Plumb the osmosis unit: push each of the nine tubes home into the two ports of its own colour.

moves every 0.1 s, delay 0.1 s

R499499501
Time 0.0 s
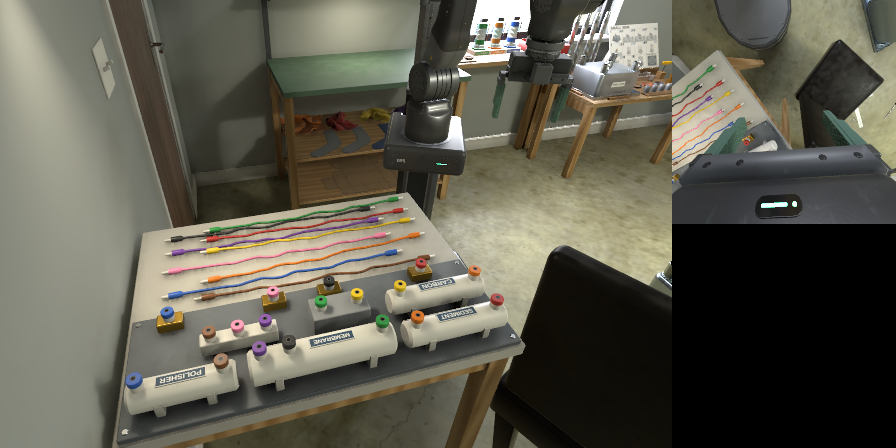C537 R603592465500600500598500482110e586501550

B500498501
B500492504
B500484508
R498500501 B500475512
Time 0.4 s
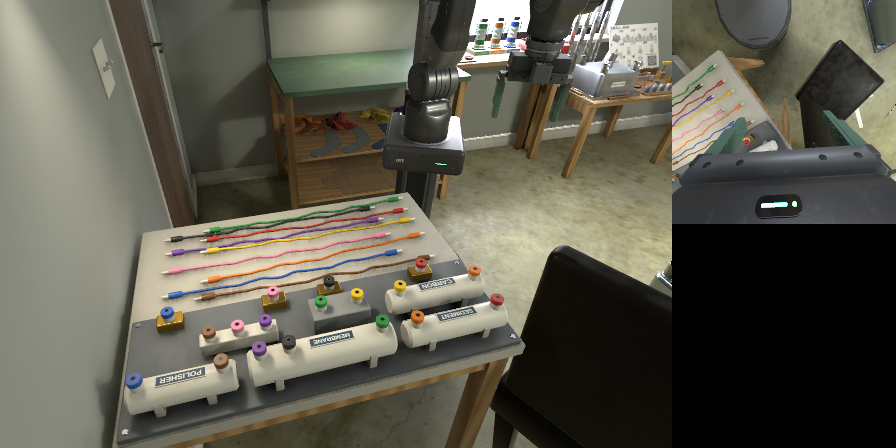C537 R601592466500600500599500483110e583501551

B501467516
B501460519
B501454523
B501448526
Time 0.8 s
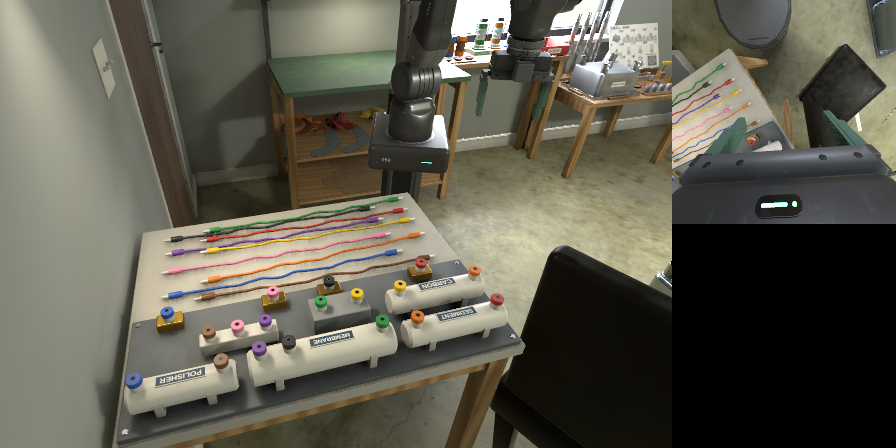C537 R593592469500600500599500488110e573501553

R499499501 B502443529
B502438530
B502434532
B502431534
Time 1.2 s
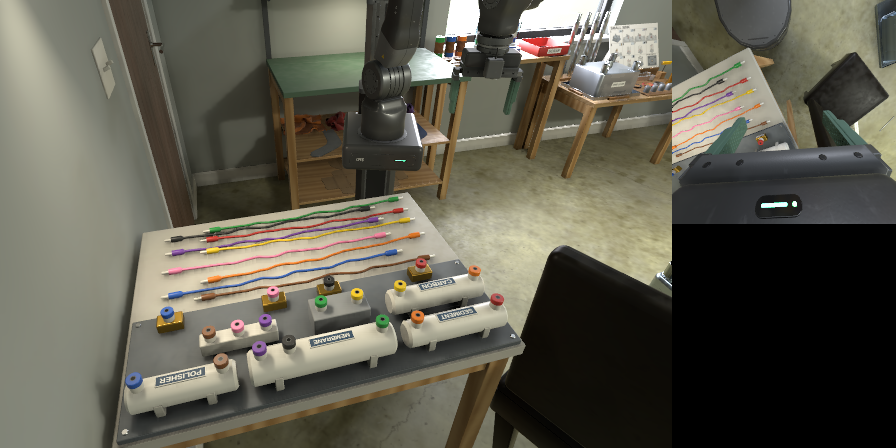C537 R578592474500600500600500496110e552501556

B503430536
B503429536
B503428535
B502429535
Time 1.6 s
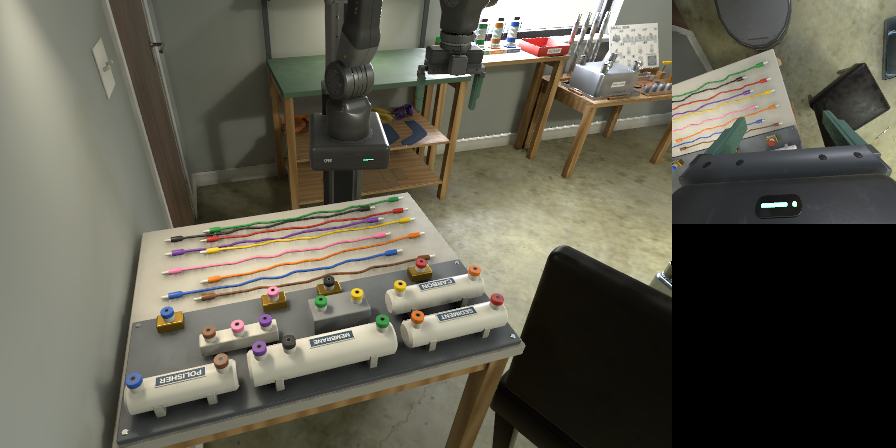C537 R558592479500600500600500508110e519501557

B502431535
B502433533
B503437531
B502442529
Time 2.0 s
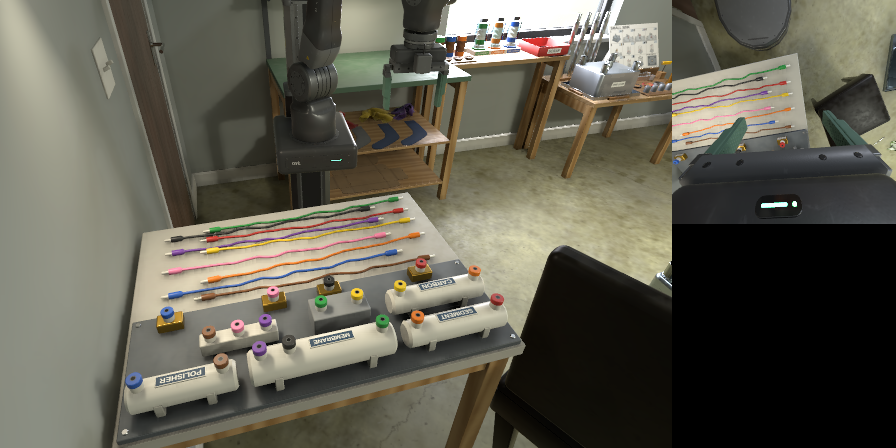C537 R542592481500600500599500517110e500501556

B502447527
B501453523
B501459520
B500466517
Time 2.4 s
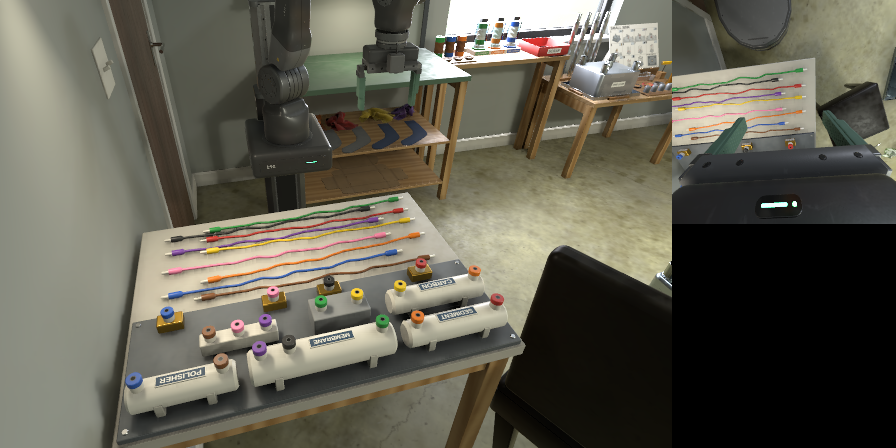C537 R527592482500600500597500525110e476501552

B500474513
B500482509
B500490505
hold
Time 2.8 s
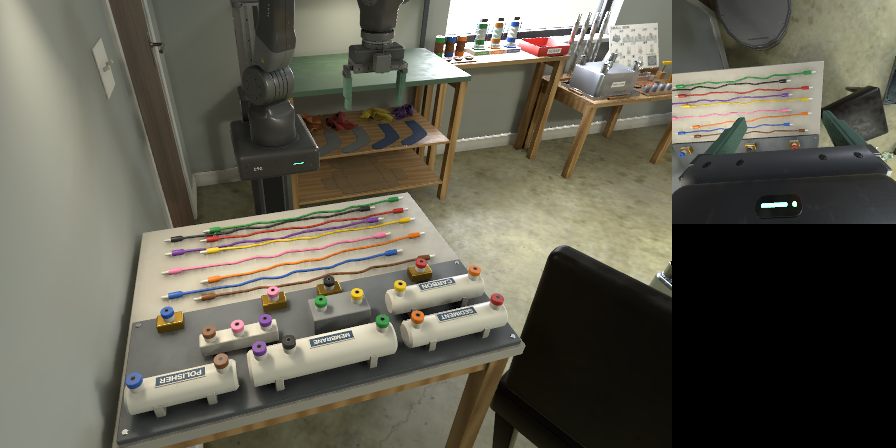C537 R522592482500600500596500528110e469501550

hold
hold
hold
hold
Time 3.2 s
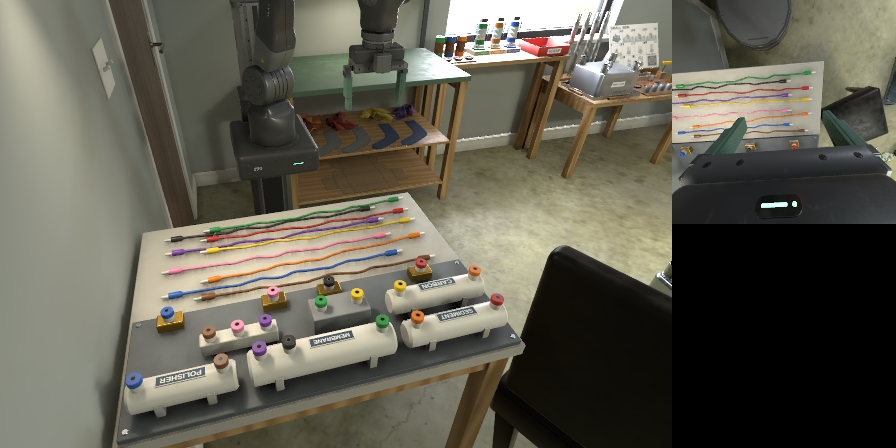C537 R522592482500600500596500528110e469501550

R493502495500499500460
R487506489501497500460
R475514479504492501460
R465521471507486503500
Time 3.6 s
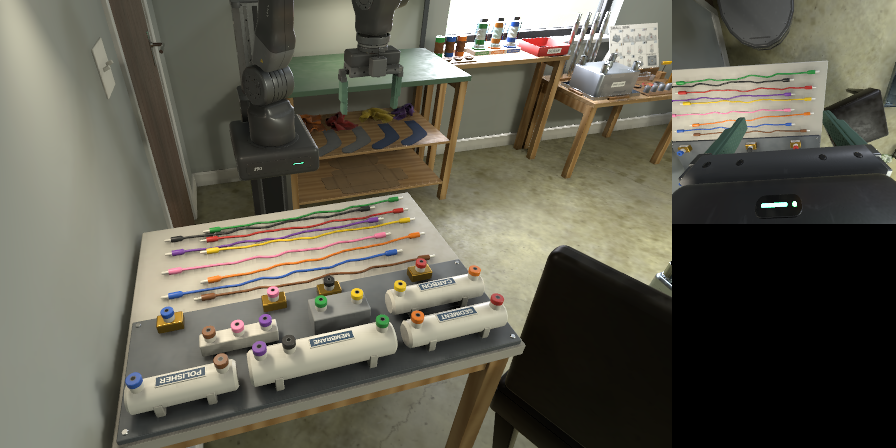C537 R519594479500600501595500531110e469502549

R458527464510480505460
R455531461511475507460
R453533460511474508460
R453533461510474509460
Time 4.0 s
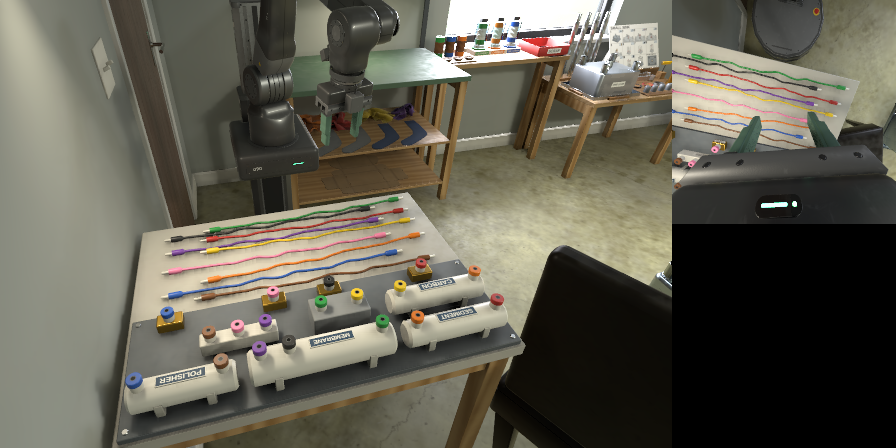C537 R498608461488598516578499563044e475509528

R453534461508475510477
R453534460507476510500
R454533460506476510500
R453532459504476511500
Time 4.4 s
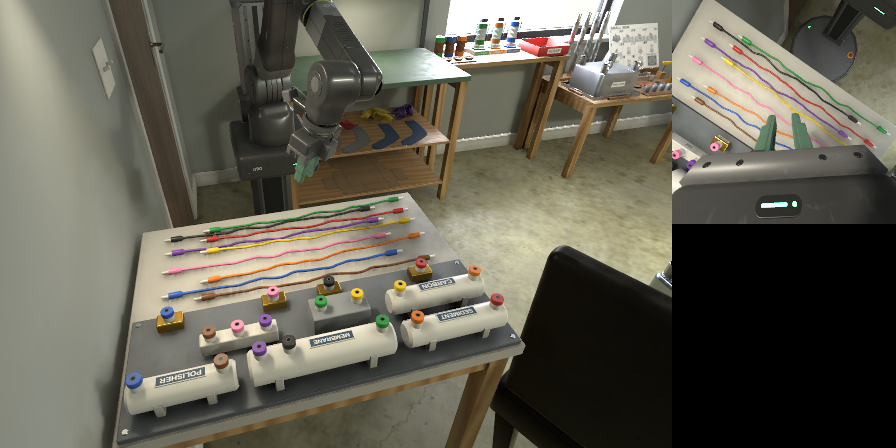C537 R481621446470593521554499584021e478517513

R453530458503477511500
R453529457503477512500
R453527456502476512500
R453526456500475512500
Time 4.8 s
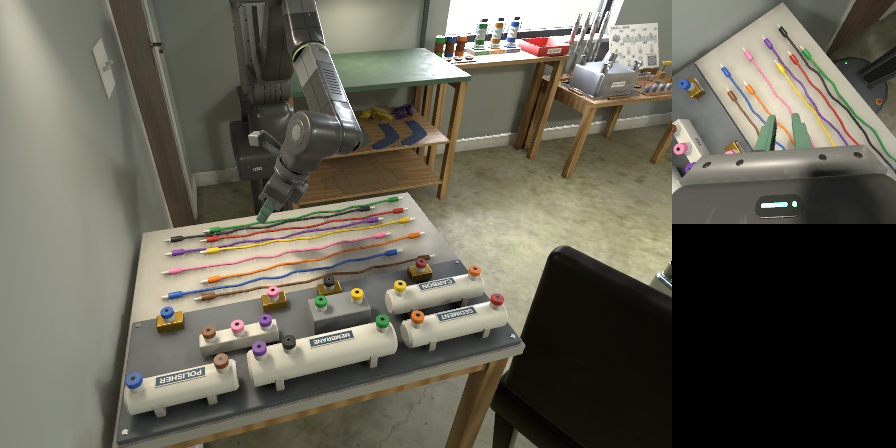C537 R458635426448585511519499598021e477533493

R454524456499475512500
R456523458499476512500
R463523463498479510500
R471523470497483508500
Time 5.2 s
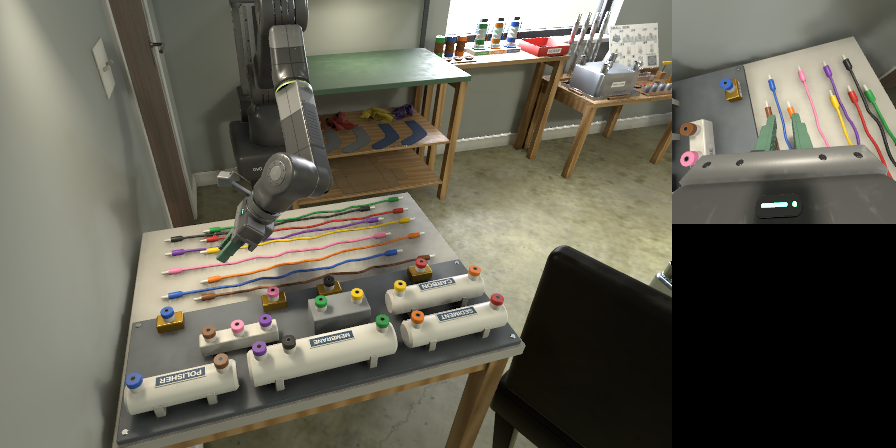C537 R439646408434575492486499599021e471543482

R481521480497489506500
R490519489498493503500
R497513496
R500508500
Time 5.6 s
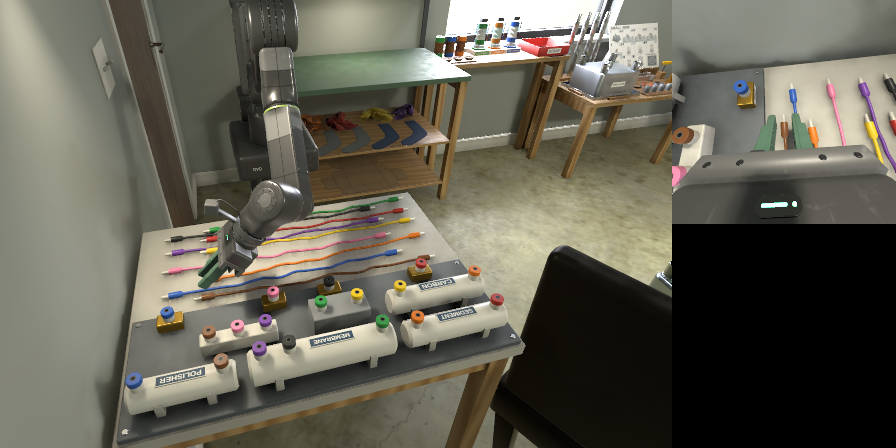C537 R433655402432571483475499597021e469549477

R501505500
R501503500
hold
hold
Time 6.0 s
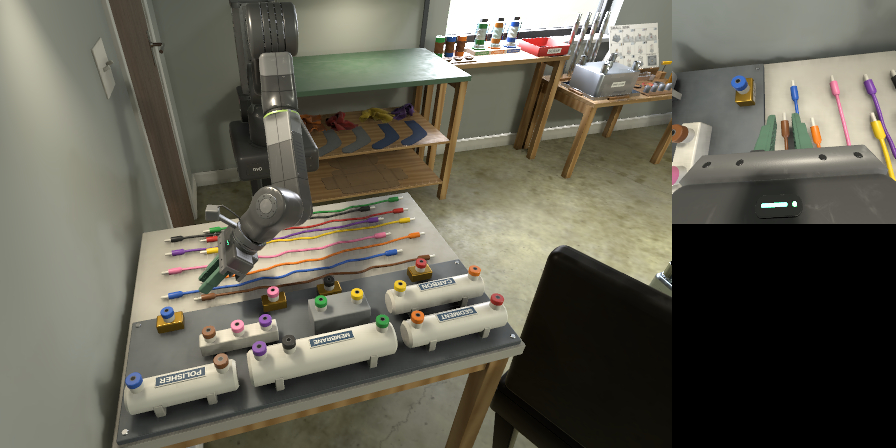C537 R433656402432571482475500597021e469550477

hold
hold
R500498502
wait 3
R501505500
R502511500
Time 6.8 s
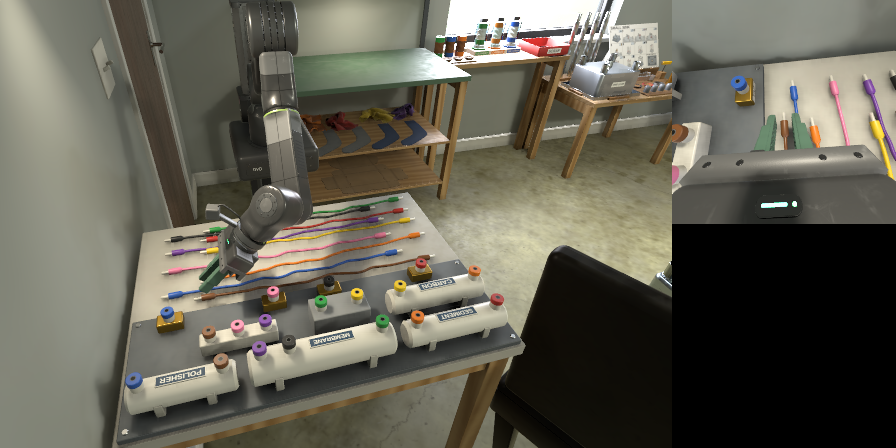C537 R433656402432571482475500597021e469550477

R502515500
R501516500
R501512501
R500508501
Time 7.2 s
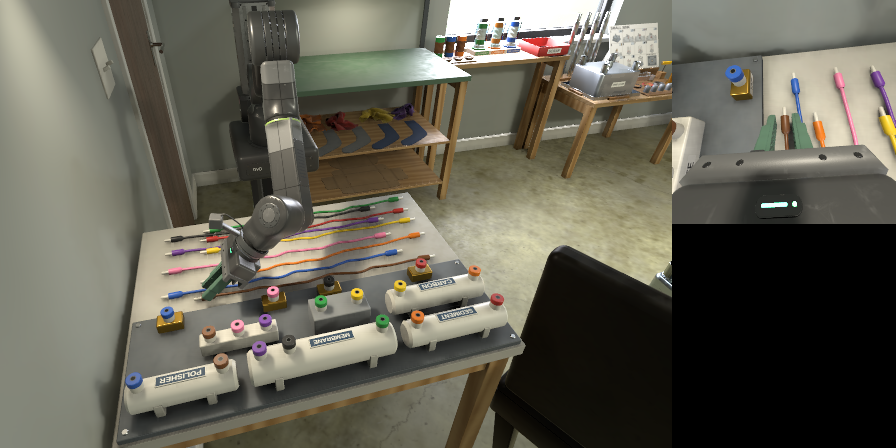C537 R434663402432571482475500597021e470555474

R500503501
hold
hold
R500499501500499500478
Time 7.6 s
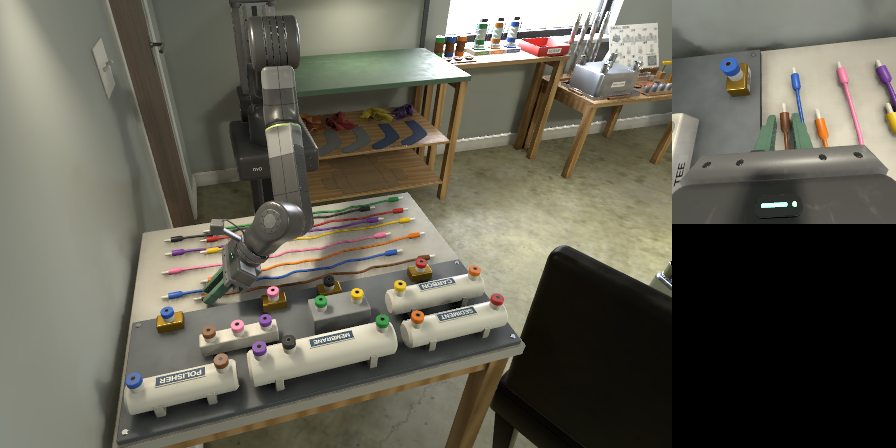C537 R434664402432571482475500597021e470556474

hold
hold
hold
hold
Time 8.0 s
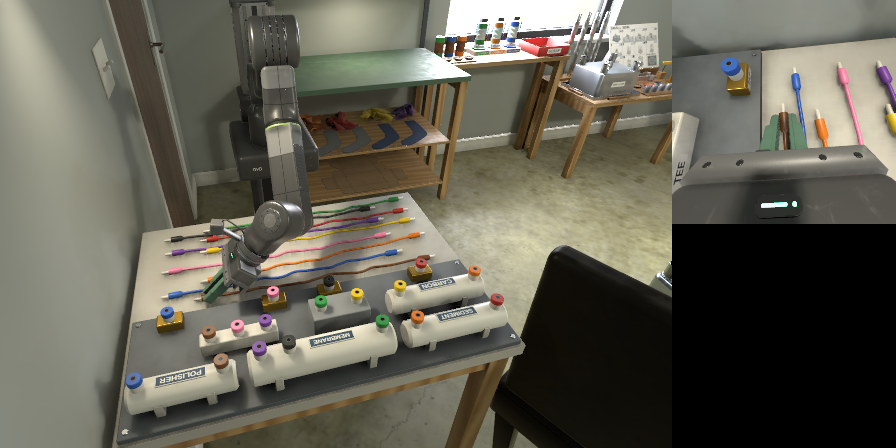C537 R434664402432571482474500596012e470555474

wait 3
R500492502500501500500
R498484506500503498500
R494475516501508494500
R488469526502514490500
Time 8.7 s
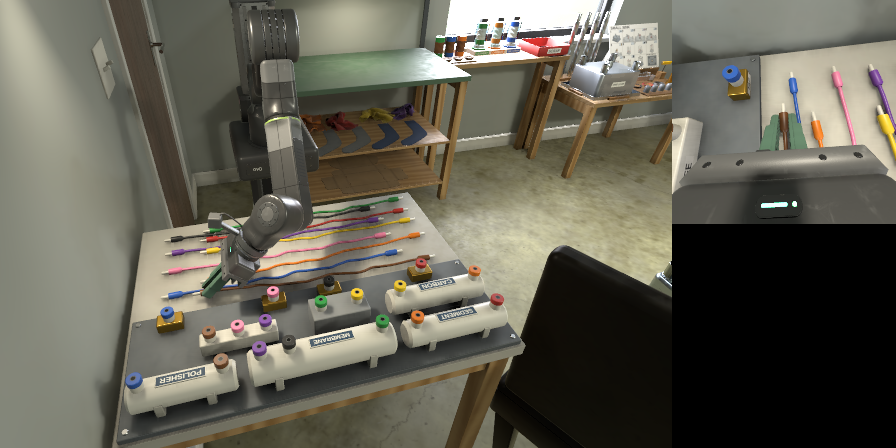C537 R433658405434574486479500598012e468550477

R484467533502519485500
R482471536502522482500
R481475534500524481500
R482478529499524481500
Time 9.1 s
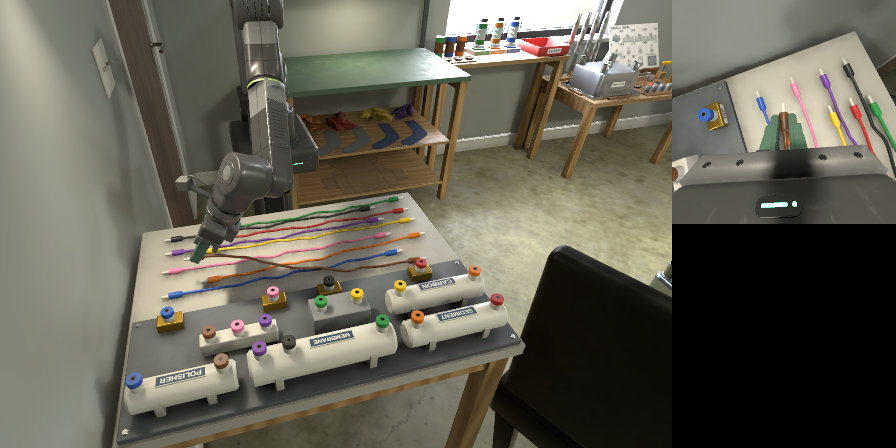C537 R425646419452588504510501600012e459535486

R484479523497524480500
R485480516495524480500
R486480505493523480500
R488480495491522481500
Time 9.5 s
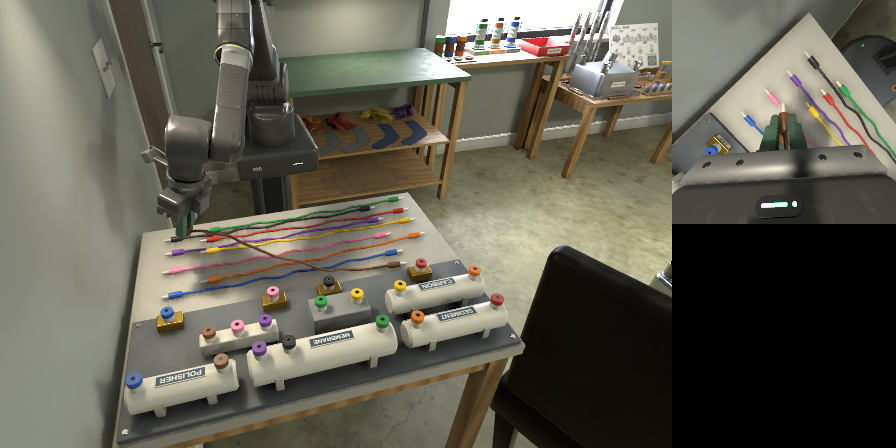C537 R419638425483598508543500590012e447527494

R491480482489522481500
R496480470487521482500
R502481457486520482500
R509482448485518483500
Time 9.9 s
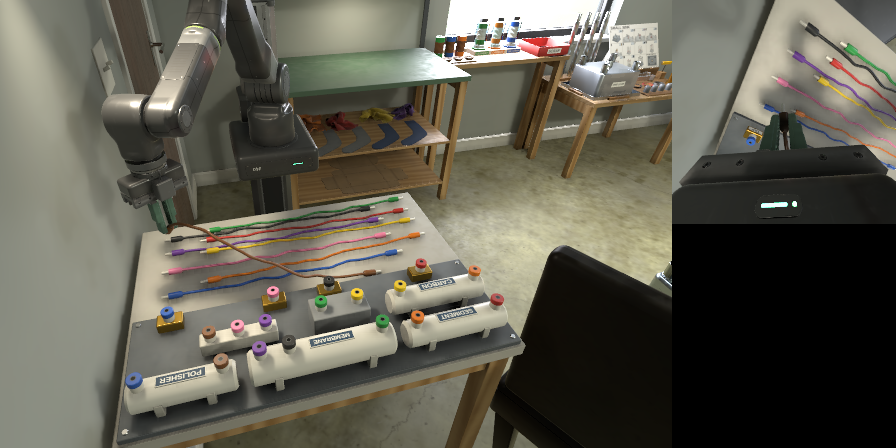C537 R417630413510599491569500572012e439527495

R516485443484515485500
R523489442484513487500
R530493443485510489500
R535496445486508490500
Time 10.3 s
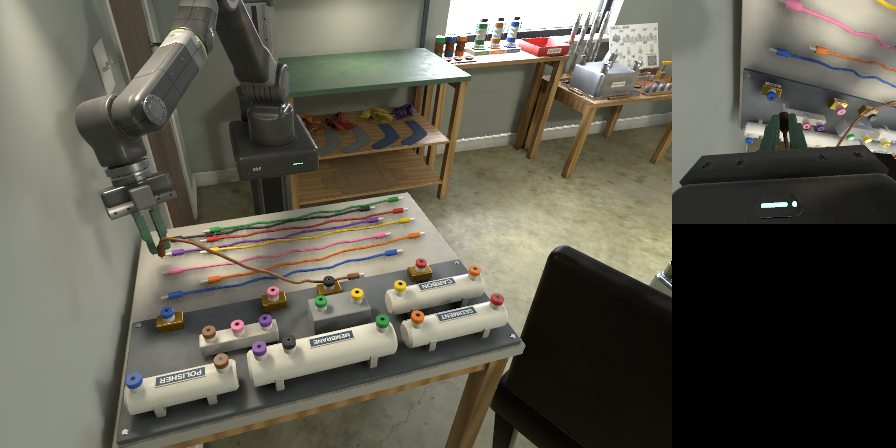C537 R425625388525591467582499557012e438533488

R538499447486507491500
R541502450487506492500
R542505453488504493500
R542507456489503494500
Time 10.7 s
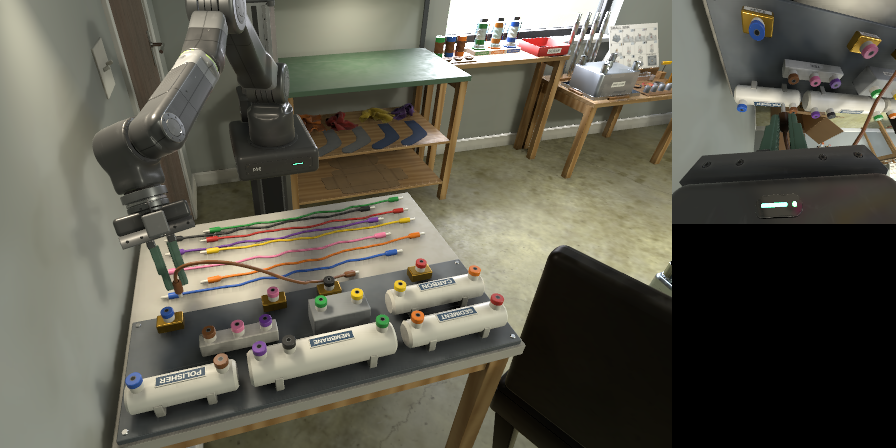C537 R441625365531580449586498550012e443543480

R537510463490502495500
R531512471492502497500
R522514481495501498500
R514514489497500499500
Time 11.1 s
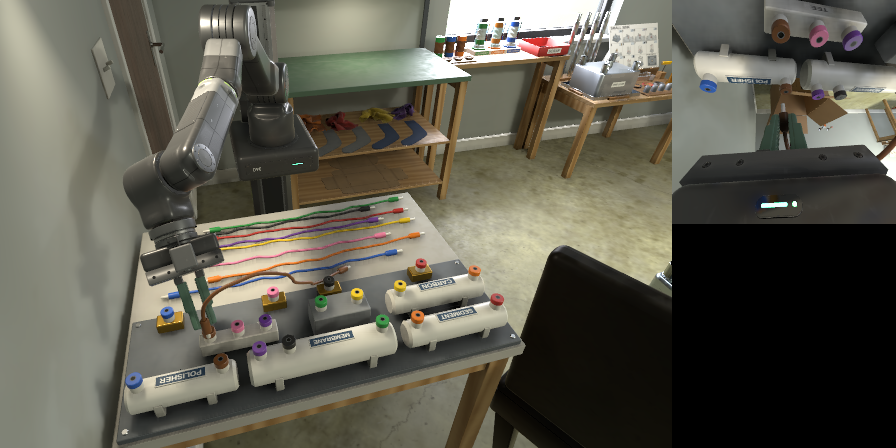C537 R454631352534572439588499548012e449553473

R506512496
R503508500
R501505502
hold
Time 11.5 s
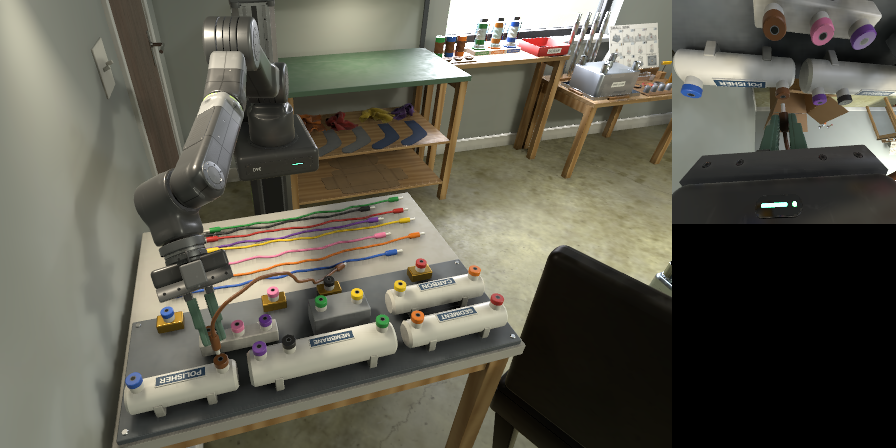C537 R455635350534571438588499548012e449556472

R501501501
hold
hold
hold
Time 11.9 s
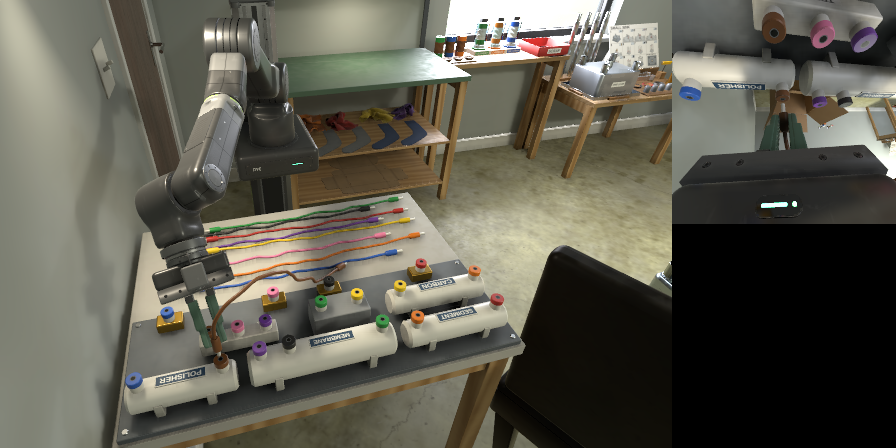C537 R455635350534571439588499548012e449556472

hold
hold
hold
hold
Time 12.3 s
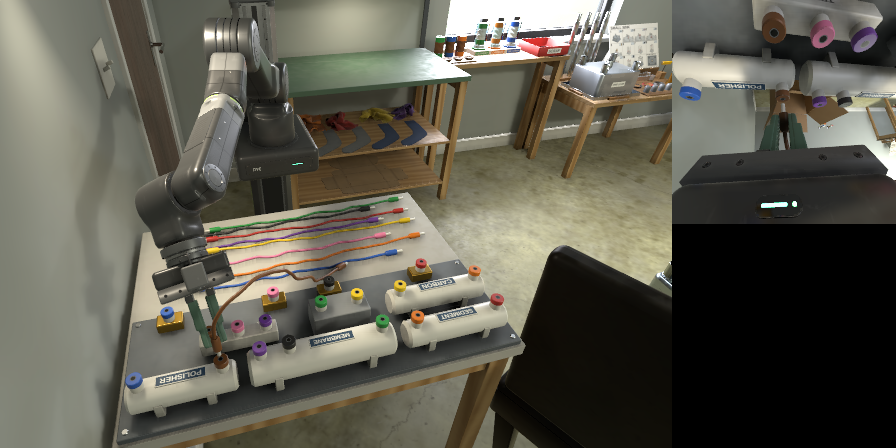C537 R455635350534571439588499548012e449556472

hold
hold
R501501501
R501503501
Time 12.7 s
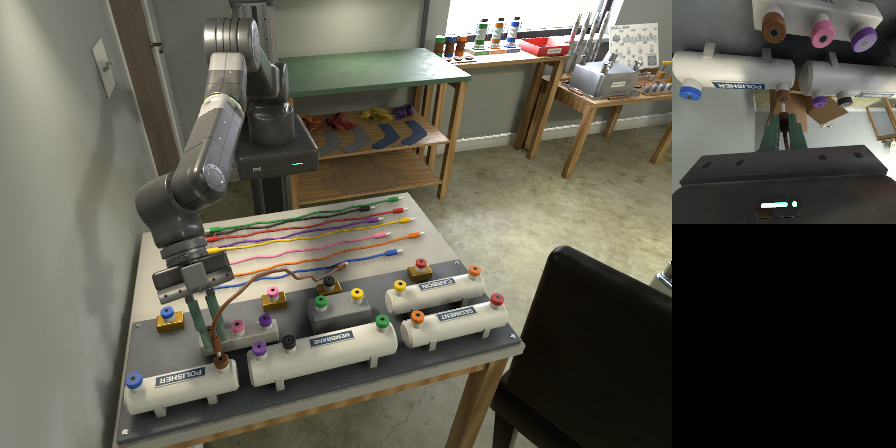C537 R455636350534571439588499548012e449556471

R501504501
R500504501
R500504501
R500504501
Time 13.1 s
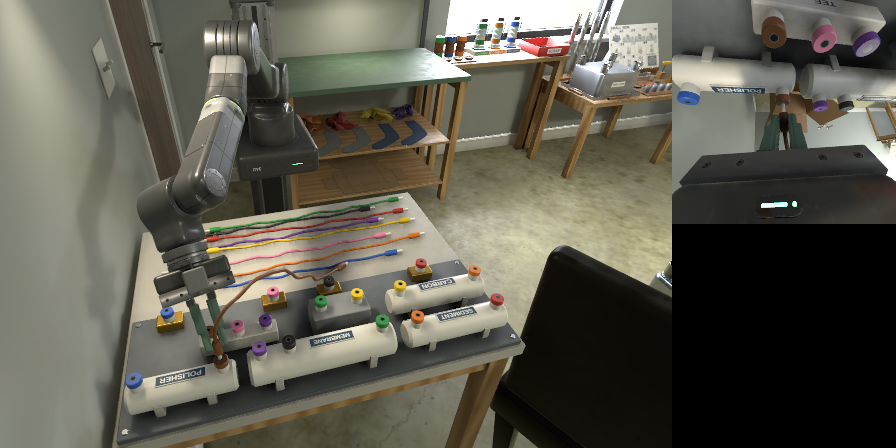C537 R455638350534571439588499548012e449557471

R501504501
R500506501
R500510502
R500516501
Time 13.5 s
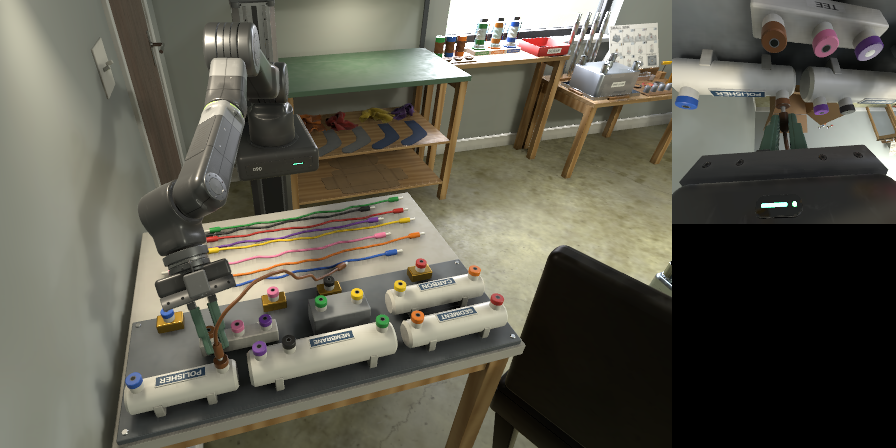C537 R455640350535571438588499548012e449558470

R500516501
R500518501
R500515501
hold
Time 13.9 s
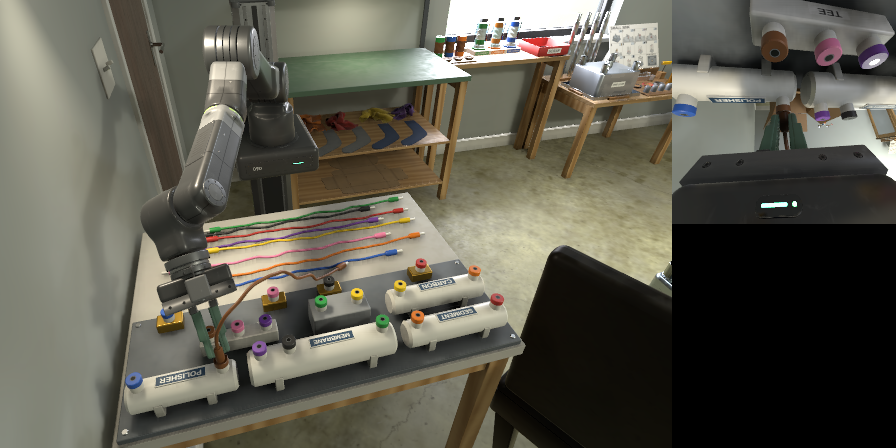C537 R455642350535569437588499548012e449560470

R500509501
R500503501
R501499501
R500496501
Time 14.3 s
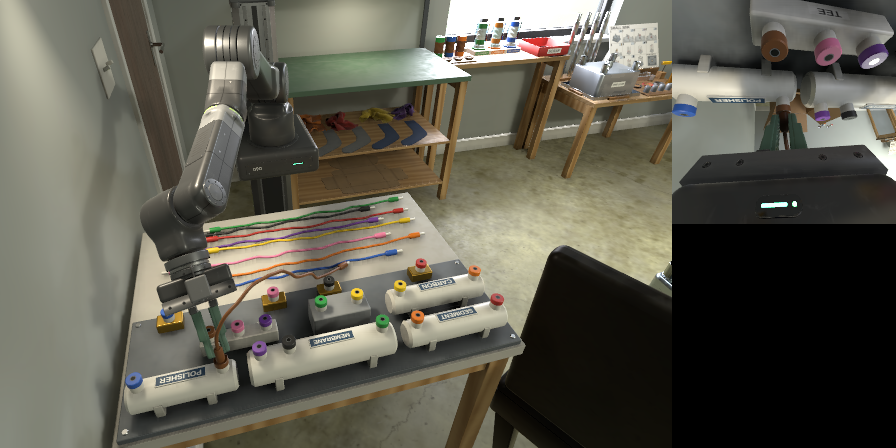C537 R455642350535570438588499548012e449559470

R500495501
hold
hold
R500498502
hold
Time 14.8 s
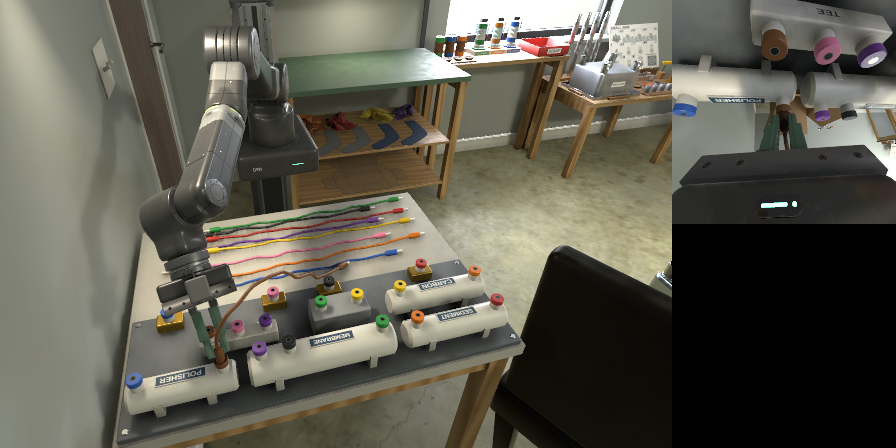C537 R455642350534571439588499548012e449559470

R500498502500500500500
hold
R500498502500500500510
hold
hold
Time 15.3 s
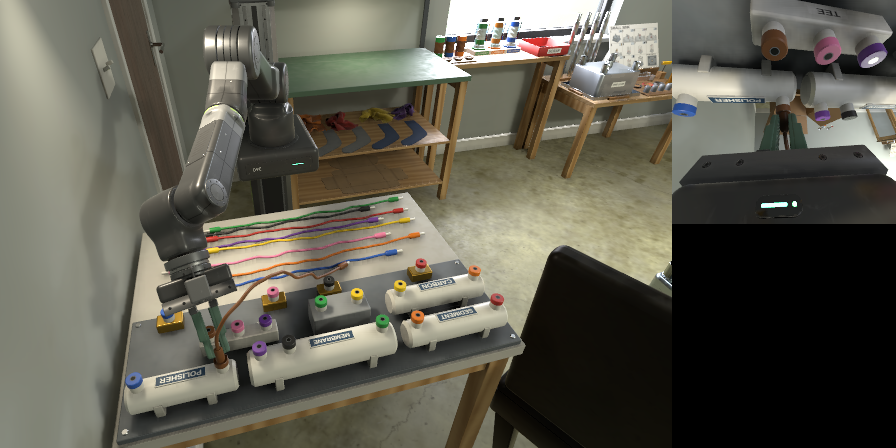C537 R455642350534571439588499548012e449559470

hold
R500498503
R498492506499500500500
R496486513500501500500
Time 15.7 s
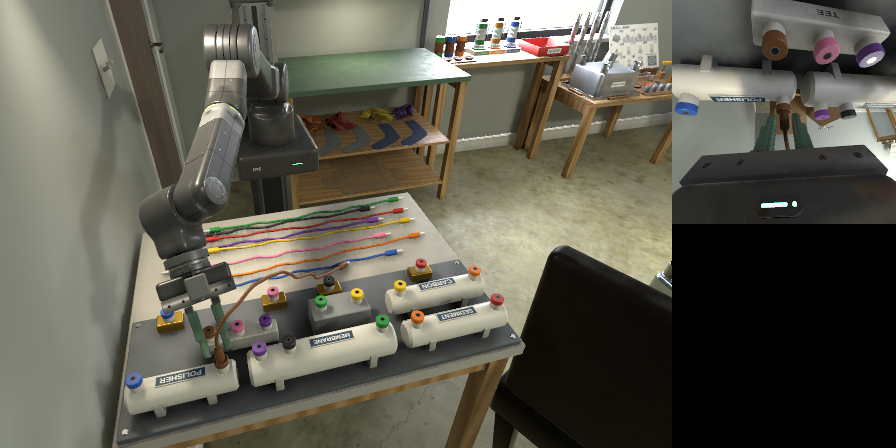C537 R455640351534571438588499548022e449557471

R496482522502503501500
R500485528505506503500
R509495531509509505500
R518506533513512506500
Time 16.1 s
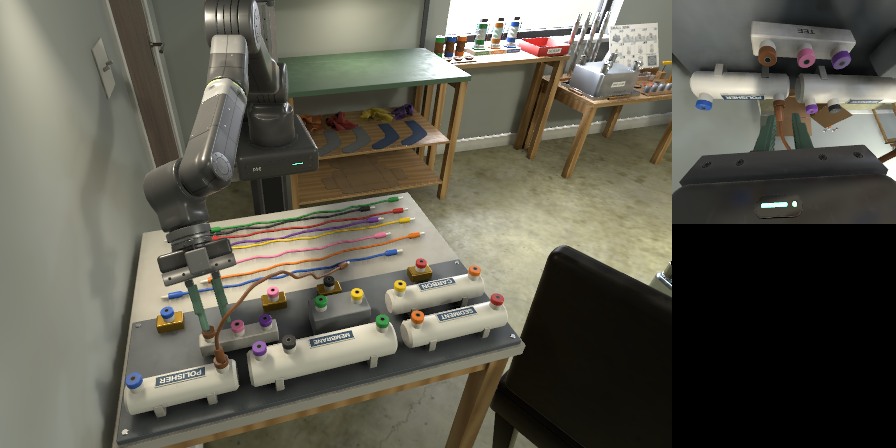C537 R454635360529575440591499542022e450548476

R523512534515515506500
R525514536517517505500
R526515540519518505500
R526515544521519504500
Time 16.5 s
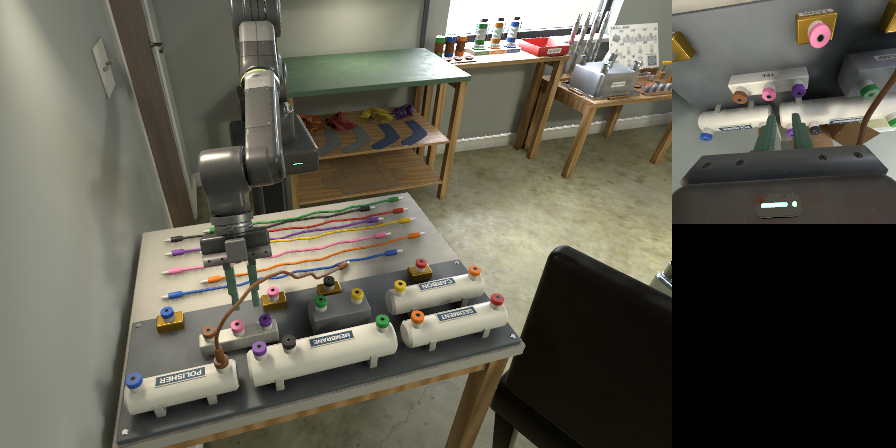C537 R466641377509590458598499518022e464541482

R525513547522520503500
R525510549523521501500
R526507551523520499500
R528504550523520497500
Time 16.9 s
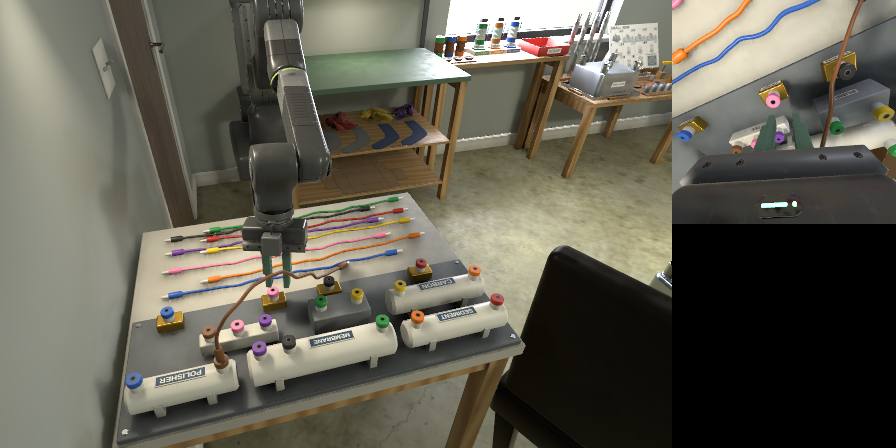C537 R477646397499599489599500488022e472541484

R532502548524520495500
R537502545524519493500
R540502542522519492500
R540503537520517491500
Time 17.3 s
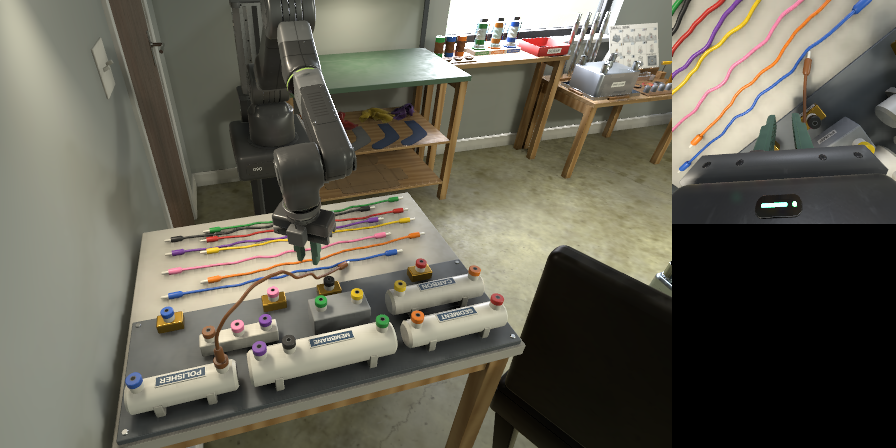C537 R492647416508598520592500460022e477543484

R537507531517514491500
R529511522513511492500
R519514513508508494500
R510515507
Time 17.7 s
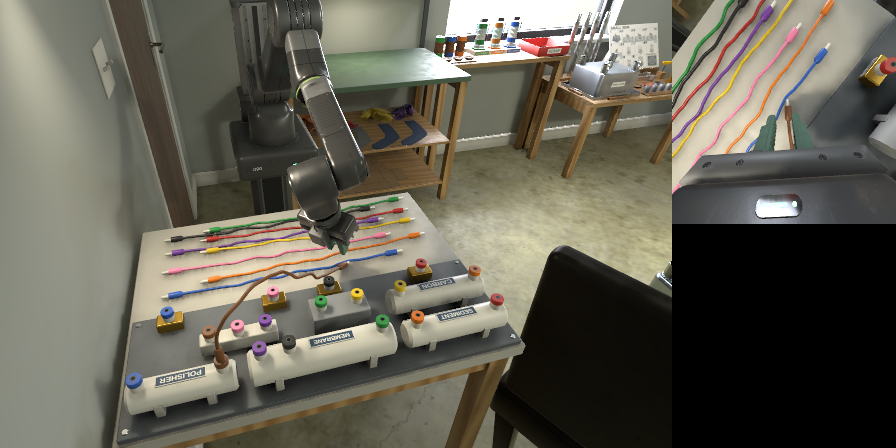C537 R504651425523591536584501445022e480547482

R504511503501501498500
R501507502
R499504500
R499502501
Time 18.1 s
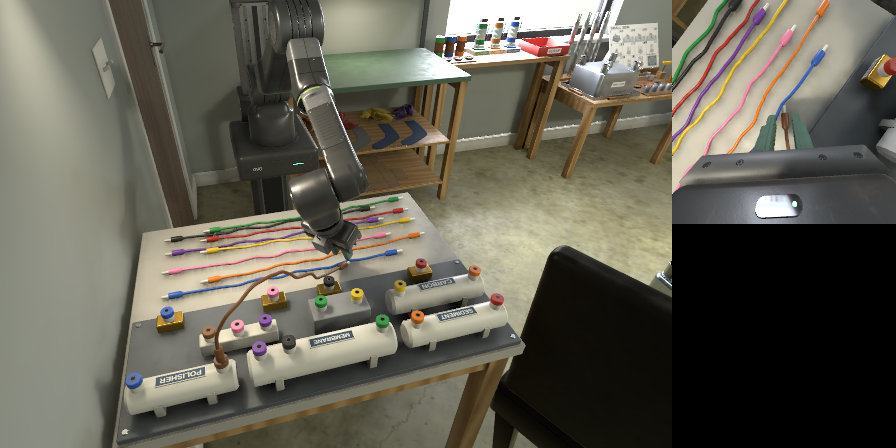C537 R505655426525590537583500444022e480549481

R500501501
hold
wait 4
R499499500
hold
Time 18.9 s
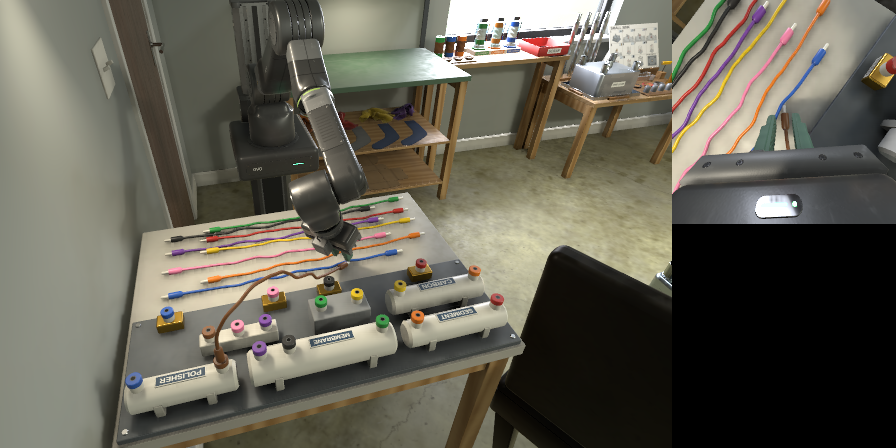C537 R505656426525590536583500444022e480549481

hold
R499499501
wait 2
R500503501
R501509500
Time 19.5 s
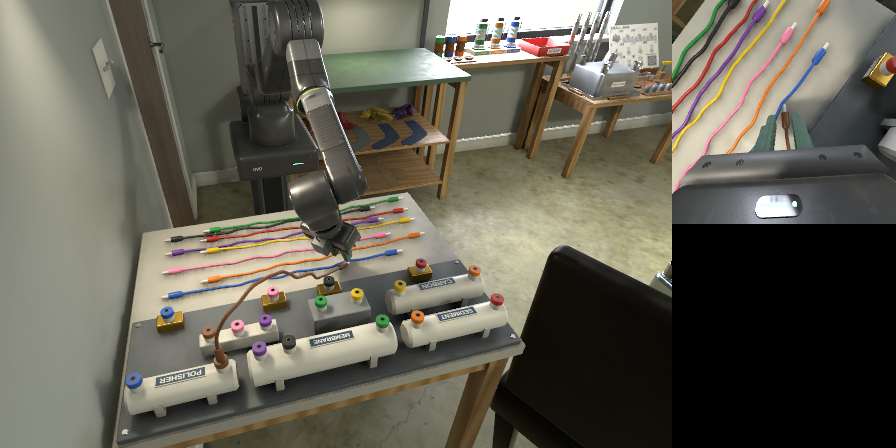C537 R505656426525590536583500444022e480550480

R501513500
R501515500
R500513501
R500508501
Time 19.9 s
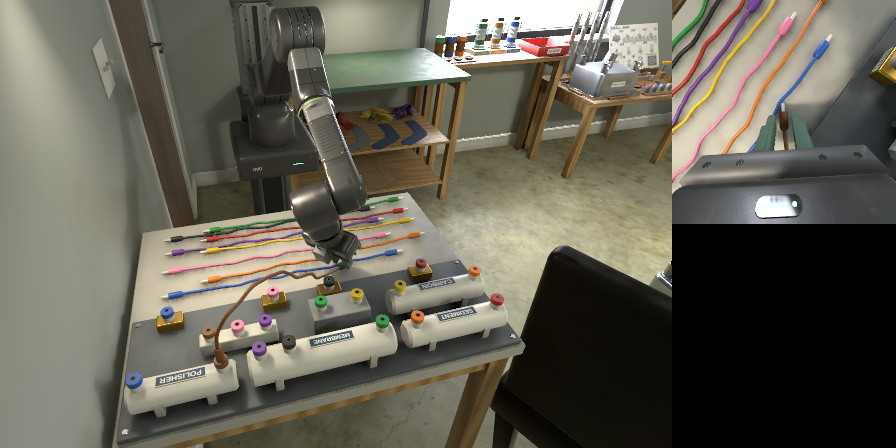C537 R506662426525590537583500444022e481553478

R500503501
hold
R499500501500500500478
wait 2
R500499501
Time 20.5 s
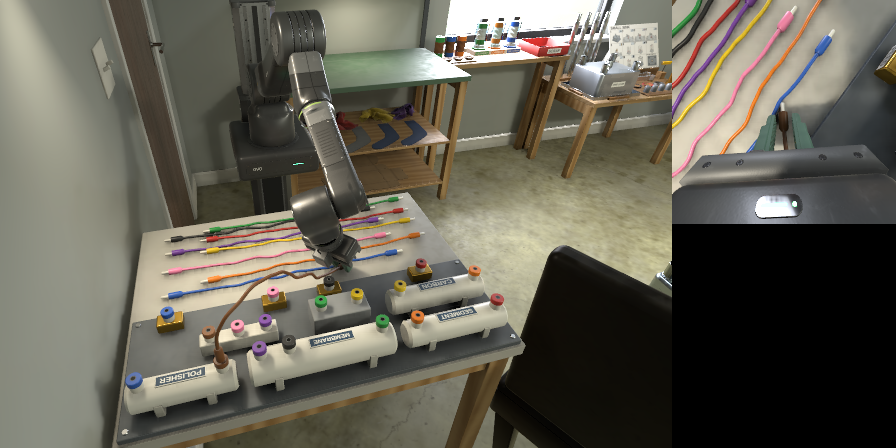C537 R505663426525590537583500444022e481554478

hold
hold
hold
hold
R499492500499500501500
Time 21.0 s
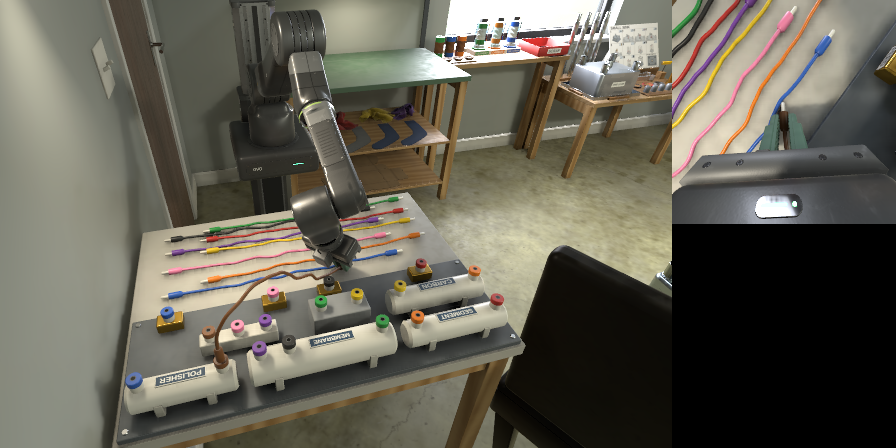C537 R506663426525590537583500444012e481554478

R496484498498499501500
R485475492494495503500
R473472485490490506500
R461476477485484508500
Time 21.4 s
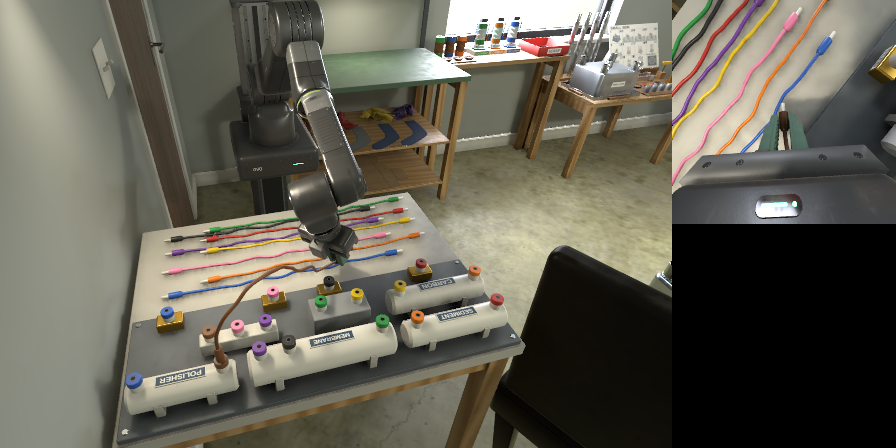C537 R500654422518594530587500451014e479548481

R453482471480481509500
R451484467477480508500
R453482467476479507500
R454480466475479505500
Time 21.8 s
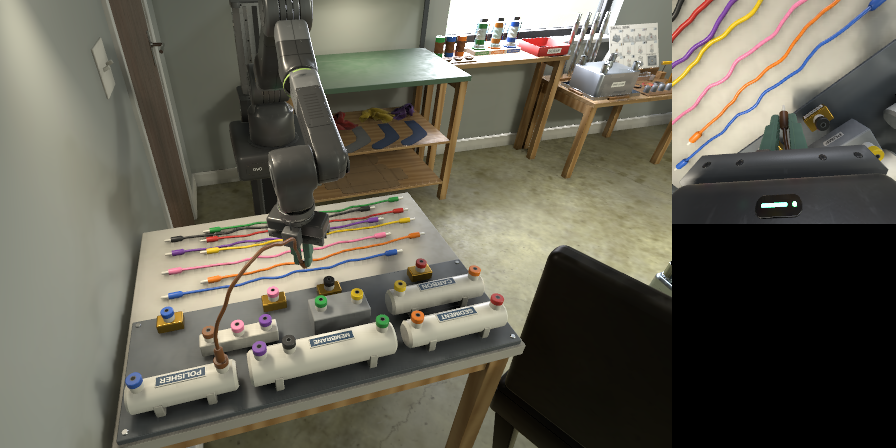C537 R479647409501600503598499478012e473539486

R456478464474480503500
R458478462474481501500
R461479460474481500500
R464482459475482498500
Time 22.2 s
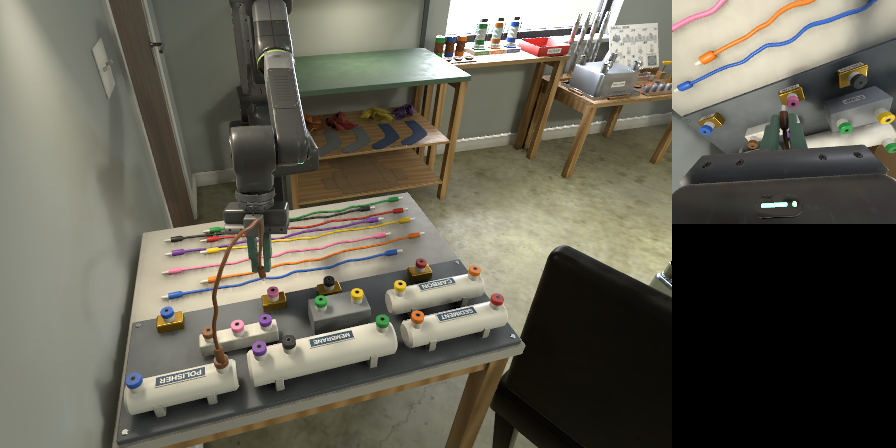C537 R462638393503594466600499508012e463532490

R467486460477483496500
R472491463479486495500
R477495468482488495500
R482499474486490496500
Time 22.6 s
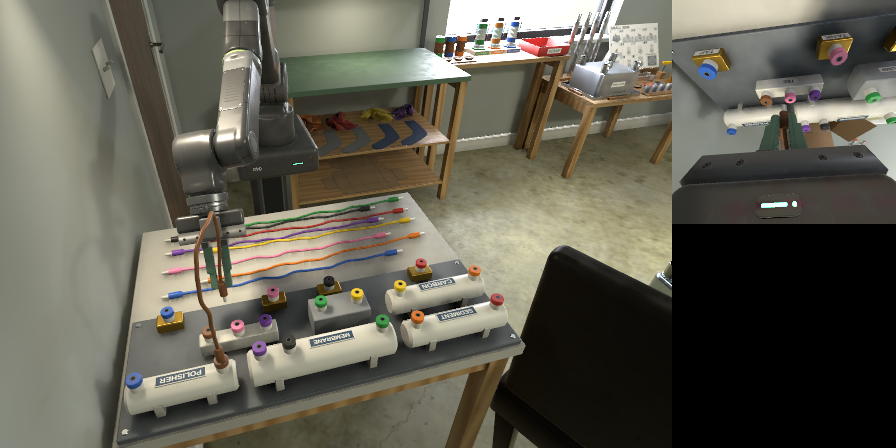C537 R449634377519579442596499529012e452534487

R487503479490492497500
R492509486493494497500
R496512492496496498500
R498511496
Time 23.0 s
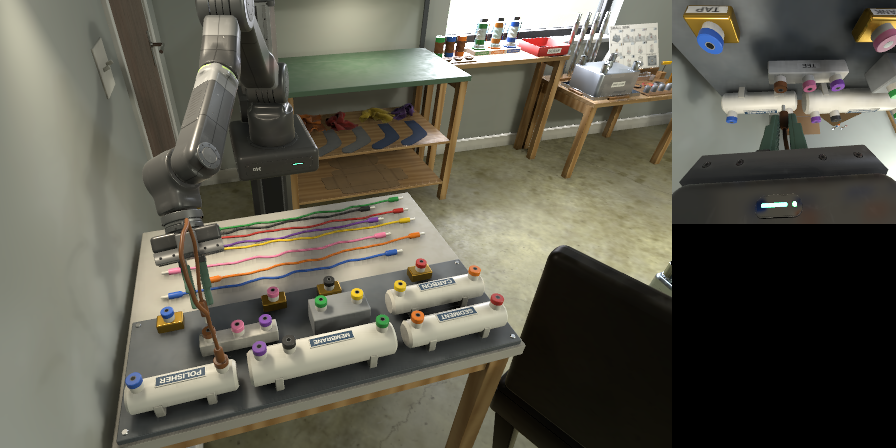C537 R445638370527571435592499538012e445540482

R500508500499500500500
R501504501
R501502502
hold
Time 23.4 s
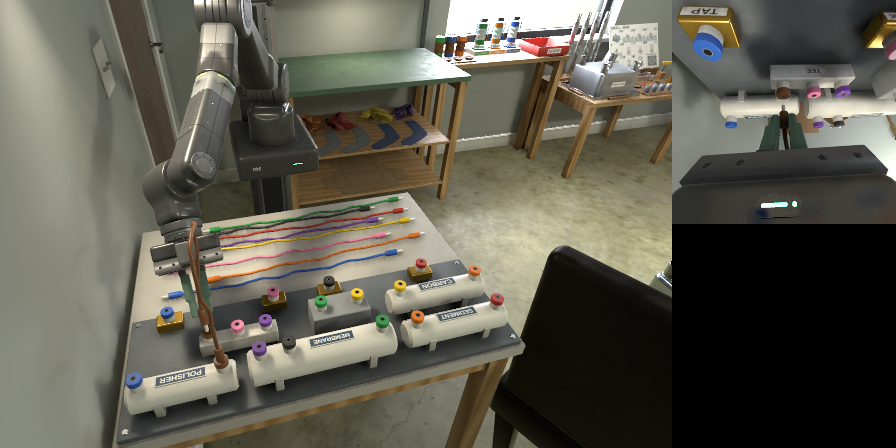C537 R445641369527571435592499538012e445542480

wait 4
R501499501
hold
R501499502
hold
hold
R501498501502500501500
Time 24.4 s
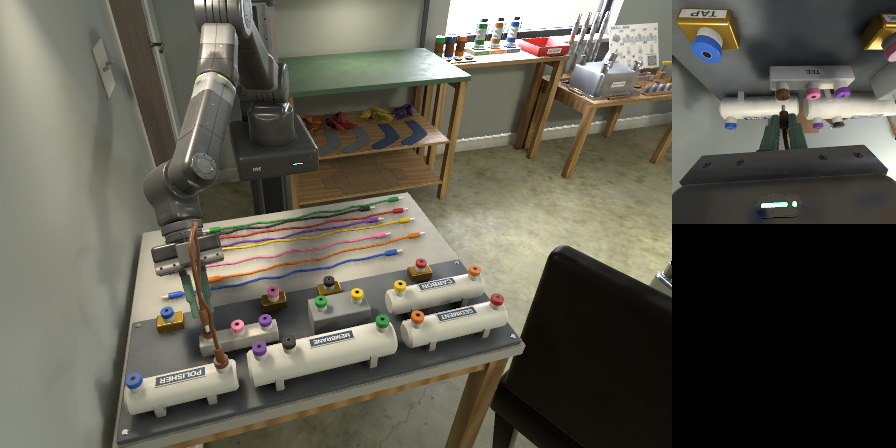C537 R445641369527571435592499538012e445542480

R501498501505500502500
R501497501509500504500
R501496502512500505500
R501496502513500506500
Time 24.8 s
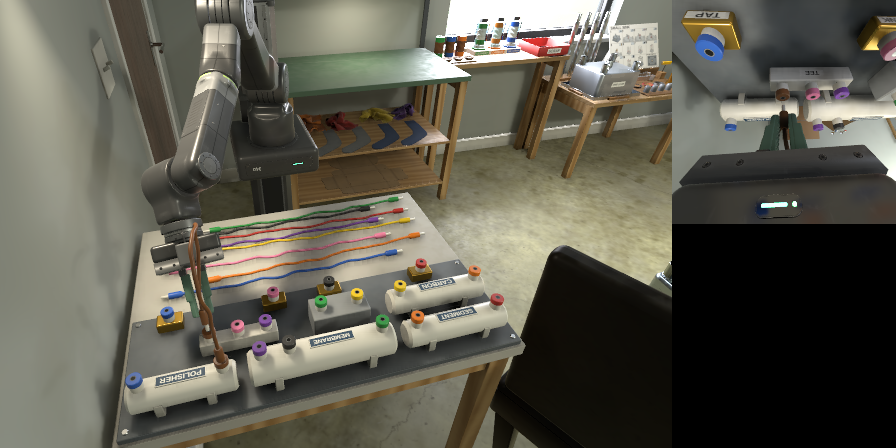C537 R445640369525578442592499538012e447543480

R501496502512500506500
R500496502510500504500
R500497502507500503500
hold
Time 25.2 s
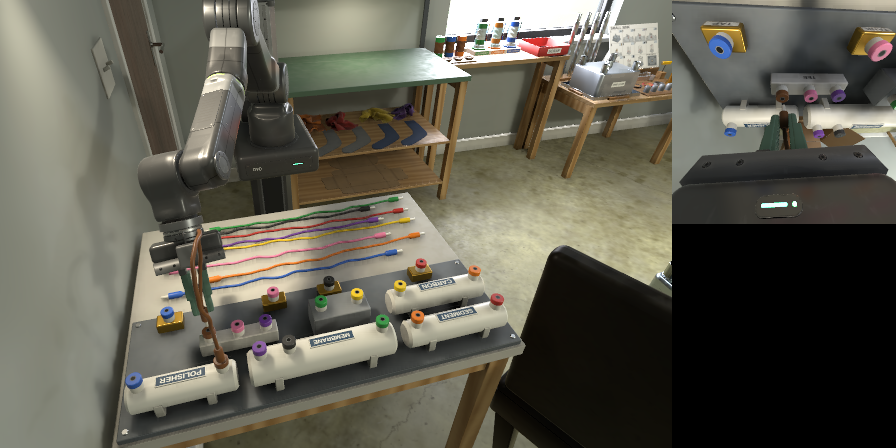C537 R445639370519588456592499538012e450546478

hold
R501499501500500500500
hold
hold
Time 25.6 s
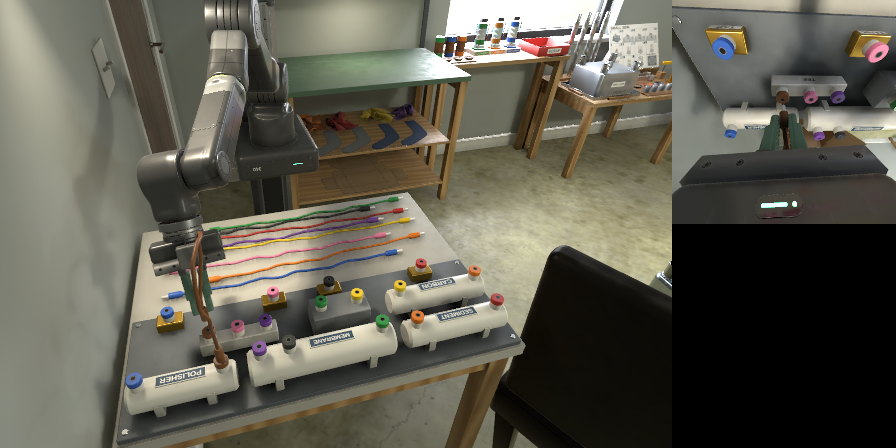C537 R445639370518589458592499538012e450546477

hold
R500501501
R500502501
R500502501
hold
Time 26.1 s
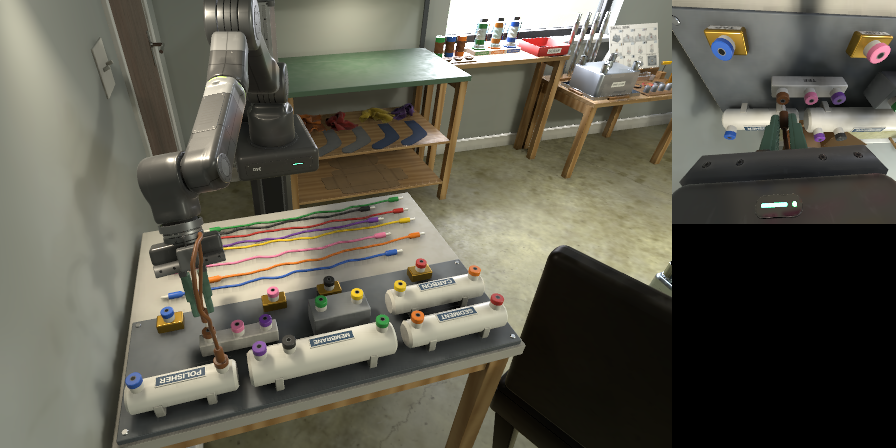C537 R445640370518589458592499538012e450547477

hold
R501499502
hold
R501499501
R500501501
R500503501
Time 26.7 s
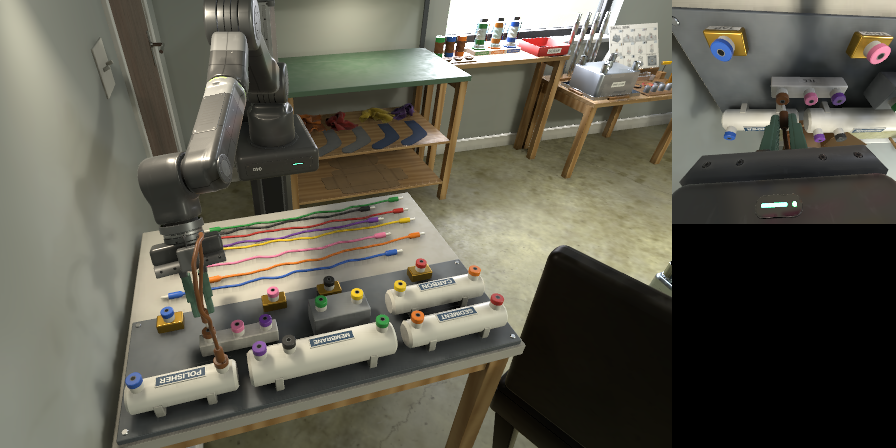C537 R445640370518589458592499538012e450547477

R500504501
R501505501
R501505502
R501504502
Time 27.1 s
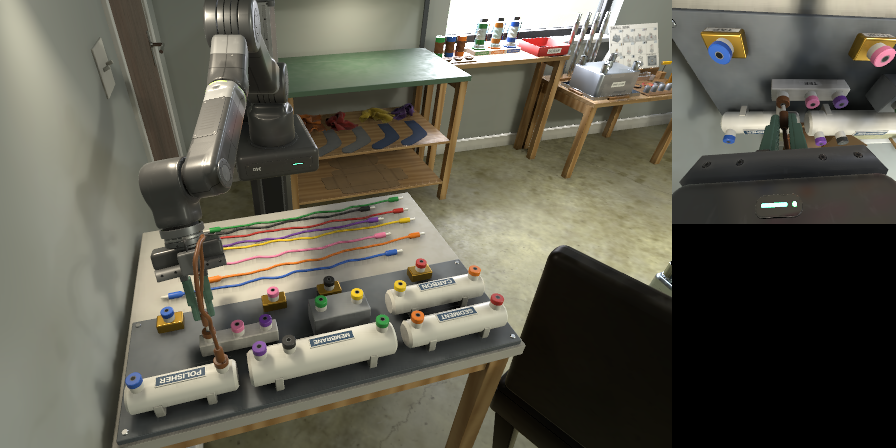C537 R445643370518589458592499538012e450548476

R500504501
R501506501
R501509501
R501514502
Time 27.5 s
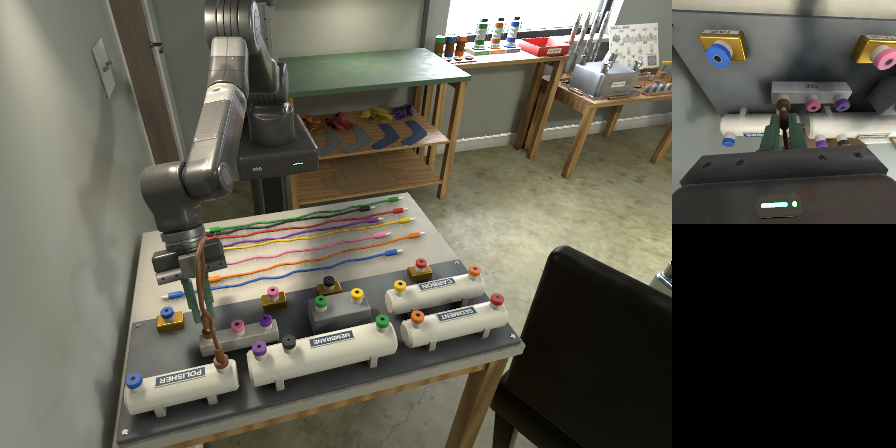C537 R445645370518589457592500538012e450549476

R501515501
R501515502
R501514502
hold
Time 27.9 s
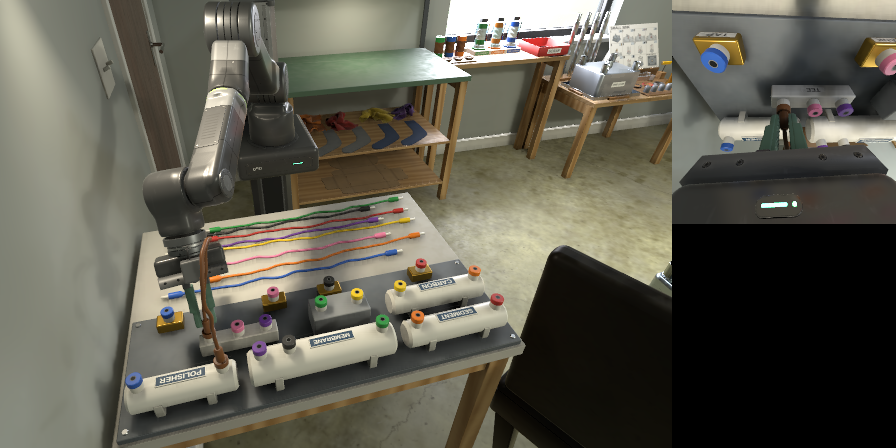C537 R445647370518588456592500538012e450550475

R501507502
R501502502
R501498502
R501495502
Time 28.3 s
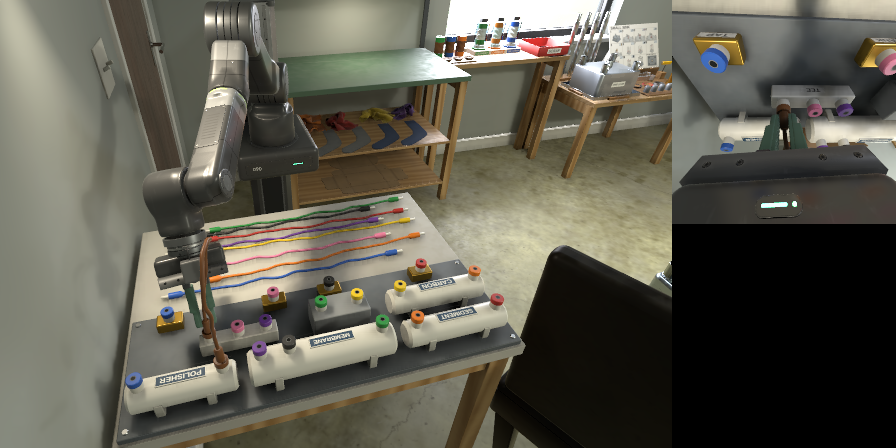C537 R445647370518588457592500538012e450550475

R501494502
hold
hold
R501498502
hold
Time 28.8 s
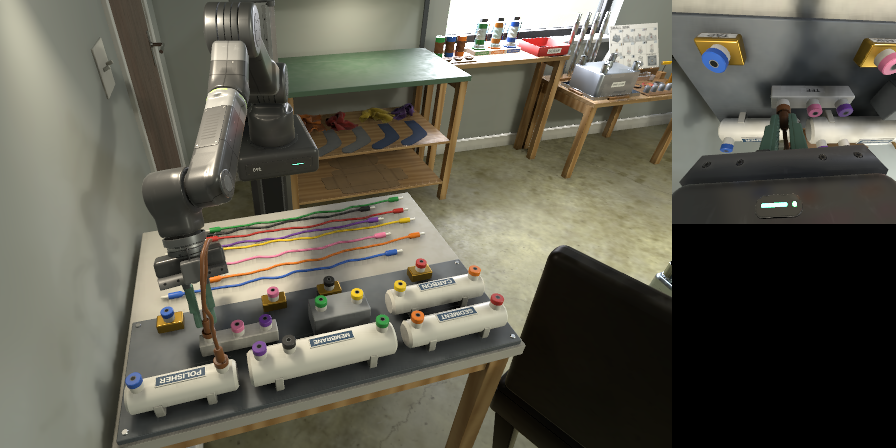C537 R445647370518589458592500538012e450549475

hold
hold
R501499501500500500500
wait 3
R501499501500500500510
hold
hold
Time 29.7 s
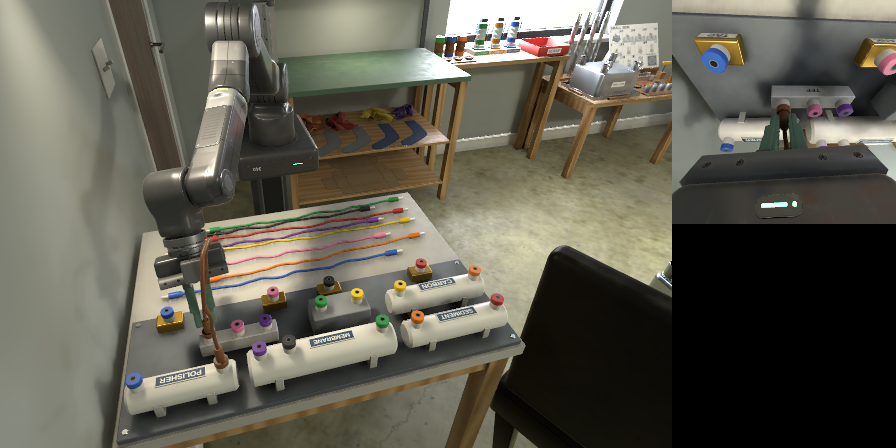C537 R445647370518589458592500538014e450550475

hold
R500497502
R498489506
R495481511500499500500
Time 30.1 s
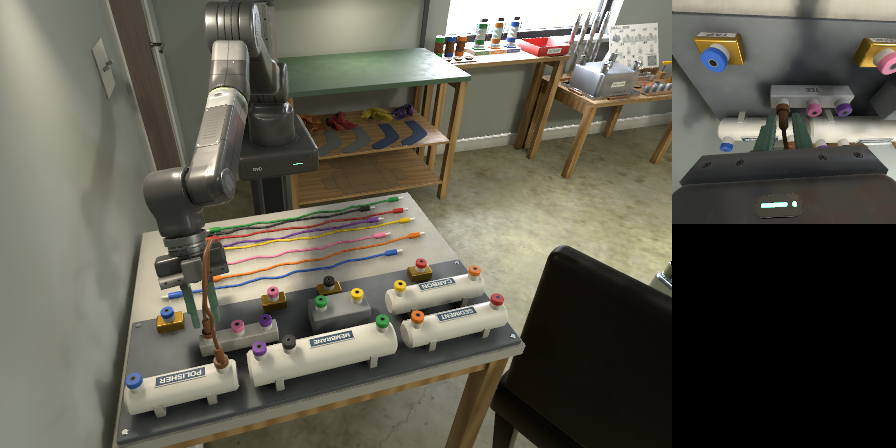C537 R445645370518589458592500538022e450548476

R491475520502497500500
R487477527505494502500
R485488526511487506500
R484501521515480510500
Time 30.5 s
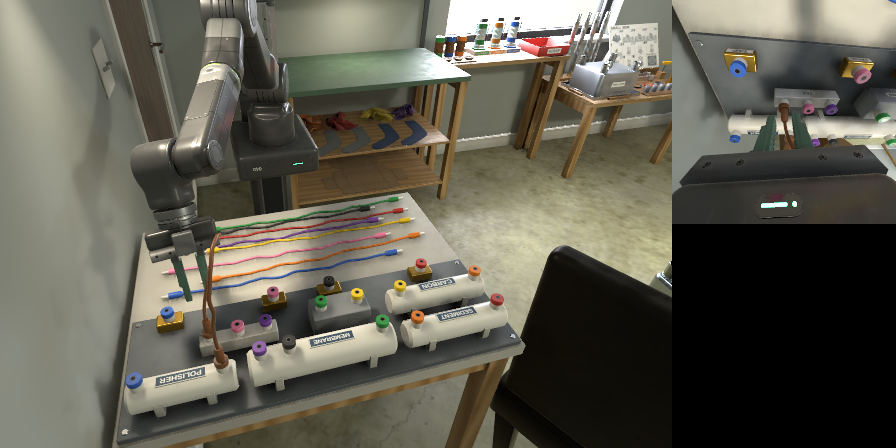C537 R440637380518593467588500547022e447541481

R485511515517476512500
R486514514517475514500
R487514514515476516500
R487513515513476517500
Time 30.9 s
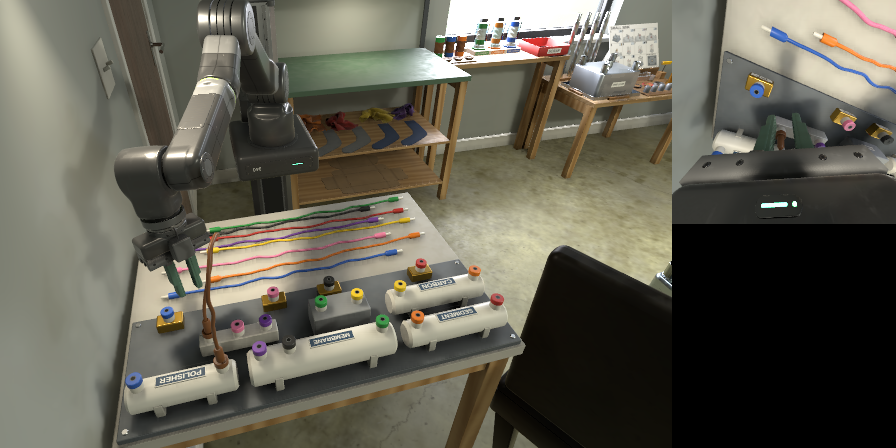C537 R433642386506600495566500575022e448551474

R485511516512476518500
R484510517511476519500
R485508518508476519500
R484506518506476520500
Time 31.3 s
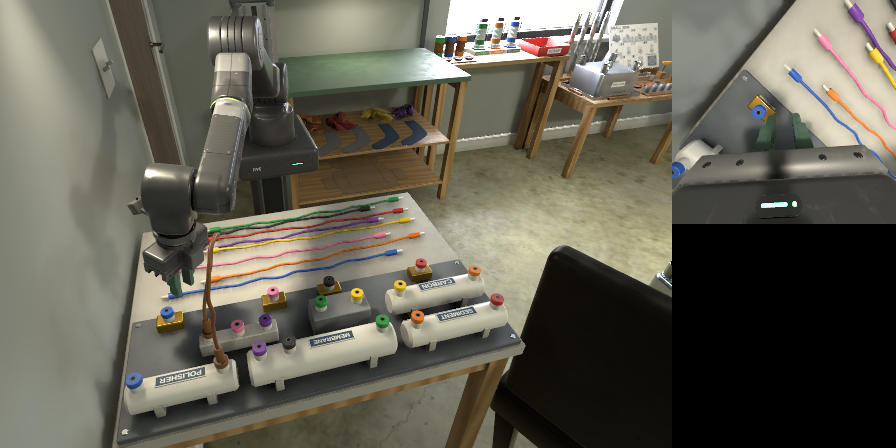C537 R427647393478597508535500594022e453555472

R484503518505475521500
R485502517503475522500
R486500516500476521500
R487500515499478520500
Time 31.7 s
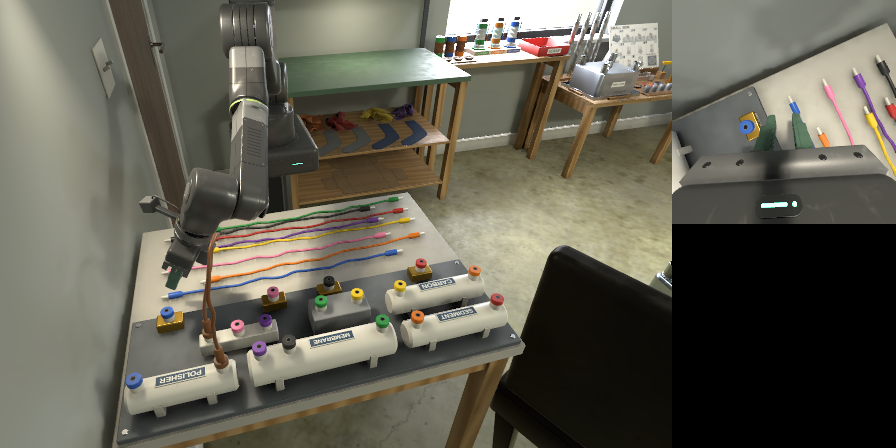C537 R420649400447585499499500600022e458548476

R488502512498481518500
R492507509497484514500
R495513506498489509500
R497515504499493505500
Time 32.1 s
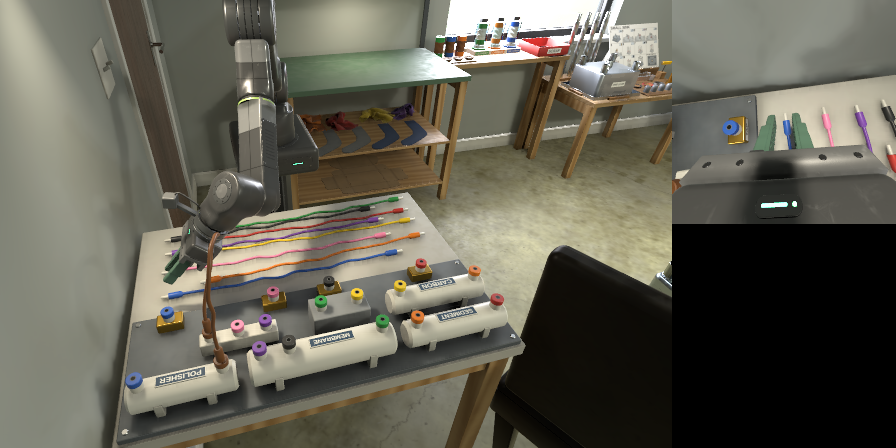C537 R416651403434573484476500597022e458545479

R499513502
R500508501
R500504501
R500502501
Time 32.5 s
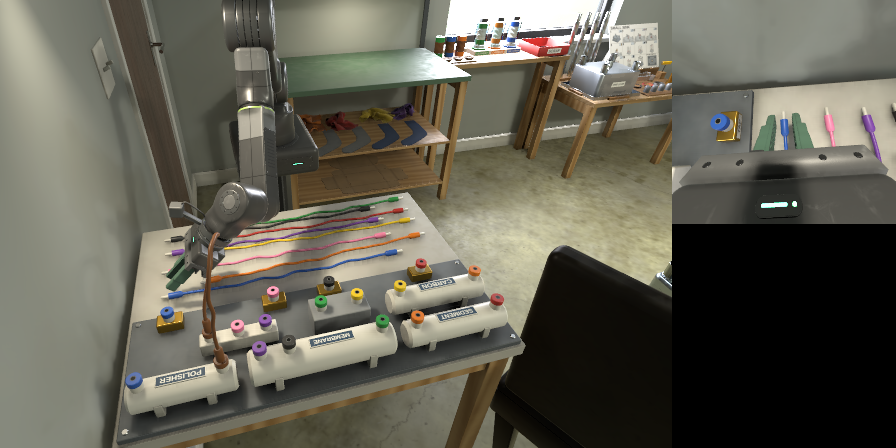C537 R416656404432571481472500596022e458547477

hold
hold
R500500501
R500504500
R501510500500499500500
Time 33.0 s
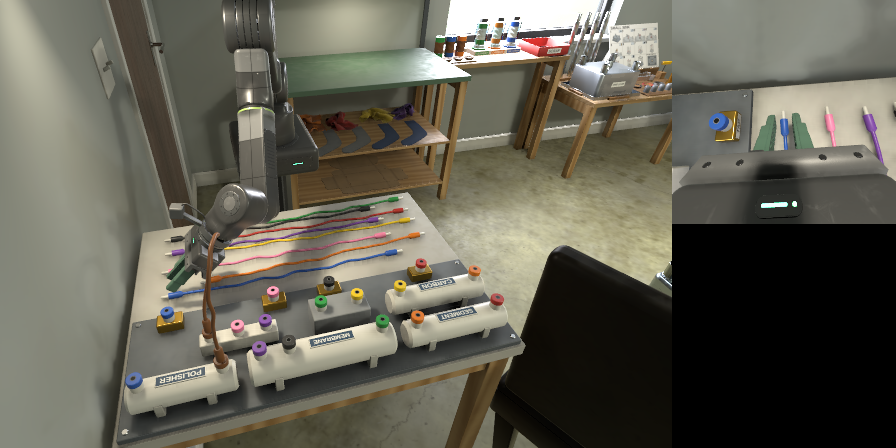C537 R416657404432571481472500596022e458548476

R501514501
R501514501
R500511501
R500507501
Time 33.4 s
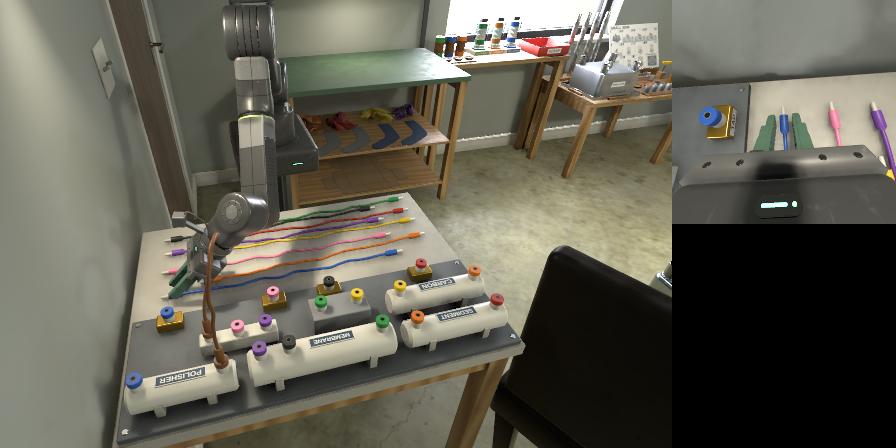C537 R416662404432571480472500596022e458552474

hold
R500500501
R500499501500500499477
hold
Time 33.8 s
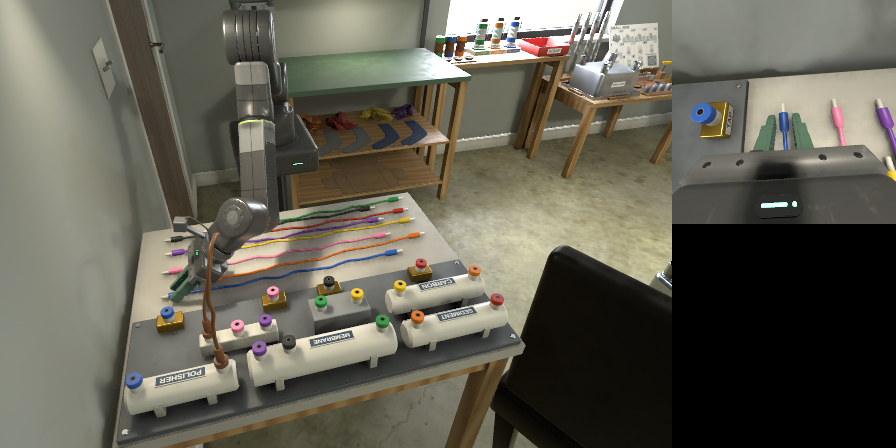C537 R416664404432571480472500596022e458553473

hold
hold
hold
hold
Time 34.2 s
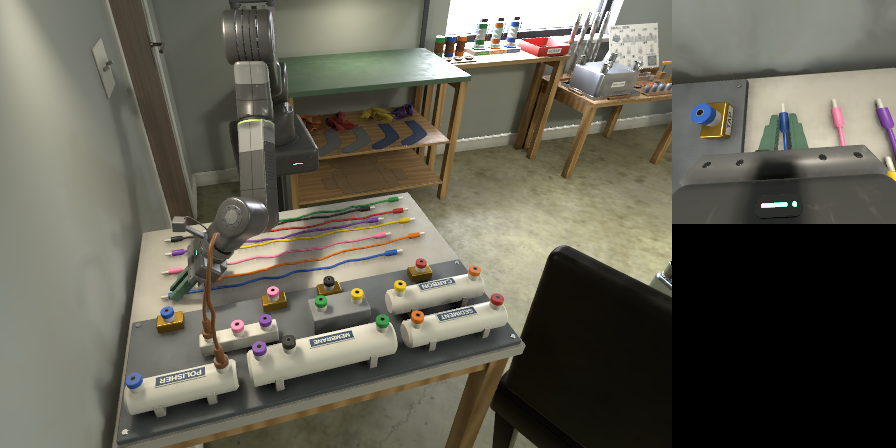C537 R416664404433572480472500596012e458553474

hold
hold
R500492503500501499500
R500484505500504497500
R498476513501511492500
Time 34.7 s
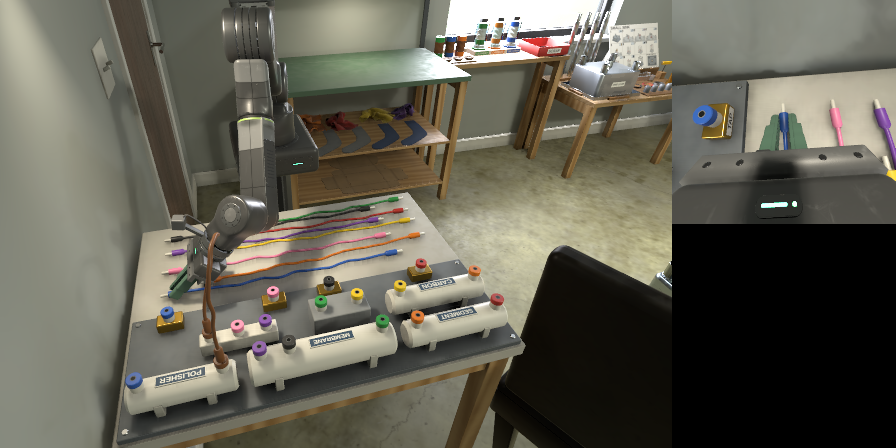C537 R416661404434573482474500597012e457550475

R497473520503518487500
R497474524503522483500
R497478526501525481500
R497482525499526479500
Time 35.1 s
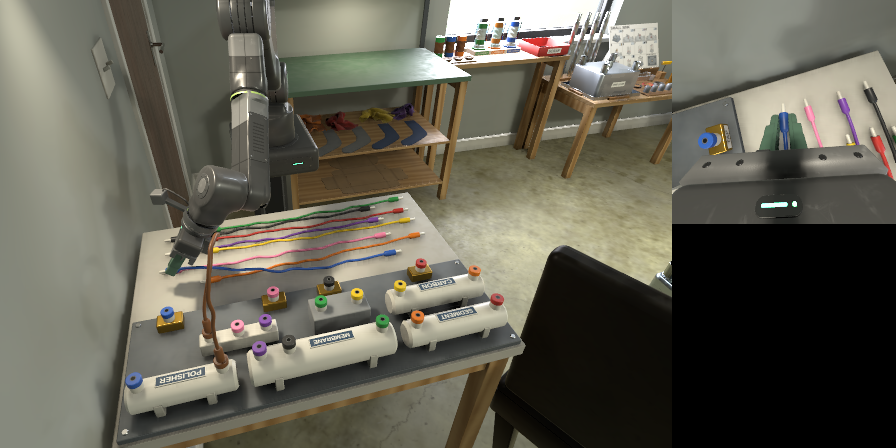C537 R415652412447585499499501600012e455543480

R498483523498526479500
R498483521496526480500
R497484520494527481500
R497483517492527481500
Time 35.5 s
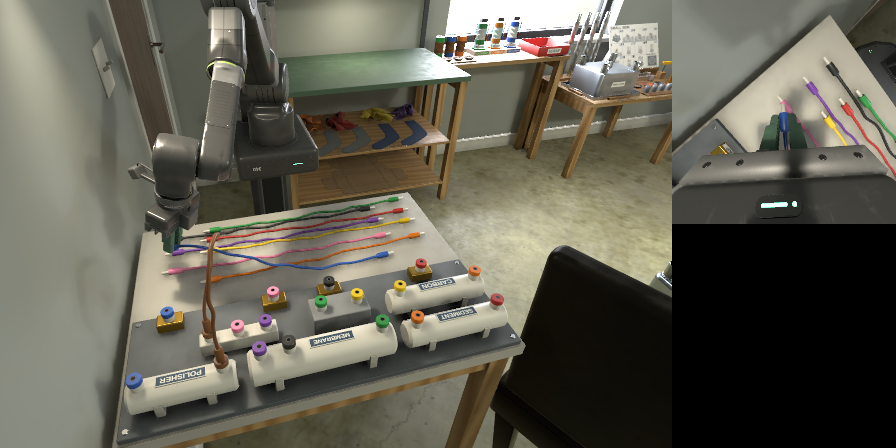C537 R414644422480598508542501591012e445532489

R497482513490526482500
R498481509489525483500
R498480505487525484500
R498478499486526486500
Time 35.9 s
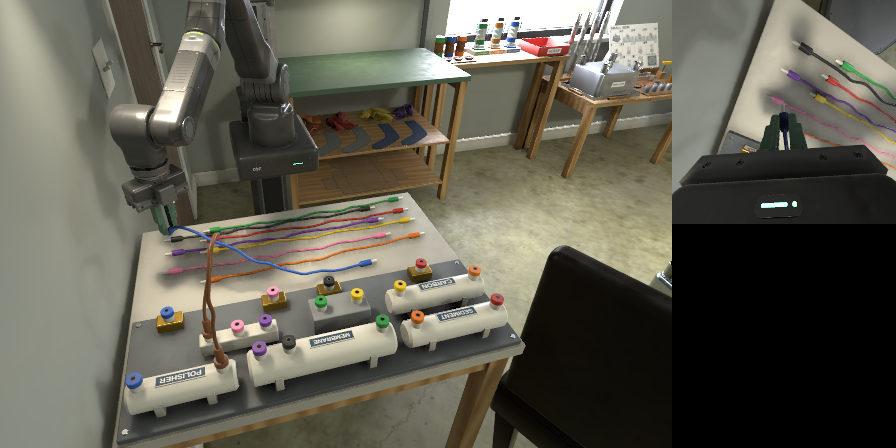C537 R412637426506600494573499569012e438523499

R497475494484526488500
R498474486483526489500
R498472478482526491500
R500472467482526493500
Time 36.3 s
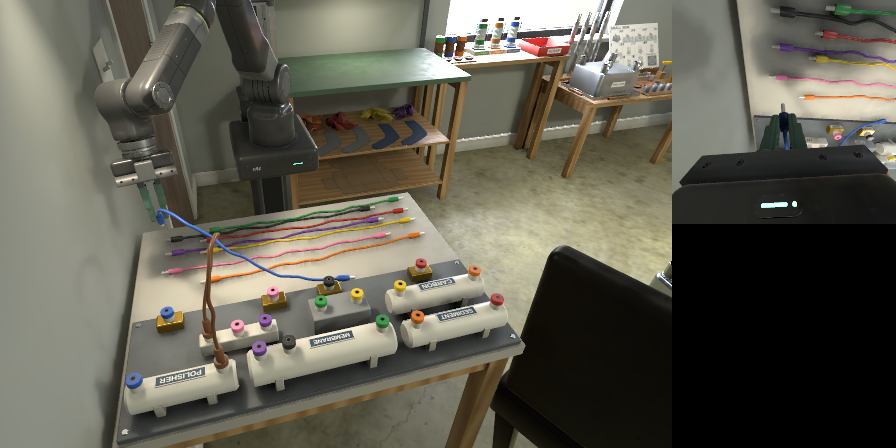C537 R411626420514593465594499535012e435517508

R501472457481526495500
R504476446482524497500
R507482438484521498500
R510491433487517500500
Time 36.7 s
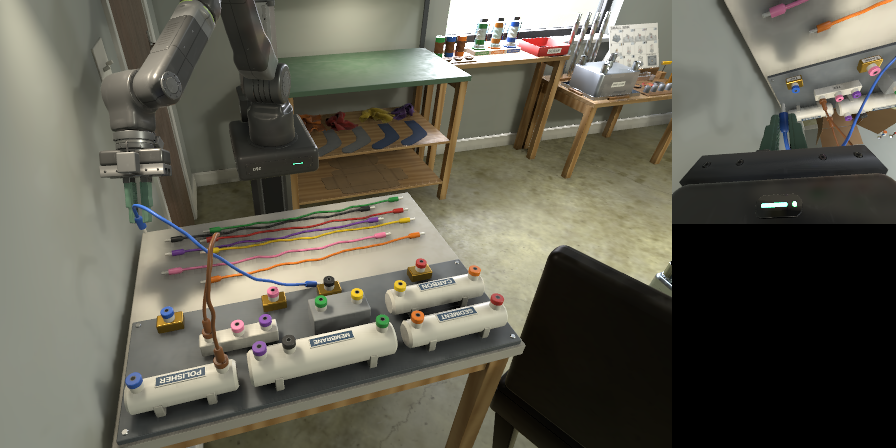C537 R412616397502580440600498501012e439518505

R513499432489514501500
R515506433492511501500
R516512435494509501500
R517517438495507501500
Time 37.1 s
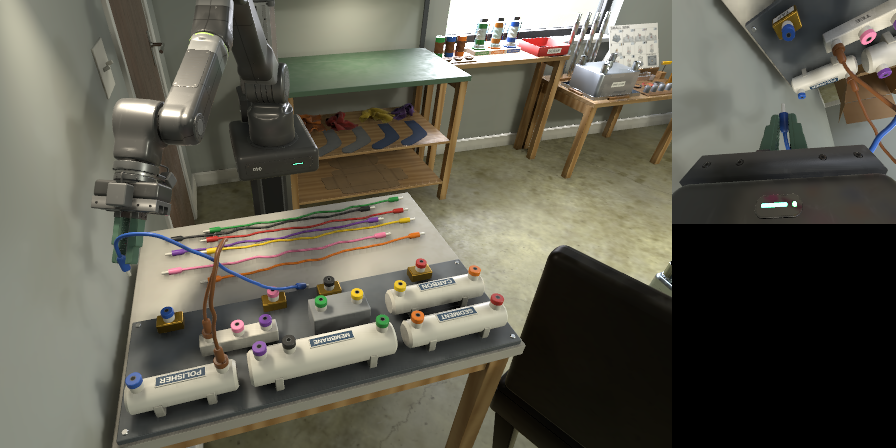C537 R417618368490573432599498483012e444533488

R517521442496505501500
R515523450498503501500
R512524460499502501500
R508522474499501501500
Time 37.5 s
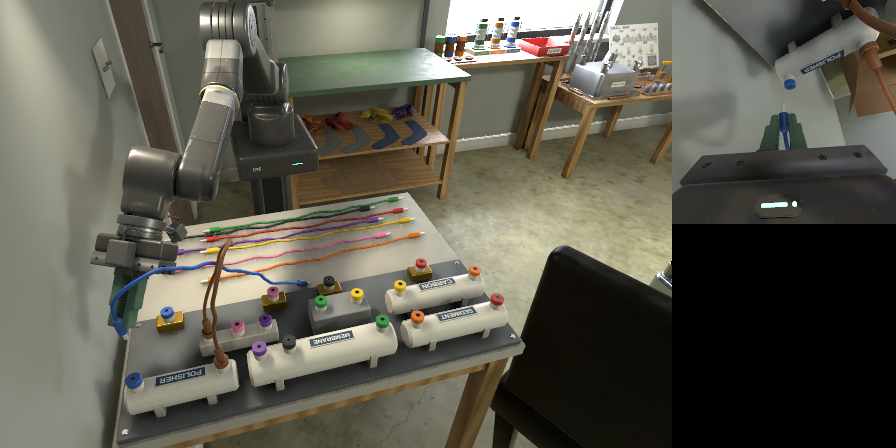C537 R423628346486571431597497477012e448555472

R505518485
R503512494
R501509500
R500505502
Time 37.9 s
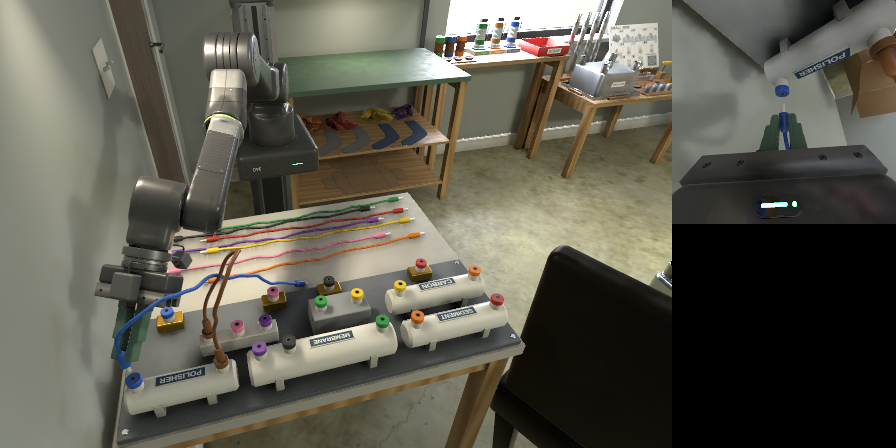C537 R424634342485570430597498477012e449562468

R500503501
R501501501
hold
hold
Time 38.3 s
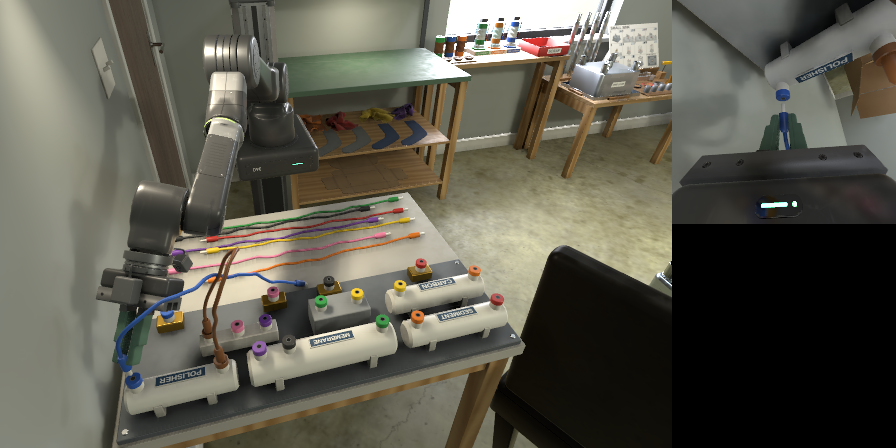C537 R424635342485570430597498477012e449563468

hold
hold
hold
R501501501
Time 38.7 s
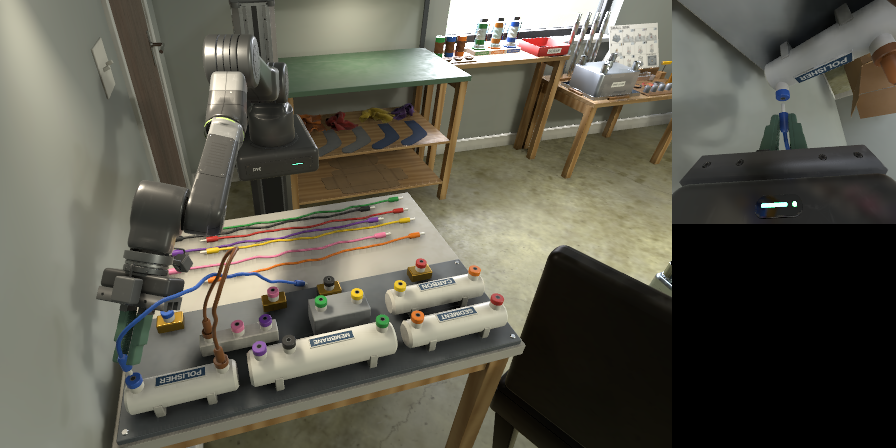C537 R424635342485570430597498477012e449563468

R501503500
R501505500
R501504501
R501503502
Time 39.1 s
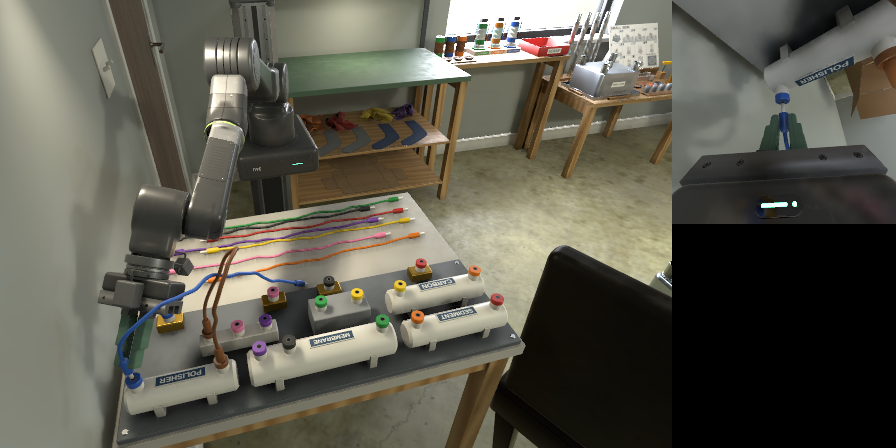C537 R424637341485570430597498477012e449564468

R501503502
R501504501
R500505501
R501510501
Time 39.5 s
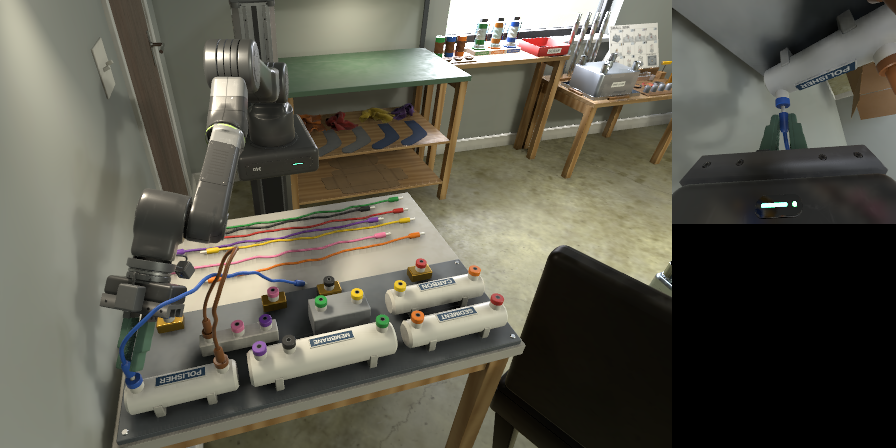C537 R424639342485570430597498477012e449565467

R501517501
R501518501
R500519501
R500517501
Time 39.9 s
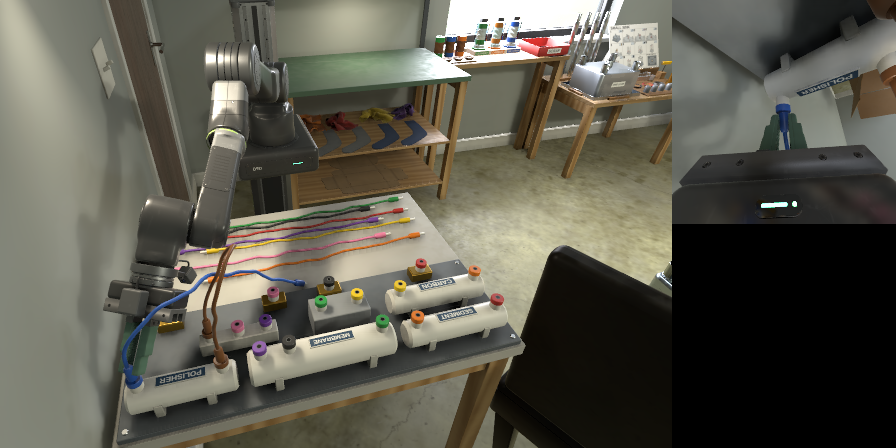C537 R424642342485569429597498477012e449567467

hold
R500510501
R500503501
R500499501
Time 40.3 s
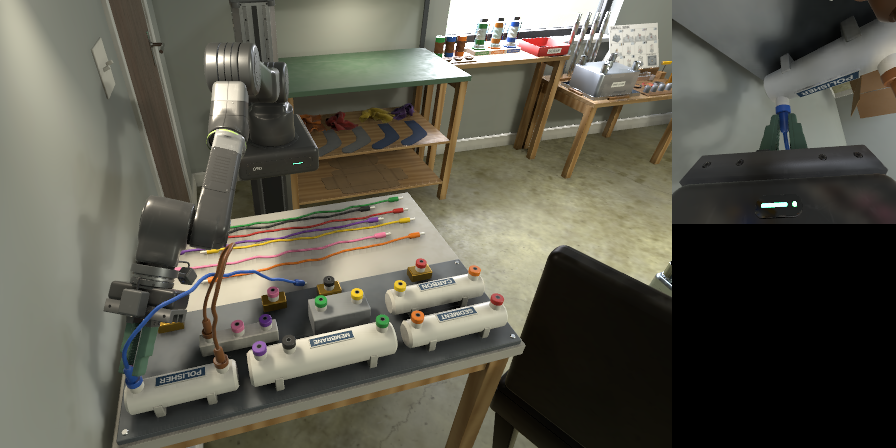C537 R424642341485569429597498477012e449566467

R500496501
R500495501
hold
hold
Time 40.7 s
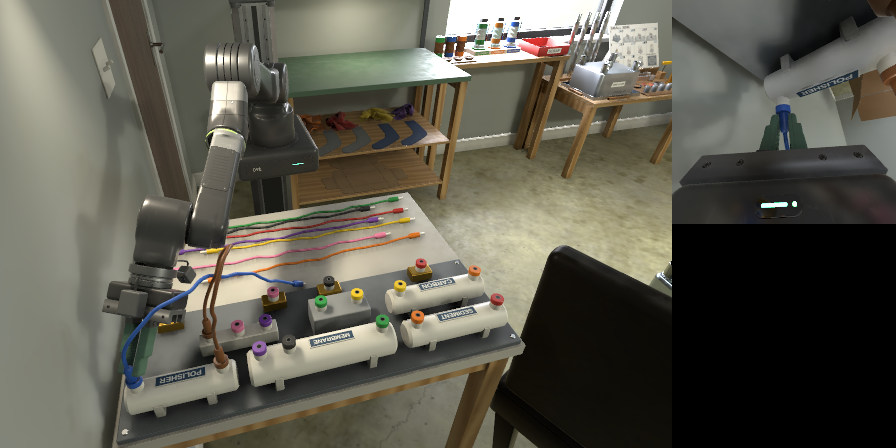C537 R424642341485570431597498477012e449566467

R501498502500500500500
hold
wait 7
R501499502500500500510
hold
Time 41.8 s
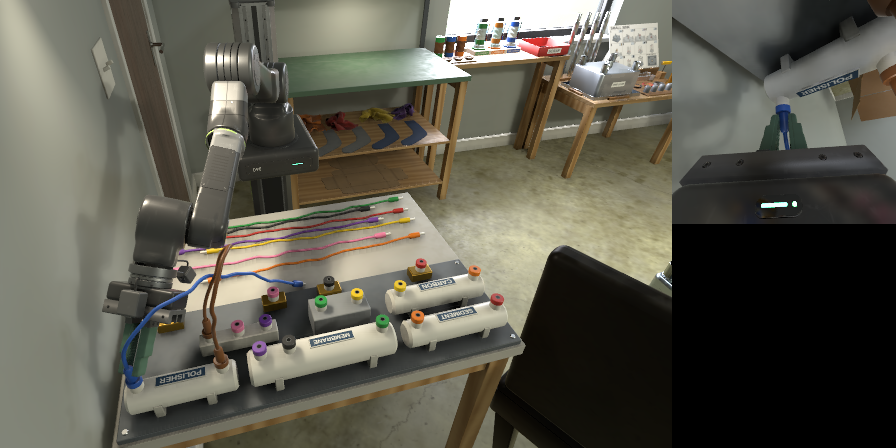C537 R424642341485570431597498477012e449566467

hold
hold
R500497503
R500491507
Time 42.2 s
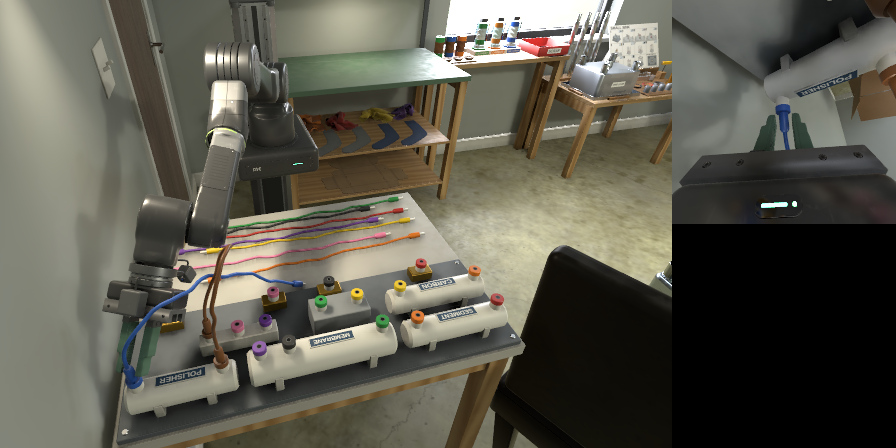C537 R424641342485570431597498477022e449566467

R500482515499500500500
R498474525
R496473535501501500500
R499478542504502500500
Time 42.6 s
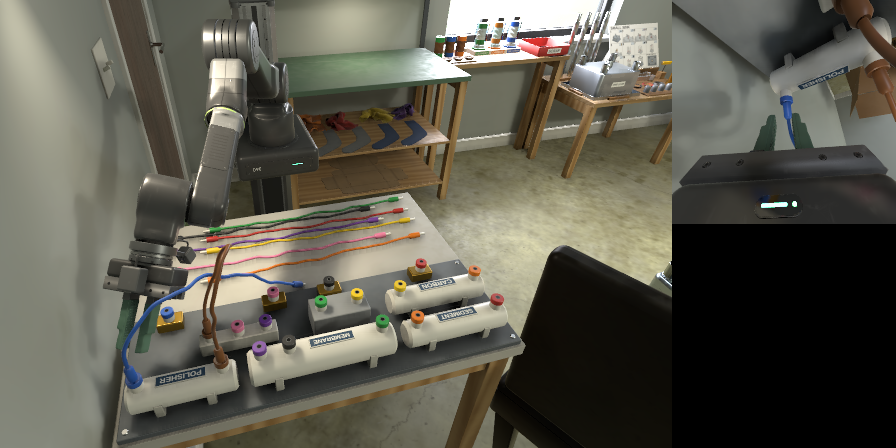C537 R424634349485570430597498477022e449556471

R506488548507504499500
R516500555511505497500
R525510558515507496500
R532516556518509495500
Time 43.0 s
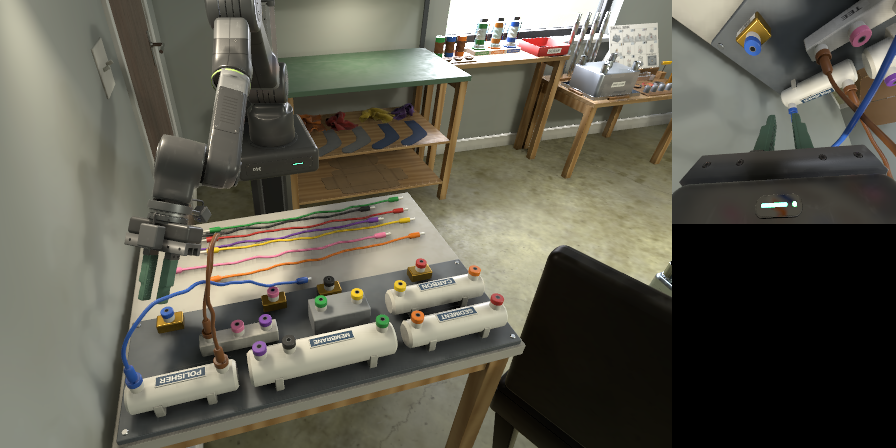C537 R429631373483580443595498470022e452537485

R537520552519509494500
R543521548520510493500
R548520543520511492500
R554517536521512490500
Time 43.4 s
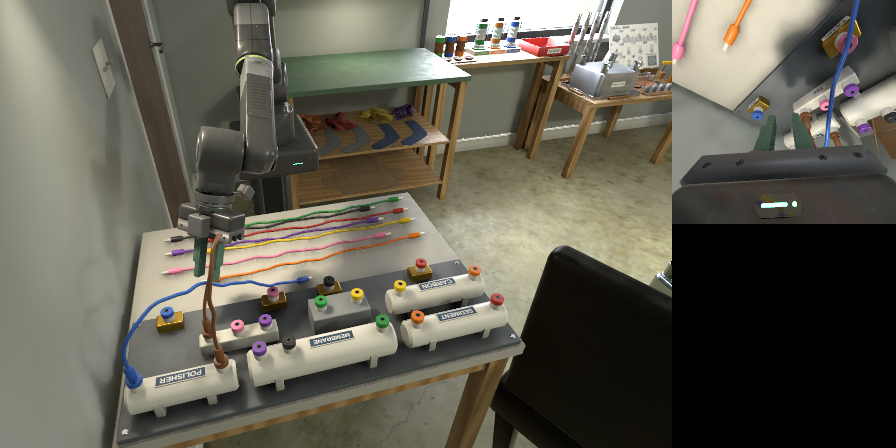C537 R447640393486594469589499455022e461534488

R558513531521512489500
R559510528520512489500
R555508526517511489500
R547510522514510490500
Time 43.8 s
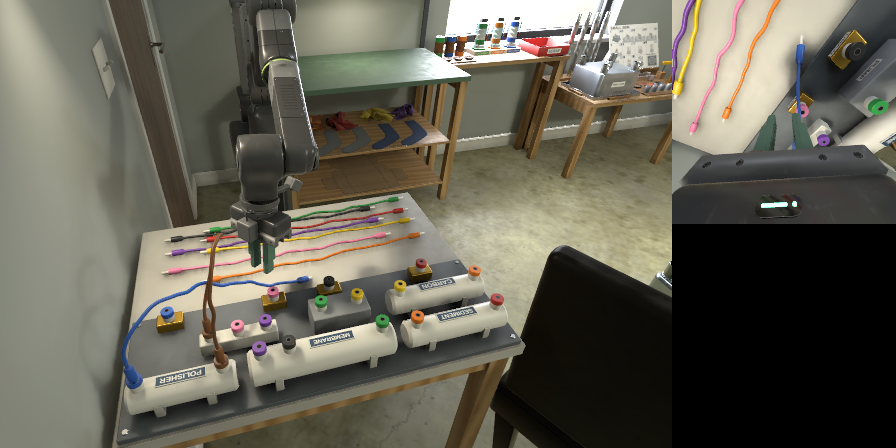C537 R470644405498600497580500440022e469538486

R535513517510508492500
R521517511506504495500
R509516506503502497500
R503512502
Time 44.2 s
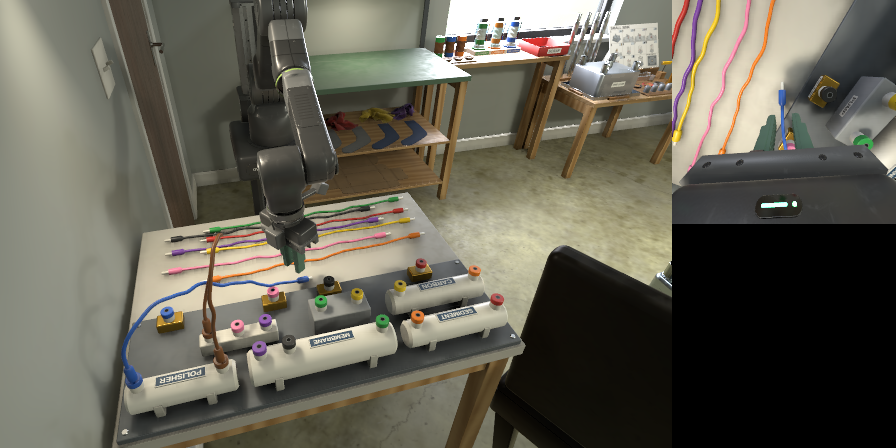C537 R481651410506600507575500434022e473542483

R501508501
R500505501
R500502501
hold
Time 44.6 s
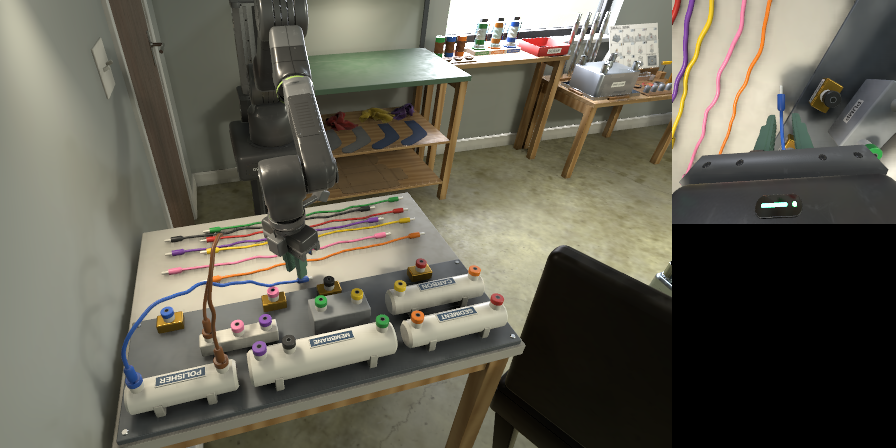C537 R481654410507600507575500434022e473543483

hold
R501500502502501498500
R502500504505502496500
R502501506507502494500
R503502507508503493500
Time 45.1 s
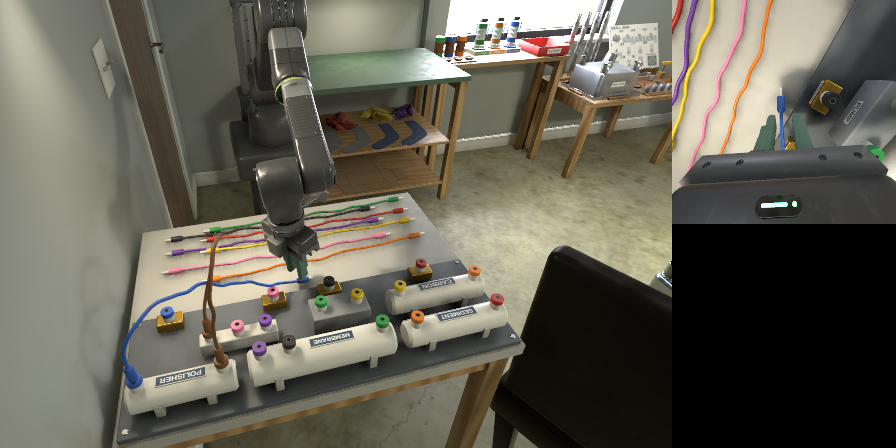C537 R482654410511599512574500433022e472545481

R504503508508503492500
R504505507508503492500
R502508506507503493500
R502511505505502495500
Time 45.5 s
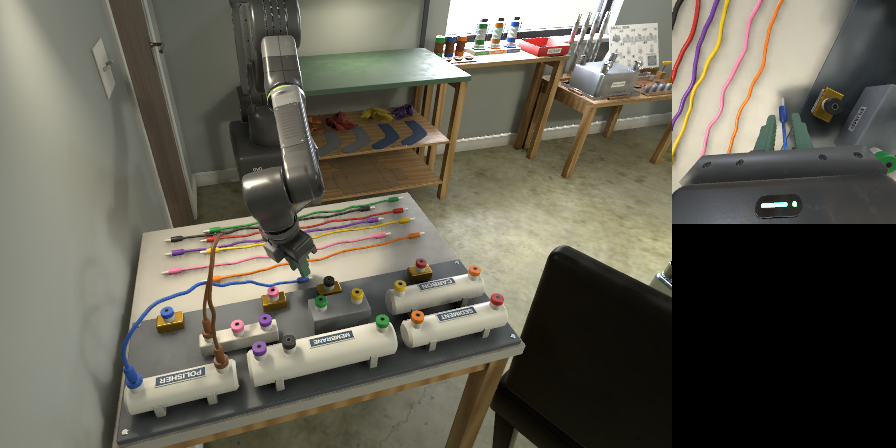C537 R483656413522595522571500429022e469549477

R501512504503501497500
R501512502
R500510501
R500506501500500500500
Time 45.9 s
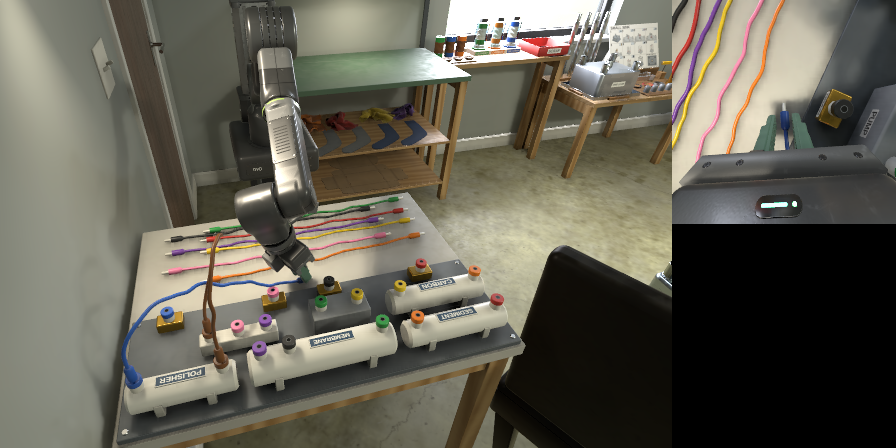C537 R484662414526593526570500429022e468553475

R500503501
hold
hold
R500499501500500500478
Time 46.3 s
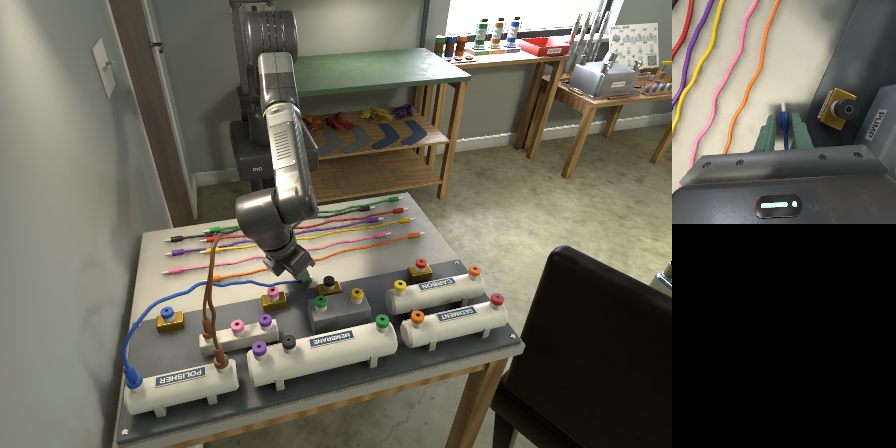C537 R484663414526593526570500428022e468553475

hold
hold
hold
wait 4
R498491500
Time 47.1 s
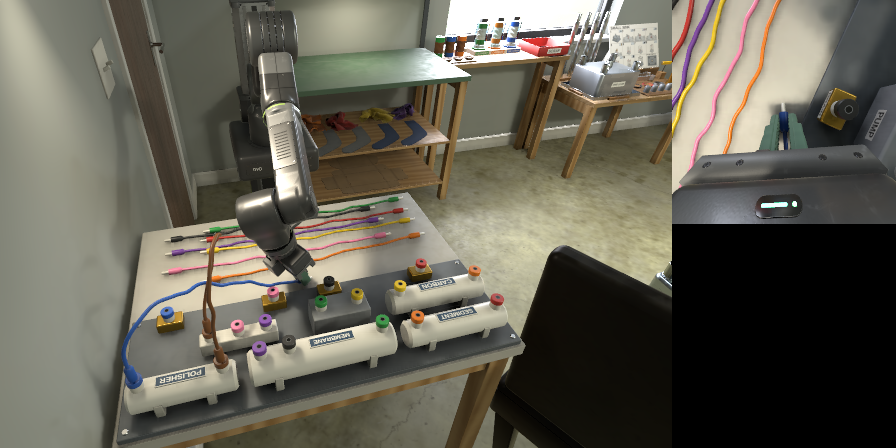C537 R484663414526593526570500428012e469554475

R495483499498500501500
R483477494494499506500
R470476487489498511500
R454483479483497516500
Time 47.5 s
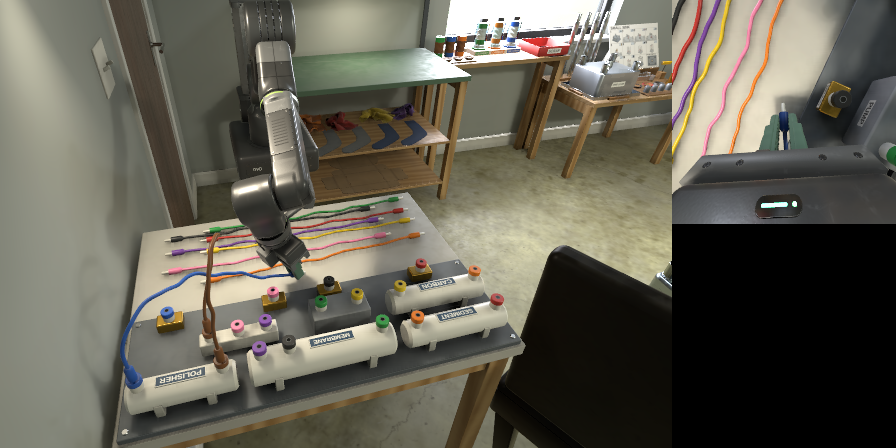C537 R476655411518597518571500429012e467547478

R443491474478497520500
R440492471476496522500
R440488469475496523500
R441481469474496523500
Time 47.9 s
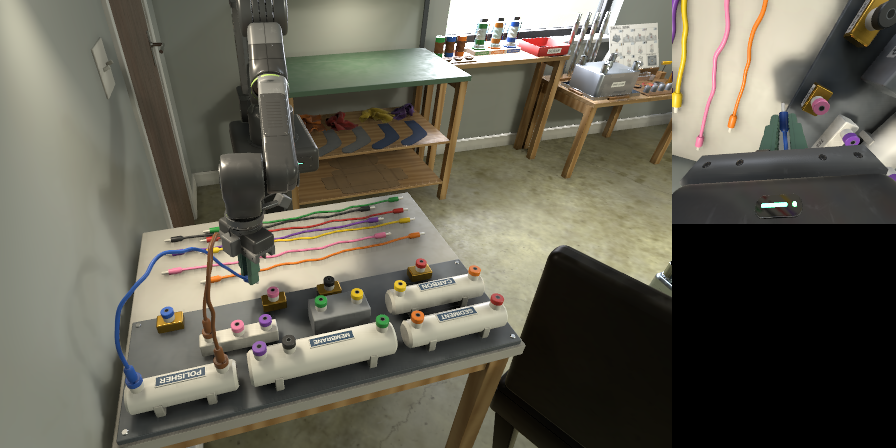C537 R455651401492599491574500433012e464541482

R444475469475496521500
R450473472477496519500
R457475476480497516500
R467483482484497512500
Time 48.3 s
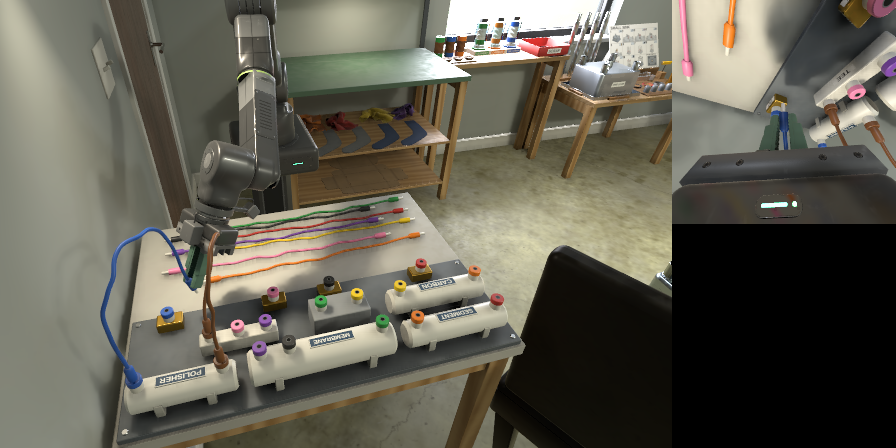C537 R429640387463582455578500437012e456536485

R476492486488497508500
R485503491493498505500
R491509495496499503500
R497510498
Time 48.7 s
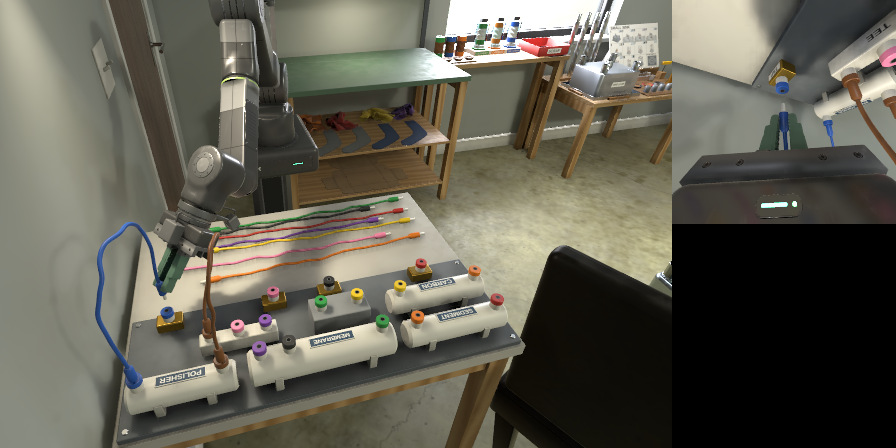C537 R422640383458573446579500439012e452537484

R499507500
R500504502
R500503502
hold
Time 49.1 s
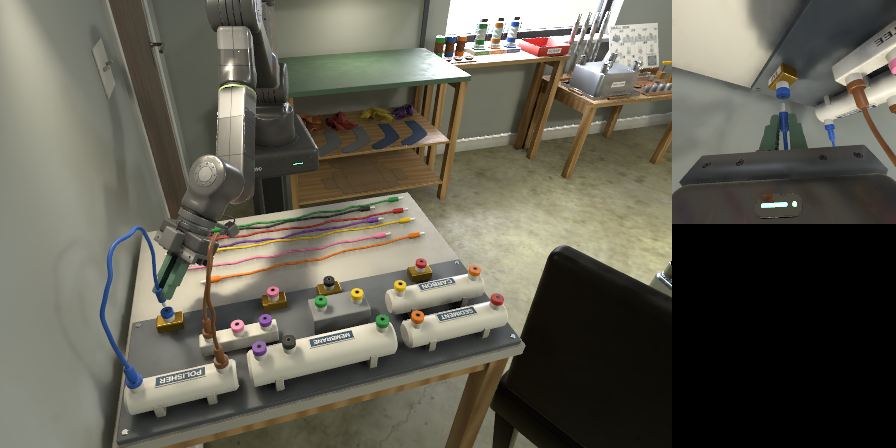C537 R422643382458572445580500440012e450540482

hold
hold
R501501501
R501504500
R501505500
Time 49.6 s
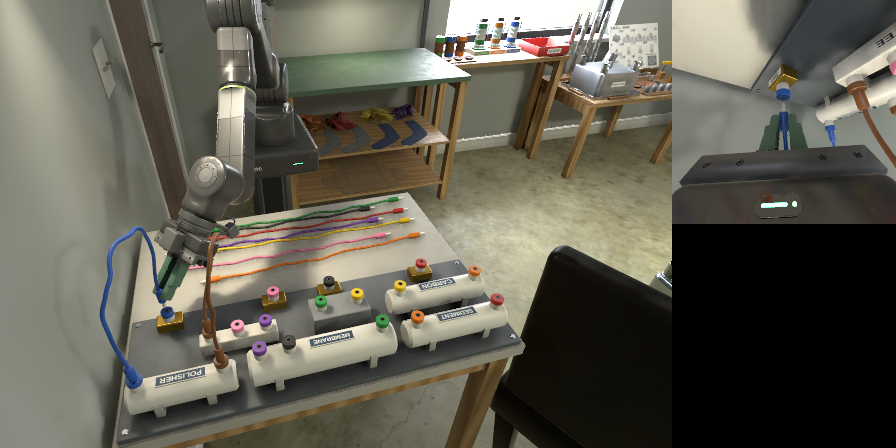C537 R422644382458572445580500439012e450541481

R501505501
R500504502
R500504501
R500504501
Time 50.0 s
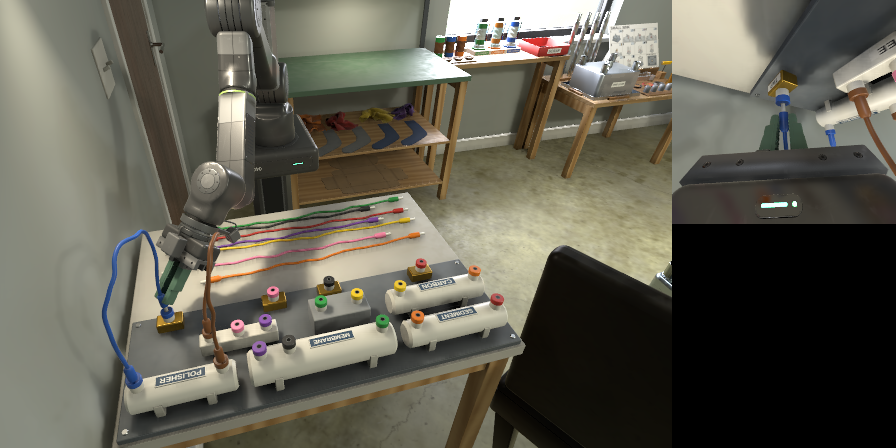C537 R422646382458572445580500439012e450542480

R500506501
R500509501
R500513501
R500512501
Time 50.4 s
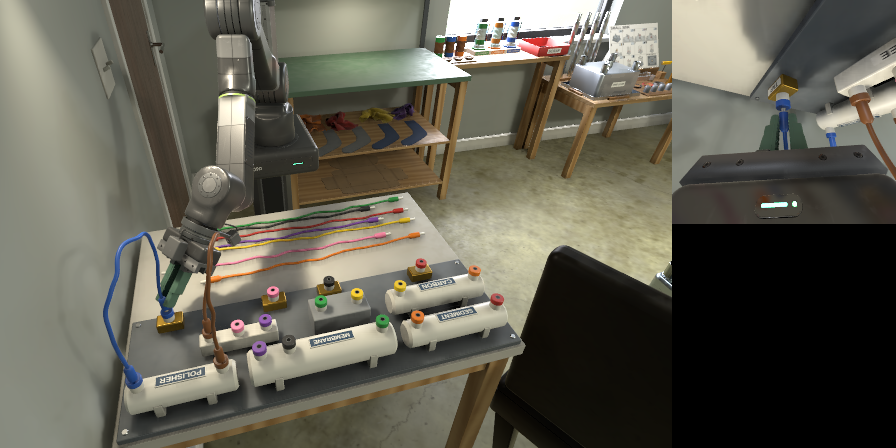C537 R422649382458572444580500439012e450544479

R500513501
R500511501
R500511501501500499500
R500508501
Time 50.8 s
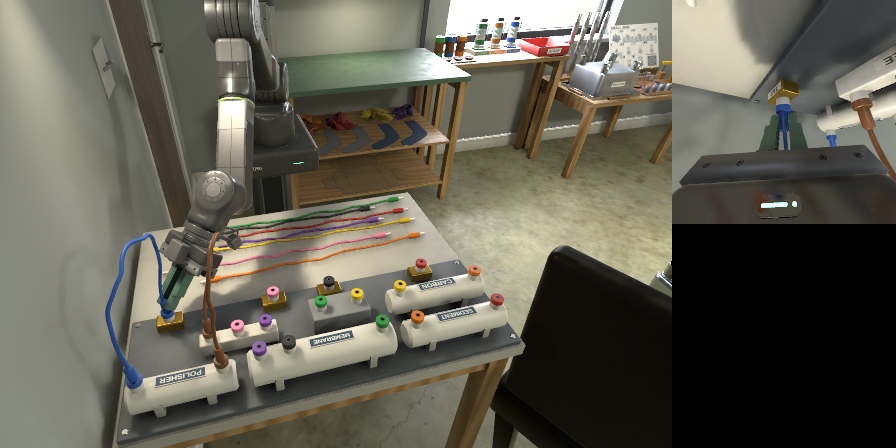C537 R422650382457570443579500439012e449544479

R500504501
R500500501
R500497501
R500496501
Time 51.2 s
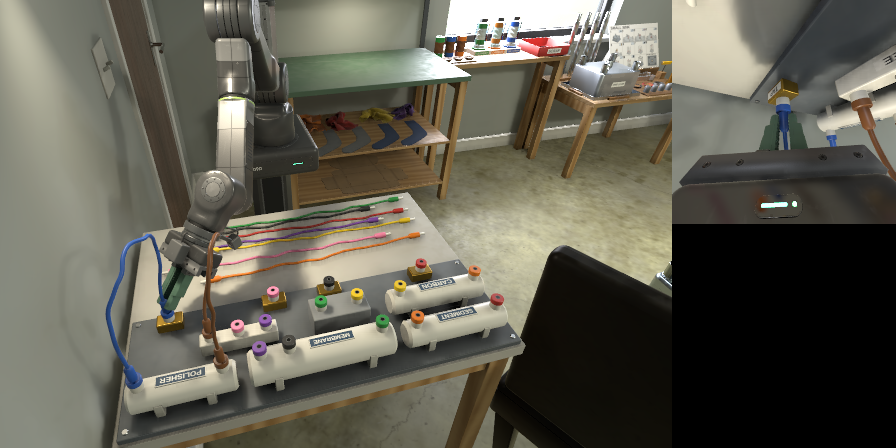C537 R422649382457571444579500439012e450544479

hold
hold
R500498502
hold
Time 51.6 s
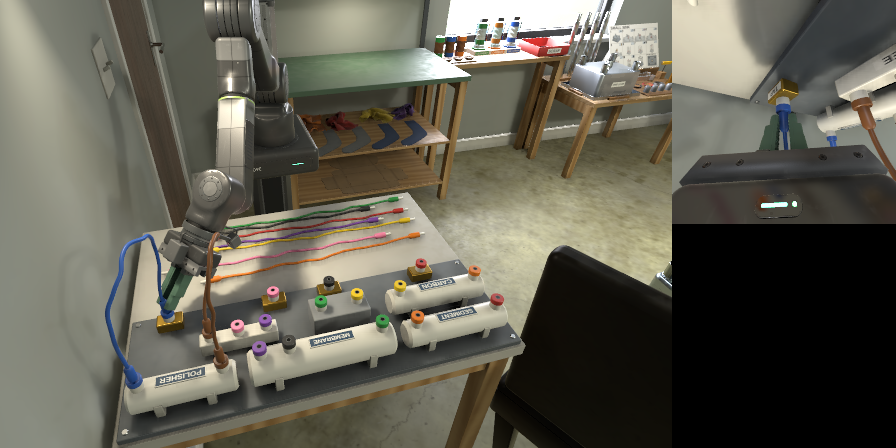C537 R422649382458572445580500439012e450543479

hold
hold
R500498502500500500510
hold
hold
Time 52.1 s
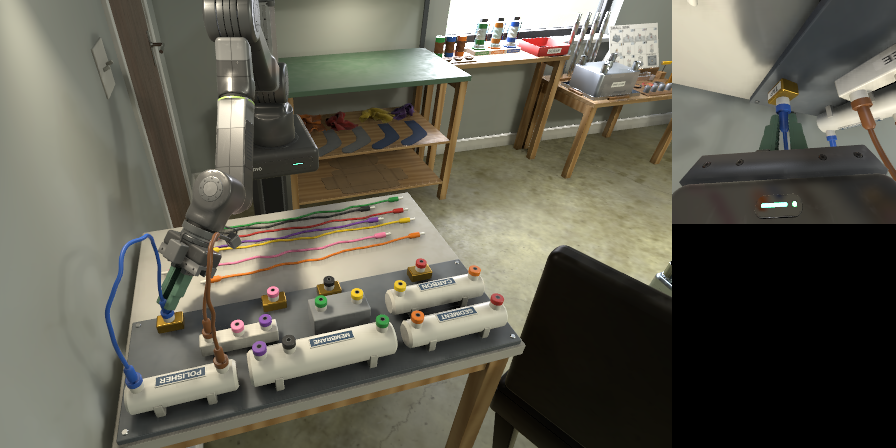C537 R422649382458572444580499440012e449543479

hold
R501500501
hold
R502498502
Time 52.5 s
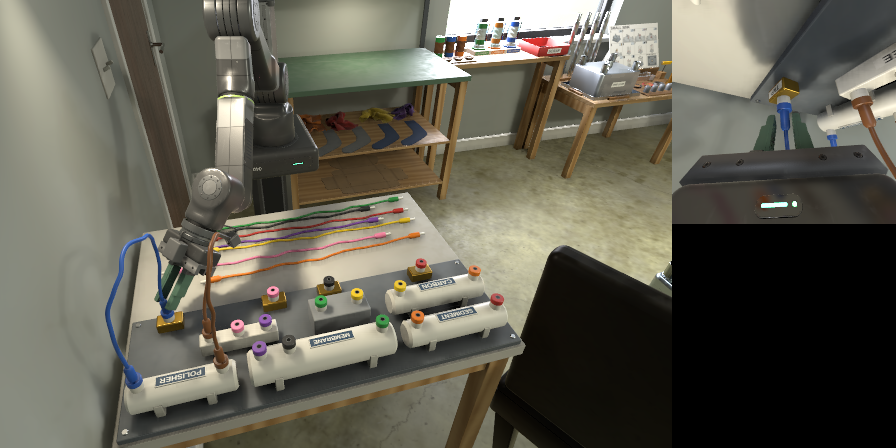C537 R422649382458572444580499439022e450543479

R504491507
R510483512
R518477520501501499500
R527479526504503497500
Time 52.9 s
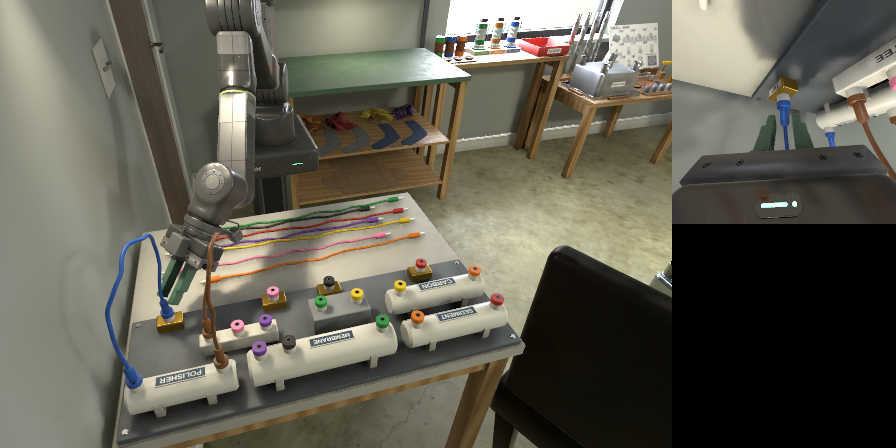C537 R425645385458572444580499439022e452537484

R537487529508504494500
R547498530512506491500
R554507532515508488500
R558512533517508486500
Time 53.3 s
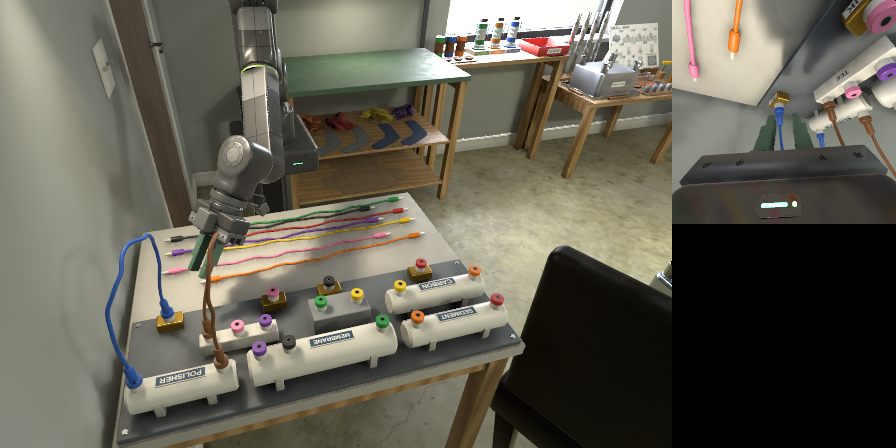C537 R439640396462580454576499435022e461532490

R559514533517508484500
R560513533517509483500
R560512534516509483500
R560510534515509483500
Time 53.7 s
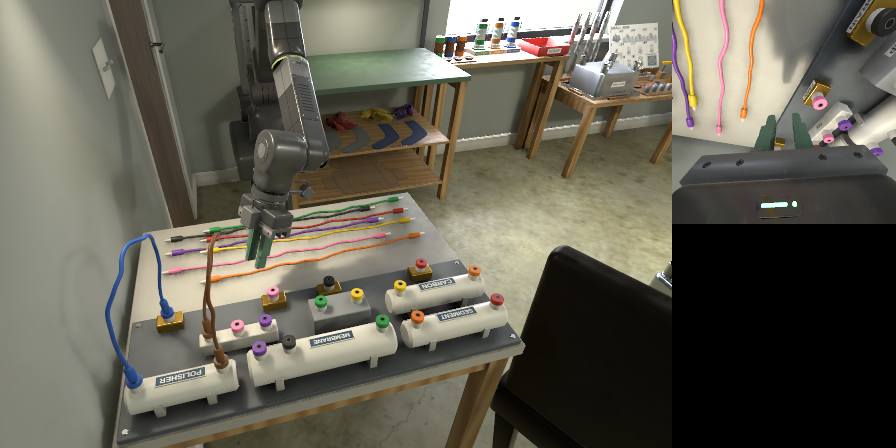C537 R463646409477595479567500426022e472532492

R560509534515508482500
R560507534514508482500
R559505535513508481500
R559503535513509481500
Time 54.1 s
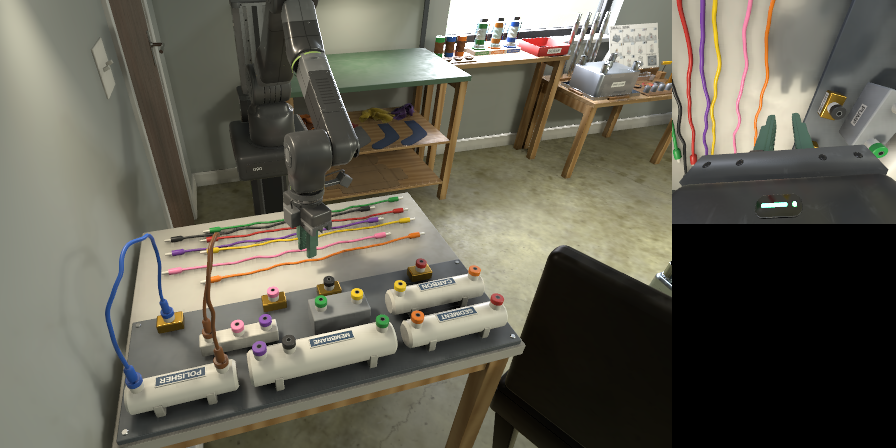C537 R492650425504600502556500417022e479532494

R559501534512508481500
R560499534511508481500
R559497534511508480500
R559497533510508480500
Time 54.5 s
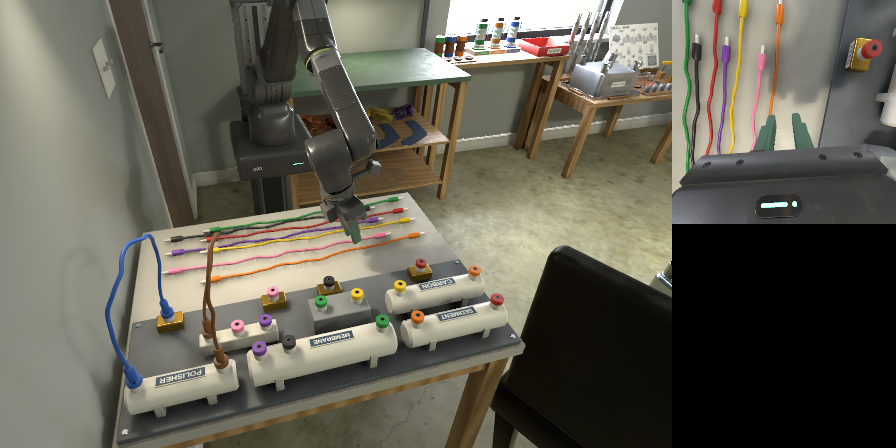C537 R518650439532593516546500411022e484532497

R557498531510508480500
R554499529509507481500
R546502525507506484500
R536507519505505487500
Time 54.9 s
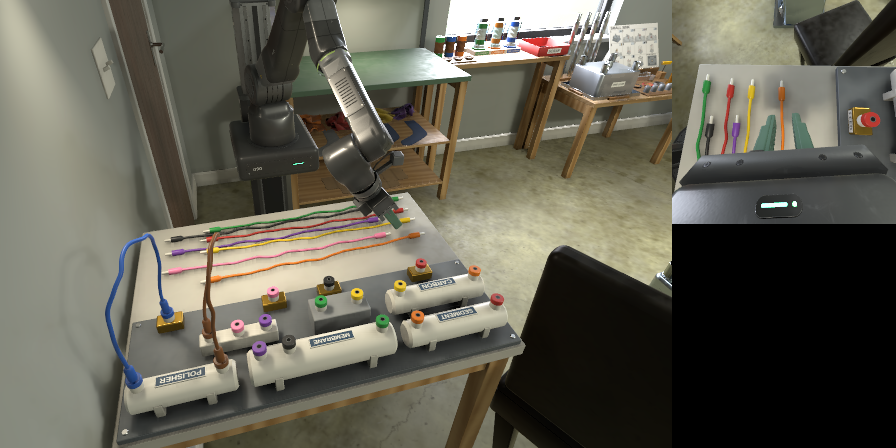C537 R542650451558579523536500407022e489533498

R523512513503504491500
R512514507502502495500
R504511503501501498500
R501507501
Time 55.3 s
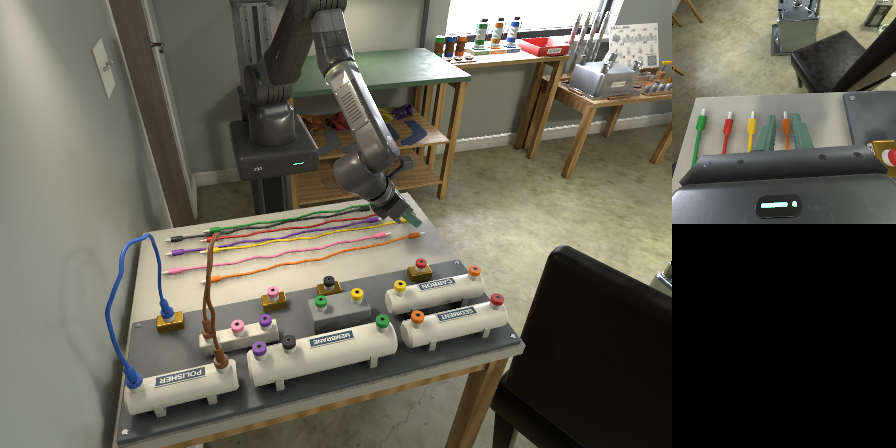C537 R551654456567571523532500405022e492537495

R499504501
R499502500
R499501500
hold
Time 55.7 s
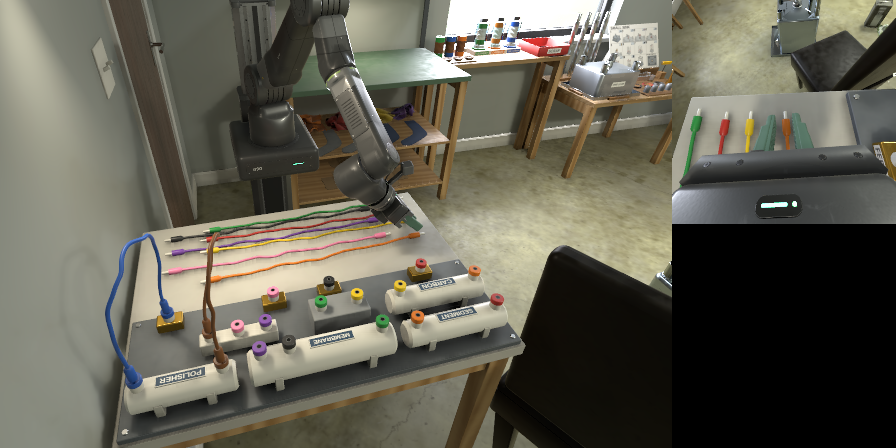C537 R551656456567571523532500405022e492539494

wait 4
R498499500
hold
hold
hold
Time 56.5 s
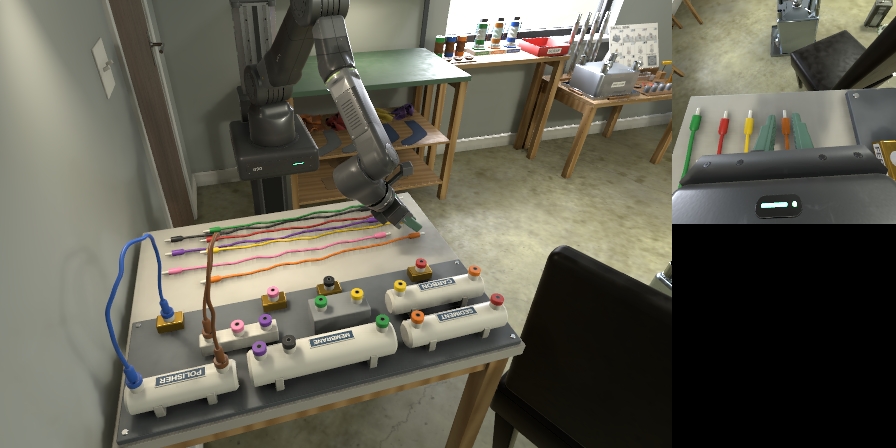C537 R551656455567571523532500405022e492539494

R499504501
R499510500
R499514500
R499515500
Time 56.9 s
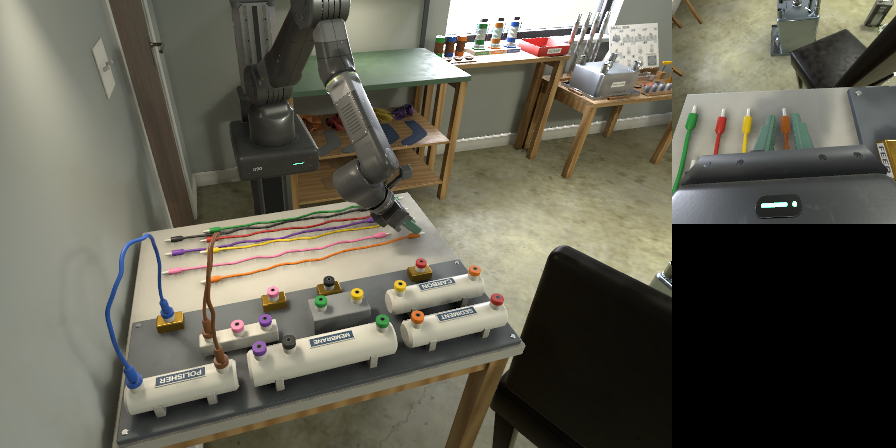C537 R551660455567571523532500405022e493541492

R498511501
R499507501
R499503501
hold
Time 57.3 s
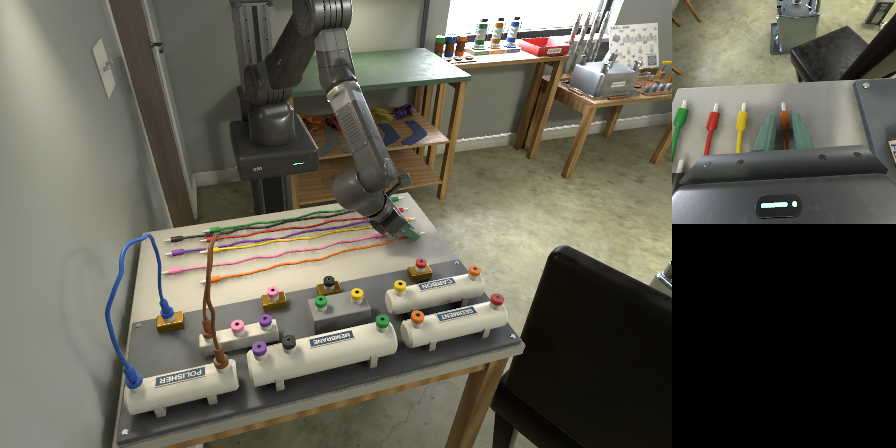C537 R550664455567571523532500405022e493544491

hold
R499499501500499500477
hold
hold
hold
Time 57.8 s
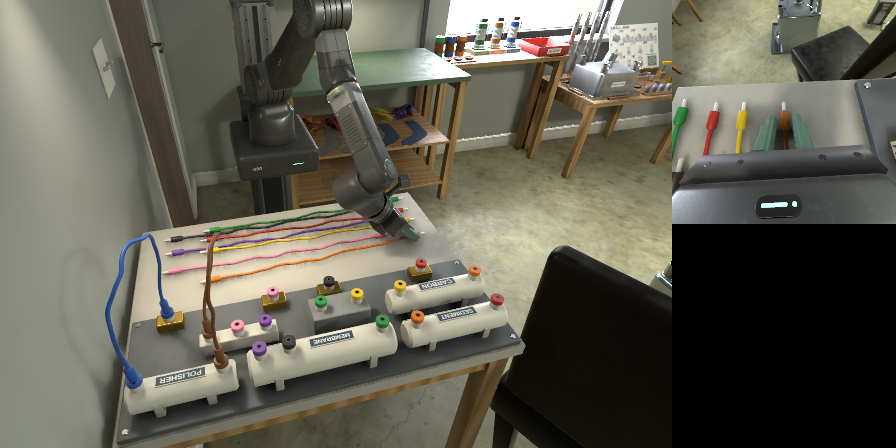C537 R550664455567571523533501405012e493544491

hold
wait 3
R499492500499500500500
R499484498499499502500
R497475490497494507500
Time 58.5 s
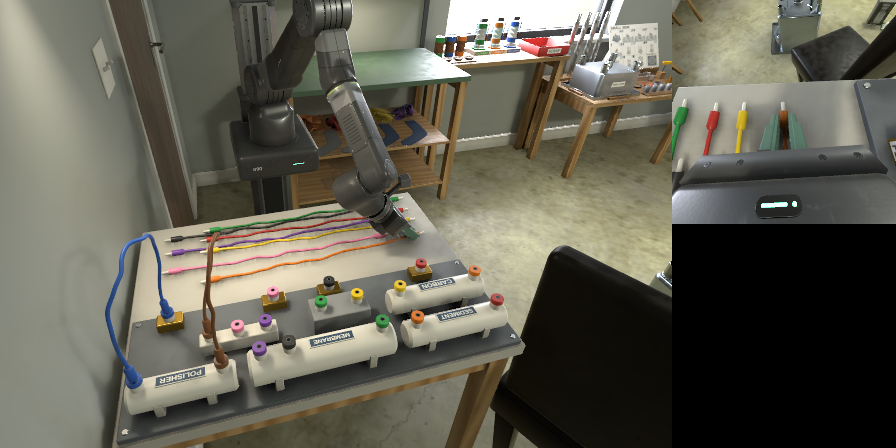C537 R550662455566571523533500405012e493541492

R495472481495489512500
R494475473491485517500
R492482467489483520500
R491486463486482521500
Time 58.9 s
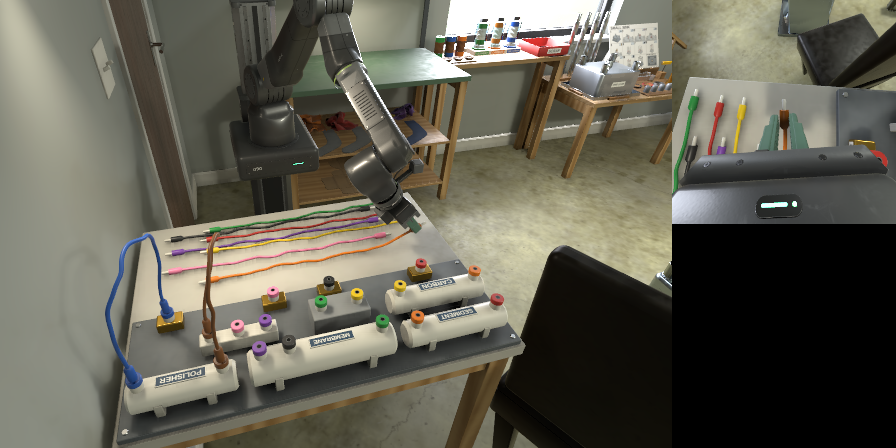C537 R548652446547585525549499413008e496540496

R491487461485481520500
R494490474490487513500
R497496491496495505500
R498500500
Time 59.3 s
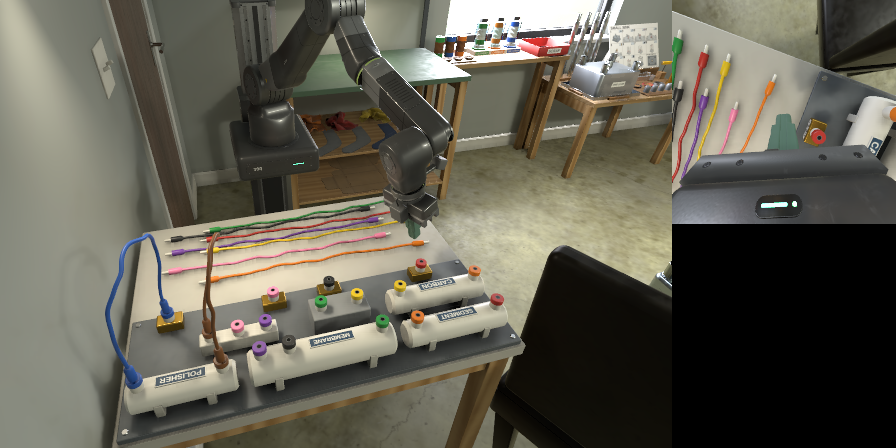C537 R545647433520596518566500425000e500543496

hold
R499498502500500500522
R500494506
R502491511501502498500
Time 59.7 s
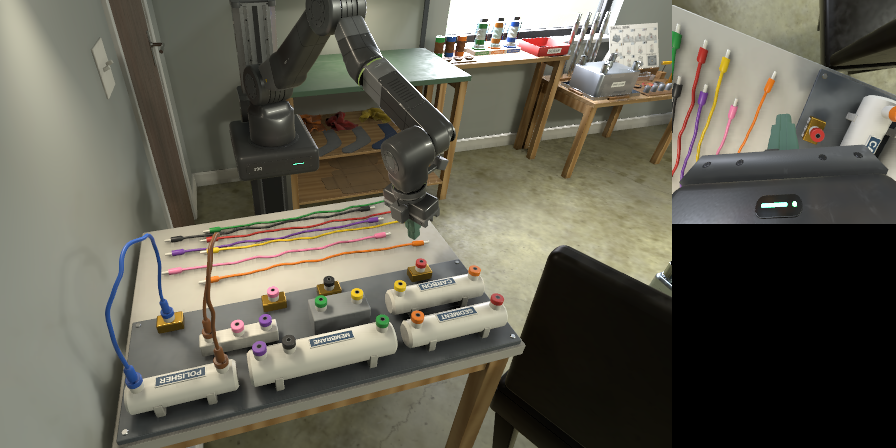C537 R545647433520596518566500425000e500542496

R504495514504507494500
R505501515507513491500
R506508515510517487500
R507511515510520483500
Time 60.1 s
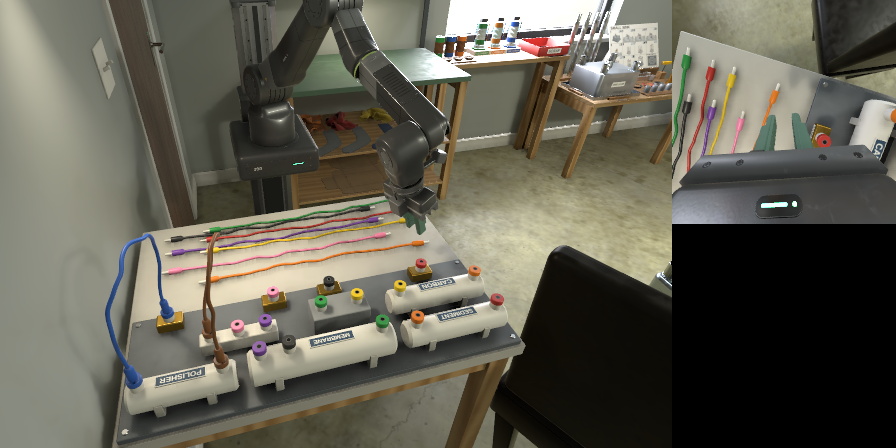C537 R547646439532592521556500417022e497539497

R507508516509521482500
R506502516508520482500
R506501514506517484500
R504505510503514487500
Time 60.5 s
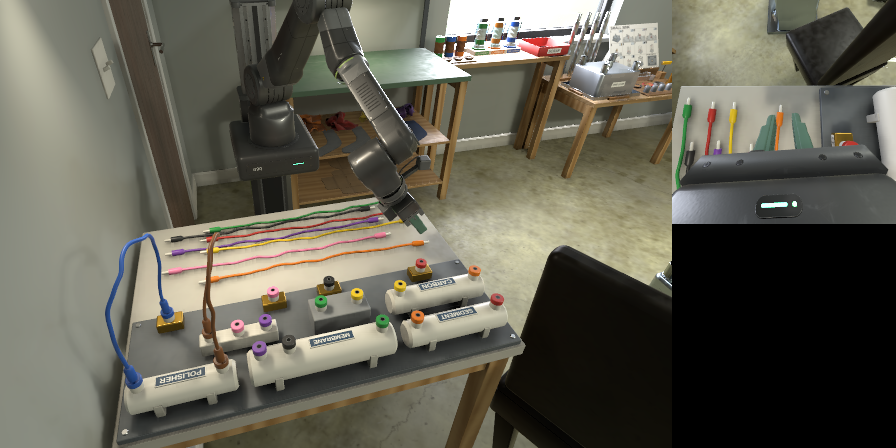C537 R551649445561577518529500404022e491536496

R503511507502508492500
R501515504501504496500
R499514502
R499509501
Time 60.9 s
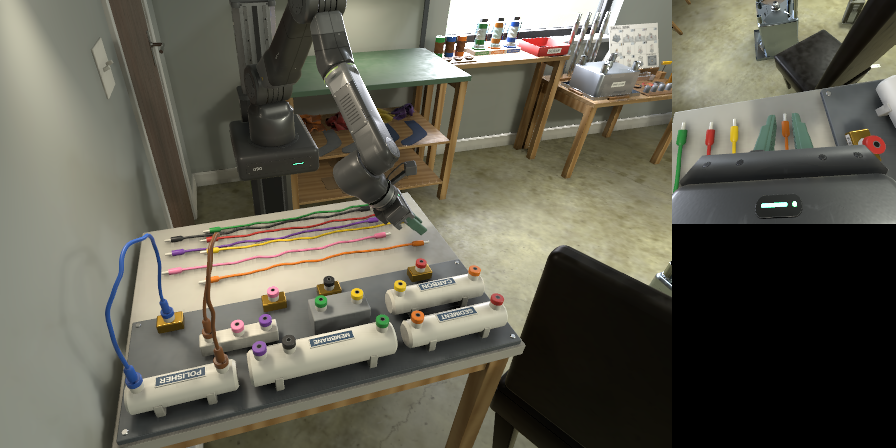C537 R552655448570570513518500402022e491539494

R499504500
R499502501
hold
hold
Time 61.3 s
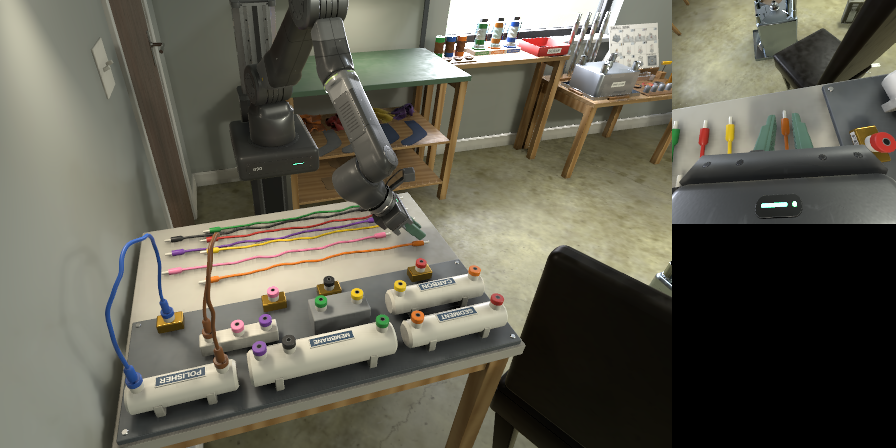C537 R552657448570570513518500402022e491539493

R500500501
R500504501
R499509500
R499514500500499501500
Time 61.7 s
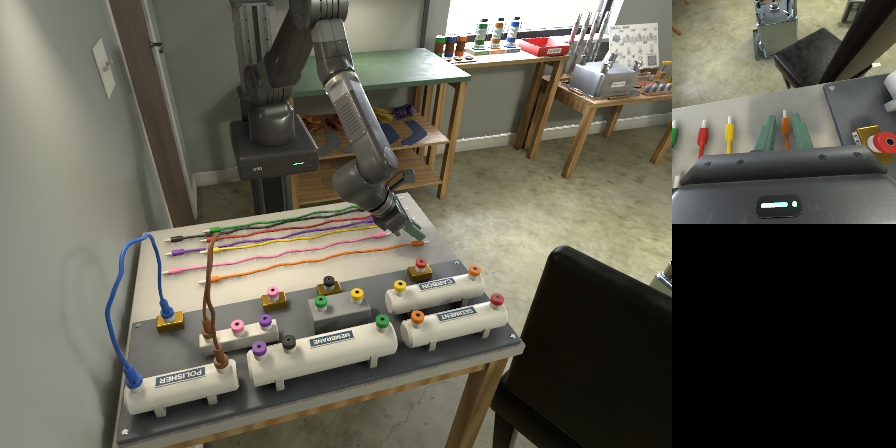C537 R552659448570570513518500402022e492541492

R499515501
R499511501
R499506501
R499502501
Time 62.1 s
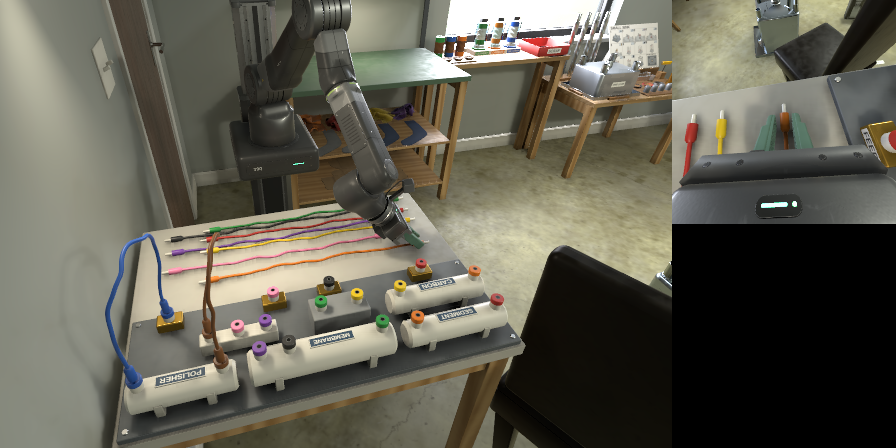C537 R552664448569571513519500402022e493544490

hold
hold
R499499500500500500478
hold
hold
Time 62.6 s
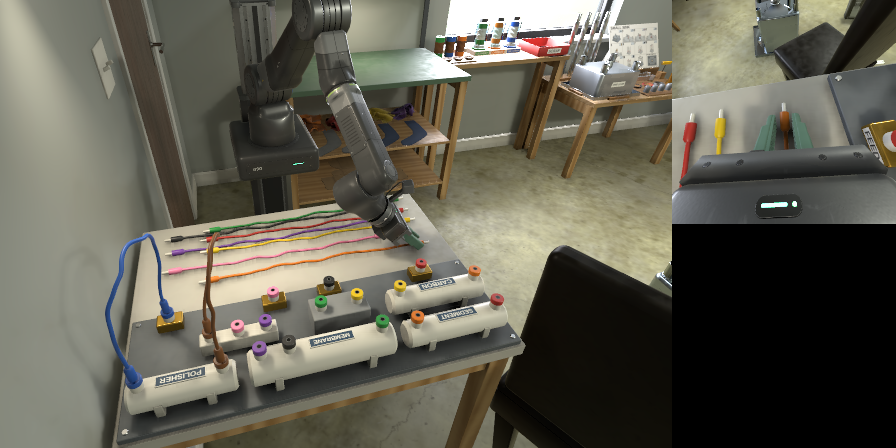C537 R552664448569571513519500402013e493544490

hold
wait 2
R500492501
R500484499499499501500
R498477494498494506500
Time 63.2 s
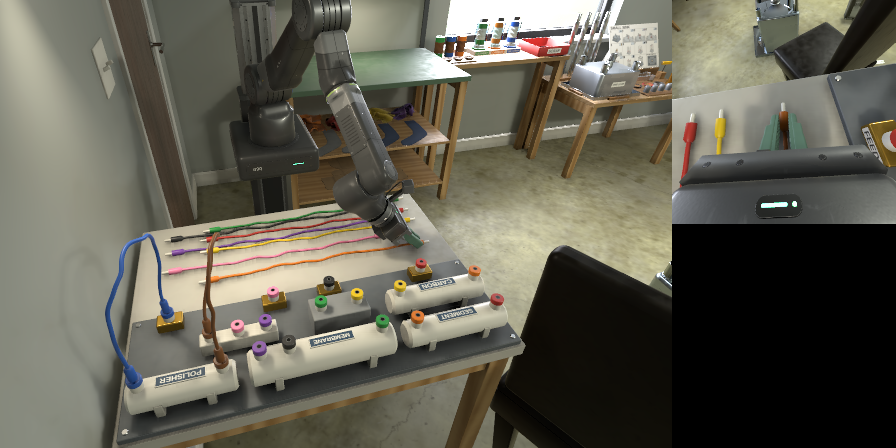C537 R552662447569571513519500402012e492542491

R497476487497487511500
R496481480494482516500
R493487475492479519500
R490486472489479521500
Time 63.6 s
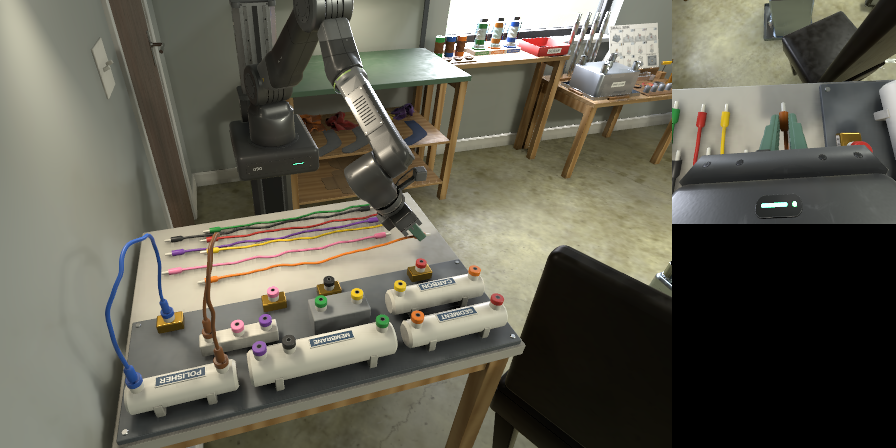C537 R551654442555581520535500406012e494541493

R488483470487479521500
R487480468485480520500
R487478465484480519500
R487477463482480518500
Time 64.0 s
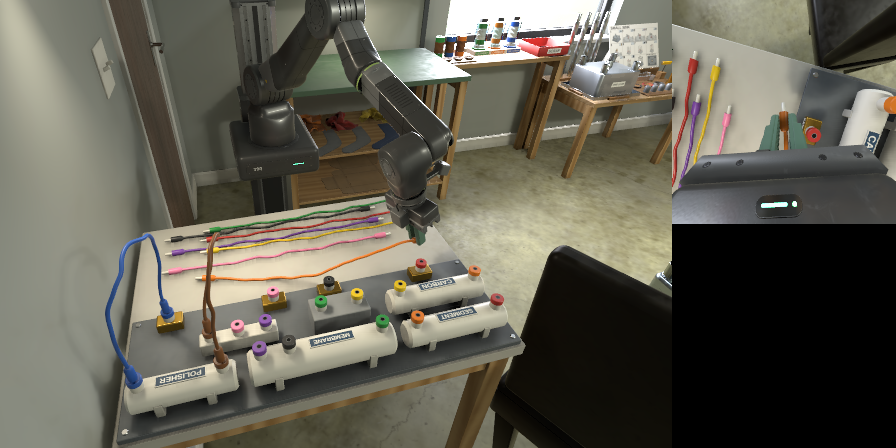C537 R545646427518597514565499424012e502546494

R488477461481481517500
R489478458479481516500
R491480455478481515500
R492482454477481513500
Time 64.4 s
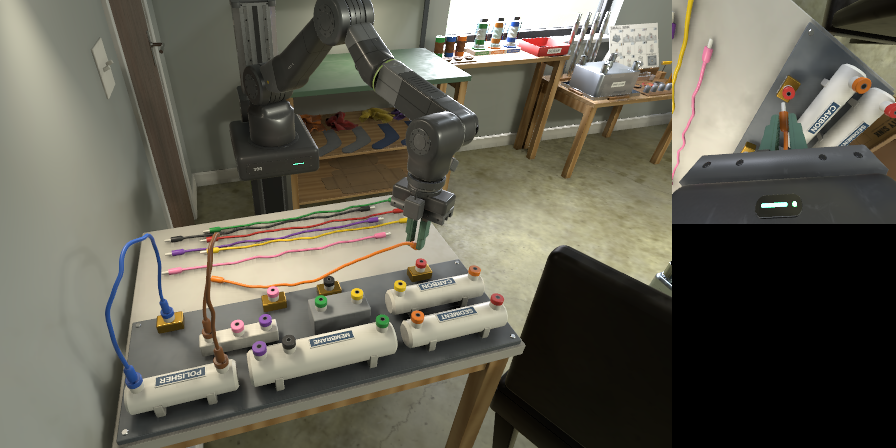C537 R541637410492599488584500445012e506549495

R494483452476481511500
R495486451475481509500
R496490452475482508500
R497495457478485506500
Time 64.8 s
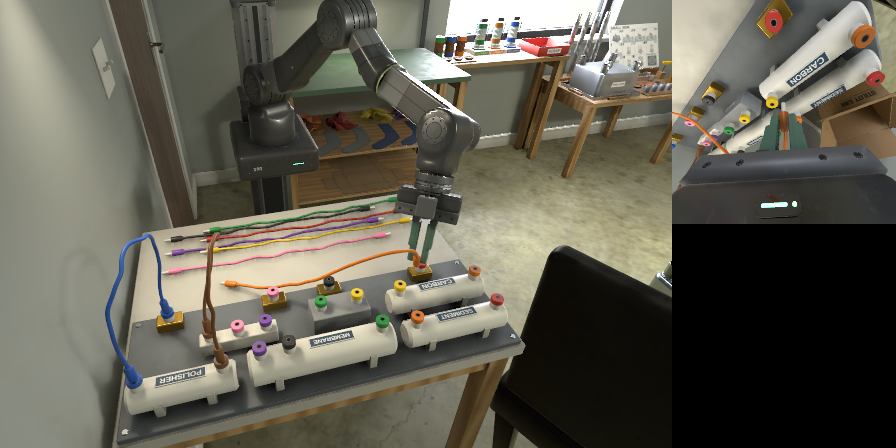C537 R538630389485586452595499469012e506550493

R498500463482487504500
R498507473487490502500
R499511483491493500500
R499512493
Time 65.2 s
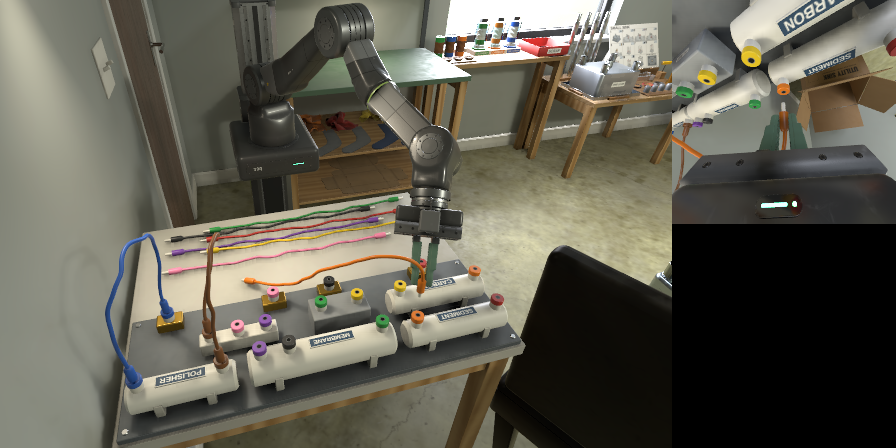C537 R538631374490572431599500486012e504554490

R499509498
R499505501
R498503501
hold
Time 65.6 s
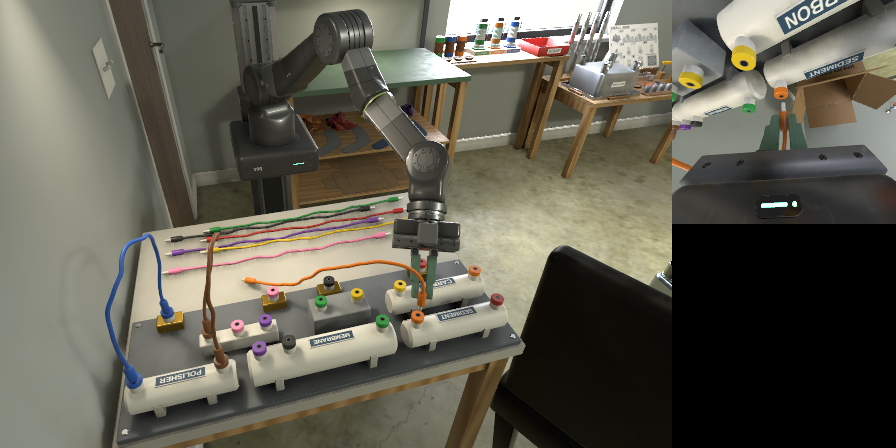C537 R538635373492570429599499487012e504556489

hold
hold
hold
hold
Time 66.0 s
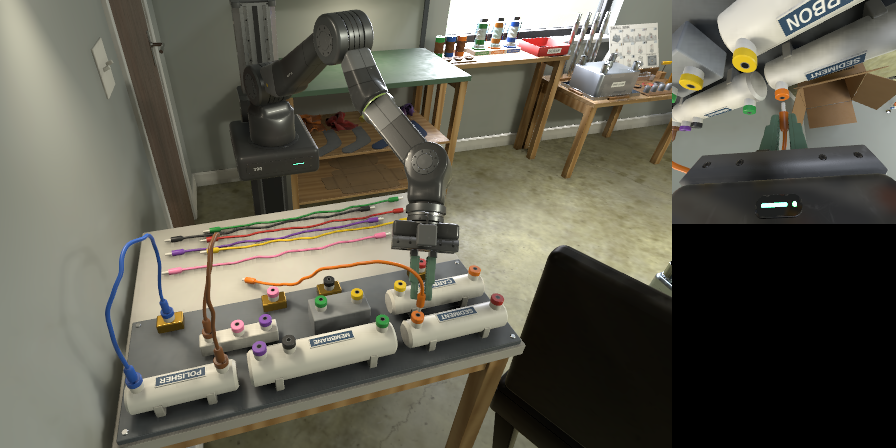C537 R537635373492570430599499487012e504556489

hold
R499501501498500502500
R499504501496500503500
R499505501
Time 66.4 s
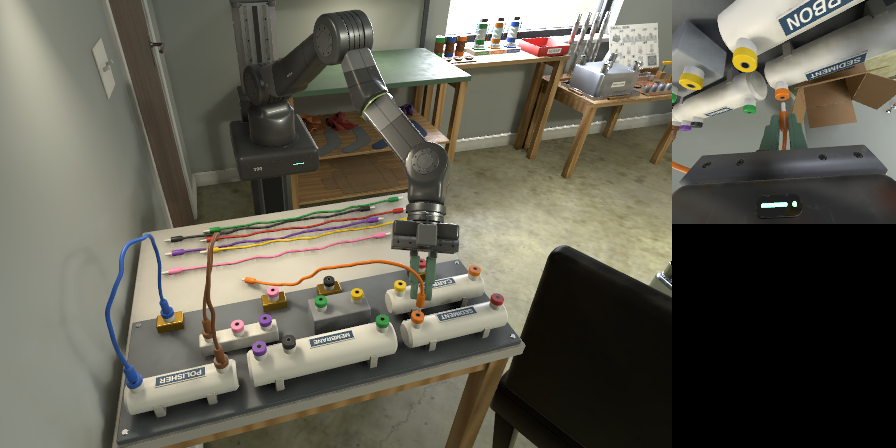C537 R537635373491570429599500487012e504556489

R499504500
R499504501
R499504501
R499504501
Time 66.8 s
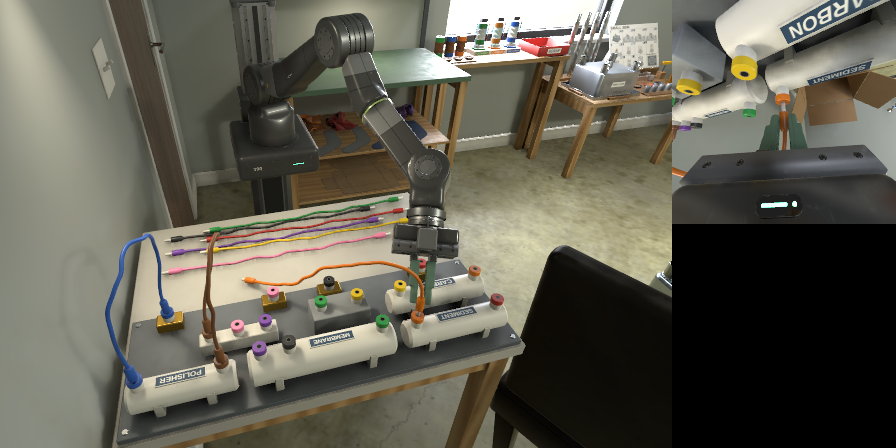C537 R537638373490568427599501487012e505558488

R499506501
R499510501
R499516501
R499517501
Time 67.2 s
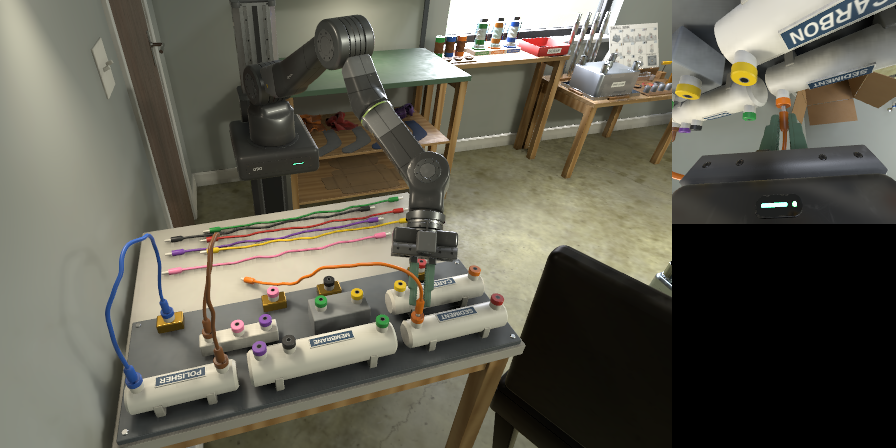C537 R537640373490567427599501487012e505559487

R499518501
R499519501
R499514501
R499509501
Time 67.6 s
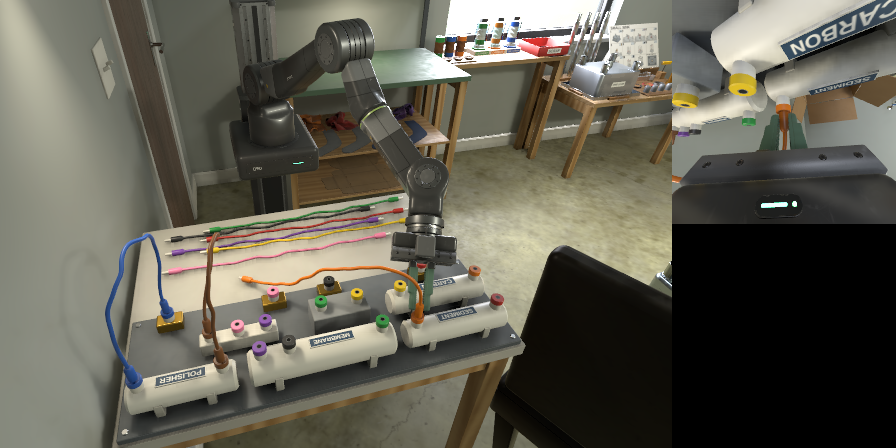C537 R537641373490566425599501487012e505560487

R499503501
R499499501
R499496501
R499495501
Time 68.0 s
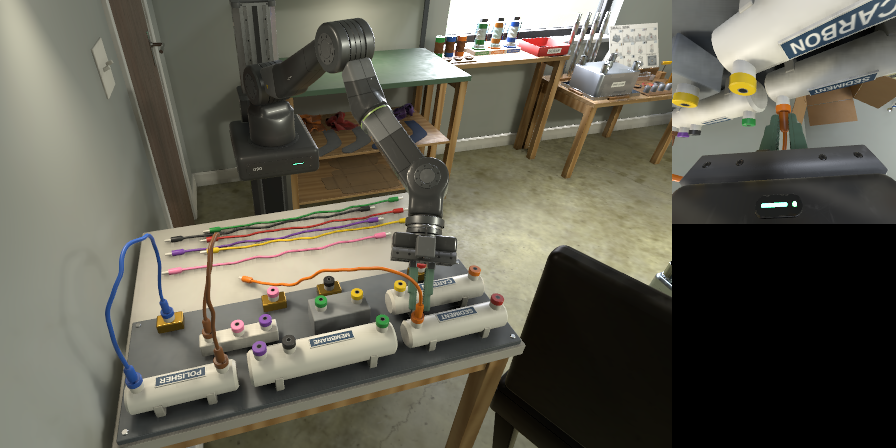C537 R537641373490568427599501487012e505560487

hold
hold
R499498501500500500500
hold
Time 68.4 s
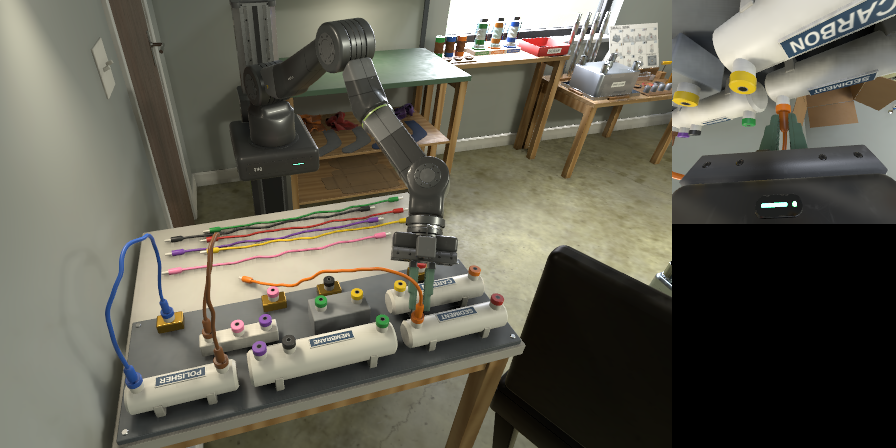C537 R538641373490568428599501487012e505560487

hold
hold
R499499501
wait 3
R499499501500500500510
hold
hold
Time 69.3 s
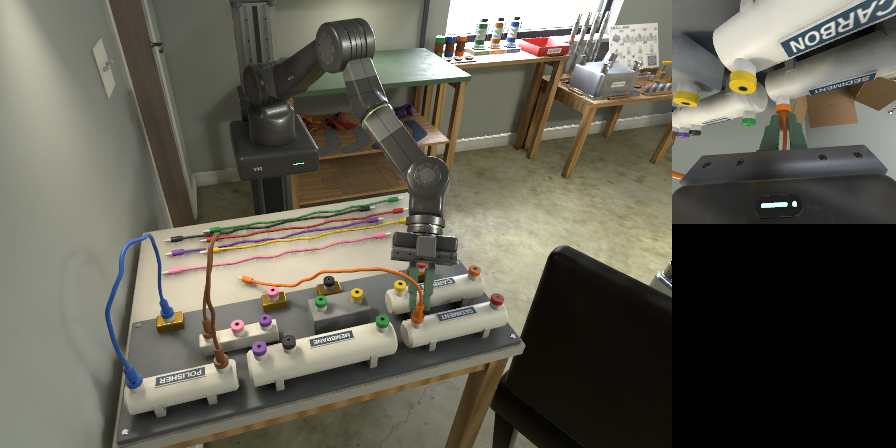C537 R537641373490569428599502487013e505560487

hold
hold
R499495504499500500500
R500488510
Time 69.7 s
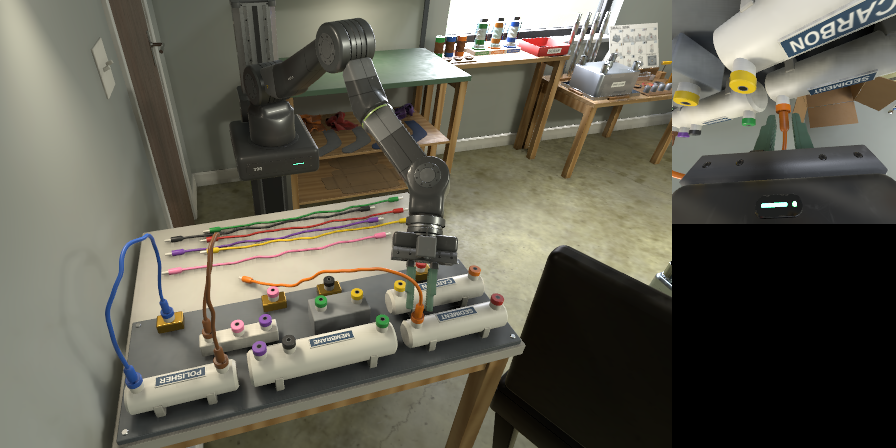C537 R538641373489568428599501487022e505559487

R497483518501498500500
R491481523504496499500
R482486523509493499500
R473494518513491500500
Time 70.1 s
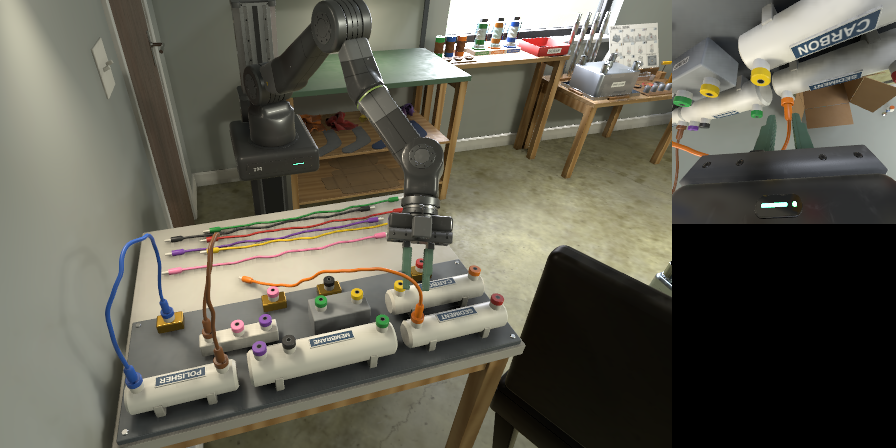C537 R534634382494572431600501493022e501547493

R467502513515489500500
R466506511516488500500
R463508511517487501500
R460511513519486503500
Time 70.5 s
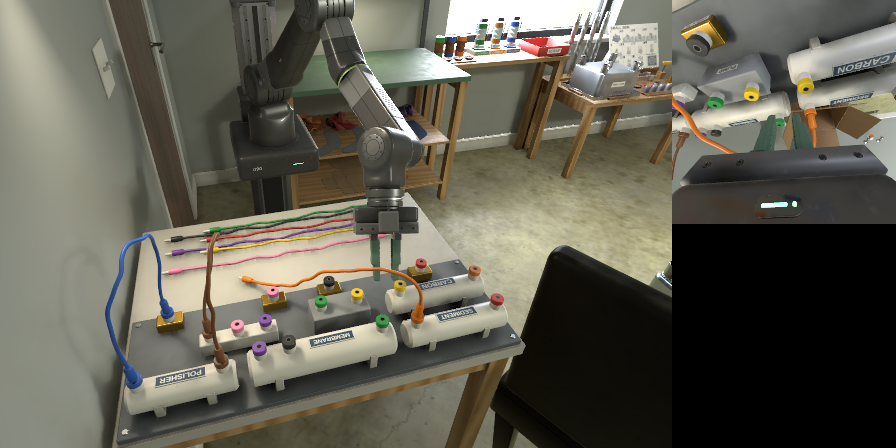C537 R520637387504586450599501511022e492541492

R455512517521484504500
R450513523523481505500
R446513527524480508500
R444512529523480510500
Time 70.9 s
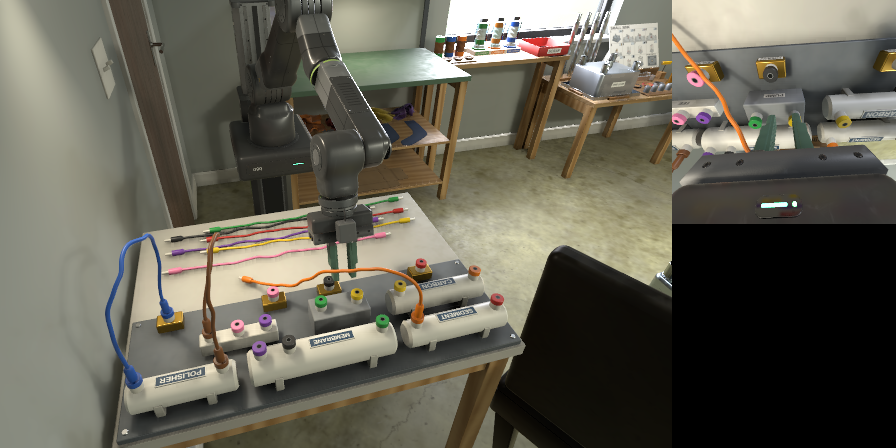C537 R499642396507598481593501537022e481541487

R442511530523479512500
R440508529522479513500
R440507527520480515500
R440505523518480516500
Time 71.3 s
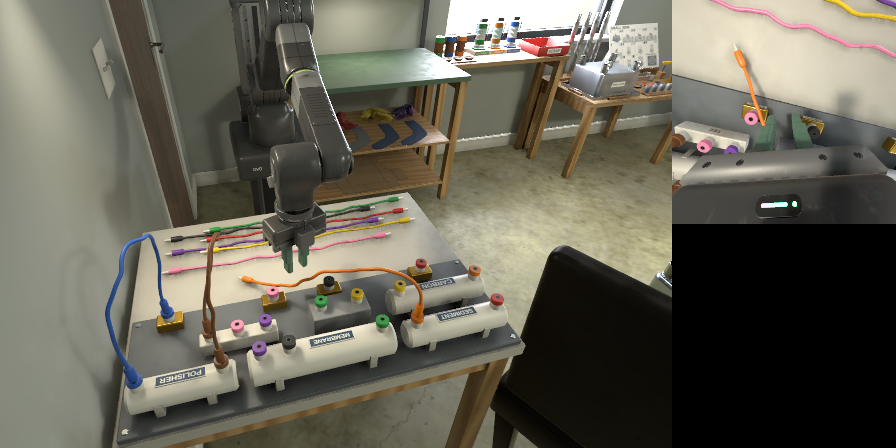C537 R475646408490599512578500563022e474544482

R445506518516481516500
R451510514513484515500
R465514509509488512500
R479516506505493508500
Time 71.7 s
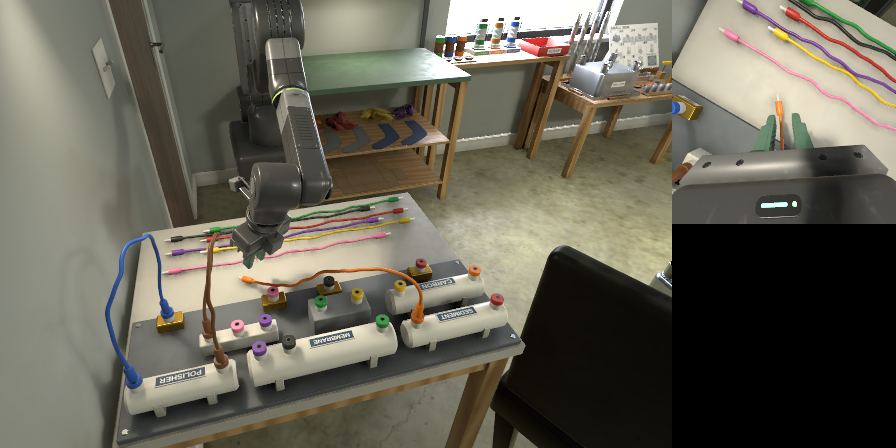C537 R455650414467591526561499580022e471549478

R491515503502497504500
R497511501
R499506501
R500503501
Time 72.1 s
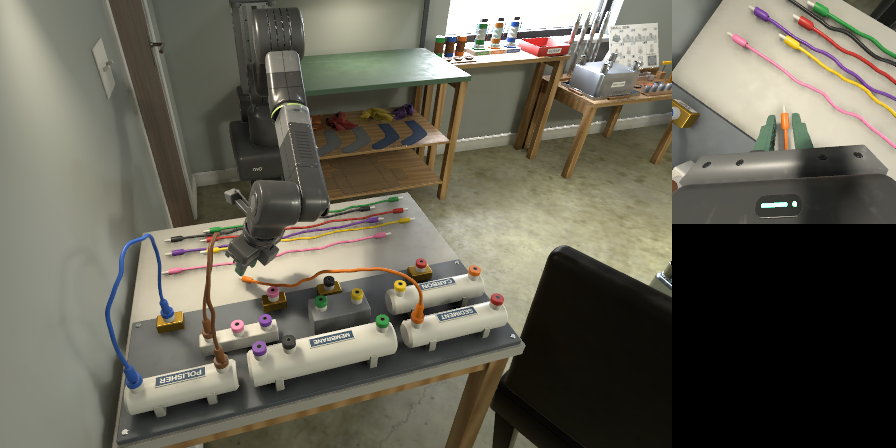C537 R453656414464589527558500581022e472553476

R500501501
hold
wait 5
R501500501
hold
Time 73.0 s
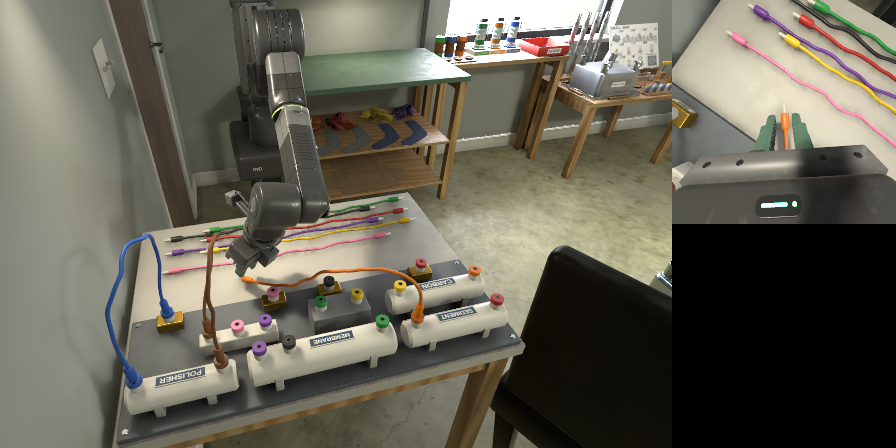C537 R453656414463589527559500581022e472553476

hold
hold
R500504501
R500509501500499500500
R500513501
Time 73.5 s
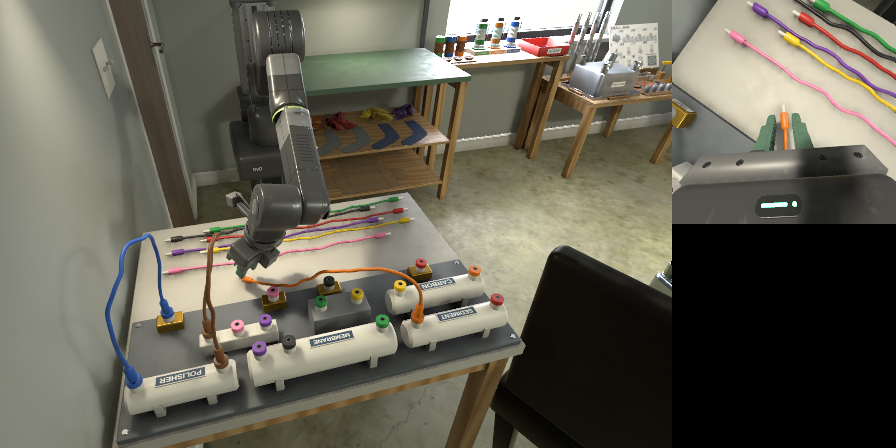C537 R453658414463589526558500581022e472554475

R501514501
R501511501
R500507501
hold
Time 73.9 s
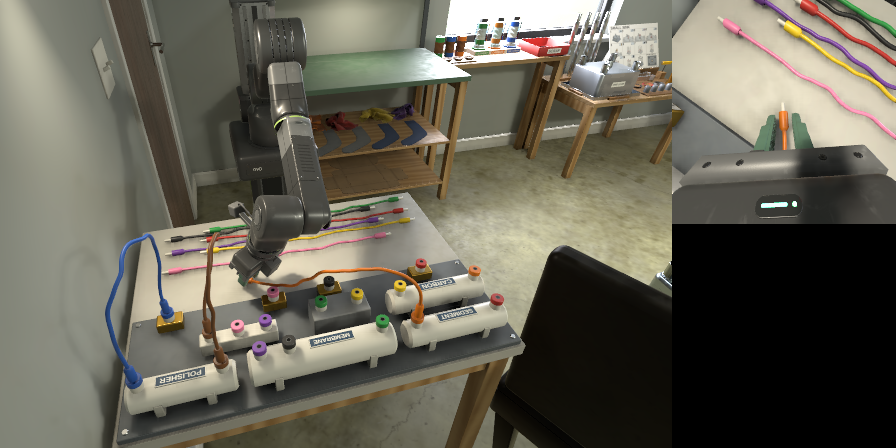C537 R453663414463589526558500582022e472557474

hold
R500499501499500500478
hold
hold
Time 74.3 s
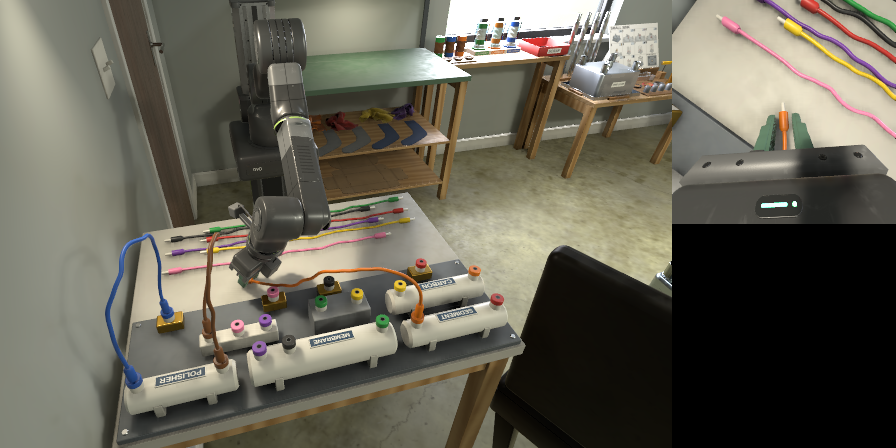C537 R453663414463589526558500582016e472557474

hold
hold
hold
R502492501500500499500
R506485501499500498500
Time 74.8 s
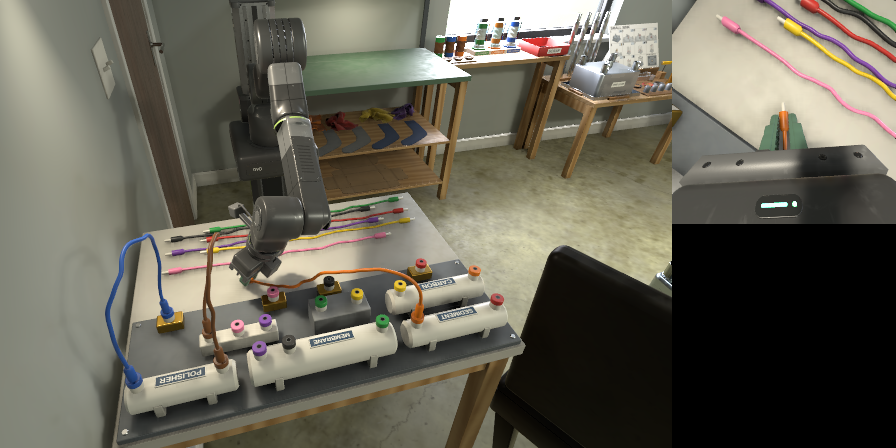C537 R453663414464589526558500582012e472556474

R520478500497500496500
R536475500495500492500
R552478499492500489500
R560484499490501486500
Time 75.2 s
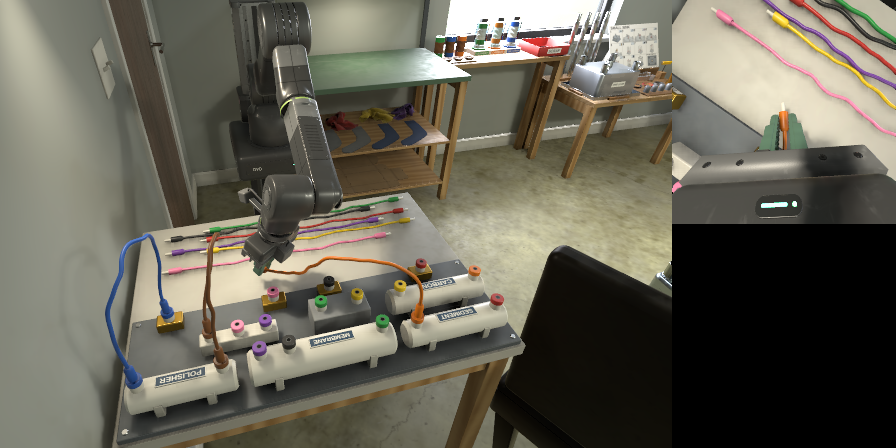C537 R467653414473594519558500582012e476548480

R565489499490501485500
R566491498489501484500
R566492497488500483500
R565490496488500482500
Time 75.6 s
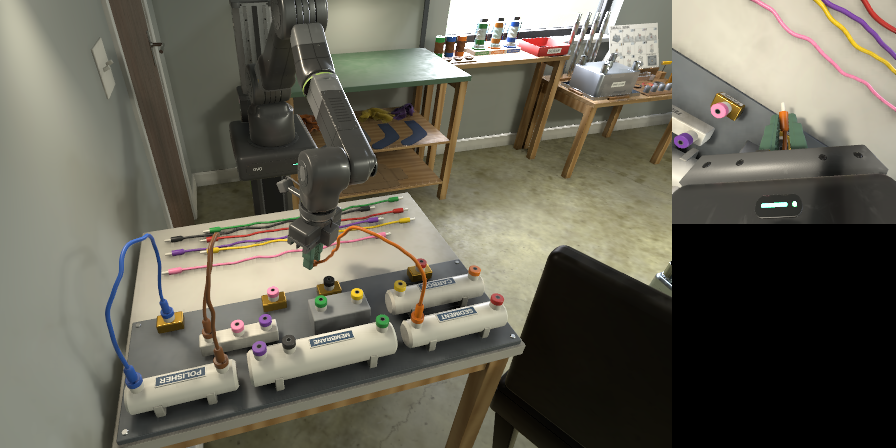C537 R492650412492600505559500581012e482543486

R564489495488501482500
R564487495488501482500
R564484494487501482500
R564480493487501482500
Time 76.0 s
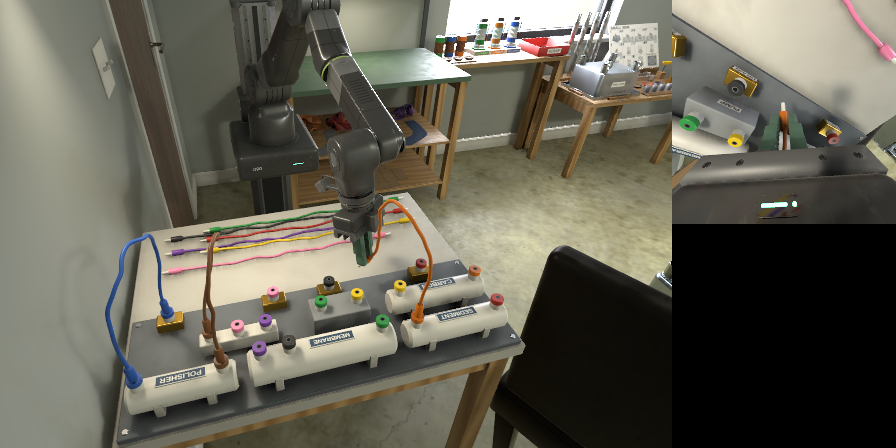C537 R523644409521597485560500580012e489537494

R563478493487500482500
R561477493488500483500
R560477493489501484500
R557478493489501485500
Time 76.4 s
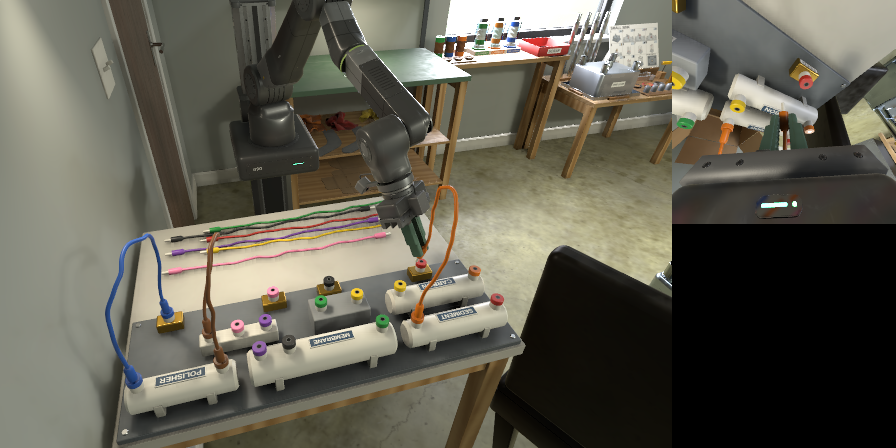C537 R547636406540587470560500580012e493536498

R551483494490500487500
R542490495492500489500
R530500496495500493500
R518508498497500496500
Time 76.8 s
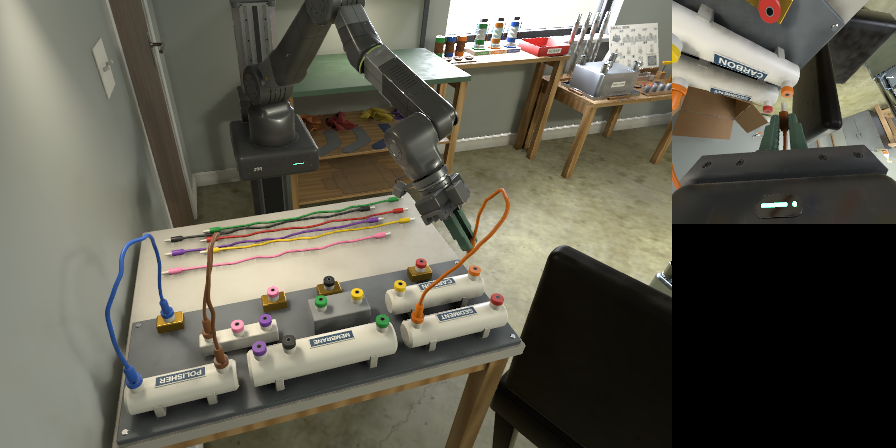C537 R569631403554573459561500579012e501540499

R507509499498500498500
R501507500
R498504501
R499503501
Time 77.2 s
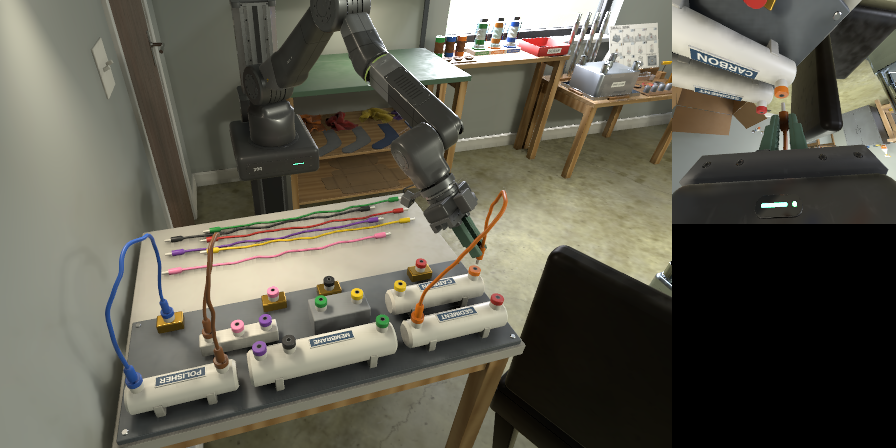C537 R571634403555572458561500579012e503542499

hold
hold
hold
hold
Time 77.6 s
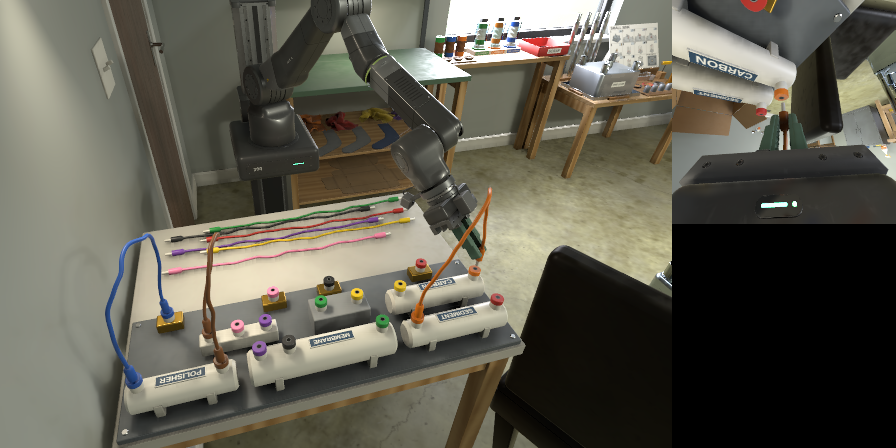C537 R571635403555572458561500579012e503542498

R498499501
R497499500
hold
hold
hold
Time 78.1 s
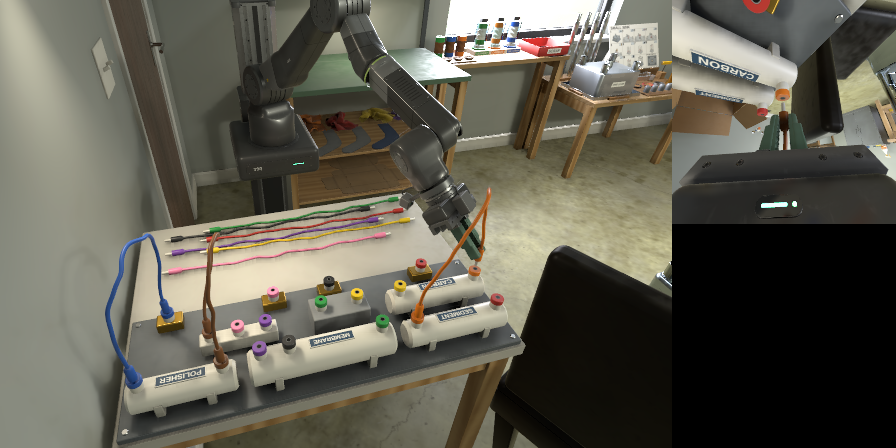C537 R571635403555572458561500579012e503542498

R499501501
R499503501
R499504500
R499504500
R499504501
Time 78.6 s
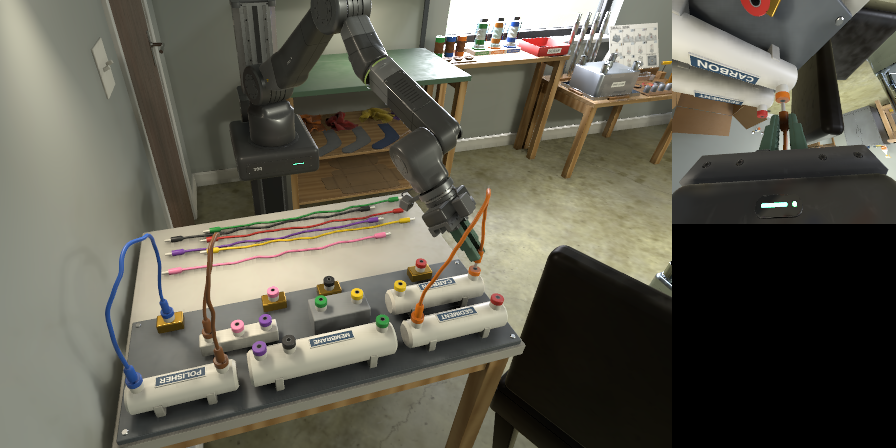C537 R571637403555572458561500579012e503543497

R499503501
R499503501
R498505501
R498510501
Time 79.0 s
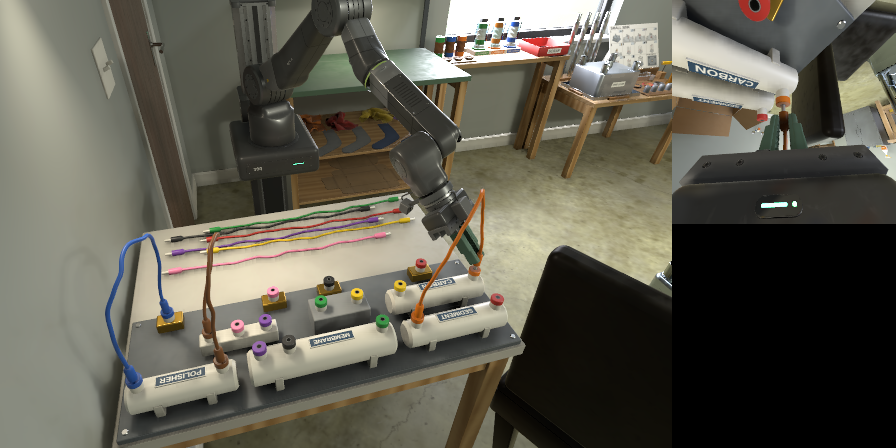C537 R571639403555572457561500579012e503544497

R499514500
R499514501
R499514500
R499513500
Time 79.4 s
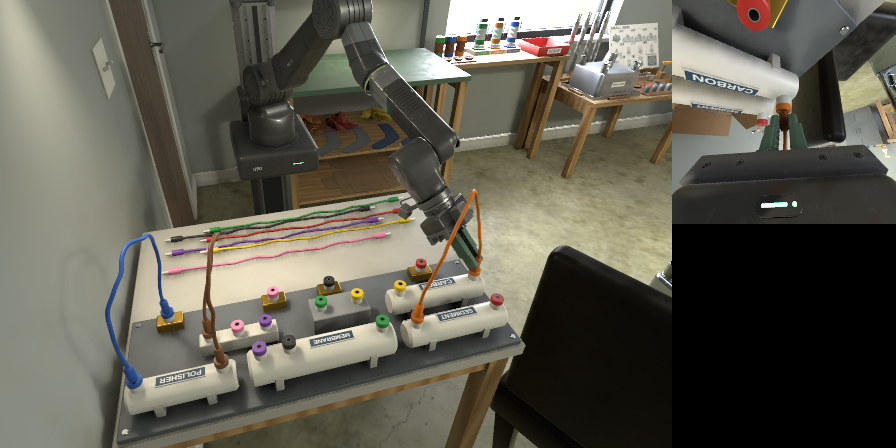C537 R571641403556570457561500579012e504546496

hold
R499509500
R499503500
R499499501
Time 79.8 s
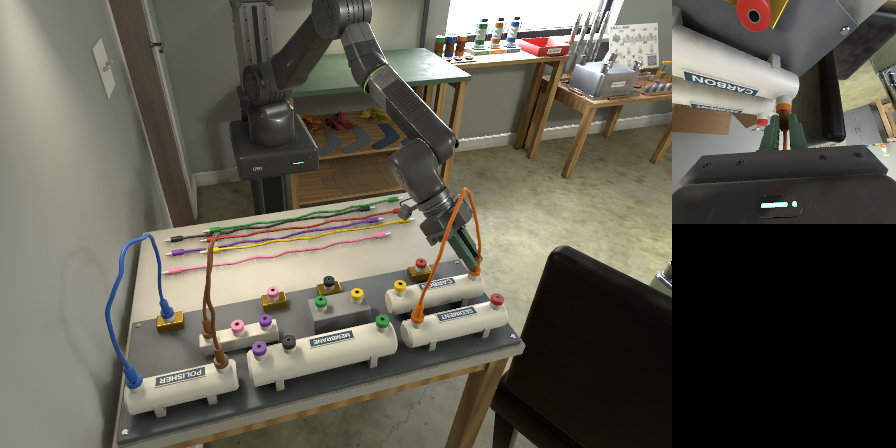C537 R571641403556570457561500580012e504546496

R499496501
hold
hold
hold
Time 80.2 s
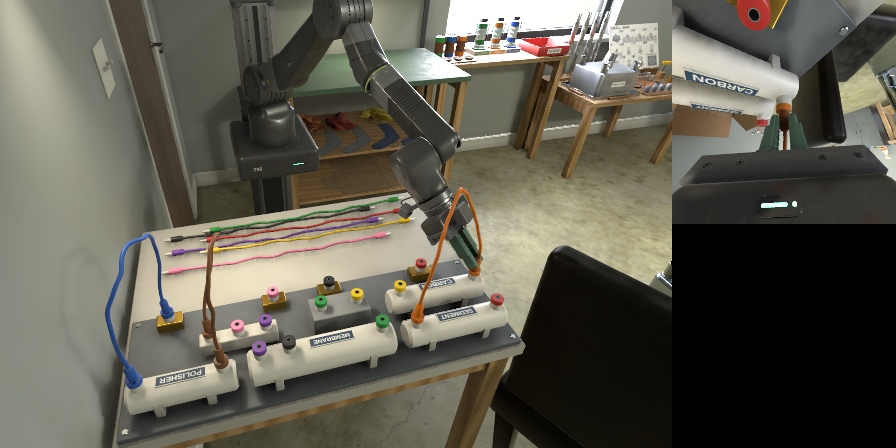C537 R571641403555572458561500579012e504545496

R499498501
hold
hold
hold
hold
R499499501
hold
hold
hold
R499499501500500500510
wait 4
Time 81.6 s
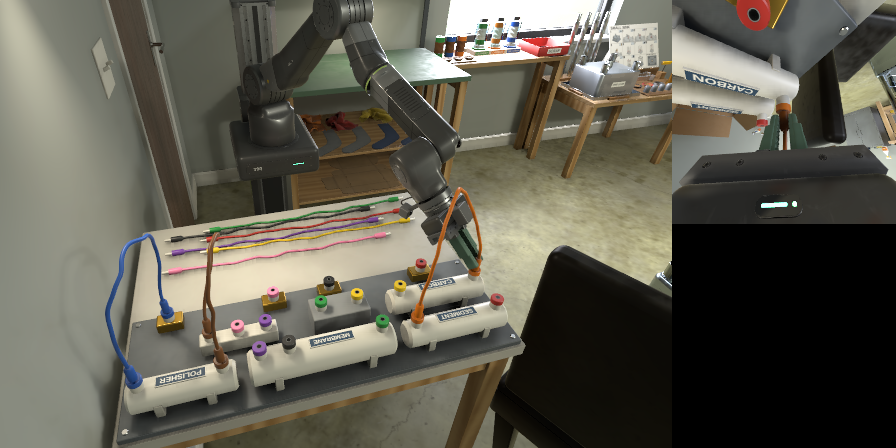C537 R571641403555572457561500579022e504545497

hold
R497497501
R494491504500500499500
R488484508
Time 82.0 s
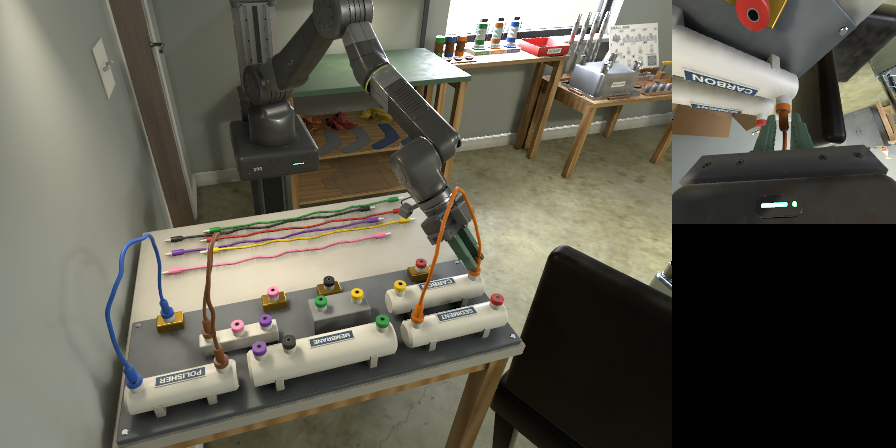C537 R570641403555572458561500579022e503544497

R478478513501499501500
R467478515502497504500
R452487513505494508500
R440500510509491512500
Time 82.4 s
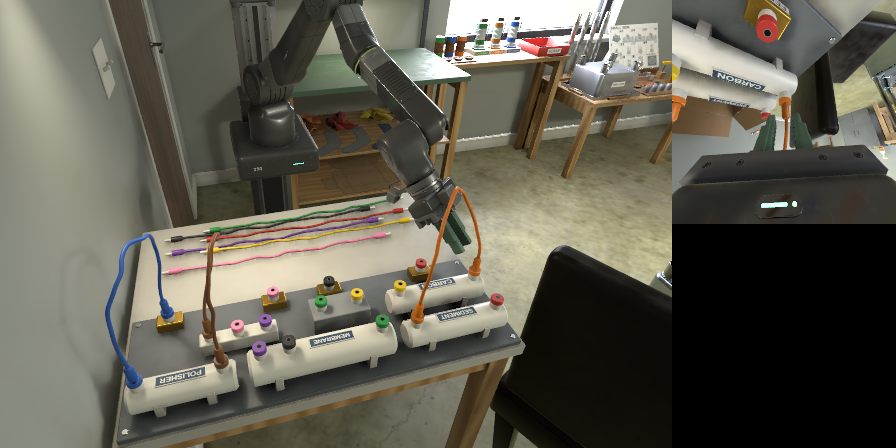C537 R560633408554574461558501581022e495534501

R434509507510490515500
R433513506510489517500
R434515505509488519500
R433516504509488519500
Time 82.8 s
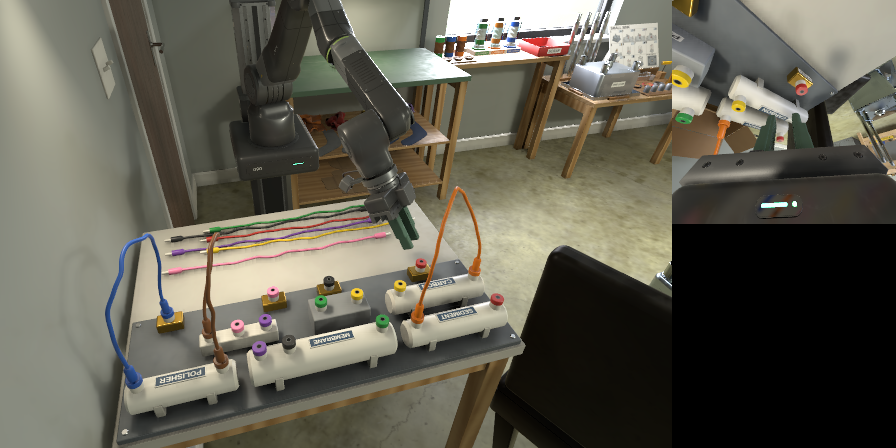C537 R532636412540589480545500589022e486532497

R433516505508488519500
R432514506507488520500
R433512507506488520500
R433511507505488520500
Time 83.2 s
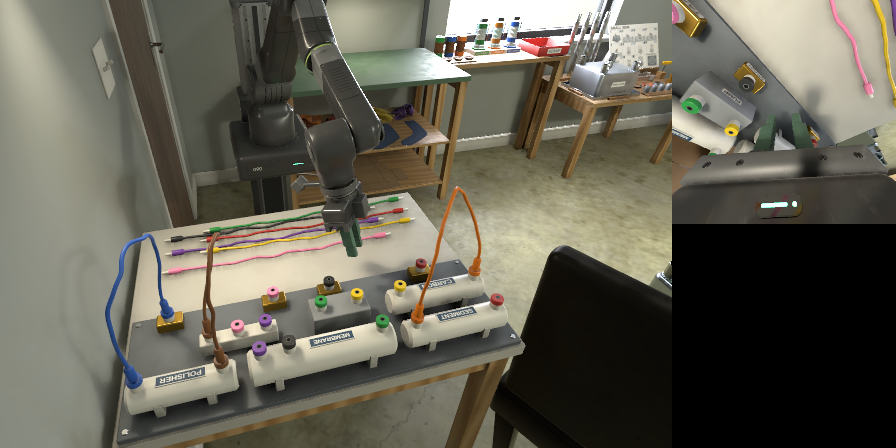C537 R508642414520598494531500595022e481533494

R432510507504489520500
R432509507503489520500
R432507507502488520500
R432505506501488521500
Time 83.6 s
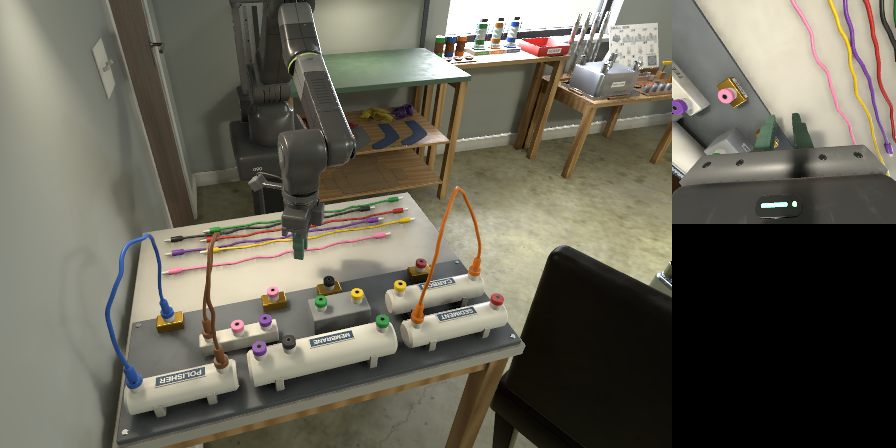C537 R476647417489599502512500599022e474534491

R432503506500489521500
R433502505500489520500
R433501505499488520500
R433501504498488520500
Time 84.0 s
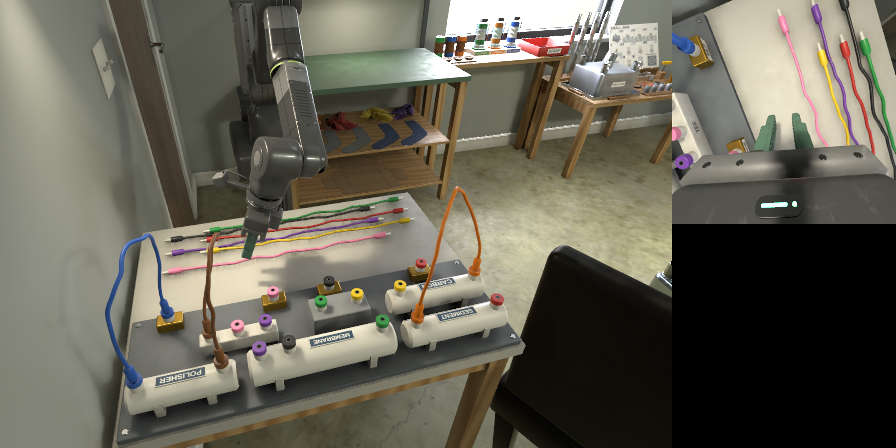C537 R447648420461592499496500600022e467533489

R434502504497489520500
R439503503496490518500
R448506502496491515500
R459509502497492512500
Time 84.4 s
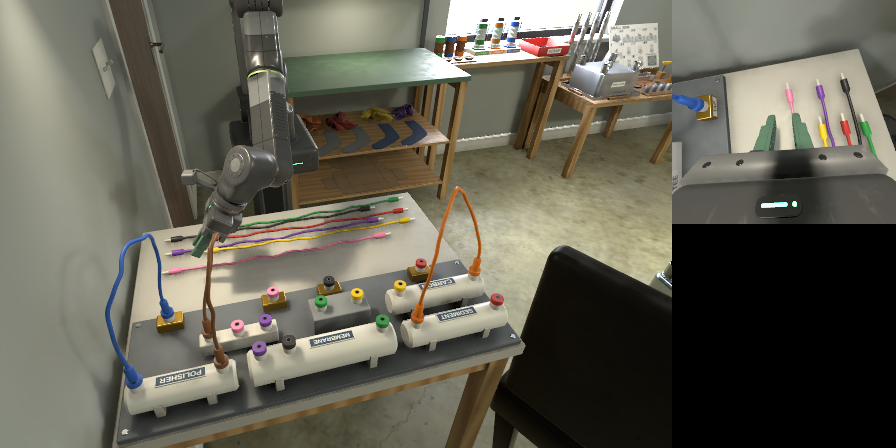C537 R420649422439578488480500598022e458534487

R474513502498495508500
R486514502498497505500
R495511501
R499508501
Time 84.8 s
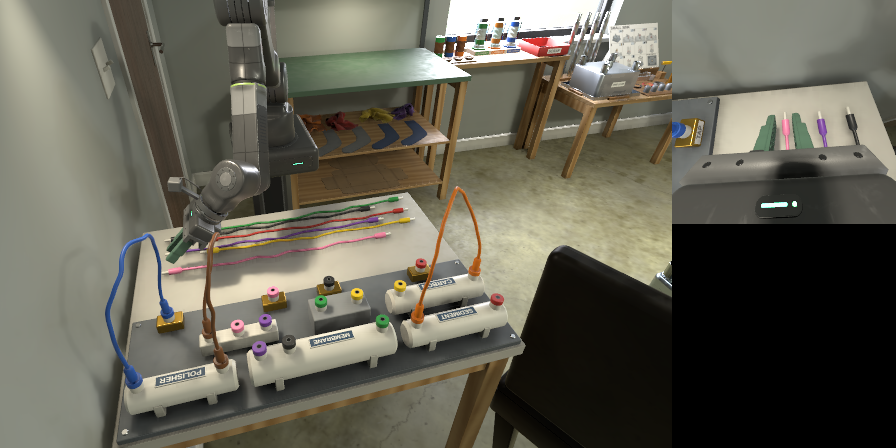C537 R410655422432571481474500596022e453538483

R500504500
R500502501
hold
hold
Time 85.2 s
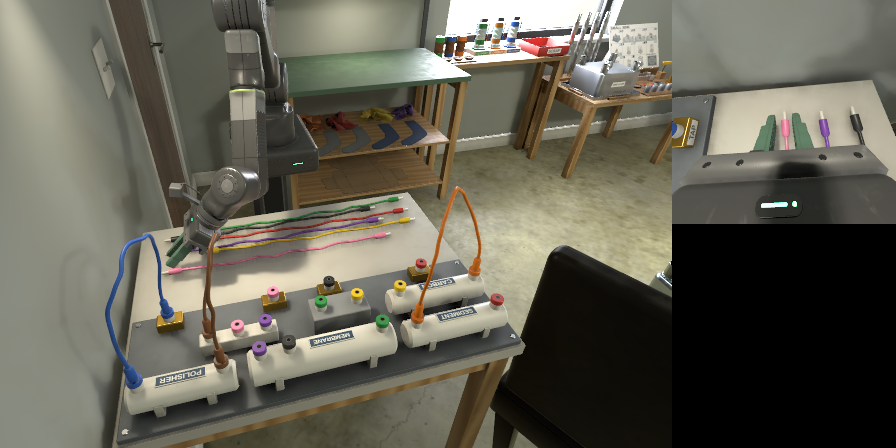C537 R410657422432571481473500596022e453539482

hold
hold
hold
R502500501
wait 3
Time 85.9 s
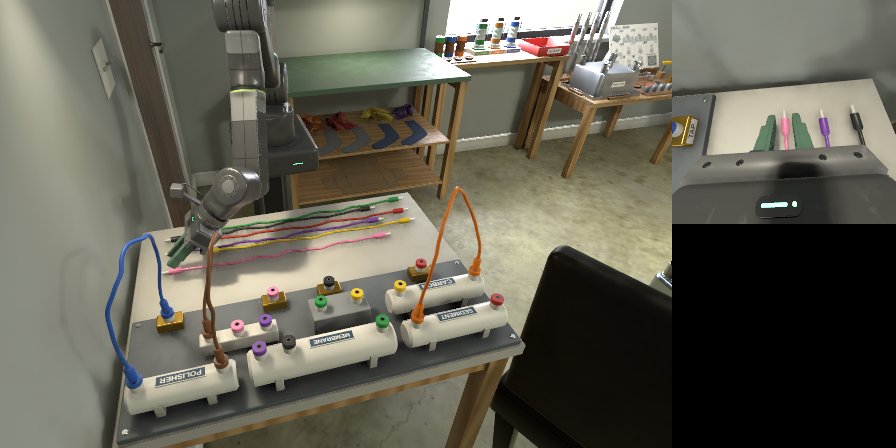C537 R410657422432571481473500596022e453539482

R501504501
R502509501
R501513501
R501514500500499499500
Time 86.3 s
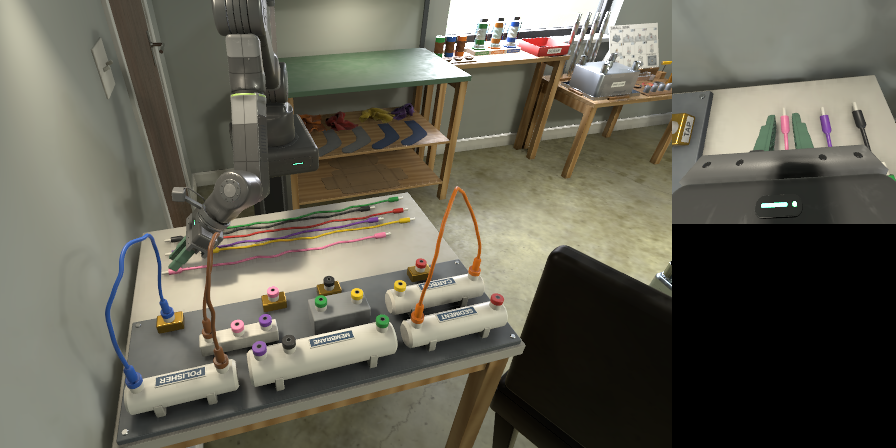C537 R411661422432571481474500596022e453542480

R500511501
R500507501500500500500
R500503501
hold
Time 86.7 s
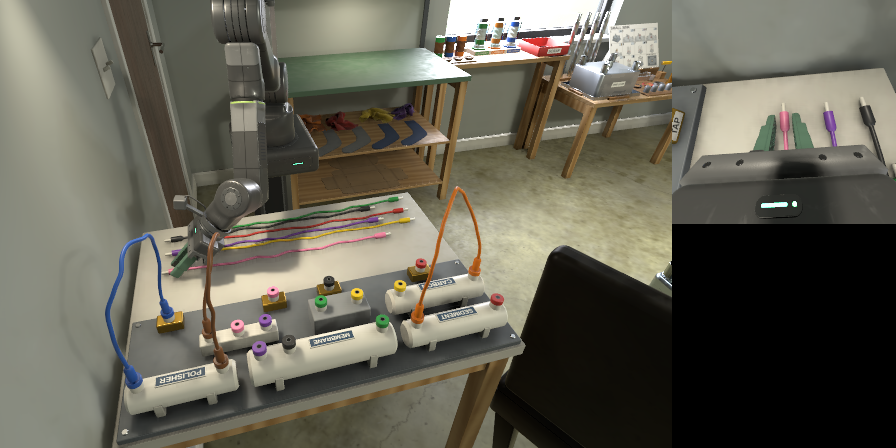C537 R411664422432571481473500596022e453544479

hold
R501499501500500500477
hold
R500499501
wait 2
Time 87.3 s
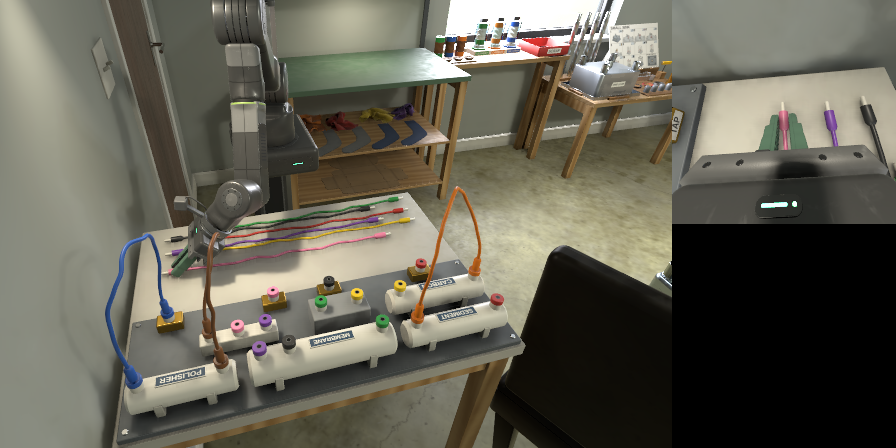C537 R411664422432571481473500596012e453544479

hold
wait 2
R501491501500501499500
R502483499501502498500
R506478495502505493500
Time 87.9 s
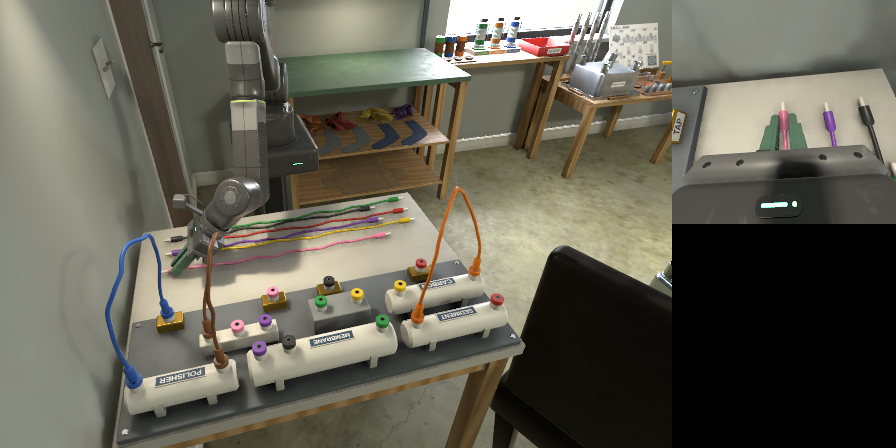C537 R411662422433572482474500597012e453544479

R511479491503510488500
R516484487503514482500
R521491484503517478500
R524496483501519475500
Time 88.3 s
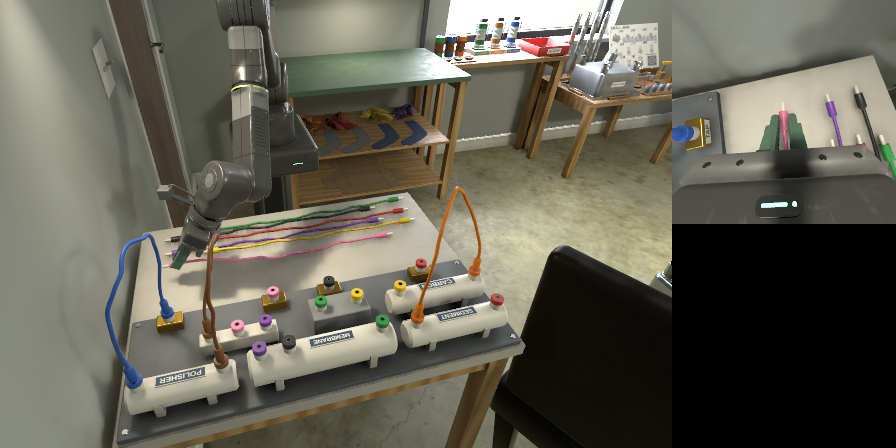C537 R417655416451587496493500600012e455539482

R526498483500521474500
R527497484498521474500
R528495484496521474500
R528492484494521474500
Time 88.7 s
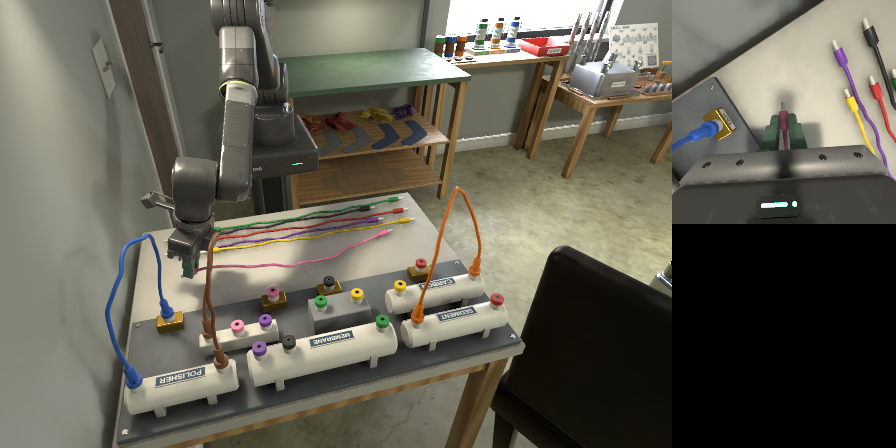C537 R428653408487599503524500597012e451542480

R528490482492521475500
R528487480490522477500
R529484478489522478500
R528481474487523479500
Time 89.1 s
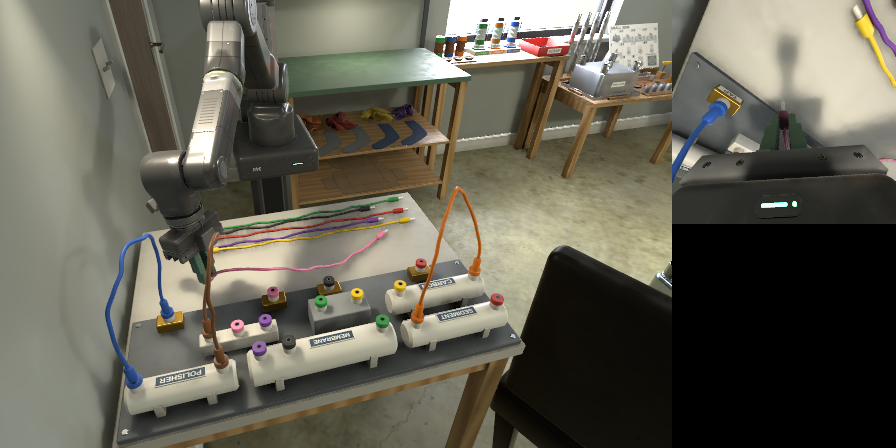C537 R440648399520597488553500585012e447540482

R527478469485523480500
R526477466484523482500
R524477464483522484500
R521482466484519487500
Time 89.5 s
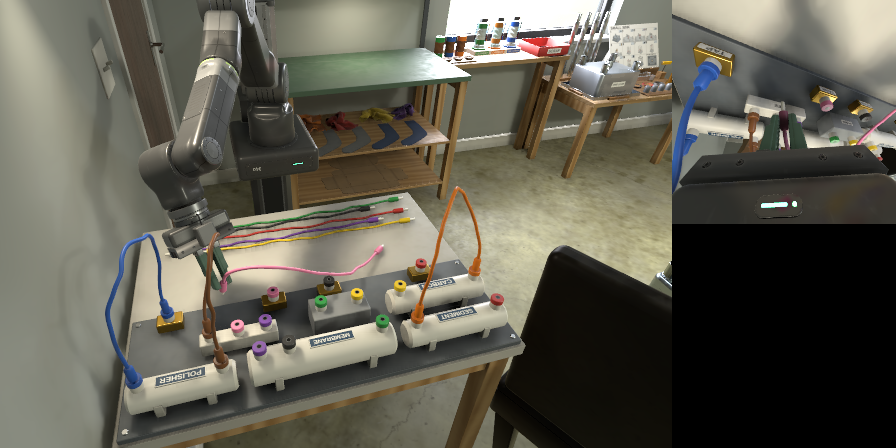C537 R451639384535583457577500563012e447537484

R517489470487516490500
R512499478490512493500
R508507486493508496500
R504509494
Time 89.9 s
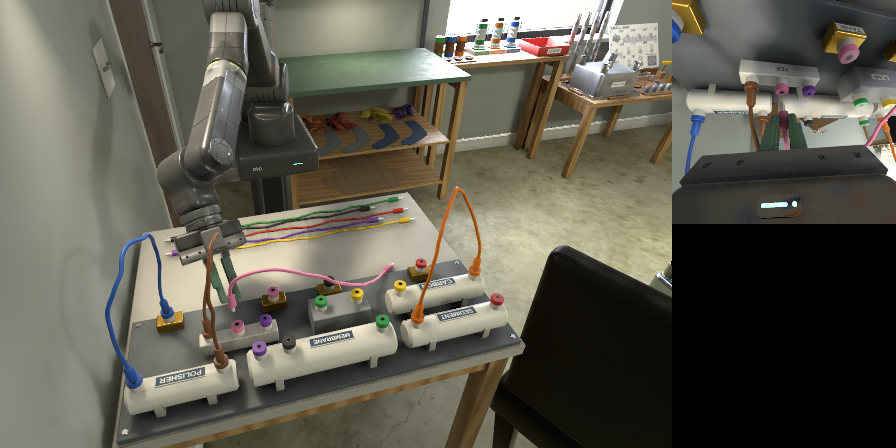C537 R457638373534572439587499549012e449539483

R502507499
R500505501
R500503502
hold
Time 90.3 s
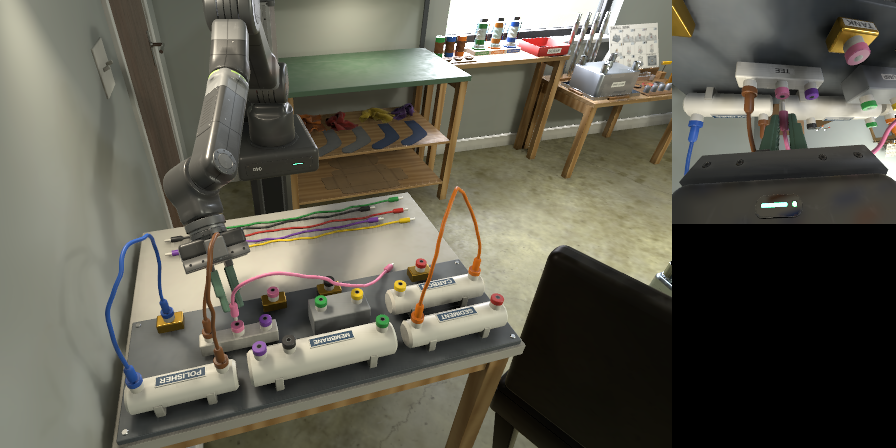C537 R457641372534571438588500548012e450540481

hold
hold
R501500501499500499500
R501502501497500498500
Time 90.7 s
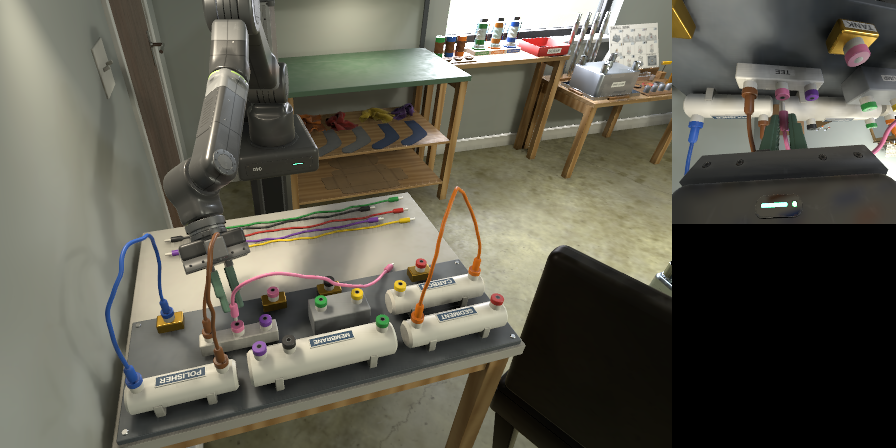C537 R457641372534571438588500548012e449540481

R500504501496500498500
R500504501497500499500
R500503501
R500503501
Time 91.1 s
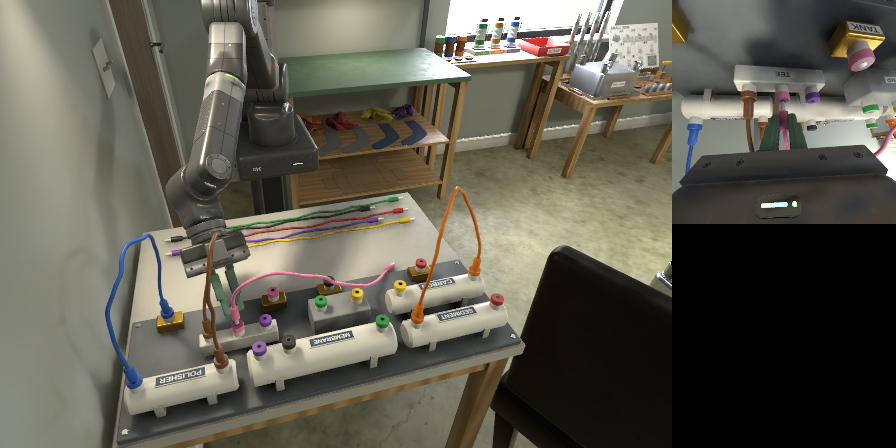C537 R457643372535568435588500548012e448541481

R500504501
R500504501
R501505501
R501510501
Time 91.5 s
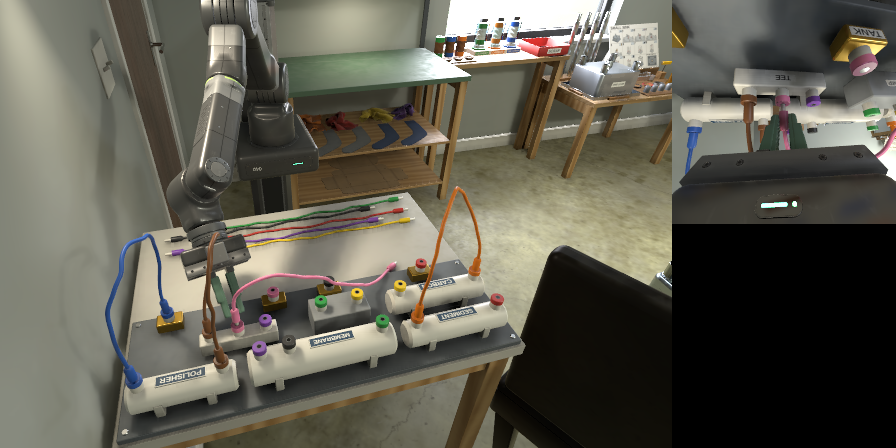C537 R457644372535567435588500548012e448542480

R501515501
R500515501
R500516501
R500517501
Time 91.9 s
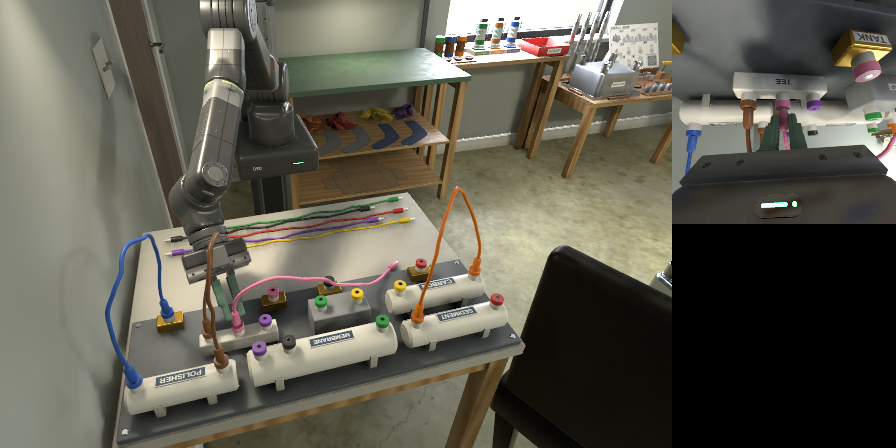C537 R457646372536566434588500548012e447544479

hold
R501508502
R501504502
R501500502
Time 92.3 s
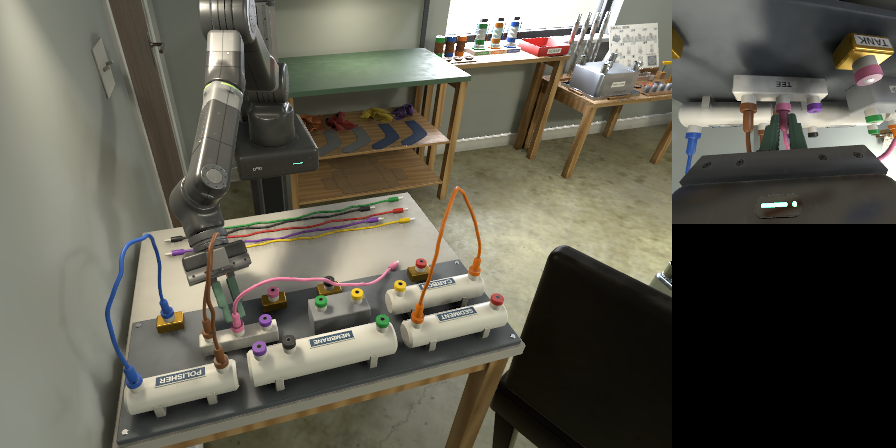C537 R457647372536566434588500548012e448544479

R501497501
R500496501
hold
hold
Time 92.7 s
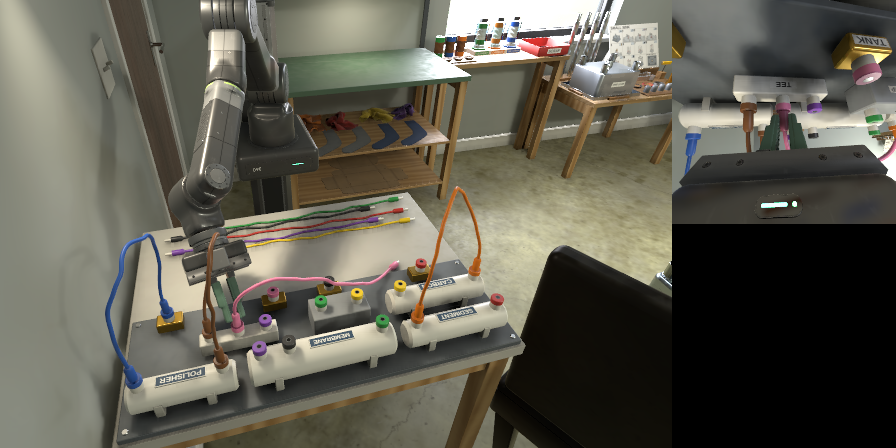C537 R457647372535568435588500548012e448544479

R500498502
hold
hold
hold
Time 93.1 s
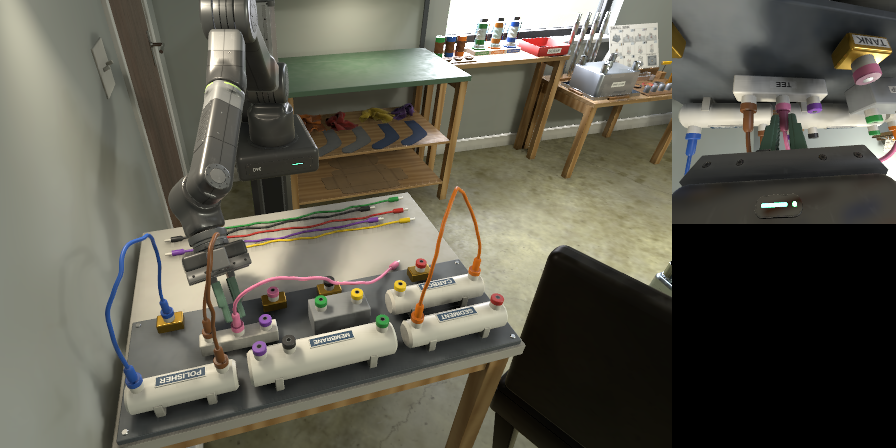C537 R457647372535568435588500548012e448543479

R500498502500500500510
hold
hold
hold
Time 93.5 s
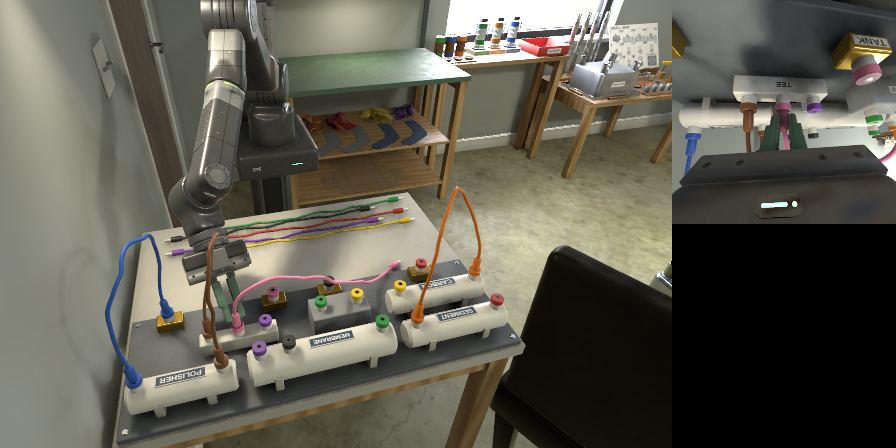C537 R457647372535567435588500548022e448543479

R500498503
R498493507
R496486512
R498482519502501501500
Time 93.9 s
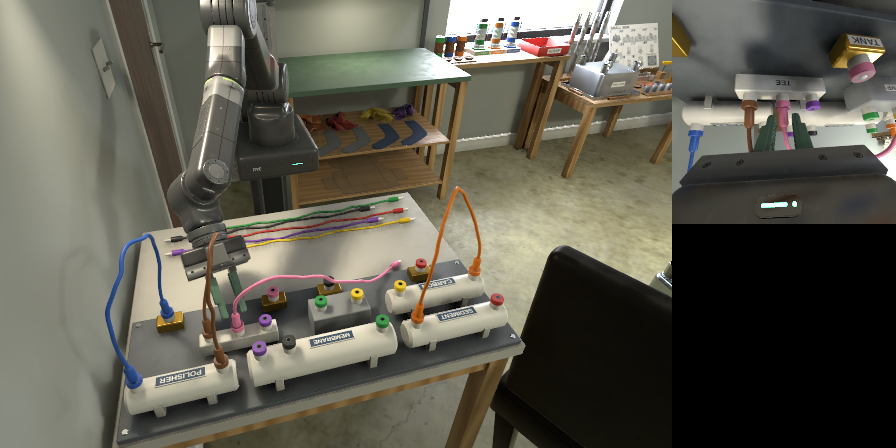C537 R456644375535568435588500548022e447540482

R504484522506503502500
R514491521509505504500
R522497518511507504500
R528501516513508504500
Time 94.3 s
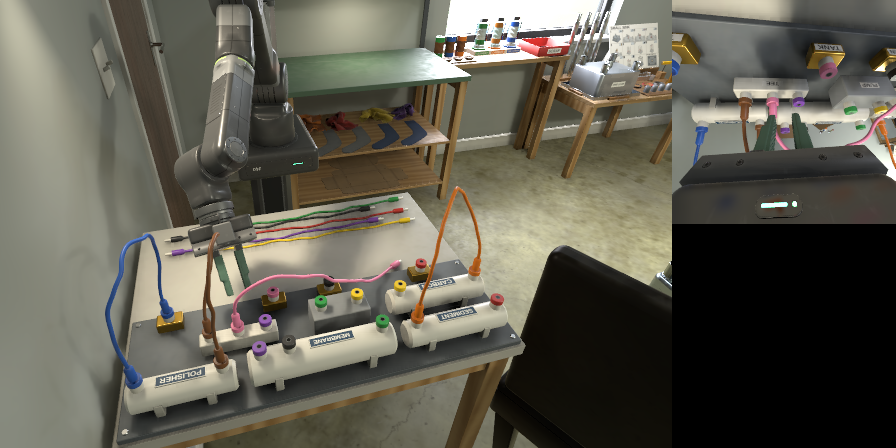C537 R459640382530575440590499543022e451534487

R532503516515509504500
R539506519518511503500
R546509522521513502500
R552510527524515500500
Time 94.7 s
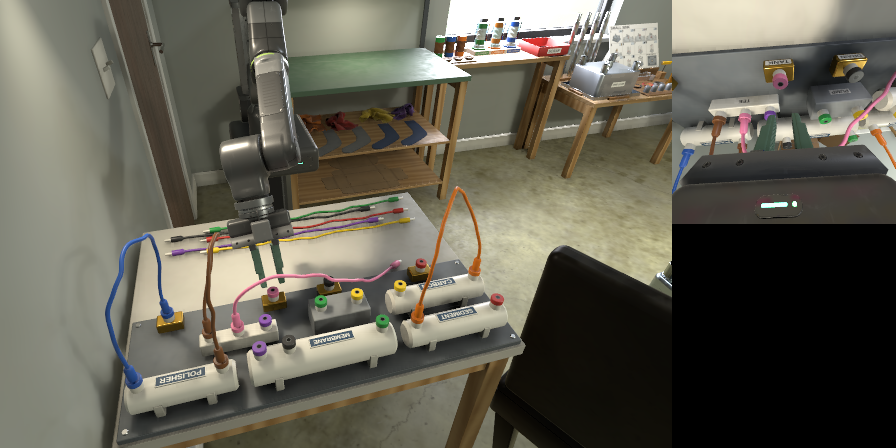C537 R477642391517590461596493526022e467534489

R555510532526516498500
R556510537527516495500
R555508539527516492500
R555505540526515490500
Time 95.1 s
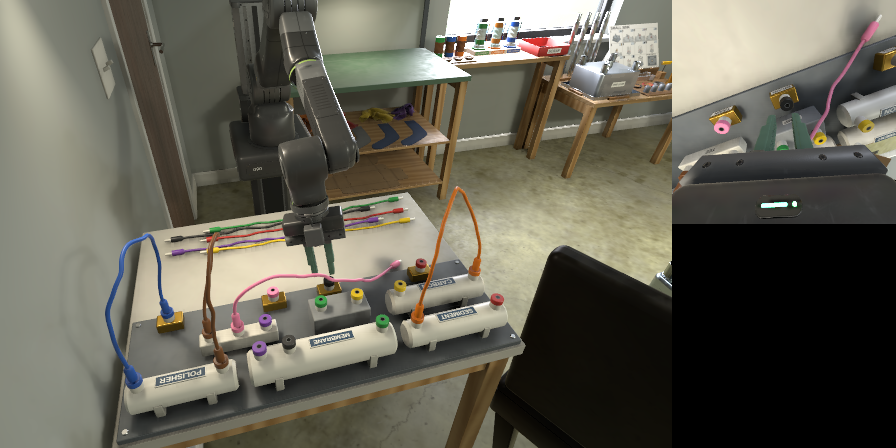C537 R498646403517598489599483502022e477538488

R555503539525515489500
R554501538524515487500
R550501535522514486500
R543504528518512487500
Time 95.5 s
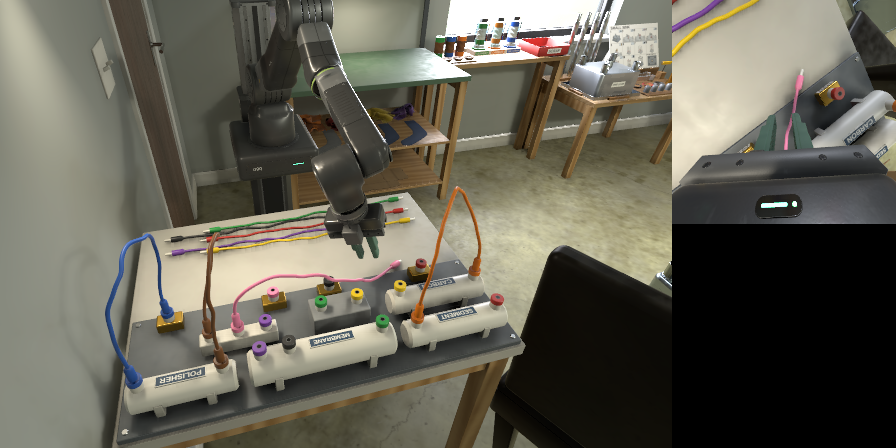C537 R524648421536591521591471469022e485545486

R533509521514510489500
R520513513509507492500
R510514506
R503512502501501498500
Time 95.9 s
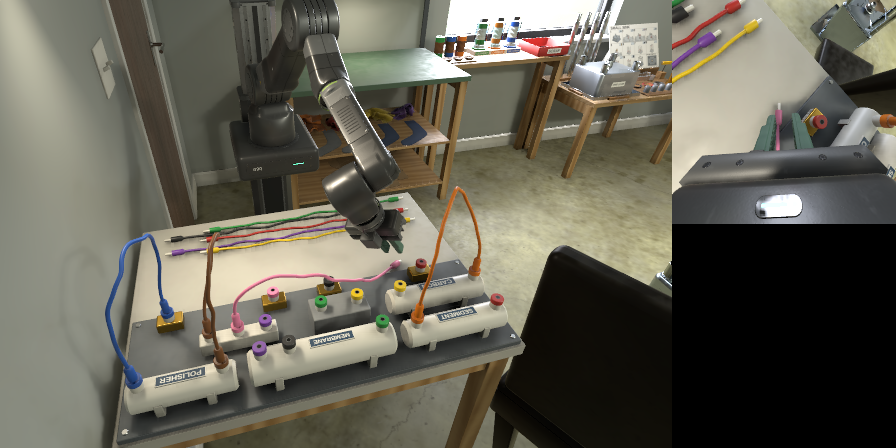C537 R534653427548583529584467456022e488549484

R500508501
R499504500
hold
hold
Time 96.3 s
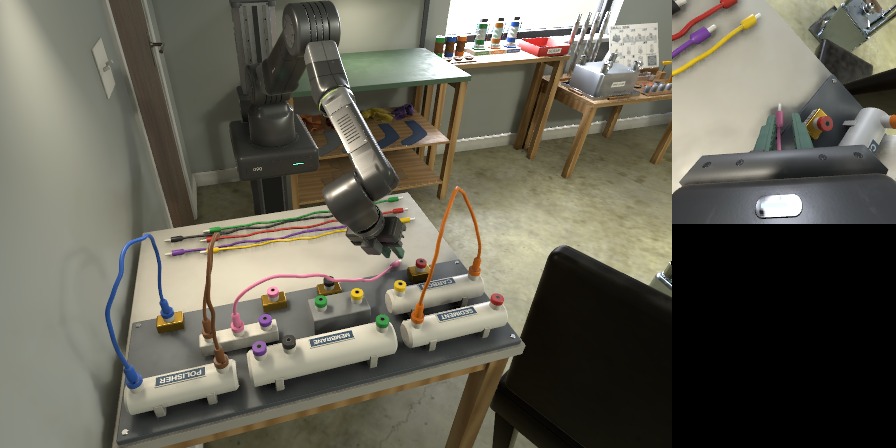C537 R535656427548583529583467456022e488551483

R499500501
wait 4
R499499500
hold
hold
R499499501
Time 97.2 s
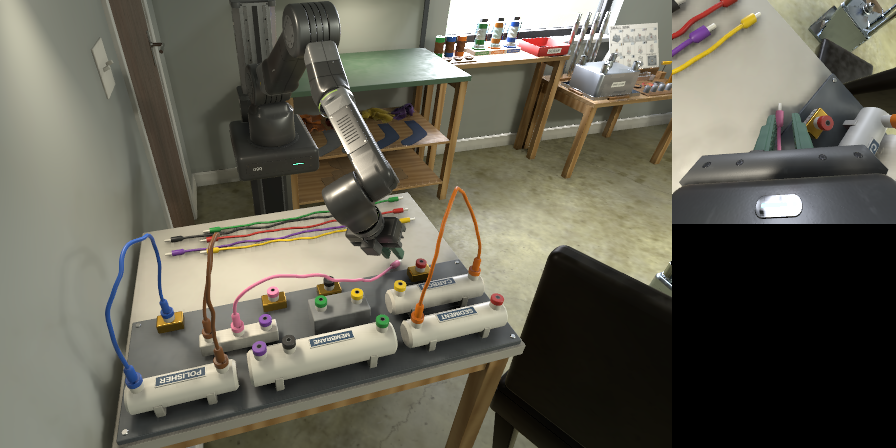C537 R534656427548583529583467456022e488551483

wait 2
R501503502500503500500
R502508504500506500500
R502513505500505500500
R501515503500503500500
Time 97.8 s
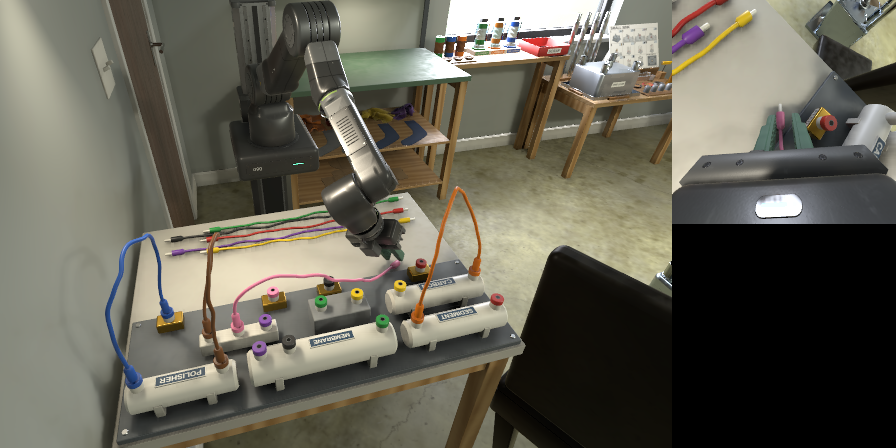C537 R535659428550583526581467451022e488551483

R500513501
R500508501
hold
hold
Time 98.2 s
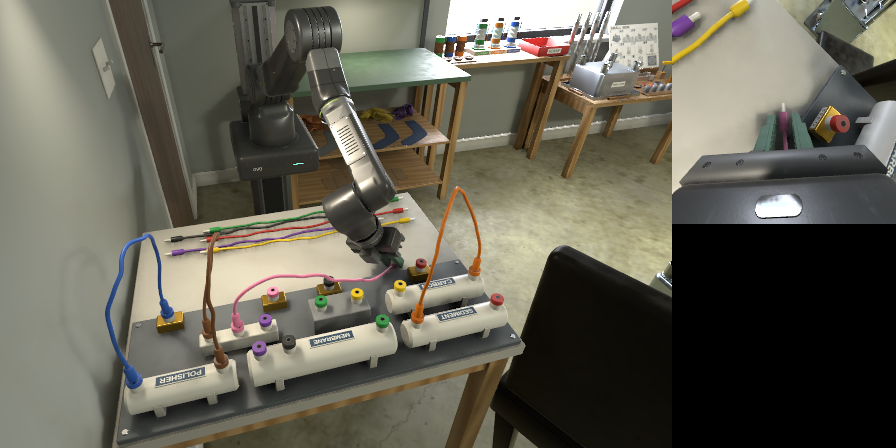C537 R535663428550583526580467450022e489553482

R499499501500501500478
hold
hold
hold
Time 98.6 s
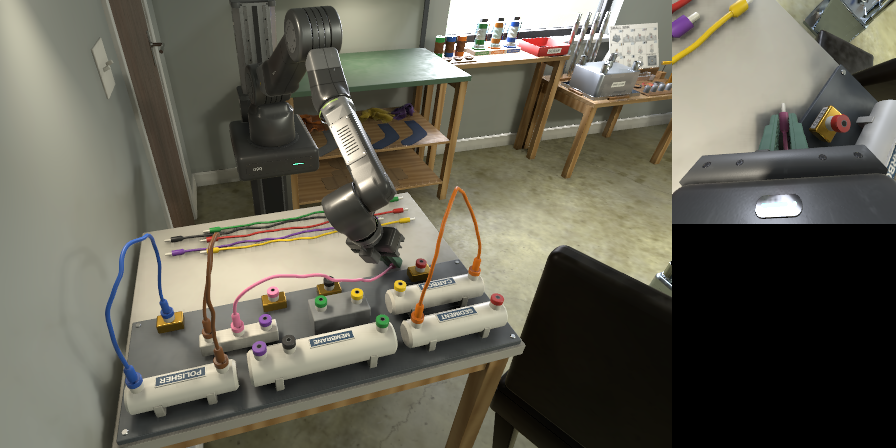C537 R535663428550583525580467449012e489553482

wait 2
R498492500
R495484499498499501500
R483477494493498506500
R470475489488498512500
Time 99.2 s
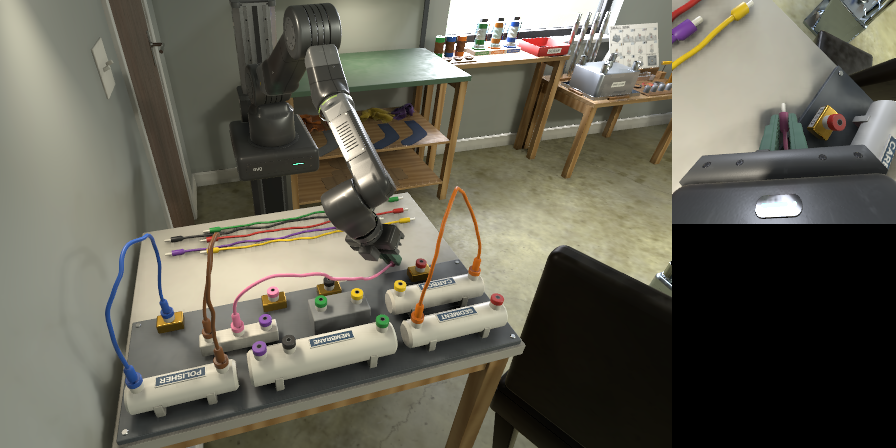C537 R534659427549584524581467451012e487548484

R456480483482497517500
R447488478478497520500
R444492476476498521500
R444492476475499521500
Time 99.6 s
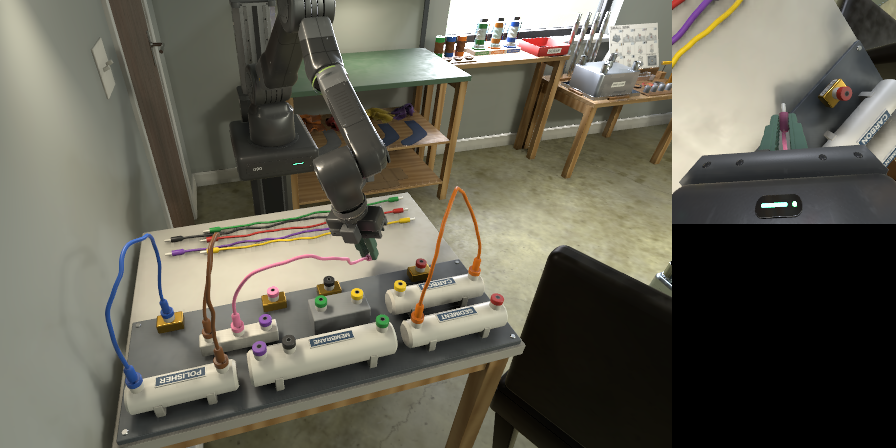C537 R514652419525597501589477461012e484537492

R446488477474499521500
R449484477474499520500
R455482478477500517500
R462482480480501513500
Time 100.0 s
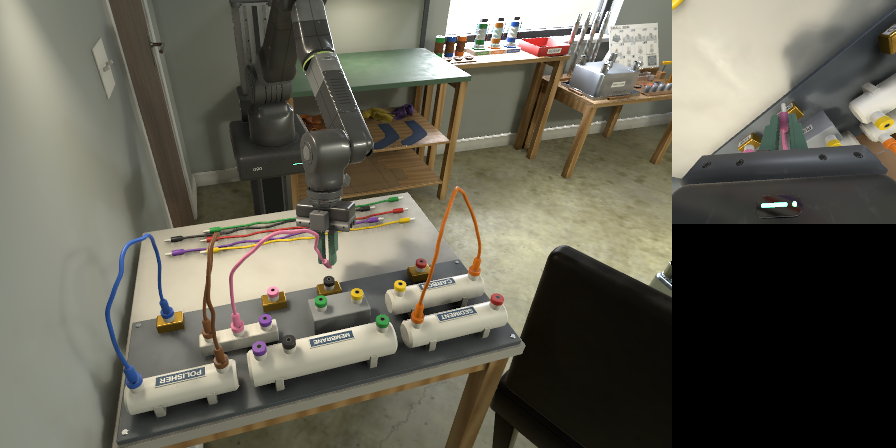C537 R492647410497594466595492468012e480530497

R468483482482501511500
R472485485484501509500
R475487486486501507500
R478489486488500506500
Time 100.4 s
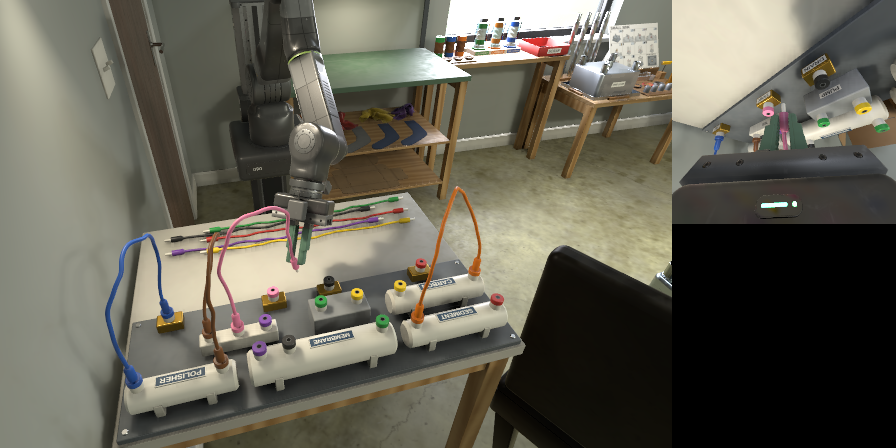C537 R478640402482581445595499468012e475528497

R481493488489500505500
R485499490491501504500
R490505493494501503500
R495509495
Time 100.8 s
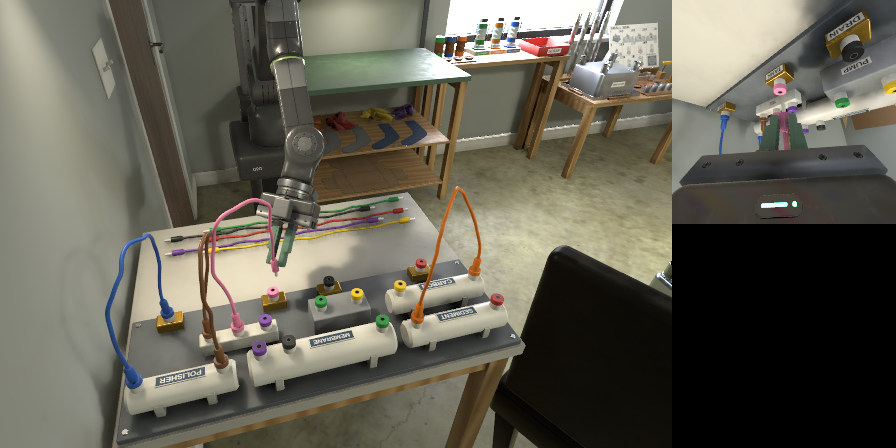C537 R471639397476571434594501467012e470530494

R497510498
R499508500499499500500
R500505501
hold
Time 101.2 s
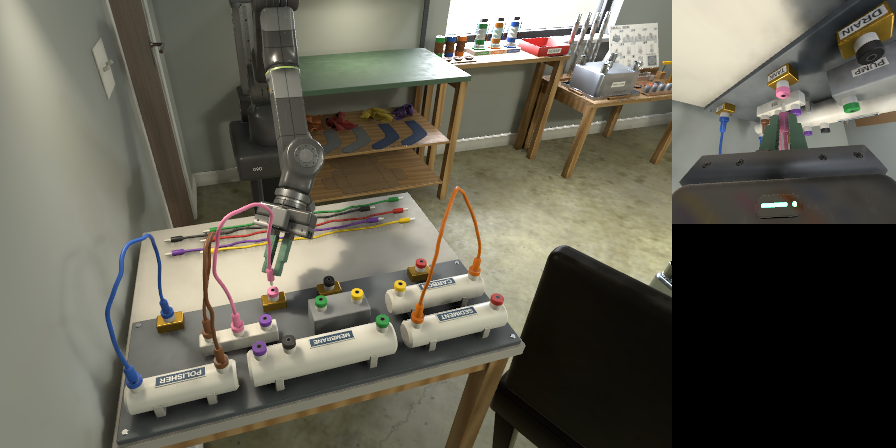C537 R470643396476570433594502467012e469532491

hold
R500500501
hold
hold
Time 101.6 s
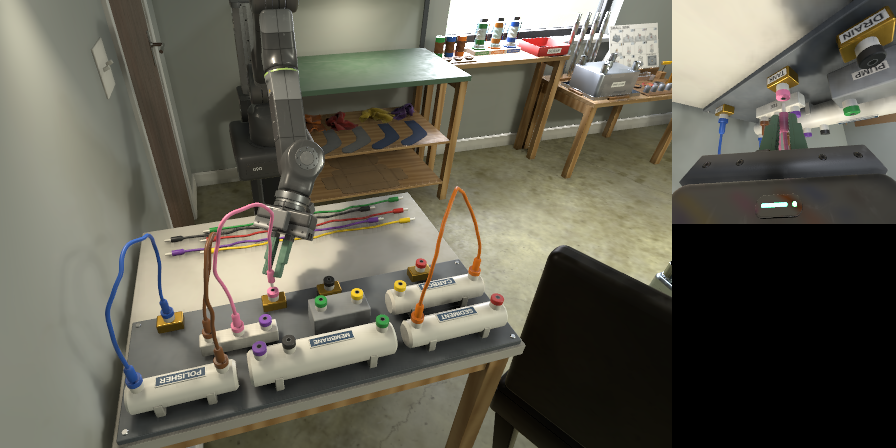C537 R470643396476570433594501467012e469532491

R499501500
R500504500
R500505501
R500504501
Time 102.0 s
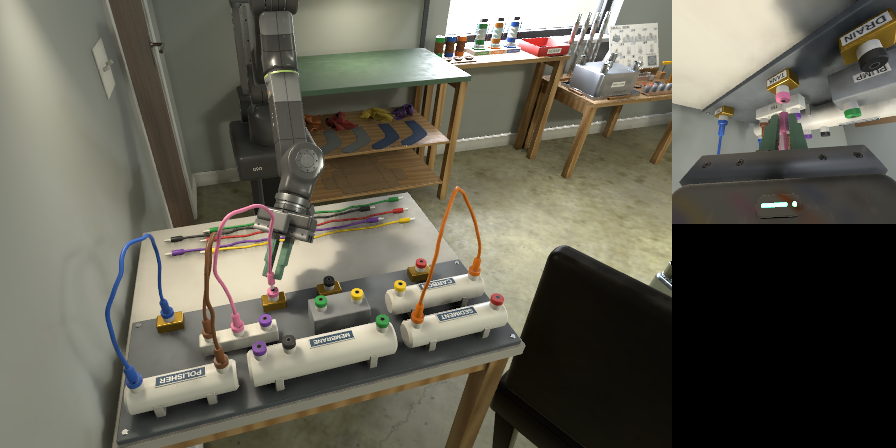C537 R470645396476570433595502467012e469533490

R499504501
R499504501
R500505501
R500506501
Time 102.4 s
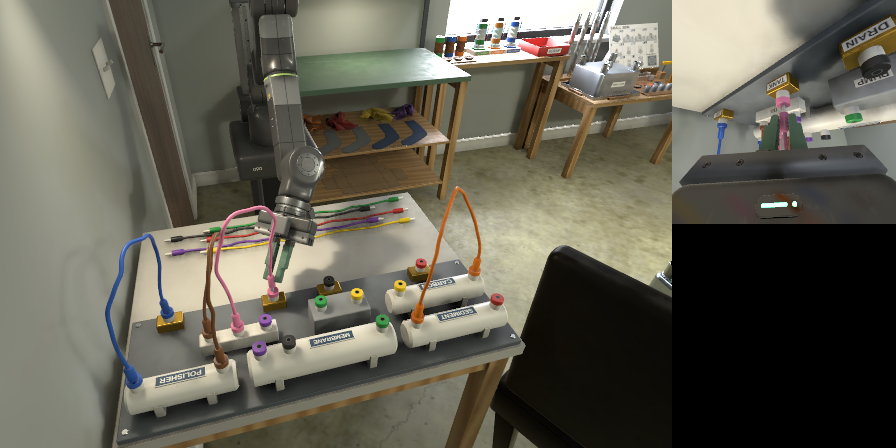C537 R470647396476570433594501467012e468534489

R500509501
R499512501
R499512501
R499512501
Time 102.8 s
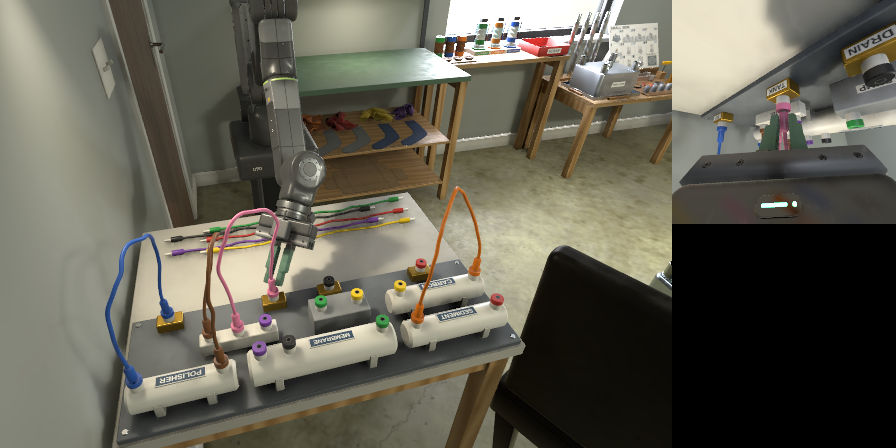C537 R470650396475569432594501467012e468536487

R499510501
hold
R499508501
R499504501
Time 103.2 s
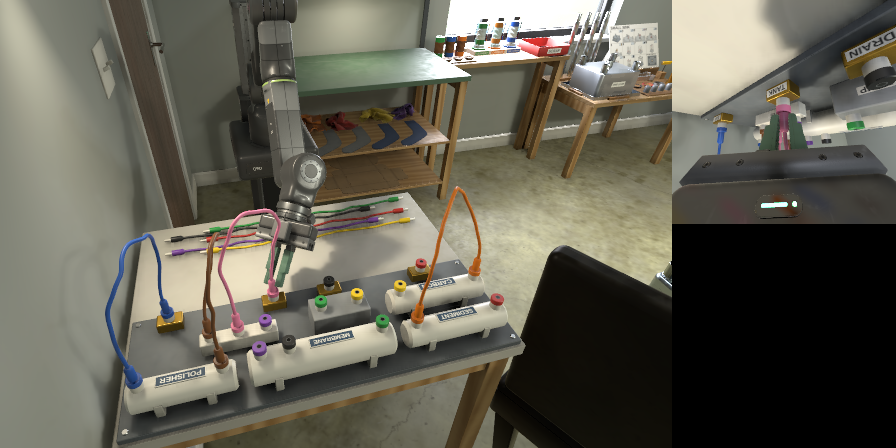C537 R470650396475568431594501467012e468537487

R499500501
R499497501
hold
hold
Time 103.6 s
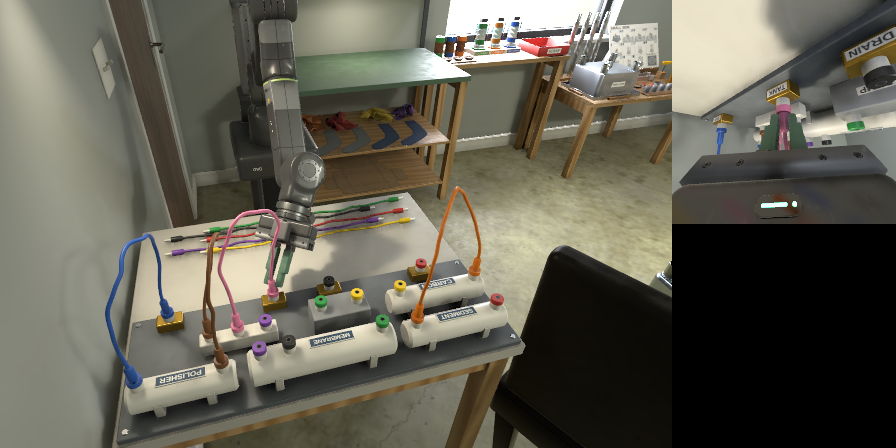C537 R470650396476570433595501467012e468536487

R500497501500501500510
hold
hold
hold
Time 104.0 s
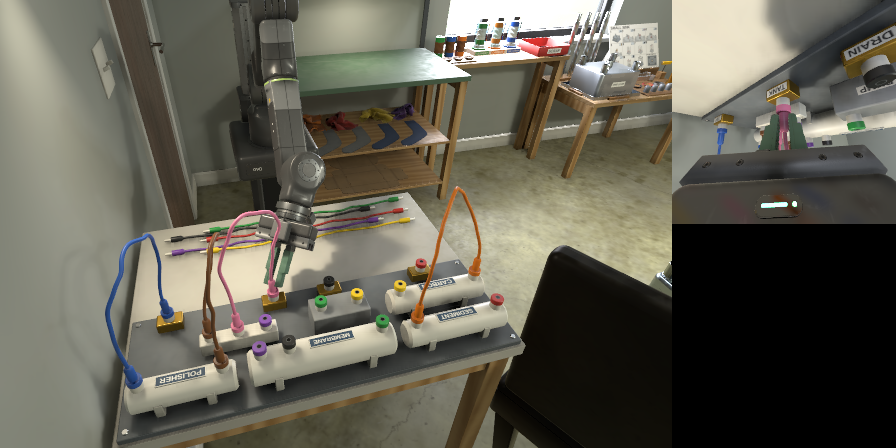C537 R470650396475570433594501467012e469536487

hold
hold
R500499502
R501495506
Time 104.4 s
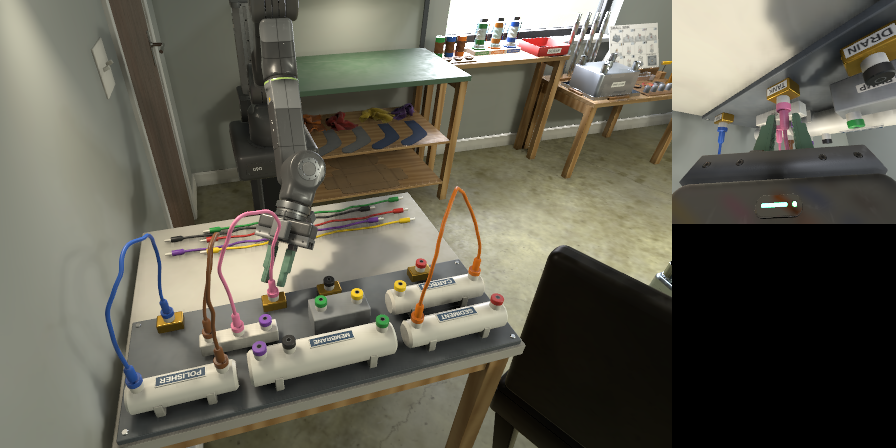C537 R470649396475570433594501467022e469535488

R504489512
R509485520502501499500
R514484525505503498500
R517489526508506497500
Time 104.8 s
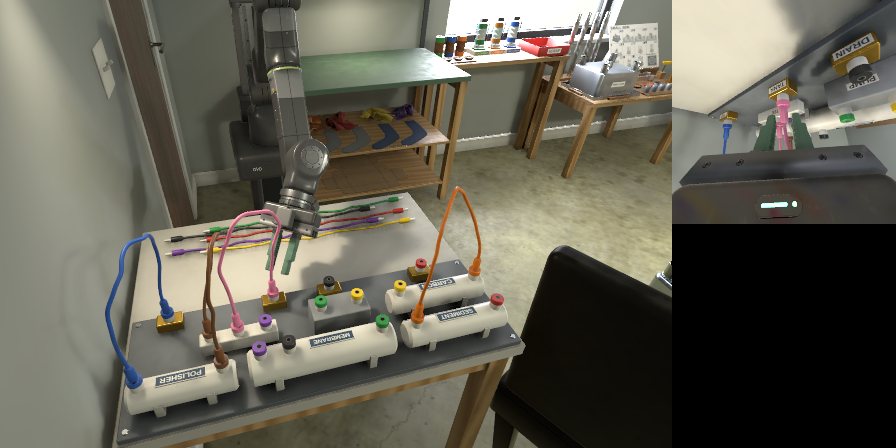C537 R473644402475572435594501466022e470532492

R519497524510508496500
R521503522512508495500
R523506523514509494500
R527509526516512491500
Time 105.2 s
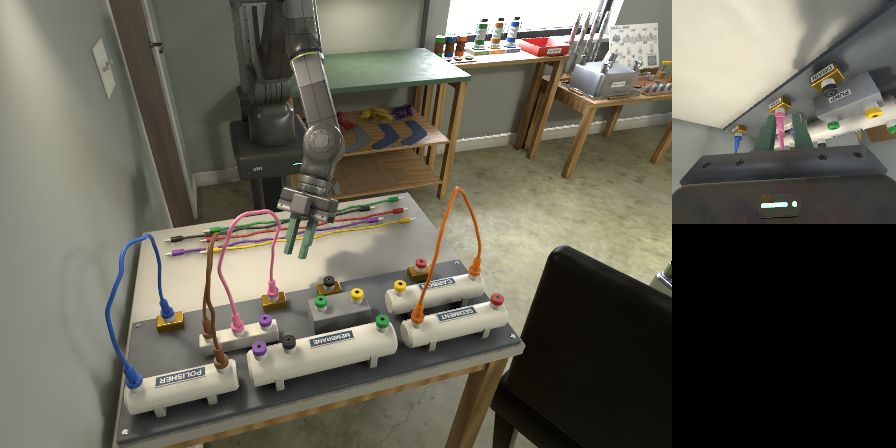C537 R483643412475584452589501454022e481528500

R531512531519514489500
R536513536521516486500
R541513540521517484500
R544510543521517482500
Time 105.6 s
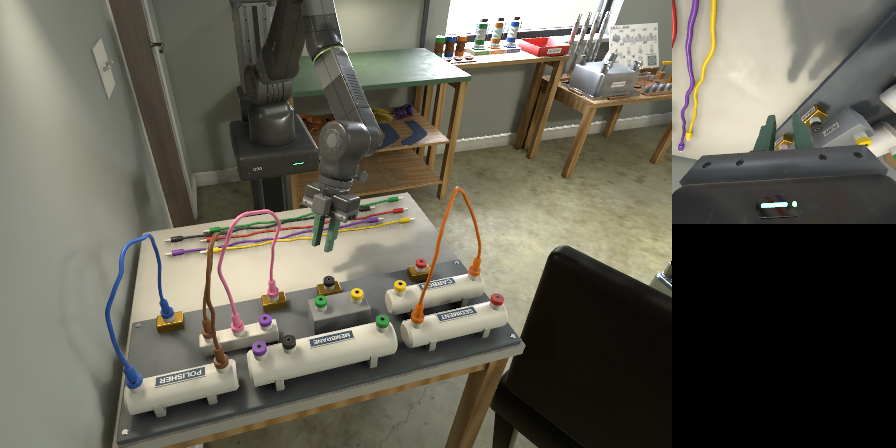C537 R498649427486597483577500436022e488529502

R544508545521517481500
R544505545519517479500
R544502545518517478500
R543499545517518477500
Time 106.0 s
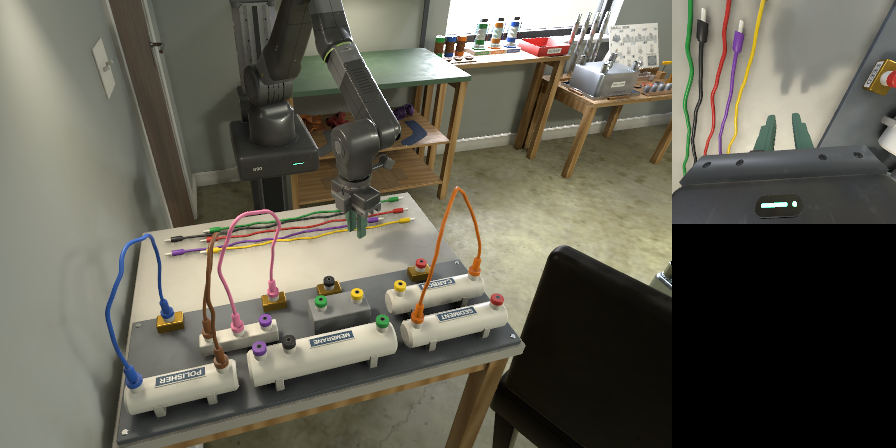C537 R516652443511599507562499421022e489529503

R543497544515518477500
R543495541513517476500
R541495539512516476500
R534498533509515479500
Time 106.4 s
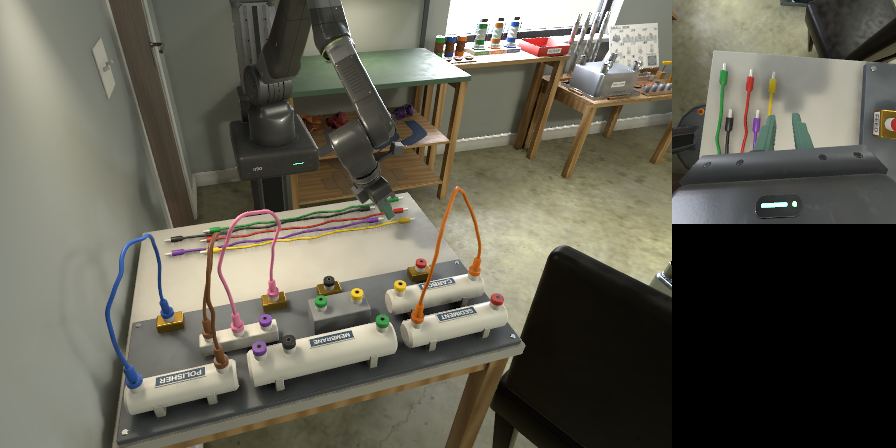C537 R538650463551584520538499407022e488527505

R527503526507512483500
R518509517505508488500
R509514509503505493500
R502514505501503497500
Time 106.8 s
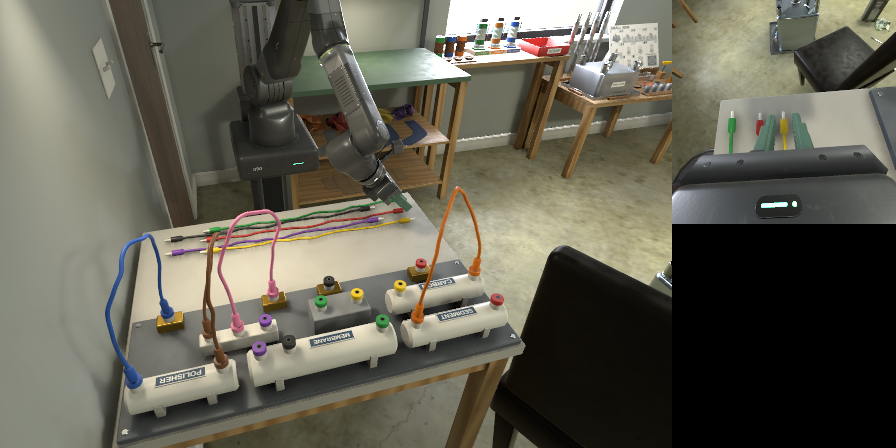C537 R547654471568572518526500403022e490529503

R499509502
R498505501
R498503500
hold
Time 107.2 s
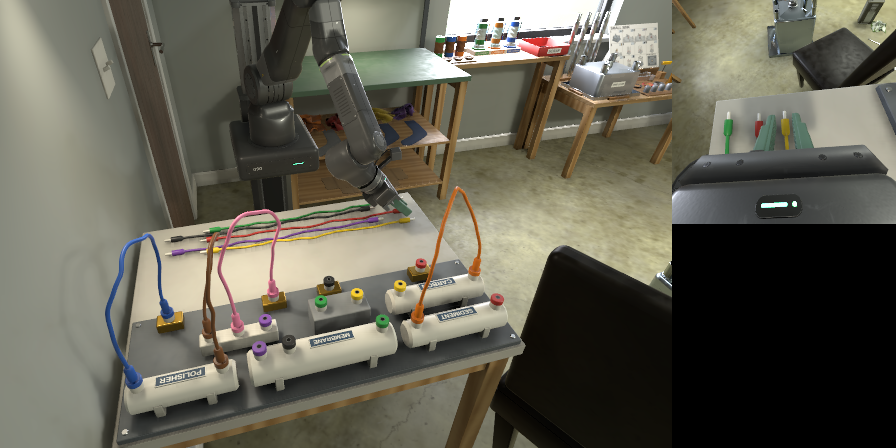C537 R547657471568571517525500403022e490531501

R499500501
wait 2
R499504500
R499510500500499500500
R499514501
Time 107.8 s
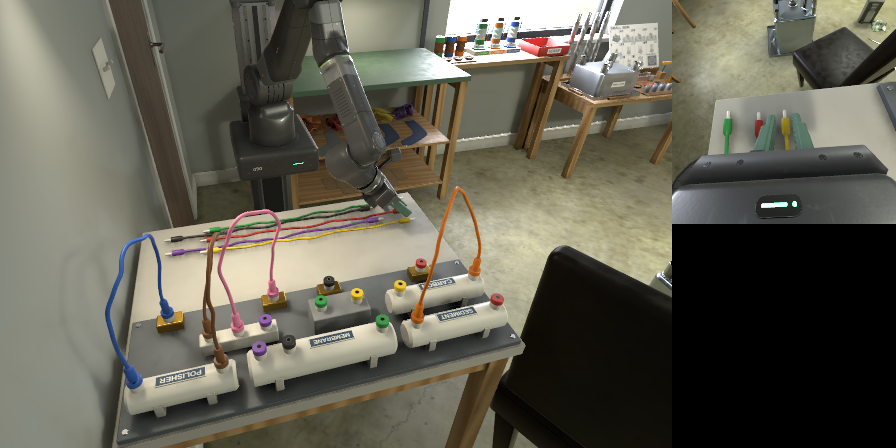C537 R547658471568571517525500403022e491533500

R499514501
R499511501
R499507501
hold
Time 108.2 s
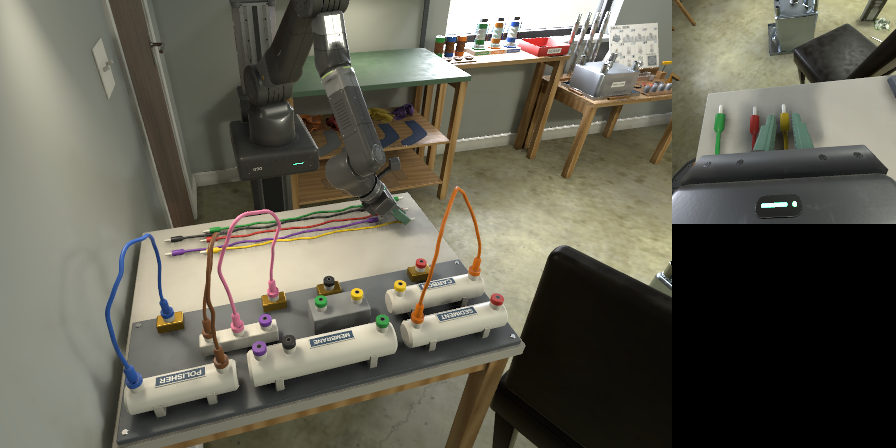C537 R547664471568571518525500403022e493536497

hold
R500499500500500500477
hold
R499500501
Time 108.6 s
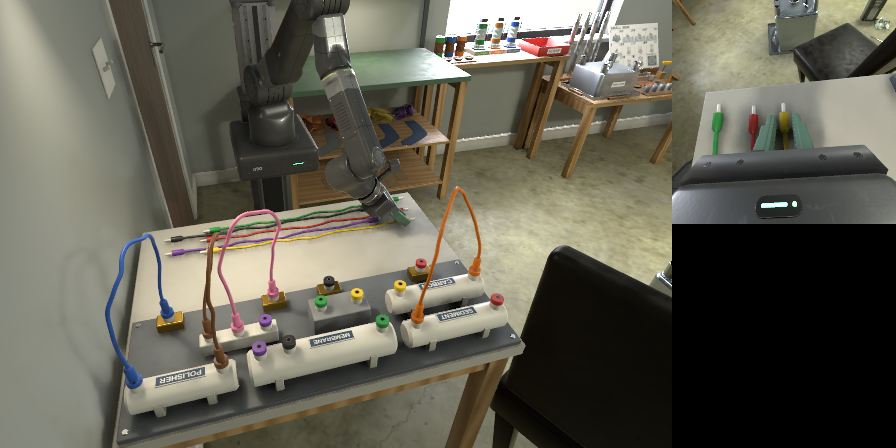C537 R547664471568571518525500403022e493536497

hold
hold
hold
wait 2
R499492500
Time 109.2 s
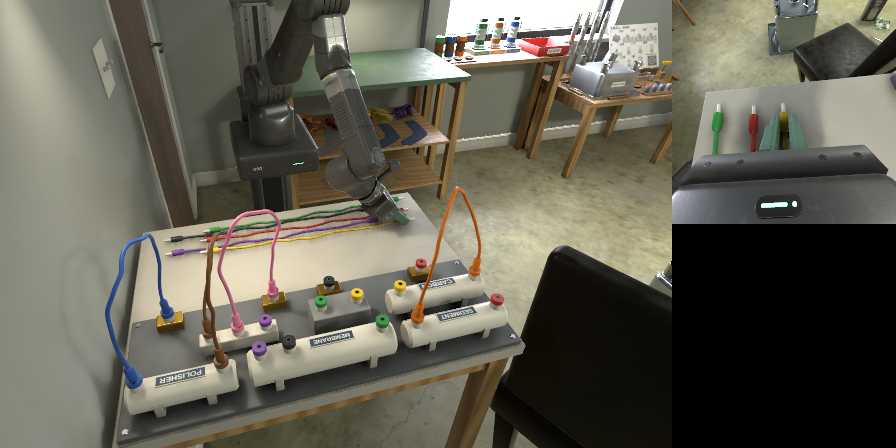C537 R547664471568571518525500403012e493536497

R499485497499498502500
R497478489497494507500
R494477479496489513500
R492482469493485518500
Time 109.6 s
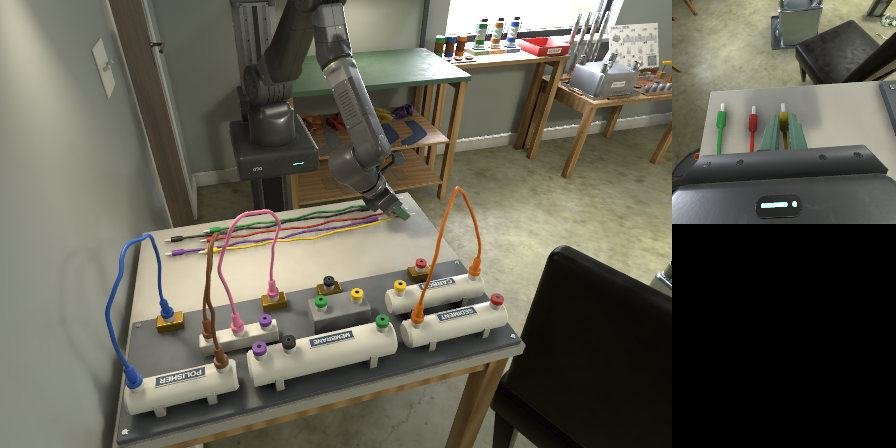C537 R545656466559578521534500406012e492532502

R491490463490483521500
R490494460487482522500
R490495459485481522500
R490493459484481521500
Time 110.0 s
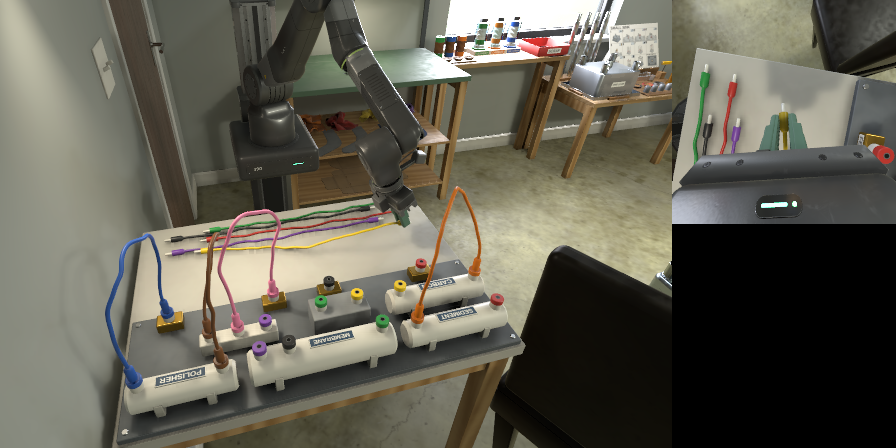C537 R541653449526595518557499418012e498534502

R491491458483482520500
R491488457482481518500
R491485457481481517500
R491482457479481515500
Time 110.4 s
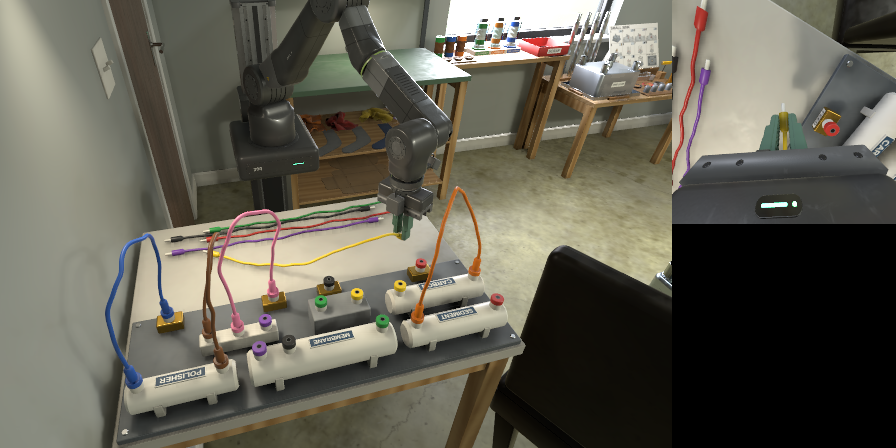C537 R537648431497600496577500437012e503539502

R492479456478481514500
R493476456477481512500
R493475455476481511500
R493475455476481509500
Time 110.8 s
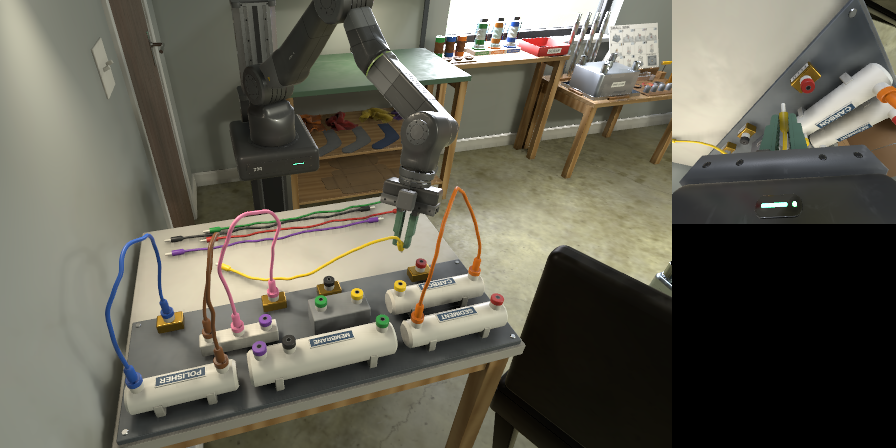C537 R535640415485593466590499457012e504539503

R494476457477482508500
R495482463480484505500
R496490470483487503500
R497500480489491502500
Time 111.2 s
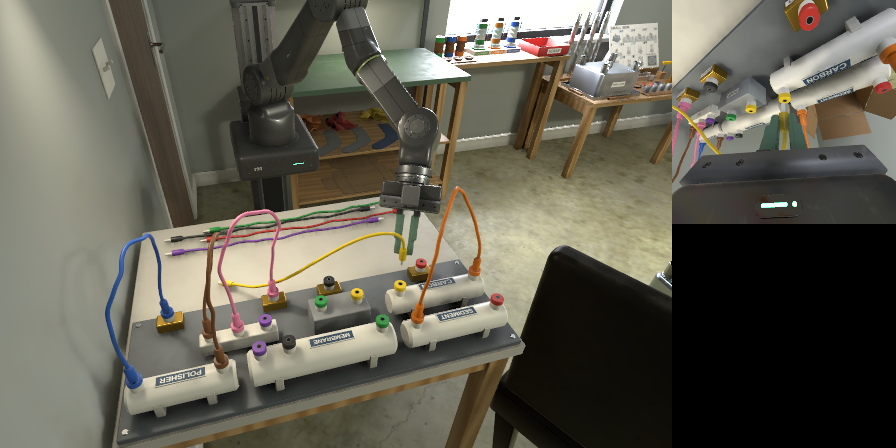C537 R532631396489575434598499482012e501538501

R499508489494494501500
R499510495
R498508499
R498505501
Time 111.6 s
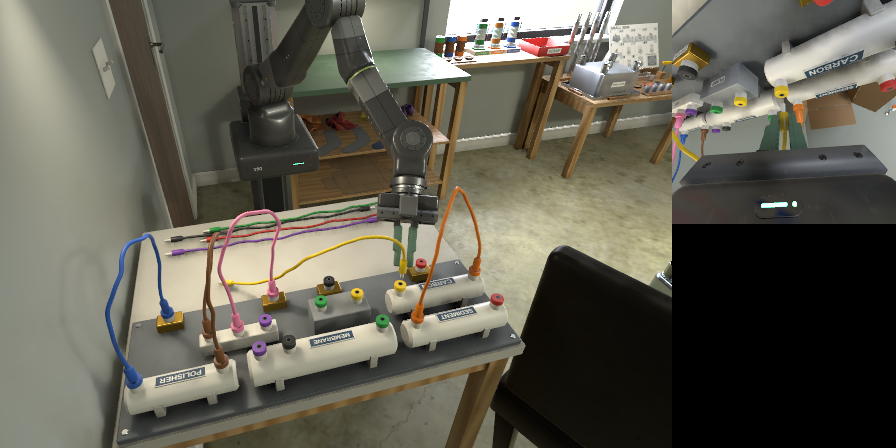C537 R532634392491571430599499487012e500540498

R499503501
hold
R499499501499500500500
hold
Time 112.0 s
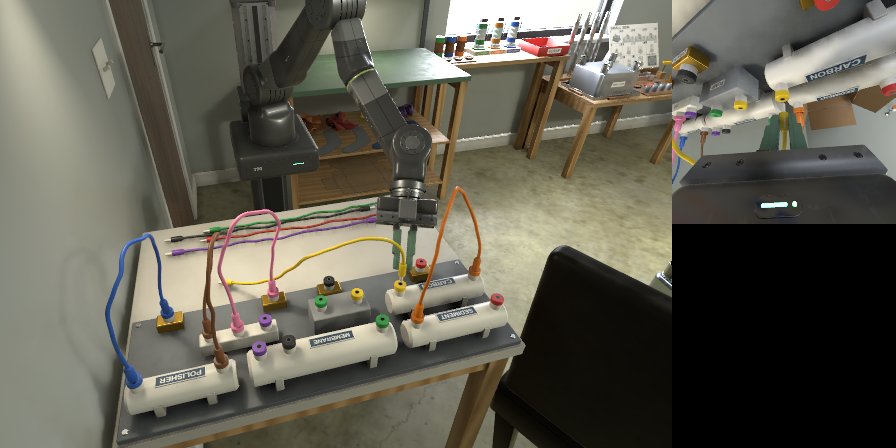C537 R532635392491571430599499487012e500541498

hold
hold
hold
hold
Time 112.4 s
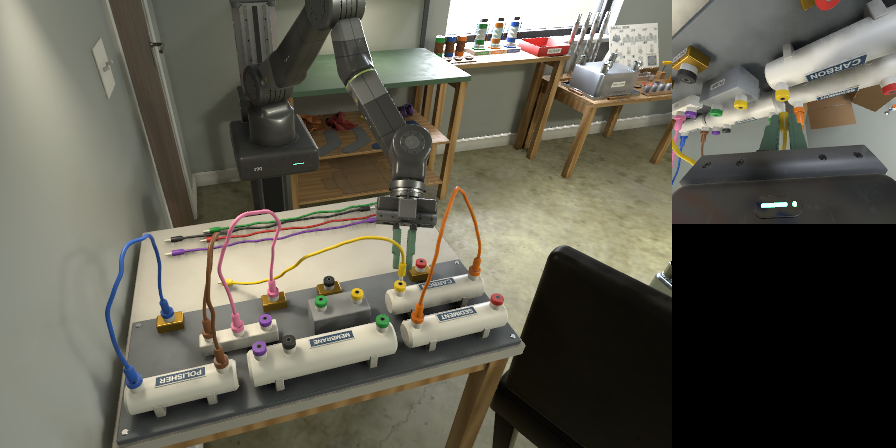C537 R532635393491570429599499487012e500541498

hold
R499502500
R499504500
R499505500
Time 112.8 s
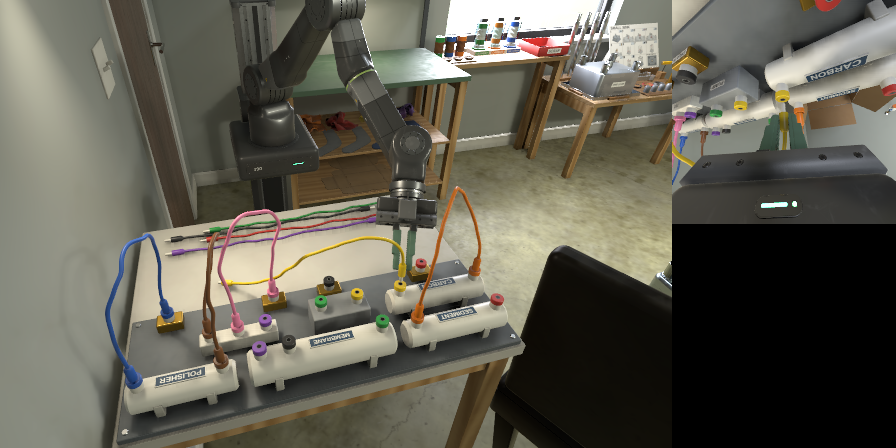C537 R532636392491570429599499487012e500541497

R499504501
R499504501
R499504501
R499504501
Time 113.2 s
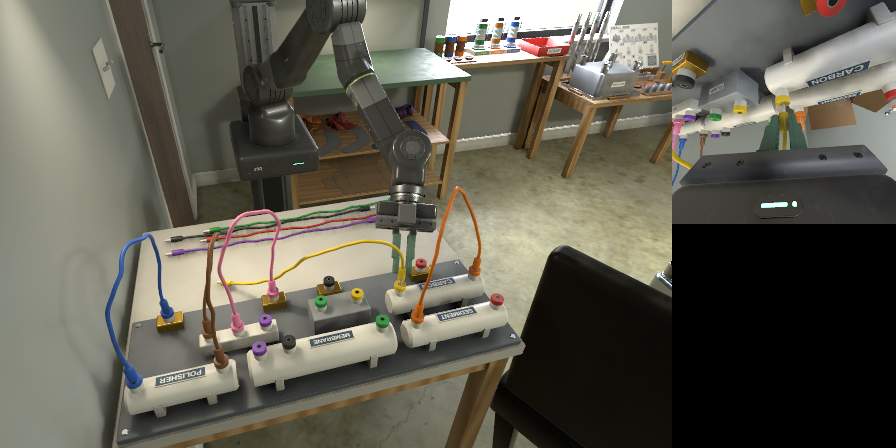C537 R532638392491570429599499487012e501542496

R499506500
R499510501
R499514500
R499513500
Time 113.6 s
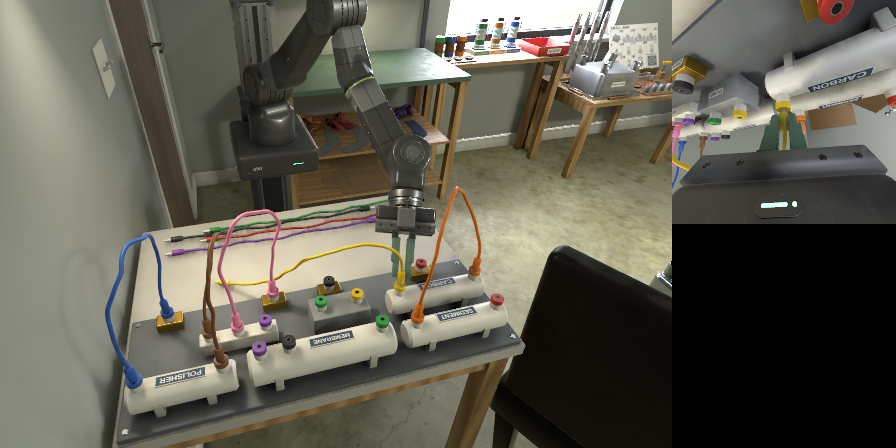C537 R532641392491570429599499487012e501544495

R499514500
R499512500
hold
R499509500
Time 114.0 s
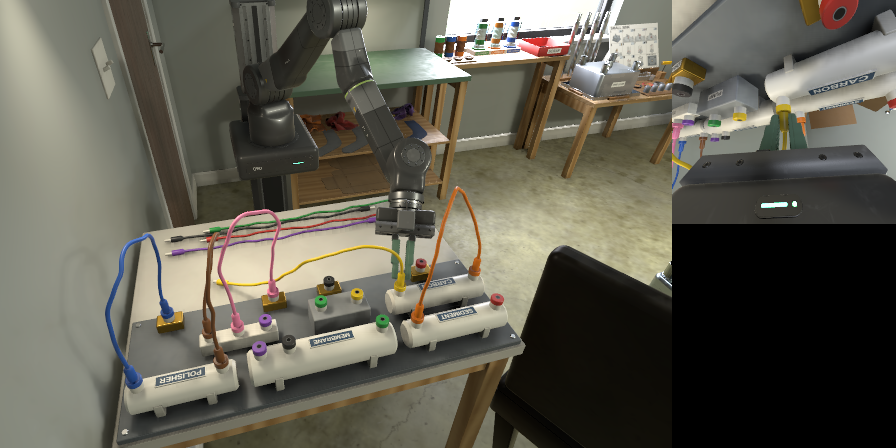C537 R532642392491569428599500487012e501545495

R499504500
R499500500
R499497500
R499496501
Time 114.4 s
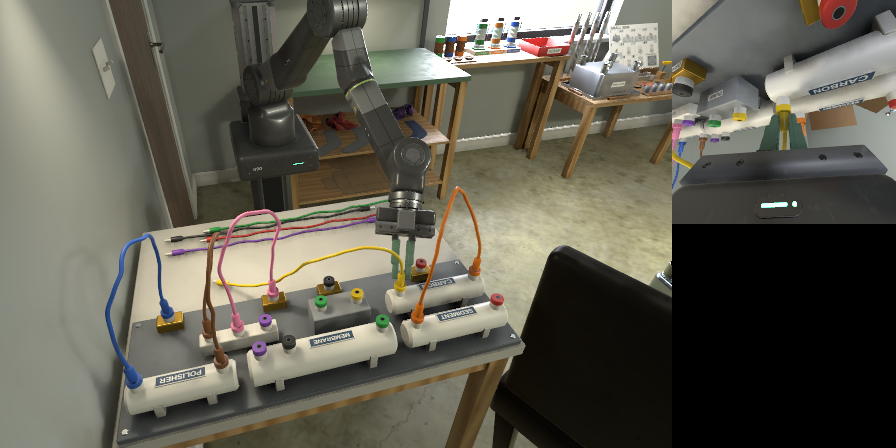C537 R532641392491570429599500487012e501544495

hold
hold
R499498501
hold
hold
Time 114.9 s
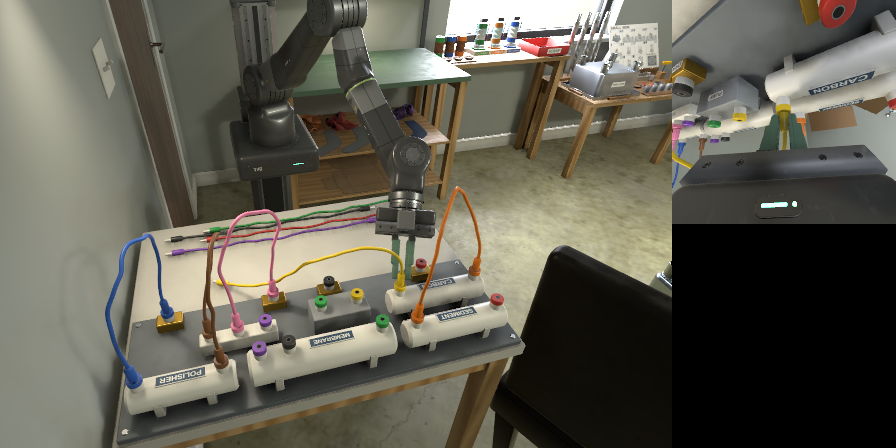C537 R532641392491571430599499487012e501544495

hold
R499498501500500500510
hold
hold
hold
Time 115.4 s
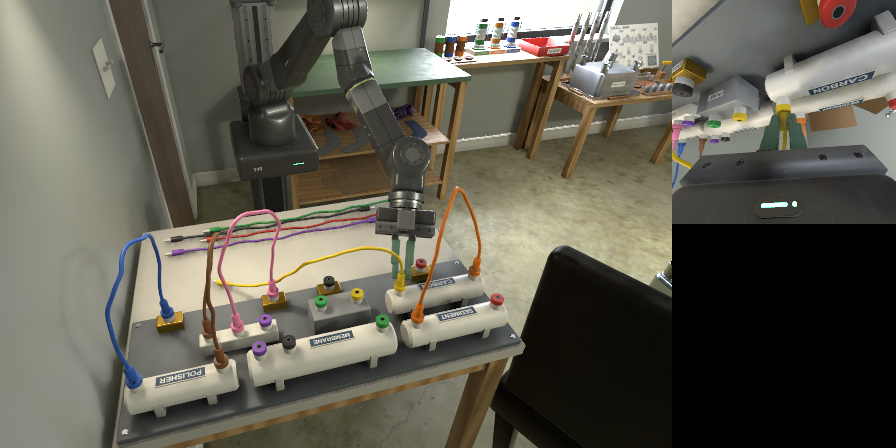C537 R532641392491571430599499487022e501544495

R499498503
R500493507
R498487512501499500500
R494483518502497499500
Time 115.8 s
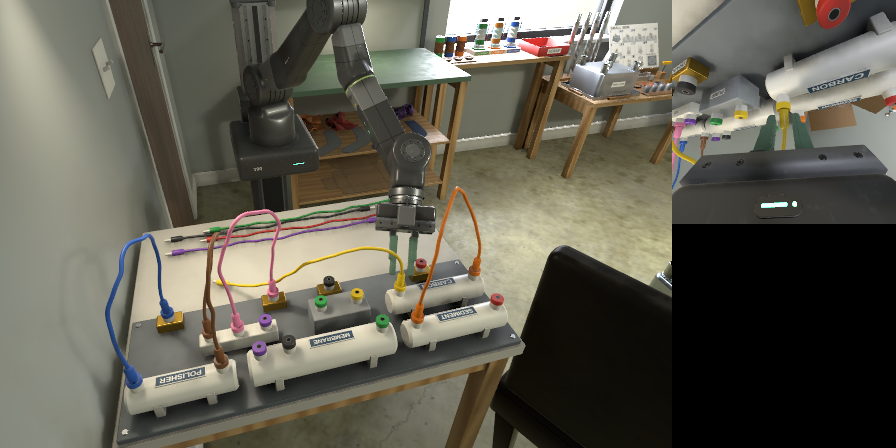C537 R532638395492571430599499488022e500541498

R488485519505494499500
R479493514508491500500
R473501509510489500500
R472505505510489500500
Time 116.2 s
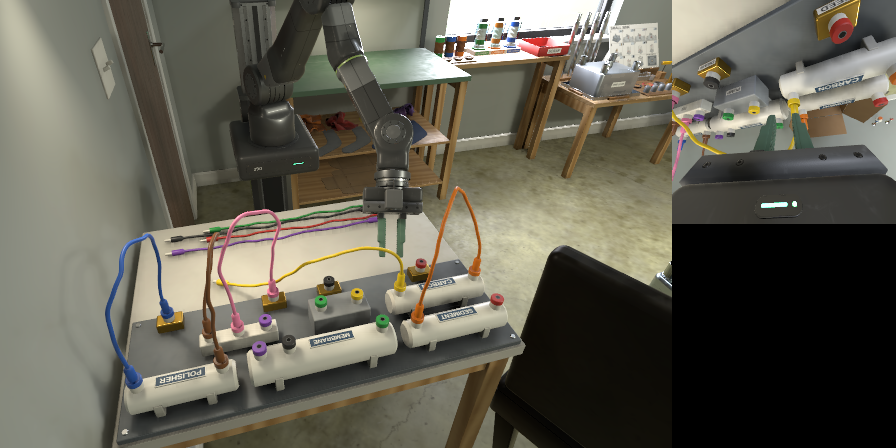C537 R524635401500578437600499500022e493532502

R473505504510490501500
R473506503510490502500
R473507503510489502500
R471508503510488502500
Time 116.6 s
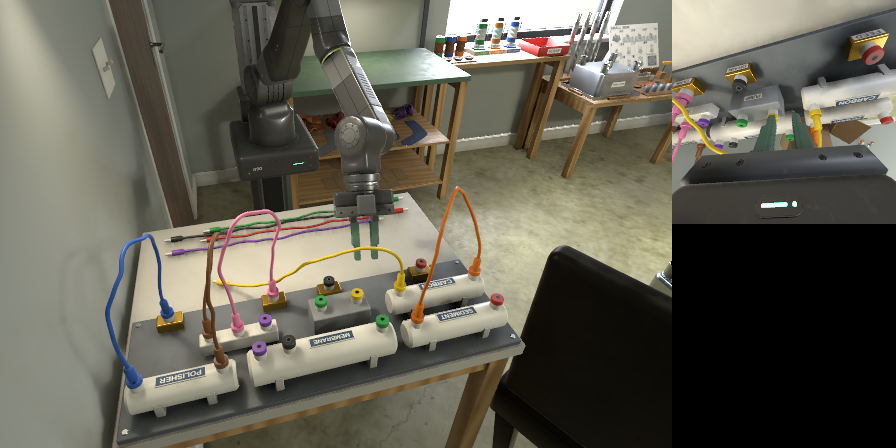C537 R513638402508586450599500515022e487530500

R467510504512487503500
R461511506514485504500
R454512509517482506500
R447512513518479508500
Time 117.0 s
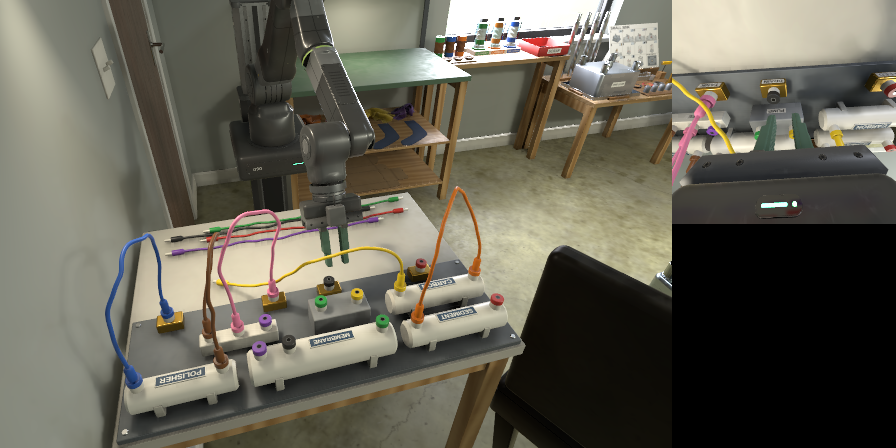C537 R497643404512595470593500537022e478531495

R442511515519478510500
R440510516519479513500
R441507515519479515500
R442505513518479516500
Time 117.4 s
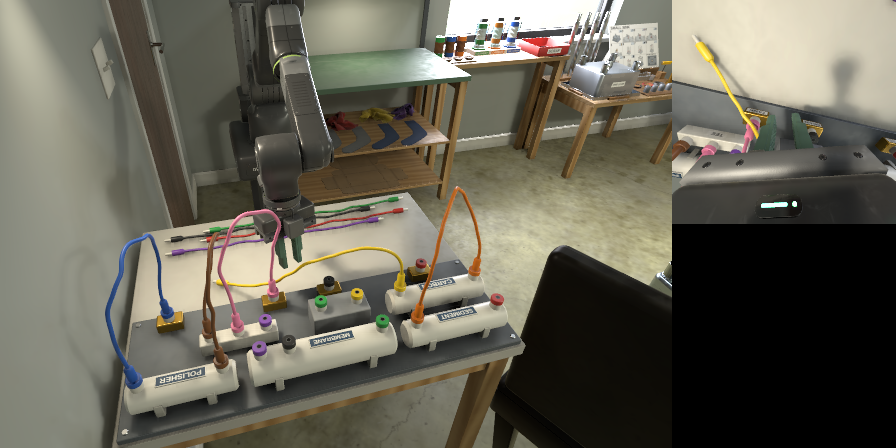C537 R472647411500600500577500564022e470536487

R443502509516479518500
R445501505515480519500
R451501501513482519500
R458505498510485517500
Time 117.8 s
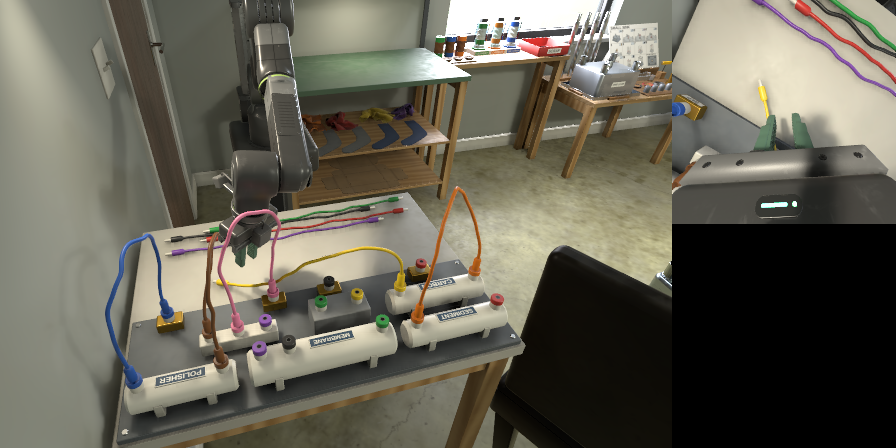C537 R449648413473594519556499583022e466544480

R468509497507488515500
R481513497504492510500
R491514499502496505500
R496512500
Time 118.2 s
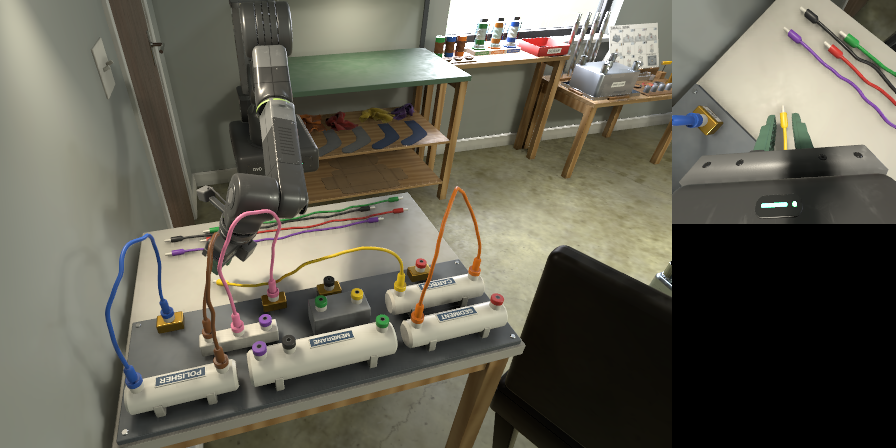C537 R440654412457588522545500589022e466551476

R499508501
R500504501
R501502501
hold
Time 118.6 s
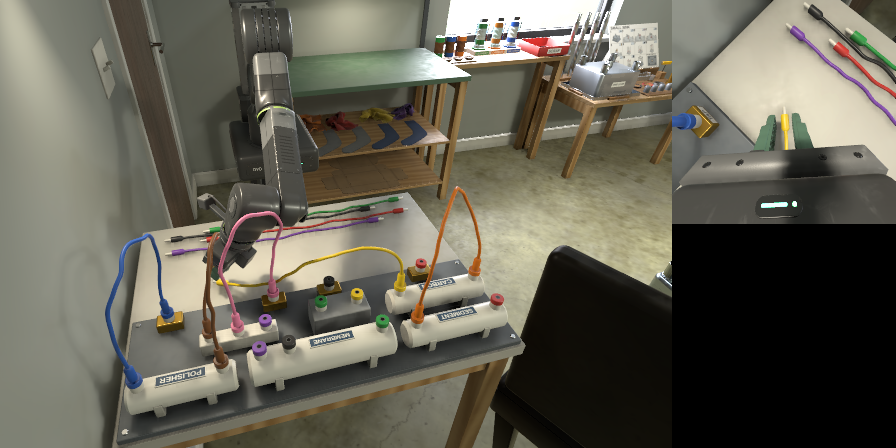C537 R439656412457587522545500589022e466552475

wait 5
R501499501
hold
hold
hold
R500504501
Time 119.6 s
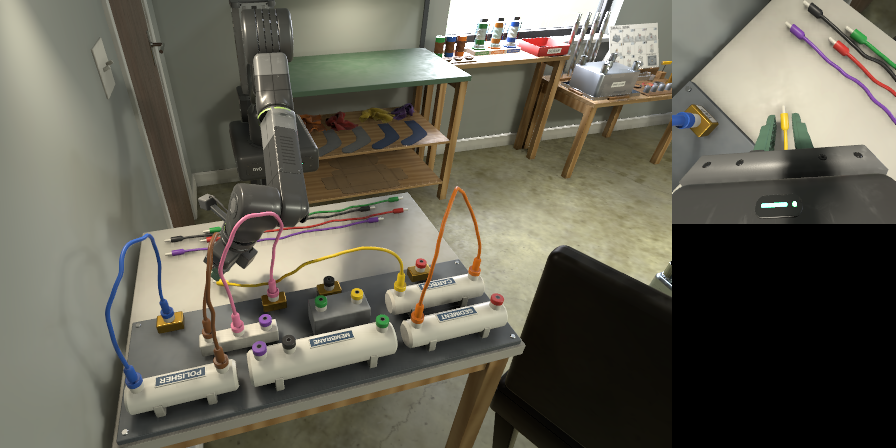C537 R440656412457588522545500589022e466553475

R501509501
R501513501
R501514501
R500512501
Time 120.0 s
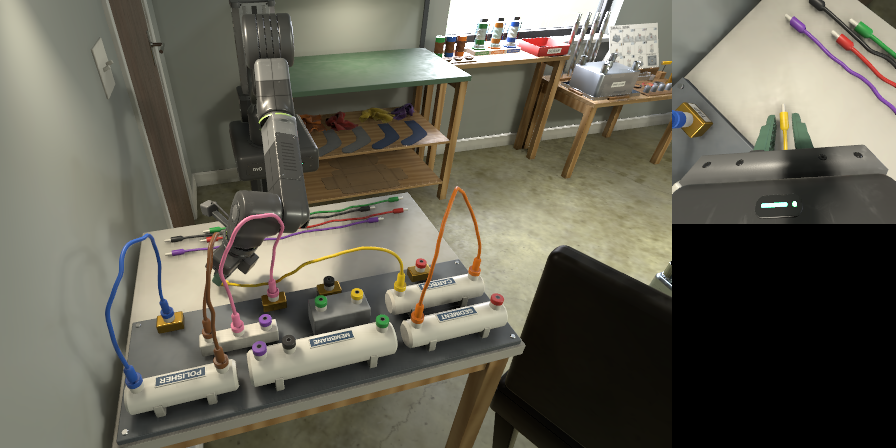C537 R440662412457587522545500589022e467556473

R500507500
hold
R500500501
R500499502500500500478
hold
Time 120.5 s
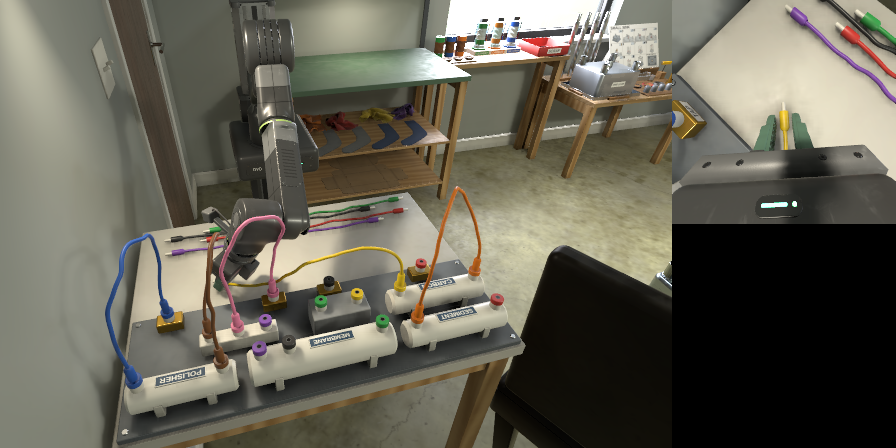C537 R440664412457588522545500589022e467557473

hold
hold
hold
hold
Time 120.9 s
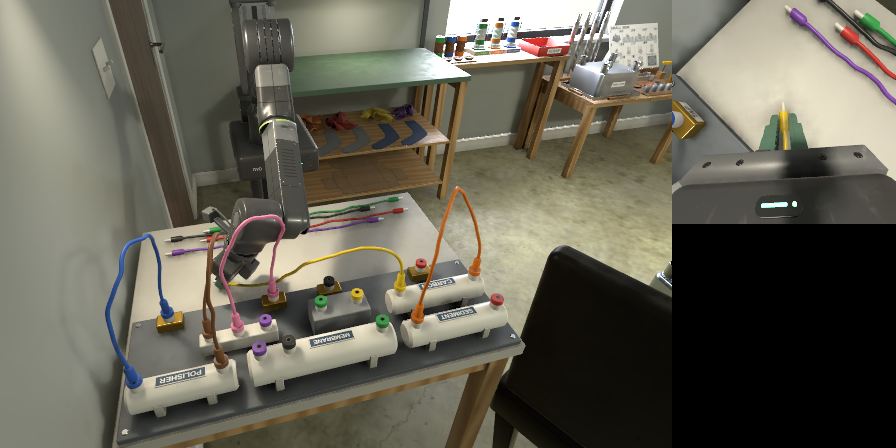C537 R440664412457588522545500589012e467557473

hold
hold
R501493501499500499500
R503485502499500498500
R512478505496502493500
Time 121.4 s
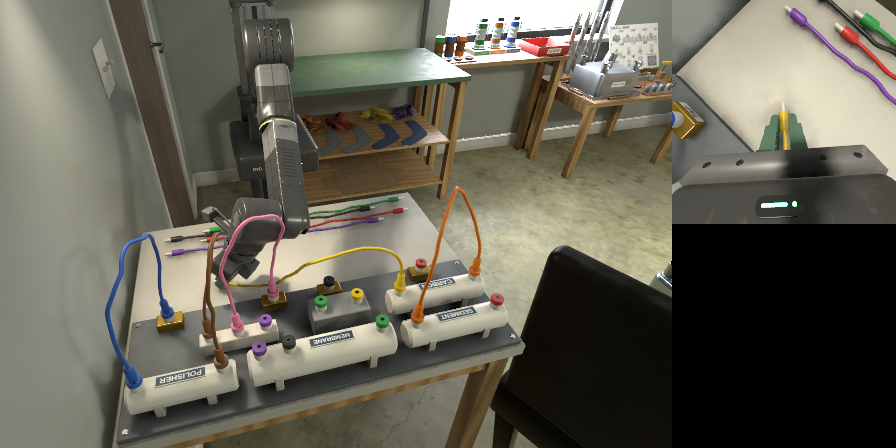C537 R440663412457588521545500589012e467556473

R524477508493503488500
R538482510490504481500
R551489509488505476500
R559490503486506474500
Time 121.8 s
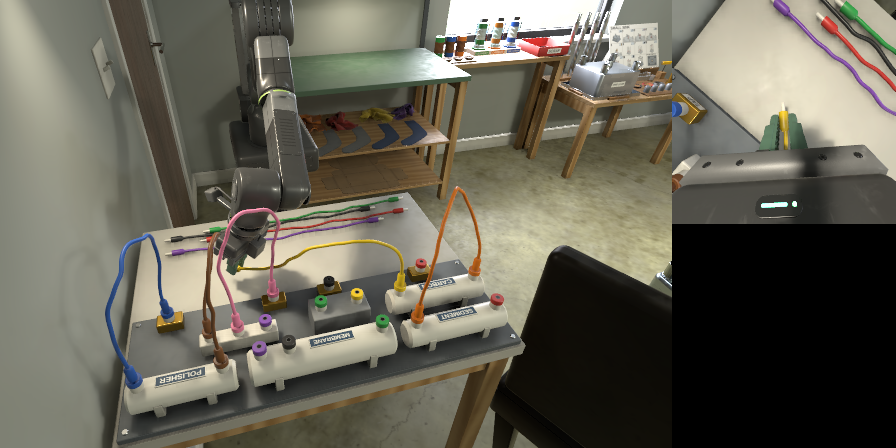C537 R453654415478597512549501587012e467540483

R563486497485507474500
R563481490486506476500
R561476485486506477500
R558473478485506478500
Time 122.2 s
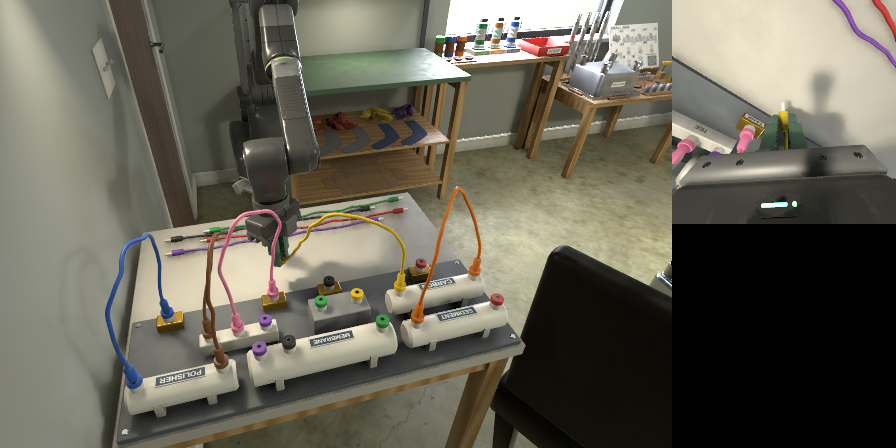C537 R479648412513599491557500582012e469532492

R554471474485506479500
R548470469485506480500
R542472465485506480500
R534478466486505483500
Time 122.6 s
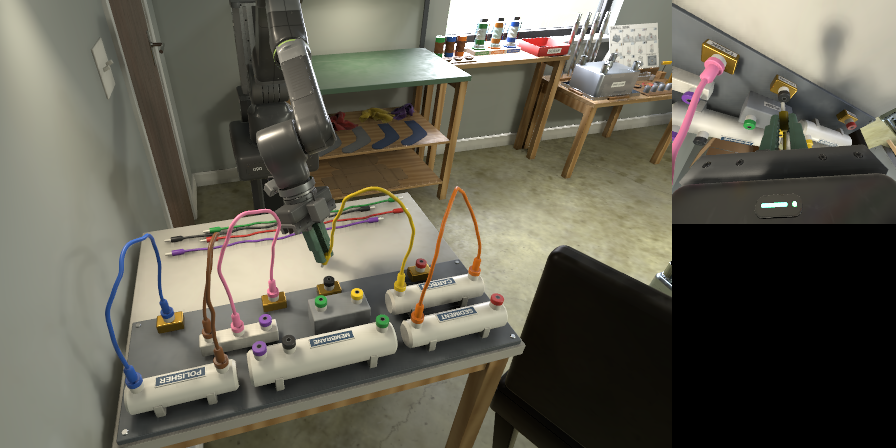C537 R498637402536588471563500577012e471530494

R527487470488505486500
R518498478491503490500
R510507486495502494500
R504510494
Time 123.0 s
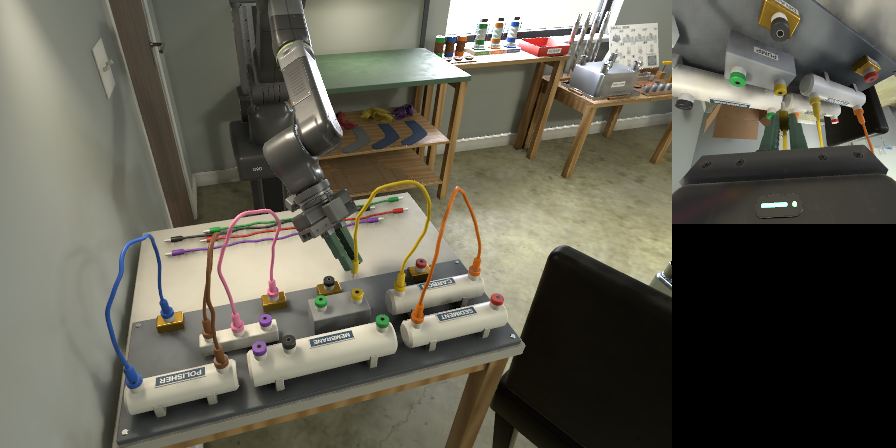C537 R511632389551572453568499573012e472534490

R501508499499500499500
R500505501
R499503501
hold
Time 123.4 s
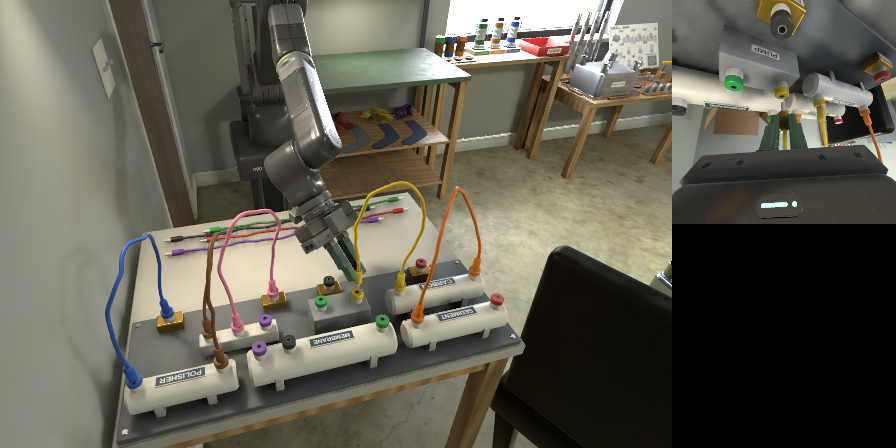C537 R511636388552571452569499573012e472535489

hold
hold
R500502501
R500504501
R500505501
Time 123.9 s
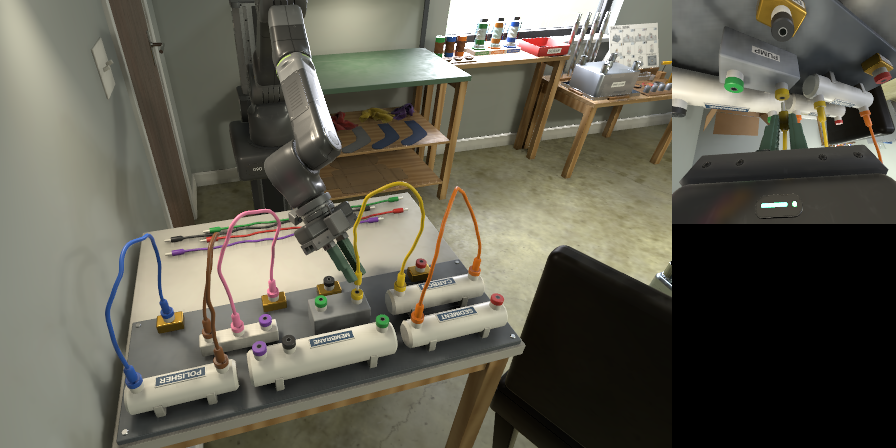C537 R511637388552571452569499573012e472536488

R500504501
R500504501
R499504501
R499505501
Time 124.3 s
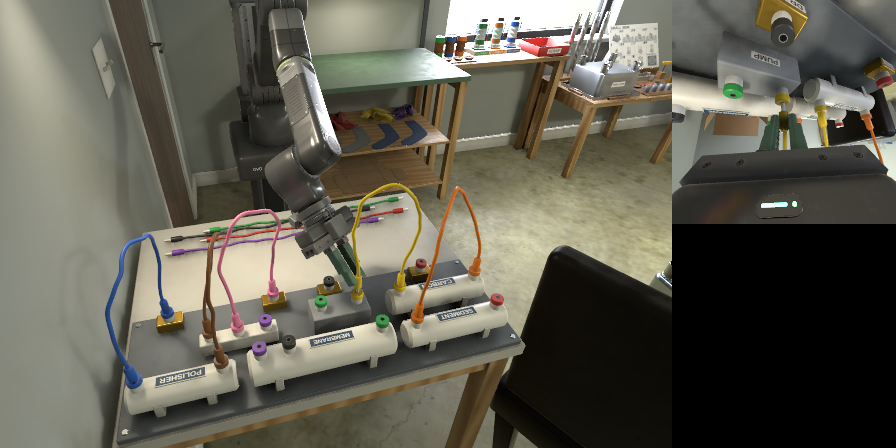C537 R511639388552571452569499573012e472537488

R500506501
R500509501
R500514501
R500514501
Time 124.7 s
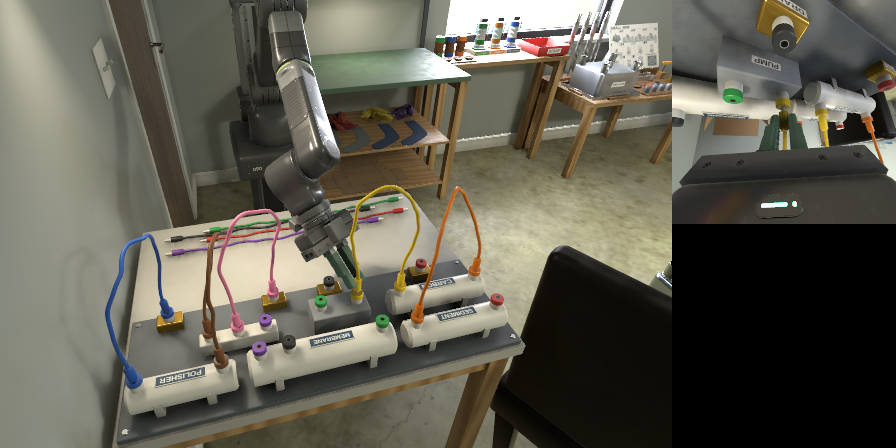C537 R511641388552570452569499573012e472538486

R500514501
R500512501
hold
R500508501
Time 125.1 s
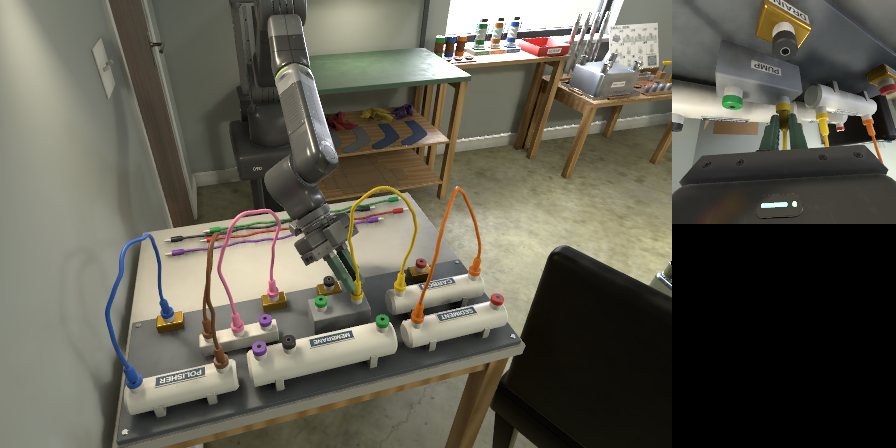C537 R511642388553569451569499573012e472539486

R500504501502500502500
R500500501
R500497501
R500496501
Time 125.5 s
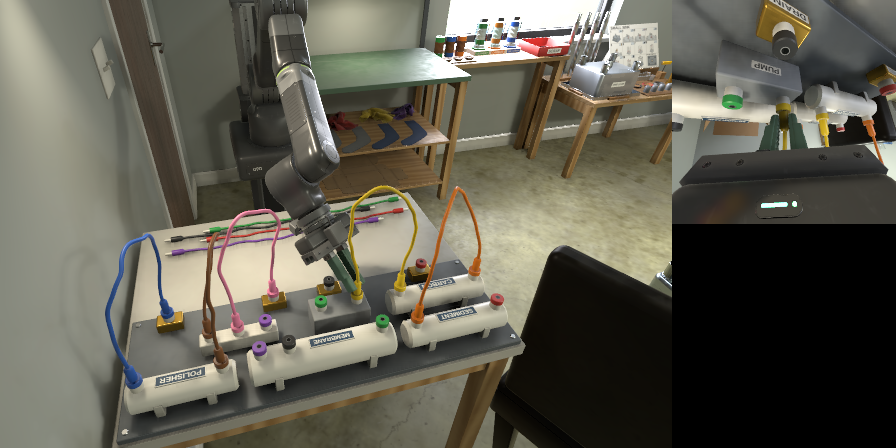C537 R511642388552571452569499573012e473539486

hold
hold
R499498502
hold
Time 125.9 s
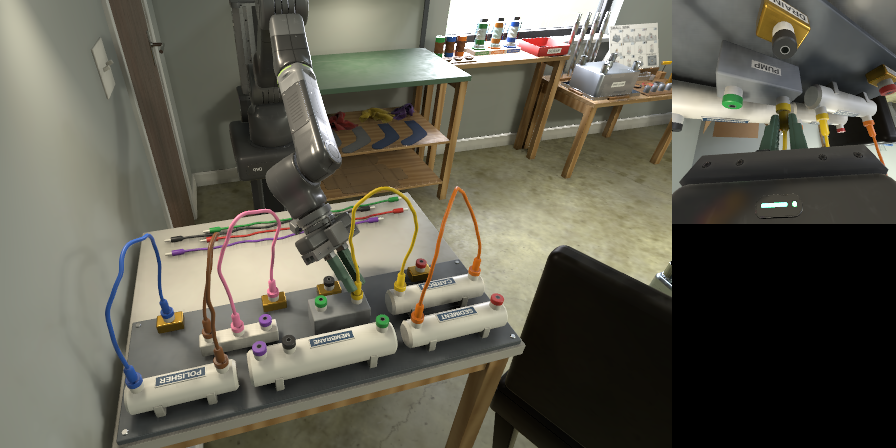C537 R511642388551571452569499573012e473538486

hold
hold
R499498501500500500510
hold
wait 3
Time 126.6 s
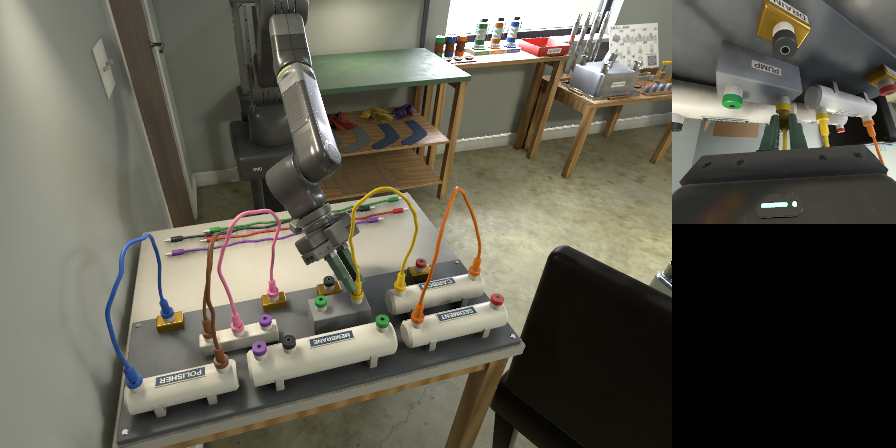C537 R511642387552571452569499573022e473538486

R500500502
R499498503
R497492507
R494485514
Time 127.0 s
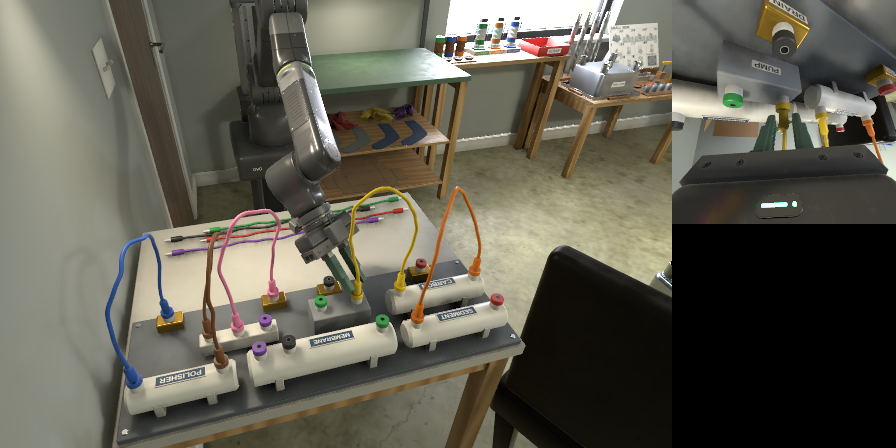C537 R511640389552571452569499573022e472537488

R494480525
R490480533502498503500
R479489537507493508500
R465500537511489513500
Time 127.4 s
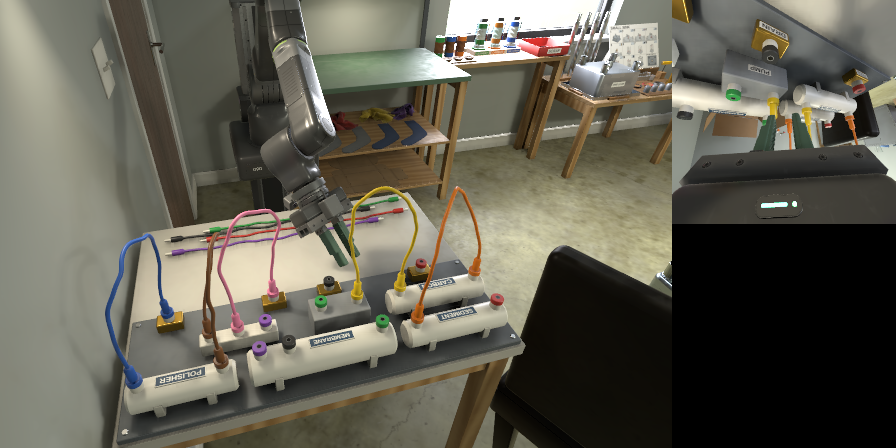C537 R506634401550575457565500576022e469527497

R451511533513486518500
R443517530514484522500
R440520527514483524500
R439520525513483525500
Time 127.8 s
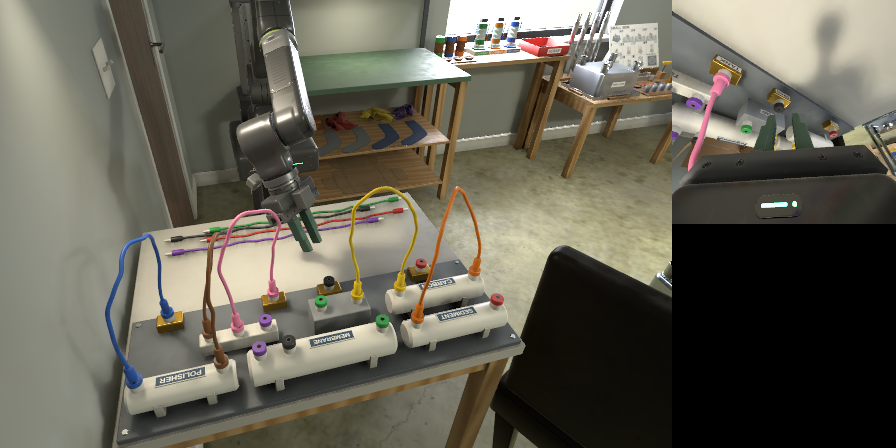C537 R483640414531593483547500588022e465526497

R438518523511483526500
R437516522509483527500
R437514521508483527500
R437512520506482527500
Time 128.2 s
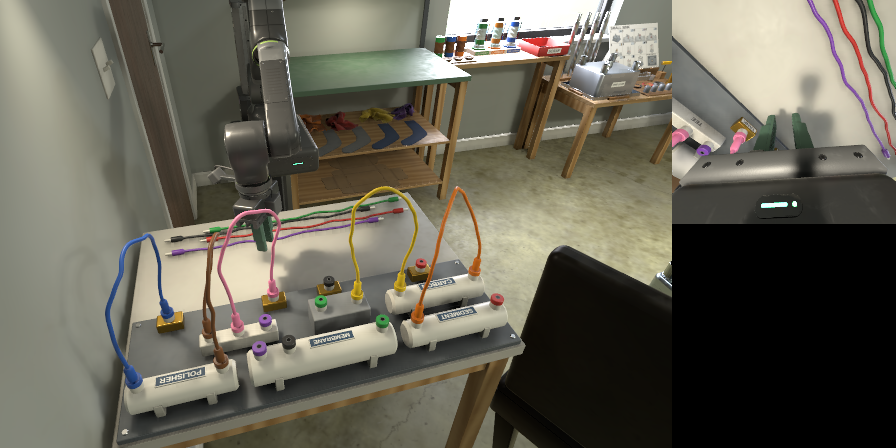C537 R457647424497600501524500597022e463528494

R436508519504482528500
R436505519502482528500
R436502518500483527500
R440500516498483526500
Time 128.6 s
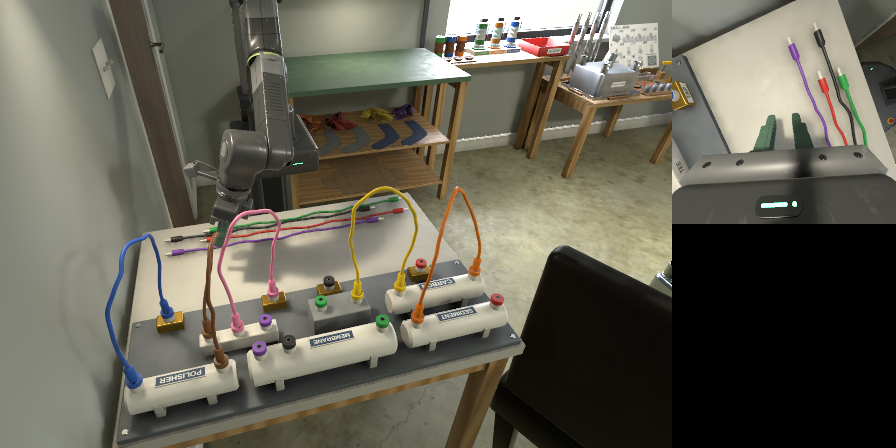C537 R434649431463593500501500600022e461528494

R447500513497484524500
R456502511497487520500
R466506509497490515500
R477509506498492510500
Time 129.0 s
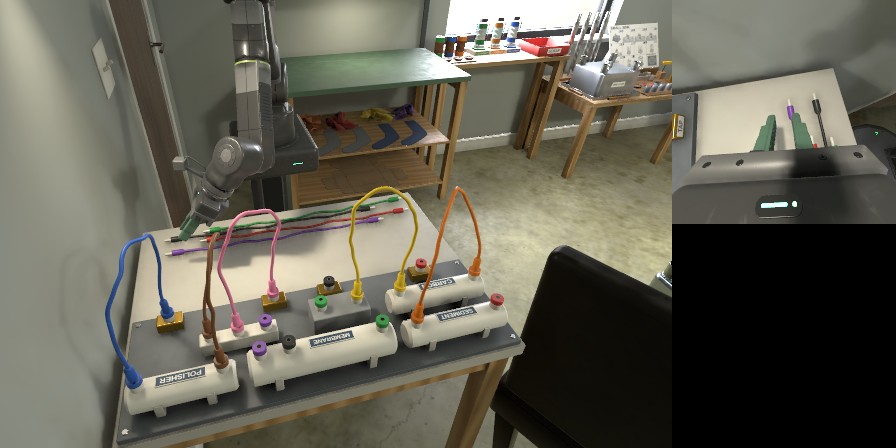C537 R411650437436575486478500598022e453529492

R486512504498495506500
R492513503499497503500
R497511502
R500507502
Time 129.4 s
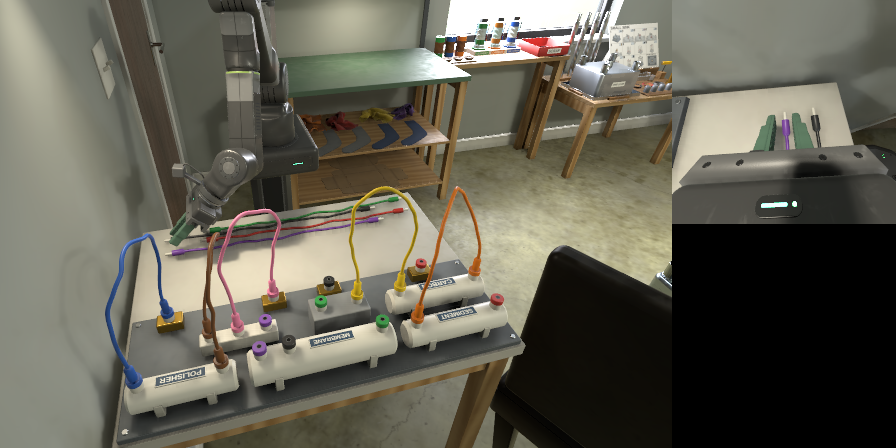C537 R407656438432571481473500596022e450532488

R500504501
R500502501
hold
hold
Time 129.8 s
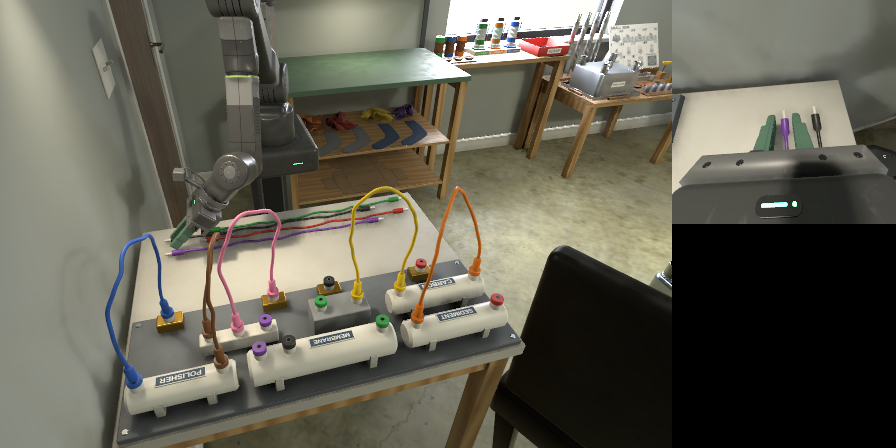C537 R407657438432571481473500596022e449533487

R501504501
R501510501
R500514500500499500500
R500515501
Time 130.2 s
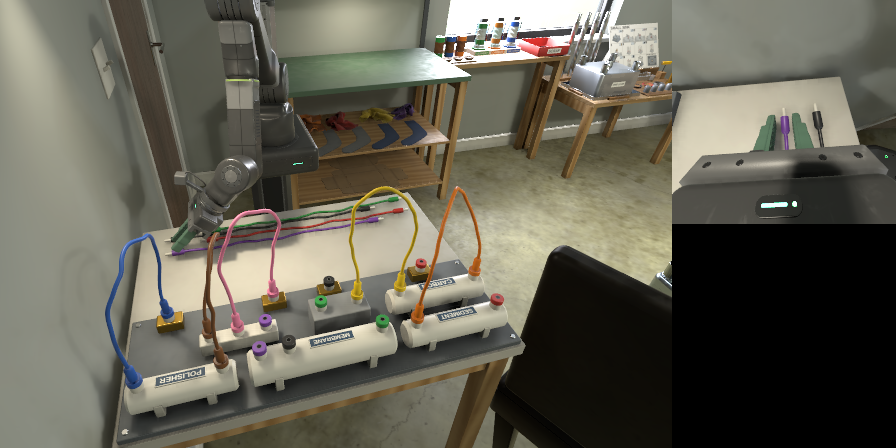C537 R407660438432571481473500596022e449535486

R500511501
R500507501
R500503501
hold
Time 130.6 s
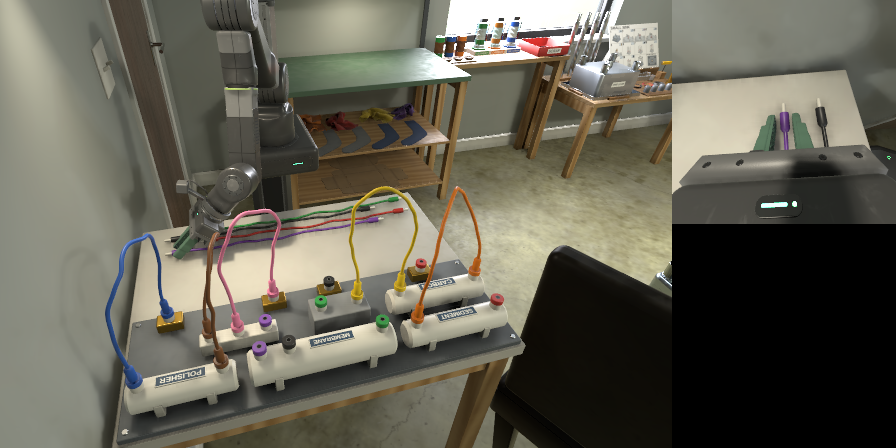C537 R407665438432571481472500596022e448539483

hold
R500500501500500500477
hold
hold
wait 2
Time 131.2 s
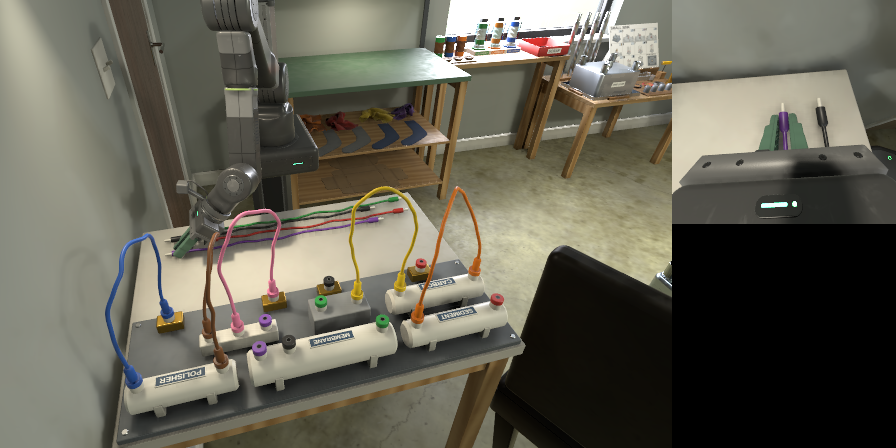C537 R407665438432571480472500596012e448539483

R500500502
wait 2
R501493501500501499500
R502486499501502498500
R505480493501504495500
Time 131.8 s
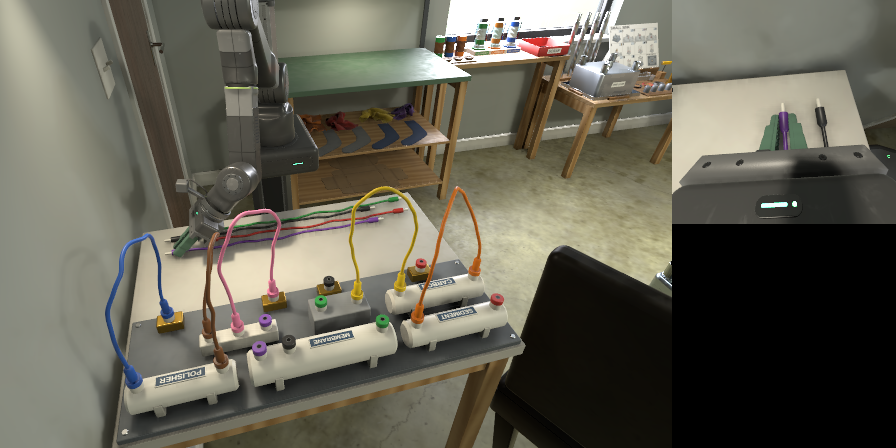C537 R407662437433572482474500596012e449537484

R509480487502506491500
R513481482503509487500
R517484479503511484500
R521487475503513480500
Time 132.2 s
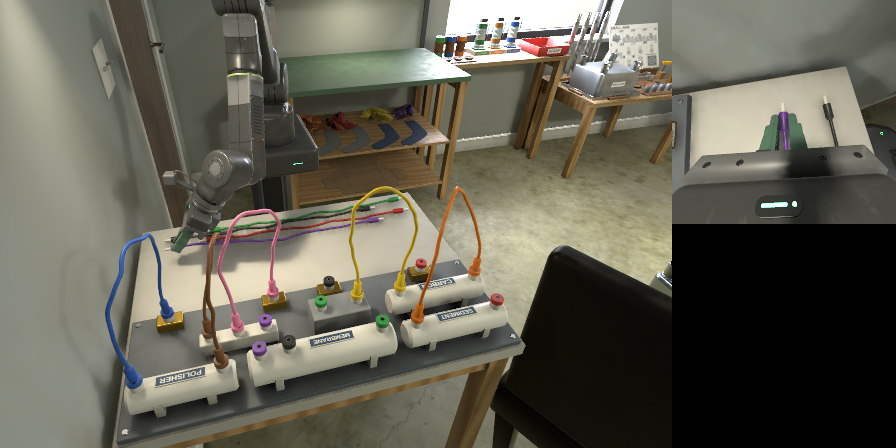C537 R412654430446584492486500599012e452532488

R524490472502515477500
R528492471501517475500
R531492470499518474500
R533492470498518474500
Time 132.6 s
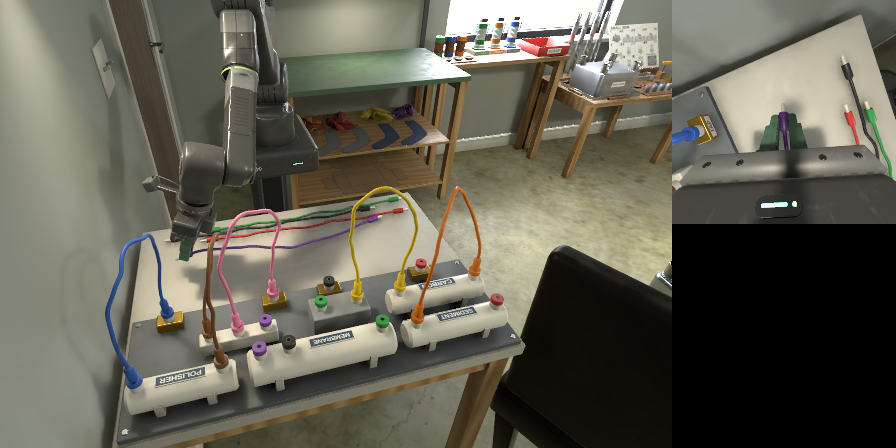C537 R422651418473596501507501600012e452534487

R534493471496519474500
R536493472494519474500
R538493473492520475500
R539492474491521477500
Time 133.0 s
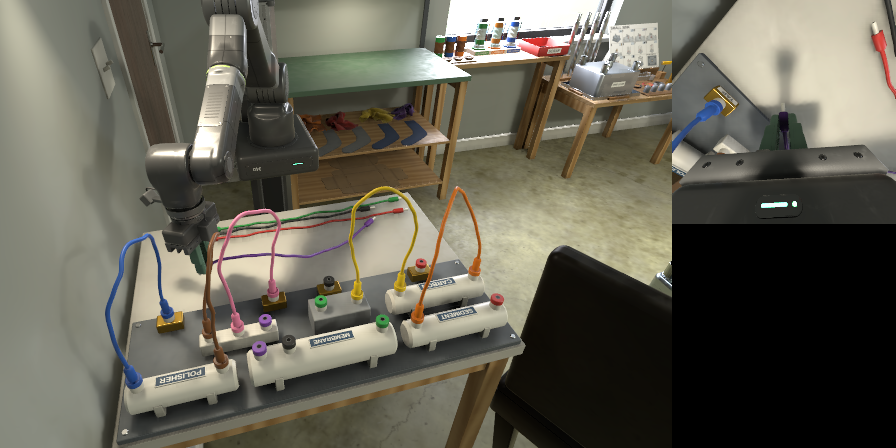C537 R439648403514599494537500593012e448539483

R540490474489522478500
R541487472488522479500
R541484468487523481500
R539480461486524484500
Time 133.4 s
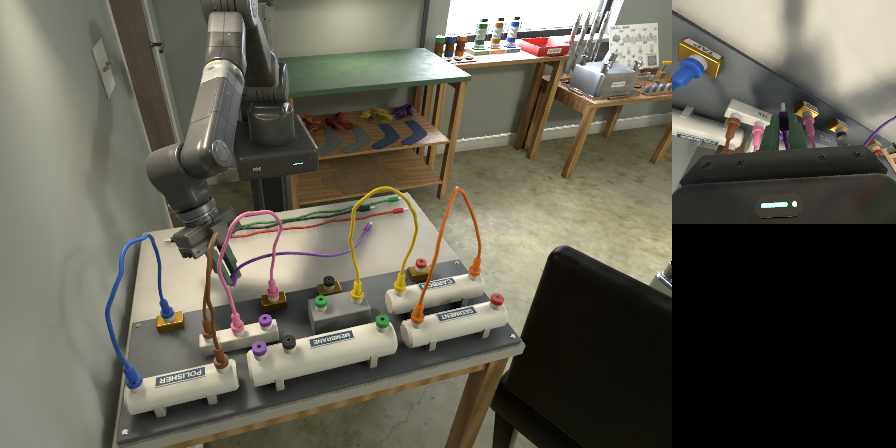C537 R456642390537588469564500577012e449537484

R535476455487524487500
R527473451489523490500
R519474449490521493500
R513479453492518495500
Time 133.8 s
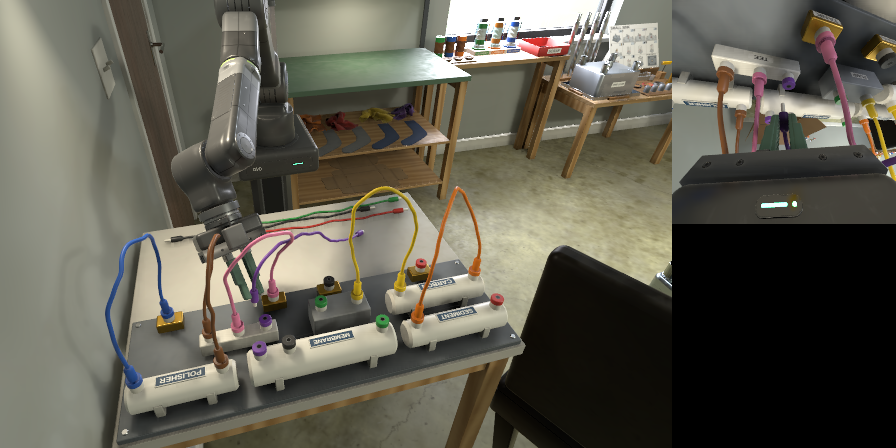C537 R468632369535575444585500552012e456540482

R509486460494514497500
R504497471496510498500
R502506482498506499500
R500510492
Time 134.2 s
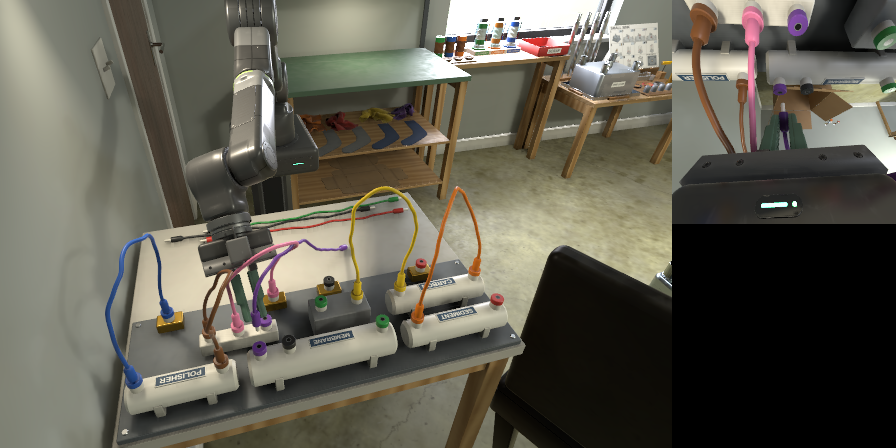C537 R470629356529570435592499540012e459545479

R500508498
R500505501
R500503502
hold
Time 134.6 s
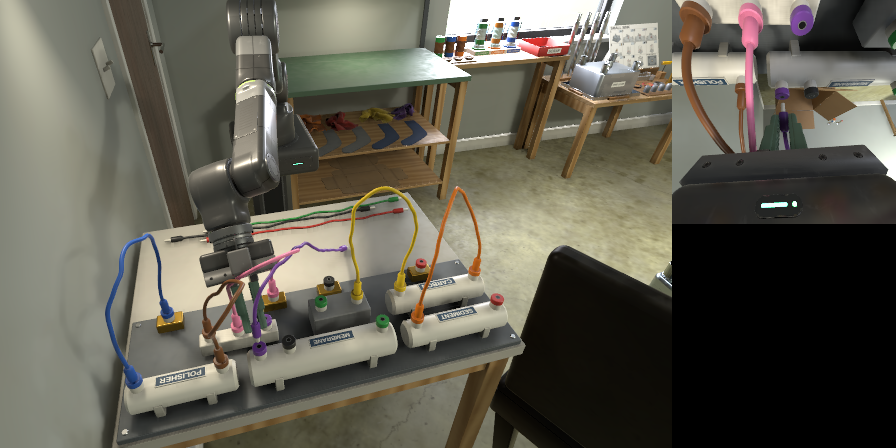C537 R470632354528570434592499539012e460549476

hold
hold
R500502501
R500505500
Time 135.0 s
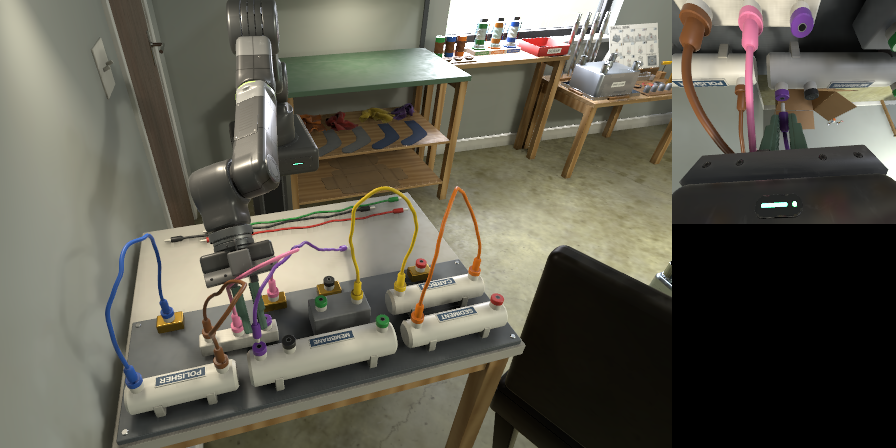C537 R470633355528570434592499539012e460549476

R501505500
R501504500
R500504501
R500504501
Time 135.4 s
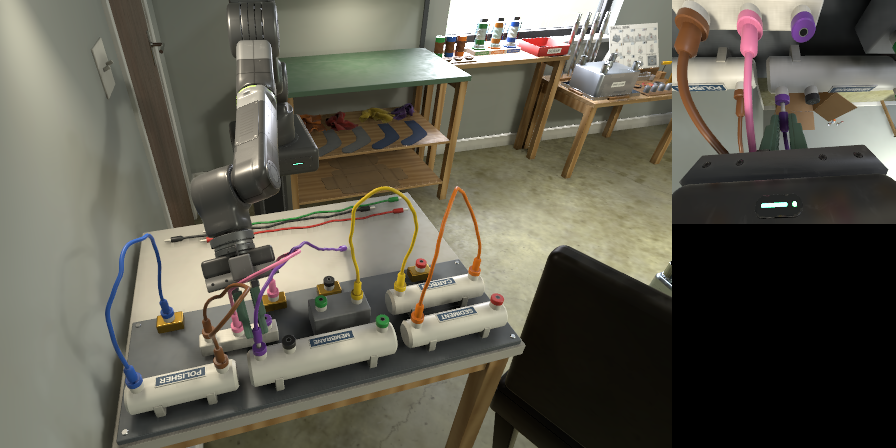C537 R470636354528570434592499539012e460550475

R500504501
R500506501
R500512501
R500517501
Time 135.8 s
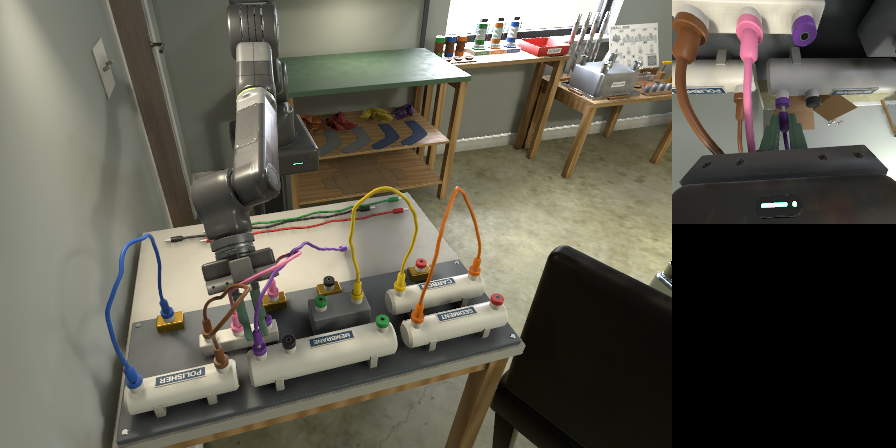C537 R470637354528569434592499539012e460551475

R500517501
R500519501
R500519501
hold
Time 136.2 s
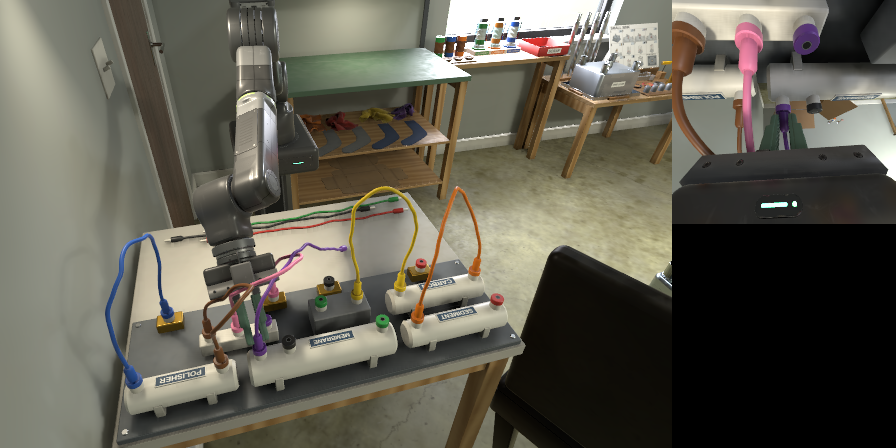C537 R470639354528568433592500538012e460552474

R500510501
R500505501
R500501501
R500497502
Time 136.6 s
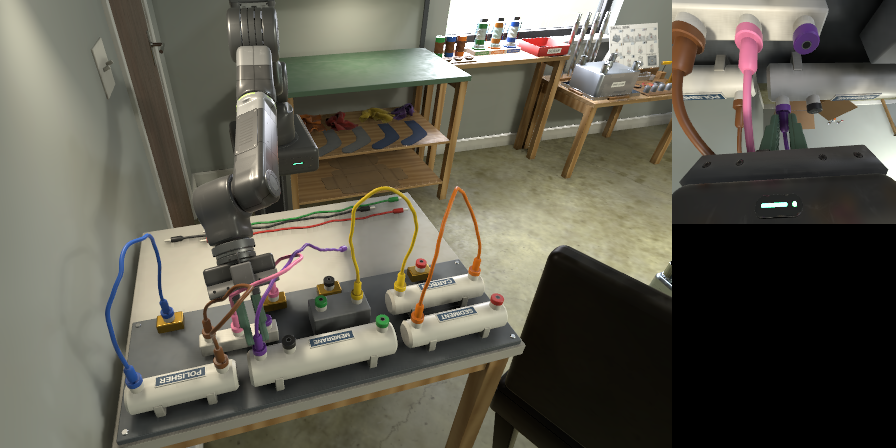C537 R470639354528569433592499538012e460552474

hold
hold
R500497502500500500510
hold
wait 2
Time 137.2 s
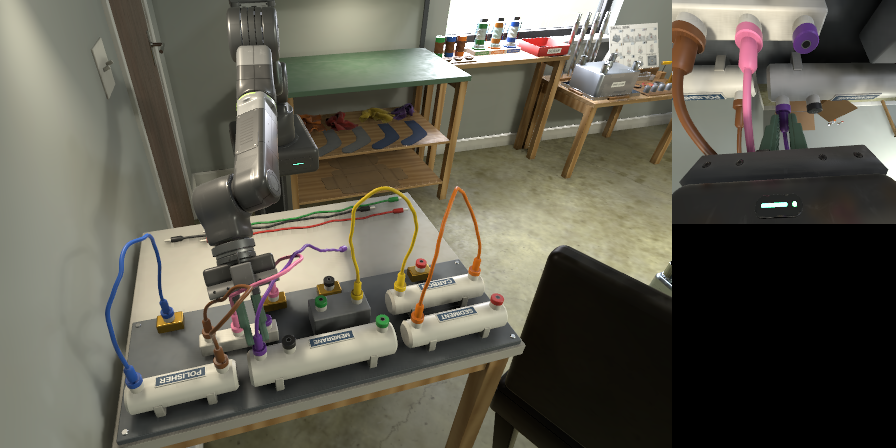C537 R470639354528570434592499538012e460552474

hold
hold
R500499501
R498494507
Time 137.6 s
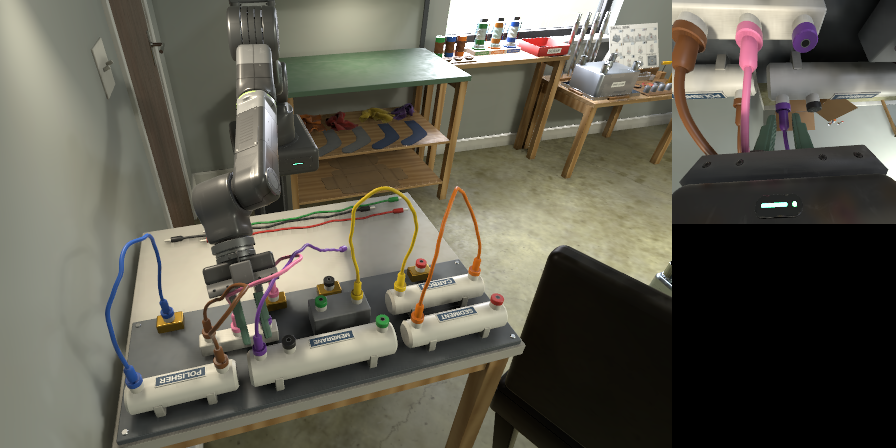C537 R470638354528570434592499538022e460551475

R494489515
R488481528
R482476541
R479473550
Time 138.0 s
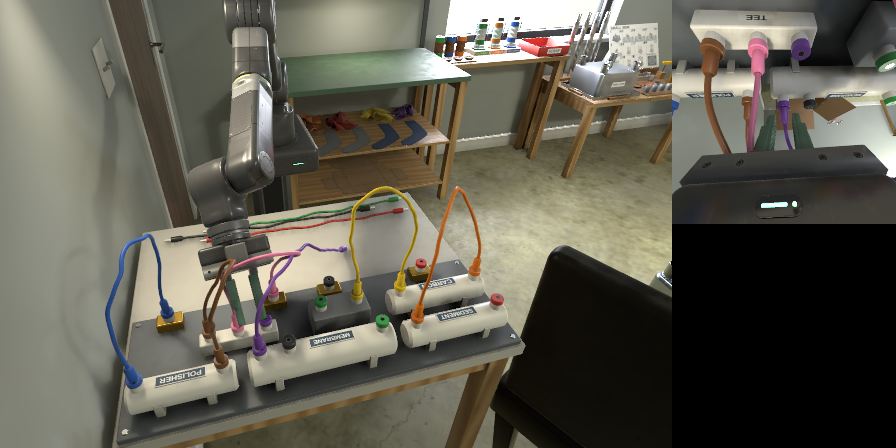C537 R466631365528570434592499538022e457539483

R479475553501500501500
R484482549505503502500
R492491543509506503500
R501500534513509504500
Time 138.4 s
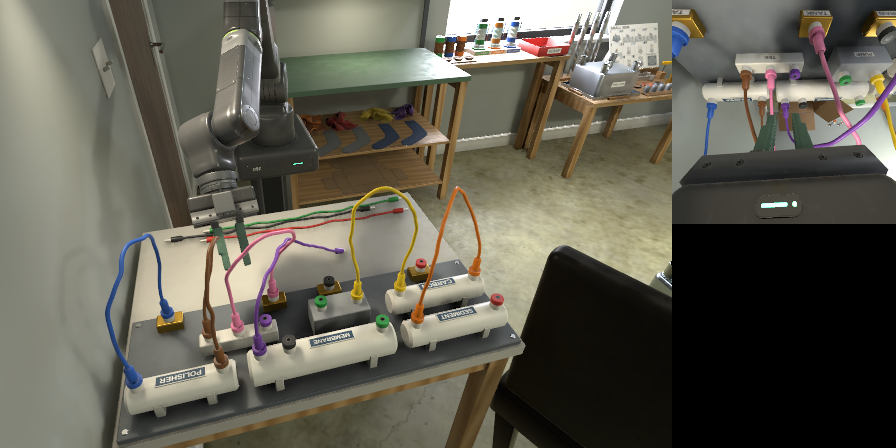C537 R459624384525573436594499535022e454527494

R507507529516511505500
R513512527520514505500
R516516529523517505500
R519517530525519505500
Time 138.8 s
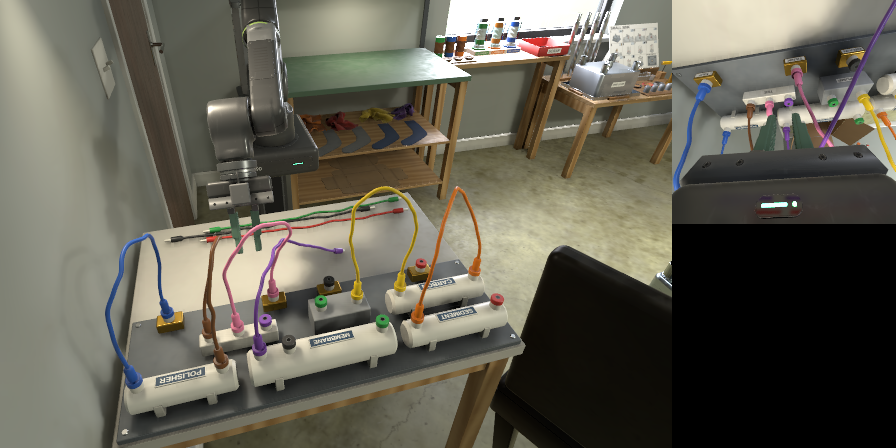C537 R464628398508590458599498514022e462523499

R521518532526519503500
R523519534526520500500
R525519536526520498500
R526518537526520496500
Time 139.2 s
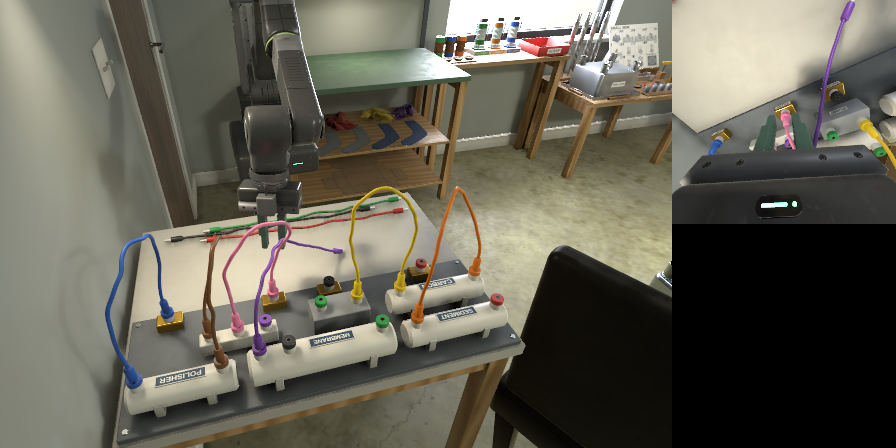C537 R474637412499600494599500485022e469529494

R527516538526520494500
R527515538525520491500
R529514537524521489500
R529512534523521488500
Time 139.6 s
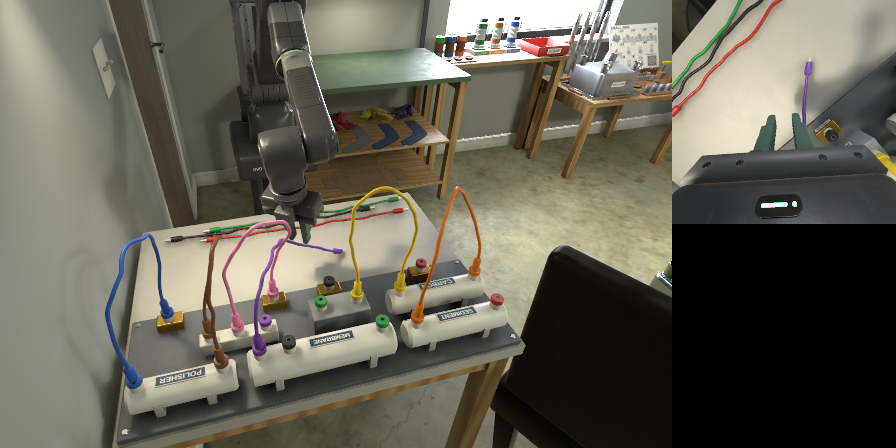C537 R484643425511596524591500459022e472534490

R529509529522521486500
R528507524521521484500
R527506519519521484500
R524508513515519485500
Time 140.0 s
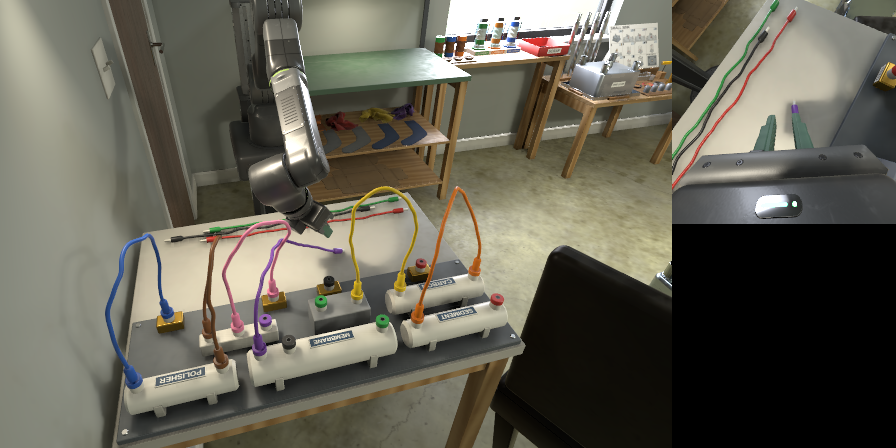C537 R497647438543577546572501431022e469542483

R520511509511516486500
R514515505507511489500
R508517502504507493500
R503514501
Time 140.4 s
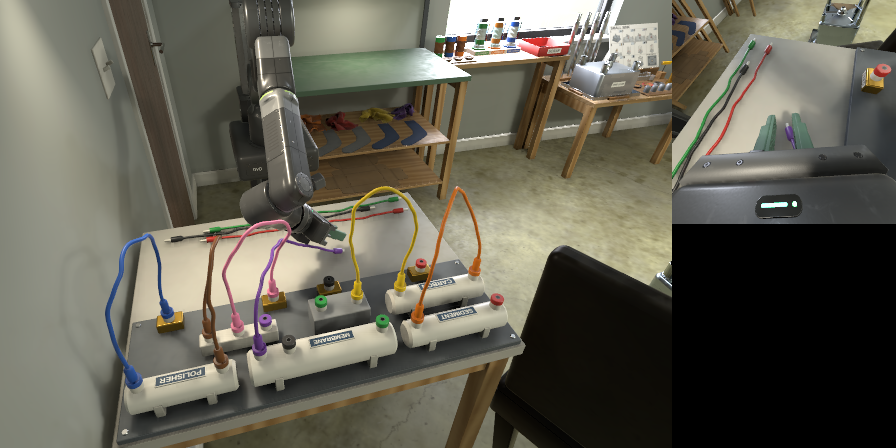C537 R504653440562564546559500420022e467548478

R501509501
R500505501500500500500
R500503501
hold
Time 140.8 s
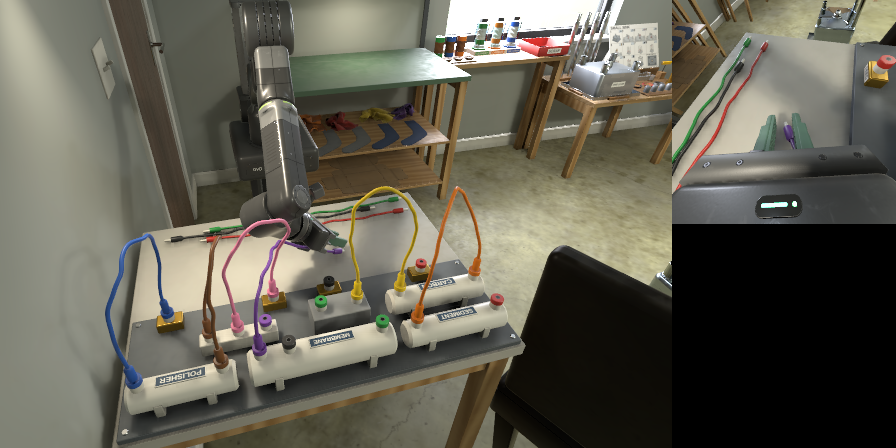C537 R504657440563563546559500419022e467550477

hold
hold
hold
R500499500499500501500
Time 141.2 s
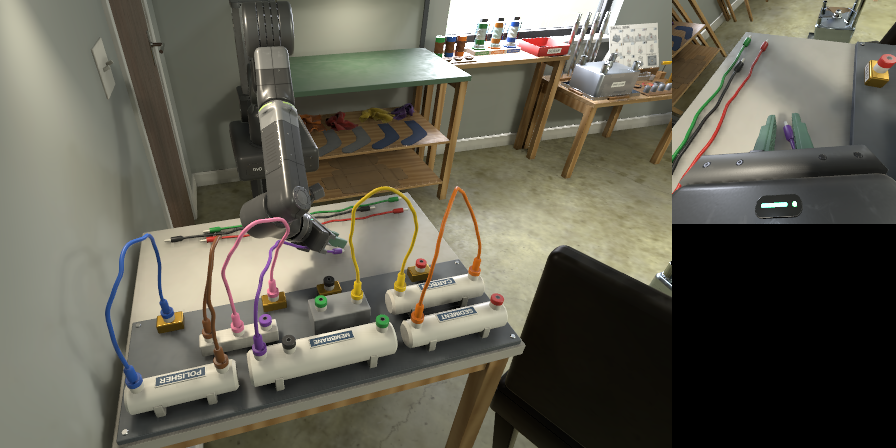C537 R504657440563563546559500419022e467550477

R500499500497499503500
R499499500494497506500
R499499500492496508500
R499499499491495510500
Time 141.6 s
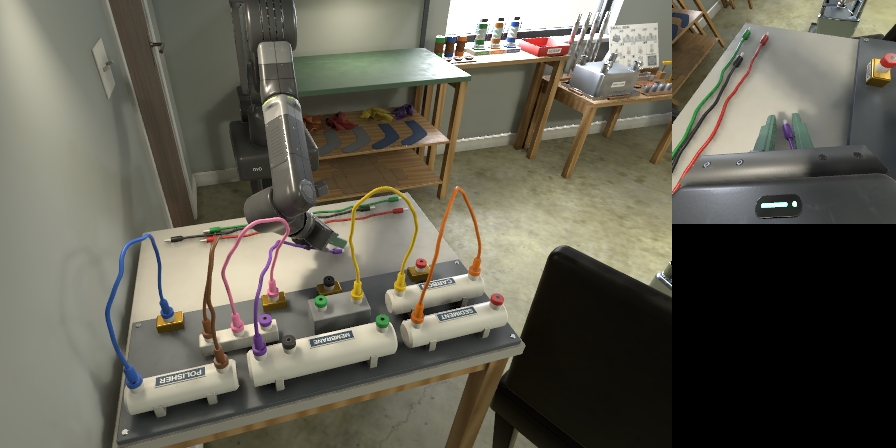C537 R504656440556571543562499421022e469546479

R499499499490495511500
R498498499488494513500
R498498499488494513500
R498497498488494513500
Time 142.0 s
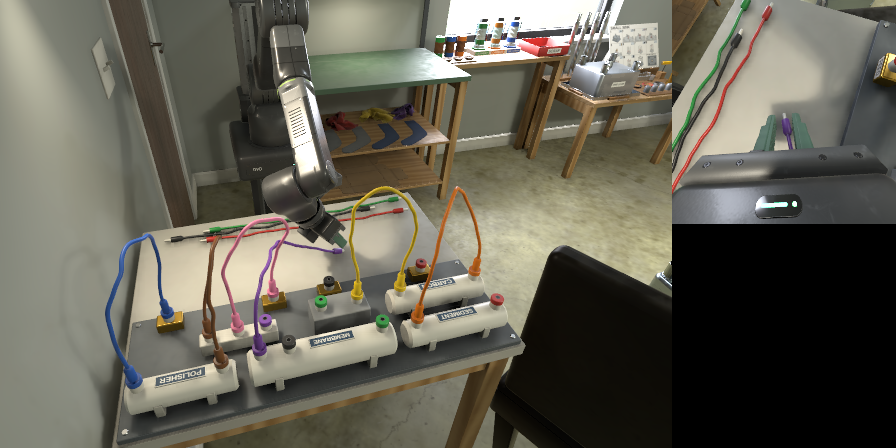C537 R503656439539586534568498427022e475540486

R498498498489495512500
R499497498490495510500
R499498498491496509500
R499498499494497507500
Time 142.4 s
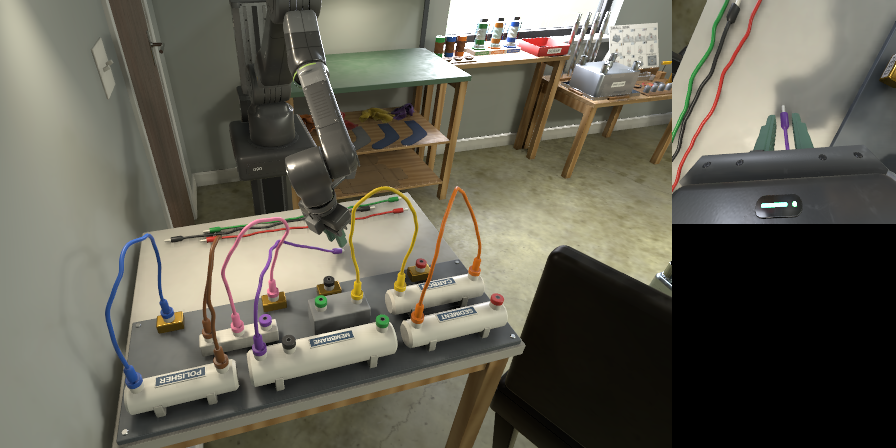C537 R503655438524594524573499432022e479536490

R499498500496498505500
hold
hold
R499500501
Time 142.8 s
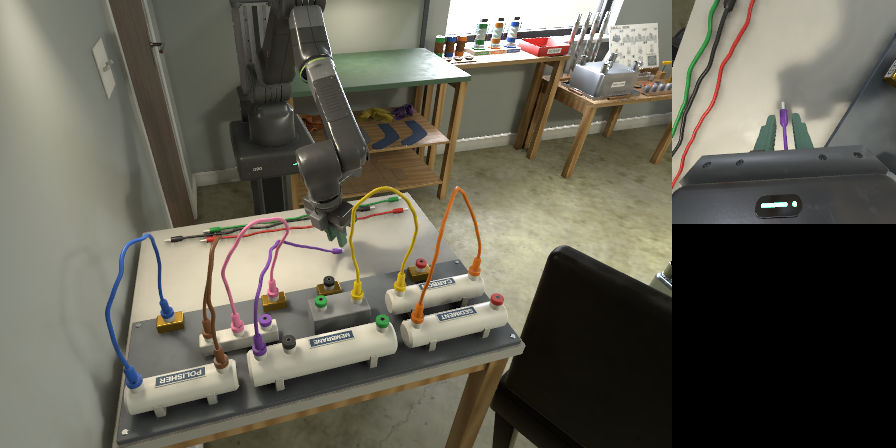C537 R502655437518596520575500434022e481535493

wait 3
R499500501
hold
hold
R499499501
hold
hold
R499504501499500500500
R499510501
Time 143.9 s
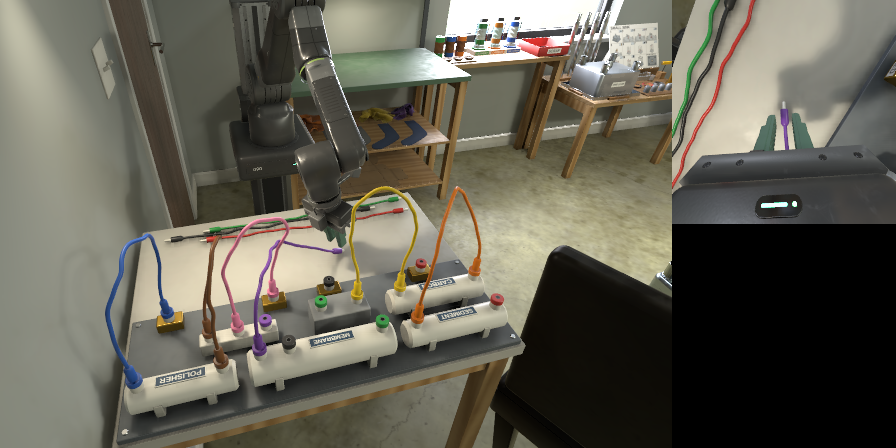C537 R502656437518596520575500434022e481535492

R499514501499501501500
R500514501
R500511501
R500507501
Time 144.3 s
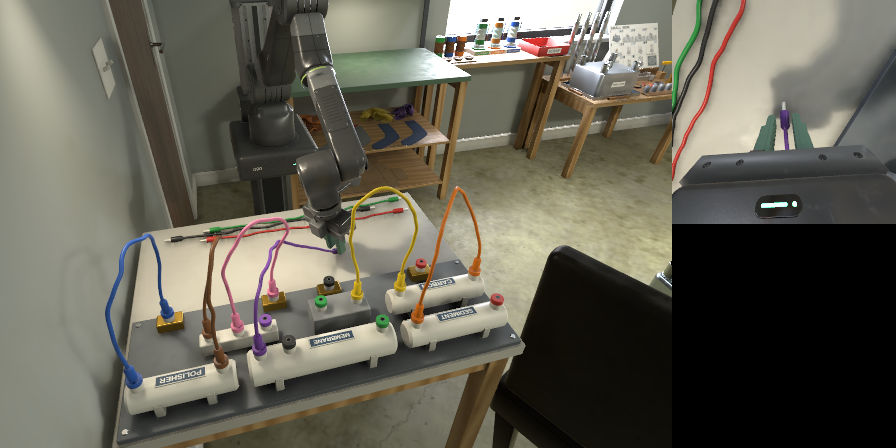C537 R502662437517597519574500433022e482538490

hold
hold
R500499501500500500478
hold
hold
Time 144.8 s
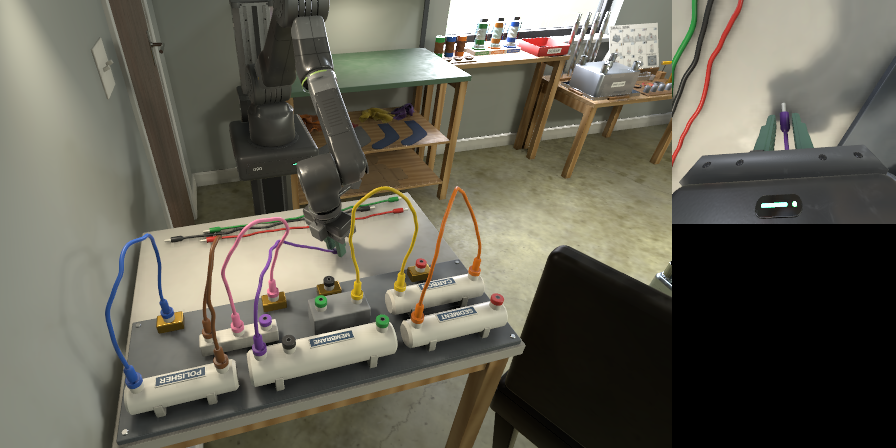C537 R502663438517597519574500433022e482538490

hold
hold
hold
hold
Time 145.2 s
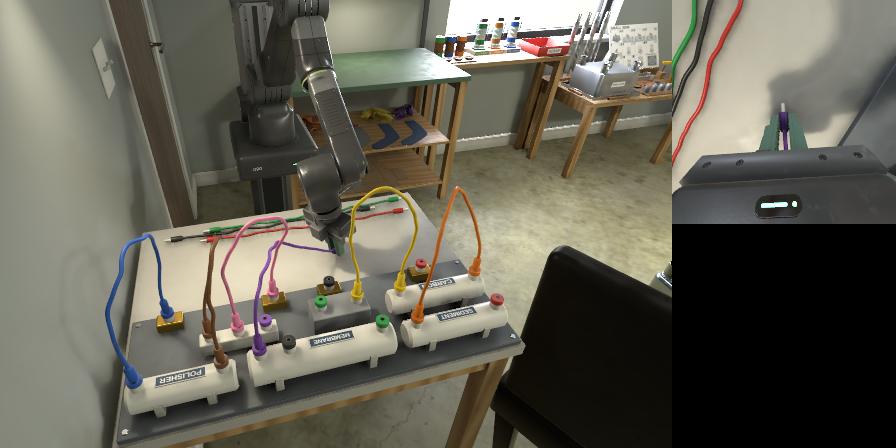C537 R502663438517597519574500433012e482538490

hold
R498492500499499500500
R496484497499497501500
R487477489496492503500
R478474481492486506500
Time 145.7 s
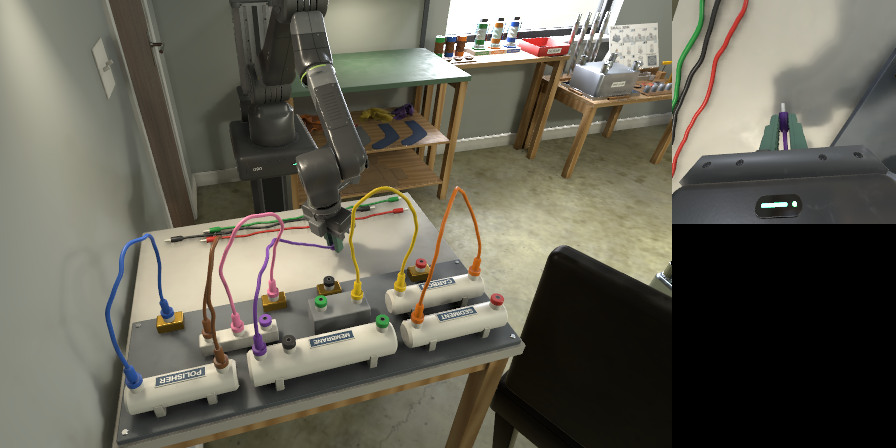C537 R500657435514598517578500437012e481535492

R469477473488481507500
R463484468485477508500
R461489465483475508500
R461490466482475506500
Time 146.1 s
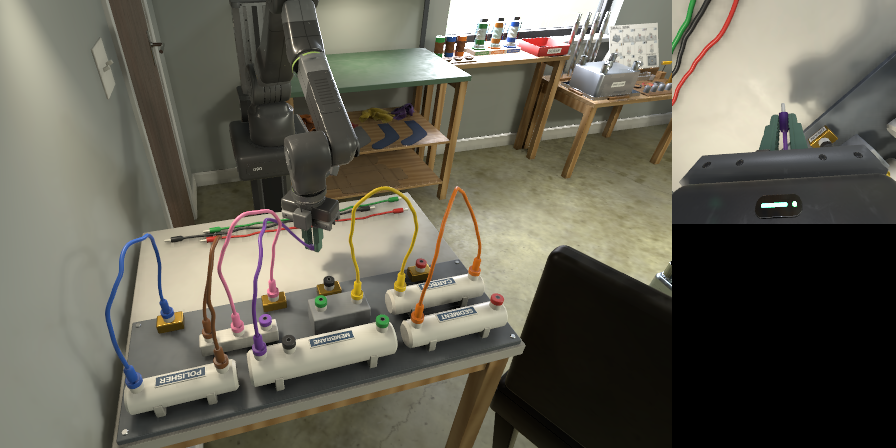C537 R485649422500600499594499465012e476532494

R462489468482475504500
R463487469481475503500
R466485469481475501500
R471484470482476499500
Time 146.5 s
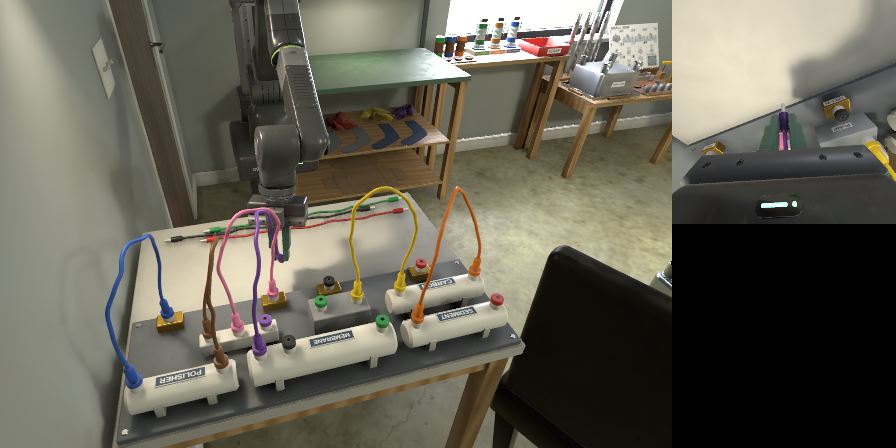C537 R469644408501596472600499502012e468528495

R478484471483477498500
R485485472485479497500
R492486472486481496500
R498488472487482496500
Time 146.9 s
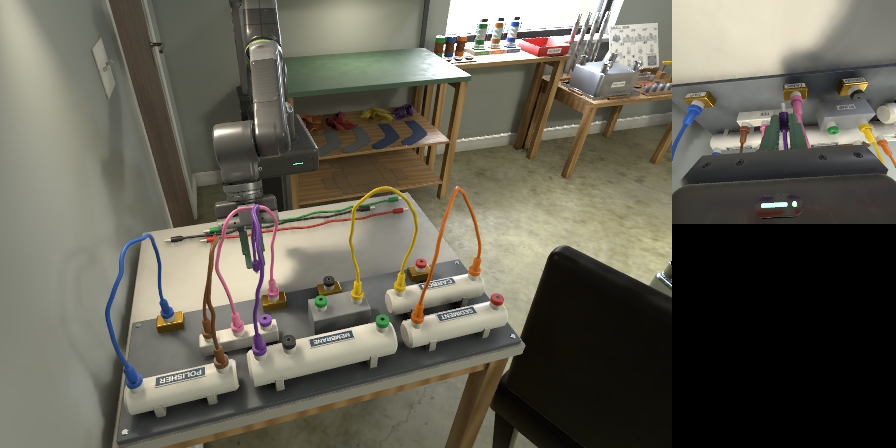C537 R462638396517587454594499533012e459527494

R504490471488482495500
R510492469489482494500
R514496469489483493500
R515501472490485493500
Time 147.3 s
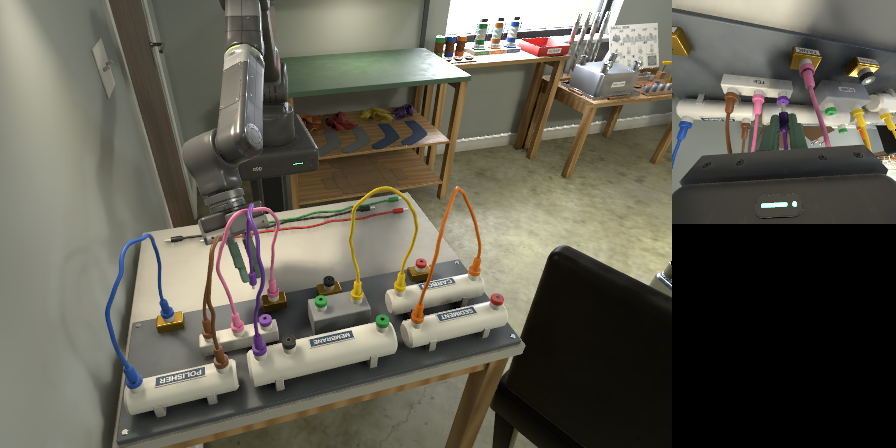C537 R465635382536576447583500556012e454533488

R512508480494489495500
R508512489497493497500
R505512496498497499500
R502508501
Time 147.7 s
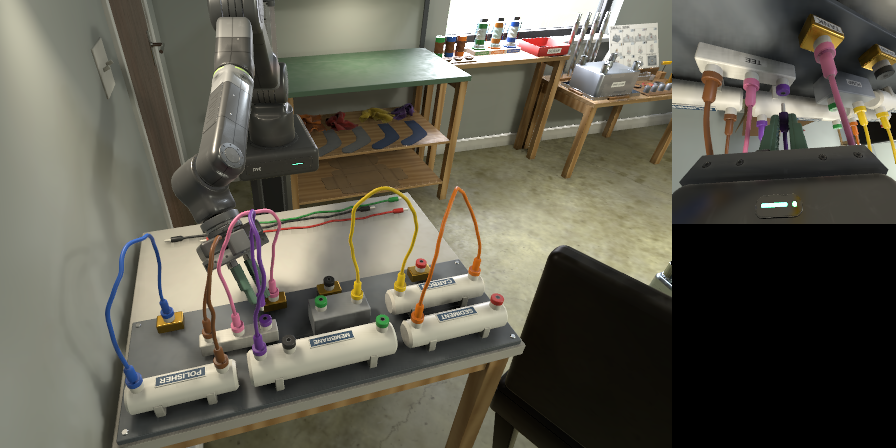C537 R469640376546571447576500565012e451541481

R501505502
hold
R500501501
hold
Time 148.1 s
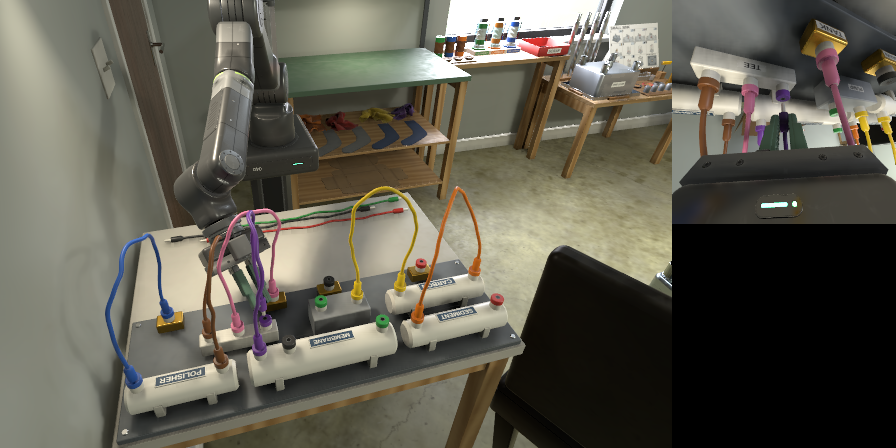C537 R469642376546571446576500565012e452541481

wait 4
R501498501
hold
hold
R501499501
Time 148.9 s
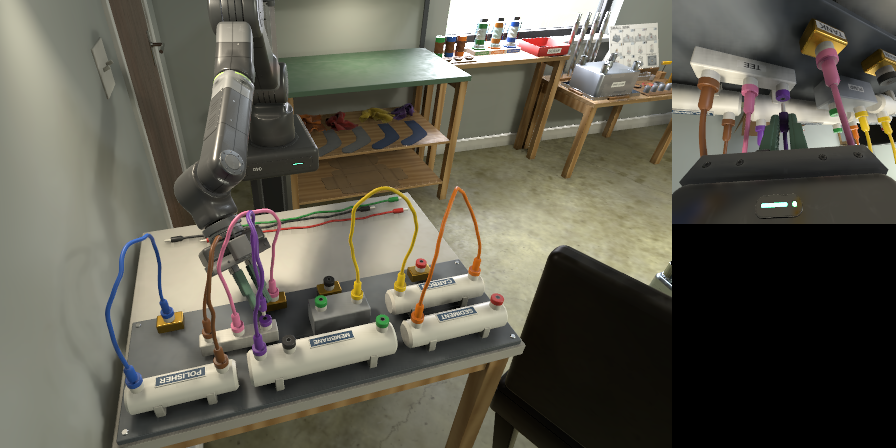C537 R469641376546571446576500565012e452541481

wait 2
R501502501
R501504501
R501505500
R501504501
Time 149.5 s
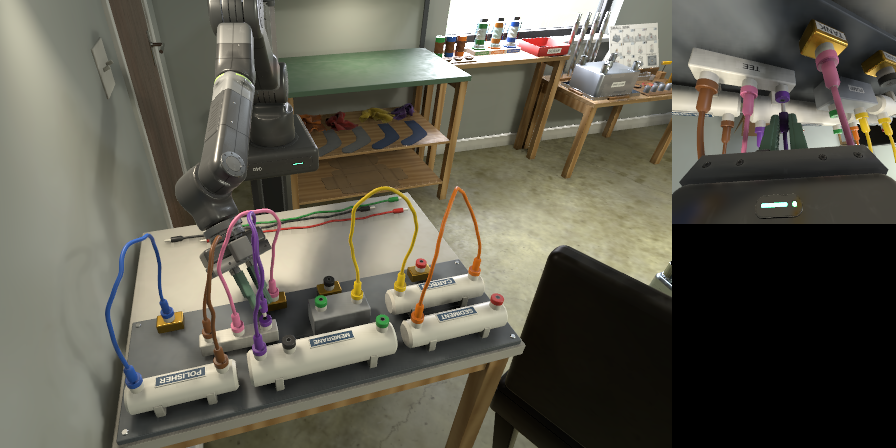C537 R469643376546571446576500565012e452542480

R501504501
R500504501
R500504501
R501506501
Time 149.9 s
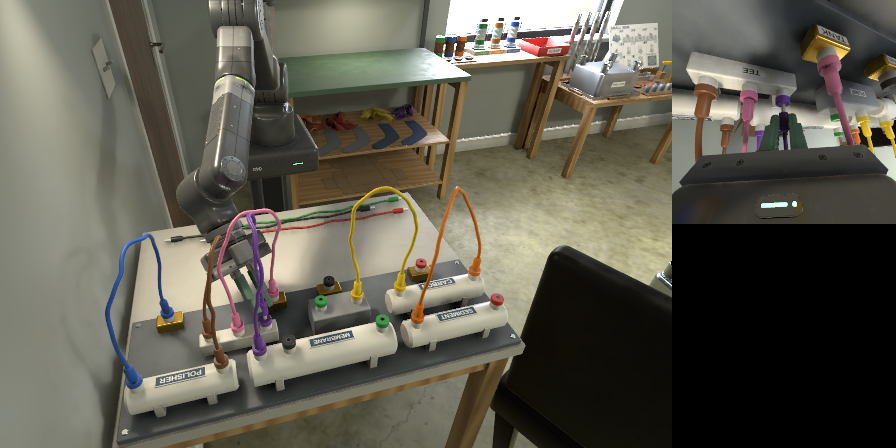C537 R469645376546571446576500565012e452543479

R501509501
R501514501
R501513501
R501515501
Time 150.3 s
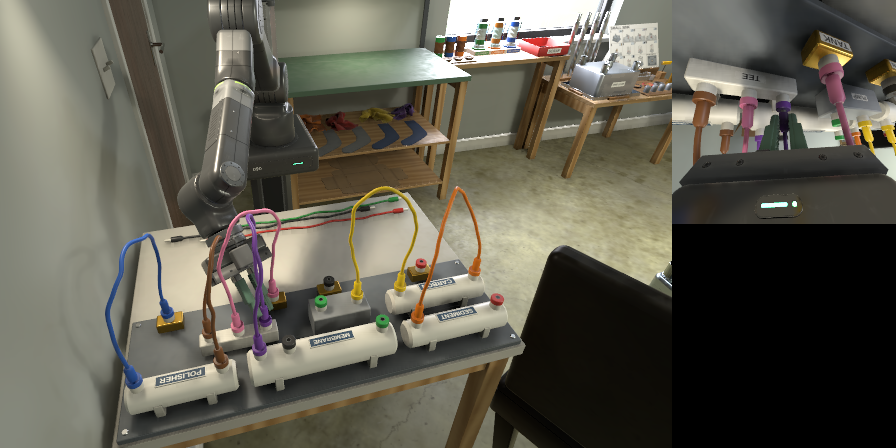C537 R469647376546570446576500565012e451545478

R501512501
hold
R501508501
R501504501
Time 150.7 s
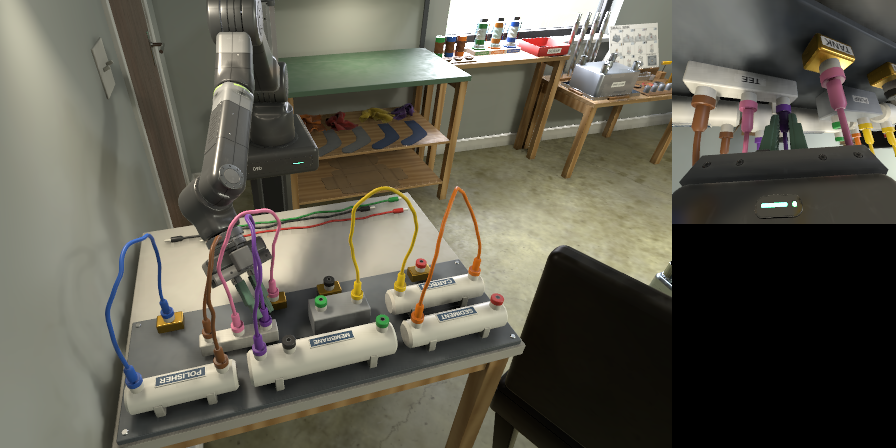C537 R469648376546570445576501565012e451545478

R501500501
R501497501
R501496501
hold
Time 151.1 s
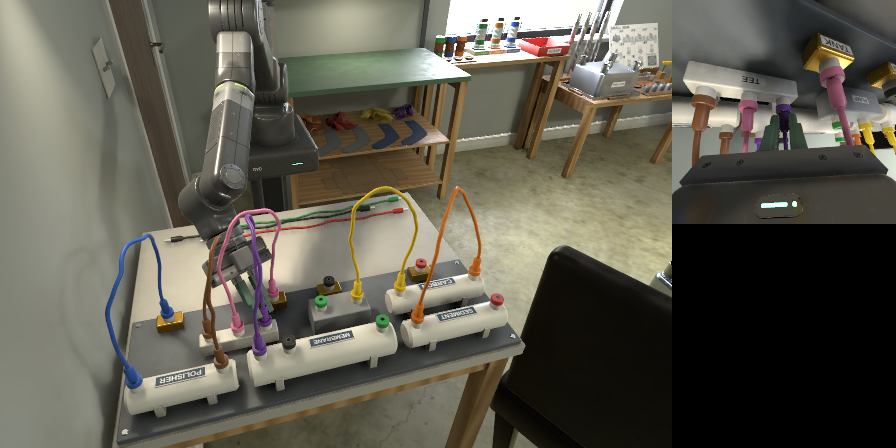C537 R469648376546571447576500565012e452545478

hold
R500498502
hold
hold
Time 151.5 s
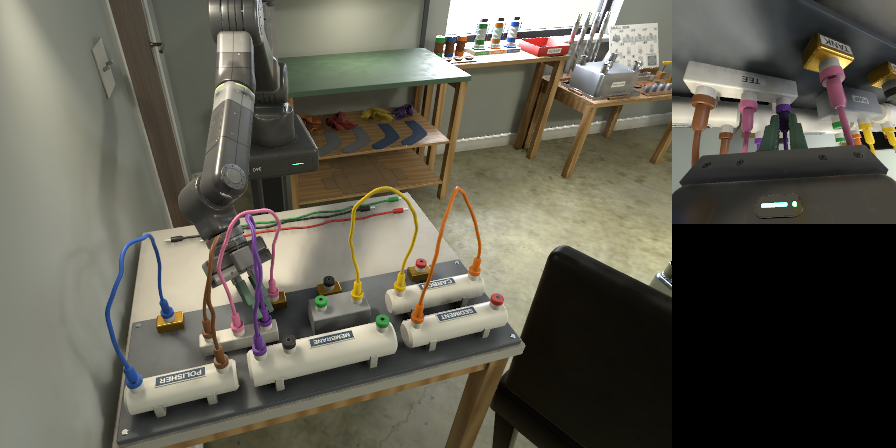C537 R469648376546571446576500565012e452545478

hold
R500498502500500500510
hold
hold
hold
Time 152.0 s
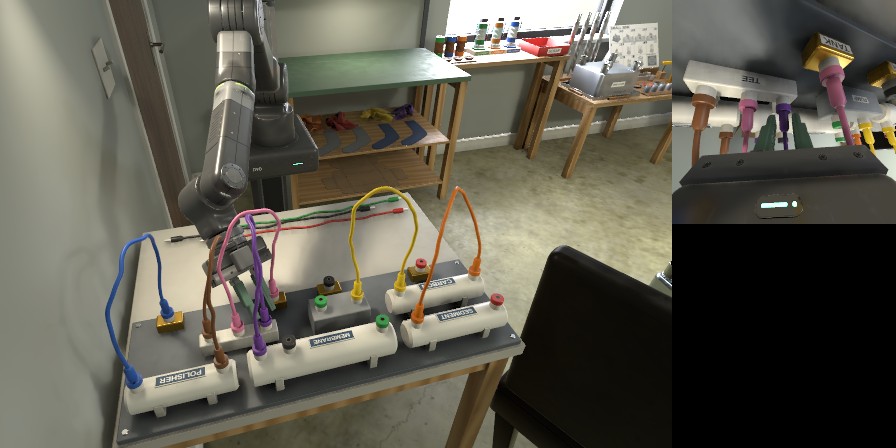C537 R469647376546571446576500565022e452544479

R499498502
R496493506
R491487514500501500500
R484483525502503501500
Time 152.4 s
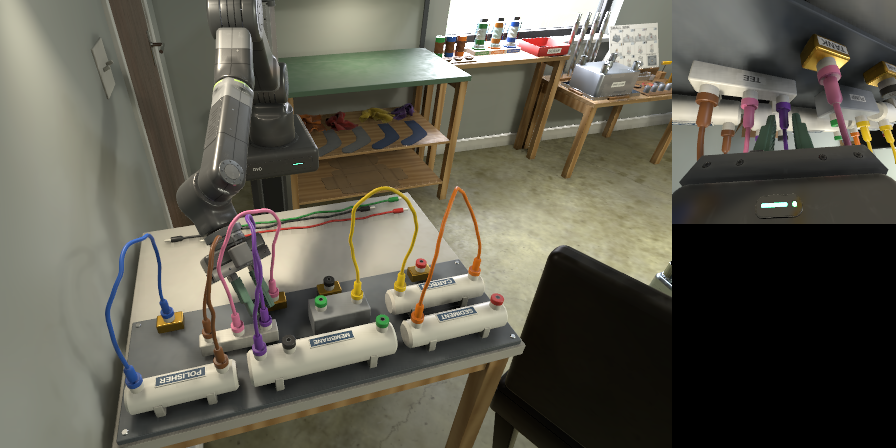C537 R467645378546571446576500565022e451541481

R482485534505507504500
R488492538509512507500
R497498537511515508500
R503502531512516507500
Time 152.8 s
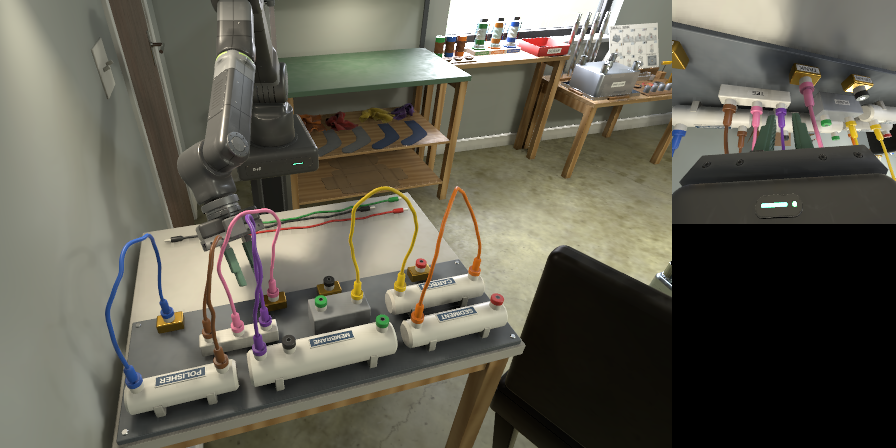C537 R462641393532580449585500552022e454530491

R506503527511516506500
R509504526511516506500
R513504528513516505500
R518506530515518505500
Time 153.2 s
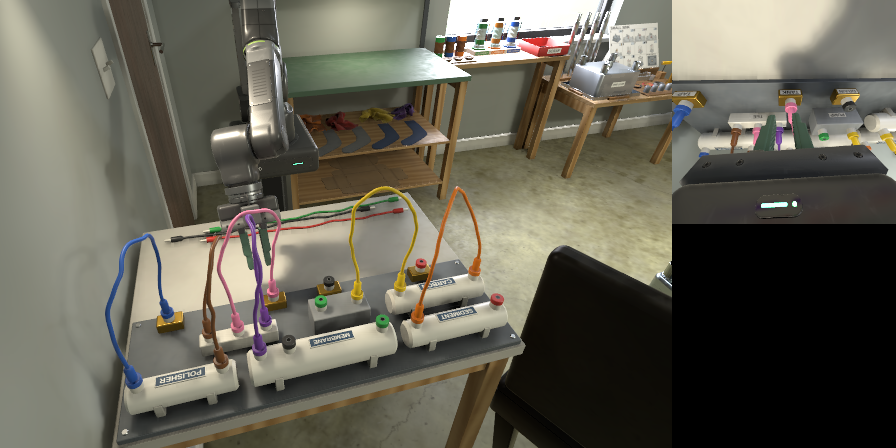C537 R466643405514590459595499531022e462526496

R523506533516521504500
R530507538518523503500
R536507542519525501500
R542507543520525500500
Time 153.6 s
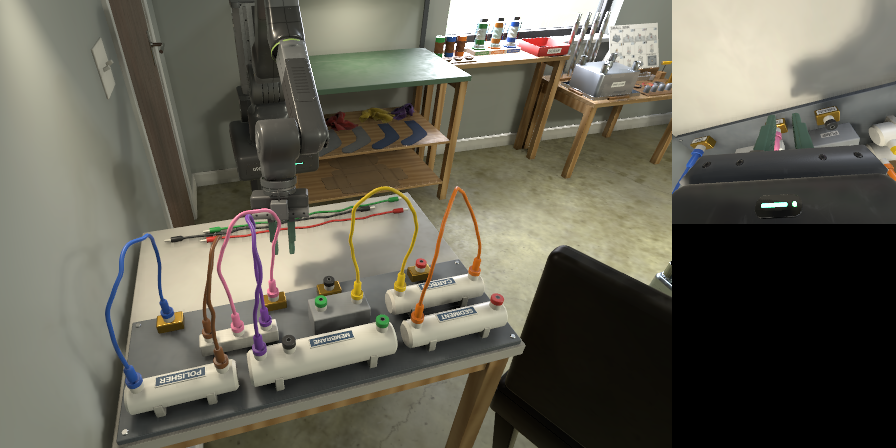C537 R478646420500598481600499498022e473526499

R546507544520525498500
R549506545519525495500
R551505545519525493500
R552504545519525491500
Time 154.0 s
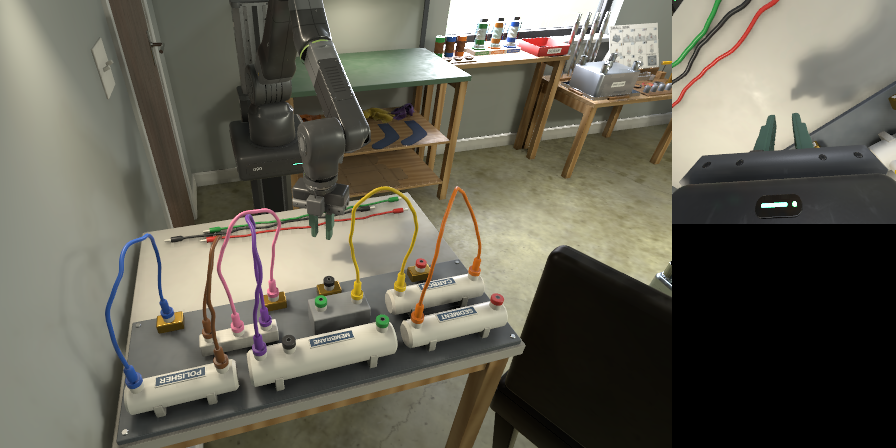C537 R499649438504600509592500462022e482528500

R551503545518526490500
R550501545516526488500
R548499545515526487500
R546498544514526485500
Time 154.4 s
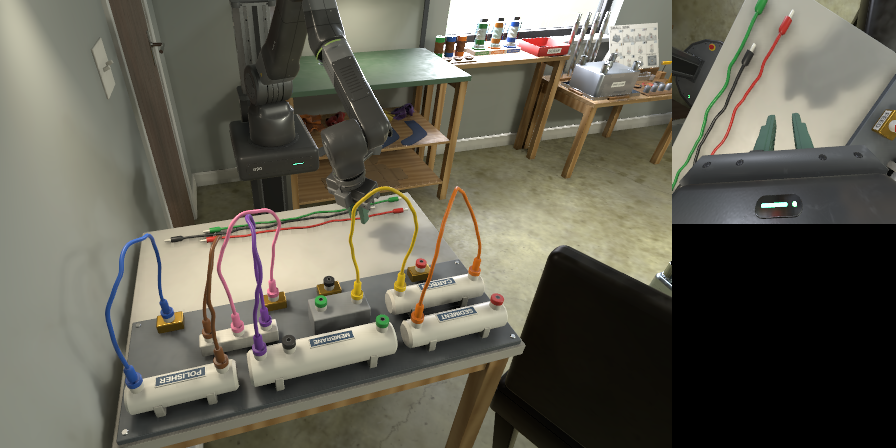C537 R521650457526593527572500430022e487527503

R543498543512526484500
R539499541511526483500
R534500538509524484500
R528503532506521486500
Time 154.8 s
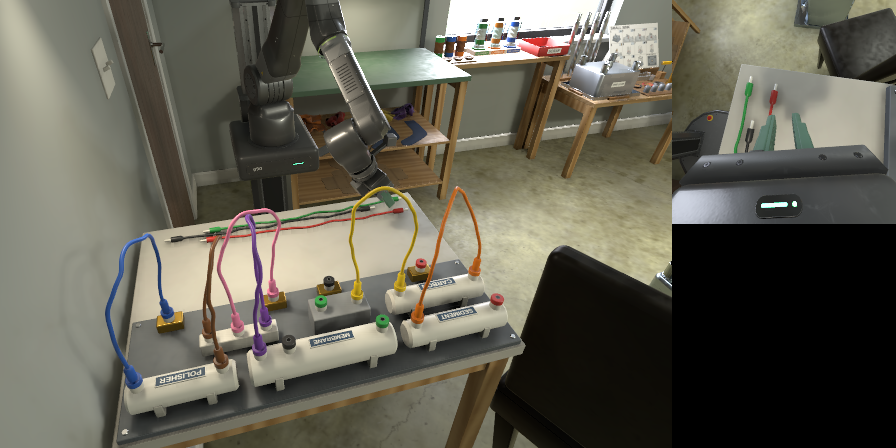C537 R538650475555580526542500409022e487524508

R521506525504517488500
R512511516502511492500
R505513507501507495500
R502511503
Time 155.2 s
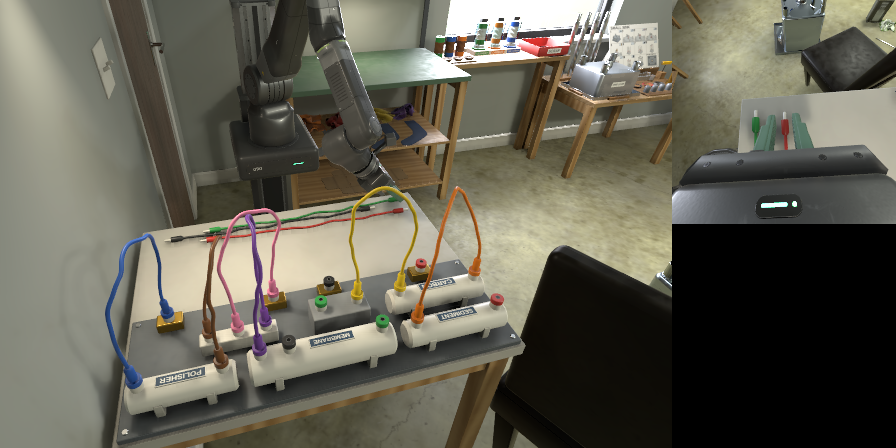C537 R544654482567572518527500404022e489525508

R500507501
R499504500
R499502500
hold
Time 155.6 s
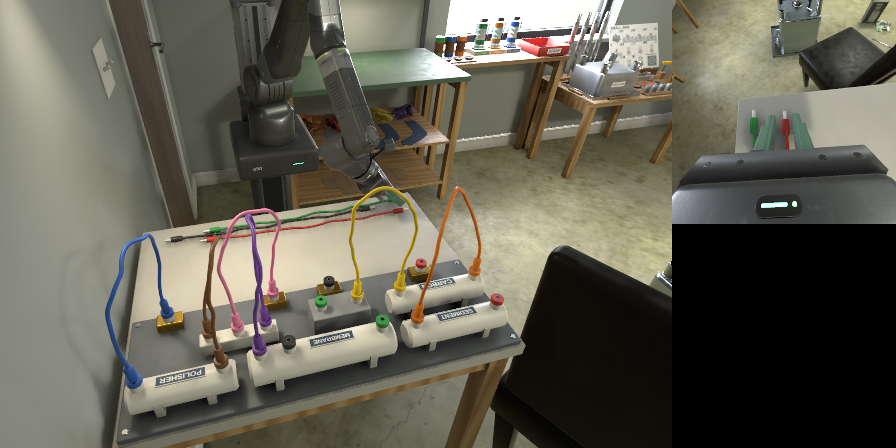C537 R544657482568571517525500403022e490528505

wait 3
R499500500
R498500500
hold
hold
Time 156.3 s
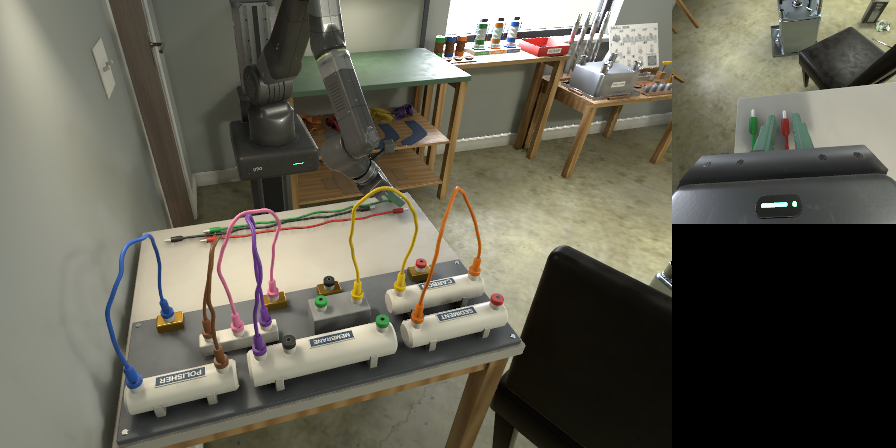C537 R544657482568571517525500403022e490528505

hold
R499504500
R499509500500499500500
R499514500
R499514501
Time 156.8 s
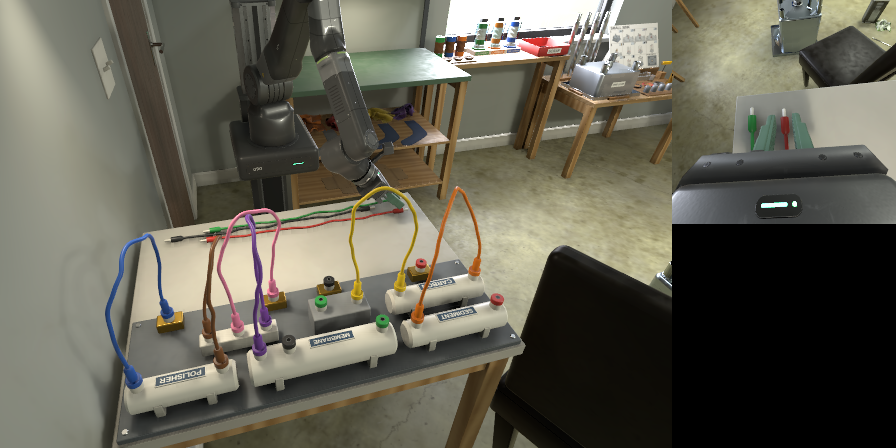C537 R544660482568571518525500403022e491531502

R499511501
R499507501
hold
hold
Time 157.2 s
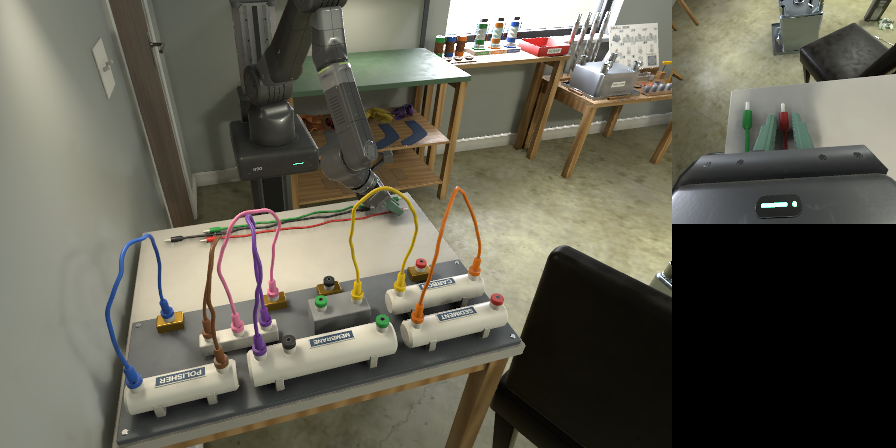C537 R544664482568571518525500403022e492533500

R499499501500500500477
hold
hold
hold
hold
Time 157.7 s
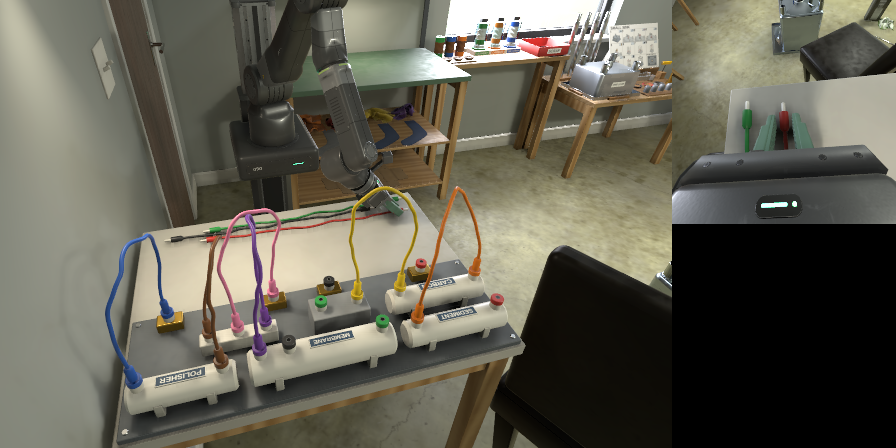C537 R544664482568571518525500403013e492533500

hold
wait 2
R499492499500499500500
R499485498499497502500
R498477492497493507500
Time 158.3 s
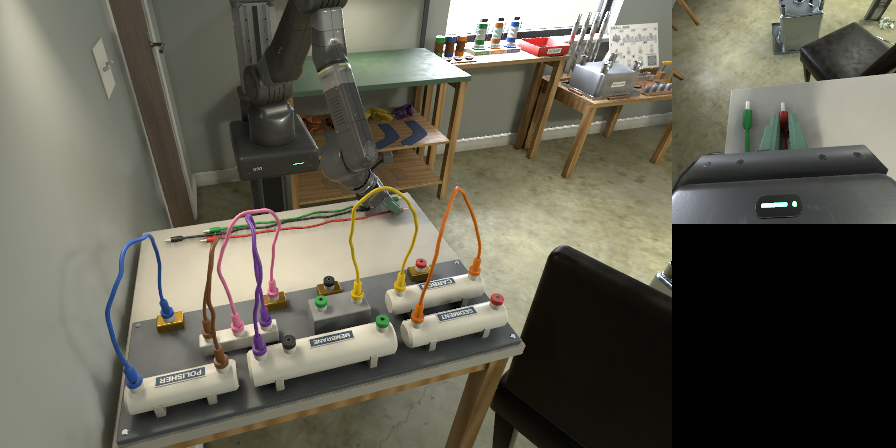C537 R544662482568571519526500404012e491531502

R497473485496487512500
R495475477493482516500
R494480472490479518500
R494484468488478519500
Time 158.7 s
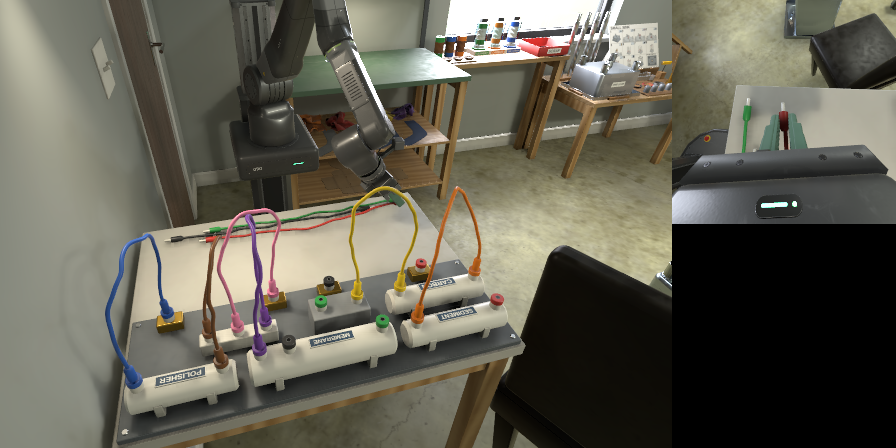C537 R542652474549584525546500411012e493526509

R495486466487477518500
R495489465485477516500
R494491462484477515500
R494491459483476514500
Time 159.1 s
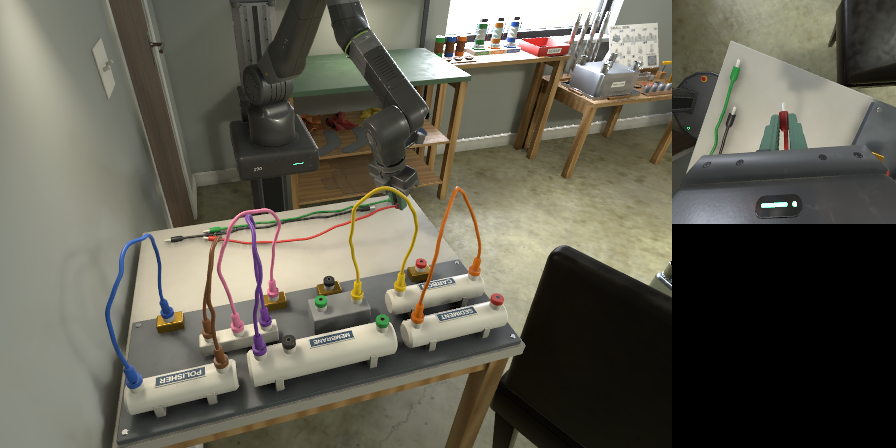C537 R540647459518597518573499432012e498528510

R495491456482476512500
R496491454482476510500
R497491451481475508500
R499491448481475506500
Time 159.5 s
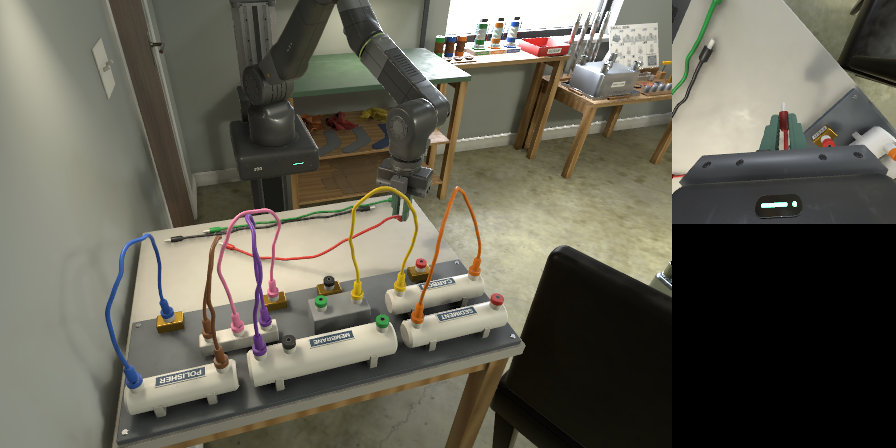C537 R538643440498600496592500461012e502532509

R501491447481474504500
R505490446481474502500
R509489447481474501500
R515489449481473499500
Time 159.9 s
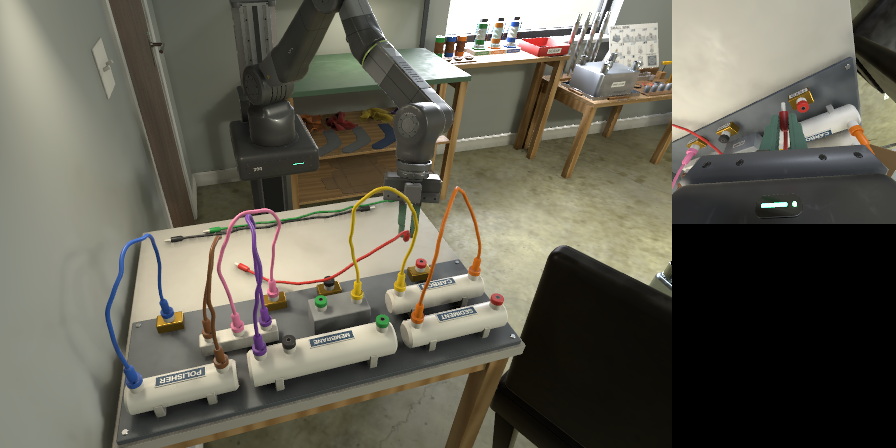C537 R539639420499596472600499493012e502534506

R522488451482472497500
R531486456484472495500
R537486461485473494500
R543487467487474494500
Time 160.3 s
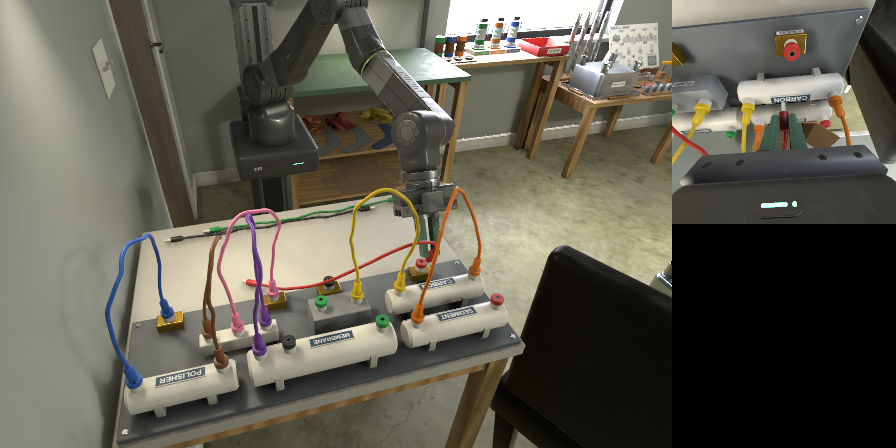C537 R551633397520584450593499537012e502541499

R545490473489475493500
R543494480491478493500
R538499485493482494500
R528506491496487496500
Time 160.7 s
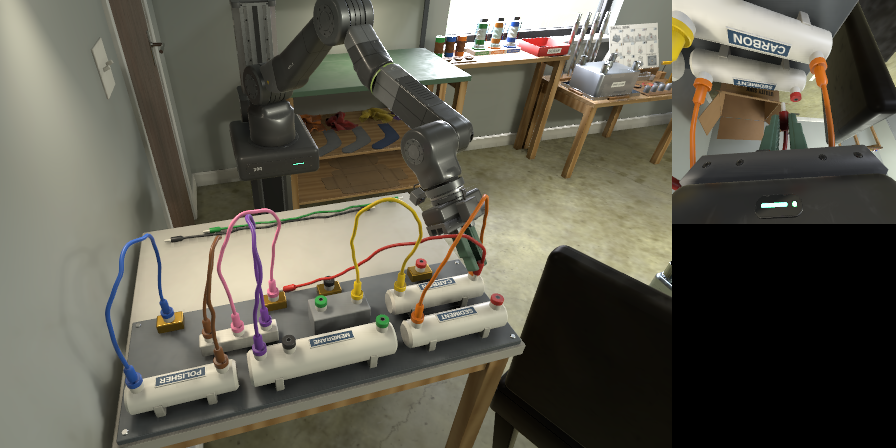C537 R567630387542575449578500563012e505549494

R517511495498492498500
R507510498
R501507500
R499505501
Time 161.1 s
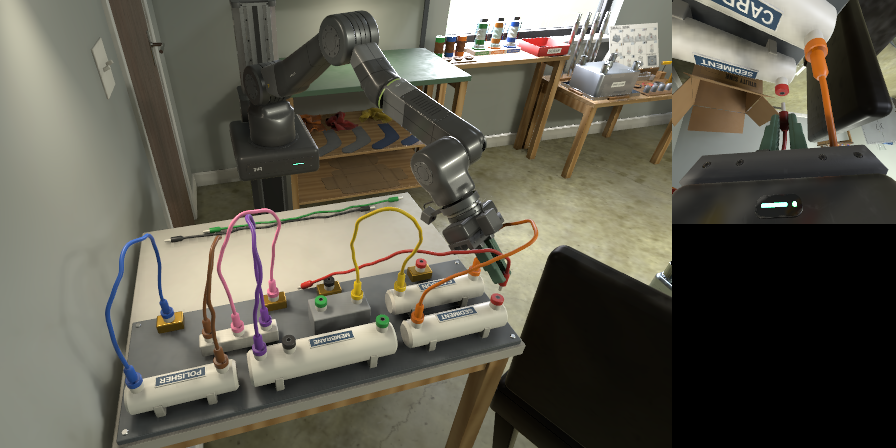C537 R576633384551571452569500573012e507557490

R498503501
R499501500
hold
hold
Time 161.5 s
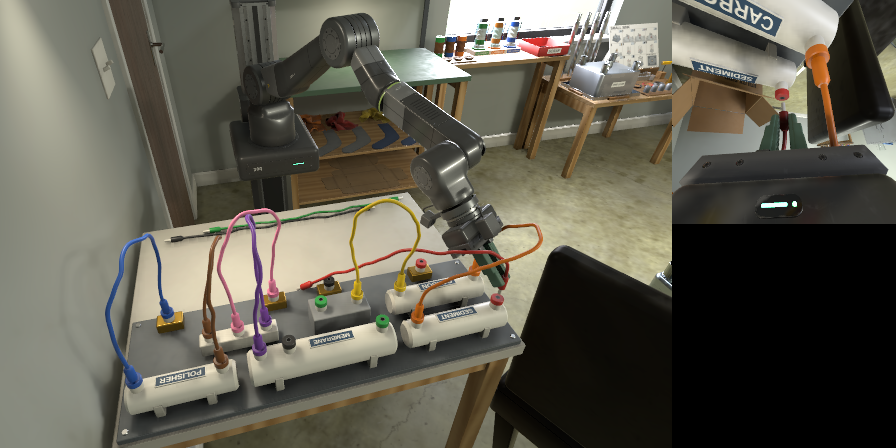C537 R576635384551571452569500573012e508558490

hold
hold
hold
hold
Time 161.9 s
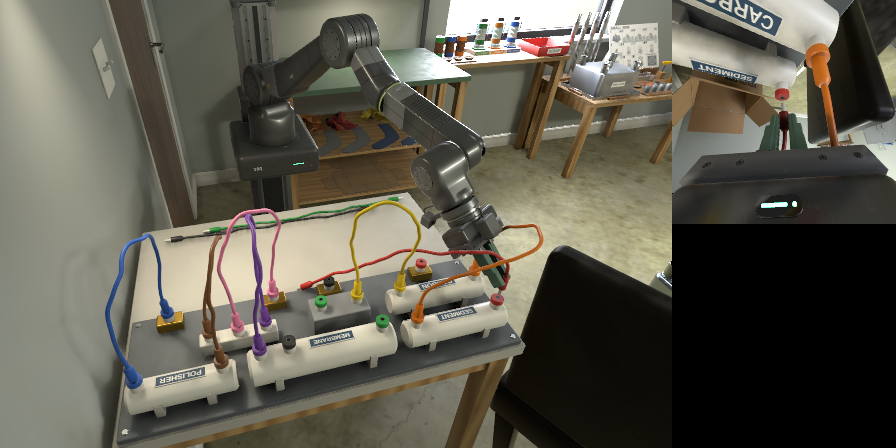C537 R576635384551571452569500573012e508558490

R498501501
R498504501
R498505501
R498504501
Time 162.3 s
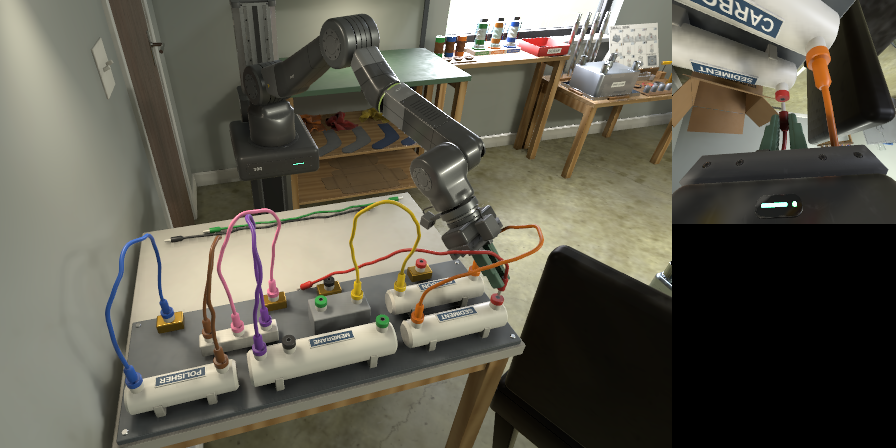C537 R576636384551571452569500573012e508559489

R499503501
R499504500
R499504500
R499506501
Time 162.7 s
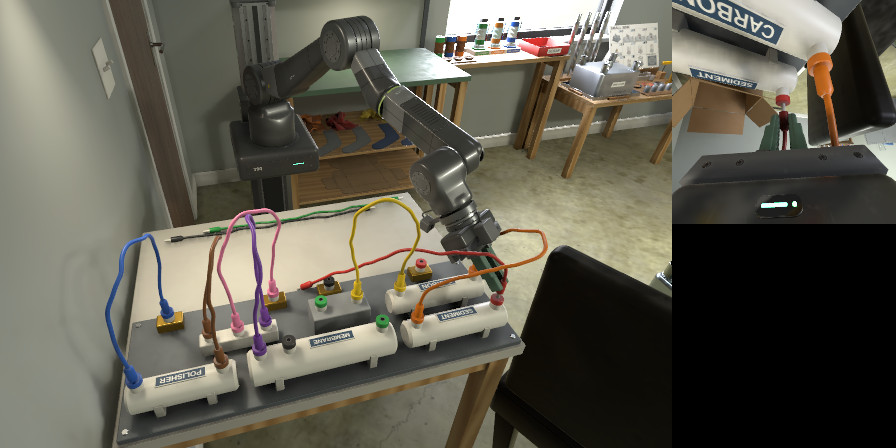C537 R576638384551571452569500573012e508559489

R499511501
R499517501
R499518501
R499519501
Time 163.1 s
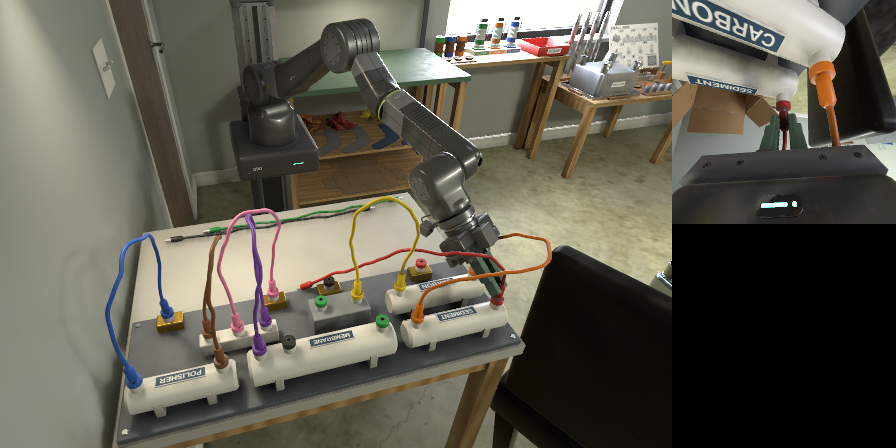C537 R576640384552570451569500573012e508561488

R499516501
hold
R499510501
R499504501
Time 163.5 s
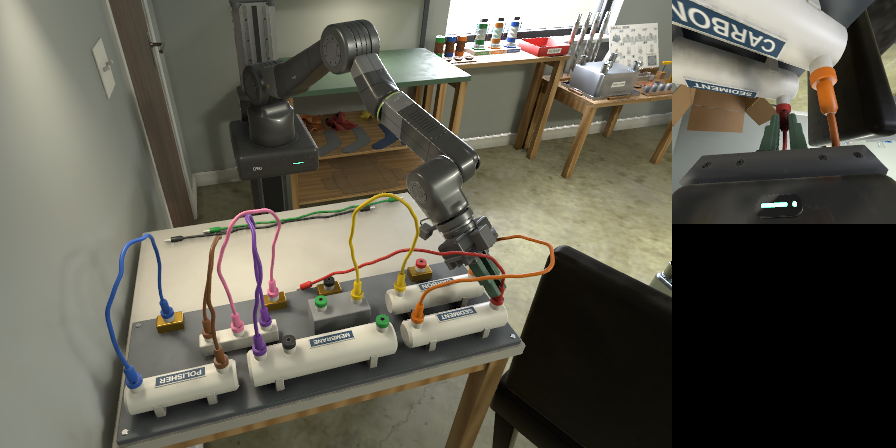C537 R576641384552569450569500573012e508561488

R499500501
R499496501
hold
R498496501500500500500
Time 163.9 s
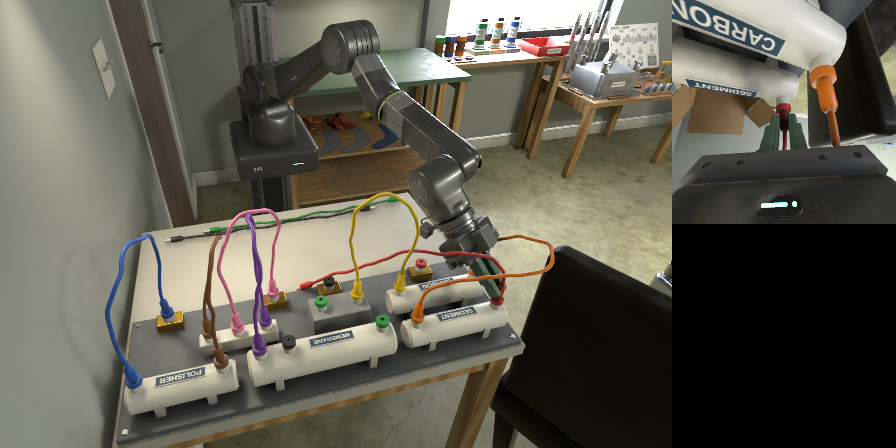C537 R576641384551571452569500573012e508561489

hold
hold
hold
hold
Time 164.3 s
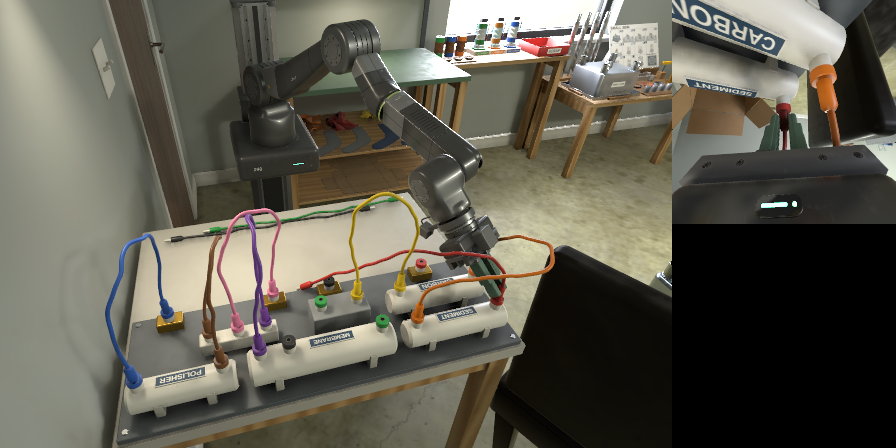C537 R576641384551571452569500573012e508561489

R499498501
hold
hold
hold
R498498501500500500510
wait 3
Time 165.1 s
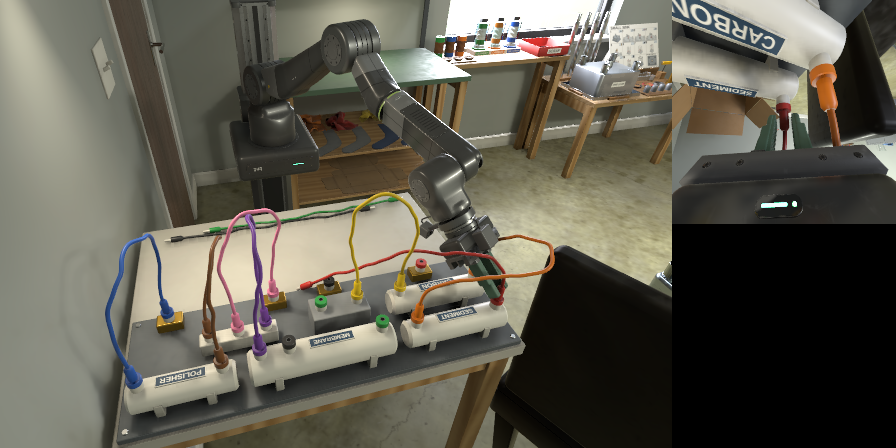C537 R576641384551571452569500573022e508560489

R498500502
R495495505
R489488510
R479481518
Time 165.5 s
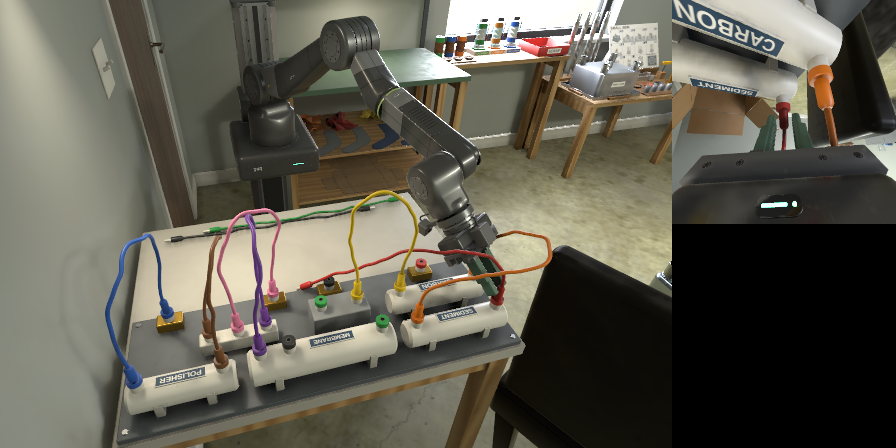C537 R574639386551571452569500573022e507557490

R470477526
R463476532
R459480533502499502500
R453490525505496506500
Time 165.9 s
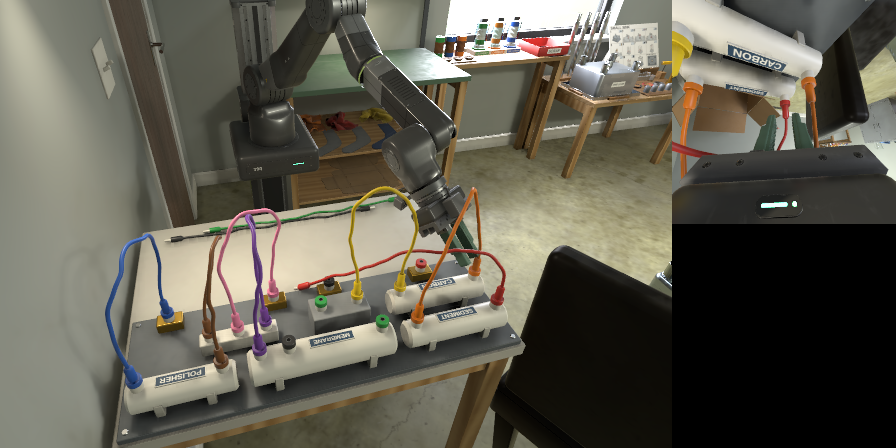C537 R559630398551572452568500573022e498538499

R448502515509492511500
R443515508513490515500
R440521505514488518500
R438521507513488520500
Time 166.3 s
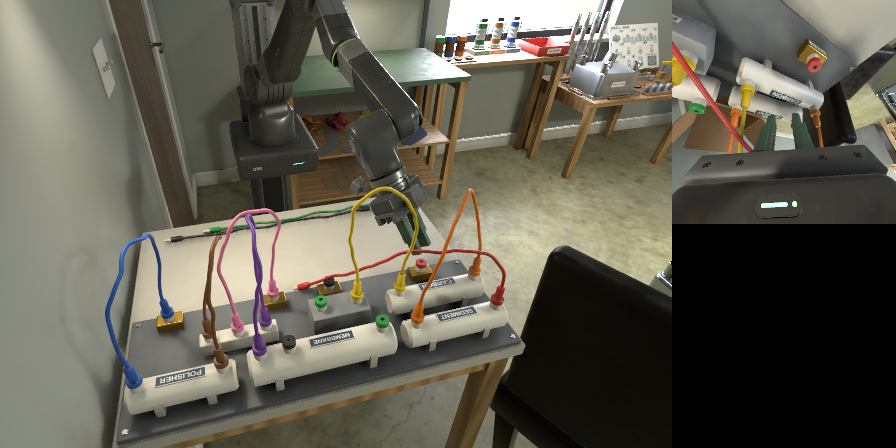C537 R536634403541587471558500582022e488535496

R437519510512489520500
R437516510511489520500
R436513508511489520500
R437510504510490520500
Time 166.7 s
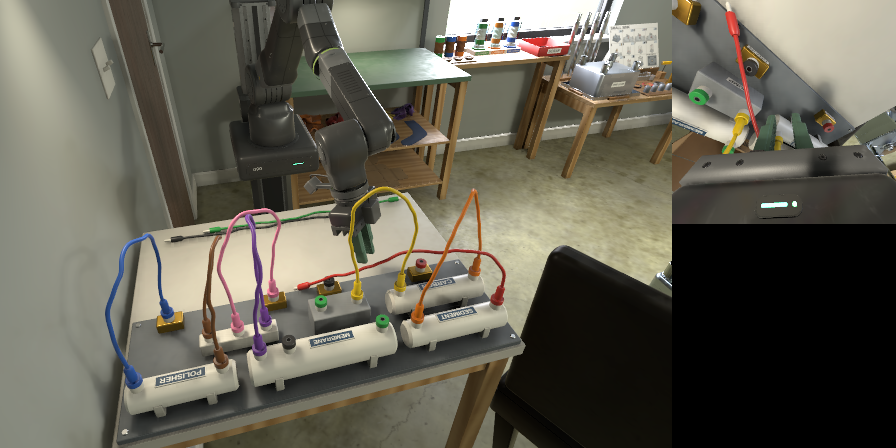C537 R510641407517598492543500590022e483537491

R441509501508491519500
R450511498506493517500
R461513497505494513500
R475517498503496508500
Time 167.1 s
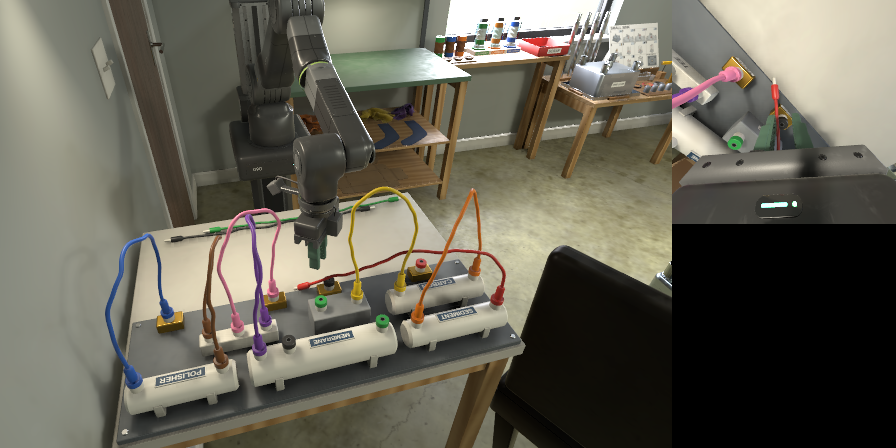C537 R490645407496600501534500594022e480540487

R487517499501498505500
R496513500
R499508500
R500505501
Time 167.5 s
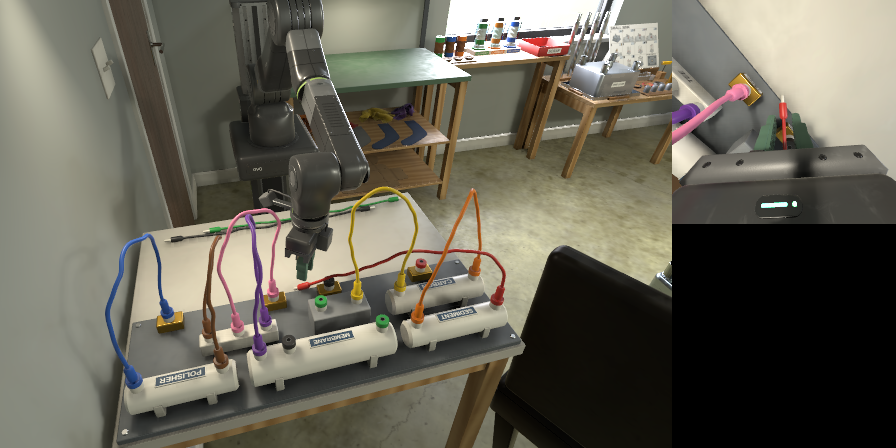C537 R485652406490599503531500595022e480546483

R500503501
hold
hold
R499500501
R498504501501500503500
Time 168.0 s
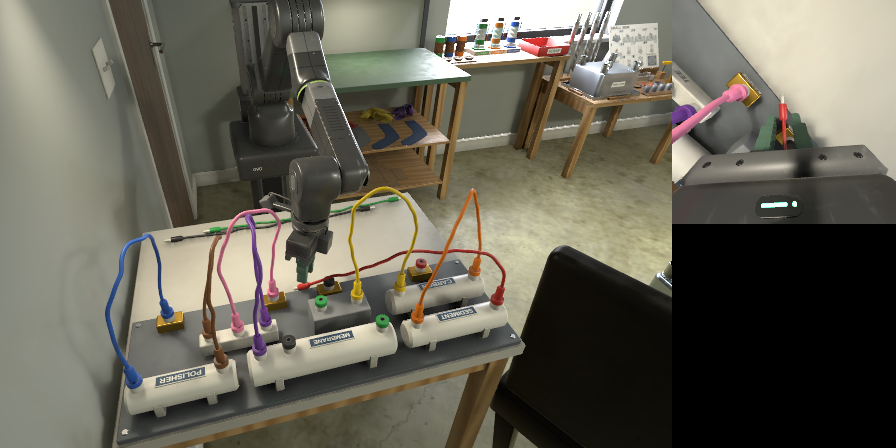C537 R485653406490599503531500595022e480546483

R496509501502500506500
R497514500501500505500
R498515501501500503500
R498511501
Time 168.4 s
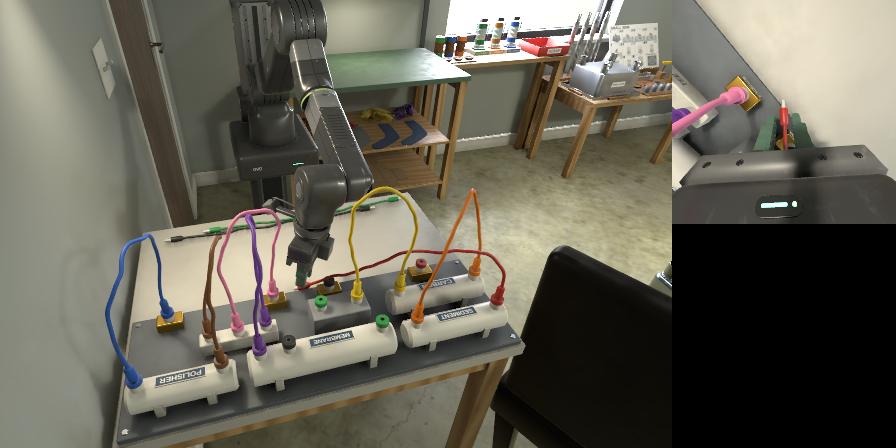C537 R484657406484599505531500595022e482551480

R499507501
R499503501
hold
hold
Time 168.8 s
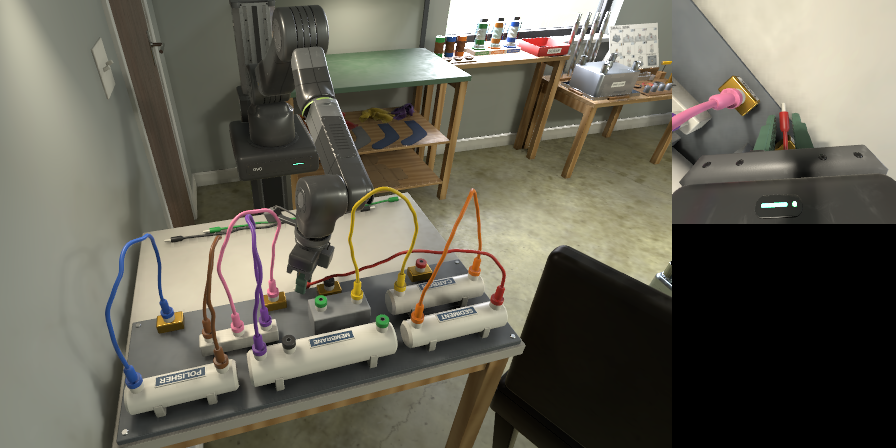C537 R484660406483598506531500595022e482552480

R500499501500500500478
hold
hold
hold
hold
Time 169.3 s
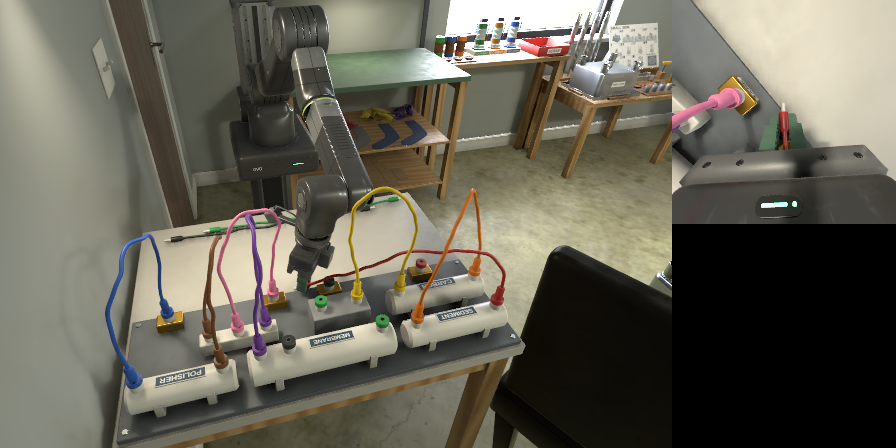C537 R484660406483598506531500595012e482552480

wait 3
R500493501
R503486502499500499500
R513476506498501495500
R525471510497502491500
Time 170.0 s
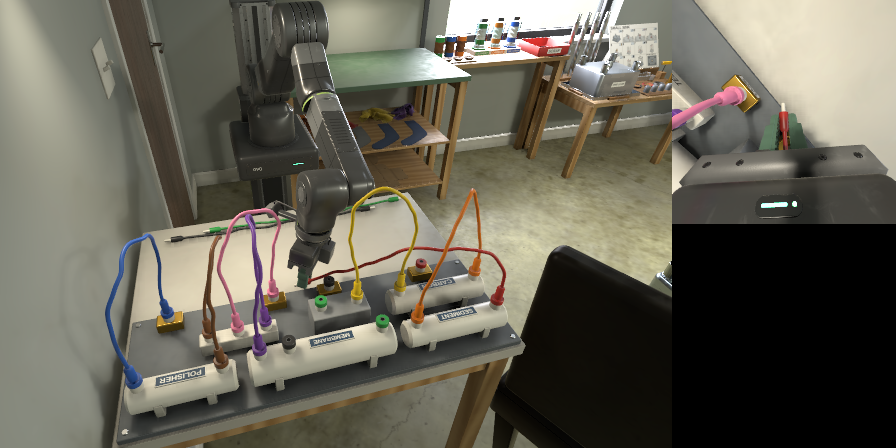C537 R486655407486599505532500595012e482548482

R540473514495503485500
R552480517493504480500
R558486516491505477500
R561491514491506476500
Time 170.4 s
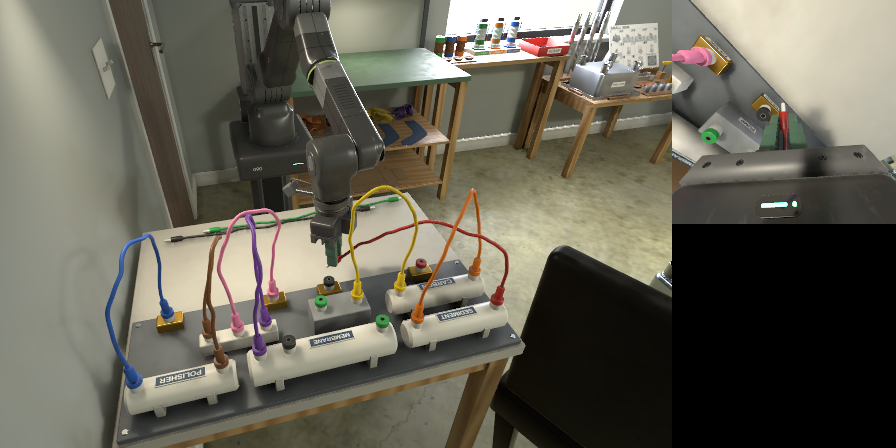C537 R507646413512599494537501593012e483536492

R561493510490506475500
R561491506489506474500
R555486505488507475500
R548483505489506478500
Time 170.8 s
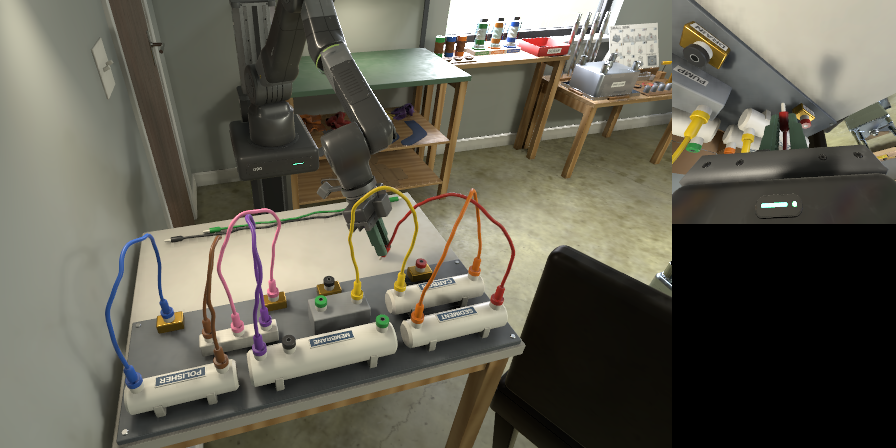C537 R533642416545586476546500589012e486531499

R538485505491505483500
R530491504493504487500
R519501503495503492500
R510510501498501496500
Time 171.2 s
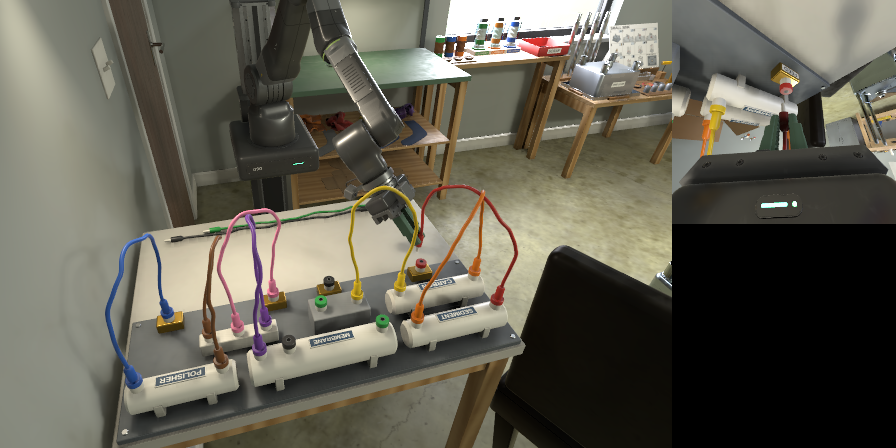C537 R546639417558573464552501585012e488530501

R504512501499500498500
R501508501
R499504501
R499503501
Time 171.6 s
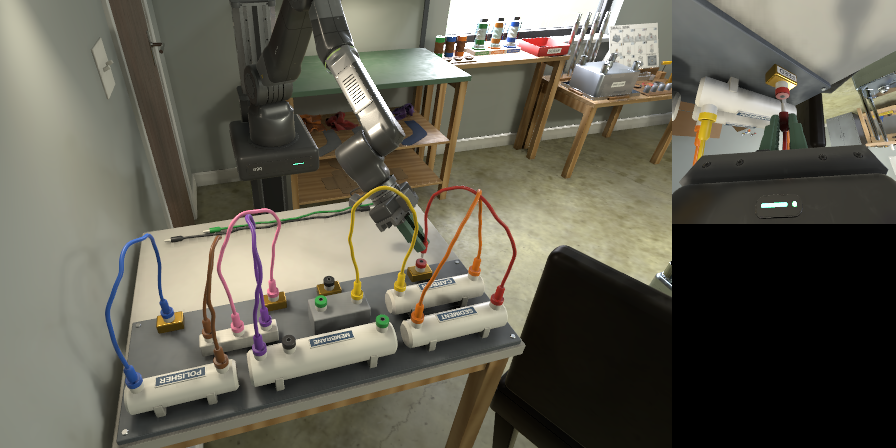C537 R547643417559572463552500585012e489532499

hold
hold
hold
R499501501
R499504500
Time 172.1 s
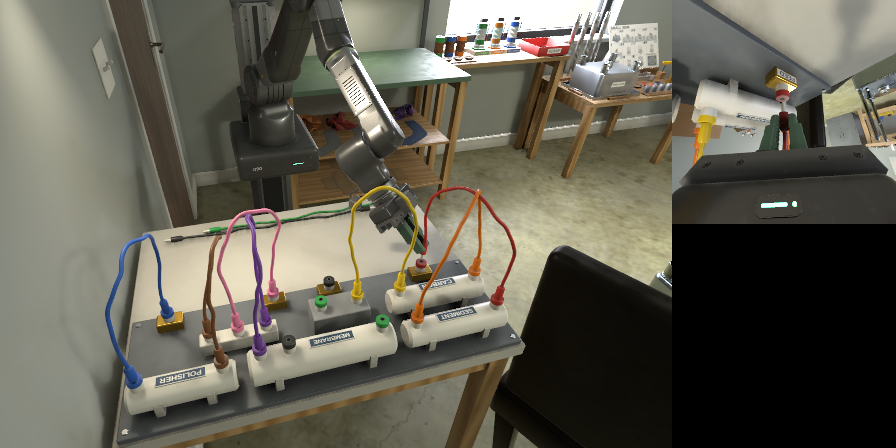C537 R547643417559572464552500585012e489533499

R499505500
R499504501
R499504501
R499504501
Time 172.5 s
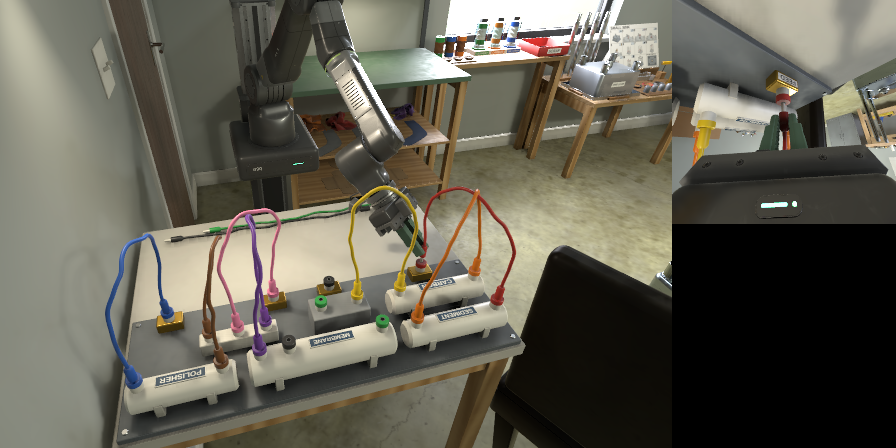C537 R547646417559572464552500585012e490534498

R499504501
R499506501
R499510501
R499514501
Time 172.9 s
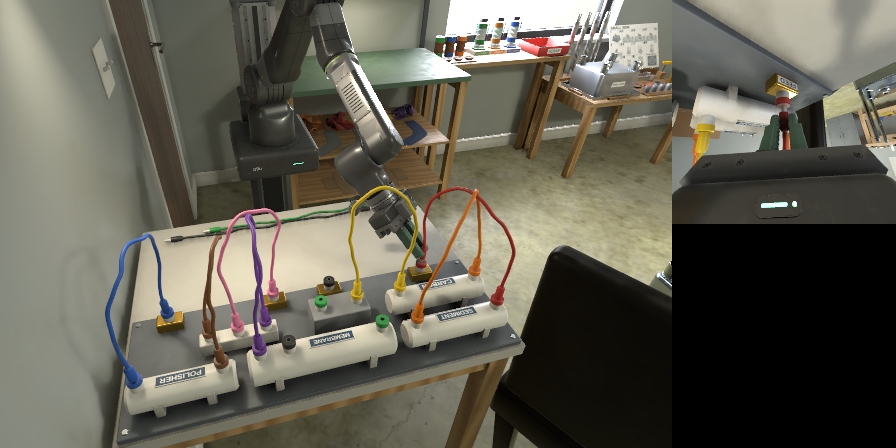C537 R547647417560571463552501585012e490535497

R499513501
R499515501
R499514501
hold
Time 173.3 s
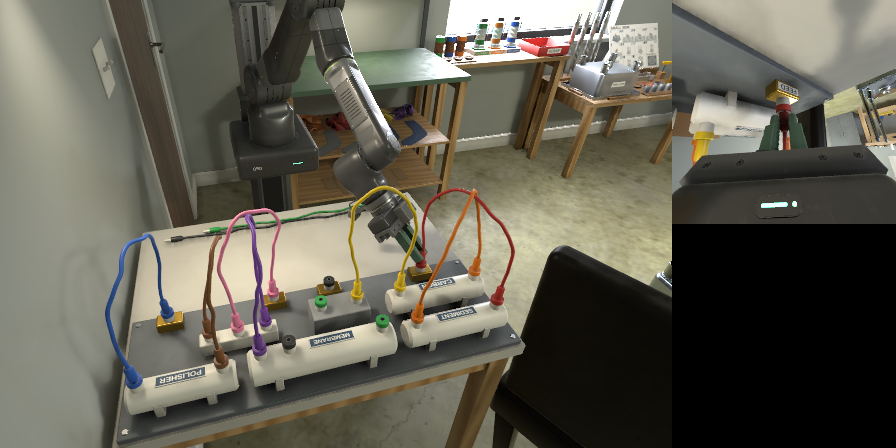C537 R547650417560570463552501585012e490536495

R499508501
R499504501
R499501501
R499498501
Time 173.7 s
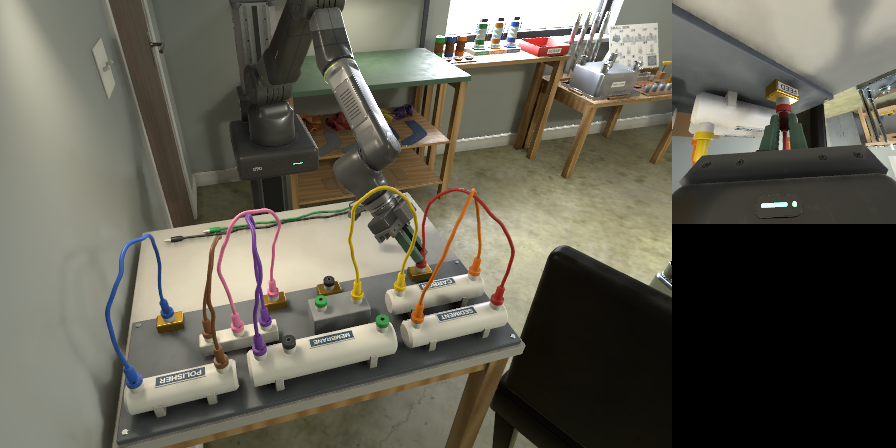C537 R547650417560571463552501585012e490536496

R499497501
hold
hold
R499497501500500500510
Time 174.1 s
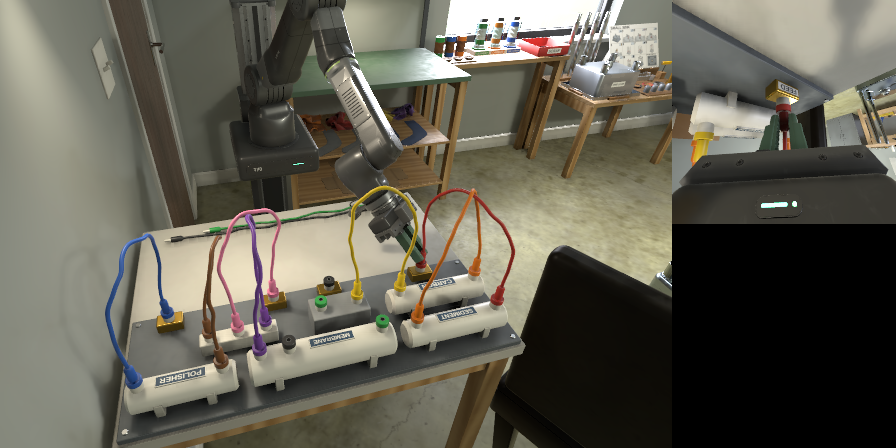C537 R547650417559572464552500585012e490536496

hold
hold
hold
hold
hold
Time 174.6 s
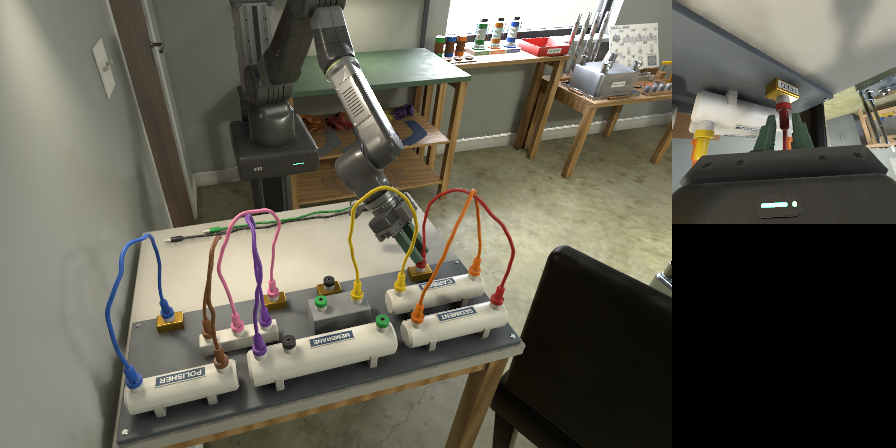C537 R547649417559572464552500585022e490535496

R497498502
R492492505
R485483509501501501500
R479475513502502503500
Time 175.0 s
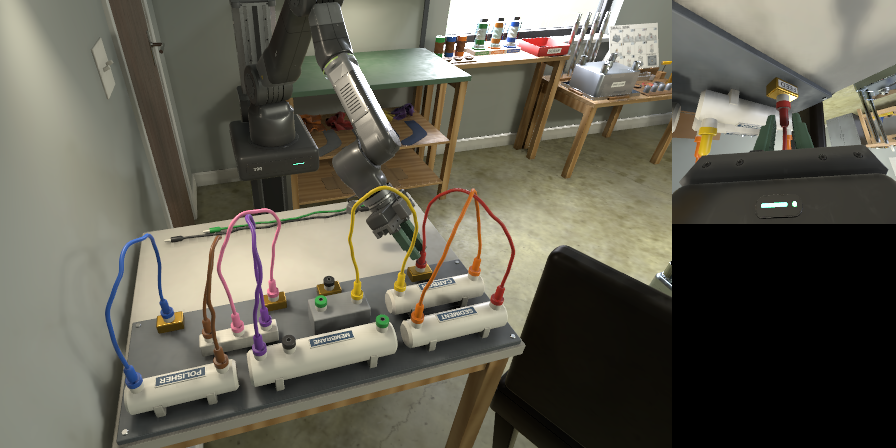C537 R544646419559572464552500585022e488532499

R480476513503504506500
R487486509505506508500
R494496506507509510500
R498501505509511511500
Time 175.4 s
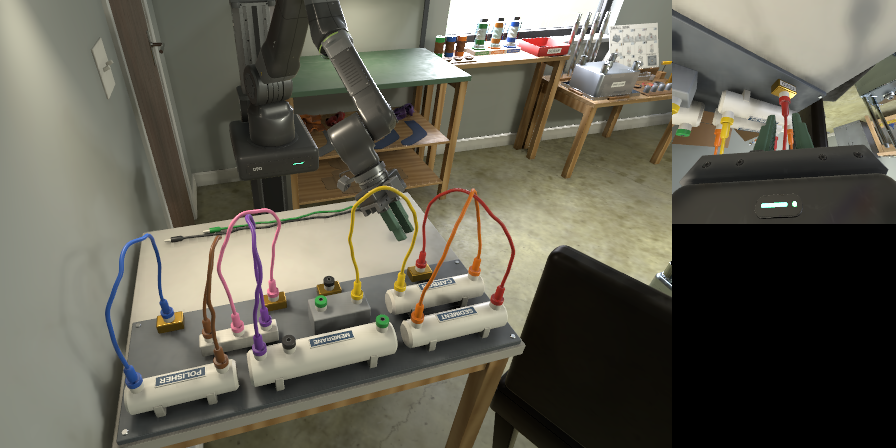C537 R538639423547581465560500580022e488526506

R498503508510513512500
R497505512511516513500
R495507517512519513500
R493507523514522512500
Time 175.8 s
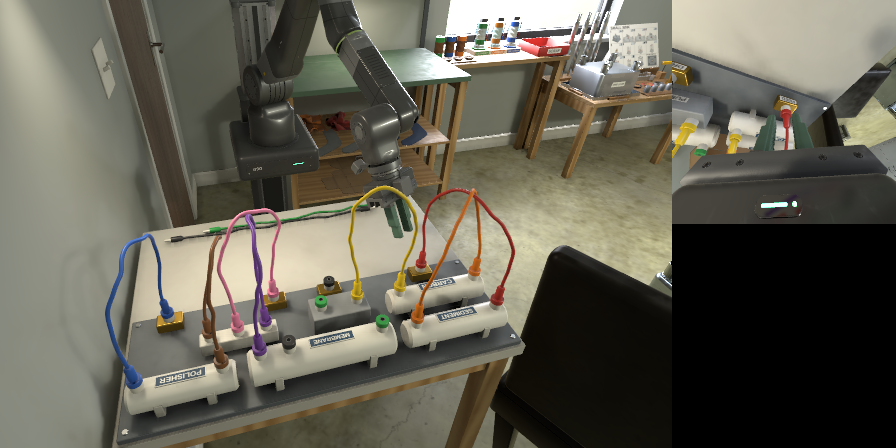C537 R537641428524593472576500565022e494527509

R491507527516525511500
R490507530517526510500
R489507532517526508500
R488505533517526505500
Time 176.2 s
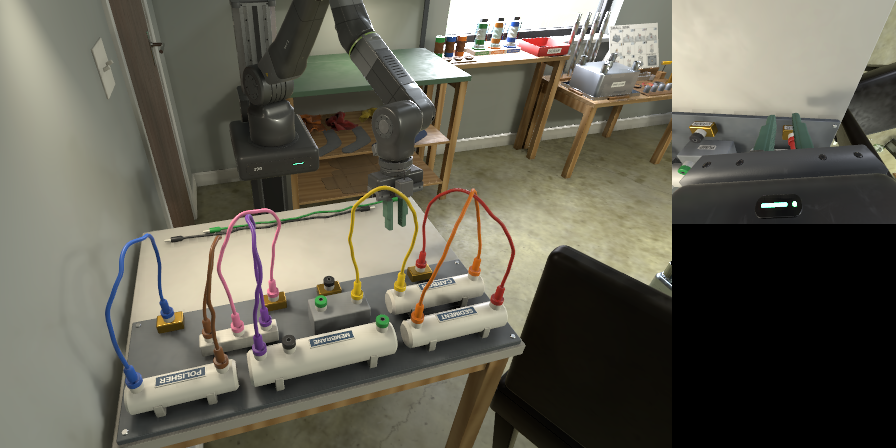C537 R534644438505599488593500537022e498528510

R488503532517527503500
R489503532517527502500
R490503531517527501500
R490503531516528499500
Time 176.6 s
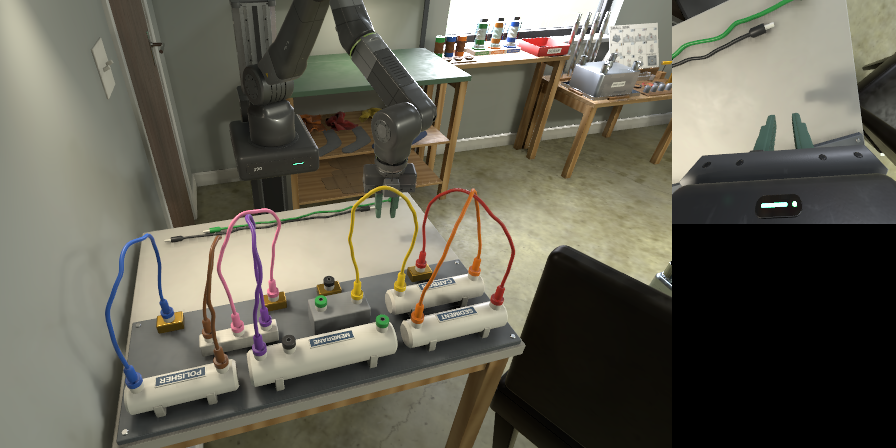C537 R529646454501599515600500493022e497529509

R491502529515528497500
R492500528515528495500
R492500527514528493500
R492501526513528492500
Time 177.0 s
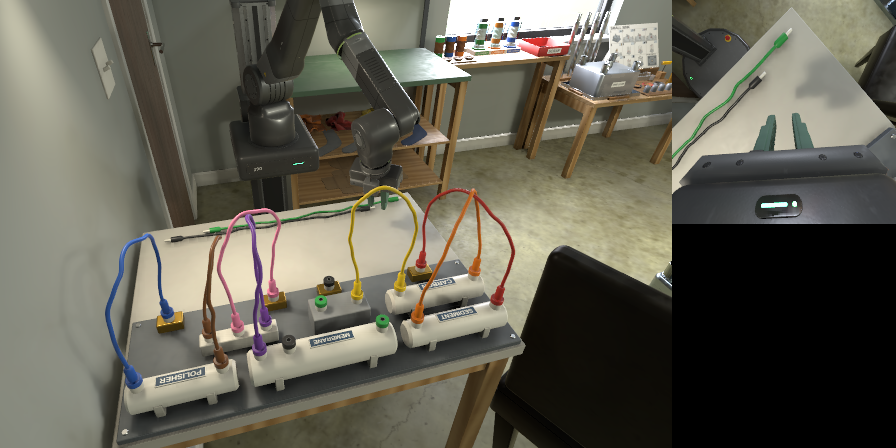C537 R526647466518593532588499452022e491526508

R493501525512527492500
R493501524511528491500
R493502523510528489500
R493503522509527488500
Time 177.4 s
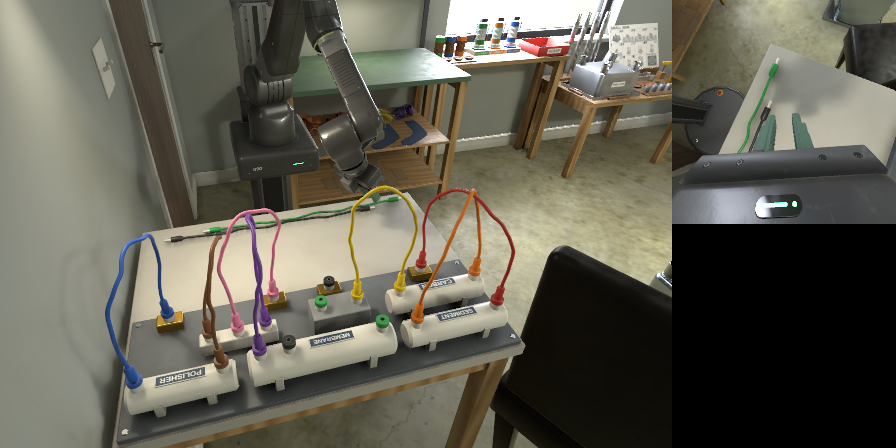C537 R524648475541584534565500424022e485523508

R494505520507525489500
R495507517505522491500
R496510513503516493500
R497513509502511495500
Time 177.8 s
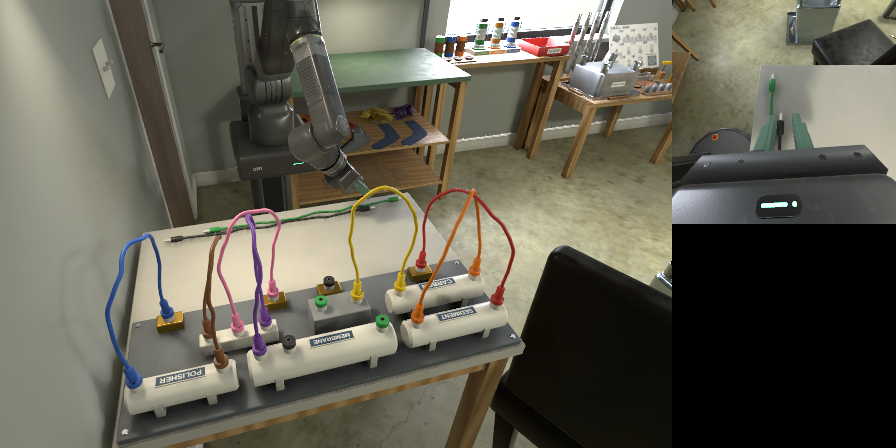C537 R522652483565573522532500405022e477522506

R498513505501507497500
R499510503
R499506502500500499500
R500503501
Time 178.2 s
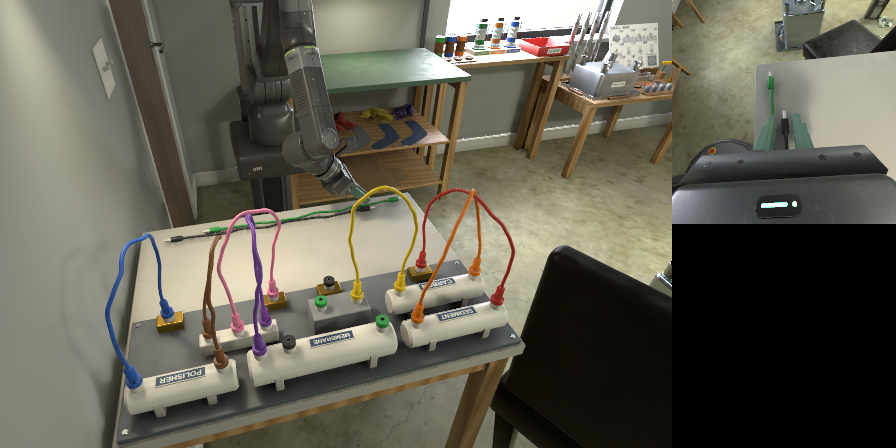C537 R522656484568571518526500404022e477525502

R500502501
hold
hold
hold
R499505500
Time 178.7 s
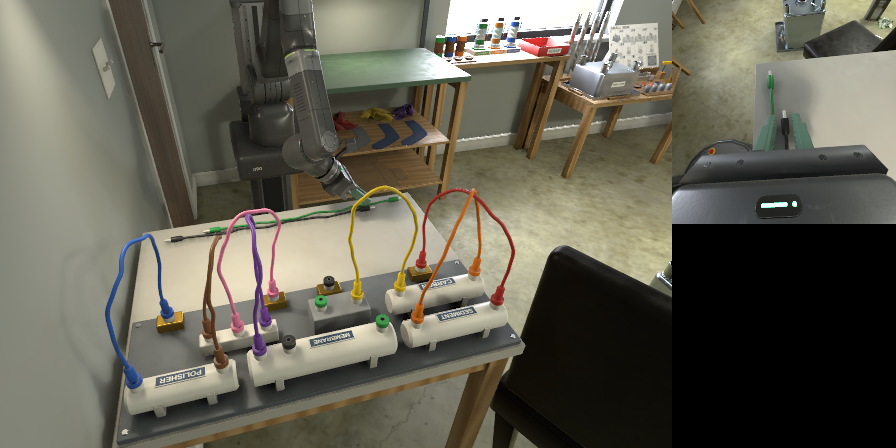C537 R522657484568571519527500404022e477525501

R500510499500499500500
R500514499
R500515500
R500512501
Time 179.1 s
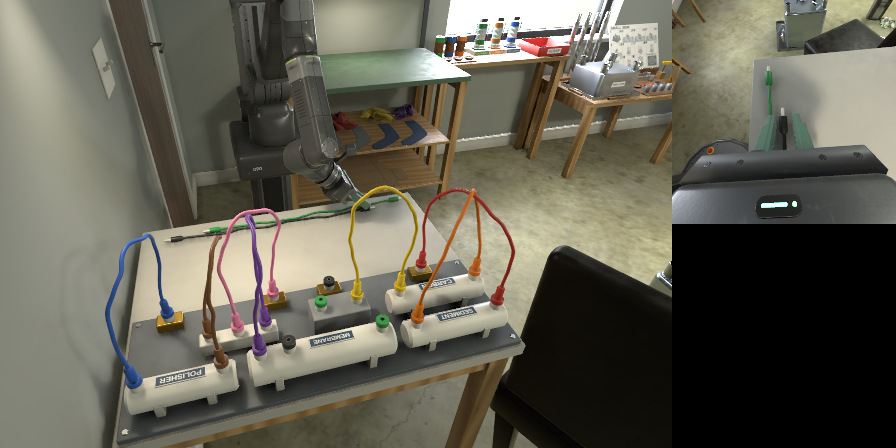C537 R522662484568571520528500404022e479530497

R500507501
R499503501
hold
hold
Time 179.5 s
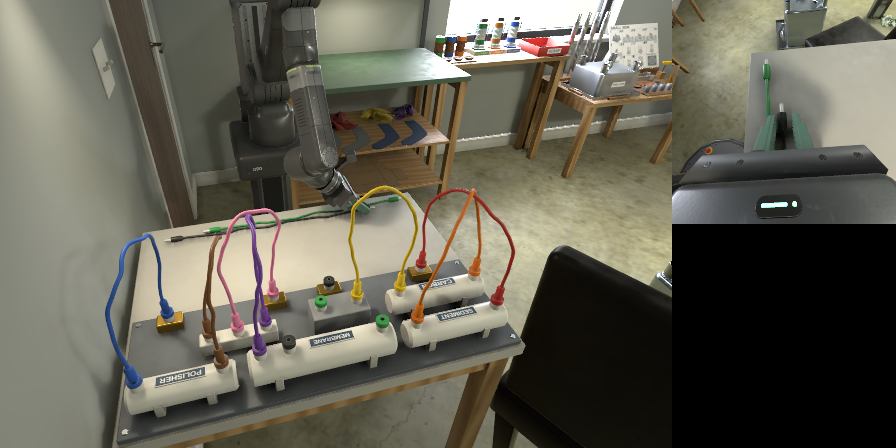C537 R522664484568570519527500404022e479531495

R499501501500500501478
hold
hold
hold
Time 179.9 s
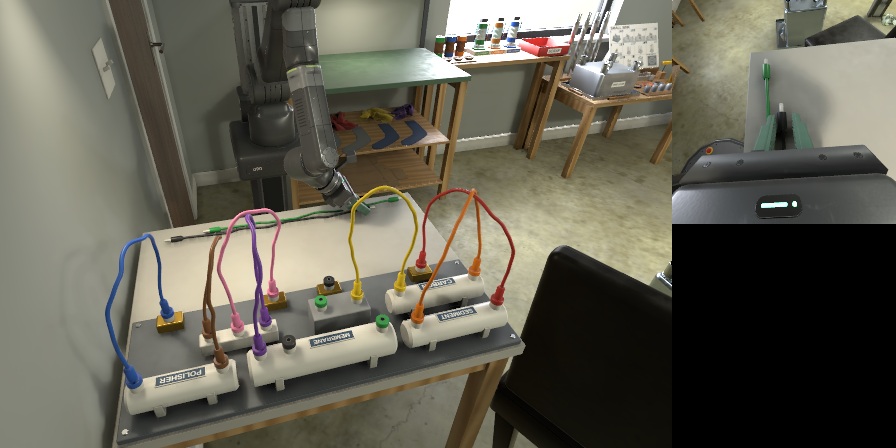C537 R522665484568571519527500404015e479531495

hold
R500500502
hold
hold
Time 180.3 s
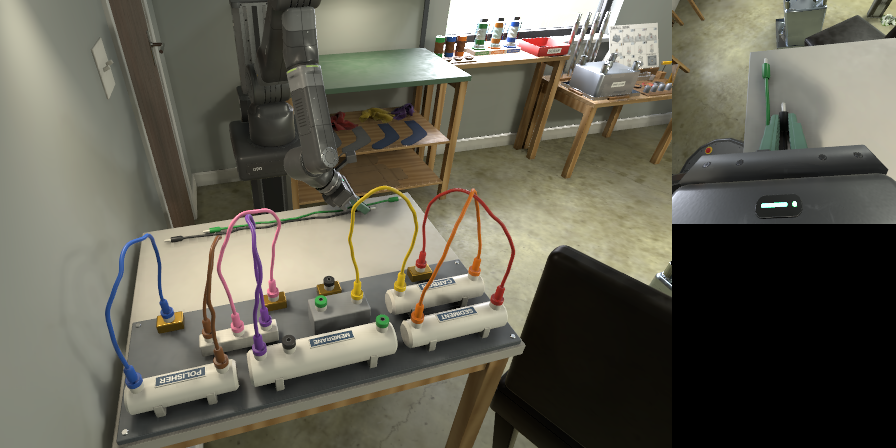C537 R522665484568571519527500404012e479531495

R499493500
R499485495499499502500
R496478482497496508500
R494476467495493515500
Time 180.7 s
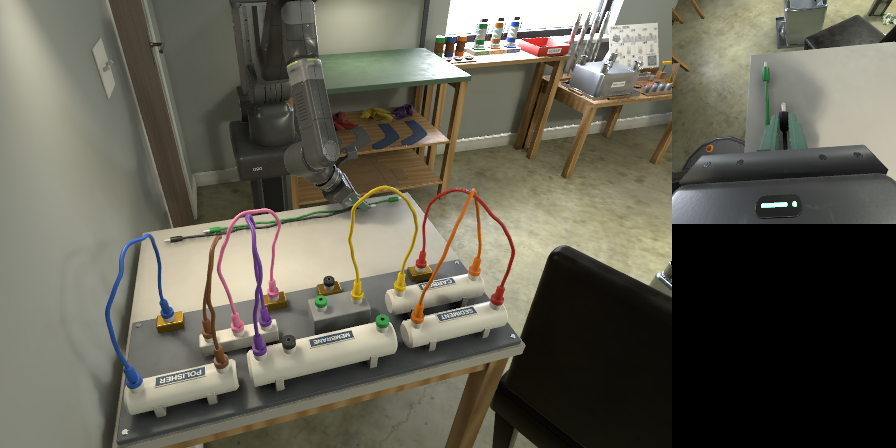C537 R521659480564574520530500405012e479527500

R491480452492490521500
R489485442489488525500
R488489436487487527500
R487490436485487527500
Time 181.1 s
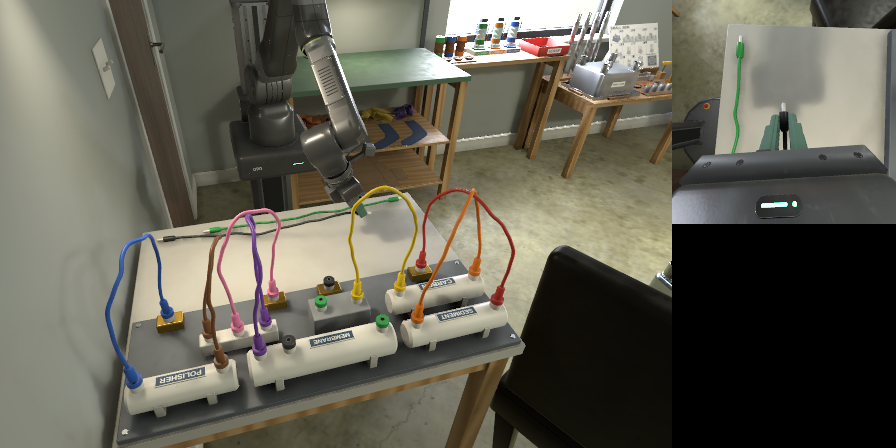C537 R516652457532593517545501411012e483525504

R486489436484486525500
R485486436483486524500
R484483437482485523500
R483480438482485521500
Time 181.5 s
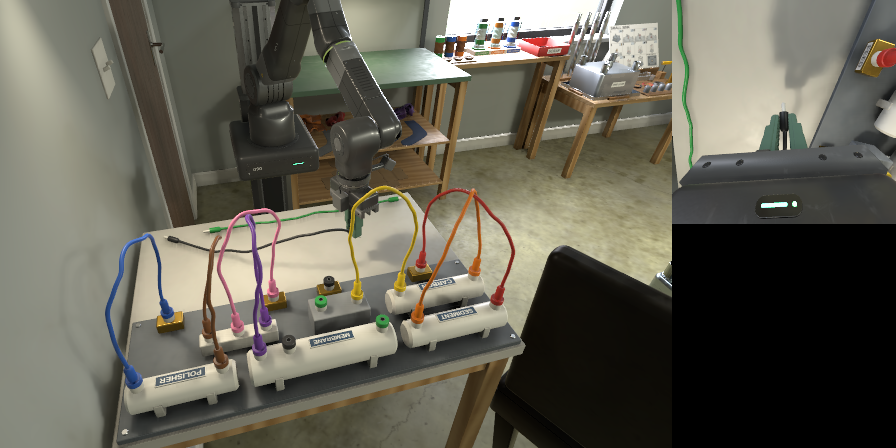C537 R510647430495600497563500422012e490531501

R481479438482485519500
R480478438482485517500
R479477439483485515500
R477477440484485513500
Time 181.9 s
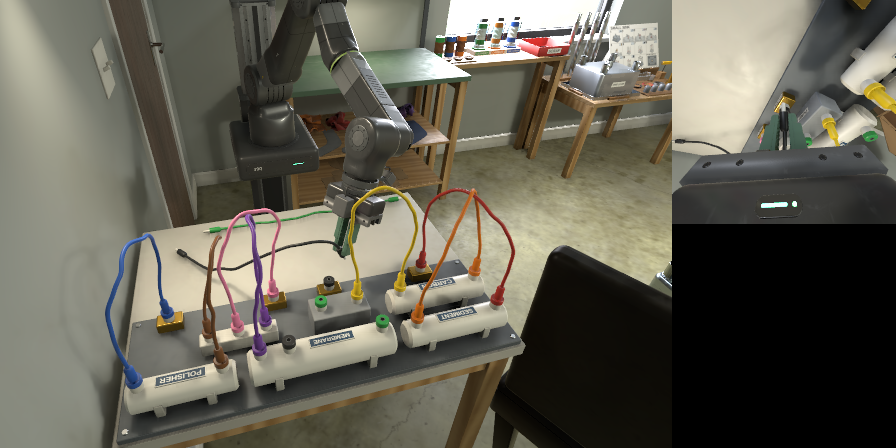C537 R502637404474592470578501437012e491536496

R476479440485486510500
R475481440486486509500
R474483440487487508500
R474486443488487506500
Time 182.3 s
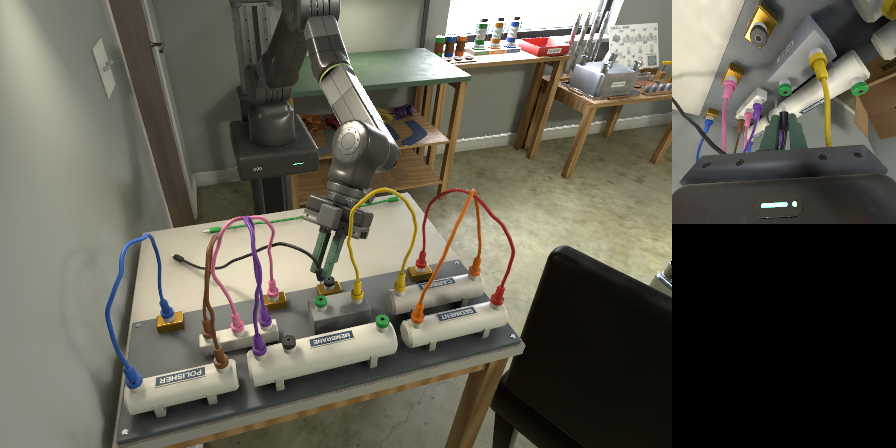C537 R491629378471580447588502453012e486542488

R476492449489489504500
R480498458491491503500
R486505470494494503500
R491510482497496502500
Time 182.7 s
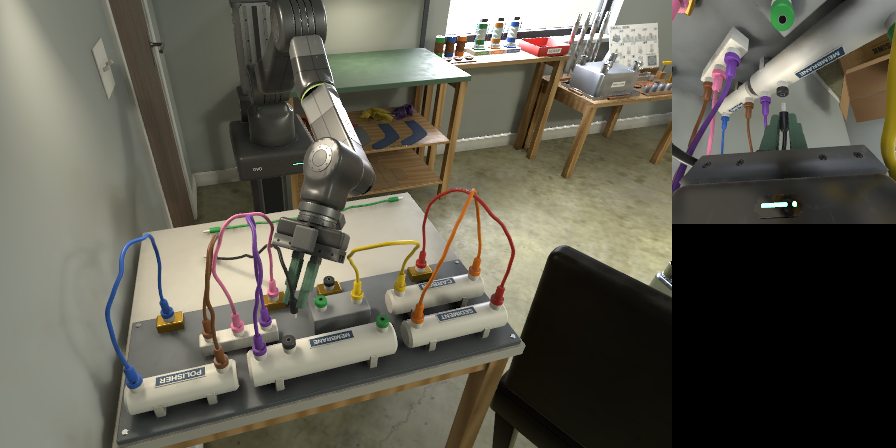C537 R483628360474571435594502465012e481550480

R496511492
R498509499
R499505501
hold
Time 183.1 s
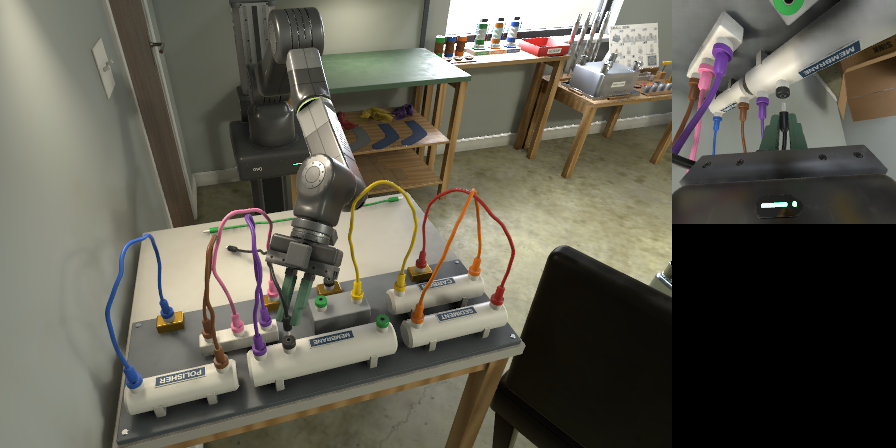C537 R482632358475570433594502467012e480553478

R499501501
hold
hold
hold
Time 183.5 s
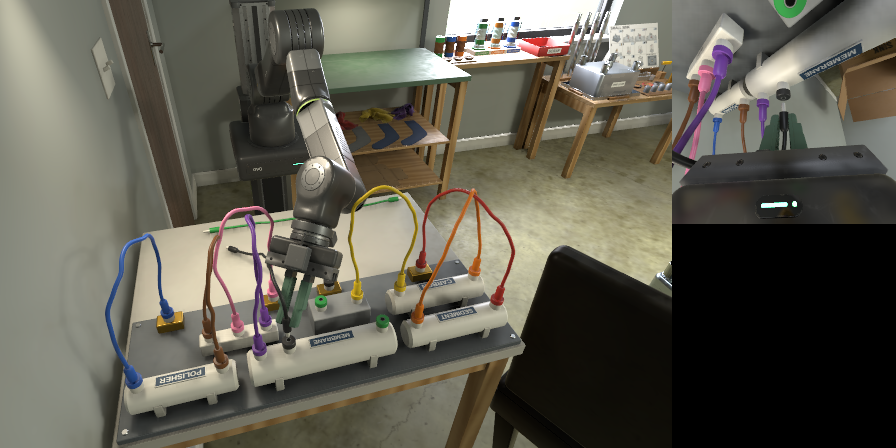C537 R482633357475570433594502467012e480553478

hold
hold
R500499502
hold
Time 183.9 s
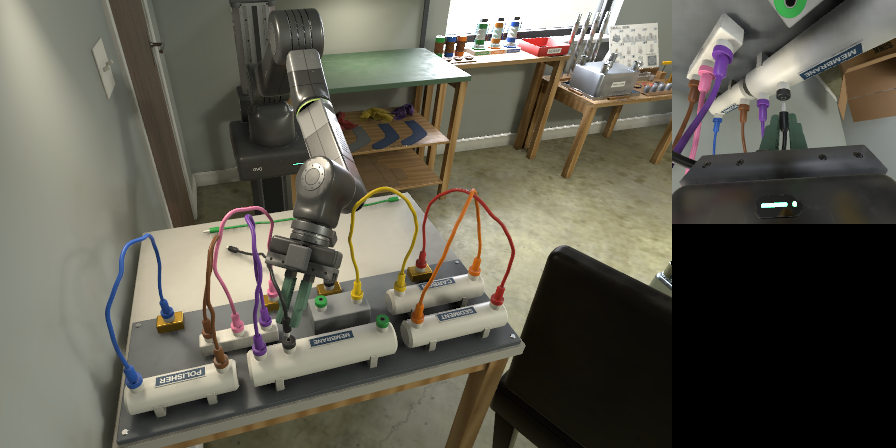C537 R482633358475570433594502467012e480553478

hold
hold
hold
R500501500
R500504500
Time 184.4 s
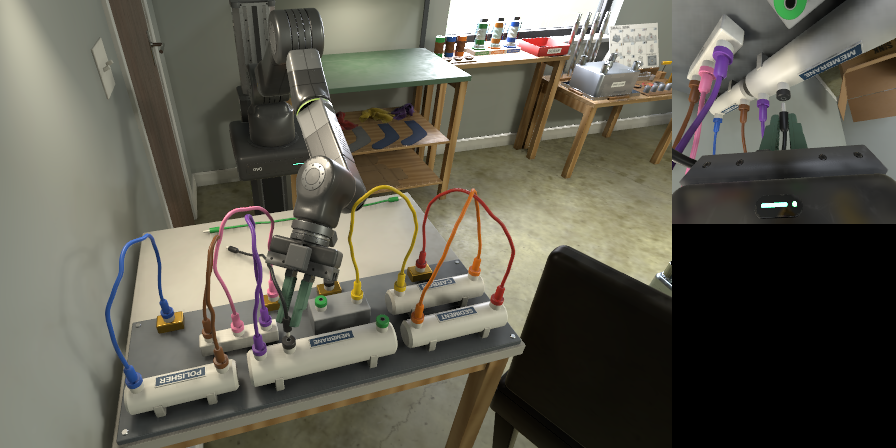C537 R482633358475570433594502467012e480553478

R500505500
R500505501
R500504501
R500504501
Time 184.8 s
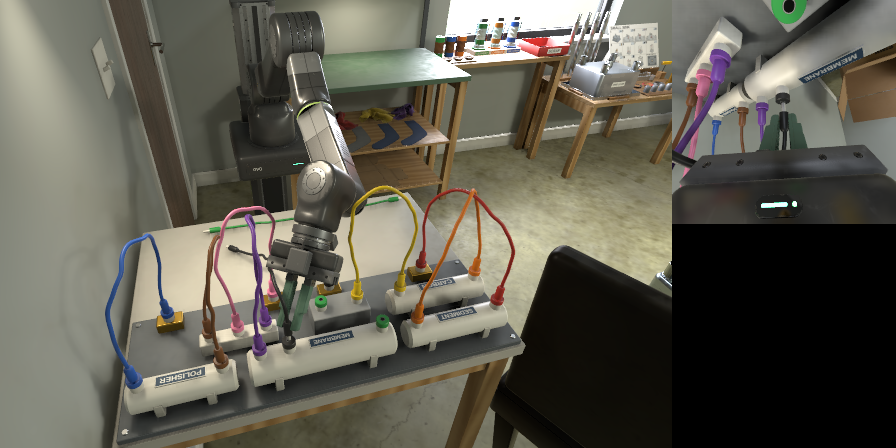C537 R482635357475570433594502467012e480555477

R500504501
R500506501
R500510501
R500515501
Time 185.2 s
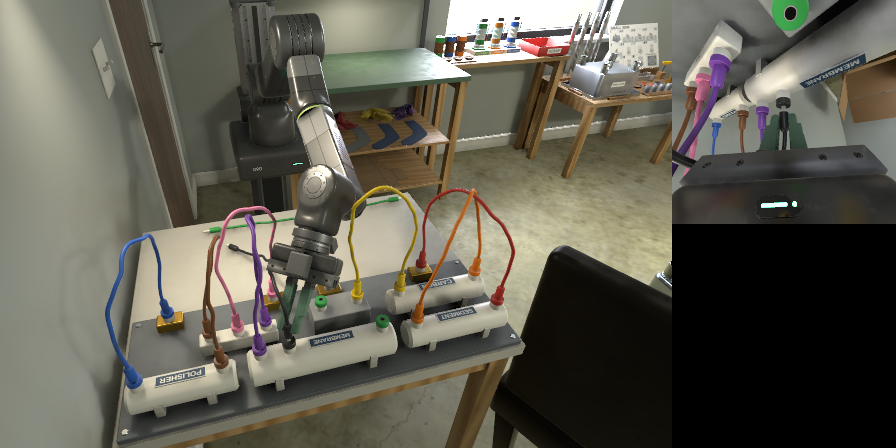C537 R482637357475570433594502467012e481556477

R500515501
R500516501
R500515501
hold
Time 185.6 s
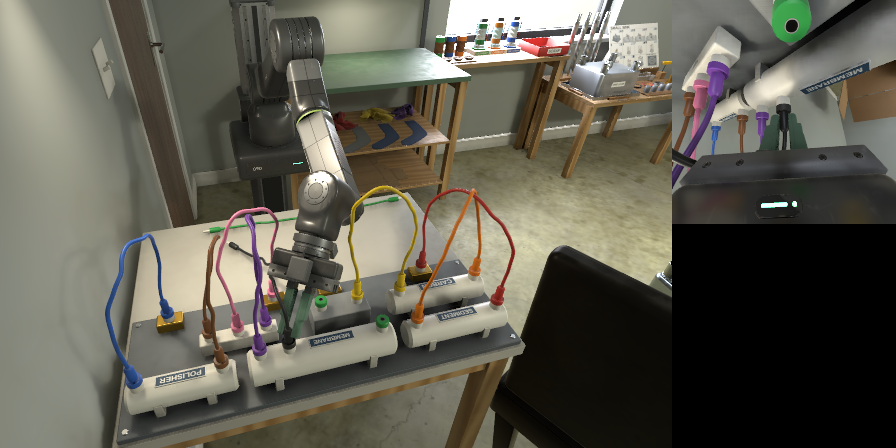C537 R482639357475569432594502466012e481557476

R500510501
R500504501
R500500501
R500497501
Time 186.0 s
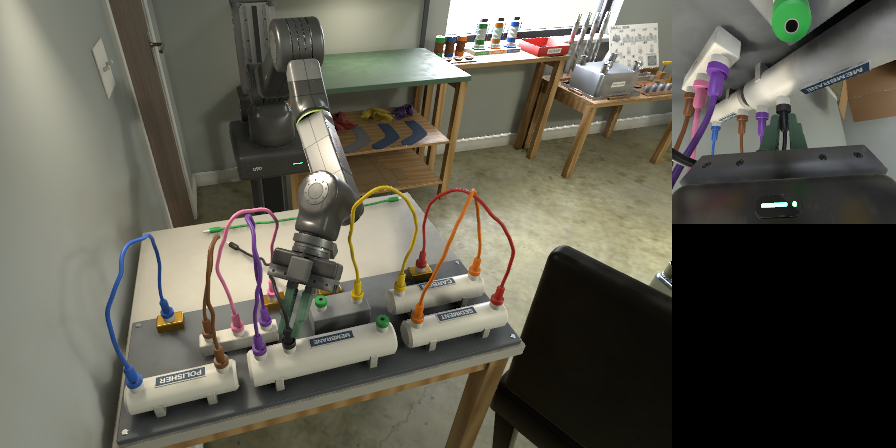C537 R482639357475570433594502467012e481557476

R500496501
hold
hold
R500498502
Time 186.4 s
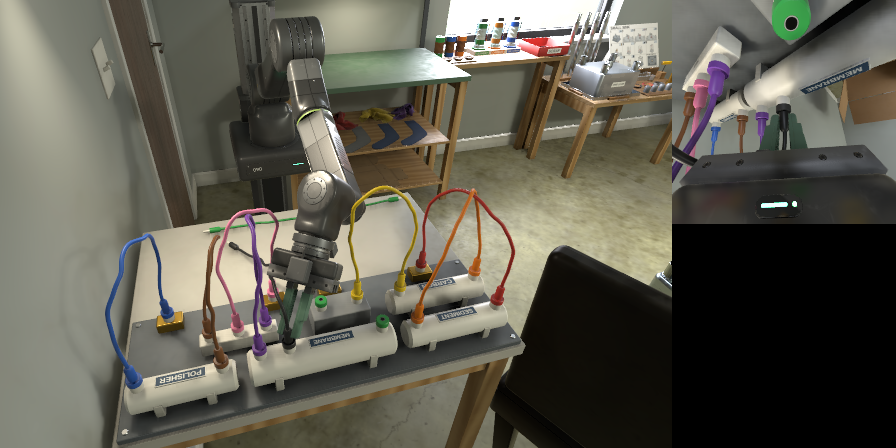C537 R482639357475571434594502467012e481556476

hold
hold
hold
R500498502500500500510
hold
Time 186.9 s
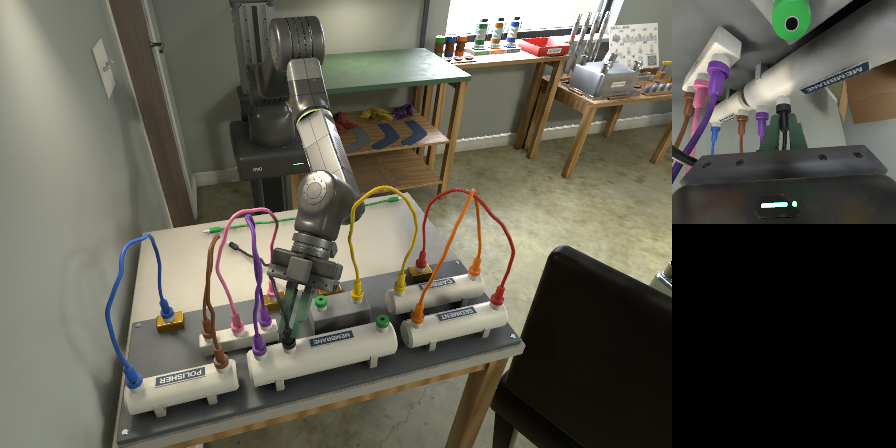C537 R482639357475570433594502467012e481556476

hold
hold
R500499503
R502493508
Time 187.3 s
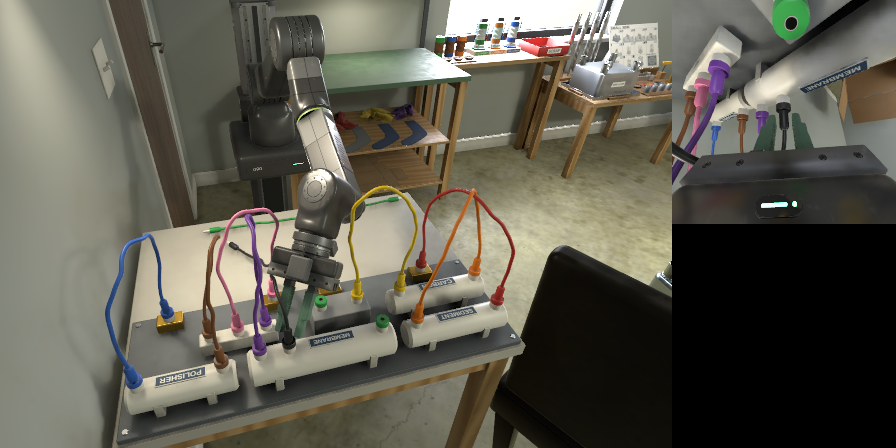C537 R482638358475570433594502467022e481556477

R506486517
R511479532
R515476544
R517474553
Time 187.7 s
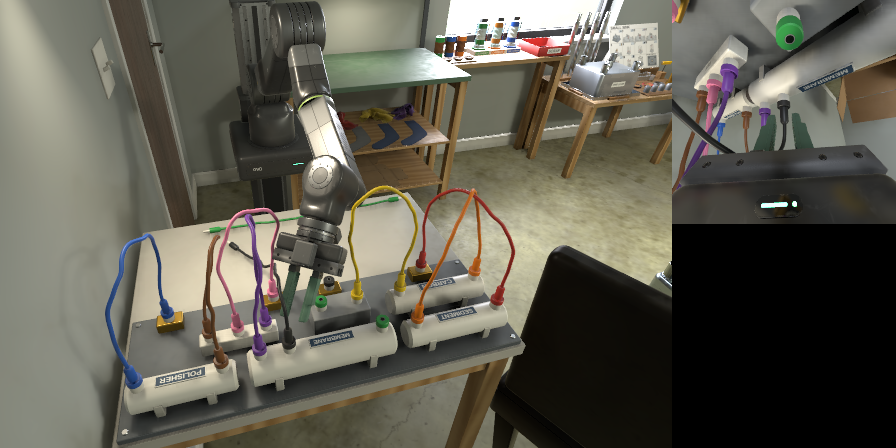C537 R486632367475570433594502467022e482543485

R517476554
R514479549502499499500
R506487542505496498500
R495497533509492497500
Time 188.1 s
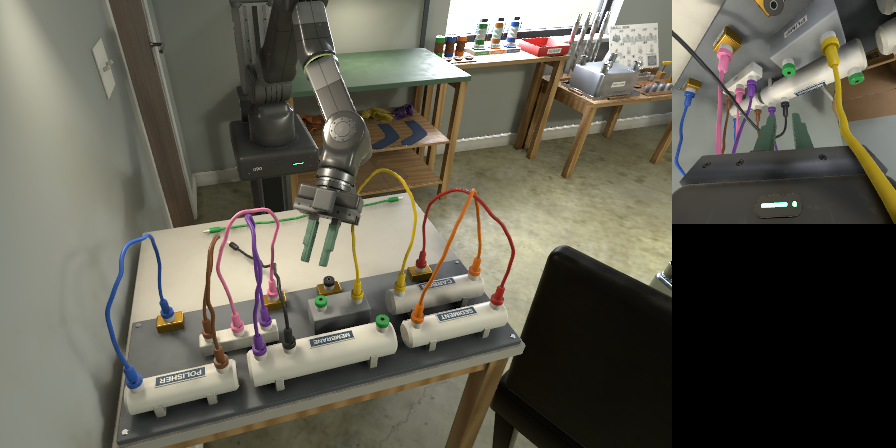C537 R492623388477571434595502468022e481528500

R486505526513490497500
R481510520515489497500
R480513518516488497500
R479513517516488498500
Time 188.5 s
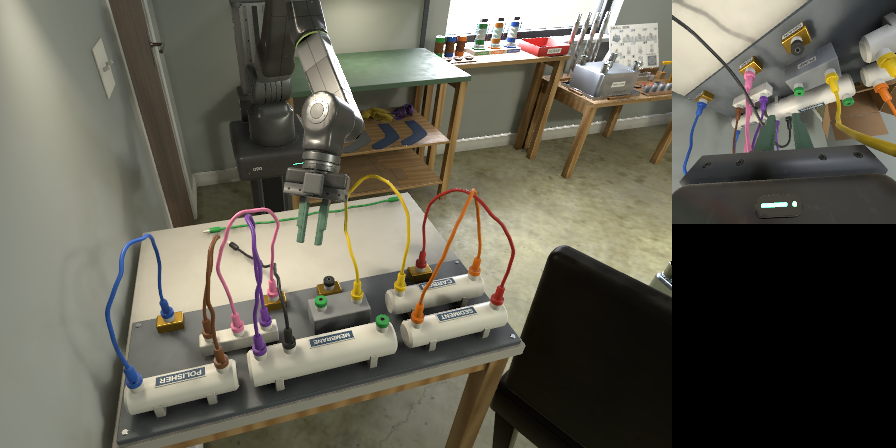C537 R488625398488582444598502481022e477524503

R477515520518487499500
R474518524521484500500
R472520529523482500500
R471521534525481502500
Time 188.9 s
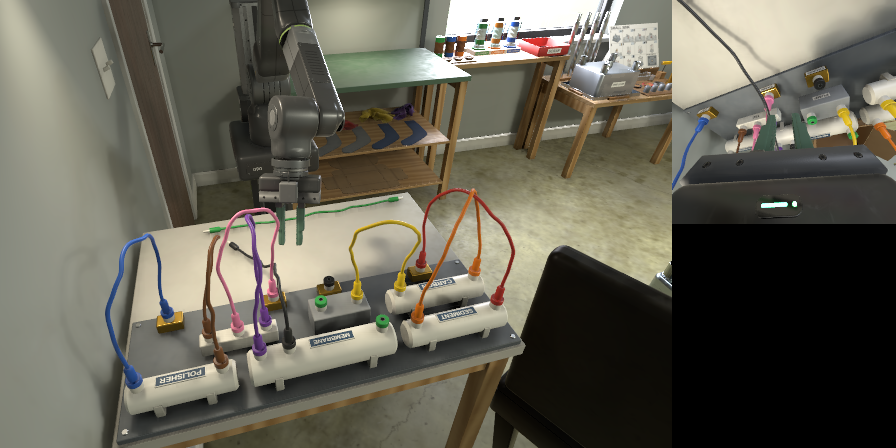C537 R476633408500595470600502505022e469524500

R469520538525480504500
R468519539525480506500
R467517539525480509500
R466514537524480511500
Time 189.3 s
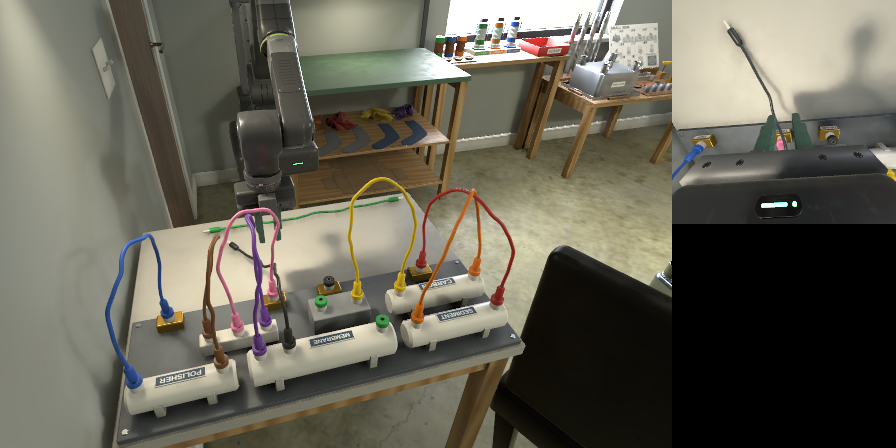C537 R464641424498600506594500534022e465528494

R464512535522480512500
R463511533521480514500
R464511529519481514500
R468513523516483514500
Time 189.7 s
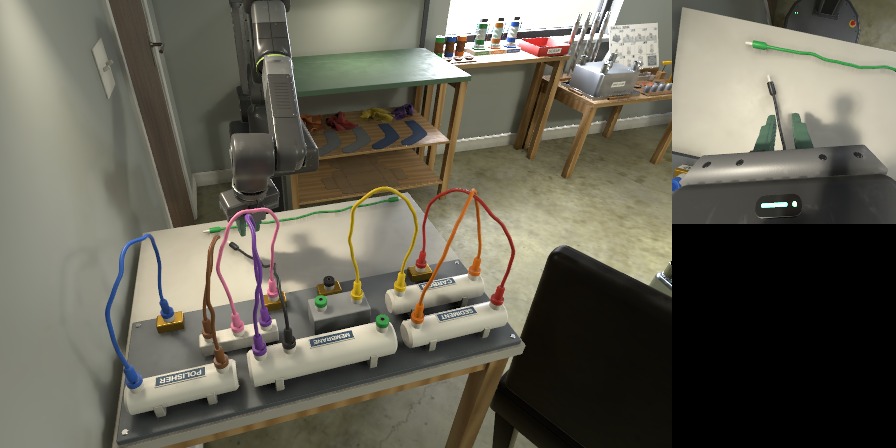C537 R449647438475591533580500560022e466534488

R474515517512487512500
R484517511507492508500
R491516506503496504500
R496512503501498502500
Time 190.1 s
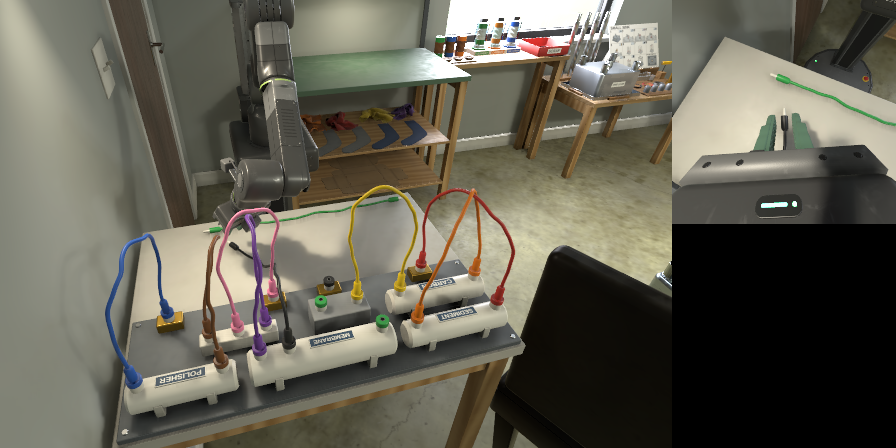C537 R440653444458581541570500571022e467539484

R499508502
R501504501
R500502500
hold
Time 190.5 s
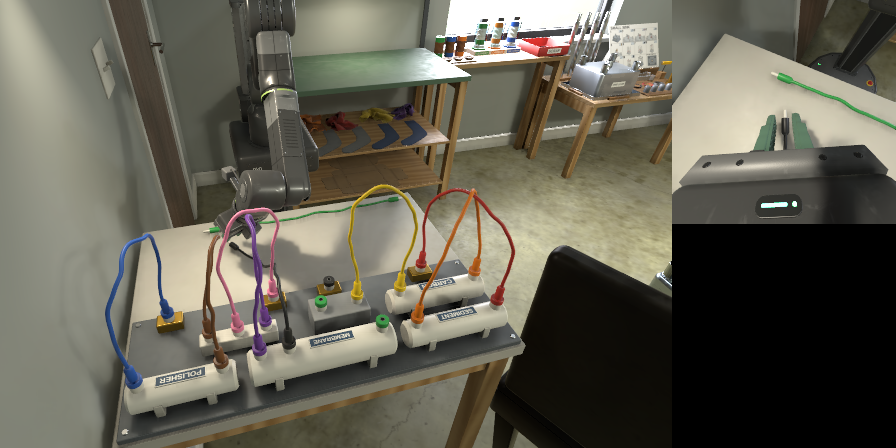C537 R439657444456580541569500573022e467542482

R500500501
hold
hold
R501504500501503500500
R502509500501505501500
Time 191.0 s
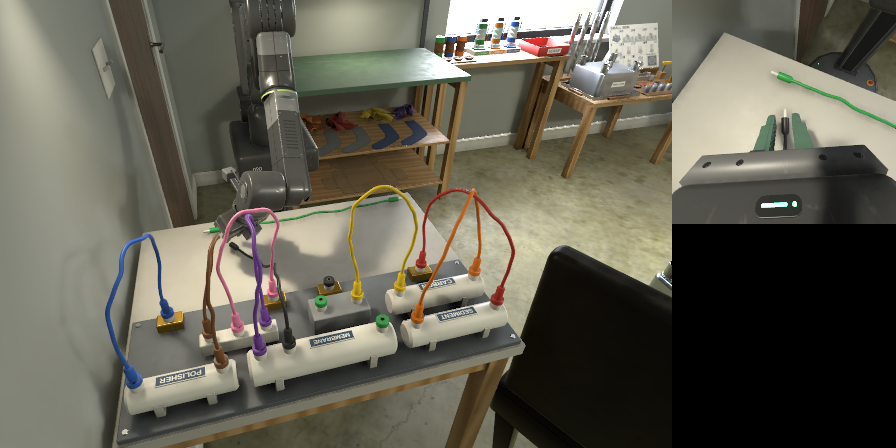C537 R439658444457580542570500572022e467543481

R501514500501504501500
R501514500501502501500
R500511501
R500507501
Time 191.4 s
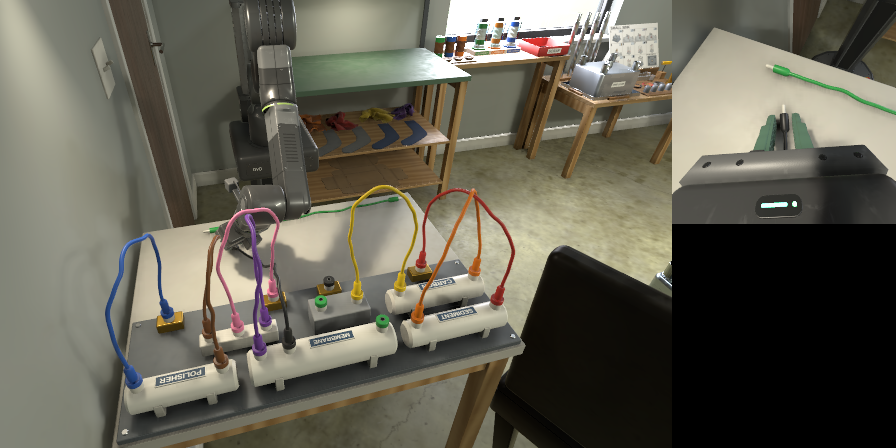C537 R440663444457578545573500569022e468548478

R500503501
hold
R500499501500501500478
R500499501
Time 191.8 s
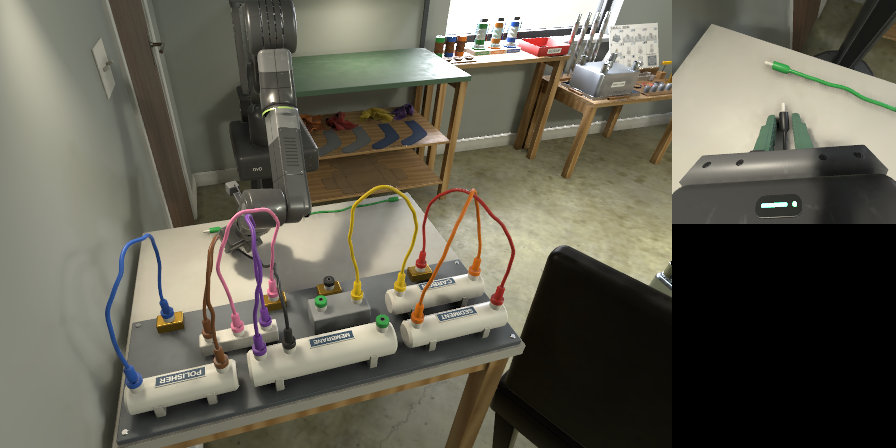C537 R440664444458578546573500569022e468549477

hold
hold
hold
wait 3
R501492500499500500500
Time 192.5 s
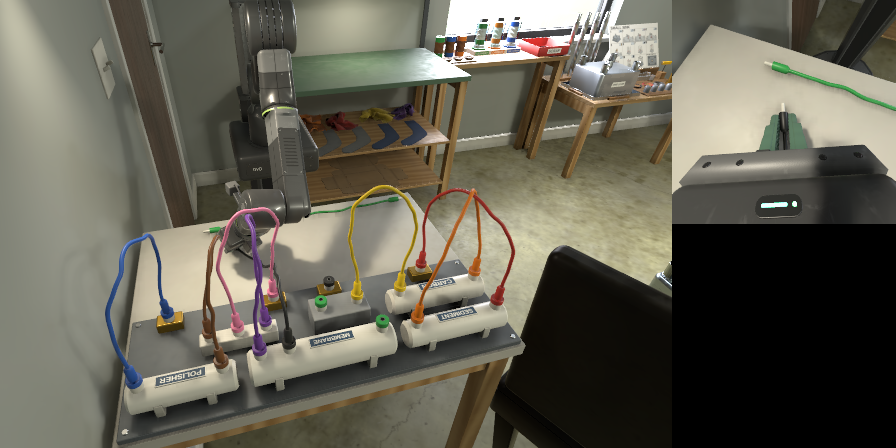C537 R440664444458578546573500568012e468549477

R504484499498500498500
R513478493493500494500
R523477486488500489500
R534483478483501483500
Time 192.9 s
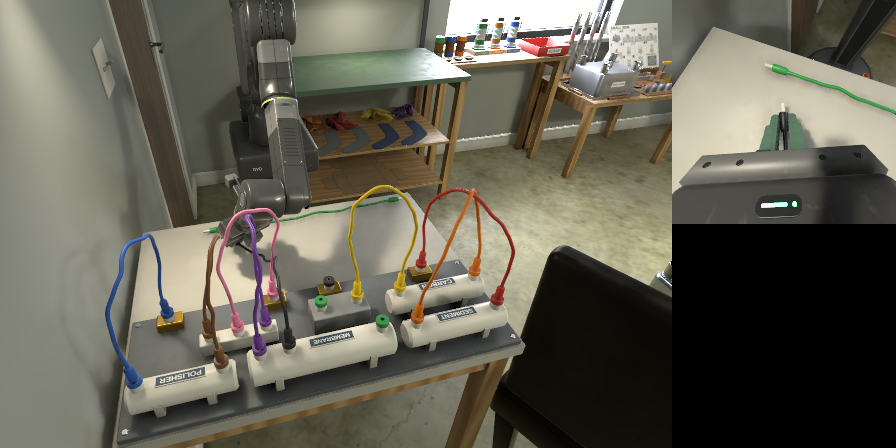C537 R443658441462584540573500568012e468541483

R541491473479501480500
R544494471477501478500
R545493471477501478500
R544490471476501478500
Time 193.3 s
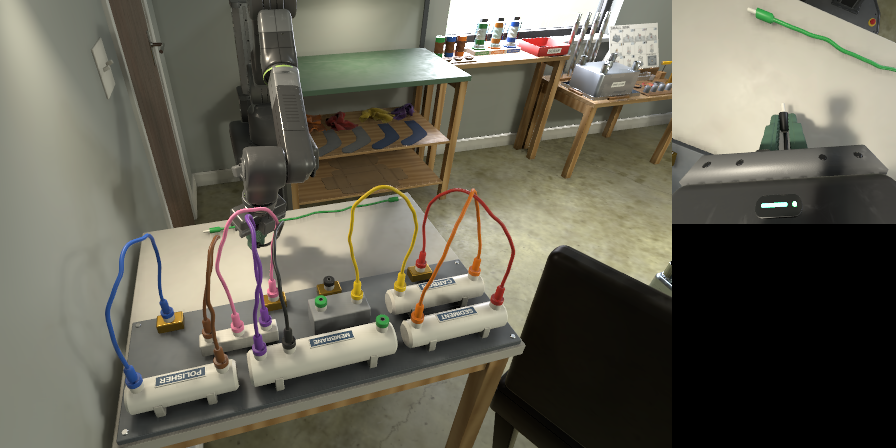C537 R458654431485598516574500567012e468533489

R544487471476501477500
R543481471476501477500
R543478471476501478500
R542475472477501479500
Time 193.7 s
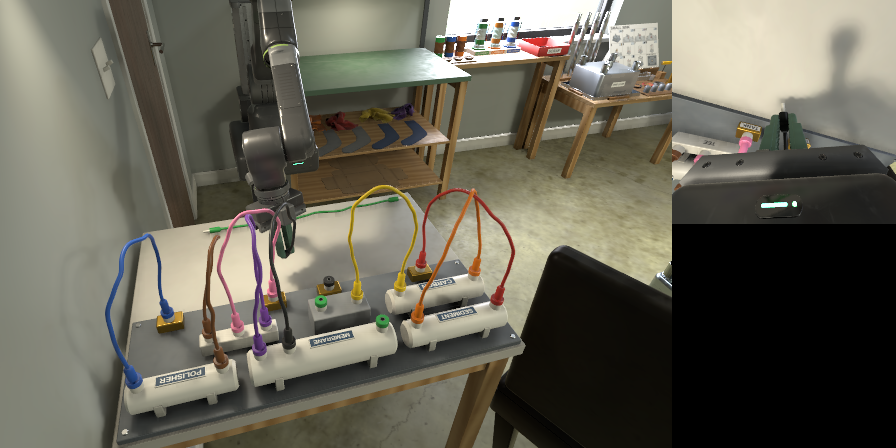C537 R477648418517597481575500566012e467527496

R540475473478501480500
R532482478482501483500
R524491484487500487500
R515502490492500492500
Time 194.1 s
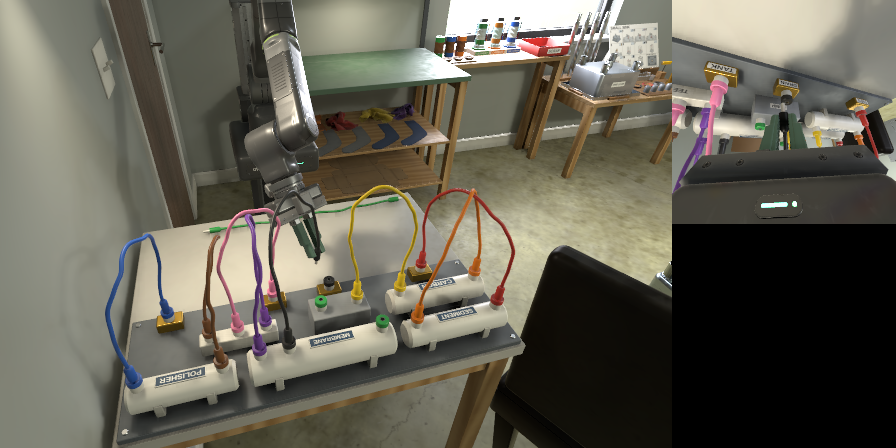C537 R494639406543576451576499565012e466525498

R508509494495500496500
R504510498
R501508500
R500505501
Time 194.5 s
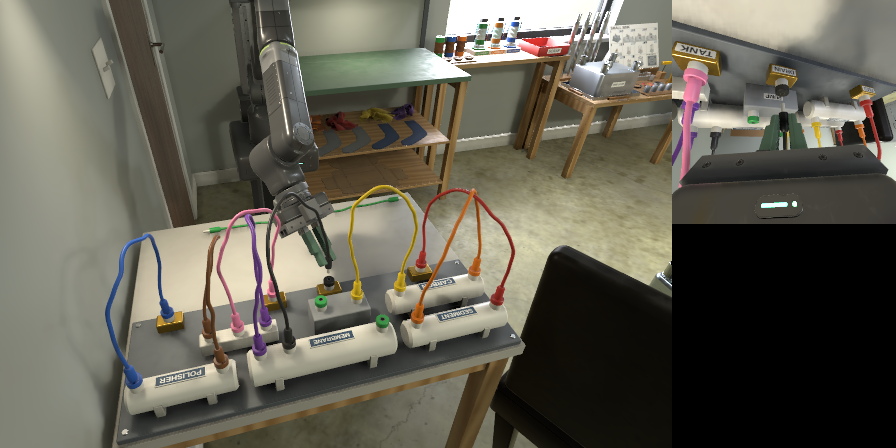C537 R498642403547570446576499565012e466528494

R500503501
hold
hold
hold
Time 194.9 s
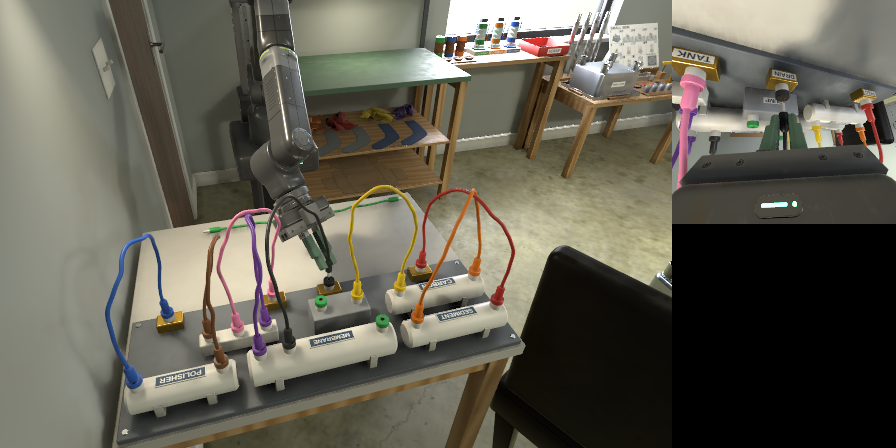C537 R498644403547570447576499565012e466529494

R500502501
R500504501
R500505501
R500504501
R500504501
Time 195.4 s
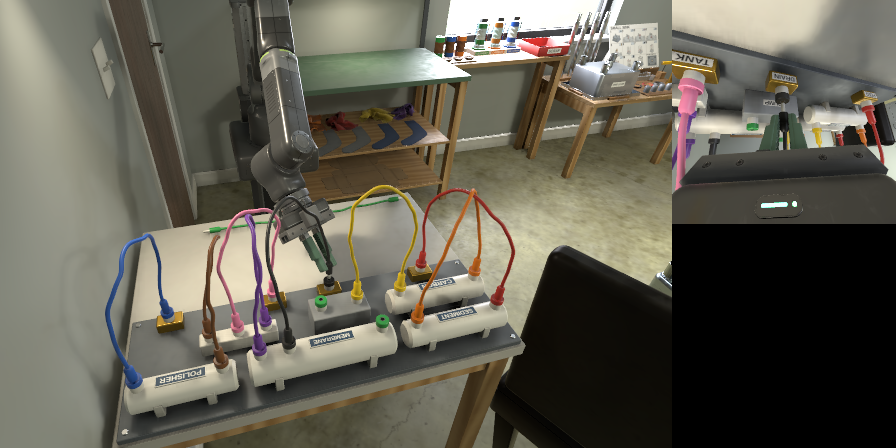C537 R498645403547570447576499565012e466530493

R500504501
R500504501
R500505501
R500509501
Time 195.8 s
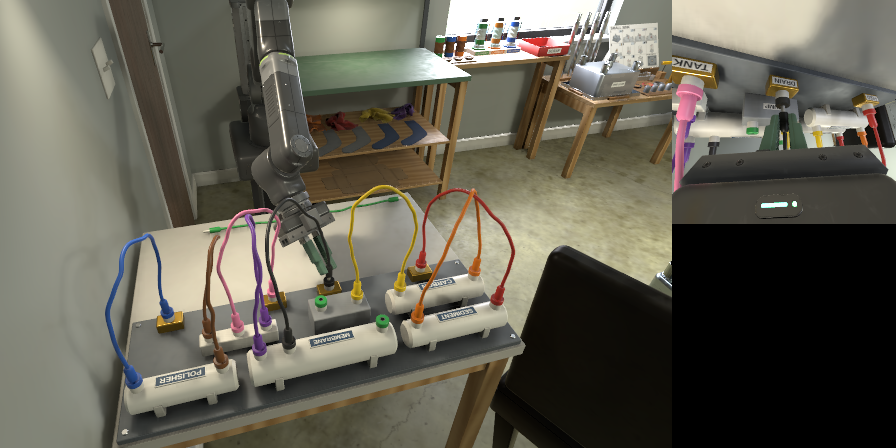C537 R498647403547570446576499565012e466531492

R500512501
R500511501
R500512501
R500510501
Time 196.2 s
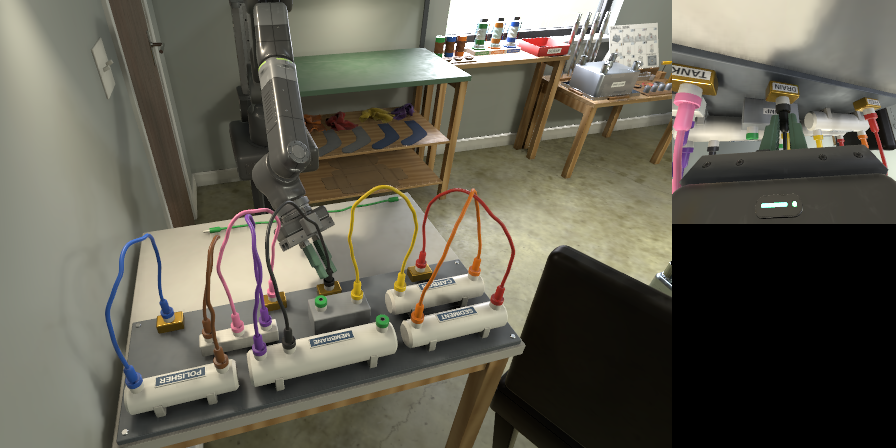C537 R498650403547570446576499565012e466532490

hold
R500508501
R500504501
R500501501
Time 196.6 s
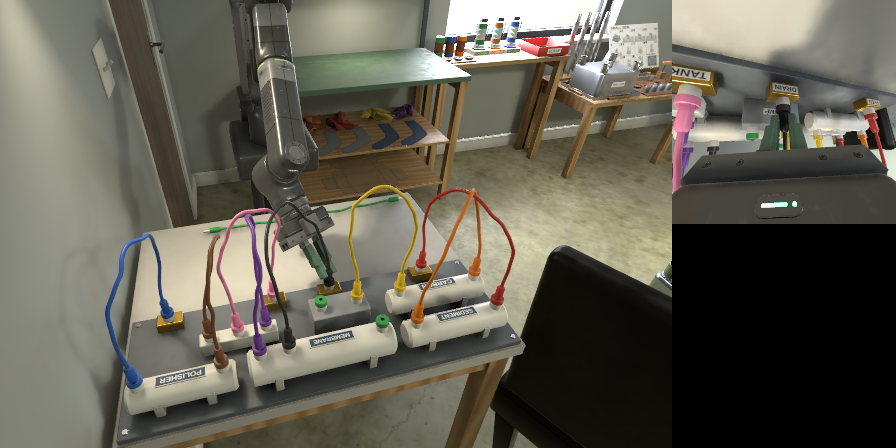C537 R498650403547569446576500565012e466532490

R500498501
R500497501
hold
hold
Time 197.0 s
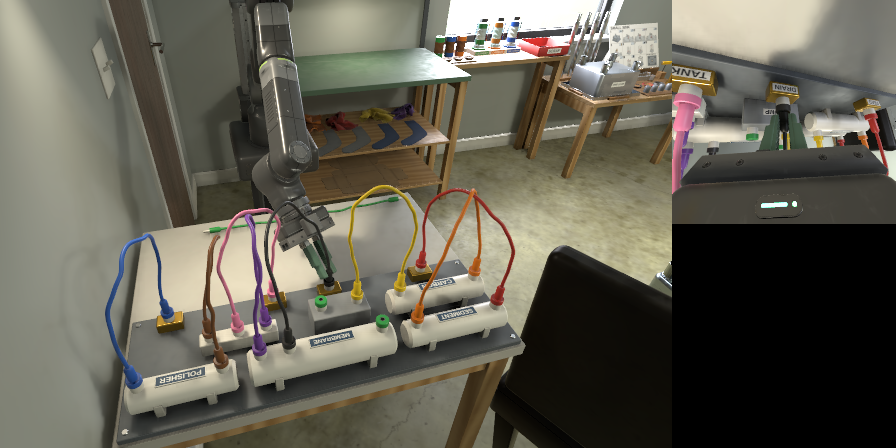C537 R498650403547571447576499565012e466532491

R500499501
hold
hold
hold
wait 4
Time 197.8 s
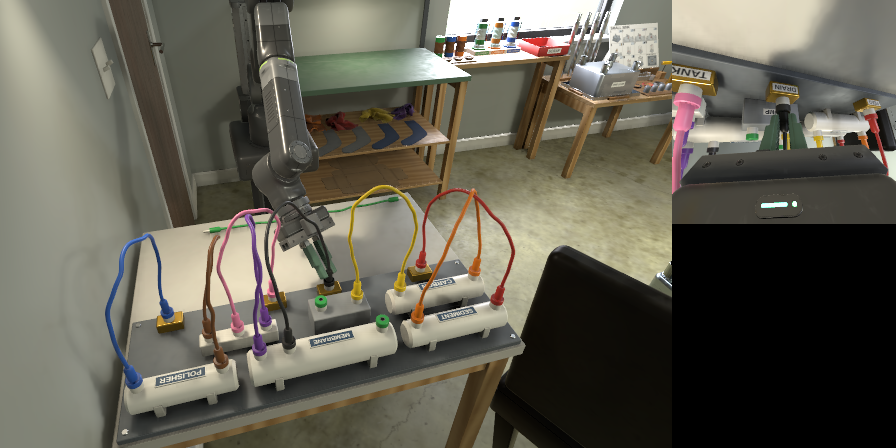C537 R498650403547571447576499565012e466532491

R500499501500500500510
hold
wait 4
R499498502
R496493506
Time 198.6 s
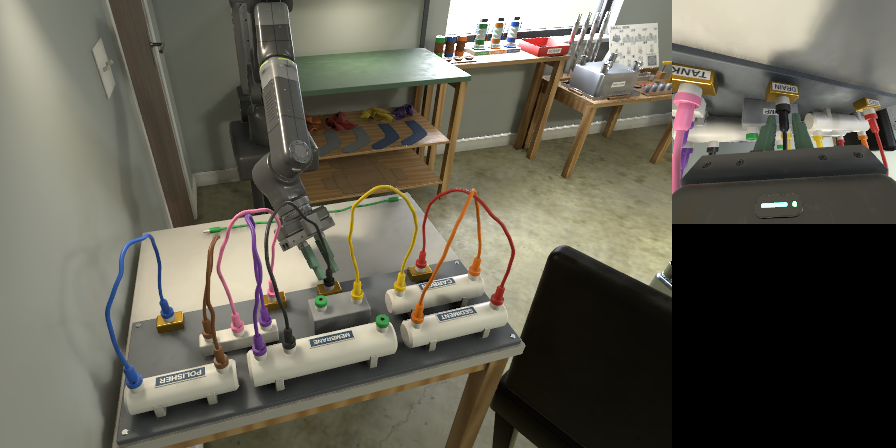C537 R498649403547571447576499565022e466532491

R492486514
R486478527
R481474536
R481475533503501503500
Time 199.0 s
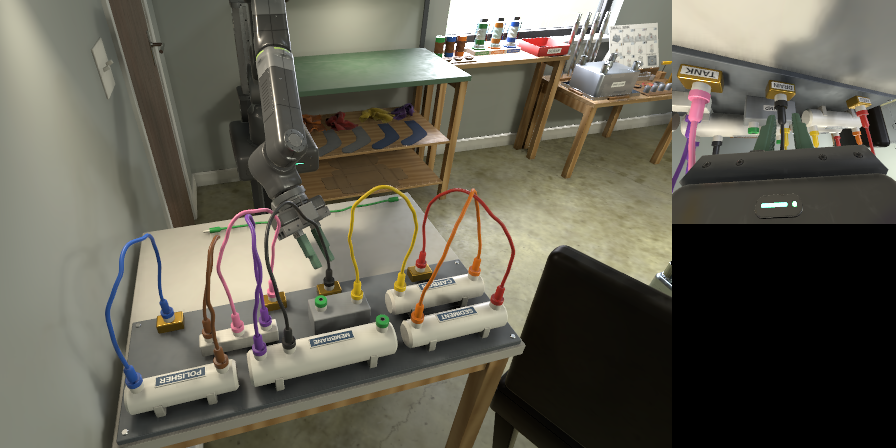C537 R494643411546571447576499565022e462523500

R485481525507502506500
R492489514509504507500
R498495506510505508500
R502499503511507509500
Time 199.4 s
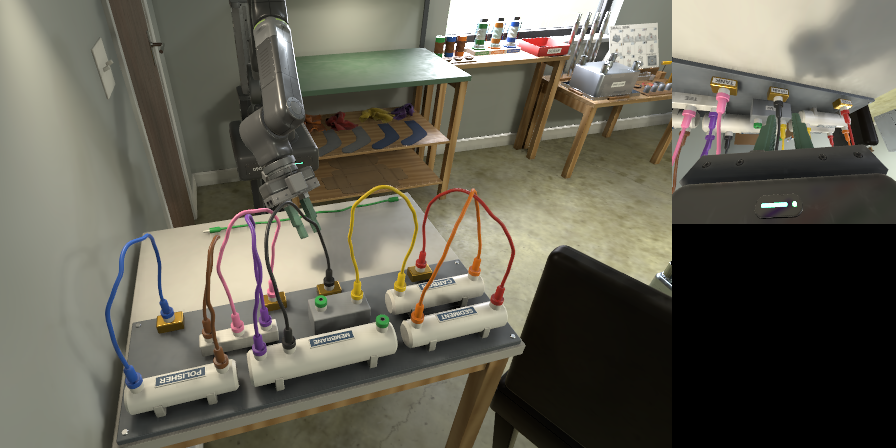C537 R488636420539579452578499562022e465517508

R505501505512508509500
R508504511513511509500
R511505517514514509500
R516507527517518509500
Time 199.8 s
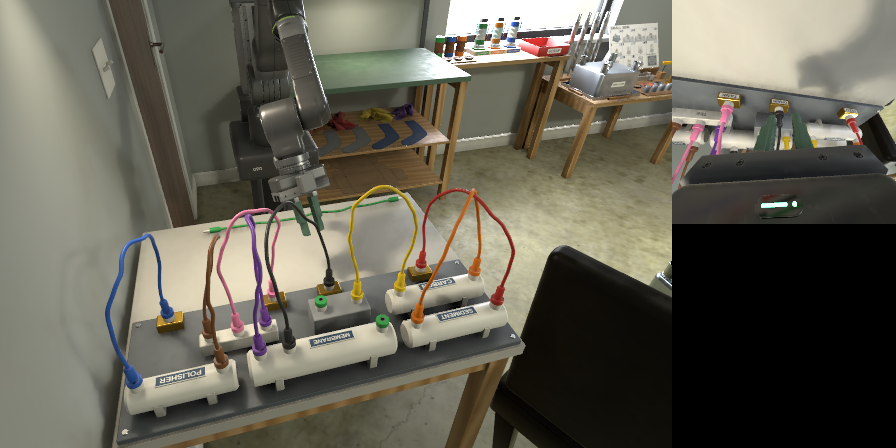C537 R491637423522591465586499551022e472518509

R520509536519521509500
R524510542519523508500
R526510545519525505500
R526509546520526503500
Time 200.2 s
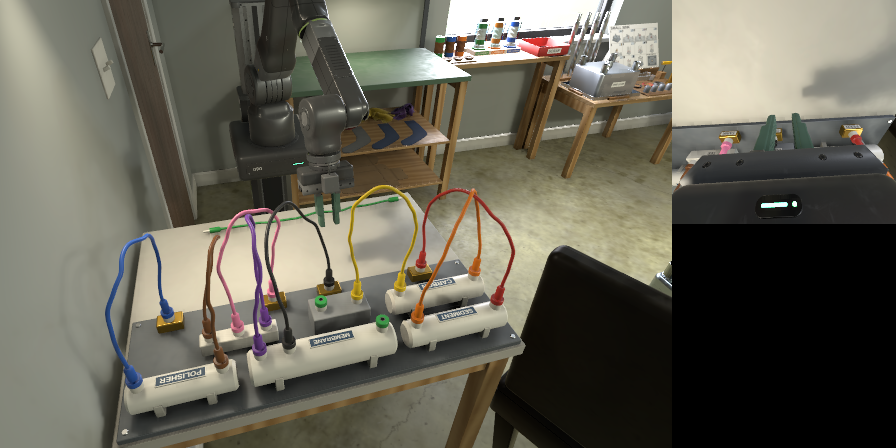C537 R501641439503599487598500521022e482520511

R526508546520527501500
R527508545519527499500
R527506544518527497500
R527505542517528495500
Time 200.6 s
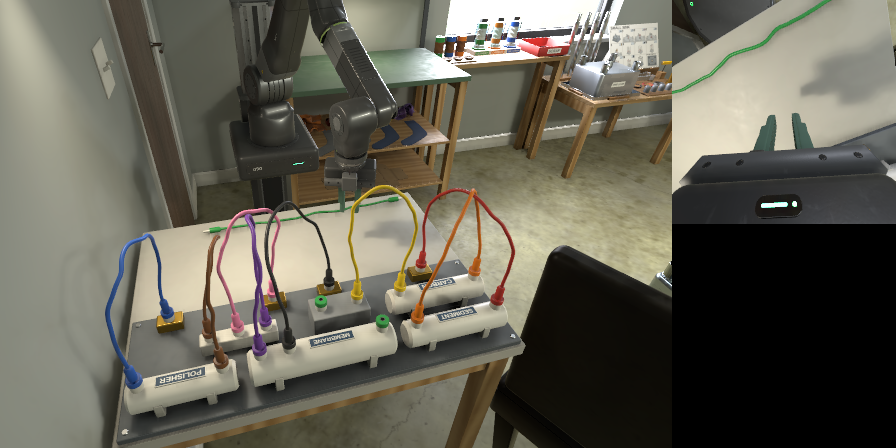C537 R512645458502599514598500482022e488522512

R527504540517528493500
R527503538516528491500
R527502536515529490500
R526502535513529489500
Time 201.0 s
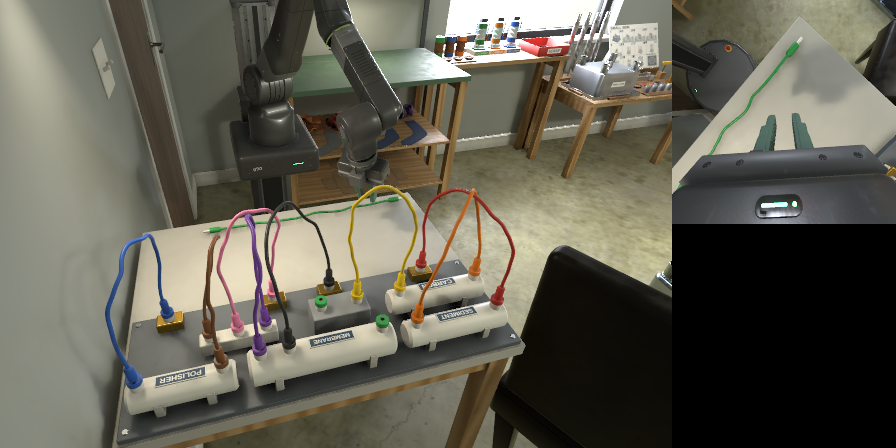C537 R524647474522592532583500444022e489522512

R526503534512529488500
R525503532510529487500
R524505529508528487500
R521507525506524488500
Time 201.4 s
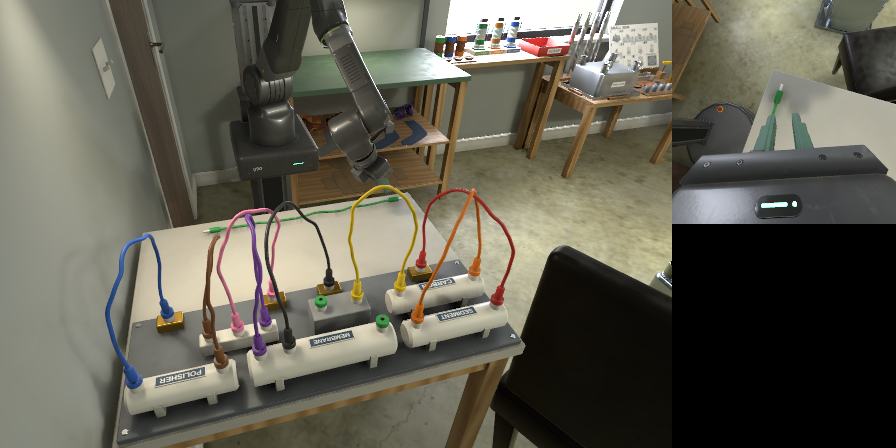C537 R535649488550581531553500415022e488520514

R516509520505520489500
R510511513503514492500
R505513507501509495500
R502511503
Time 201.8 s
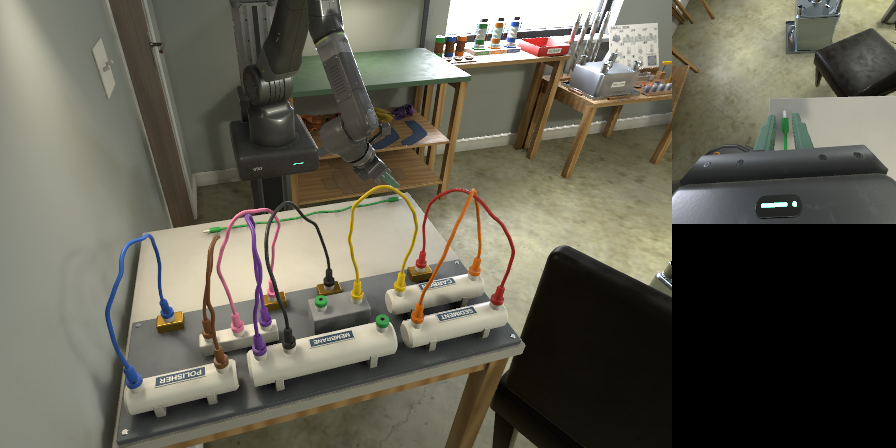C537 R542653496566572522531500405022e490523511

R500508501
R500504500
R499502500
R499501500
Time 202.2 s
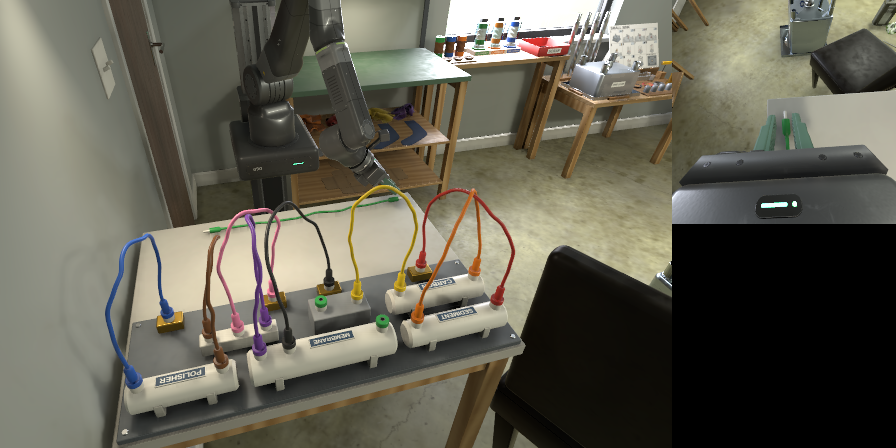C537 R543657496568571520529500404022e491525509

hold
hold
R499500501
R499504501
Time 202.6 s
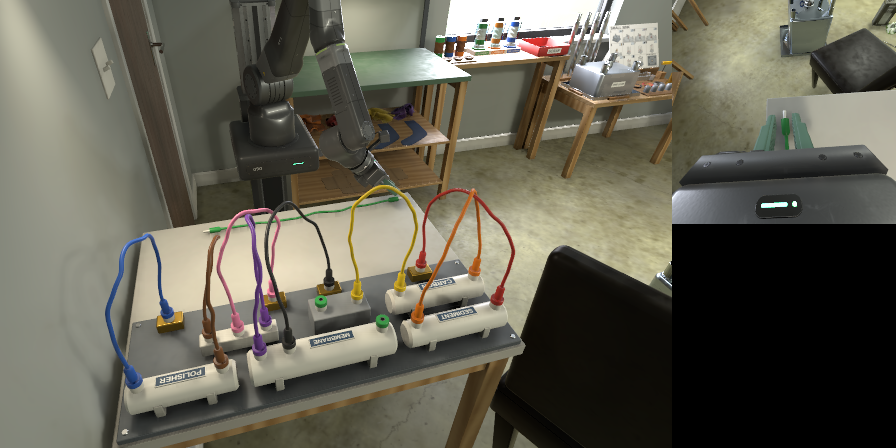C537 R542657496568571520529500404022e491525509

R499509500
R499513500
R499514500
R499512501500499500500
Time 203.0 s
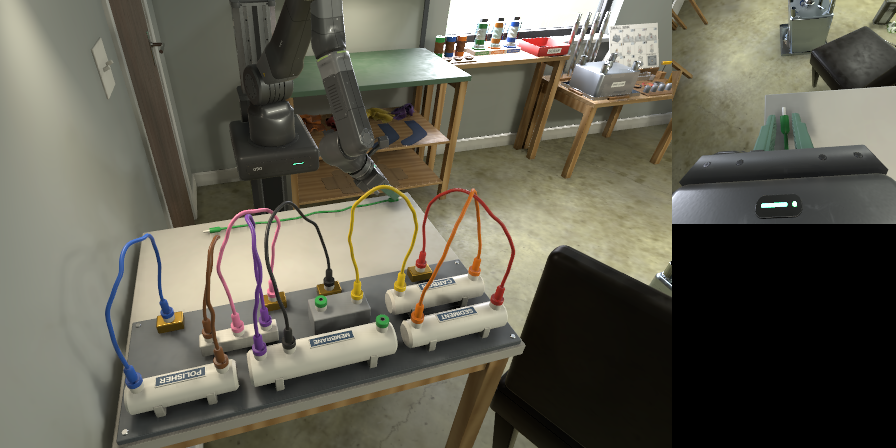C537 R542662496568571520529500404022e493529505

R499507501
R499503501
hold
hold
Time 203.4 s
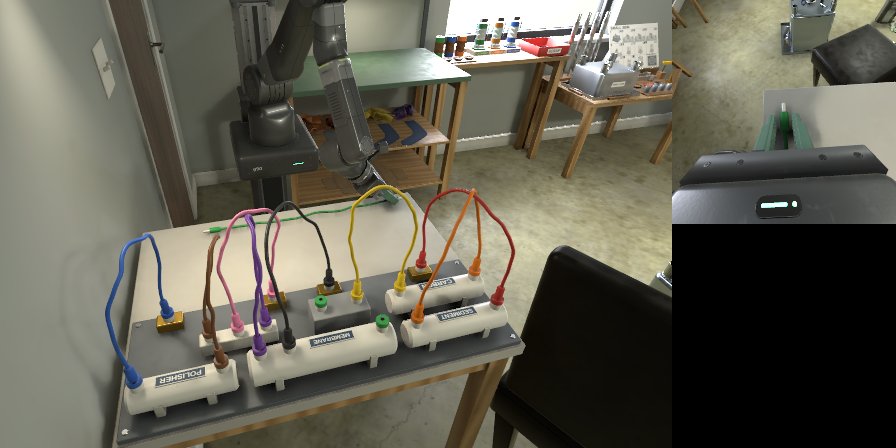C537 R542665496568571521530500404022e494531504

R500499500500500500478
hold
R499499501
hold
hold
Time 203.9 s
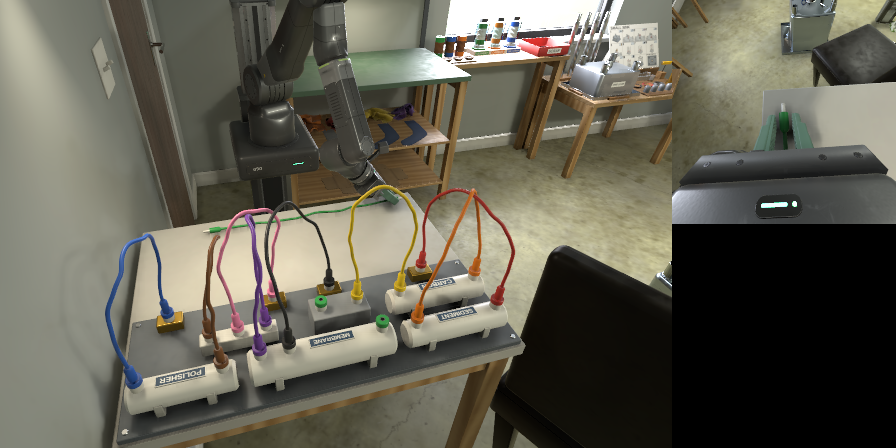C537 R542664496567571521530500404013e494531504

hold
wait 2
R499493499
R499486496499499502500
R498480487498497506500
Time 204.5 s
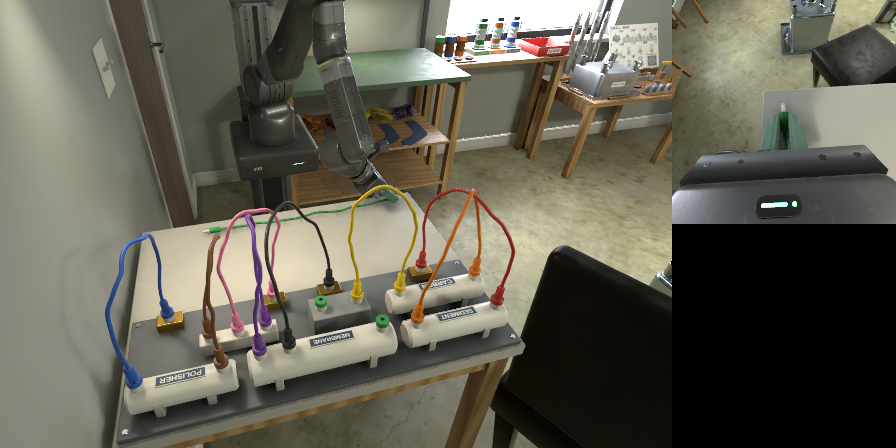C537 R542662495567572521530500405012e493528506

R498477477496494511500
R496479464493490516500
R495484455491488519500
R492488449489487521500
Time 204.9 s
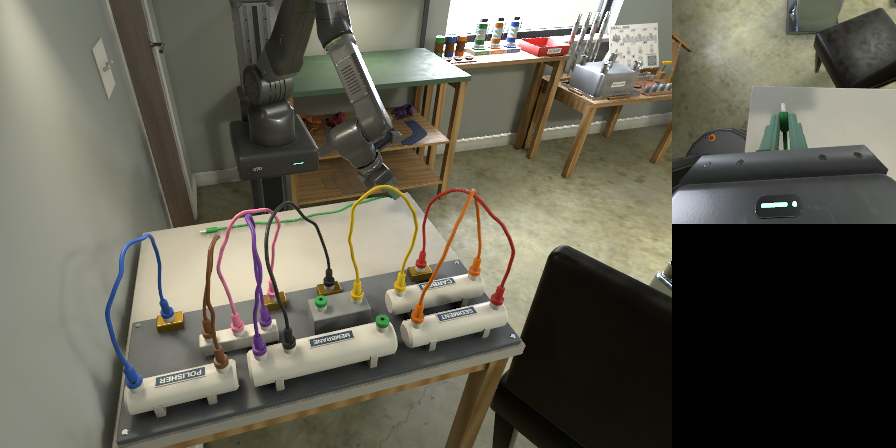C537 R541653481547585522542500409012e492523513

R490490446487485523500
R487491446485484523500
R484490447483484522500
R481488449482483520500
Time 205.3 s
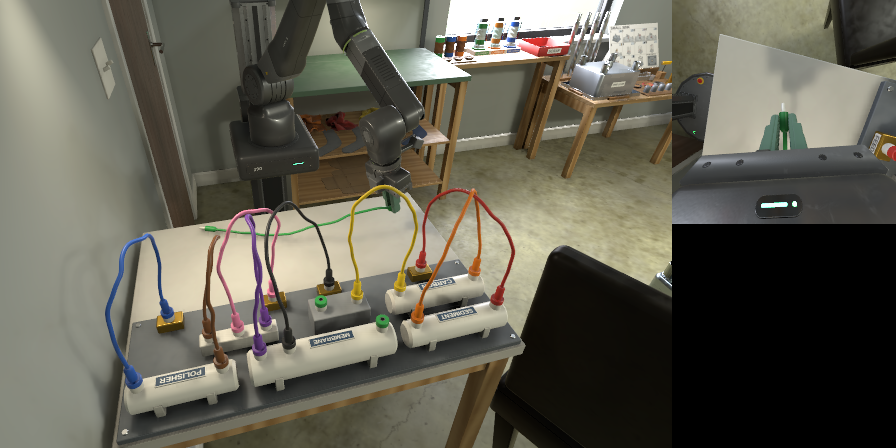C537 R535649458513599510562500421012e497527512

R479486449482482518500
R478485448481481517500
R479483446480481516500
R481481444480480514500
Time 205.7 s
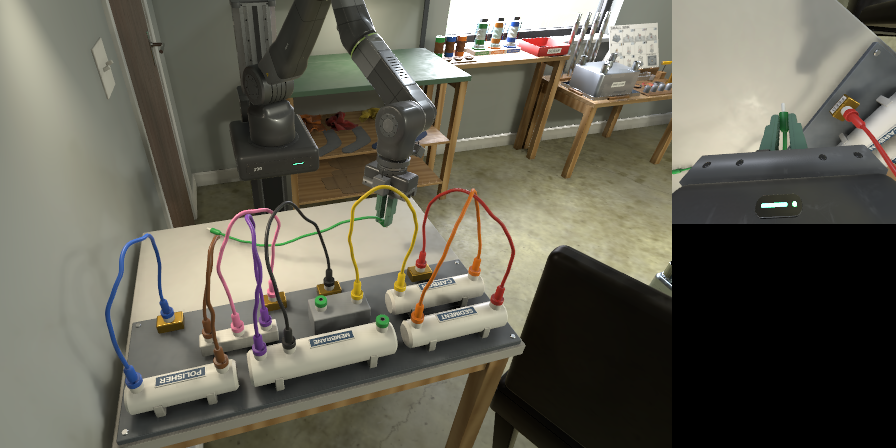C537 R527644439491599487578499438012e499528510

R483481442481480512500
R486481439482481509500
R491481438483482507500
R494482438485483506500
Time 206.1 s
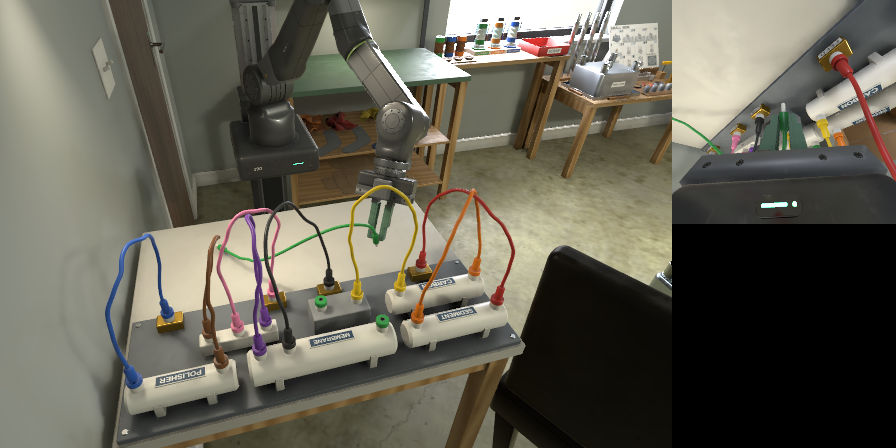C537 R521634410483588455594500465012e497532504

R497484438486484504500
R500486438486485503500
R501489440487485502500
R502493448489487501500
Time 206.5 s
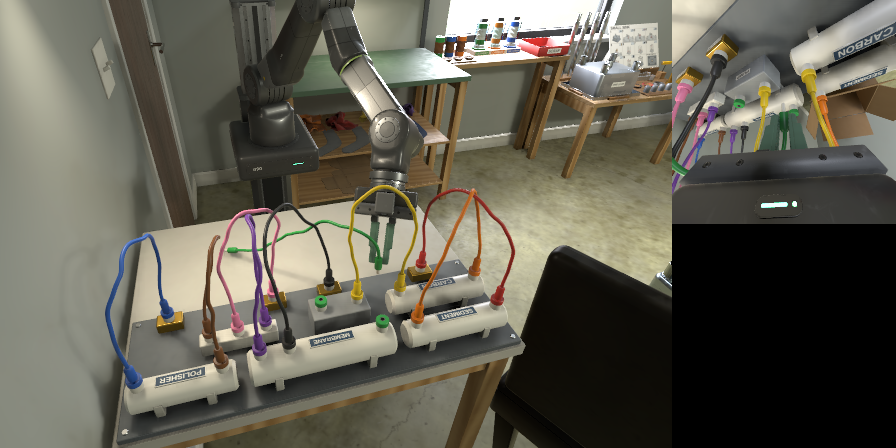C537 R521628384491577437599500486012e494540495

R501498457492490501500
R501505470494493501500
R501510481496496500500
R500510491498498500500
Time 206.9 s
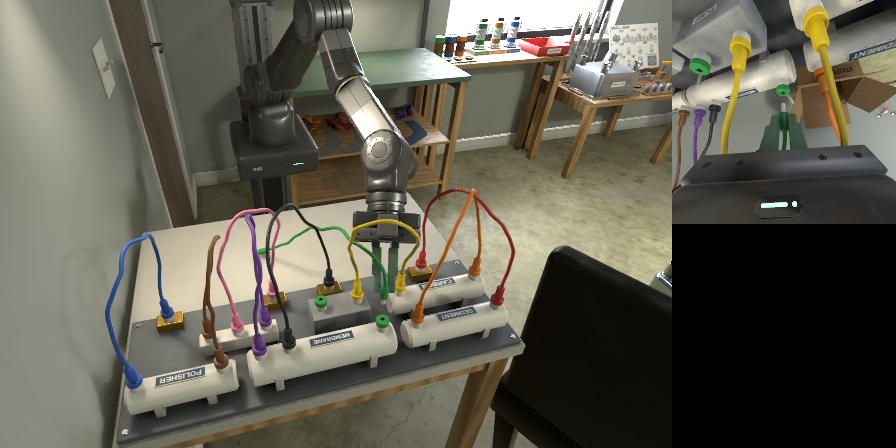C537 R521629370497571430600500496012e494546489

R499508498
R499505501
R499503501
hold
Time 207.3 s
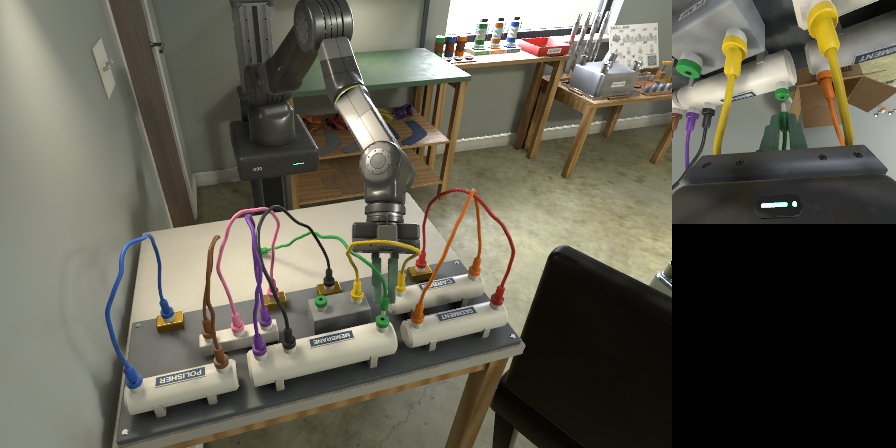C537 R521632369498570429600500497012e494549487

hold
hold
R499502501
R499505500
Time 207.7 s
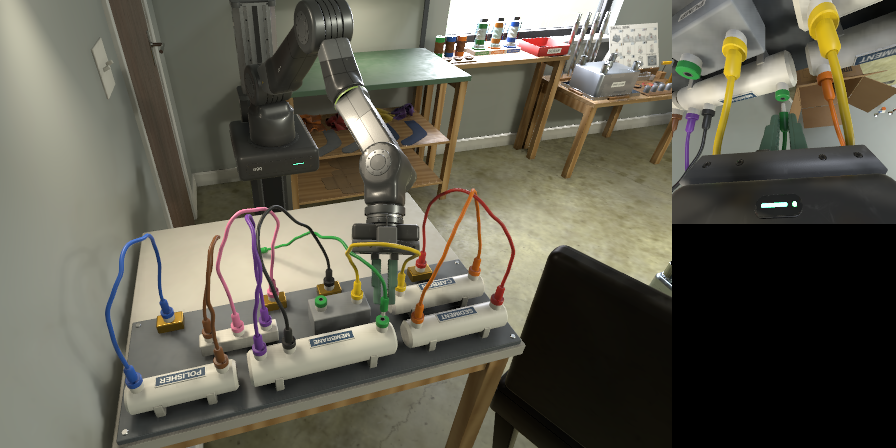C537 R521633369498570429600500497012e494550486

R499506500
R499504501
R499504501
R499504501
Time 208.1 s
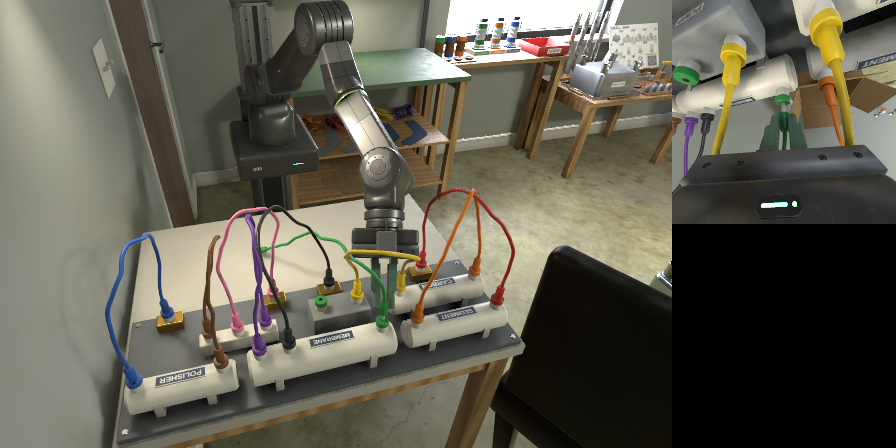C537 R521635368498570429600500497012e494551486

R499505501
R499506501
R499511501
R499516501
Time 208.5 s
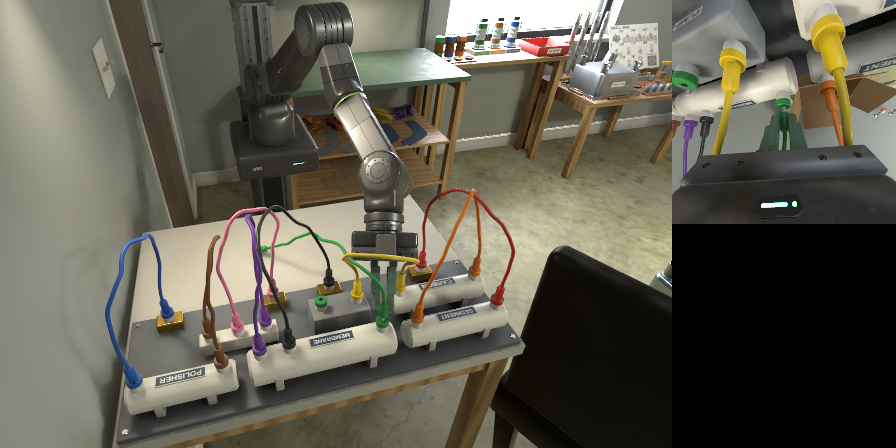C537 R521638368498570429600500497012e494552485

R499516501
R499518501
R499516501
hold
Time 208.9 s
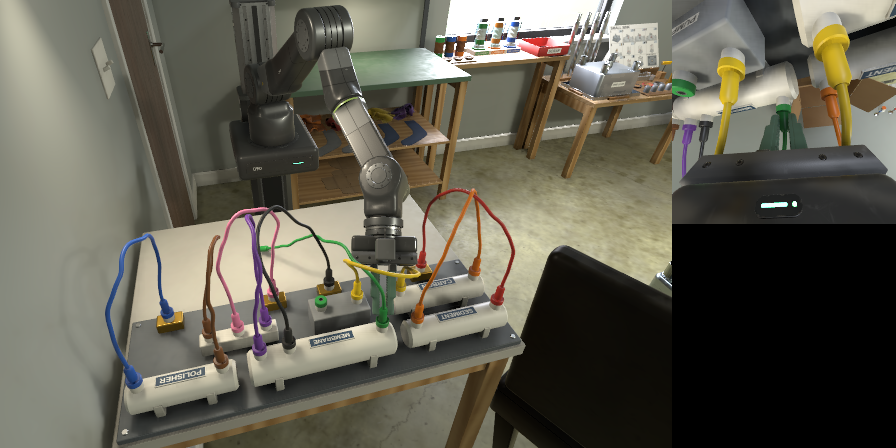C537 R521639368498569427600500497012e494554484

R499511501
R499505501
R499501501
R499498501
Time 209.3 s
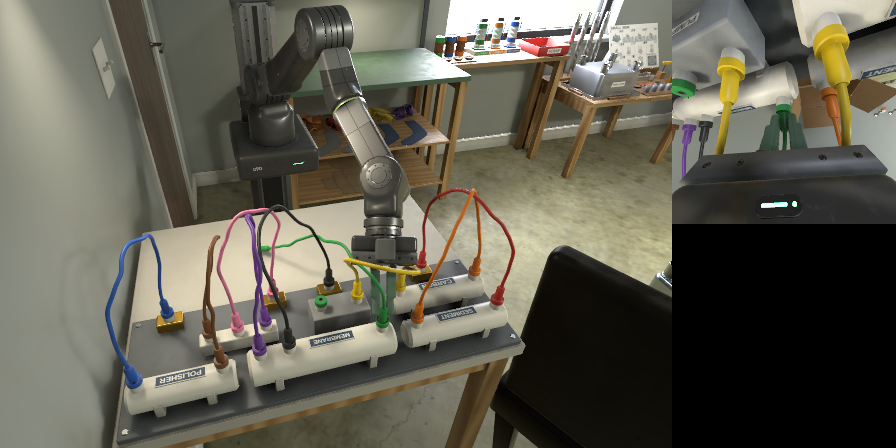C537 R521639368498570428600500497012e494553484

R499497501
hold
hold
R500497502500500499510
hold
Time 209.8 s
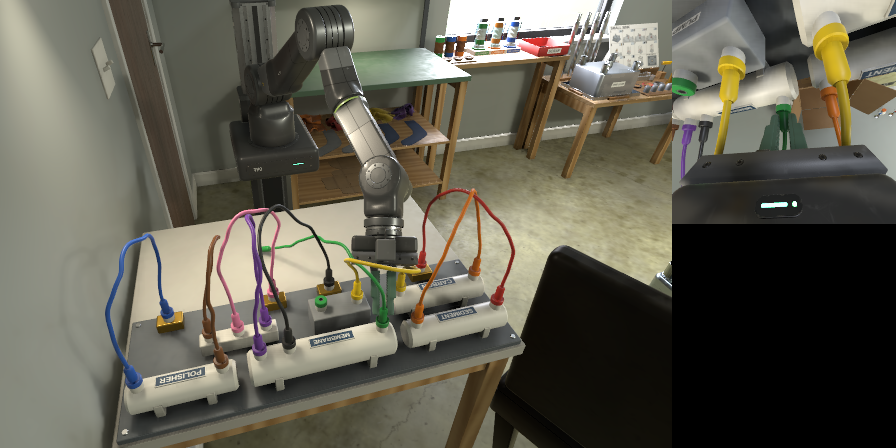C537 R521639368498570429600500497012e494553485

R499497502500500500500
hold
hold
R499497505
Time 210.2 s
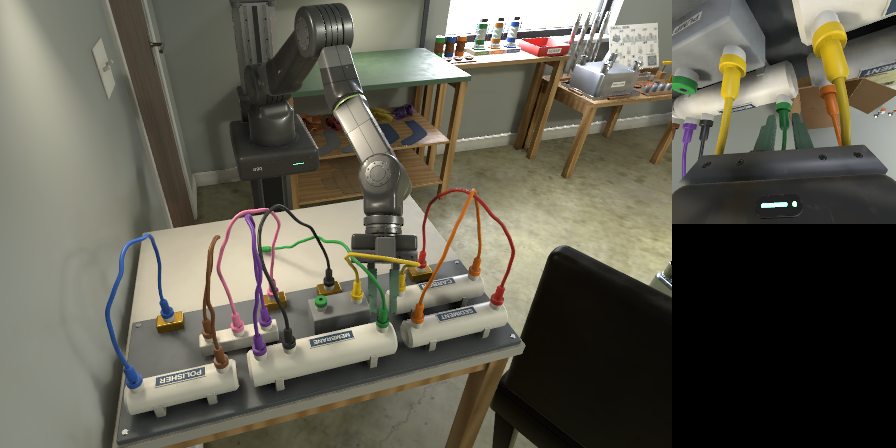C537 R521638369498570429600500498022e494552485

R500492512
R500484526
R500478541
R499475551
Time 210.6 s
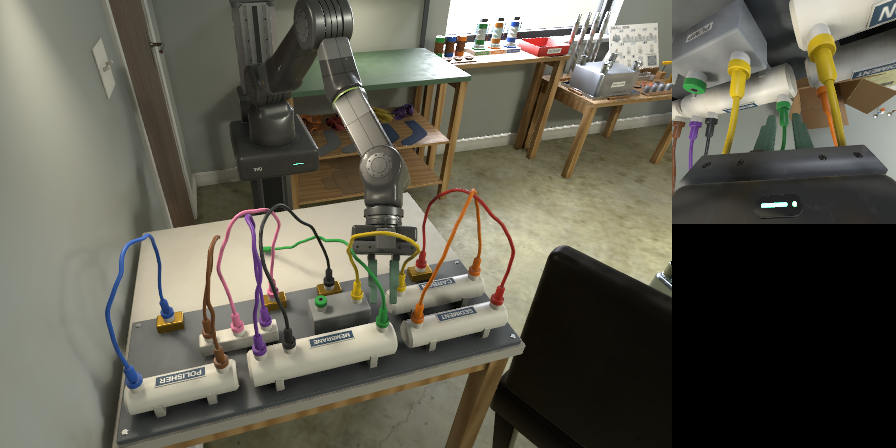C537 R522634376498570429600500498022e493542492

R497477555501499500500
R492486551505496500500
R485496544510492500500
R480504534512490501500
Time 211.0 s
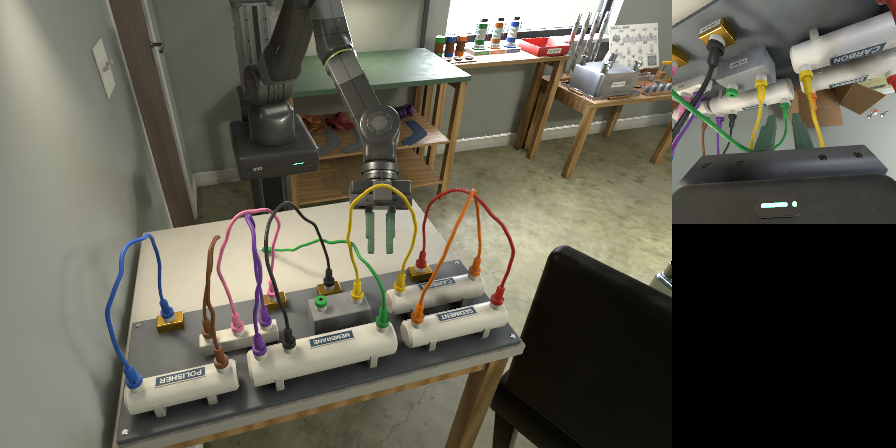C537 R520626398501573432600500502022e488527505

R479508527513490501500
R478511523513490502500
R478513523514489503500
R475515526515487504500
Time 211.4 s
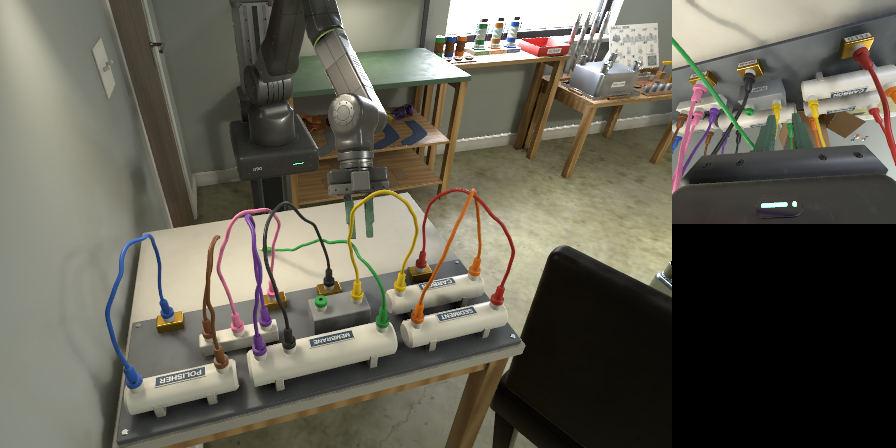C537 R511630409509584447599500517022e483522508

R471516529517485505500
R465518535520483507500
R460519539522480509500
R455518539522479511500
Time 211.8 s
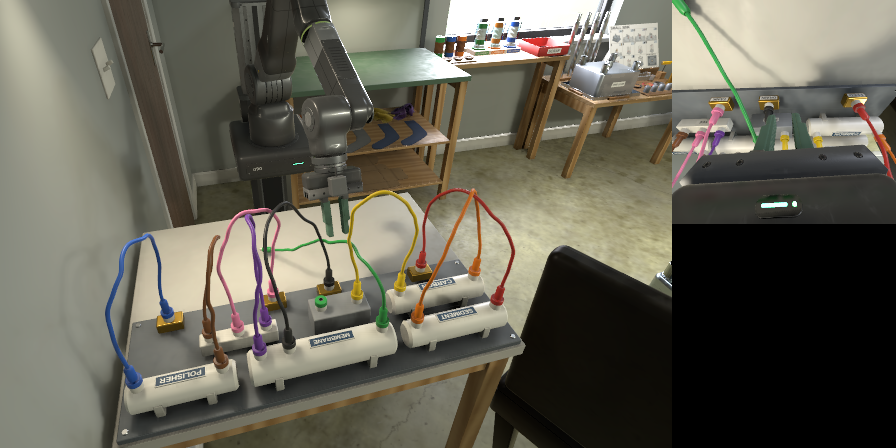C537 R500636421511594469593501536022e478521508

R451517536521479513500
R447514529520479515500
R443511521518479516500
R446512513515481515500
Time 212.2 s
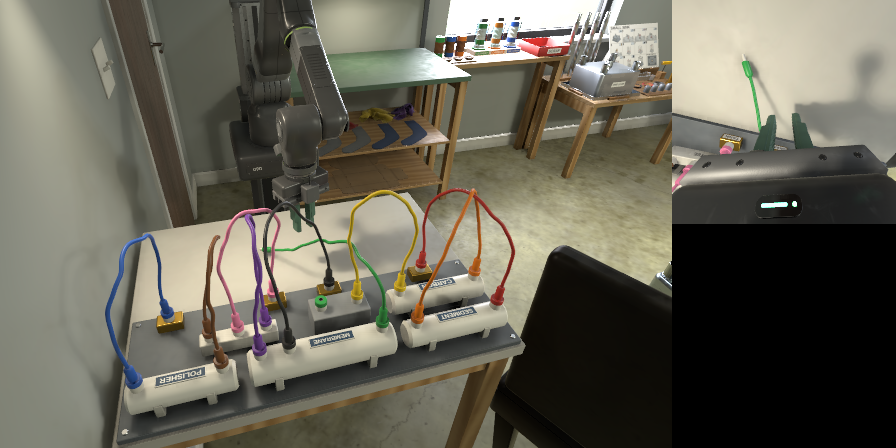C537 R478644437496600504575500566022e472524501

R453514507512484513500
R467517503508490510500
R482518501504495506500
R492515501501497503500
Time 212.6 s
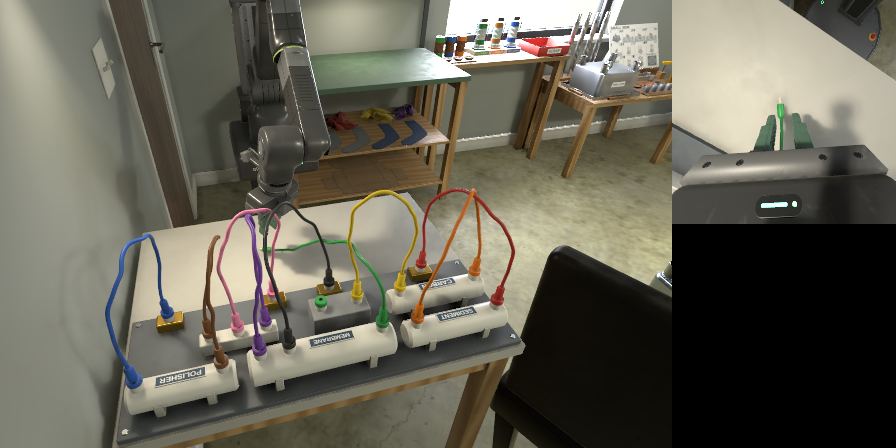C537 R461651439479596517561499580022e471530494

R497510501
R499506501
R500503501
hold
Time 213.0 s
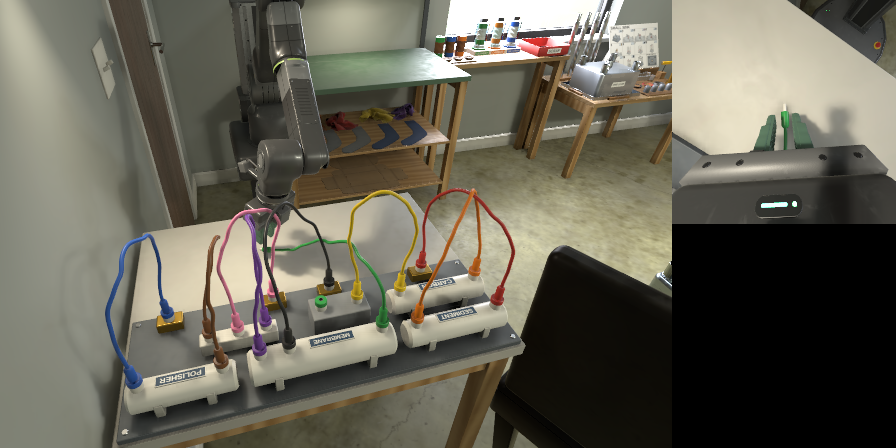C537 R460655439477596517559500581022e472531492

hold
R501505500501502502500
R502511500502503503500
R502515500502502503500
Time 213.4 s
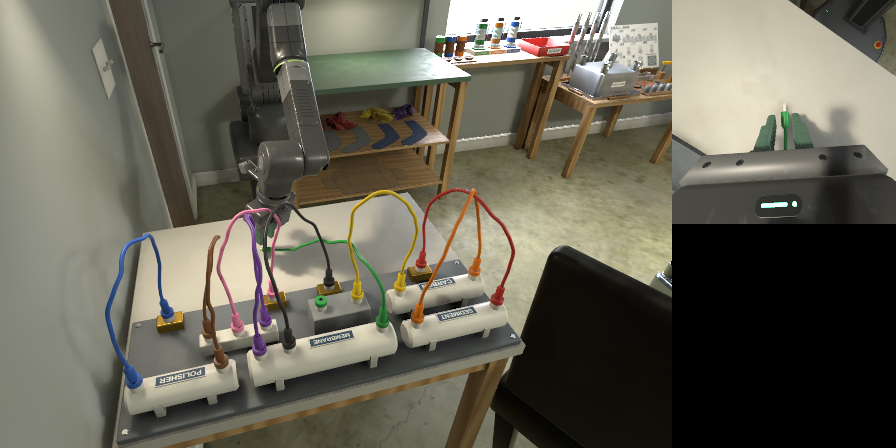C537 R460657439475595519560500580022e473534490

R501515500501501502500
R500512501
R500508501
hold
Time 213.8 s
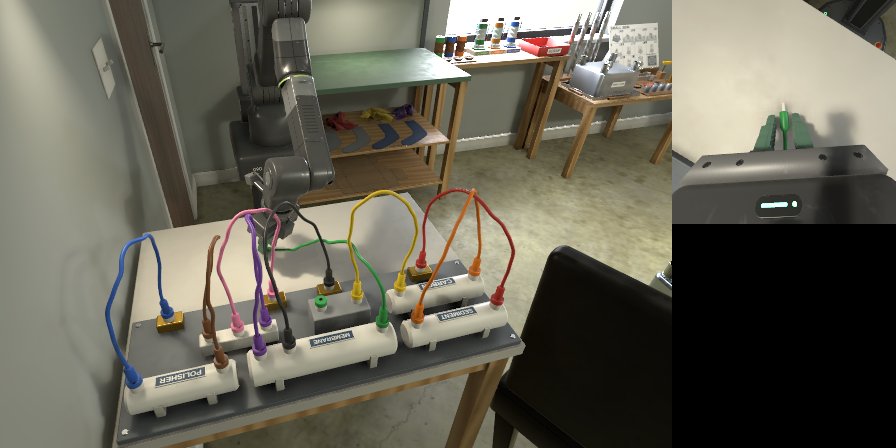C537 R460662439473594521562500579022e474538487

hold
R500499501500500500478
hold
hold
hold
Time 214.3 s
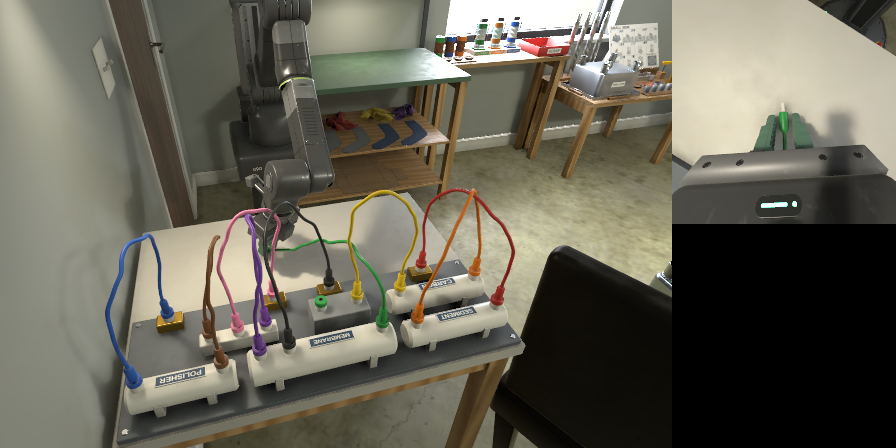C537 R461663439473594521562500579021e474538487

hold
hold
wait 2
R500492500500501499500
R502484497499502498500
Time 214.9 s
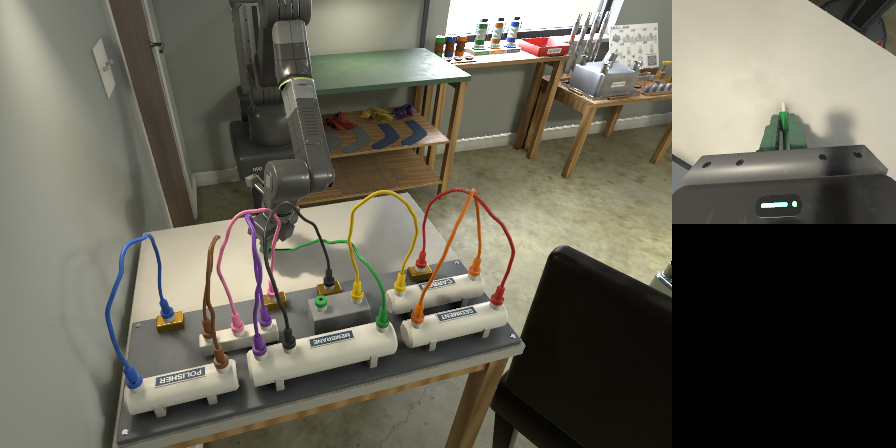C537 R461662439474594521562500579012e474537488

R509477490496508495500
R518475481492515492500
R526479475489521490500
R532485472486524489500
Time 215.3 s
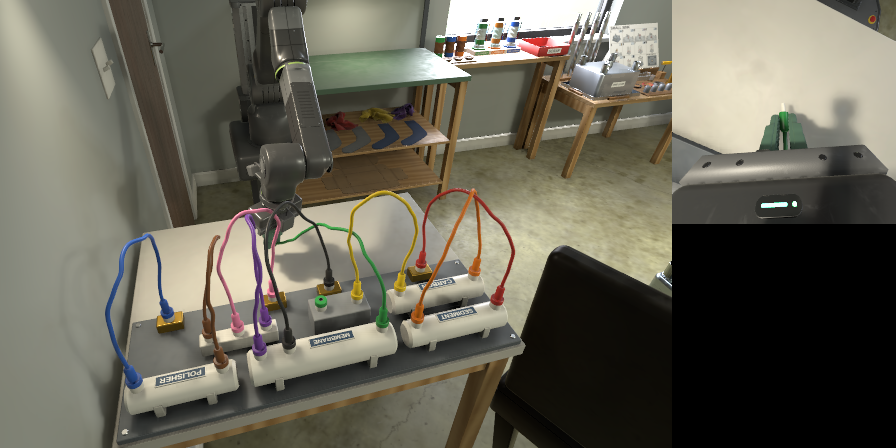C537 R467653432487598515576500565012e472533491

R538488472484525489500
R541489475483525490500
R545487477482525492500
R547483479482524493500
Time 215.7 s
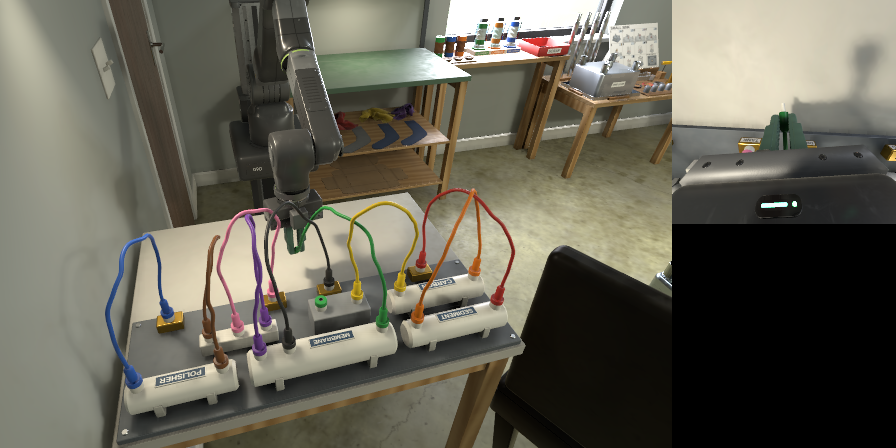C537 R485648420502600492595501532012e475530495

R545481481482523495500
R541481483483523497500
R534481483484522499500
R526481481484520500500
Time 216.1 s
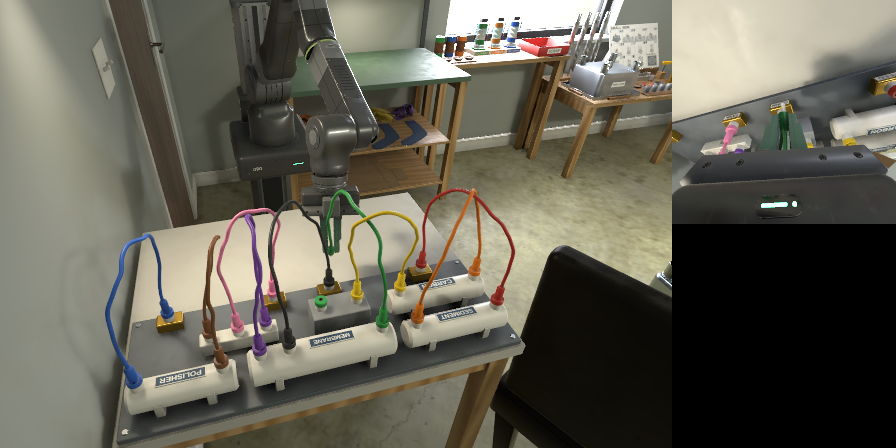C537 R502640411499594467600501498012e484528501

R516482477484520501500
R507482472484521502500
R494483464483523504500
R482486459483523505500
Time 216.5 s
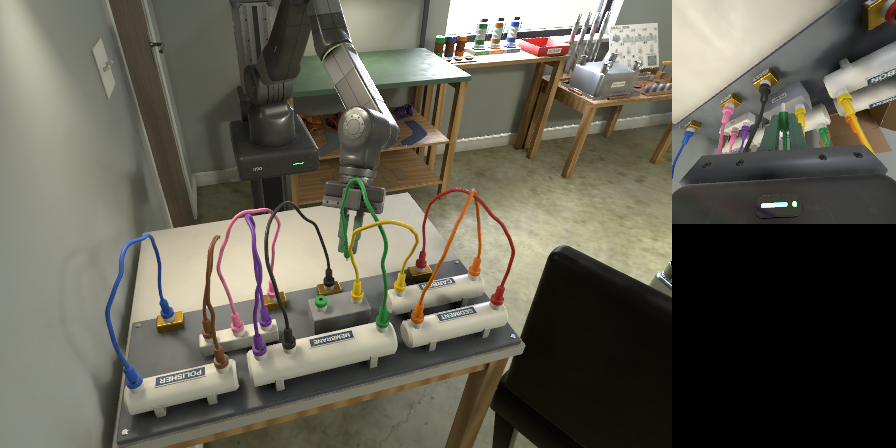C537 R506633399482584449595501468012e489532500

R475492460485521505500
R473499466489517505500
R479506477493511504500
R487511487496505503500
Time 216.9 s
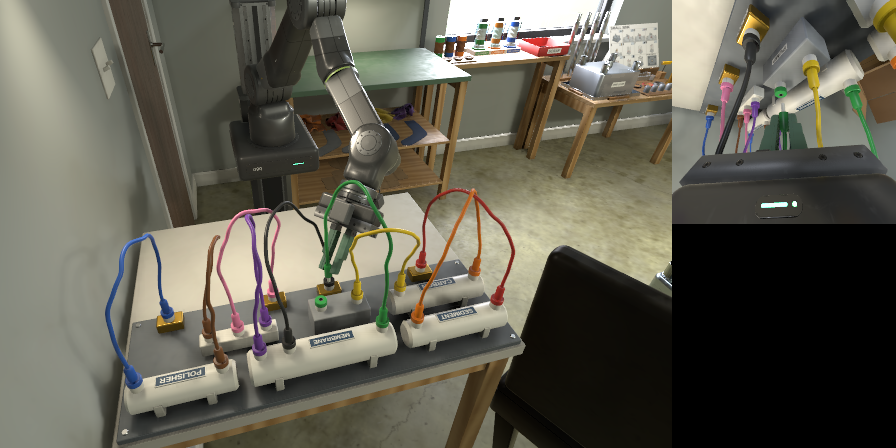C537 R496632384463573443584500445012e490542491

R493510495498502501500
R497508499
R499505501
R500503501
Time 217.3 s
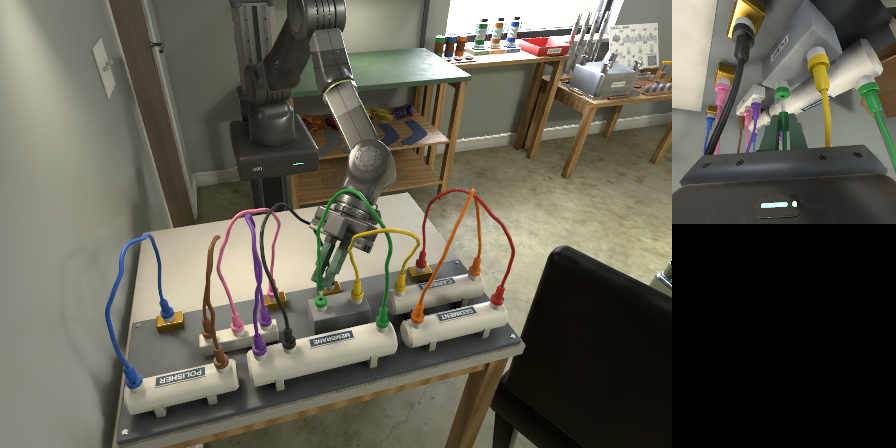C537 R494636383461572442583500444012e490544489

hold
hold
hold
R499502501
R499504501
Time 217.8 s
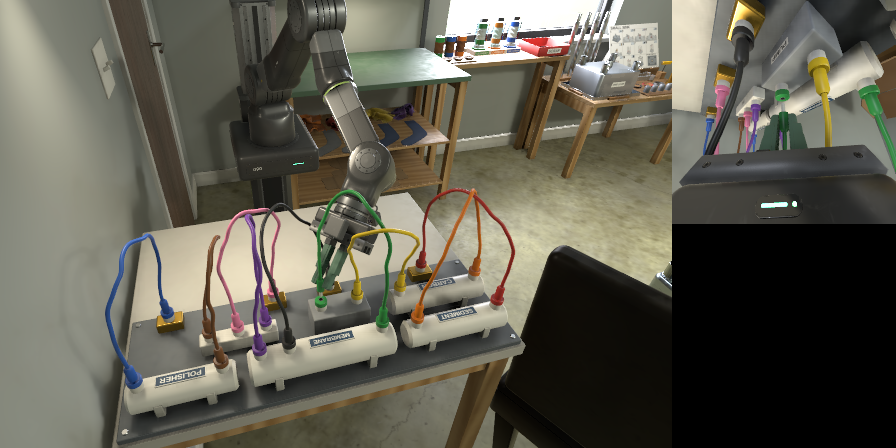C537 R494637383461572442583500444012e491545488

R499505500
R500504500
R500504501
R499504501
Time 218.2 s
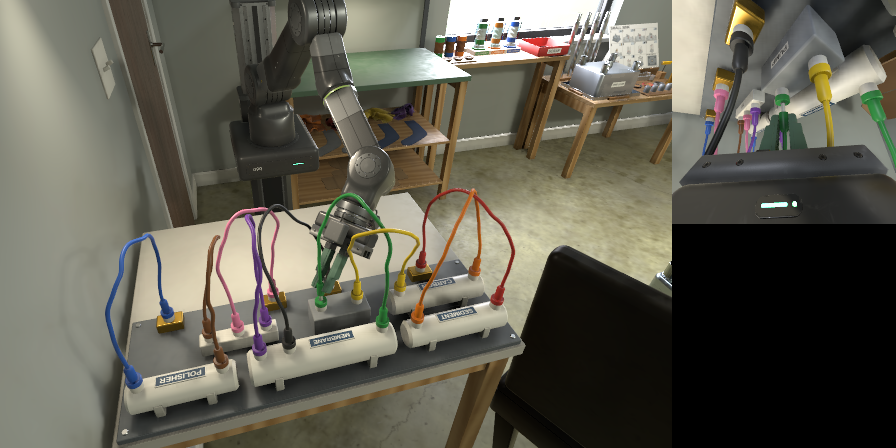C537 R494639383461572442583500444012e491546487

R499505501
R499506501
R500510501
R499514501
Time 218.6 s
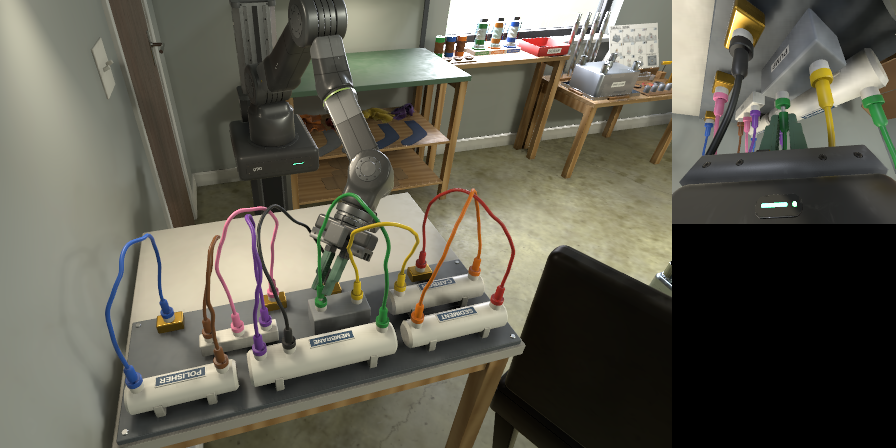C537 R494641383461571442583500444012e491548486

R499514501
R499516501
R499515501
hold
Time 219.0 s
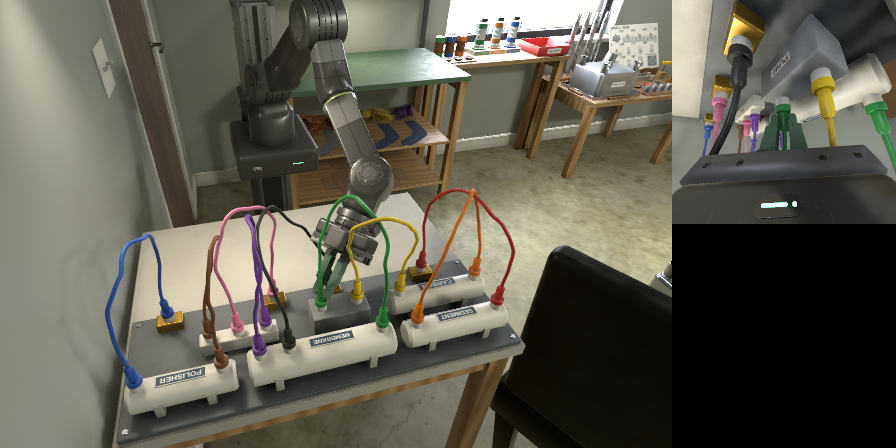C537 R494643383460570441583500444012e492549486

R499509501
R499504501
R499501501
R499498501
R499497501
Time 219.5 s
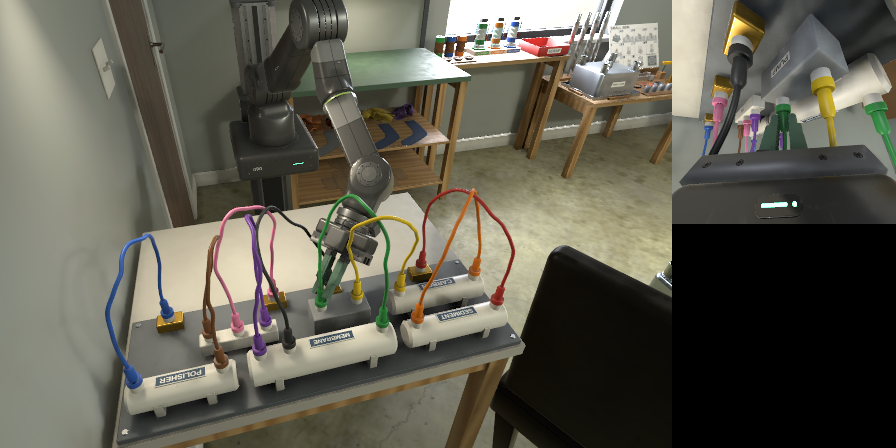C537 R494643383460571442583500444012e491548486

hold
hold
R500497501500500500510
hold
hold
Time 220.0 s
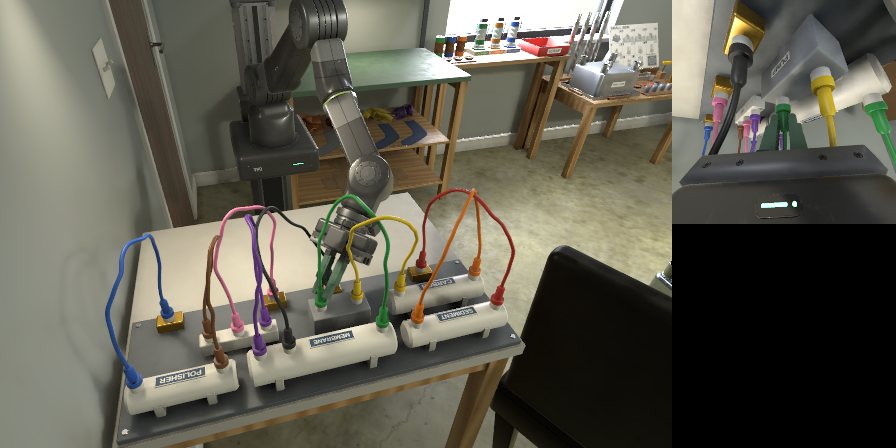C537 R494643383461572443583500444012e491548486

hold
hold
hold
R500498503
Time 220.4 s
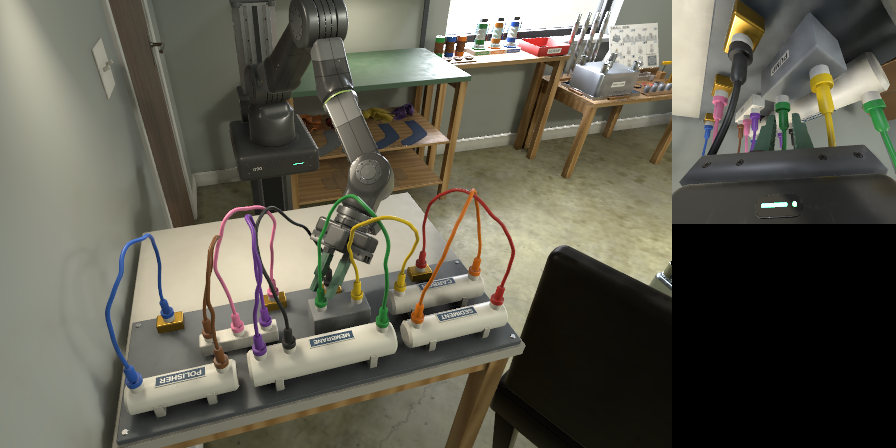C537 R494642383461572442583500444022e491548486

R503493508
R510486517
R518480529
R524476538
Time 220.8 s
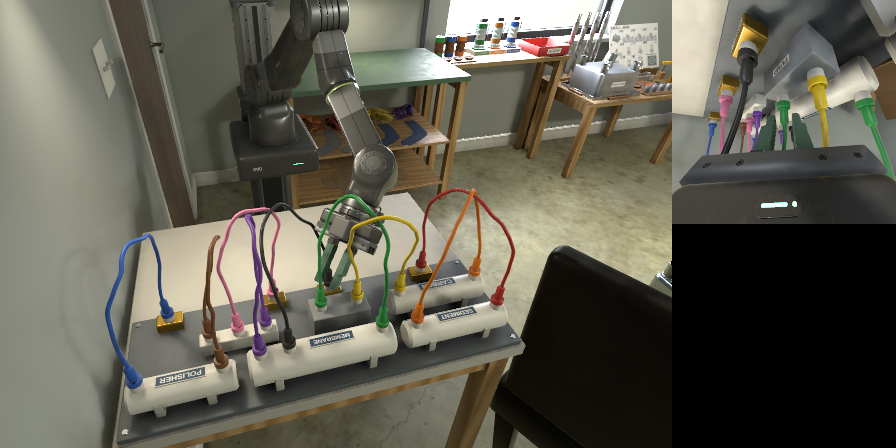C537 R499637389461572442583500444022e493542492

R526475542
R520477540501499499500
R508480535502498498500
R489483532506495497500
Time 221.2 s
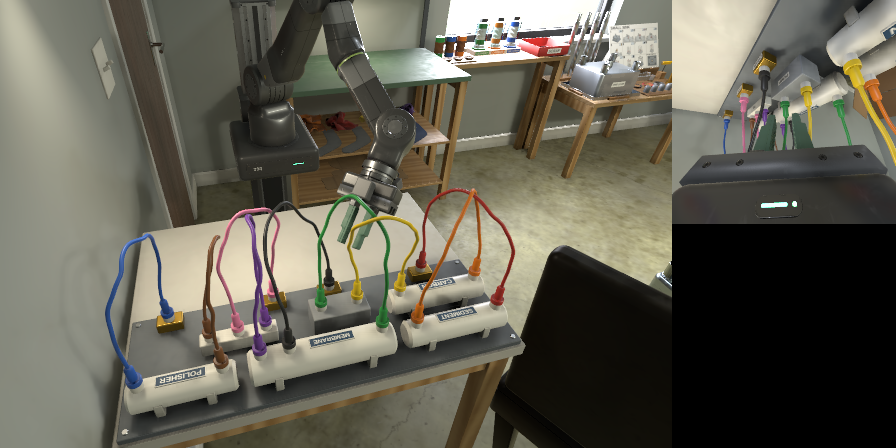C537 R507627406463573442584499445022e494531504

R470484530510490495500
R459483533513487493500
R459481540514486493500
R466480539514487494500
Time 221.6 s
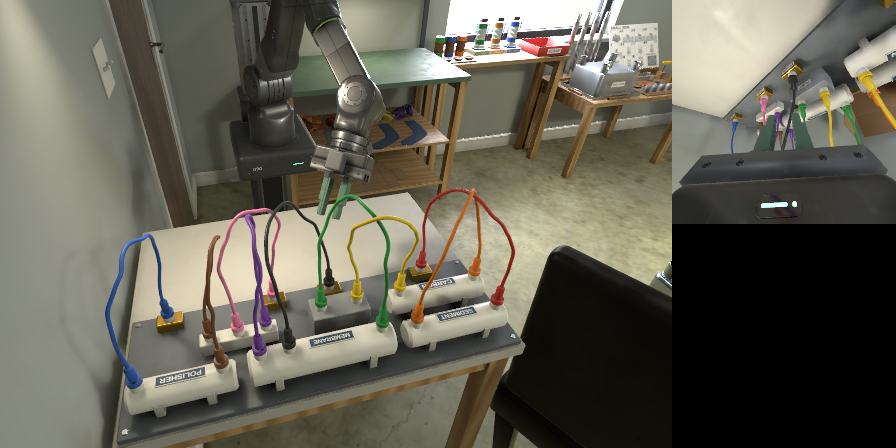C537 R493620421479584450592500461022e479515517

R471482531513488496500
R475486525511490497500
R479490524508493498500
R484493521
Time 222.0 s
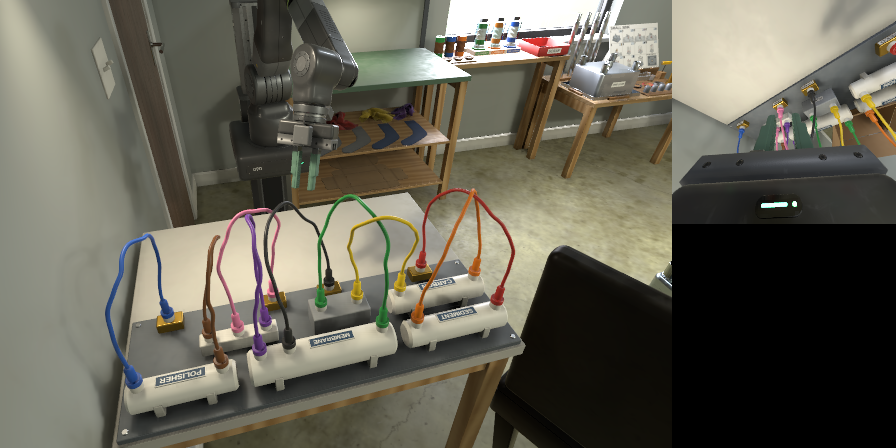C537 R482614433491592462597499475022e469507528

R491497516502499500500
R496499510
hold
hold
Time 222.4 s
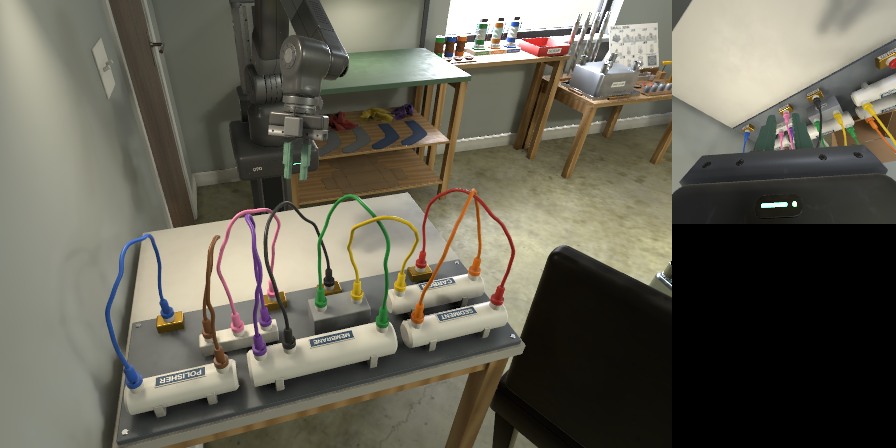C537 R480613437491593463597500476022e467506531

hold
hold
R499500501
hold
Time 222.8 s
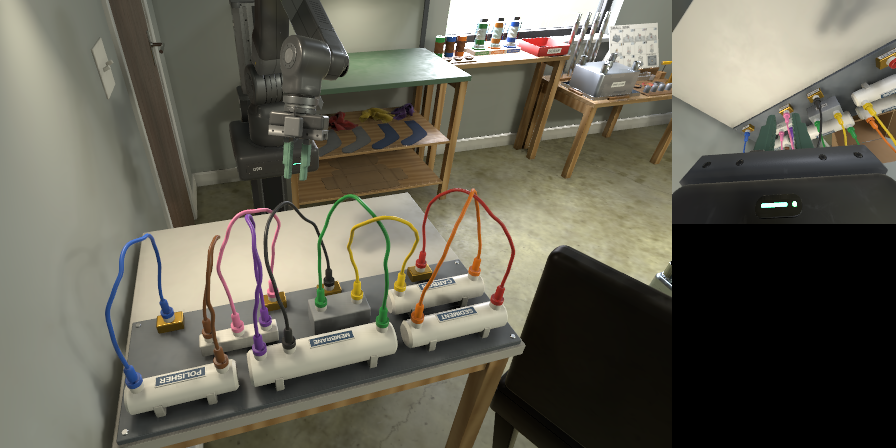C537 R480613437491593463597500476022e467506531

hold
hold
R500499501
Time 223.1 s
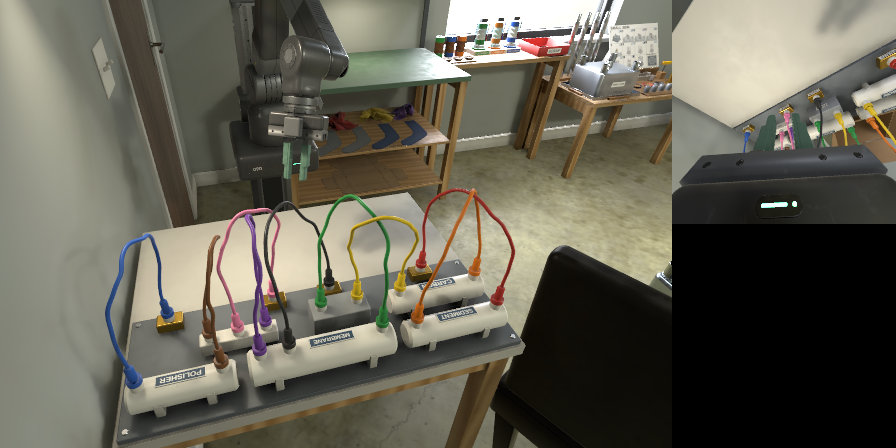C537 R480613437491593463597500476022e467506531

done
